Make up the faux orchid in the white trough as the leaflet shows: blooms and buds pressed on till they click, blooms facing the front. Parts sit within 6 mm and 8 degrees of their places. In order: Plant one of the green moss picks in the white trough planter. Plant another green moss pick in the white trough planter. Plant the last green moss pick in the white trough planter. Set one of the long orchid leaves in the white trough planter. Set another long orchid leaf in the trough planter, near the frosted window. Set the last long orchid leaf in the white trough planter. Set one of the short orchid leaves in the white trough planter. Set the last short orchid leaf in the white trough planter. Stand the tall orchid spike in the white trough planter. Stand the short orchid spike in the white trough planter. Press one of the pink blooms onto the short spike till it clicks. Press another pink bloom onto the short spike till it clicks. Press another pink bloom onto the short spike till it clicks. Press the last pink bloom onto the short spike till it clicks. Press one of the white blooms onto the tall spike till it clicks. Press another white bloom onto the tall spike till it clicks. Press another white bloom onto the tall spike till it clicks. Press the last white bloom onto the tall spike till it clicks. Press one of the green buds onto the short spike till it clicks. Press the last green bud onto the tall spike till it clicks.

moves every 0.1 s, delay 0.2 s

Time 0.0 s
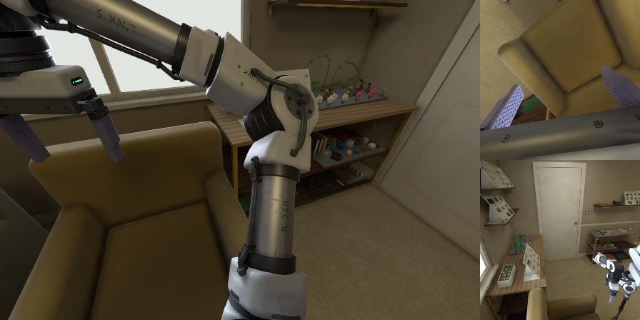C537 R438543308499600501400499500110e517528317 E500537

hold
R500499500
R500495500e500495500
R500489500e500489500
R500483500e500482500
R500479500e500479500
R500474500e499476499
R500473500e499476499
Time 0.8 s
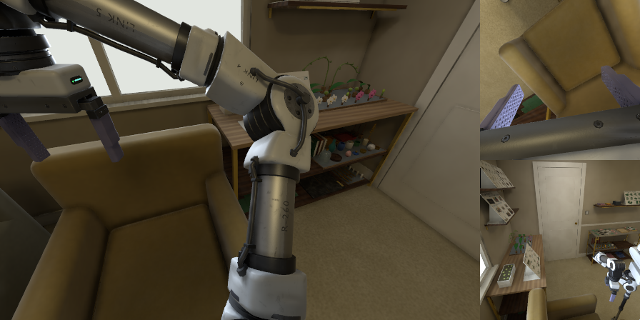C537 R438543308499600501400499500110e517528317 E500537

R500474500e499476499
R500476500e500477500
R500477500e500477500
R500477500e500477500
R500479500e500478500
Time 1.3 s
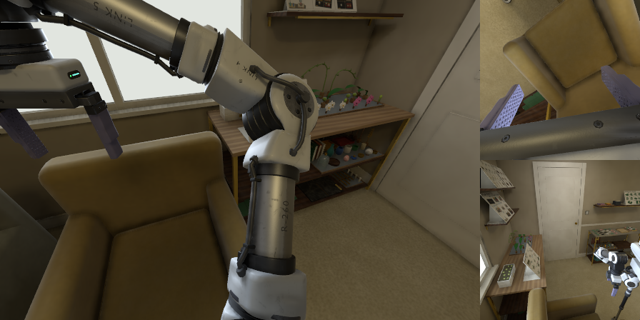C537 R438541308499600501400499500110e516527317 E500537

R500478500e500478500
R500479500e500478500
R500477500e500477500
R500477500e500477500
R500478500e500478500
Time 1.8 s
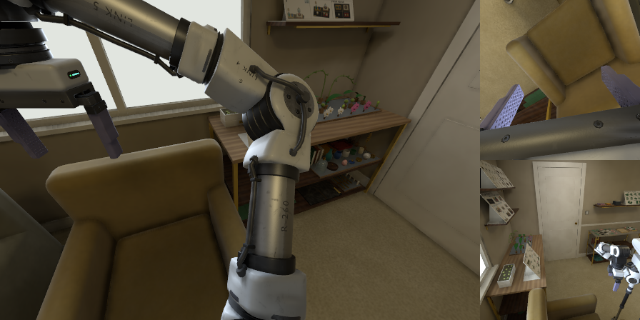C537 R438541308499600501400499500110e516527317 E500537

R500479500e500479500
R500479500e500479500
R500478500e500478500
R500478500e500478500
R500479500e500478500
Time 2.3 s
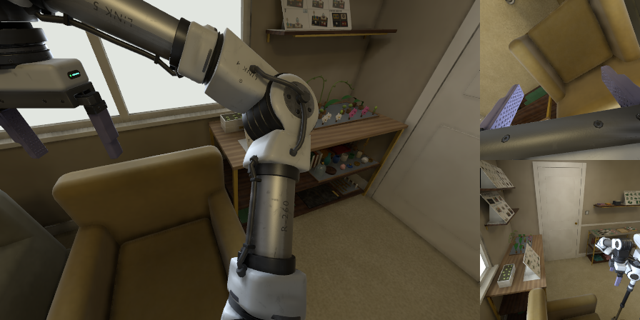C537 R438541308499600501400499500110e516527317 E500537

R500479500e500479500
R500480500e500479500
R500481500e500480501
R500484500e502481502
R500489500e502486502
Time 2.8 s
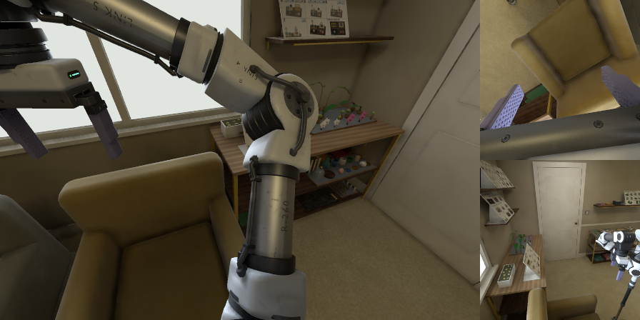C537 R438541308499600501400499500110e516527317 E500537

hold
hold
hold
hold
hold
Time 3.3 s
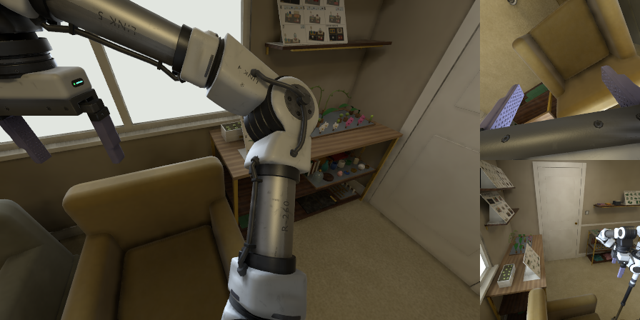C537 R438544308499600501400499500110e517528317 E500537

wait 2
B501498501
B501495503
B502491506
B503488507
B504486509
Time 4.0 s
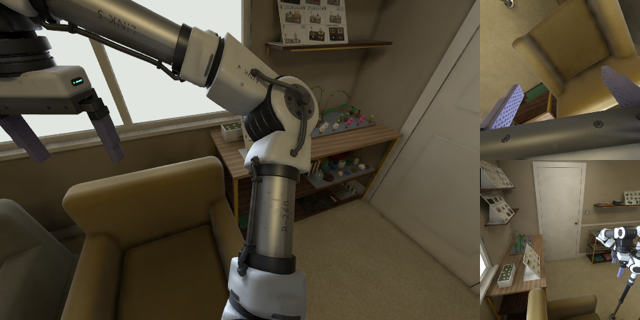C537 R438543308499600501400499500110e517528317 E500537

B504483510
B504480512
B505477514
B506475515
B507473517
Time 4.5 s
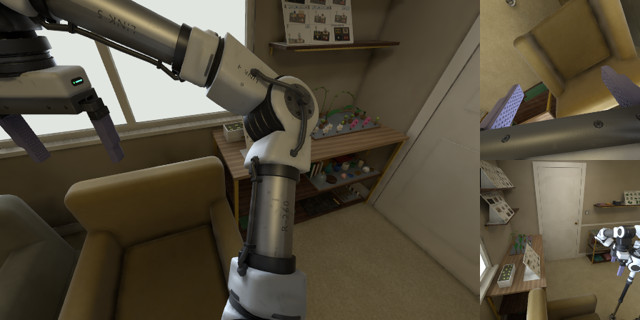C537 R438543308499600501400499500110e517528317 E500537

B508470518
B509468520
B509466521
B509464523
B510461524
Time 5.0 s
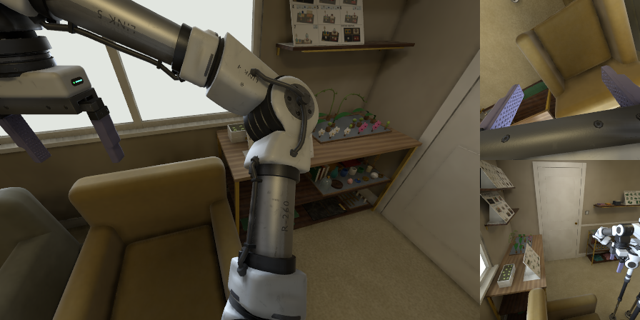C537 R438543308499600501400499500110e517528317 E500537

B511459525
B511458525
B511457526
B511456528
B512454529
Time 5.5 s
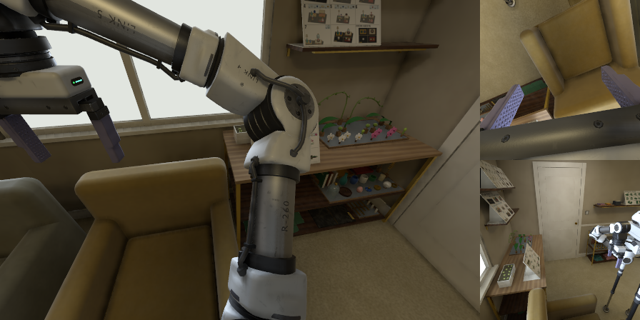C537 R438543308499600501400499500110e517528317 E500537

B513453529
B513452529
B513451530
B513451531
B513450531
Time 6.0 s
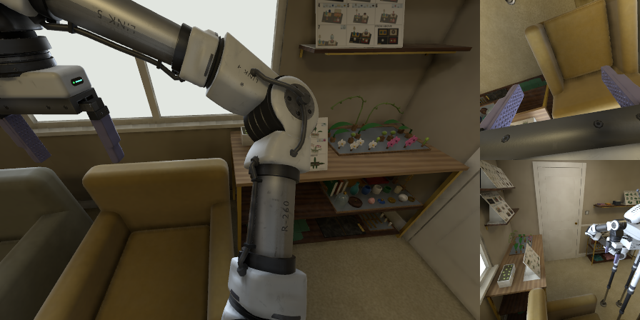C537 R438543308499600501400499500110e518528318 E500537

B513450530
B513450530
B513451531
B513451531
B513451530
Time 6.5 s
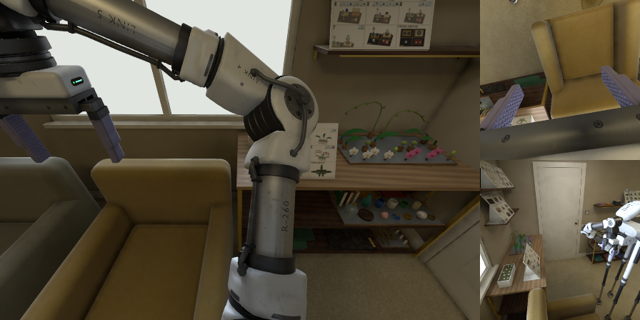C537 R438543308499600501400499500110e517528317 E500537

B513452529
B513453529
B512454529
B512455528
B511456527
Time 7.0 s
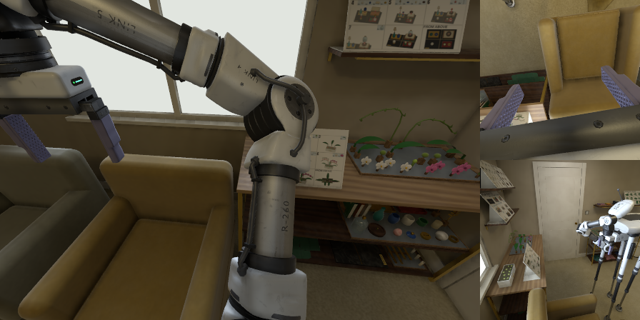C537 R438543308499600501400499500110e517528317 E500537

B511458526
B510459525
B510461524
B510463523
B509465521
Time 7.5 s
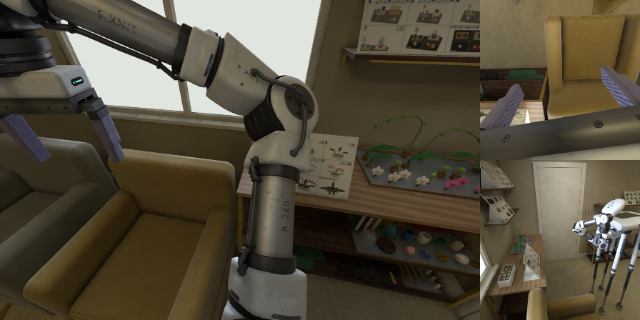C537 R438543308499600501400499500110e518528318 E500537

B508467520
B507470519
B507472517
B507475515
B506477514
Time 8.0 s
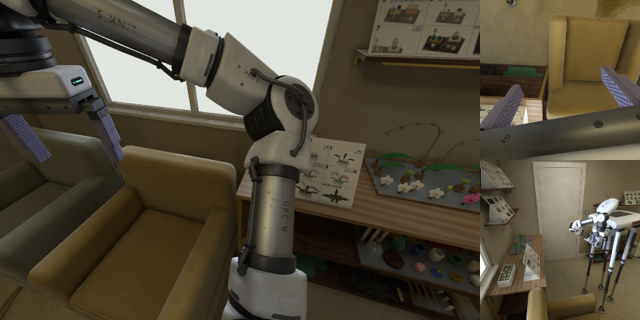C537 R438543308499600501400499500110e517528317 E500537

B505480513
B504482511
B504485509
B503488507
B502491505
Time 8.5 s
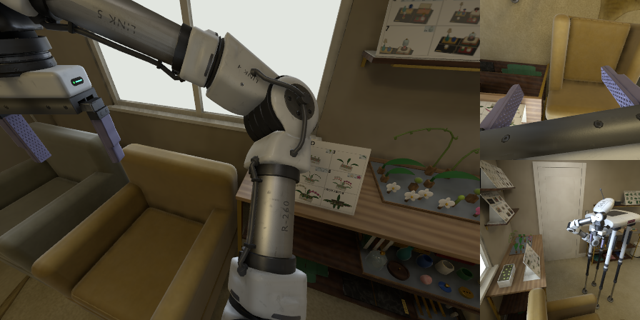C537 R438543308499600501400499500110e517528317 E500537

B501494504
hold
B502498501
B505495500
B509490500
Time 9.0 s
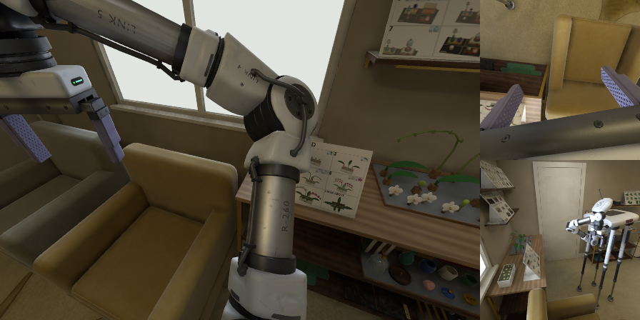C537 R438543308499600501400499500110e517528317 E500537

B514485499
B519480499
B523475500
B526470500
B530466500
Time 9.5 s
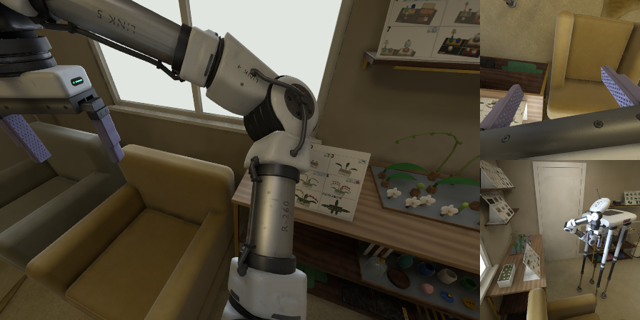C536 R438543308499600501400499500110e517528318 E500537

B533463499
B536461499
B539458499
B541456500
B542454500
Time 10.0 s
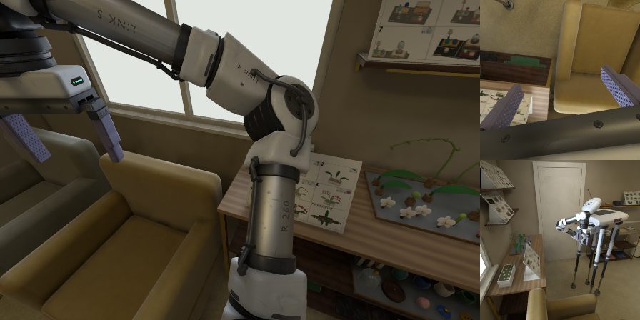C537 R438543308499600501400499500110e517528317 E500537

B543453499
B543452499
B543453499
B542453499
B541455499
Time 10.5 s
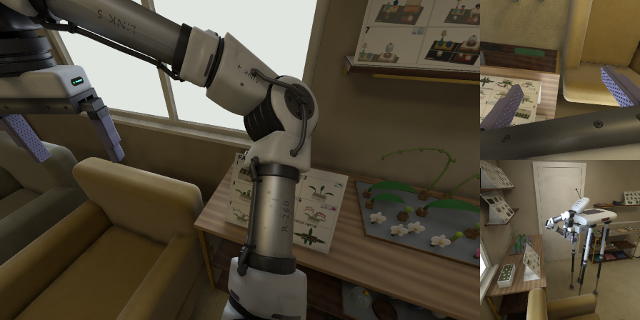C537 R438543308499600501400499500110e519528319 E500537

B540456500
B538459500
B535462500
B532465499
B529468499
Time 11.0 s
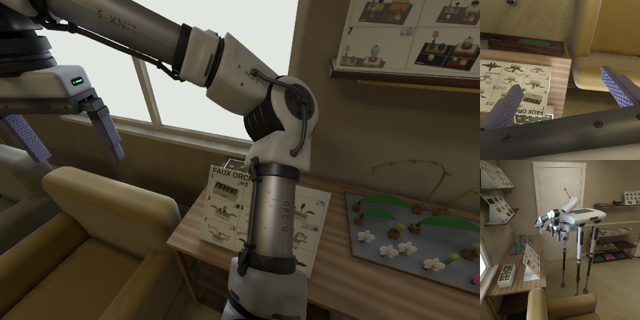C537 R438543308499600501400499500110e517528317 E500537

B525472499
B521477500
B516482500
B512487500
B507492500
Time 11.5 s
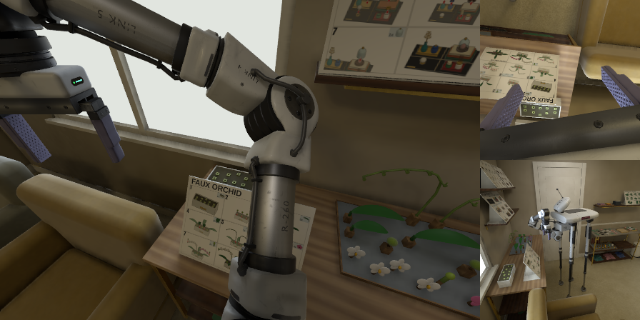C537 R438543308499600501400499500110e516528317 E500537

hold
hold
hold
hold
hold
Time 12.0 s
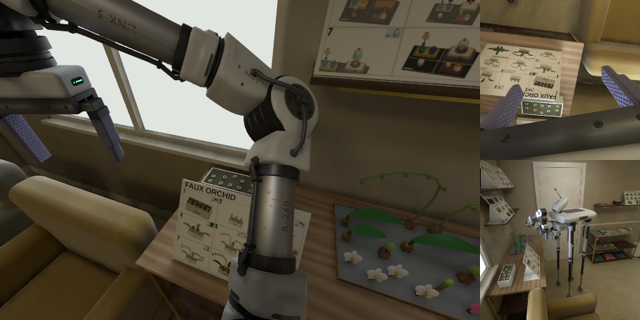C537 R438543308499600501400499500110e517528317 E500537

E497501
E479506
E448515
E416524
E395530
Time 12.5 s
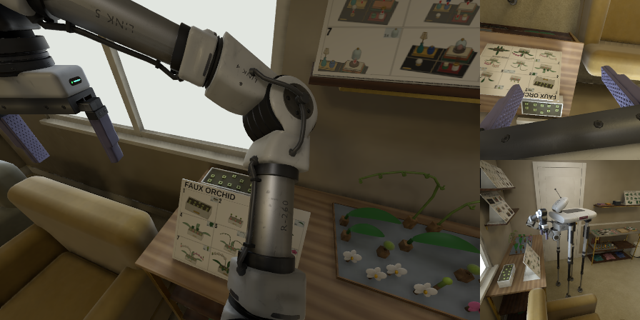C537 R437543307499600501400499499110e516528318 E499537

E397529
E420523
hold
hold
hold
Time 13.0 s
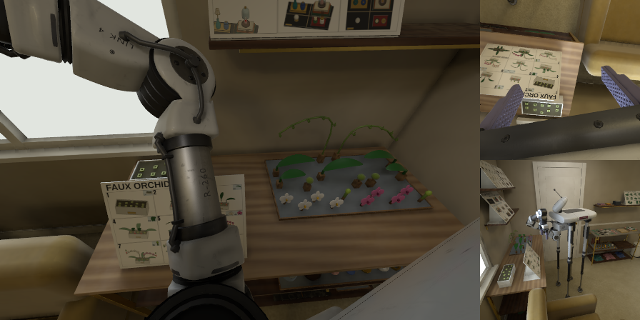C544 R409541273499600500410499455110e475525316 E474544

hold
hold
hold
hold
R508505507500506500500
R516511514500512500500
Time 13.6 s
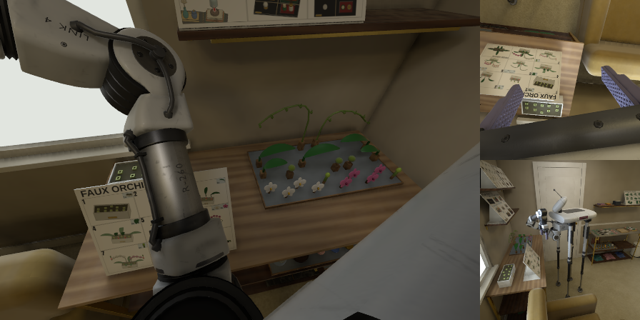C545 R405540266499600500414499449110e469525314 E469546

R523516521500517500500
R526517523500519500500
R527518524500521500500
R528518525500521500500
R527519525500521500500
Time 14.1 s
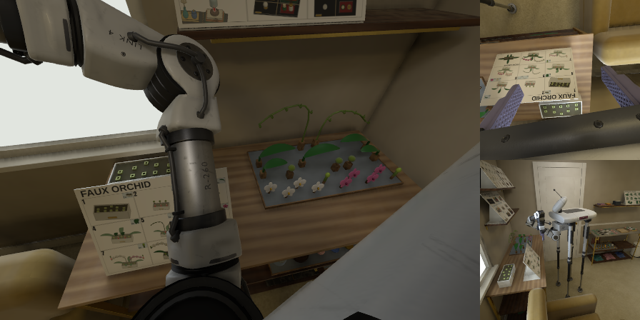C545 R415547274499600501404499471110e480528319 E469546

R527519525500521499500
R527518524500521499500
R528518524500521500500
R528519524500521500500e544510498
R528519525500521500500
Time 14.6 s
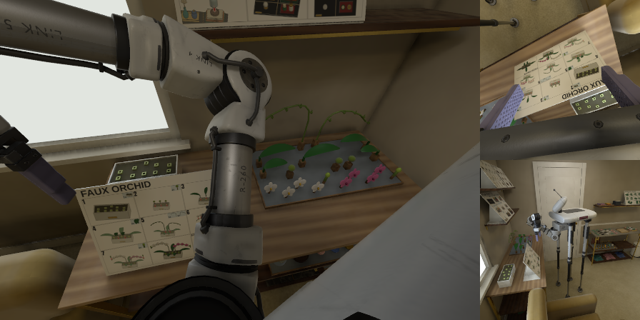C545 R428556286500600501400499507110e500533323 E469546

R527519525500521499500
R527519524500521500500
R527519524500520500500
R527518524500520499500
R524516521500518499500
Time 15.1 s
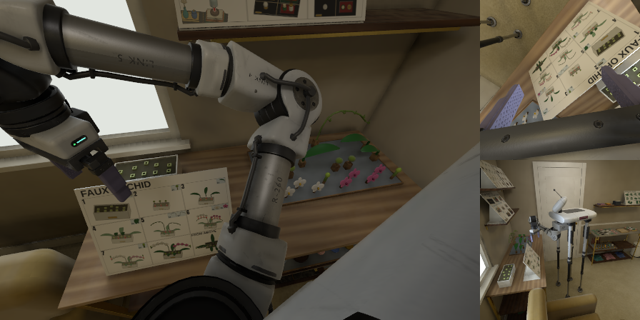C545 R443567300499600500411499546110e525541320 E469546

R519513517500515499500
R511507510
R505503504500503500500
hold
R500500500
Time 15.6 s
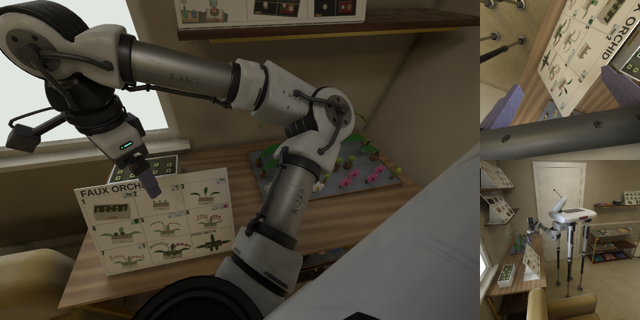C545 R451572307500600500422500563110e535545317 E469546

hold
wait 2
B497495500
B493486500
B489475500
B486468500
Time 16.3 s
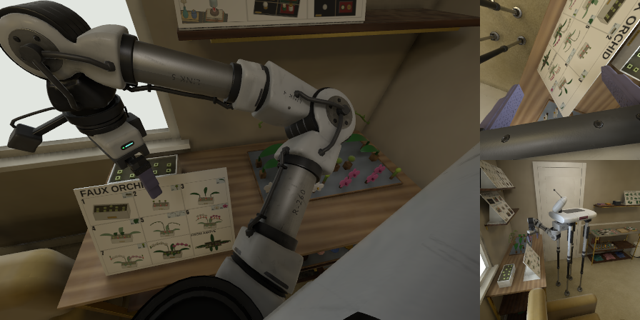C545 R451572307500600500422500563110e535545317 E469546

B485465500
B486466500
B488471500
B492480500
hold
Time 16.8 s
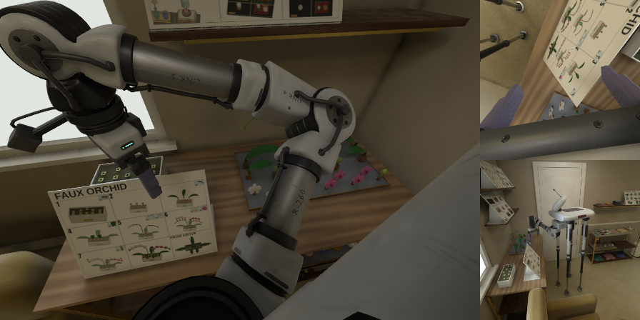C545 R451572307500600500422500563110e533545317 E469546

hold
hold
hold
hold
hold
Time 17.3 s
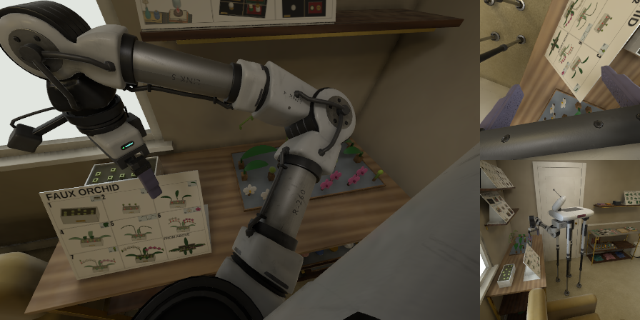C545 R451572307500600500422500563110e536545317 E469546

hold
R507505506500506500460e513495490
R516511514500512500460e525492480
R523515520500517500460e531497477
R526517522500519500460
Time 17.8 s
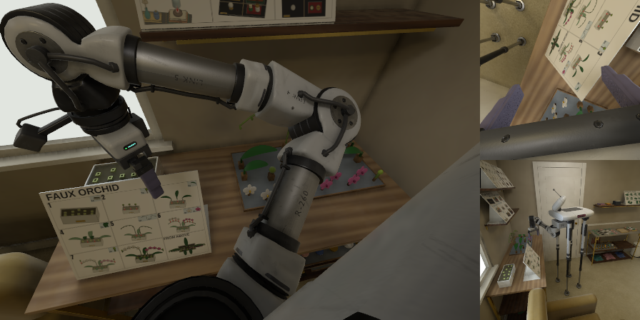C545 R453573308500600500425500567110e537544316 E469546

R526518524500520500460
R527519524500520500467
R527519523500521500500
R527519523501521500500
R527519523501520499500
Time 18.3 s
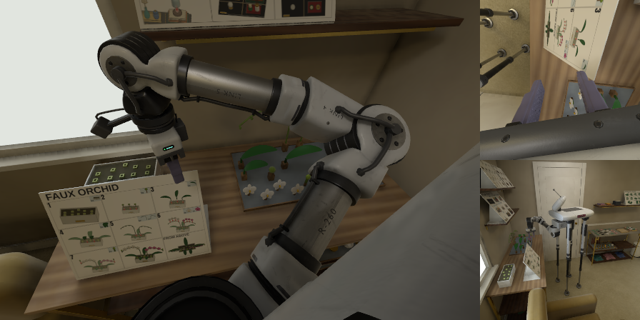C545 R466582319500600500451500587043e550546307 E469546

R527518524500520499500
R527518524500520500500
R527518524500521500500
R527519523500521499500
R527519523500520499500
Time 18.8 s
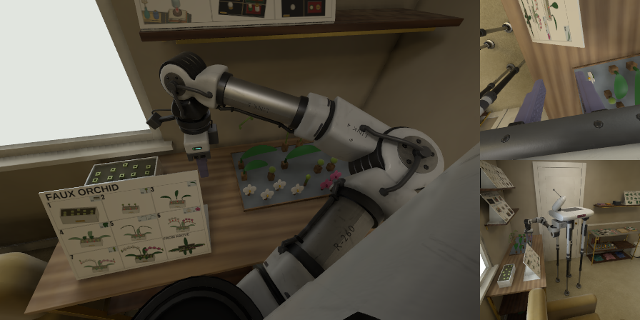C545 R480592332500600500488500599043e561552297 E469546

R527519523501520500500
R527519523501520500500
R527518523500521500500
R526519524500520499500
R526519524500520499500
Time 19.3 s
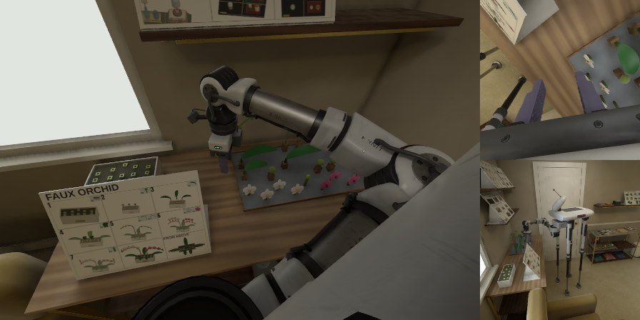C545 R493600343500600500520500598043e565555293 E469546

R526519523501520499500
R527518523501521500500
R527518523501520500500
R527519523500520500500
R526519523500520499500
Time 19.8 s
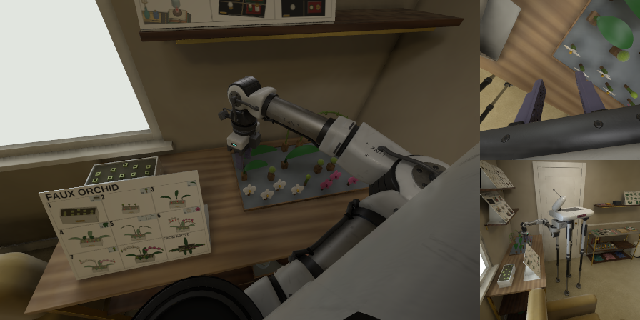C545 R506609355500600500553500585043e568559291 E469546

R526519523500521499500
R526519523501520499500
R527521523501520500500
R527522523500520500500
R527523524500521500500
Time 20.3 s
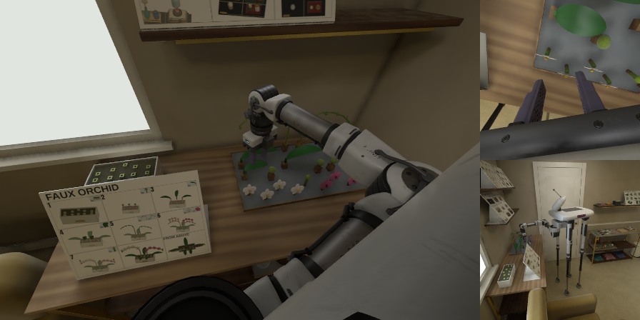C545 R519619366500600500579500561043e568563291 E469546

R526525524500521499500
R526530523501520499500
R524534521501519499500
R518534516500514499500
R510531509500508500500
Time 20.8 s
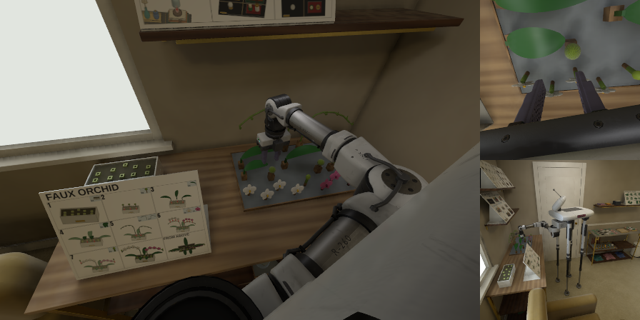C545 R533632378500600500595500530043e567569295 E469546

R504519504
R501508500
R500500500
hold
hold
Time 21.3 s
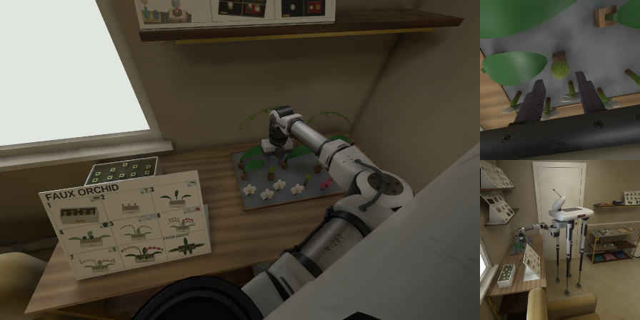C545 R537642382500600500598500520043e566575297 E469546

R501510502501500500500
R501520503
R501527502501500500500
R500524501
R500515500
R500506500
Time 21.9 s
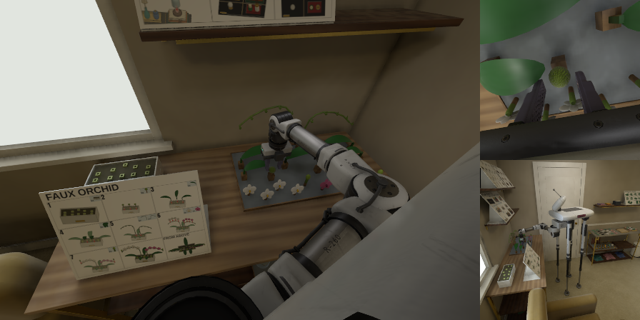C545 R537648383500600501598500520043e565578298 E469546

hold
R500502500500500500460
R500502500500500499460
R500502499500500499460
hold
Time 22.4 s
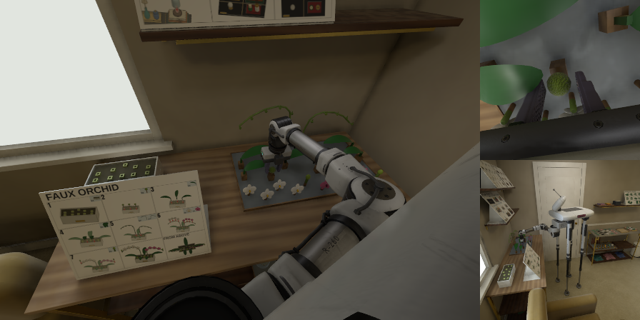C545 R537652383499600502598501519043e566580298 E469546

R500502500499500500460
R500502500
hold
hold
hold
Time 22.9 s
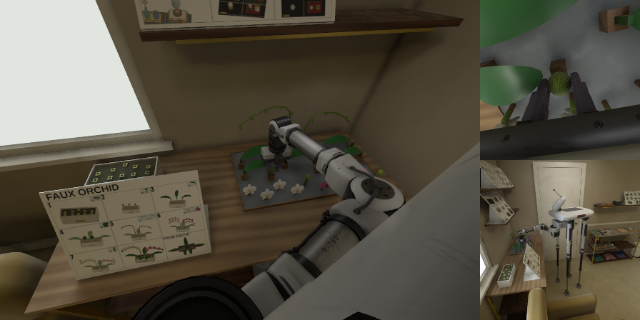C545 R537652383499600501598501519030e565580298 E469546

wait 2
R500486500
R500470500
R499454500
R496450499
R488450499
R478454498
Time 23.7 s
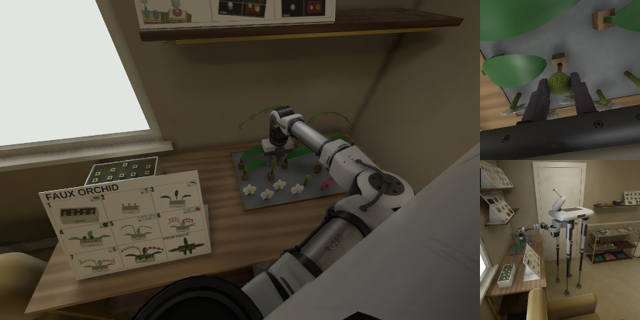C545 R537639382500600501598500520030e566575297 E469546

R466462496
R457470496500500500500
R450480495
R446487495
R445493495
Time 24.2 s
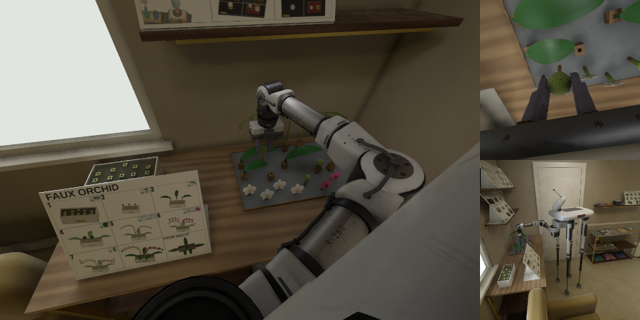C545 R522620381500600501598500520030e563563299 E469546

R444497495
R443499494500500500500
R445499494
R452499495
R463500497
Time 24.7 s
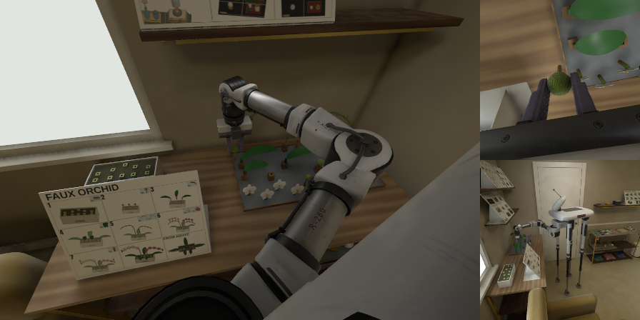C545 R494617378500600501598500519030e554560308 E469546

R479500498
R492500499
R499500500
hold
hold
B501503500
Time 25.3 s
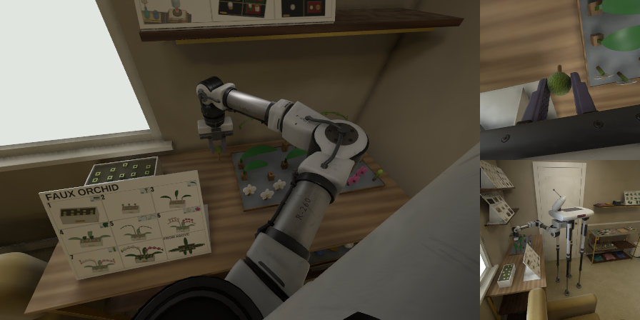C545 R481617377500600501598500519030e546559315 E469546

B504510500
B508520500
B512528500
B514534500
B515535501
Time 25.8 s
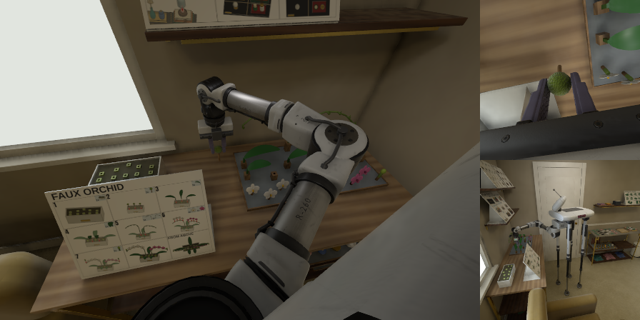C545 R481617377499600501598500519030e548559315 E469546

B513532501
B510524500
B505514500
hold
hold
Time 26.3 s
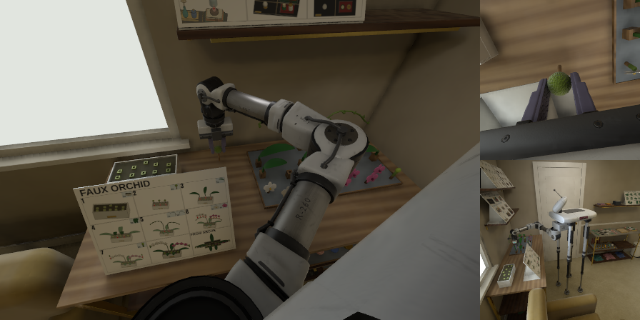C545 R481617377500600501598500520030e548559315 E469546

hold
hold
hold
R484500498
R467500497
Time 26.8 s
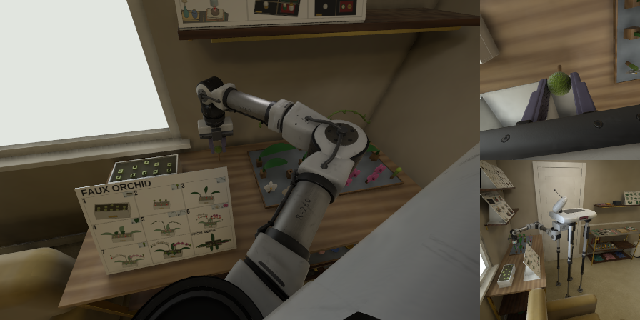C545 R481617377500600501598500519030e547559315 E469546

R451500496
R445499495
R441499494
R440499494
R440500495
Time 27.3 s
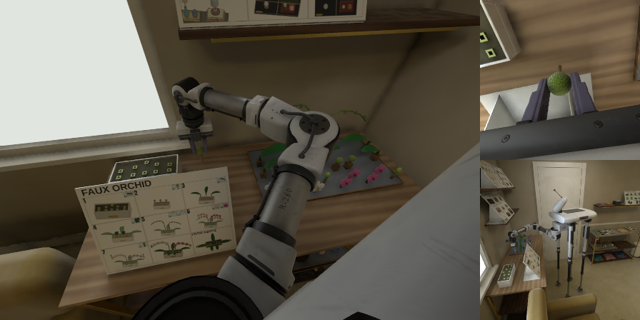C545 R462617375500600500598500519030e537558321 E469546

R441499495
R441500494
R441500494
R441500494
R441499494
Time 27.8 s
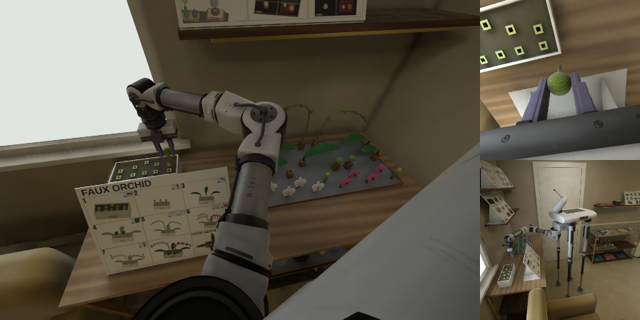C545 R432617372500600500598500519030e514558330 E469546

R441500494
R441500494501500499500
R441502495
R442504494
R443511494
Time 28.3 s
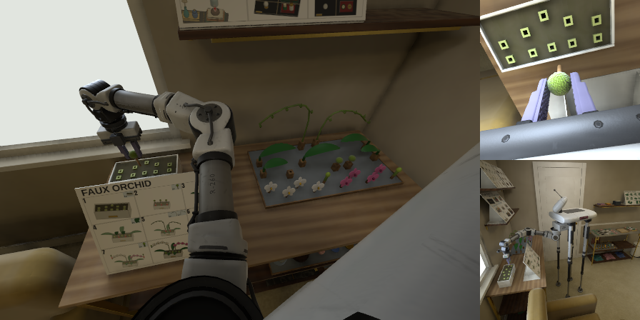C545 R402616370500600500598500519030e487559333 E469546

R448517495
R463525496500499500500
R480526499
R493519500
hold
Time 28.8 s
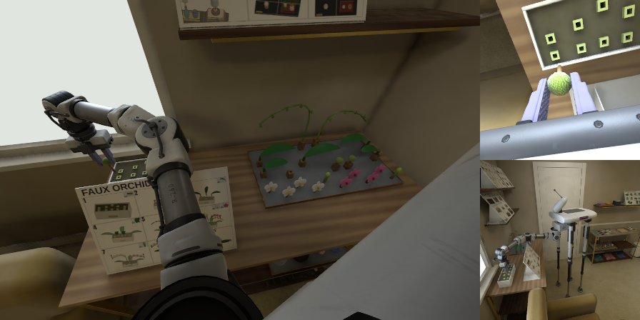C545 R378626367501600500598499520030e458567328 E469546

R500501500
hold
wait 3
R501500500
hold
hold
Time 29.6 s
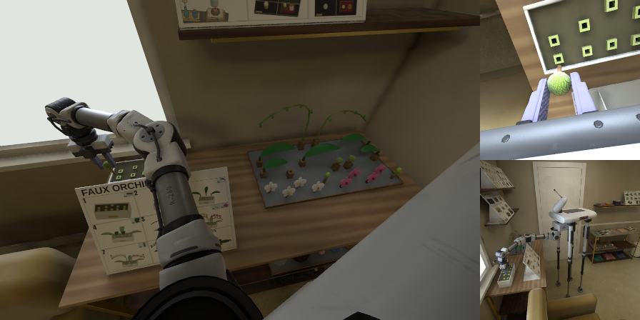C545 R377627367500600500598500520030e458568328 E469546

hold
R499503503500500501500
R499506506501500502500
R499509505
R500510502
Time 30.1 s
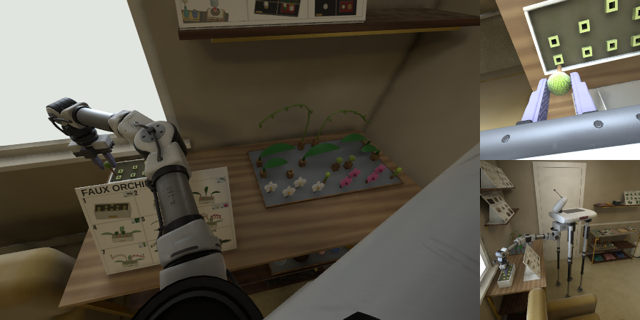C545 R377628368500600500598500520030e458568328 E469546

R500511501
R500512501
R500517500
R500523499
R500525500
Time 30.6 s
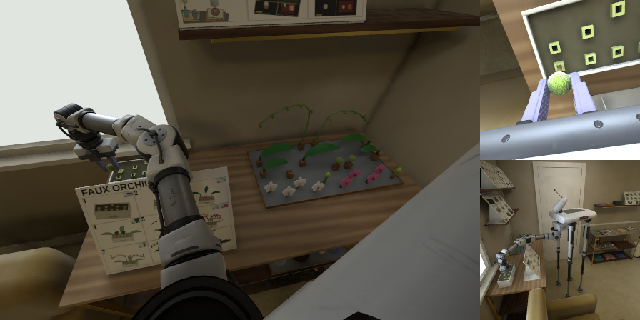C545 R377634369499600501598501520030e458571328 E469546

R499522500
R500513500
R500505500
hold
hold
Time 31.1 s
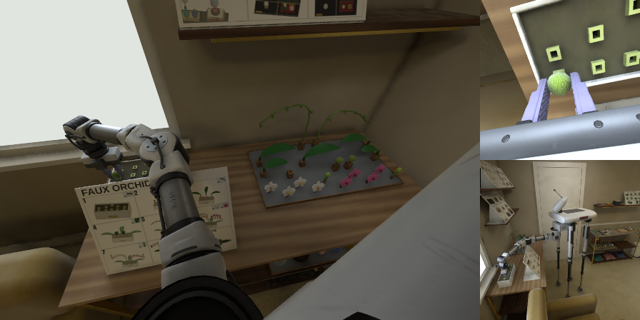C545 R377643369499600501598501520030e458576328 E469546

R500500500500500500512
hold
hold
hold
hold
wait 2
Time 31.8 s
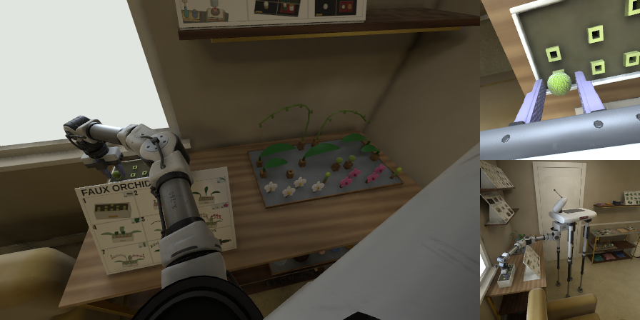C545 R377643369499600501598501520042e458576328 E469546

hold
R500485500
R503471500
R515464501
R532470502
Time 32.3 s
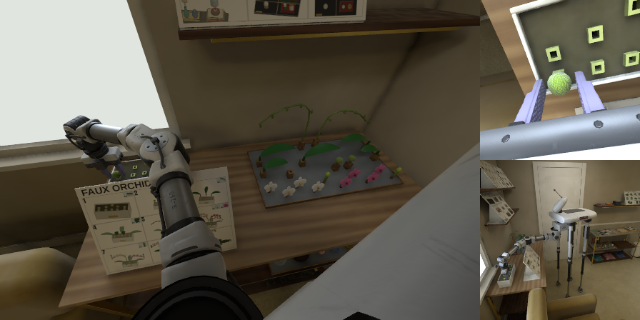C545 R377642369499600501598501520042e458575328 E469546

R545478504
R552486505
R555492504499500500500
R556494504
R556496504
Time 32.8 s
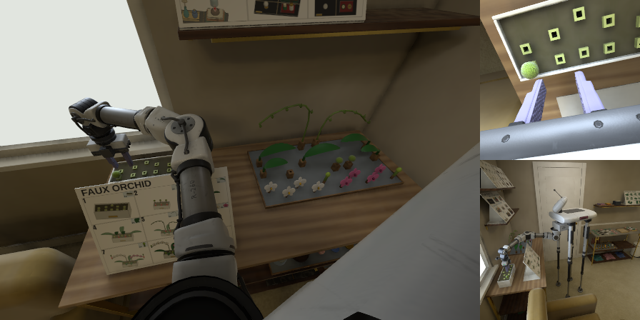C545 R393628370498600502598501520042e476566333 E469546

R556497504
R557498504e552499496
R557498504
R557499504499501500500
R557499504
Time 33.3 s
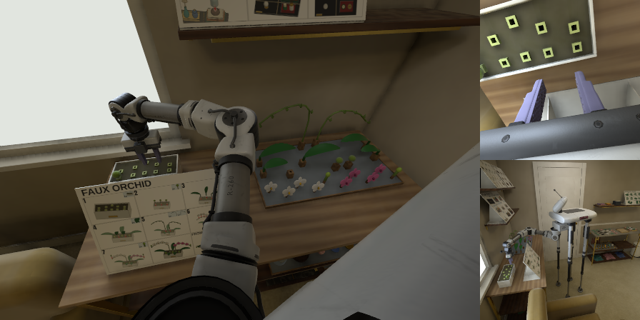C545 R424626372498600501598501520042e508563332 E469546

R558500504
R558500504
R558500504
R558501504
R558501504
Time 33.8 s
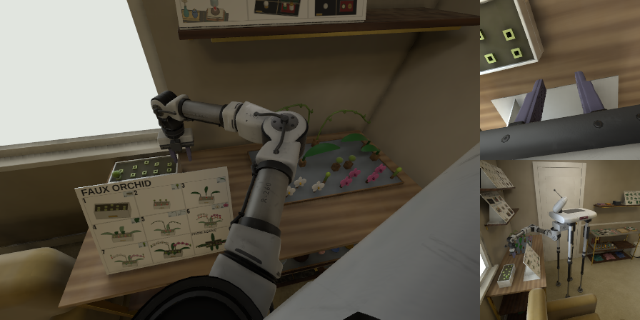C545 R453626374498600501598501519042e532561324 E469546

R559501504
R559501504
R559502503
R559502503
R559502504499500499500
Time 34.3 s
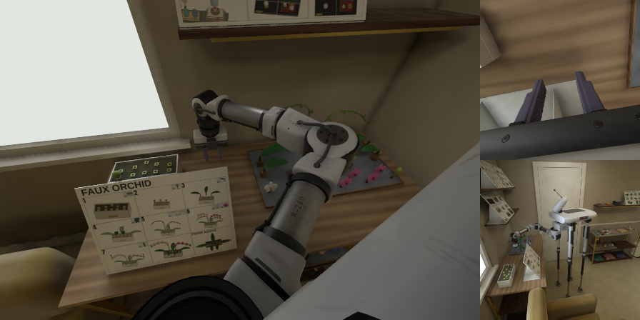C545 R479626376499600501598501519042e546561315 E469546

R559502504
R558502504
R559502504
R559502504500500500500
R559502503e516508482
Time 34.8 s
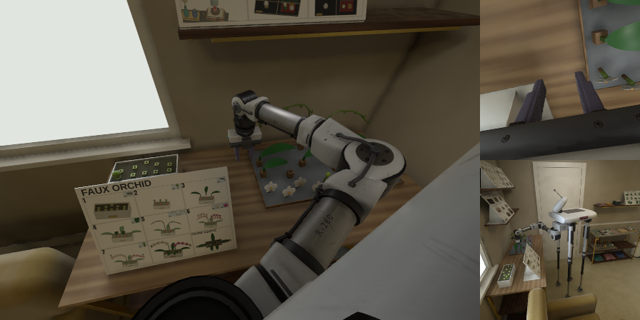C545 R508627377499600500598501519042e559562303 E469546

R559502504
R559502504
R559503503
R558502503
R558502504
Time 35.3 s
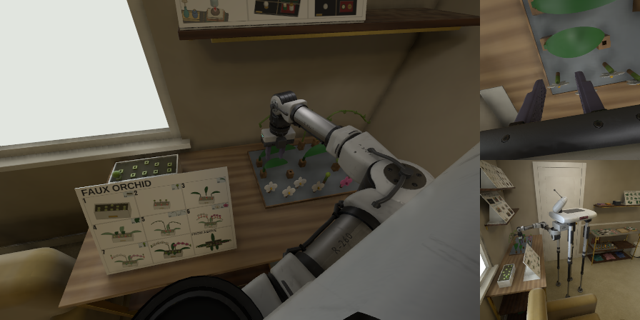C545 R538628379499600500598501519042e567565294 E469546

R558502504
R558503503499500500500
R558502503
R556502504
R549502503
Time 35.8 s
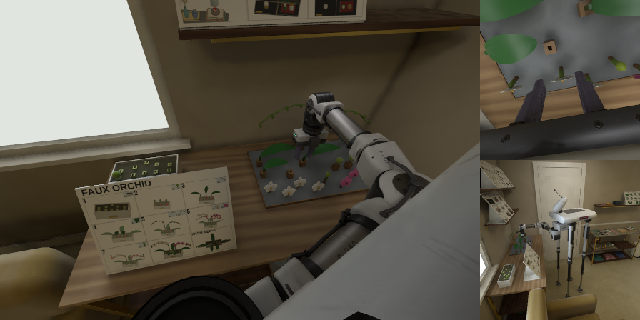C545 R567629381499600500598501519042e569568291 E469546

R538502503
R522501502
R508500501
hold
hold
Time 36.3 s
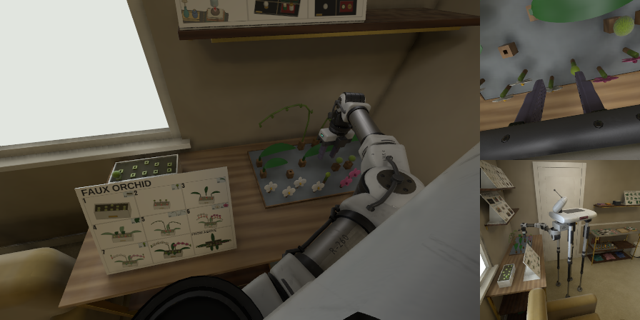C545 R589630383499600500598501519042e567570296 E469546

hold
B500498500
B499493500
B498486500
B496478500
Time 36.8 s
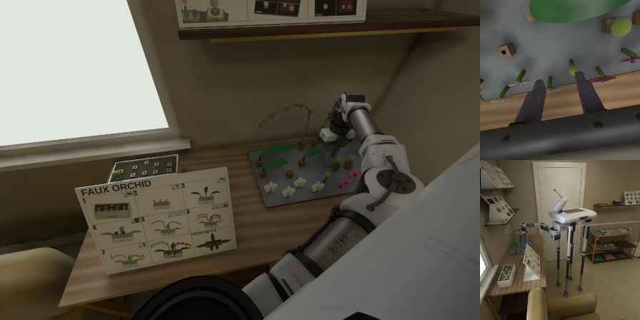C545 R589630383500600500598500520042e567570296 E469546

B496471500
B495465500
B495461500
B494459500
B494457500
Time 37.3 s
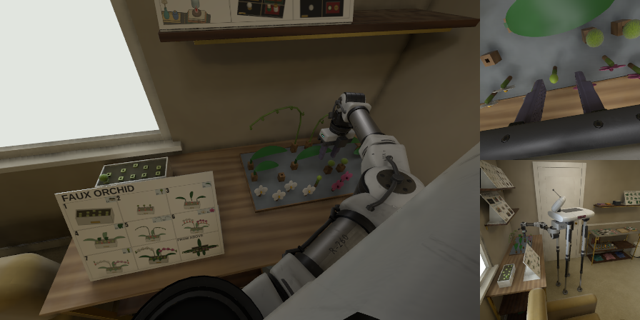C545 R589630383500600500598500520042e565570295 E469546

B493457500
B494459500
B494462499
B495466499
B496472500
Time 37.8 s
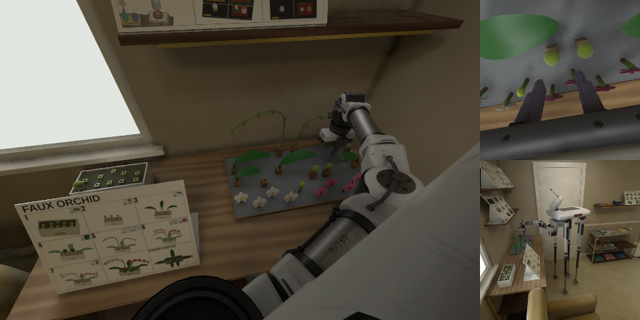C545 R589630383500600500598500519042e565570295 E469546

B497479500
B498486500
hold
hold
hold
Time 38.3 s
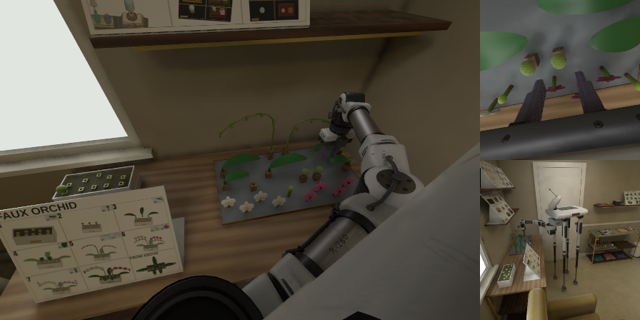C545 R589630383500600500598500520042e566570295 E469546

hold
hold
hold
hold
hold
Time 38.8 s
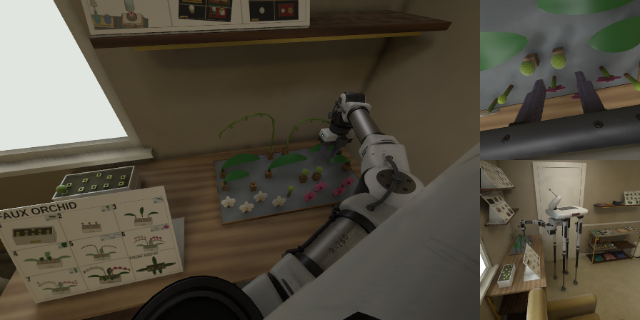C545 R589630383500600500598500520042e567570296 E469546

E506501
E523503
E543505
E551506
E540504
hold
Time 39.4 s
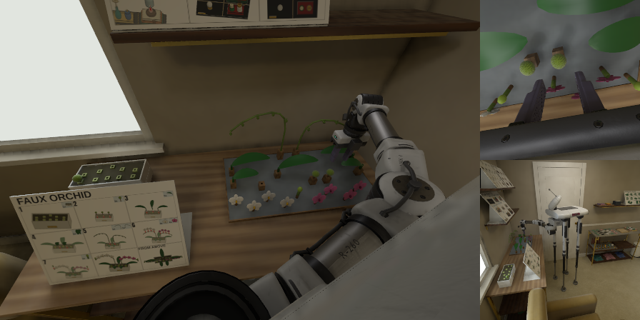C546 R603630374500600500599500510042e573570289 E475546

hold
hold
hold
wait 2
R498511499
R497522499
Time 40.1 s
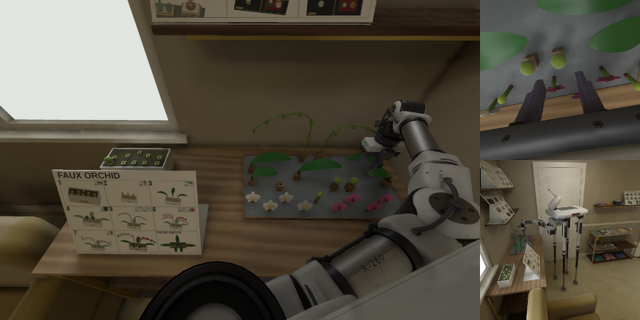C547 R618629362500600500600500499042e579570281 E481547

R497529499
R499526500
R500518500
R500507500
hold
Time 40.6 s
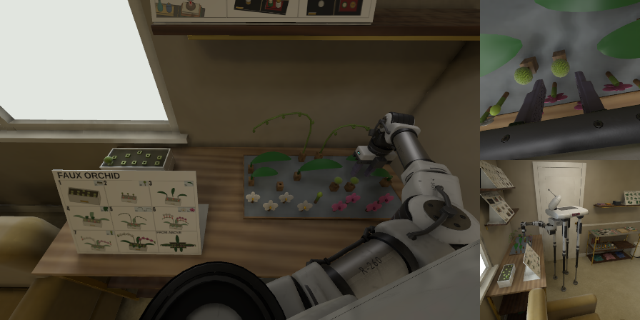C547 R618640362500600500600500499042e579574280 E481547

hold
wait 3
R499500500
hold
hold
hold
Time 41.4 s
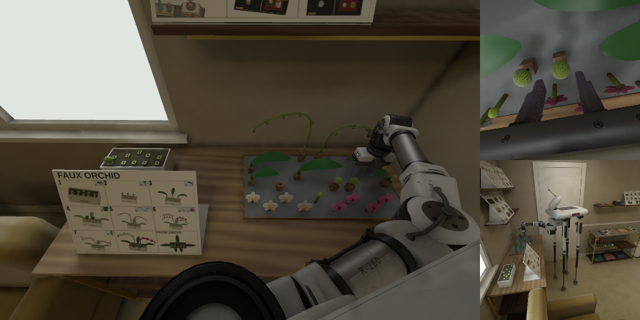C547 R617641362500600500600500499042e579575280 E481547

R501507500501500499500
R502515501
R501520500501501500500
R501519500
R500518500
R500516500
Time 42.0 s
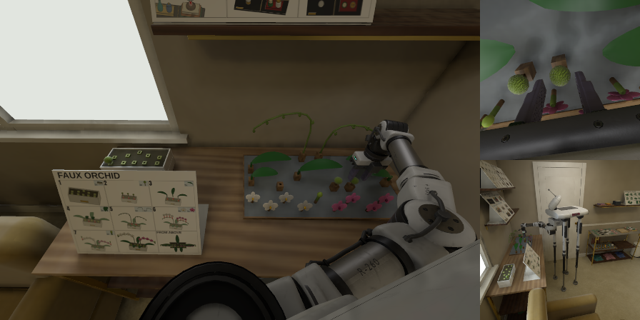C547 R618646362500600501600500498042e579578280 E481547

R500510500
hold
hold
R500500500500500499460
R500500500500500499460
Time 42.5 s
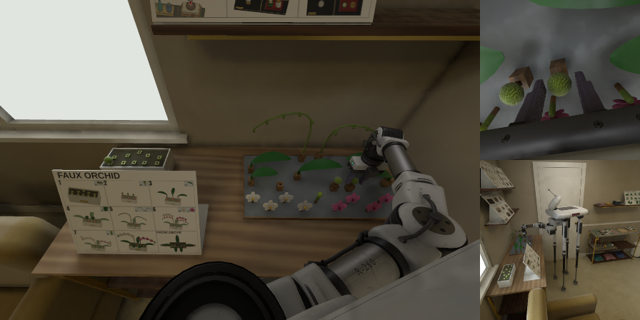C547 R618651362500600501600500498042e579581281 E481547

R500500500500500500460
R500500500500500500465
hold
hold
hold
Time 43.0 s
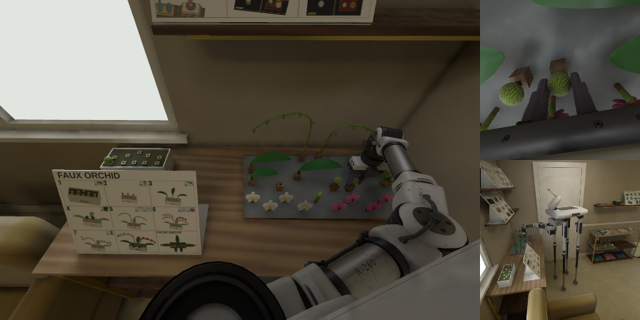C547 R618651362501600501600499498030e579581280 E481547

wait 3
R500485500
R499468500
R498453500
R493451500500500501500
R482453502
R470459503
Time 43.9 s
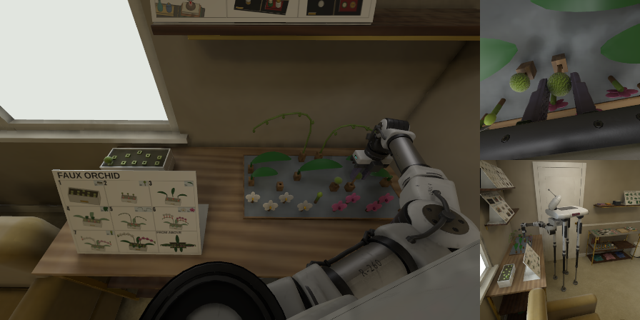C547 R617641362501600501600499498030e580575279 E481547

R459467504
R453474504
R448481505
R446486506
R445489506500500500500
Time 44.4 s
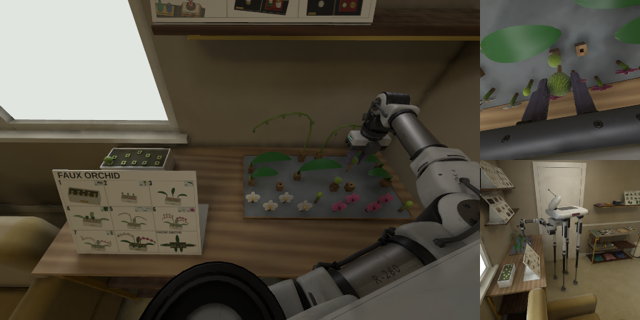C547 R602622363501600501600499498030e580564275 E481547

R444492506
R443495506
R442496506
R442498506
R442498506
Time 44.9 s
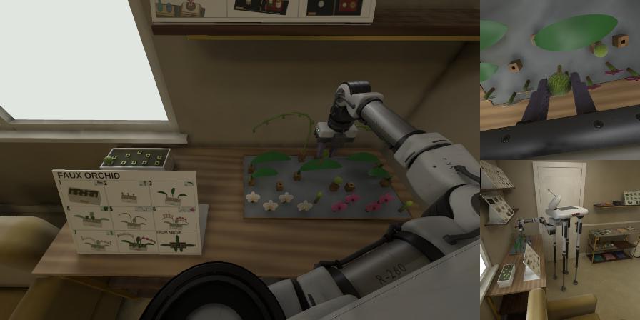C547 R571617366501600501600499498030e579558276 E481547

R442499506
R442499506
R442500506
R442500506500499500500
R442499506
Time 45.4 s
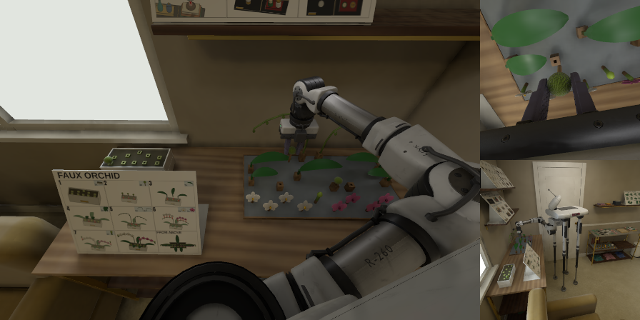C547 R545616369501600501600499498030e575555283 E481547

R441499506
R441499506
R442500506
R442500506
R442500506e473502531
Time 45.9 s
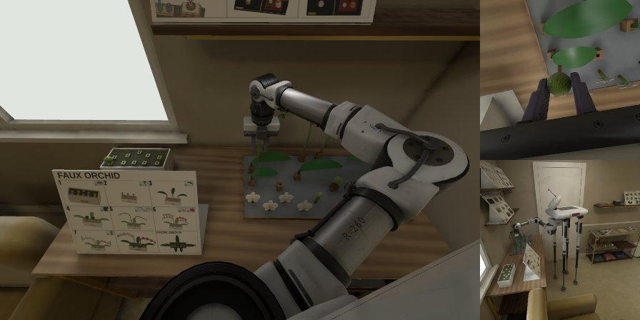C547 R516616371501600501600499499030e566553297 E481547

R442499506
R442499506
R442499505
R442500505500500500500
R442500506
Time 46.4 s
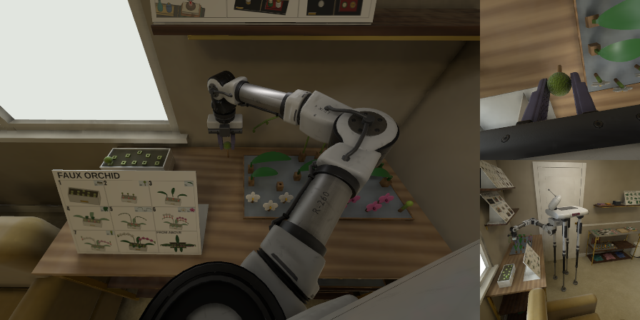C547 R487616374500600500600500499030e552553313 E481547

R441500506
R441500505
R442501505
R442502505
R442503505
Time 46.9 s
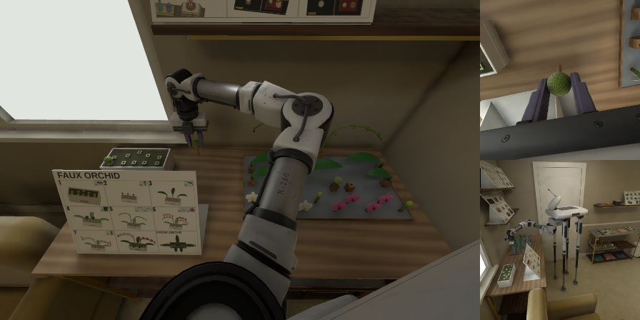C547 R458616377500600500600500499030e531553326 E481547

R442505505
R442507506
R443510506
R447515505
R462521503
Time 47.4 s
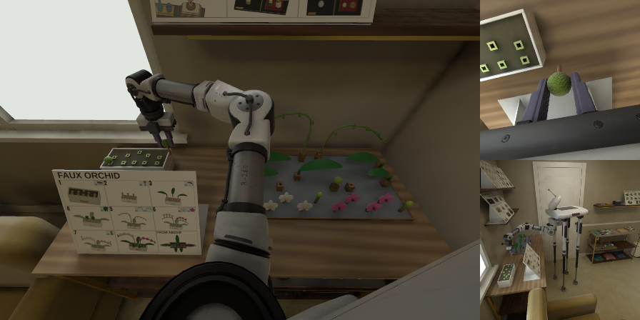C547 R429617380500600500600500499030e506556334 E481547

R477523502500499500500
R491516502
R498507501500500500500
hold
hold
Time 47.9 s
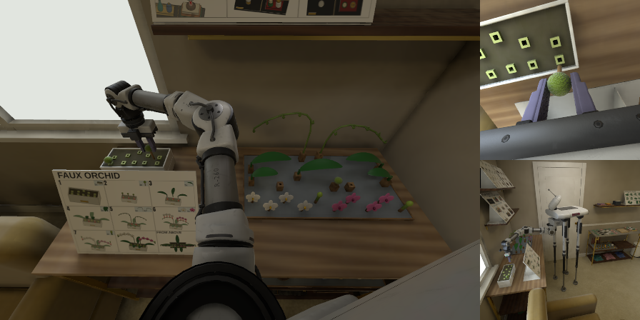C547 R412626382500600499600500500030e488563335 E481547

hold
R501505501501500501500
R502510501502500502500
R502513501
R501511501
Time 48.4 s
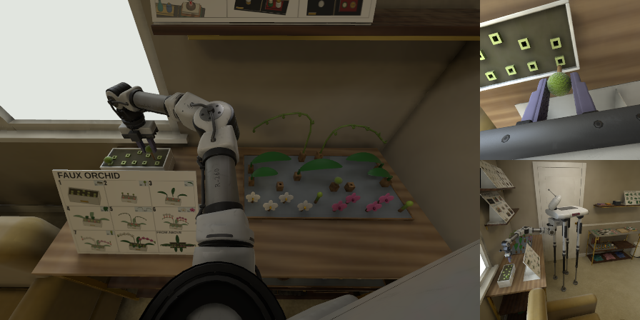C547 R412628382499600500600501499030e489563336 E481547

R500511500
R500512500
R500518500
R500523500
R500525500
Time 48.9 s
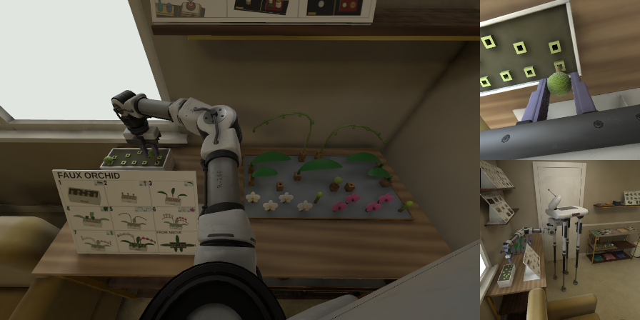C547 R412634382498600501600502499030e490566336 E481547

R499521500
R500513500
hold
hold
hold
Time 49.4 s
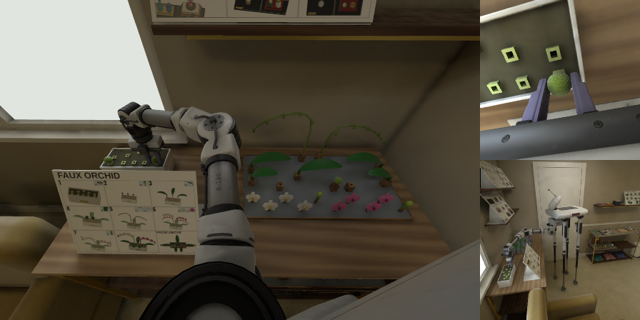C547 R412643382498600501600502499030e490571336 E481547

R500500500500500500512
hold
hold
hold
hold
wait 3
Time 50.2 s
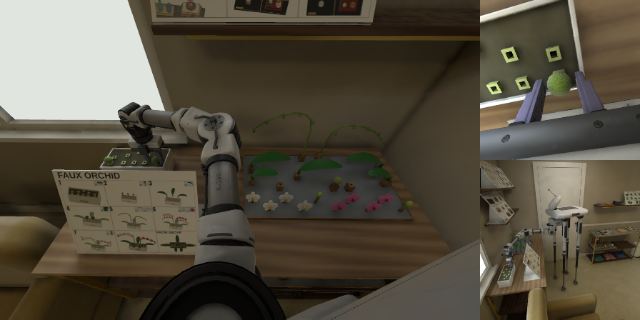C547 R412643382498600501600502499042e490571336 E481547

hold
hold
R500484500
R503469500
R515460499
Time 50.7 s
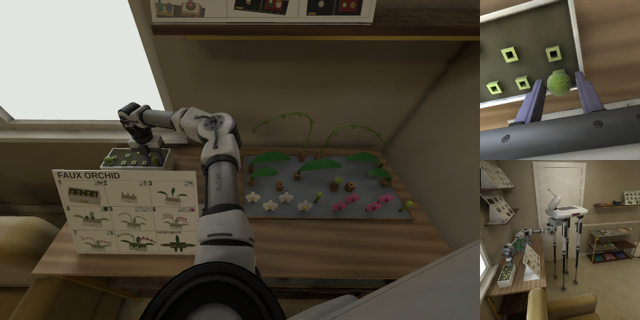C547 R412643382498600501600502499042e490571336 E481547

R529464497
R544473496
R552483495
R557491494
R558494494
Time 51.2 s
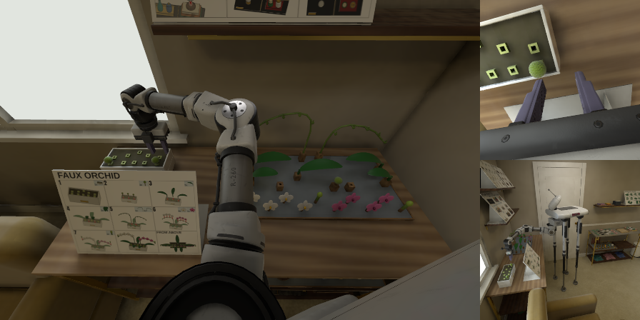C547 R425627381498600502600502499042e501561335 E481547

R560497494
R560498495
R560500495
R560501494e546501479
R560502493
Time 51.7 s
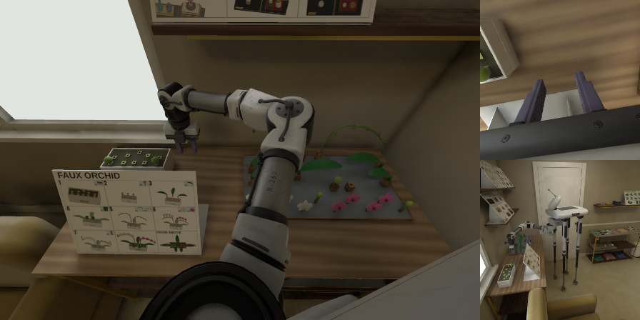C547 R454625378498600502600502499042e527557329 E481547

R561502494499500500500
R561502494
R560502494
R560502493
R561501494499500499500
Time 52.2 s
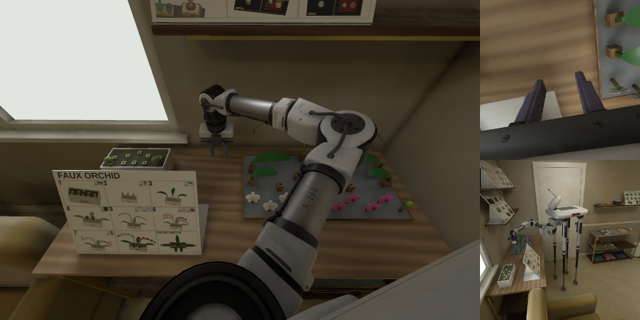C547 R487626374498600501600502500042e554557313 E481547

R561502494
R560502494
R560502493
R561502494
R561502494
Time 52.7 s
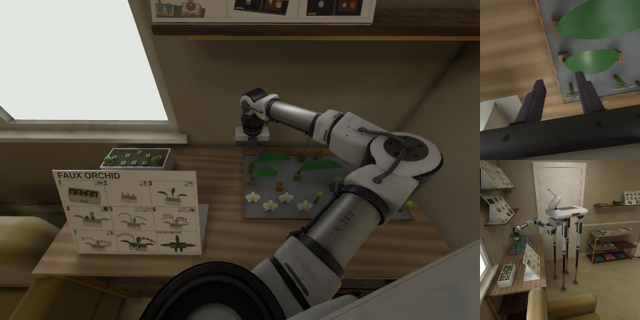C547 R515627371499600501600501500042e566557300 E481547

R560502494499501500500
R560502493
R560502493
R560503493
R560503494
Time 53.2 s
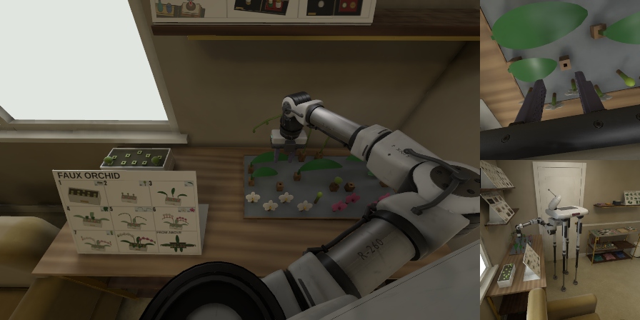C547 R548628368499600500600501499042e576559283 E481547

R560504493
R560505493
R560507493
R560509494
R558513494
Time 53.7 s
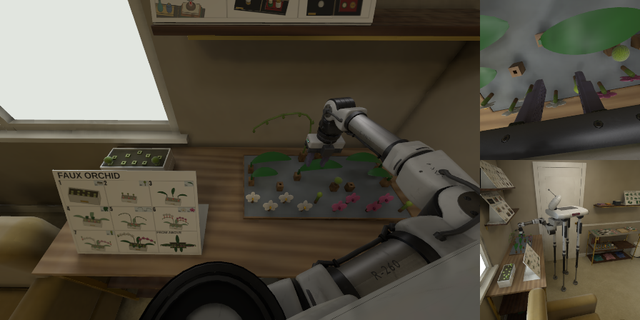C547 R575629365499600500600501499042e580561276 E481547

R554517494
R540523495
R524525498
R509518500
R503507500
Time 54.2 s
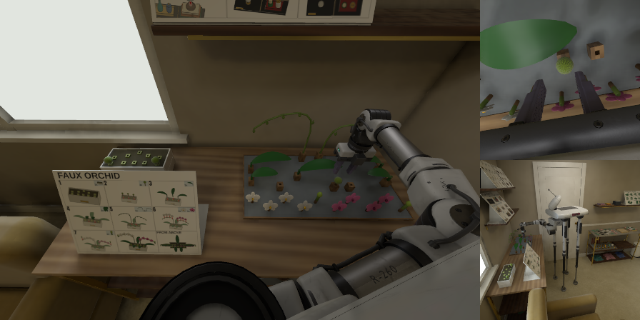C547 R600637362499600500600501499042e581568275 E481547

hold
hold
R499508500
R499516499
R498520499501500500500
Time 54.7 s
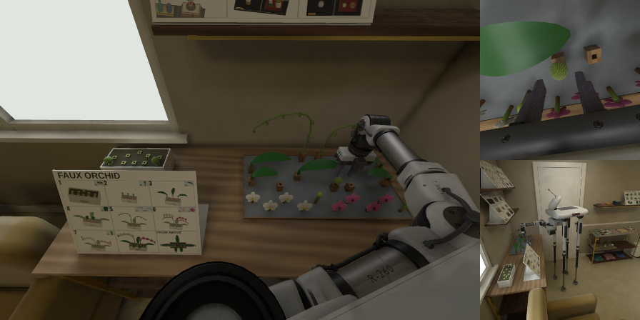C547 R602641362500600501600500499042e581570275 E481547

R499519500
R500518500
R500516500
R500510500
hold
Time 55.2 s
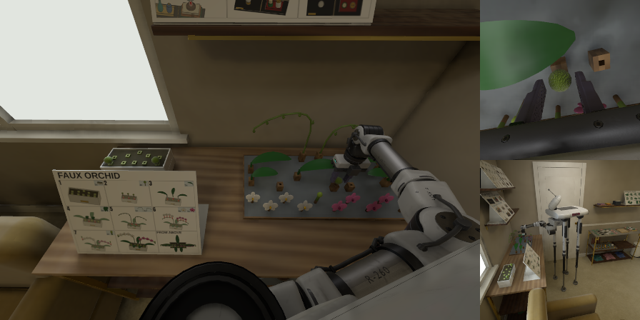C547 R601650362500600501600500499042e581575275 E481547

hold
R500500500500500500460
R500500500500500500460
R500500500500500500460
R500500500500500500463
hold
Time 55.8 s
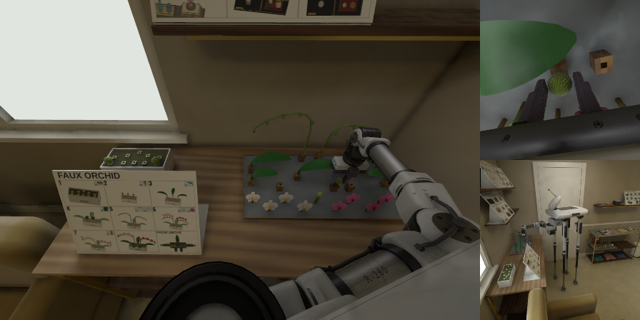C547 R601652362500600501600500499031e581576275 E481547

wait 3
R500484500
R499467500
R493455500e501480496
R483457500
R468465503
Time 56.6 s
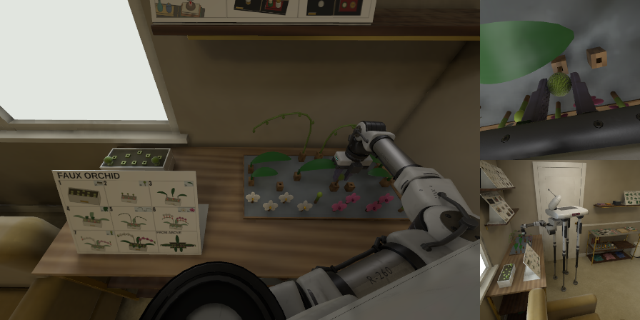C547 R601644362500600502600500499030e581573274 E481547

R456474505
R448483506
R446487506
R444490505
R444491505
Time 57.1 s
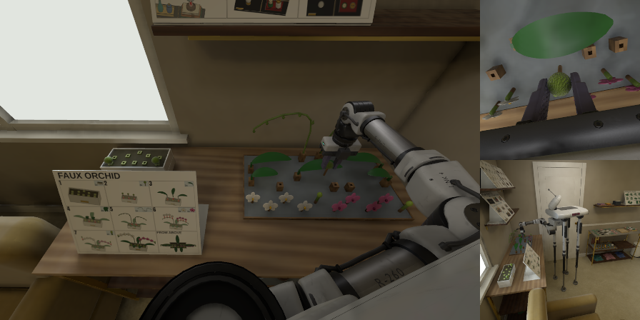C547 R582629364500600501600500499030e581564273 E481547

R443493506500500500500
R442494507
R442495506
R442495506
R442496506
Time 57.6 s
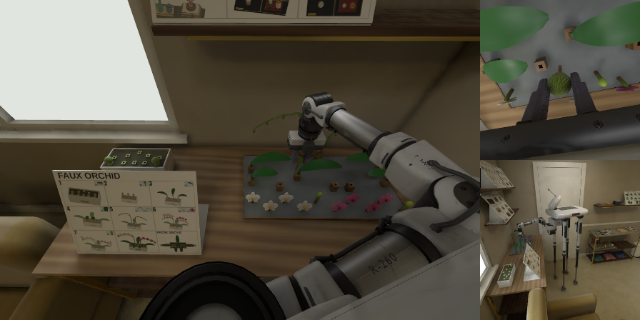C547 R553626366501600501600499499030e578559279 E481547

R442496506
R442496506
R442496506
R441496506
R441497506500499500500
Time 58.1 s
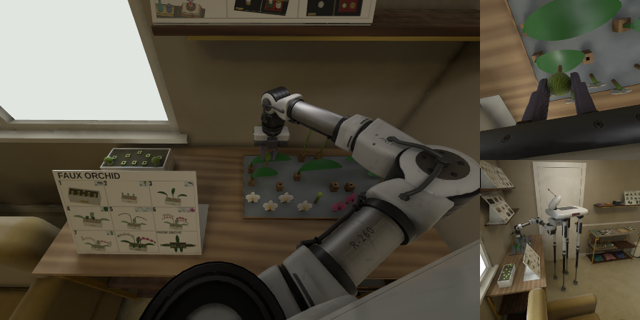C547 R524624369500600501600500499030e571556291 E481547

R441497506
R442496506
R442496505
R442496505
R442497506500500500500
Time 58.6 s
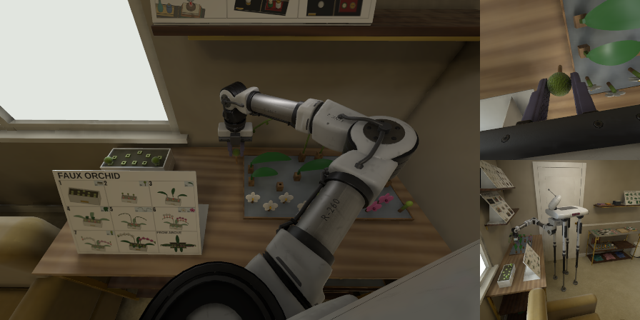C547 R492622372500600501600500499030e556553310 E481547

R441497506
R441497506
R441497505
R442497505
R442497505
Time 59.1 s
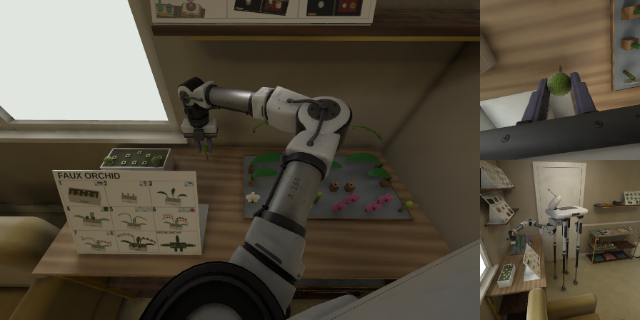C547 R466620375500600500600500499030e540553321 E481547

R442496506
R442497505500500500500
R442498505
R441498505
R441499506
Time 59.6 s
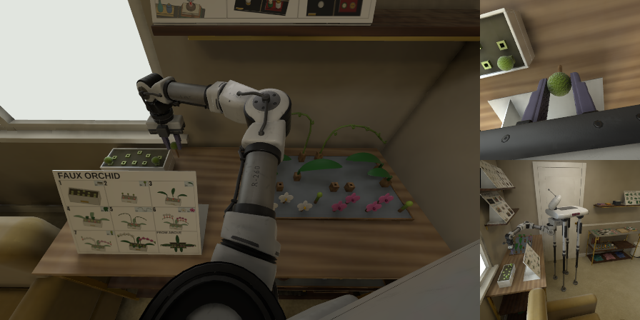C547 R437619378500600500600500499030e516554331 E481547

R442500505
R442502505
R442503505
R443507505
R446512505
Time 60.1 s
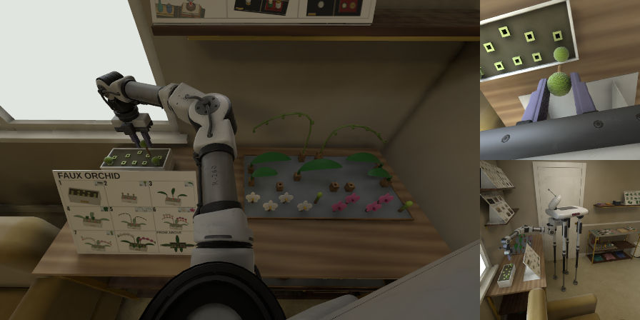C547 R408618381500600499600500499030e487558334 E481547

R460519504
R476522503
R491516502
hold
R500501500500500500500
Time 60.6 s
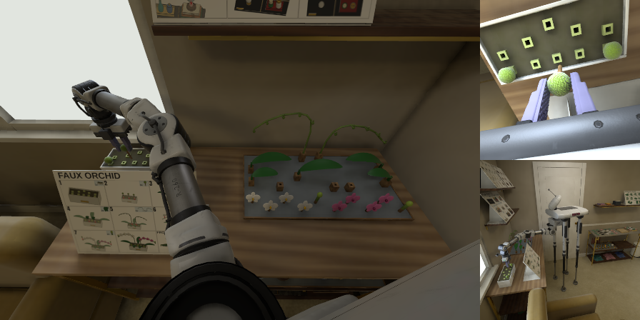C547 R387626382500600500600500499030e460566329 E481547

hold
hold
hold
R500505503501500502500
R500509505501500503500
R501512504
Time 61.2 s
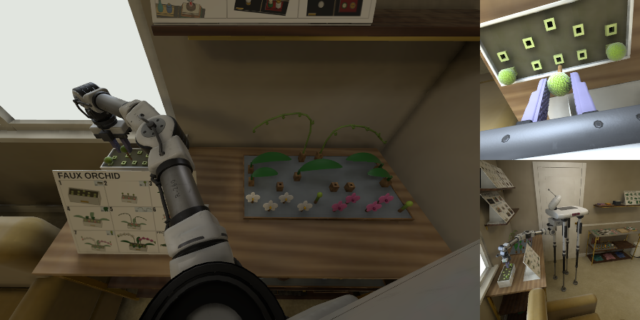C547 R387627383500600500600500499030e459567329 E481547

R500511502
R500511500
R500512500
R500517500
R500523500
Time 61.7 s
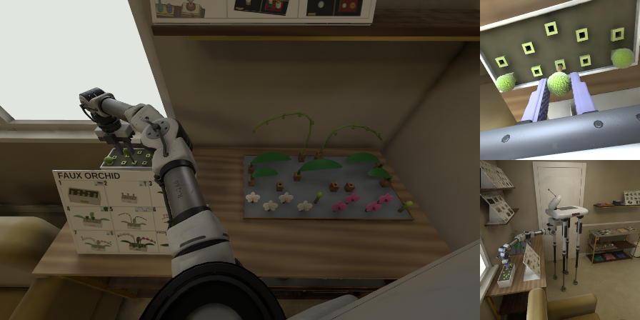C547 R387632384497600501600503499030e461571330 E481547

R500525500
R500522500
R500513500
hold
R500500500
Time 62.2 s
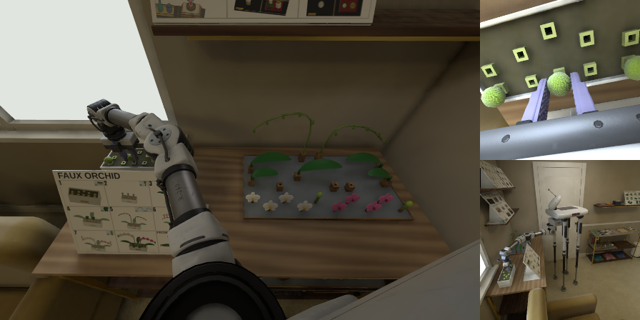C547 R387642384497600500600503499030e460575330 E481547

hold
hold
R500500500500500500512
hold
hold
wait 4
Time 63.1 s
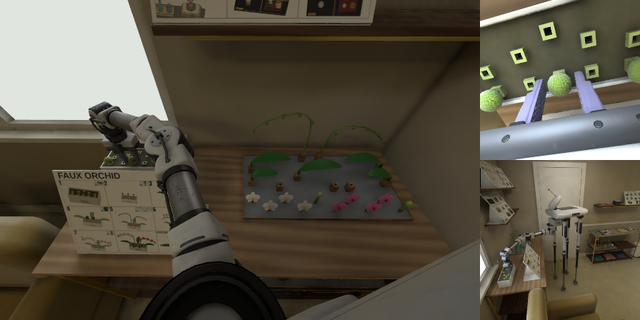C547 R387643384497600501600503499042e460576330 E481547

hold
R500486500
R503471500500499500500
R515463499501497501500
R529467498501494501500
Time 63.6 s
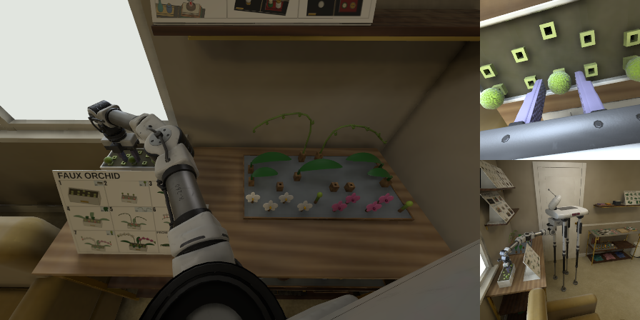C547 R387640384497600501600503499042e460575330 E481547

R543477498501491501500
R550485497501489501500
R555492496501488500500
R556495495501487500500
R556497495501487501500
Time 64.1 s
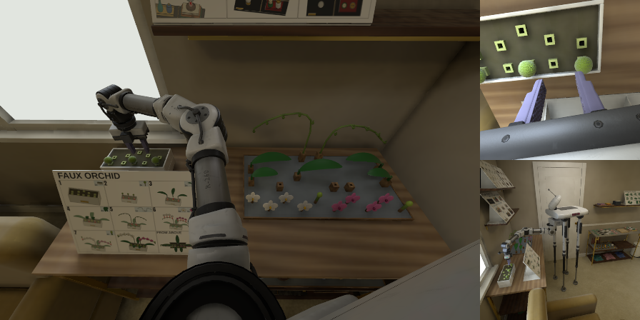C547 R408627382496600503599504515042e488563335 E481547

R557499496501487501500
R557500496501487501500
R557501496501487501500
R557501495501488501500
R558501495501488501500e553503483
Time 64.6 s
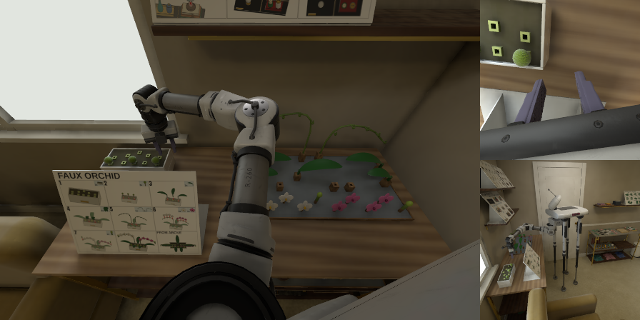C547 R436627380493600505593504537042e517559332 E481547

R558502495501487501500
R558503495501487501500
R558503496501487500500
R558503495501487500500
R558503495501487501500
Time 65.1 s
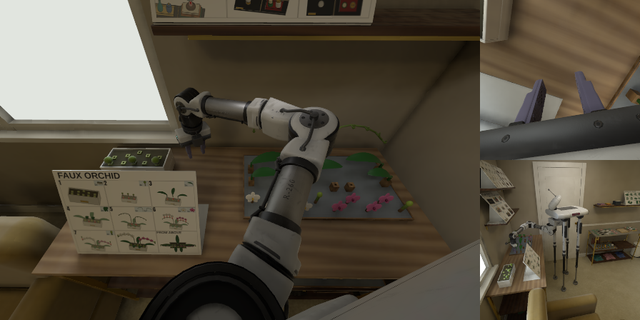C547 R462627377491599507584504554042e538560324 E481547

R558503495501487501500
R558503495501487501500
R558503495501487501500
R558504495501488501500
R558504495501488501500
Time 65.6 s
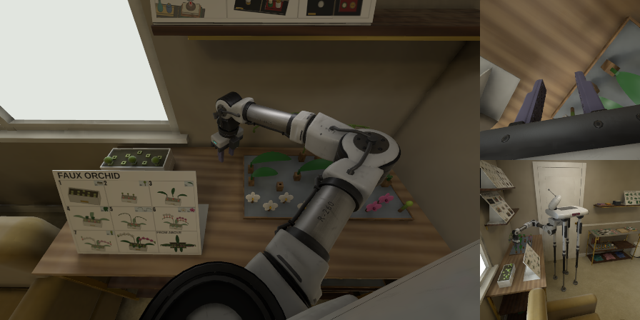C547 R491629375488599507569503572042e559562309 E481547

R557504495502487501500
R556503495502487500500
R549503495501489500500
R538502496500492500500
R521501498500495501500
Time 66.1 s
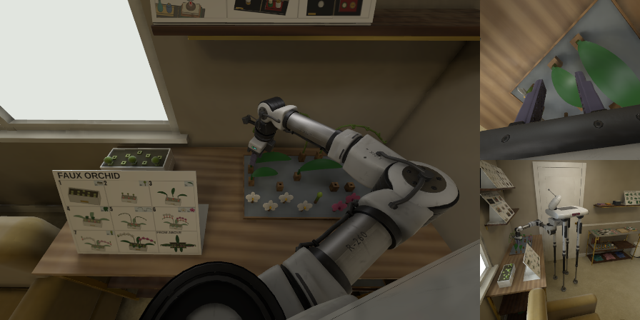C547 R519630372486599508552501585042e573566292 E481547

R508500500
hold
hold
hold
B500499500
B498496500
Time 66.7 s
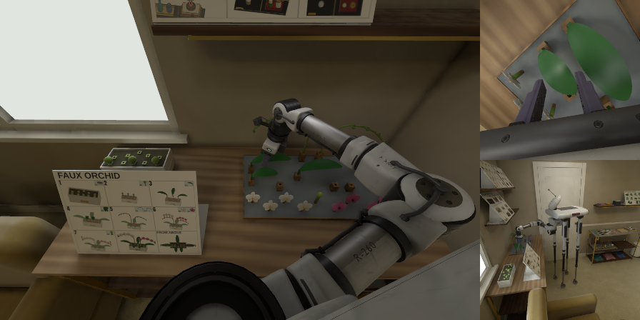C547 R527631371485599507547501588042e576568287 E481547

B496490500
B494484500
B493478500
B491473500
B489468499
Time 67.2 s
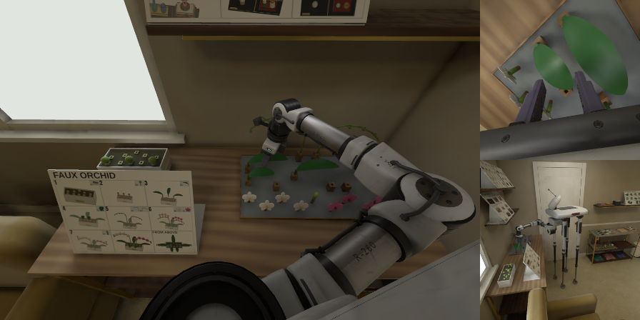C547 R527631372485599507547501588042e575568287 E481547

B487464499
B486461499
B485458500
B484456500
B484455500
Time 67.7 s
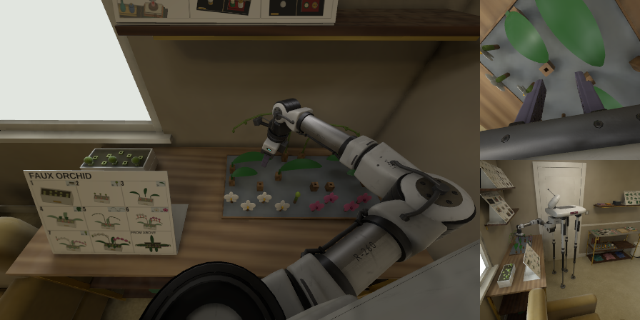C547 R527631372485599507547501588042e573568287 E481547

B484454499
B484454499
B484454500
B484456500
B485458500
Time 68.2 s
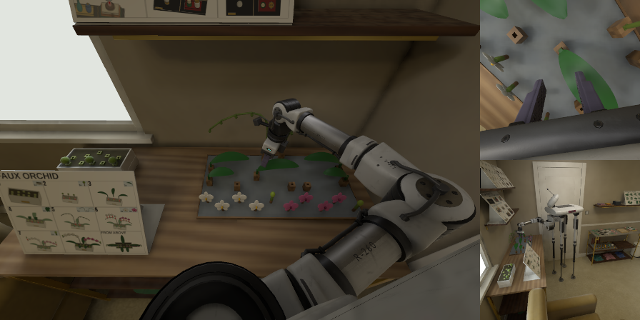C547 R527631371485599507547501588042e573568287 E481547

B486460499
B487464499
B488468499
B490473500
B492477500
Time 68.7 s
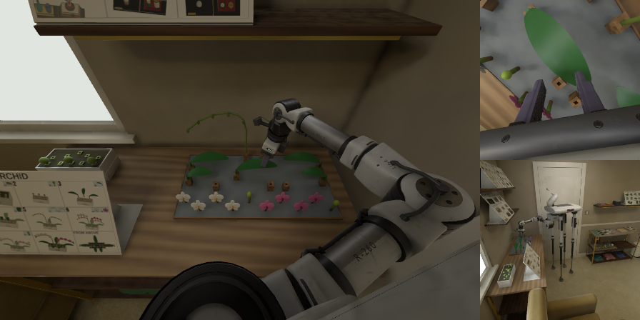C547 R527631371484599507547501588042e575568287 E481547

B494483500
B496488500
hold
hold
hold
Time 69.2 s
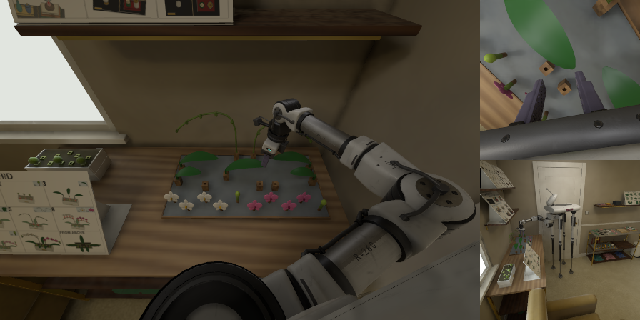C547 R527631372485599507547501588042e575568287 E481547

E505500
E523496
E548490
E566485
E564486
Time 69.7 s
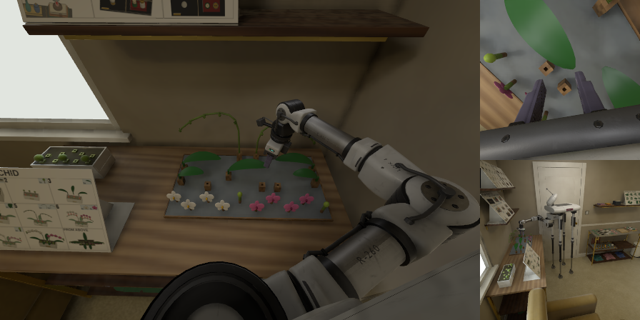C546 R532631370485599507550501586042e578568284 E483547

hold
hold
hold
hold
hold
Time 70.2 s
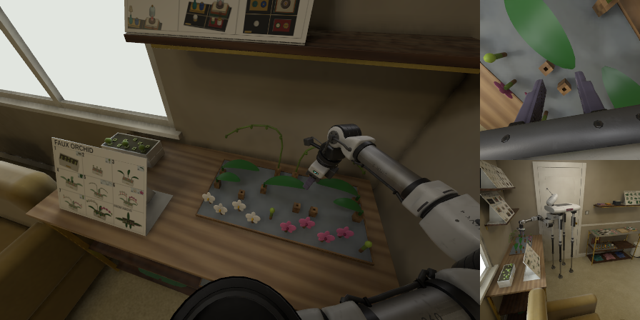C543 R566632358487599511570501572042e589569263 E497544

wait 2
R514501499500497500482
R529502499501493501500
R544503498501490502500
R549503498501489502500
R552503498501488501500
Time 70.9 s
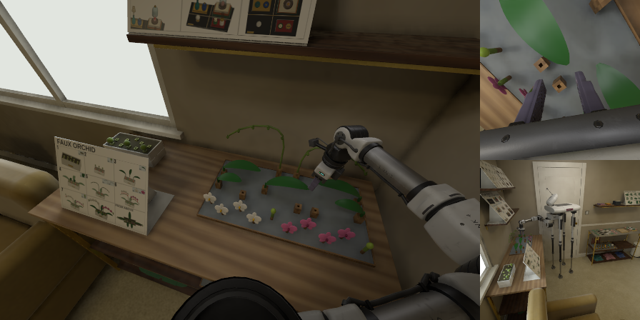C543 R571632357487599511567501574037e589570262 E498543

R553503498501488501500
R554504498501488501500
R553504498501488501500
R553504498501488501500
R552506499501488501500
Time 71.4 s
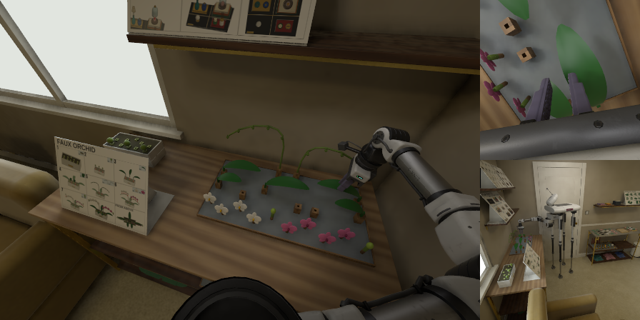C543 R597634357482598509551501586024e589575263 E498543

R549515499501488501500
R542523499501489501500
R526528500501493500500
R511527501500497500500
R502518501500499499500
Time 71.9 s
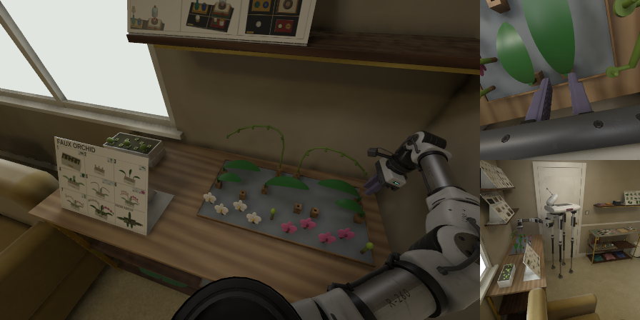C543 R622639356478597507532500595024e586580276 E498543

hold
hold
hold
hold
hold
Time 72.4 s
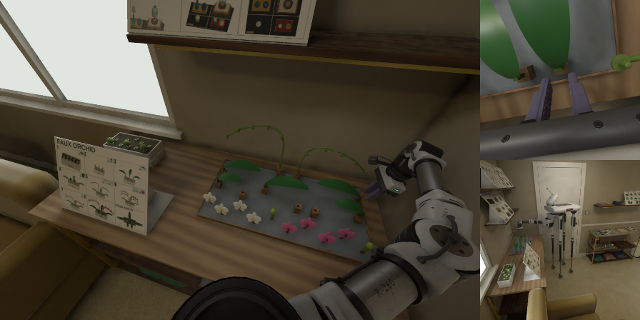C543 R625646356478597507530500596024e584584280 E498543

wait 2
R498507502501500500500
R496514503502500499500
R495519503
R496517501
R497510501
R499504500
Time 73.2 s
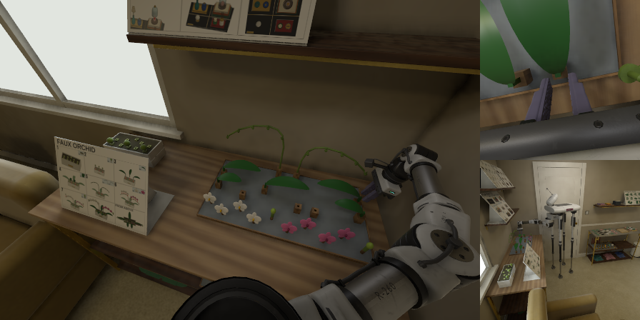C543 R624651357479597508530498595024e585586278 E498543

hold
R500500500500500500476
hold
hold
hold
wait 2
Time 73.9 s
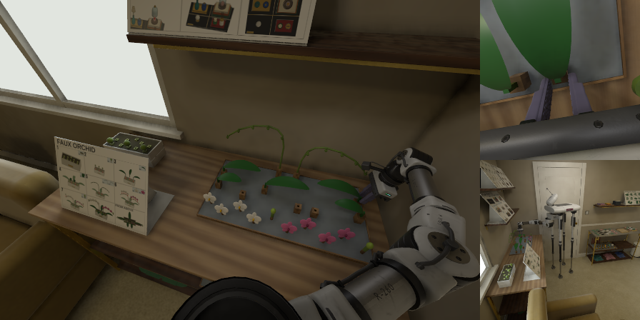C543 R623653357479597509530498595024e585587278 E498543

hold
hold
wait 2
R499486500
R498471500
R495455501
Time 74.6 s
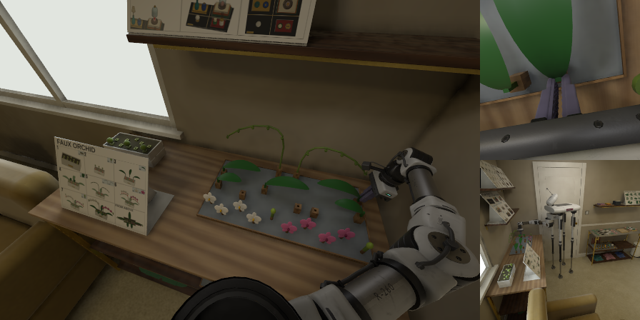C543 R624653357479597508530498595007e585587278 E498543

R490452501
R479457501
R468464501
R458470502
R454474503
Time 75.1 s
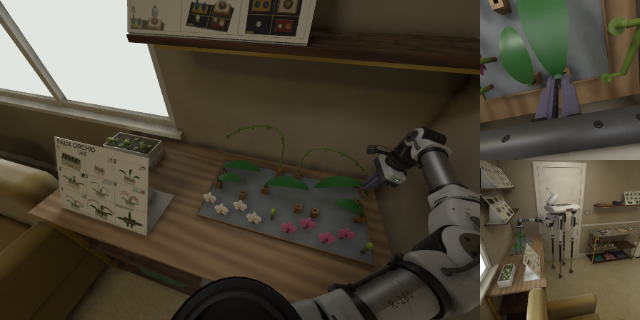C543 R617633357479597509530498596007e587578274 E498543

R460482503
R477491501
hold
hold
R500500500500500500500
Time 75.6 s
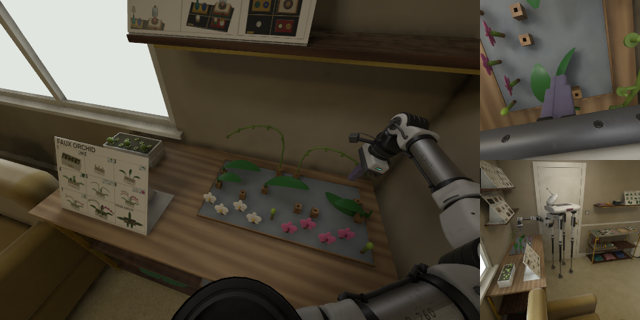C543 R600624358479597508530498595000e589571267 E498543

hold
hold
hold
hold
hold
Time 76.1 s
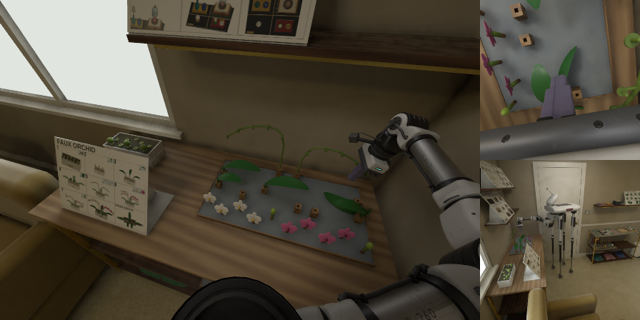C543 R600624358479597508530498595000e588571266 E498543

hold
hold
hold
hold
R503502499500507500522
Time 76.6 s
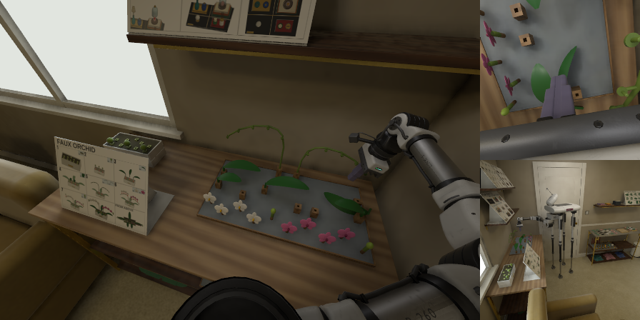C543 R600624358479597508530498595000e588571266 E498543

R506504498501514500500
R508506497501519500500
R509506497501520500500
R508506497501521500500
R509506496501521499500
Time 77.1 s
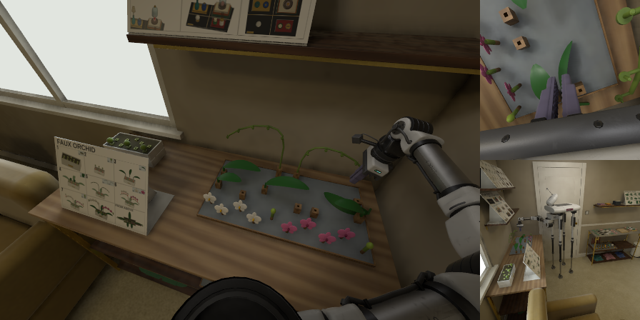C543 R603626357481597514550497586021e589572263 E498543

R509506497502521499500
R510506497502521500500
R509506497502521500500
R509506496501521500500
R509505496501521499500
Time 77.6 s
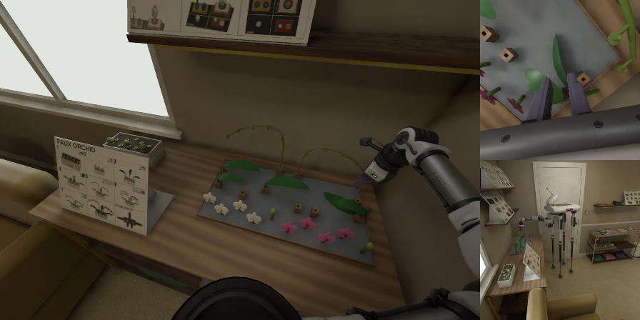C543 R608629355488597522578495562022e590573256 E498543

R509505496501521500500
R510506496501521500500
R510506496501521499500
R510505496501521499500
R509505496501520499500
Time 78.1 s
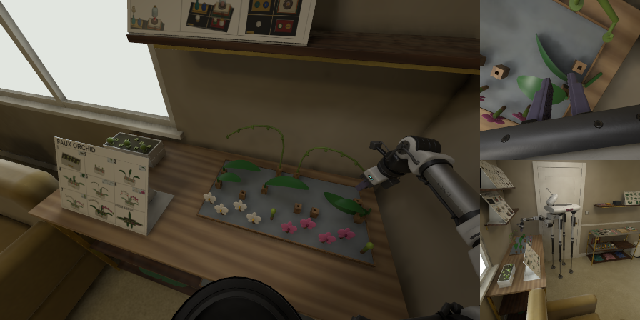C543 R612631354496596526594495534022e591572252 E498543

R510506496501520499500
R510506496501521498500
R510506495501521498500
R510505495501521499500
R510505495500521499500
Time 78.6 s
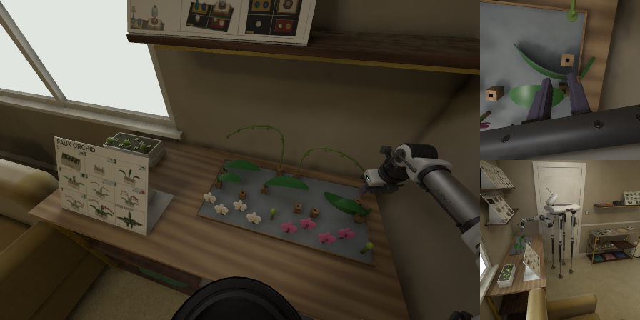C543 R616634352507596528600493498022e591570249 E498543

R510506495500521498500
R509506495501521498500
R509506494501521498500
R510507494501521499500
R510509495501521499500
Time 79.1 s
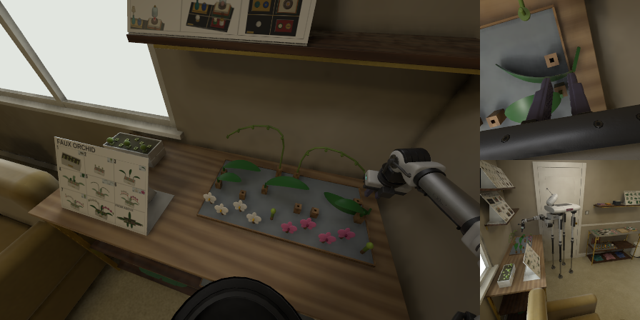C543 R621637349519595524592491463022e590568248 E498543

R512515496500521499500
R512521497500519498500
R510528499500514499500
R508530500500508499500
R505521501
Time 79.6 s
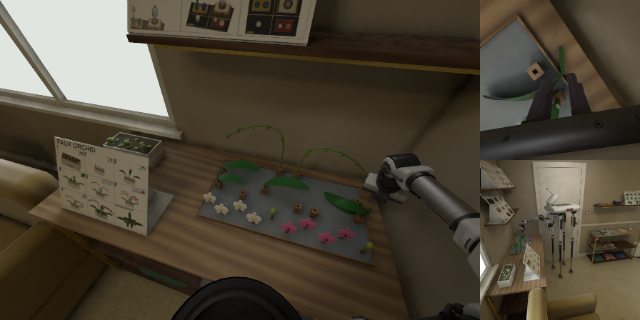C543 R627644347527595517574490433022e590569251 E498543

R502508501500501499500
hold
hold
hold
R501508500502502500500
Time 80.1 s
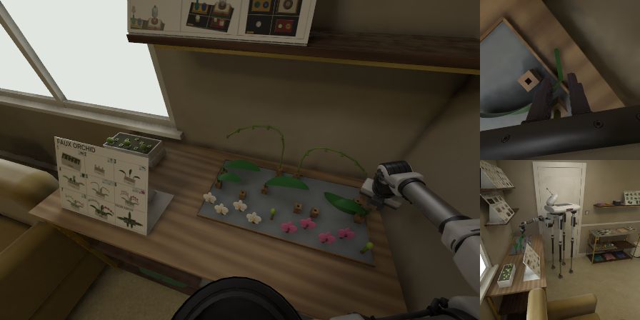C543 R628651347529594516571490430022e591573254 E498543

R502516501504503501500
R504522502504503501500
R505520503
R505519503
R505516503
R503510502
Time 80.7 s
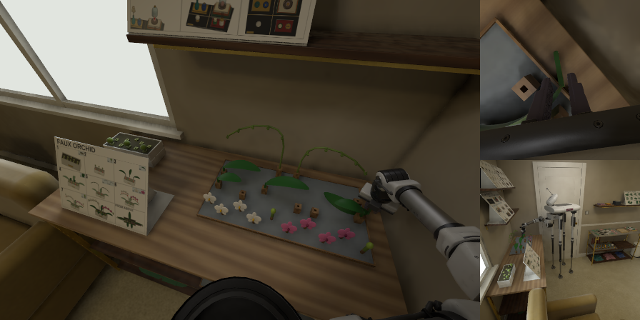C543 R630658348529594519568494427022e591578254 E498543

hold
R500500500
R500500500500500500478
hold
hold
hold
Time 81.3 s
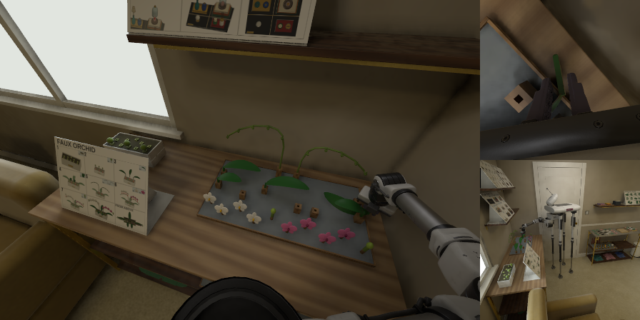C543 R631663349529594519568494427022e590581256 E498543

hold
hold
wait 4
R499500500
hold
hold
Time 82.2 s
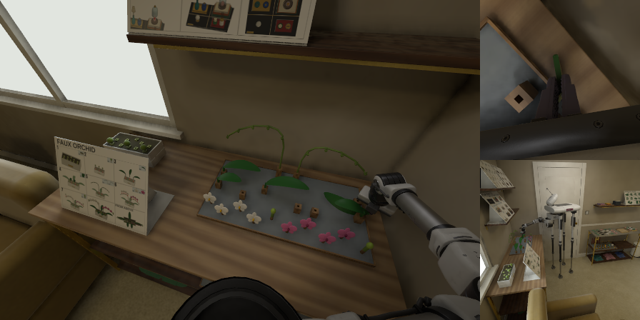C543 R631663349529594519568494427007e591581256 E498543

hold
R502485504
R504470508
R504455512500501500500
R502452510499502502500
R495451503498505505500
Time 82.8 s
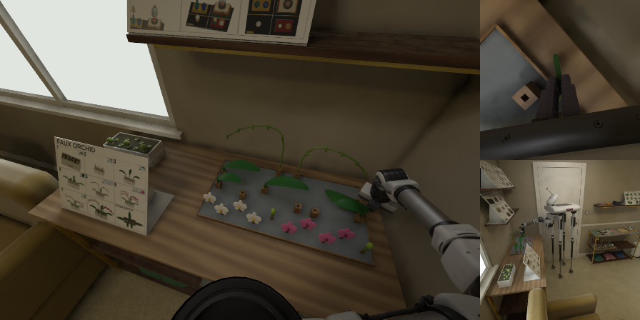C543 R632657350529594519568494427007e590578256 E498543

R487455495497509509500
R479465486495512512500
R476476480494513514500
R473486476494513514500
R472492474494514515500
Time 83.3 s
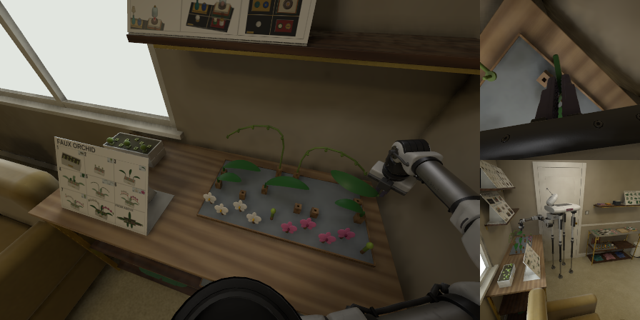C543 R628635350521597512560497420007e590567258 E498543

R471495473494514515500
R471498472494514515500
R471500473495514514500
R470501475495514514500
R470501478495514515500
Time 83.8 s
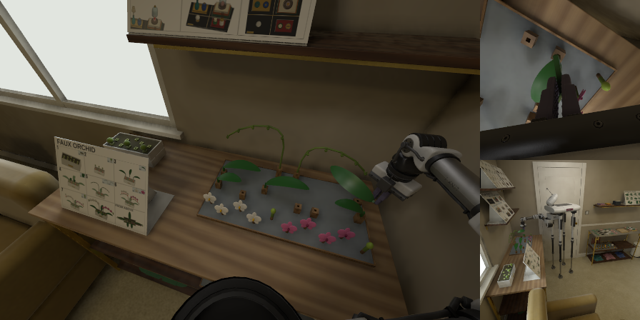C543 R612630336495600500538502408007e590564250 E498543

R471501481495513515500
R472501486496513515500
R471501491497514515500
R472500498497514516500
R473500504498514516500
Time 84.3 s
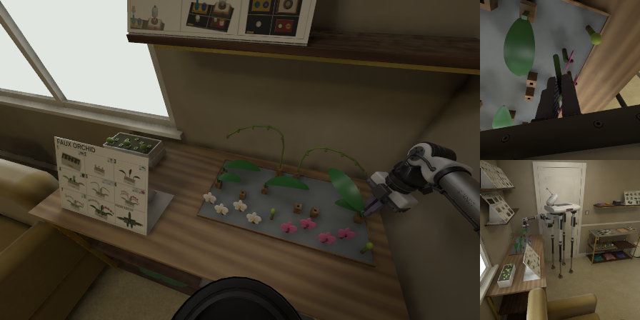C543 R599631327473596496518501402007e590566244 E498543

R474500513499513515500
R474501520501514514500
R475501527502514514500
R476504530502514515500
R477510533502513515500
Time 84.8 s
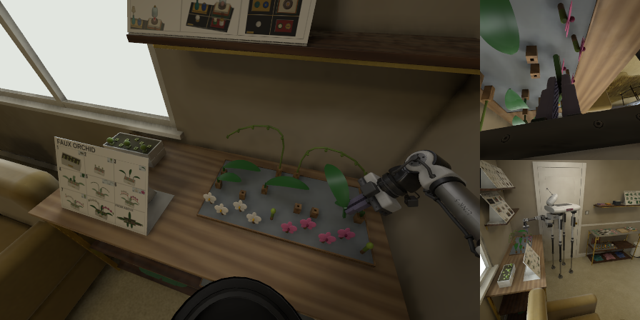C543 R586631331449586504494501400007e591572243 E498543

R478518532502513514500
R485525522502510509500
R491527512502506505500
R498518504
R499508501
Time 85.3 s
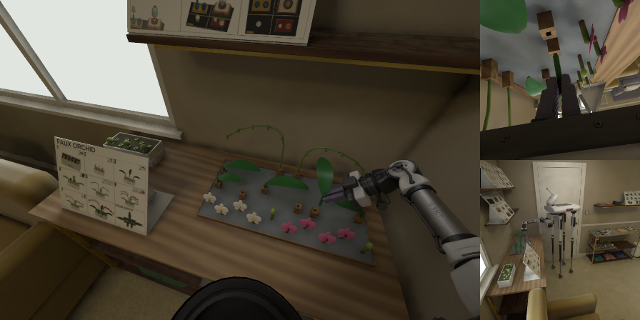C543 R575637345433572519472500404007e591584248 E498543

hold
hold
hold
R503504498501501502500
R505508497503502503500
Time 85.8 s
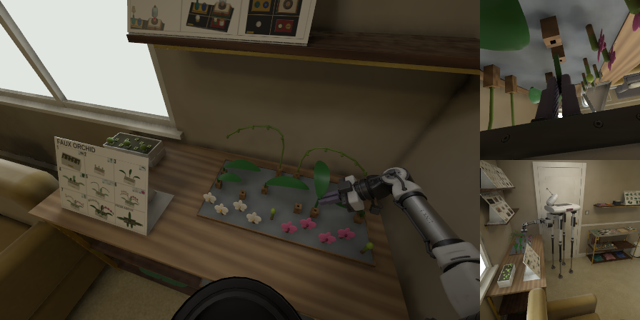C543 R575642347432571521470500405007e590588249 E498543

R504511498
R501511500
R499512500
R500512500
R500508500
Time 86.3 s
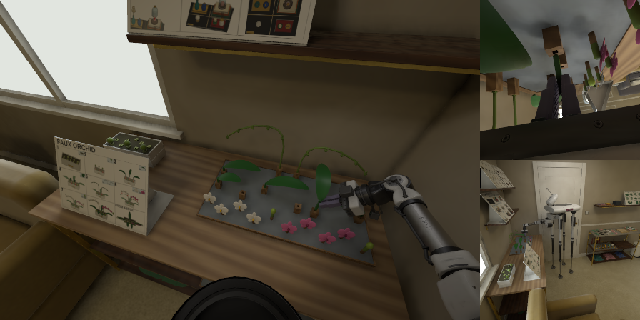C543 R576646346431568524469502405007e590592247 E498543

hold
hold
hold
R500505500
R500510500
R499514500
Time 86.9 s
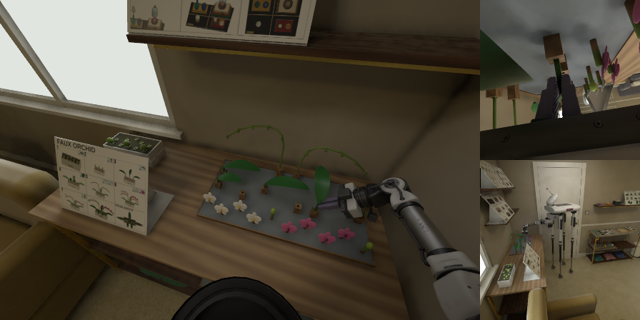C543 R576649346431568524469502405007e590593247 E498543

R499514500e498511501
R499509500
R499504500
hold
hold
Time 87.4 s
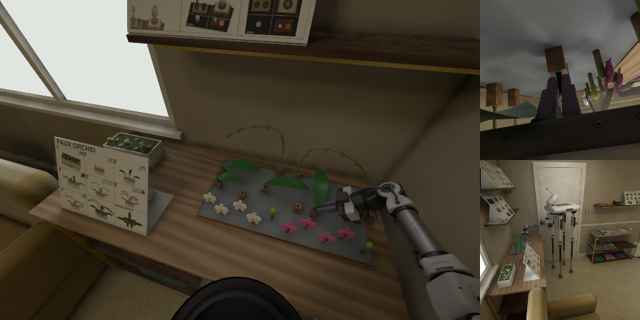C543 R576654346431568524469502405007e589596248 E498543

R499500500500500501511
hold
hold
hold
R500500500
hold
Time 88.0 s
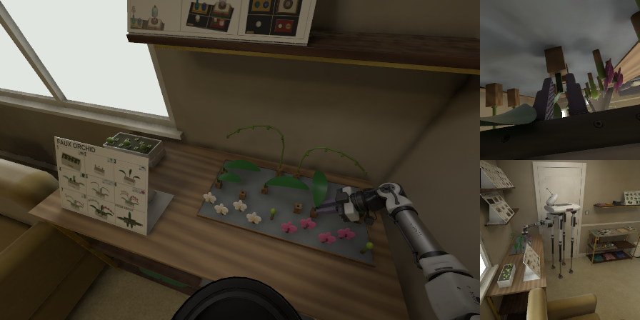C543 R576654346431568524468502405018e589597248 E498543

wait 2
R510490497
R521479493
R530467491499503499500
R529461491499507497500
R522460495498512496500
R513464498497516495500
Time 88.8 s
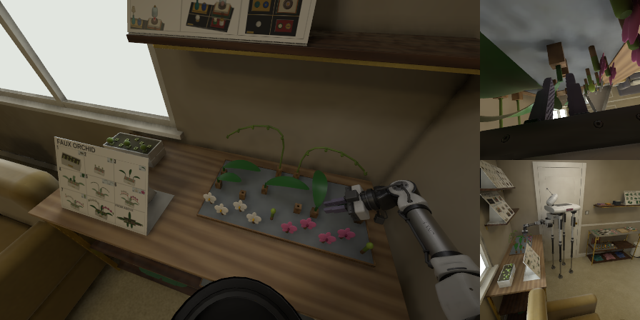C543 R583647344431568525467502405018e590593247 E498543

R506472501497515495500
R504480501498512496500
R502489501499507498500
hold
hold
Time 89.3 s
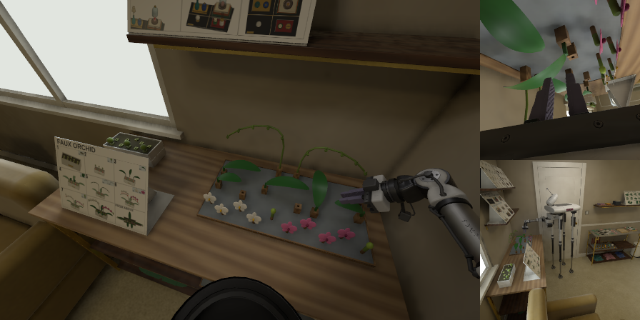C543 R589631343444574536447501415018e591580238 E498543

hold
B500501500
B500504500
B501509500
B502515500
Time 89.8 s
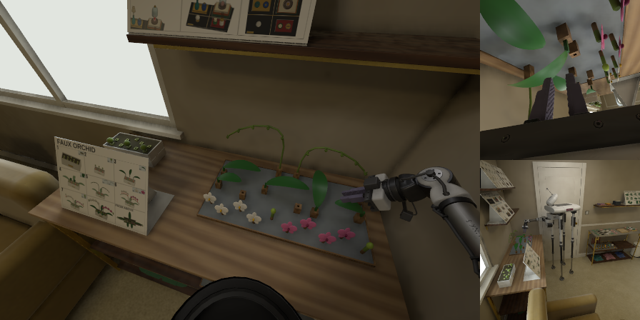C543 R589630343445575537445501416018e590579237 E498543

B502520500
B502525500
B502529500
B503534500
B504537500
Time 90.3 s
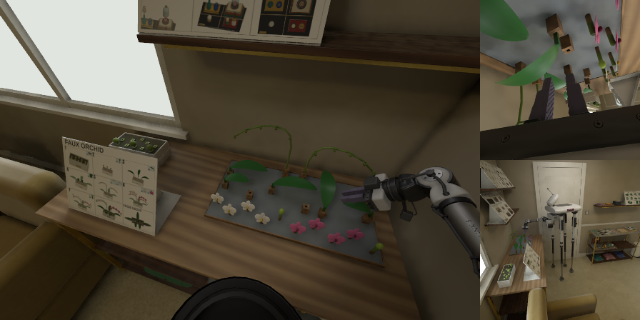C543 R589630343445574537445501416018e592579237 E498543

B504540500
B504542500
B504544499
B504546499
B504547500
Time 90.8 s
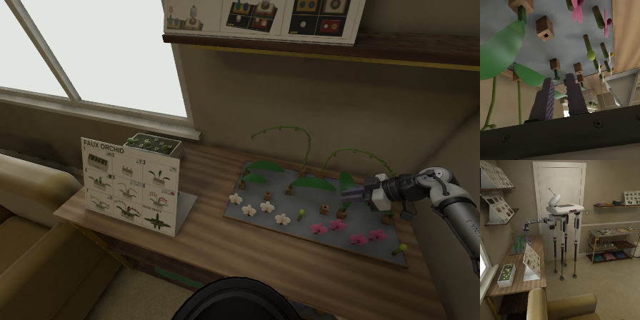C543 R589630343445575537445501416018e593579237 E498543

B504547500
B504547500
B504546500
B504544500
B504542500
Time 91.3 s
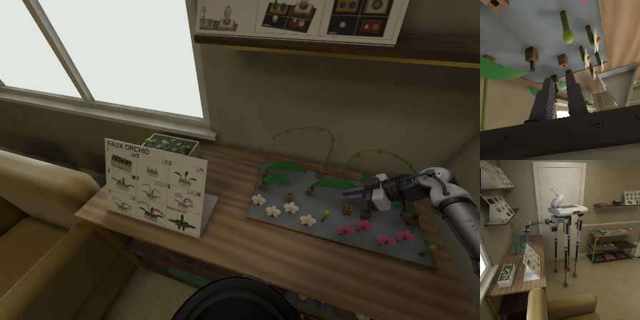C543 R589630343445575537445501416018e590579237 E498543

B504540500
B504537500
B503532500
B503528499
B502524500
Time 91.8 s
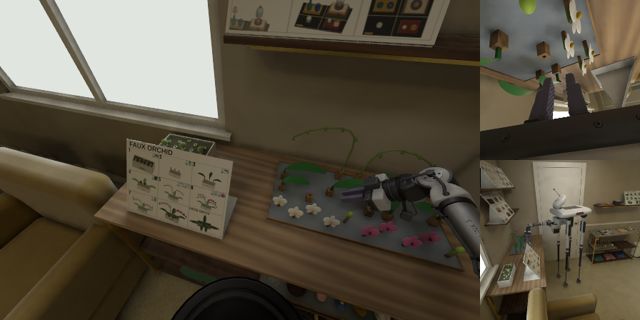C543 R590630343445575537445501416018e592579237 E498543

B502520500
B501514500
B501509500
hold
hold
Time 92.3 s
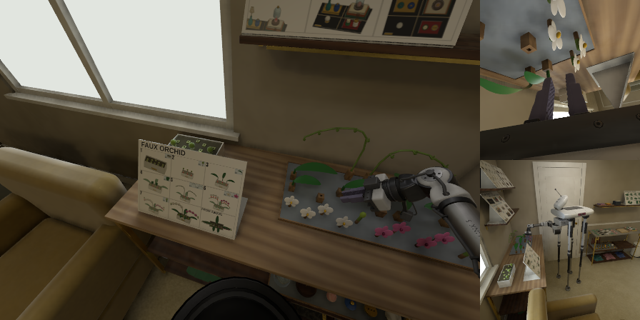C543 R590630343445575537445501416018e591579237 E498543

hold
R500500500
hold
hold
R510501500498505499506
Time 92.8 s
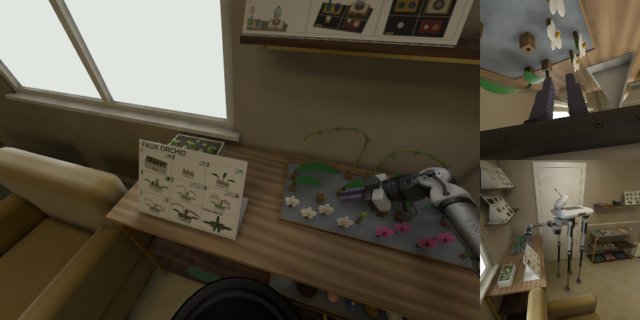C543 R589630343445575537445501416018e590579237 E498543

R521502499497511497500
R530502498495516496500
R533503498495518496500
R535503498495519496500
R535503498494519495500
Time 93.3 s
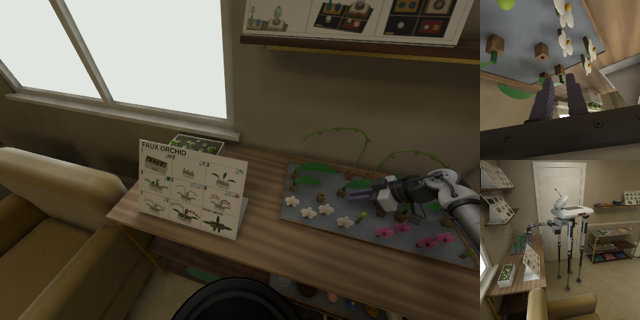C543 R598631342454578542433500426020e590576236 E498543

R535503497494519495500
R535503498494518496500
R536503497494519497500
R535502497494519496500
R534503496494519496500
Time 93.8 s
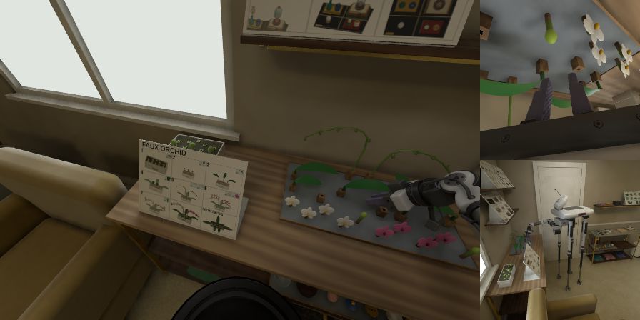C543 R617632341475585546411498454024e590569236 E498543

R534503496493518497500
R535503496493518498500
R535502496493519499500
R534503496493519499500
R533503496493519499500
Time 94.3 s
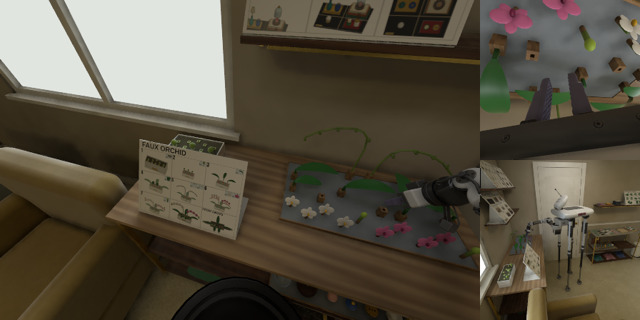C543 R633634339491591541402499481024e590564240 E498543

R533505496493519499500
R534507496493519499500
R533513497493518499500
R531520498493517500500
R523526501495513500500
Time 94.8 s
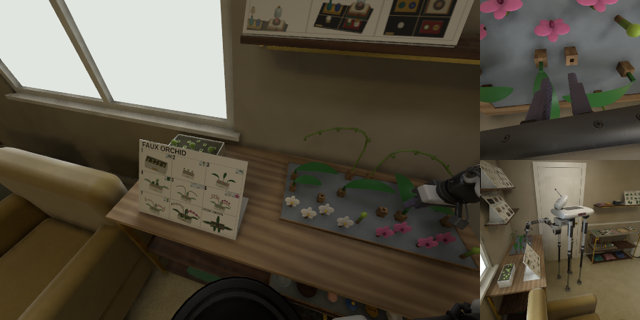C543 R650636337503595531401499515024e590563251 E498543

R513527503497507500500
R505518502499503499500
R502508500
hold
hold
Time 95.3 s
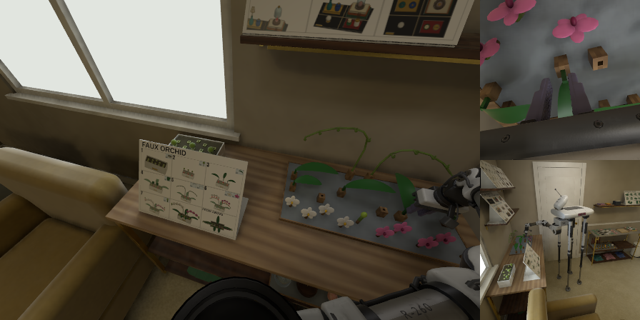C543 R658646338508597525405500530024e589571263 E498543

hold
R498506505501499500500
R497513508
R497518509501499499500
R500517506
R500511503
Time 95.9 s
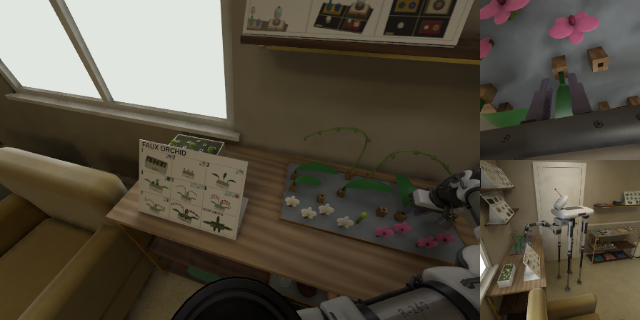C543 R657651340508596526404500529024e589574264 E498543

hold
hold
R500499500500500500476
hold
hold
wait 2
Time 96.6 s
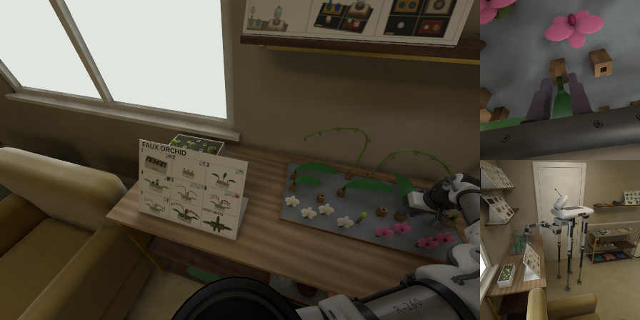C543 R657653341508596526404501529024e589575265 E498543

hold
hold
hold
R500486500
R500470500
R500455499
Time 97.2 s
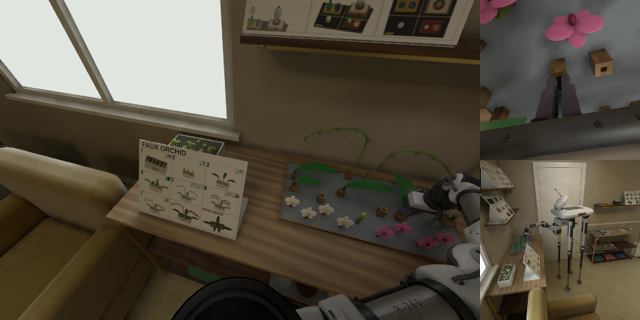C543 R657652341509596526404501529007e589575265 E498543

R499452495
R496453486500497501500
R492457476500495501500
R490463465500493501500
R487469458500491500500
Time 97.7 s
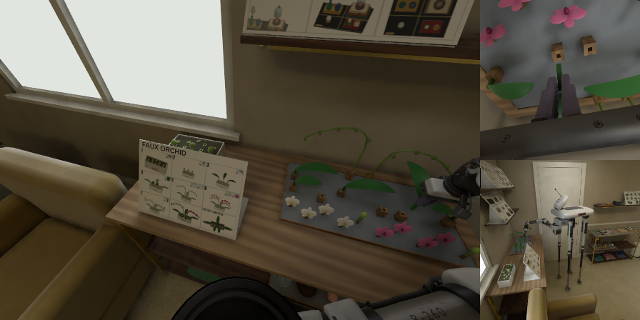C543 R656632337508596526404500527007e589564261 E498543

R486475453500490501500
R485479452500489501500e492484449
R487483458500491501500
R489488467500493501500
R494493482500496501500
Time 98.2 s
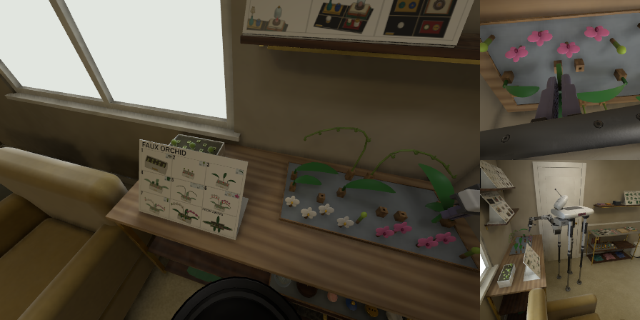C543 R649618316504596527401501511007e586551238 E498543

R498498493
R500500499500499500500
hold
hold
hold
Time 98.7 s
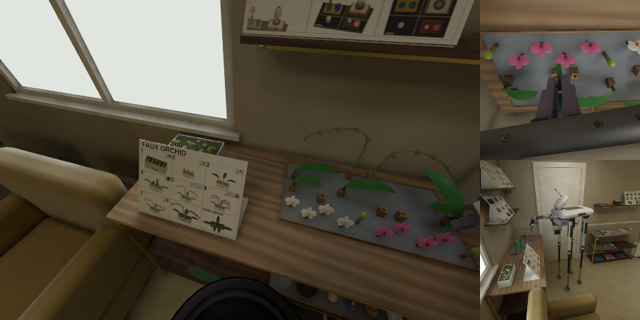C543 R647616309502596527400500506007e584548229 E498543

Re503510496
R500501500e505518494
R500501500e504517494
Re502508498
hold
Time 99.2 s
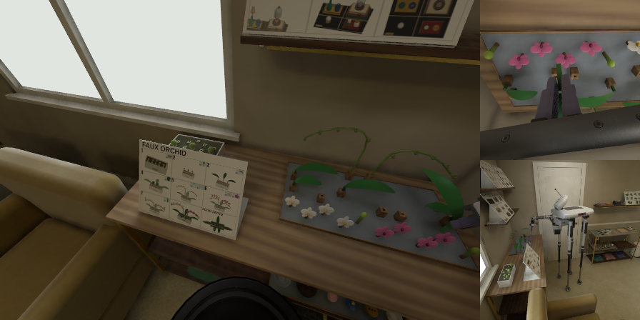C543 R647616309502596527400500506007e585552228 E498543

hold
B501501500
B505506500
B512513500
B519522500
B525529500
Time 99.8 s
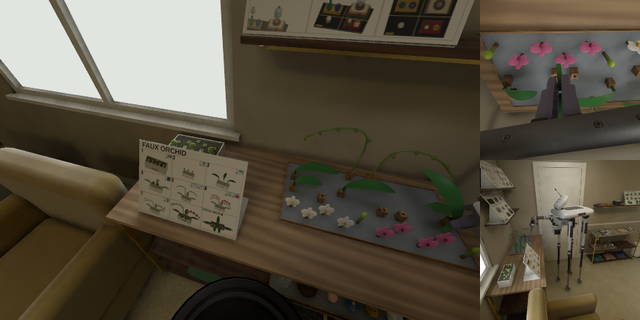C543 R647616310502596527400500506007e585554228 E498543

B530535500
B534538499
B536541499
B537543500
B536543500
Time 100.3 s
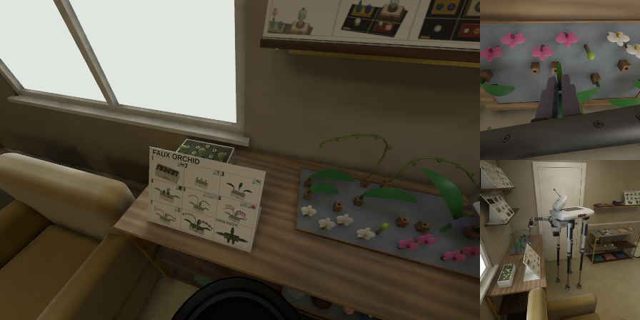C543 R647616310502596527400500506007e585554228 E498543

B535540500
B532537499
B528532500
B522526500
B516518500
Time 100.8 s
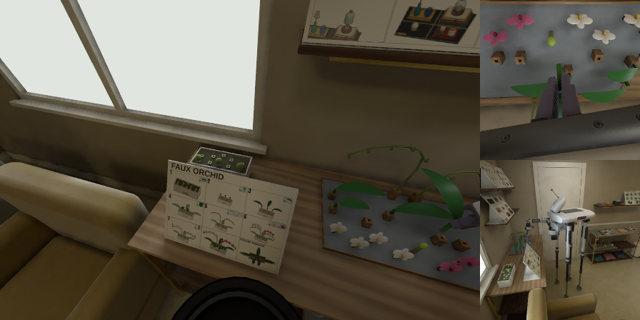C543 R647616309502596527400500506007e584554228 E498543

B509510500
hold
hold
hold
hold
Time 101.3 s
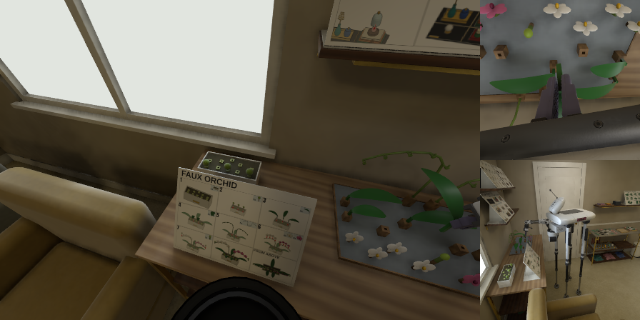C543 R647616309502596527400501506007e586554227 E498543

hold
hold
hold
E499500
E484501
E456503
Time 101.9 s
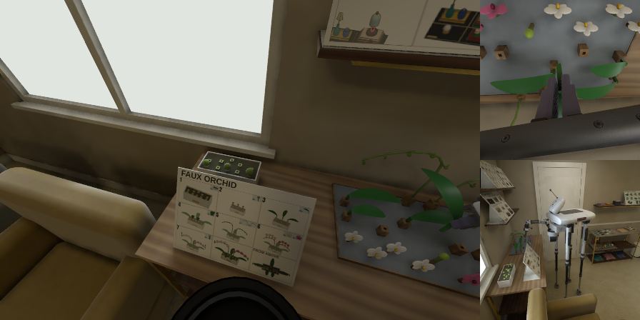C543 R647616310502596527400500506007e585554228 E497543

E422506
E399508
E395509
E414507
hold
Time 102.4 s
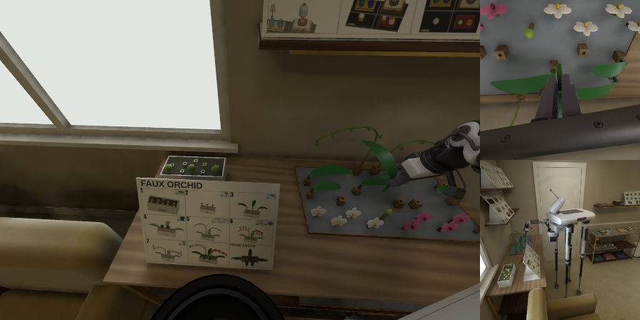C545 R618615349494596526403500477007e582553252 E481545

hold
hold
hold
hold
hold
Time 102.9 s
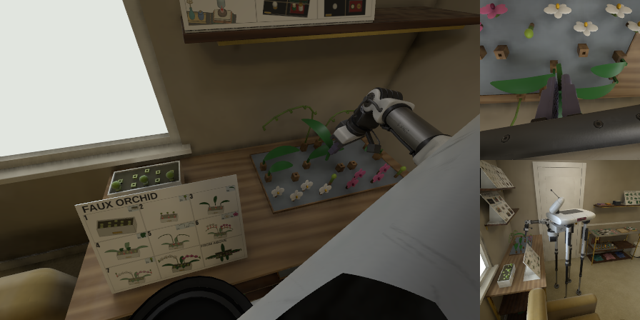C546 R586615373488596524411500454007e574553271 E467546

hold
R494486500500499500500
R486473500500497500500
R471468499500494500500
R458475499500492500500
R448483499500491500500e498492497
R444488499500490500500e500500499
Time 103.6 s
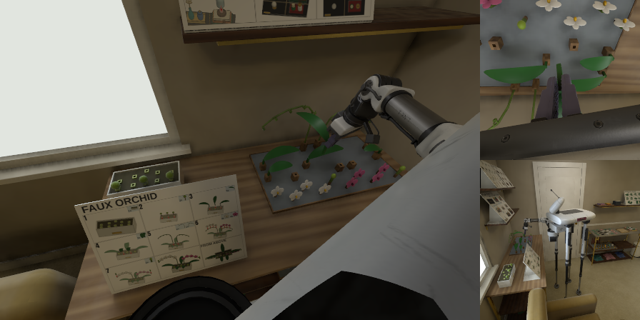C546 R578606373487596524414501449007e573548271 E467546

R443494498500489501500e500502502
R442497498500489501500
R441500498500489501500
R441501499500489500500
R441503499500488500500
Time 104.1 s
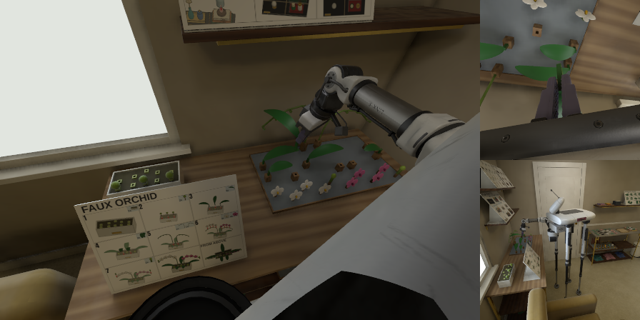C546 R550601372483596521424501435007e572545270 E467546

R441504498500488500500
R441505498500489501500
R441505498500489501500
R441505498500489500500e489502525
R441505498500489500500e487502527
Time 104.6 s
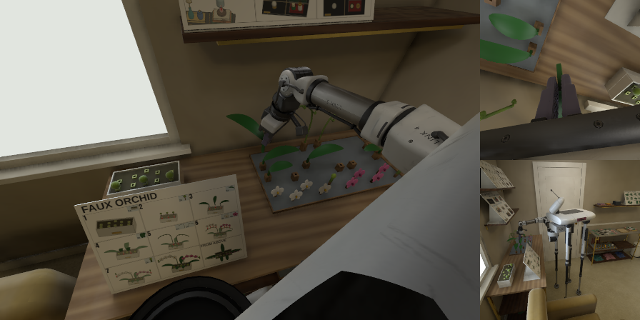C546 R520603371479596517438501421007e568543278 E467546

R441505498500489500500
R441506498500489500500
R441506498500488500500
R441505498500488500500
R441505498500489501500
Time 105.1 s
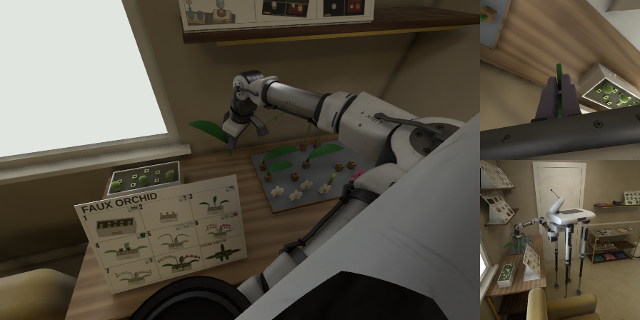C546 R491606370477597512454501411007e561543291 E467546

R441505498500489501500
R441506498500489500500
R441506498500489500500
R441505498500489500500
R441505498500489500500e462509530
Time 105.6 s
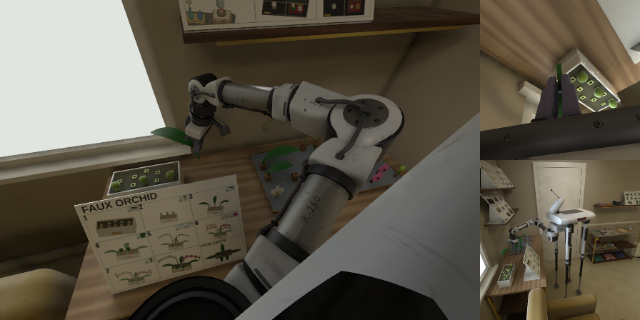C546 R461609369475597507473500404007e547543307 E467546

R441506497500489500500
R441507497500489500500
R442506498501489500500
R442506498501489501500
R442508497500489501500
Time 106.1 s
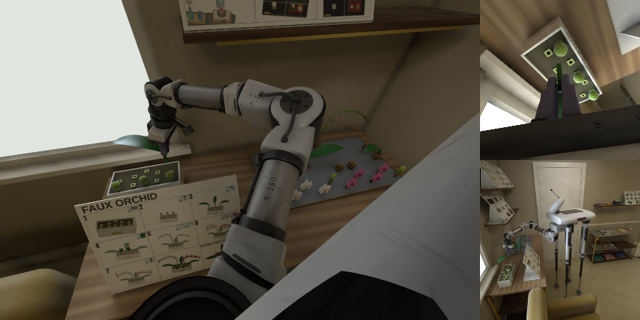C546 R432612368474597502492500400007e527547322 E467546

R442509497500489500500
R442510497500489500500
R442513497500489500500
R444517498501490500500
R448521498501490500500
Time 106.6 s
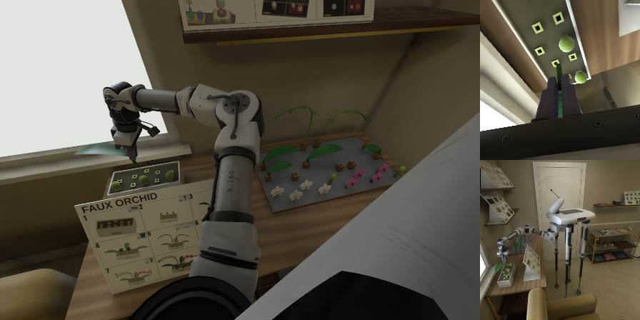C546 R403616367474597497511499401007e502553331 E467546

R463524499501493501500
R478525499500496501500
R492517500
hold
hold
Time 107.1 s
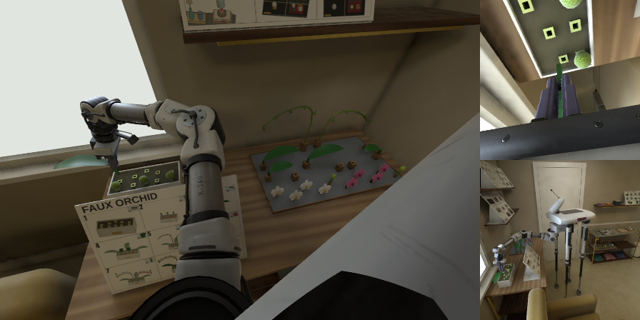C546 R384627366475597494524500403007e480562333 E467546

hold
hold
R499503498500499501500
R498505495500499502500
R497507493500499503500
R498506494
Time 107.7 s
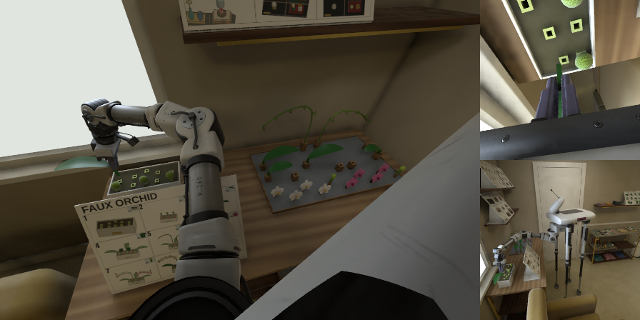C546 R383628366474596494524500403007e480563333 E467546

R499507496500500502500
R500509498
R500511499
R499512500
R499517500
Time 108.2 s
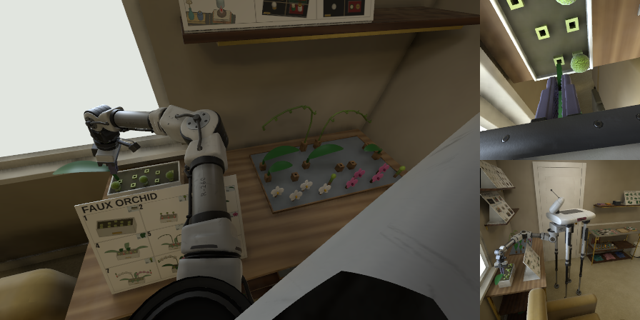C546 R383632364471595494524501403007e482565333 E467546

R500523500
R500526500
R500522500
R500513500
hold
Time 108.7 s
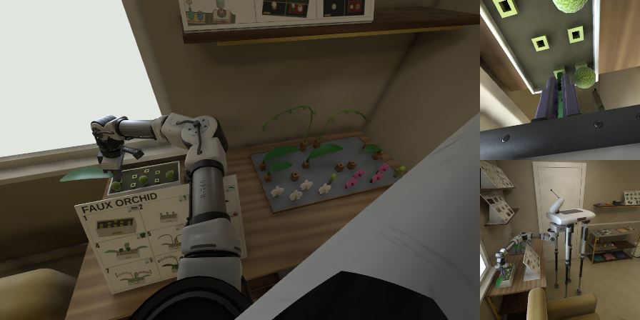C546 R383641364471595494524501403007e481570334 E467546

hold
hold
R499501500500500499510
R499501500500500499508
hold
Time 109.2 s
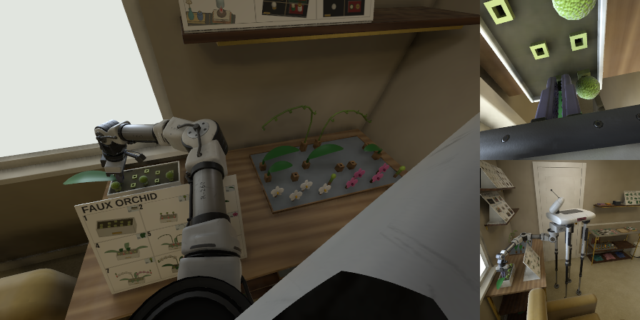C546 R383644364471595494524501403007e481571334 E467546

hold
hold
hold
hold
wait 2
R505486501
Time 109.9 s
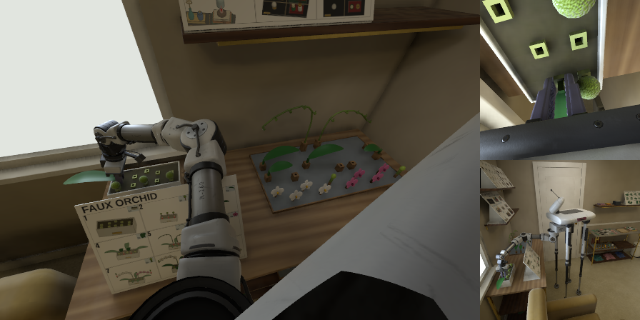C546 R382644364472596494524501403015e480571334 E467546

R512472502500498500500
R525463503500493500500
R536466501500487500500
R545471502500482500500
R547476501499480500500
R547480501499479500500
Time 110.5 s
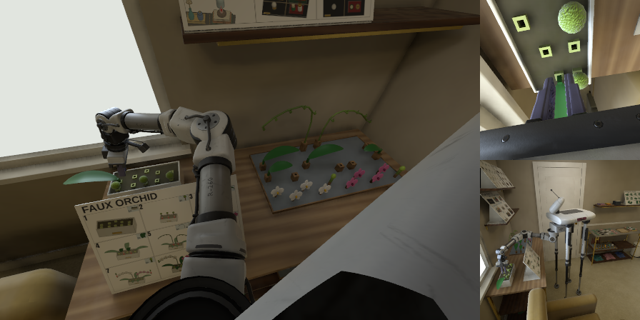C546 R393631364473596491536502407015e493564334 E467546

R546482500499479500500
R546484500500479500500
R546485500500480500500
R546487500500480499500
R545487500499480499500
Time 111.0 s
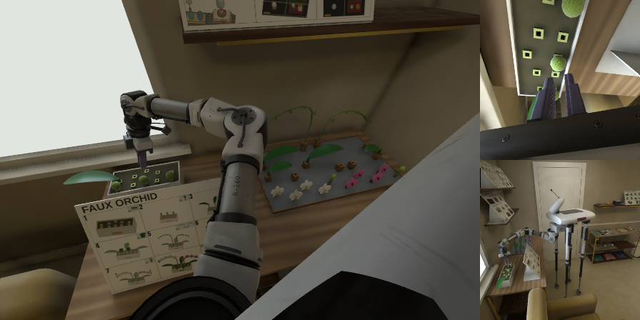C546 R414622365477596483563502423015e507561332 E467546

R545488500499479499500
R545488501500479500509
R545489501500480500500
R545489501500480500500
R545491501500480499500
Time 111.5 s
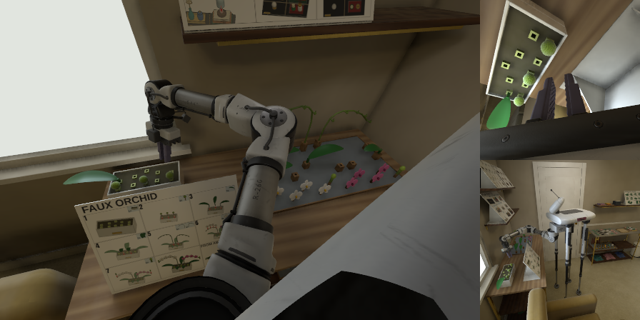C546 R439615365485596477588502452015e523559327 E467546

R545492502500479500500
R544493503500479500500
R544494504500480500500
R544495505500480499500
R544497505500480500500
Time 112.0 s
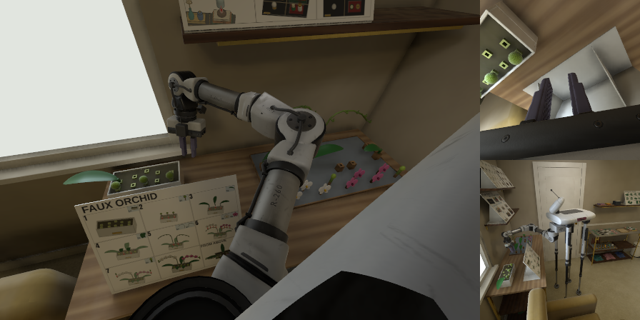C546 R461611365494596474599502486024e534558322 E467546

R544498506500480500500e515492489
R544499507500480500500e514489488
R543500508500479500500e513492489
R543502508500479500500
R543504509500480500500
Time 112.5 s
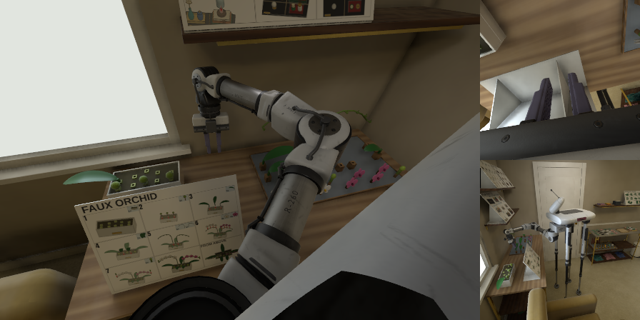C546 R481610368503596474599501517024e540556317 E467546

R543505510500480500500e512496489
R543506510500480500500e510491489
R542506511500480500500e510493489
R542507512501479500500
R542510513501479500500
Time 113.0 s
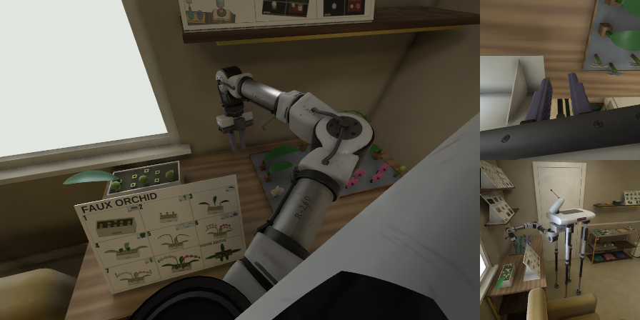C546 R503612373512597477586501550024e547554312 E467546

R542511513500480500500
R541512514500480501500
R541513514500480501500
R541514515500479501500
R541515515501479500500
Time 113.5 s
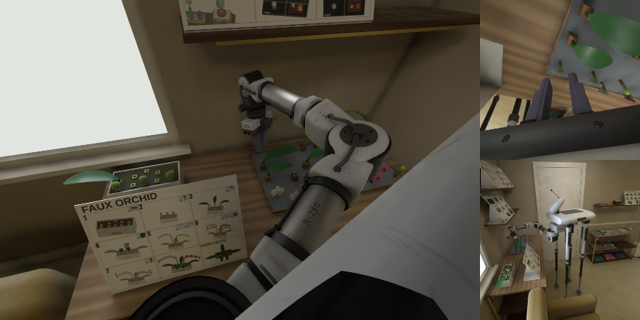C546 R524616379519597483564501577024e552556308 E467546

R541515515501479500500
R541515515501480500500
R541516515500480501500
R540517515500480501500
R541518516500480500500
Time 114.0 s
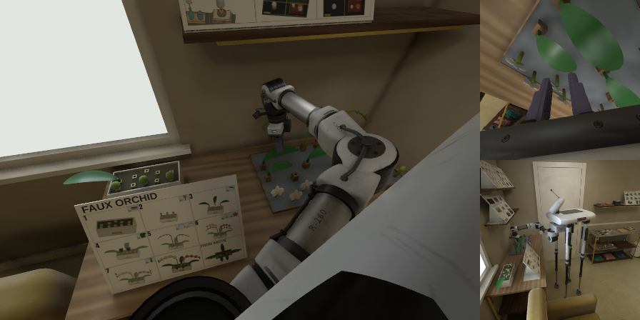C546 R544624387523597491533501595024e556561306 E467546

R541519516501479500500
R541521516501479501500
R541525515501480501500
R540528515501481500500
R530529511500485500500
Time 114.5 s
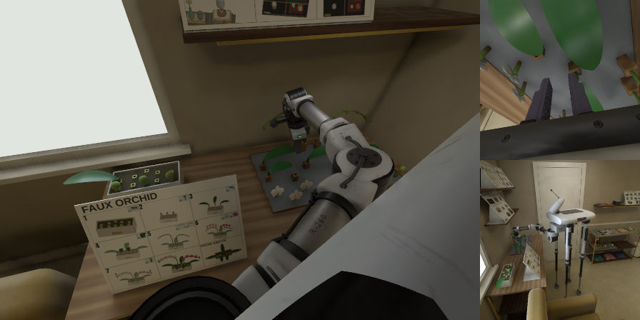C546 R567634395523597501494501600024e558570306 E467546

R519527507500491500500
R508518504
R503508501501499500500
hold
hold
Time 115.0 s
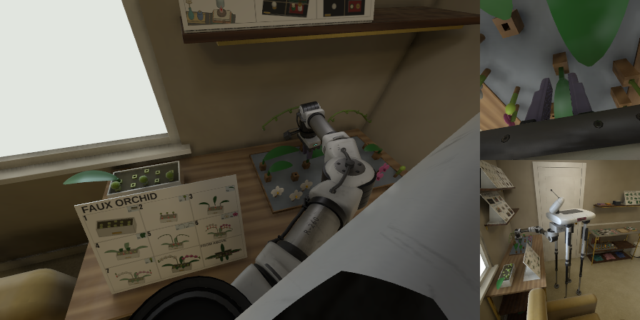C546 R578645399523597505477501597024e556576308 E467546

hold
R500507501501499500500
R501515502
R502519501501499500500
R503517502
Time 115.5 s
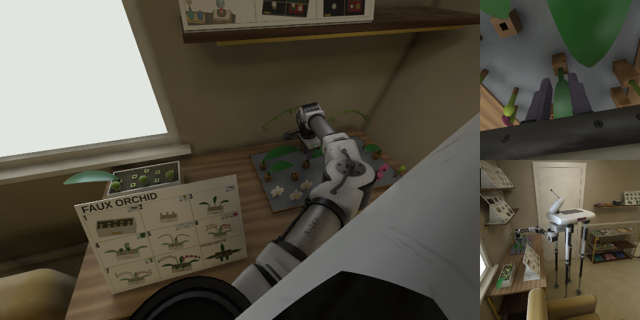C546 R578646399523597506476499597024e557577307 E467546

R503510500
hold
R500500500
R500500500500500500476
hold
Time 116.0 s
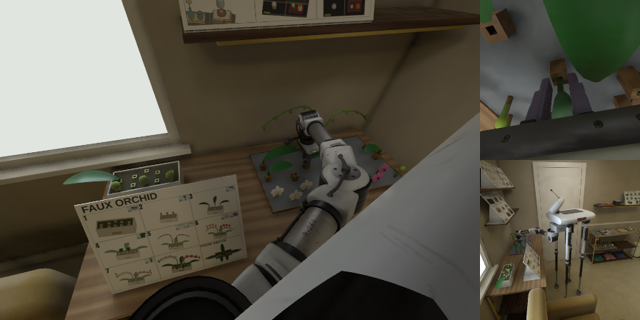C546 R579653400523597507475499597024e556581308 E467546

R500500500
hold
hold
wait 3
R500484500
R500468500
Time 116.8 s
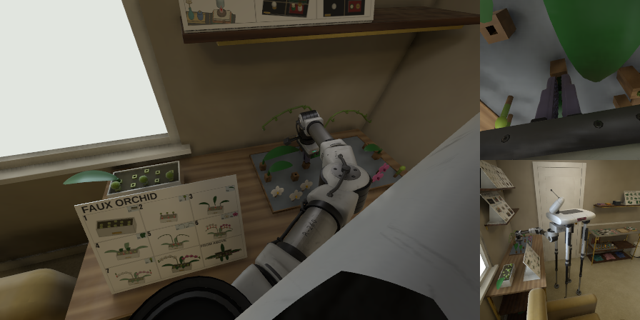C546 R579653400522597507475499597007e556581308 E467546

R496455497501499500500
R489454493500497500500
R477460487500493500500
R466468482500490500500
R459475477500489500500
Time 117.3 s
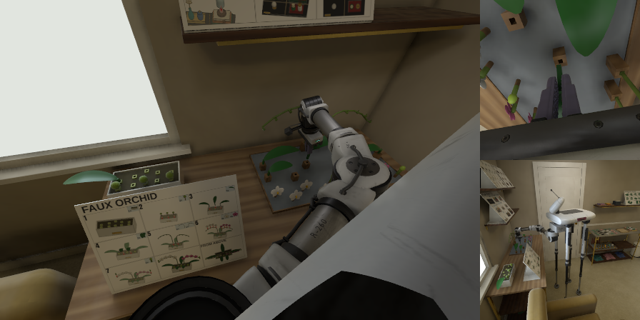C546 R575634397523597509471498596007e560569303 E467546

R456479476499488500500
R453482475499487501500e510486482
R452484475499487501500
R452485475500487500500
R451486474500486500500
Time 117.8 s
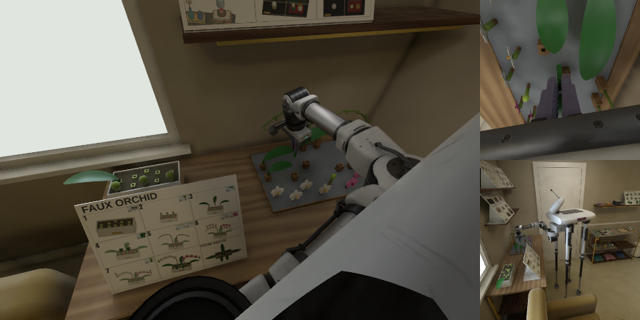C546 R555624386521597513453498588007e566561293 E467546

R450487474499486500500
R449488475499486501500
R448489477499486501500
R447490478500486500500
R445491481500486500500
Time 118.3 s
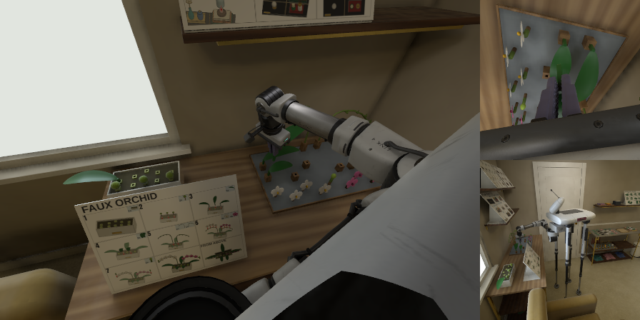C546 R528617372517597518432499574007e567553287 E467546

R444492483500485500500
R443493487500485500500
R443494489500485500500
R442495492500486501500
R442497495500485501500
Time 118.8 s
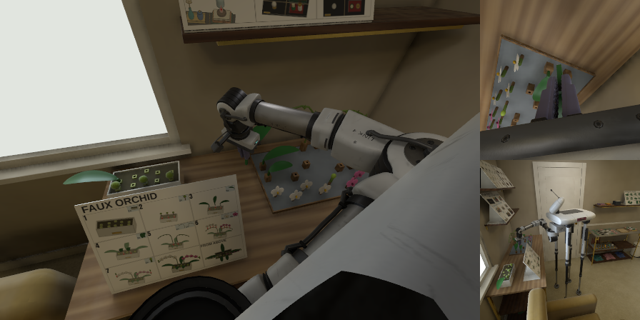C546 R503614365514597522417499556007e563549292 E467546

R441498498500485500500
R441499501500485500500
R441500503500486500500
R442502506500486500500
R442503508500486500500
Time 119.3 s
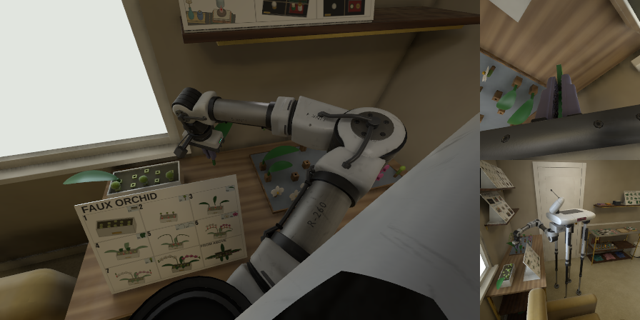C546 R471612363507597524405500531007e547548310 E467546

R442504510500486500500
R442504511501486500500
R443505511501486500500
R443506511500487500500
R443507511500487500500
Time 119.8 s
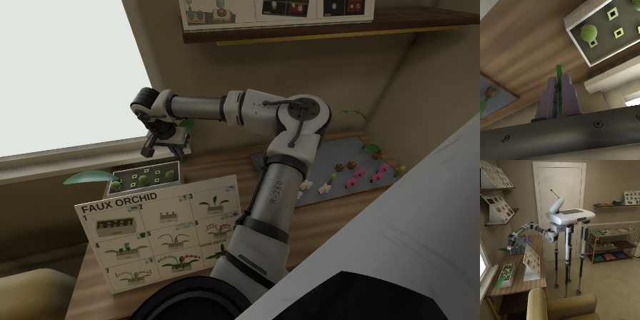C546 R442614368502597525400500508007e526551324 E467546

R443509511501486500500
R444511510501486501500
R445514510501487501500
R449519510500488500500
R463523507500491500500
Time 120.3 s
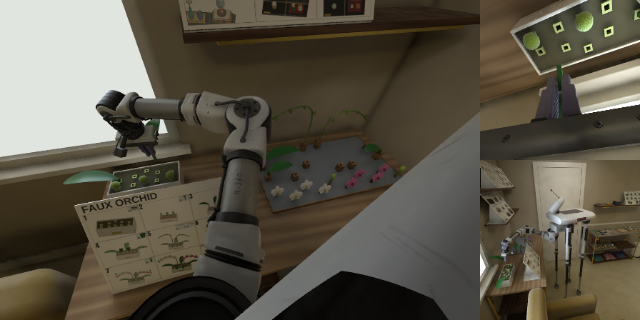C546 R417618373497597525401500487007e507556331 E467546

R479525504501495500500
R493516502501498501500
R498507501
hold
hold
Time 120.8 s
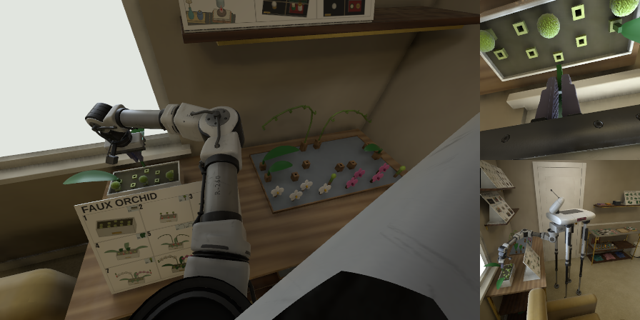C546 R403628376494597525403500476007e492563334 E467546

hold
R501505498
R501510497500499501500
R501513497
R500511499
R500511500
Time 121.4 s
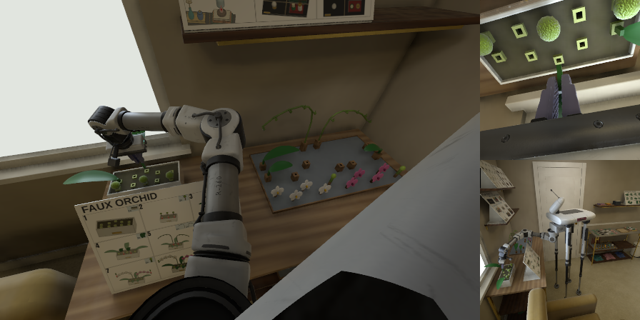C546 R404631375493597525403499475007e493565334 E467546

R499512500
R500517500
R500523500
R500525500
R499522500e500515501
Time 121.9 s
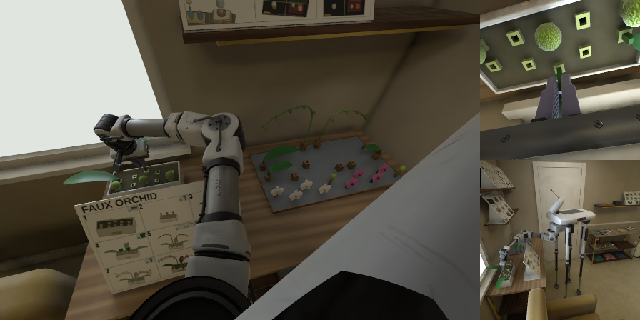C546 R403637375493597525403499475007e493567334 E467546

R500513500
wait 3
R500500500500500500510
R500500500500500500508
hold
hold
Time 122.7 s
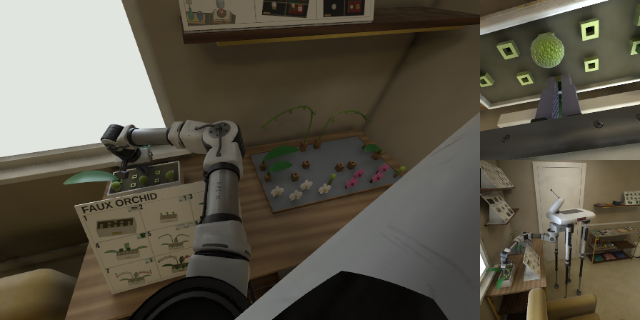C546 R403645375493597525403499475007e492573335 E467546

hold
hold
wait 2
R502485496
R506471494500502500500
R521464496501507500500
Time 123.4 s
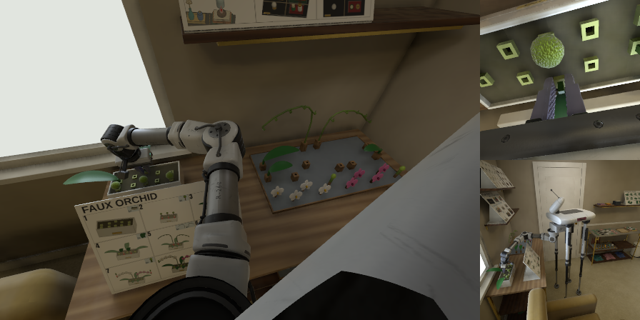C546 R403645375493597525403499475015e492573335 E467546

R537470500501513500500
R549480506501518500500
R553488509501520500500
R554495511500521499500
R555499512500521499509
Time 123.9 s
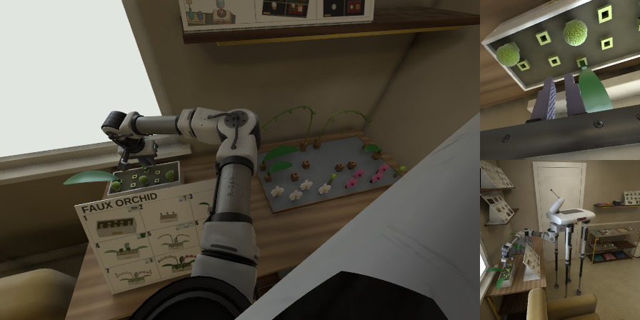C546 R416631374496596527400499490015e504563333 E467546

R554502512500521500500
R555503512501521500500
R554502512501521499500
R554503512501521499500
R554503512501520499500
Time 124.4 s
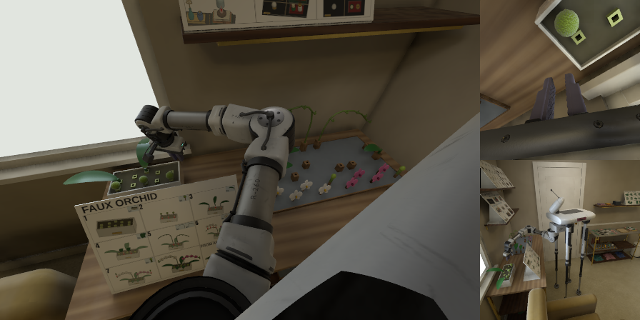C546 R443631380506596527403499526023e521560328 E467546

R555503512501520499500e525503489
R554502512500521499500e523503489
R554503511500521499500
R554503511500521499500
R554503511501521499500
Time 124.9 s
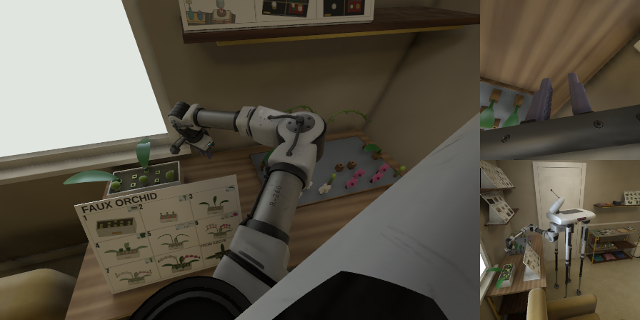C546 R470632386517596524419500558024e534560322 E467546

R554504511501521499500
R554505511500520499500
R554506511500520499500
R554509511500520499500
R554514511501520498500
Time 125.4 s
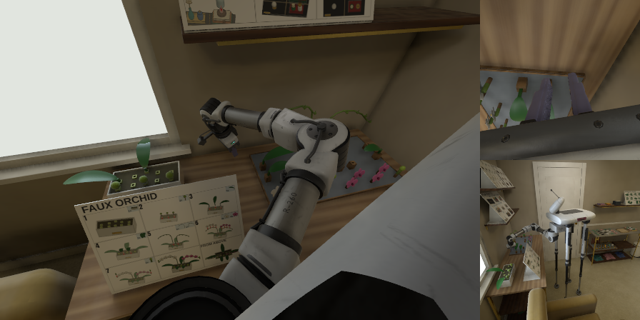C546 R497634391525595517445500583024e542560317 E467546

R552519510501519499500
R539524508501514499500
R524525505500507499500
R509518502500502499500
hold
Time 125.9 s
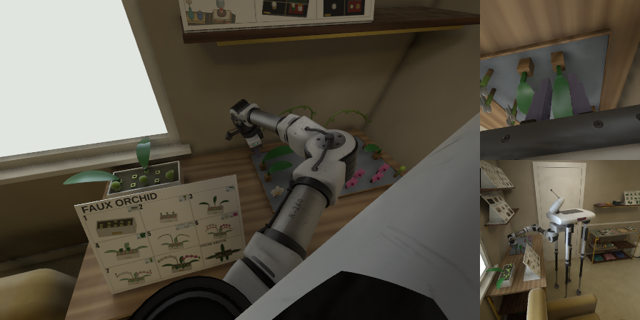C546 R523641397530595508474500597024e547566315 E467546

R500500500
hold
hold
hold
R501508499501500501500
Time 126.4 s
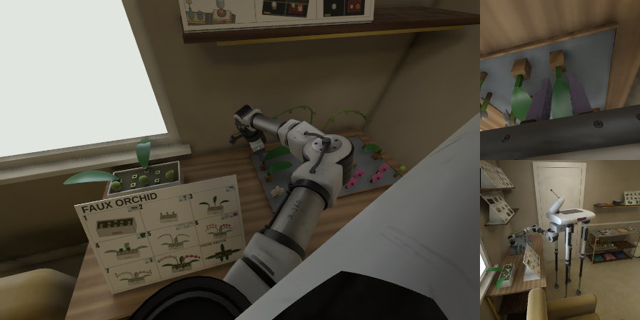C546 R525646397531595507476500597024e547568315 E467546

R503516498
R505520499501500501500
R505517500
R503510501
hold
R500501500
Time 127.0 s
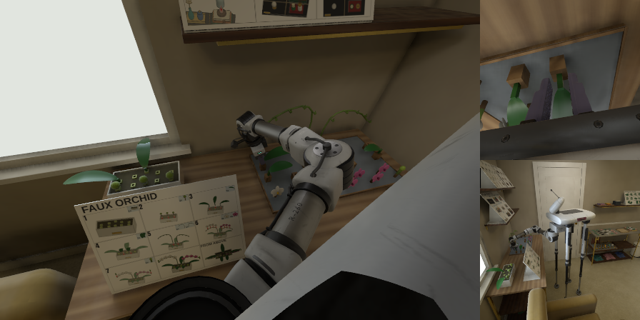C546 R527652397530595509476499597024e548571315 E467546

R500501500500499500476
hold
R500500500500500500500
hold
hold
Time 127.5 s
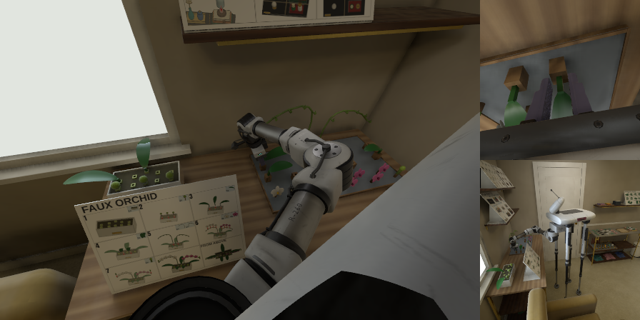C546 R527653397530595509475499597024e548572315 E467546

hold
hold
hold
R501485500
R500469500
R498455500
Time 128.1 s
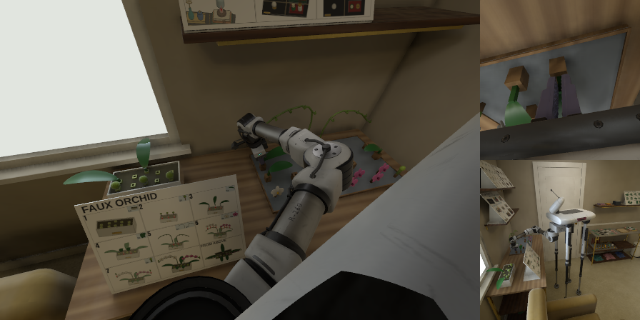C546 R527653397530595509476499597007e548572315 E467546

R491454498
R478459495
R464467492e490483504
R453476490e486489508
R449483489500500499500
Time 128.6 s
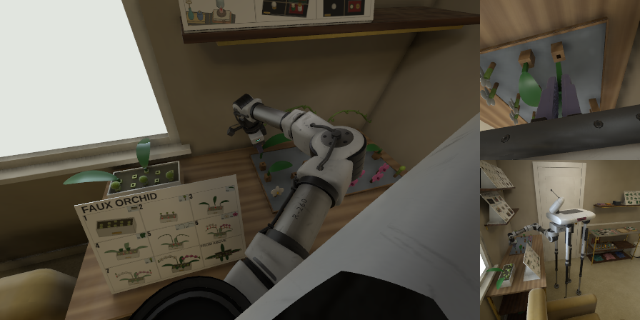C546 R522633395530595509476498597007e548562313 E467546

R447488489
R445491488
R445492488
R445493488500500499500
R445493488
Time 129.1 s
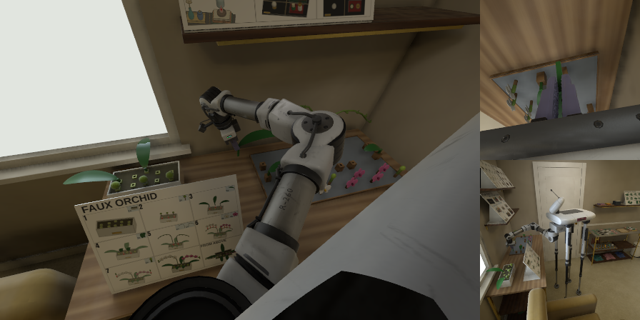C546 R496626390531595509475499597007e539557319 E467546

R445493488
R445492488
R445493488499500500500
R445493488499500499500
R445494488
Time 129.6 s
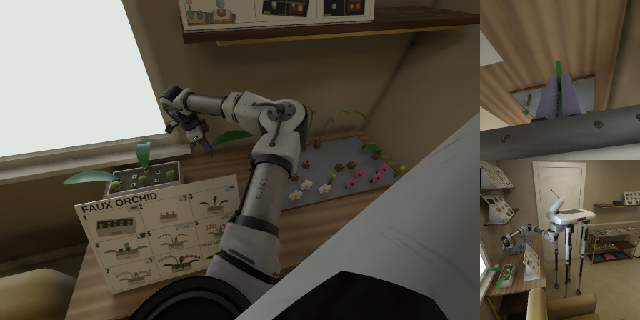C546 R468622384532594509476499597007e523555326 E467546

R445495487
R446498487
R446504488
R450512489500500499500
R465520492
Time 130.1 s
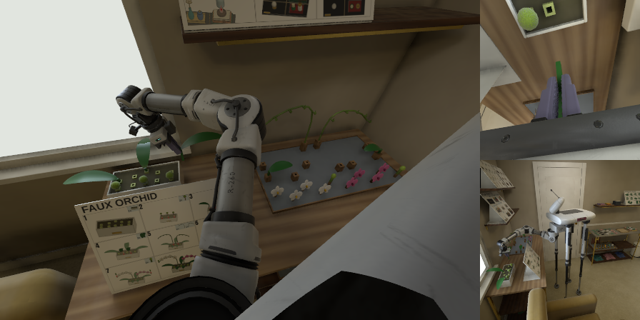C546 R441620378532594508476500597007e503555331 E467546

R481524496
R494517499
hold
hold
hold
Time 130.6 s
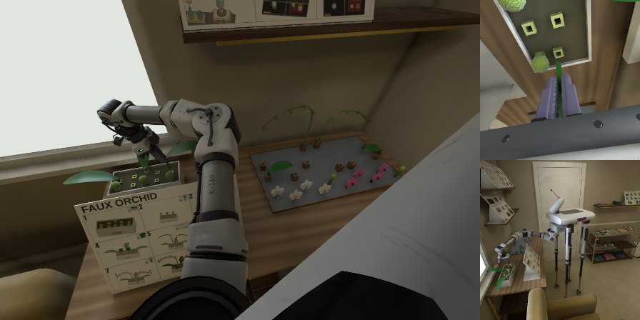C546 R428628375533594508476501597007e489561333 E467546

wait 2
R499505501501500498500
R498511501502500496500
R498514500
R499512500
R501510500
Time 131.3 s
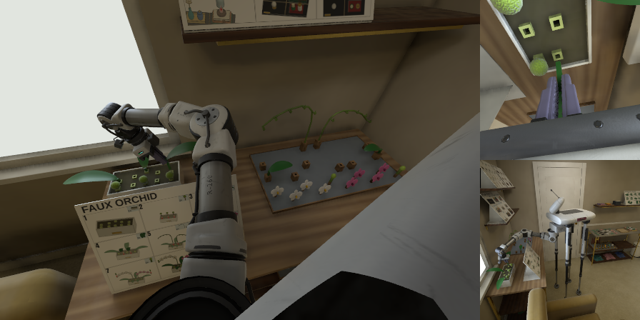C546 R428631375536593509476500597007e488562333 E467546

R500512500
R500518500
R500523500
R500524500501500500500
R500521500
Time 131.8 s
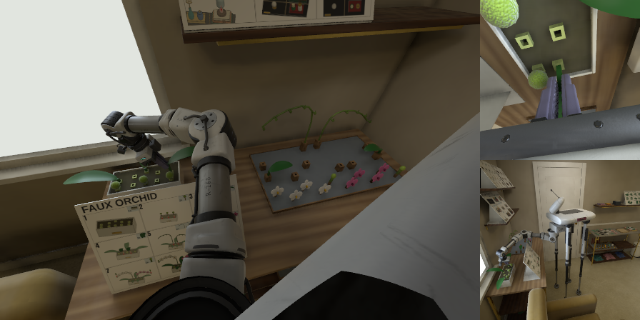C546 R428638375536593509476500597007e487565334 E467546

R500513500
hold
R500501500
hold
hold
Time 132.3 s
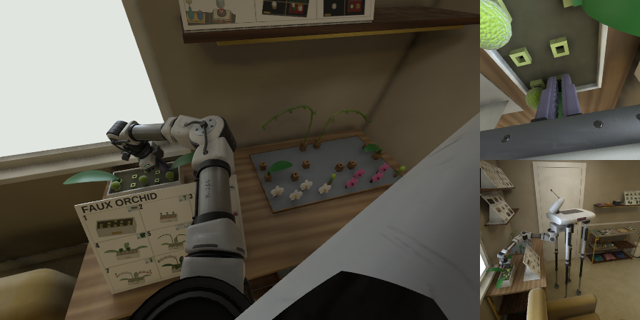C546 R428645375536593510476499597007e486569334 E467546

R500500500500500500510
R500500500500500500508
hold
hold
hold
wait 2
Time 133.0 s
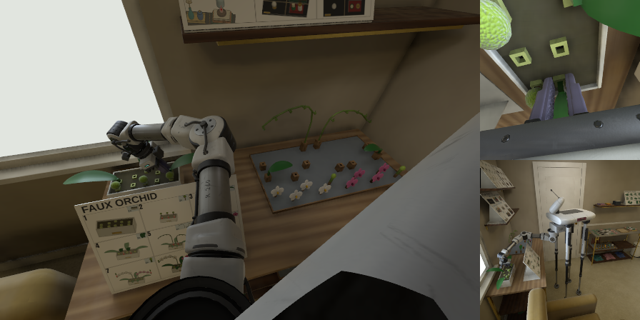C546 R428645375536593510476499597015e486569334 E467546

hold
hold
hold
hold
R495487499
R493473498
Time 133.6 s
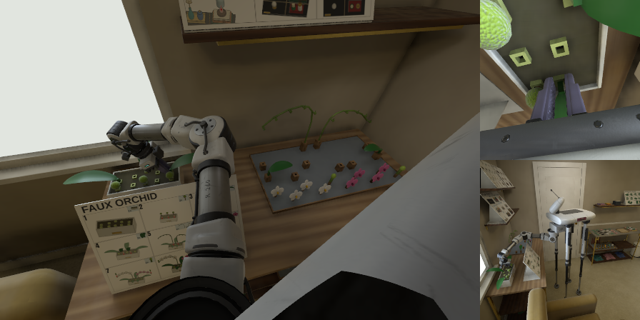C546 R428645375536593510476499597015e486569334 E467546

R503462498500500501500
R520461498499500501500
R537468501499500502500
R546476502499500502509e548485495
R552483503499500502500
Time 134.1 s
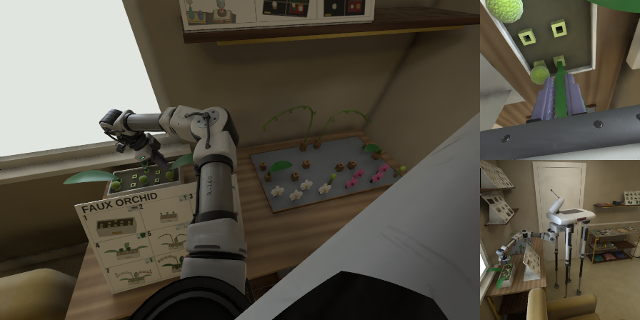C546 R430633375536593510476499597015e490562333 E467546

R554486503499500502500
R555489503499501502500
R556493503499501502500
R556496503499500502500
R556498503499500502500
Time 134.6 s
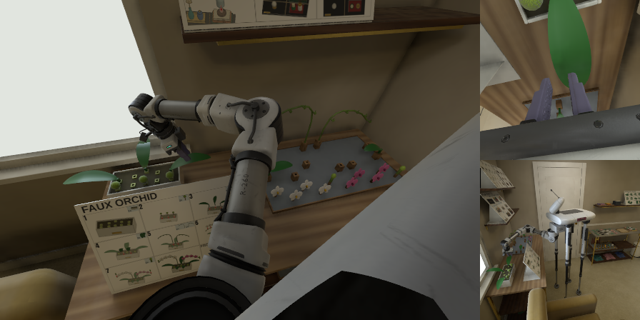C546 R455624375532594509476499597024e514555329 E467546

R556502503499500502500
R556505503499500502500
R556509503499500502500
R556511503499500502500
R555514503499500502500
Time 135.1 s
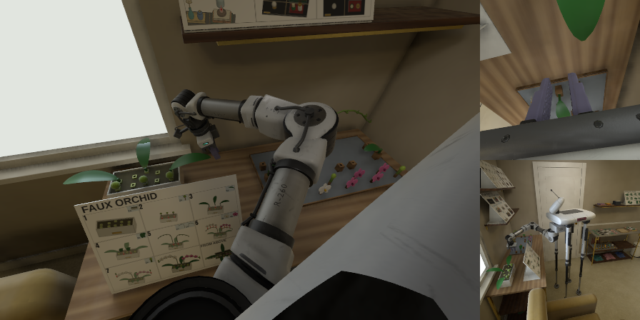C546 R483623377529596508476499597024e537553319 E467546

R554516502499500502500
R553518503499500502500
R553520503499500502500
R550526503
R545530502500500501500e519520485
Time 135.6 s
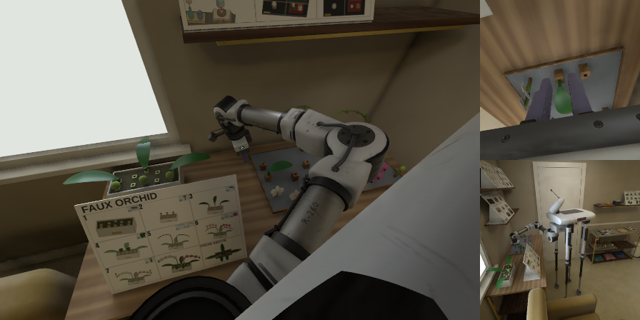C546 R510630378525597506476500597024e553557308 E467546

R531531502500500501500
R518528501
R507518501
hold
hold
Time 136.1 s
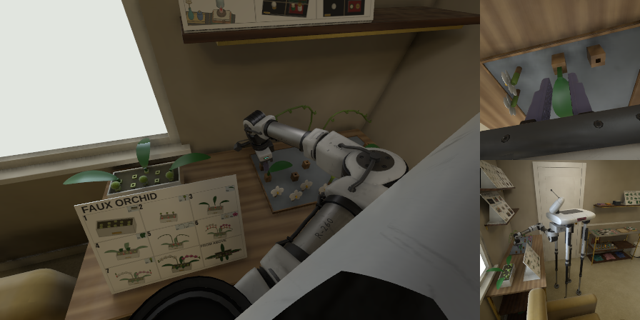C546 R528644379523597506476500597024e560566302 E467546

hold
hold
R502507500
R504515499501500501500
R504519500
R504517501
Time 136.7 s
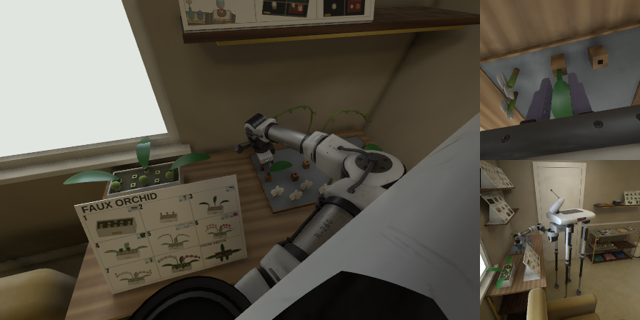C546 R529647380523597506476500597024e561567302 E467546

R502511501
hold
hold
R500499500500500500476
hold
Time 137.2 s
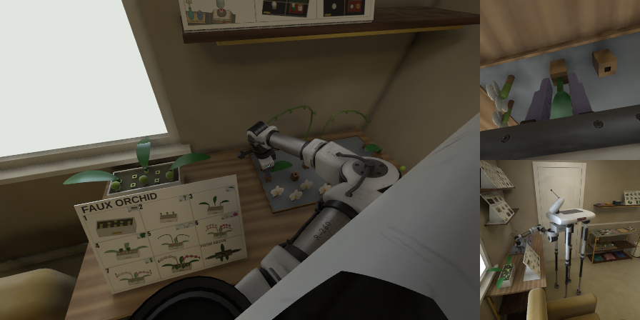C546 R531653380522597507476499597024e561571302 E467546

hold
hold
hold
R500500500
hold
hold
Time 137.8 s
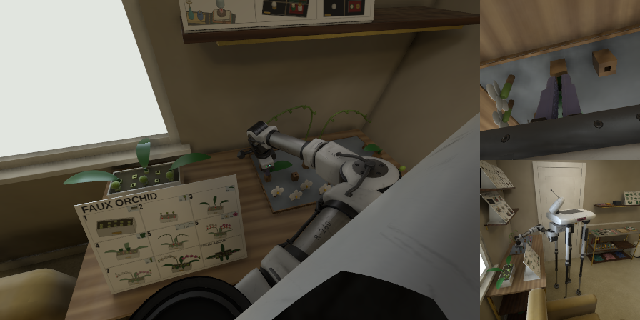C546 R531653380522597507476499597007e561570302 E467546

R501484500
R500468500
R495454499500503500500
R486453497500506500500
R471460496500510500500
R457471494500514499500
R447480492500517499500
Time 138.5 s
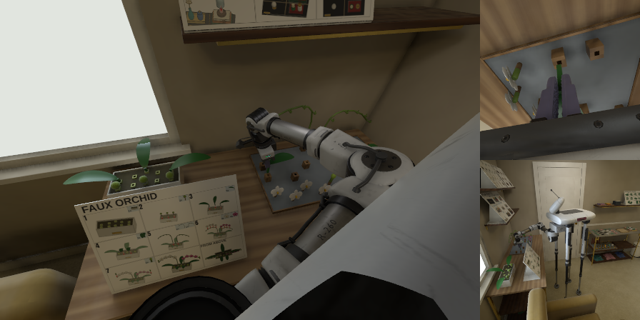C546 R529638379522597506479498598007e561562300 E467546

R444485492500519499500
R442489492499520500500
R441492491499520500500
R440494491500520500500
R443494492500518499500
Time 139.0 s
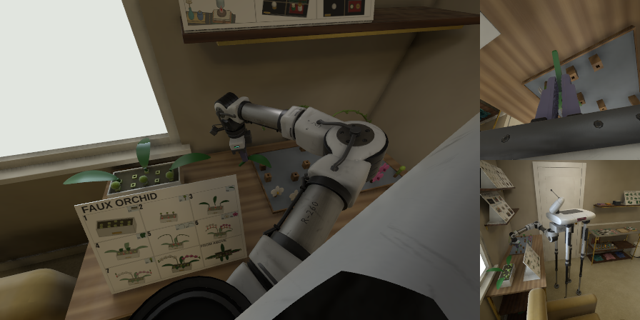C546 R504627376524597499508499600007e549556311 E467546

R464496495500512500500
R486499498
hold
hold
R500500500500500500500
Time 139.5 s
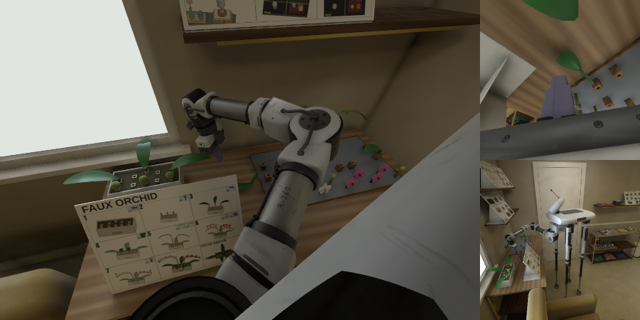C546 R483625372523597493532499595000e537555319 E467546

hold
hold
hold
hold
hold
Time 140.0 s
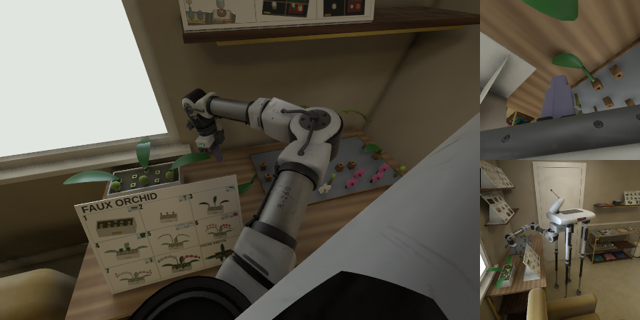C546 R483625372523597493532499595000e537555319 E467546

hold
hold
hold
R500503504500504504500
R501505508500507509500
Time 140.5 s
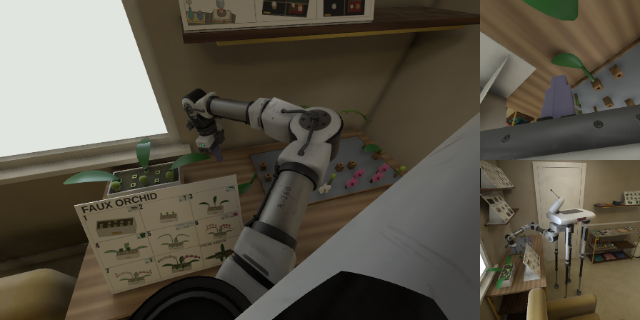C546 R483625372523597493532499595000e537555319 E467546

R502508512500511513500
R501509514501512514500
R501510515501513515500
R501509515500513515500
R502508513500511514500
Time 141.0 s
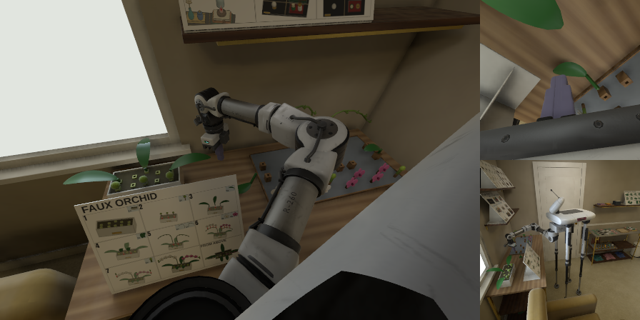C546 R483628377507599491544505590000e541560318 E467546

R501506510501509511500
R501503506501505506500
hold
hold
R500500500500500500500
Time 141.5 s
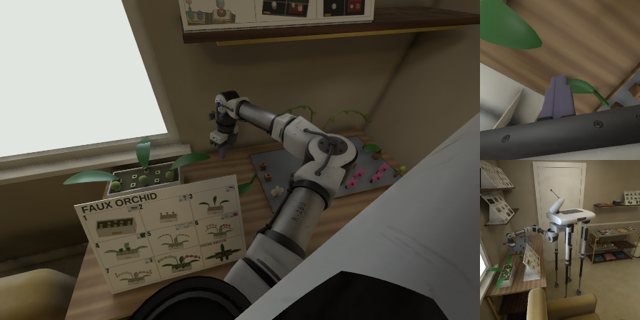C546 R484631382485599493557515581000e547568315 E467546

R500500500
B497499500
B488495500
B474490500
B459485500
B448481500
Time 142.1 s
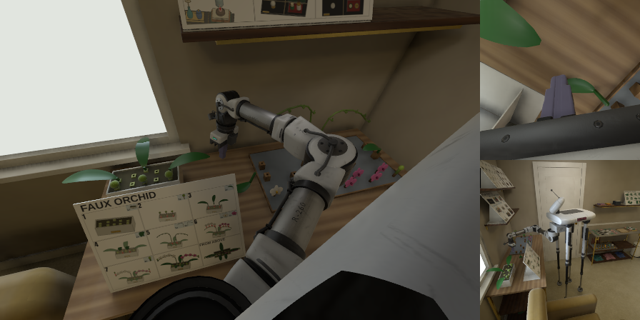C546 R484631382485599492557515581000e546568316 E467546

B441479500
B438477501
B439477501
B444479501
B452482500
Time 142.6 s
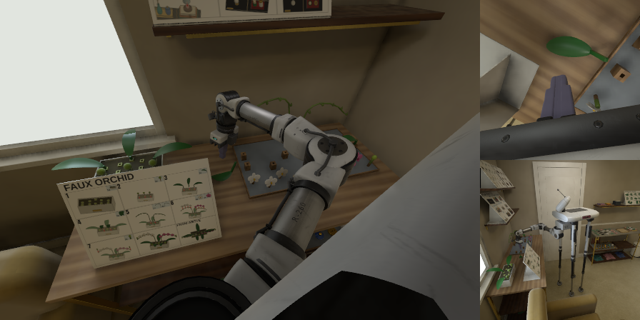C546 R484631383485599493557515581000e544568317 E467546

B462486500
B476491500
B490497500
hold
hold
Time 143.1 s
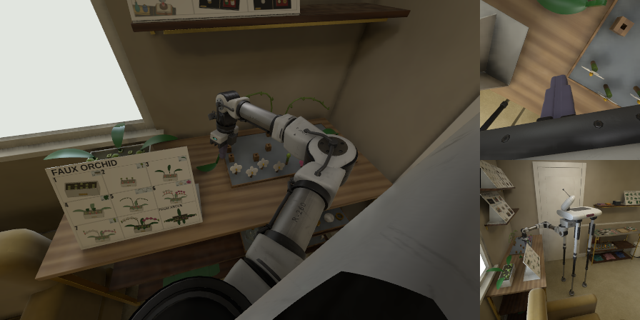C546 R483631383484599493557515581000e546568316 E467546

hold
hold
hold
hold
R500502504501503504522
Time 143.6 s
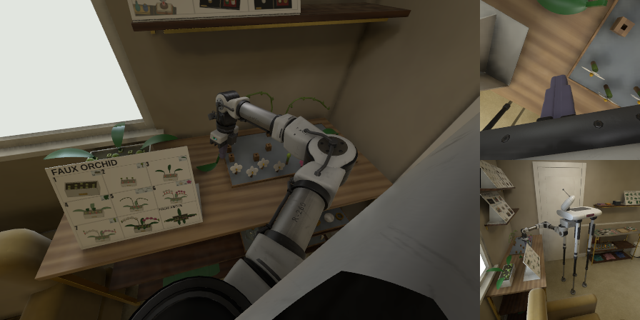C546 R484631383485599493557515581000e547568315 E467546

R501504508502507507500
R503507512503510511500
R502508514503511513500
R503508515504512514500
R502507515504512514500
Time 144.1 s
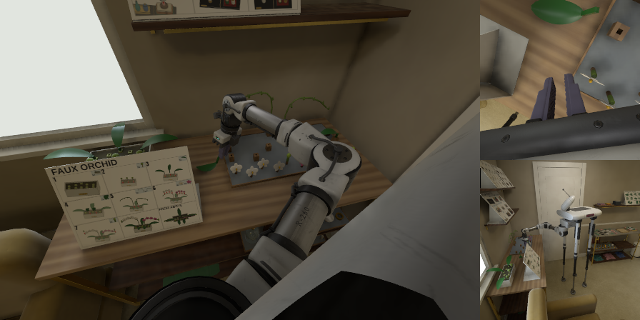C546 R484633386474596497562519576021e549571314 E467546

R502507515505512514500
R502507516505512513500
R503507516505512513500
R503507516506512513500
R503508517506512513500
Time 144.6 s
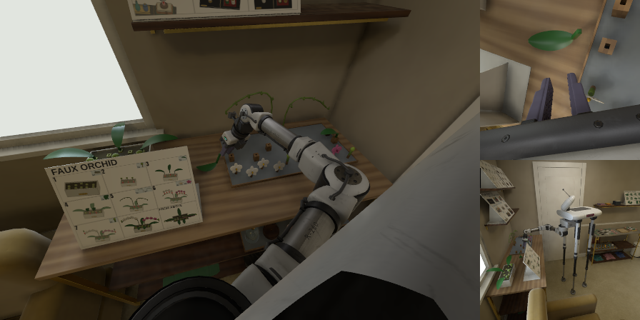C546 R485636394453587512571530564022e555582308 E467546

R501509517506512513500
R498516519506512513500
R494523520506511512500
R491526516504508508500
R489524511502504504500
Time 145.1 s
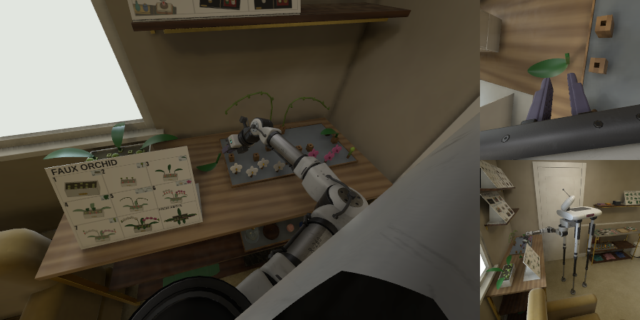C546 R486641403439573531575540552022e559595303 E467546

R492515505501501501500
hold
hold
R500500500
hold
R497504504
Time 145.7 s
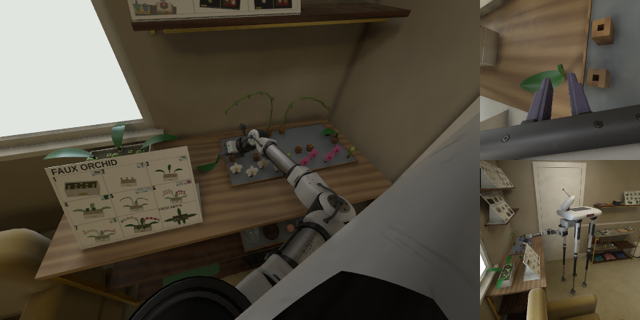C546 R483649407437568537575543550022e556603303 E467546

R491509509500501501500
R486514512501501502500
R484516512
R488513508
hold
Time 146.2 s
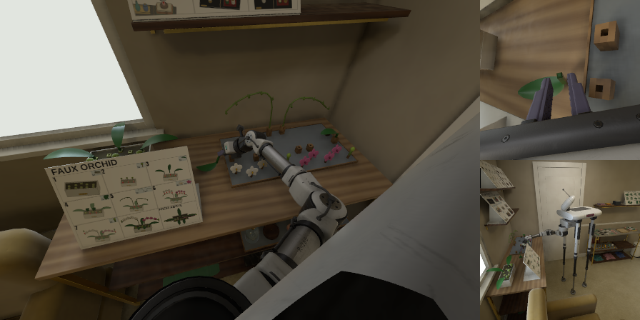C546 R479653410436567538575544549022e552605306 E467546

R499502501
hold
R500500500500500500478
hold
hold
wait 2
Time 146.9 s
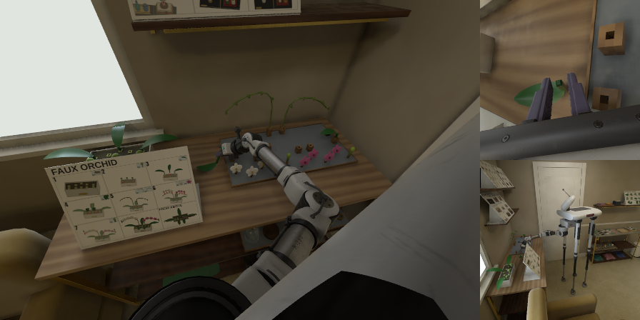C546 R477655412436567538575544549022e549607308 E467546

hold
hold
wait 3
R500484500
R501467500499500500500
R504455497497502498500
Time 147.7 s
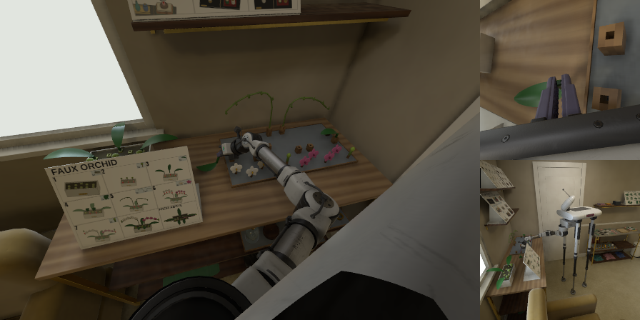C546 R476655412436567538575544549007e549607308 E467546

R506457493494505497500
R510468488490508495500
R513481484486510494500
R514492481484511494500
R514497480484512493500
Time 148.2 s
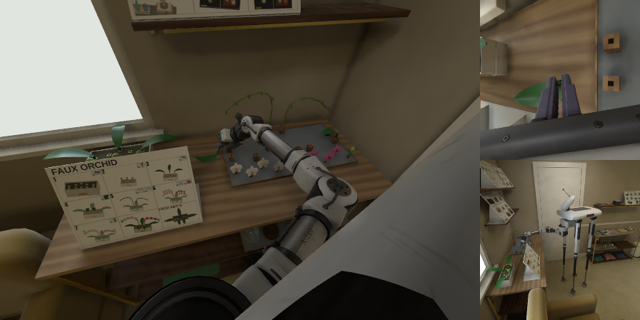C546 R479637408442574535581545539007e554593308 E467546

R515500480484512493500
R515501480484511493500
R514503480484511493500
R514504479484511493500
R513504479484511494500
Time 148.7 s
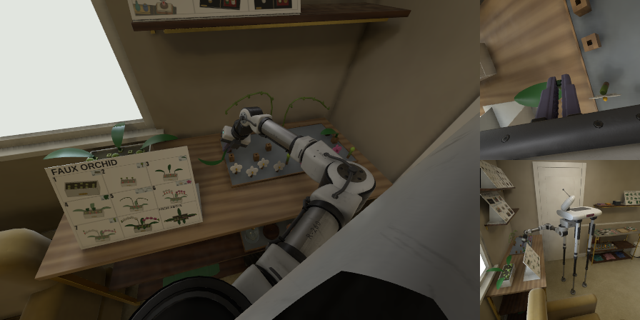C546 R486636398457587523590542509007e557579307 E467546

R514503478483511495500
R513503478483511496500
R514503478483511497500
R513503478483511499500
R512502477483512500500
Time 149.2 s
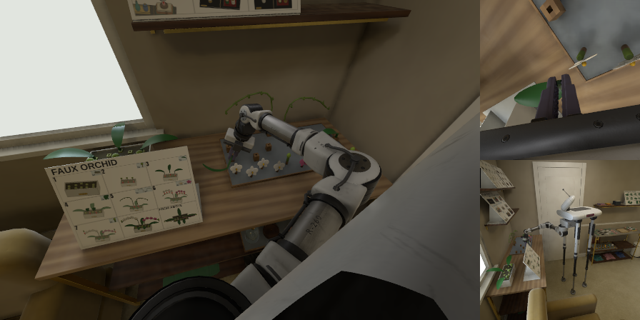C546 R493639386468595502592532478007e556572308 E467546

R511503477483512501500
R511503478483511501500
R511502478483511503500
R510501479483511504500
R510502479483511505500
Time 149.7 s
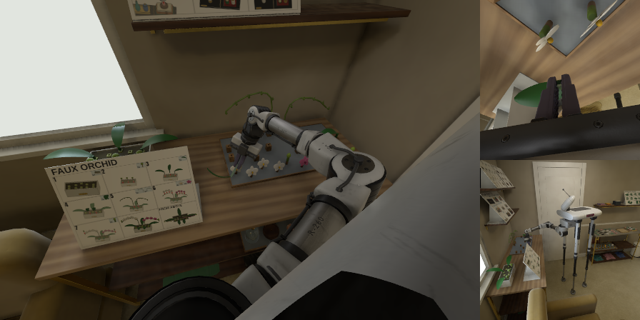C546 R499640376465592483586524454007e557572306 E467546

R510502479484511506500
R509503479484511506500
R510503480484511506500
R509504480484511506500
R509506480484512507500
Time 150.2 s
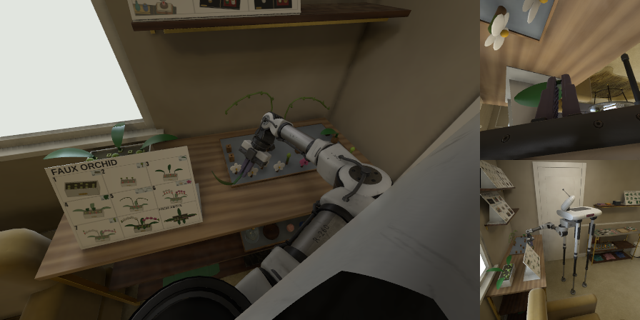C546 R504641366452581467573515433007e561576303 E467546

R509510480484512507500
R509516481485511506500
R506522486489508504500
R504526492493504503500
R502519497
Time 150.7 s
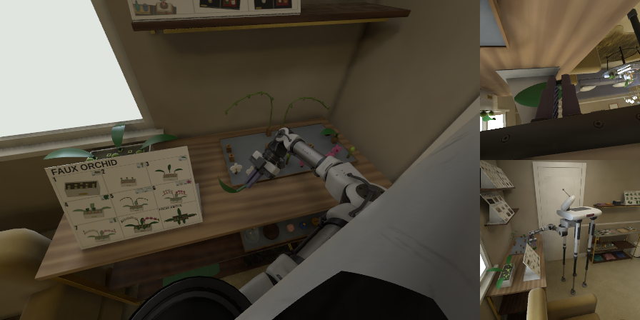C546 R508647356436564458556502417007e565586296 E467546

R500508499499500500500
hold
hold
hold
R501508500
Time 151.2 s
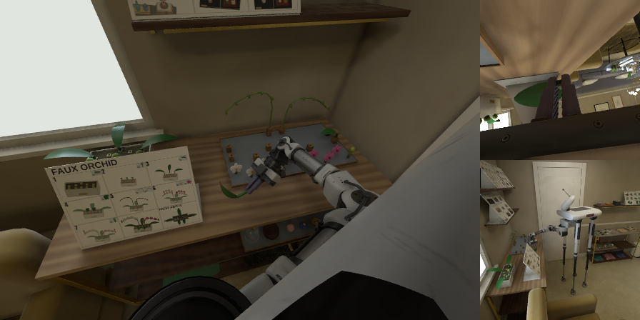C546 R509652355434562457555500417007e565589296 E467546

R500516500
R500521499
R499520500
R500516500
R500512500500500500517
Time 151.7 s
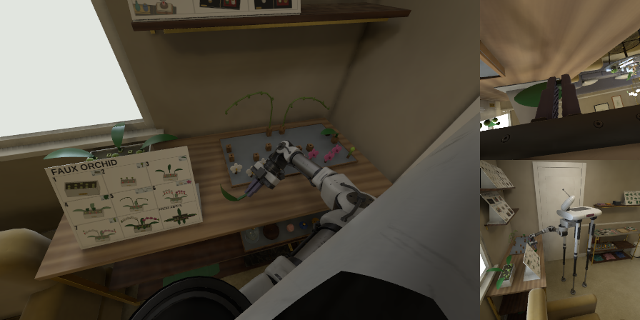C546 R509658355434562457555500417007e564592297 E467546

hold
hold
hold
R500500500
hold
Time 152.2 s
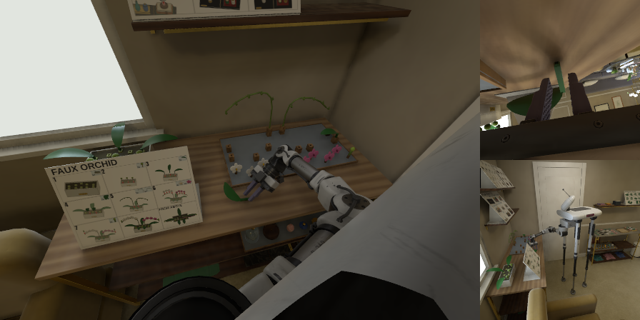C546 R509662355434562457555500417024e563594297 E467546

hold
hold
hold
hold
hold
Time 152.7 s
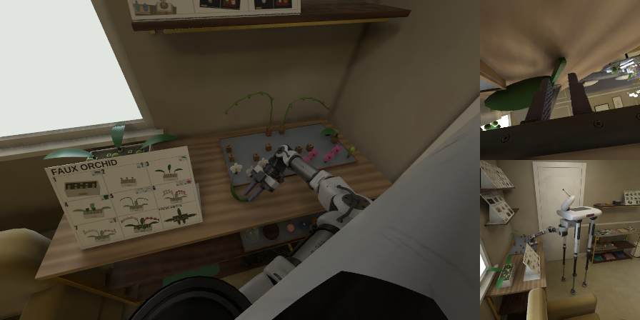C546 R509662355434562457555500416024e563594297 E467546

hold
R510491507
R518481513501501499500
R521473515504502494500
R515472512507504488500
R507475508509505485500
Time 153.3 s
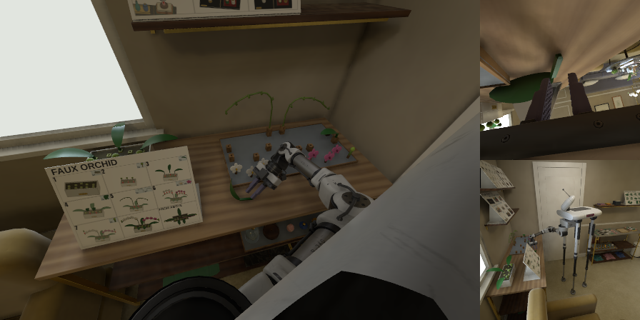C546 R512659357434562457555500416024e563593298 E467546

R499480504510506484500
R495485500510506483500
R493486499510506483497
R492487498510505483497
R491488498510505483497
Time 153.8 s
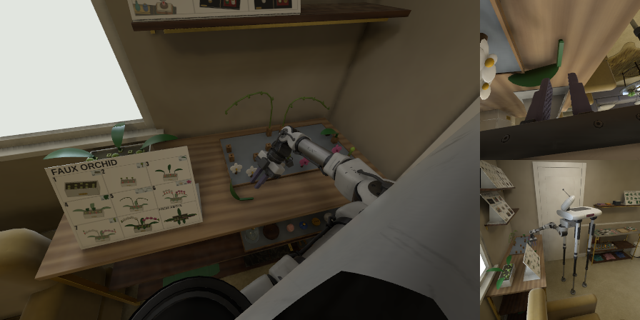C546 R515648360449582473547500412024e568575293 E467546

R491489497510506483497e496463495
R490490497510506483500e493462496
R490492496510506483500e491467499
R490494496509505482500e491478503
R490496496509505482500e493490505
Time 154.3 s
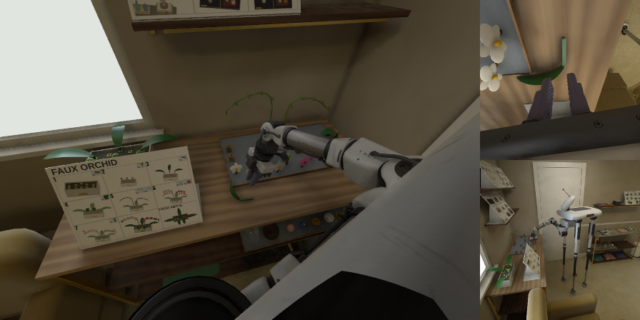C546 R511642359474596492538503408021e567556290 E467546

R489497496509506482500e493498509
R489499495508506482500e490499514
R489501495508506482500e487500519
R489504495507506482500e483502524
R489506494507506481500e482511528
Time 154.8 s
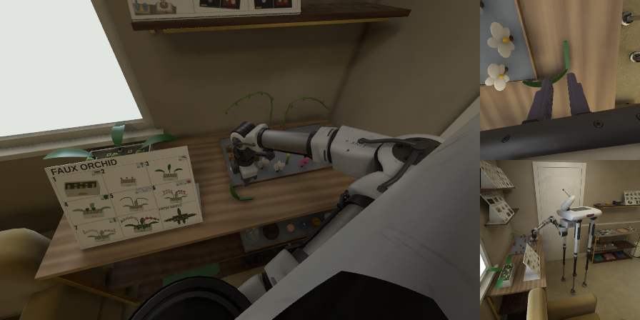C546 R505640356504600508531506405021e563550293 E467546

R488508494507506481500e477514532
R489511494507506481500e471510534
R491515494507506481500
R494520495506505482500
R500525498504504487500
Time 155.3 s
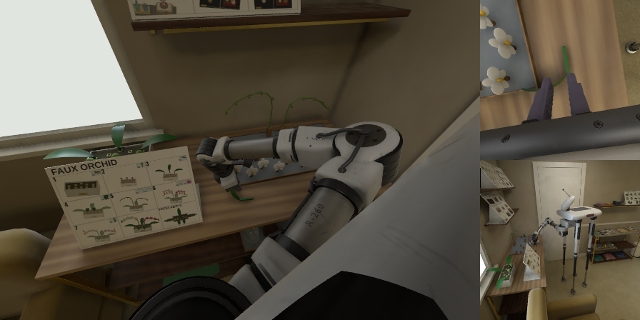C546 R500644353536592517523509403021e552554307 E467546

R505527501503502492500
R506518501
hold
R500501500
hold
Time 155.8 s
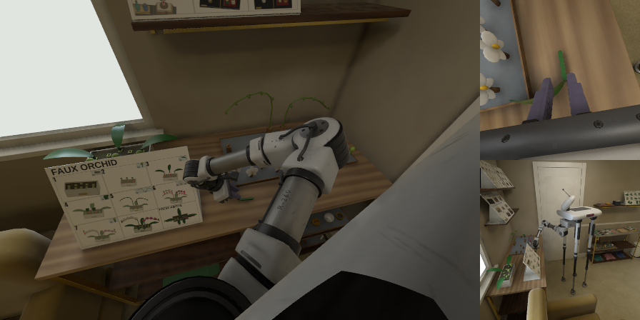C546 R500655353554581521520512403021e541560318 E467546

hold
hold
R503508500500501501500
R506516500501502501500
R510520501501502501500
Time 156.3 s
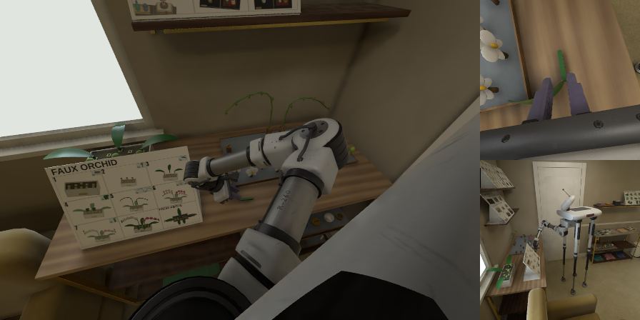C546 R500655353554581521520512403021e541560318 E467546

R510519502e509519497
R511517503e514524494
R509515503e511522495
R506509503
R503504501
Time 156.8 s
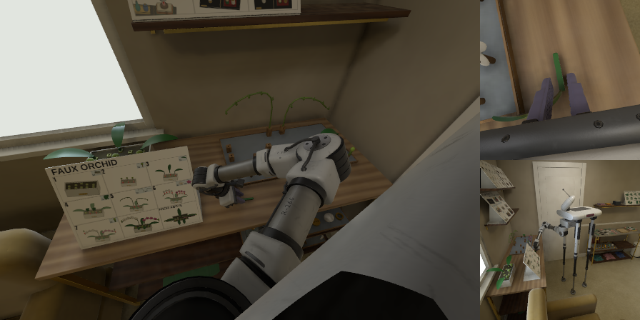C546 R505664354553582520517513402021e545569317 E467546

hold
R500500500500500500479
hold
hold
hold
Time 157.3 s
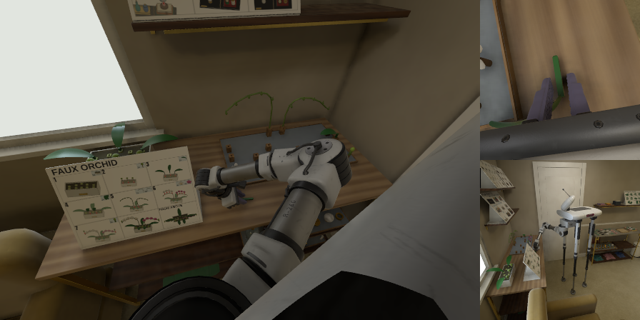C546 R506666354554582520518513402021e546571316 E467546

hold
hold
hold
hold
R500485499
R500470499
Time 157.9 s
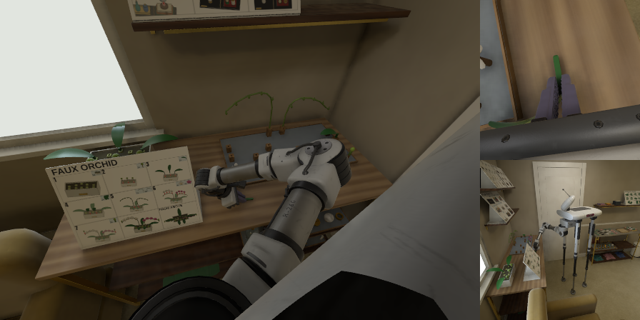C546 R506666354554582520518513402007e546571316 E467546

R501457500500500501500
R502454502499500503500
R504455504497500509500
R504460506496499514500
R505468508495499518500
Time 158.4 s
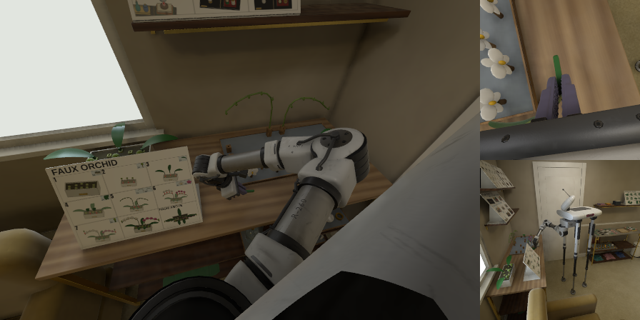C546 R506649354551584520518513402007e549562312 E467546

R505476509495498518500
R505481509495498519500
R504484508495498519500
R505484508495498519500
R505485508495498518500
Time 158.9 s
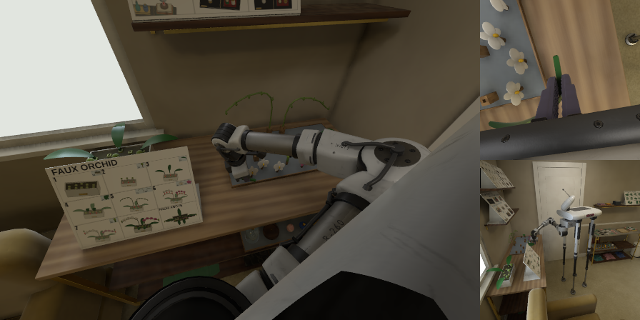C546 R508635358523596514517510402007e562556297 E467546

R504486508495498516500
R503489506496498514500
R502493504498499509500
hold
hold
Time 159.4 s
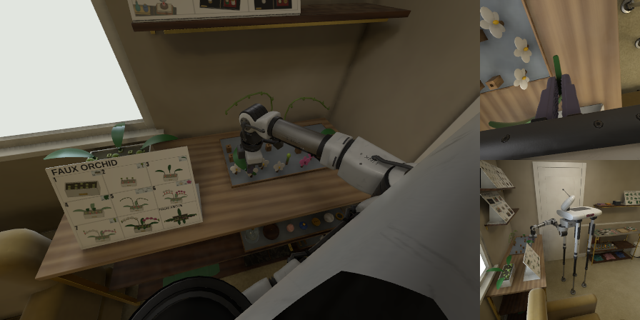C546 R510628362496600507518507402007e569562289 E467546

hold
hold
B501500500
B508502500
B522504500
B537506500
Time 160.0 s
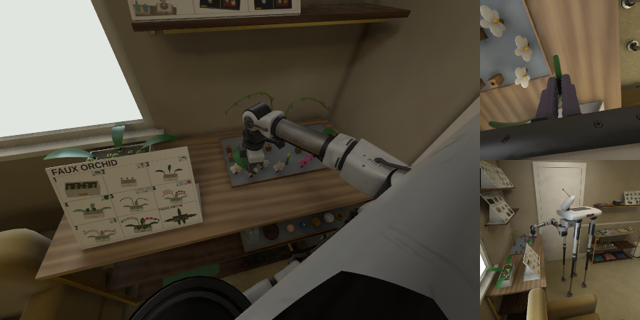C546 R510628362494600507518508402007e569563289 E467546

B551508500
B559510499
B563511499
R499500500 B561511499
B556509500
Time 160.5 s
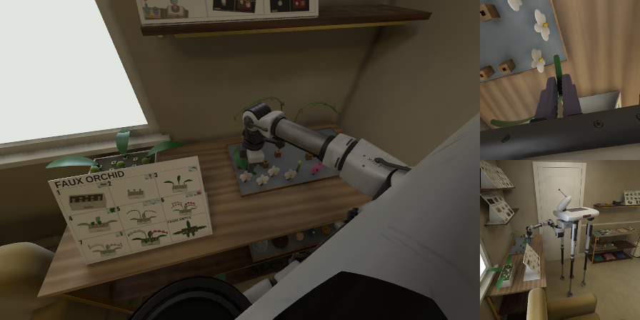C546 R510628362494600507518508402008e569563288 E467546

B545508500
B532505500
B515503500
hold
hold
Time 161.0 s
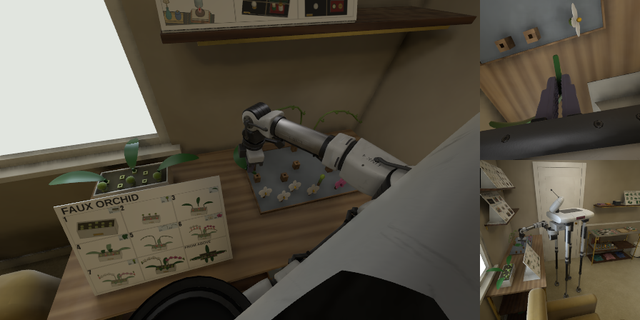C546 R510628362495600506518507402007e570563288 E467546

hold
hold
hold
hold
hold
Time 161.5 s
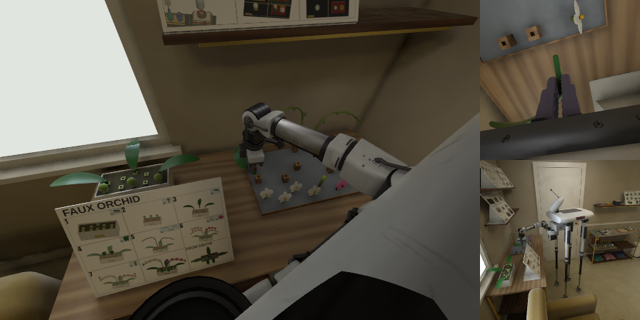C546 R510628362494600507518508402007e570563288 E467546

hold
R502502503499499505500
R505503507497499510500
R508504510495499515500
R509504512495498517500
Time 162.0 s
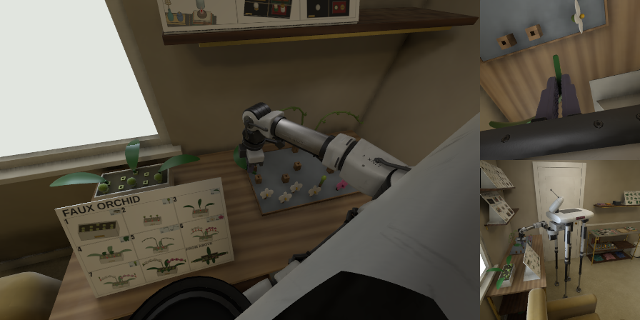C546 R510628362493600506518508402007e570564288 E467546

R510505512495498518500
R510504513495498518500
R510504513494498518500
R509504513494498518500
R509504513494498518500
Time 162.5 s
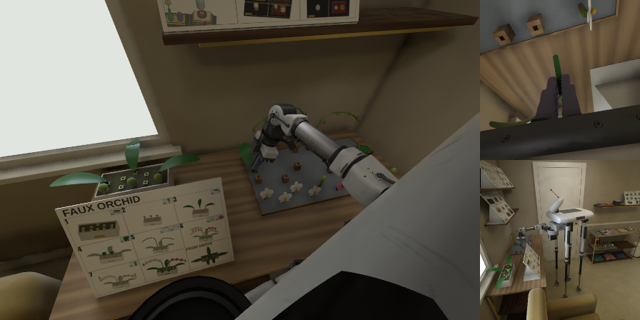C546 R515630368465594498519505402007e571576287 E467546

R509506513494498518500
R510514512494498517500
R509522511495498516500
R506528507497499511500
R503527503498499505500
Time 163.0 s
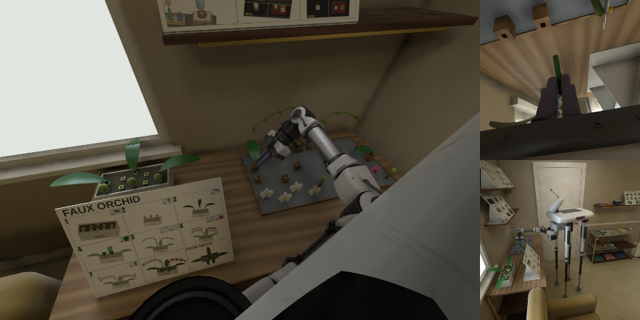C546 R520632375439578487522501403007e567588294 E467546

R501518501
R500507500500500500500
hold
hold
hold
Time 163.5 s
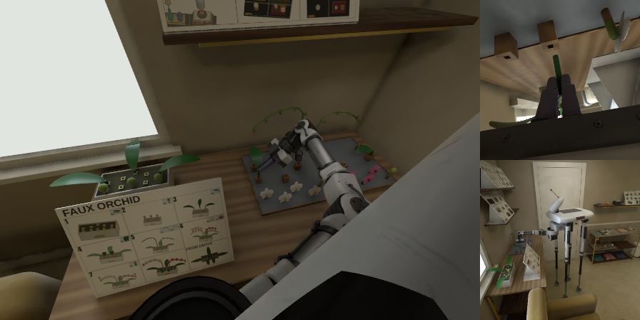C546 R522643377431570483524500403007e563596297 E467546

R502501503501501499500
R504503505502502499500
R504506504
R502508502
R500511501
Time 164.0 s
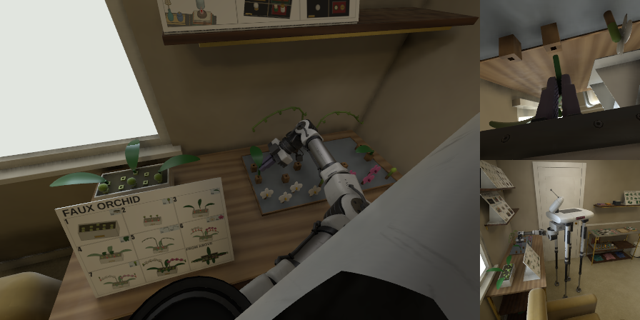C546 R523643378431571486522502402007e563596297 E467546

R499512500
R499509500
hold
hold
R500500500
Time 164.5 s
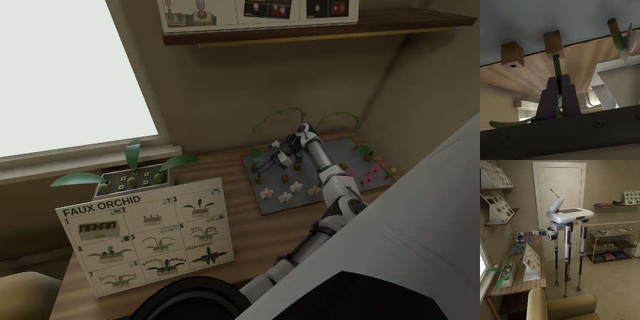C546 R523646379431571486522502402007e562598298 E467546

R500494500
R501494500
R502498500
R502507500
R500511500
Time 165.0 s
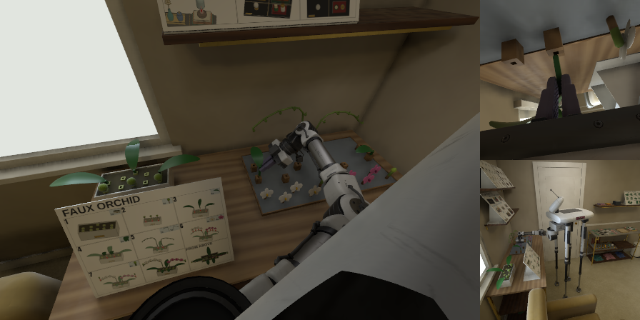C546 R523645379432571486522502402007e563596297 E467546

R499508500
hold
R499507500
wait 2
R499500500
R499494500
R497494500
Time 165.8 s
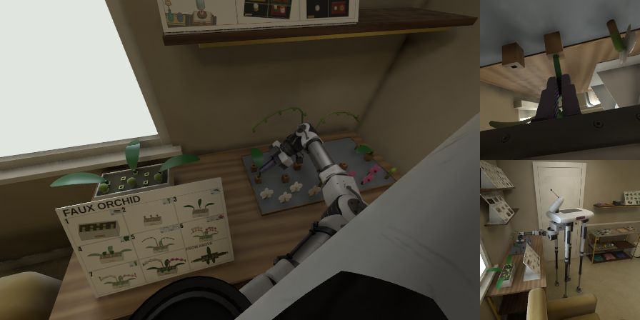C546 R524646379431571486522502402007e562597298 E467546

R496498499
R496507499
R498511500
R500508500
R500504500
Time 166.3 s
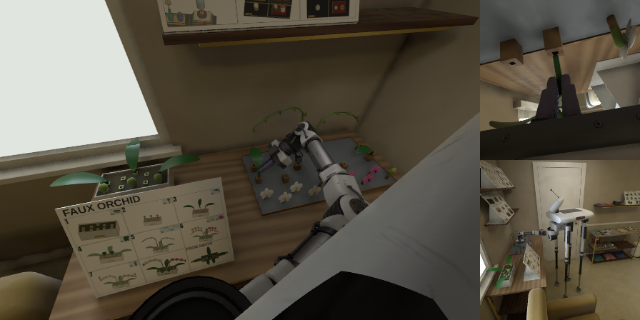C546 R522646378431571486522502402007e563597297 E467546

hold
hold
hold
R500505500
R500510500
R500514500
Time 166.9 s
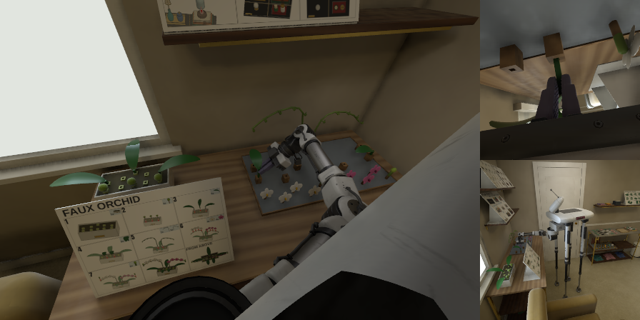C546 R522648378431571486522502402007e562598297 E467546

R500513500
R500509500
hold
hold
R499501500
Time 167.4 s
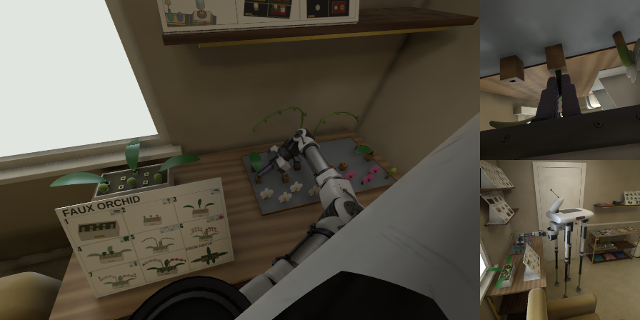C546 R523653379431571486522502402007e561600298 E467546

hold
R499501500500500500511
hold
hold
hold
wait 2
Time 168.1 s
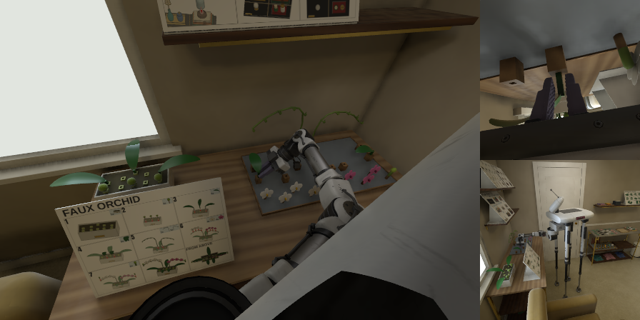C546 R522653378431571486522502402018e561600298 E467546

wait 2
R510489502
R520479503500499500500
R525472501501493500500
R521474496502486500500
R515479493502482500500
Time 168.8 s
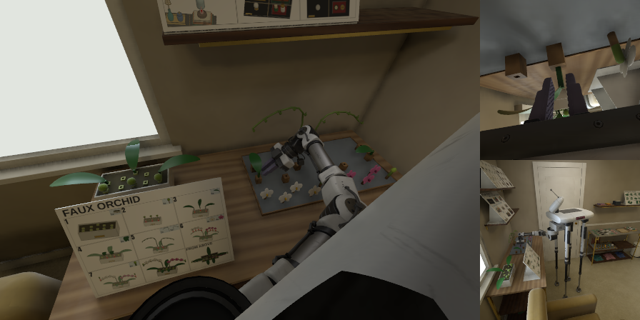C546 R527648379432571485523502403018e561598298 E467546

R510484491502481500500
R506488490502480500500
R505490489503480499500
R504492489503480499500e495485509
R504492489503480500500e496481507
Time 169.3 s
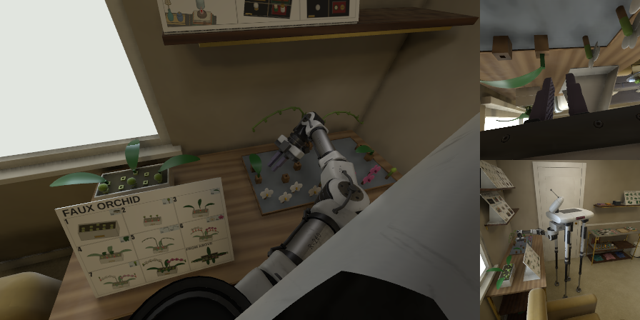C546 R533639375439573468552506415018e558591304 E467546

R503493489503480500500e496480508
R502494489503480500500e497482506
R502494489503480500500e498480503
R502494489502481500500e498481504
R502493490502481499500
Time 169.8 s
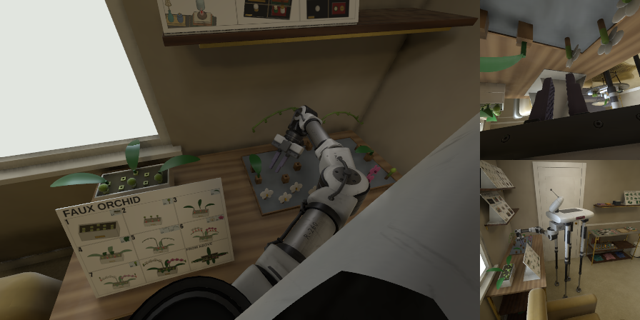C546 R535636370454575453578509438018e556582308 E467546

R501494490503480499500e497477503
R501497490503480500500e497478502
R501495491503480500500e497476500
R502495491503481500500e497477500
R502494491503481500500e496473500
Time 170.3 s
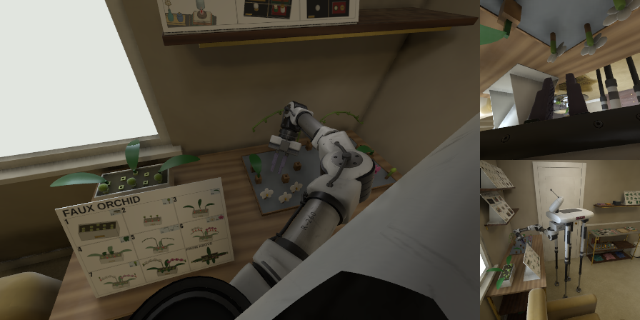C546 R535634364472578444594510468018e555572309 E467546

R502494490502481500500e496475499
R502495491503480500500e498479497
R502495491503480499500
R502495491503480499500
R502495492502480500500
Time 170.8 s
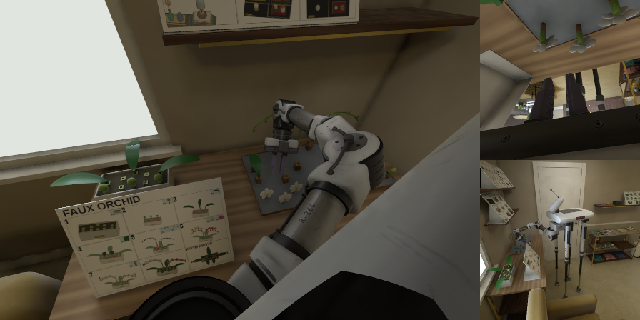C546 R536631359493581442599511502018e553560308 E467546

R502495492502481500500
R501495493503481500500
R501495493503481500500
R501495492503480500500
R501495492503480500500
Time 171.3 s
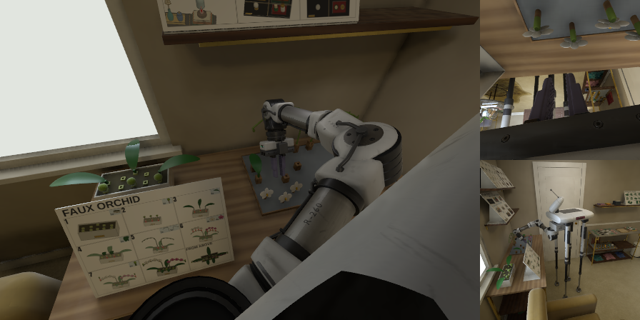C546 R537629355513584447593509536018e554554305 E467546

R502495493503480499500e507492489
R502495493502481499500e507494489
R501495493502481500500e506493489
R500495494503481500500
R500495493503481500500
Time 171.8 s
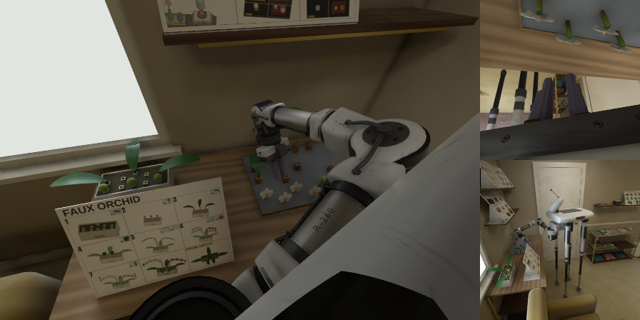C546 R538626351532586460573505568018e558548299 E467546

R500495493502481500500e509496486
R501495494502482500500e512504486
R500497495502484500500e511504488
R500498497502490500500e506500492
R500499499
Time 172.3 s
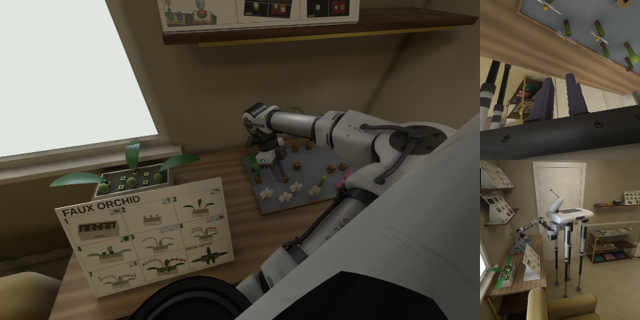C546 R538624348542587474550502587018e561546293 E467546

R500500500500500500500
hold
hold
Re502505500
Re505512500
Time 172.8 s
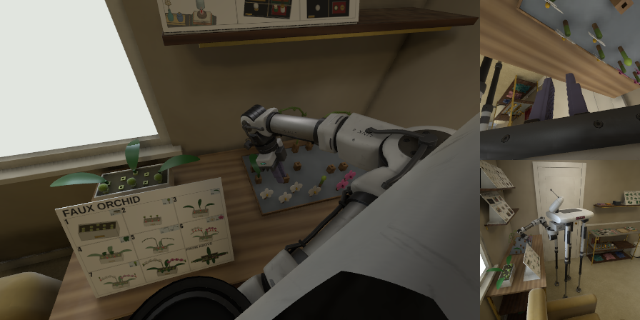C546 R538624347543587478545501589018e562546291 E467546

hold
Re503508500
hold
hold
hold
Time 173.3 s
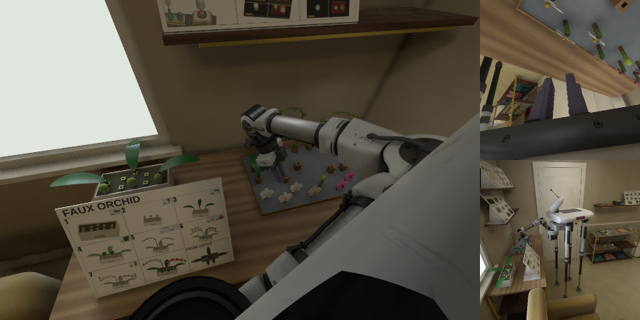C546 R538624347543587478545501589018e564550291 E467546

B498501500
B489503500
B478507500
B473508500
B479507500
hold
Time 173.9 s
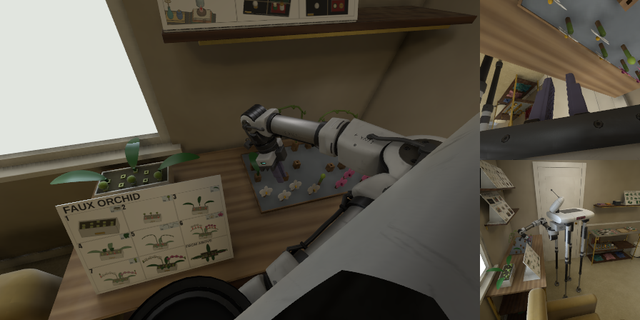C546 R538624347543587477545501589018e564549290 E467546

hold
hold
hold
hold
hold
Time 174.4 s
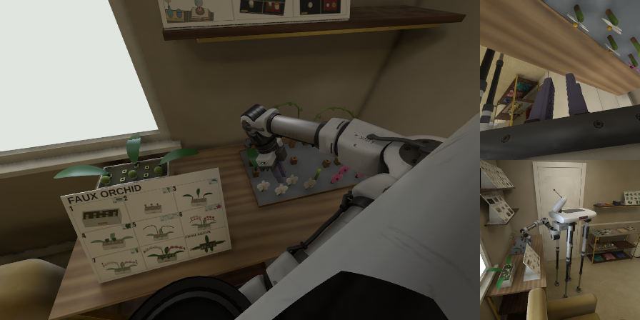C546 R538624347543587478545501589018e564550290 E467546

hold
R499501504500493501506
R498502508500486502500
R497503511500481502500
R496504511500481502500
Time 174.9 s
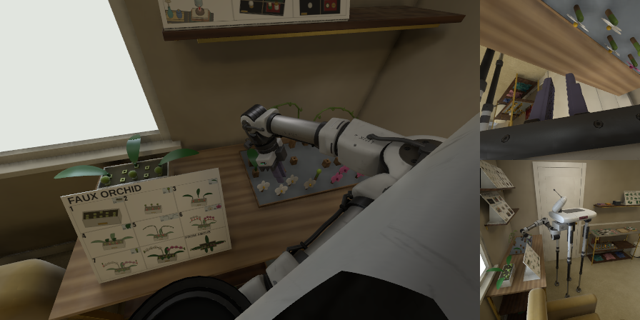C546 R538624348543588479542501591018e564550291 E467546

R496504512500480502500
R496504512500480503500
R496503512499480503500
R496503512500480503500
R496503512500479502500
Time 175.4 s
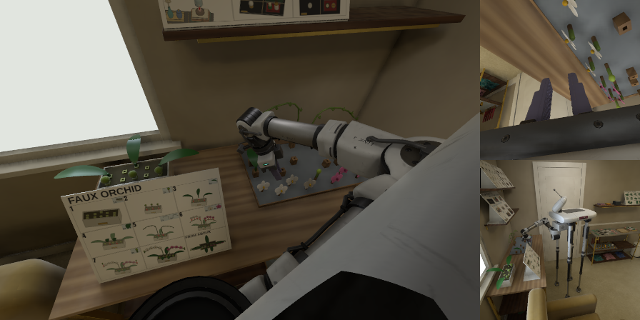C546 R536626354545589494510502599024e565550290 E467546

R496504511500479502500
R495504512500480502500
R495504512500480503500
R495504512500480503500
R495503511499480503500
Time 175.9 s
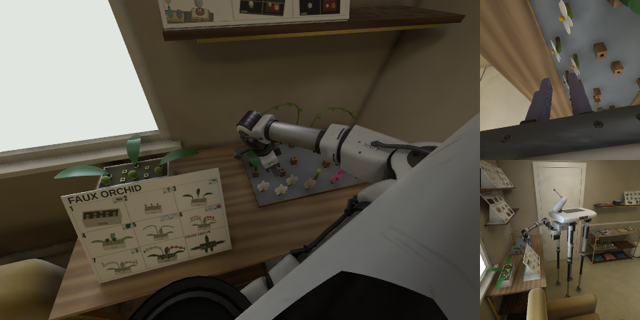C546 R534627360541591509475502597024e566551289 E467546

R495503511499480502500
R495503511499480502500e505508496
R494504511499480502500
R494504511499480502500
R495504511499480502500
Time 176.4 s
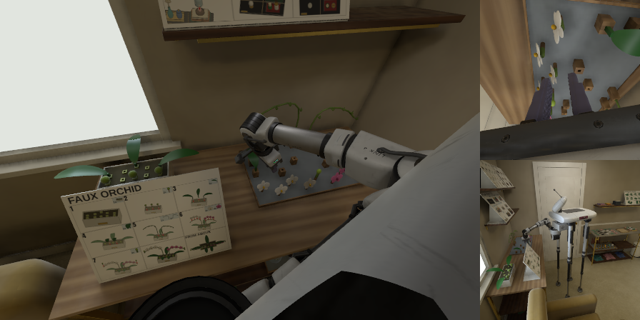C546 R531629365532592520443502582024e568553286 E467546

R495504510498480501500
R495504510498479501500
R494504510498479501500
R494504510498480502500
R494503510498480501500
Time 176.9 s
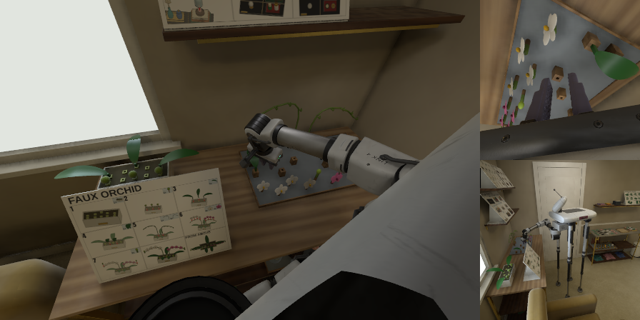C546 R528631371522594527418502557024e569557285 E467546

R494503510498480501500
R494504509497480501500
R494504509497480501500
R494504509498479501500
R494505510498479501500
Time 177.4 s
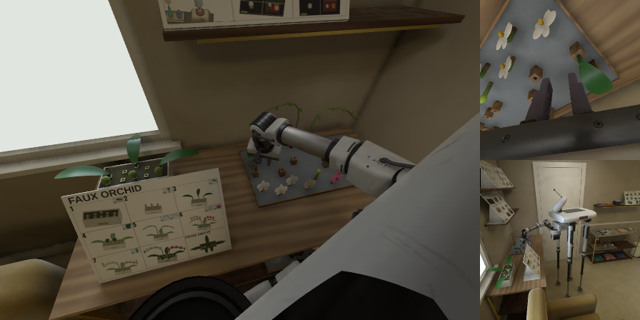C546 R525633376509595529402502522024e570561287 E467546

R494508510498480501500
R494514510498480501500
R494521511498481501500
R495527510498486501500
R497528507499492501500
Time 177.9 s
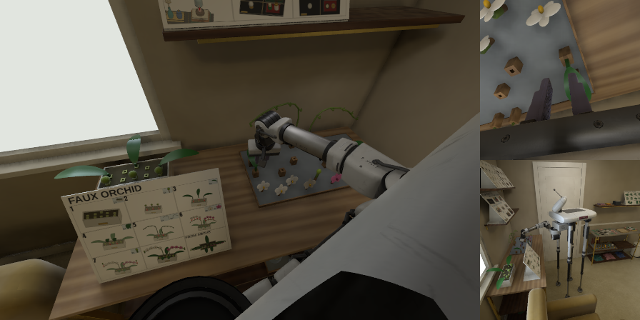C546 R522637381497596527401501487024e569567290 E467546

R498519504
R500508502500499500500
R500501500
hold
hold
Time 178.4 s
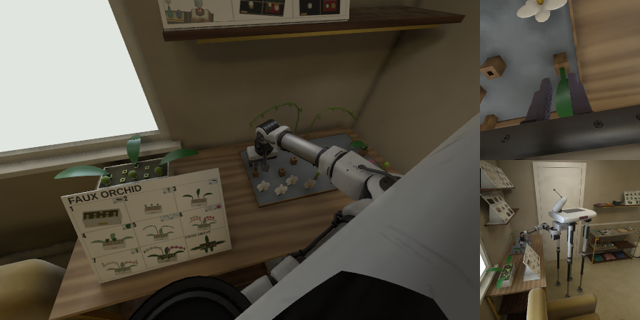C546 R521646384493597525403500476024e568572293 E467546

R498506501501500500500
R496513501502500500500e500511501
R495517502
R497515503
R499509503
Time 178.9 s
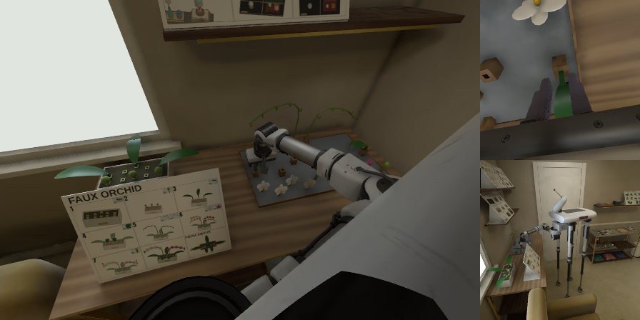C546 R520649384494596526403500476024e568573293 E467546

hold
hold
R500500500500500500476
hold
hold
hold
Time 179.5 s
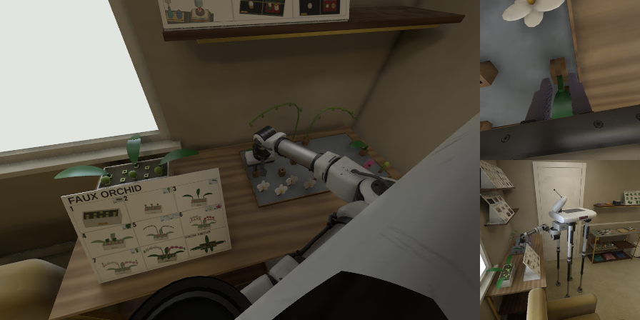C546 R519653385494596527403500476024e567576294 E467546

hold
R500500500
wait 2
R500484500
R500467500
R496453499500503500500
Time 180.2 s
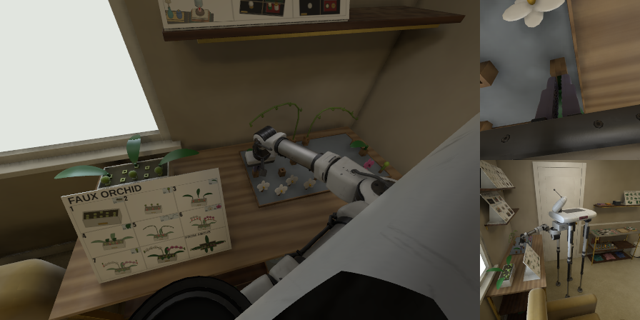C546 R520652385494596527403500476007e567576294 E467546

R491452498500507500500
R483458497500512500500
R477467496500517500500
R472476496500520500500
R472480496500520500500
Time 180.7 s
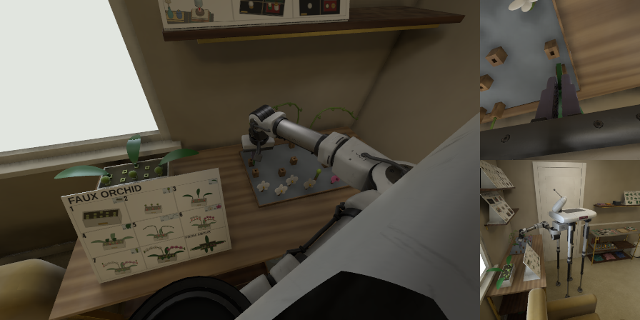C546 R515632384497596527401500488007e567565293 E467546

R472484495500520500500
R472485495500520500500
R472487495500520500500
R472488495500520500500
R472489495500520500500
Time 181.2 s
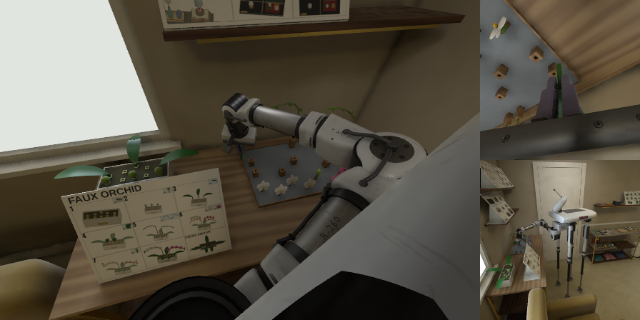C546 R500622381507596526403500526007e557554302 E467546

R471489495500520500500
R472489495500520500500
R472490494500520500500
R471490494500520500500e476497518
R471490494500520500500e479508519
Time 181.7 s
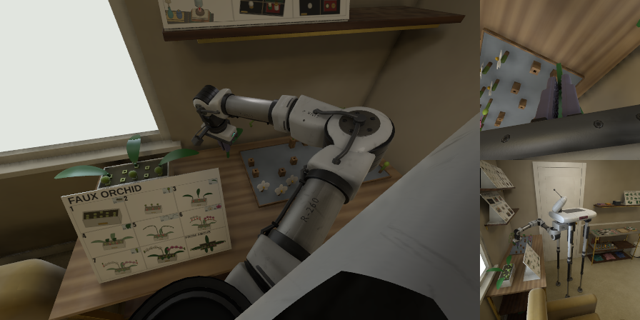C546 R487617379514596523416500555007e549549308 E467546

R475491495500518500500e481509517
R480493496500515499500
R488495497500509499500
hold
hold
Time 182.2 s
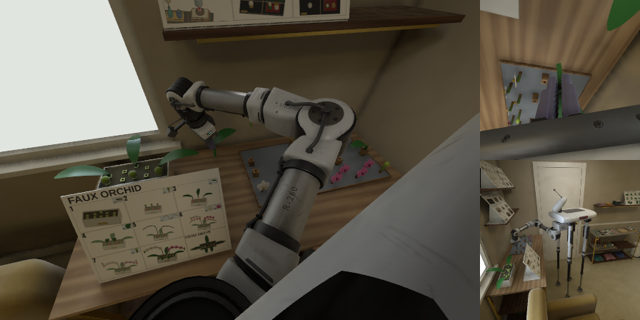C546 R475613376521596517436500577007e538550317 E467546

R500500500
hold
B504499500
B514495500
B524492500
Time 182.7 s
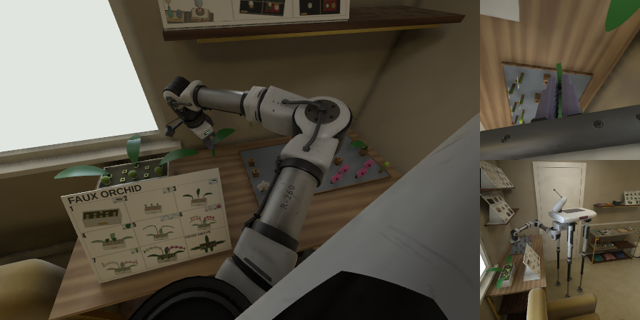C546 R474612376521596517437500578007e537549317 E467546

B527491500
B518494500
hold
hold
hold
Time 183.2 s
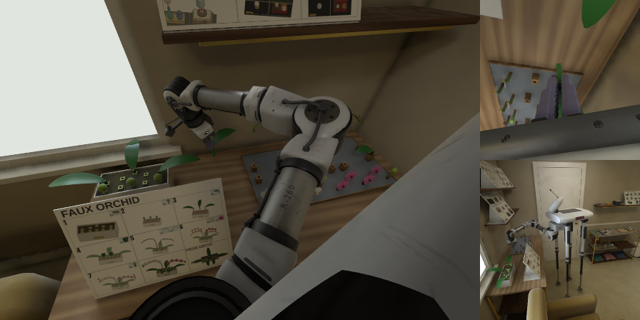C546 R475613376521596516437501578007e537549316 E467546

hold
hold
hold
hold
hold
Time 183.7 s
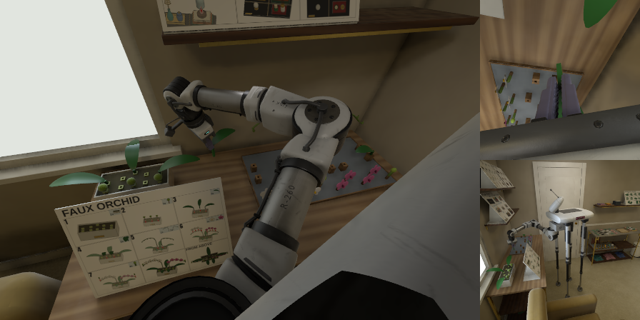C546 R474613376521596517437500578007e537549317 E467546

R491501498500506500500
R482501496500512500500
R473501494500517500500
R471502494500519499500
R469502493500520500500
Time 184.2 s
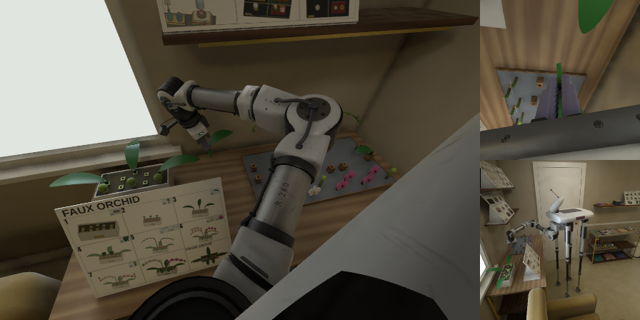C546 R470613375523596514446500584007e534549319 E467546

R469501494501521500500
R469501493501521500500
R469502493500520500500
R468503493500520500500
R468502493500520500500
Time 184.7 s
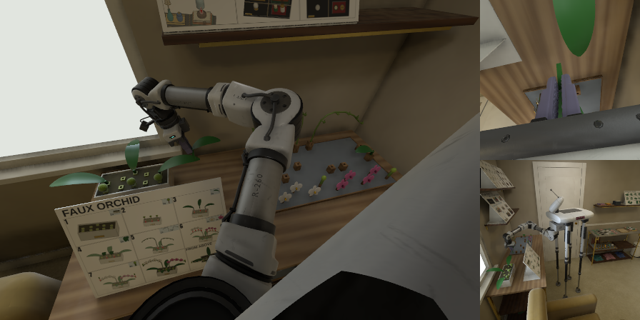C546 R455614372526596506479500598007e519549326 E467546

R468502493501520500500
R469502493501520500500
R469502493500520500500
R468502493500521500500
R468502494500521500500
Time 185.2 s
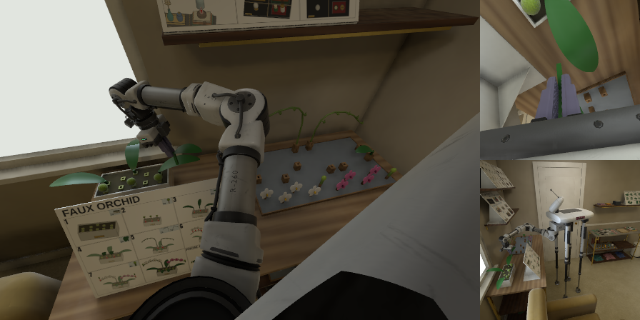C546 R437615368526596495517500599007e502552330 E467546

R468502493501520500500
R469502493501520500500
R468502493501520500500
R468502494500520500500
R467502493500520500500
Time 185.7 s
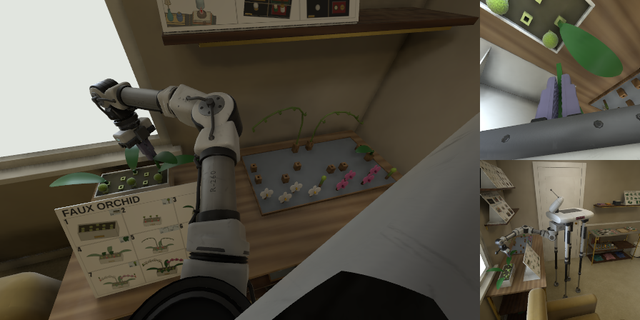C546 R423615365523596488548500588007e490554332 E467546

R468502493501521500500
R468502493501521500500
R468503494501520500500
R467505494500520500500
R467506494501520500500
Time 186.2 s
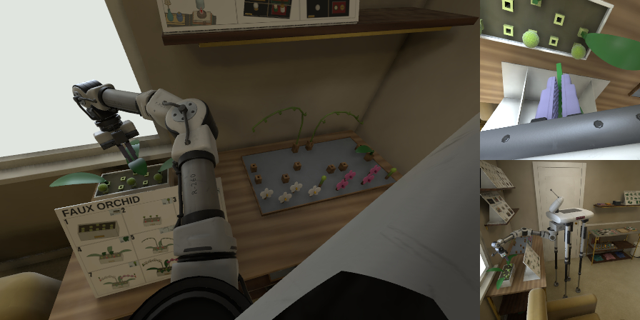C546 R407616362518596480576500565007e477557331 E467546

R468508494501520501500
R468512494501520501500
R469518494500520500500
R476524495500515500500
R486526497500509500500
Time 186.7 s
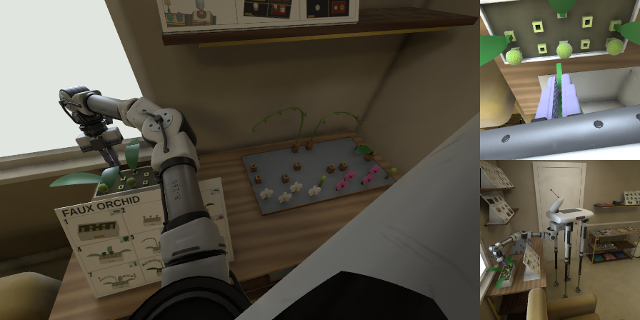C546 R390620359509597476593500536007e464562329 E467546

R495518500
hold
hold
hold
hold
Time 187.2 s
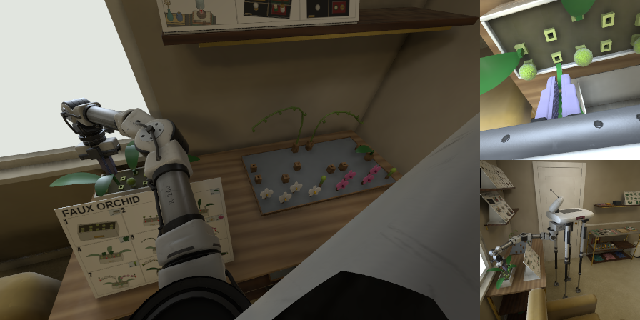C546 R385629358506596474597500525007e459567328 E467546

R499503500500501501500
R499507500
R499509501499501501500
R500510501
R500511500
R500512500
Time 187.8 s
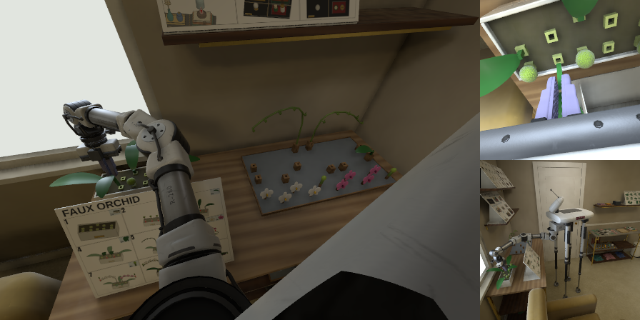C546 R385631358505596474597501524007e459568328 E467546

R500517500
R499523500
R499525500
R500522500
R500513500
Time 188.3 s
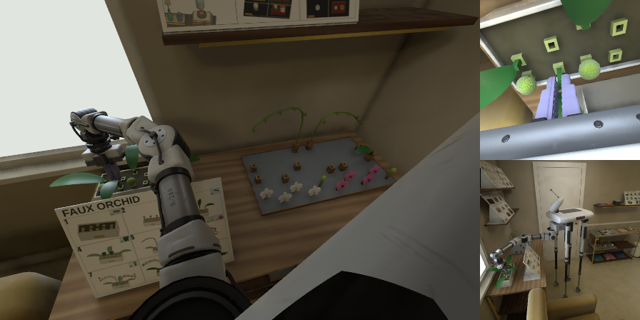C546 R385638359505596474597502523007e459572328 E467546

hold
hold
R500501500500500500510
R500501500500500500508
hold
hold
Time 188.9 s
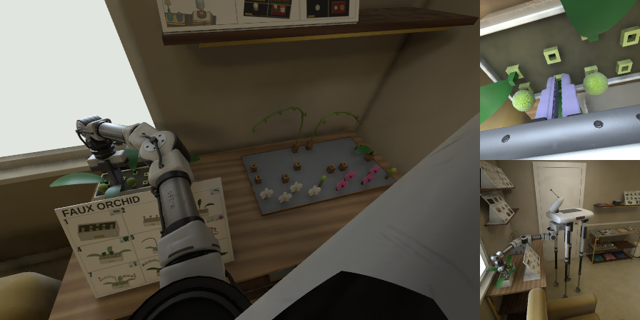C546 R385644359505596474597502523007e458576328 E467546

hold
hold
hold
hold
R500486504
R503473508500501500500
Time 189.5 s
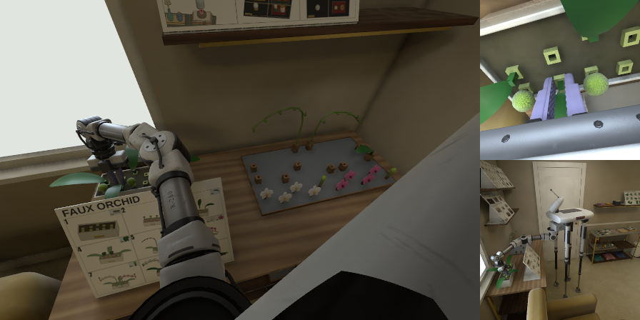C546 R385644359505596474597502523015e458576328 E467546

R517466511501505500500
R533472512501508499500
R546478513501511499500
R550483512501512499500
R553488511502513499500
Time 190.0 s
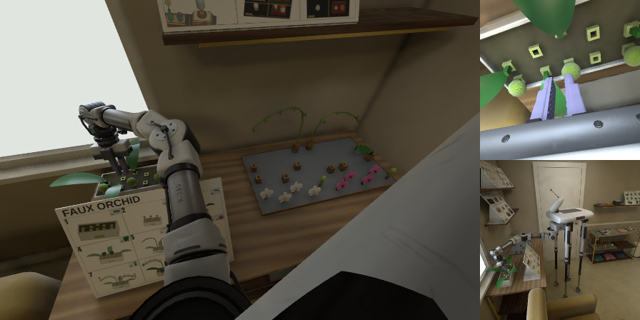C546 R393632363503597475599501516015e465569330 E467546

R553490510502513500500
R554491510501514500500
R554492510501514499500
R555493510501514499500
R555494509502513499500
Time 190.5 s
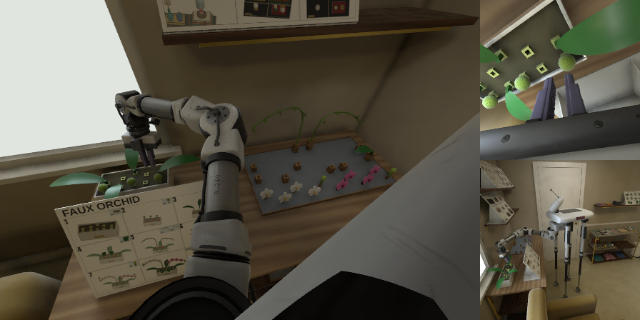C546 R420627368498597477600500493015e493561333 E467546

R556495509502513499500
R556495509502513499500
R557496509501514499500
R557495509501514499500
R557496509501514499500
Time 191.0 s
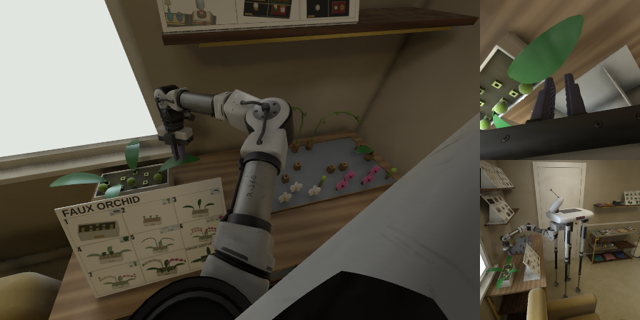C546 R447624372495598481595499470015e517555328 E467546

R556496509502514499500
R556496509502514499500
R557496509502514499500
R557497509501514499500
R557497509501513499500
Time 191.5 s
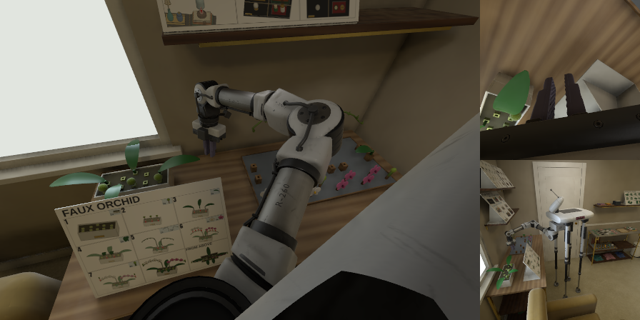C546 R476622377492599486585499448015e536551319 E467546

R557496509502513499500
R556496508502513499500
R548497507502512499500
R537498506501509499500
R520499503501505500500
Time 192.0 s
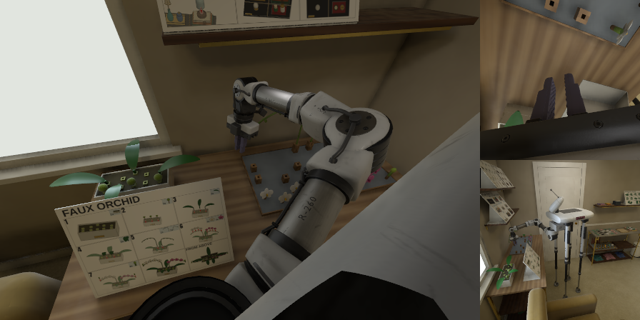C546 R506620381490599491569500428015e551549307 E467546

R508500501500502500500
hold
hold
hold
B499498500
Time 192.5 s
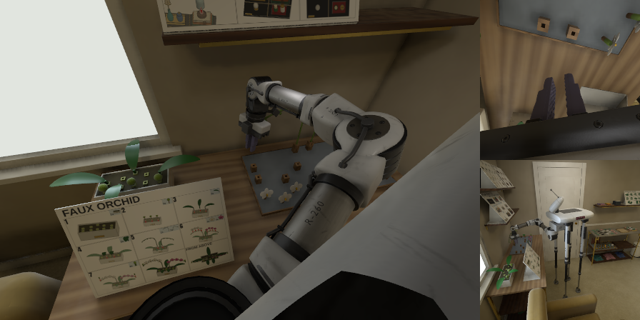C546 R511620382490599492566500425015e552549305 E467546

B498494500
B496489500
B494484500
B492479500
B490475500
B489471500
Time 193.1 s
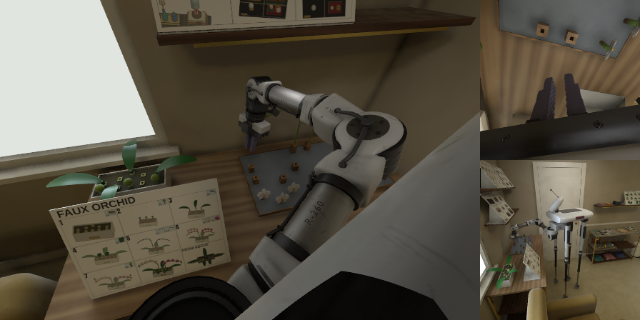C546 R511620382490599492566500425015e552549305 E467546

B488468500
B487464500
B486461500
B485459500
B484457500
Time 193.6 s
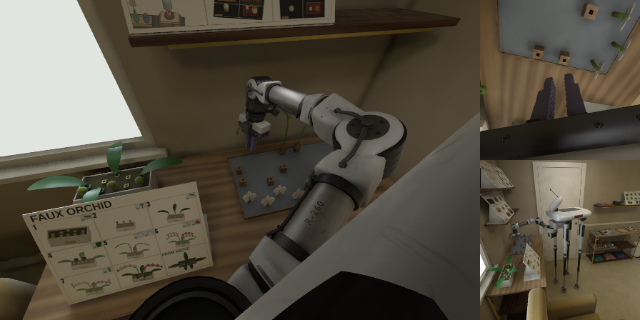C546 R511620382490599492566500425015e552549305 E467546

B483455500
B482453500
B482452500
B482452500
B482452500
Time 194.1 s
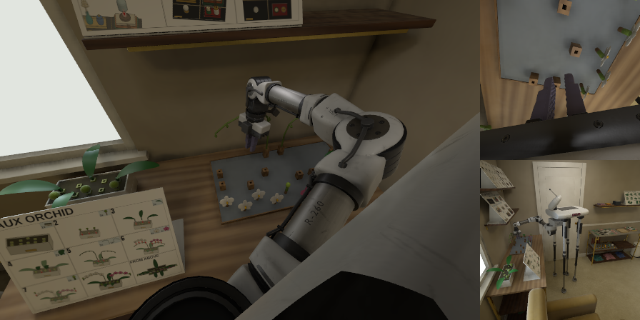C546 R511620382490599492566500425015e552549305 E467546

B482453500
B483454500
B484456500
B485458500
B485461500
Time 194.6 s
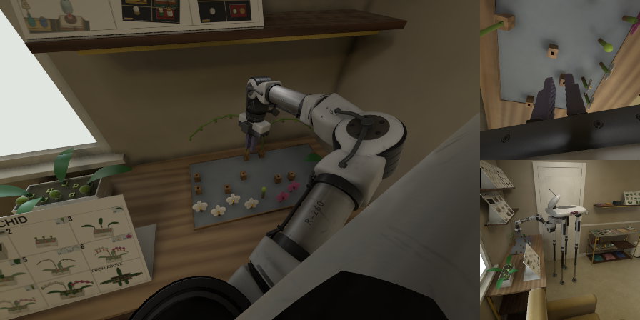C546 R511620382490599492566500425015e552549305 E467546

B486463500
B487466500
B489470500
B491475500
B492479500
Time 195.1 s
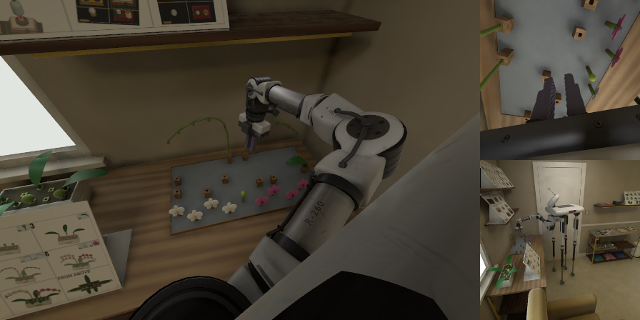C546 R511620382490599492566500425015e553549306 E467546

B493483500
B495487500
B497492500
hold
hold
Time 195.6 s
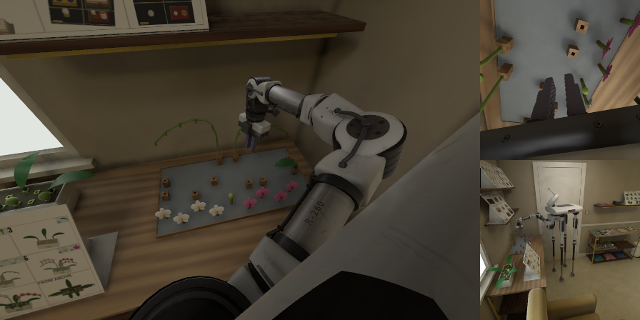C546 R511620382490599492566501425015e552549305 E467546

hold
E510500
E535498
E567496
E592495
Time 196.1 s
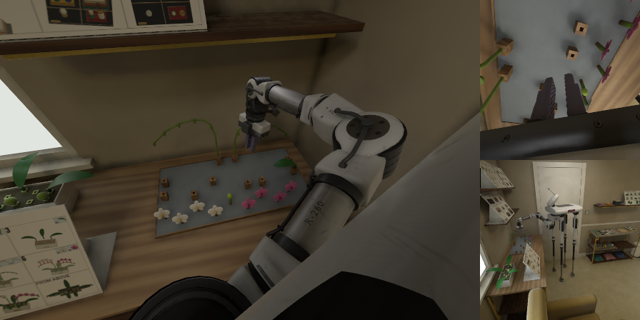C546 R512620382490599492566500425015e553549305 E467546

E597495
E579496
hold
hold
hold
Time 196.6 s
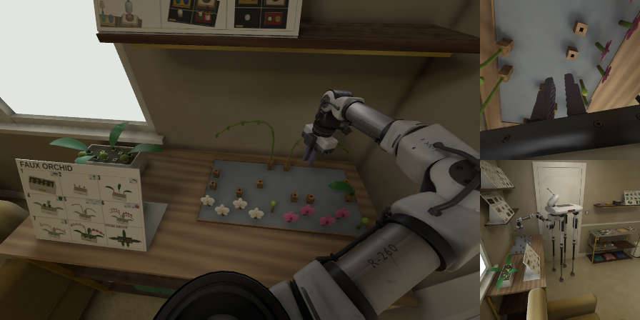C544 R569620366488599496532500405015e577550280 E489545

hold
hold
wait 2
R512503496500503500509
R526507491500507499500
R540511487500510498500
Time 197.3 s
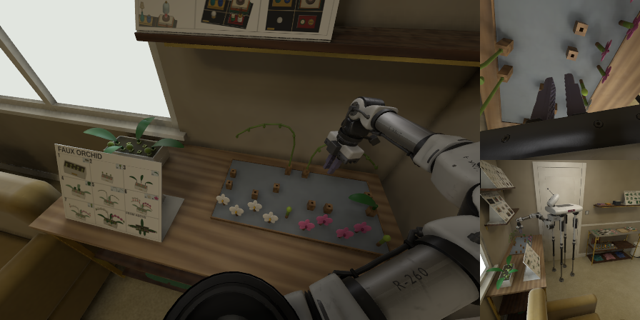C544 R580621360488599497525500403015e581550273 E494544

R546512485500512498500
R548513484500513498500
R549513483500513498500
R548514484500513498500
R549514484500513498500
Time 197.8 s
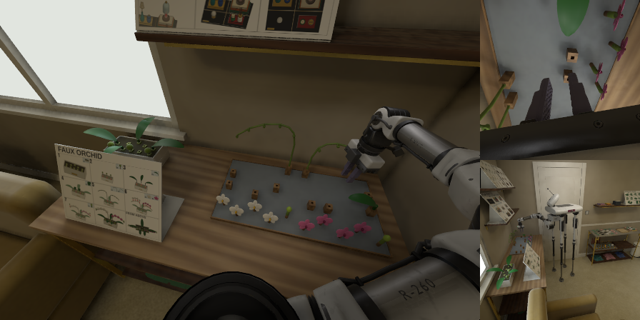C544 R598625354490599499508500400024e584553269 E494544

R548515484500513498500
R547517484500512498500
R542523486500511498500
R535530488499509498500
R522532493499506498500
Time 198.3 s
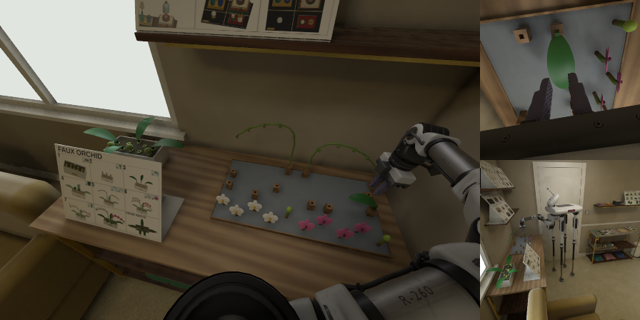C544 R624634346492600502484500401024e586562268 E494544

R510528497500503499500
R502517500
hold
hold
hold
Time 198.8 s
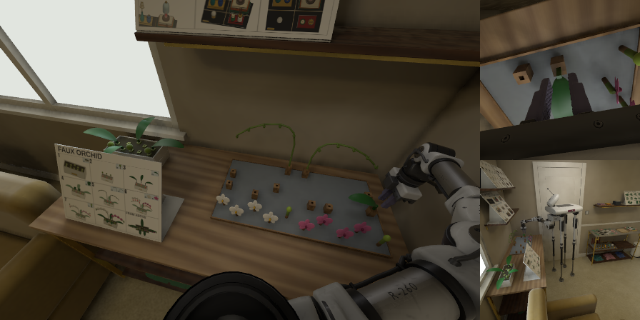C544 R632646343494600502476500403024e587569269 E494544

R501508500
R503515500501500499500
R502520501
R501517500
R499511500
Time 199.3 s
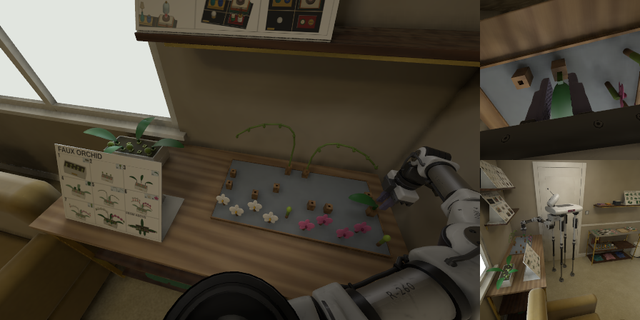C544 R633649343495600502477501403024e587570270 E494544

R500504500
hold
R500500500500499500476
hold
R500500500500500500500
hold
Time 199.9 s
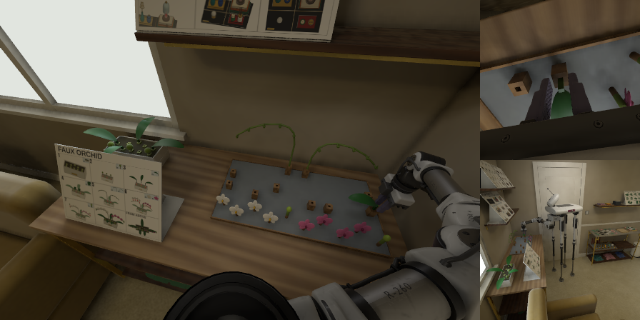C544 R633653343495600503477501403024e587573270 E494544

hold
hold
hold
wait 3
R499484500
R497467501
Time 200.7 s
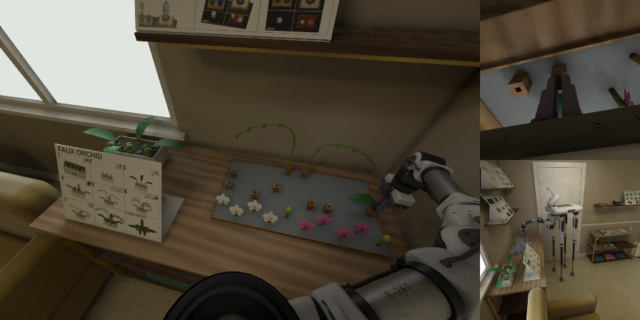C544 R633653343495600502477501403007e587573270 E494544

R490454503500498500500
R481455505500496500500
R468463510500492500500
R458472513500490501500
R451479515500488501500
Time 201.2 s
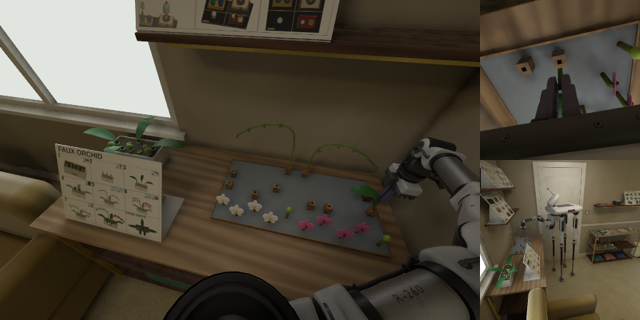C544 R629639344495600502479501402007e586564268 E494544

R449482516500488501500
R448484517500487501500
R447486517500487501500
R446487517500487501500
R446487517500487500500
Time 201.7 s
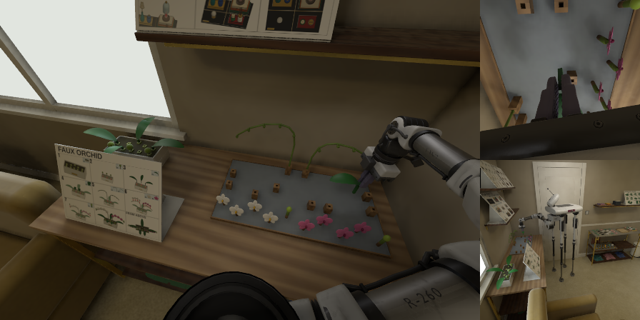C544 R606627352495600501499501400007e584553266 E494544

R445488517499487500500
R445489517499487501500e497504514
R445490518500487501500e497507518
R445491517500486501500e494503520
R444490517500486500500e489494524
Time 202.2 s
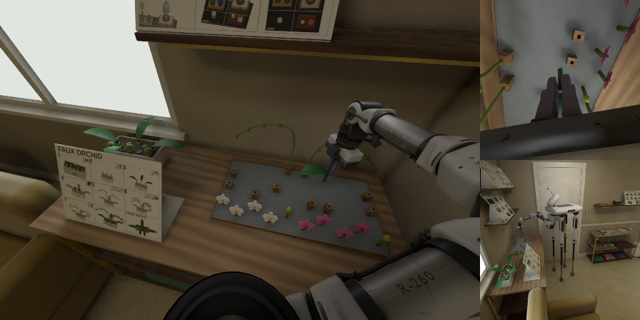C544 R579621360495600499522500402007e581548272 E494544

R443490517500486501500e488496526
R444490518500487501500
R444491518500487501500
R444491518500487500500e486510533
R444490517500486500500e485512533
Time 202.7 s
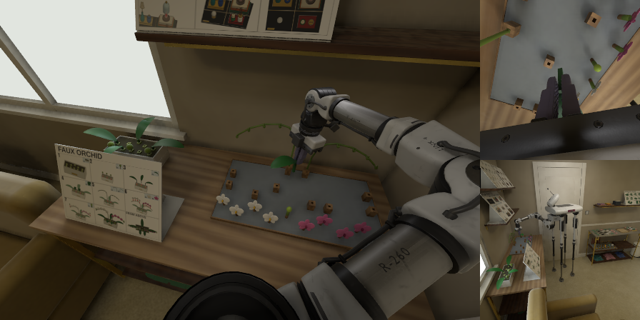C544 R551617369494600498544501410007e576548283 E494544

R444491517500486501500e481508534
R444490518500487501500e475500534
R444491517500487500500
R446492517500487500500
R453493514500488500500
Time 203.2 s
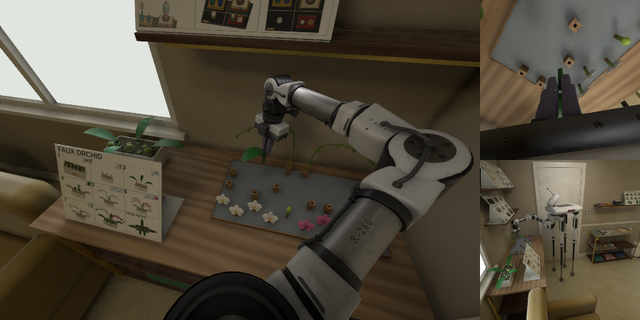C544 R523612377494600496564501423007e567550300 E494544

R463494511500491501500
R479496506500495501500
R492498503
hold
hold
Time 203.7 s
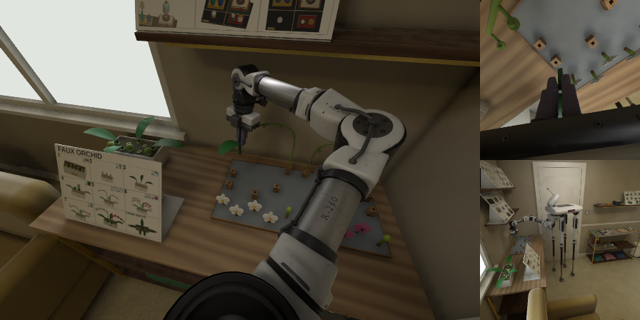C544 R502608384495600495576501435007e555550312 E494544

hold
B500501500
B502505500
B505511500
B508518500
B510525500
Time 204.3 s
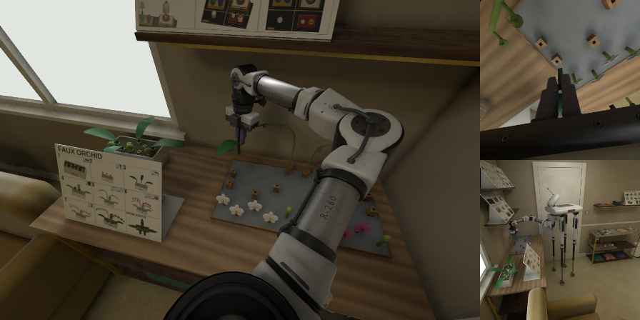C544 R502608384494600495576501435007e554550313 E494544

R499501500500500499500 B511530500
B513535500
R499500500 B515538500
B517542500
B517544501
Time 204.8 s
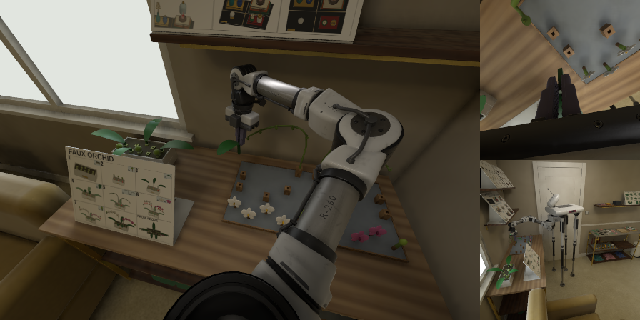C544 R502608384495600495576501435007e553550313 E494544

B518545501
B518545500
B518545500
B517543500
B516541501
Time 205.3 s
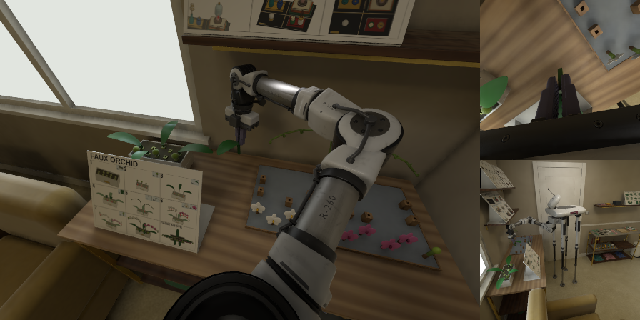C544 R502608384495600495576500435007e555550313 E494544

B515537500
B513533500
B511528500
B509522500
B506516500
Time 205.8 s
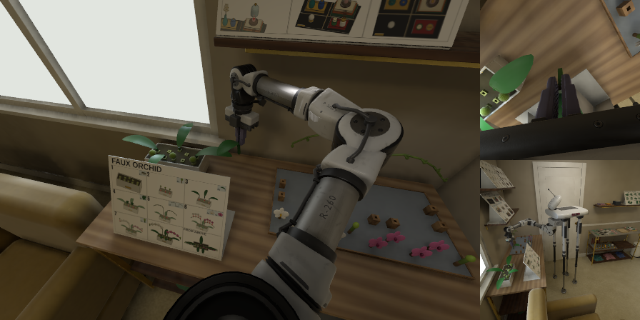C544 R502608384495600495576500435007e555550312 E494544

B504510500
hold
hold
hold
hold
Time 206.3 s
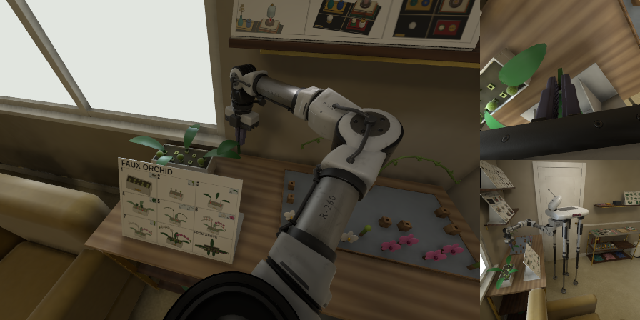C544 R502608384495600495576500435007e555550312 E494544

hold
R487502504500497500500
R473504508500493500500
R459507512500490500500
R453508514500489500500
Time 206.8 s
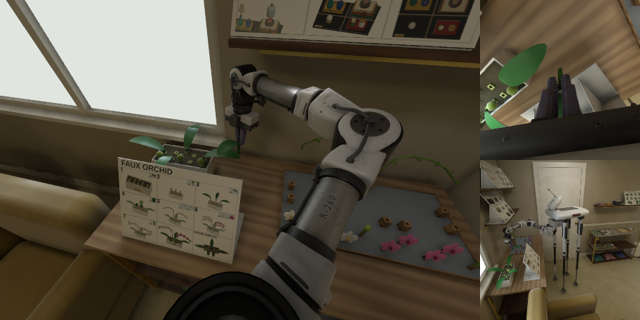C544 R500608384495600495577501436007e554550313 E494544

R450508515500488500500
R450508515500488500500
R449509515500488500500
R449509515500488500500
R450509515500488500500
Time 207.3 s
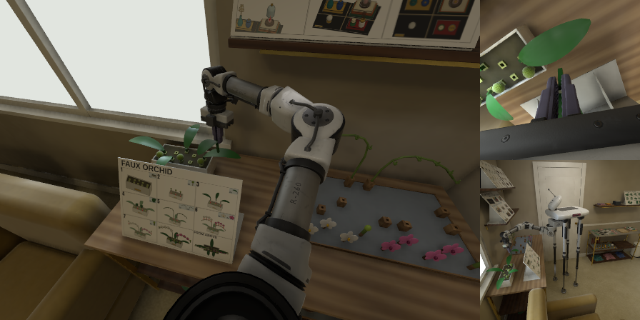C544 R478612391496600493588500452007e537554326 E494544

R451512515500488500500
R455520513500489500500
R461527511500490500500
R476530507
R489527504500497500500
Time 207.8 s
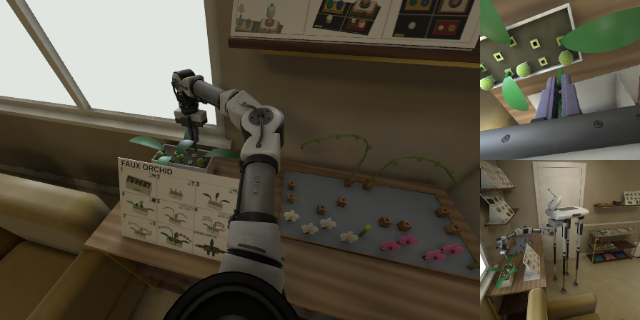C544 R453618399498600492596500471007e512561335 E494544

R498517502
hold
hold
hold
hold
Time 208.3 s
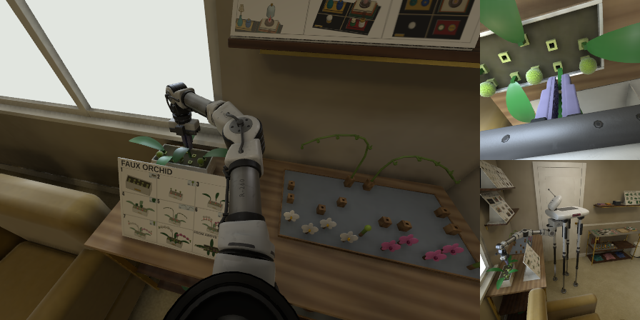C544 R447628401498600491597499477007e504567336 E494544

hold
hold
R501499499
hold
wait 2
R497505499499500502500
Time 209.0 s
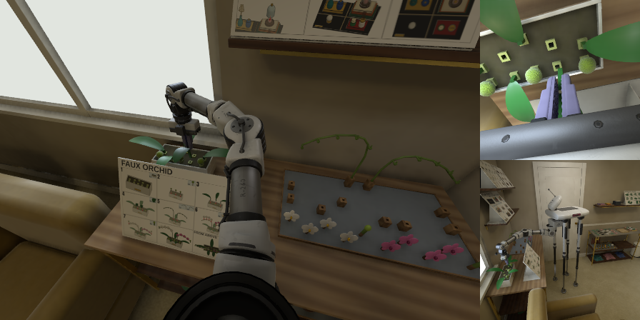C544 R447628401498600491597500477007e505567336 E494544

R495510498499499503500
R496512499499499502500
R498511500
R499511500
R500512500
R500517500
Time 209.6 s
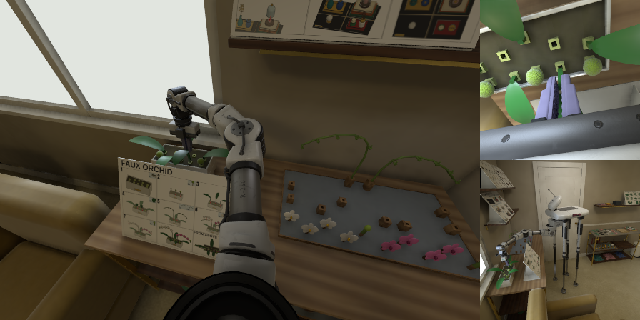C544 R446633400496599490597502478007e505570337 E494544

R500523500
R500526500
R500522500
R500513500
hold
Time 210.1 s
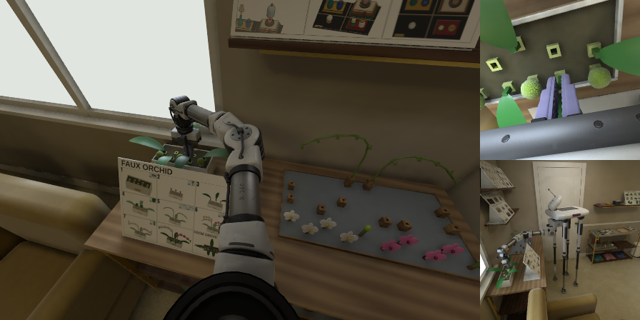C544 R445641400496599490597502478007e504574337 E494544

hold
hold
R500500500500500500510
R500500500500500500508
hold
hold
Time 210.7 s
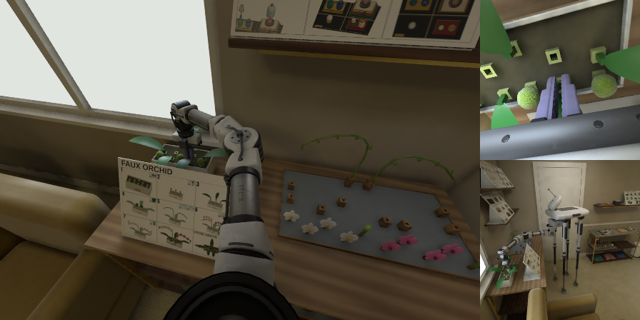C544 R445645400496599490597502478007e504576337 E494544

hold
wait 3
R501486502
R504471502
R517462501502500500500
R532466498504500499500
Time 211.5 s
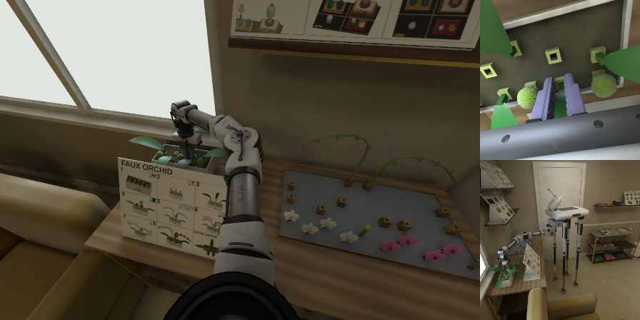C544 R446643400496599490597502478015e504575337 E494544

R544471496506500498500
R549476493507500498500
R552481492508500498500
R553483492508500498500
R554485491507500498500
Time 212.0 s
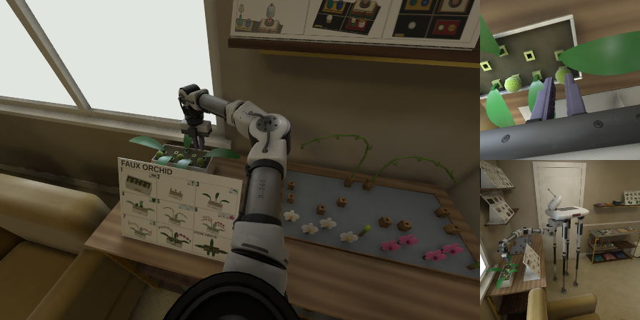C544 R461628399498600498598501478015e522563333 E494544

R555487491507501498511
R556488490508501498500
R556488490508500498500
R556489490508500498500
R556491491508500498500
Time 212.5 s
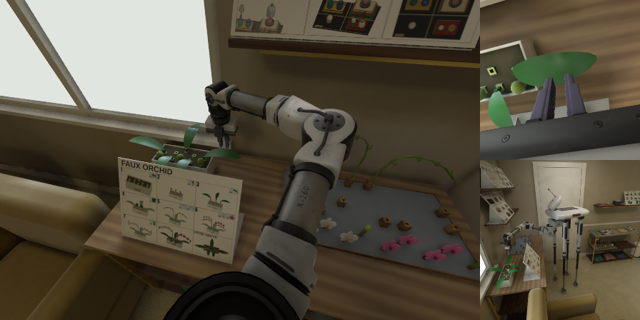C544 R491620394502599514597501477015e551553317 E494544

R556492490508500498500
R557492490508500498500
R557493490508500497500
R557495490508500497500
R557496490508500498500
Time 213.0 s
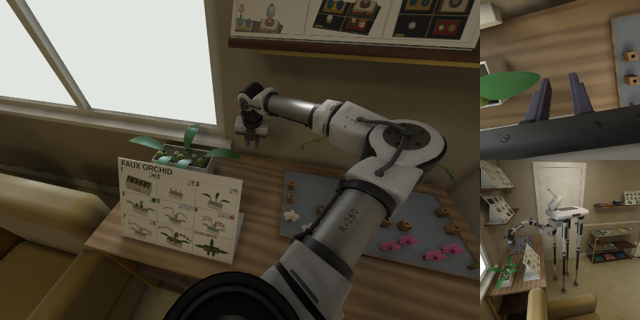C544 R516616389505596526597501478026e565549301 E494544

R557497489508501498500e526506457
R557498489509501498500e524509457
R557500489509500498500e520508458
R558501489508500497500e517508460
R557502489508500497500e515510461
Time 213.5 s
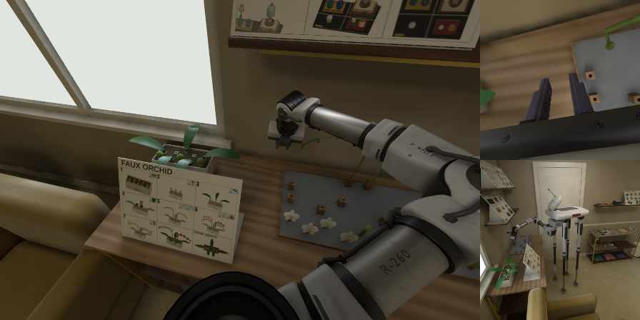C544 R544614384509591540597500477026e579550280 E494544

R557503489508500498500
R557504489508500498500
R557505489508500498500
R556506490509500498500
R557507490509501498500
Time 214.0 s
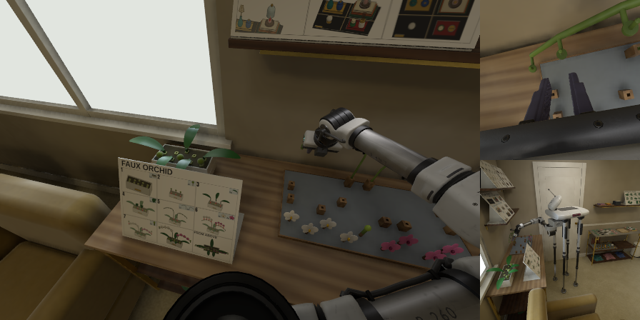C544 R576615378513583554597499477026e587558257 E494544

R556508490508501497500
R556509491508500497500
R556511493508500498500
R555514495508500498500
R551518498508500498500
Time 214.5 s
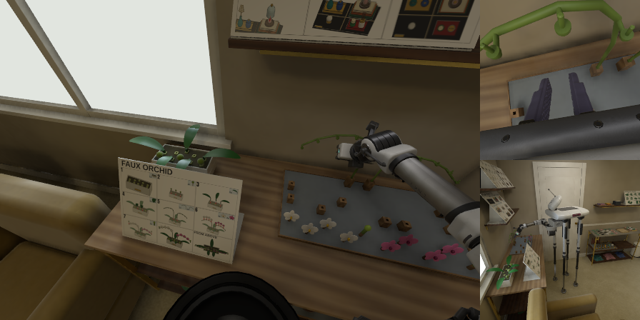C544 R601618374517575564597498477026e589566247 E494544

R537521504
R523522508503500499500
R509514508
hold
R500500500
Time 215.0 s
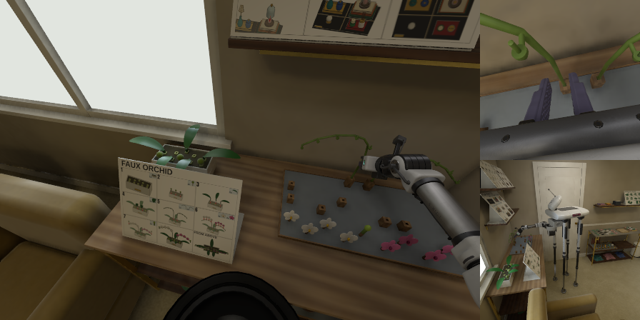C544 R623627374518567572597499477026e590580246 E494544

hold
hold
hold
hold
R498504508
R496510516501500501500
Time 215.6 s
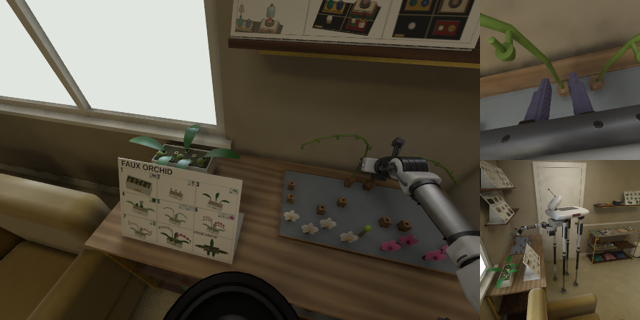C544 R624628375519567572597498477026e590580246 E494544

R497514520
R501514516
R502508510
hold
hold
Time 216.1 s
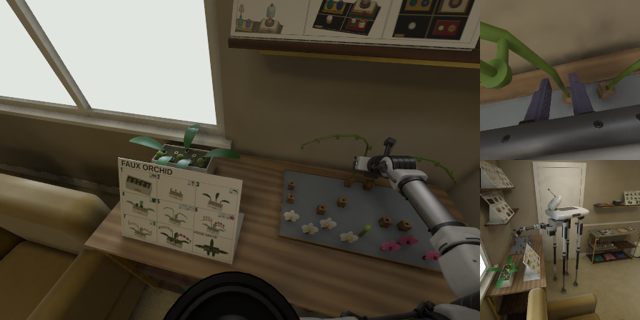C544 R623633381518567573597500477026e590583252 E494544

R500500500500500500474
hold
hold
hold
hold
hold
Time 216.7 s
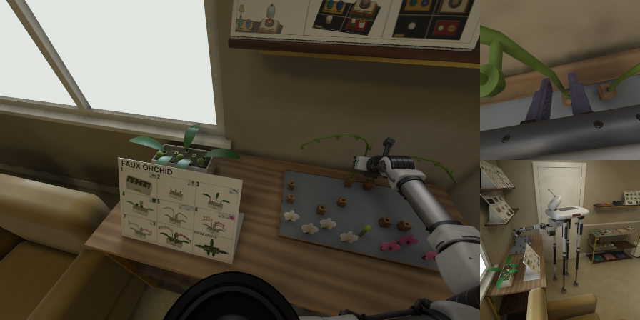C544 R623633382518566573597499476016e589584253 E494544

hold
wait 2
R499484500
R499467500
R498451500
R494449501
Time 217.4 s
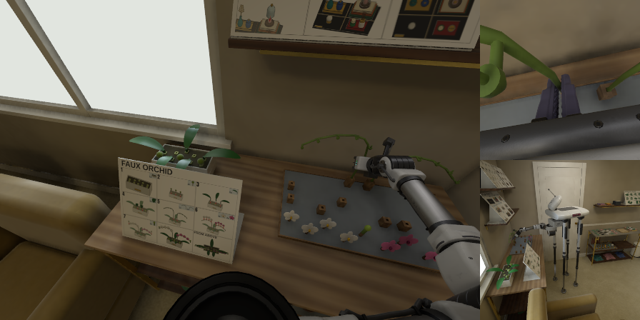C544 R623632382518566572597499476006e589583253 E494544

R481454503
R466462505
R455471507
R449477509
R446482509
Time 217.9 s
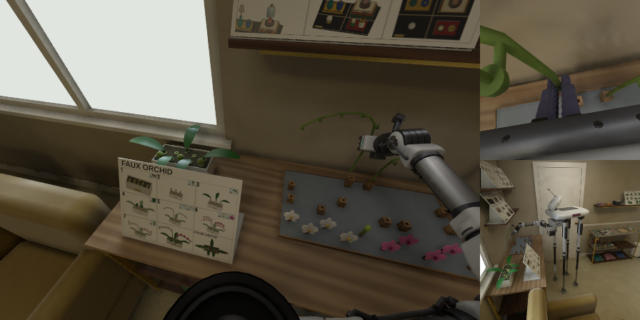C544 R616610383518567572597499477006e589570252 E494544

R445484509
R444485509501500500500
R443486509e494480514
R442488509
R442489509
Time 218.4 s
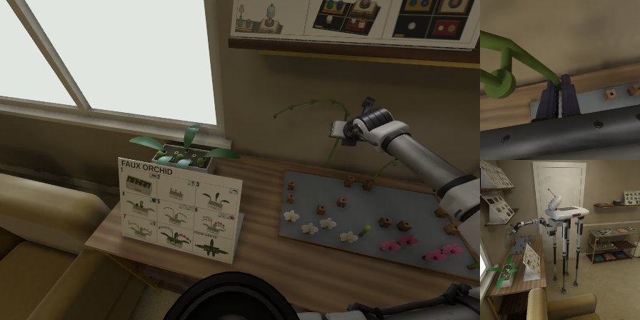C544 R589600387518567572597499477006e588559255 E494544

R442490509
R442490510
R441491510
R440493509
R440494509e489503536
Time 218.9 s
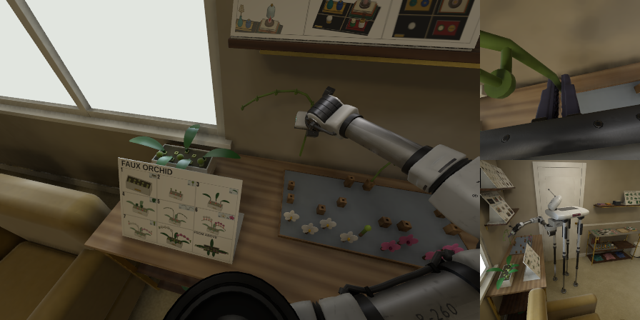C544 R557595392518567573597500477006e583551269 E494544

R440495509e487506539
R440496509e483502540
R440496509e477492540
R440497509
R441498509
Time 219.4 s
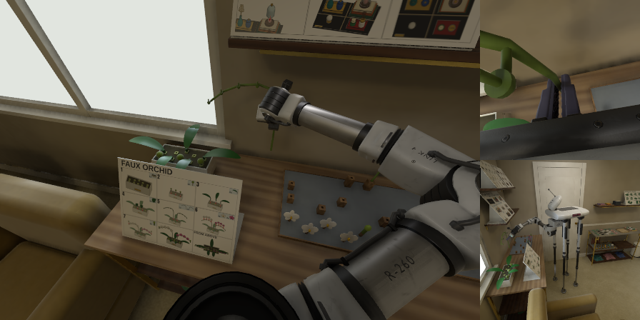C544 R531592396517567572597500477006e577551284 E494544

R441500509
R440501509e468510543
R440502509e466515543
R440504508
R441504508501500500500
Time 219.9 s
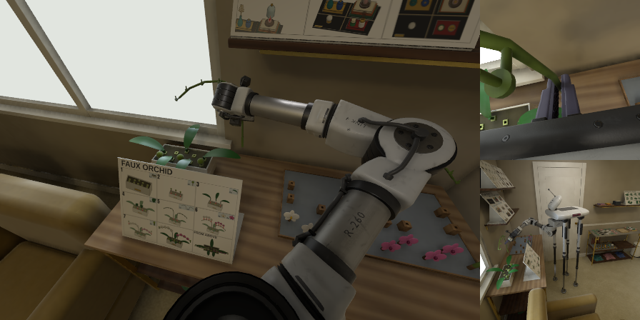C544 R498592401517567572597500477006e559551309 E494544

R440505508
R440505509
R441506509
R441507508
R441509508
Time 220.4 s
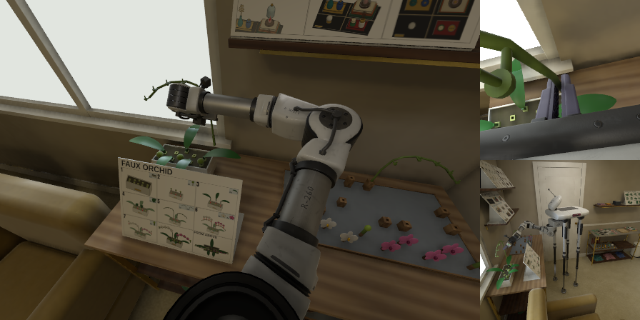C544 R468594406517567573597500477006e537553325 E494544

R441510508
R442512508
R443515507
R447520507
R461524505
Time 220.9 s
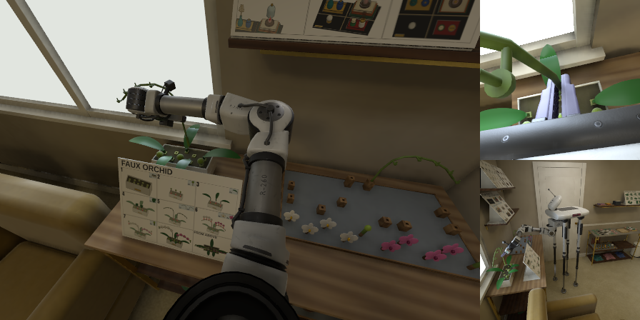C544 R442598410517567572597500477006e515556333 E494544

R477525503
R491517502
R497507501
hold
hold
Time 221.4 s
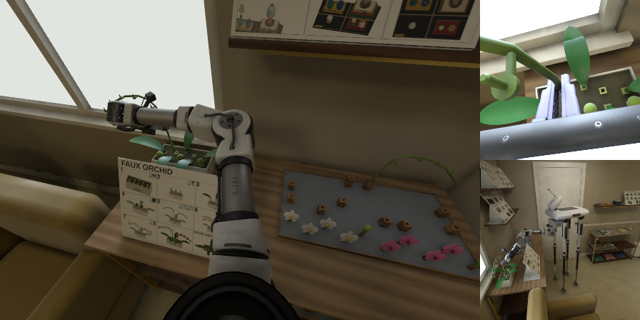C544 R425609412517567573597500477006e498564336 E494544

hold
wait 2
R502501507500499500500
R503503512
R503506511499499500500
R501509504
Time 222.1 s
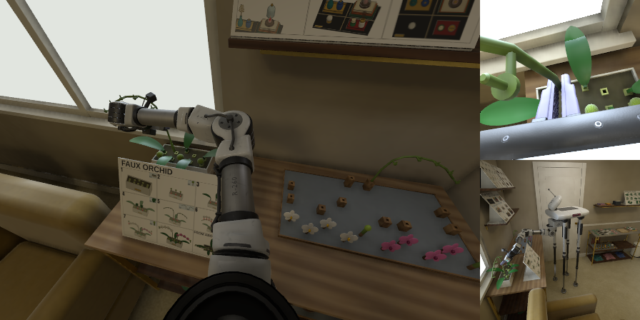C544 R425609414516567573597500478006e498564336 E494544

R500511500
R500512500
R500508500
R500504500
hold
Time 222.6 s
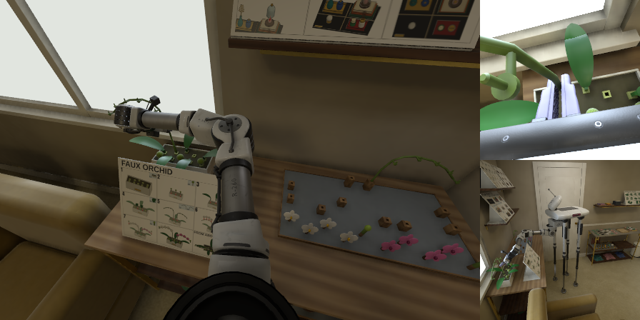C544 R426614415516567572598500478006e498567336 E494544

hold
R500509500
R500519500
R500524500
R500521500
R500513500
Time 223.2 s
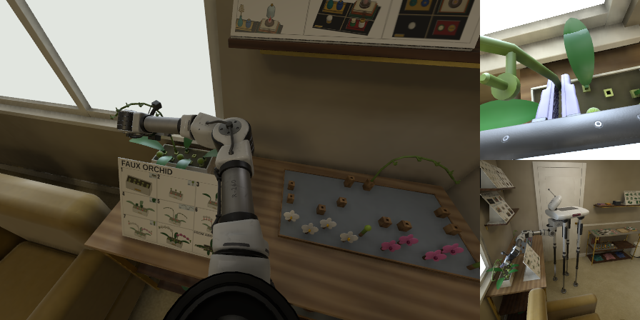C544 R426620415516567572598500478006e498570337 E494544

hold
hold
R500503500500500500516
hold
hold
hold
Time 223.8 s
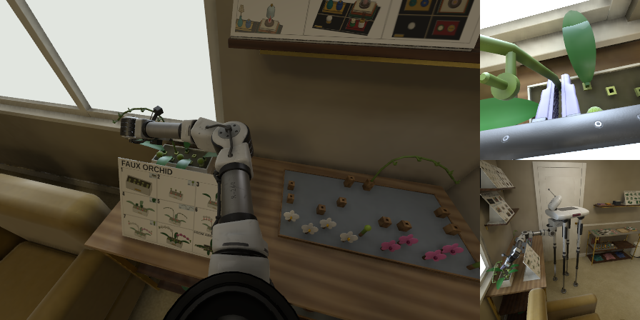C544 R426623416516567573598500478006e497571337 E494544

hold
hold
R500499500
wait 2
R498489490
R497479480
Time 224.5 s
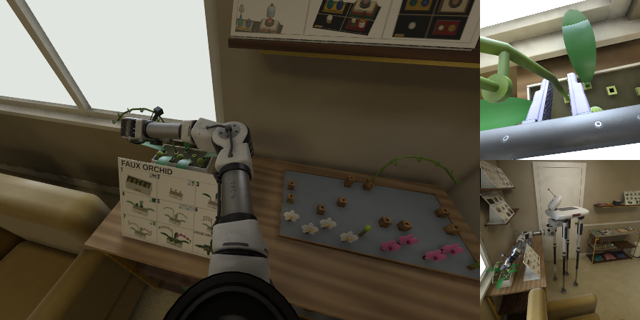C544 R426623415516567572598500478022e498572337 E494544

R503470473
R515472474e521477497
R532481479
R547491485
R556499488
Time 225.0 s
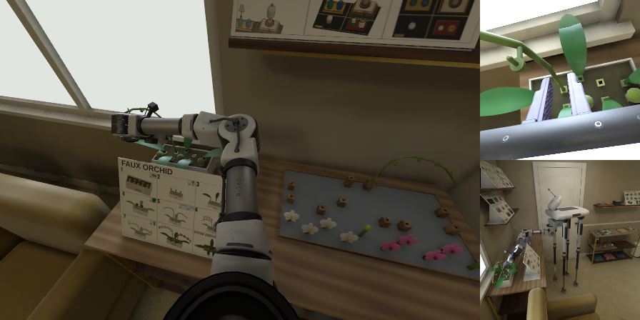C544 R427614406516567573598500478022e503565336 E494544

R558501489499501500500
R558502489
R559502489
R559503489499500501500
R559503490499500501504
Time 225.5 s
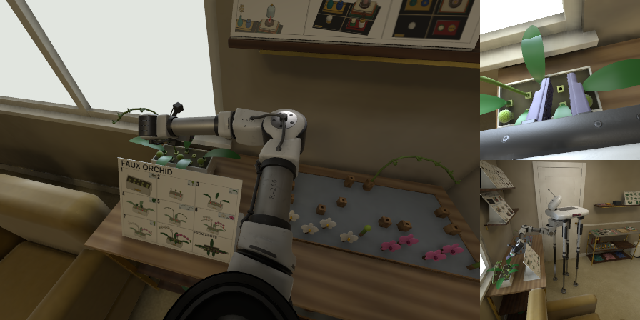C544 R453612399516567572598500478022e528560331 E494544

R559504490
R560504490e546496466
R560504490
R560504490499501500500
R559504489
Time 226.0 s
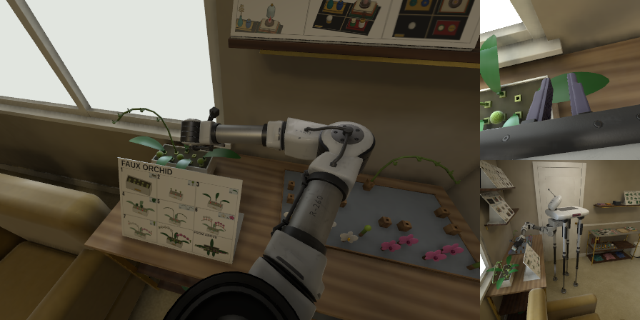C544 R485614393516568572598501478026e559559312 E494544

R559504489
R559504490e534499453
R560504490e530498452
R560504490499500500500e526499452
R560505489e523501452
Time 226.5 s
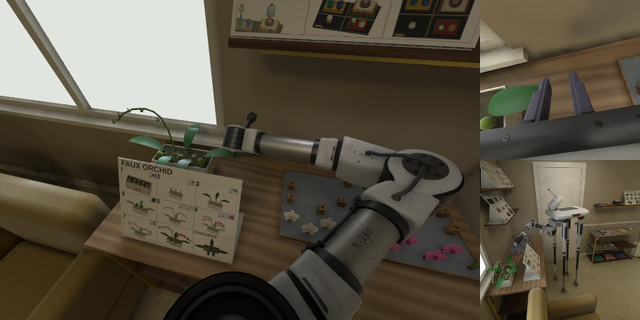C544 R512615388516568571597501478026e574559295 E494544

R560505489e519501453
R560504489e515500455
R559504489499500501500e512499456
R559504489e508499461
R559504489e506498463
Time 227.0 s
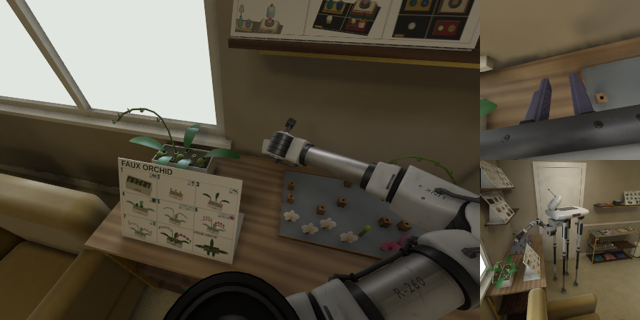C544 R541618383516569571597501478026e585559271 E494544

R560504489e504498467
R560504489e502497471
R559504489
R559505489499501500500
R559505489
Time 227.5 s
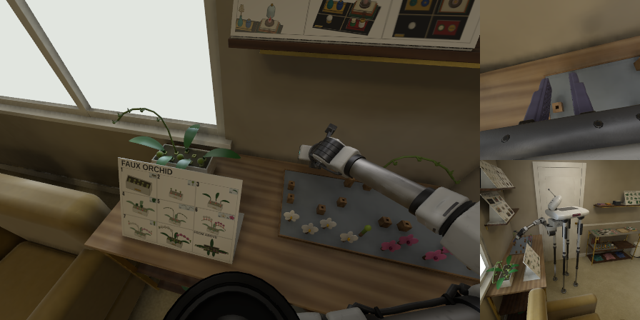C544 R571620378515569570597501477026e587558253 E494544

R559505489
R558506490499500501500
R558506490
R558508491
R558510491
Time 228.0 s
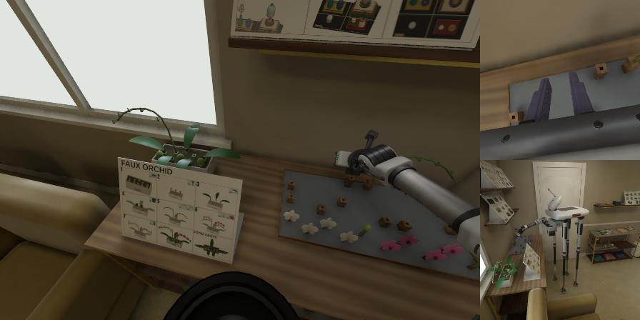C544 R600622372516570570597501476026e588559245 E494544

R558511493
R557513495500499500500
R553517498499499500500
R540522503499500500500
R525522507
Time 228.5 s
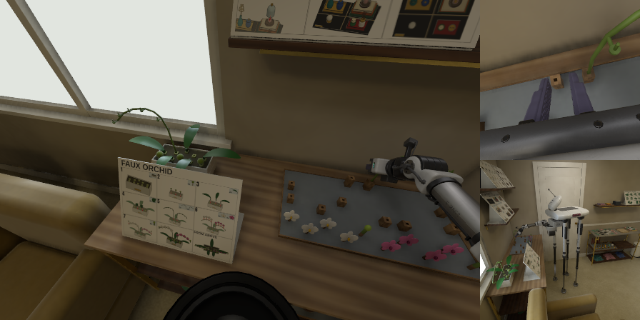C544 R630626369516570569597502476026e590572245 E494544

R511515506
hold
hold
hold
hold
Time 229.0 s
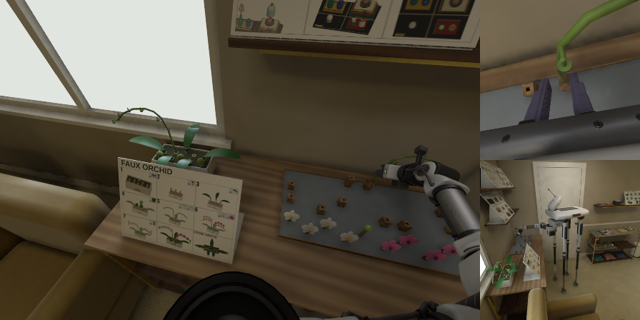C544 R642634370516571569597502476026e590581252 E494544

hold
hold
R502506508
R505513515499499500500
R504518519
R504517516
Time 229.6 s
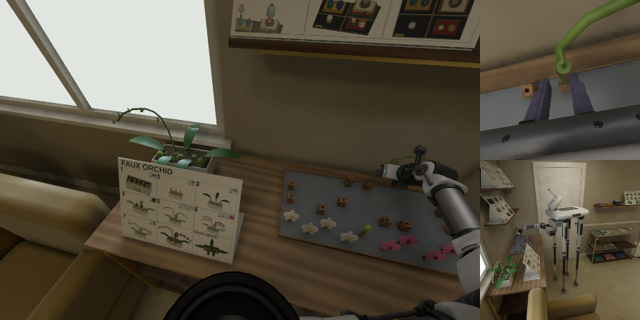C544 R643636373516571569597501477026e589583256 E494544

R502510509
R501504503
hold
R500500500500500499474
hold
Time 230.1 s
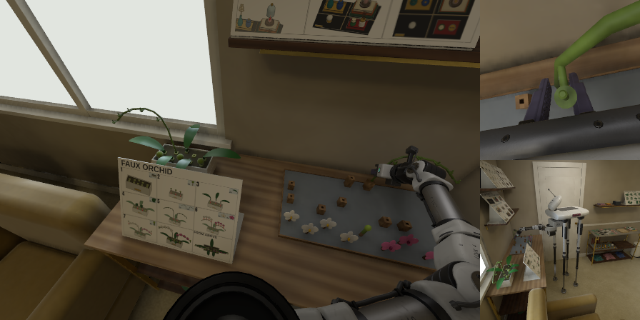C544 R644640377515571569597501477026e588586261 E494544

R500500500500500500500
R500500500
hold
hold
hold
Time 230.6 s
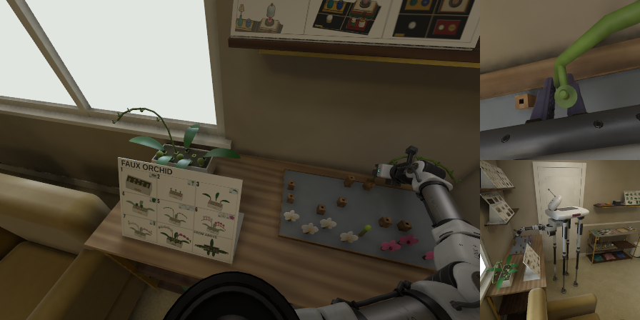C544 R644640377516571569597501477008e588586261 E494544

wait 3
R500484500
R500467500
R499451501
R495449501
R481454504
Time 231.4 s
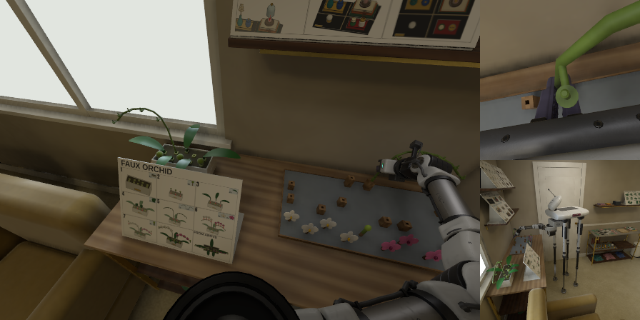C544 R644632377516571568597501477008e589583261 E494544

R465464505
R452474507
R447480508501500499500
R444485509
R443488509
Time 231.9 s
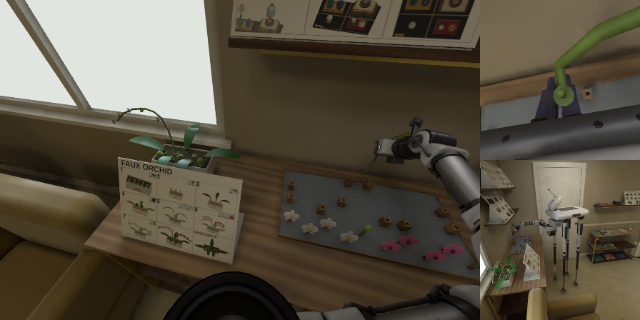C544 R626613380516571569597501477007e589565255 E494544

R443489509
R442491509
R441492509500500500500e495484507
R440493509e496491509
R440494509e500504511
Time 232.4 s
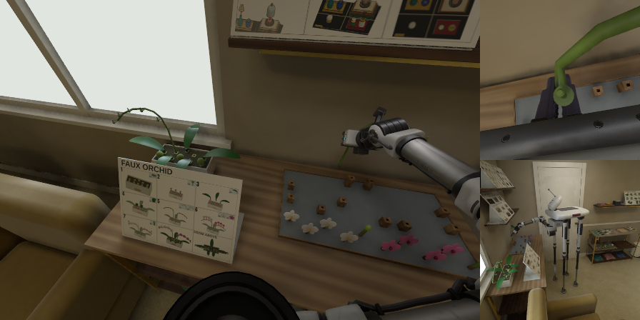C544 R600609384516571569597501477007e586552255 E494544

R440493509e498501515
R441493509
R440493509
R440494509e496505526
R440494509e496509529
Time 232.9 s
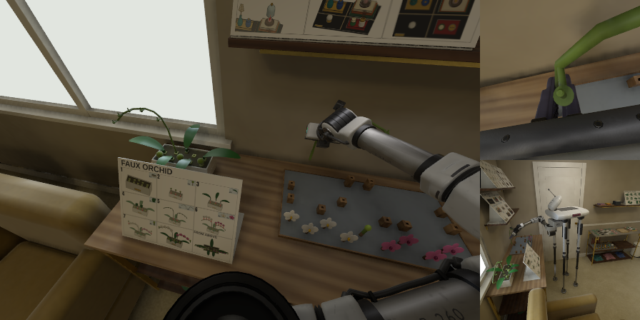C544 R570605388515571569597501477007e584550261 E494544

R440495509500500500500
R440494509
R440494509
R439493509
R439494509e481506542
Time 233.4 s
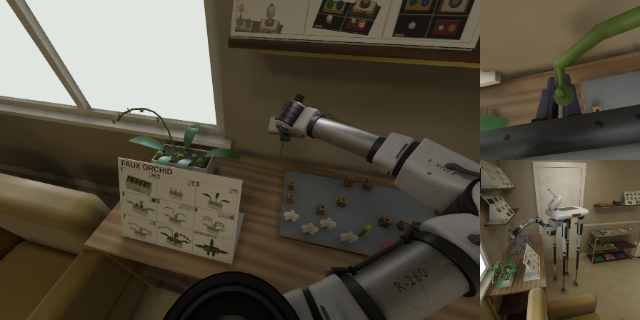C544 R537603393515571569597501477007e579550279 E494544

R439494509500500499500e479509543
R440495508e474504543
R440494509e469495541
R440494508e465493539
R440495509e462495538
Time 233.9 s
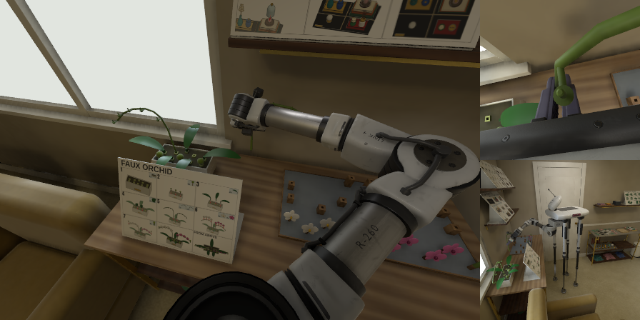C544 R510600397516571569597500477007e570552296 E494544

R440496508e459496536
R439498508
R439500508
R440502508
R441507508
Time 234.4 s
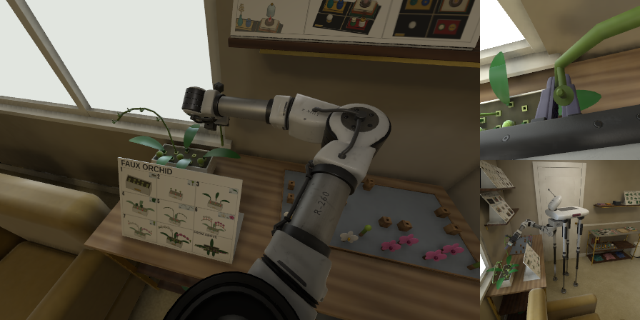C544 R480598401516571568597500477007e551549315 E494544

R442513508
R447523507501500499500
R454532506
R471537503
R487535501
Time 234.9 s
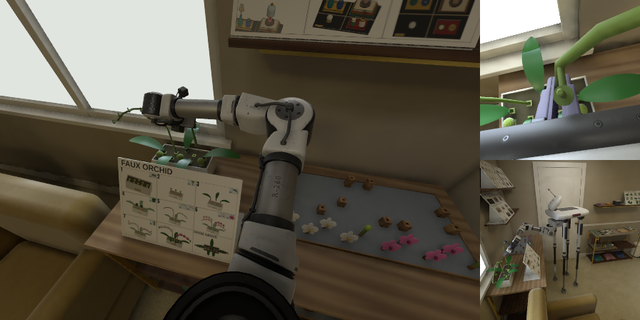C544 R452605405517571569597500477007e527553329 E494544

R498523500
R500509500
hold
hold
hold
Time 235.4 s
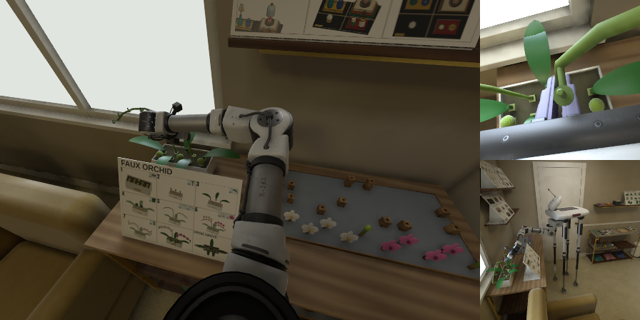C544 R446616406516571569597500477007e519560333 E494544

hold
R500500500
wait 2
R501501504501499500500
R503503507
R505504509501499501500
R504504509501499501500
R502506506
R500509502
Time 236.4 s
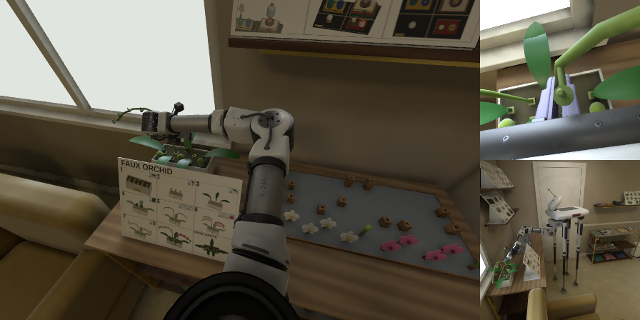C544 R448617409515570570598501478007e521562333 E494544

R499512500
R500512500
R500508500
hold
hold
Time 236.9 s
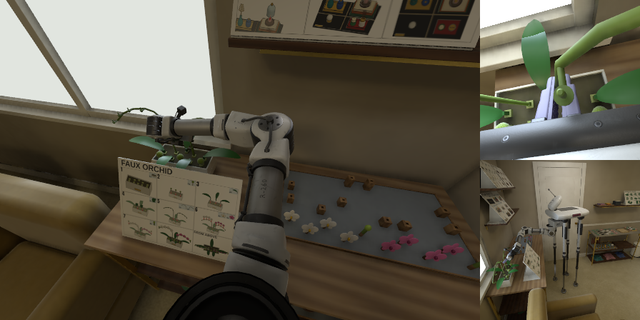C544 R448622410514570570598502479007e520564334 E494544

hold
R500509500
R500519500
R500525500
R500522500
R500513499
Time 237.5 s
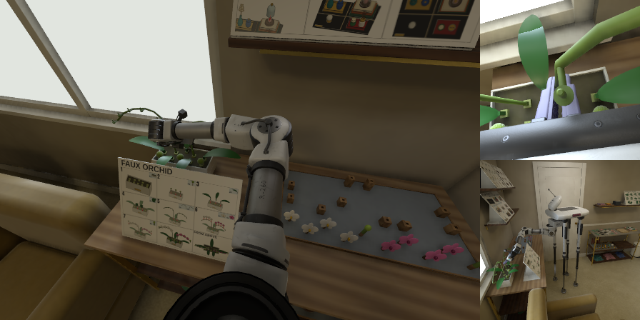C544 R448626410514570570598502479007e520566334 E494544

hold
hold
R500502500500500500515
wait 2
R500501499
hold
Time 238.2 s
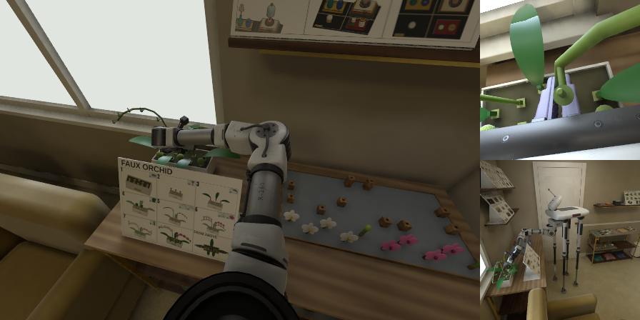C544 R448631410514570571598502479007e520570335 E494544

hold
hold
hold
R498490491e501491499
R497479481e504482497
R502470473499500500500
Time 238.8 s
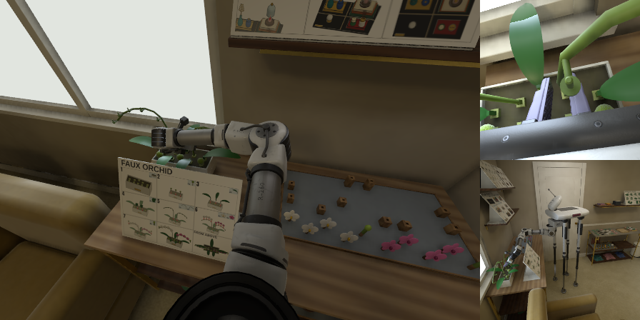C544 R448632410514570570598502479022e520570334 E494544

R512472472498500500500
R527481474496501501500
R541493476494501502500
R551500477492500502500
R553502478492500501500
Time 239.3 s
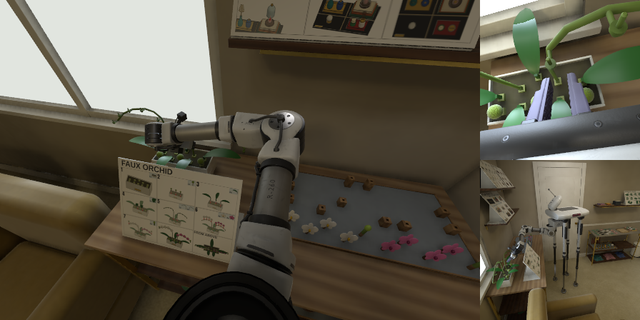C544 R452621398514571569598502479022e527561331 E494544

R554503479492500501500
R553504479492500502500
R555505478492501502500
R554505478492501502503
R555505479492500501500e539496460
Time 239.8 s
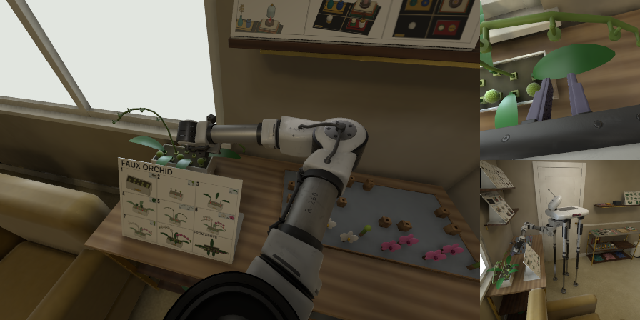C544 R477622387512580559598501479022e552559318 E494544

R554505479492500501500e537496458
R555505479492500501500e534498456
R555505478492500502500e531501455
R555506478492500502500e528502454
R555505478492500502500e524500454
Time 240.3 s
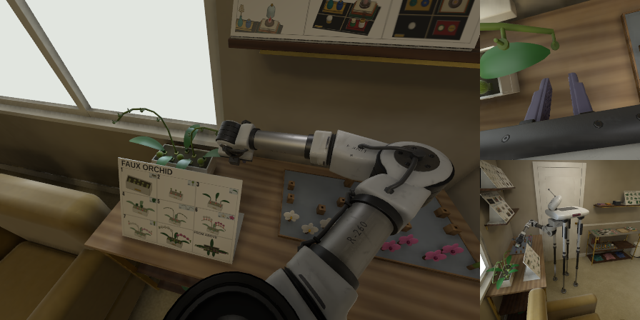C544 R504624376510587548598501478025e571558298 E494544

R554506479492500502500e520501456
R555505479492501502500e517502457
R554505478492501501500
R554505478492500501500
R554505478492500502500
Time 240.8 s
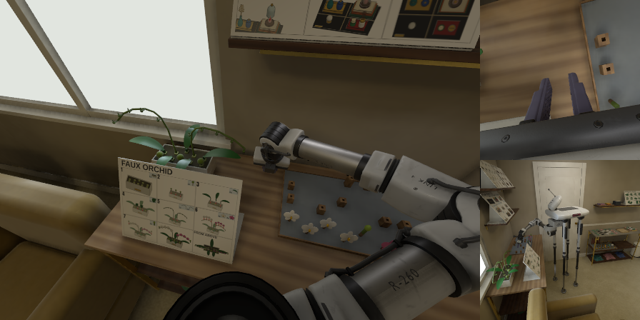C544 R531627365507593536597502478025e583558275 E494544

R555506478492500502500
R555505478492500502500
R554505478492500501500
R554505478492500501500
R554505478492500501500
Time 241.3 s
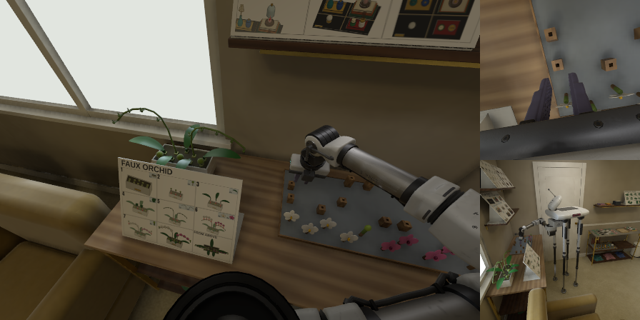C544 R559629354504597524597501478025e588560257 E494544

R554504478492500502500
R554504478492500502500
R554505478492501502500
R554506478492501501500
R553506478492500501500
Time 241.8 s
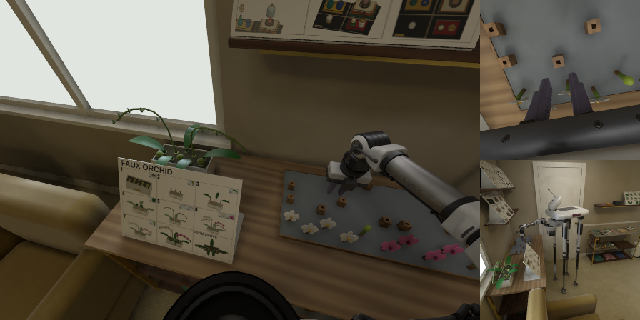C544 R586631343501599511597501478025e588562248 E494544

R553506478492500501500
R553506478493500502500
R553507478493500502500
R553509478492500501500
R552511478492500501500
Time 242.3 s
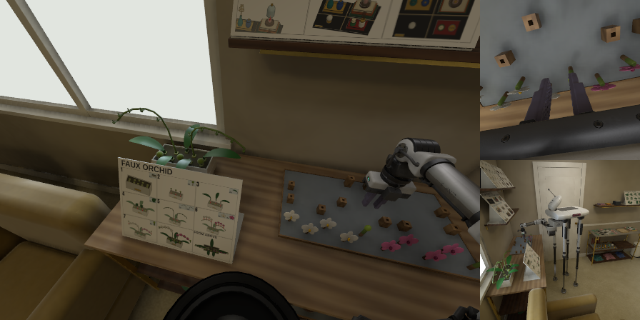C544 R613634332498600498597501477025e589564248 E494544

R551515478492500501500
R548519478493500501500
R534523483495500500500
R520524489497500499500
R508517495
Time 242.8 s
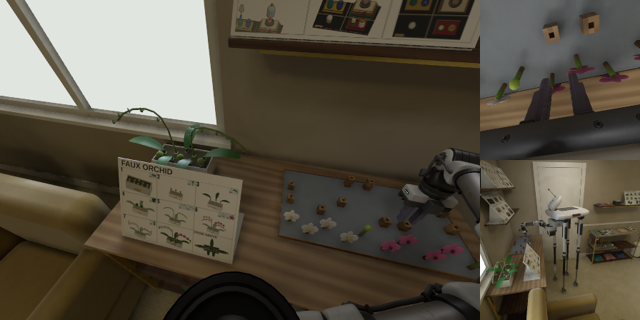C544 R641641320495599484597501477025e589573260 E494544

hold
hold
hold
hold
hold
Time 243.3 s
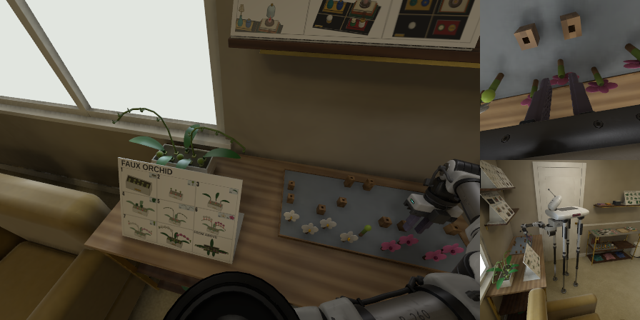C544 R644647318496598482597500477025e589575261 E494544

hold
R500508499501500500500
R500517498
R500522496501500500500
R501520497
R500519496
R499517497
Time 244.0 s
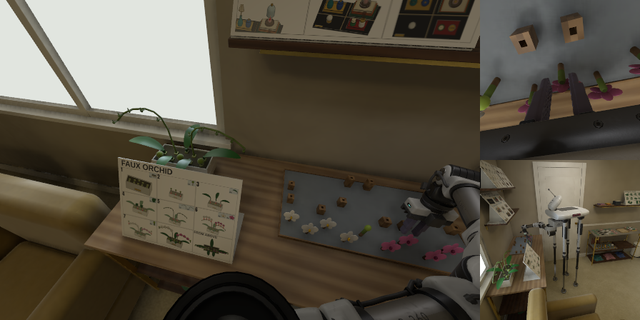C544 R644652318496599483597500477025e589578260 E494544

R500511498
hold
hold
R499500500500500500475
hold
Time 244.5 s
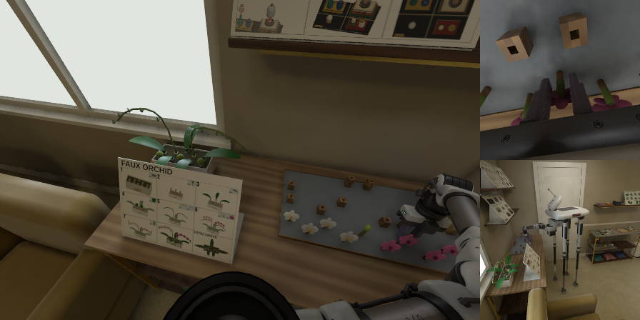C544 R644659316496599484597500477025e589581260 E494544

R500500500
hold
hold
hold
hold
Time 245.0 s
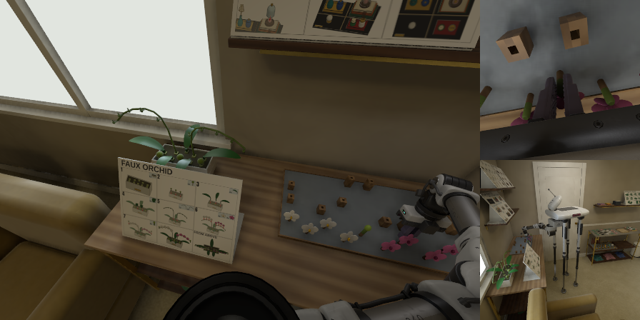C544 R644659316496599484597500477011e589581260 E494544

hold
R500485500
R497470501
R486460506
R472463512
R461468517
R455474520
R451479522
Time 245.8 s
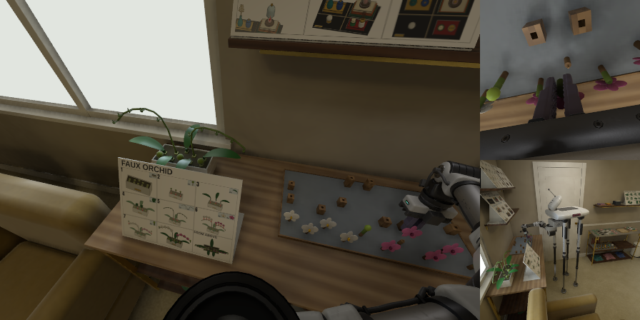C544 R638646319496599484597500477011e589573256 E494544

R450482522e499490500
R449484522e499492503
R448485522e498490506
R447486523
R447487524
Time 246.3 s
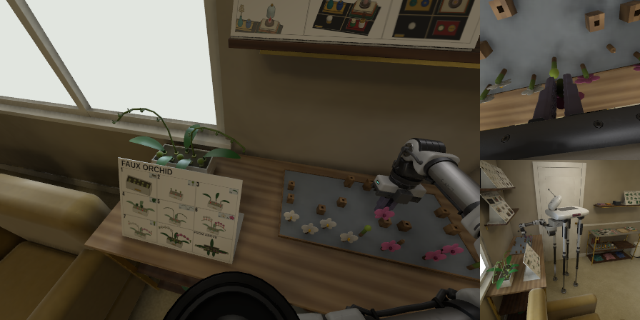C544 R612635330496599484597500477011e588564255 E494544

R447488524
R447488523
R447487523500499501500
R447487523
R447488524
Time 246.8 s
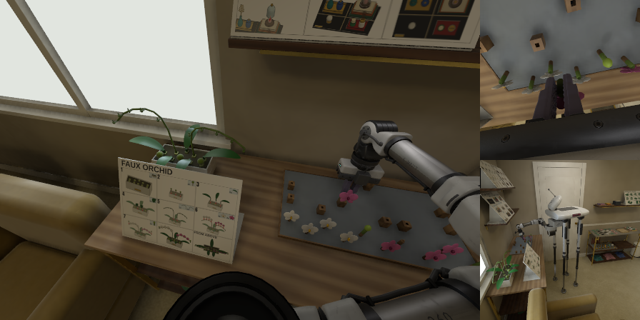C544 R588629340496599483597500477011e587560261 E494544

R447488524
R447488524
R447487523
R447488523
R447488523
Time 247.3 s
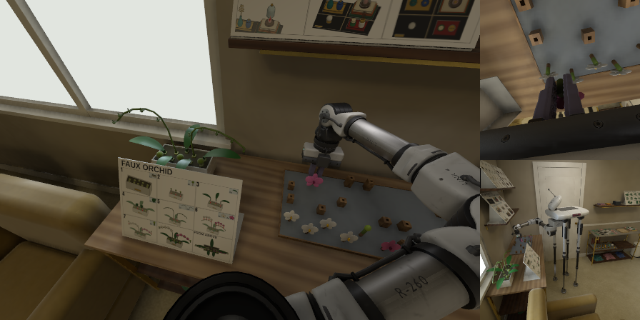C544 R561623352495598483597501477011e583556275 E494544

R447488523
R446488523
R446488523
R447488524
R448487524
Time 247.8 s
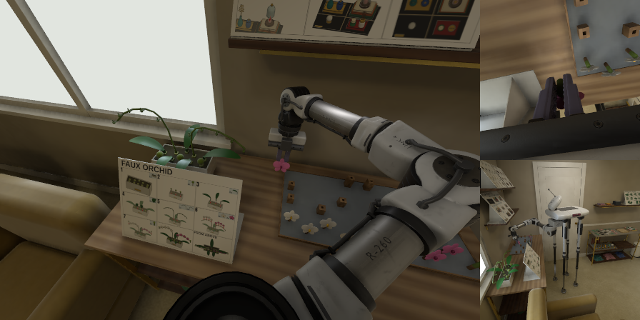C544 R535617364495598483597501477011e574553292 E494544

R448487525
R448487526
R449488527
R452487530
R457486532500499501500
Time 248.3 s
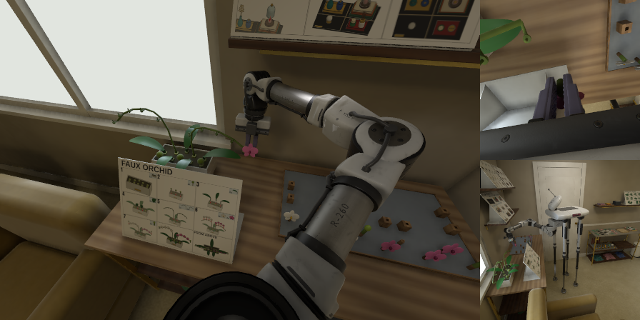C544 R506609377495598483597501477011e555551313 E494544

R475488531
R494491527500500500500
R504495516
R503498506
hold
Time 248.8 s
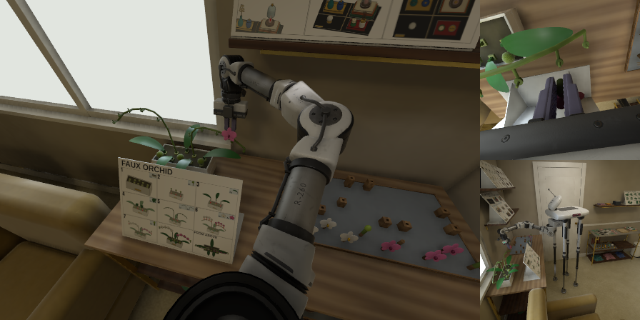C544 R493604391494598482598502478011e540552323 E494544

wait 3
R500500500
hold
hold
R501504502501500500500
R502509504502500500500
R502511504
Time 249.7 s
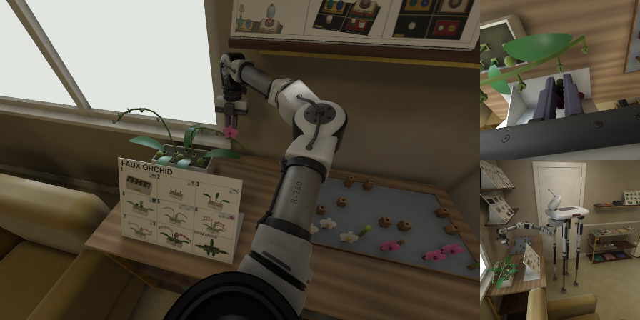C544 R493603392494598483597502478011e539552324 E494544

R501511503
R500510501
R500509500
R500506500
hold
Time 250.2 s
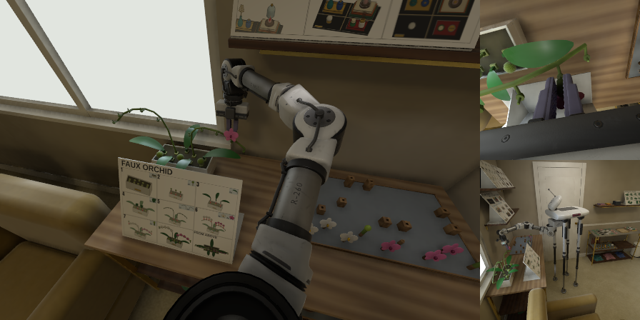C544 R494608394494599484597502478011e540554324 E494544

hold
R499501500
R499497500
R499493500
R500490500
hold
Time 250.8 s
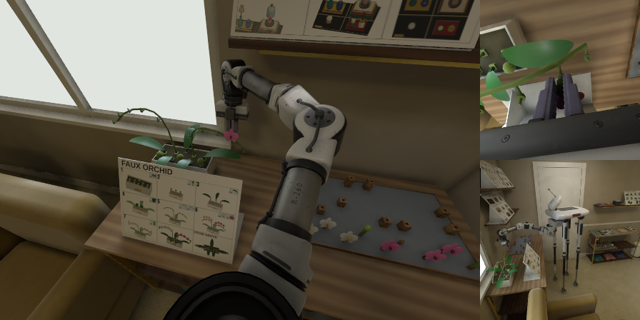C544 R494608394494599484597502478011e540554324 E494544

hold
R500500500
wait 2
R500501500
R500503499500500501500
R500506499
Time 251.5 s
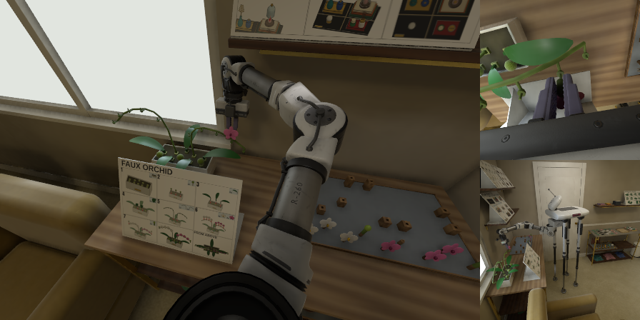C544 R494606394494599484597502478011e540553324 E494544

R501506500
R500508500
R499509500
R499507500
hold
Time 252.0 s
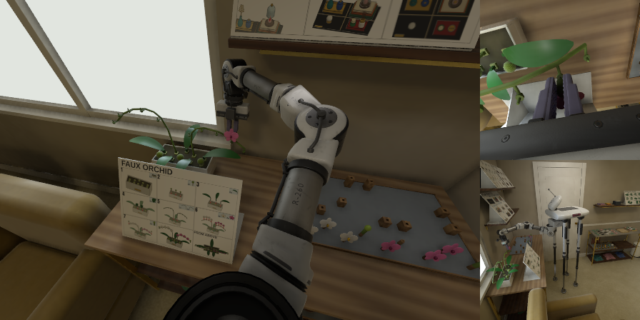C544 R494609393493599484597503478011e541554324 E494544

hold
hold
R500504500
R500509500
R500513500
R498514500
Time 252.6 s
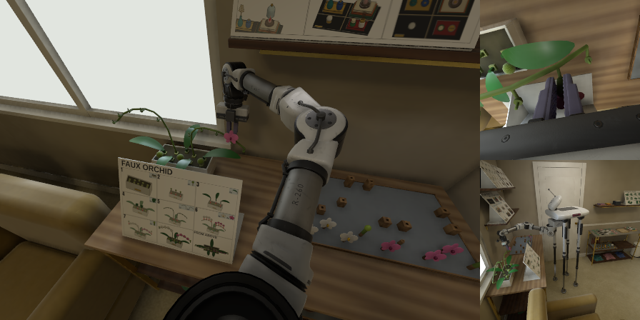C544 R494611393493599484597503478011e541555324 E494544

R498513501
R497510501
R497502502
R496493503
R497493503
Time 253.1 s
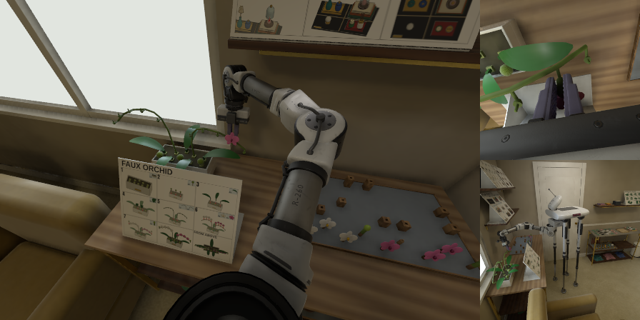C544 R494612394493599484597503478011e541556324 E494544

R498495501
hold
hold
hold
hold
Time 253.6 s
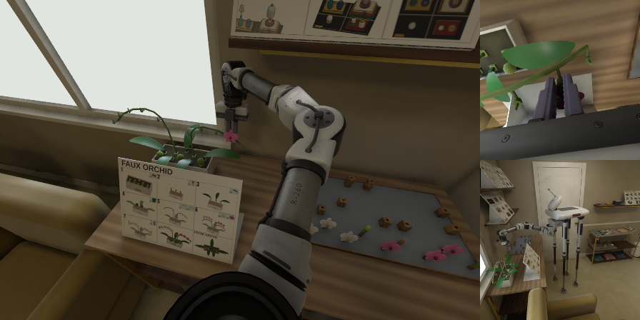C544 R493609394494599484597503478011e540555324 E494544

R500502500
R500505500500500500529
hold
hold
hold
hold
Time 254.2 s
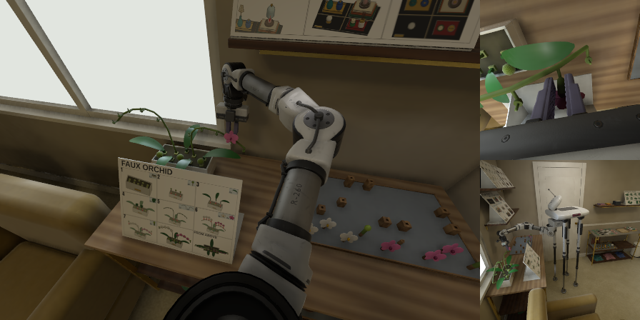C544 R494611394494599484597503478022e540555324 E494544

hold
R500500500500500499500
R501498500499500495500
R502495500498500490500
R502492500497500486500
R501489500496500484500
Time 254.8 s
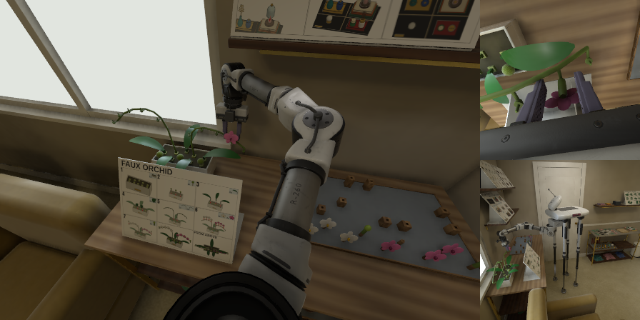C544 R494611394496599484598500478040e539555325 E494544

R499481502497500486500
R496474503498500491500
R491472495
R485476484
R480485470500499499500
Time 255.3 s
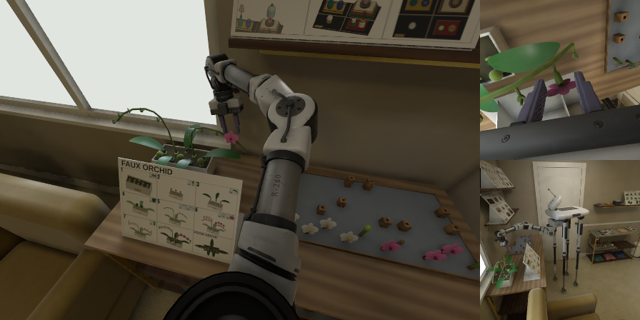C544 R493602395518596479595478478040e526548328 E494544

R477492460
R479497460500500500500
R483497468
R490499482
R495500493
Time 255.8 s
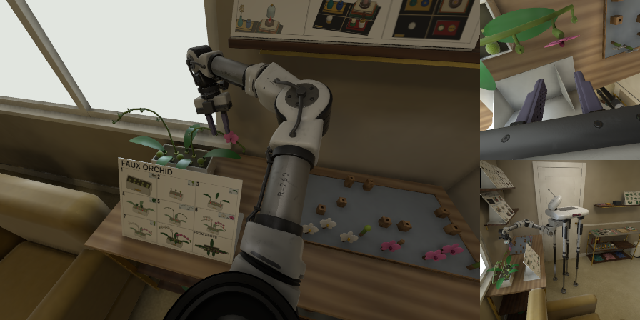C544 R484596380519596479595477479040e531542324 E494544

hold
hold
R497500485
R493500470500500501500
R491499462
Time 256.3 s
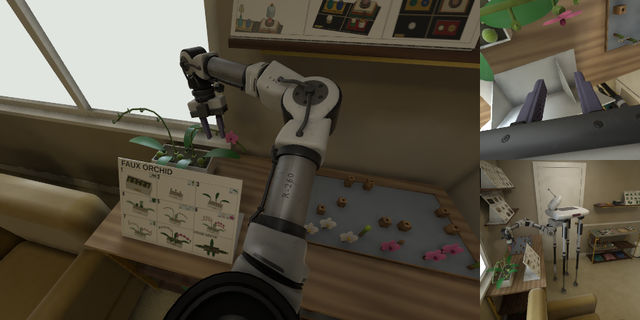C544 R482596375518596479595477479040e532541322 E494544

R492499467500500501500e516498490
R495500479500500501500e511503496
hold
hold
hold
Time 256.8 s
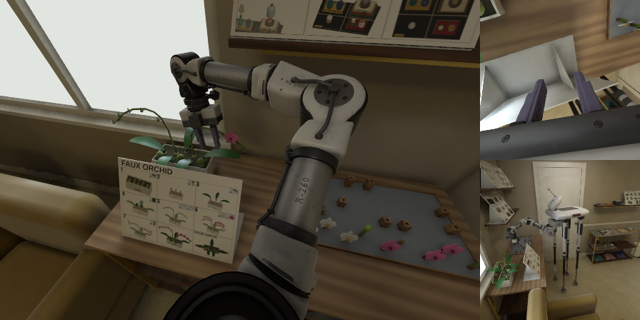C544 R478596361517596479595479479040e539539318 E494544

hold
B499497500
B496490500
B492480500
B488471500
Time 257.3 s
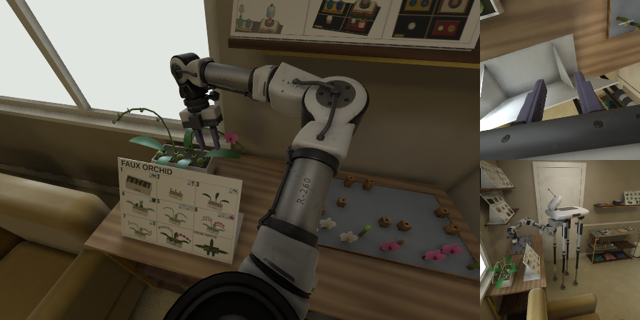C544 R478596361517596479595478478040e539539318 E494544

B485466500
B485465500
B487468499
B490475499
B494486500
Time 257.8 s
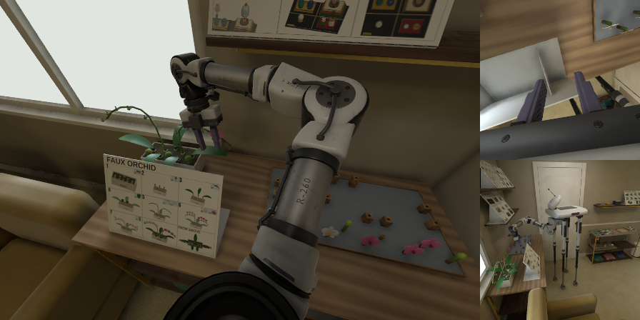C544 R478596361517596479595479478040e537539319 E494544

hold
hold
hold
hold
hold
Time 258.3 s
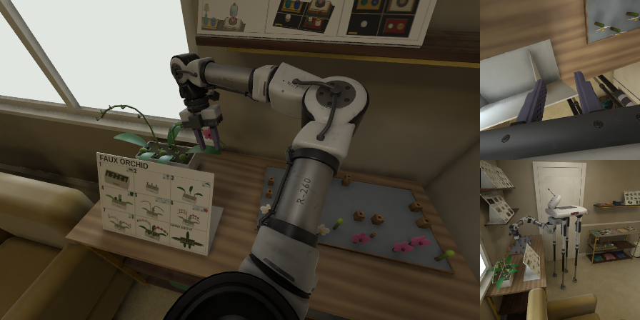C544 R478596361517596479595479479040e540539318 E494544

hold
hold
R515504496500500501484
R532507493
R547510489500500502500
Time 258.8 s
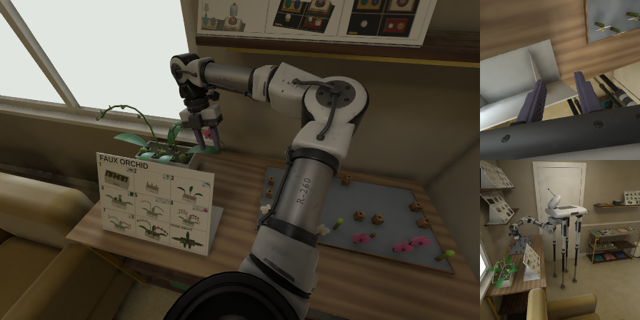C544 R478596361517596479595479479040e539539318 E494544

R552511488500500502500
R556513487500500502500
R557514487500500502500
R556513486
R556513486500500502500
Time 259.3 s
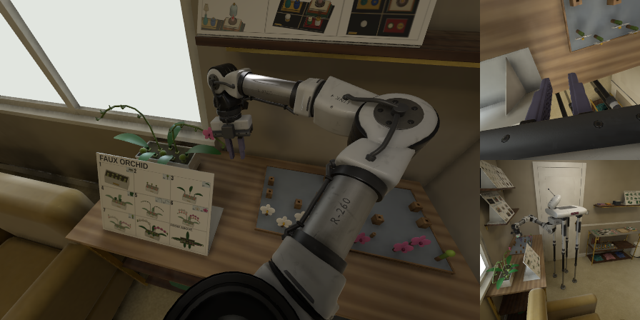C544 R503602355514597479596482478024e556541306 E494544

R556513486500500502500
R556513487500501502500
R556513487
R556513487500500502500
R556513486501500502500
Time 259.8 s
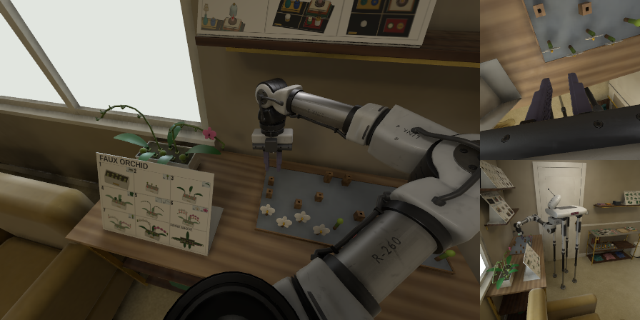C544 R530608348510597480596485478024e573545288 E494544

R556513486501500502500
R556514486500500501500
R556514487500500502500e513515470
R556513487e511515472
R556513486500500502500
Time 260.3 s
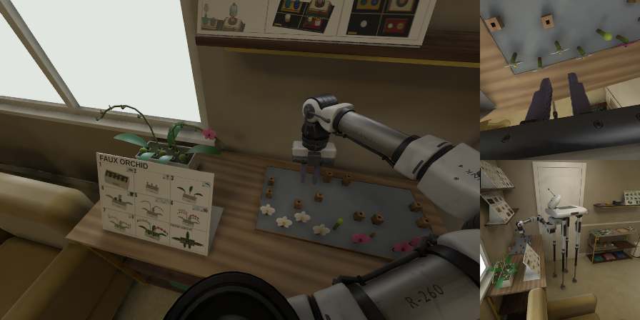C544 R558615342507598480597488478024e582550270 E494544

R556513486
R556513486500501502500
R555513486
R555514486501500502500
R556514487
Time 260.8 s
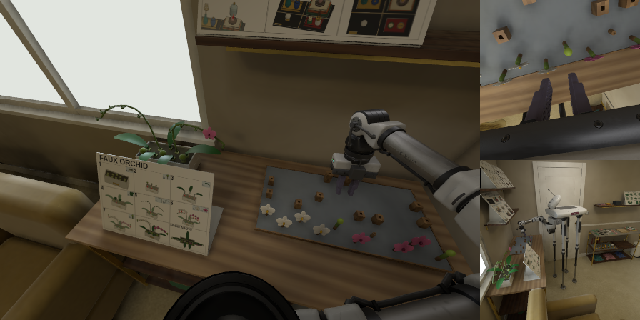C544 R586621335503598481597492477024e587557258 E494544

R556513487500500502500
R555514486
R555514486500500502500
R555515487501500501500
R554516487501500501500
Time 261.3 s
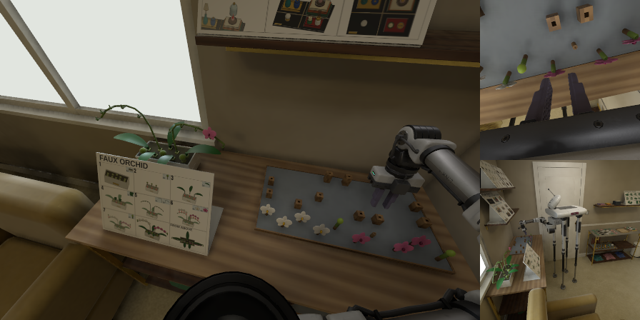C544 R614628328500598481597495477024e588563253 E494544

R553518487501500501500
R553520486500500502500
R551524487
R547527488500500501500
R533529490
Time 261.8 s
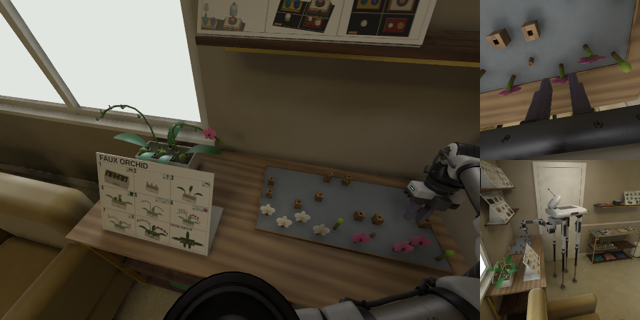C544 R642636321496598482597499477024e589571259 E494544

R519527494
R508518497
hold
hold
R500500501500500500500
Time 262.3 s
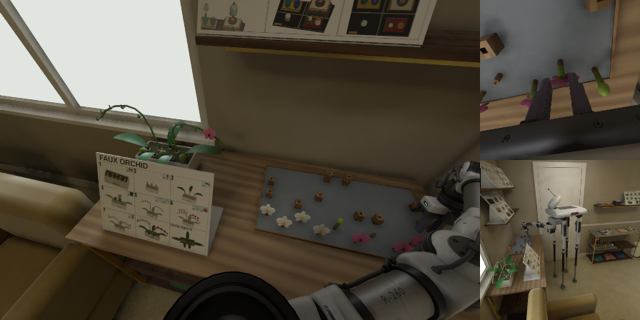C544 R654648317496598482597500477024e586581272 E494544

hold
hold
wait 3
R499500501
hold
hold
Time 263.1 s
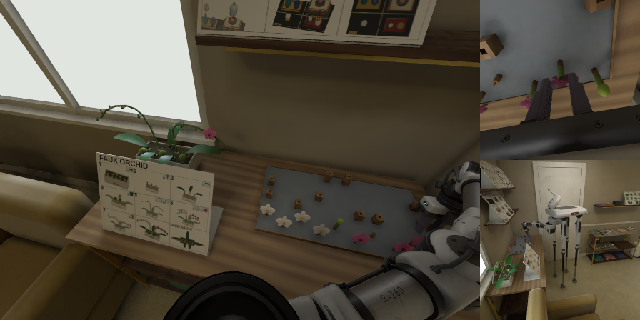C544 R654648317496598482597500477024e586581272 E494544

hold
R500511498501500500500
R500522496502500499500
R500528495
R500524496
R499515498
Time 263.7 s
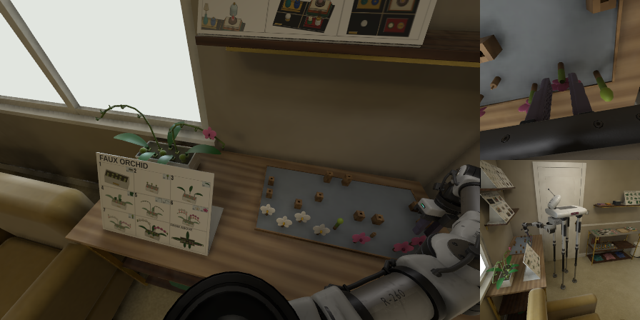C544 R654652317496598483597500477024e587583270 E494544

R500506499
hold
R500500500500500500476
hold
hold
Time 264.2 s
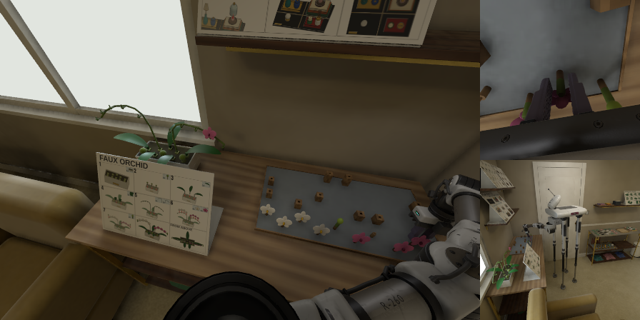C544 R654659315497599484597499477024e587586269 E494544

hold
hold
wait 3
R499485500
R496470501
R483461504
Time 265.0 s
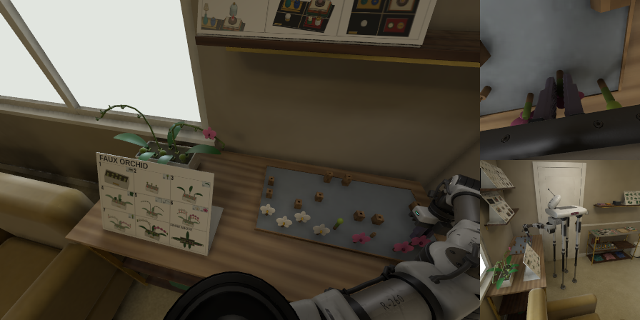C544 R654659315497599484597499477011e587586269 E494544

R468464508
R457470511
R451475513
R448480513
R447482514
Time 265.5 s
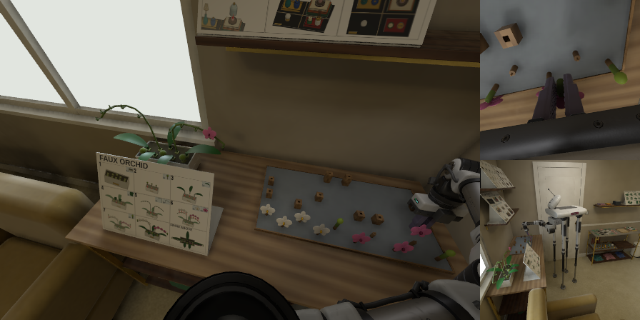C544 R643643318497599484597499477011e589575258 E494544

R446484514
R444485515
R444486515500500501500e499492495
R443486515e499493500
R443487516e499494505
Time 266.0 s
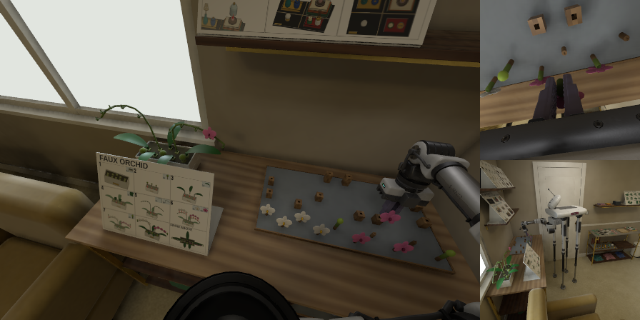C544 R616634325497599484597499477011e589567250 E494544

R443488516
R443488516
R443488515
R443488516
R442488516
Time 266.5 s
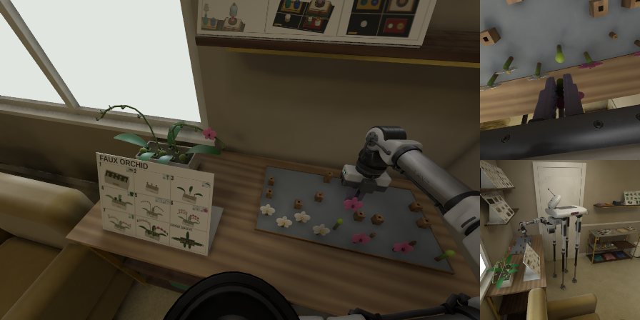C544 R588628332496599483597500477011e589563252 E494544

R442488515
R443488515
R443488515
R443488515
R443488515
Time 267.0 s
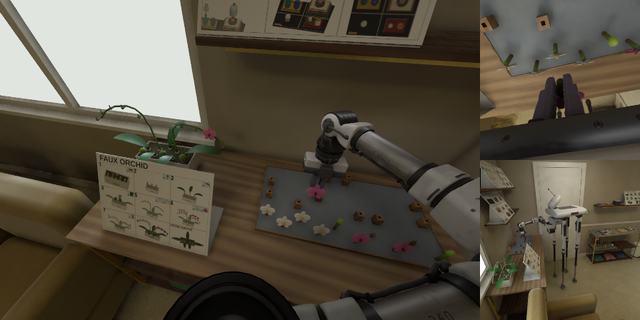C544 R556622340496599483597500477011e585558266 E494544

R443488515
R443488515
R442488515
R443488515
R443489515500499501500
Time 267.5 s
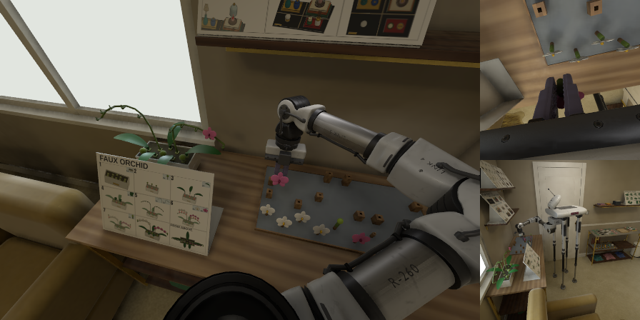C544 R531616347496598483597500477011e580554281 E494544

R443489515
R442489515
R443488515
R443488515
R444488517
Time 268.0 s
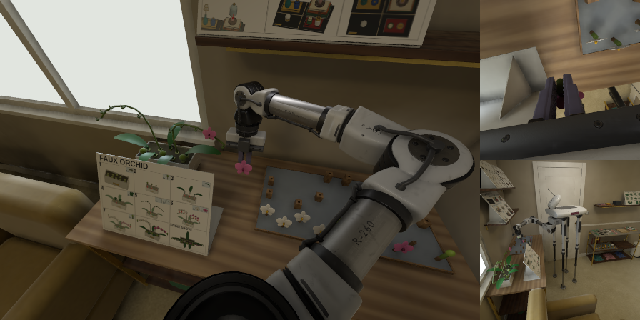C544 R502610355495598483597501478011e567550300 E494544

R444489519
R445489521
R446488523
R448488527
R452488532
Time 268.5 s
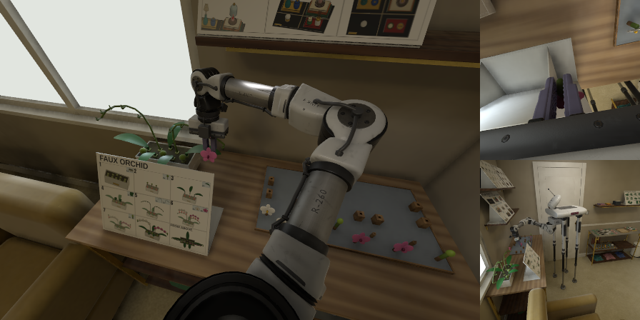C544 R474605363495598482597501478011e547548317 E494544

R460489540
R470490547
R488493552
R504496554
R517498548
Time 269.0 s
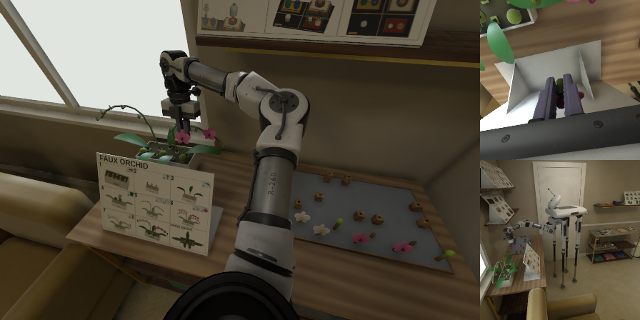C544 R452598381494598482597502478011e520549330 E494544

R521500538500500500500
R516500522
R508501509
R503501502
hold
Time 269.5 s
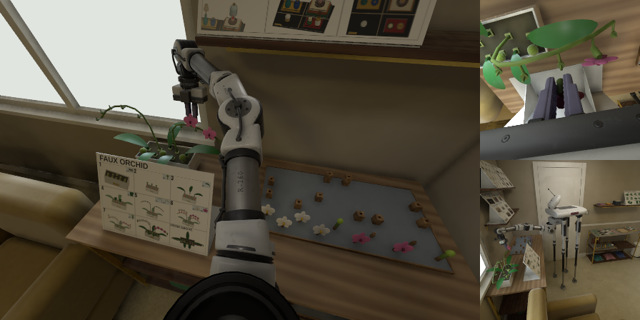C544 R457597402494598482597502478011e502554334 E494544

hold
hold
hold
R501503502501500500500
R502506503502499500500
R502509503502499500500
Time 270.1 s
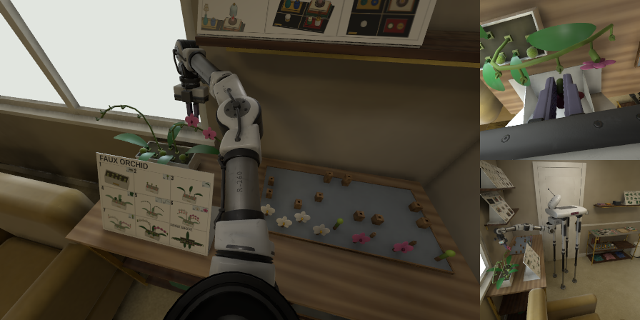C544 R457597403494598483597502478011e502554334 E494544

R501510502
R500510501
R500509500
R500506500
hold
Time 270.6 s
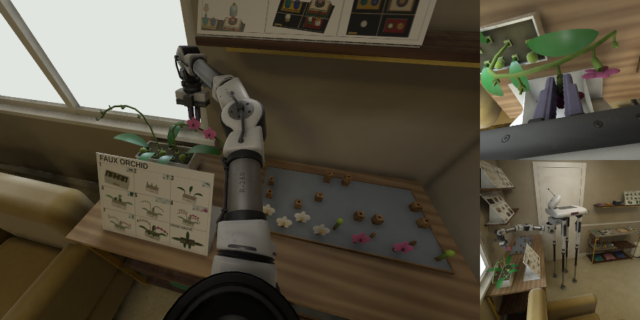C544 R458602403494599485598502479011e504556334 E494544

hold
hold
R499504500
R499509500
R500512500
R499515501
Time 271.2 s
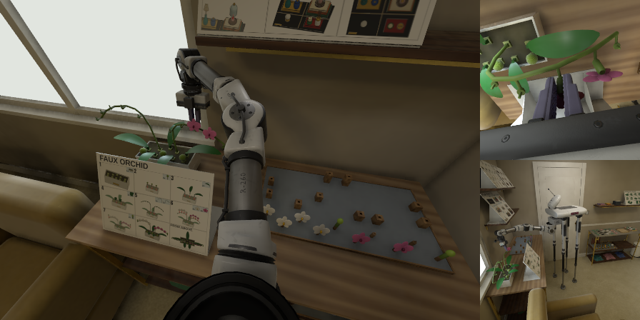C544 R458603403494599485598502479011e505557335 E494544

R498515501
R497512502
R497503504
R497495505
R497494504
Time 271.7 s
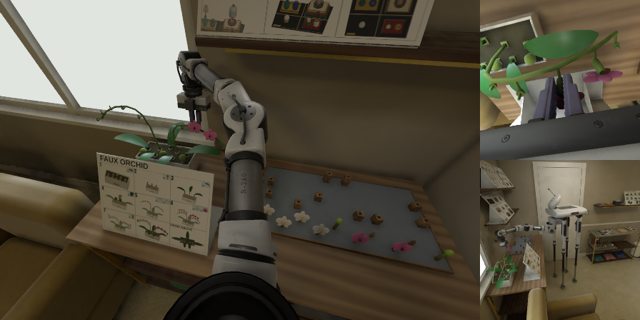C544 R458604404494599484598502479011e505558335 E494544

R499496502
hold
hold
hold
hold
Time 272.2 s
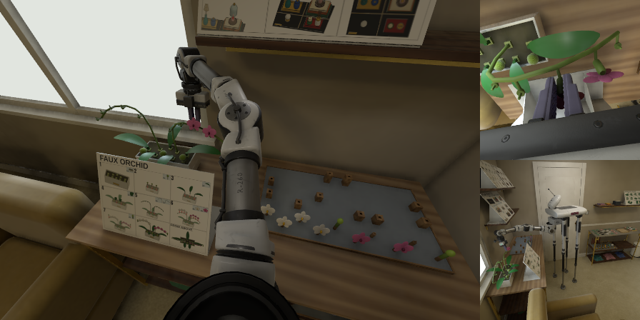C544 R458602404494599484598502479011e503557335 E494544

hold
R500502500
R500505500500500500535
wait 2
R499502501
hold
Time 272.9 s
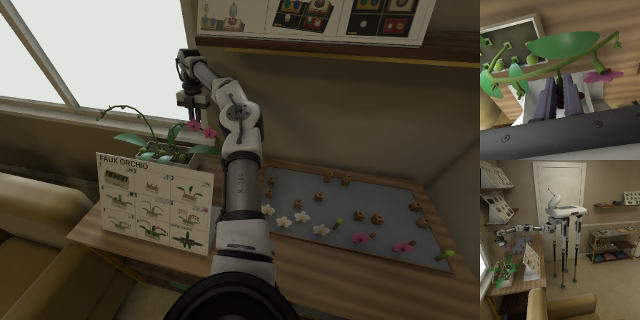C544 R458603404494599484598502479011e503557335 E494544

hold
hold
hold
R500499500501500499524
R501493501502500496500
R502485502503500493500
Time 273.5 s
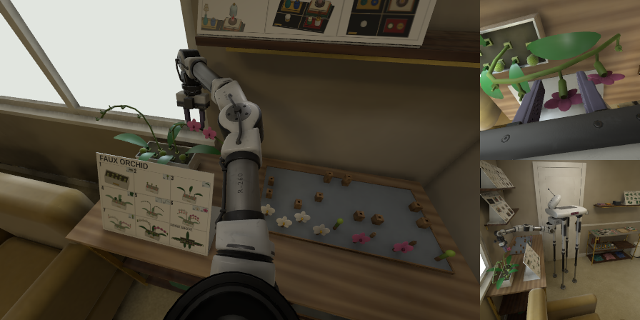C544 R458604405494599484598502479046e503557335 E494544

R502479503504500490500
R501478501504500488500
R495483487503499491500
R490488470502499494500
R487494457
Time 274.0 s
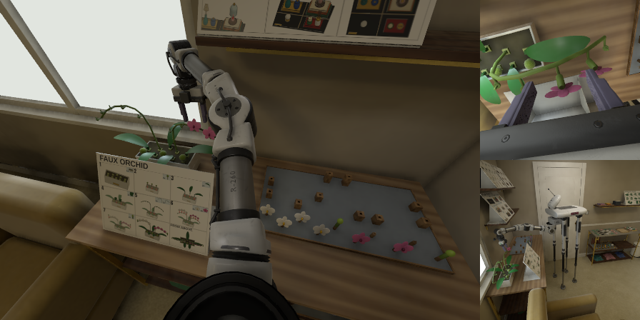C544 R458597405507599489597491479070e497553334 E494544

R486496454
R487498460
R489499469
R493499482
hold
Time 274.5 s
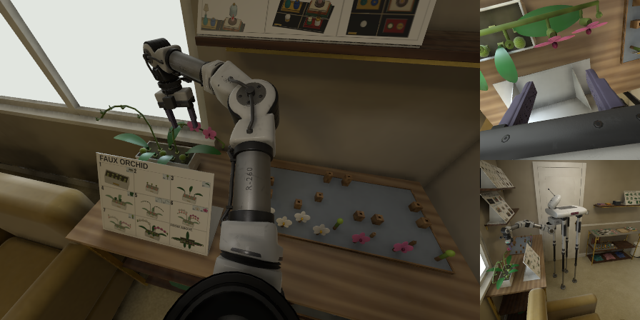C544 R452594387512599492597486479070e510544330 E494544

R500500499
hold
hold
R512503491500500501460
R525506481500500501460
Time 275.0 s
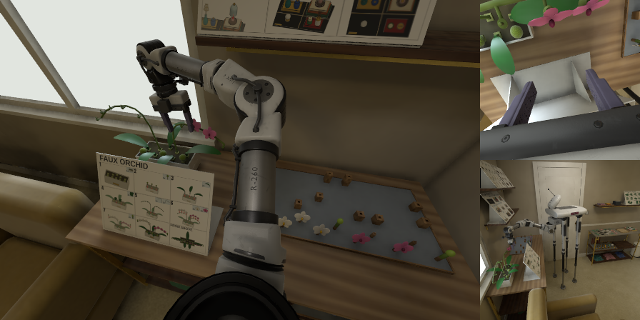C544 R451593382512599491597486479070e512543329 E494544

R539509472500501501460
R544510467499501501460
R546511465499500501471e558505479
R546511465499500502500e558514478
R547512465e556514474
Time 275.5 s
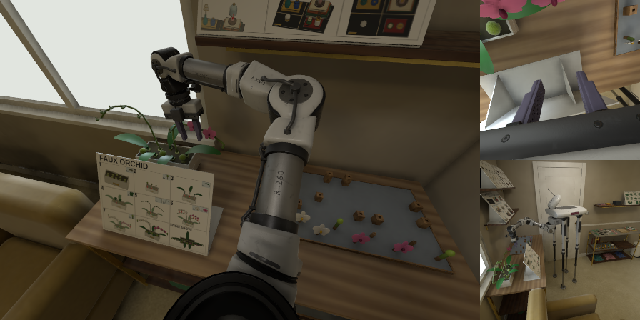C544 R464597372511599491597488478039e529541324 E494544

R548511465498500501500
R547511465498500501500
R547511465
R547512465499501501500
R548512465499500501500
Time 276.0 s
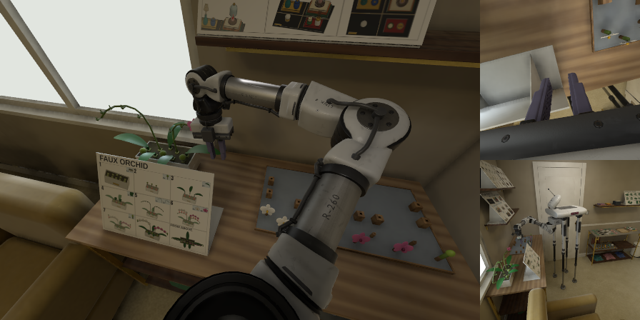C544 R487602355508599490597490479024e556545310 E494544

R548512466499500502500
R549512468
R550512470498501501500
R551512471498501501500
R552512473e521508445
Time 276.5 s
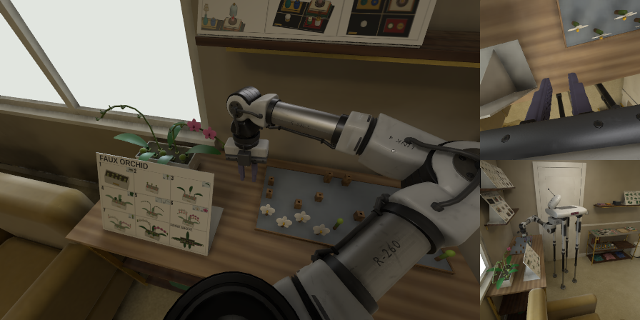C544 R510608338506599489597492478024e575549286 E494544

R552512475499500501500e517508445
R553513477499500501500
R554513480499500502500
R555513482
R556513484499500501500
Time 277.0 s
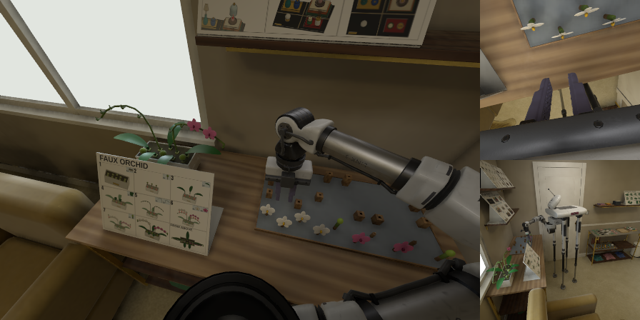C544 R536615325504599487597493478024e586554259 E494544

R557513487498500501500
R557513489
R557513492499501501500
R557513493
R557513496499500501500
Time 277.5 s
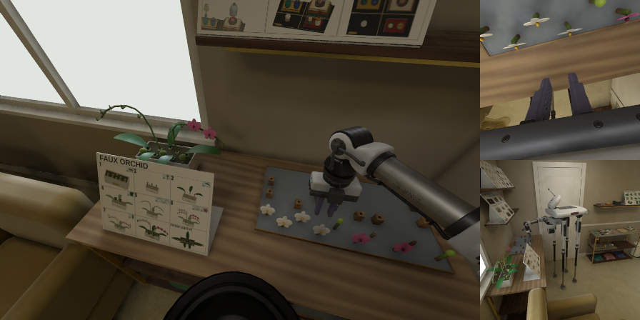C544 R564621317501599485597496478024e588561239 E494544

R557513497499500501500
R557514499
R557514498499500500500
R556515499499500501500
R556516499
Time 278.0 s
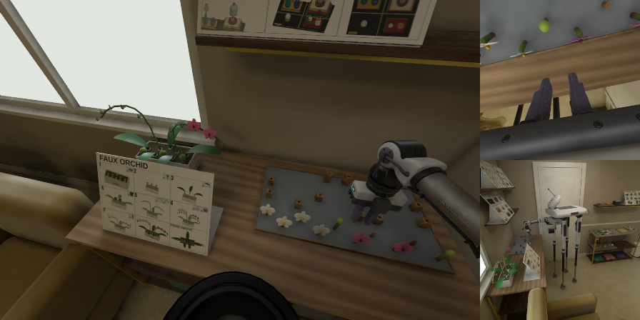C544 R593627315498599484597498477024e588566235 E494544

R556518499500500501500
R555519499
R553523499500500500500
R549526498499500500500
R536528498499500500500
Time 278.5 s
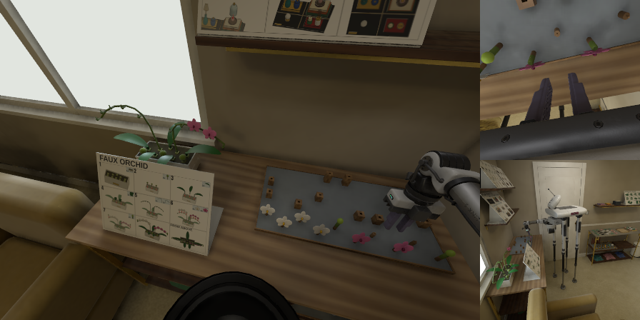C544 R621635314496598483597500477024e589571241 E494544

R520527498
R508518500
hold
hold
hold
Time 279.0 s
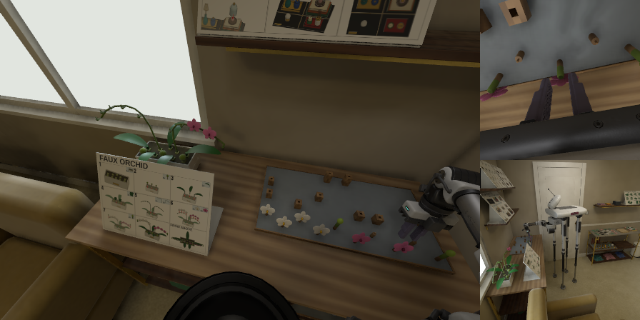C544 R637648312495598482597500477024e590578249 E494544

hold
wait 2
R499508499501500500500
R498515497
R497520495501500500500
R498519496
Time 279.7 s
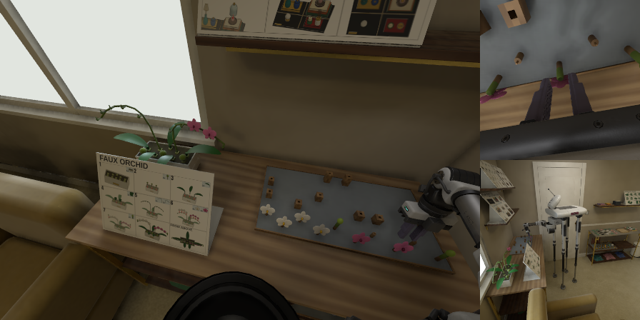C544 R637649313496598483597500477024e590579249 E494544

R499518497e499513496
R500516498
R500510498
R500504499
hold
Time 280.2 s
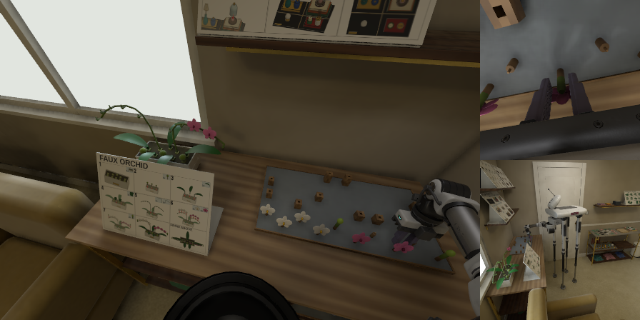C544 R636658311496599484597500477024e590584246 E494544

R500500500500500500476
hold
hold
hold
hold
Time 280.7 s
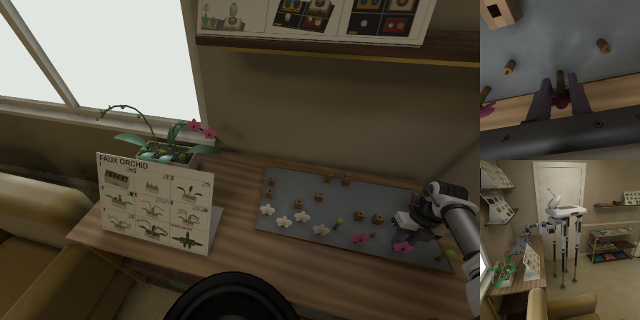C544 R636659311496599484597500477016e590585246 E494544

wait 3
R499485500
R496470502
R485461507
R471465514
R460470519500500500500
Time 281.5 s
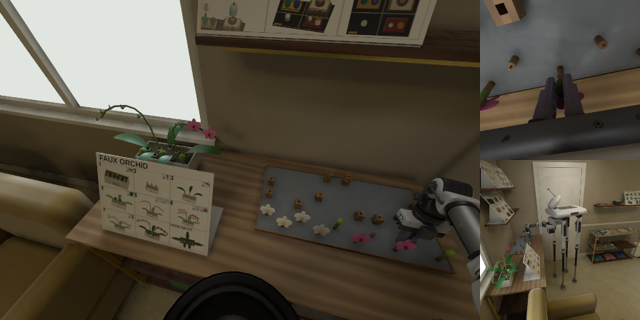C544 R635651311497599484597500477011e590580245 E494544

R455475522
R452479522
R452481523
R451482524
R450483524
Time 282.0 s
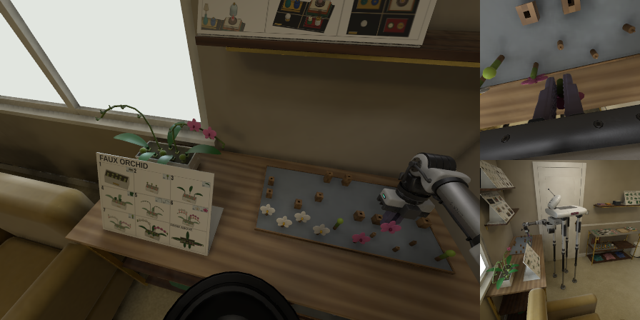C544 R616639320497599484597499477011e590573244 E494544

R449483524
R449484524
R449485524
R449486525
R448486525e496497530
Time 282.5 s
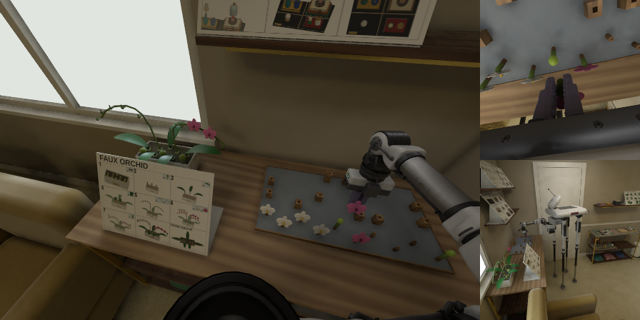C544 R589630333496599484597500477011e589568254 E494544

R448487525
R448487525
R448487525
R447486525
R447486525500500501500
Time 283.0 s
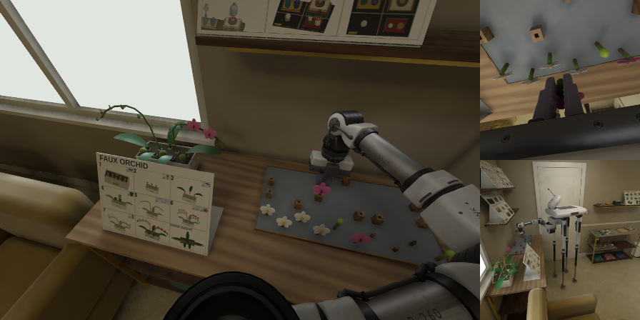C544 R565624344496599483597500477011e587566266 E494544

R448487524
R448487524
R448487525
R449487524
R456489521
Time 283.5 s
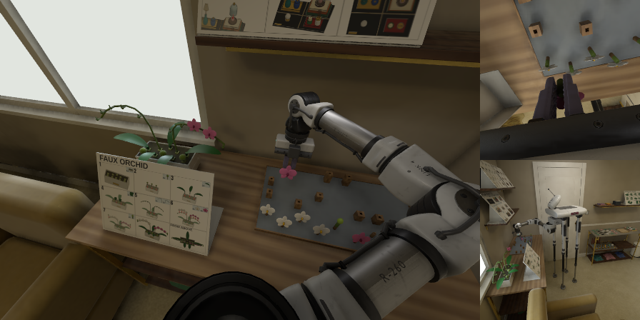C544 R537616357495598483597501477011e578561288 E494544

R465491516
R480495509
R492498504500499500500
hold
hold
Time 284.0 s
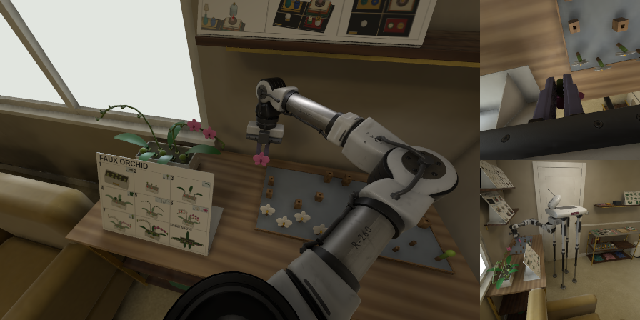C544 R520612365495598483597501477011e571559299 E494544

hold
B501502500
B503507500
B505515500
B508523500
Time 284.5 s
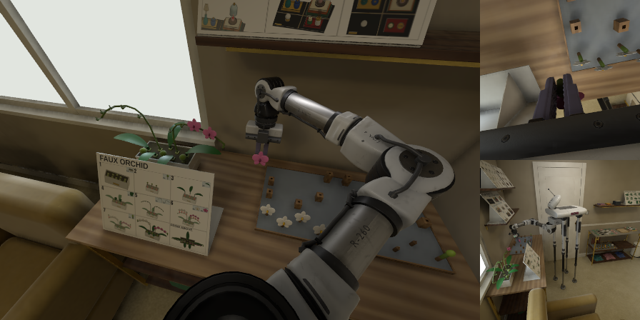C544 R519612365495598483597501478011e570559300 E494544

R499500500 B510530500
B512536500
B513540500
B515542500
B515542500
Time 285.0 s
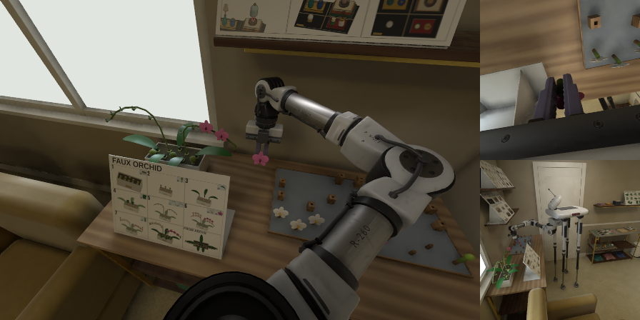C544 R519612365495598483597501478011e572559299 E494544

B515541500
B513539500
B512535500
B510529500
B508522500
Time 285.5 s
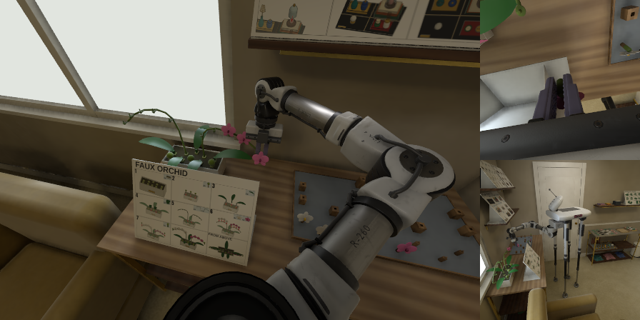C544 R520612365495598483597501478011e572559299 E494544

B505514500
hold
hold
hold
hold
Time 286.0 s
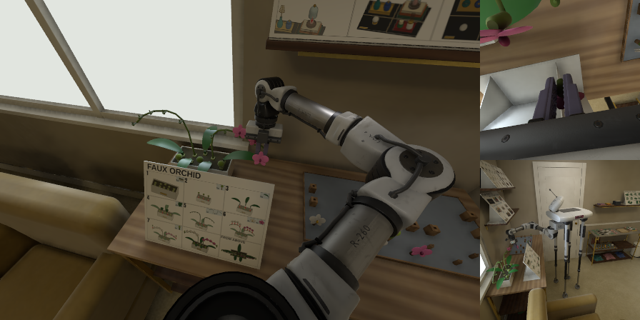C544 R519612365495598483597501478011e571559300 E494544

hold
hold
hold
E498500
E481502
E454505
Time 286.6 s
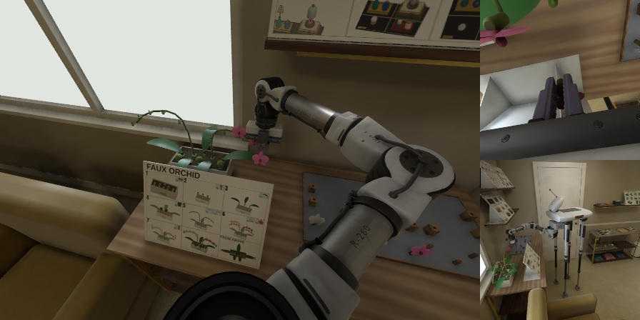C544 R519612365495598483597501478011e570559299 E494544

E427508
E416510
E430508
hold
hold
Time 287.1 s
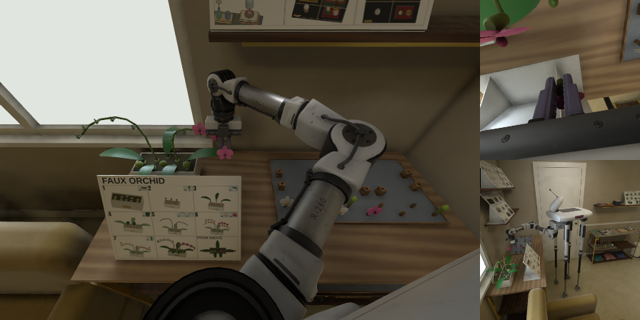C546 R483611366500598482600501504011e549558316 E479546

hold
hold
hold
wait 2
R484496501
R467492502
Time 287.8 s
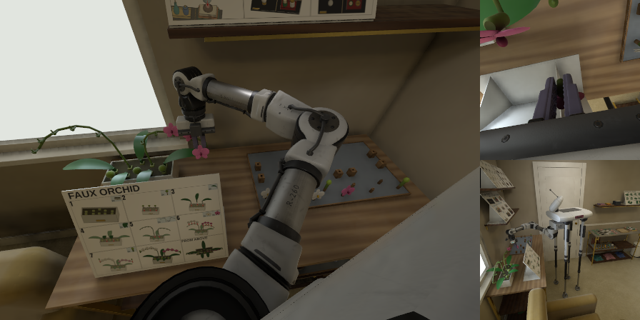C547 R468611363502598482599501515011e540558320 E472547

R451489503
R446488504
R442487504
R442487504
R441487504
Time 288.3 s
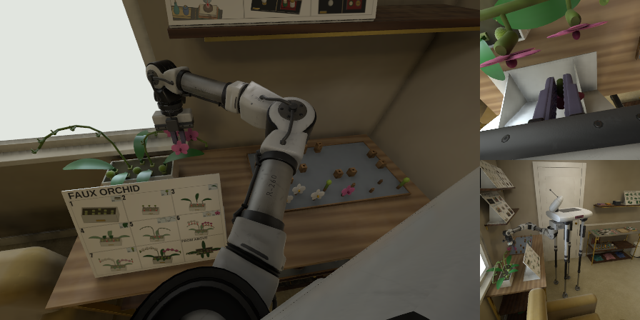C547 R449606364502598482599501515011e526556327 E472547

R442487506
R444491512500500501500
R450496520
R464502526
R480506527
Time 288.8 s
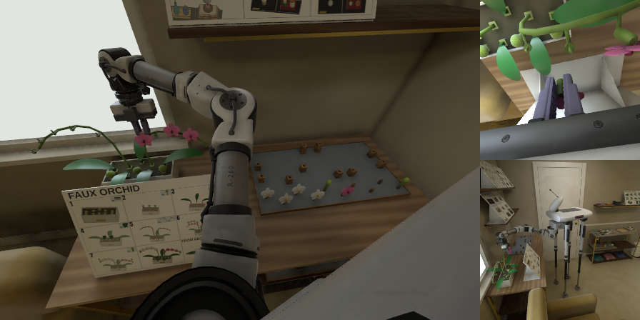C547 R418600370501598481599502515011e493555333 E472547

R494506519
R499503508
R501501502
hold
hold
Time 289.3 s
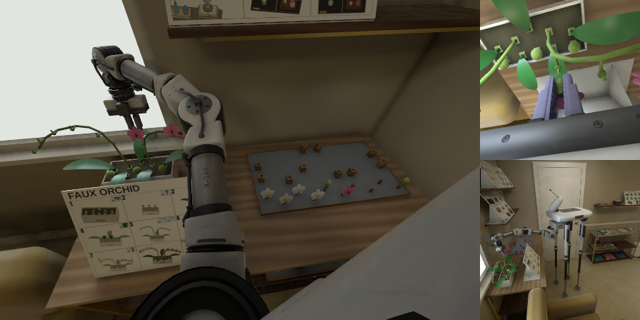C547 R412602377501598482599502515011e482557333 E472547

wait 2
R499503502
R498507503501500501500
R498510503
R499510501
R499510500
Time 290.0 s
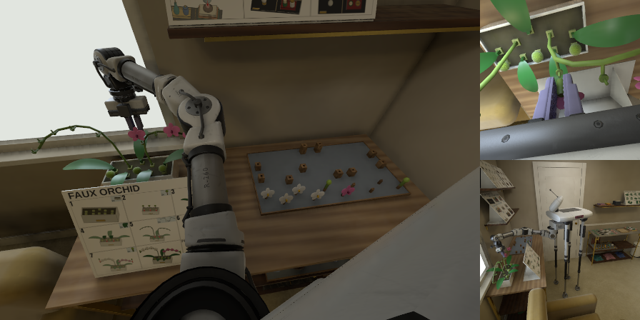C547 R412604378500598483599503515011e482558333 E472547

R499510500
R500507500
hold
hold
hold
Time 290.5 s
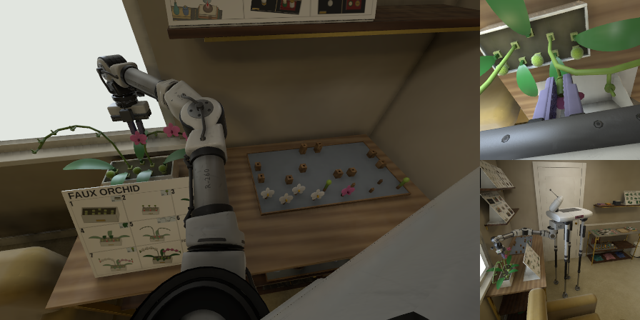C547 R412608378500598483599503515011e483559333 E472547

hold
hold
R500504500
R500508500
R500511500
R499513501
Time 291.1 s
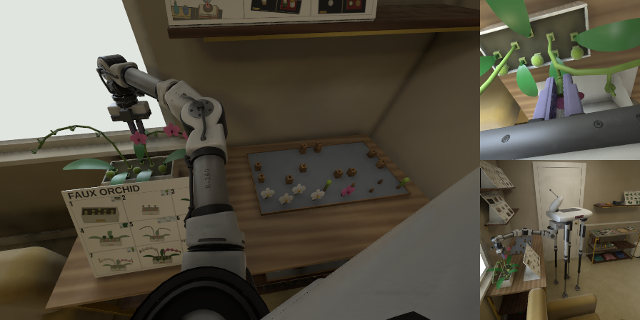C547 R412608378500599483599503515011e483560333 E472547

R499514501
R499512502
R499505503
R498497503
R498496502
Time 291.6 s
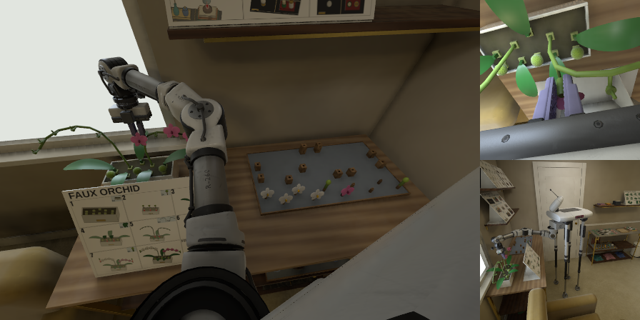C547 R412609378500598482599503515011e482561334 E472547

hold
hold
hold
hold
R500503501
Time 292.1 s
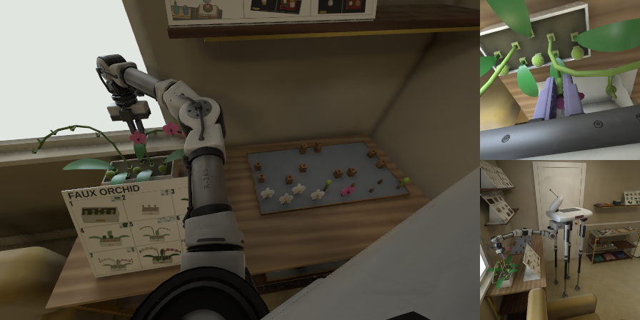C547 R411608379500598483599503515011e482560333 E472547

R500506500501500500511
hold
hold
hold
R500503501
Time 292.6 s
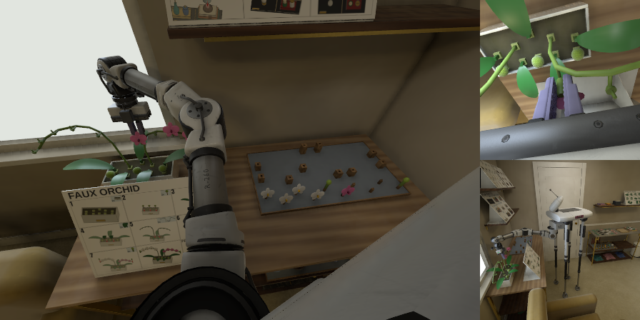C547 R411609379500599483599503515011e482560334 E472547

hold
hold
hold
R500486503
R500471503
R501460496
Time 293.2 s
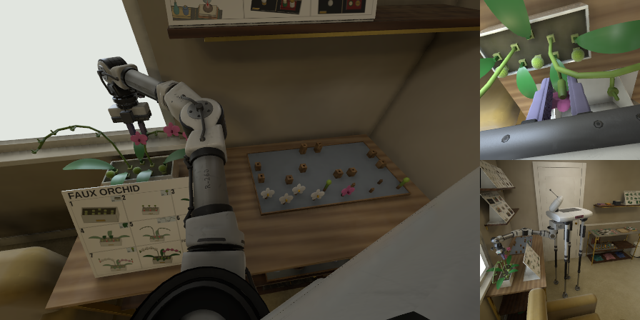C547 R412609379500599483599503515022e482560334 E472547

R505463486
R520476479
R536491476
R550503479499501500500
R554508483
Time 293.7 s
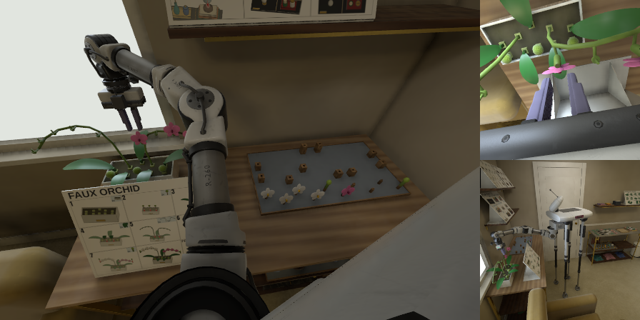C547 R414594375500599484599503515022e486552332 E472547

R556511486
R557511487
R558512487
R558512487
R558513488
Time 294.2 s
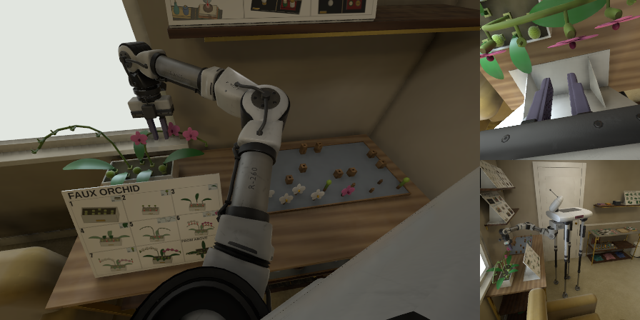C547 R440598366500599484599502515022e516551329 E472547

R559513489499500500503
R560513489e547510475
R560513489e545510472
R559513490e541510471
R559513491e538509469
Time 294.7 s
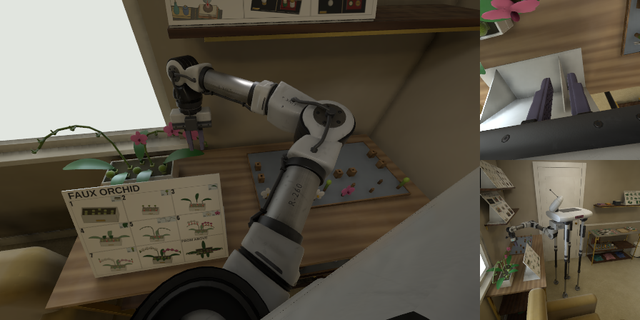C547 R469604360500599483599502514022e542554318 E472547

R559513492e535510468
R559513493499500499500e531501466
R559513495e526491465
R559513496
R560514496
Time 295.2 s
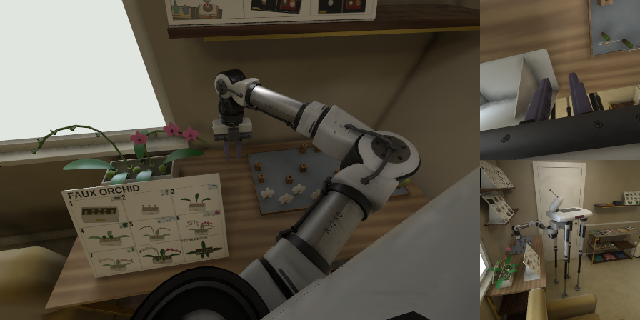C547 R499610355500598483599502514025e562558301 E472547

R560514498
R560514499
R559513500
R559513501
R559514503
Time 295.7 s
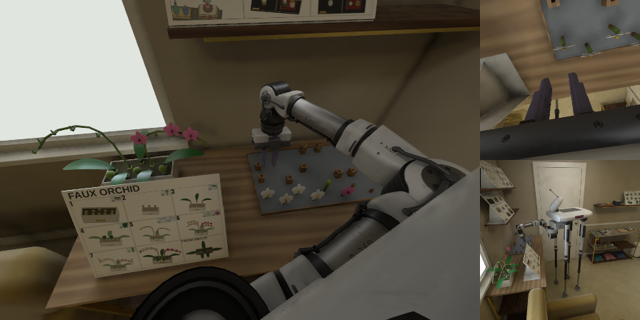C547 R528617354501598482599502514025e572559286 E472547

R559515504
R559514505500500499500
R558514505
R558515505
R558516505
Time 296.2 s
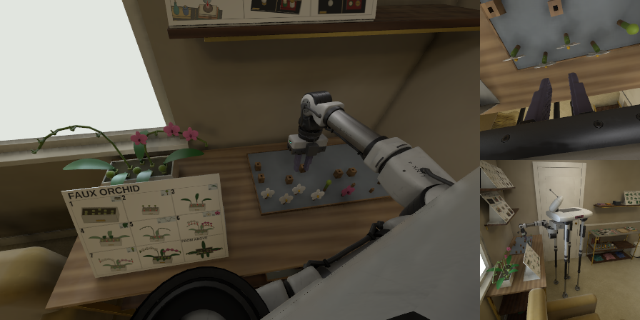C547 R558624355501598482599501514025e576564278 E472547

R558517505500501499500
R557518505
R556521505
R554524505
R551528504
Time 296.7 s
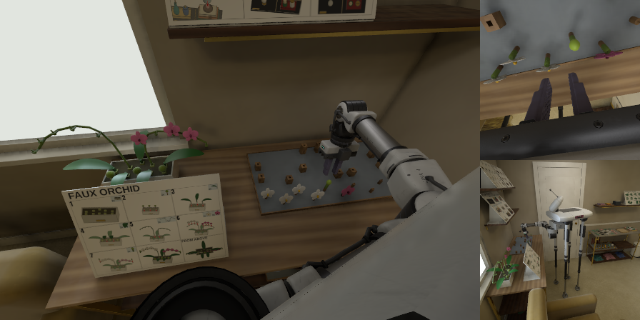C547 R587632358502598482599501514025e577569279 E472547

R537529502
R522528500
R508518500500499499500
hold
R500501501
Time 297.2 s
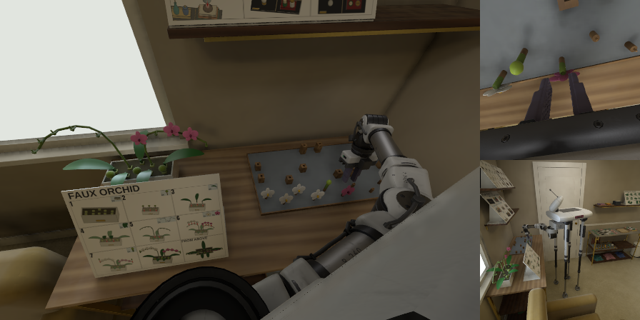C547 R609646358502598482599501514025e574578287 E472547

hold
hold
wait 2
R499507499
R499515498501500500500
R499520496
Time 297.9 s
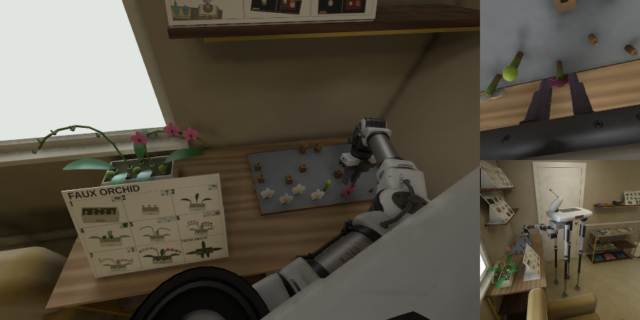C547 R609647359503598482599500514025e573578287 E472547

R500519496501500500500
R500517497
R501515497
R500510499
hold
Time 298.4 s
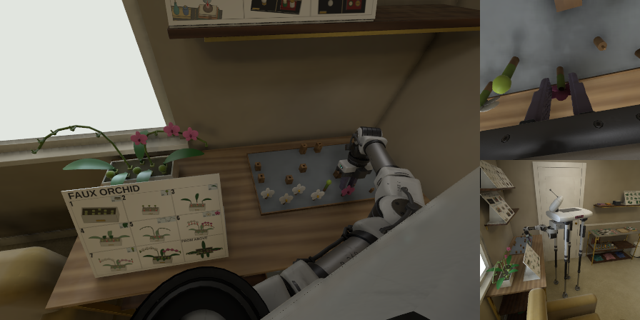C547 R609655357503599483599500514025e574582285 E472547

R500500500
R500499500500500500475
hold
R500500500
hold
hold
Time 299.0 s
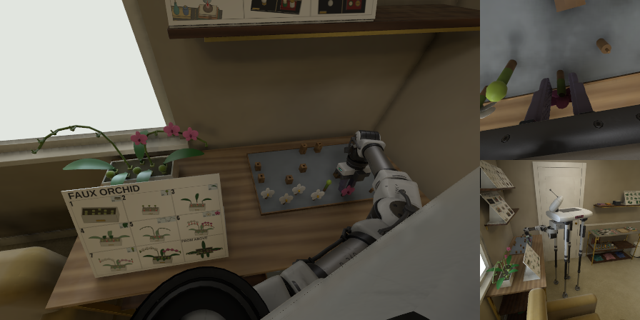C547 R609658357503599483599500514025e574584285 E472547

hold
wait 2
R500485500
R499469499
R493456498
R484454497500500500500
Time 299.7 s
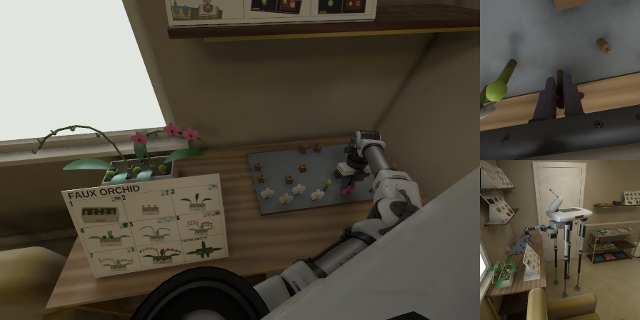C547 R609656357503599483599500514011e574583285 E472547

R476455495
R468458493
R462463492e505481482
R458467492
R454470491
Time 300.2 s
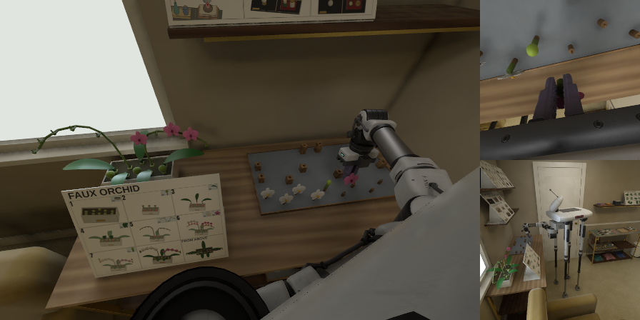C547 R600635355504599484599499514011e577570277 E472547

R452472491
R451474490
R450477490
R448478490
R447479490
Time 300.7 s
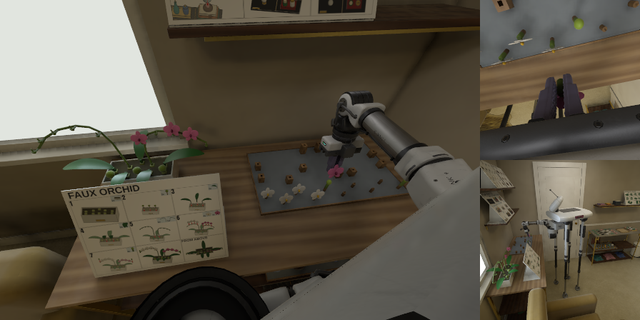C547 R578619350504599483599499514011e579561270 E472547

R447480490
R446481490
R446481490
R446481491
R446482491499500502500
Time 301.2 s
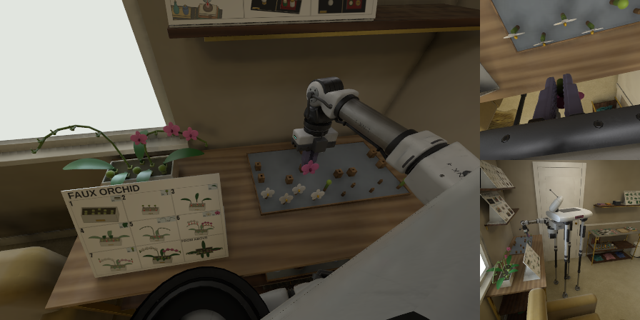C547 R552609345503598483599499514011e577554269 E472547

R445482490
R446481490
R447482490
R455484492
R465488493
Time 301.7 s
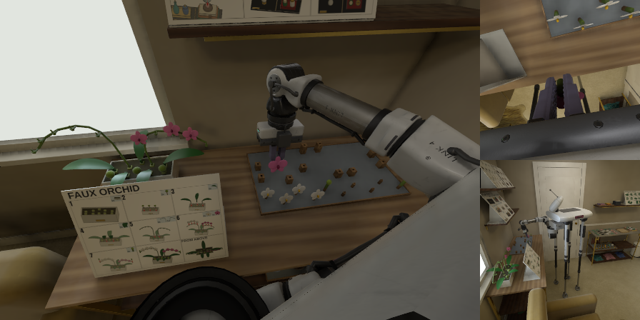C547 R522599339502598482599500514011e572545277 E472547

R480493496
hold
hold
R500500500
hold
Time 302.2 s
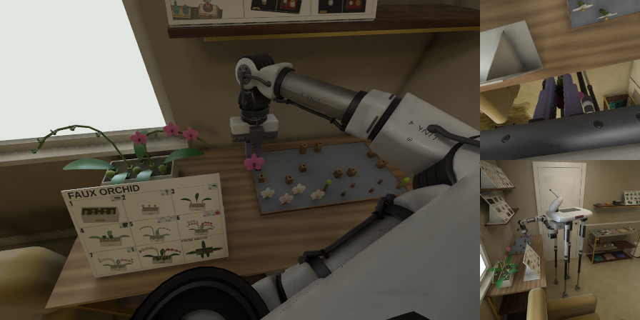C547 R510595336502598482599501514011e569542280 E472547

Re502507503
Re504514505
Re504516506
hold
hold
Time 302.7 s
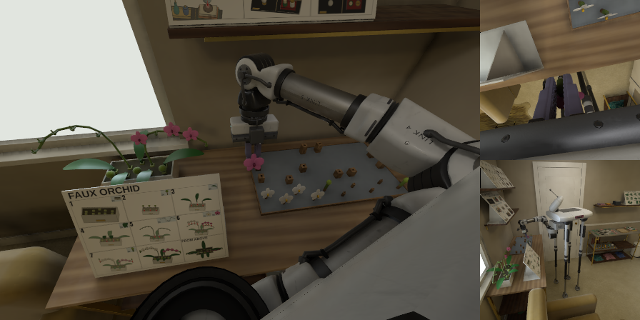C547 R510595336501598482599501514011e570546281 E472547

hold
B501502500
B503509500
B506518500
B509527500
B512533500
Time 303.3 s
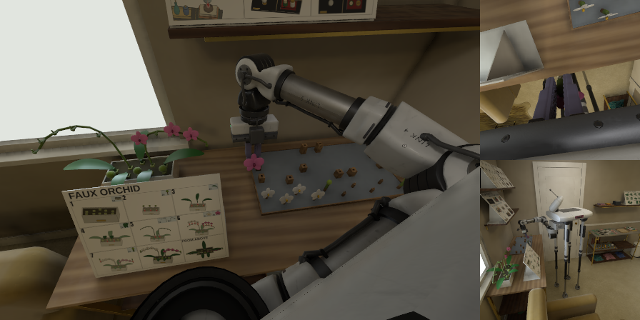C547 R510595336501598482599501514011e570547282 E472547

B513538500
B514540500
B514539500
B513535500
B510529500
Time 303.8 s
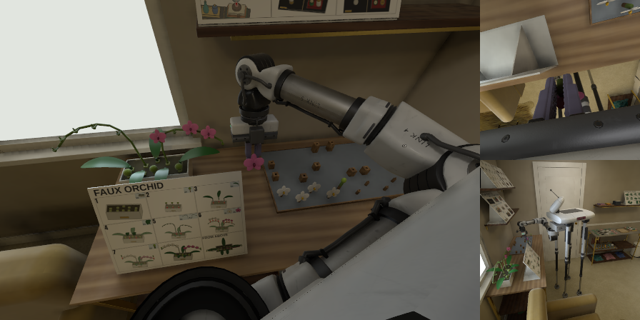C547 R510595336501598482599501514011e570547282 E472547

B507522500
B504513500
hold
hold
hold
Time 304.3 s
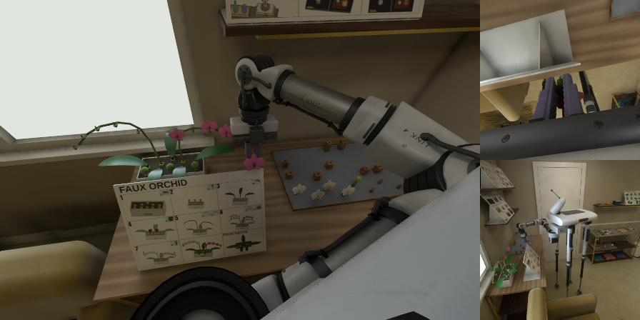C547 R510595337502598482599501514011e571547282 E472547

hold
hold
hold
hold
R487496504
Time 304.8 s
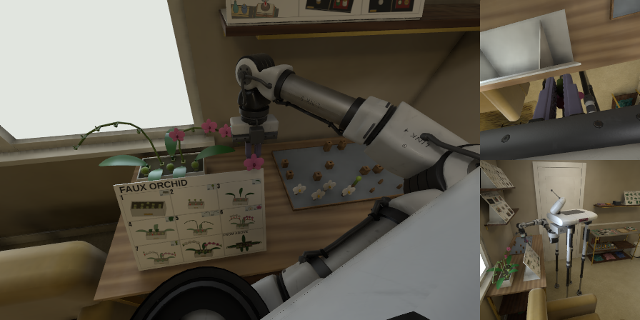C547 R510595337501598482599501514011e570547282 E472547

R472491508
R458487512
R452485513
R448484514
R448484515
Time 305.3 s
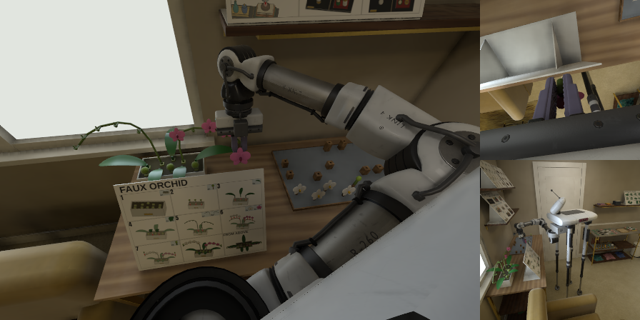C547 R496591341502598482599501514011e562543292 E472547

R449485517
R451487520
R457494528
R464501537
R473509545
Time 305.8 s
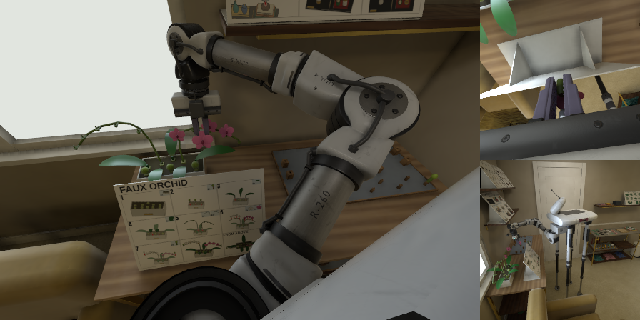C547 R473584349501598481599501514011e547538306 E472547

R479513550
R485517551
R489518550
R493517545
R495514537
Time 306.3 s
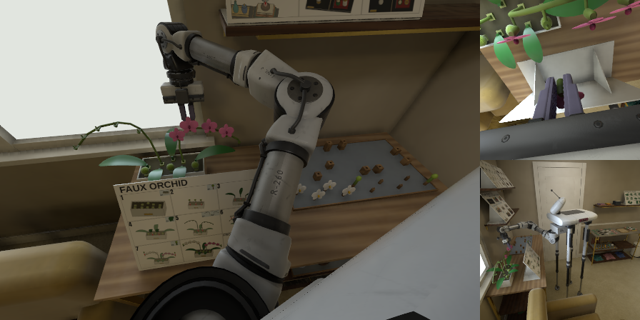C547 R461589372501598481599502514011e528542321 E472547

R498509522
R500504509500499500500
hold
R502500500500500500500
hold
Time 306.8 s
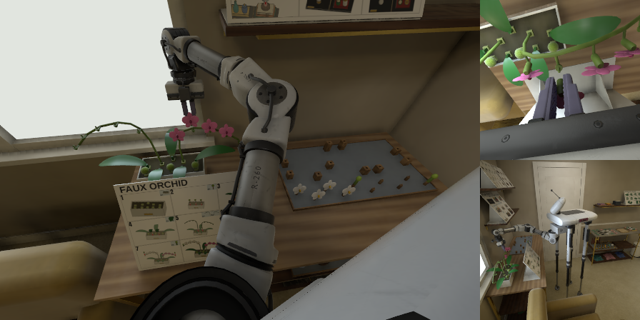C547 R459593384501598481599502515011e517548328 E472547

hold
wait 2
R499504503500499500500
R497508505
R497511505
R498511502
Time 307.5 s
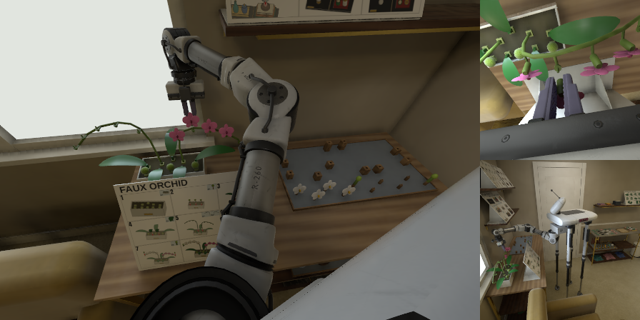C547 R460594385501598482599502515011e517548328 E472547

R500510500
R500509500
R500506500
hold
hold
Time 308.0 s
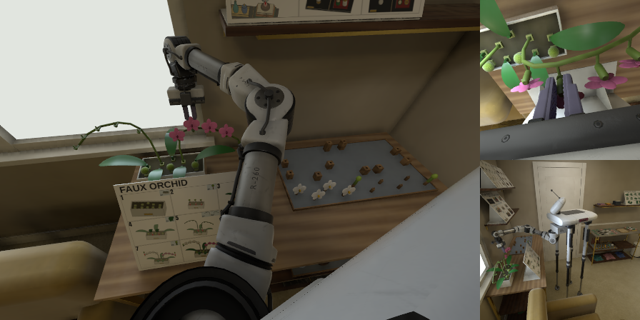C547 R459599386501598482599502516011e516551329 E472547

hold
hold
R499504500
R499507500
R500510500
R499513501
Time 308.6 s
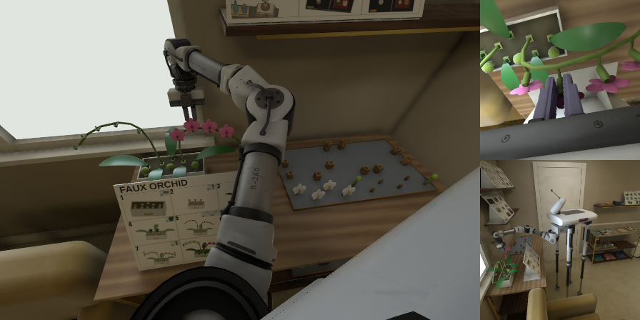C547 R459600386501598481599502516011e516551329 E472547

R499513501
R498511501
R497504500
R497497500
R497496500
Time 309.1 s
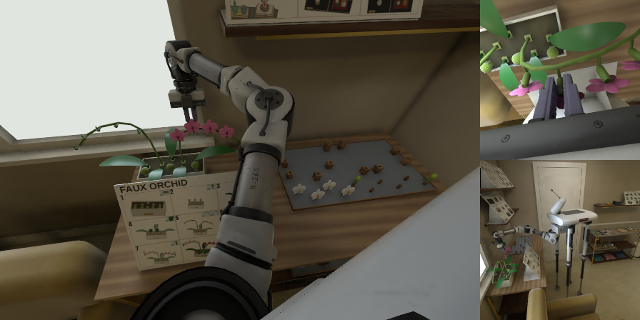C547 R459601386501598481599502516011e516552329 E472547

hold
R500498500501500501500
hold
R500500500500500501500
hold
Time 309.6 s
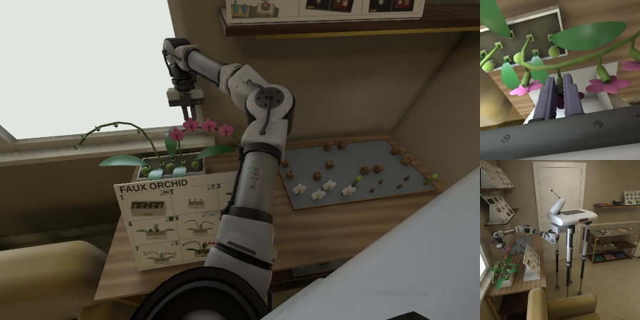C547 R458599385501598482599502516011e516551329 E472547

R499502500
R499504500
R499505500500500500511
hold
hold
hold
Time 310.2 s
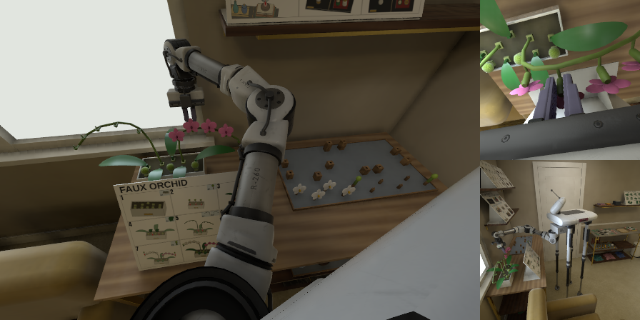C547 R458600386501598482599502516011e517551329 E472547

hold
R501500500
hold
hold
hold
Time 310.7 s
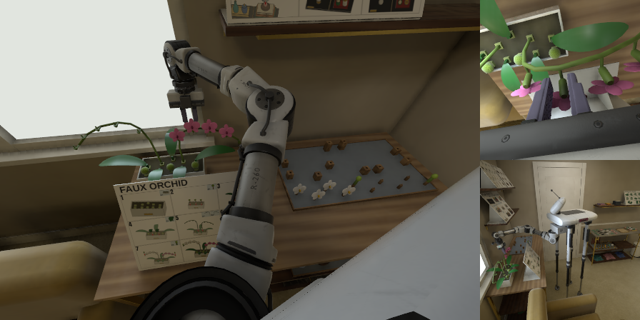C547 R458601385501598482599502516022e517551329 E472547

hold
R500486503
R500471504
R501461496
R503463483
R506468469
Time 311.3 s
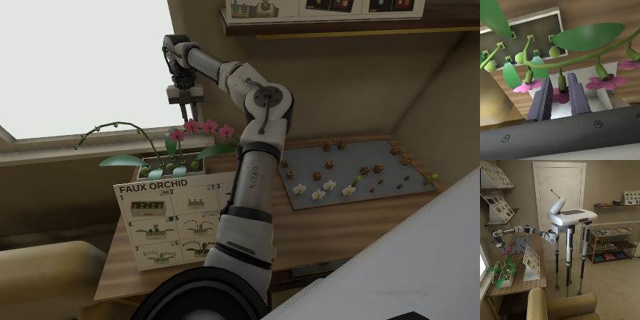C547 R458596386501598482599502516022e515549328 E472547

R507472460
R510476454
R513478453
R523484455
R534490459
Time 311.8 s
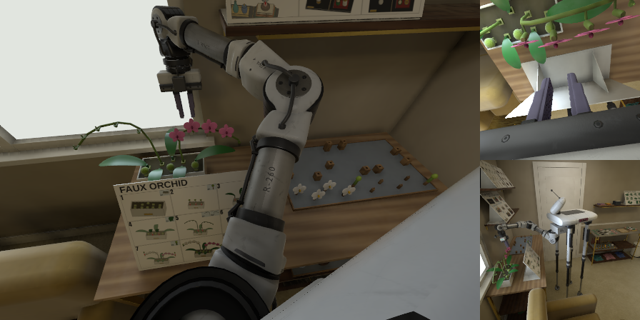C547 R461580371501598482599502516022e525539321 E472547

R543497463499500501500
R548501467
R552504471e546512467
R554506474e543516467
R555508477e540515464
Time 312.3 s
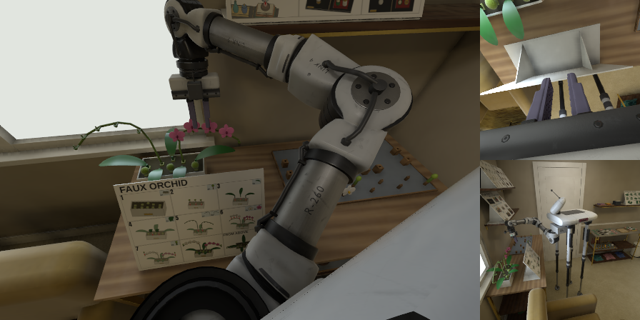C547 R478576351500598483599502516022e546535306 E472547

R556508477499500499503e537513461
R557509478
R557510480
R558513484e525508455
R558514487500501500500e519502454
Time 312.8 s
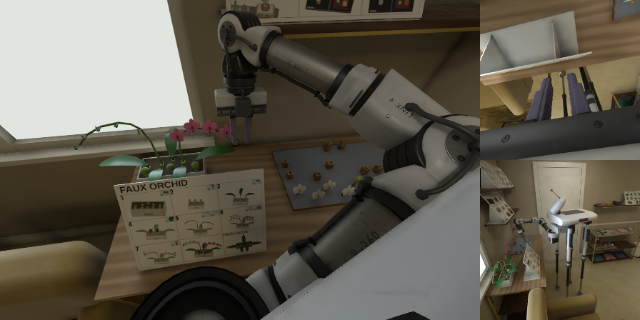C547 R505580339501598482599502516022e566543287 E472547

R558515491e516505459
R558517494e512504465
R558519499e508501471
R557521503e506503478
R555522507500500499500e506511489
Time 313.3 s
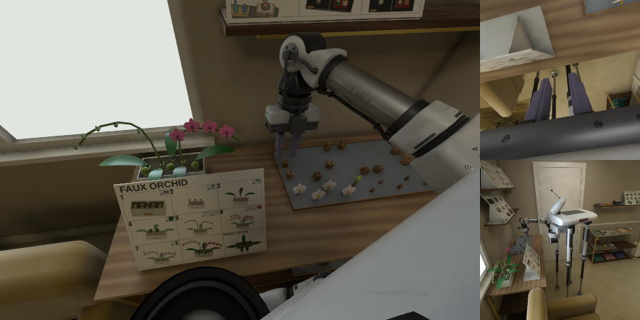C547 R533587333501598482599502515025e575546266 E472547

R554524511e504508494
R553525515e501503501
R552526519e500504508
R549527522e501512515
R548529524e501517520
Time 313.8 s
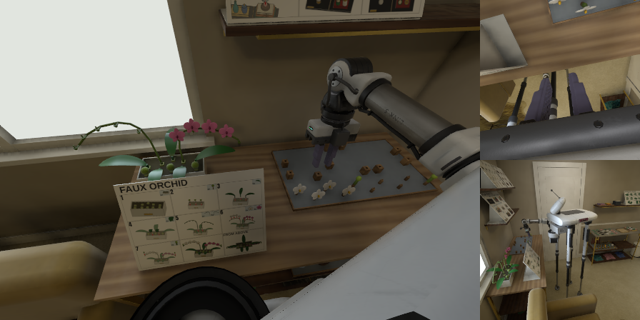C547 R564599338501598482599501515025e578549261 E472547

R547530525500501499500e500520523
R546531525
R544533524
R543536523
R541539521
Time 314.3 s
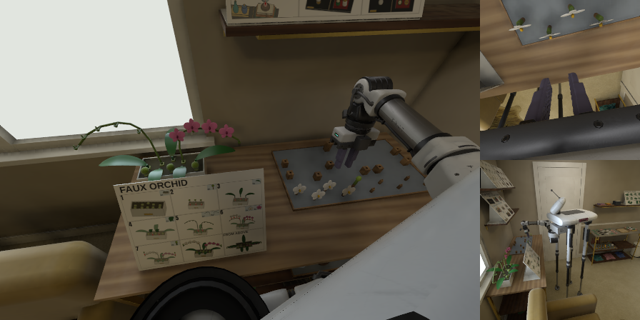C547 R586612348501598481599501514025e578557270 E472547

R538542519
R532547516
R526551512
R516548506
R507540501
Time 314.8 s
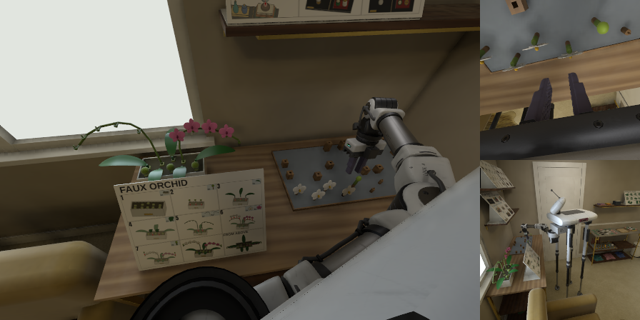C547 R606631358501598481599501514025e575570284 E472547

R501523500
R500509500500500499500
hold
R499500501
hold
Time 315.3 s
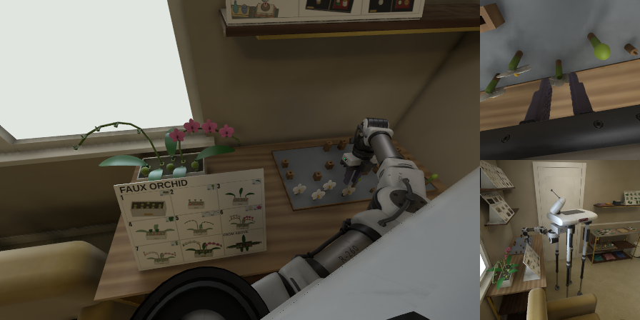C547 R611647359502598482599500514025e573578288 E472547

hold
hold
R499508499501500500500
R498515498
R499520497501499500500
R499519497501499499500
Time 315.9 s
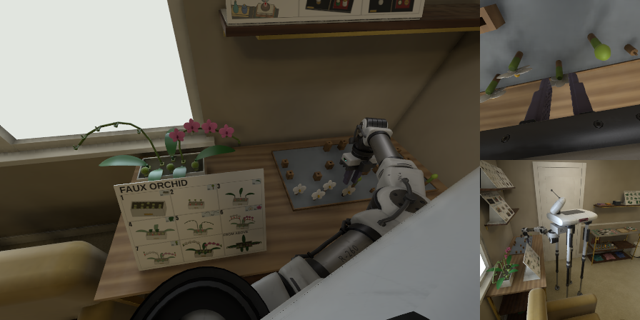C547 R610648359503598482599500514025e573579288 E472547

R500518497
R500515497
R501510498
hold
R500500500
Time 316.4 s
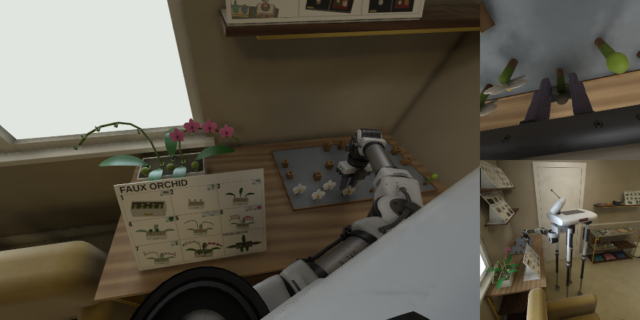C547 R610657357503599483599499515025e574583286 E472547

R500499500500500500475
hold
R500500500
hold
hold
hold
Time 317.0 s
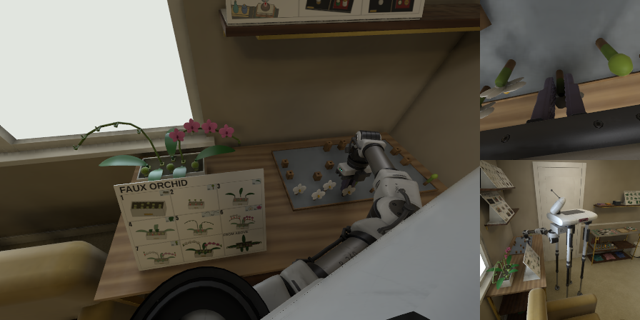C547 R610658357503599483599499514011e574583285 E472547

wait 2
R499485500
R496469500
R484459501
R469462502
R457466503
R451471503
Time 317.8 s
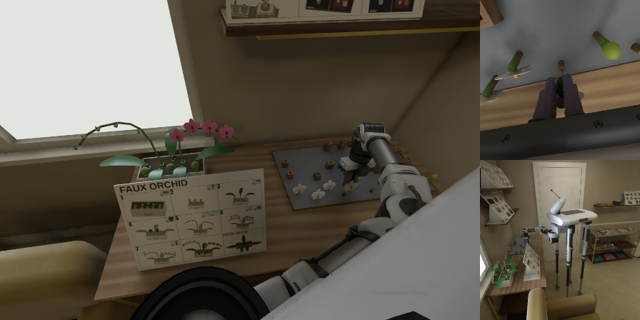C547 R608648357504599484599499514011e575578283 E472547

R447475503
R445477503
R444479503
R443480504
R442482504e495492509
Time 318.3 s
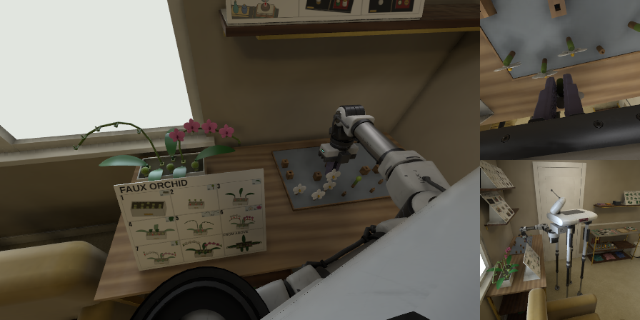C547 R584634358504599483599499515011e577568279 E472547

R442482504500500500500e494492511
R442483503e493493513
R442482504
R441483503
R441483504
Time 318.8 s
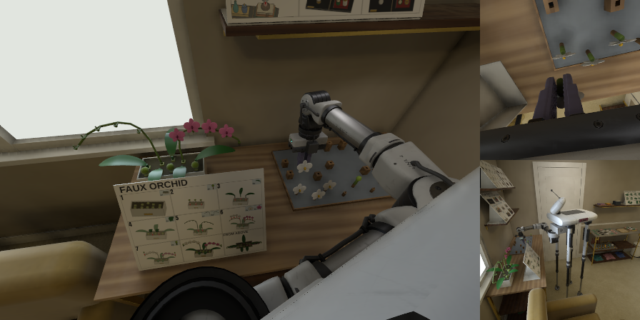C547 R555625360504599483599498515011e574563283 E472547

R441484503
R442483503500500500500
R442483503
R442483503
R442483504
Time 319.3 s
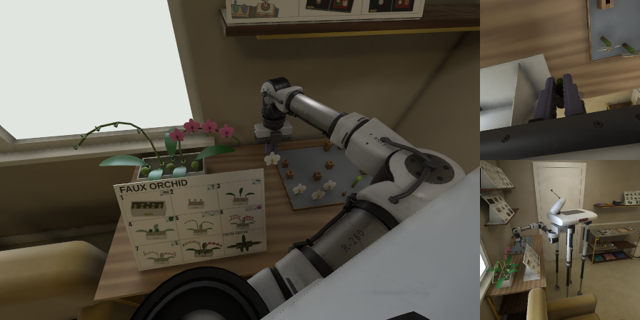C547 R526616361504598483599499514011e567558293 E472547

R442483504500500500500
R441484503
R442483503
R442483503
R442483503
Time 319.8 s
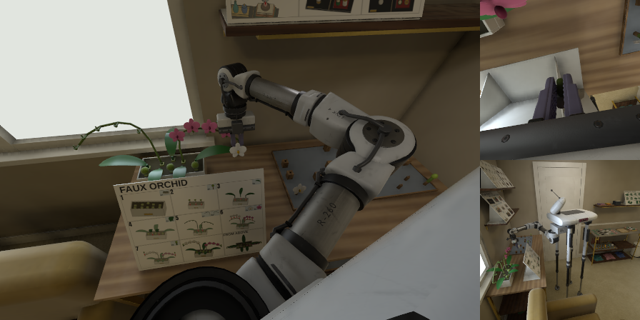C547 R497608363504598483599498515011e555552307 E472547

R441484503500500500500
R441484503
R441484503
R442483504500500500500
R442484505
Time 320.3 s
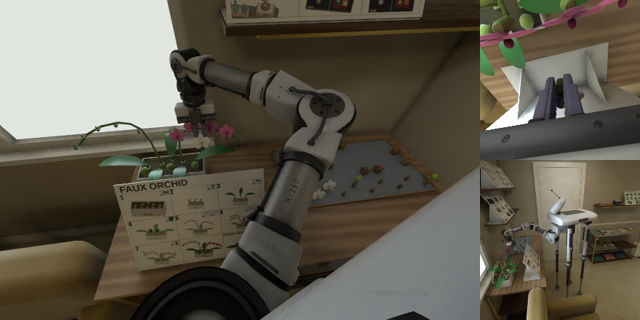C547 R464599365504598482599498514011e531547322 E472547

R442485506
R442486507
R442486508
R442488512
R445491516
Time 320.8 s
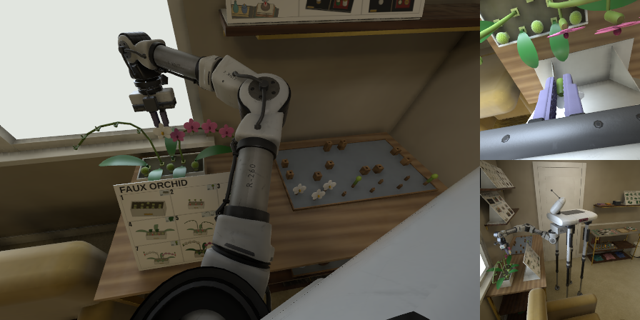C547 R438592367504598482599498514011e510545328 E472547

R459497521
R474502523501500499500
R489504516
R497503507
hold
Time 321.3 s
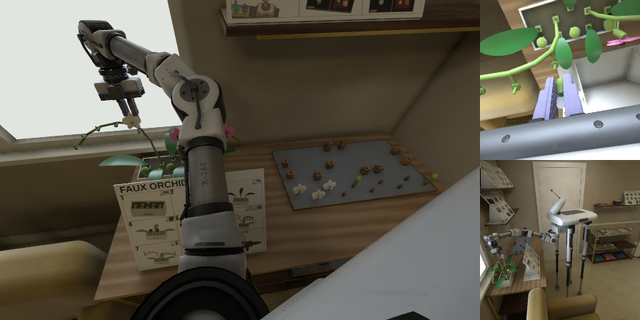C547 R415588376504598482599498515011e481548330 E472547

hold
hold
hold
hold
R500503499501499501500
R500507498502498502500
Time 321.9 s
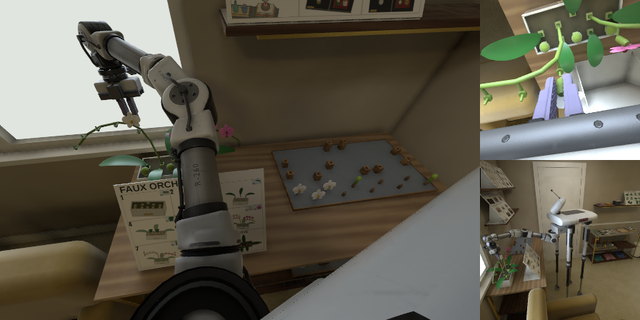C547 R414588378505598483599498515011e478548330 E472547

R500510498
R500510500
R500510501
R500510500
hold
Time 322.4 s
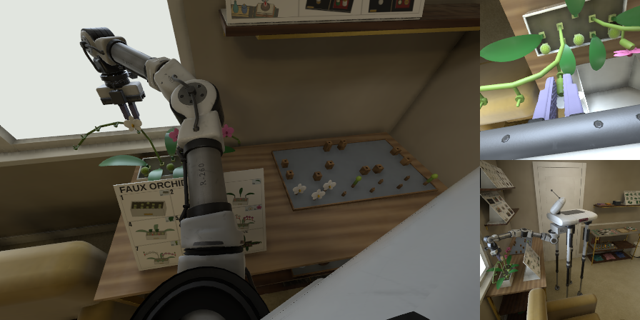C547 R414592377503599484599499516011e481549331 E472547

hold
R500500500
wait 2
R500504500
R500508500
R500510501
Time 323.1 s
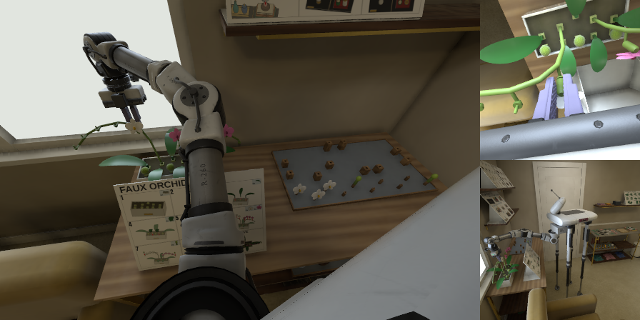C547 R414594377503599484599499516011e482550331 E472547

R500513502
R500514502
R500512502
R500504504
R501497506
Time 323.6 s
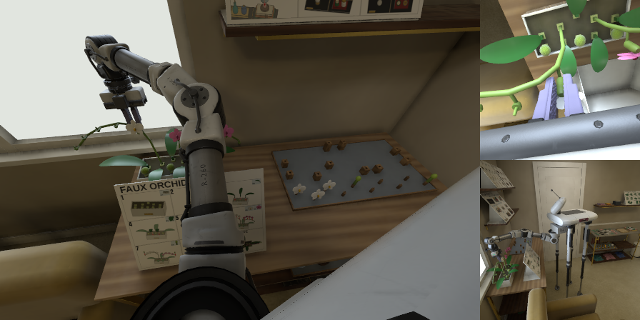C547 R414595377503599484599500516011e482551332 E472547

R501496505
hold
hold
R500499500
hold
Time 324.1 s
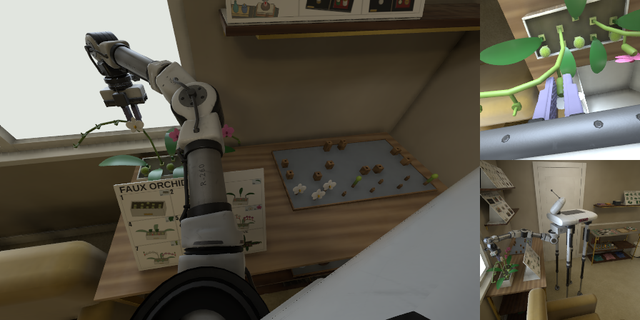C547 R415594378503599484599500516011e481551331 E472547

R500501500
R500505500
R500506500500500500511
hold
hold
R500503501
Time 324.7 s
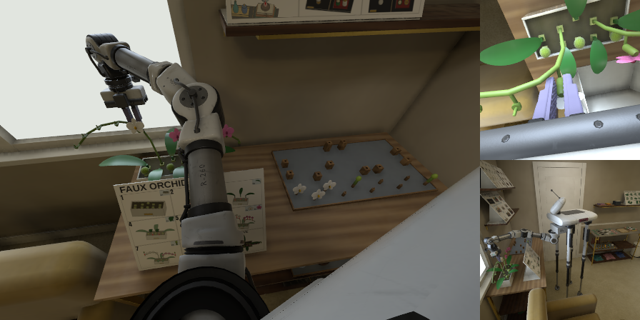C547 R415595378503599484599500516011e481551331 E472547

hold
hold
hold
hold
R499486502
R499471502
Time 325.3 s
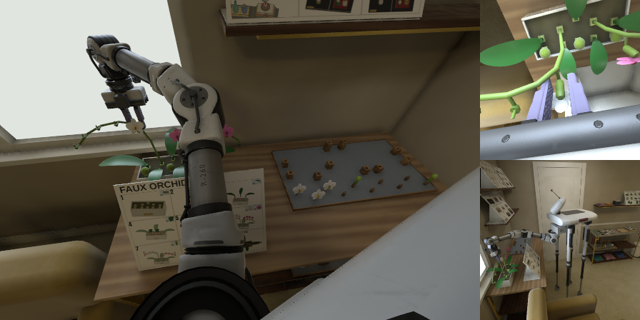C547 R415596378503599484599499516022e482551331 E472547

R500461496
R505464487
R519477482
R535493482
R548507487
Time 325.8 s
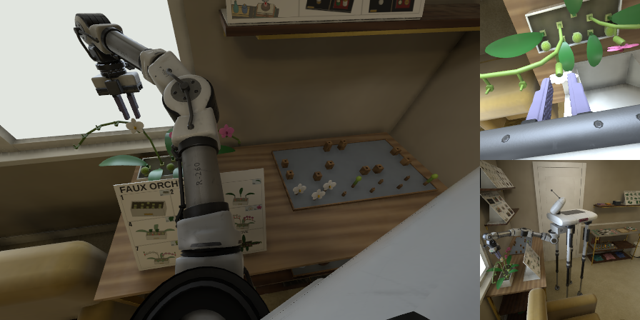C547 R415583377503599484599499516022e480546329 E472547

R553513492
R556517495499501500500
R556518497
R557518498
R556518498499500500503
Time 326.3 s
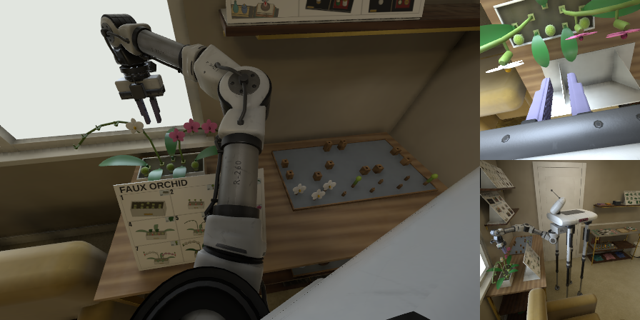C547 R437585370503599485599499516022e507543328 E472547

R557518498
R557518499
R557518500
R556518499
R557518499
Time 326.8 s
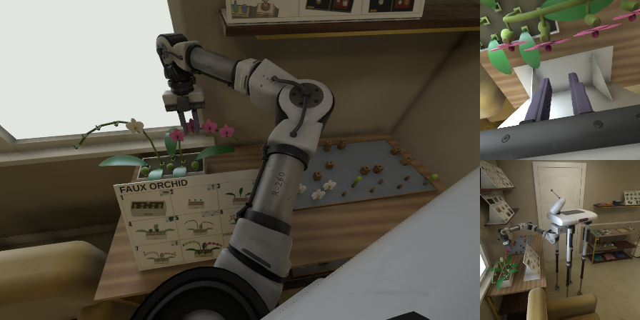C547 R465594369503599484599499515025e532546321 E472547

R557518499499500500500
R557519499
R557519499
R556518499
R556518499500501500500
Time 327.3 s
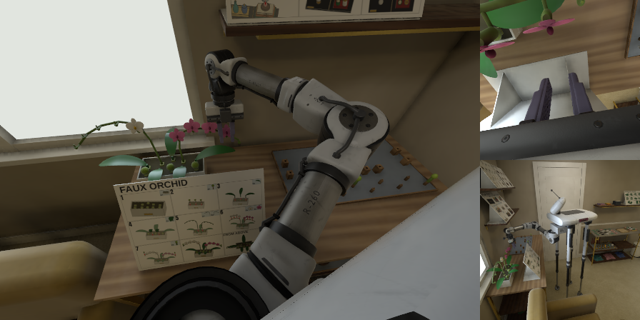C547 R496604369503599483599500516025e553552308 E472547

R557519499
R557519499
R557519499499500500500
R556518499
R557518499
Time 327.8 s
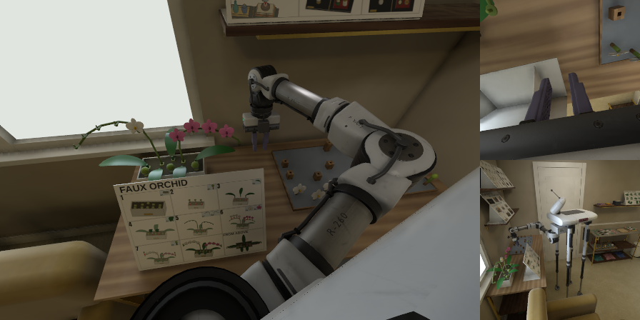C547 R524614368503599483599500515025e564557297 E472547

R556519498
R556519498
R556520499
R556521499500500500500
R555522498
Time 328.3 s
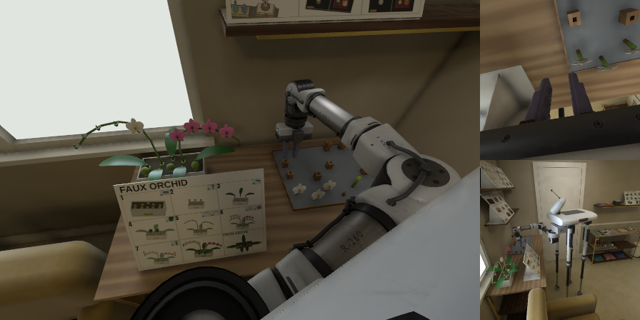C547 R550622368502598482599500515025e570561291 E472547

R554523498
R553525498
R552528497500501500500
R548531497
R535532497
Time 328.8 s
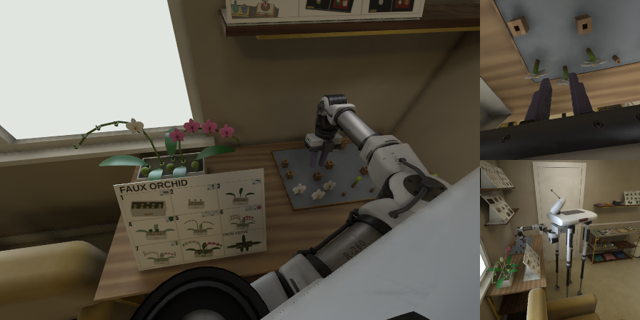C547 R578633367502598482599500515025e572568288 E472547

R519529497500499499500
R507519498
hold
hold
hold
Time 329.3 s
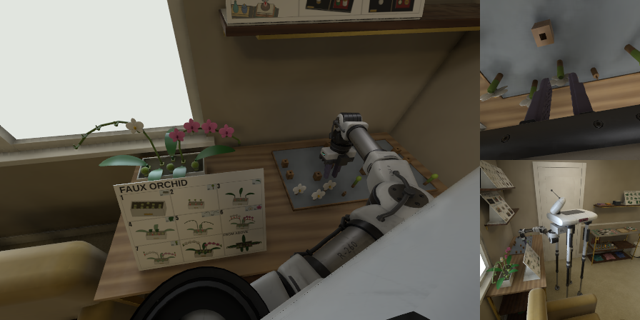C547 R593647365502598482599500515025e572576289 E472547

hold
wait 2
R500507499
R499515497501501500500
R499520496
R500519496501500500500
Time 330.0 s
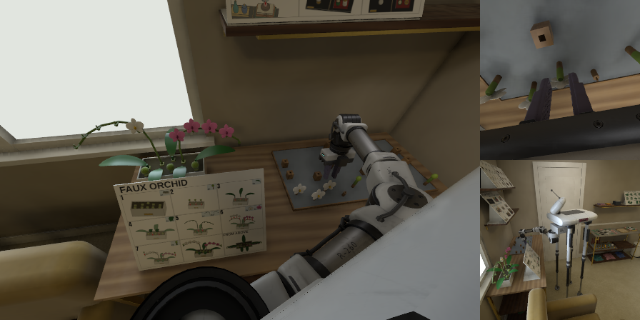C547 R593649365503598482599500514025e572577289 E472547

R501517496
R501516497
R500510498
hold
R500500500
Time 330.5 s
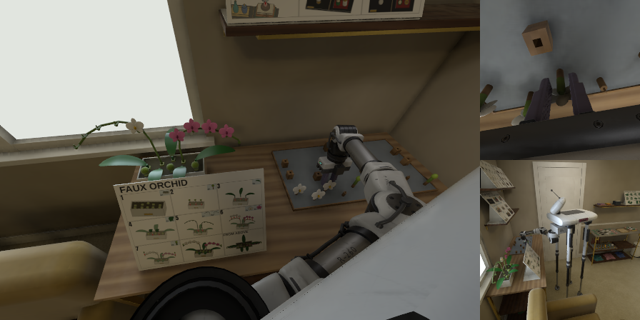C547 R593657364502599483599500514025e573581287 E472547

R501500500500500500475
R500500501
hold
hold
hold
hold
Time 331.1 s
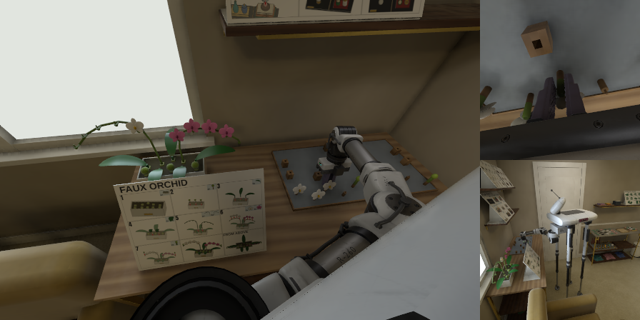C547 R593658364502599483599500514012e573582288 E472547

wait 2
R500486499
R497472499e505487494
R485462500e504483492
R470464500500500500500
R460467501
R455473500
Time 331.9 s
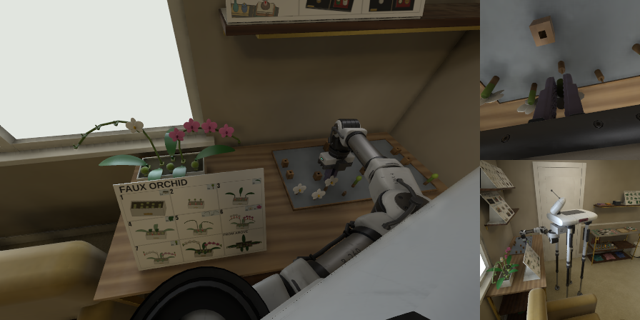C547 R589647363503599484599500514011e575575285 E472547

R451476501
R450478501500500500500
R449479501
R448481500
R448482500
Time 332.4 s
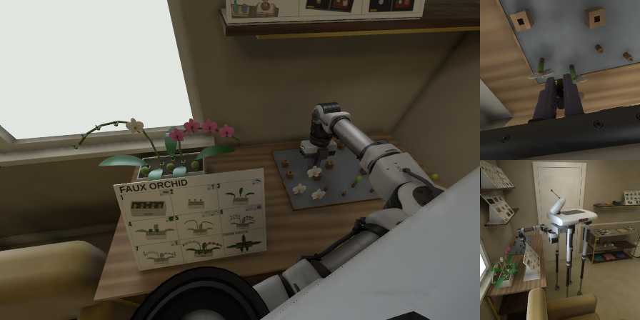C547 R568635363503599484599499514011e574569284 E472547

R447482501
R447482501499500500500
R446482501
R446483500
R446483500500500500500
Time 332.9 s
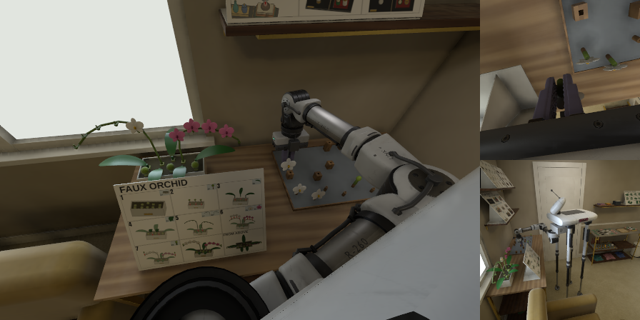C547 R542626364503599483599499514011e571563289 E472547

R446484501
R445484501
R445484501
R445483500
R445483500500500500500
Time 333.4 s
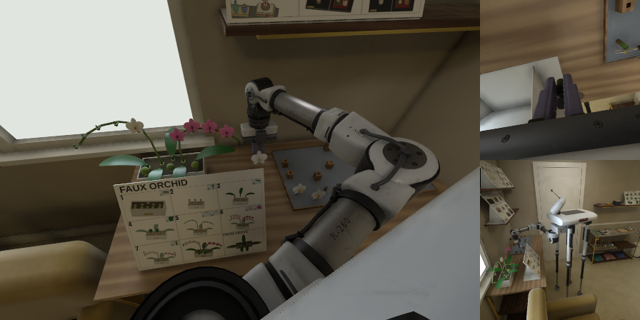C547 R515618364504598483599499514011e563558300 E472547

R446484500
R445485501
R445484501
R445484500500500500500
R447484500
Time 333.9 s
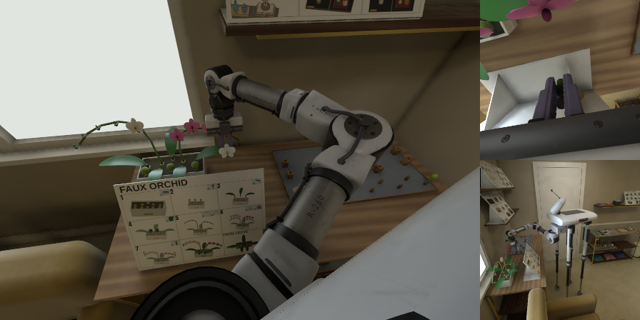C547 R488610364504598483599499514011e550553312 E472547

R454487500
R464490501
R480495500
R493498500
R500500500500500500500
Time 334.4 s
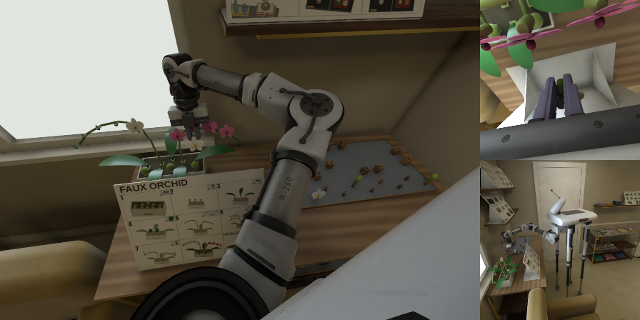C547 R463602364504598482599499514011e534549321 E472547

hold
R500500500
B501502500
B503508500
B506517500
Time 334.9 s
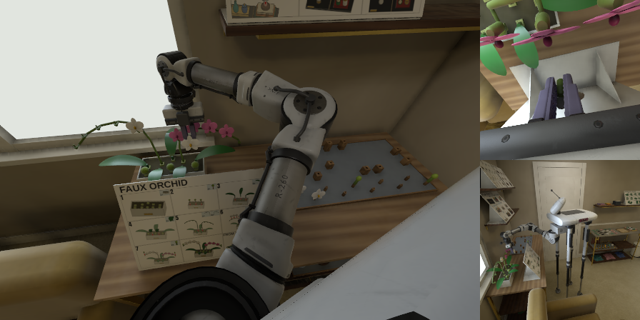C547 R461602364504598482599499514011e532549322 E472547

B509526500
B511533500
B513537500
B514539500
B514539500
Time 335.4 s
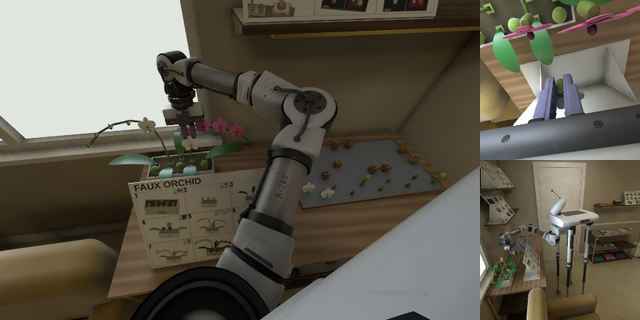C547 R461602364504598482599499514011e534549322 E472547

B512537500
B510532500
B508524500
B506515500
hold
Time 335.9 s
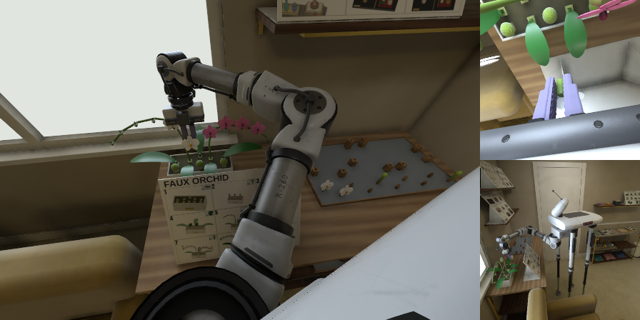C547 R462602364504598482599498514011e534549322 E472547

hold
hold
hold
hold
hold
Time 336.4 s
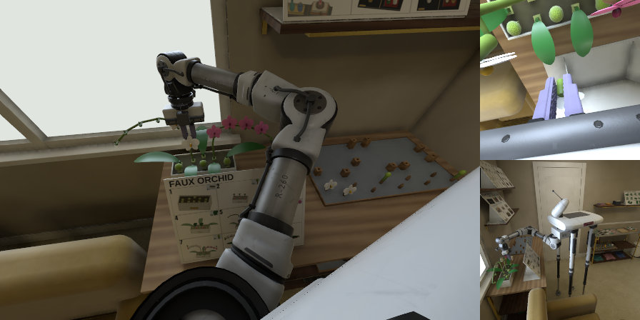C547 R461602364504598482599499514011e532549322 E472547

hold
R498499500
R487496500
R474492500
R460489500
R453487500
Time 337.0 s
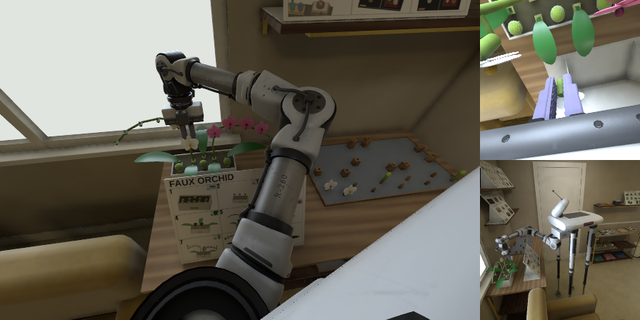C547 R458601364504598482599499514011e528548324 E472547

R449485500
R449485500
R449485500500500500500
R449486500
R449486501
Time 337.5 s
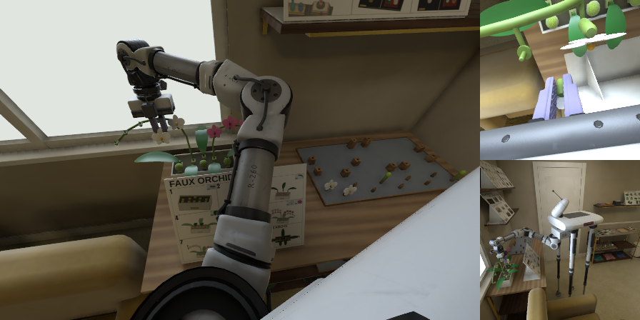C547 R437595364504598482599499514011e511546328 E472547

R450487503
R452491511
R457496518500500499500
R470502524
R484506523
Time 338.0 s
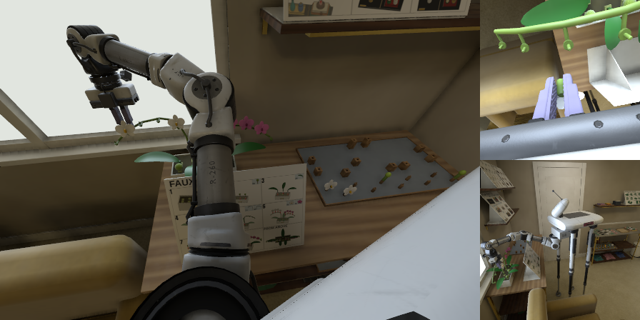C547 R412588366504598482599499514011e485546330 E472547

R496505516
R500502507
hold
hold
hold
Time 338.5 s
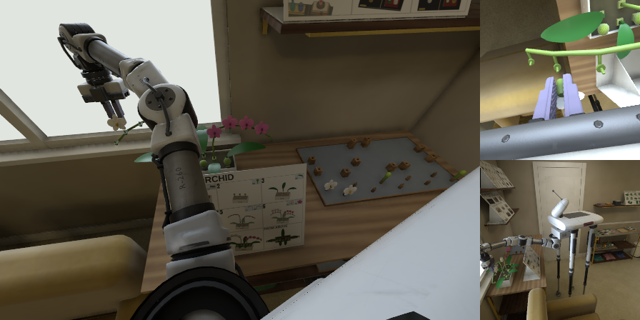C547 R404589375505598482599498514011e468550328 E472547

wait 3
R498504503500500501500
R497507506500499501500
R497510505500499501500
R498510502
R500510500
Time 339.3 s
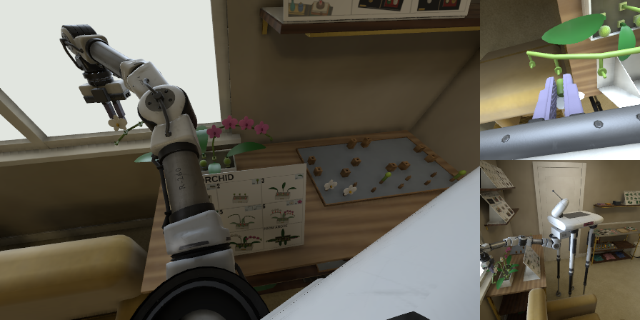C547 R403591376504598482599499515011e466551328 E472547

R501509500
hold
hold
R500500500
hold
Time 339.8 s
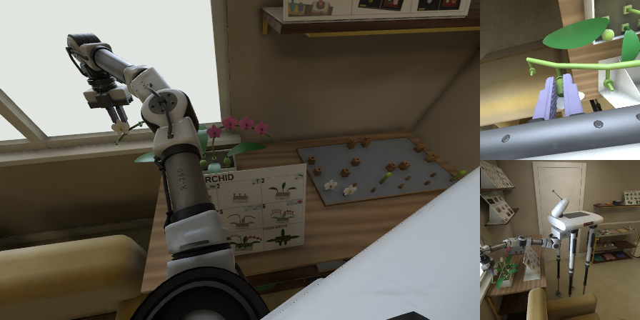C547 R403595377504598482599499515011e468553329 E472547

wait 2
R500505500
R500510500
R500514500
R501517501
hold
R503512503
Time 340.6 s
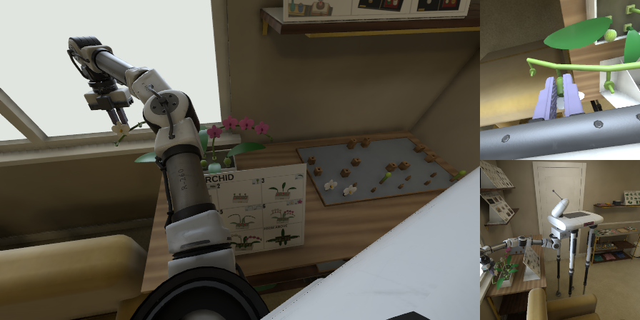C547 R403596377503598482599500515011e468554329 E472547

R504502504
R505493504
R504492503
hold
R500498500
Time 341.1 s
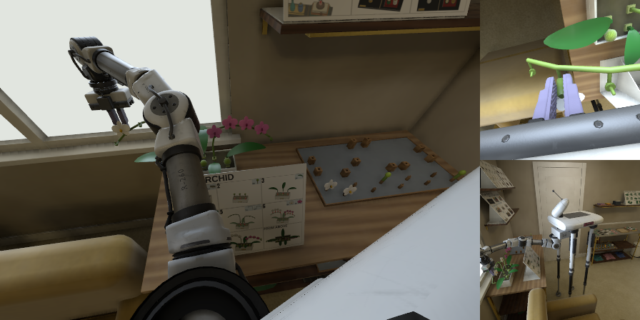C547 R403596377503598481599500515011e468553329 E472547

hold
hold
hold
R500503500
R500506500500500500511
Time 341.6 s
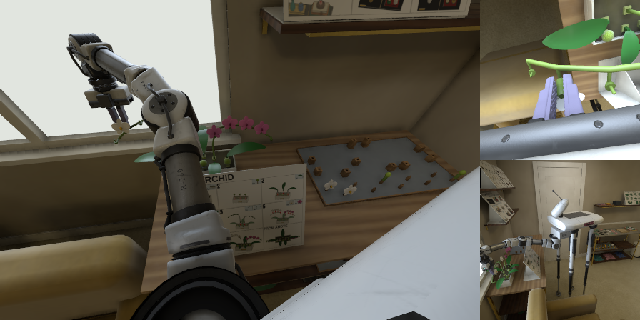C547 R404595377503598482599499515011e468553329 E472547

hold
hold
hold
hold
hold
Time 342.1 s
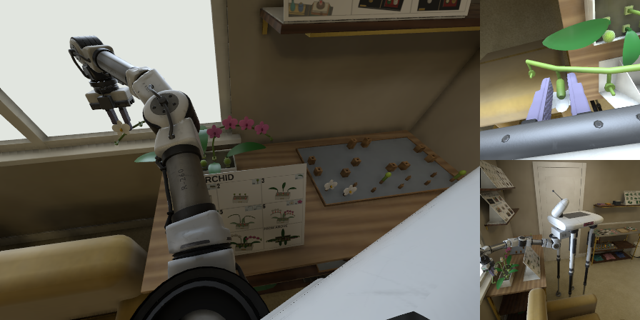C547 R404596377503598482599499515022e468553329 E472547

R499486502
R499472504
R500461497
R504464488
R519477483
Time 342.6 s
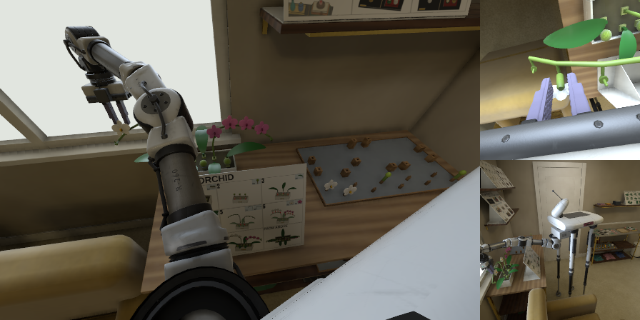C547 R403589378503598482599499515022e465552327 E472547

R536493483
R549506487
R554511492
R555515496
R556516497
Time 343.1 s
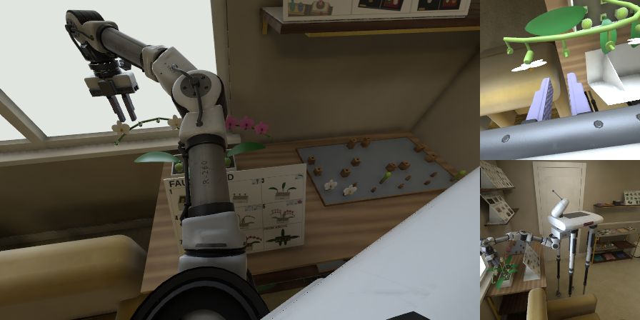C547 R418583370504598482599499515022e483544329 E472547

R557517498
R557516499499500501503
R557516499
R557517499
R558517499
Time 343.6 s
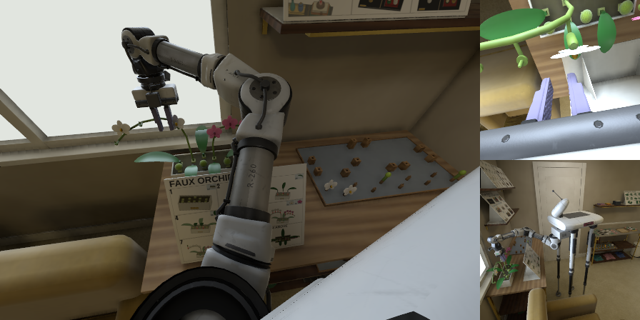C547 R446591369503598482599500515022e513545328 E472547

R558517500
R557517500500501500500
R557517499
R557517499
R557517499
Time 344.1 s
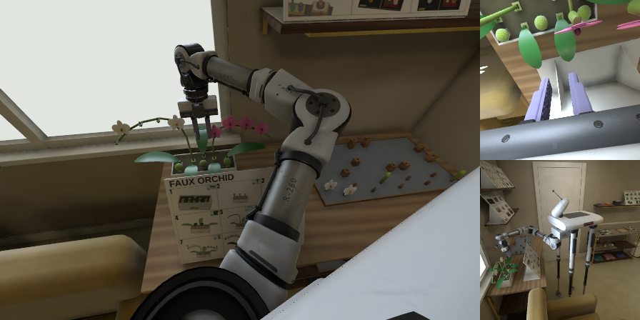C547 R477600368503598482599500514025e541549317 E472547

R557517500
R557517500
R557518499
R557517499
R557517499500500500500
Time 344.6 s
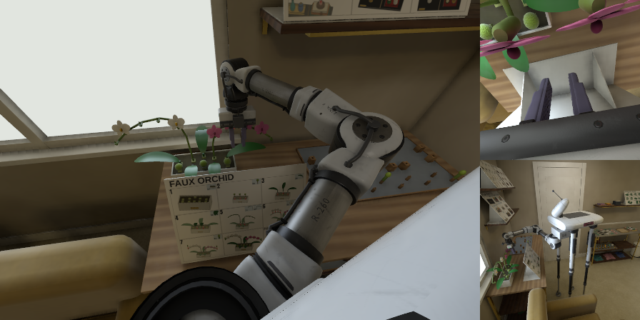C547 R503608368503598482599500514025e554553308 E472547

R557517499
R557518499
R557517499
R557517499
R557518499500500500500
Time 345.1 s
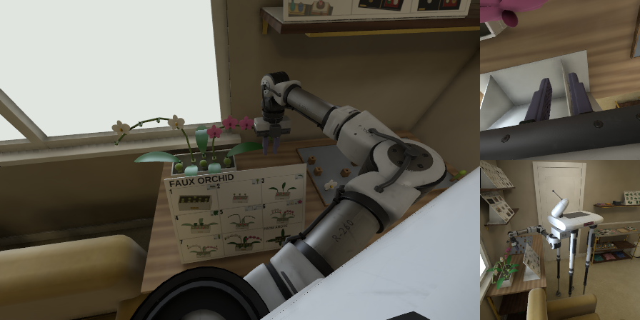C547 R534618368503598482599500514025e566559295 E472547

R557518499
R556519499
R555519499500500500500
R556520499
R555522499
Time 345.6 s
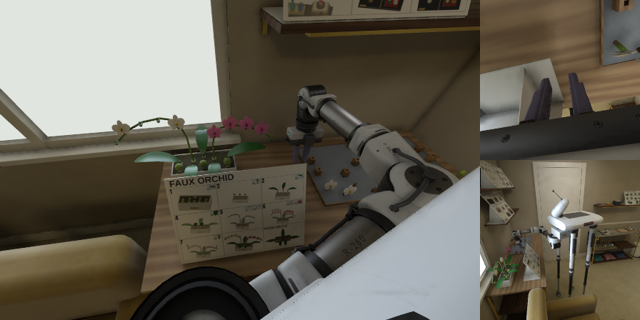C547 R560626367502598482599500514025e571563290 E472547

R554524498
R552527498
R548530497
R535531497
R520529497
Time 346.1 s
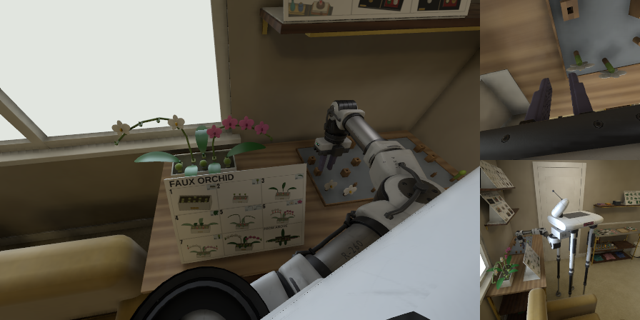C547 R587637366502598482599500514025e572570288 E472547

R508518499
R502507500
hold
hold
hold
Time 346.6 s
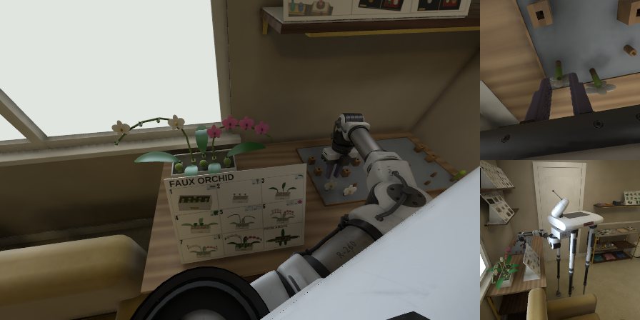C547 R595647365503598482599500514025e572577290 E472547

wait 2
R499508499
R498515498
R498520497
R499519497501500500500
R500518496
R500516497
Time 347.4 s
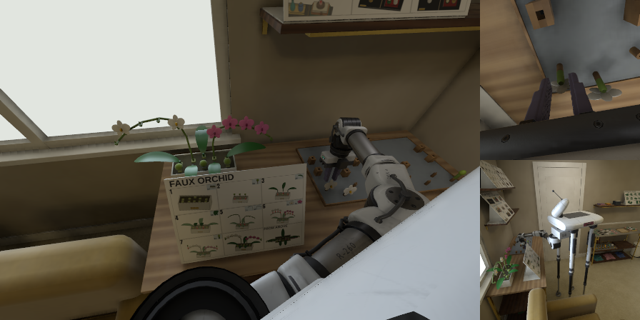C547 R594652365503598482599500514025e572579289 E472547

R501510498
hold
hold
R500499500500500500475
hold
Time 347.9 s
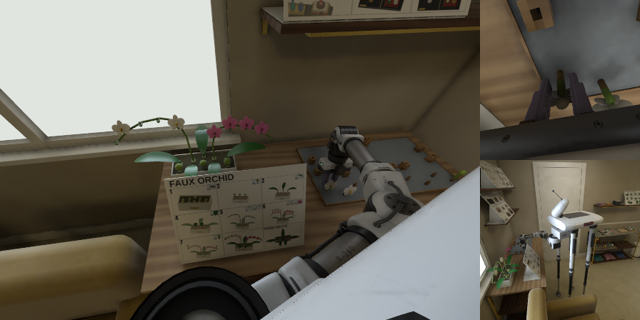C547 R594658364503598483599500514025e573582288 E472547

hold
hold
hold
hold
hold
hold
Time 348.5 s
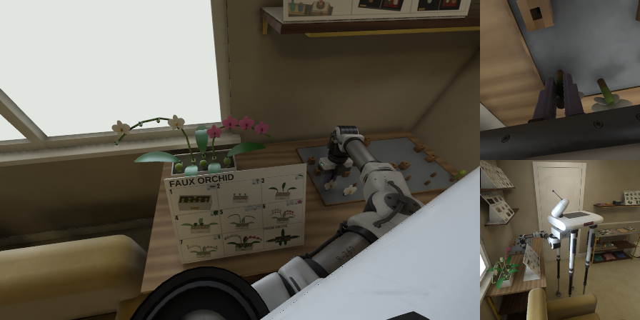C547 R594658364503598483599500514011e573582288 E472547

R499485500
R497470500
R485459501
R471461501
R460464501
R455468501e501484495
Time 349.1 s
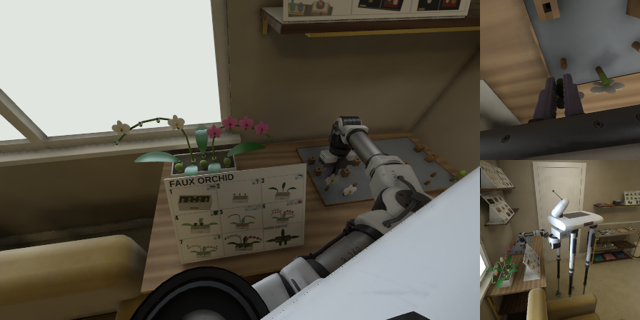C547 R588644364503599483599499514011e574574286 E472547

R451472501
R448475502500500500500
R446476502
R446477502
R445478501
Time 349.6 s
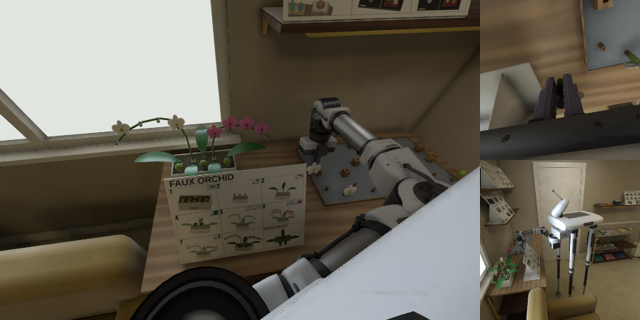C547 R567631364503599483599499514011e574567285 E472547

R445479501
R444480501
R444479502
R444480502
R444480502500500500500
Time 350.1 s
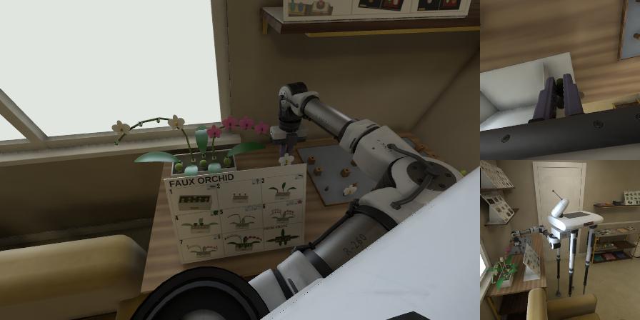C547 R539621365503598483599499514011e570561290 E472547

R444480501
R444480501
R444479502500500500500
R444480502
R444480501
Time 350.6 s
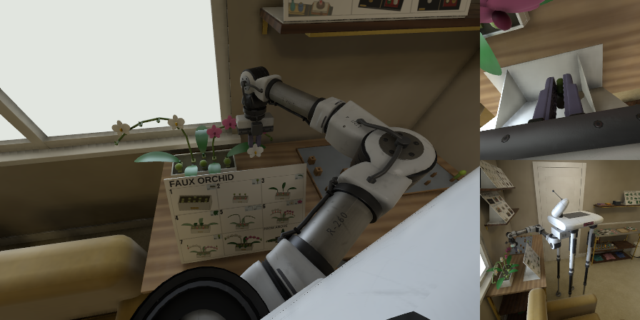C547 R508610365503598483599499514011e559553303 E472547

R444480501
R444480501
R444480501500500500500
R444480501
R444480502
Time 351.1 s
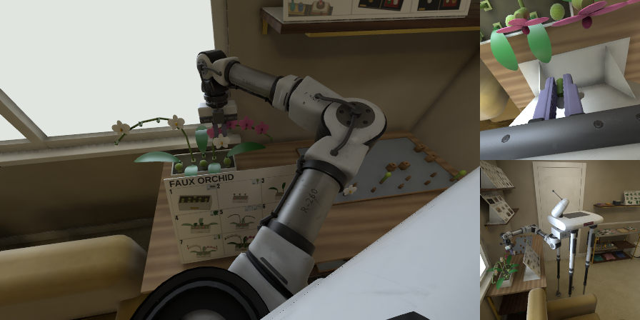C547 R483601366504598483599499514011e547549312 E472547

R444480502
R444481502
R443481502500500500500
R443482503
R444482505
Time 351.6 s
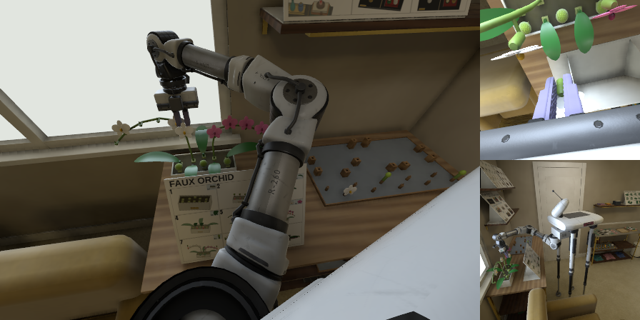C547 R455591367504598482599499514011e527544323 E472547

R444483507
R445485511500500499500
R447488515
R460495520
R475501521
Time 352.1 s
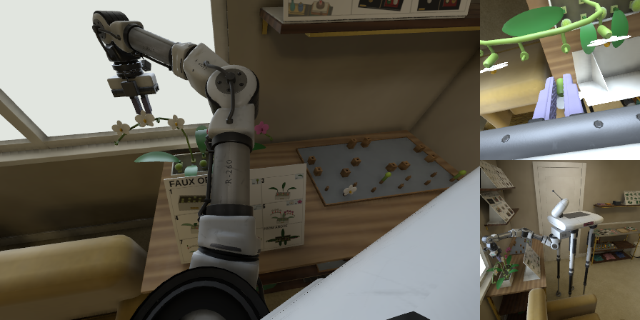C547 R427582371504598481599498514011e499542329 E472547

R490503516
hold
R501501502
hold
hold
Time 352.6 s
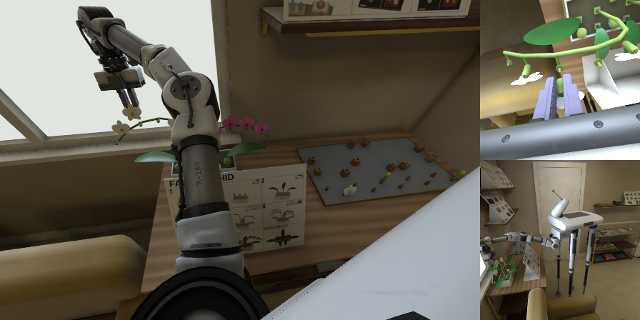C547 R418582378504598482599498514011e480545329 E472547

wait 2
R500504502500499500500
R499508503500499501500
R499511503
R500510501
R501510500
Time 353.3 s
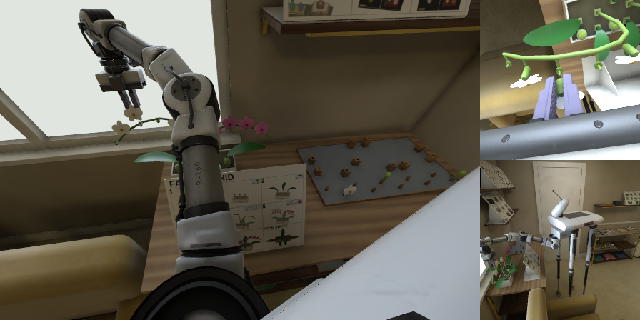C547 R418583378504598482599499515011e480546329 E472547

R500509500
R500506500
hold
hold
hold
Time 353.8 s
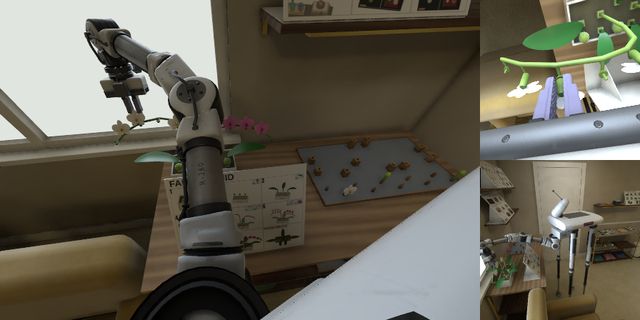C547 R418588379504598482599499515011e481548330 E472547

R500505500
R500509500
R500512500
R501514501
R502514502
R503511503
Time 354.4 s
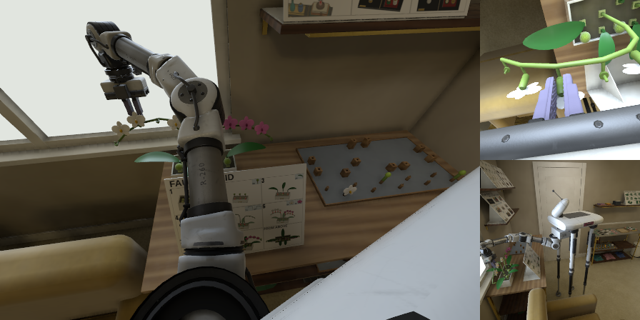C547 R417589378503598482599500515011e482548331 E472547

R503503505500500499500
R504495507
R503494506
hold
hold
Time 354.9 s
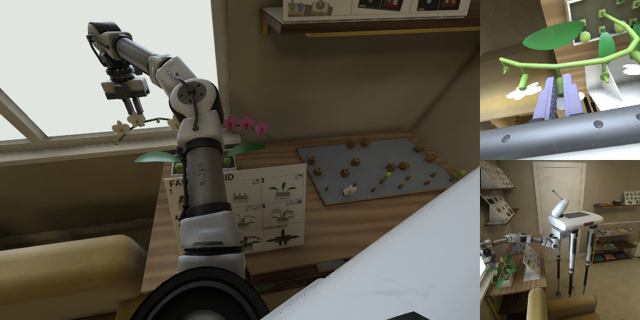C547 R418589379503598481599500515011e481548330 E472547

hold
hold
R500503500
R500505500500500500511
R500505500
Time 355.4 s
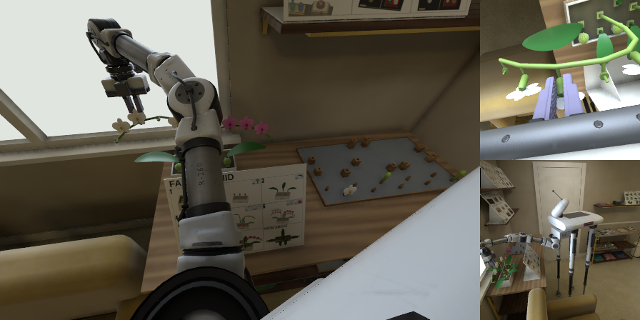C547 R418588380504598482599499515011e481548330 E472547

hold
hold
hold
hold
hold
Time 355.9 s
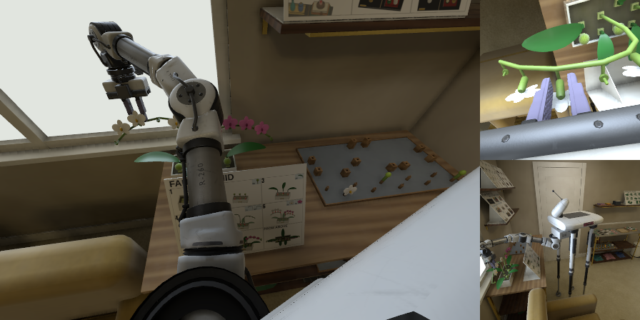C547 R418589380504598482599499515022e481549330 E472547

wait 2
R500485503
R499471504
R500461496
R504464486
R520477481
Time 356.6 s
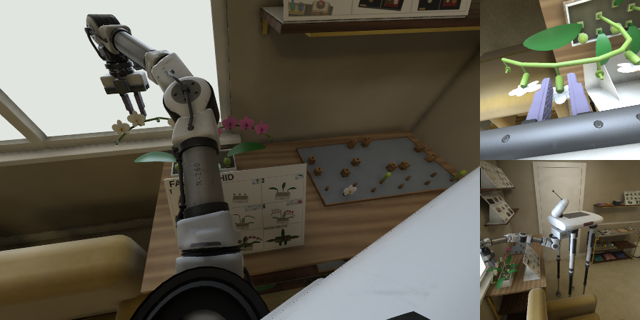C547 R418584381503598482599499515022e478547329 E472547

R537495482
R550509486
R555515490
R556517493
R556518495
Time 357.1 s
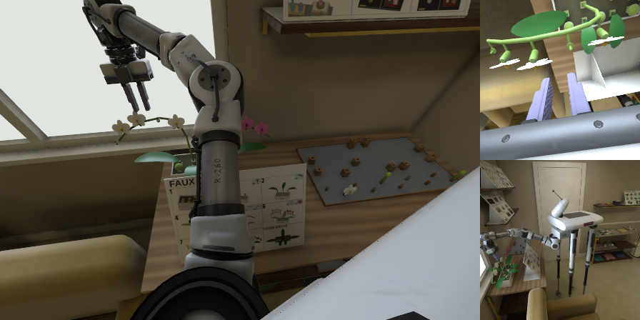C547 R430576373504598482599499515022e495540328 E472547

R557518496
R558519496500500501503
R558519496
R558519496
R557519497
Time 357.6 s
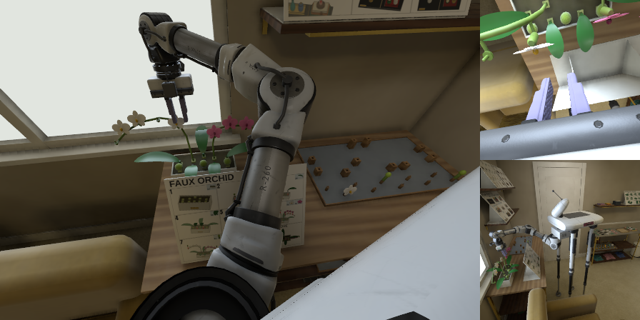C547 R458585370503598482599499515022e524542323 E472547

R557519497499500500503
R557519497
R558519497
R558520496
R558520496
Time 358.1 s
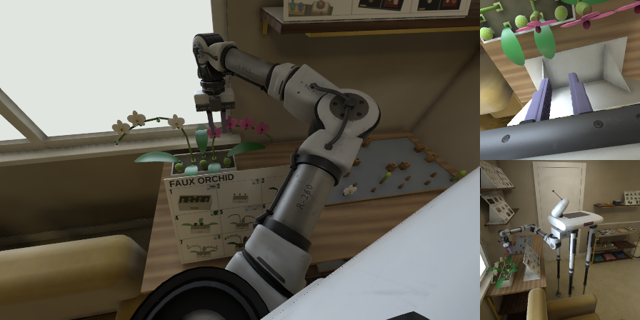C547 R490595368503598482599500515025e549547310 E472547

R557519497
R557519497
R557519497
R558520496
R558520496500501500500
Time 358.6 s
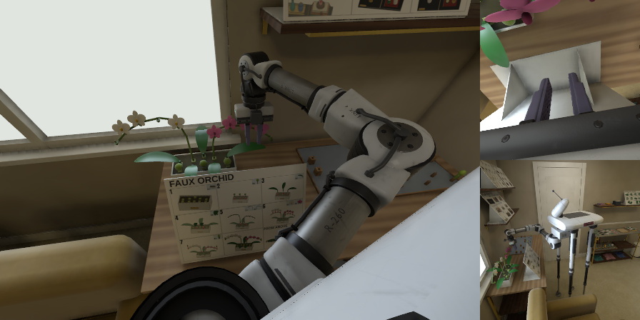C547 R518605366503598482599500515025e563553298 E472547

R558519497
R557519497
R557519496
R557520496500500500500
R557520497
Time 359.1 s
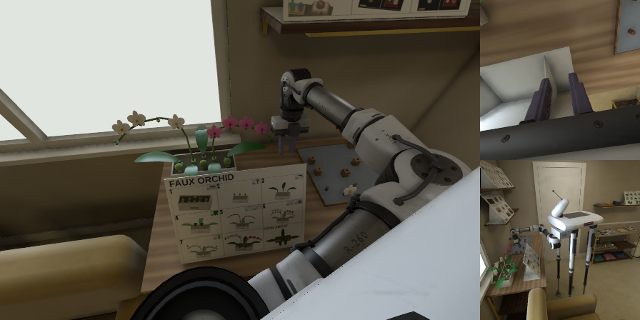C547 R544613365503598482599500514025e570557290 E472547

R557520497
R556521496
R557522495
R556522496500500500500
R555524496
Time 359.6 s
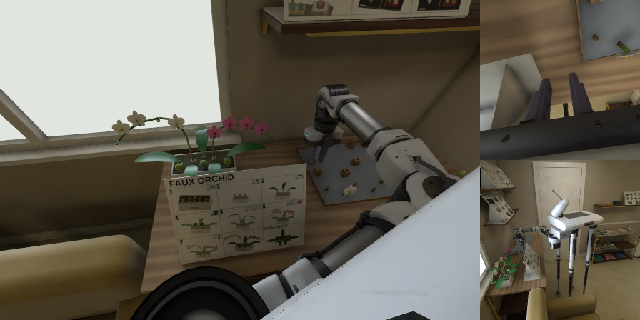C547 R573623363502598482599500514025e574563284 E472547

R554525496
R552529496
R548531496
R535533496
R520530497
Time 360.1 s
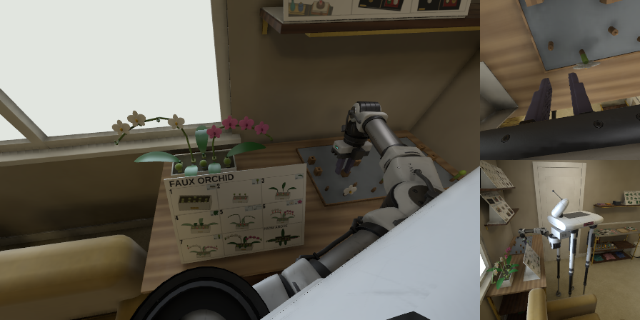C547 R601636361502598482599501514025e574571286 E472547

R508519499
hold
hold
hold
hold
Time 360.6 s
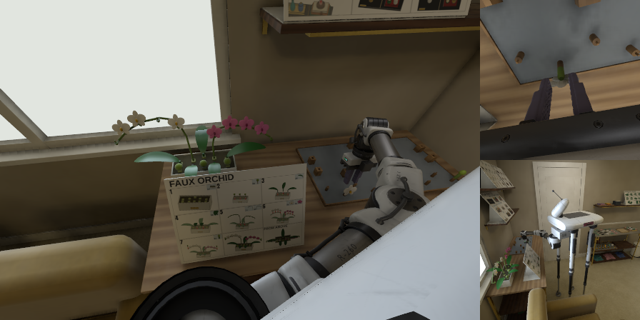C547 R611647359503598482599500514025e573578289 E472547

R500500500
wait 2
R500507498501500500500
R501515497
R501520496501500500500
R501519497
R501517497
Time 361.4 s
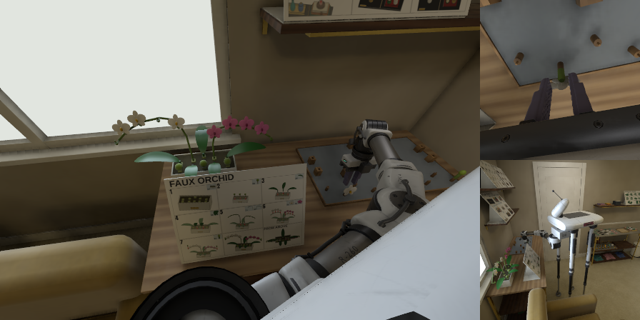C547 R611650359503598483599500514025e573579287 E472547

R500515497
R500510498
hold
hold
R500500500500500500475
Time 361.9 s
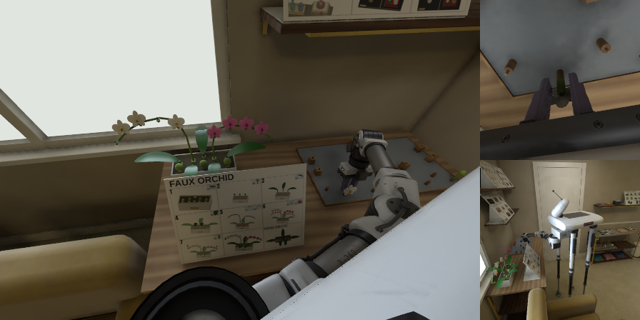C547 R612658357503599483599500514025e574583286 E472547

hold
hold
hold
hold
hold
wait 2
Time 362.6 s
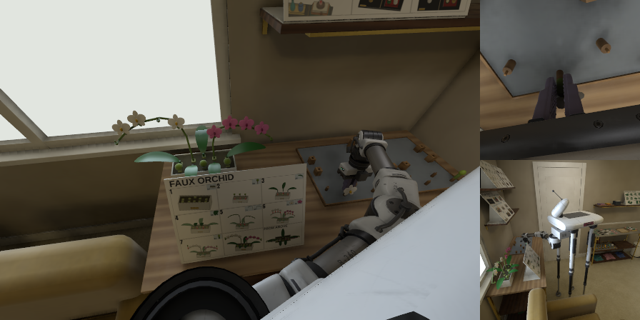C547 R612658357503599483599500514011e574583286 E472547

R499484500
R496469500
R485458501
R471460502e506479488
R459463504e505481487
R453468503
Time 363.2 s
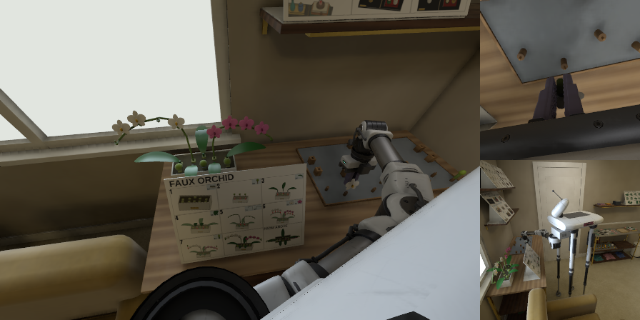C547 R608646357503599483599499514011e575578284 E472547

R450472503
R448474504
R446476504
R444477505500500500500
R444478505
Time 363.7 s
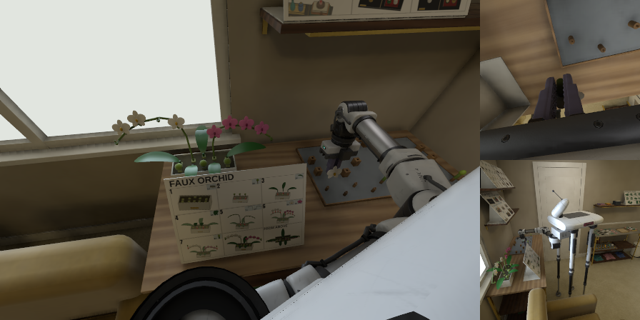C547 R581630359503599483599499514011e576567279 E472547

R443478504
R443479504
R443479504
R444479505
R444479504
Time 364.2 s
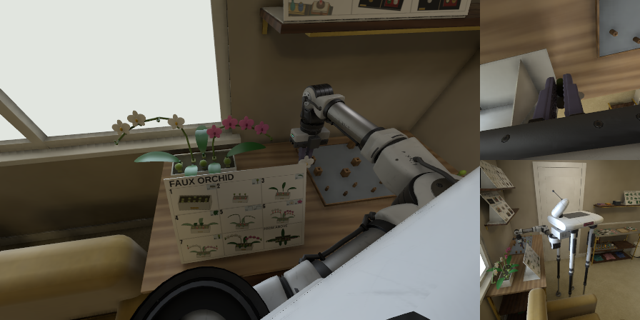C547 R555620361503599483599499514011e574562282 E472547

R444479504
R443479504500500500500
R442480505
R443479505
R443480504499500500500
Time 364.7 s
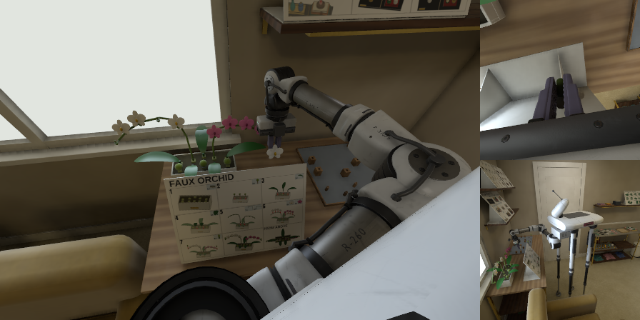C547 R524608363503599483599499514011e566554294 E472547

R444479504
R443480504
R443479504
R443479504500500500500
R443479504
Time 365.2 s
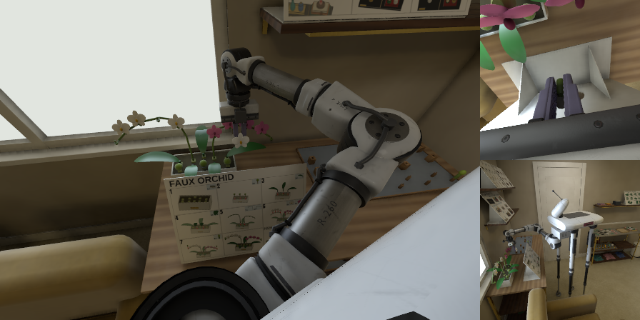C547 R499599365504598482599499514011e555549305 E472547

R444480504
R443480504
R443480506
R443481507
R443482508500500499500
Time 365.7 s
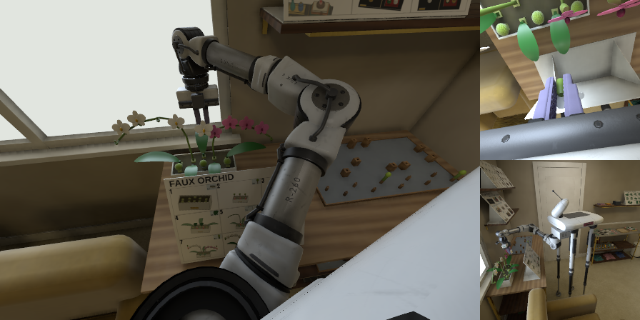C547 R470589367504598482599499514011e537543317 E472547

R443483509
R444485513
R447488517
R460494522
R474501523
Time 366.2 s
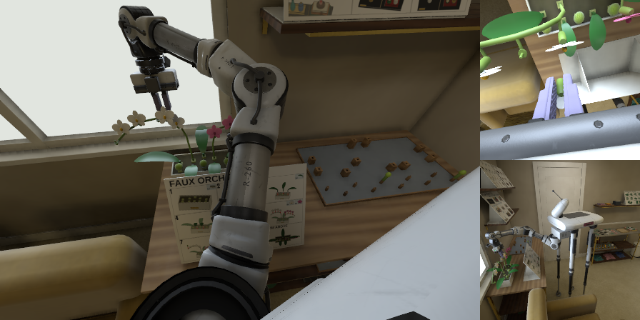C547 R442580372504598481599498514011e510541326 E472547

R490503517
hold
R501500502
hold
hold
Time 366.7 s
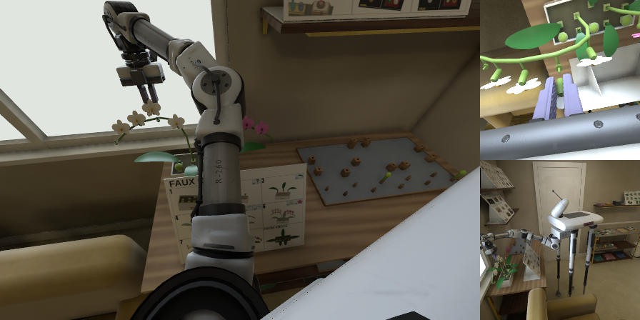C547 R433580380504598482599498515011e493543329 E472547

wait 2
R500504502500499500500
R500508504499498500500
R499510504499498500500
R499510502
R500510500
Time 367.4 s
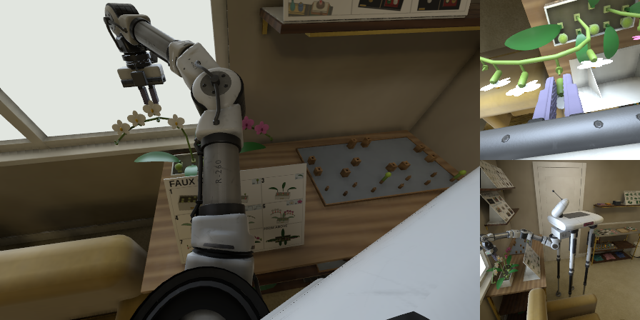C547 R433581381504598482599499516011e492544329 E472547

R501509500
R500506500
hold
R500500500
hold
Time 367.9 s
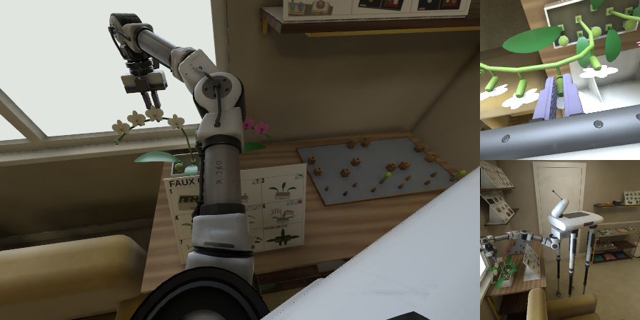C547 R433585381505598481599499517011e493546330 E472547

hold
R500504500
R500508500
R500510500
R501513501
hold
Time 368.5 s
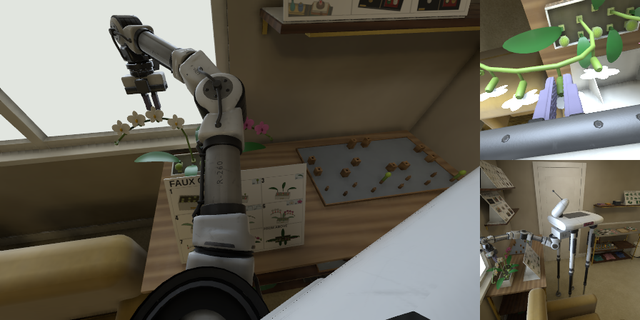C547 R432586381504598482599499517011e493546331 E472547

R502511502
R503504503
R503497503
R503496502
hold
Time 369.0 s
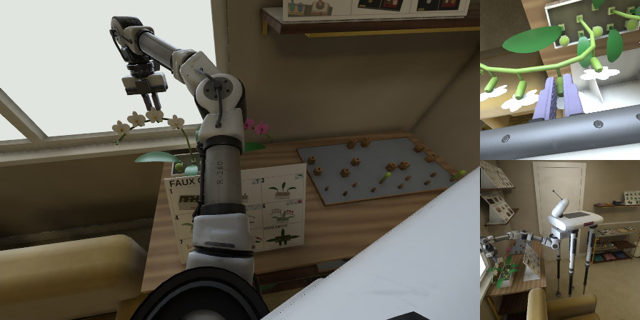C547 R433586381504598481599499517011e493546330 E472547

hold
R500499500
hold
R500501500
R500504500
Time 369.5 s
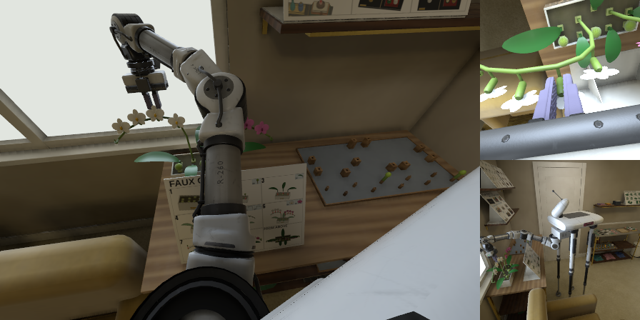C547 R433585381504598481599499517011e493546330 E472547

R500505500500500500511
R501504500
hold
hold
hold
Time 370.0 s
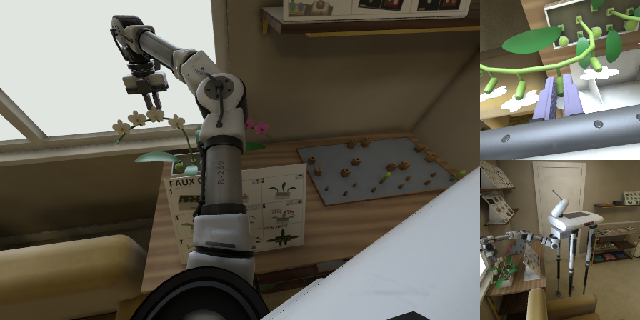C547 R433586381504598481599499517012e494546331 E472547

hold
hold
hold
R499486503
R498472504
R499462497
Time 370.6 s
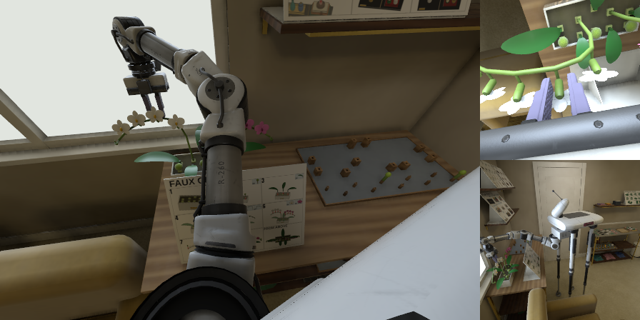C547 R433587381504598481599499517022e494547330 E472547

R503464488
R518477482501501500500
R533494481500502500500
R546508484500504500500
R551514488499505500500
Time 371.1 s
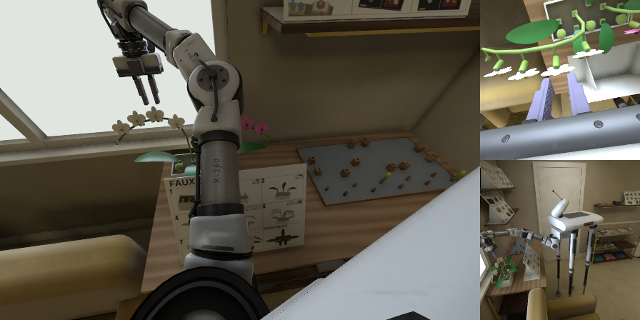C547 R435572378504598482599499517022e494540328 E472547

R553517491500505500500
R553518493500504500500
R554518494500504501500
R555518494499505501500
R554518494499505500500
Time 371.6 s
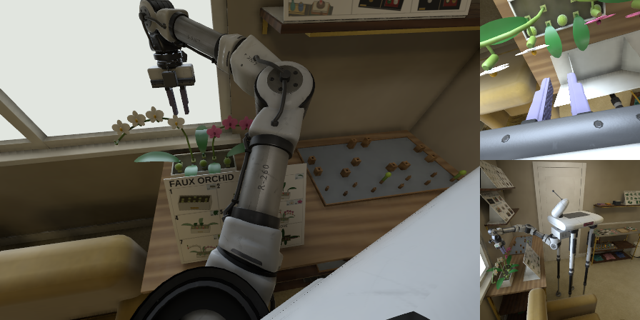C547 R459579372503598482600499509022e522539322 E472547

R554519494500504500500
R554520495500504500500
R555519495500505500500
R555519495500505500500
R555519495500505500500
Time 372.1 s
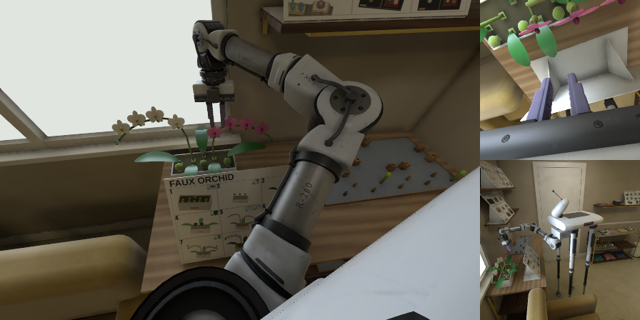C547 R487588369501598482600500502022e544543312 E472547

R555520495500504500500
R555520495500504500500
R555520495500504500500
R555519495500505500500
R555519495500505500500
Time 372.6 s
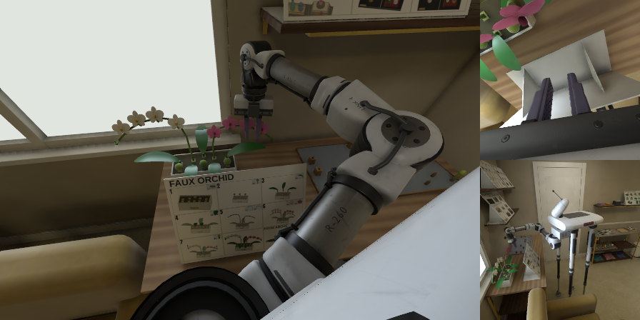C547 R514598366499598482600500494022e560548299 E472547

R555519495500505500500
R555520495500505499500
R553520495500505499500
R546517495500504500500
R536513496500503500500
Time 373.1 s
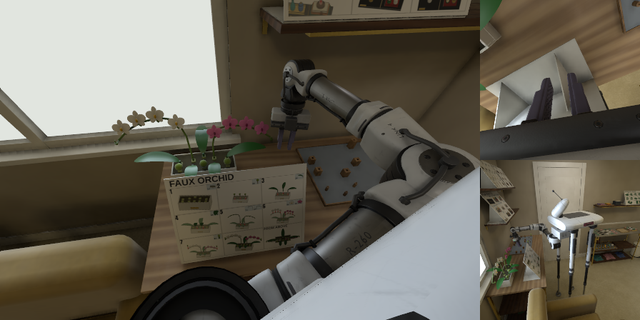C547 R544608364497598483599500484022e570555287 E472547

R521507498
hold
hold
hold
B500499500
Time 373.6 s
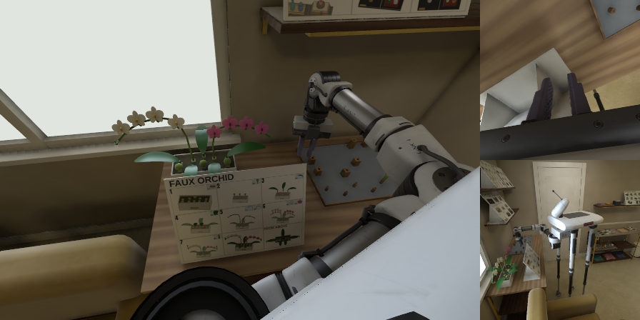C547 R557613362497598483598500481022e573557284 E472547

B499497500
B498493500
B496489500
B495485500
B494482500
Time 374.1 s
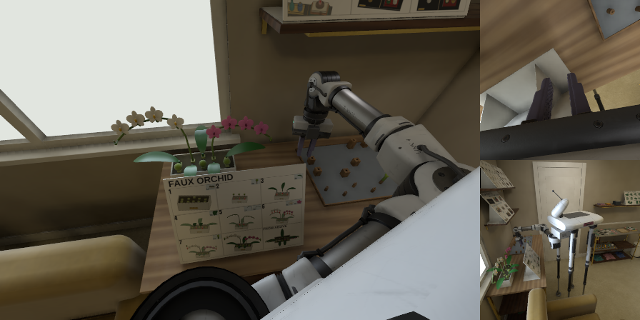C547 R557613362497598483598499481022e573557284 E472547

B493478500
B491475500
B490472500
B489469500
B489466500
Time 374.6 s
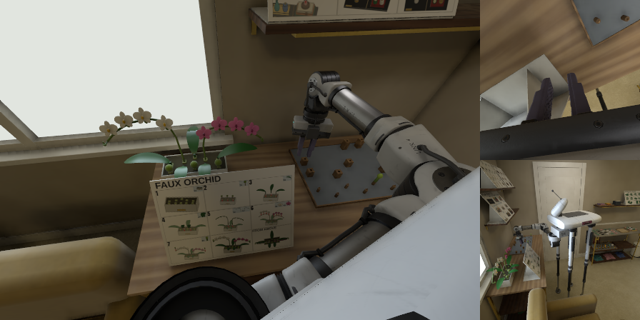C547 R557613362497598483598499481022e573557284 E472547

B488463500
B487461500
B486458501
B485456501
B485455500
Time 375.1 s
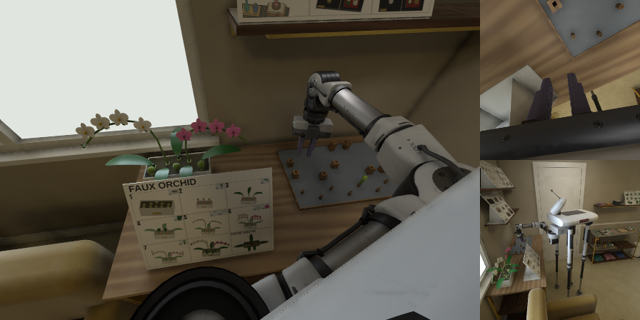C547 R557613362497598483598500481022e575557284 E472547

B484454500
B484453500
B484451500
B484451500
B483451500
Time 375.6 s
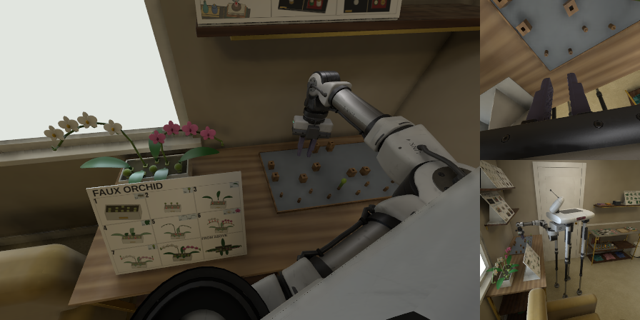C547 R557613362497598483598500481022e575557284 E472547

B483451500
B483451500
B484452500
B484453500
R500500500 B485454500
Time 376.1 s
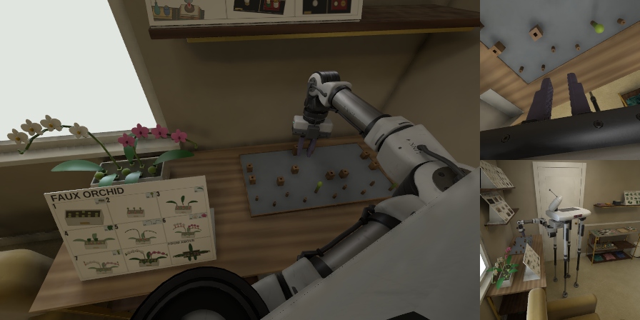C547 R557613362497598483598500481022e575557284 E472547

B485456501
B486458501
B486460500
B487462500
B488464500
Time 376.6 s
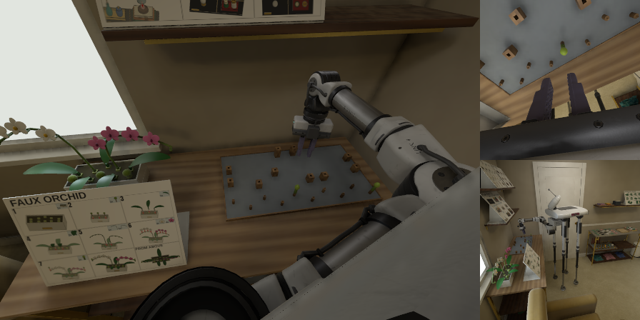C547 R557613362497598483598500481022e572557284 E472547

B489467500
B490470500
B491473500
B492477500
B493480500
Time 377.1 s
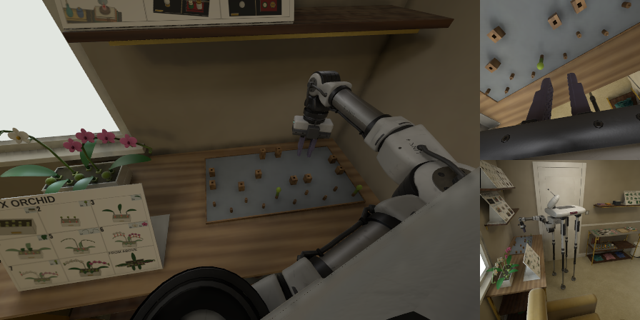C547 R557613362497598483598500481022e574557284 E472547

B495484500
B496487500
B497491500
hold
hold
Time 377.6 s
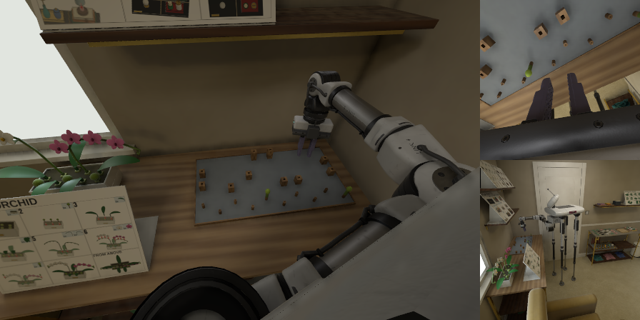C547 R557613362497598483598500481022e572557284 E472547

hold
hold
hold
E501500
E514500
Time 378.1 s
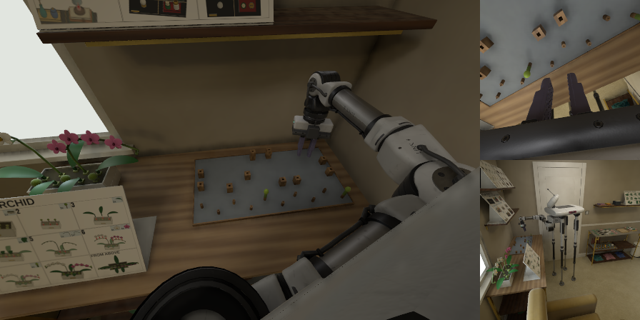C547 R557613362497598483598500481022e573557284 E472547

E537499
E558497
E562497
E545498
hold
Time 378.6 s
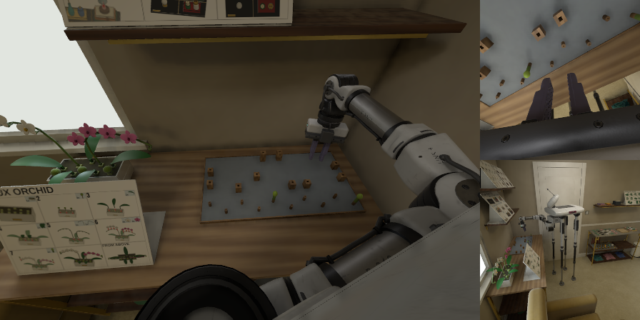C546 R570613356495598483596500471022e578557276 E478547

hold
hold
hold
hold
hold
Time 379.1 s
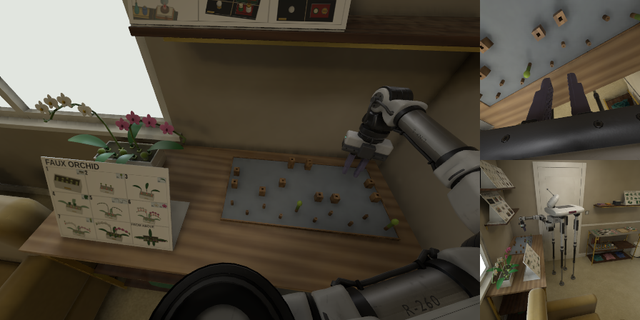C546 R589613343493598484590500456022e584557264 E487546

R511504495500501500511
R524509490500502500500
R537515485500504500500
R542517483500504500500
R545518482500505500500
R545517482500504500500
R545518482500504500500
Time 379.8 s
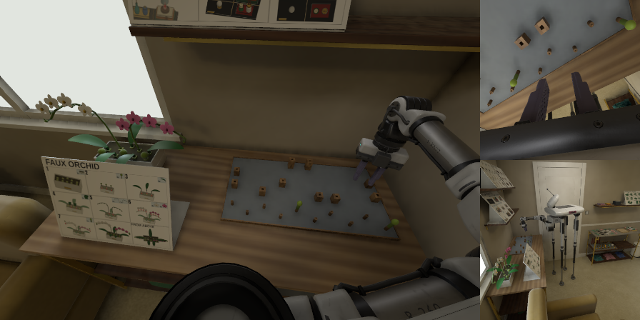C546 R602618338492598484588500452033e585560260 E487546

R545518481500504500500
R545519481500505500500
R543521482500504500500
R538528484500503499500
R530533486500503499500
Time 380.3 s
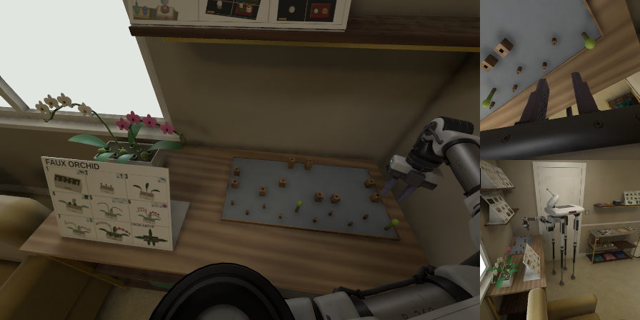C546 R627628328490598485584501445033e586568261 E487546

R518533490
R508528494
R501517498
R500507499
hold
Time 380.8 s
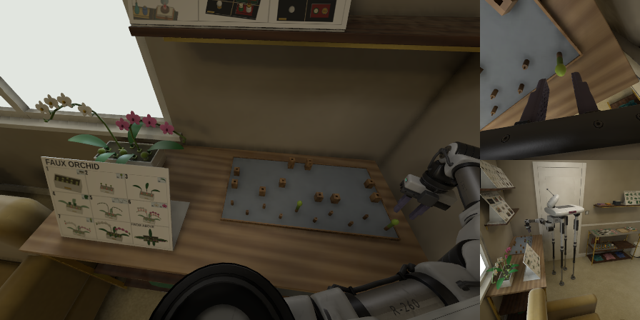C546 R637641323489598486582500442033e586575262 E487546

hold
hold
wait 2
R499510499501500500500
R499520499501500499500
R498525497
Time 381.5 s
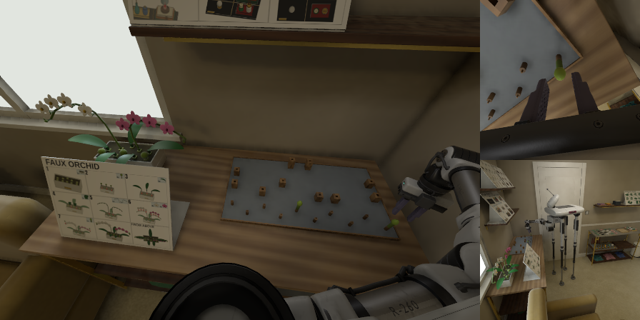C546 R637644323490599486582500442033e587576262 E487546

R498522498
R499514498
hold
hold
R500499500500500500467
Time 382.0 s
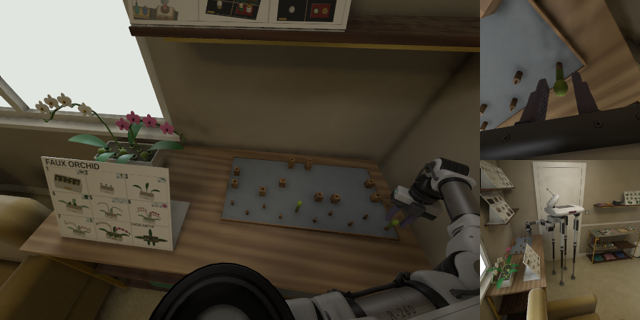C546 R637653322491599487582500442033e587580260 E487546

hold
hold
hold
hold
hold
hold
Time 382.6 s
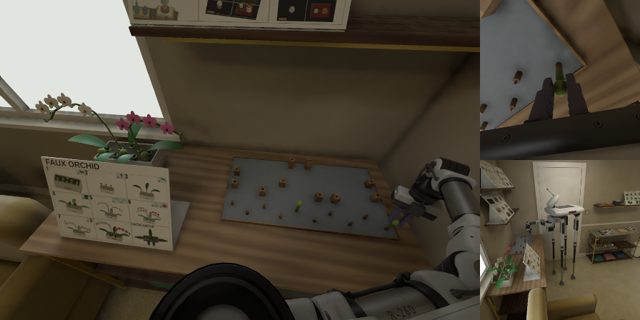C546 R637652322491599487582500442018e587580260 E487546

hold
R499486501
R496472501
R485462504
R471465507
R459471511
R453478513
R449483514
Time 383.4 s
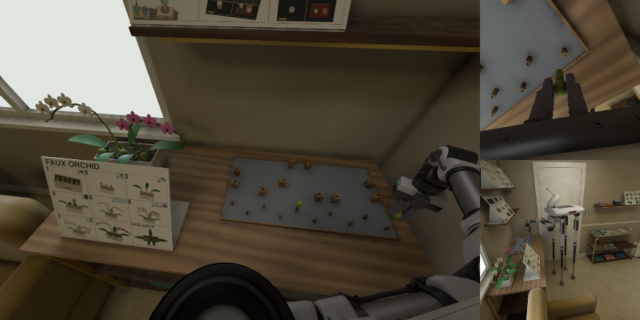C546 R631640323491599487582499442018e587573256 E487546

R447487514500500501500
R446489515
R446490515
R445491515
R445492515
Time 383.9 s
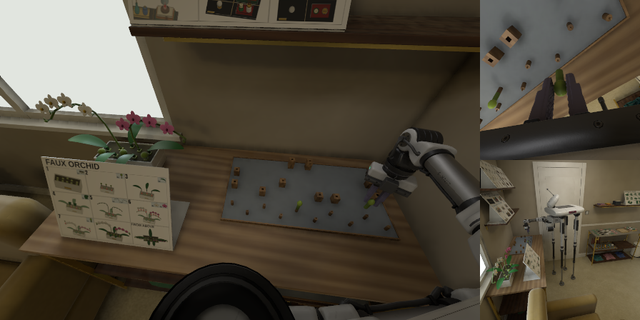C546 R606632330491599487582500443018e587566252 E487546

R444493516e499499510
R444493516e498497515
R444493515e498498516
R445492515e496493521
R445492515e496496521
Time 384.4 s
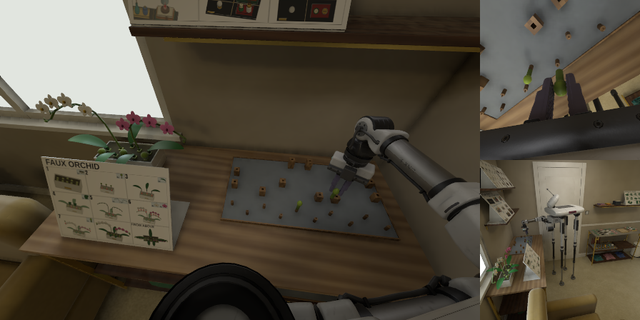C546 R578628337490599486582500442018e586563256 E487546

R445493515e494495526
R444493515
R444492515
R444492515
R445493515500500501500
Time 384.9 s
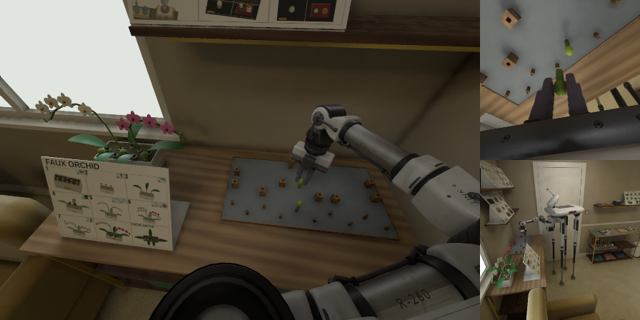C546 R550624345490599486582500442018e584560268 E487546

R445493515
R445493515
R444493515
R444493516
R445493517
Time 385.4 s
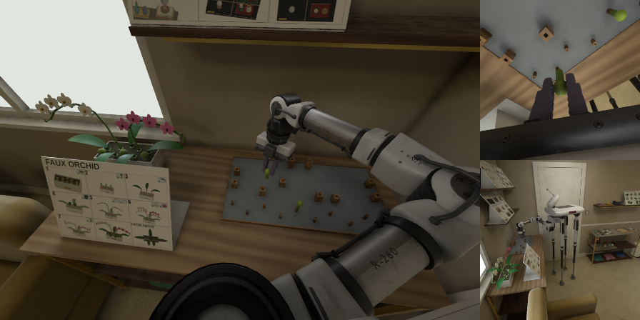C546 R523621352489598486582501442018e577557285 E487546

R445492518
R446492519
R446492520
R447493522
R448493524
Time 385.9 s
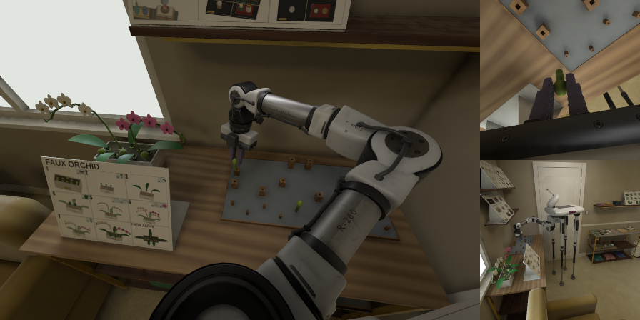C546 R495617361489598486582501442018e563555304 E487546

R449493526
R451492529
R453492531
R455492534
R457492537
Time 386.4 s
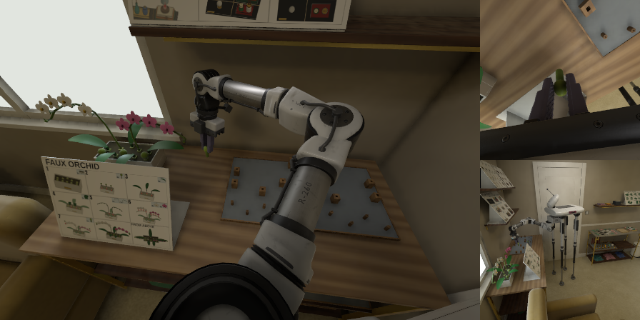C546 R469613373489598485582501442018e543554322 E487546

R460492538
R467494536
R475495531
R486497519
hold
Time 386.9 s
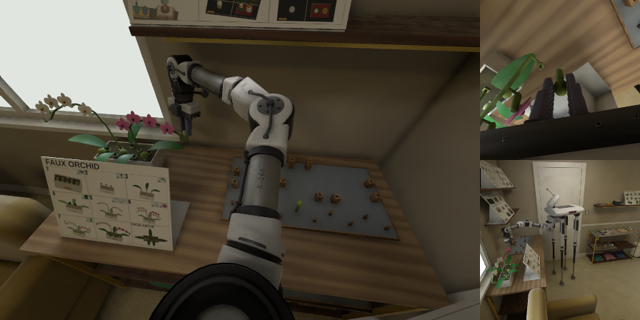C546 R449609391488598485582501442018e516556333 E487546

hold
hold
hold
hold
hold
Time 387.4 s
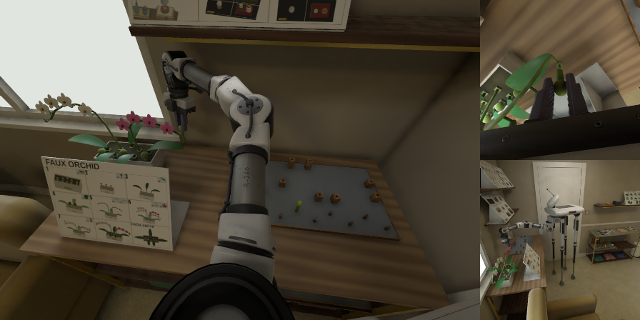C546 R445608396488598486582502442018e508557334 E487546

R499503499
R499507498
R499510498
R500510499
R500510499
R500509500
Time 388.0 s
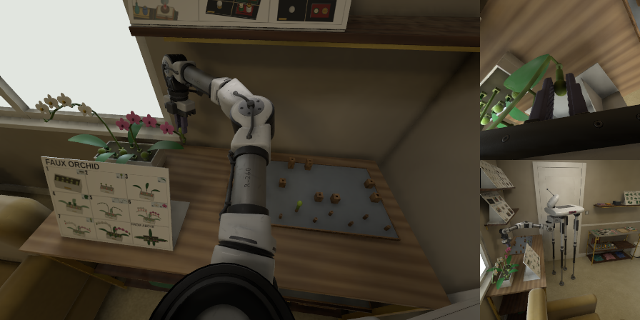C546 R445610395488598486582502442018e509558334 E487546

R499506500
hold
hold
R500500500
hold
R501503500
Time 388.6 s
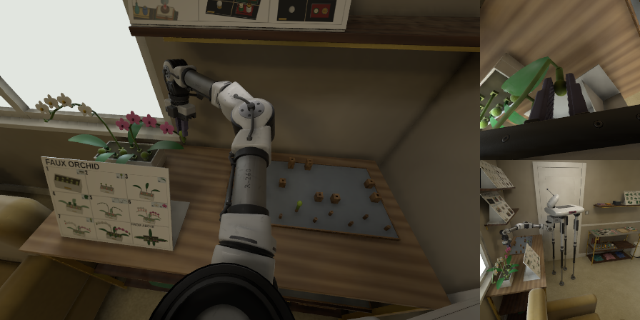C546 R445613395488598486582502442018e509560335 E487546

R501509500500500501500
R502513499
R501516499501500502500
R500516500
hold
R498507501499500499500
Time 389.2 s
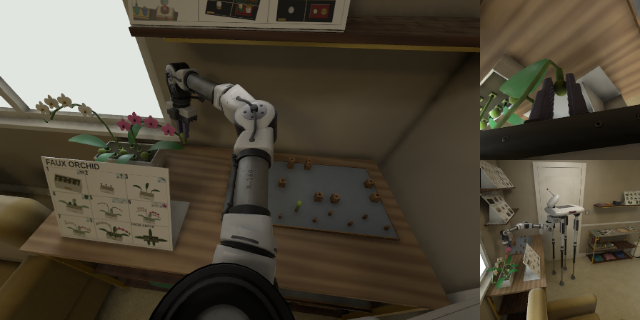C546 R445616395486598487582504442018e512561335 E487546

R496496502499500497500
R496491502
R497492502
R499497500500500500500
hold
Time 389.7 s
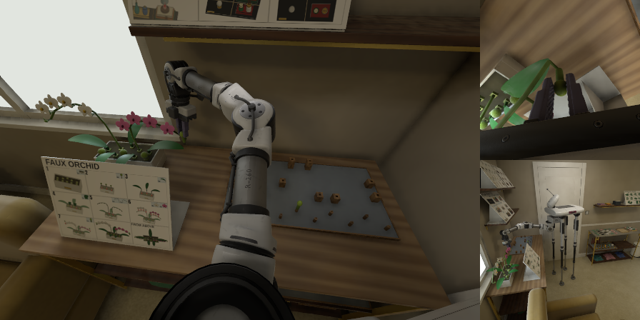C546 R445614395488598486582502443018e509560335 E487546

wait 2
R500502501
R500504501500500500511
hold
R499502500
hold
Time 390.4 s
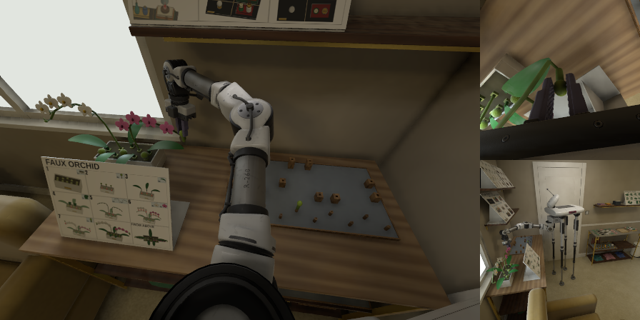C546 R445614396489598486582502443018e509560335 E487546

R500499500
R501491501
R503483501
R505480497
R509484490
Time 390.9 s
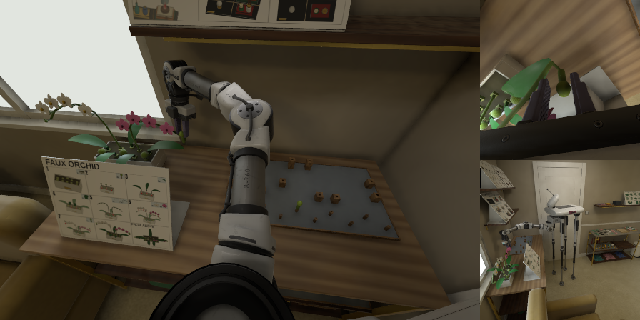C546 R444614396489598486582501443029e508560335 E487546

R513490480
R515496472
R513500462
R509501456
R505501450e536494486
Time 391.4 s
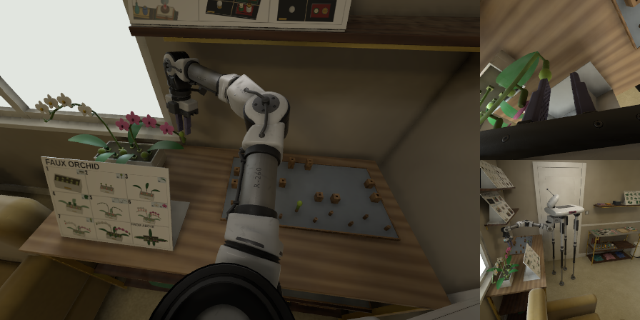C546 R450607387489598487582501443029e522554331 E487546

R502502449
R501502454
R501502464
R500500479
R500500492
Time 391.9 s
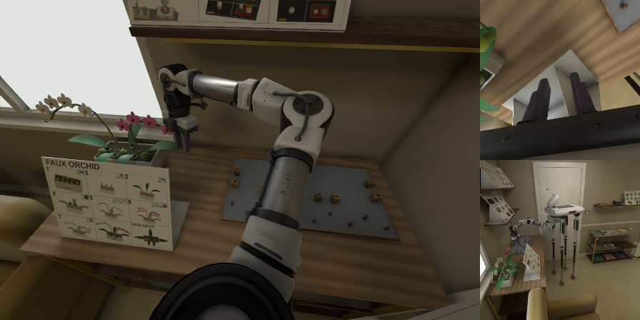C546 R452608366489599487582501443029e534551325 E487546

hold
hold
hold
R515503497500496500504
R530507495501492500500
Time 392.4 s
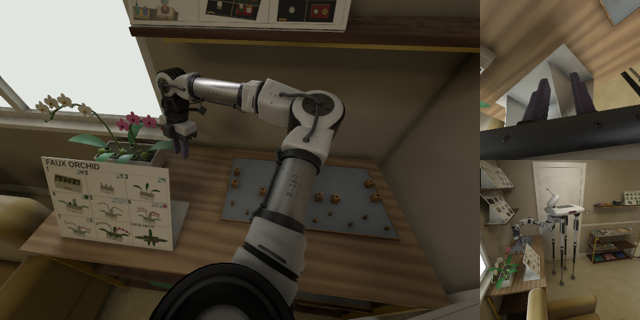C546 R452608360489598486582501443029e536550324 E487546

R546510493502488500500
R551510491502487500500
R555511490501486499500
R555512490501485499500
R556513491501485499500
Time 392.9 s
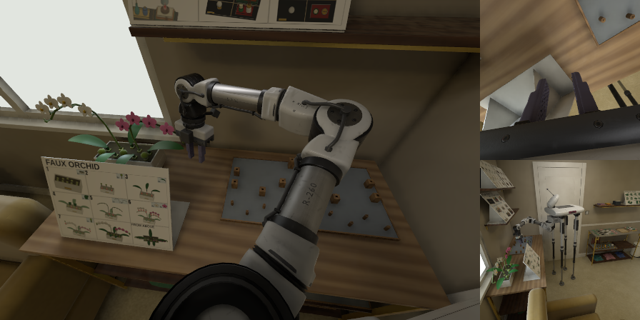C546 R470612357491599487590502457033e552553314 E487546

R556512491501485499500
R556512491501486499500e532510467
R555512490502486499500e530512466
R555512491502486499500
R555511491502485500500
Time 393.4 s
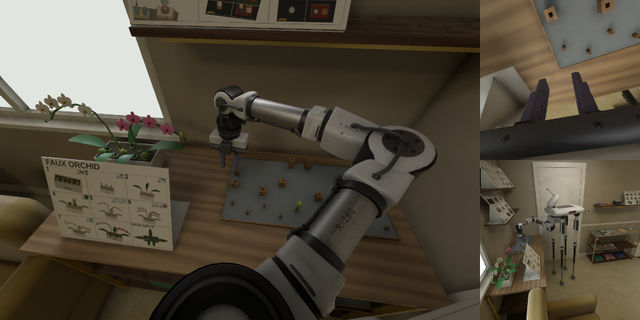C546 R498618352496599488598502481033e569557298 E487546

R555512490501485500500
R555512490501485500500
R555513490502486499500
R554514491502486500500
R554515491502486500500
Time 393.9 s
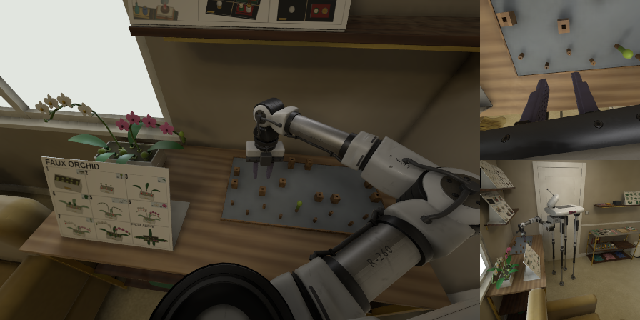C546 R522624348499600490600501504033e579561283 E487546

R553518491501486500500
R550523491502487500500
R544528492502488500500
R530530493501491500500
R517528496
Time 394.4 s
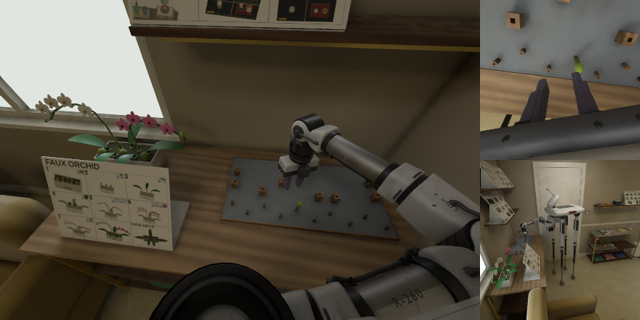C546 R549632343501600494596501528033e585567265 E487546

R506518499
hold
hold
hold
hold
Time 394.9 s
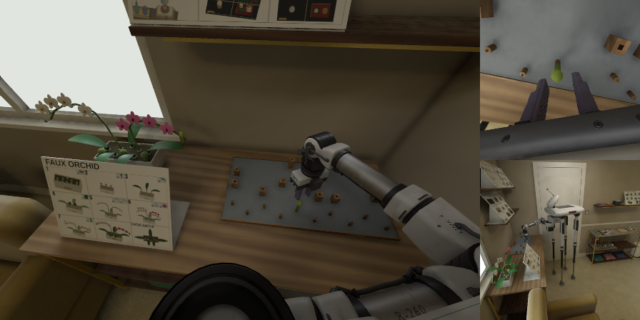C546 R558643342501600495594501535033e587572261 E487546

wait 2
R498511498501499500500e501510497
R496521496
R497527495501499500500
R499524498
R500515499
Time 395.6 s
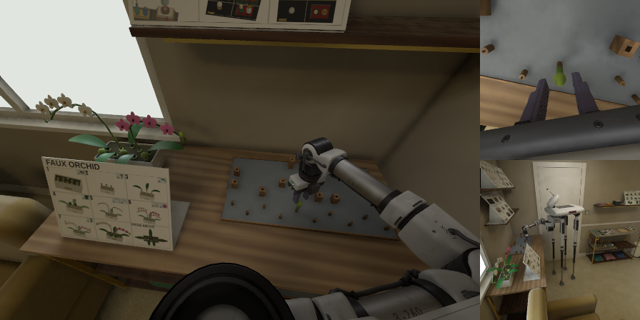C546 R557648341501600496593500536033e587576260 E487546

R500506500
hold
R500500500500500500467
hold
hold
hold
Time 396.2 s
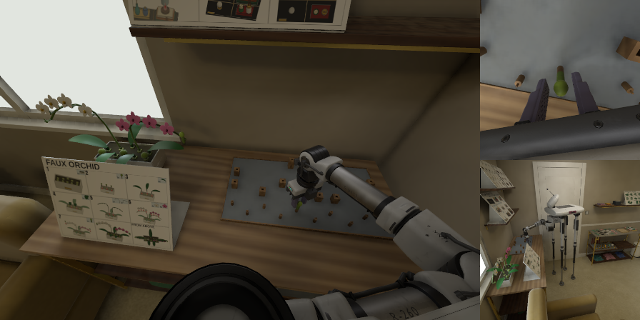C546 R557653340502600496593500536033e587579260 E487546

hold
hold
hold
hold
R500485500
R497470500
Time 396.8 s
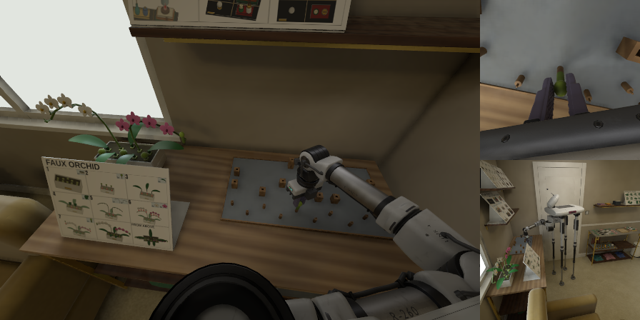C546 R557653340502600496593500536018e587579260 E487546

R486459501
R474460501
R463462503
R457465503
R453468503500500500500
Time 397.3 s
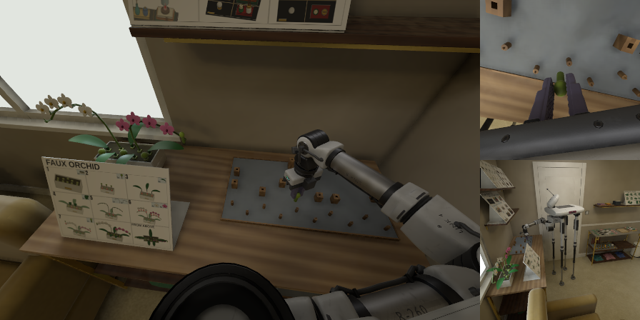C546 R550638341502600496593500536018e587571261 E487546

R452470503
R450472504
R450473504500500500500e486486533
R449474503e484486534
R448474503e481486536
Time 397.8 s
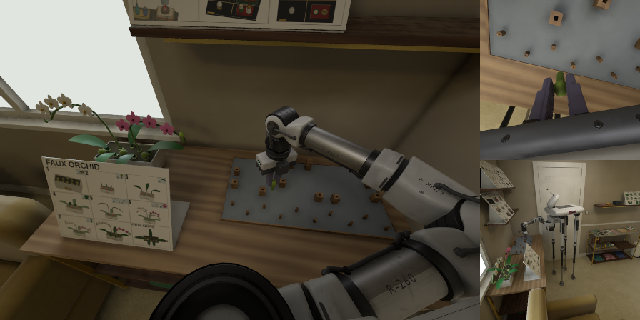C546 R526622342502600496593499536018e583562273 E487546

R447474504
R447475504
R447476504
R447475504500500500500
R447475504
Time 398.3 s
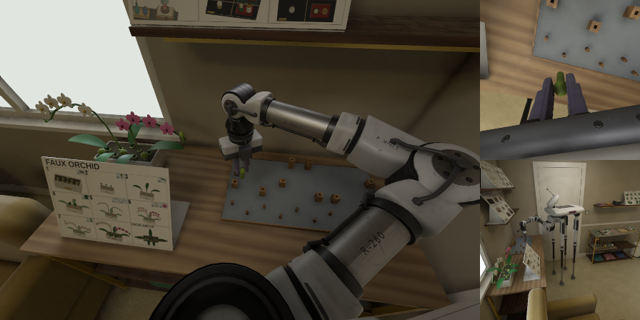C546 R497608344502600496593499536018e570552295 E487546

R447475504
R447476503500500500500
R448477503
R455480502
R465484502500500500500
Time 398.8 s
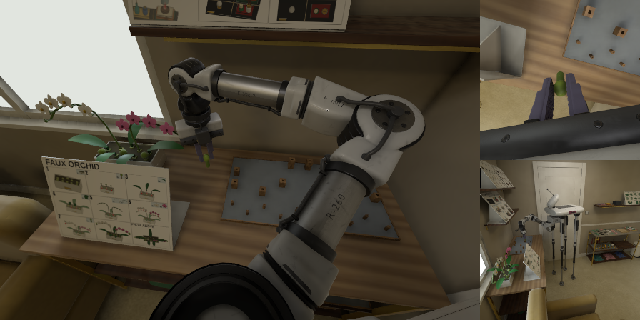C546 R474597346503600496593499536018e555545308 E487546

R480490501
R492496501
hold
hold
hold
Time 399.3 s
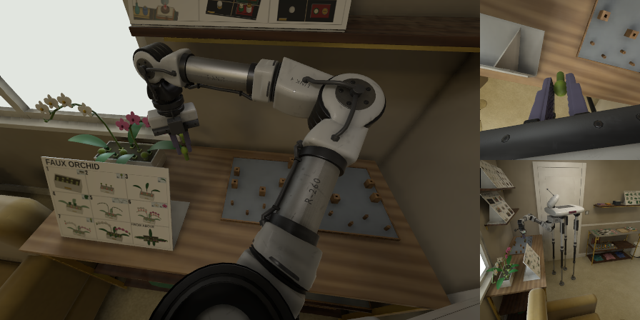C546 R461592346503600496593499536018e543540315 E487546

B500501500
B501503500
B502507500
B504511500
B505515500
B506518500
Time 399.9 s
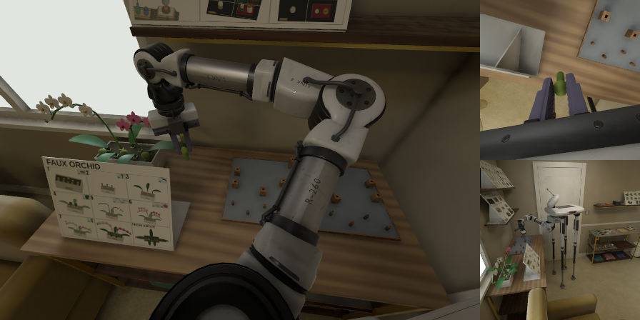C546 R461592346503600496593499536018e542540315 E487546

B507521500
B509524500
B510528500
B511531499
B511534499
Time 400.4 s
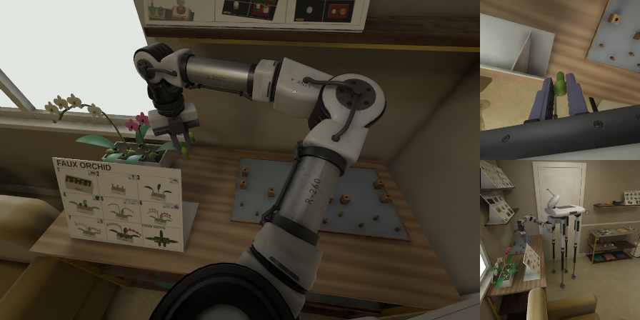C546 R462592346503600496593499536018e543540315 E487546

B512536499
B513539500
B514541500
B515543500
B516545500
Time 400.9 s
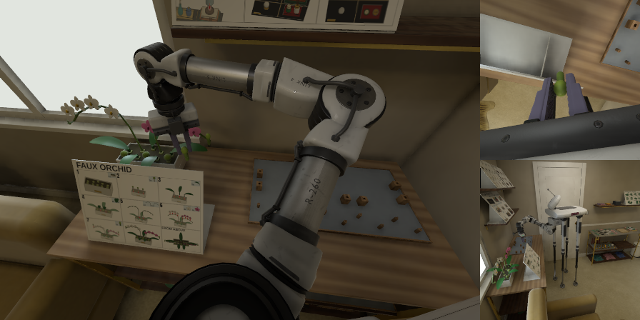C546 R462592346503600496593499536018e541540316 E487546

B516546500
B516547499
B516548499
B517549499
B517549500
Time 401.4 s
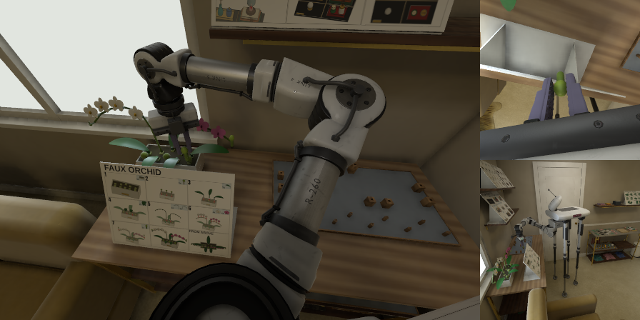C546 R462592346503600496593499536018e543540315 E487546

B517549500
B516549500
B516549499
B516548499
B516546500
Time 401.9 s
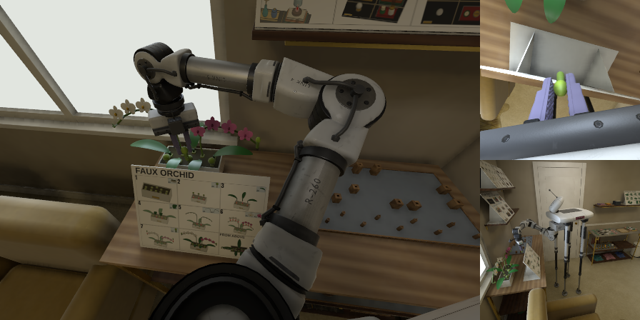C546 R462592346503600496593499536018e543540315 E487546

B516544500
B515543500
B514541499
B513539500
B512536500
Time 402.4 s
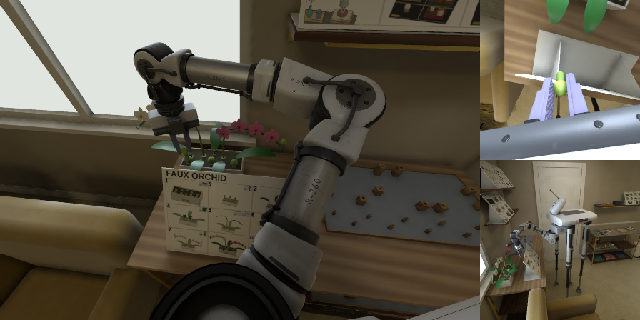C546 R462592346503600496593499536018e541540315 E487546

B512534500
B511531499
B510528499
B508525500
B507522500
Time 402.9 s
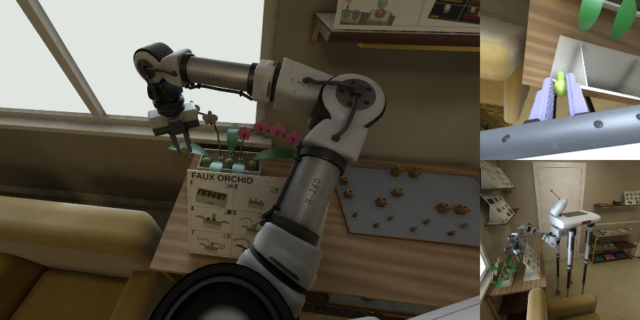C546 R462592346503600496593499536018e543540315 E487546

B506518500
B505514500
B504510500
B502507500
hold
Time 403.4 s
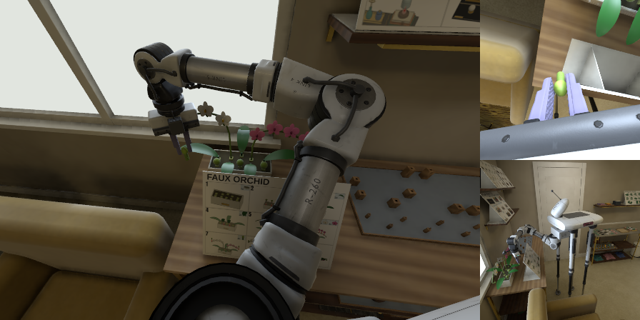C546 R462592346503600496593499536018e543540315 E487546

hold
hold
hold
hold
hold
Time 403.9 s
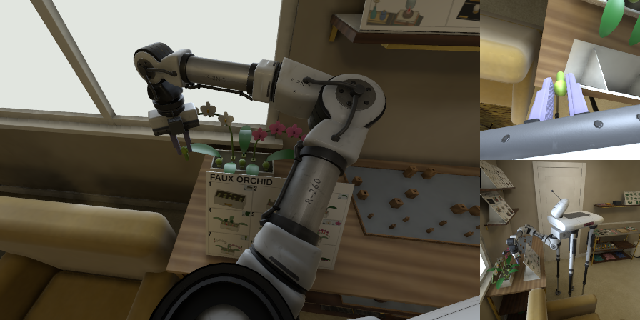C546 R462592346503600496593499536018e543540315 E487546

hold
E499500
E483498
E455495
E422491
E400489
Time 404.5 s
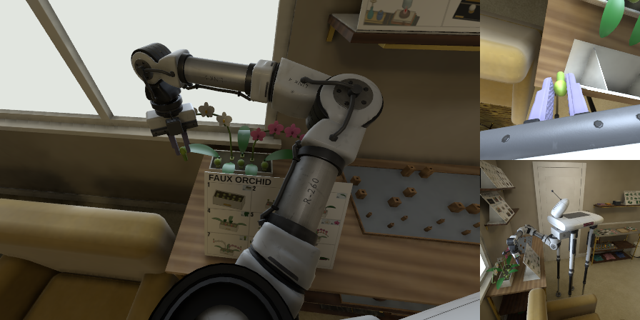C546 R459592345503600496592499539018e541540316 E486546

E398489
E420492
hold
hold
hold
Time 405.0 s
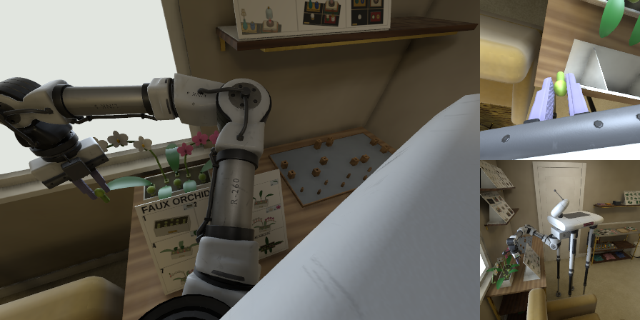C543 R413593315505600498567499575018e500541324 E460543

hold
hold
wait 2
R486495506
R472490513
R458486518
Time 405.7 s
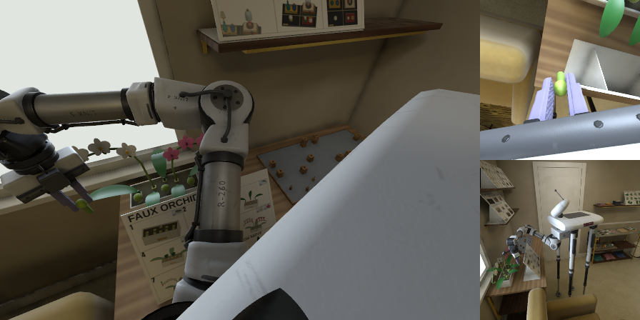C543 R409593311505600498563499578018e494541324 E458543

R452485521
R449483522500500499500
R449483523
R449483522
R449484523
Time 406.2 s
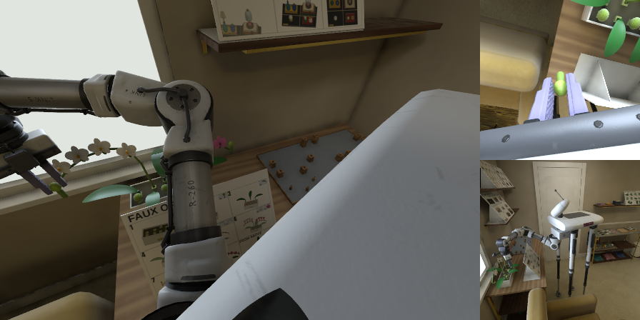C543 R390586320505600497563499578018e475540323 E458543

R448488524
R451497525501500500500
R464517525
R480536523
R495542519
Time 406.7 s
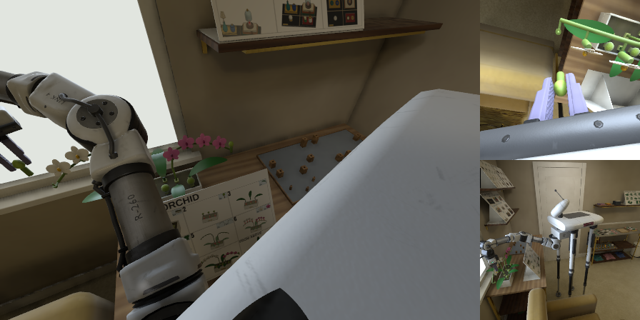C543 R362580333506600496563499577018e441545311 E458543

R503537513
R504522506
hold
hold
hold
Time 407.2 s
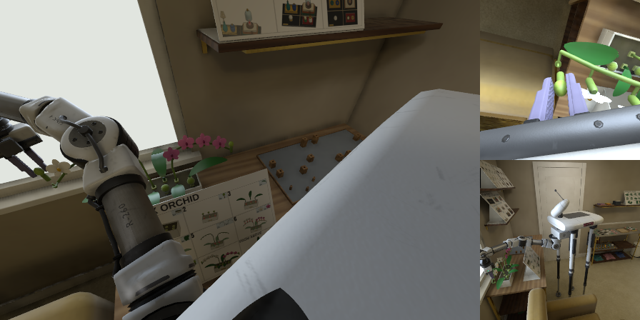C543 R360595340506600497563498577018e441552314 E458543

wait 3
E509498
E532494
E565489
E593484
E606482
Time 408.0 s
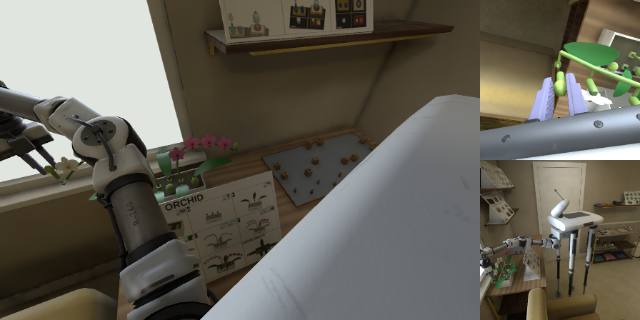C542 R371596352505600497570498571018e450552319 E463542

E596484
E566489
hold
hold
hold
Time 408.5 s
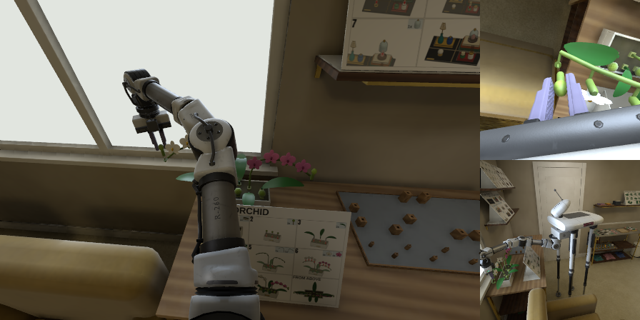C538 R434597394504600495593498536018e491554331 E488538

hold
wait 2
R498504502500500501500
R496508504499500502500
R497510503
R499510502
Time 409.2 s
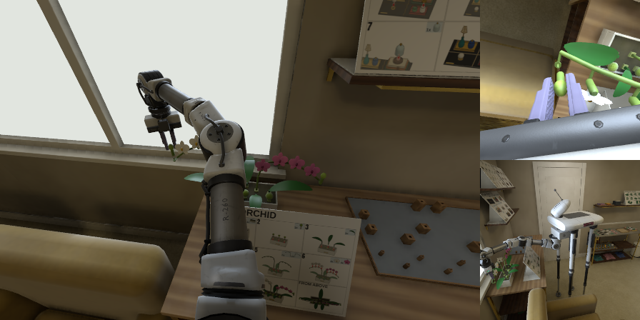C538 R436598395503600495594499534018e493554332 E488538

R500510500
R500509500
R500506500
hold
hold
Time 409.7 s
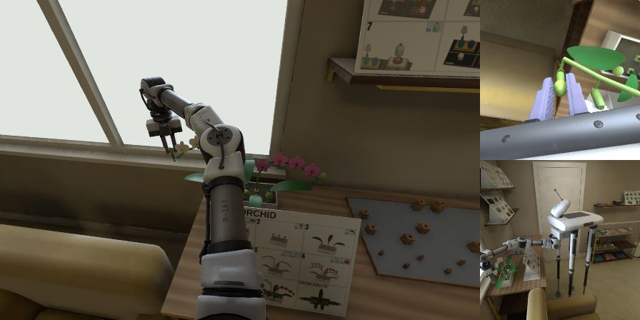C538 R435602396502600494594500534018e493557332 E488538

hold
R498506500500500499500
R497512500500500498500
R497516499500500498500
R498516500
R500515500500500499500
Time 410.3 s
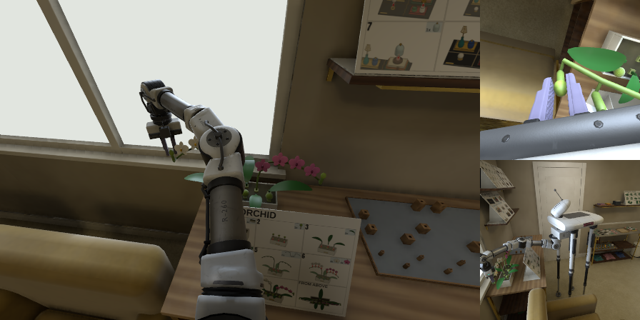C538 R435605396503600494594499534018e492558333 E488538

R501512501
R504502502500500501500
R506492502499500502500
R505491502
R503494501
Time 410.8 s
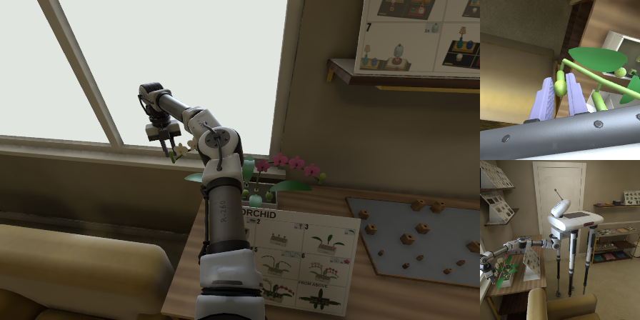C538 R434605396503600495594499534018e492558333 E488538

hold
hold
hold
R500502500
R500505500500500500511
hold
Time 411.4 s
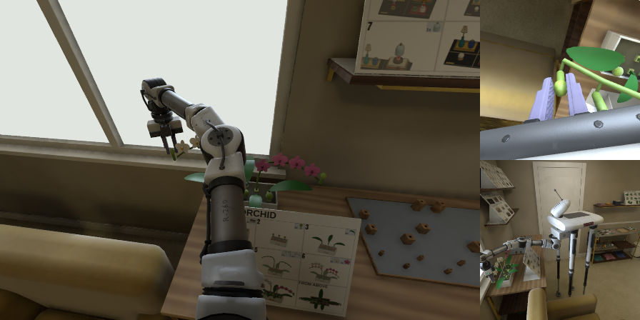C538 R436603396502600494594500534018e493557332 E488538

hold
R501502500
hold
hold
hold
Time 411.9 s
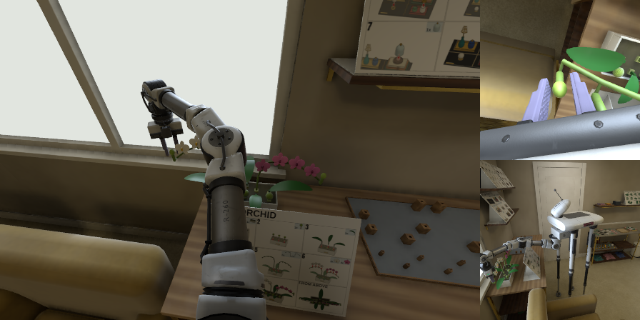C538 R436604396502600494594500534029e493558333 E488538

hold
R500487501
R499473501
R498461497
R497461490
R496467475
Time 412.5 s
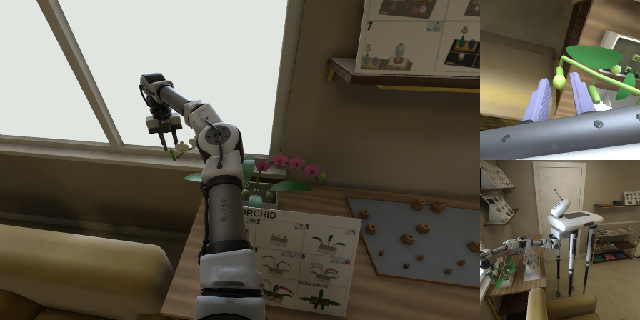C538 R436596396502600494594500534029e491554332 E488538

R495477460
R494485450
R493489448500500500500
R494492454
R495494464
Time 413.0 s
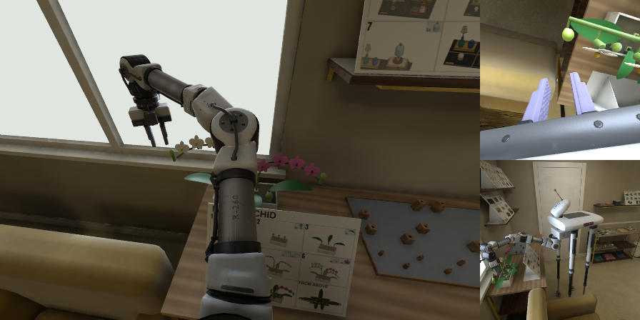C538 R433585380502600494594500534029e499547329 E488538

R497497479
R499499491
hold
hold
hold
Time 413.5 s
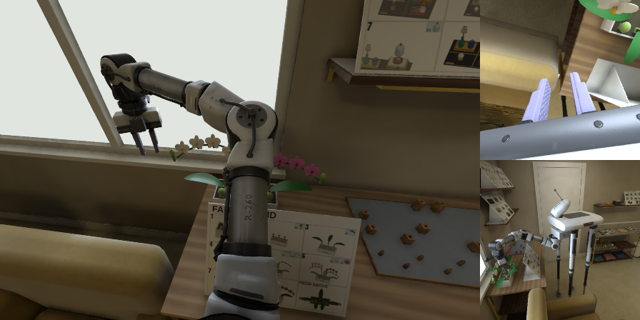C538 R432583367502600494594500534029e507542327 E488538

R511500488
R523500476
R535499465
R539499460
R542499457e554506485
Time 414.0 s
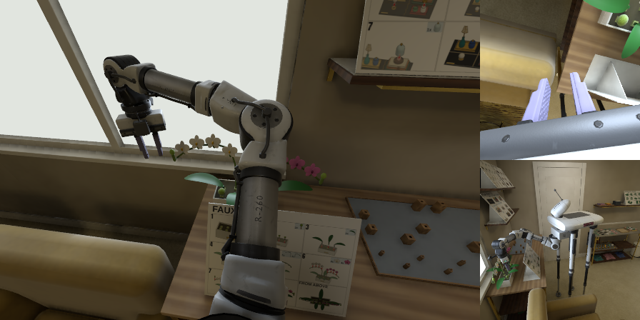C538 R439583359502600494594500534029e517541324 E488538

R541499457e551511485
R536499463e543509484
R528499470500500500500
R516500482
R507500492499500500500
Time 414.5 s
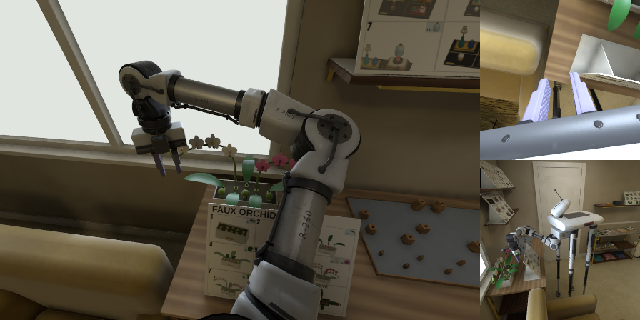C538 R457583340502600495594500534029e540542316 E488538

hold
R500500501
hold
hold
hold
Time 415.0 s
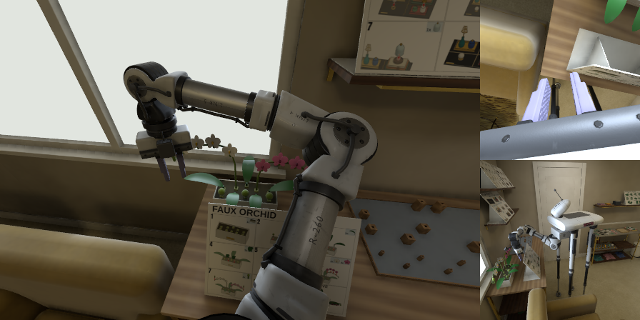C538 R459583338502600494594500534029e542543314 E488538

hold
hold
hold
hold
hold
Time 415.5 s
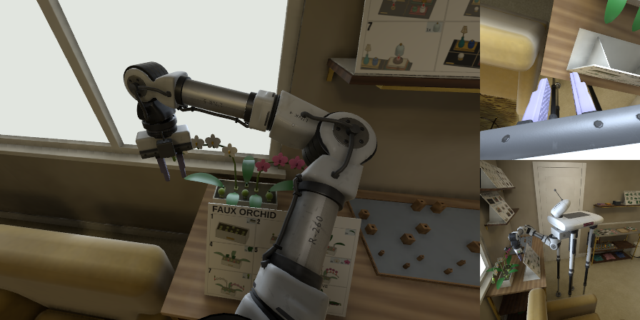C538 R459583338502600494594500534029e542543315 E488538

hold
hold
hold
hold
hold
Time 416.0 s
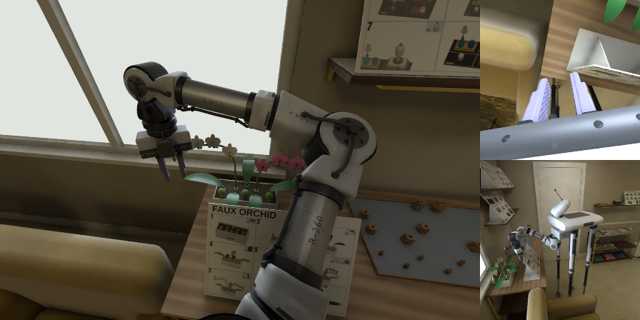C538 R459583338502600494594500534029e542543315 E488538

done
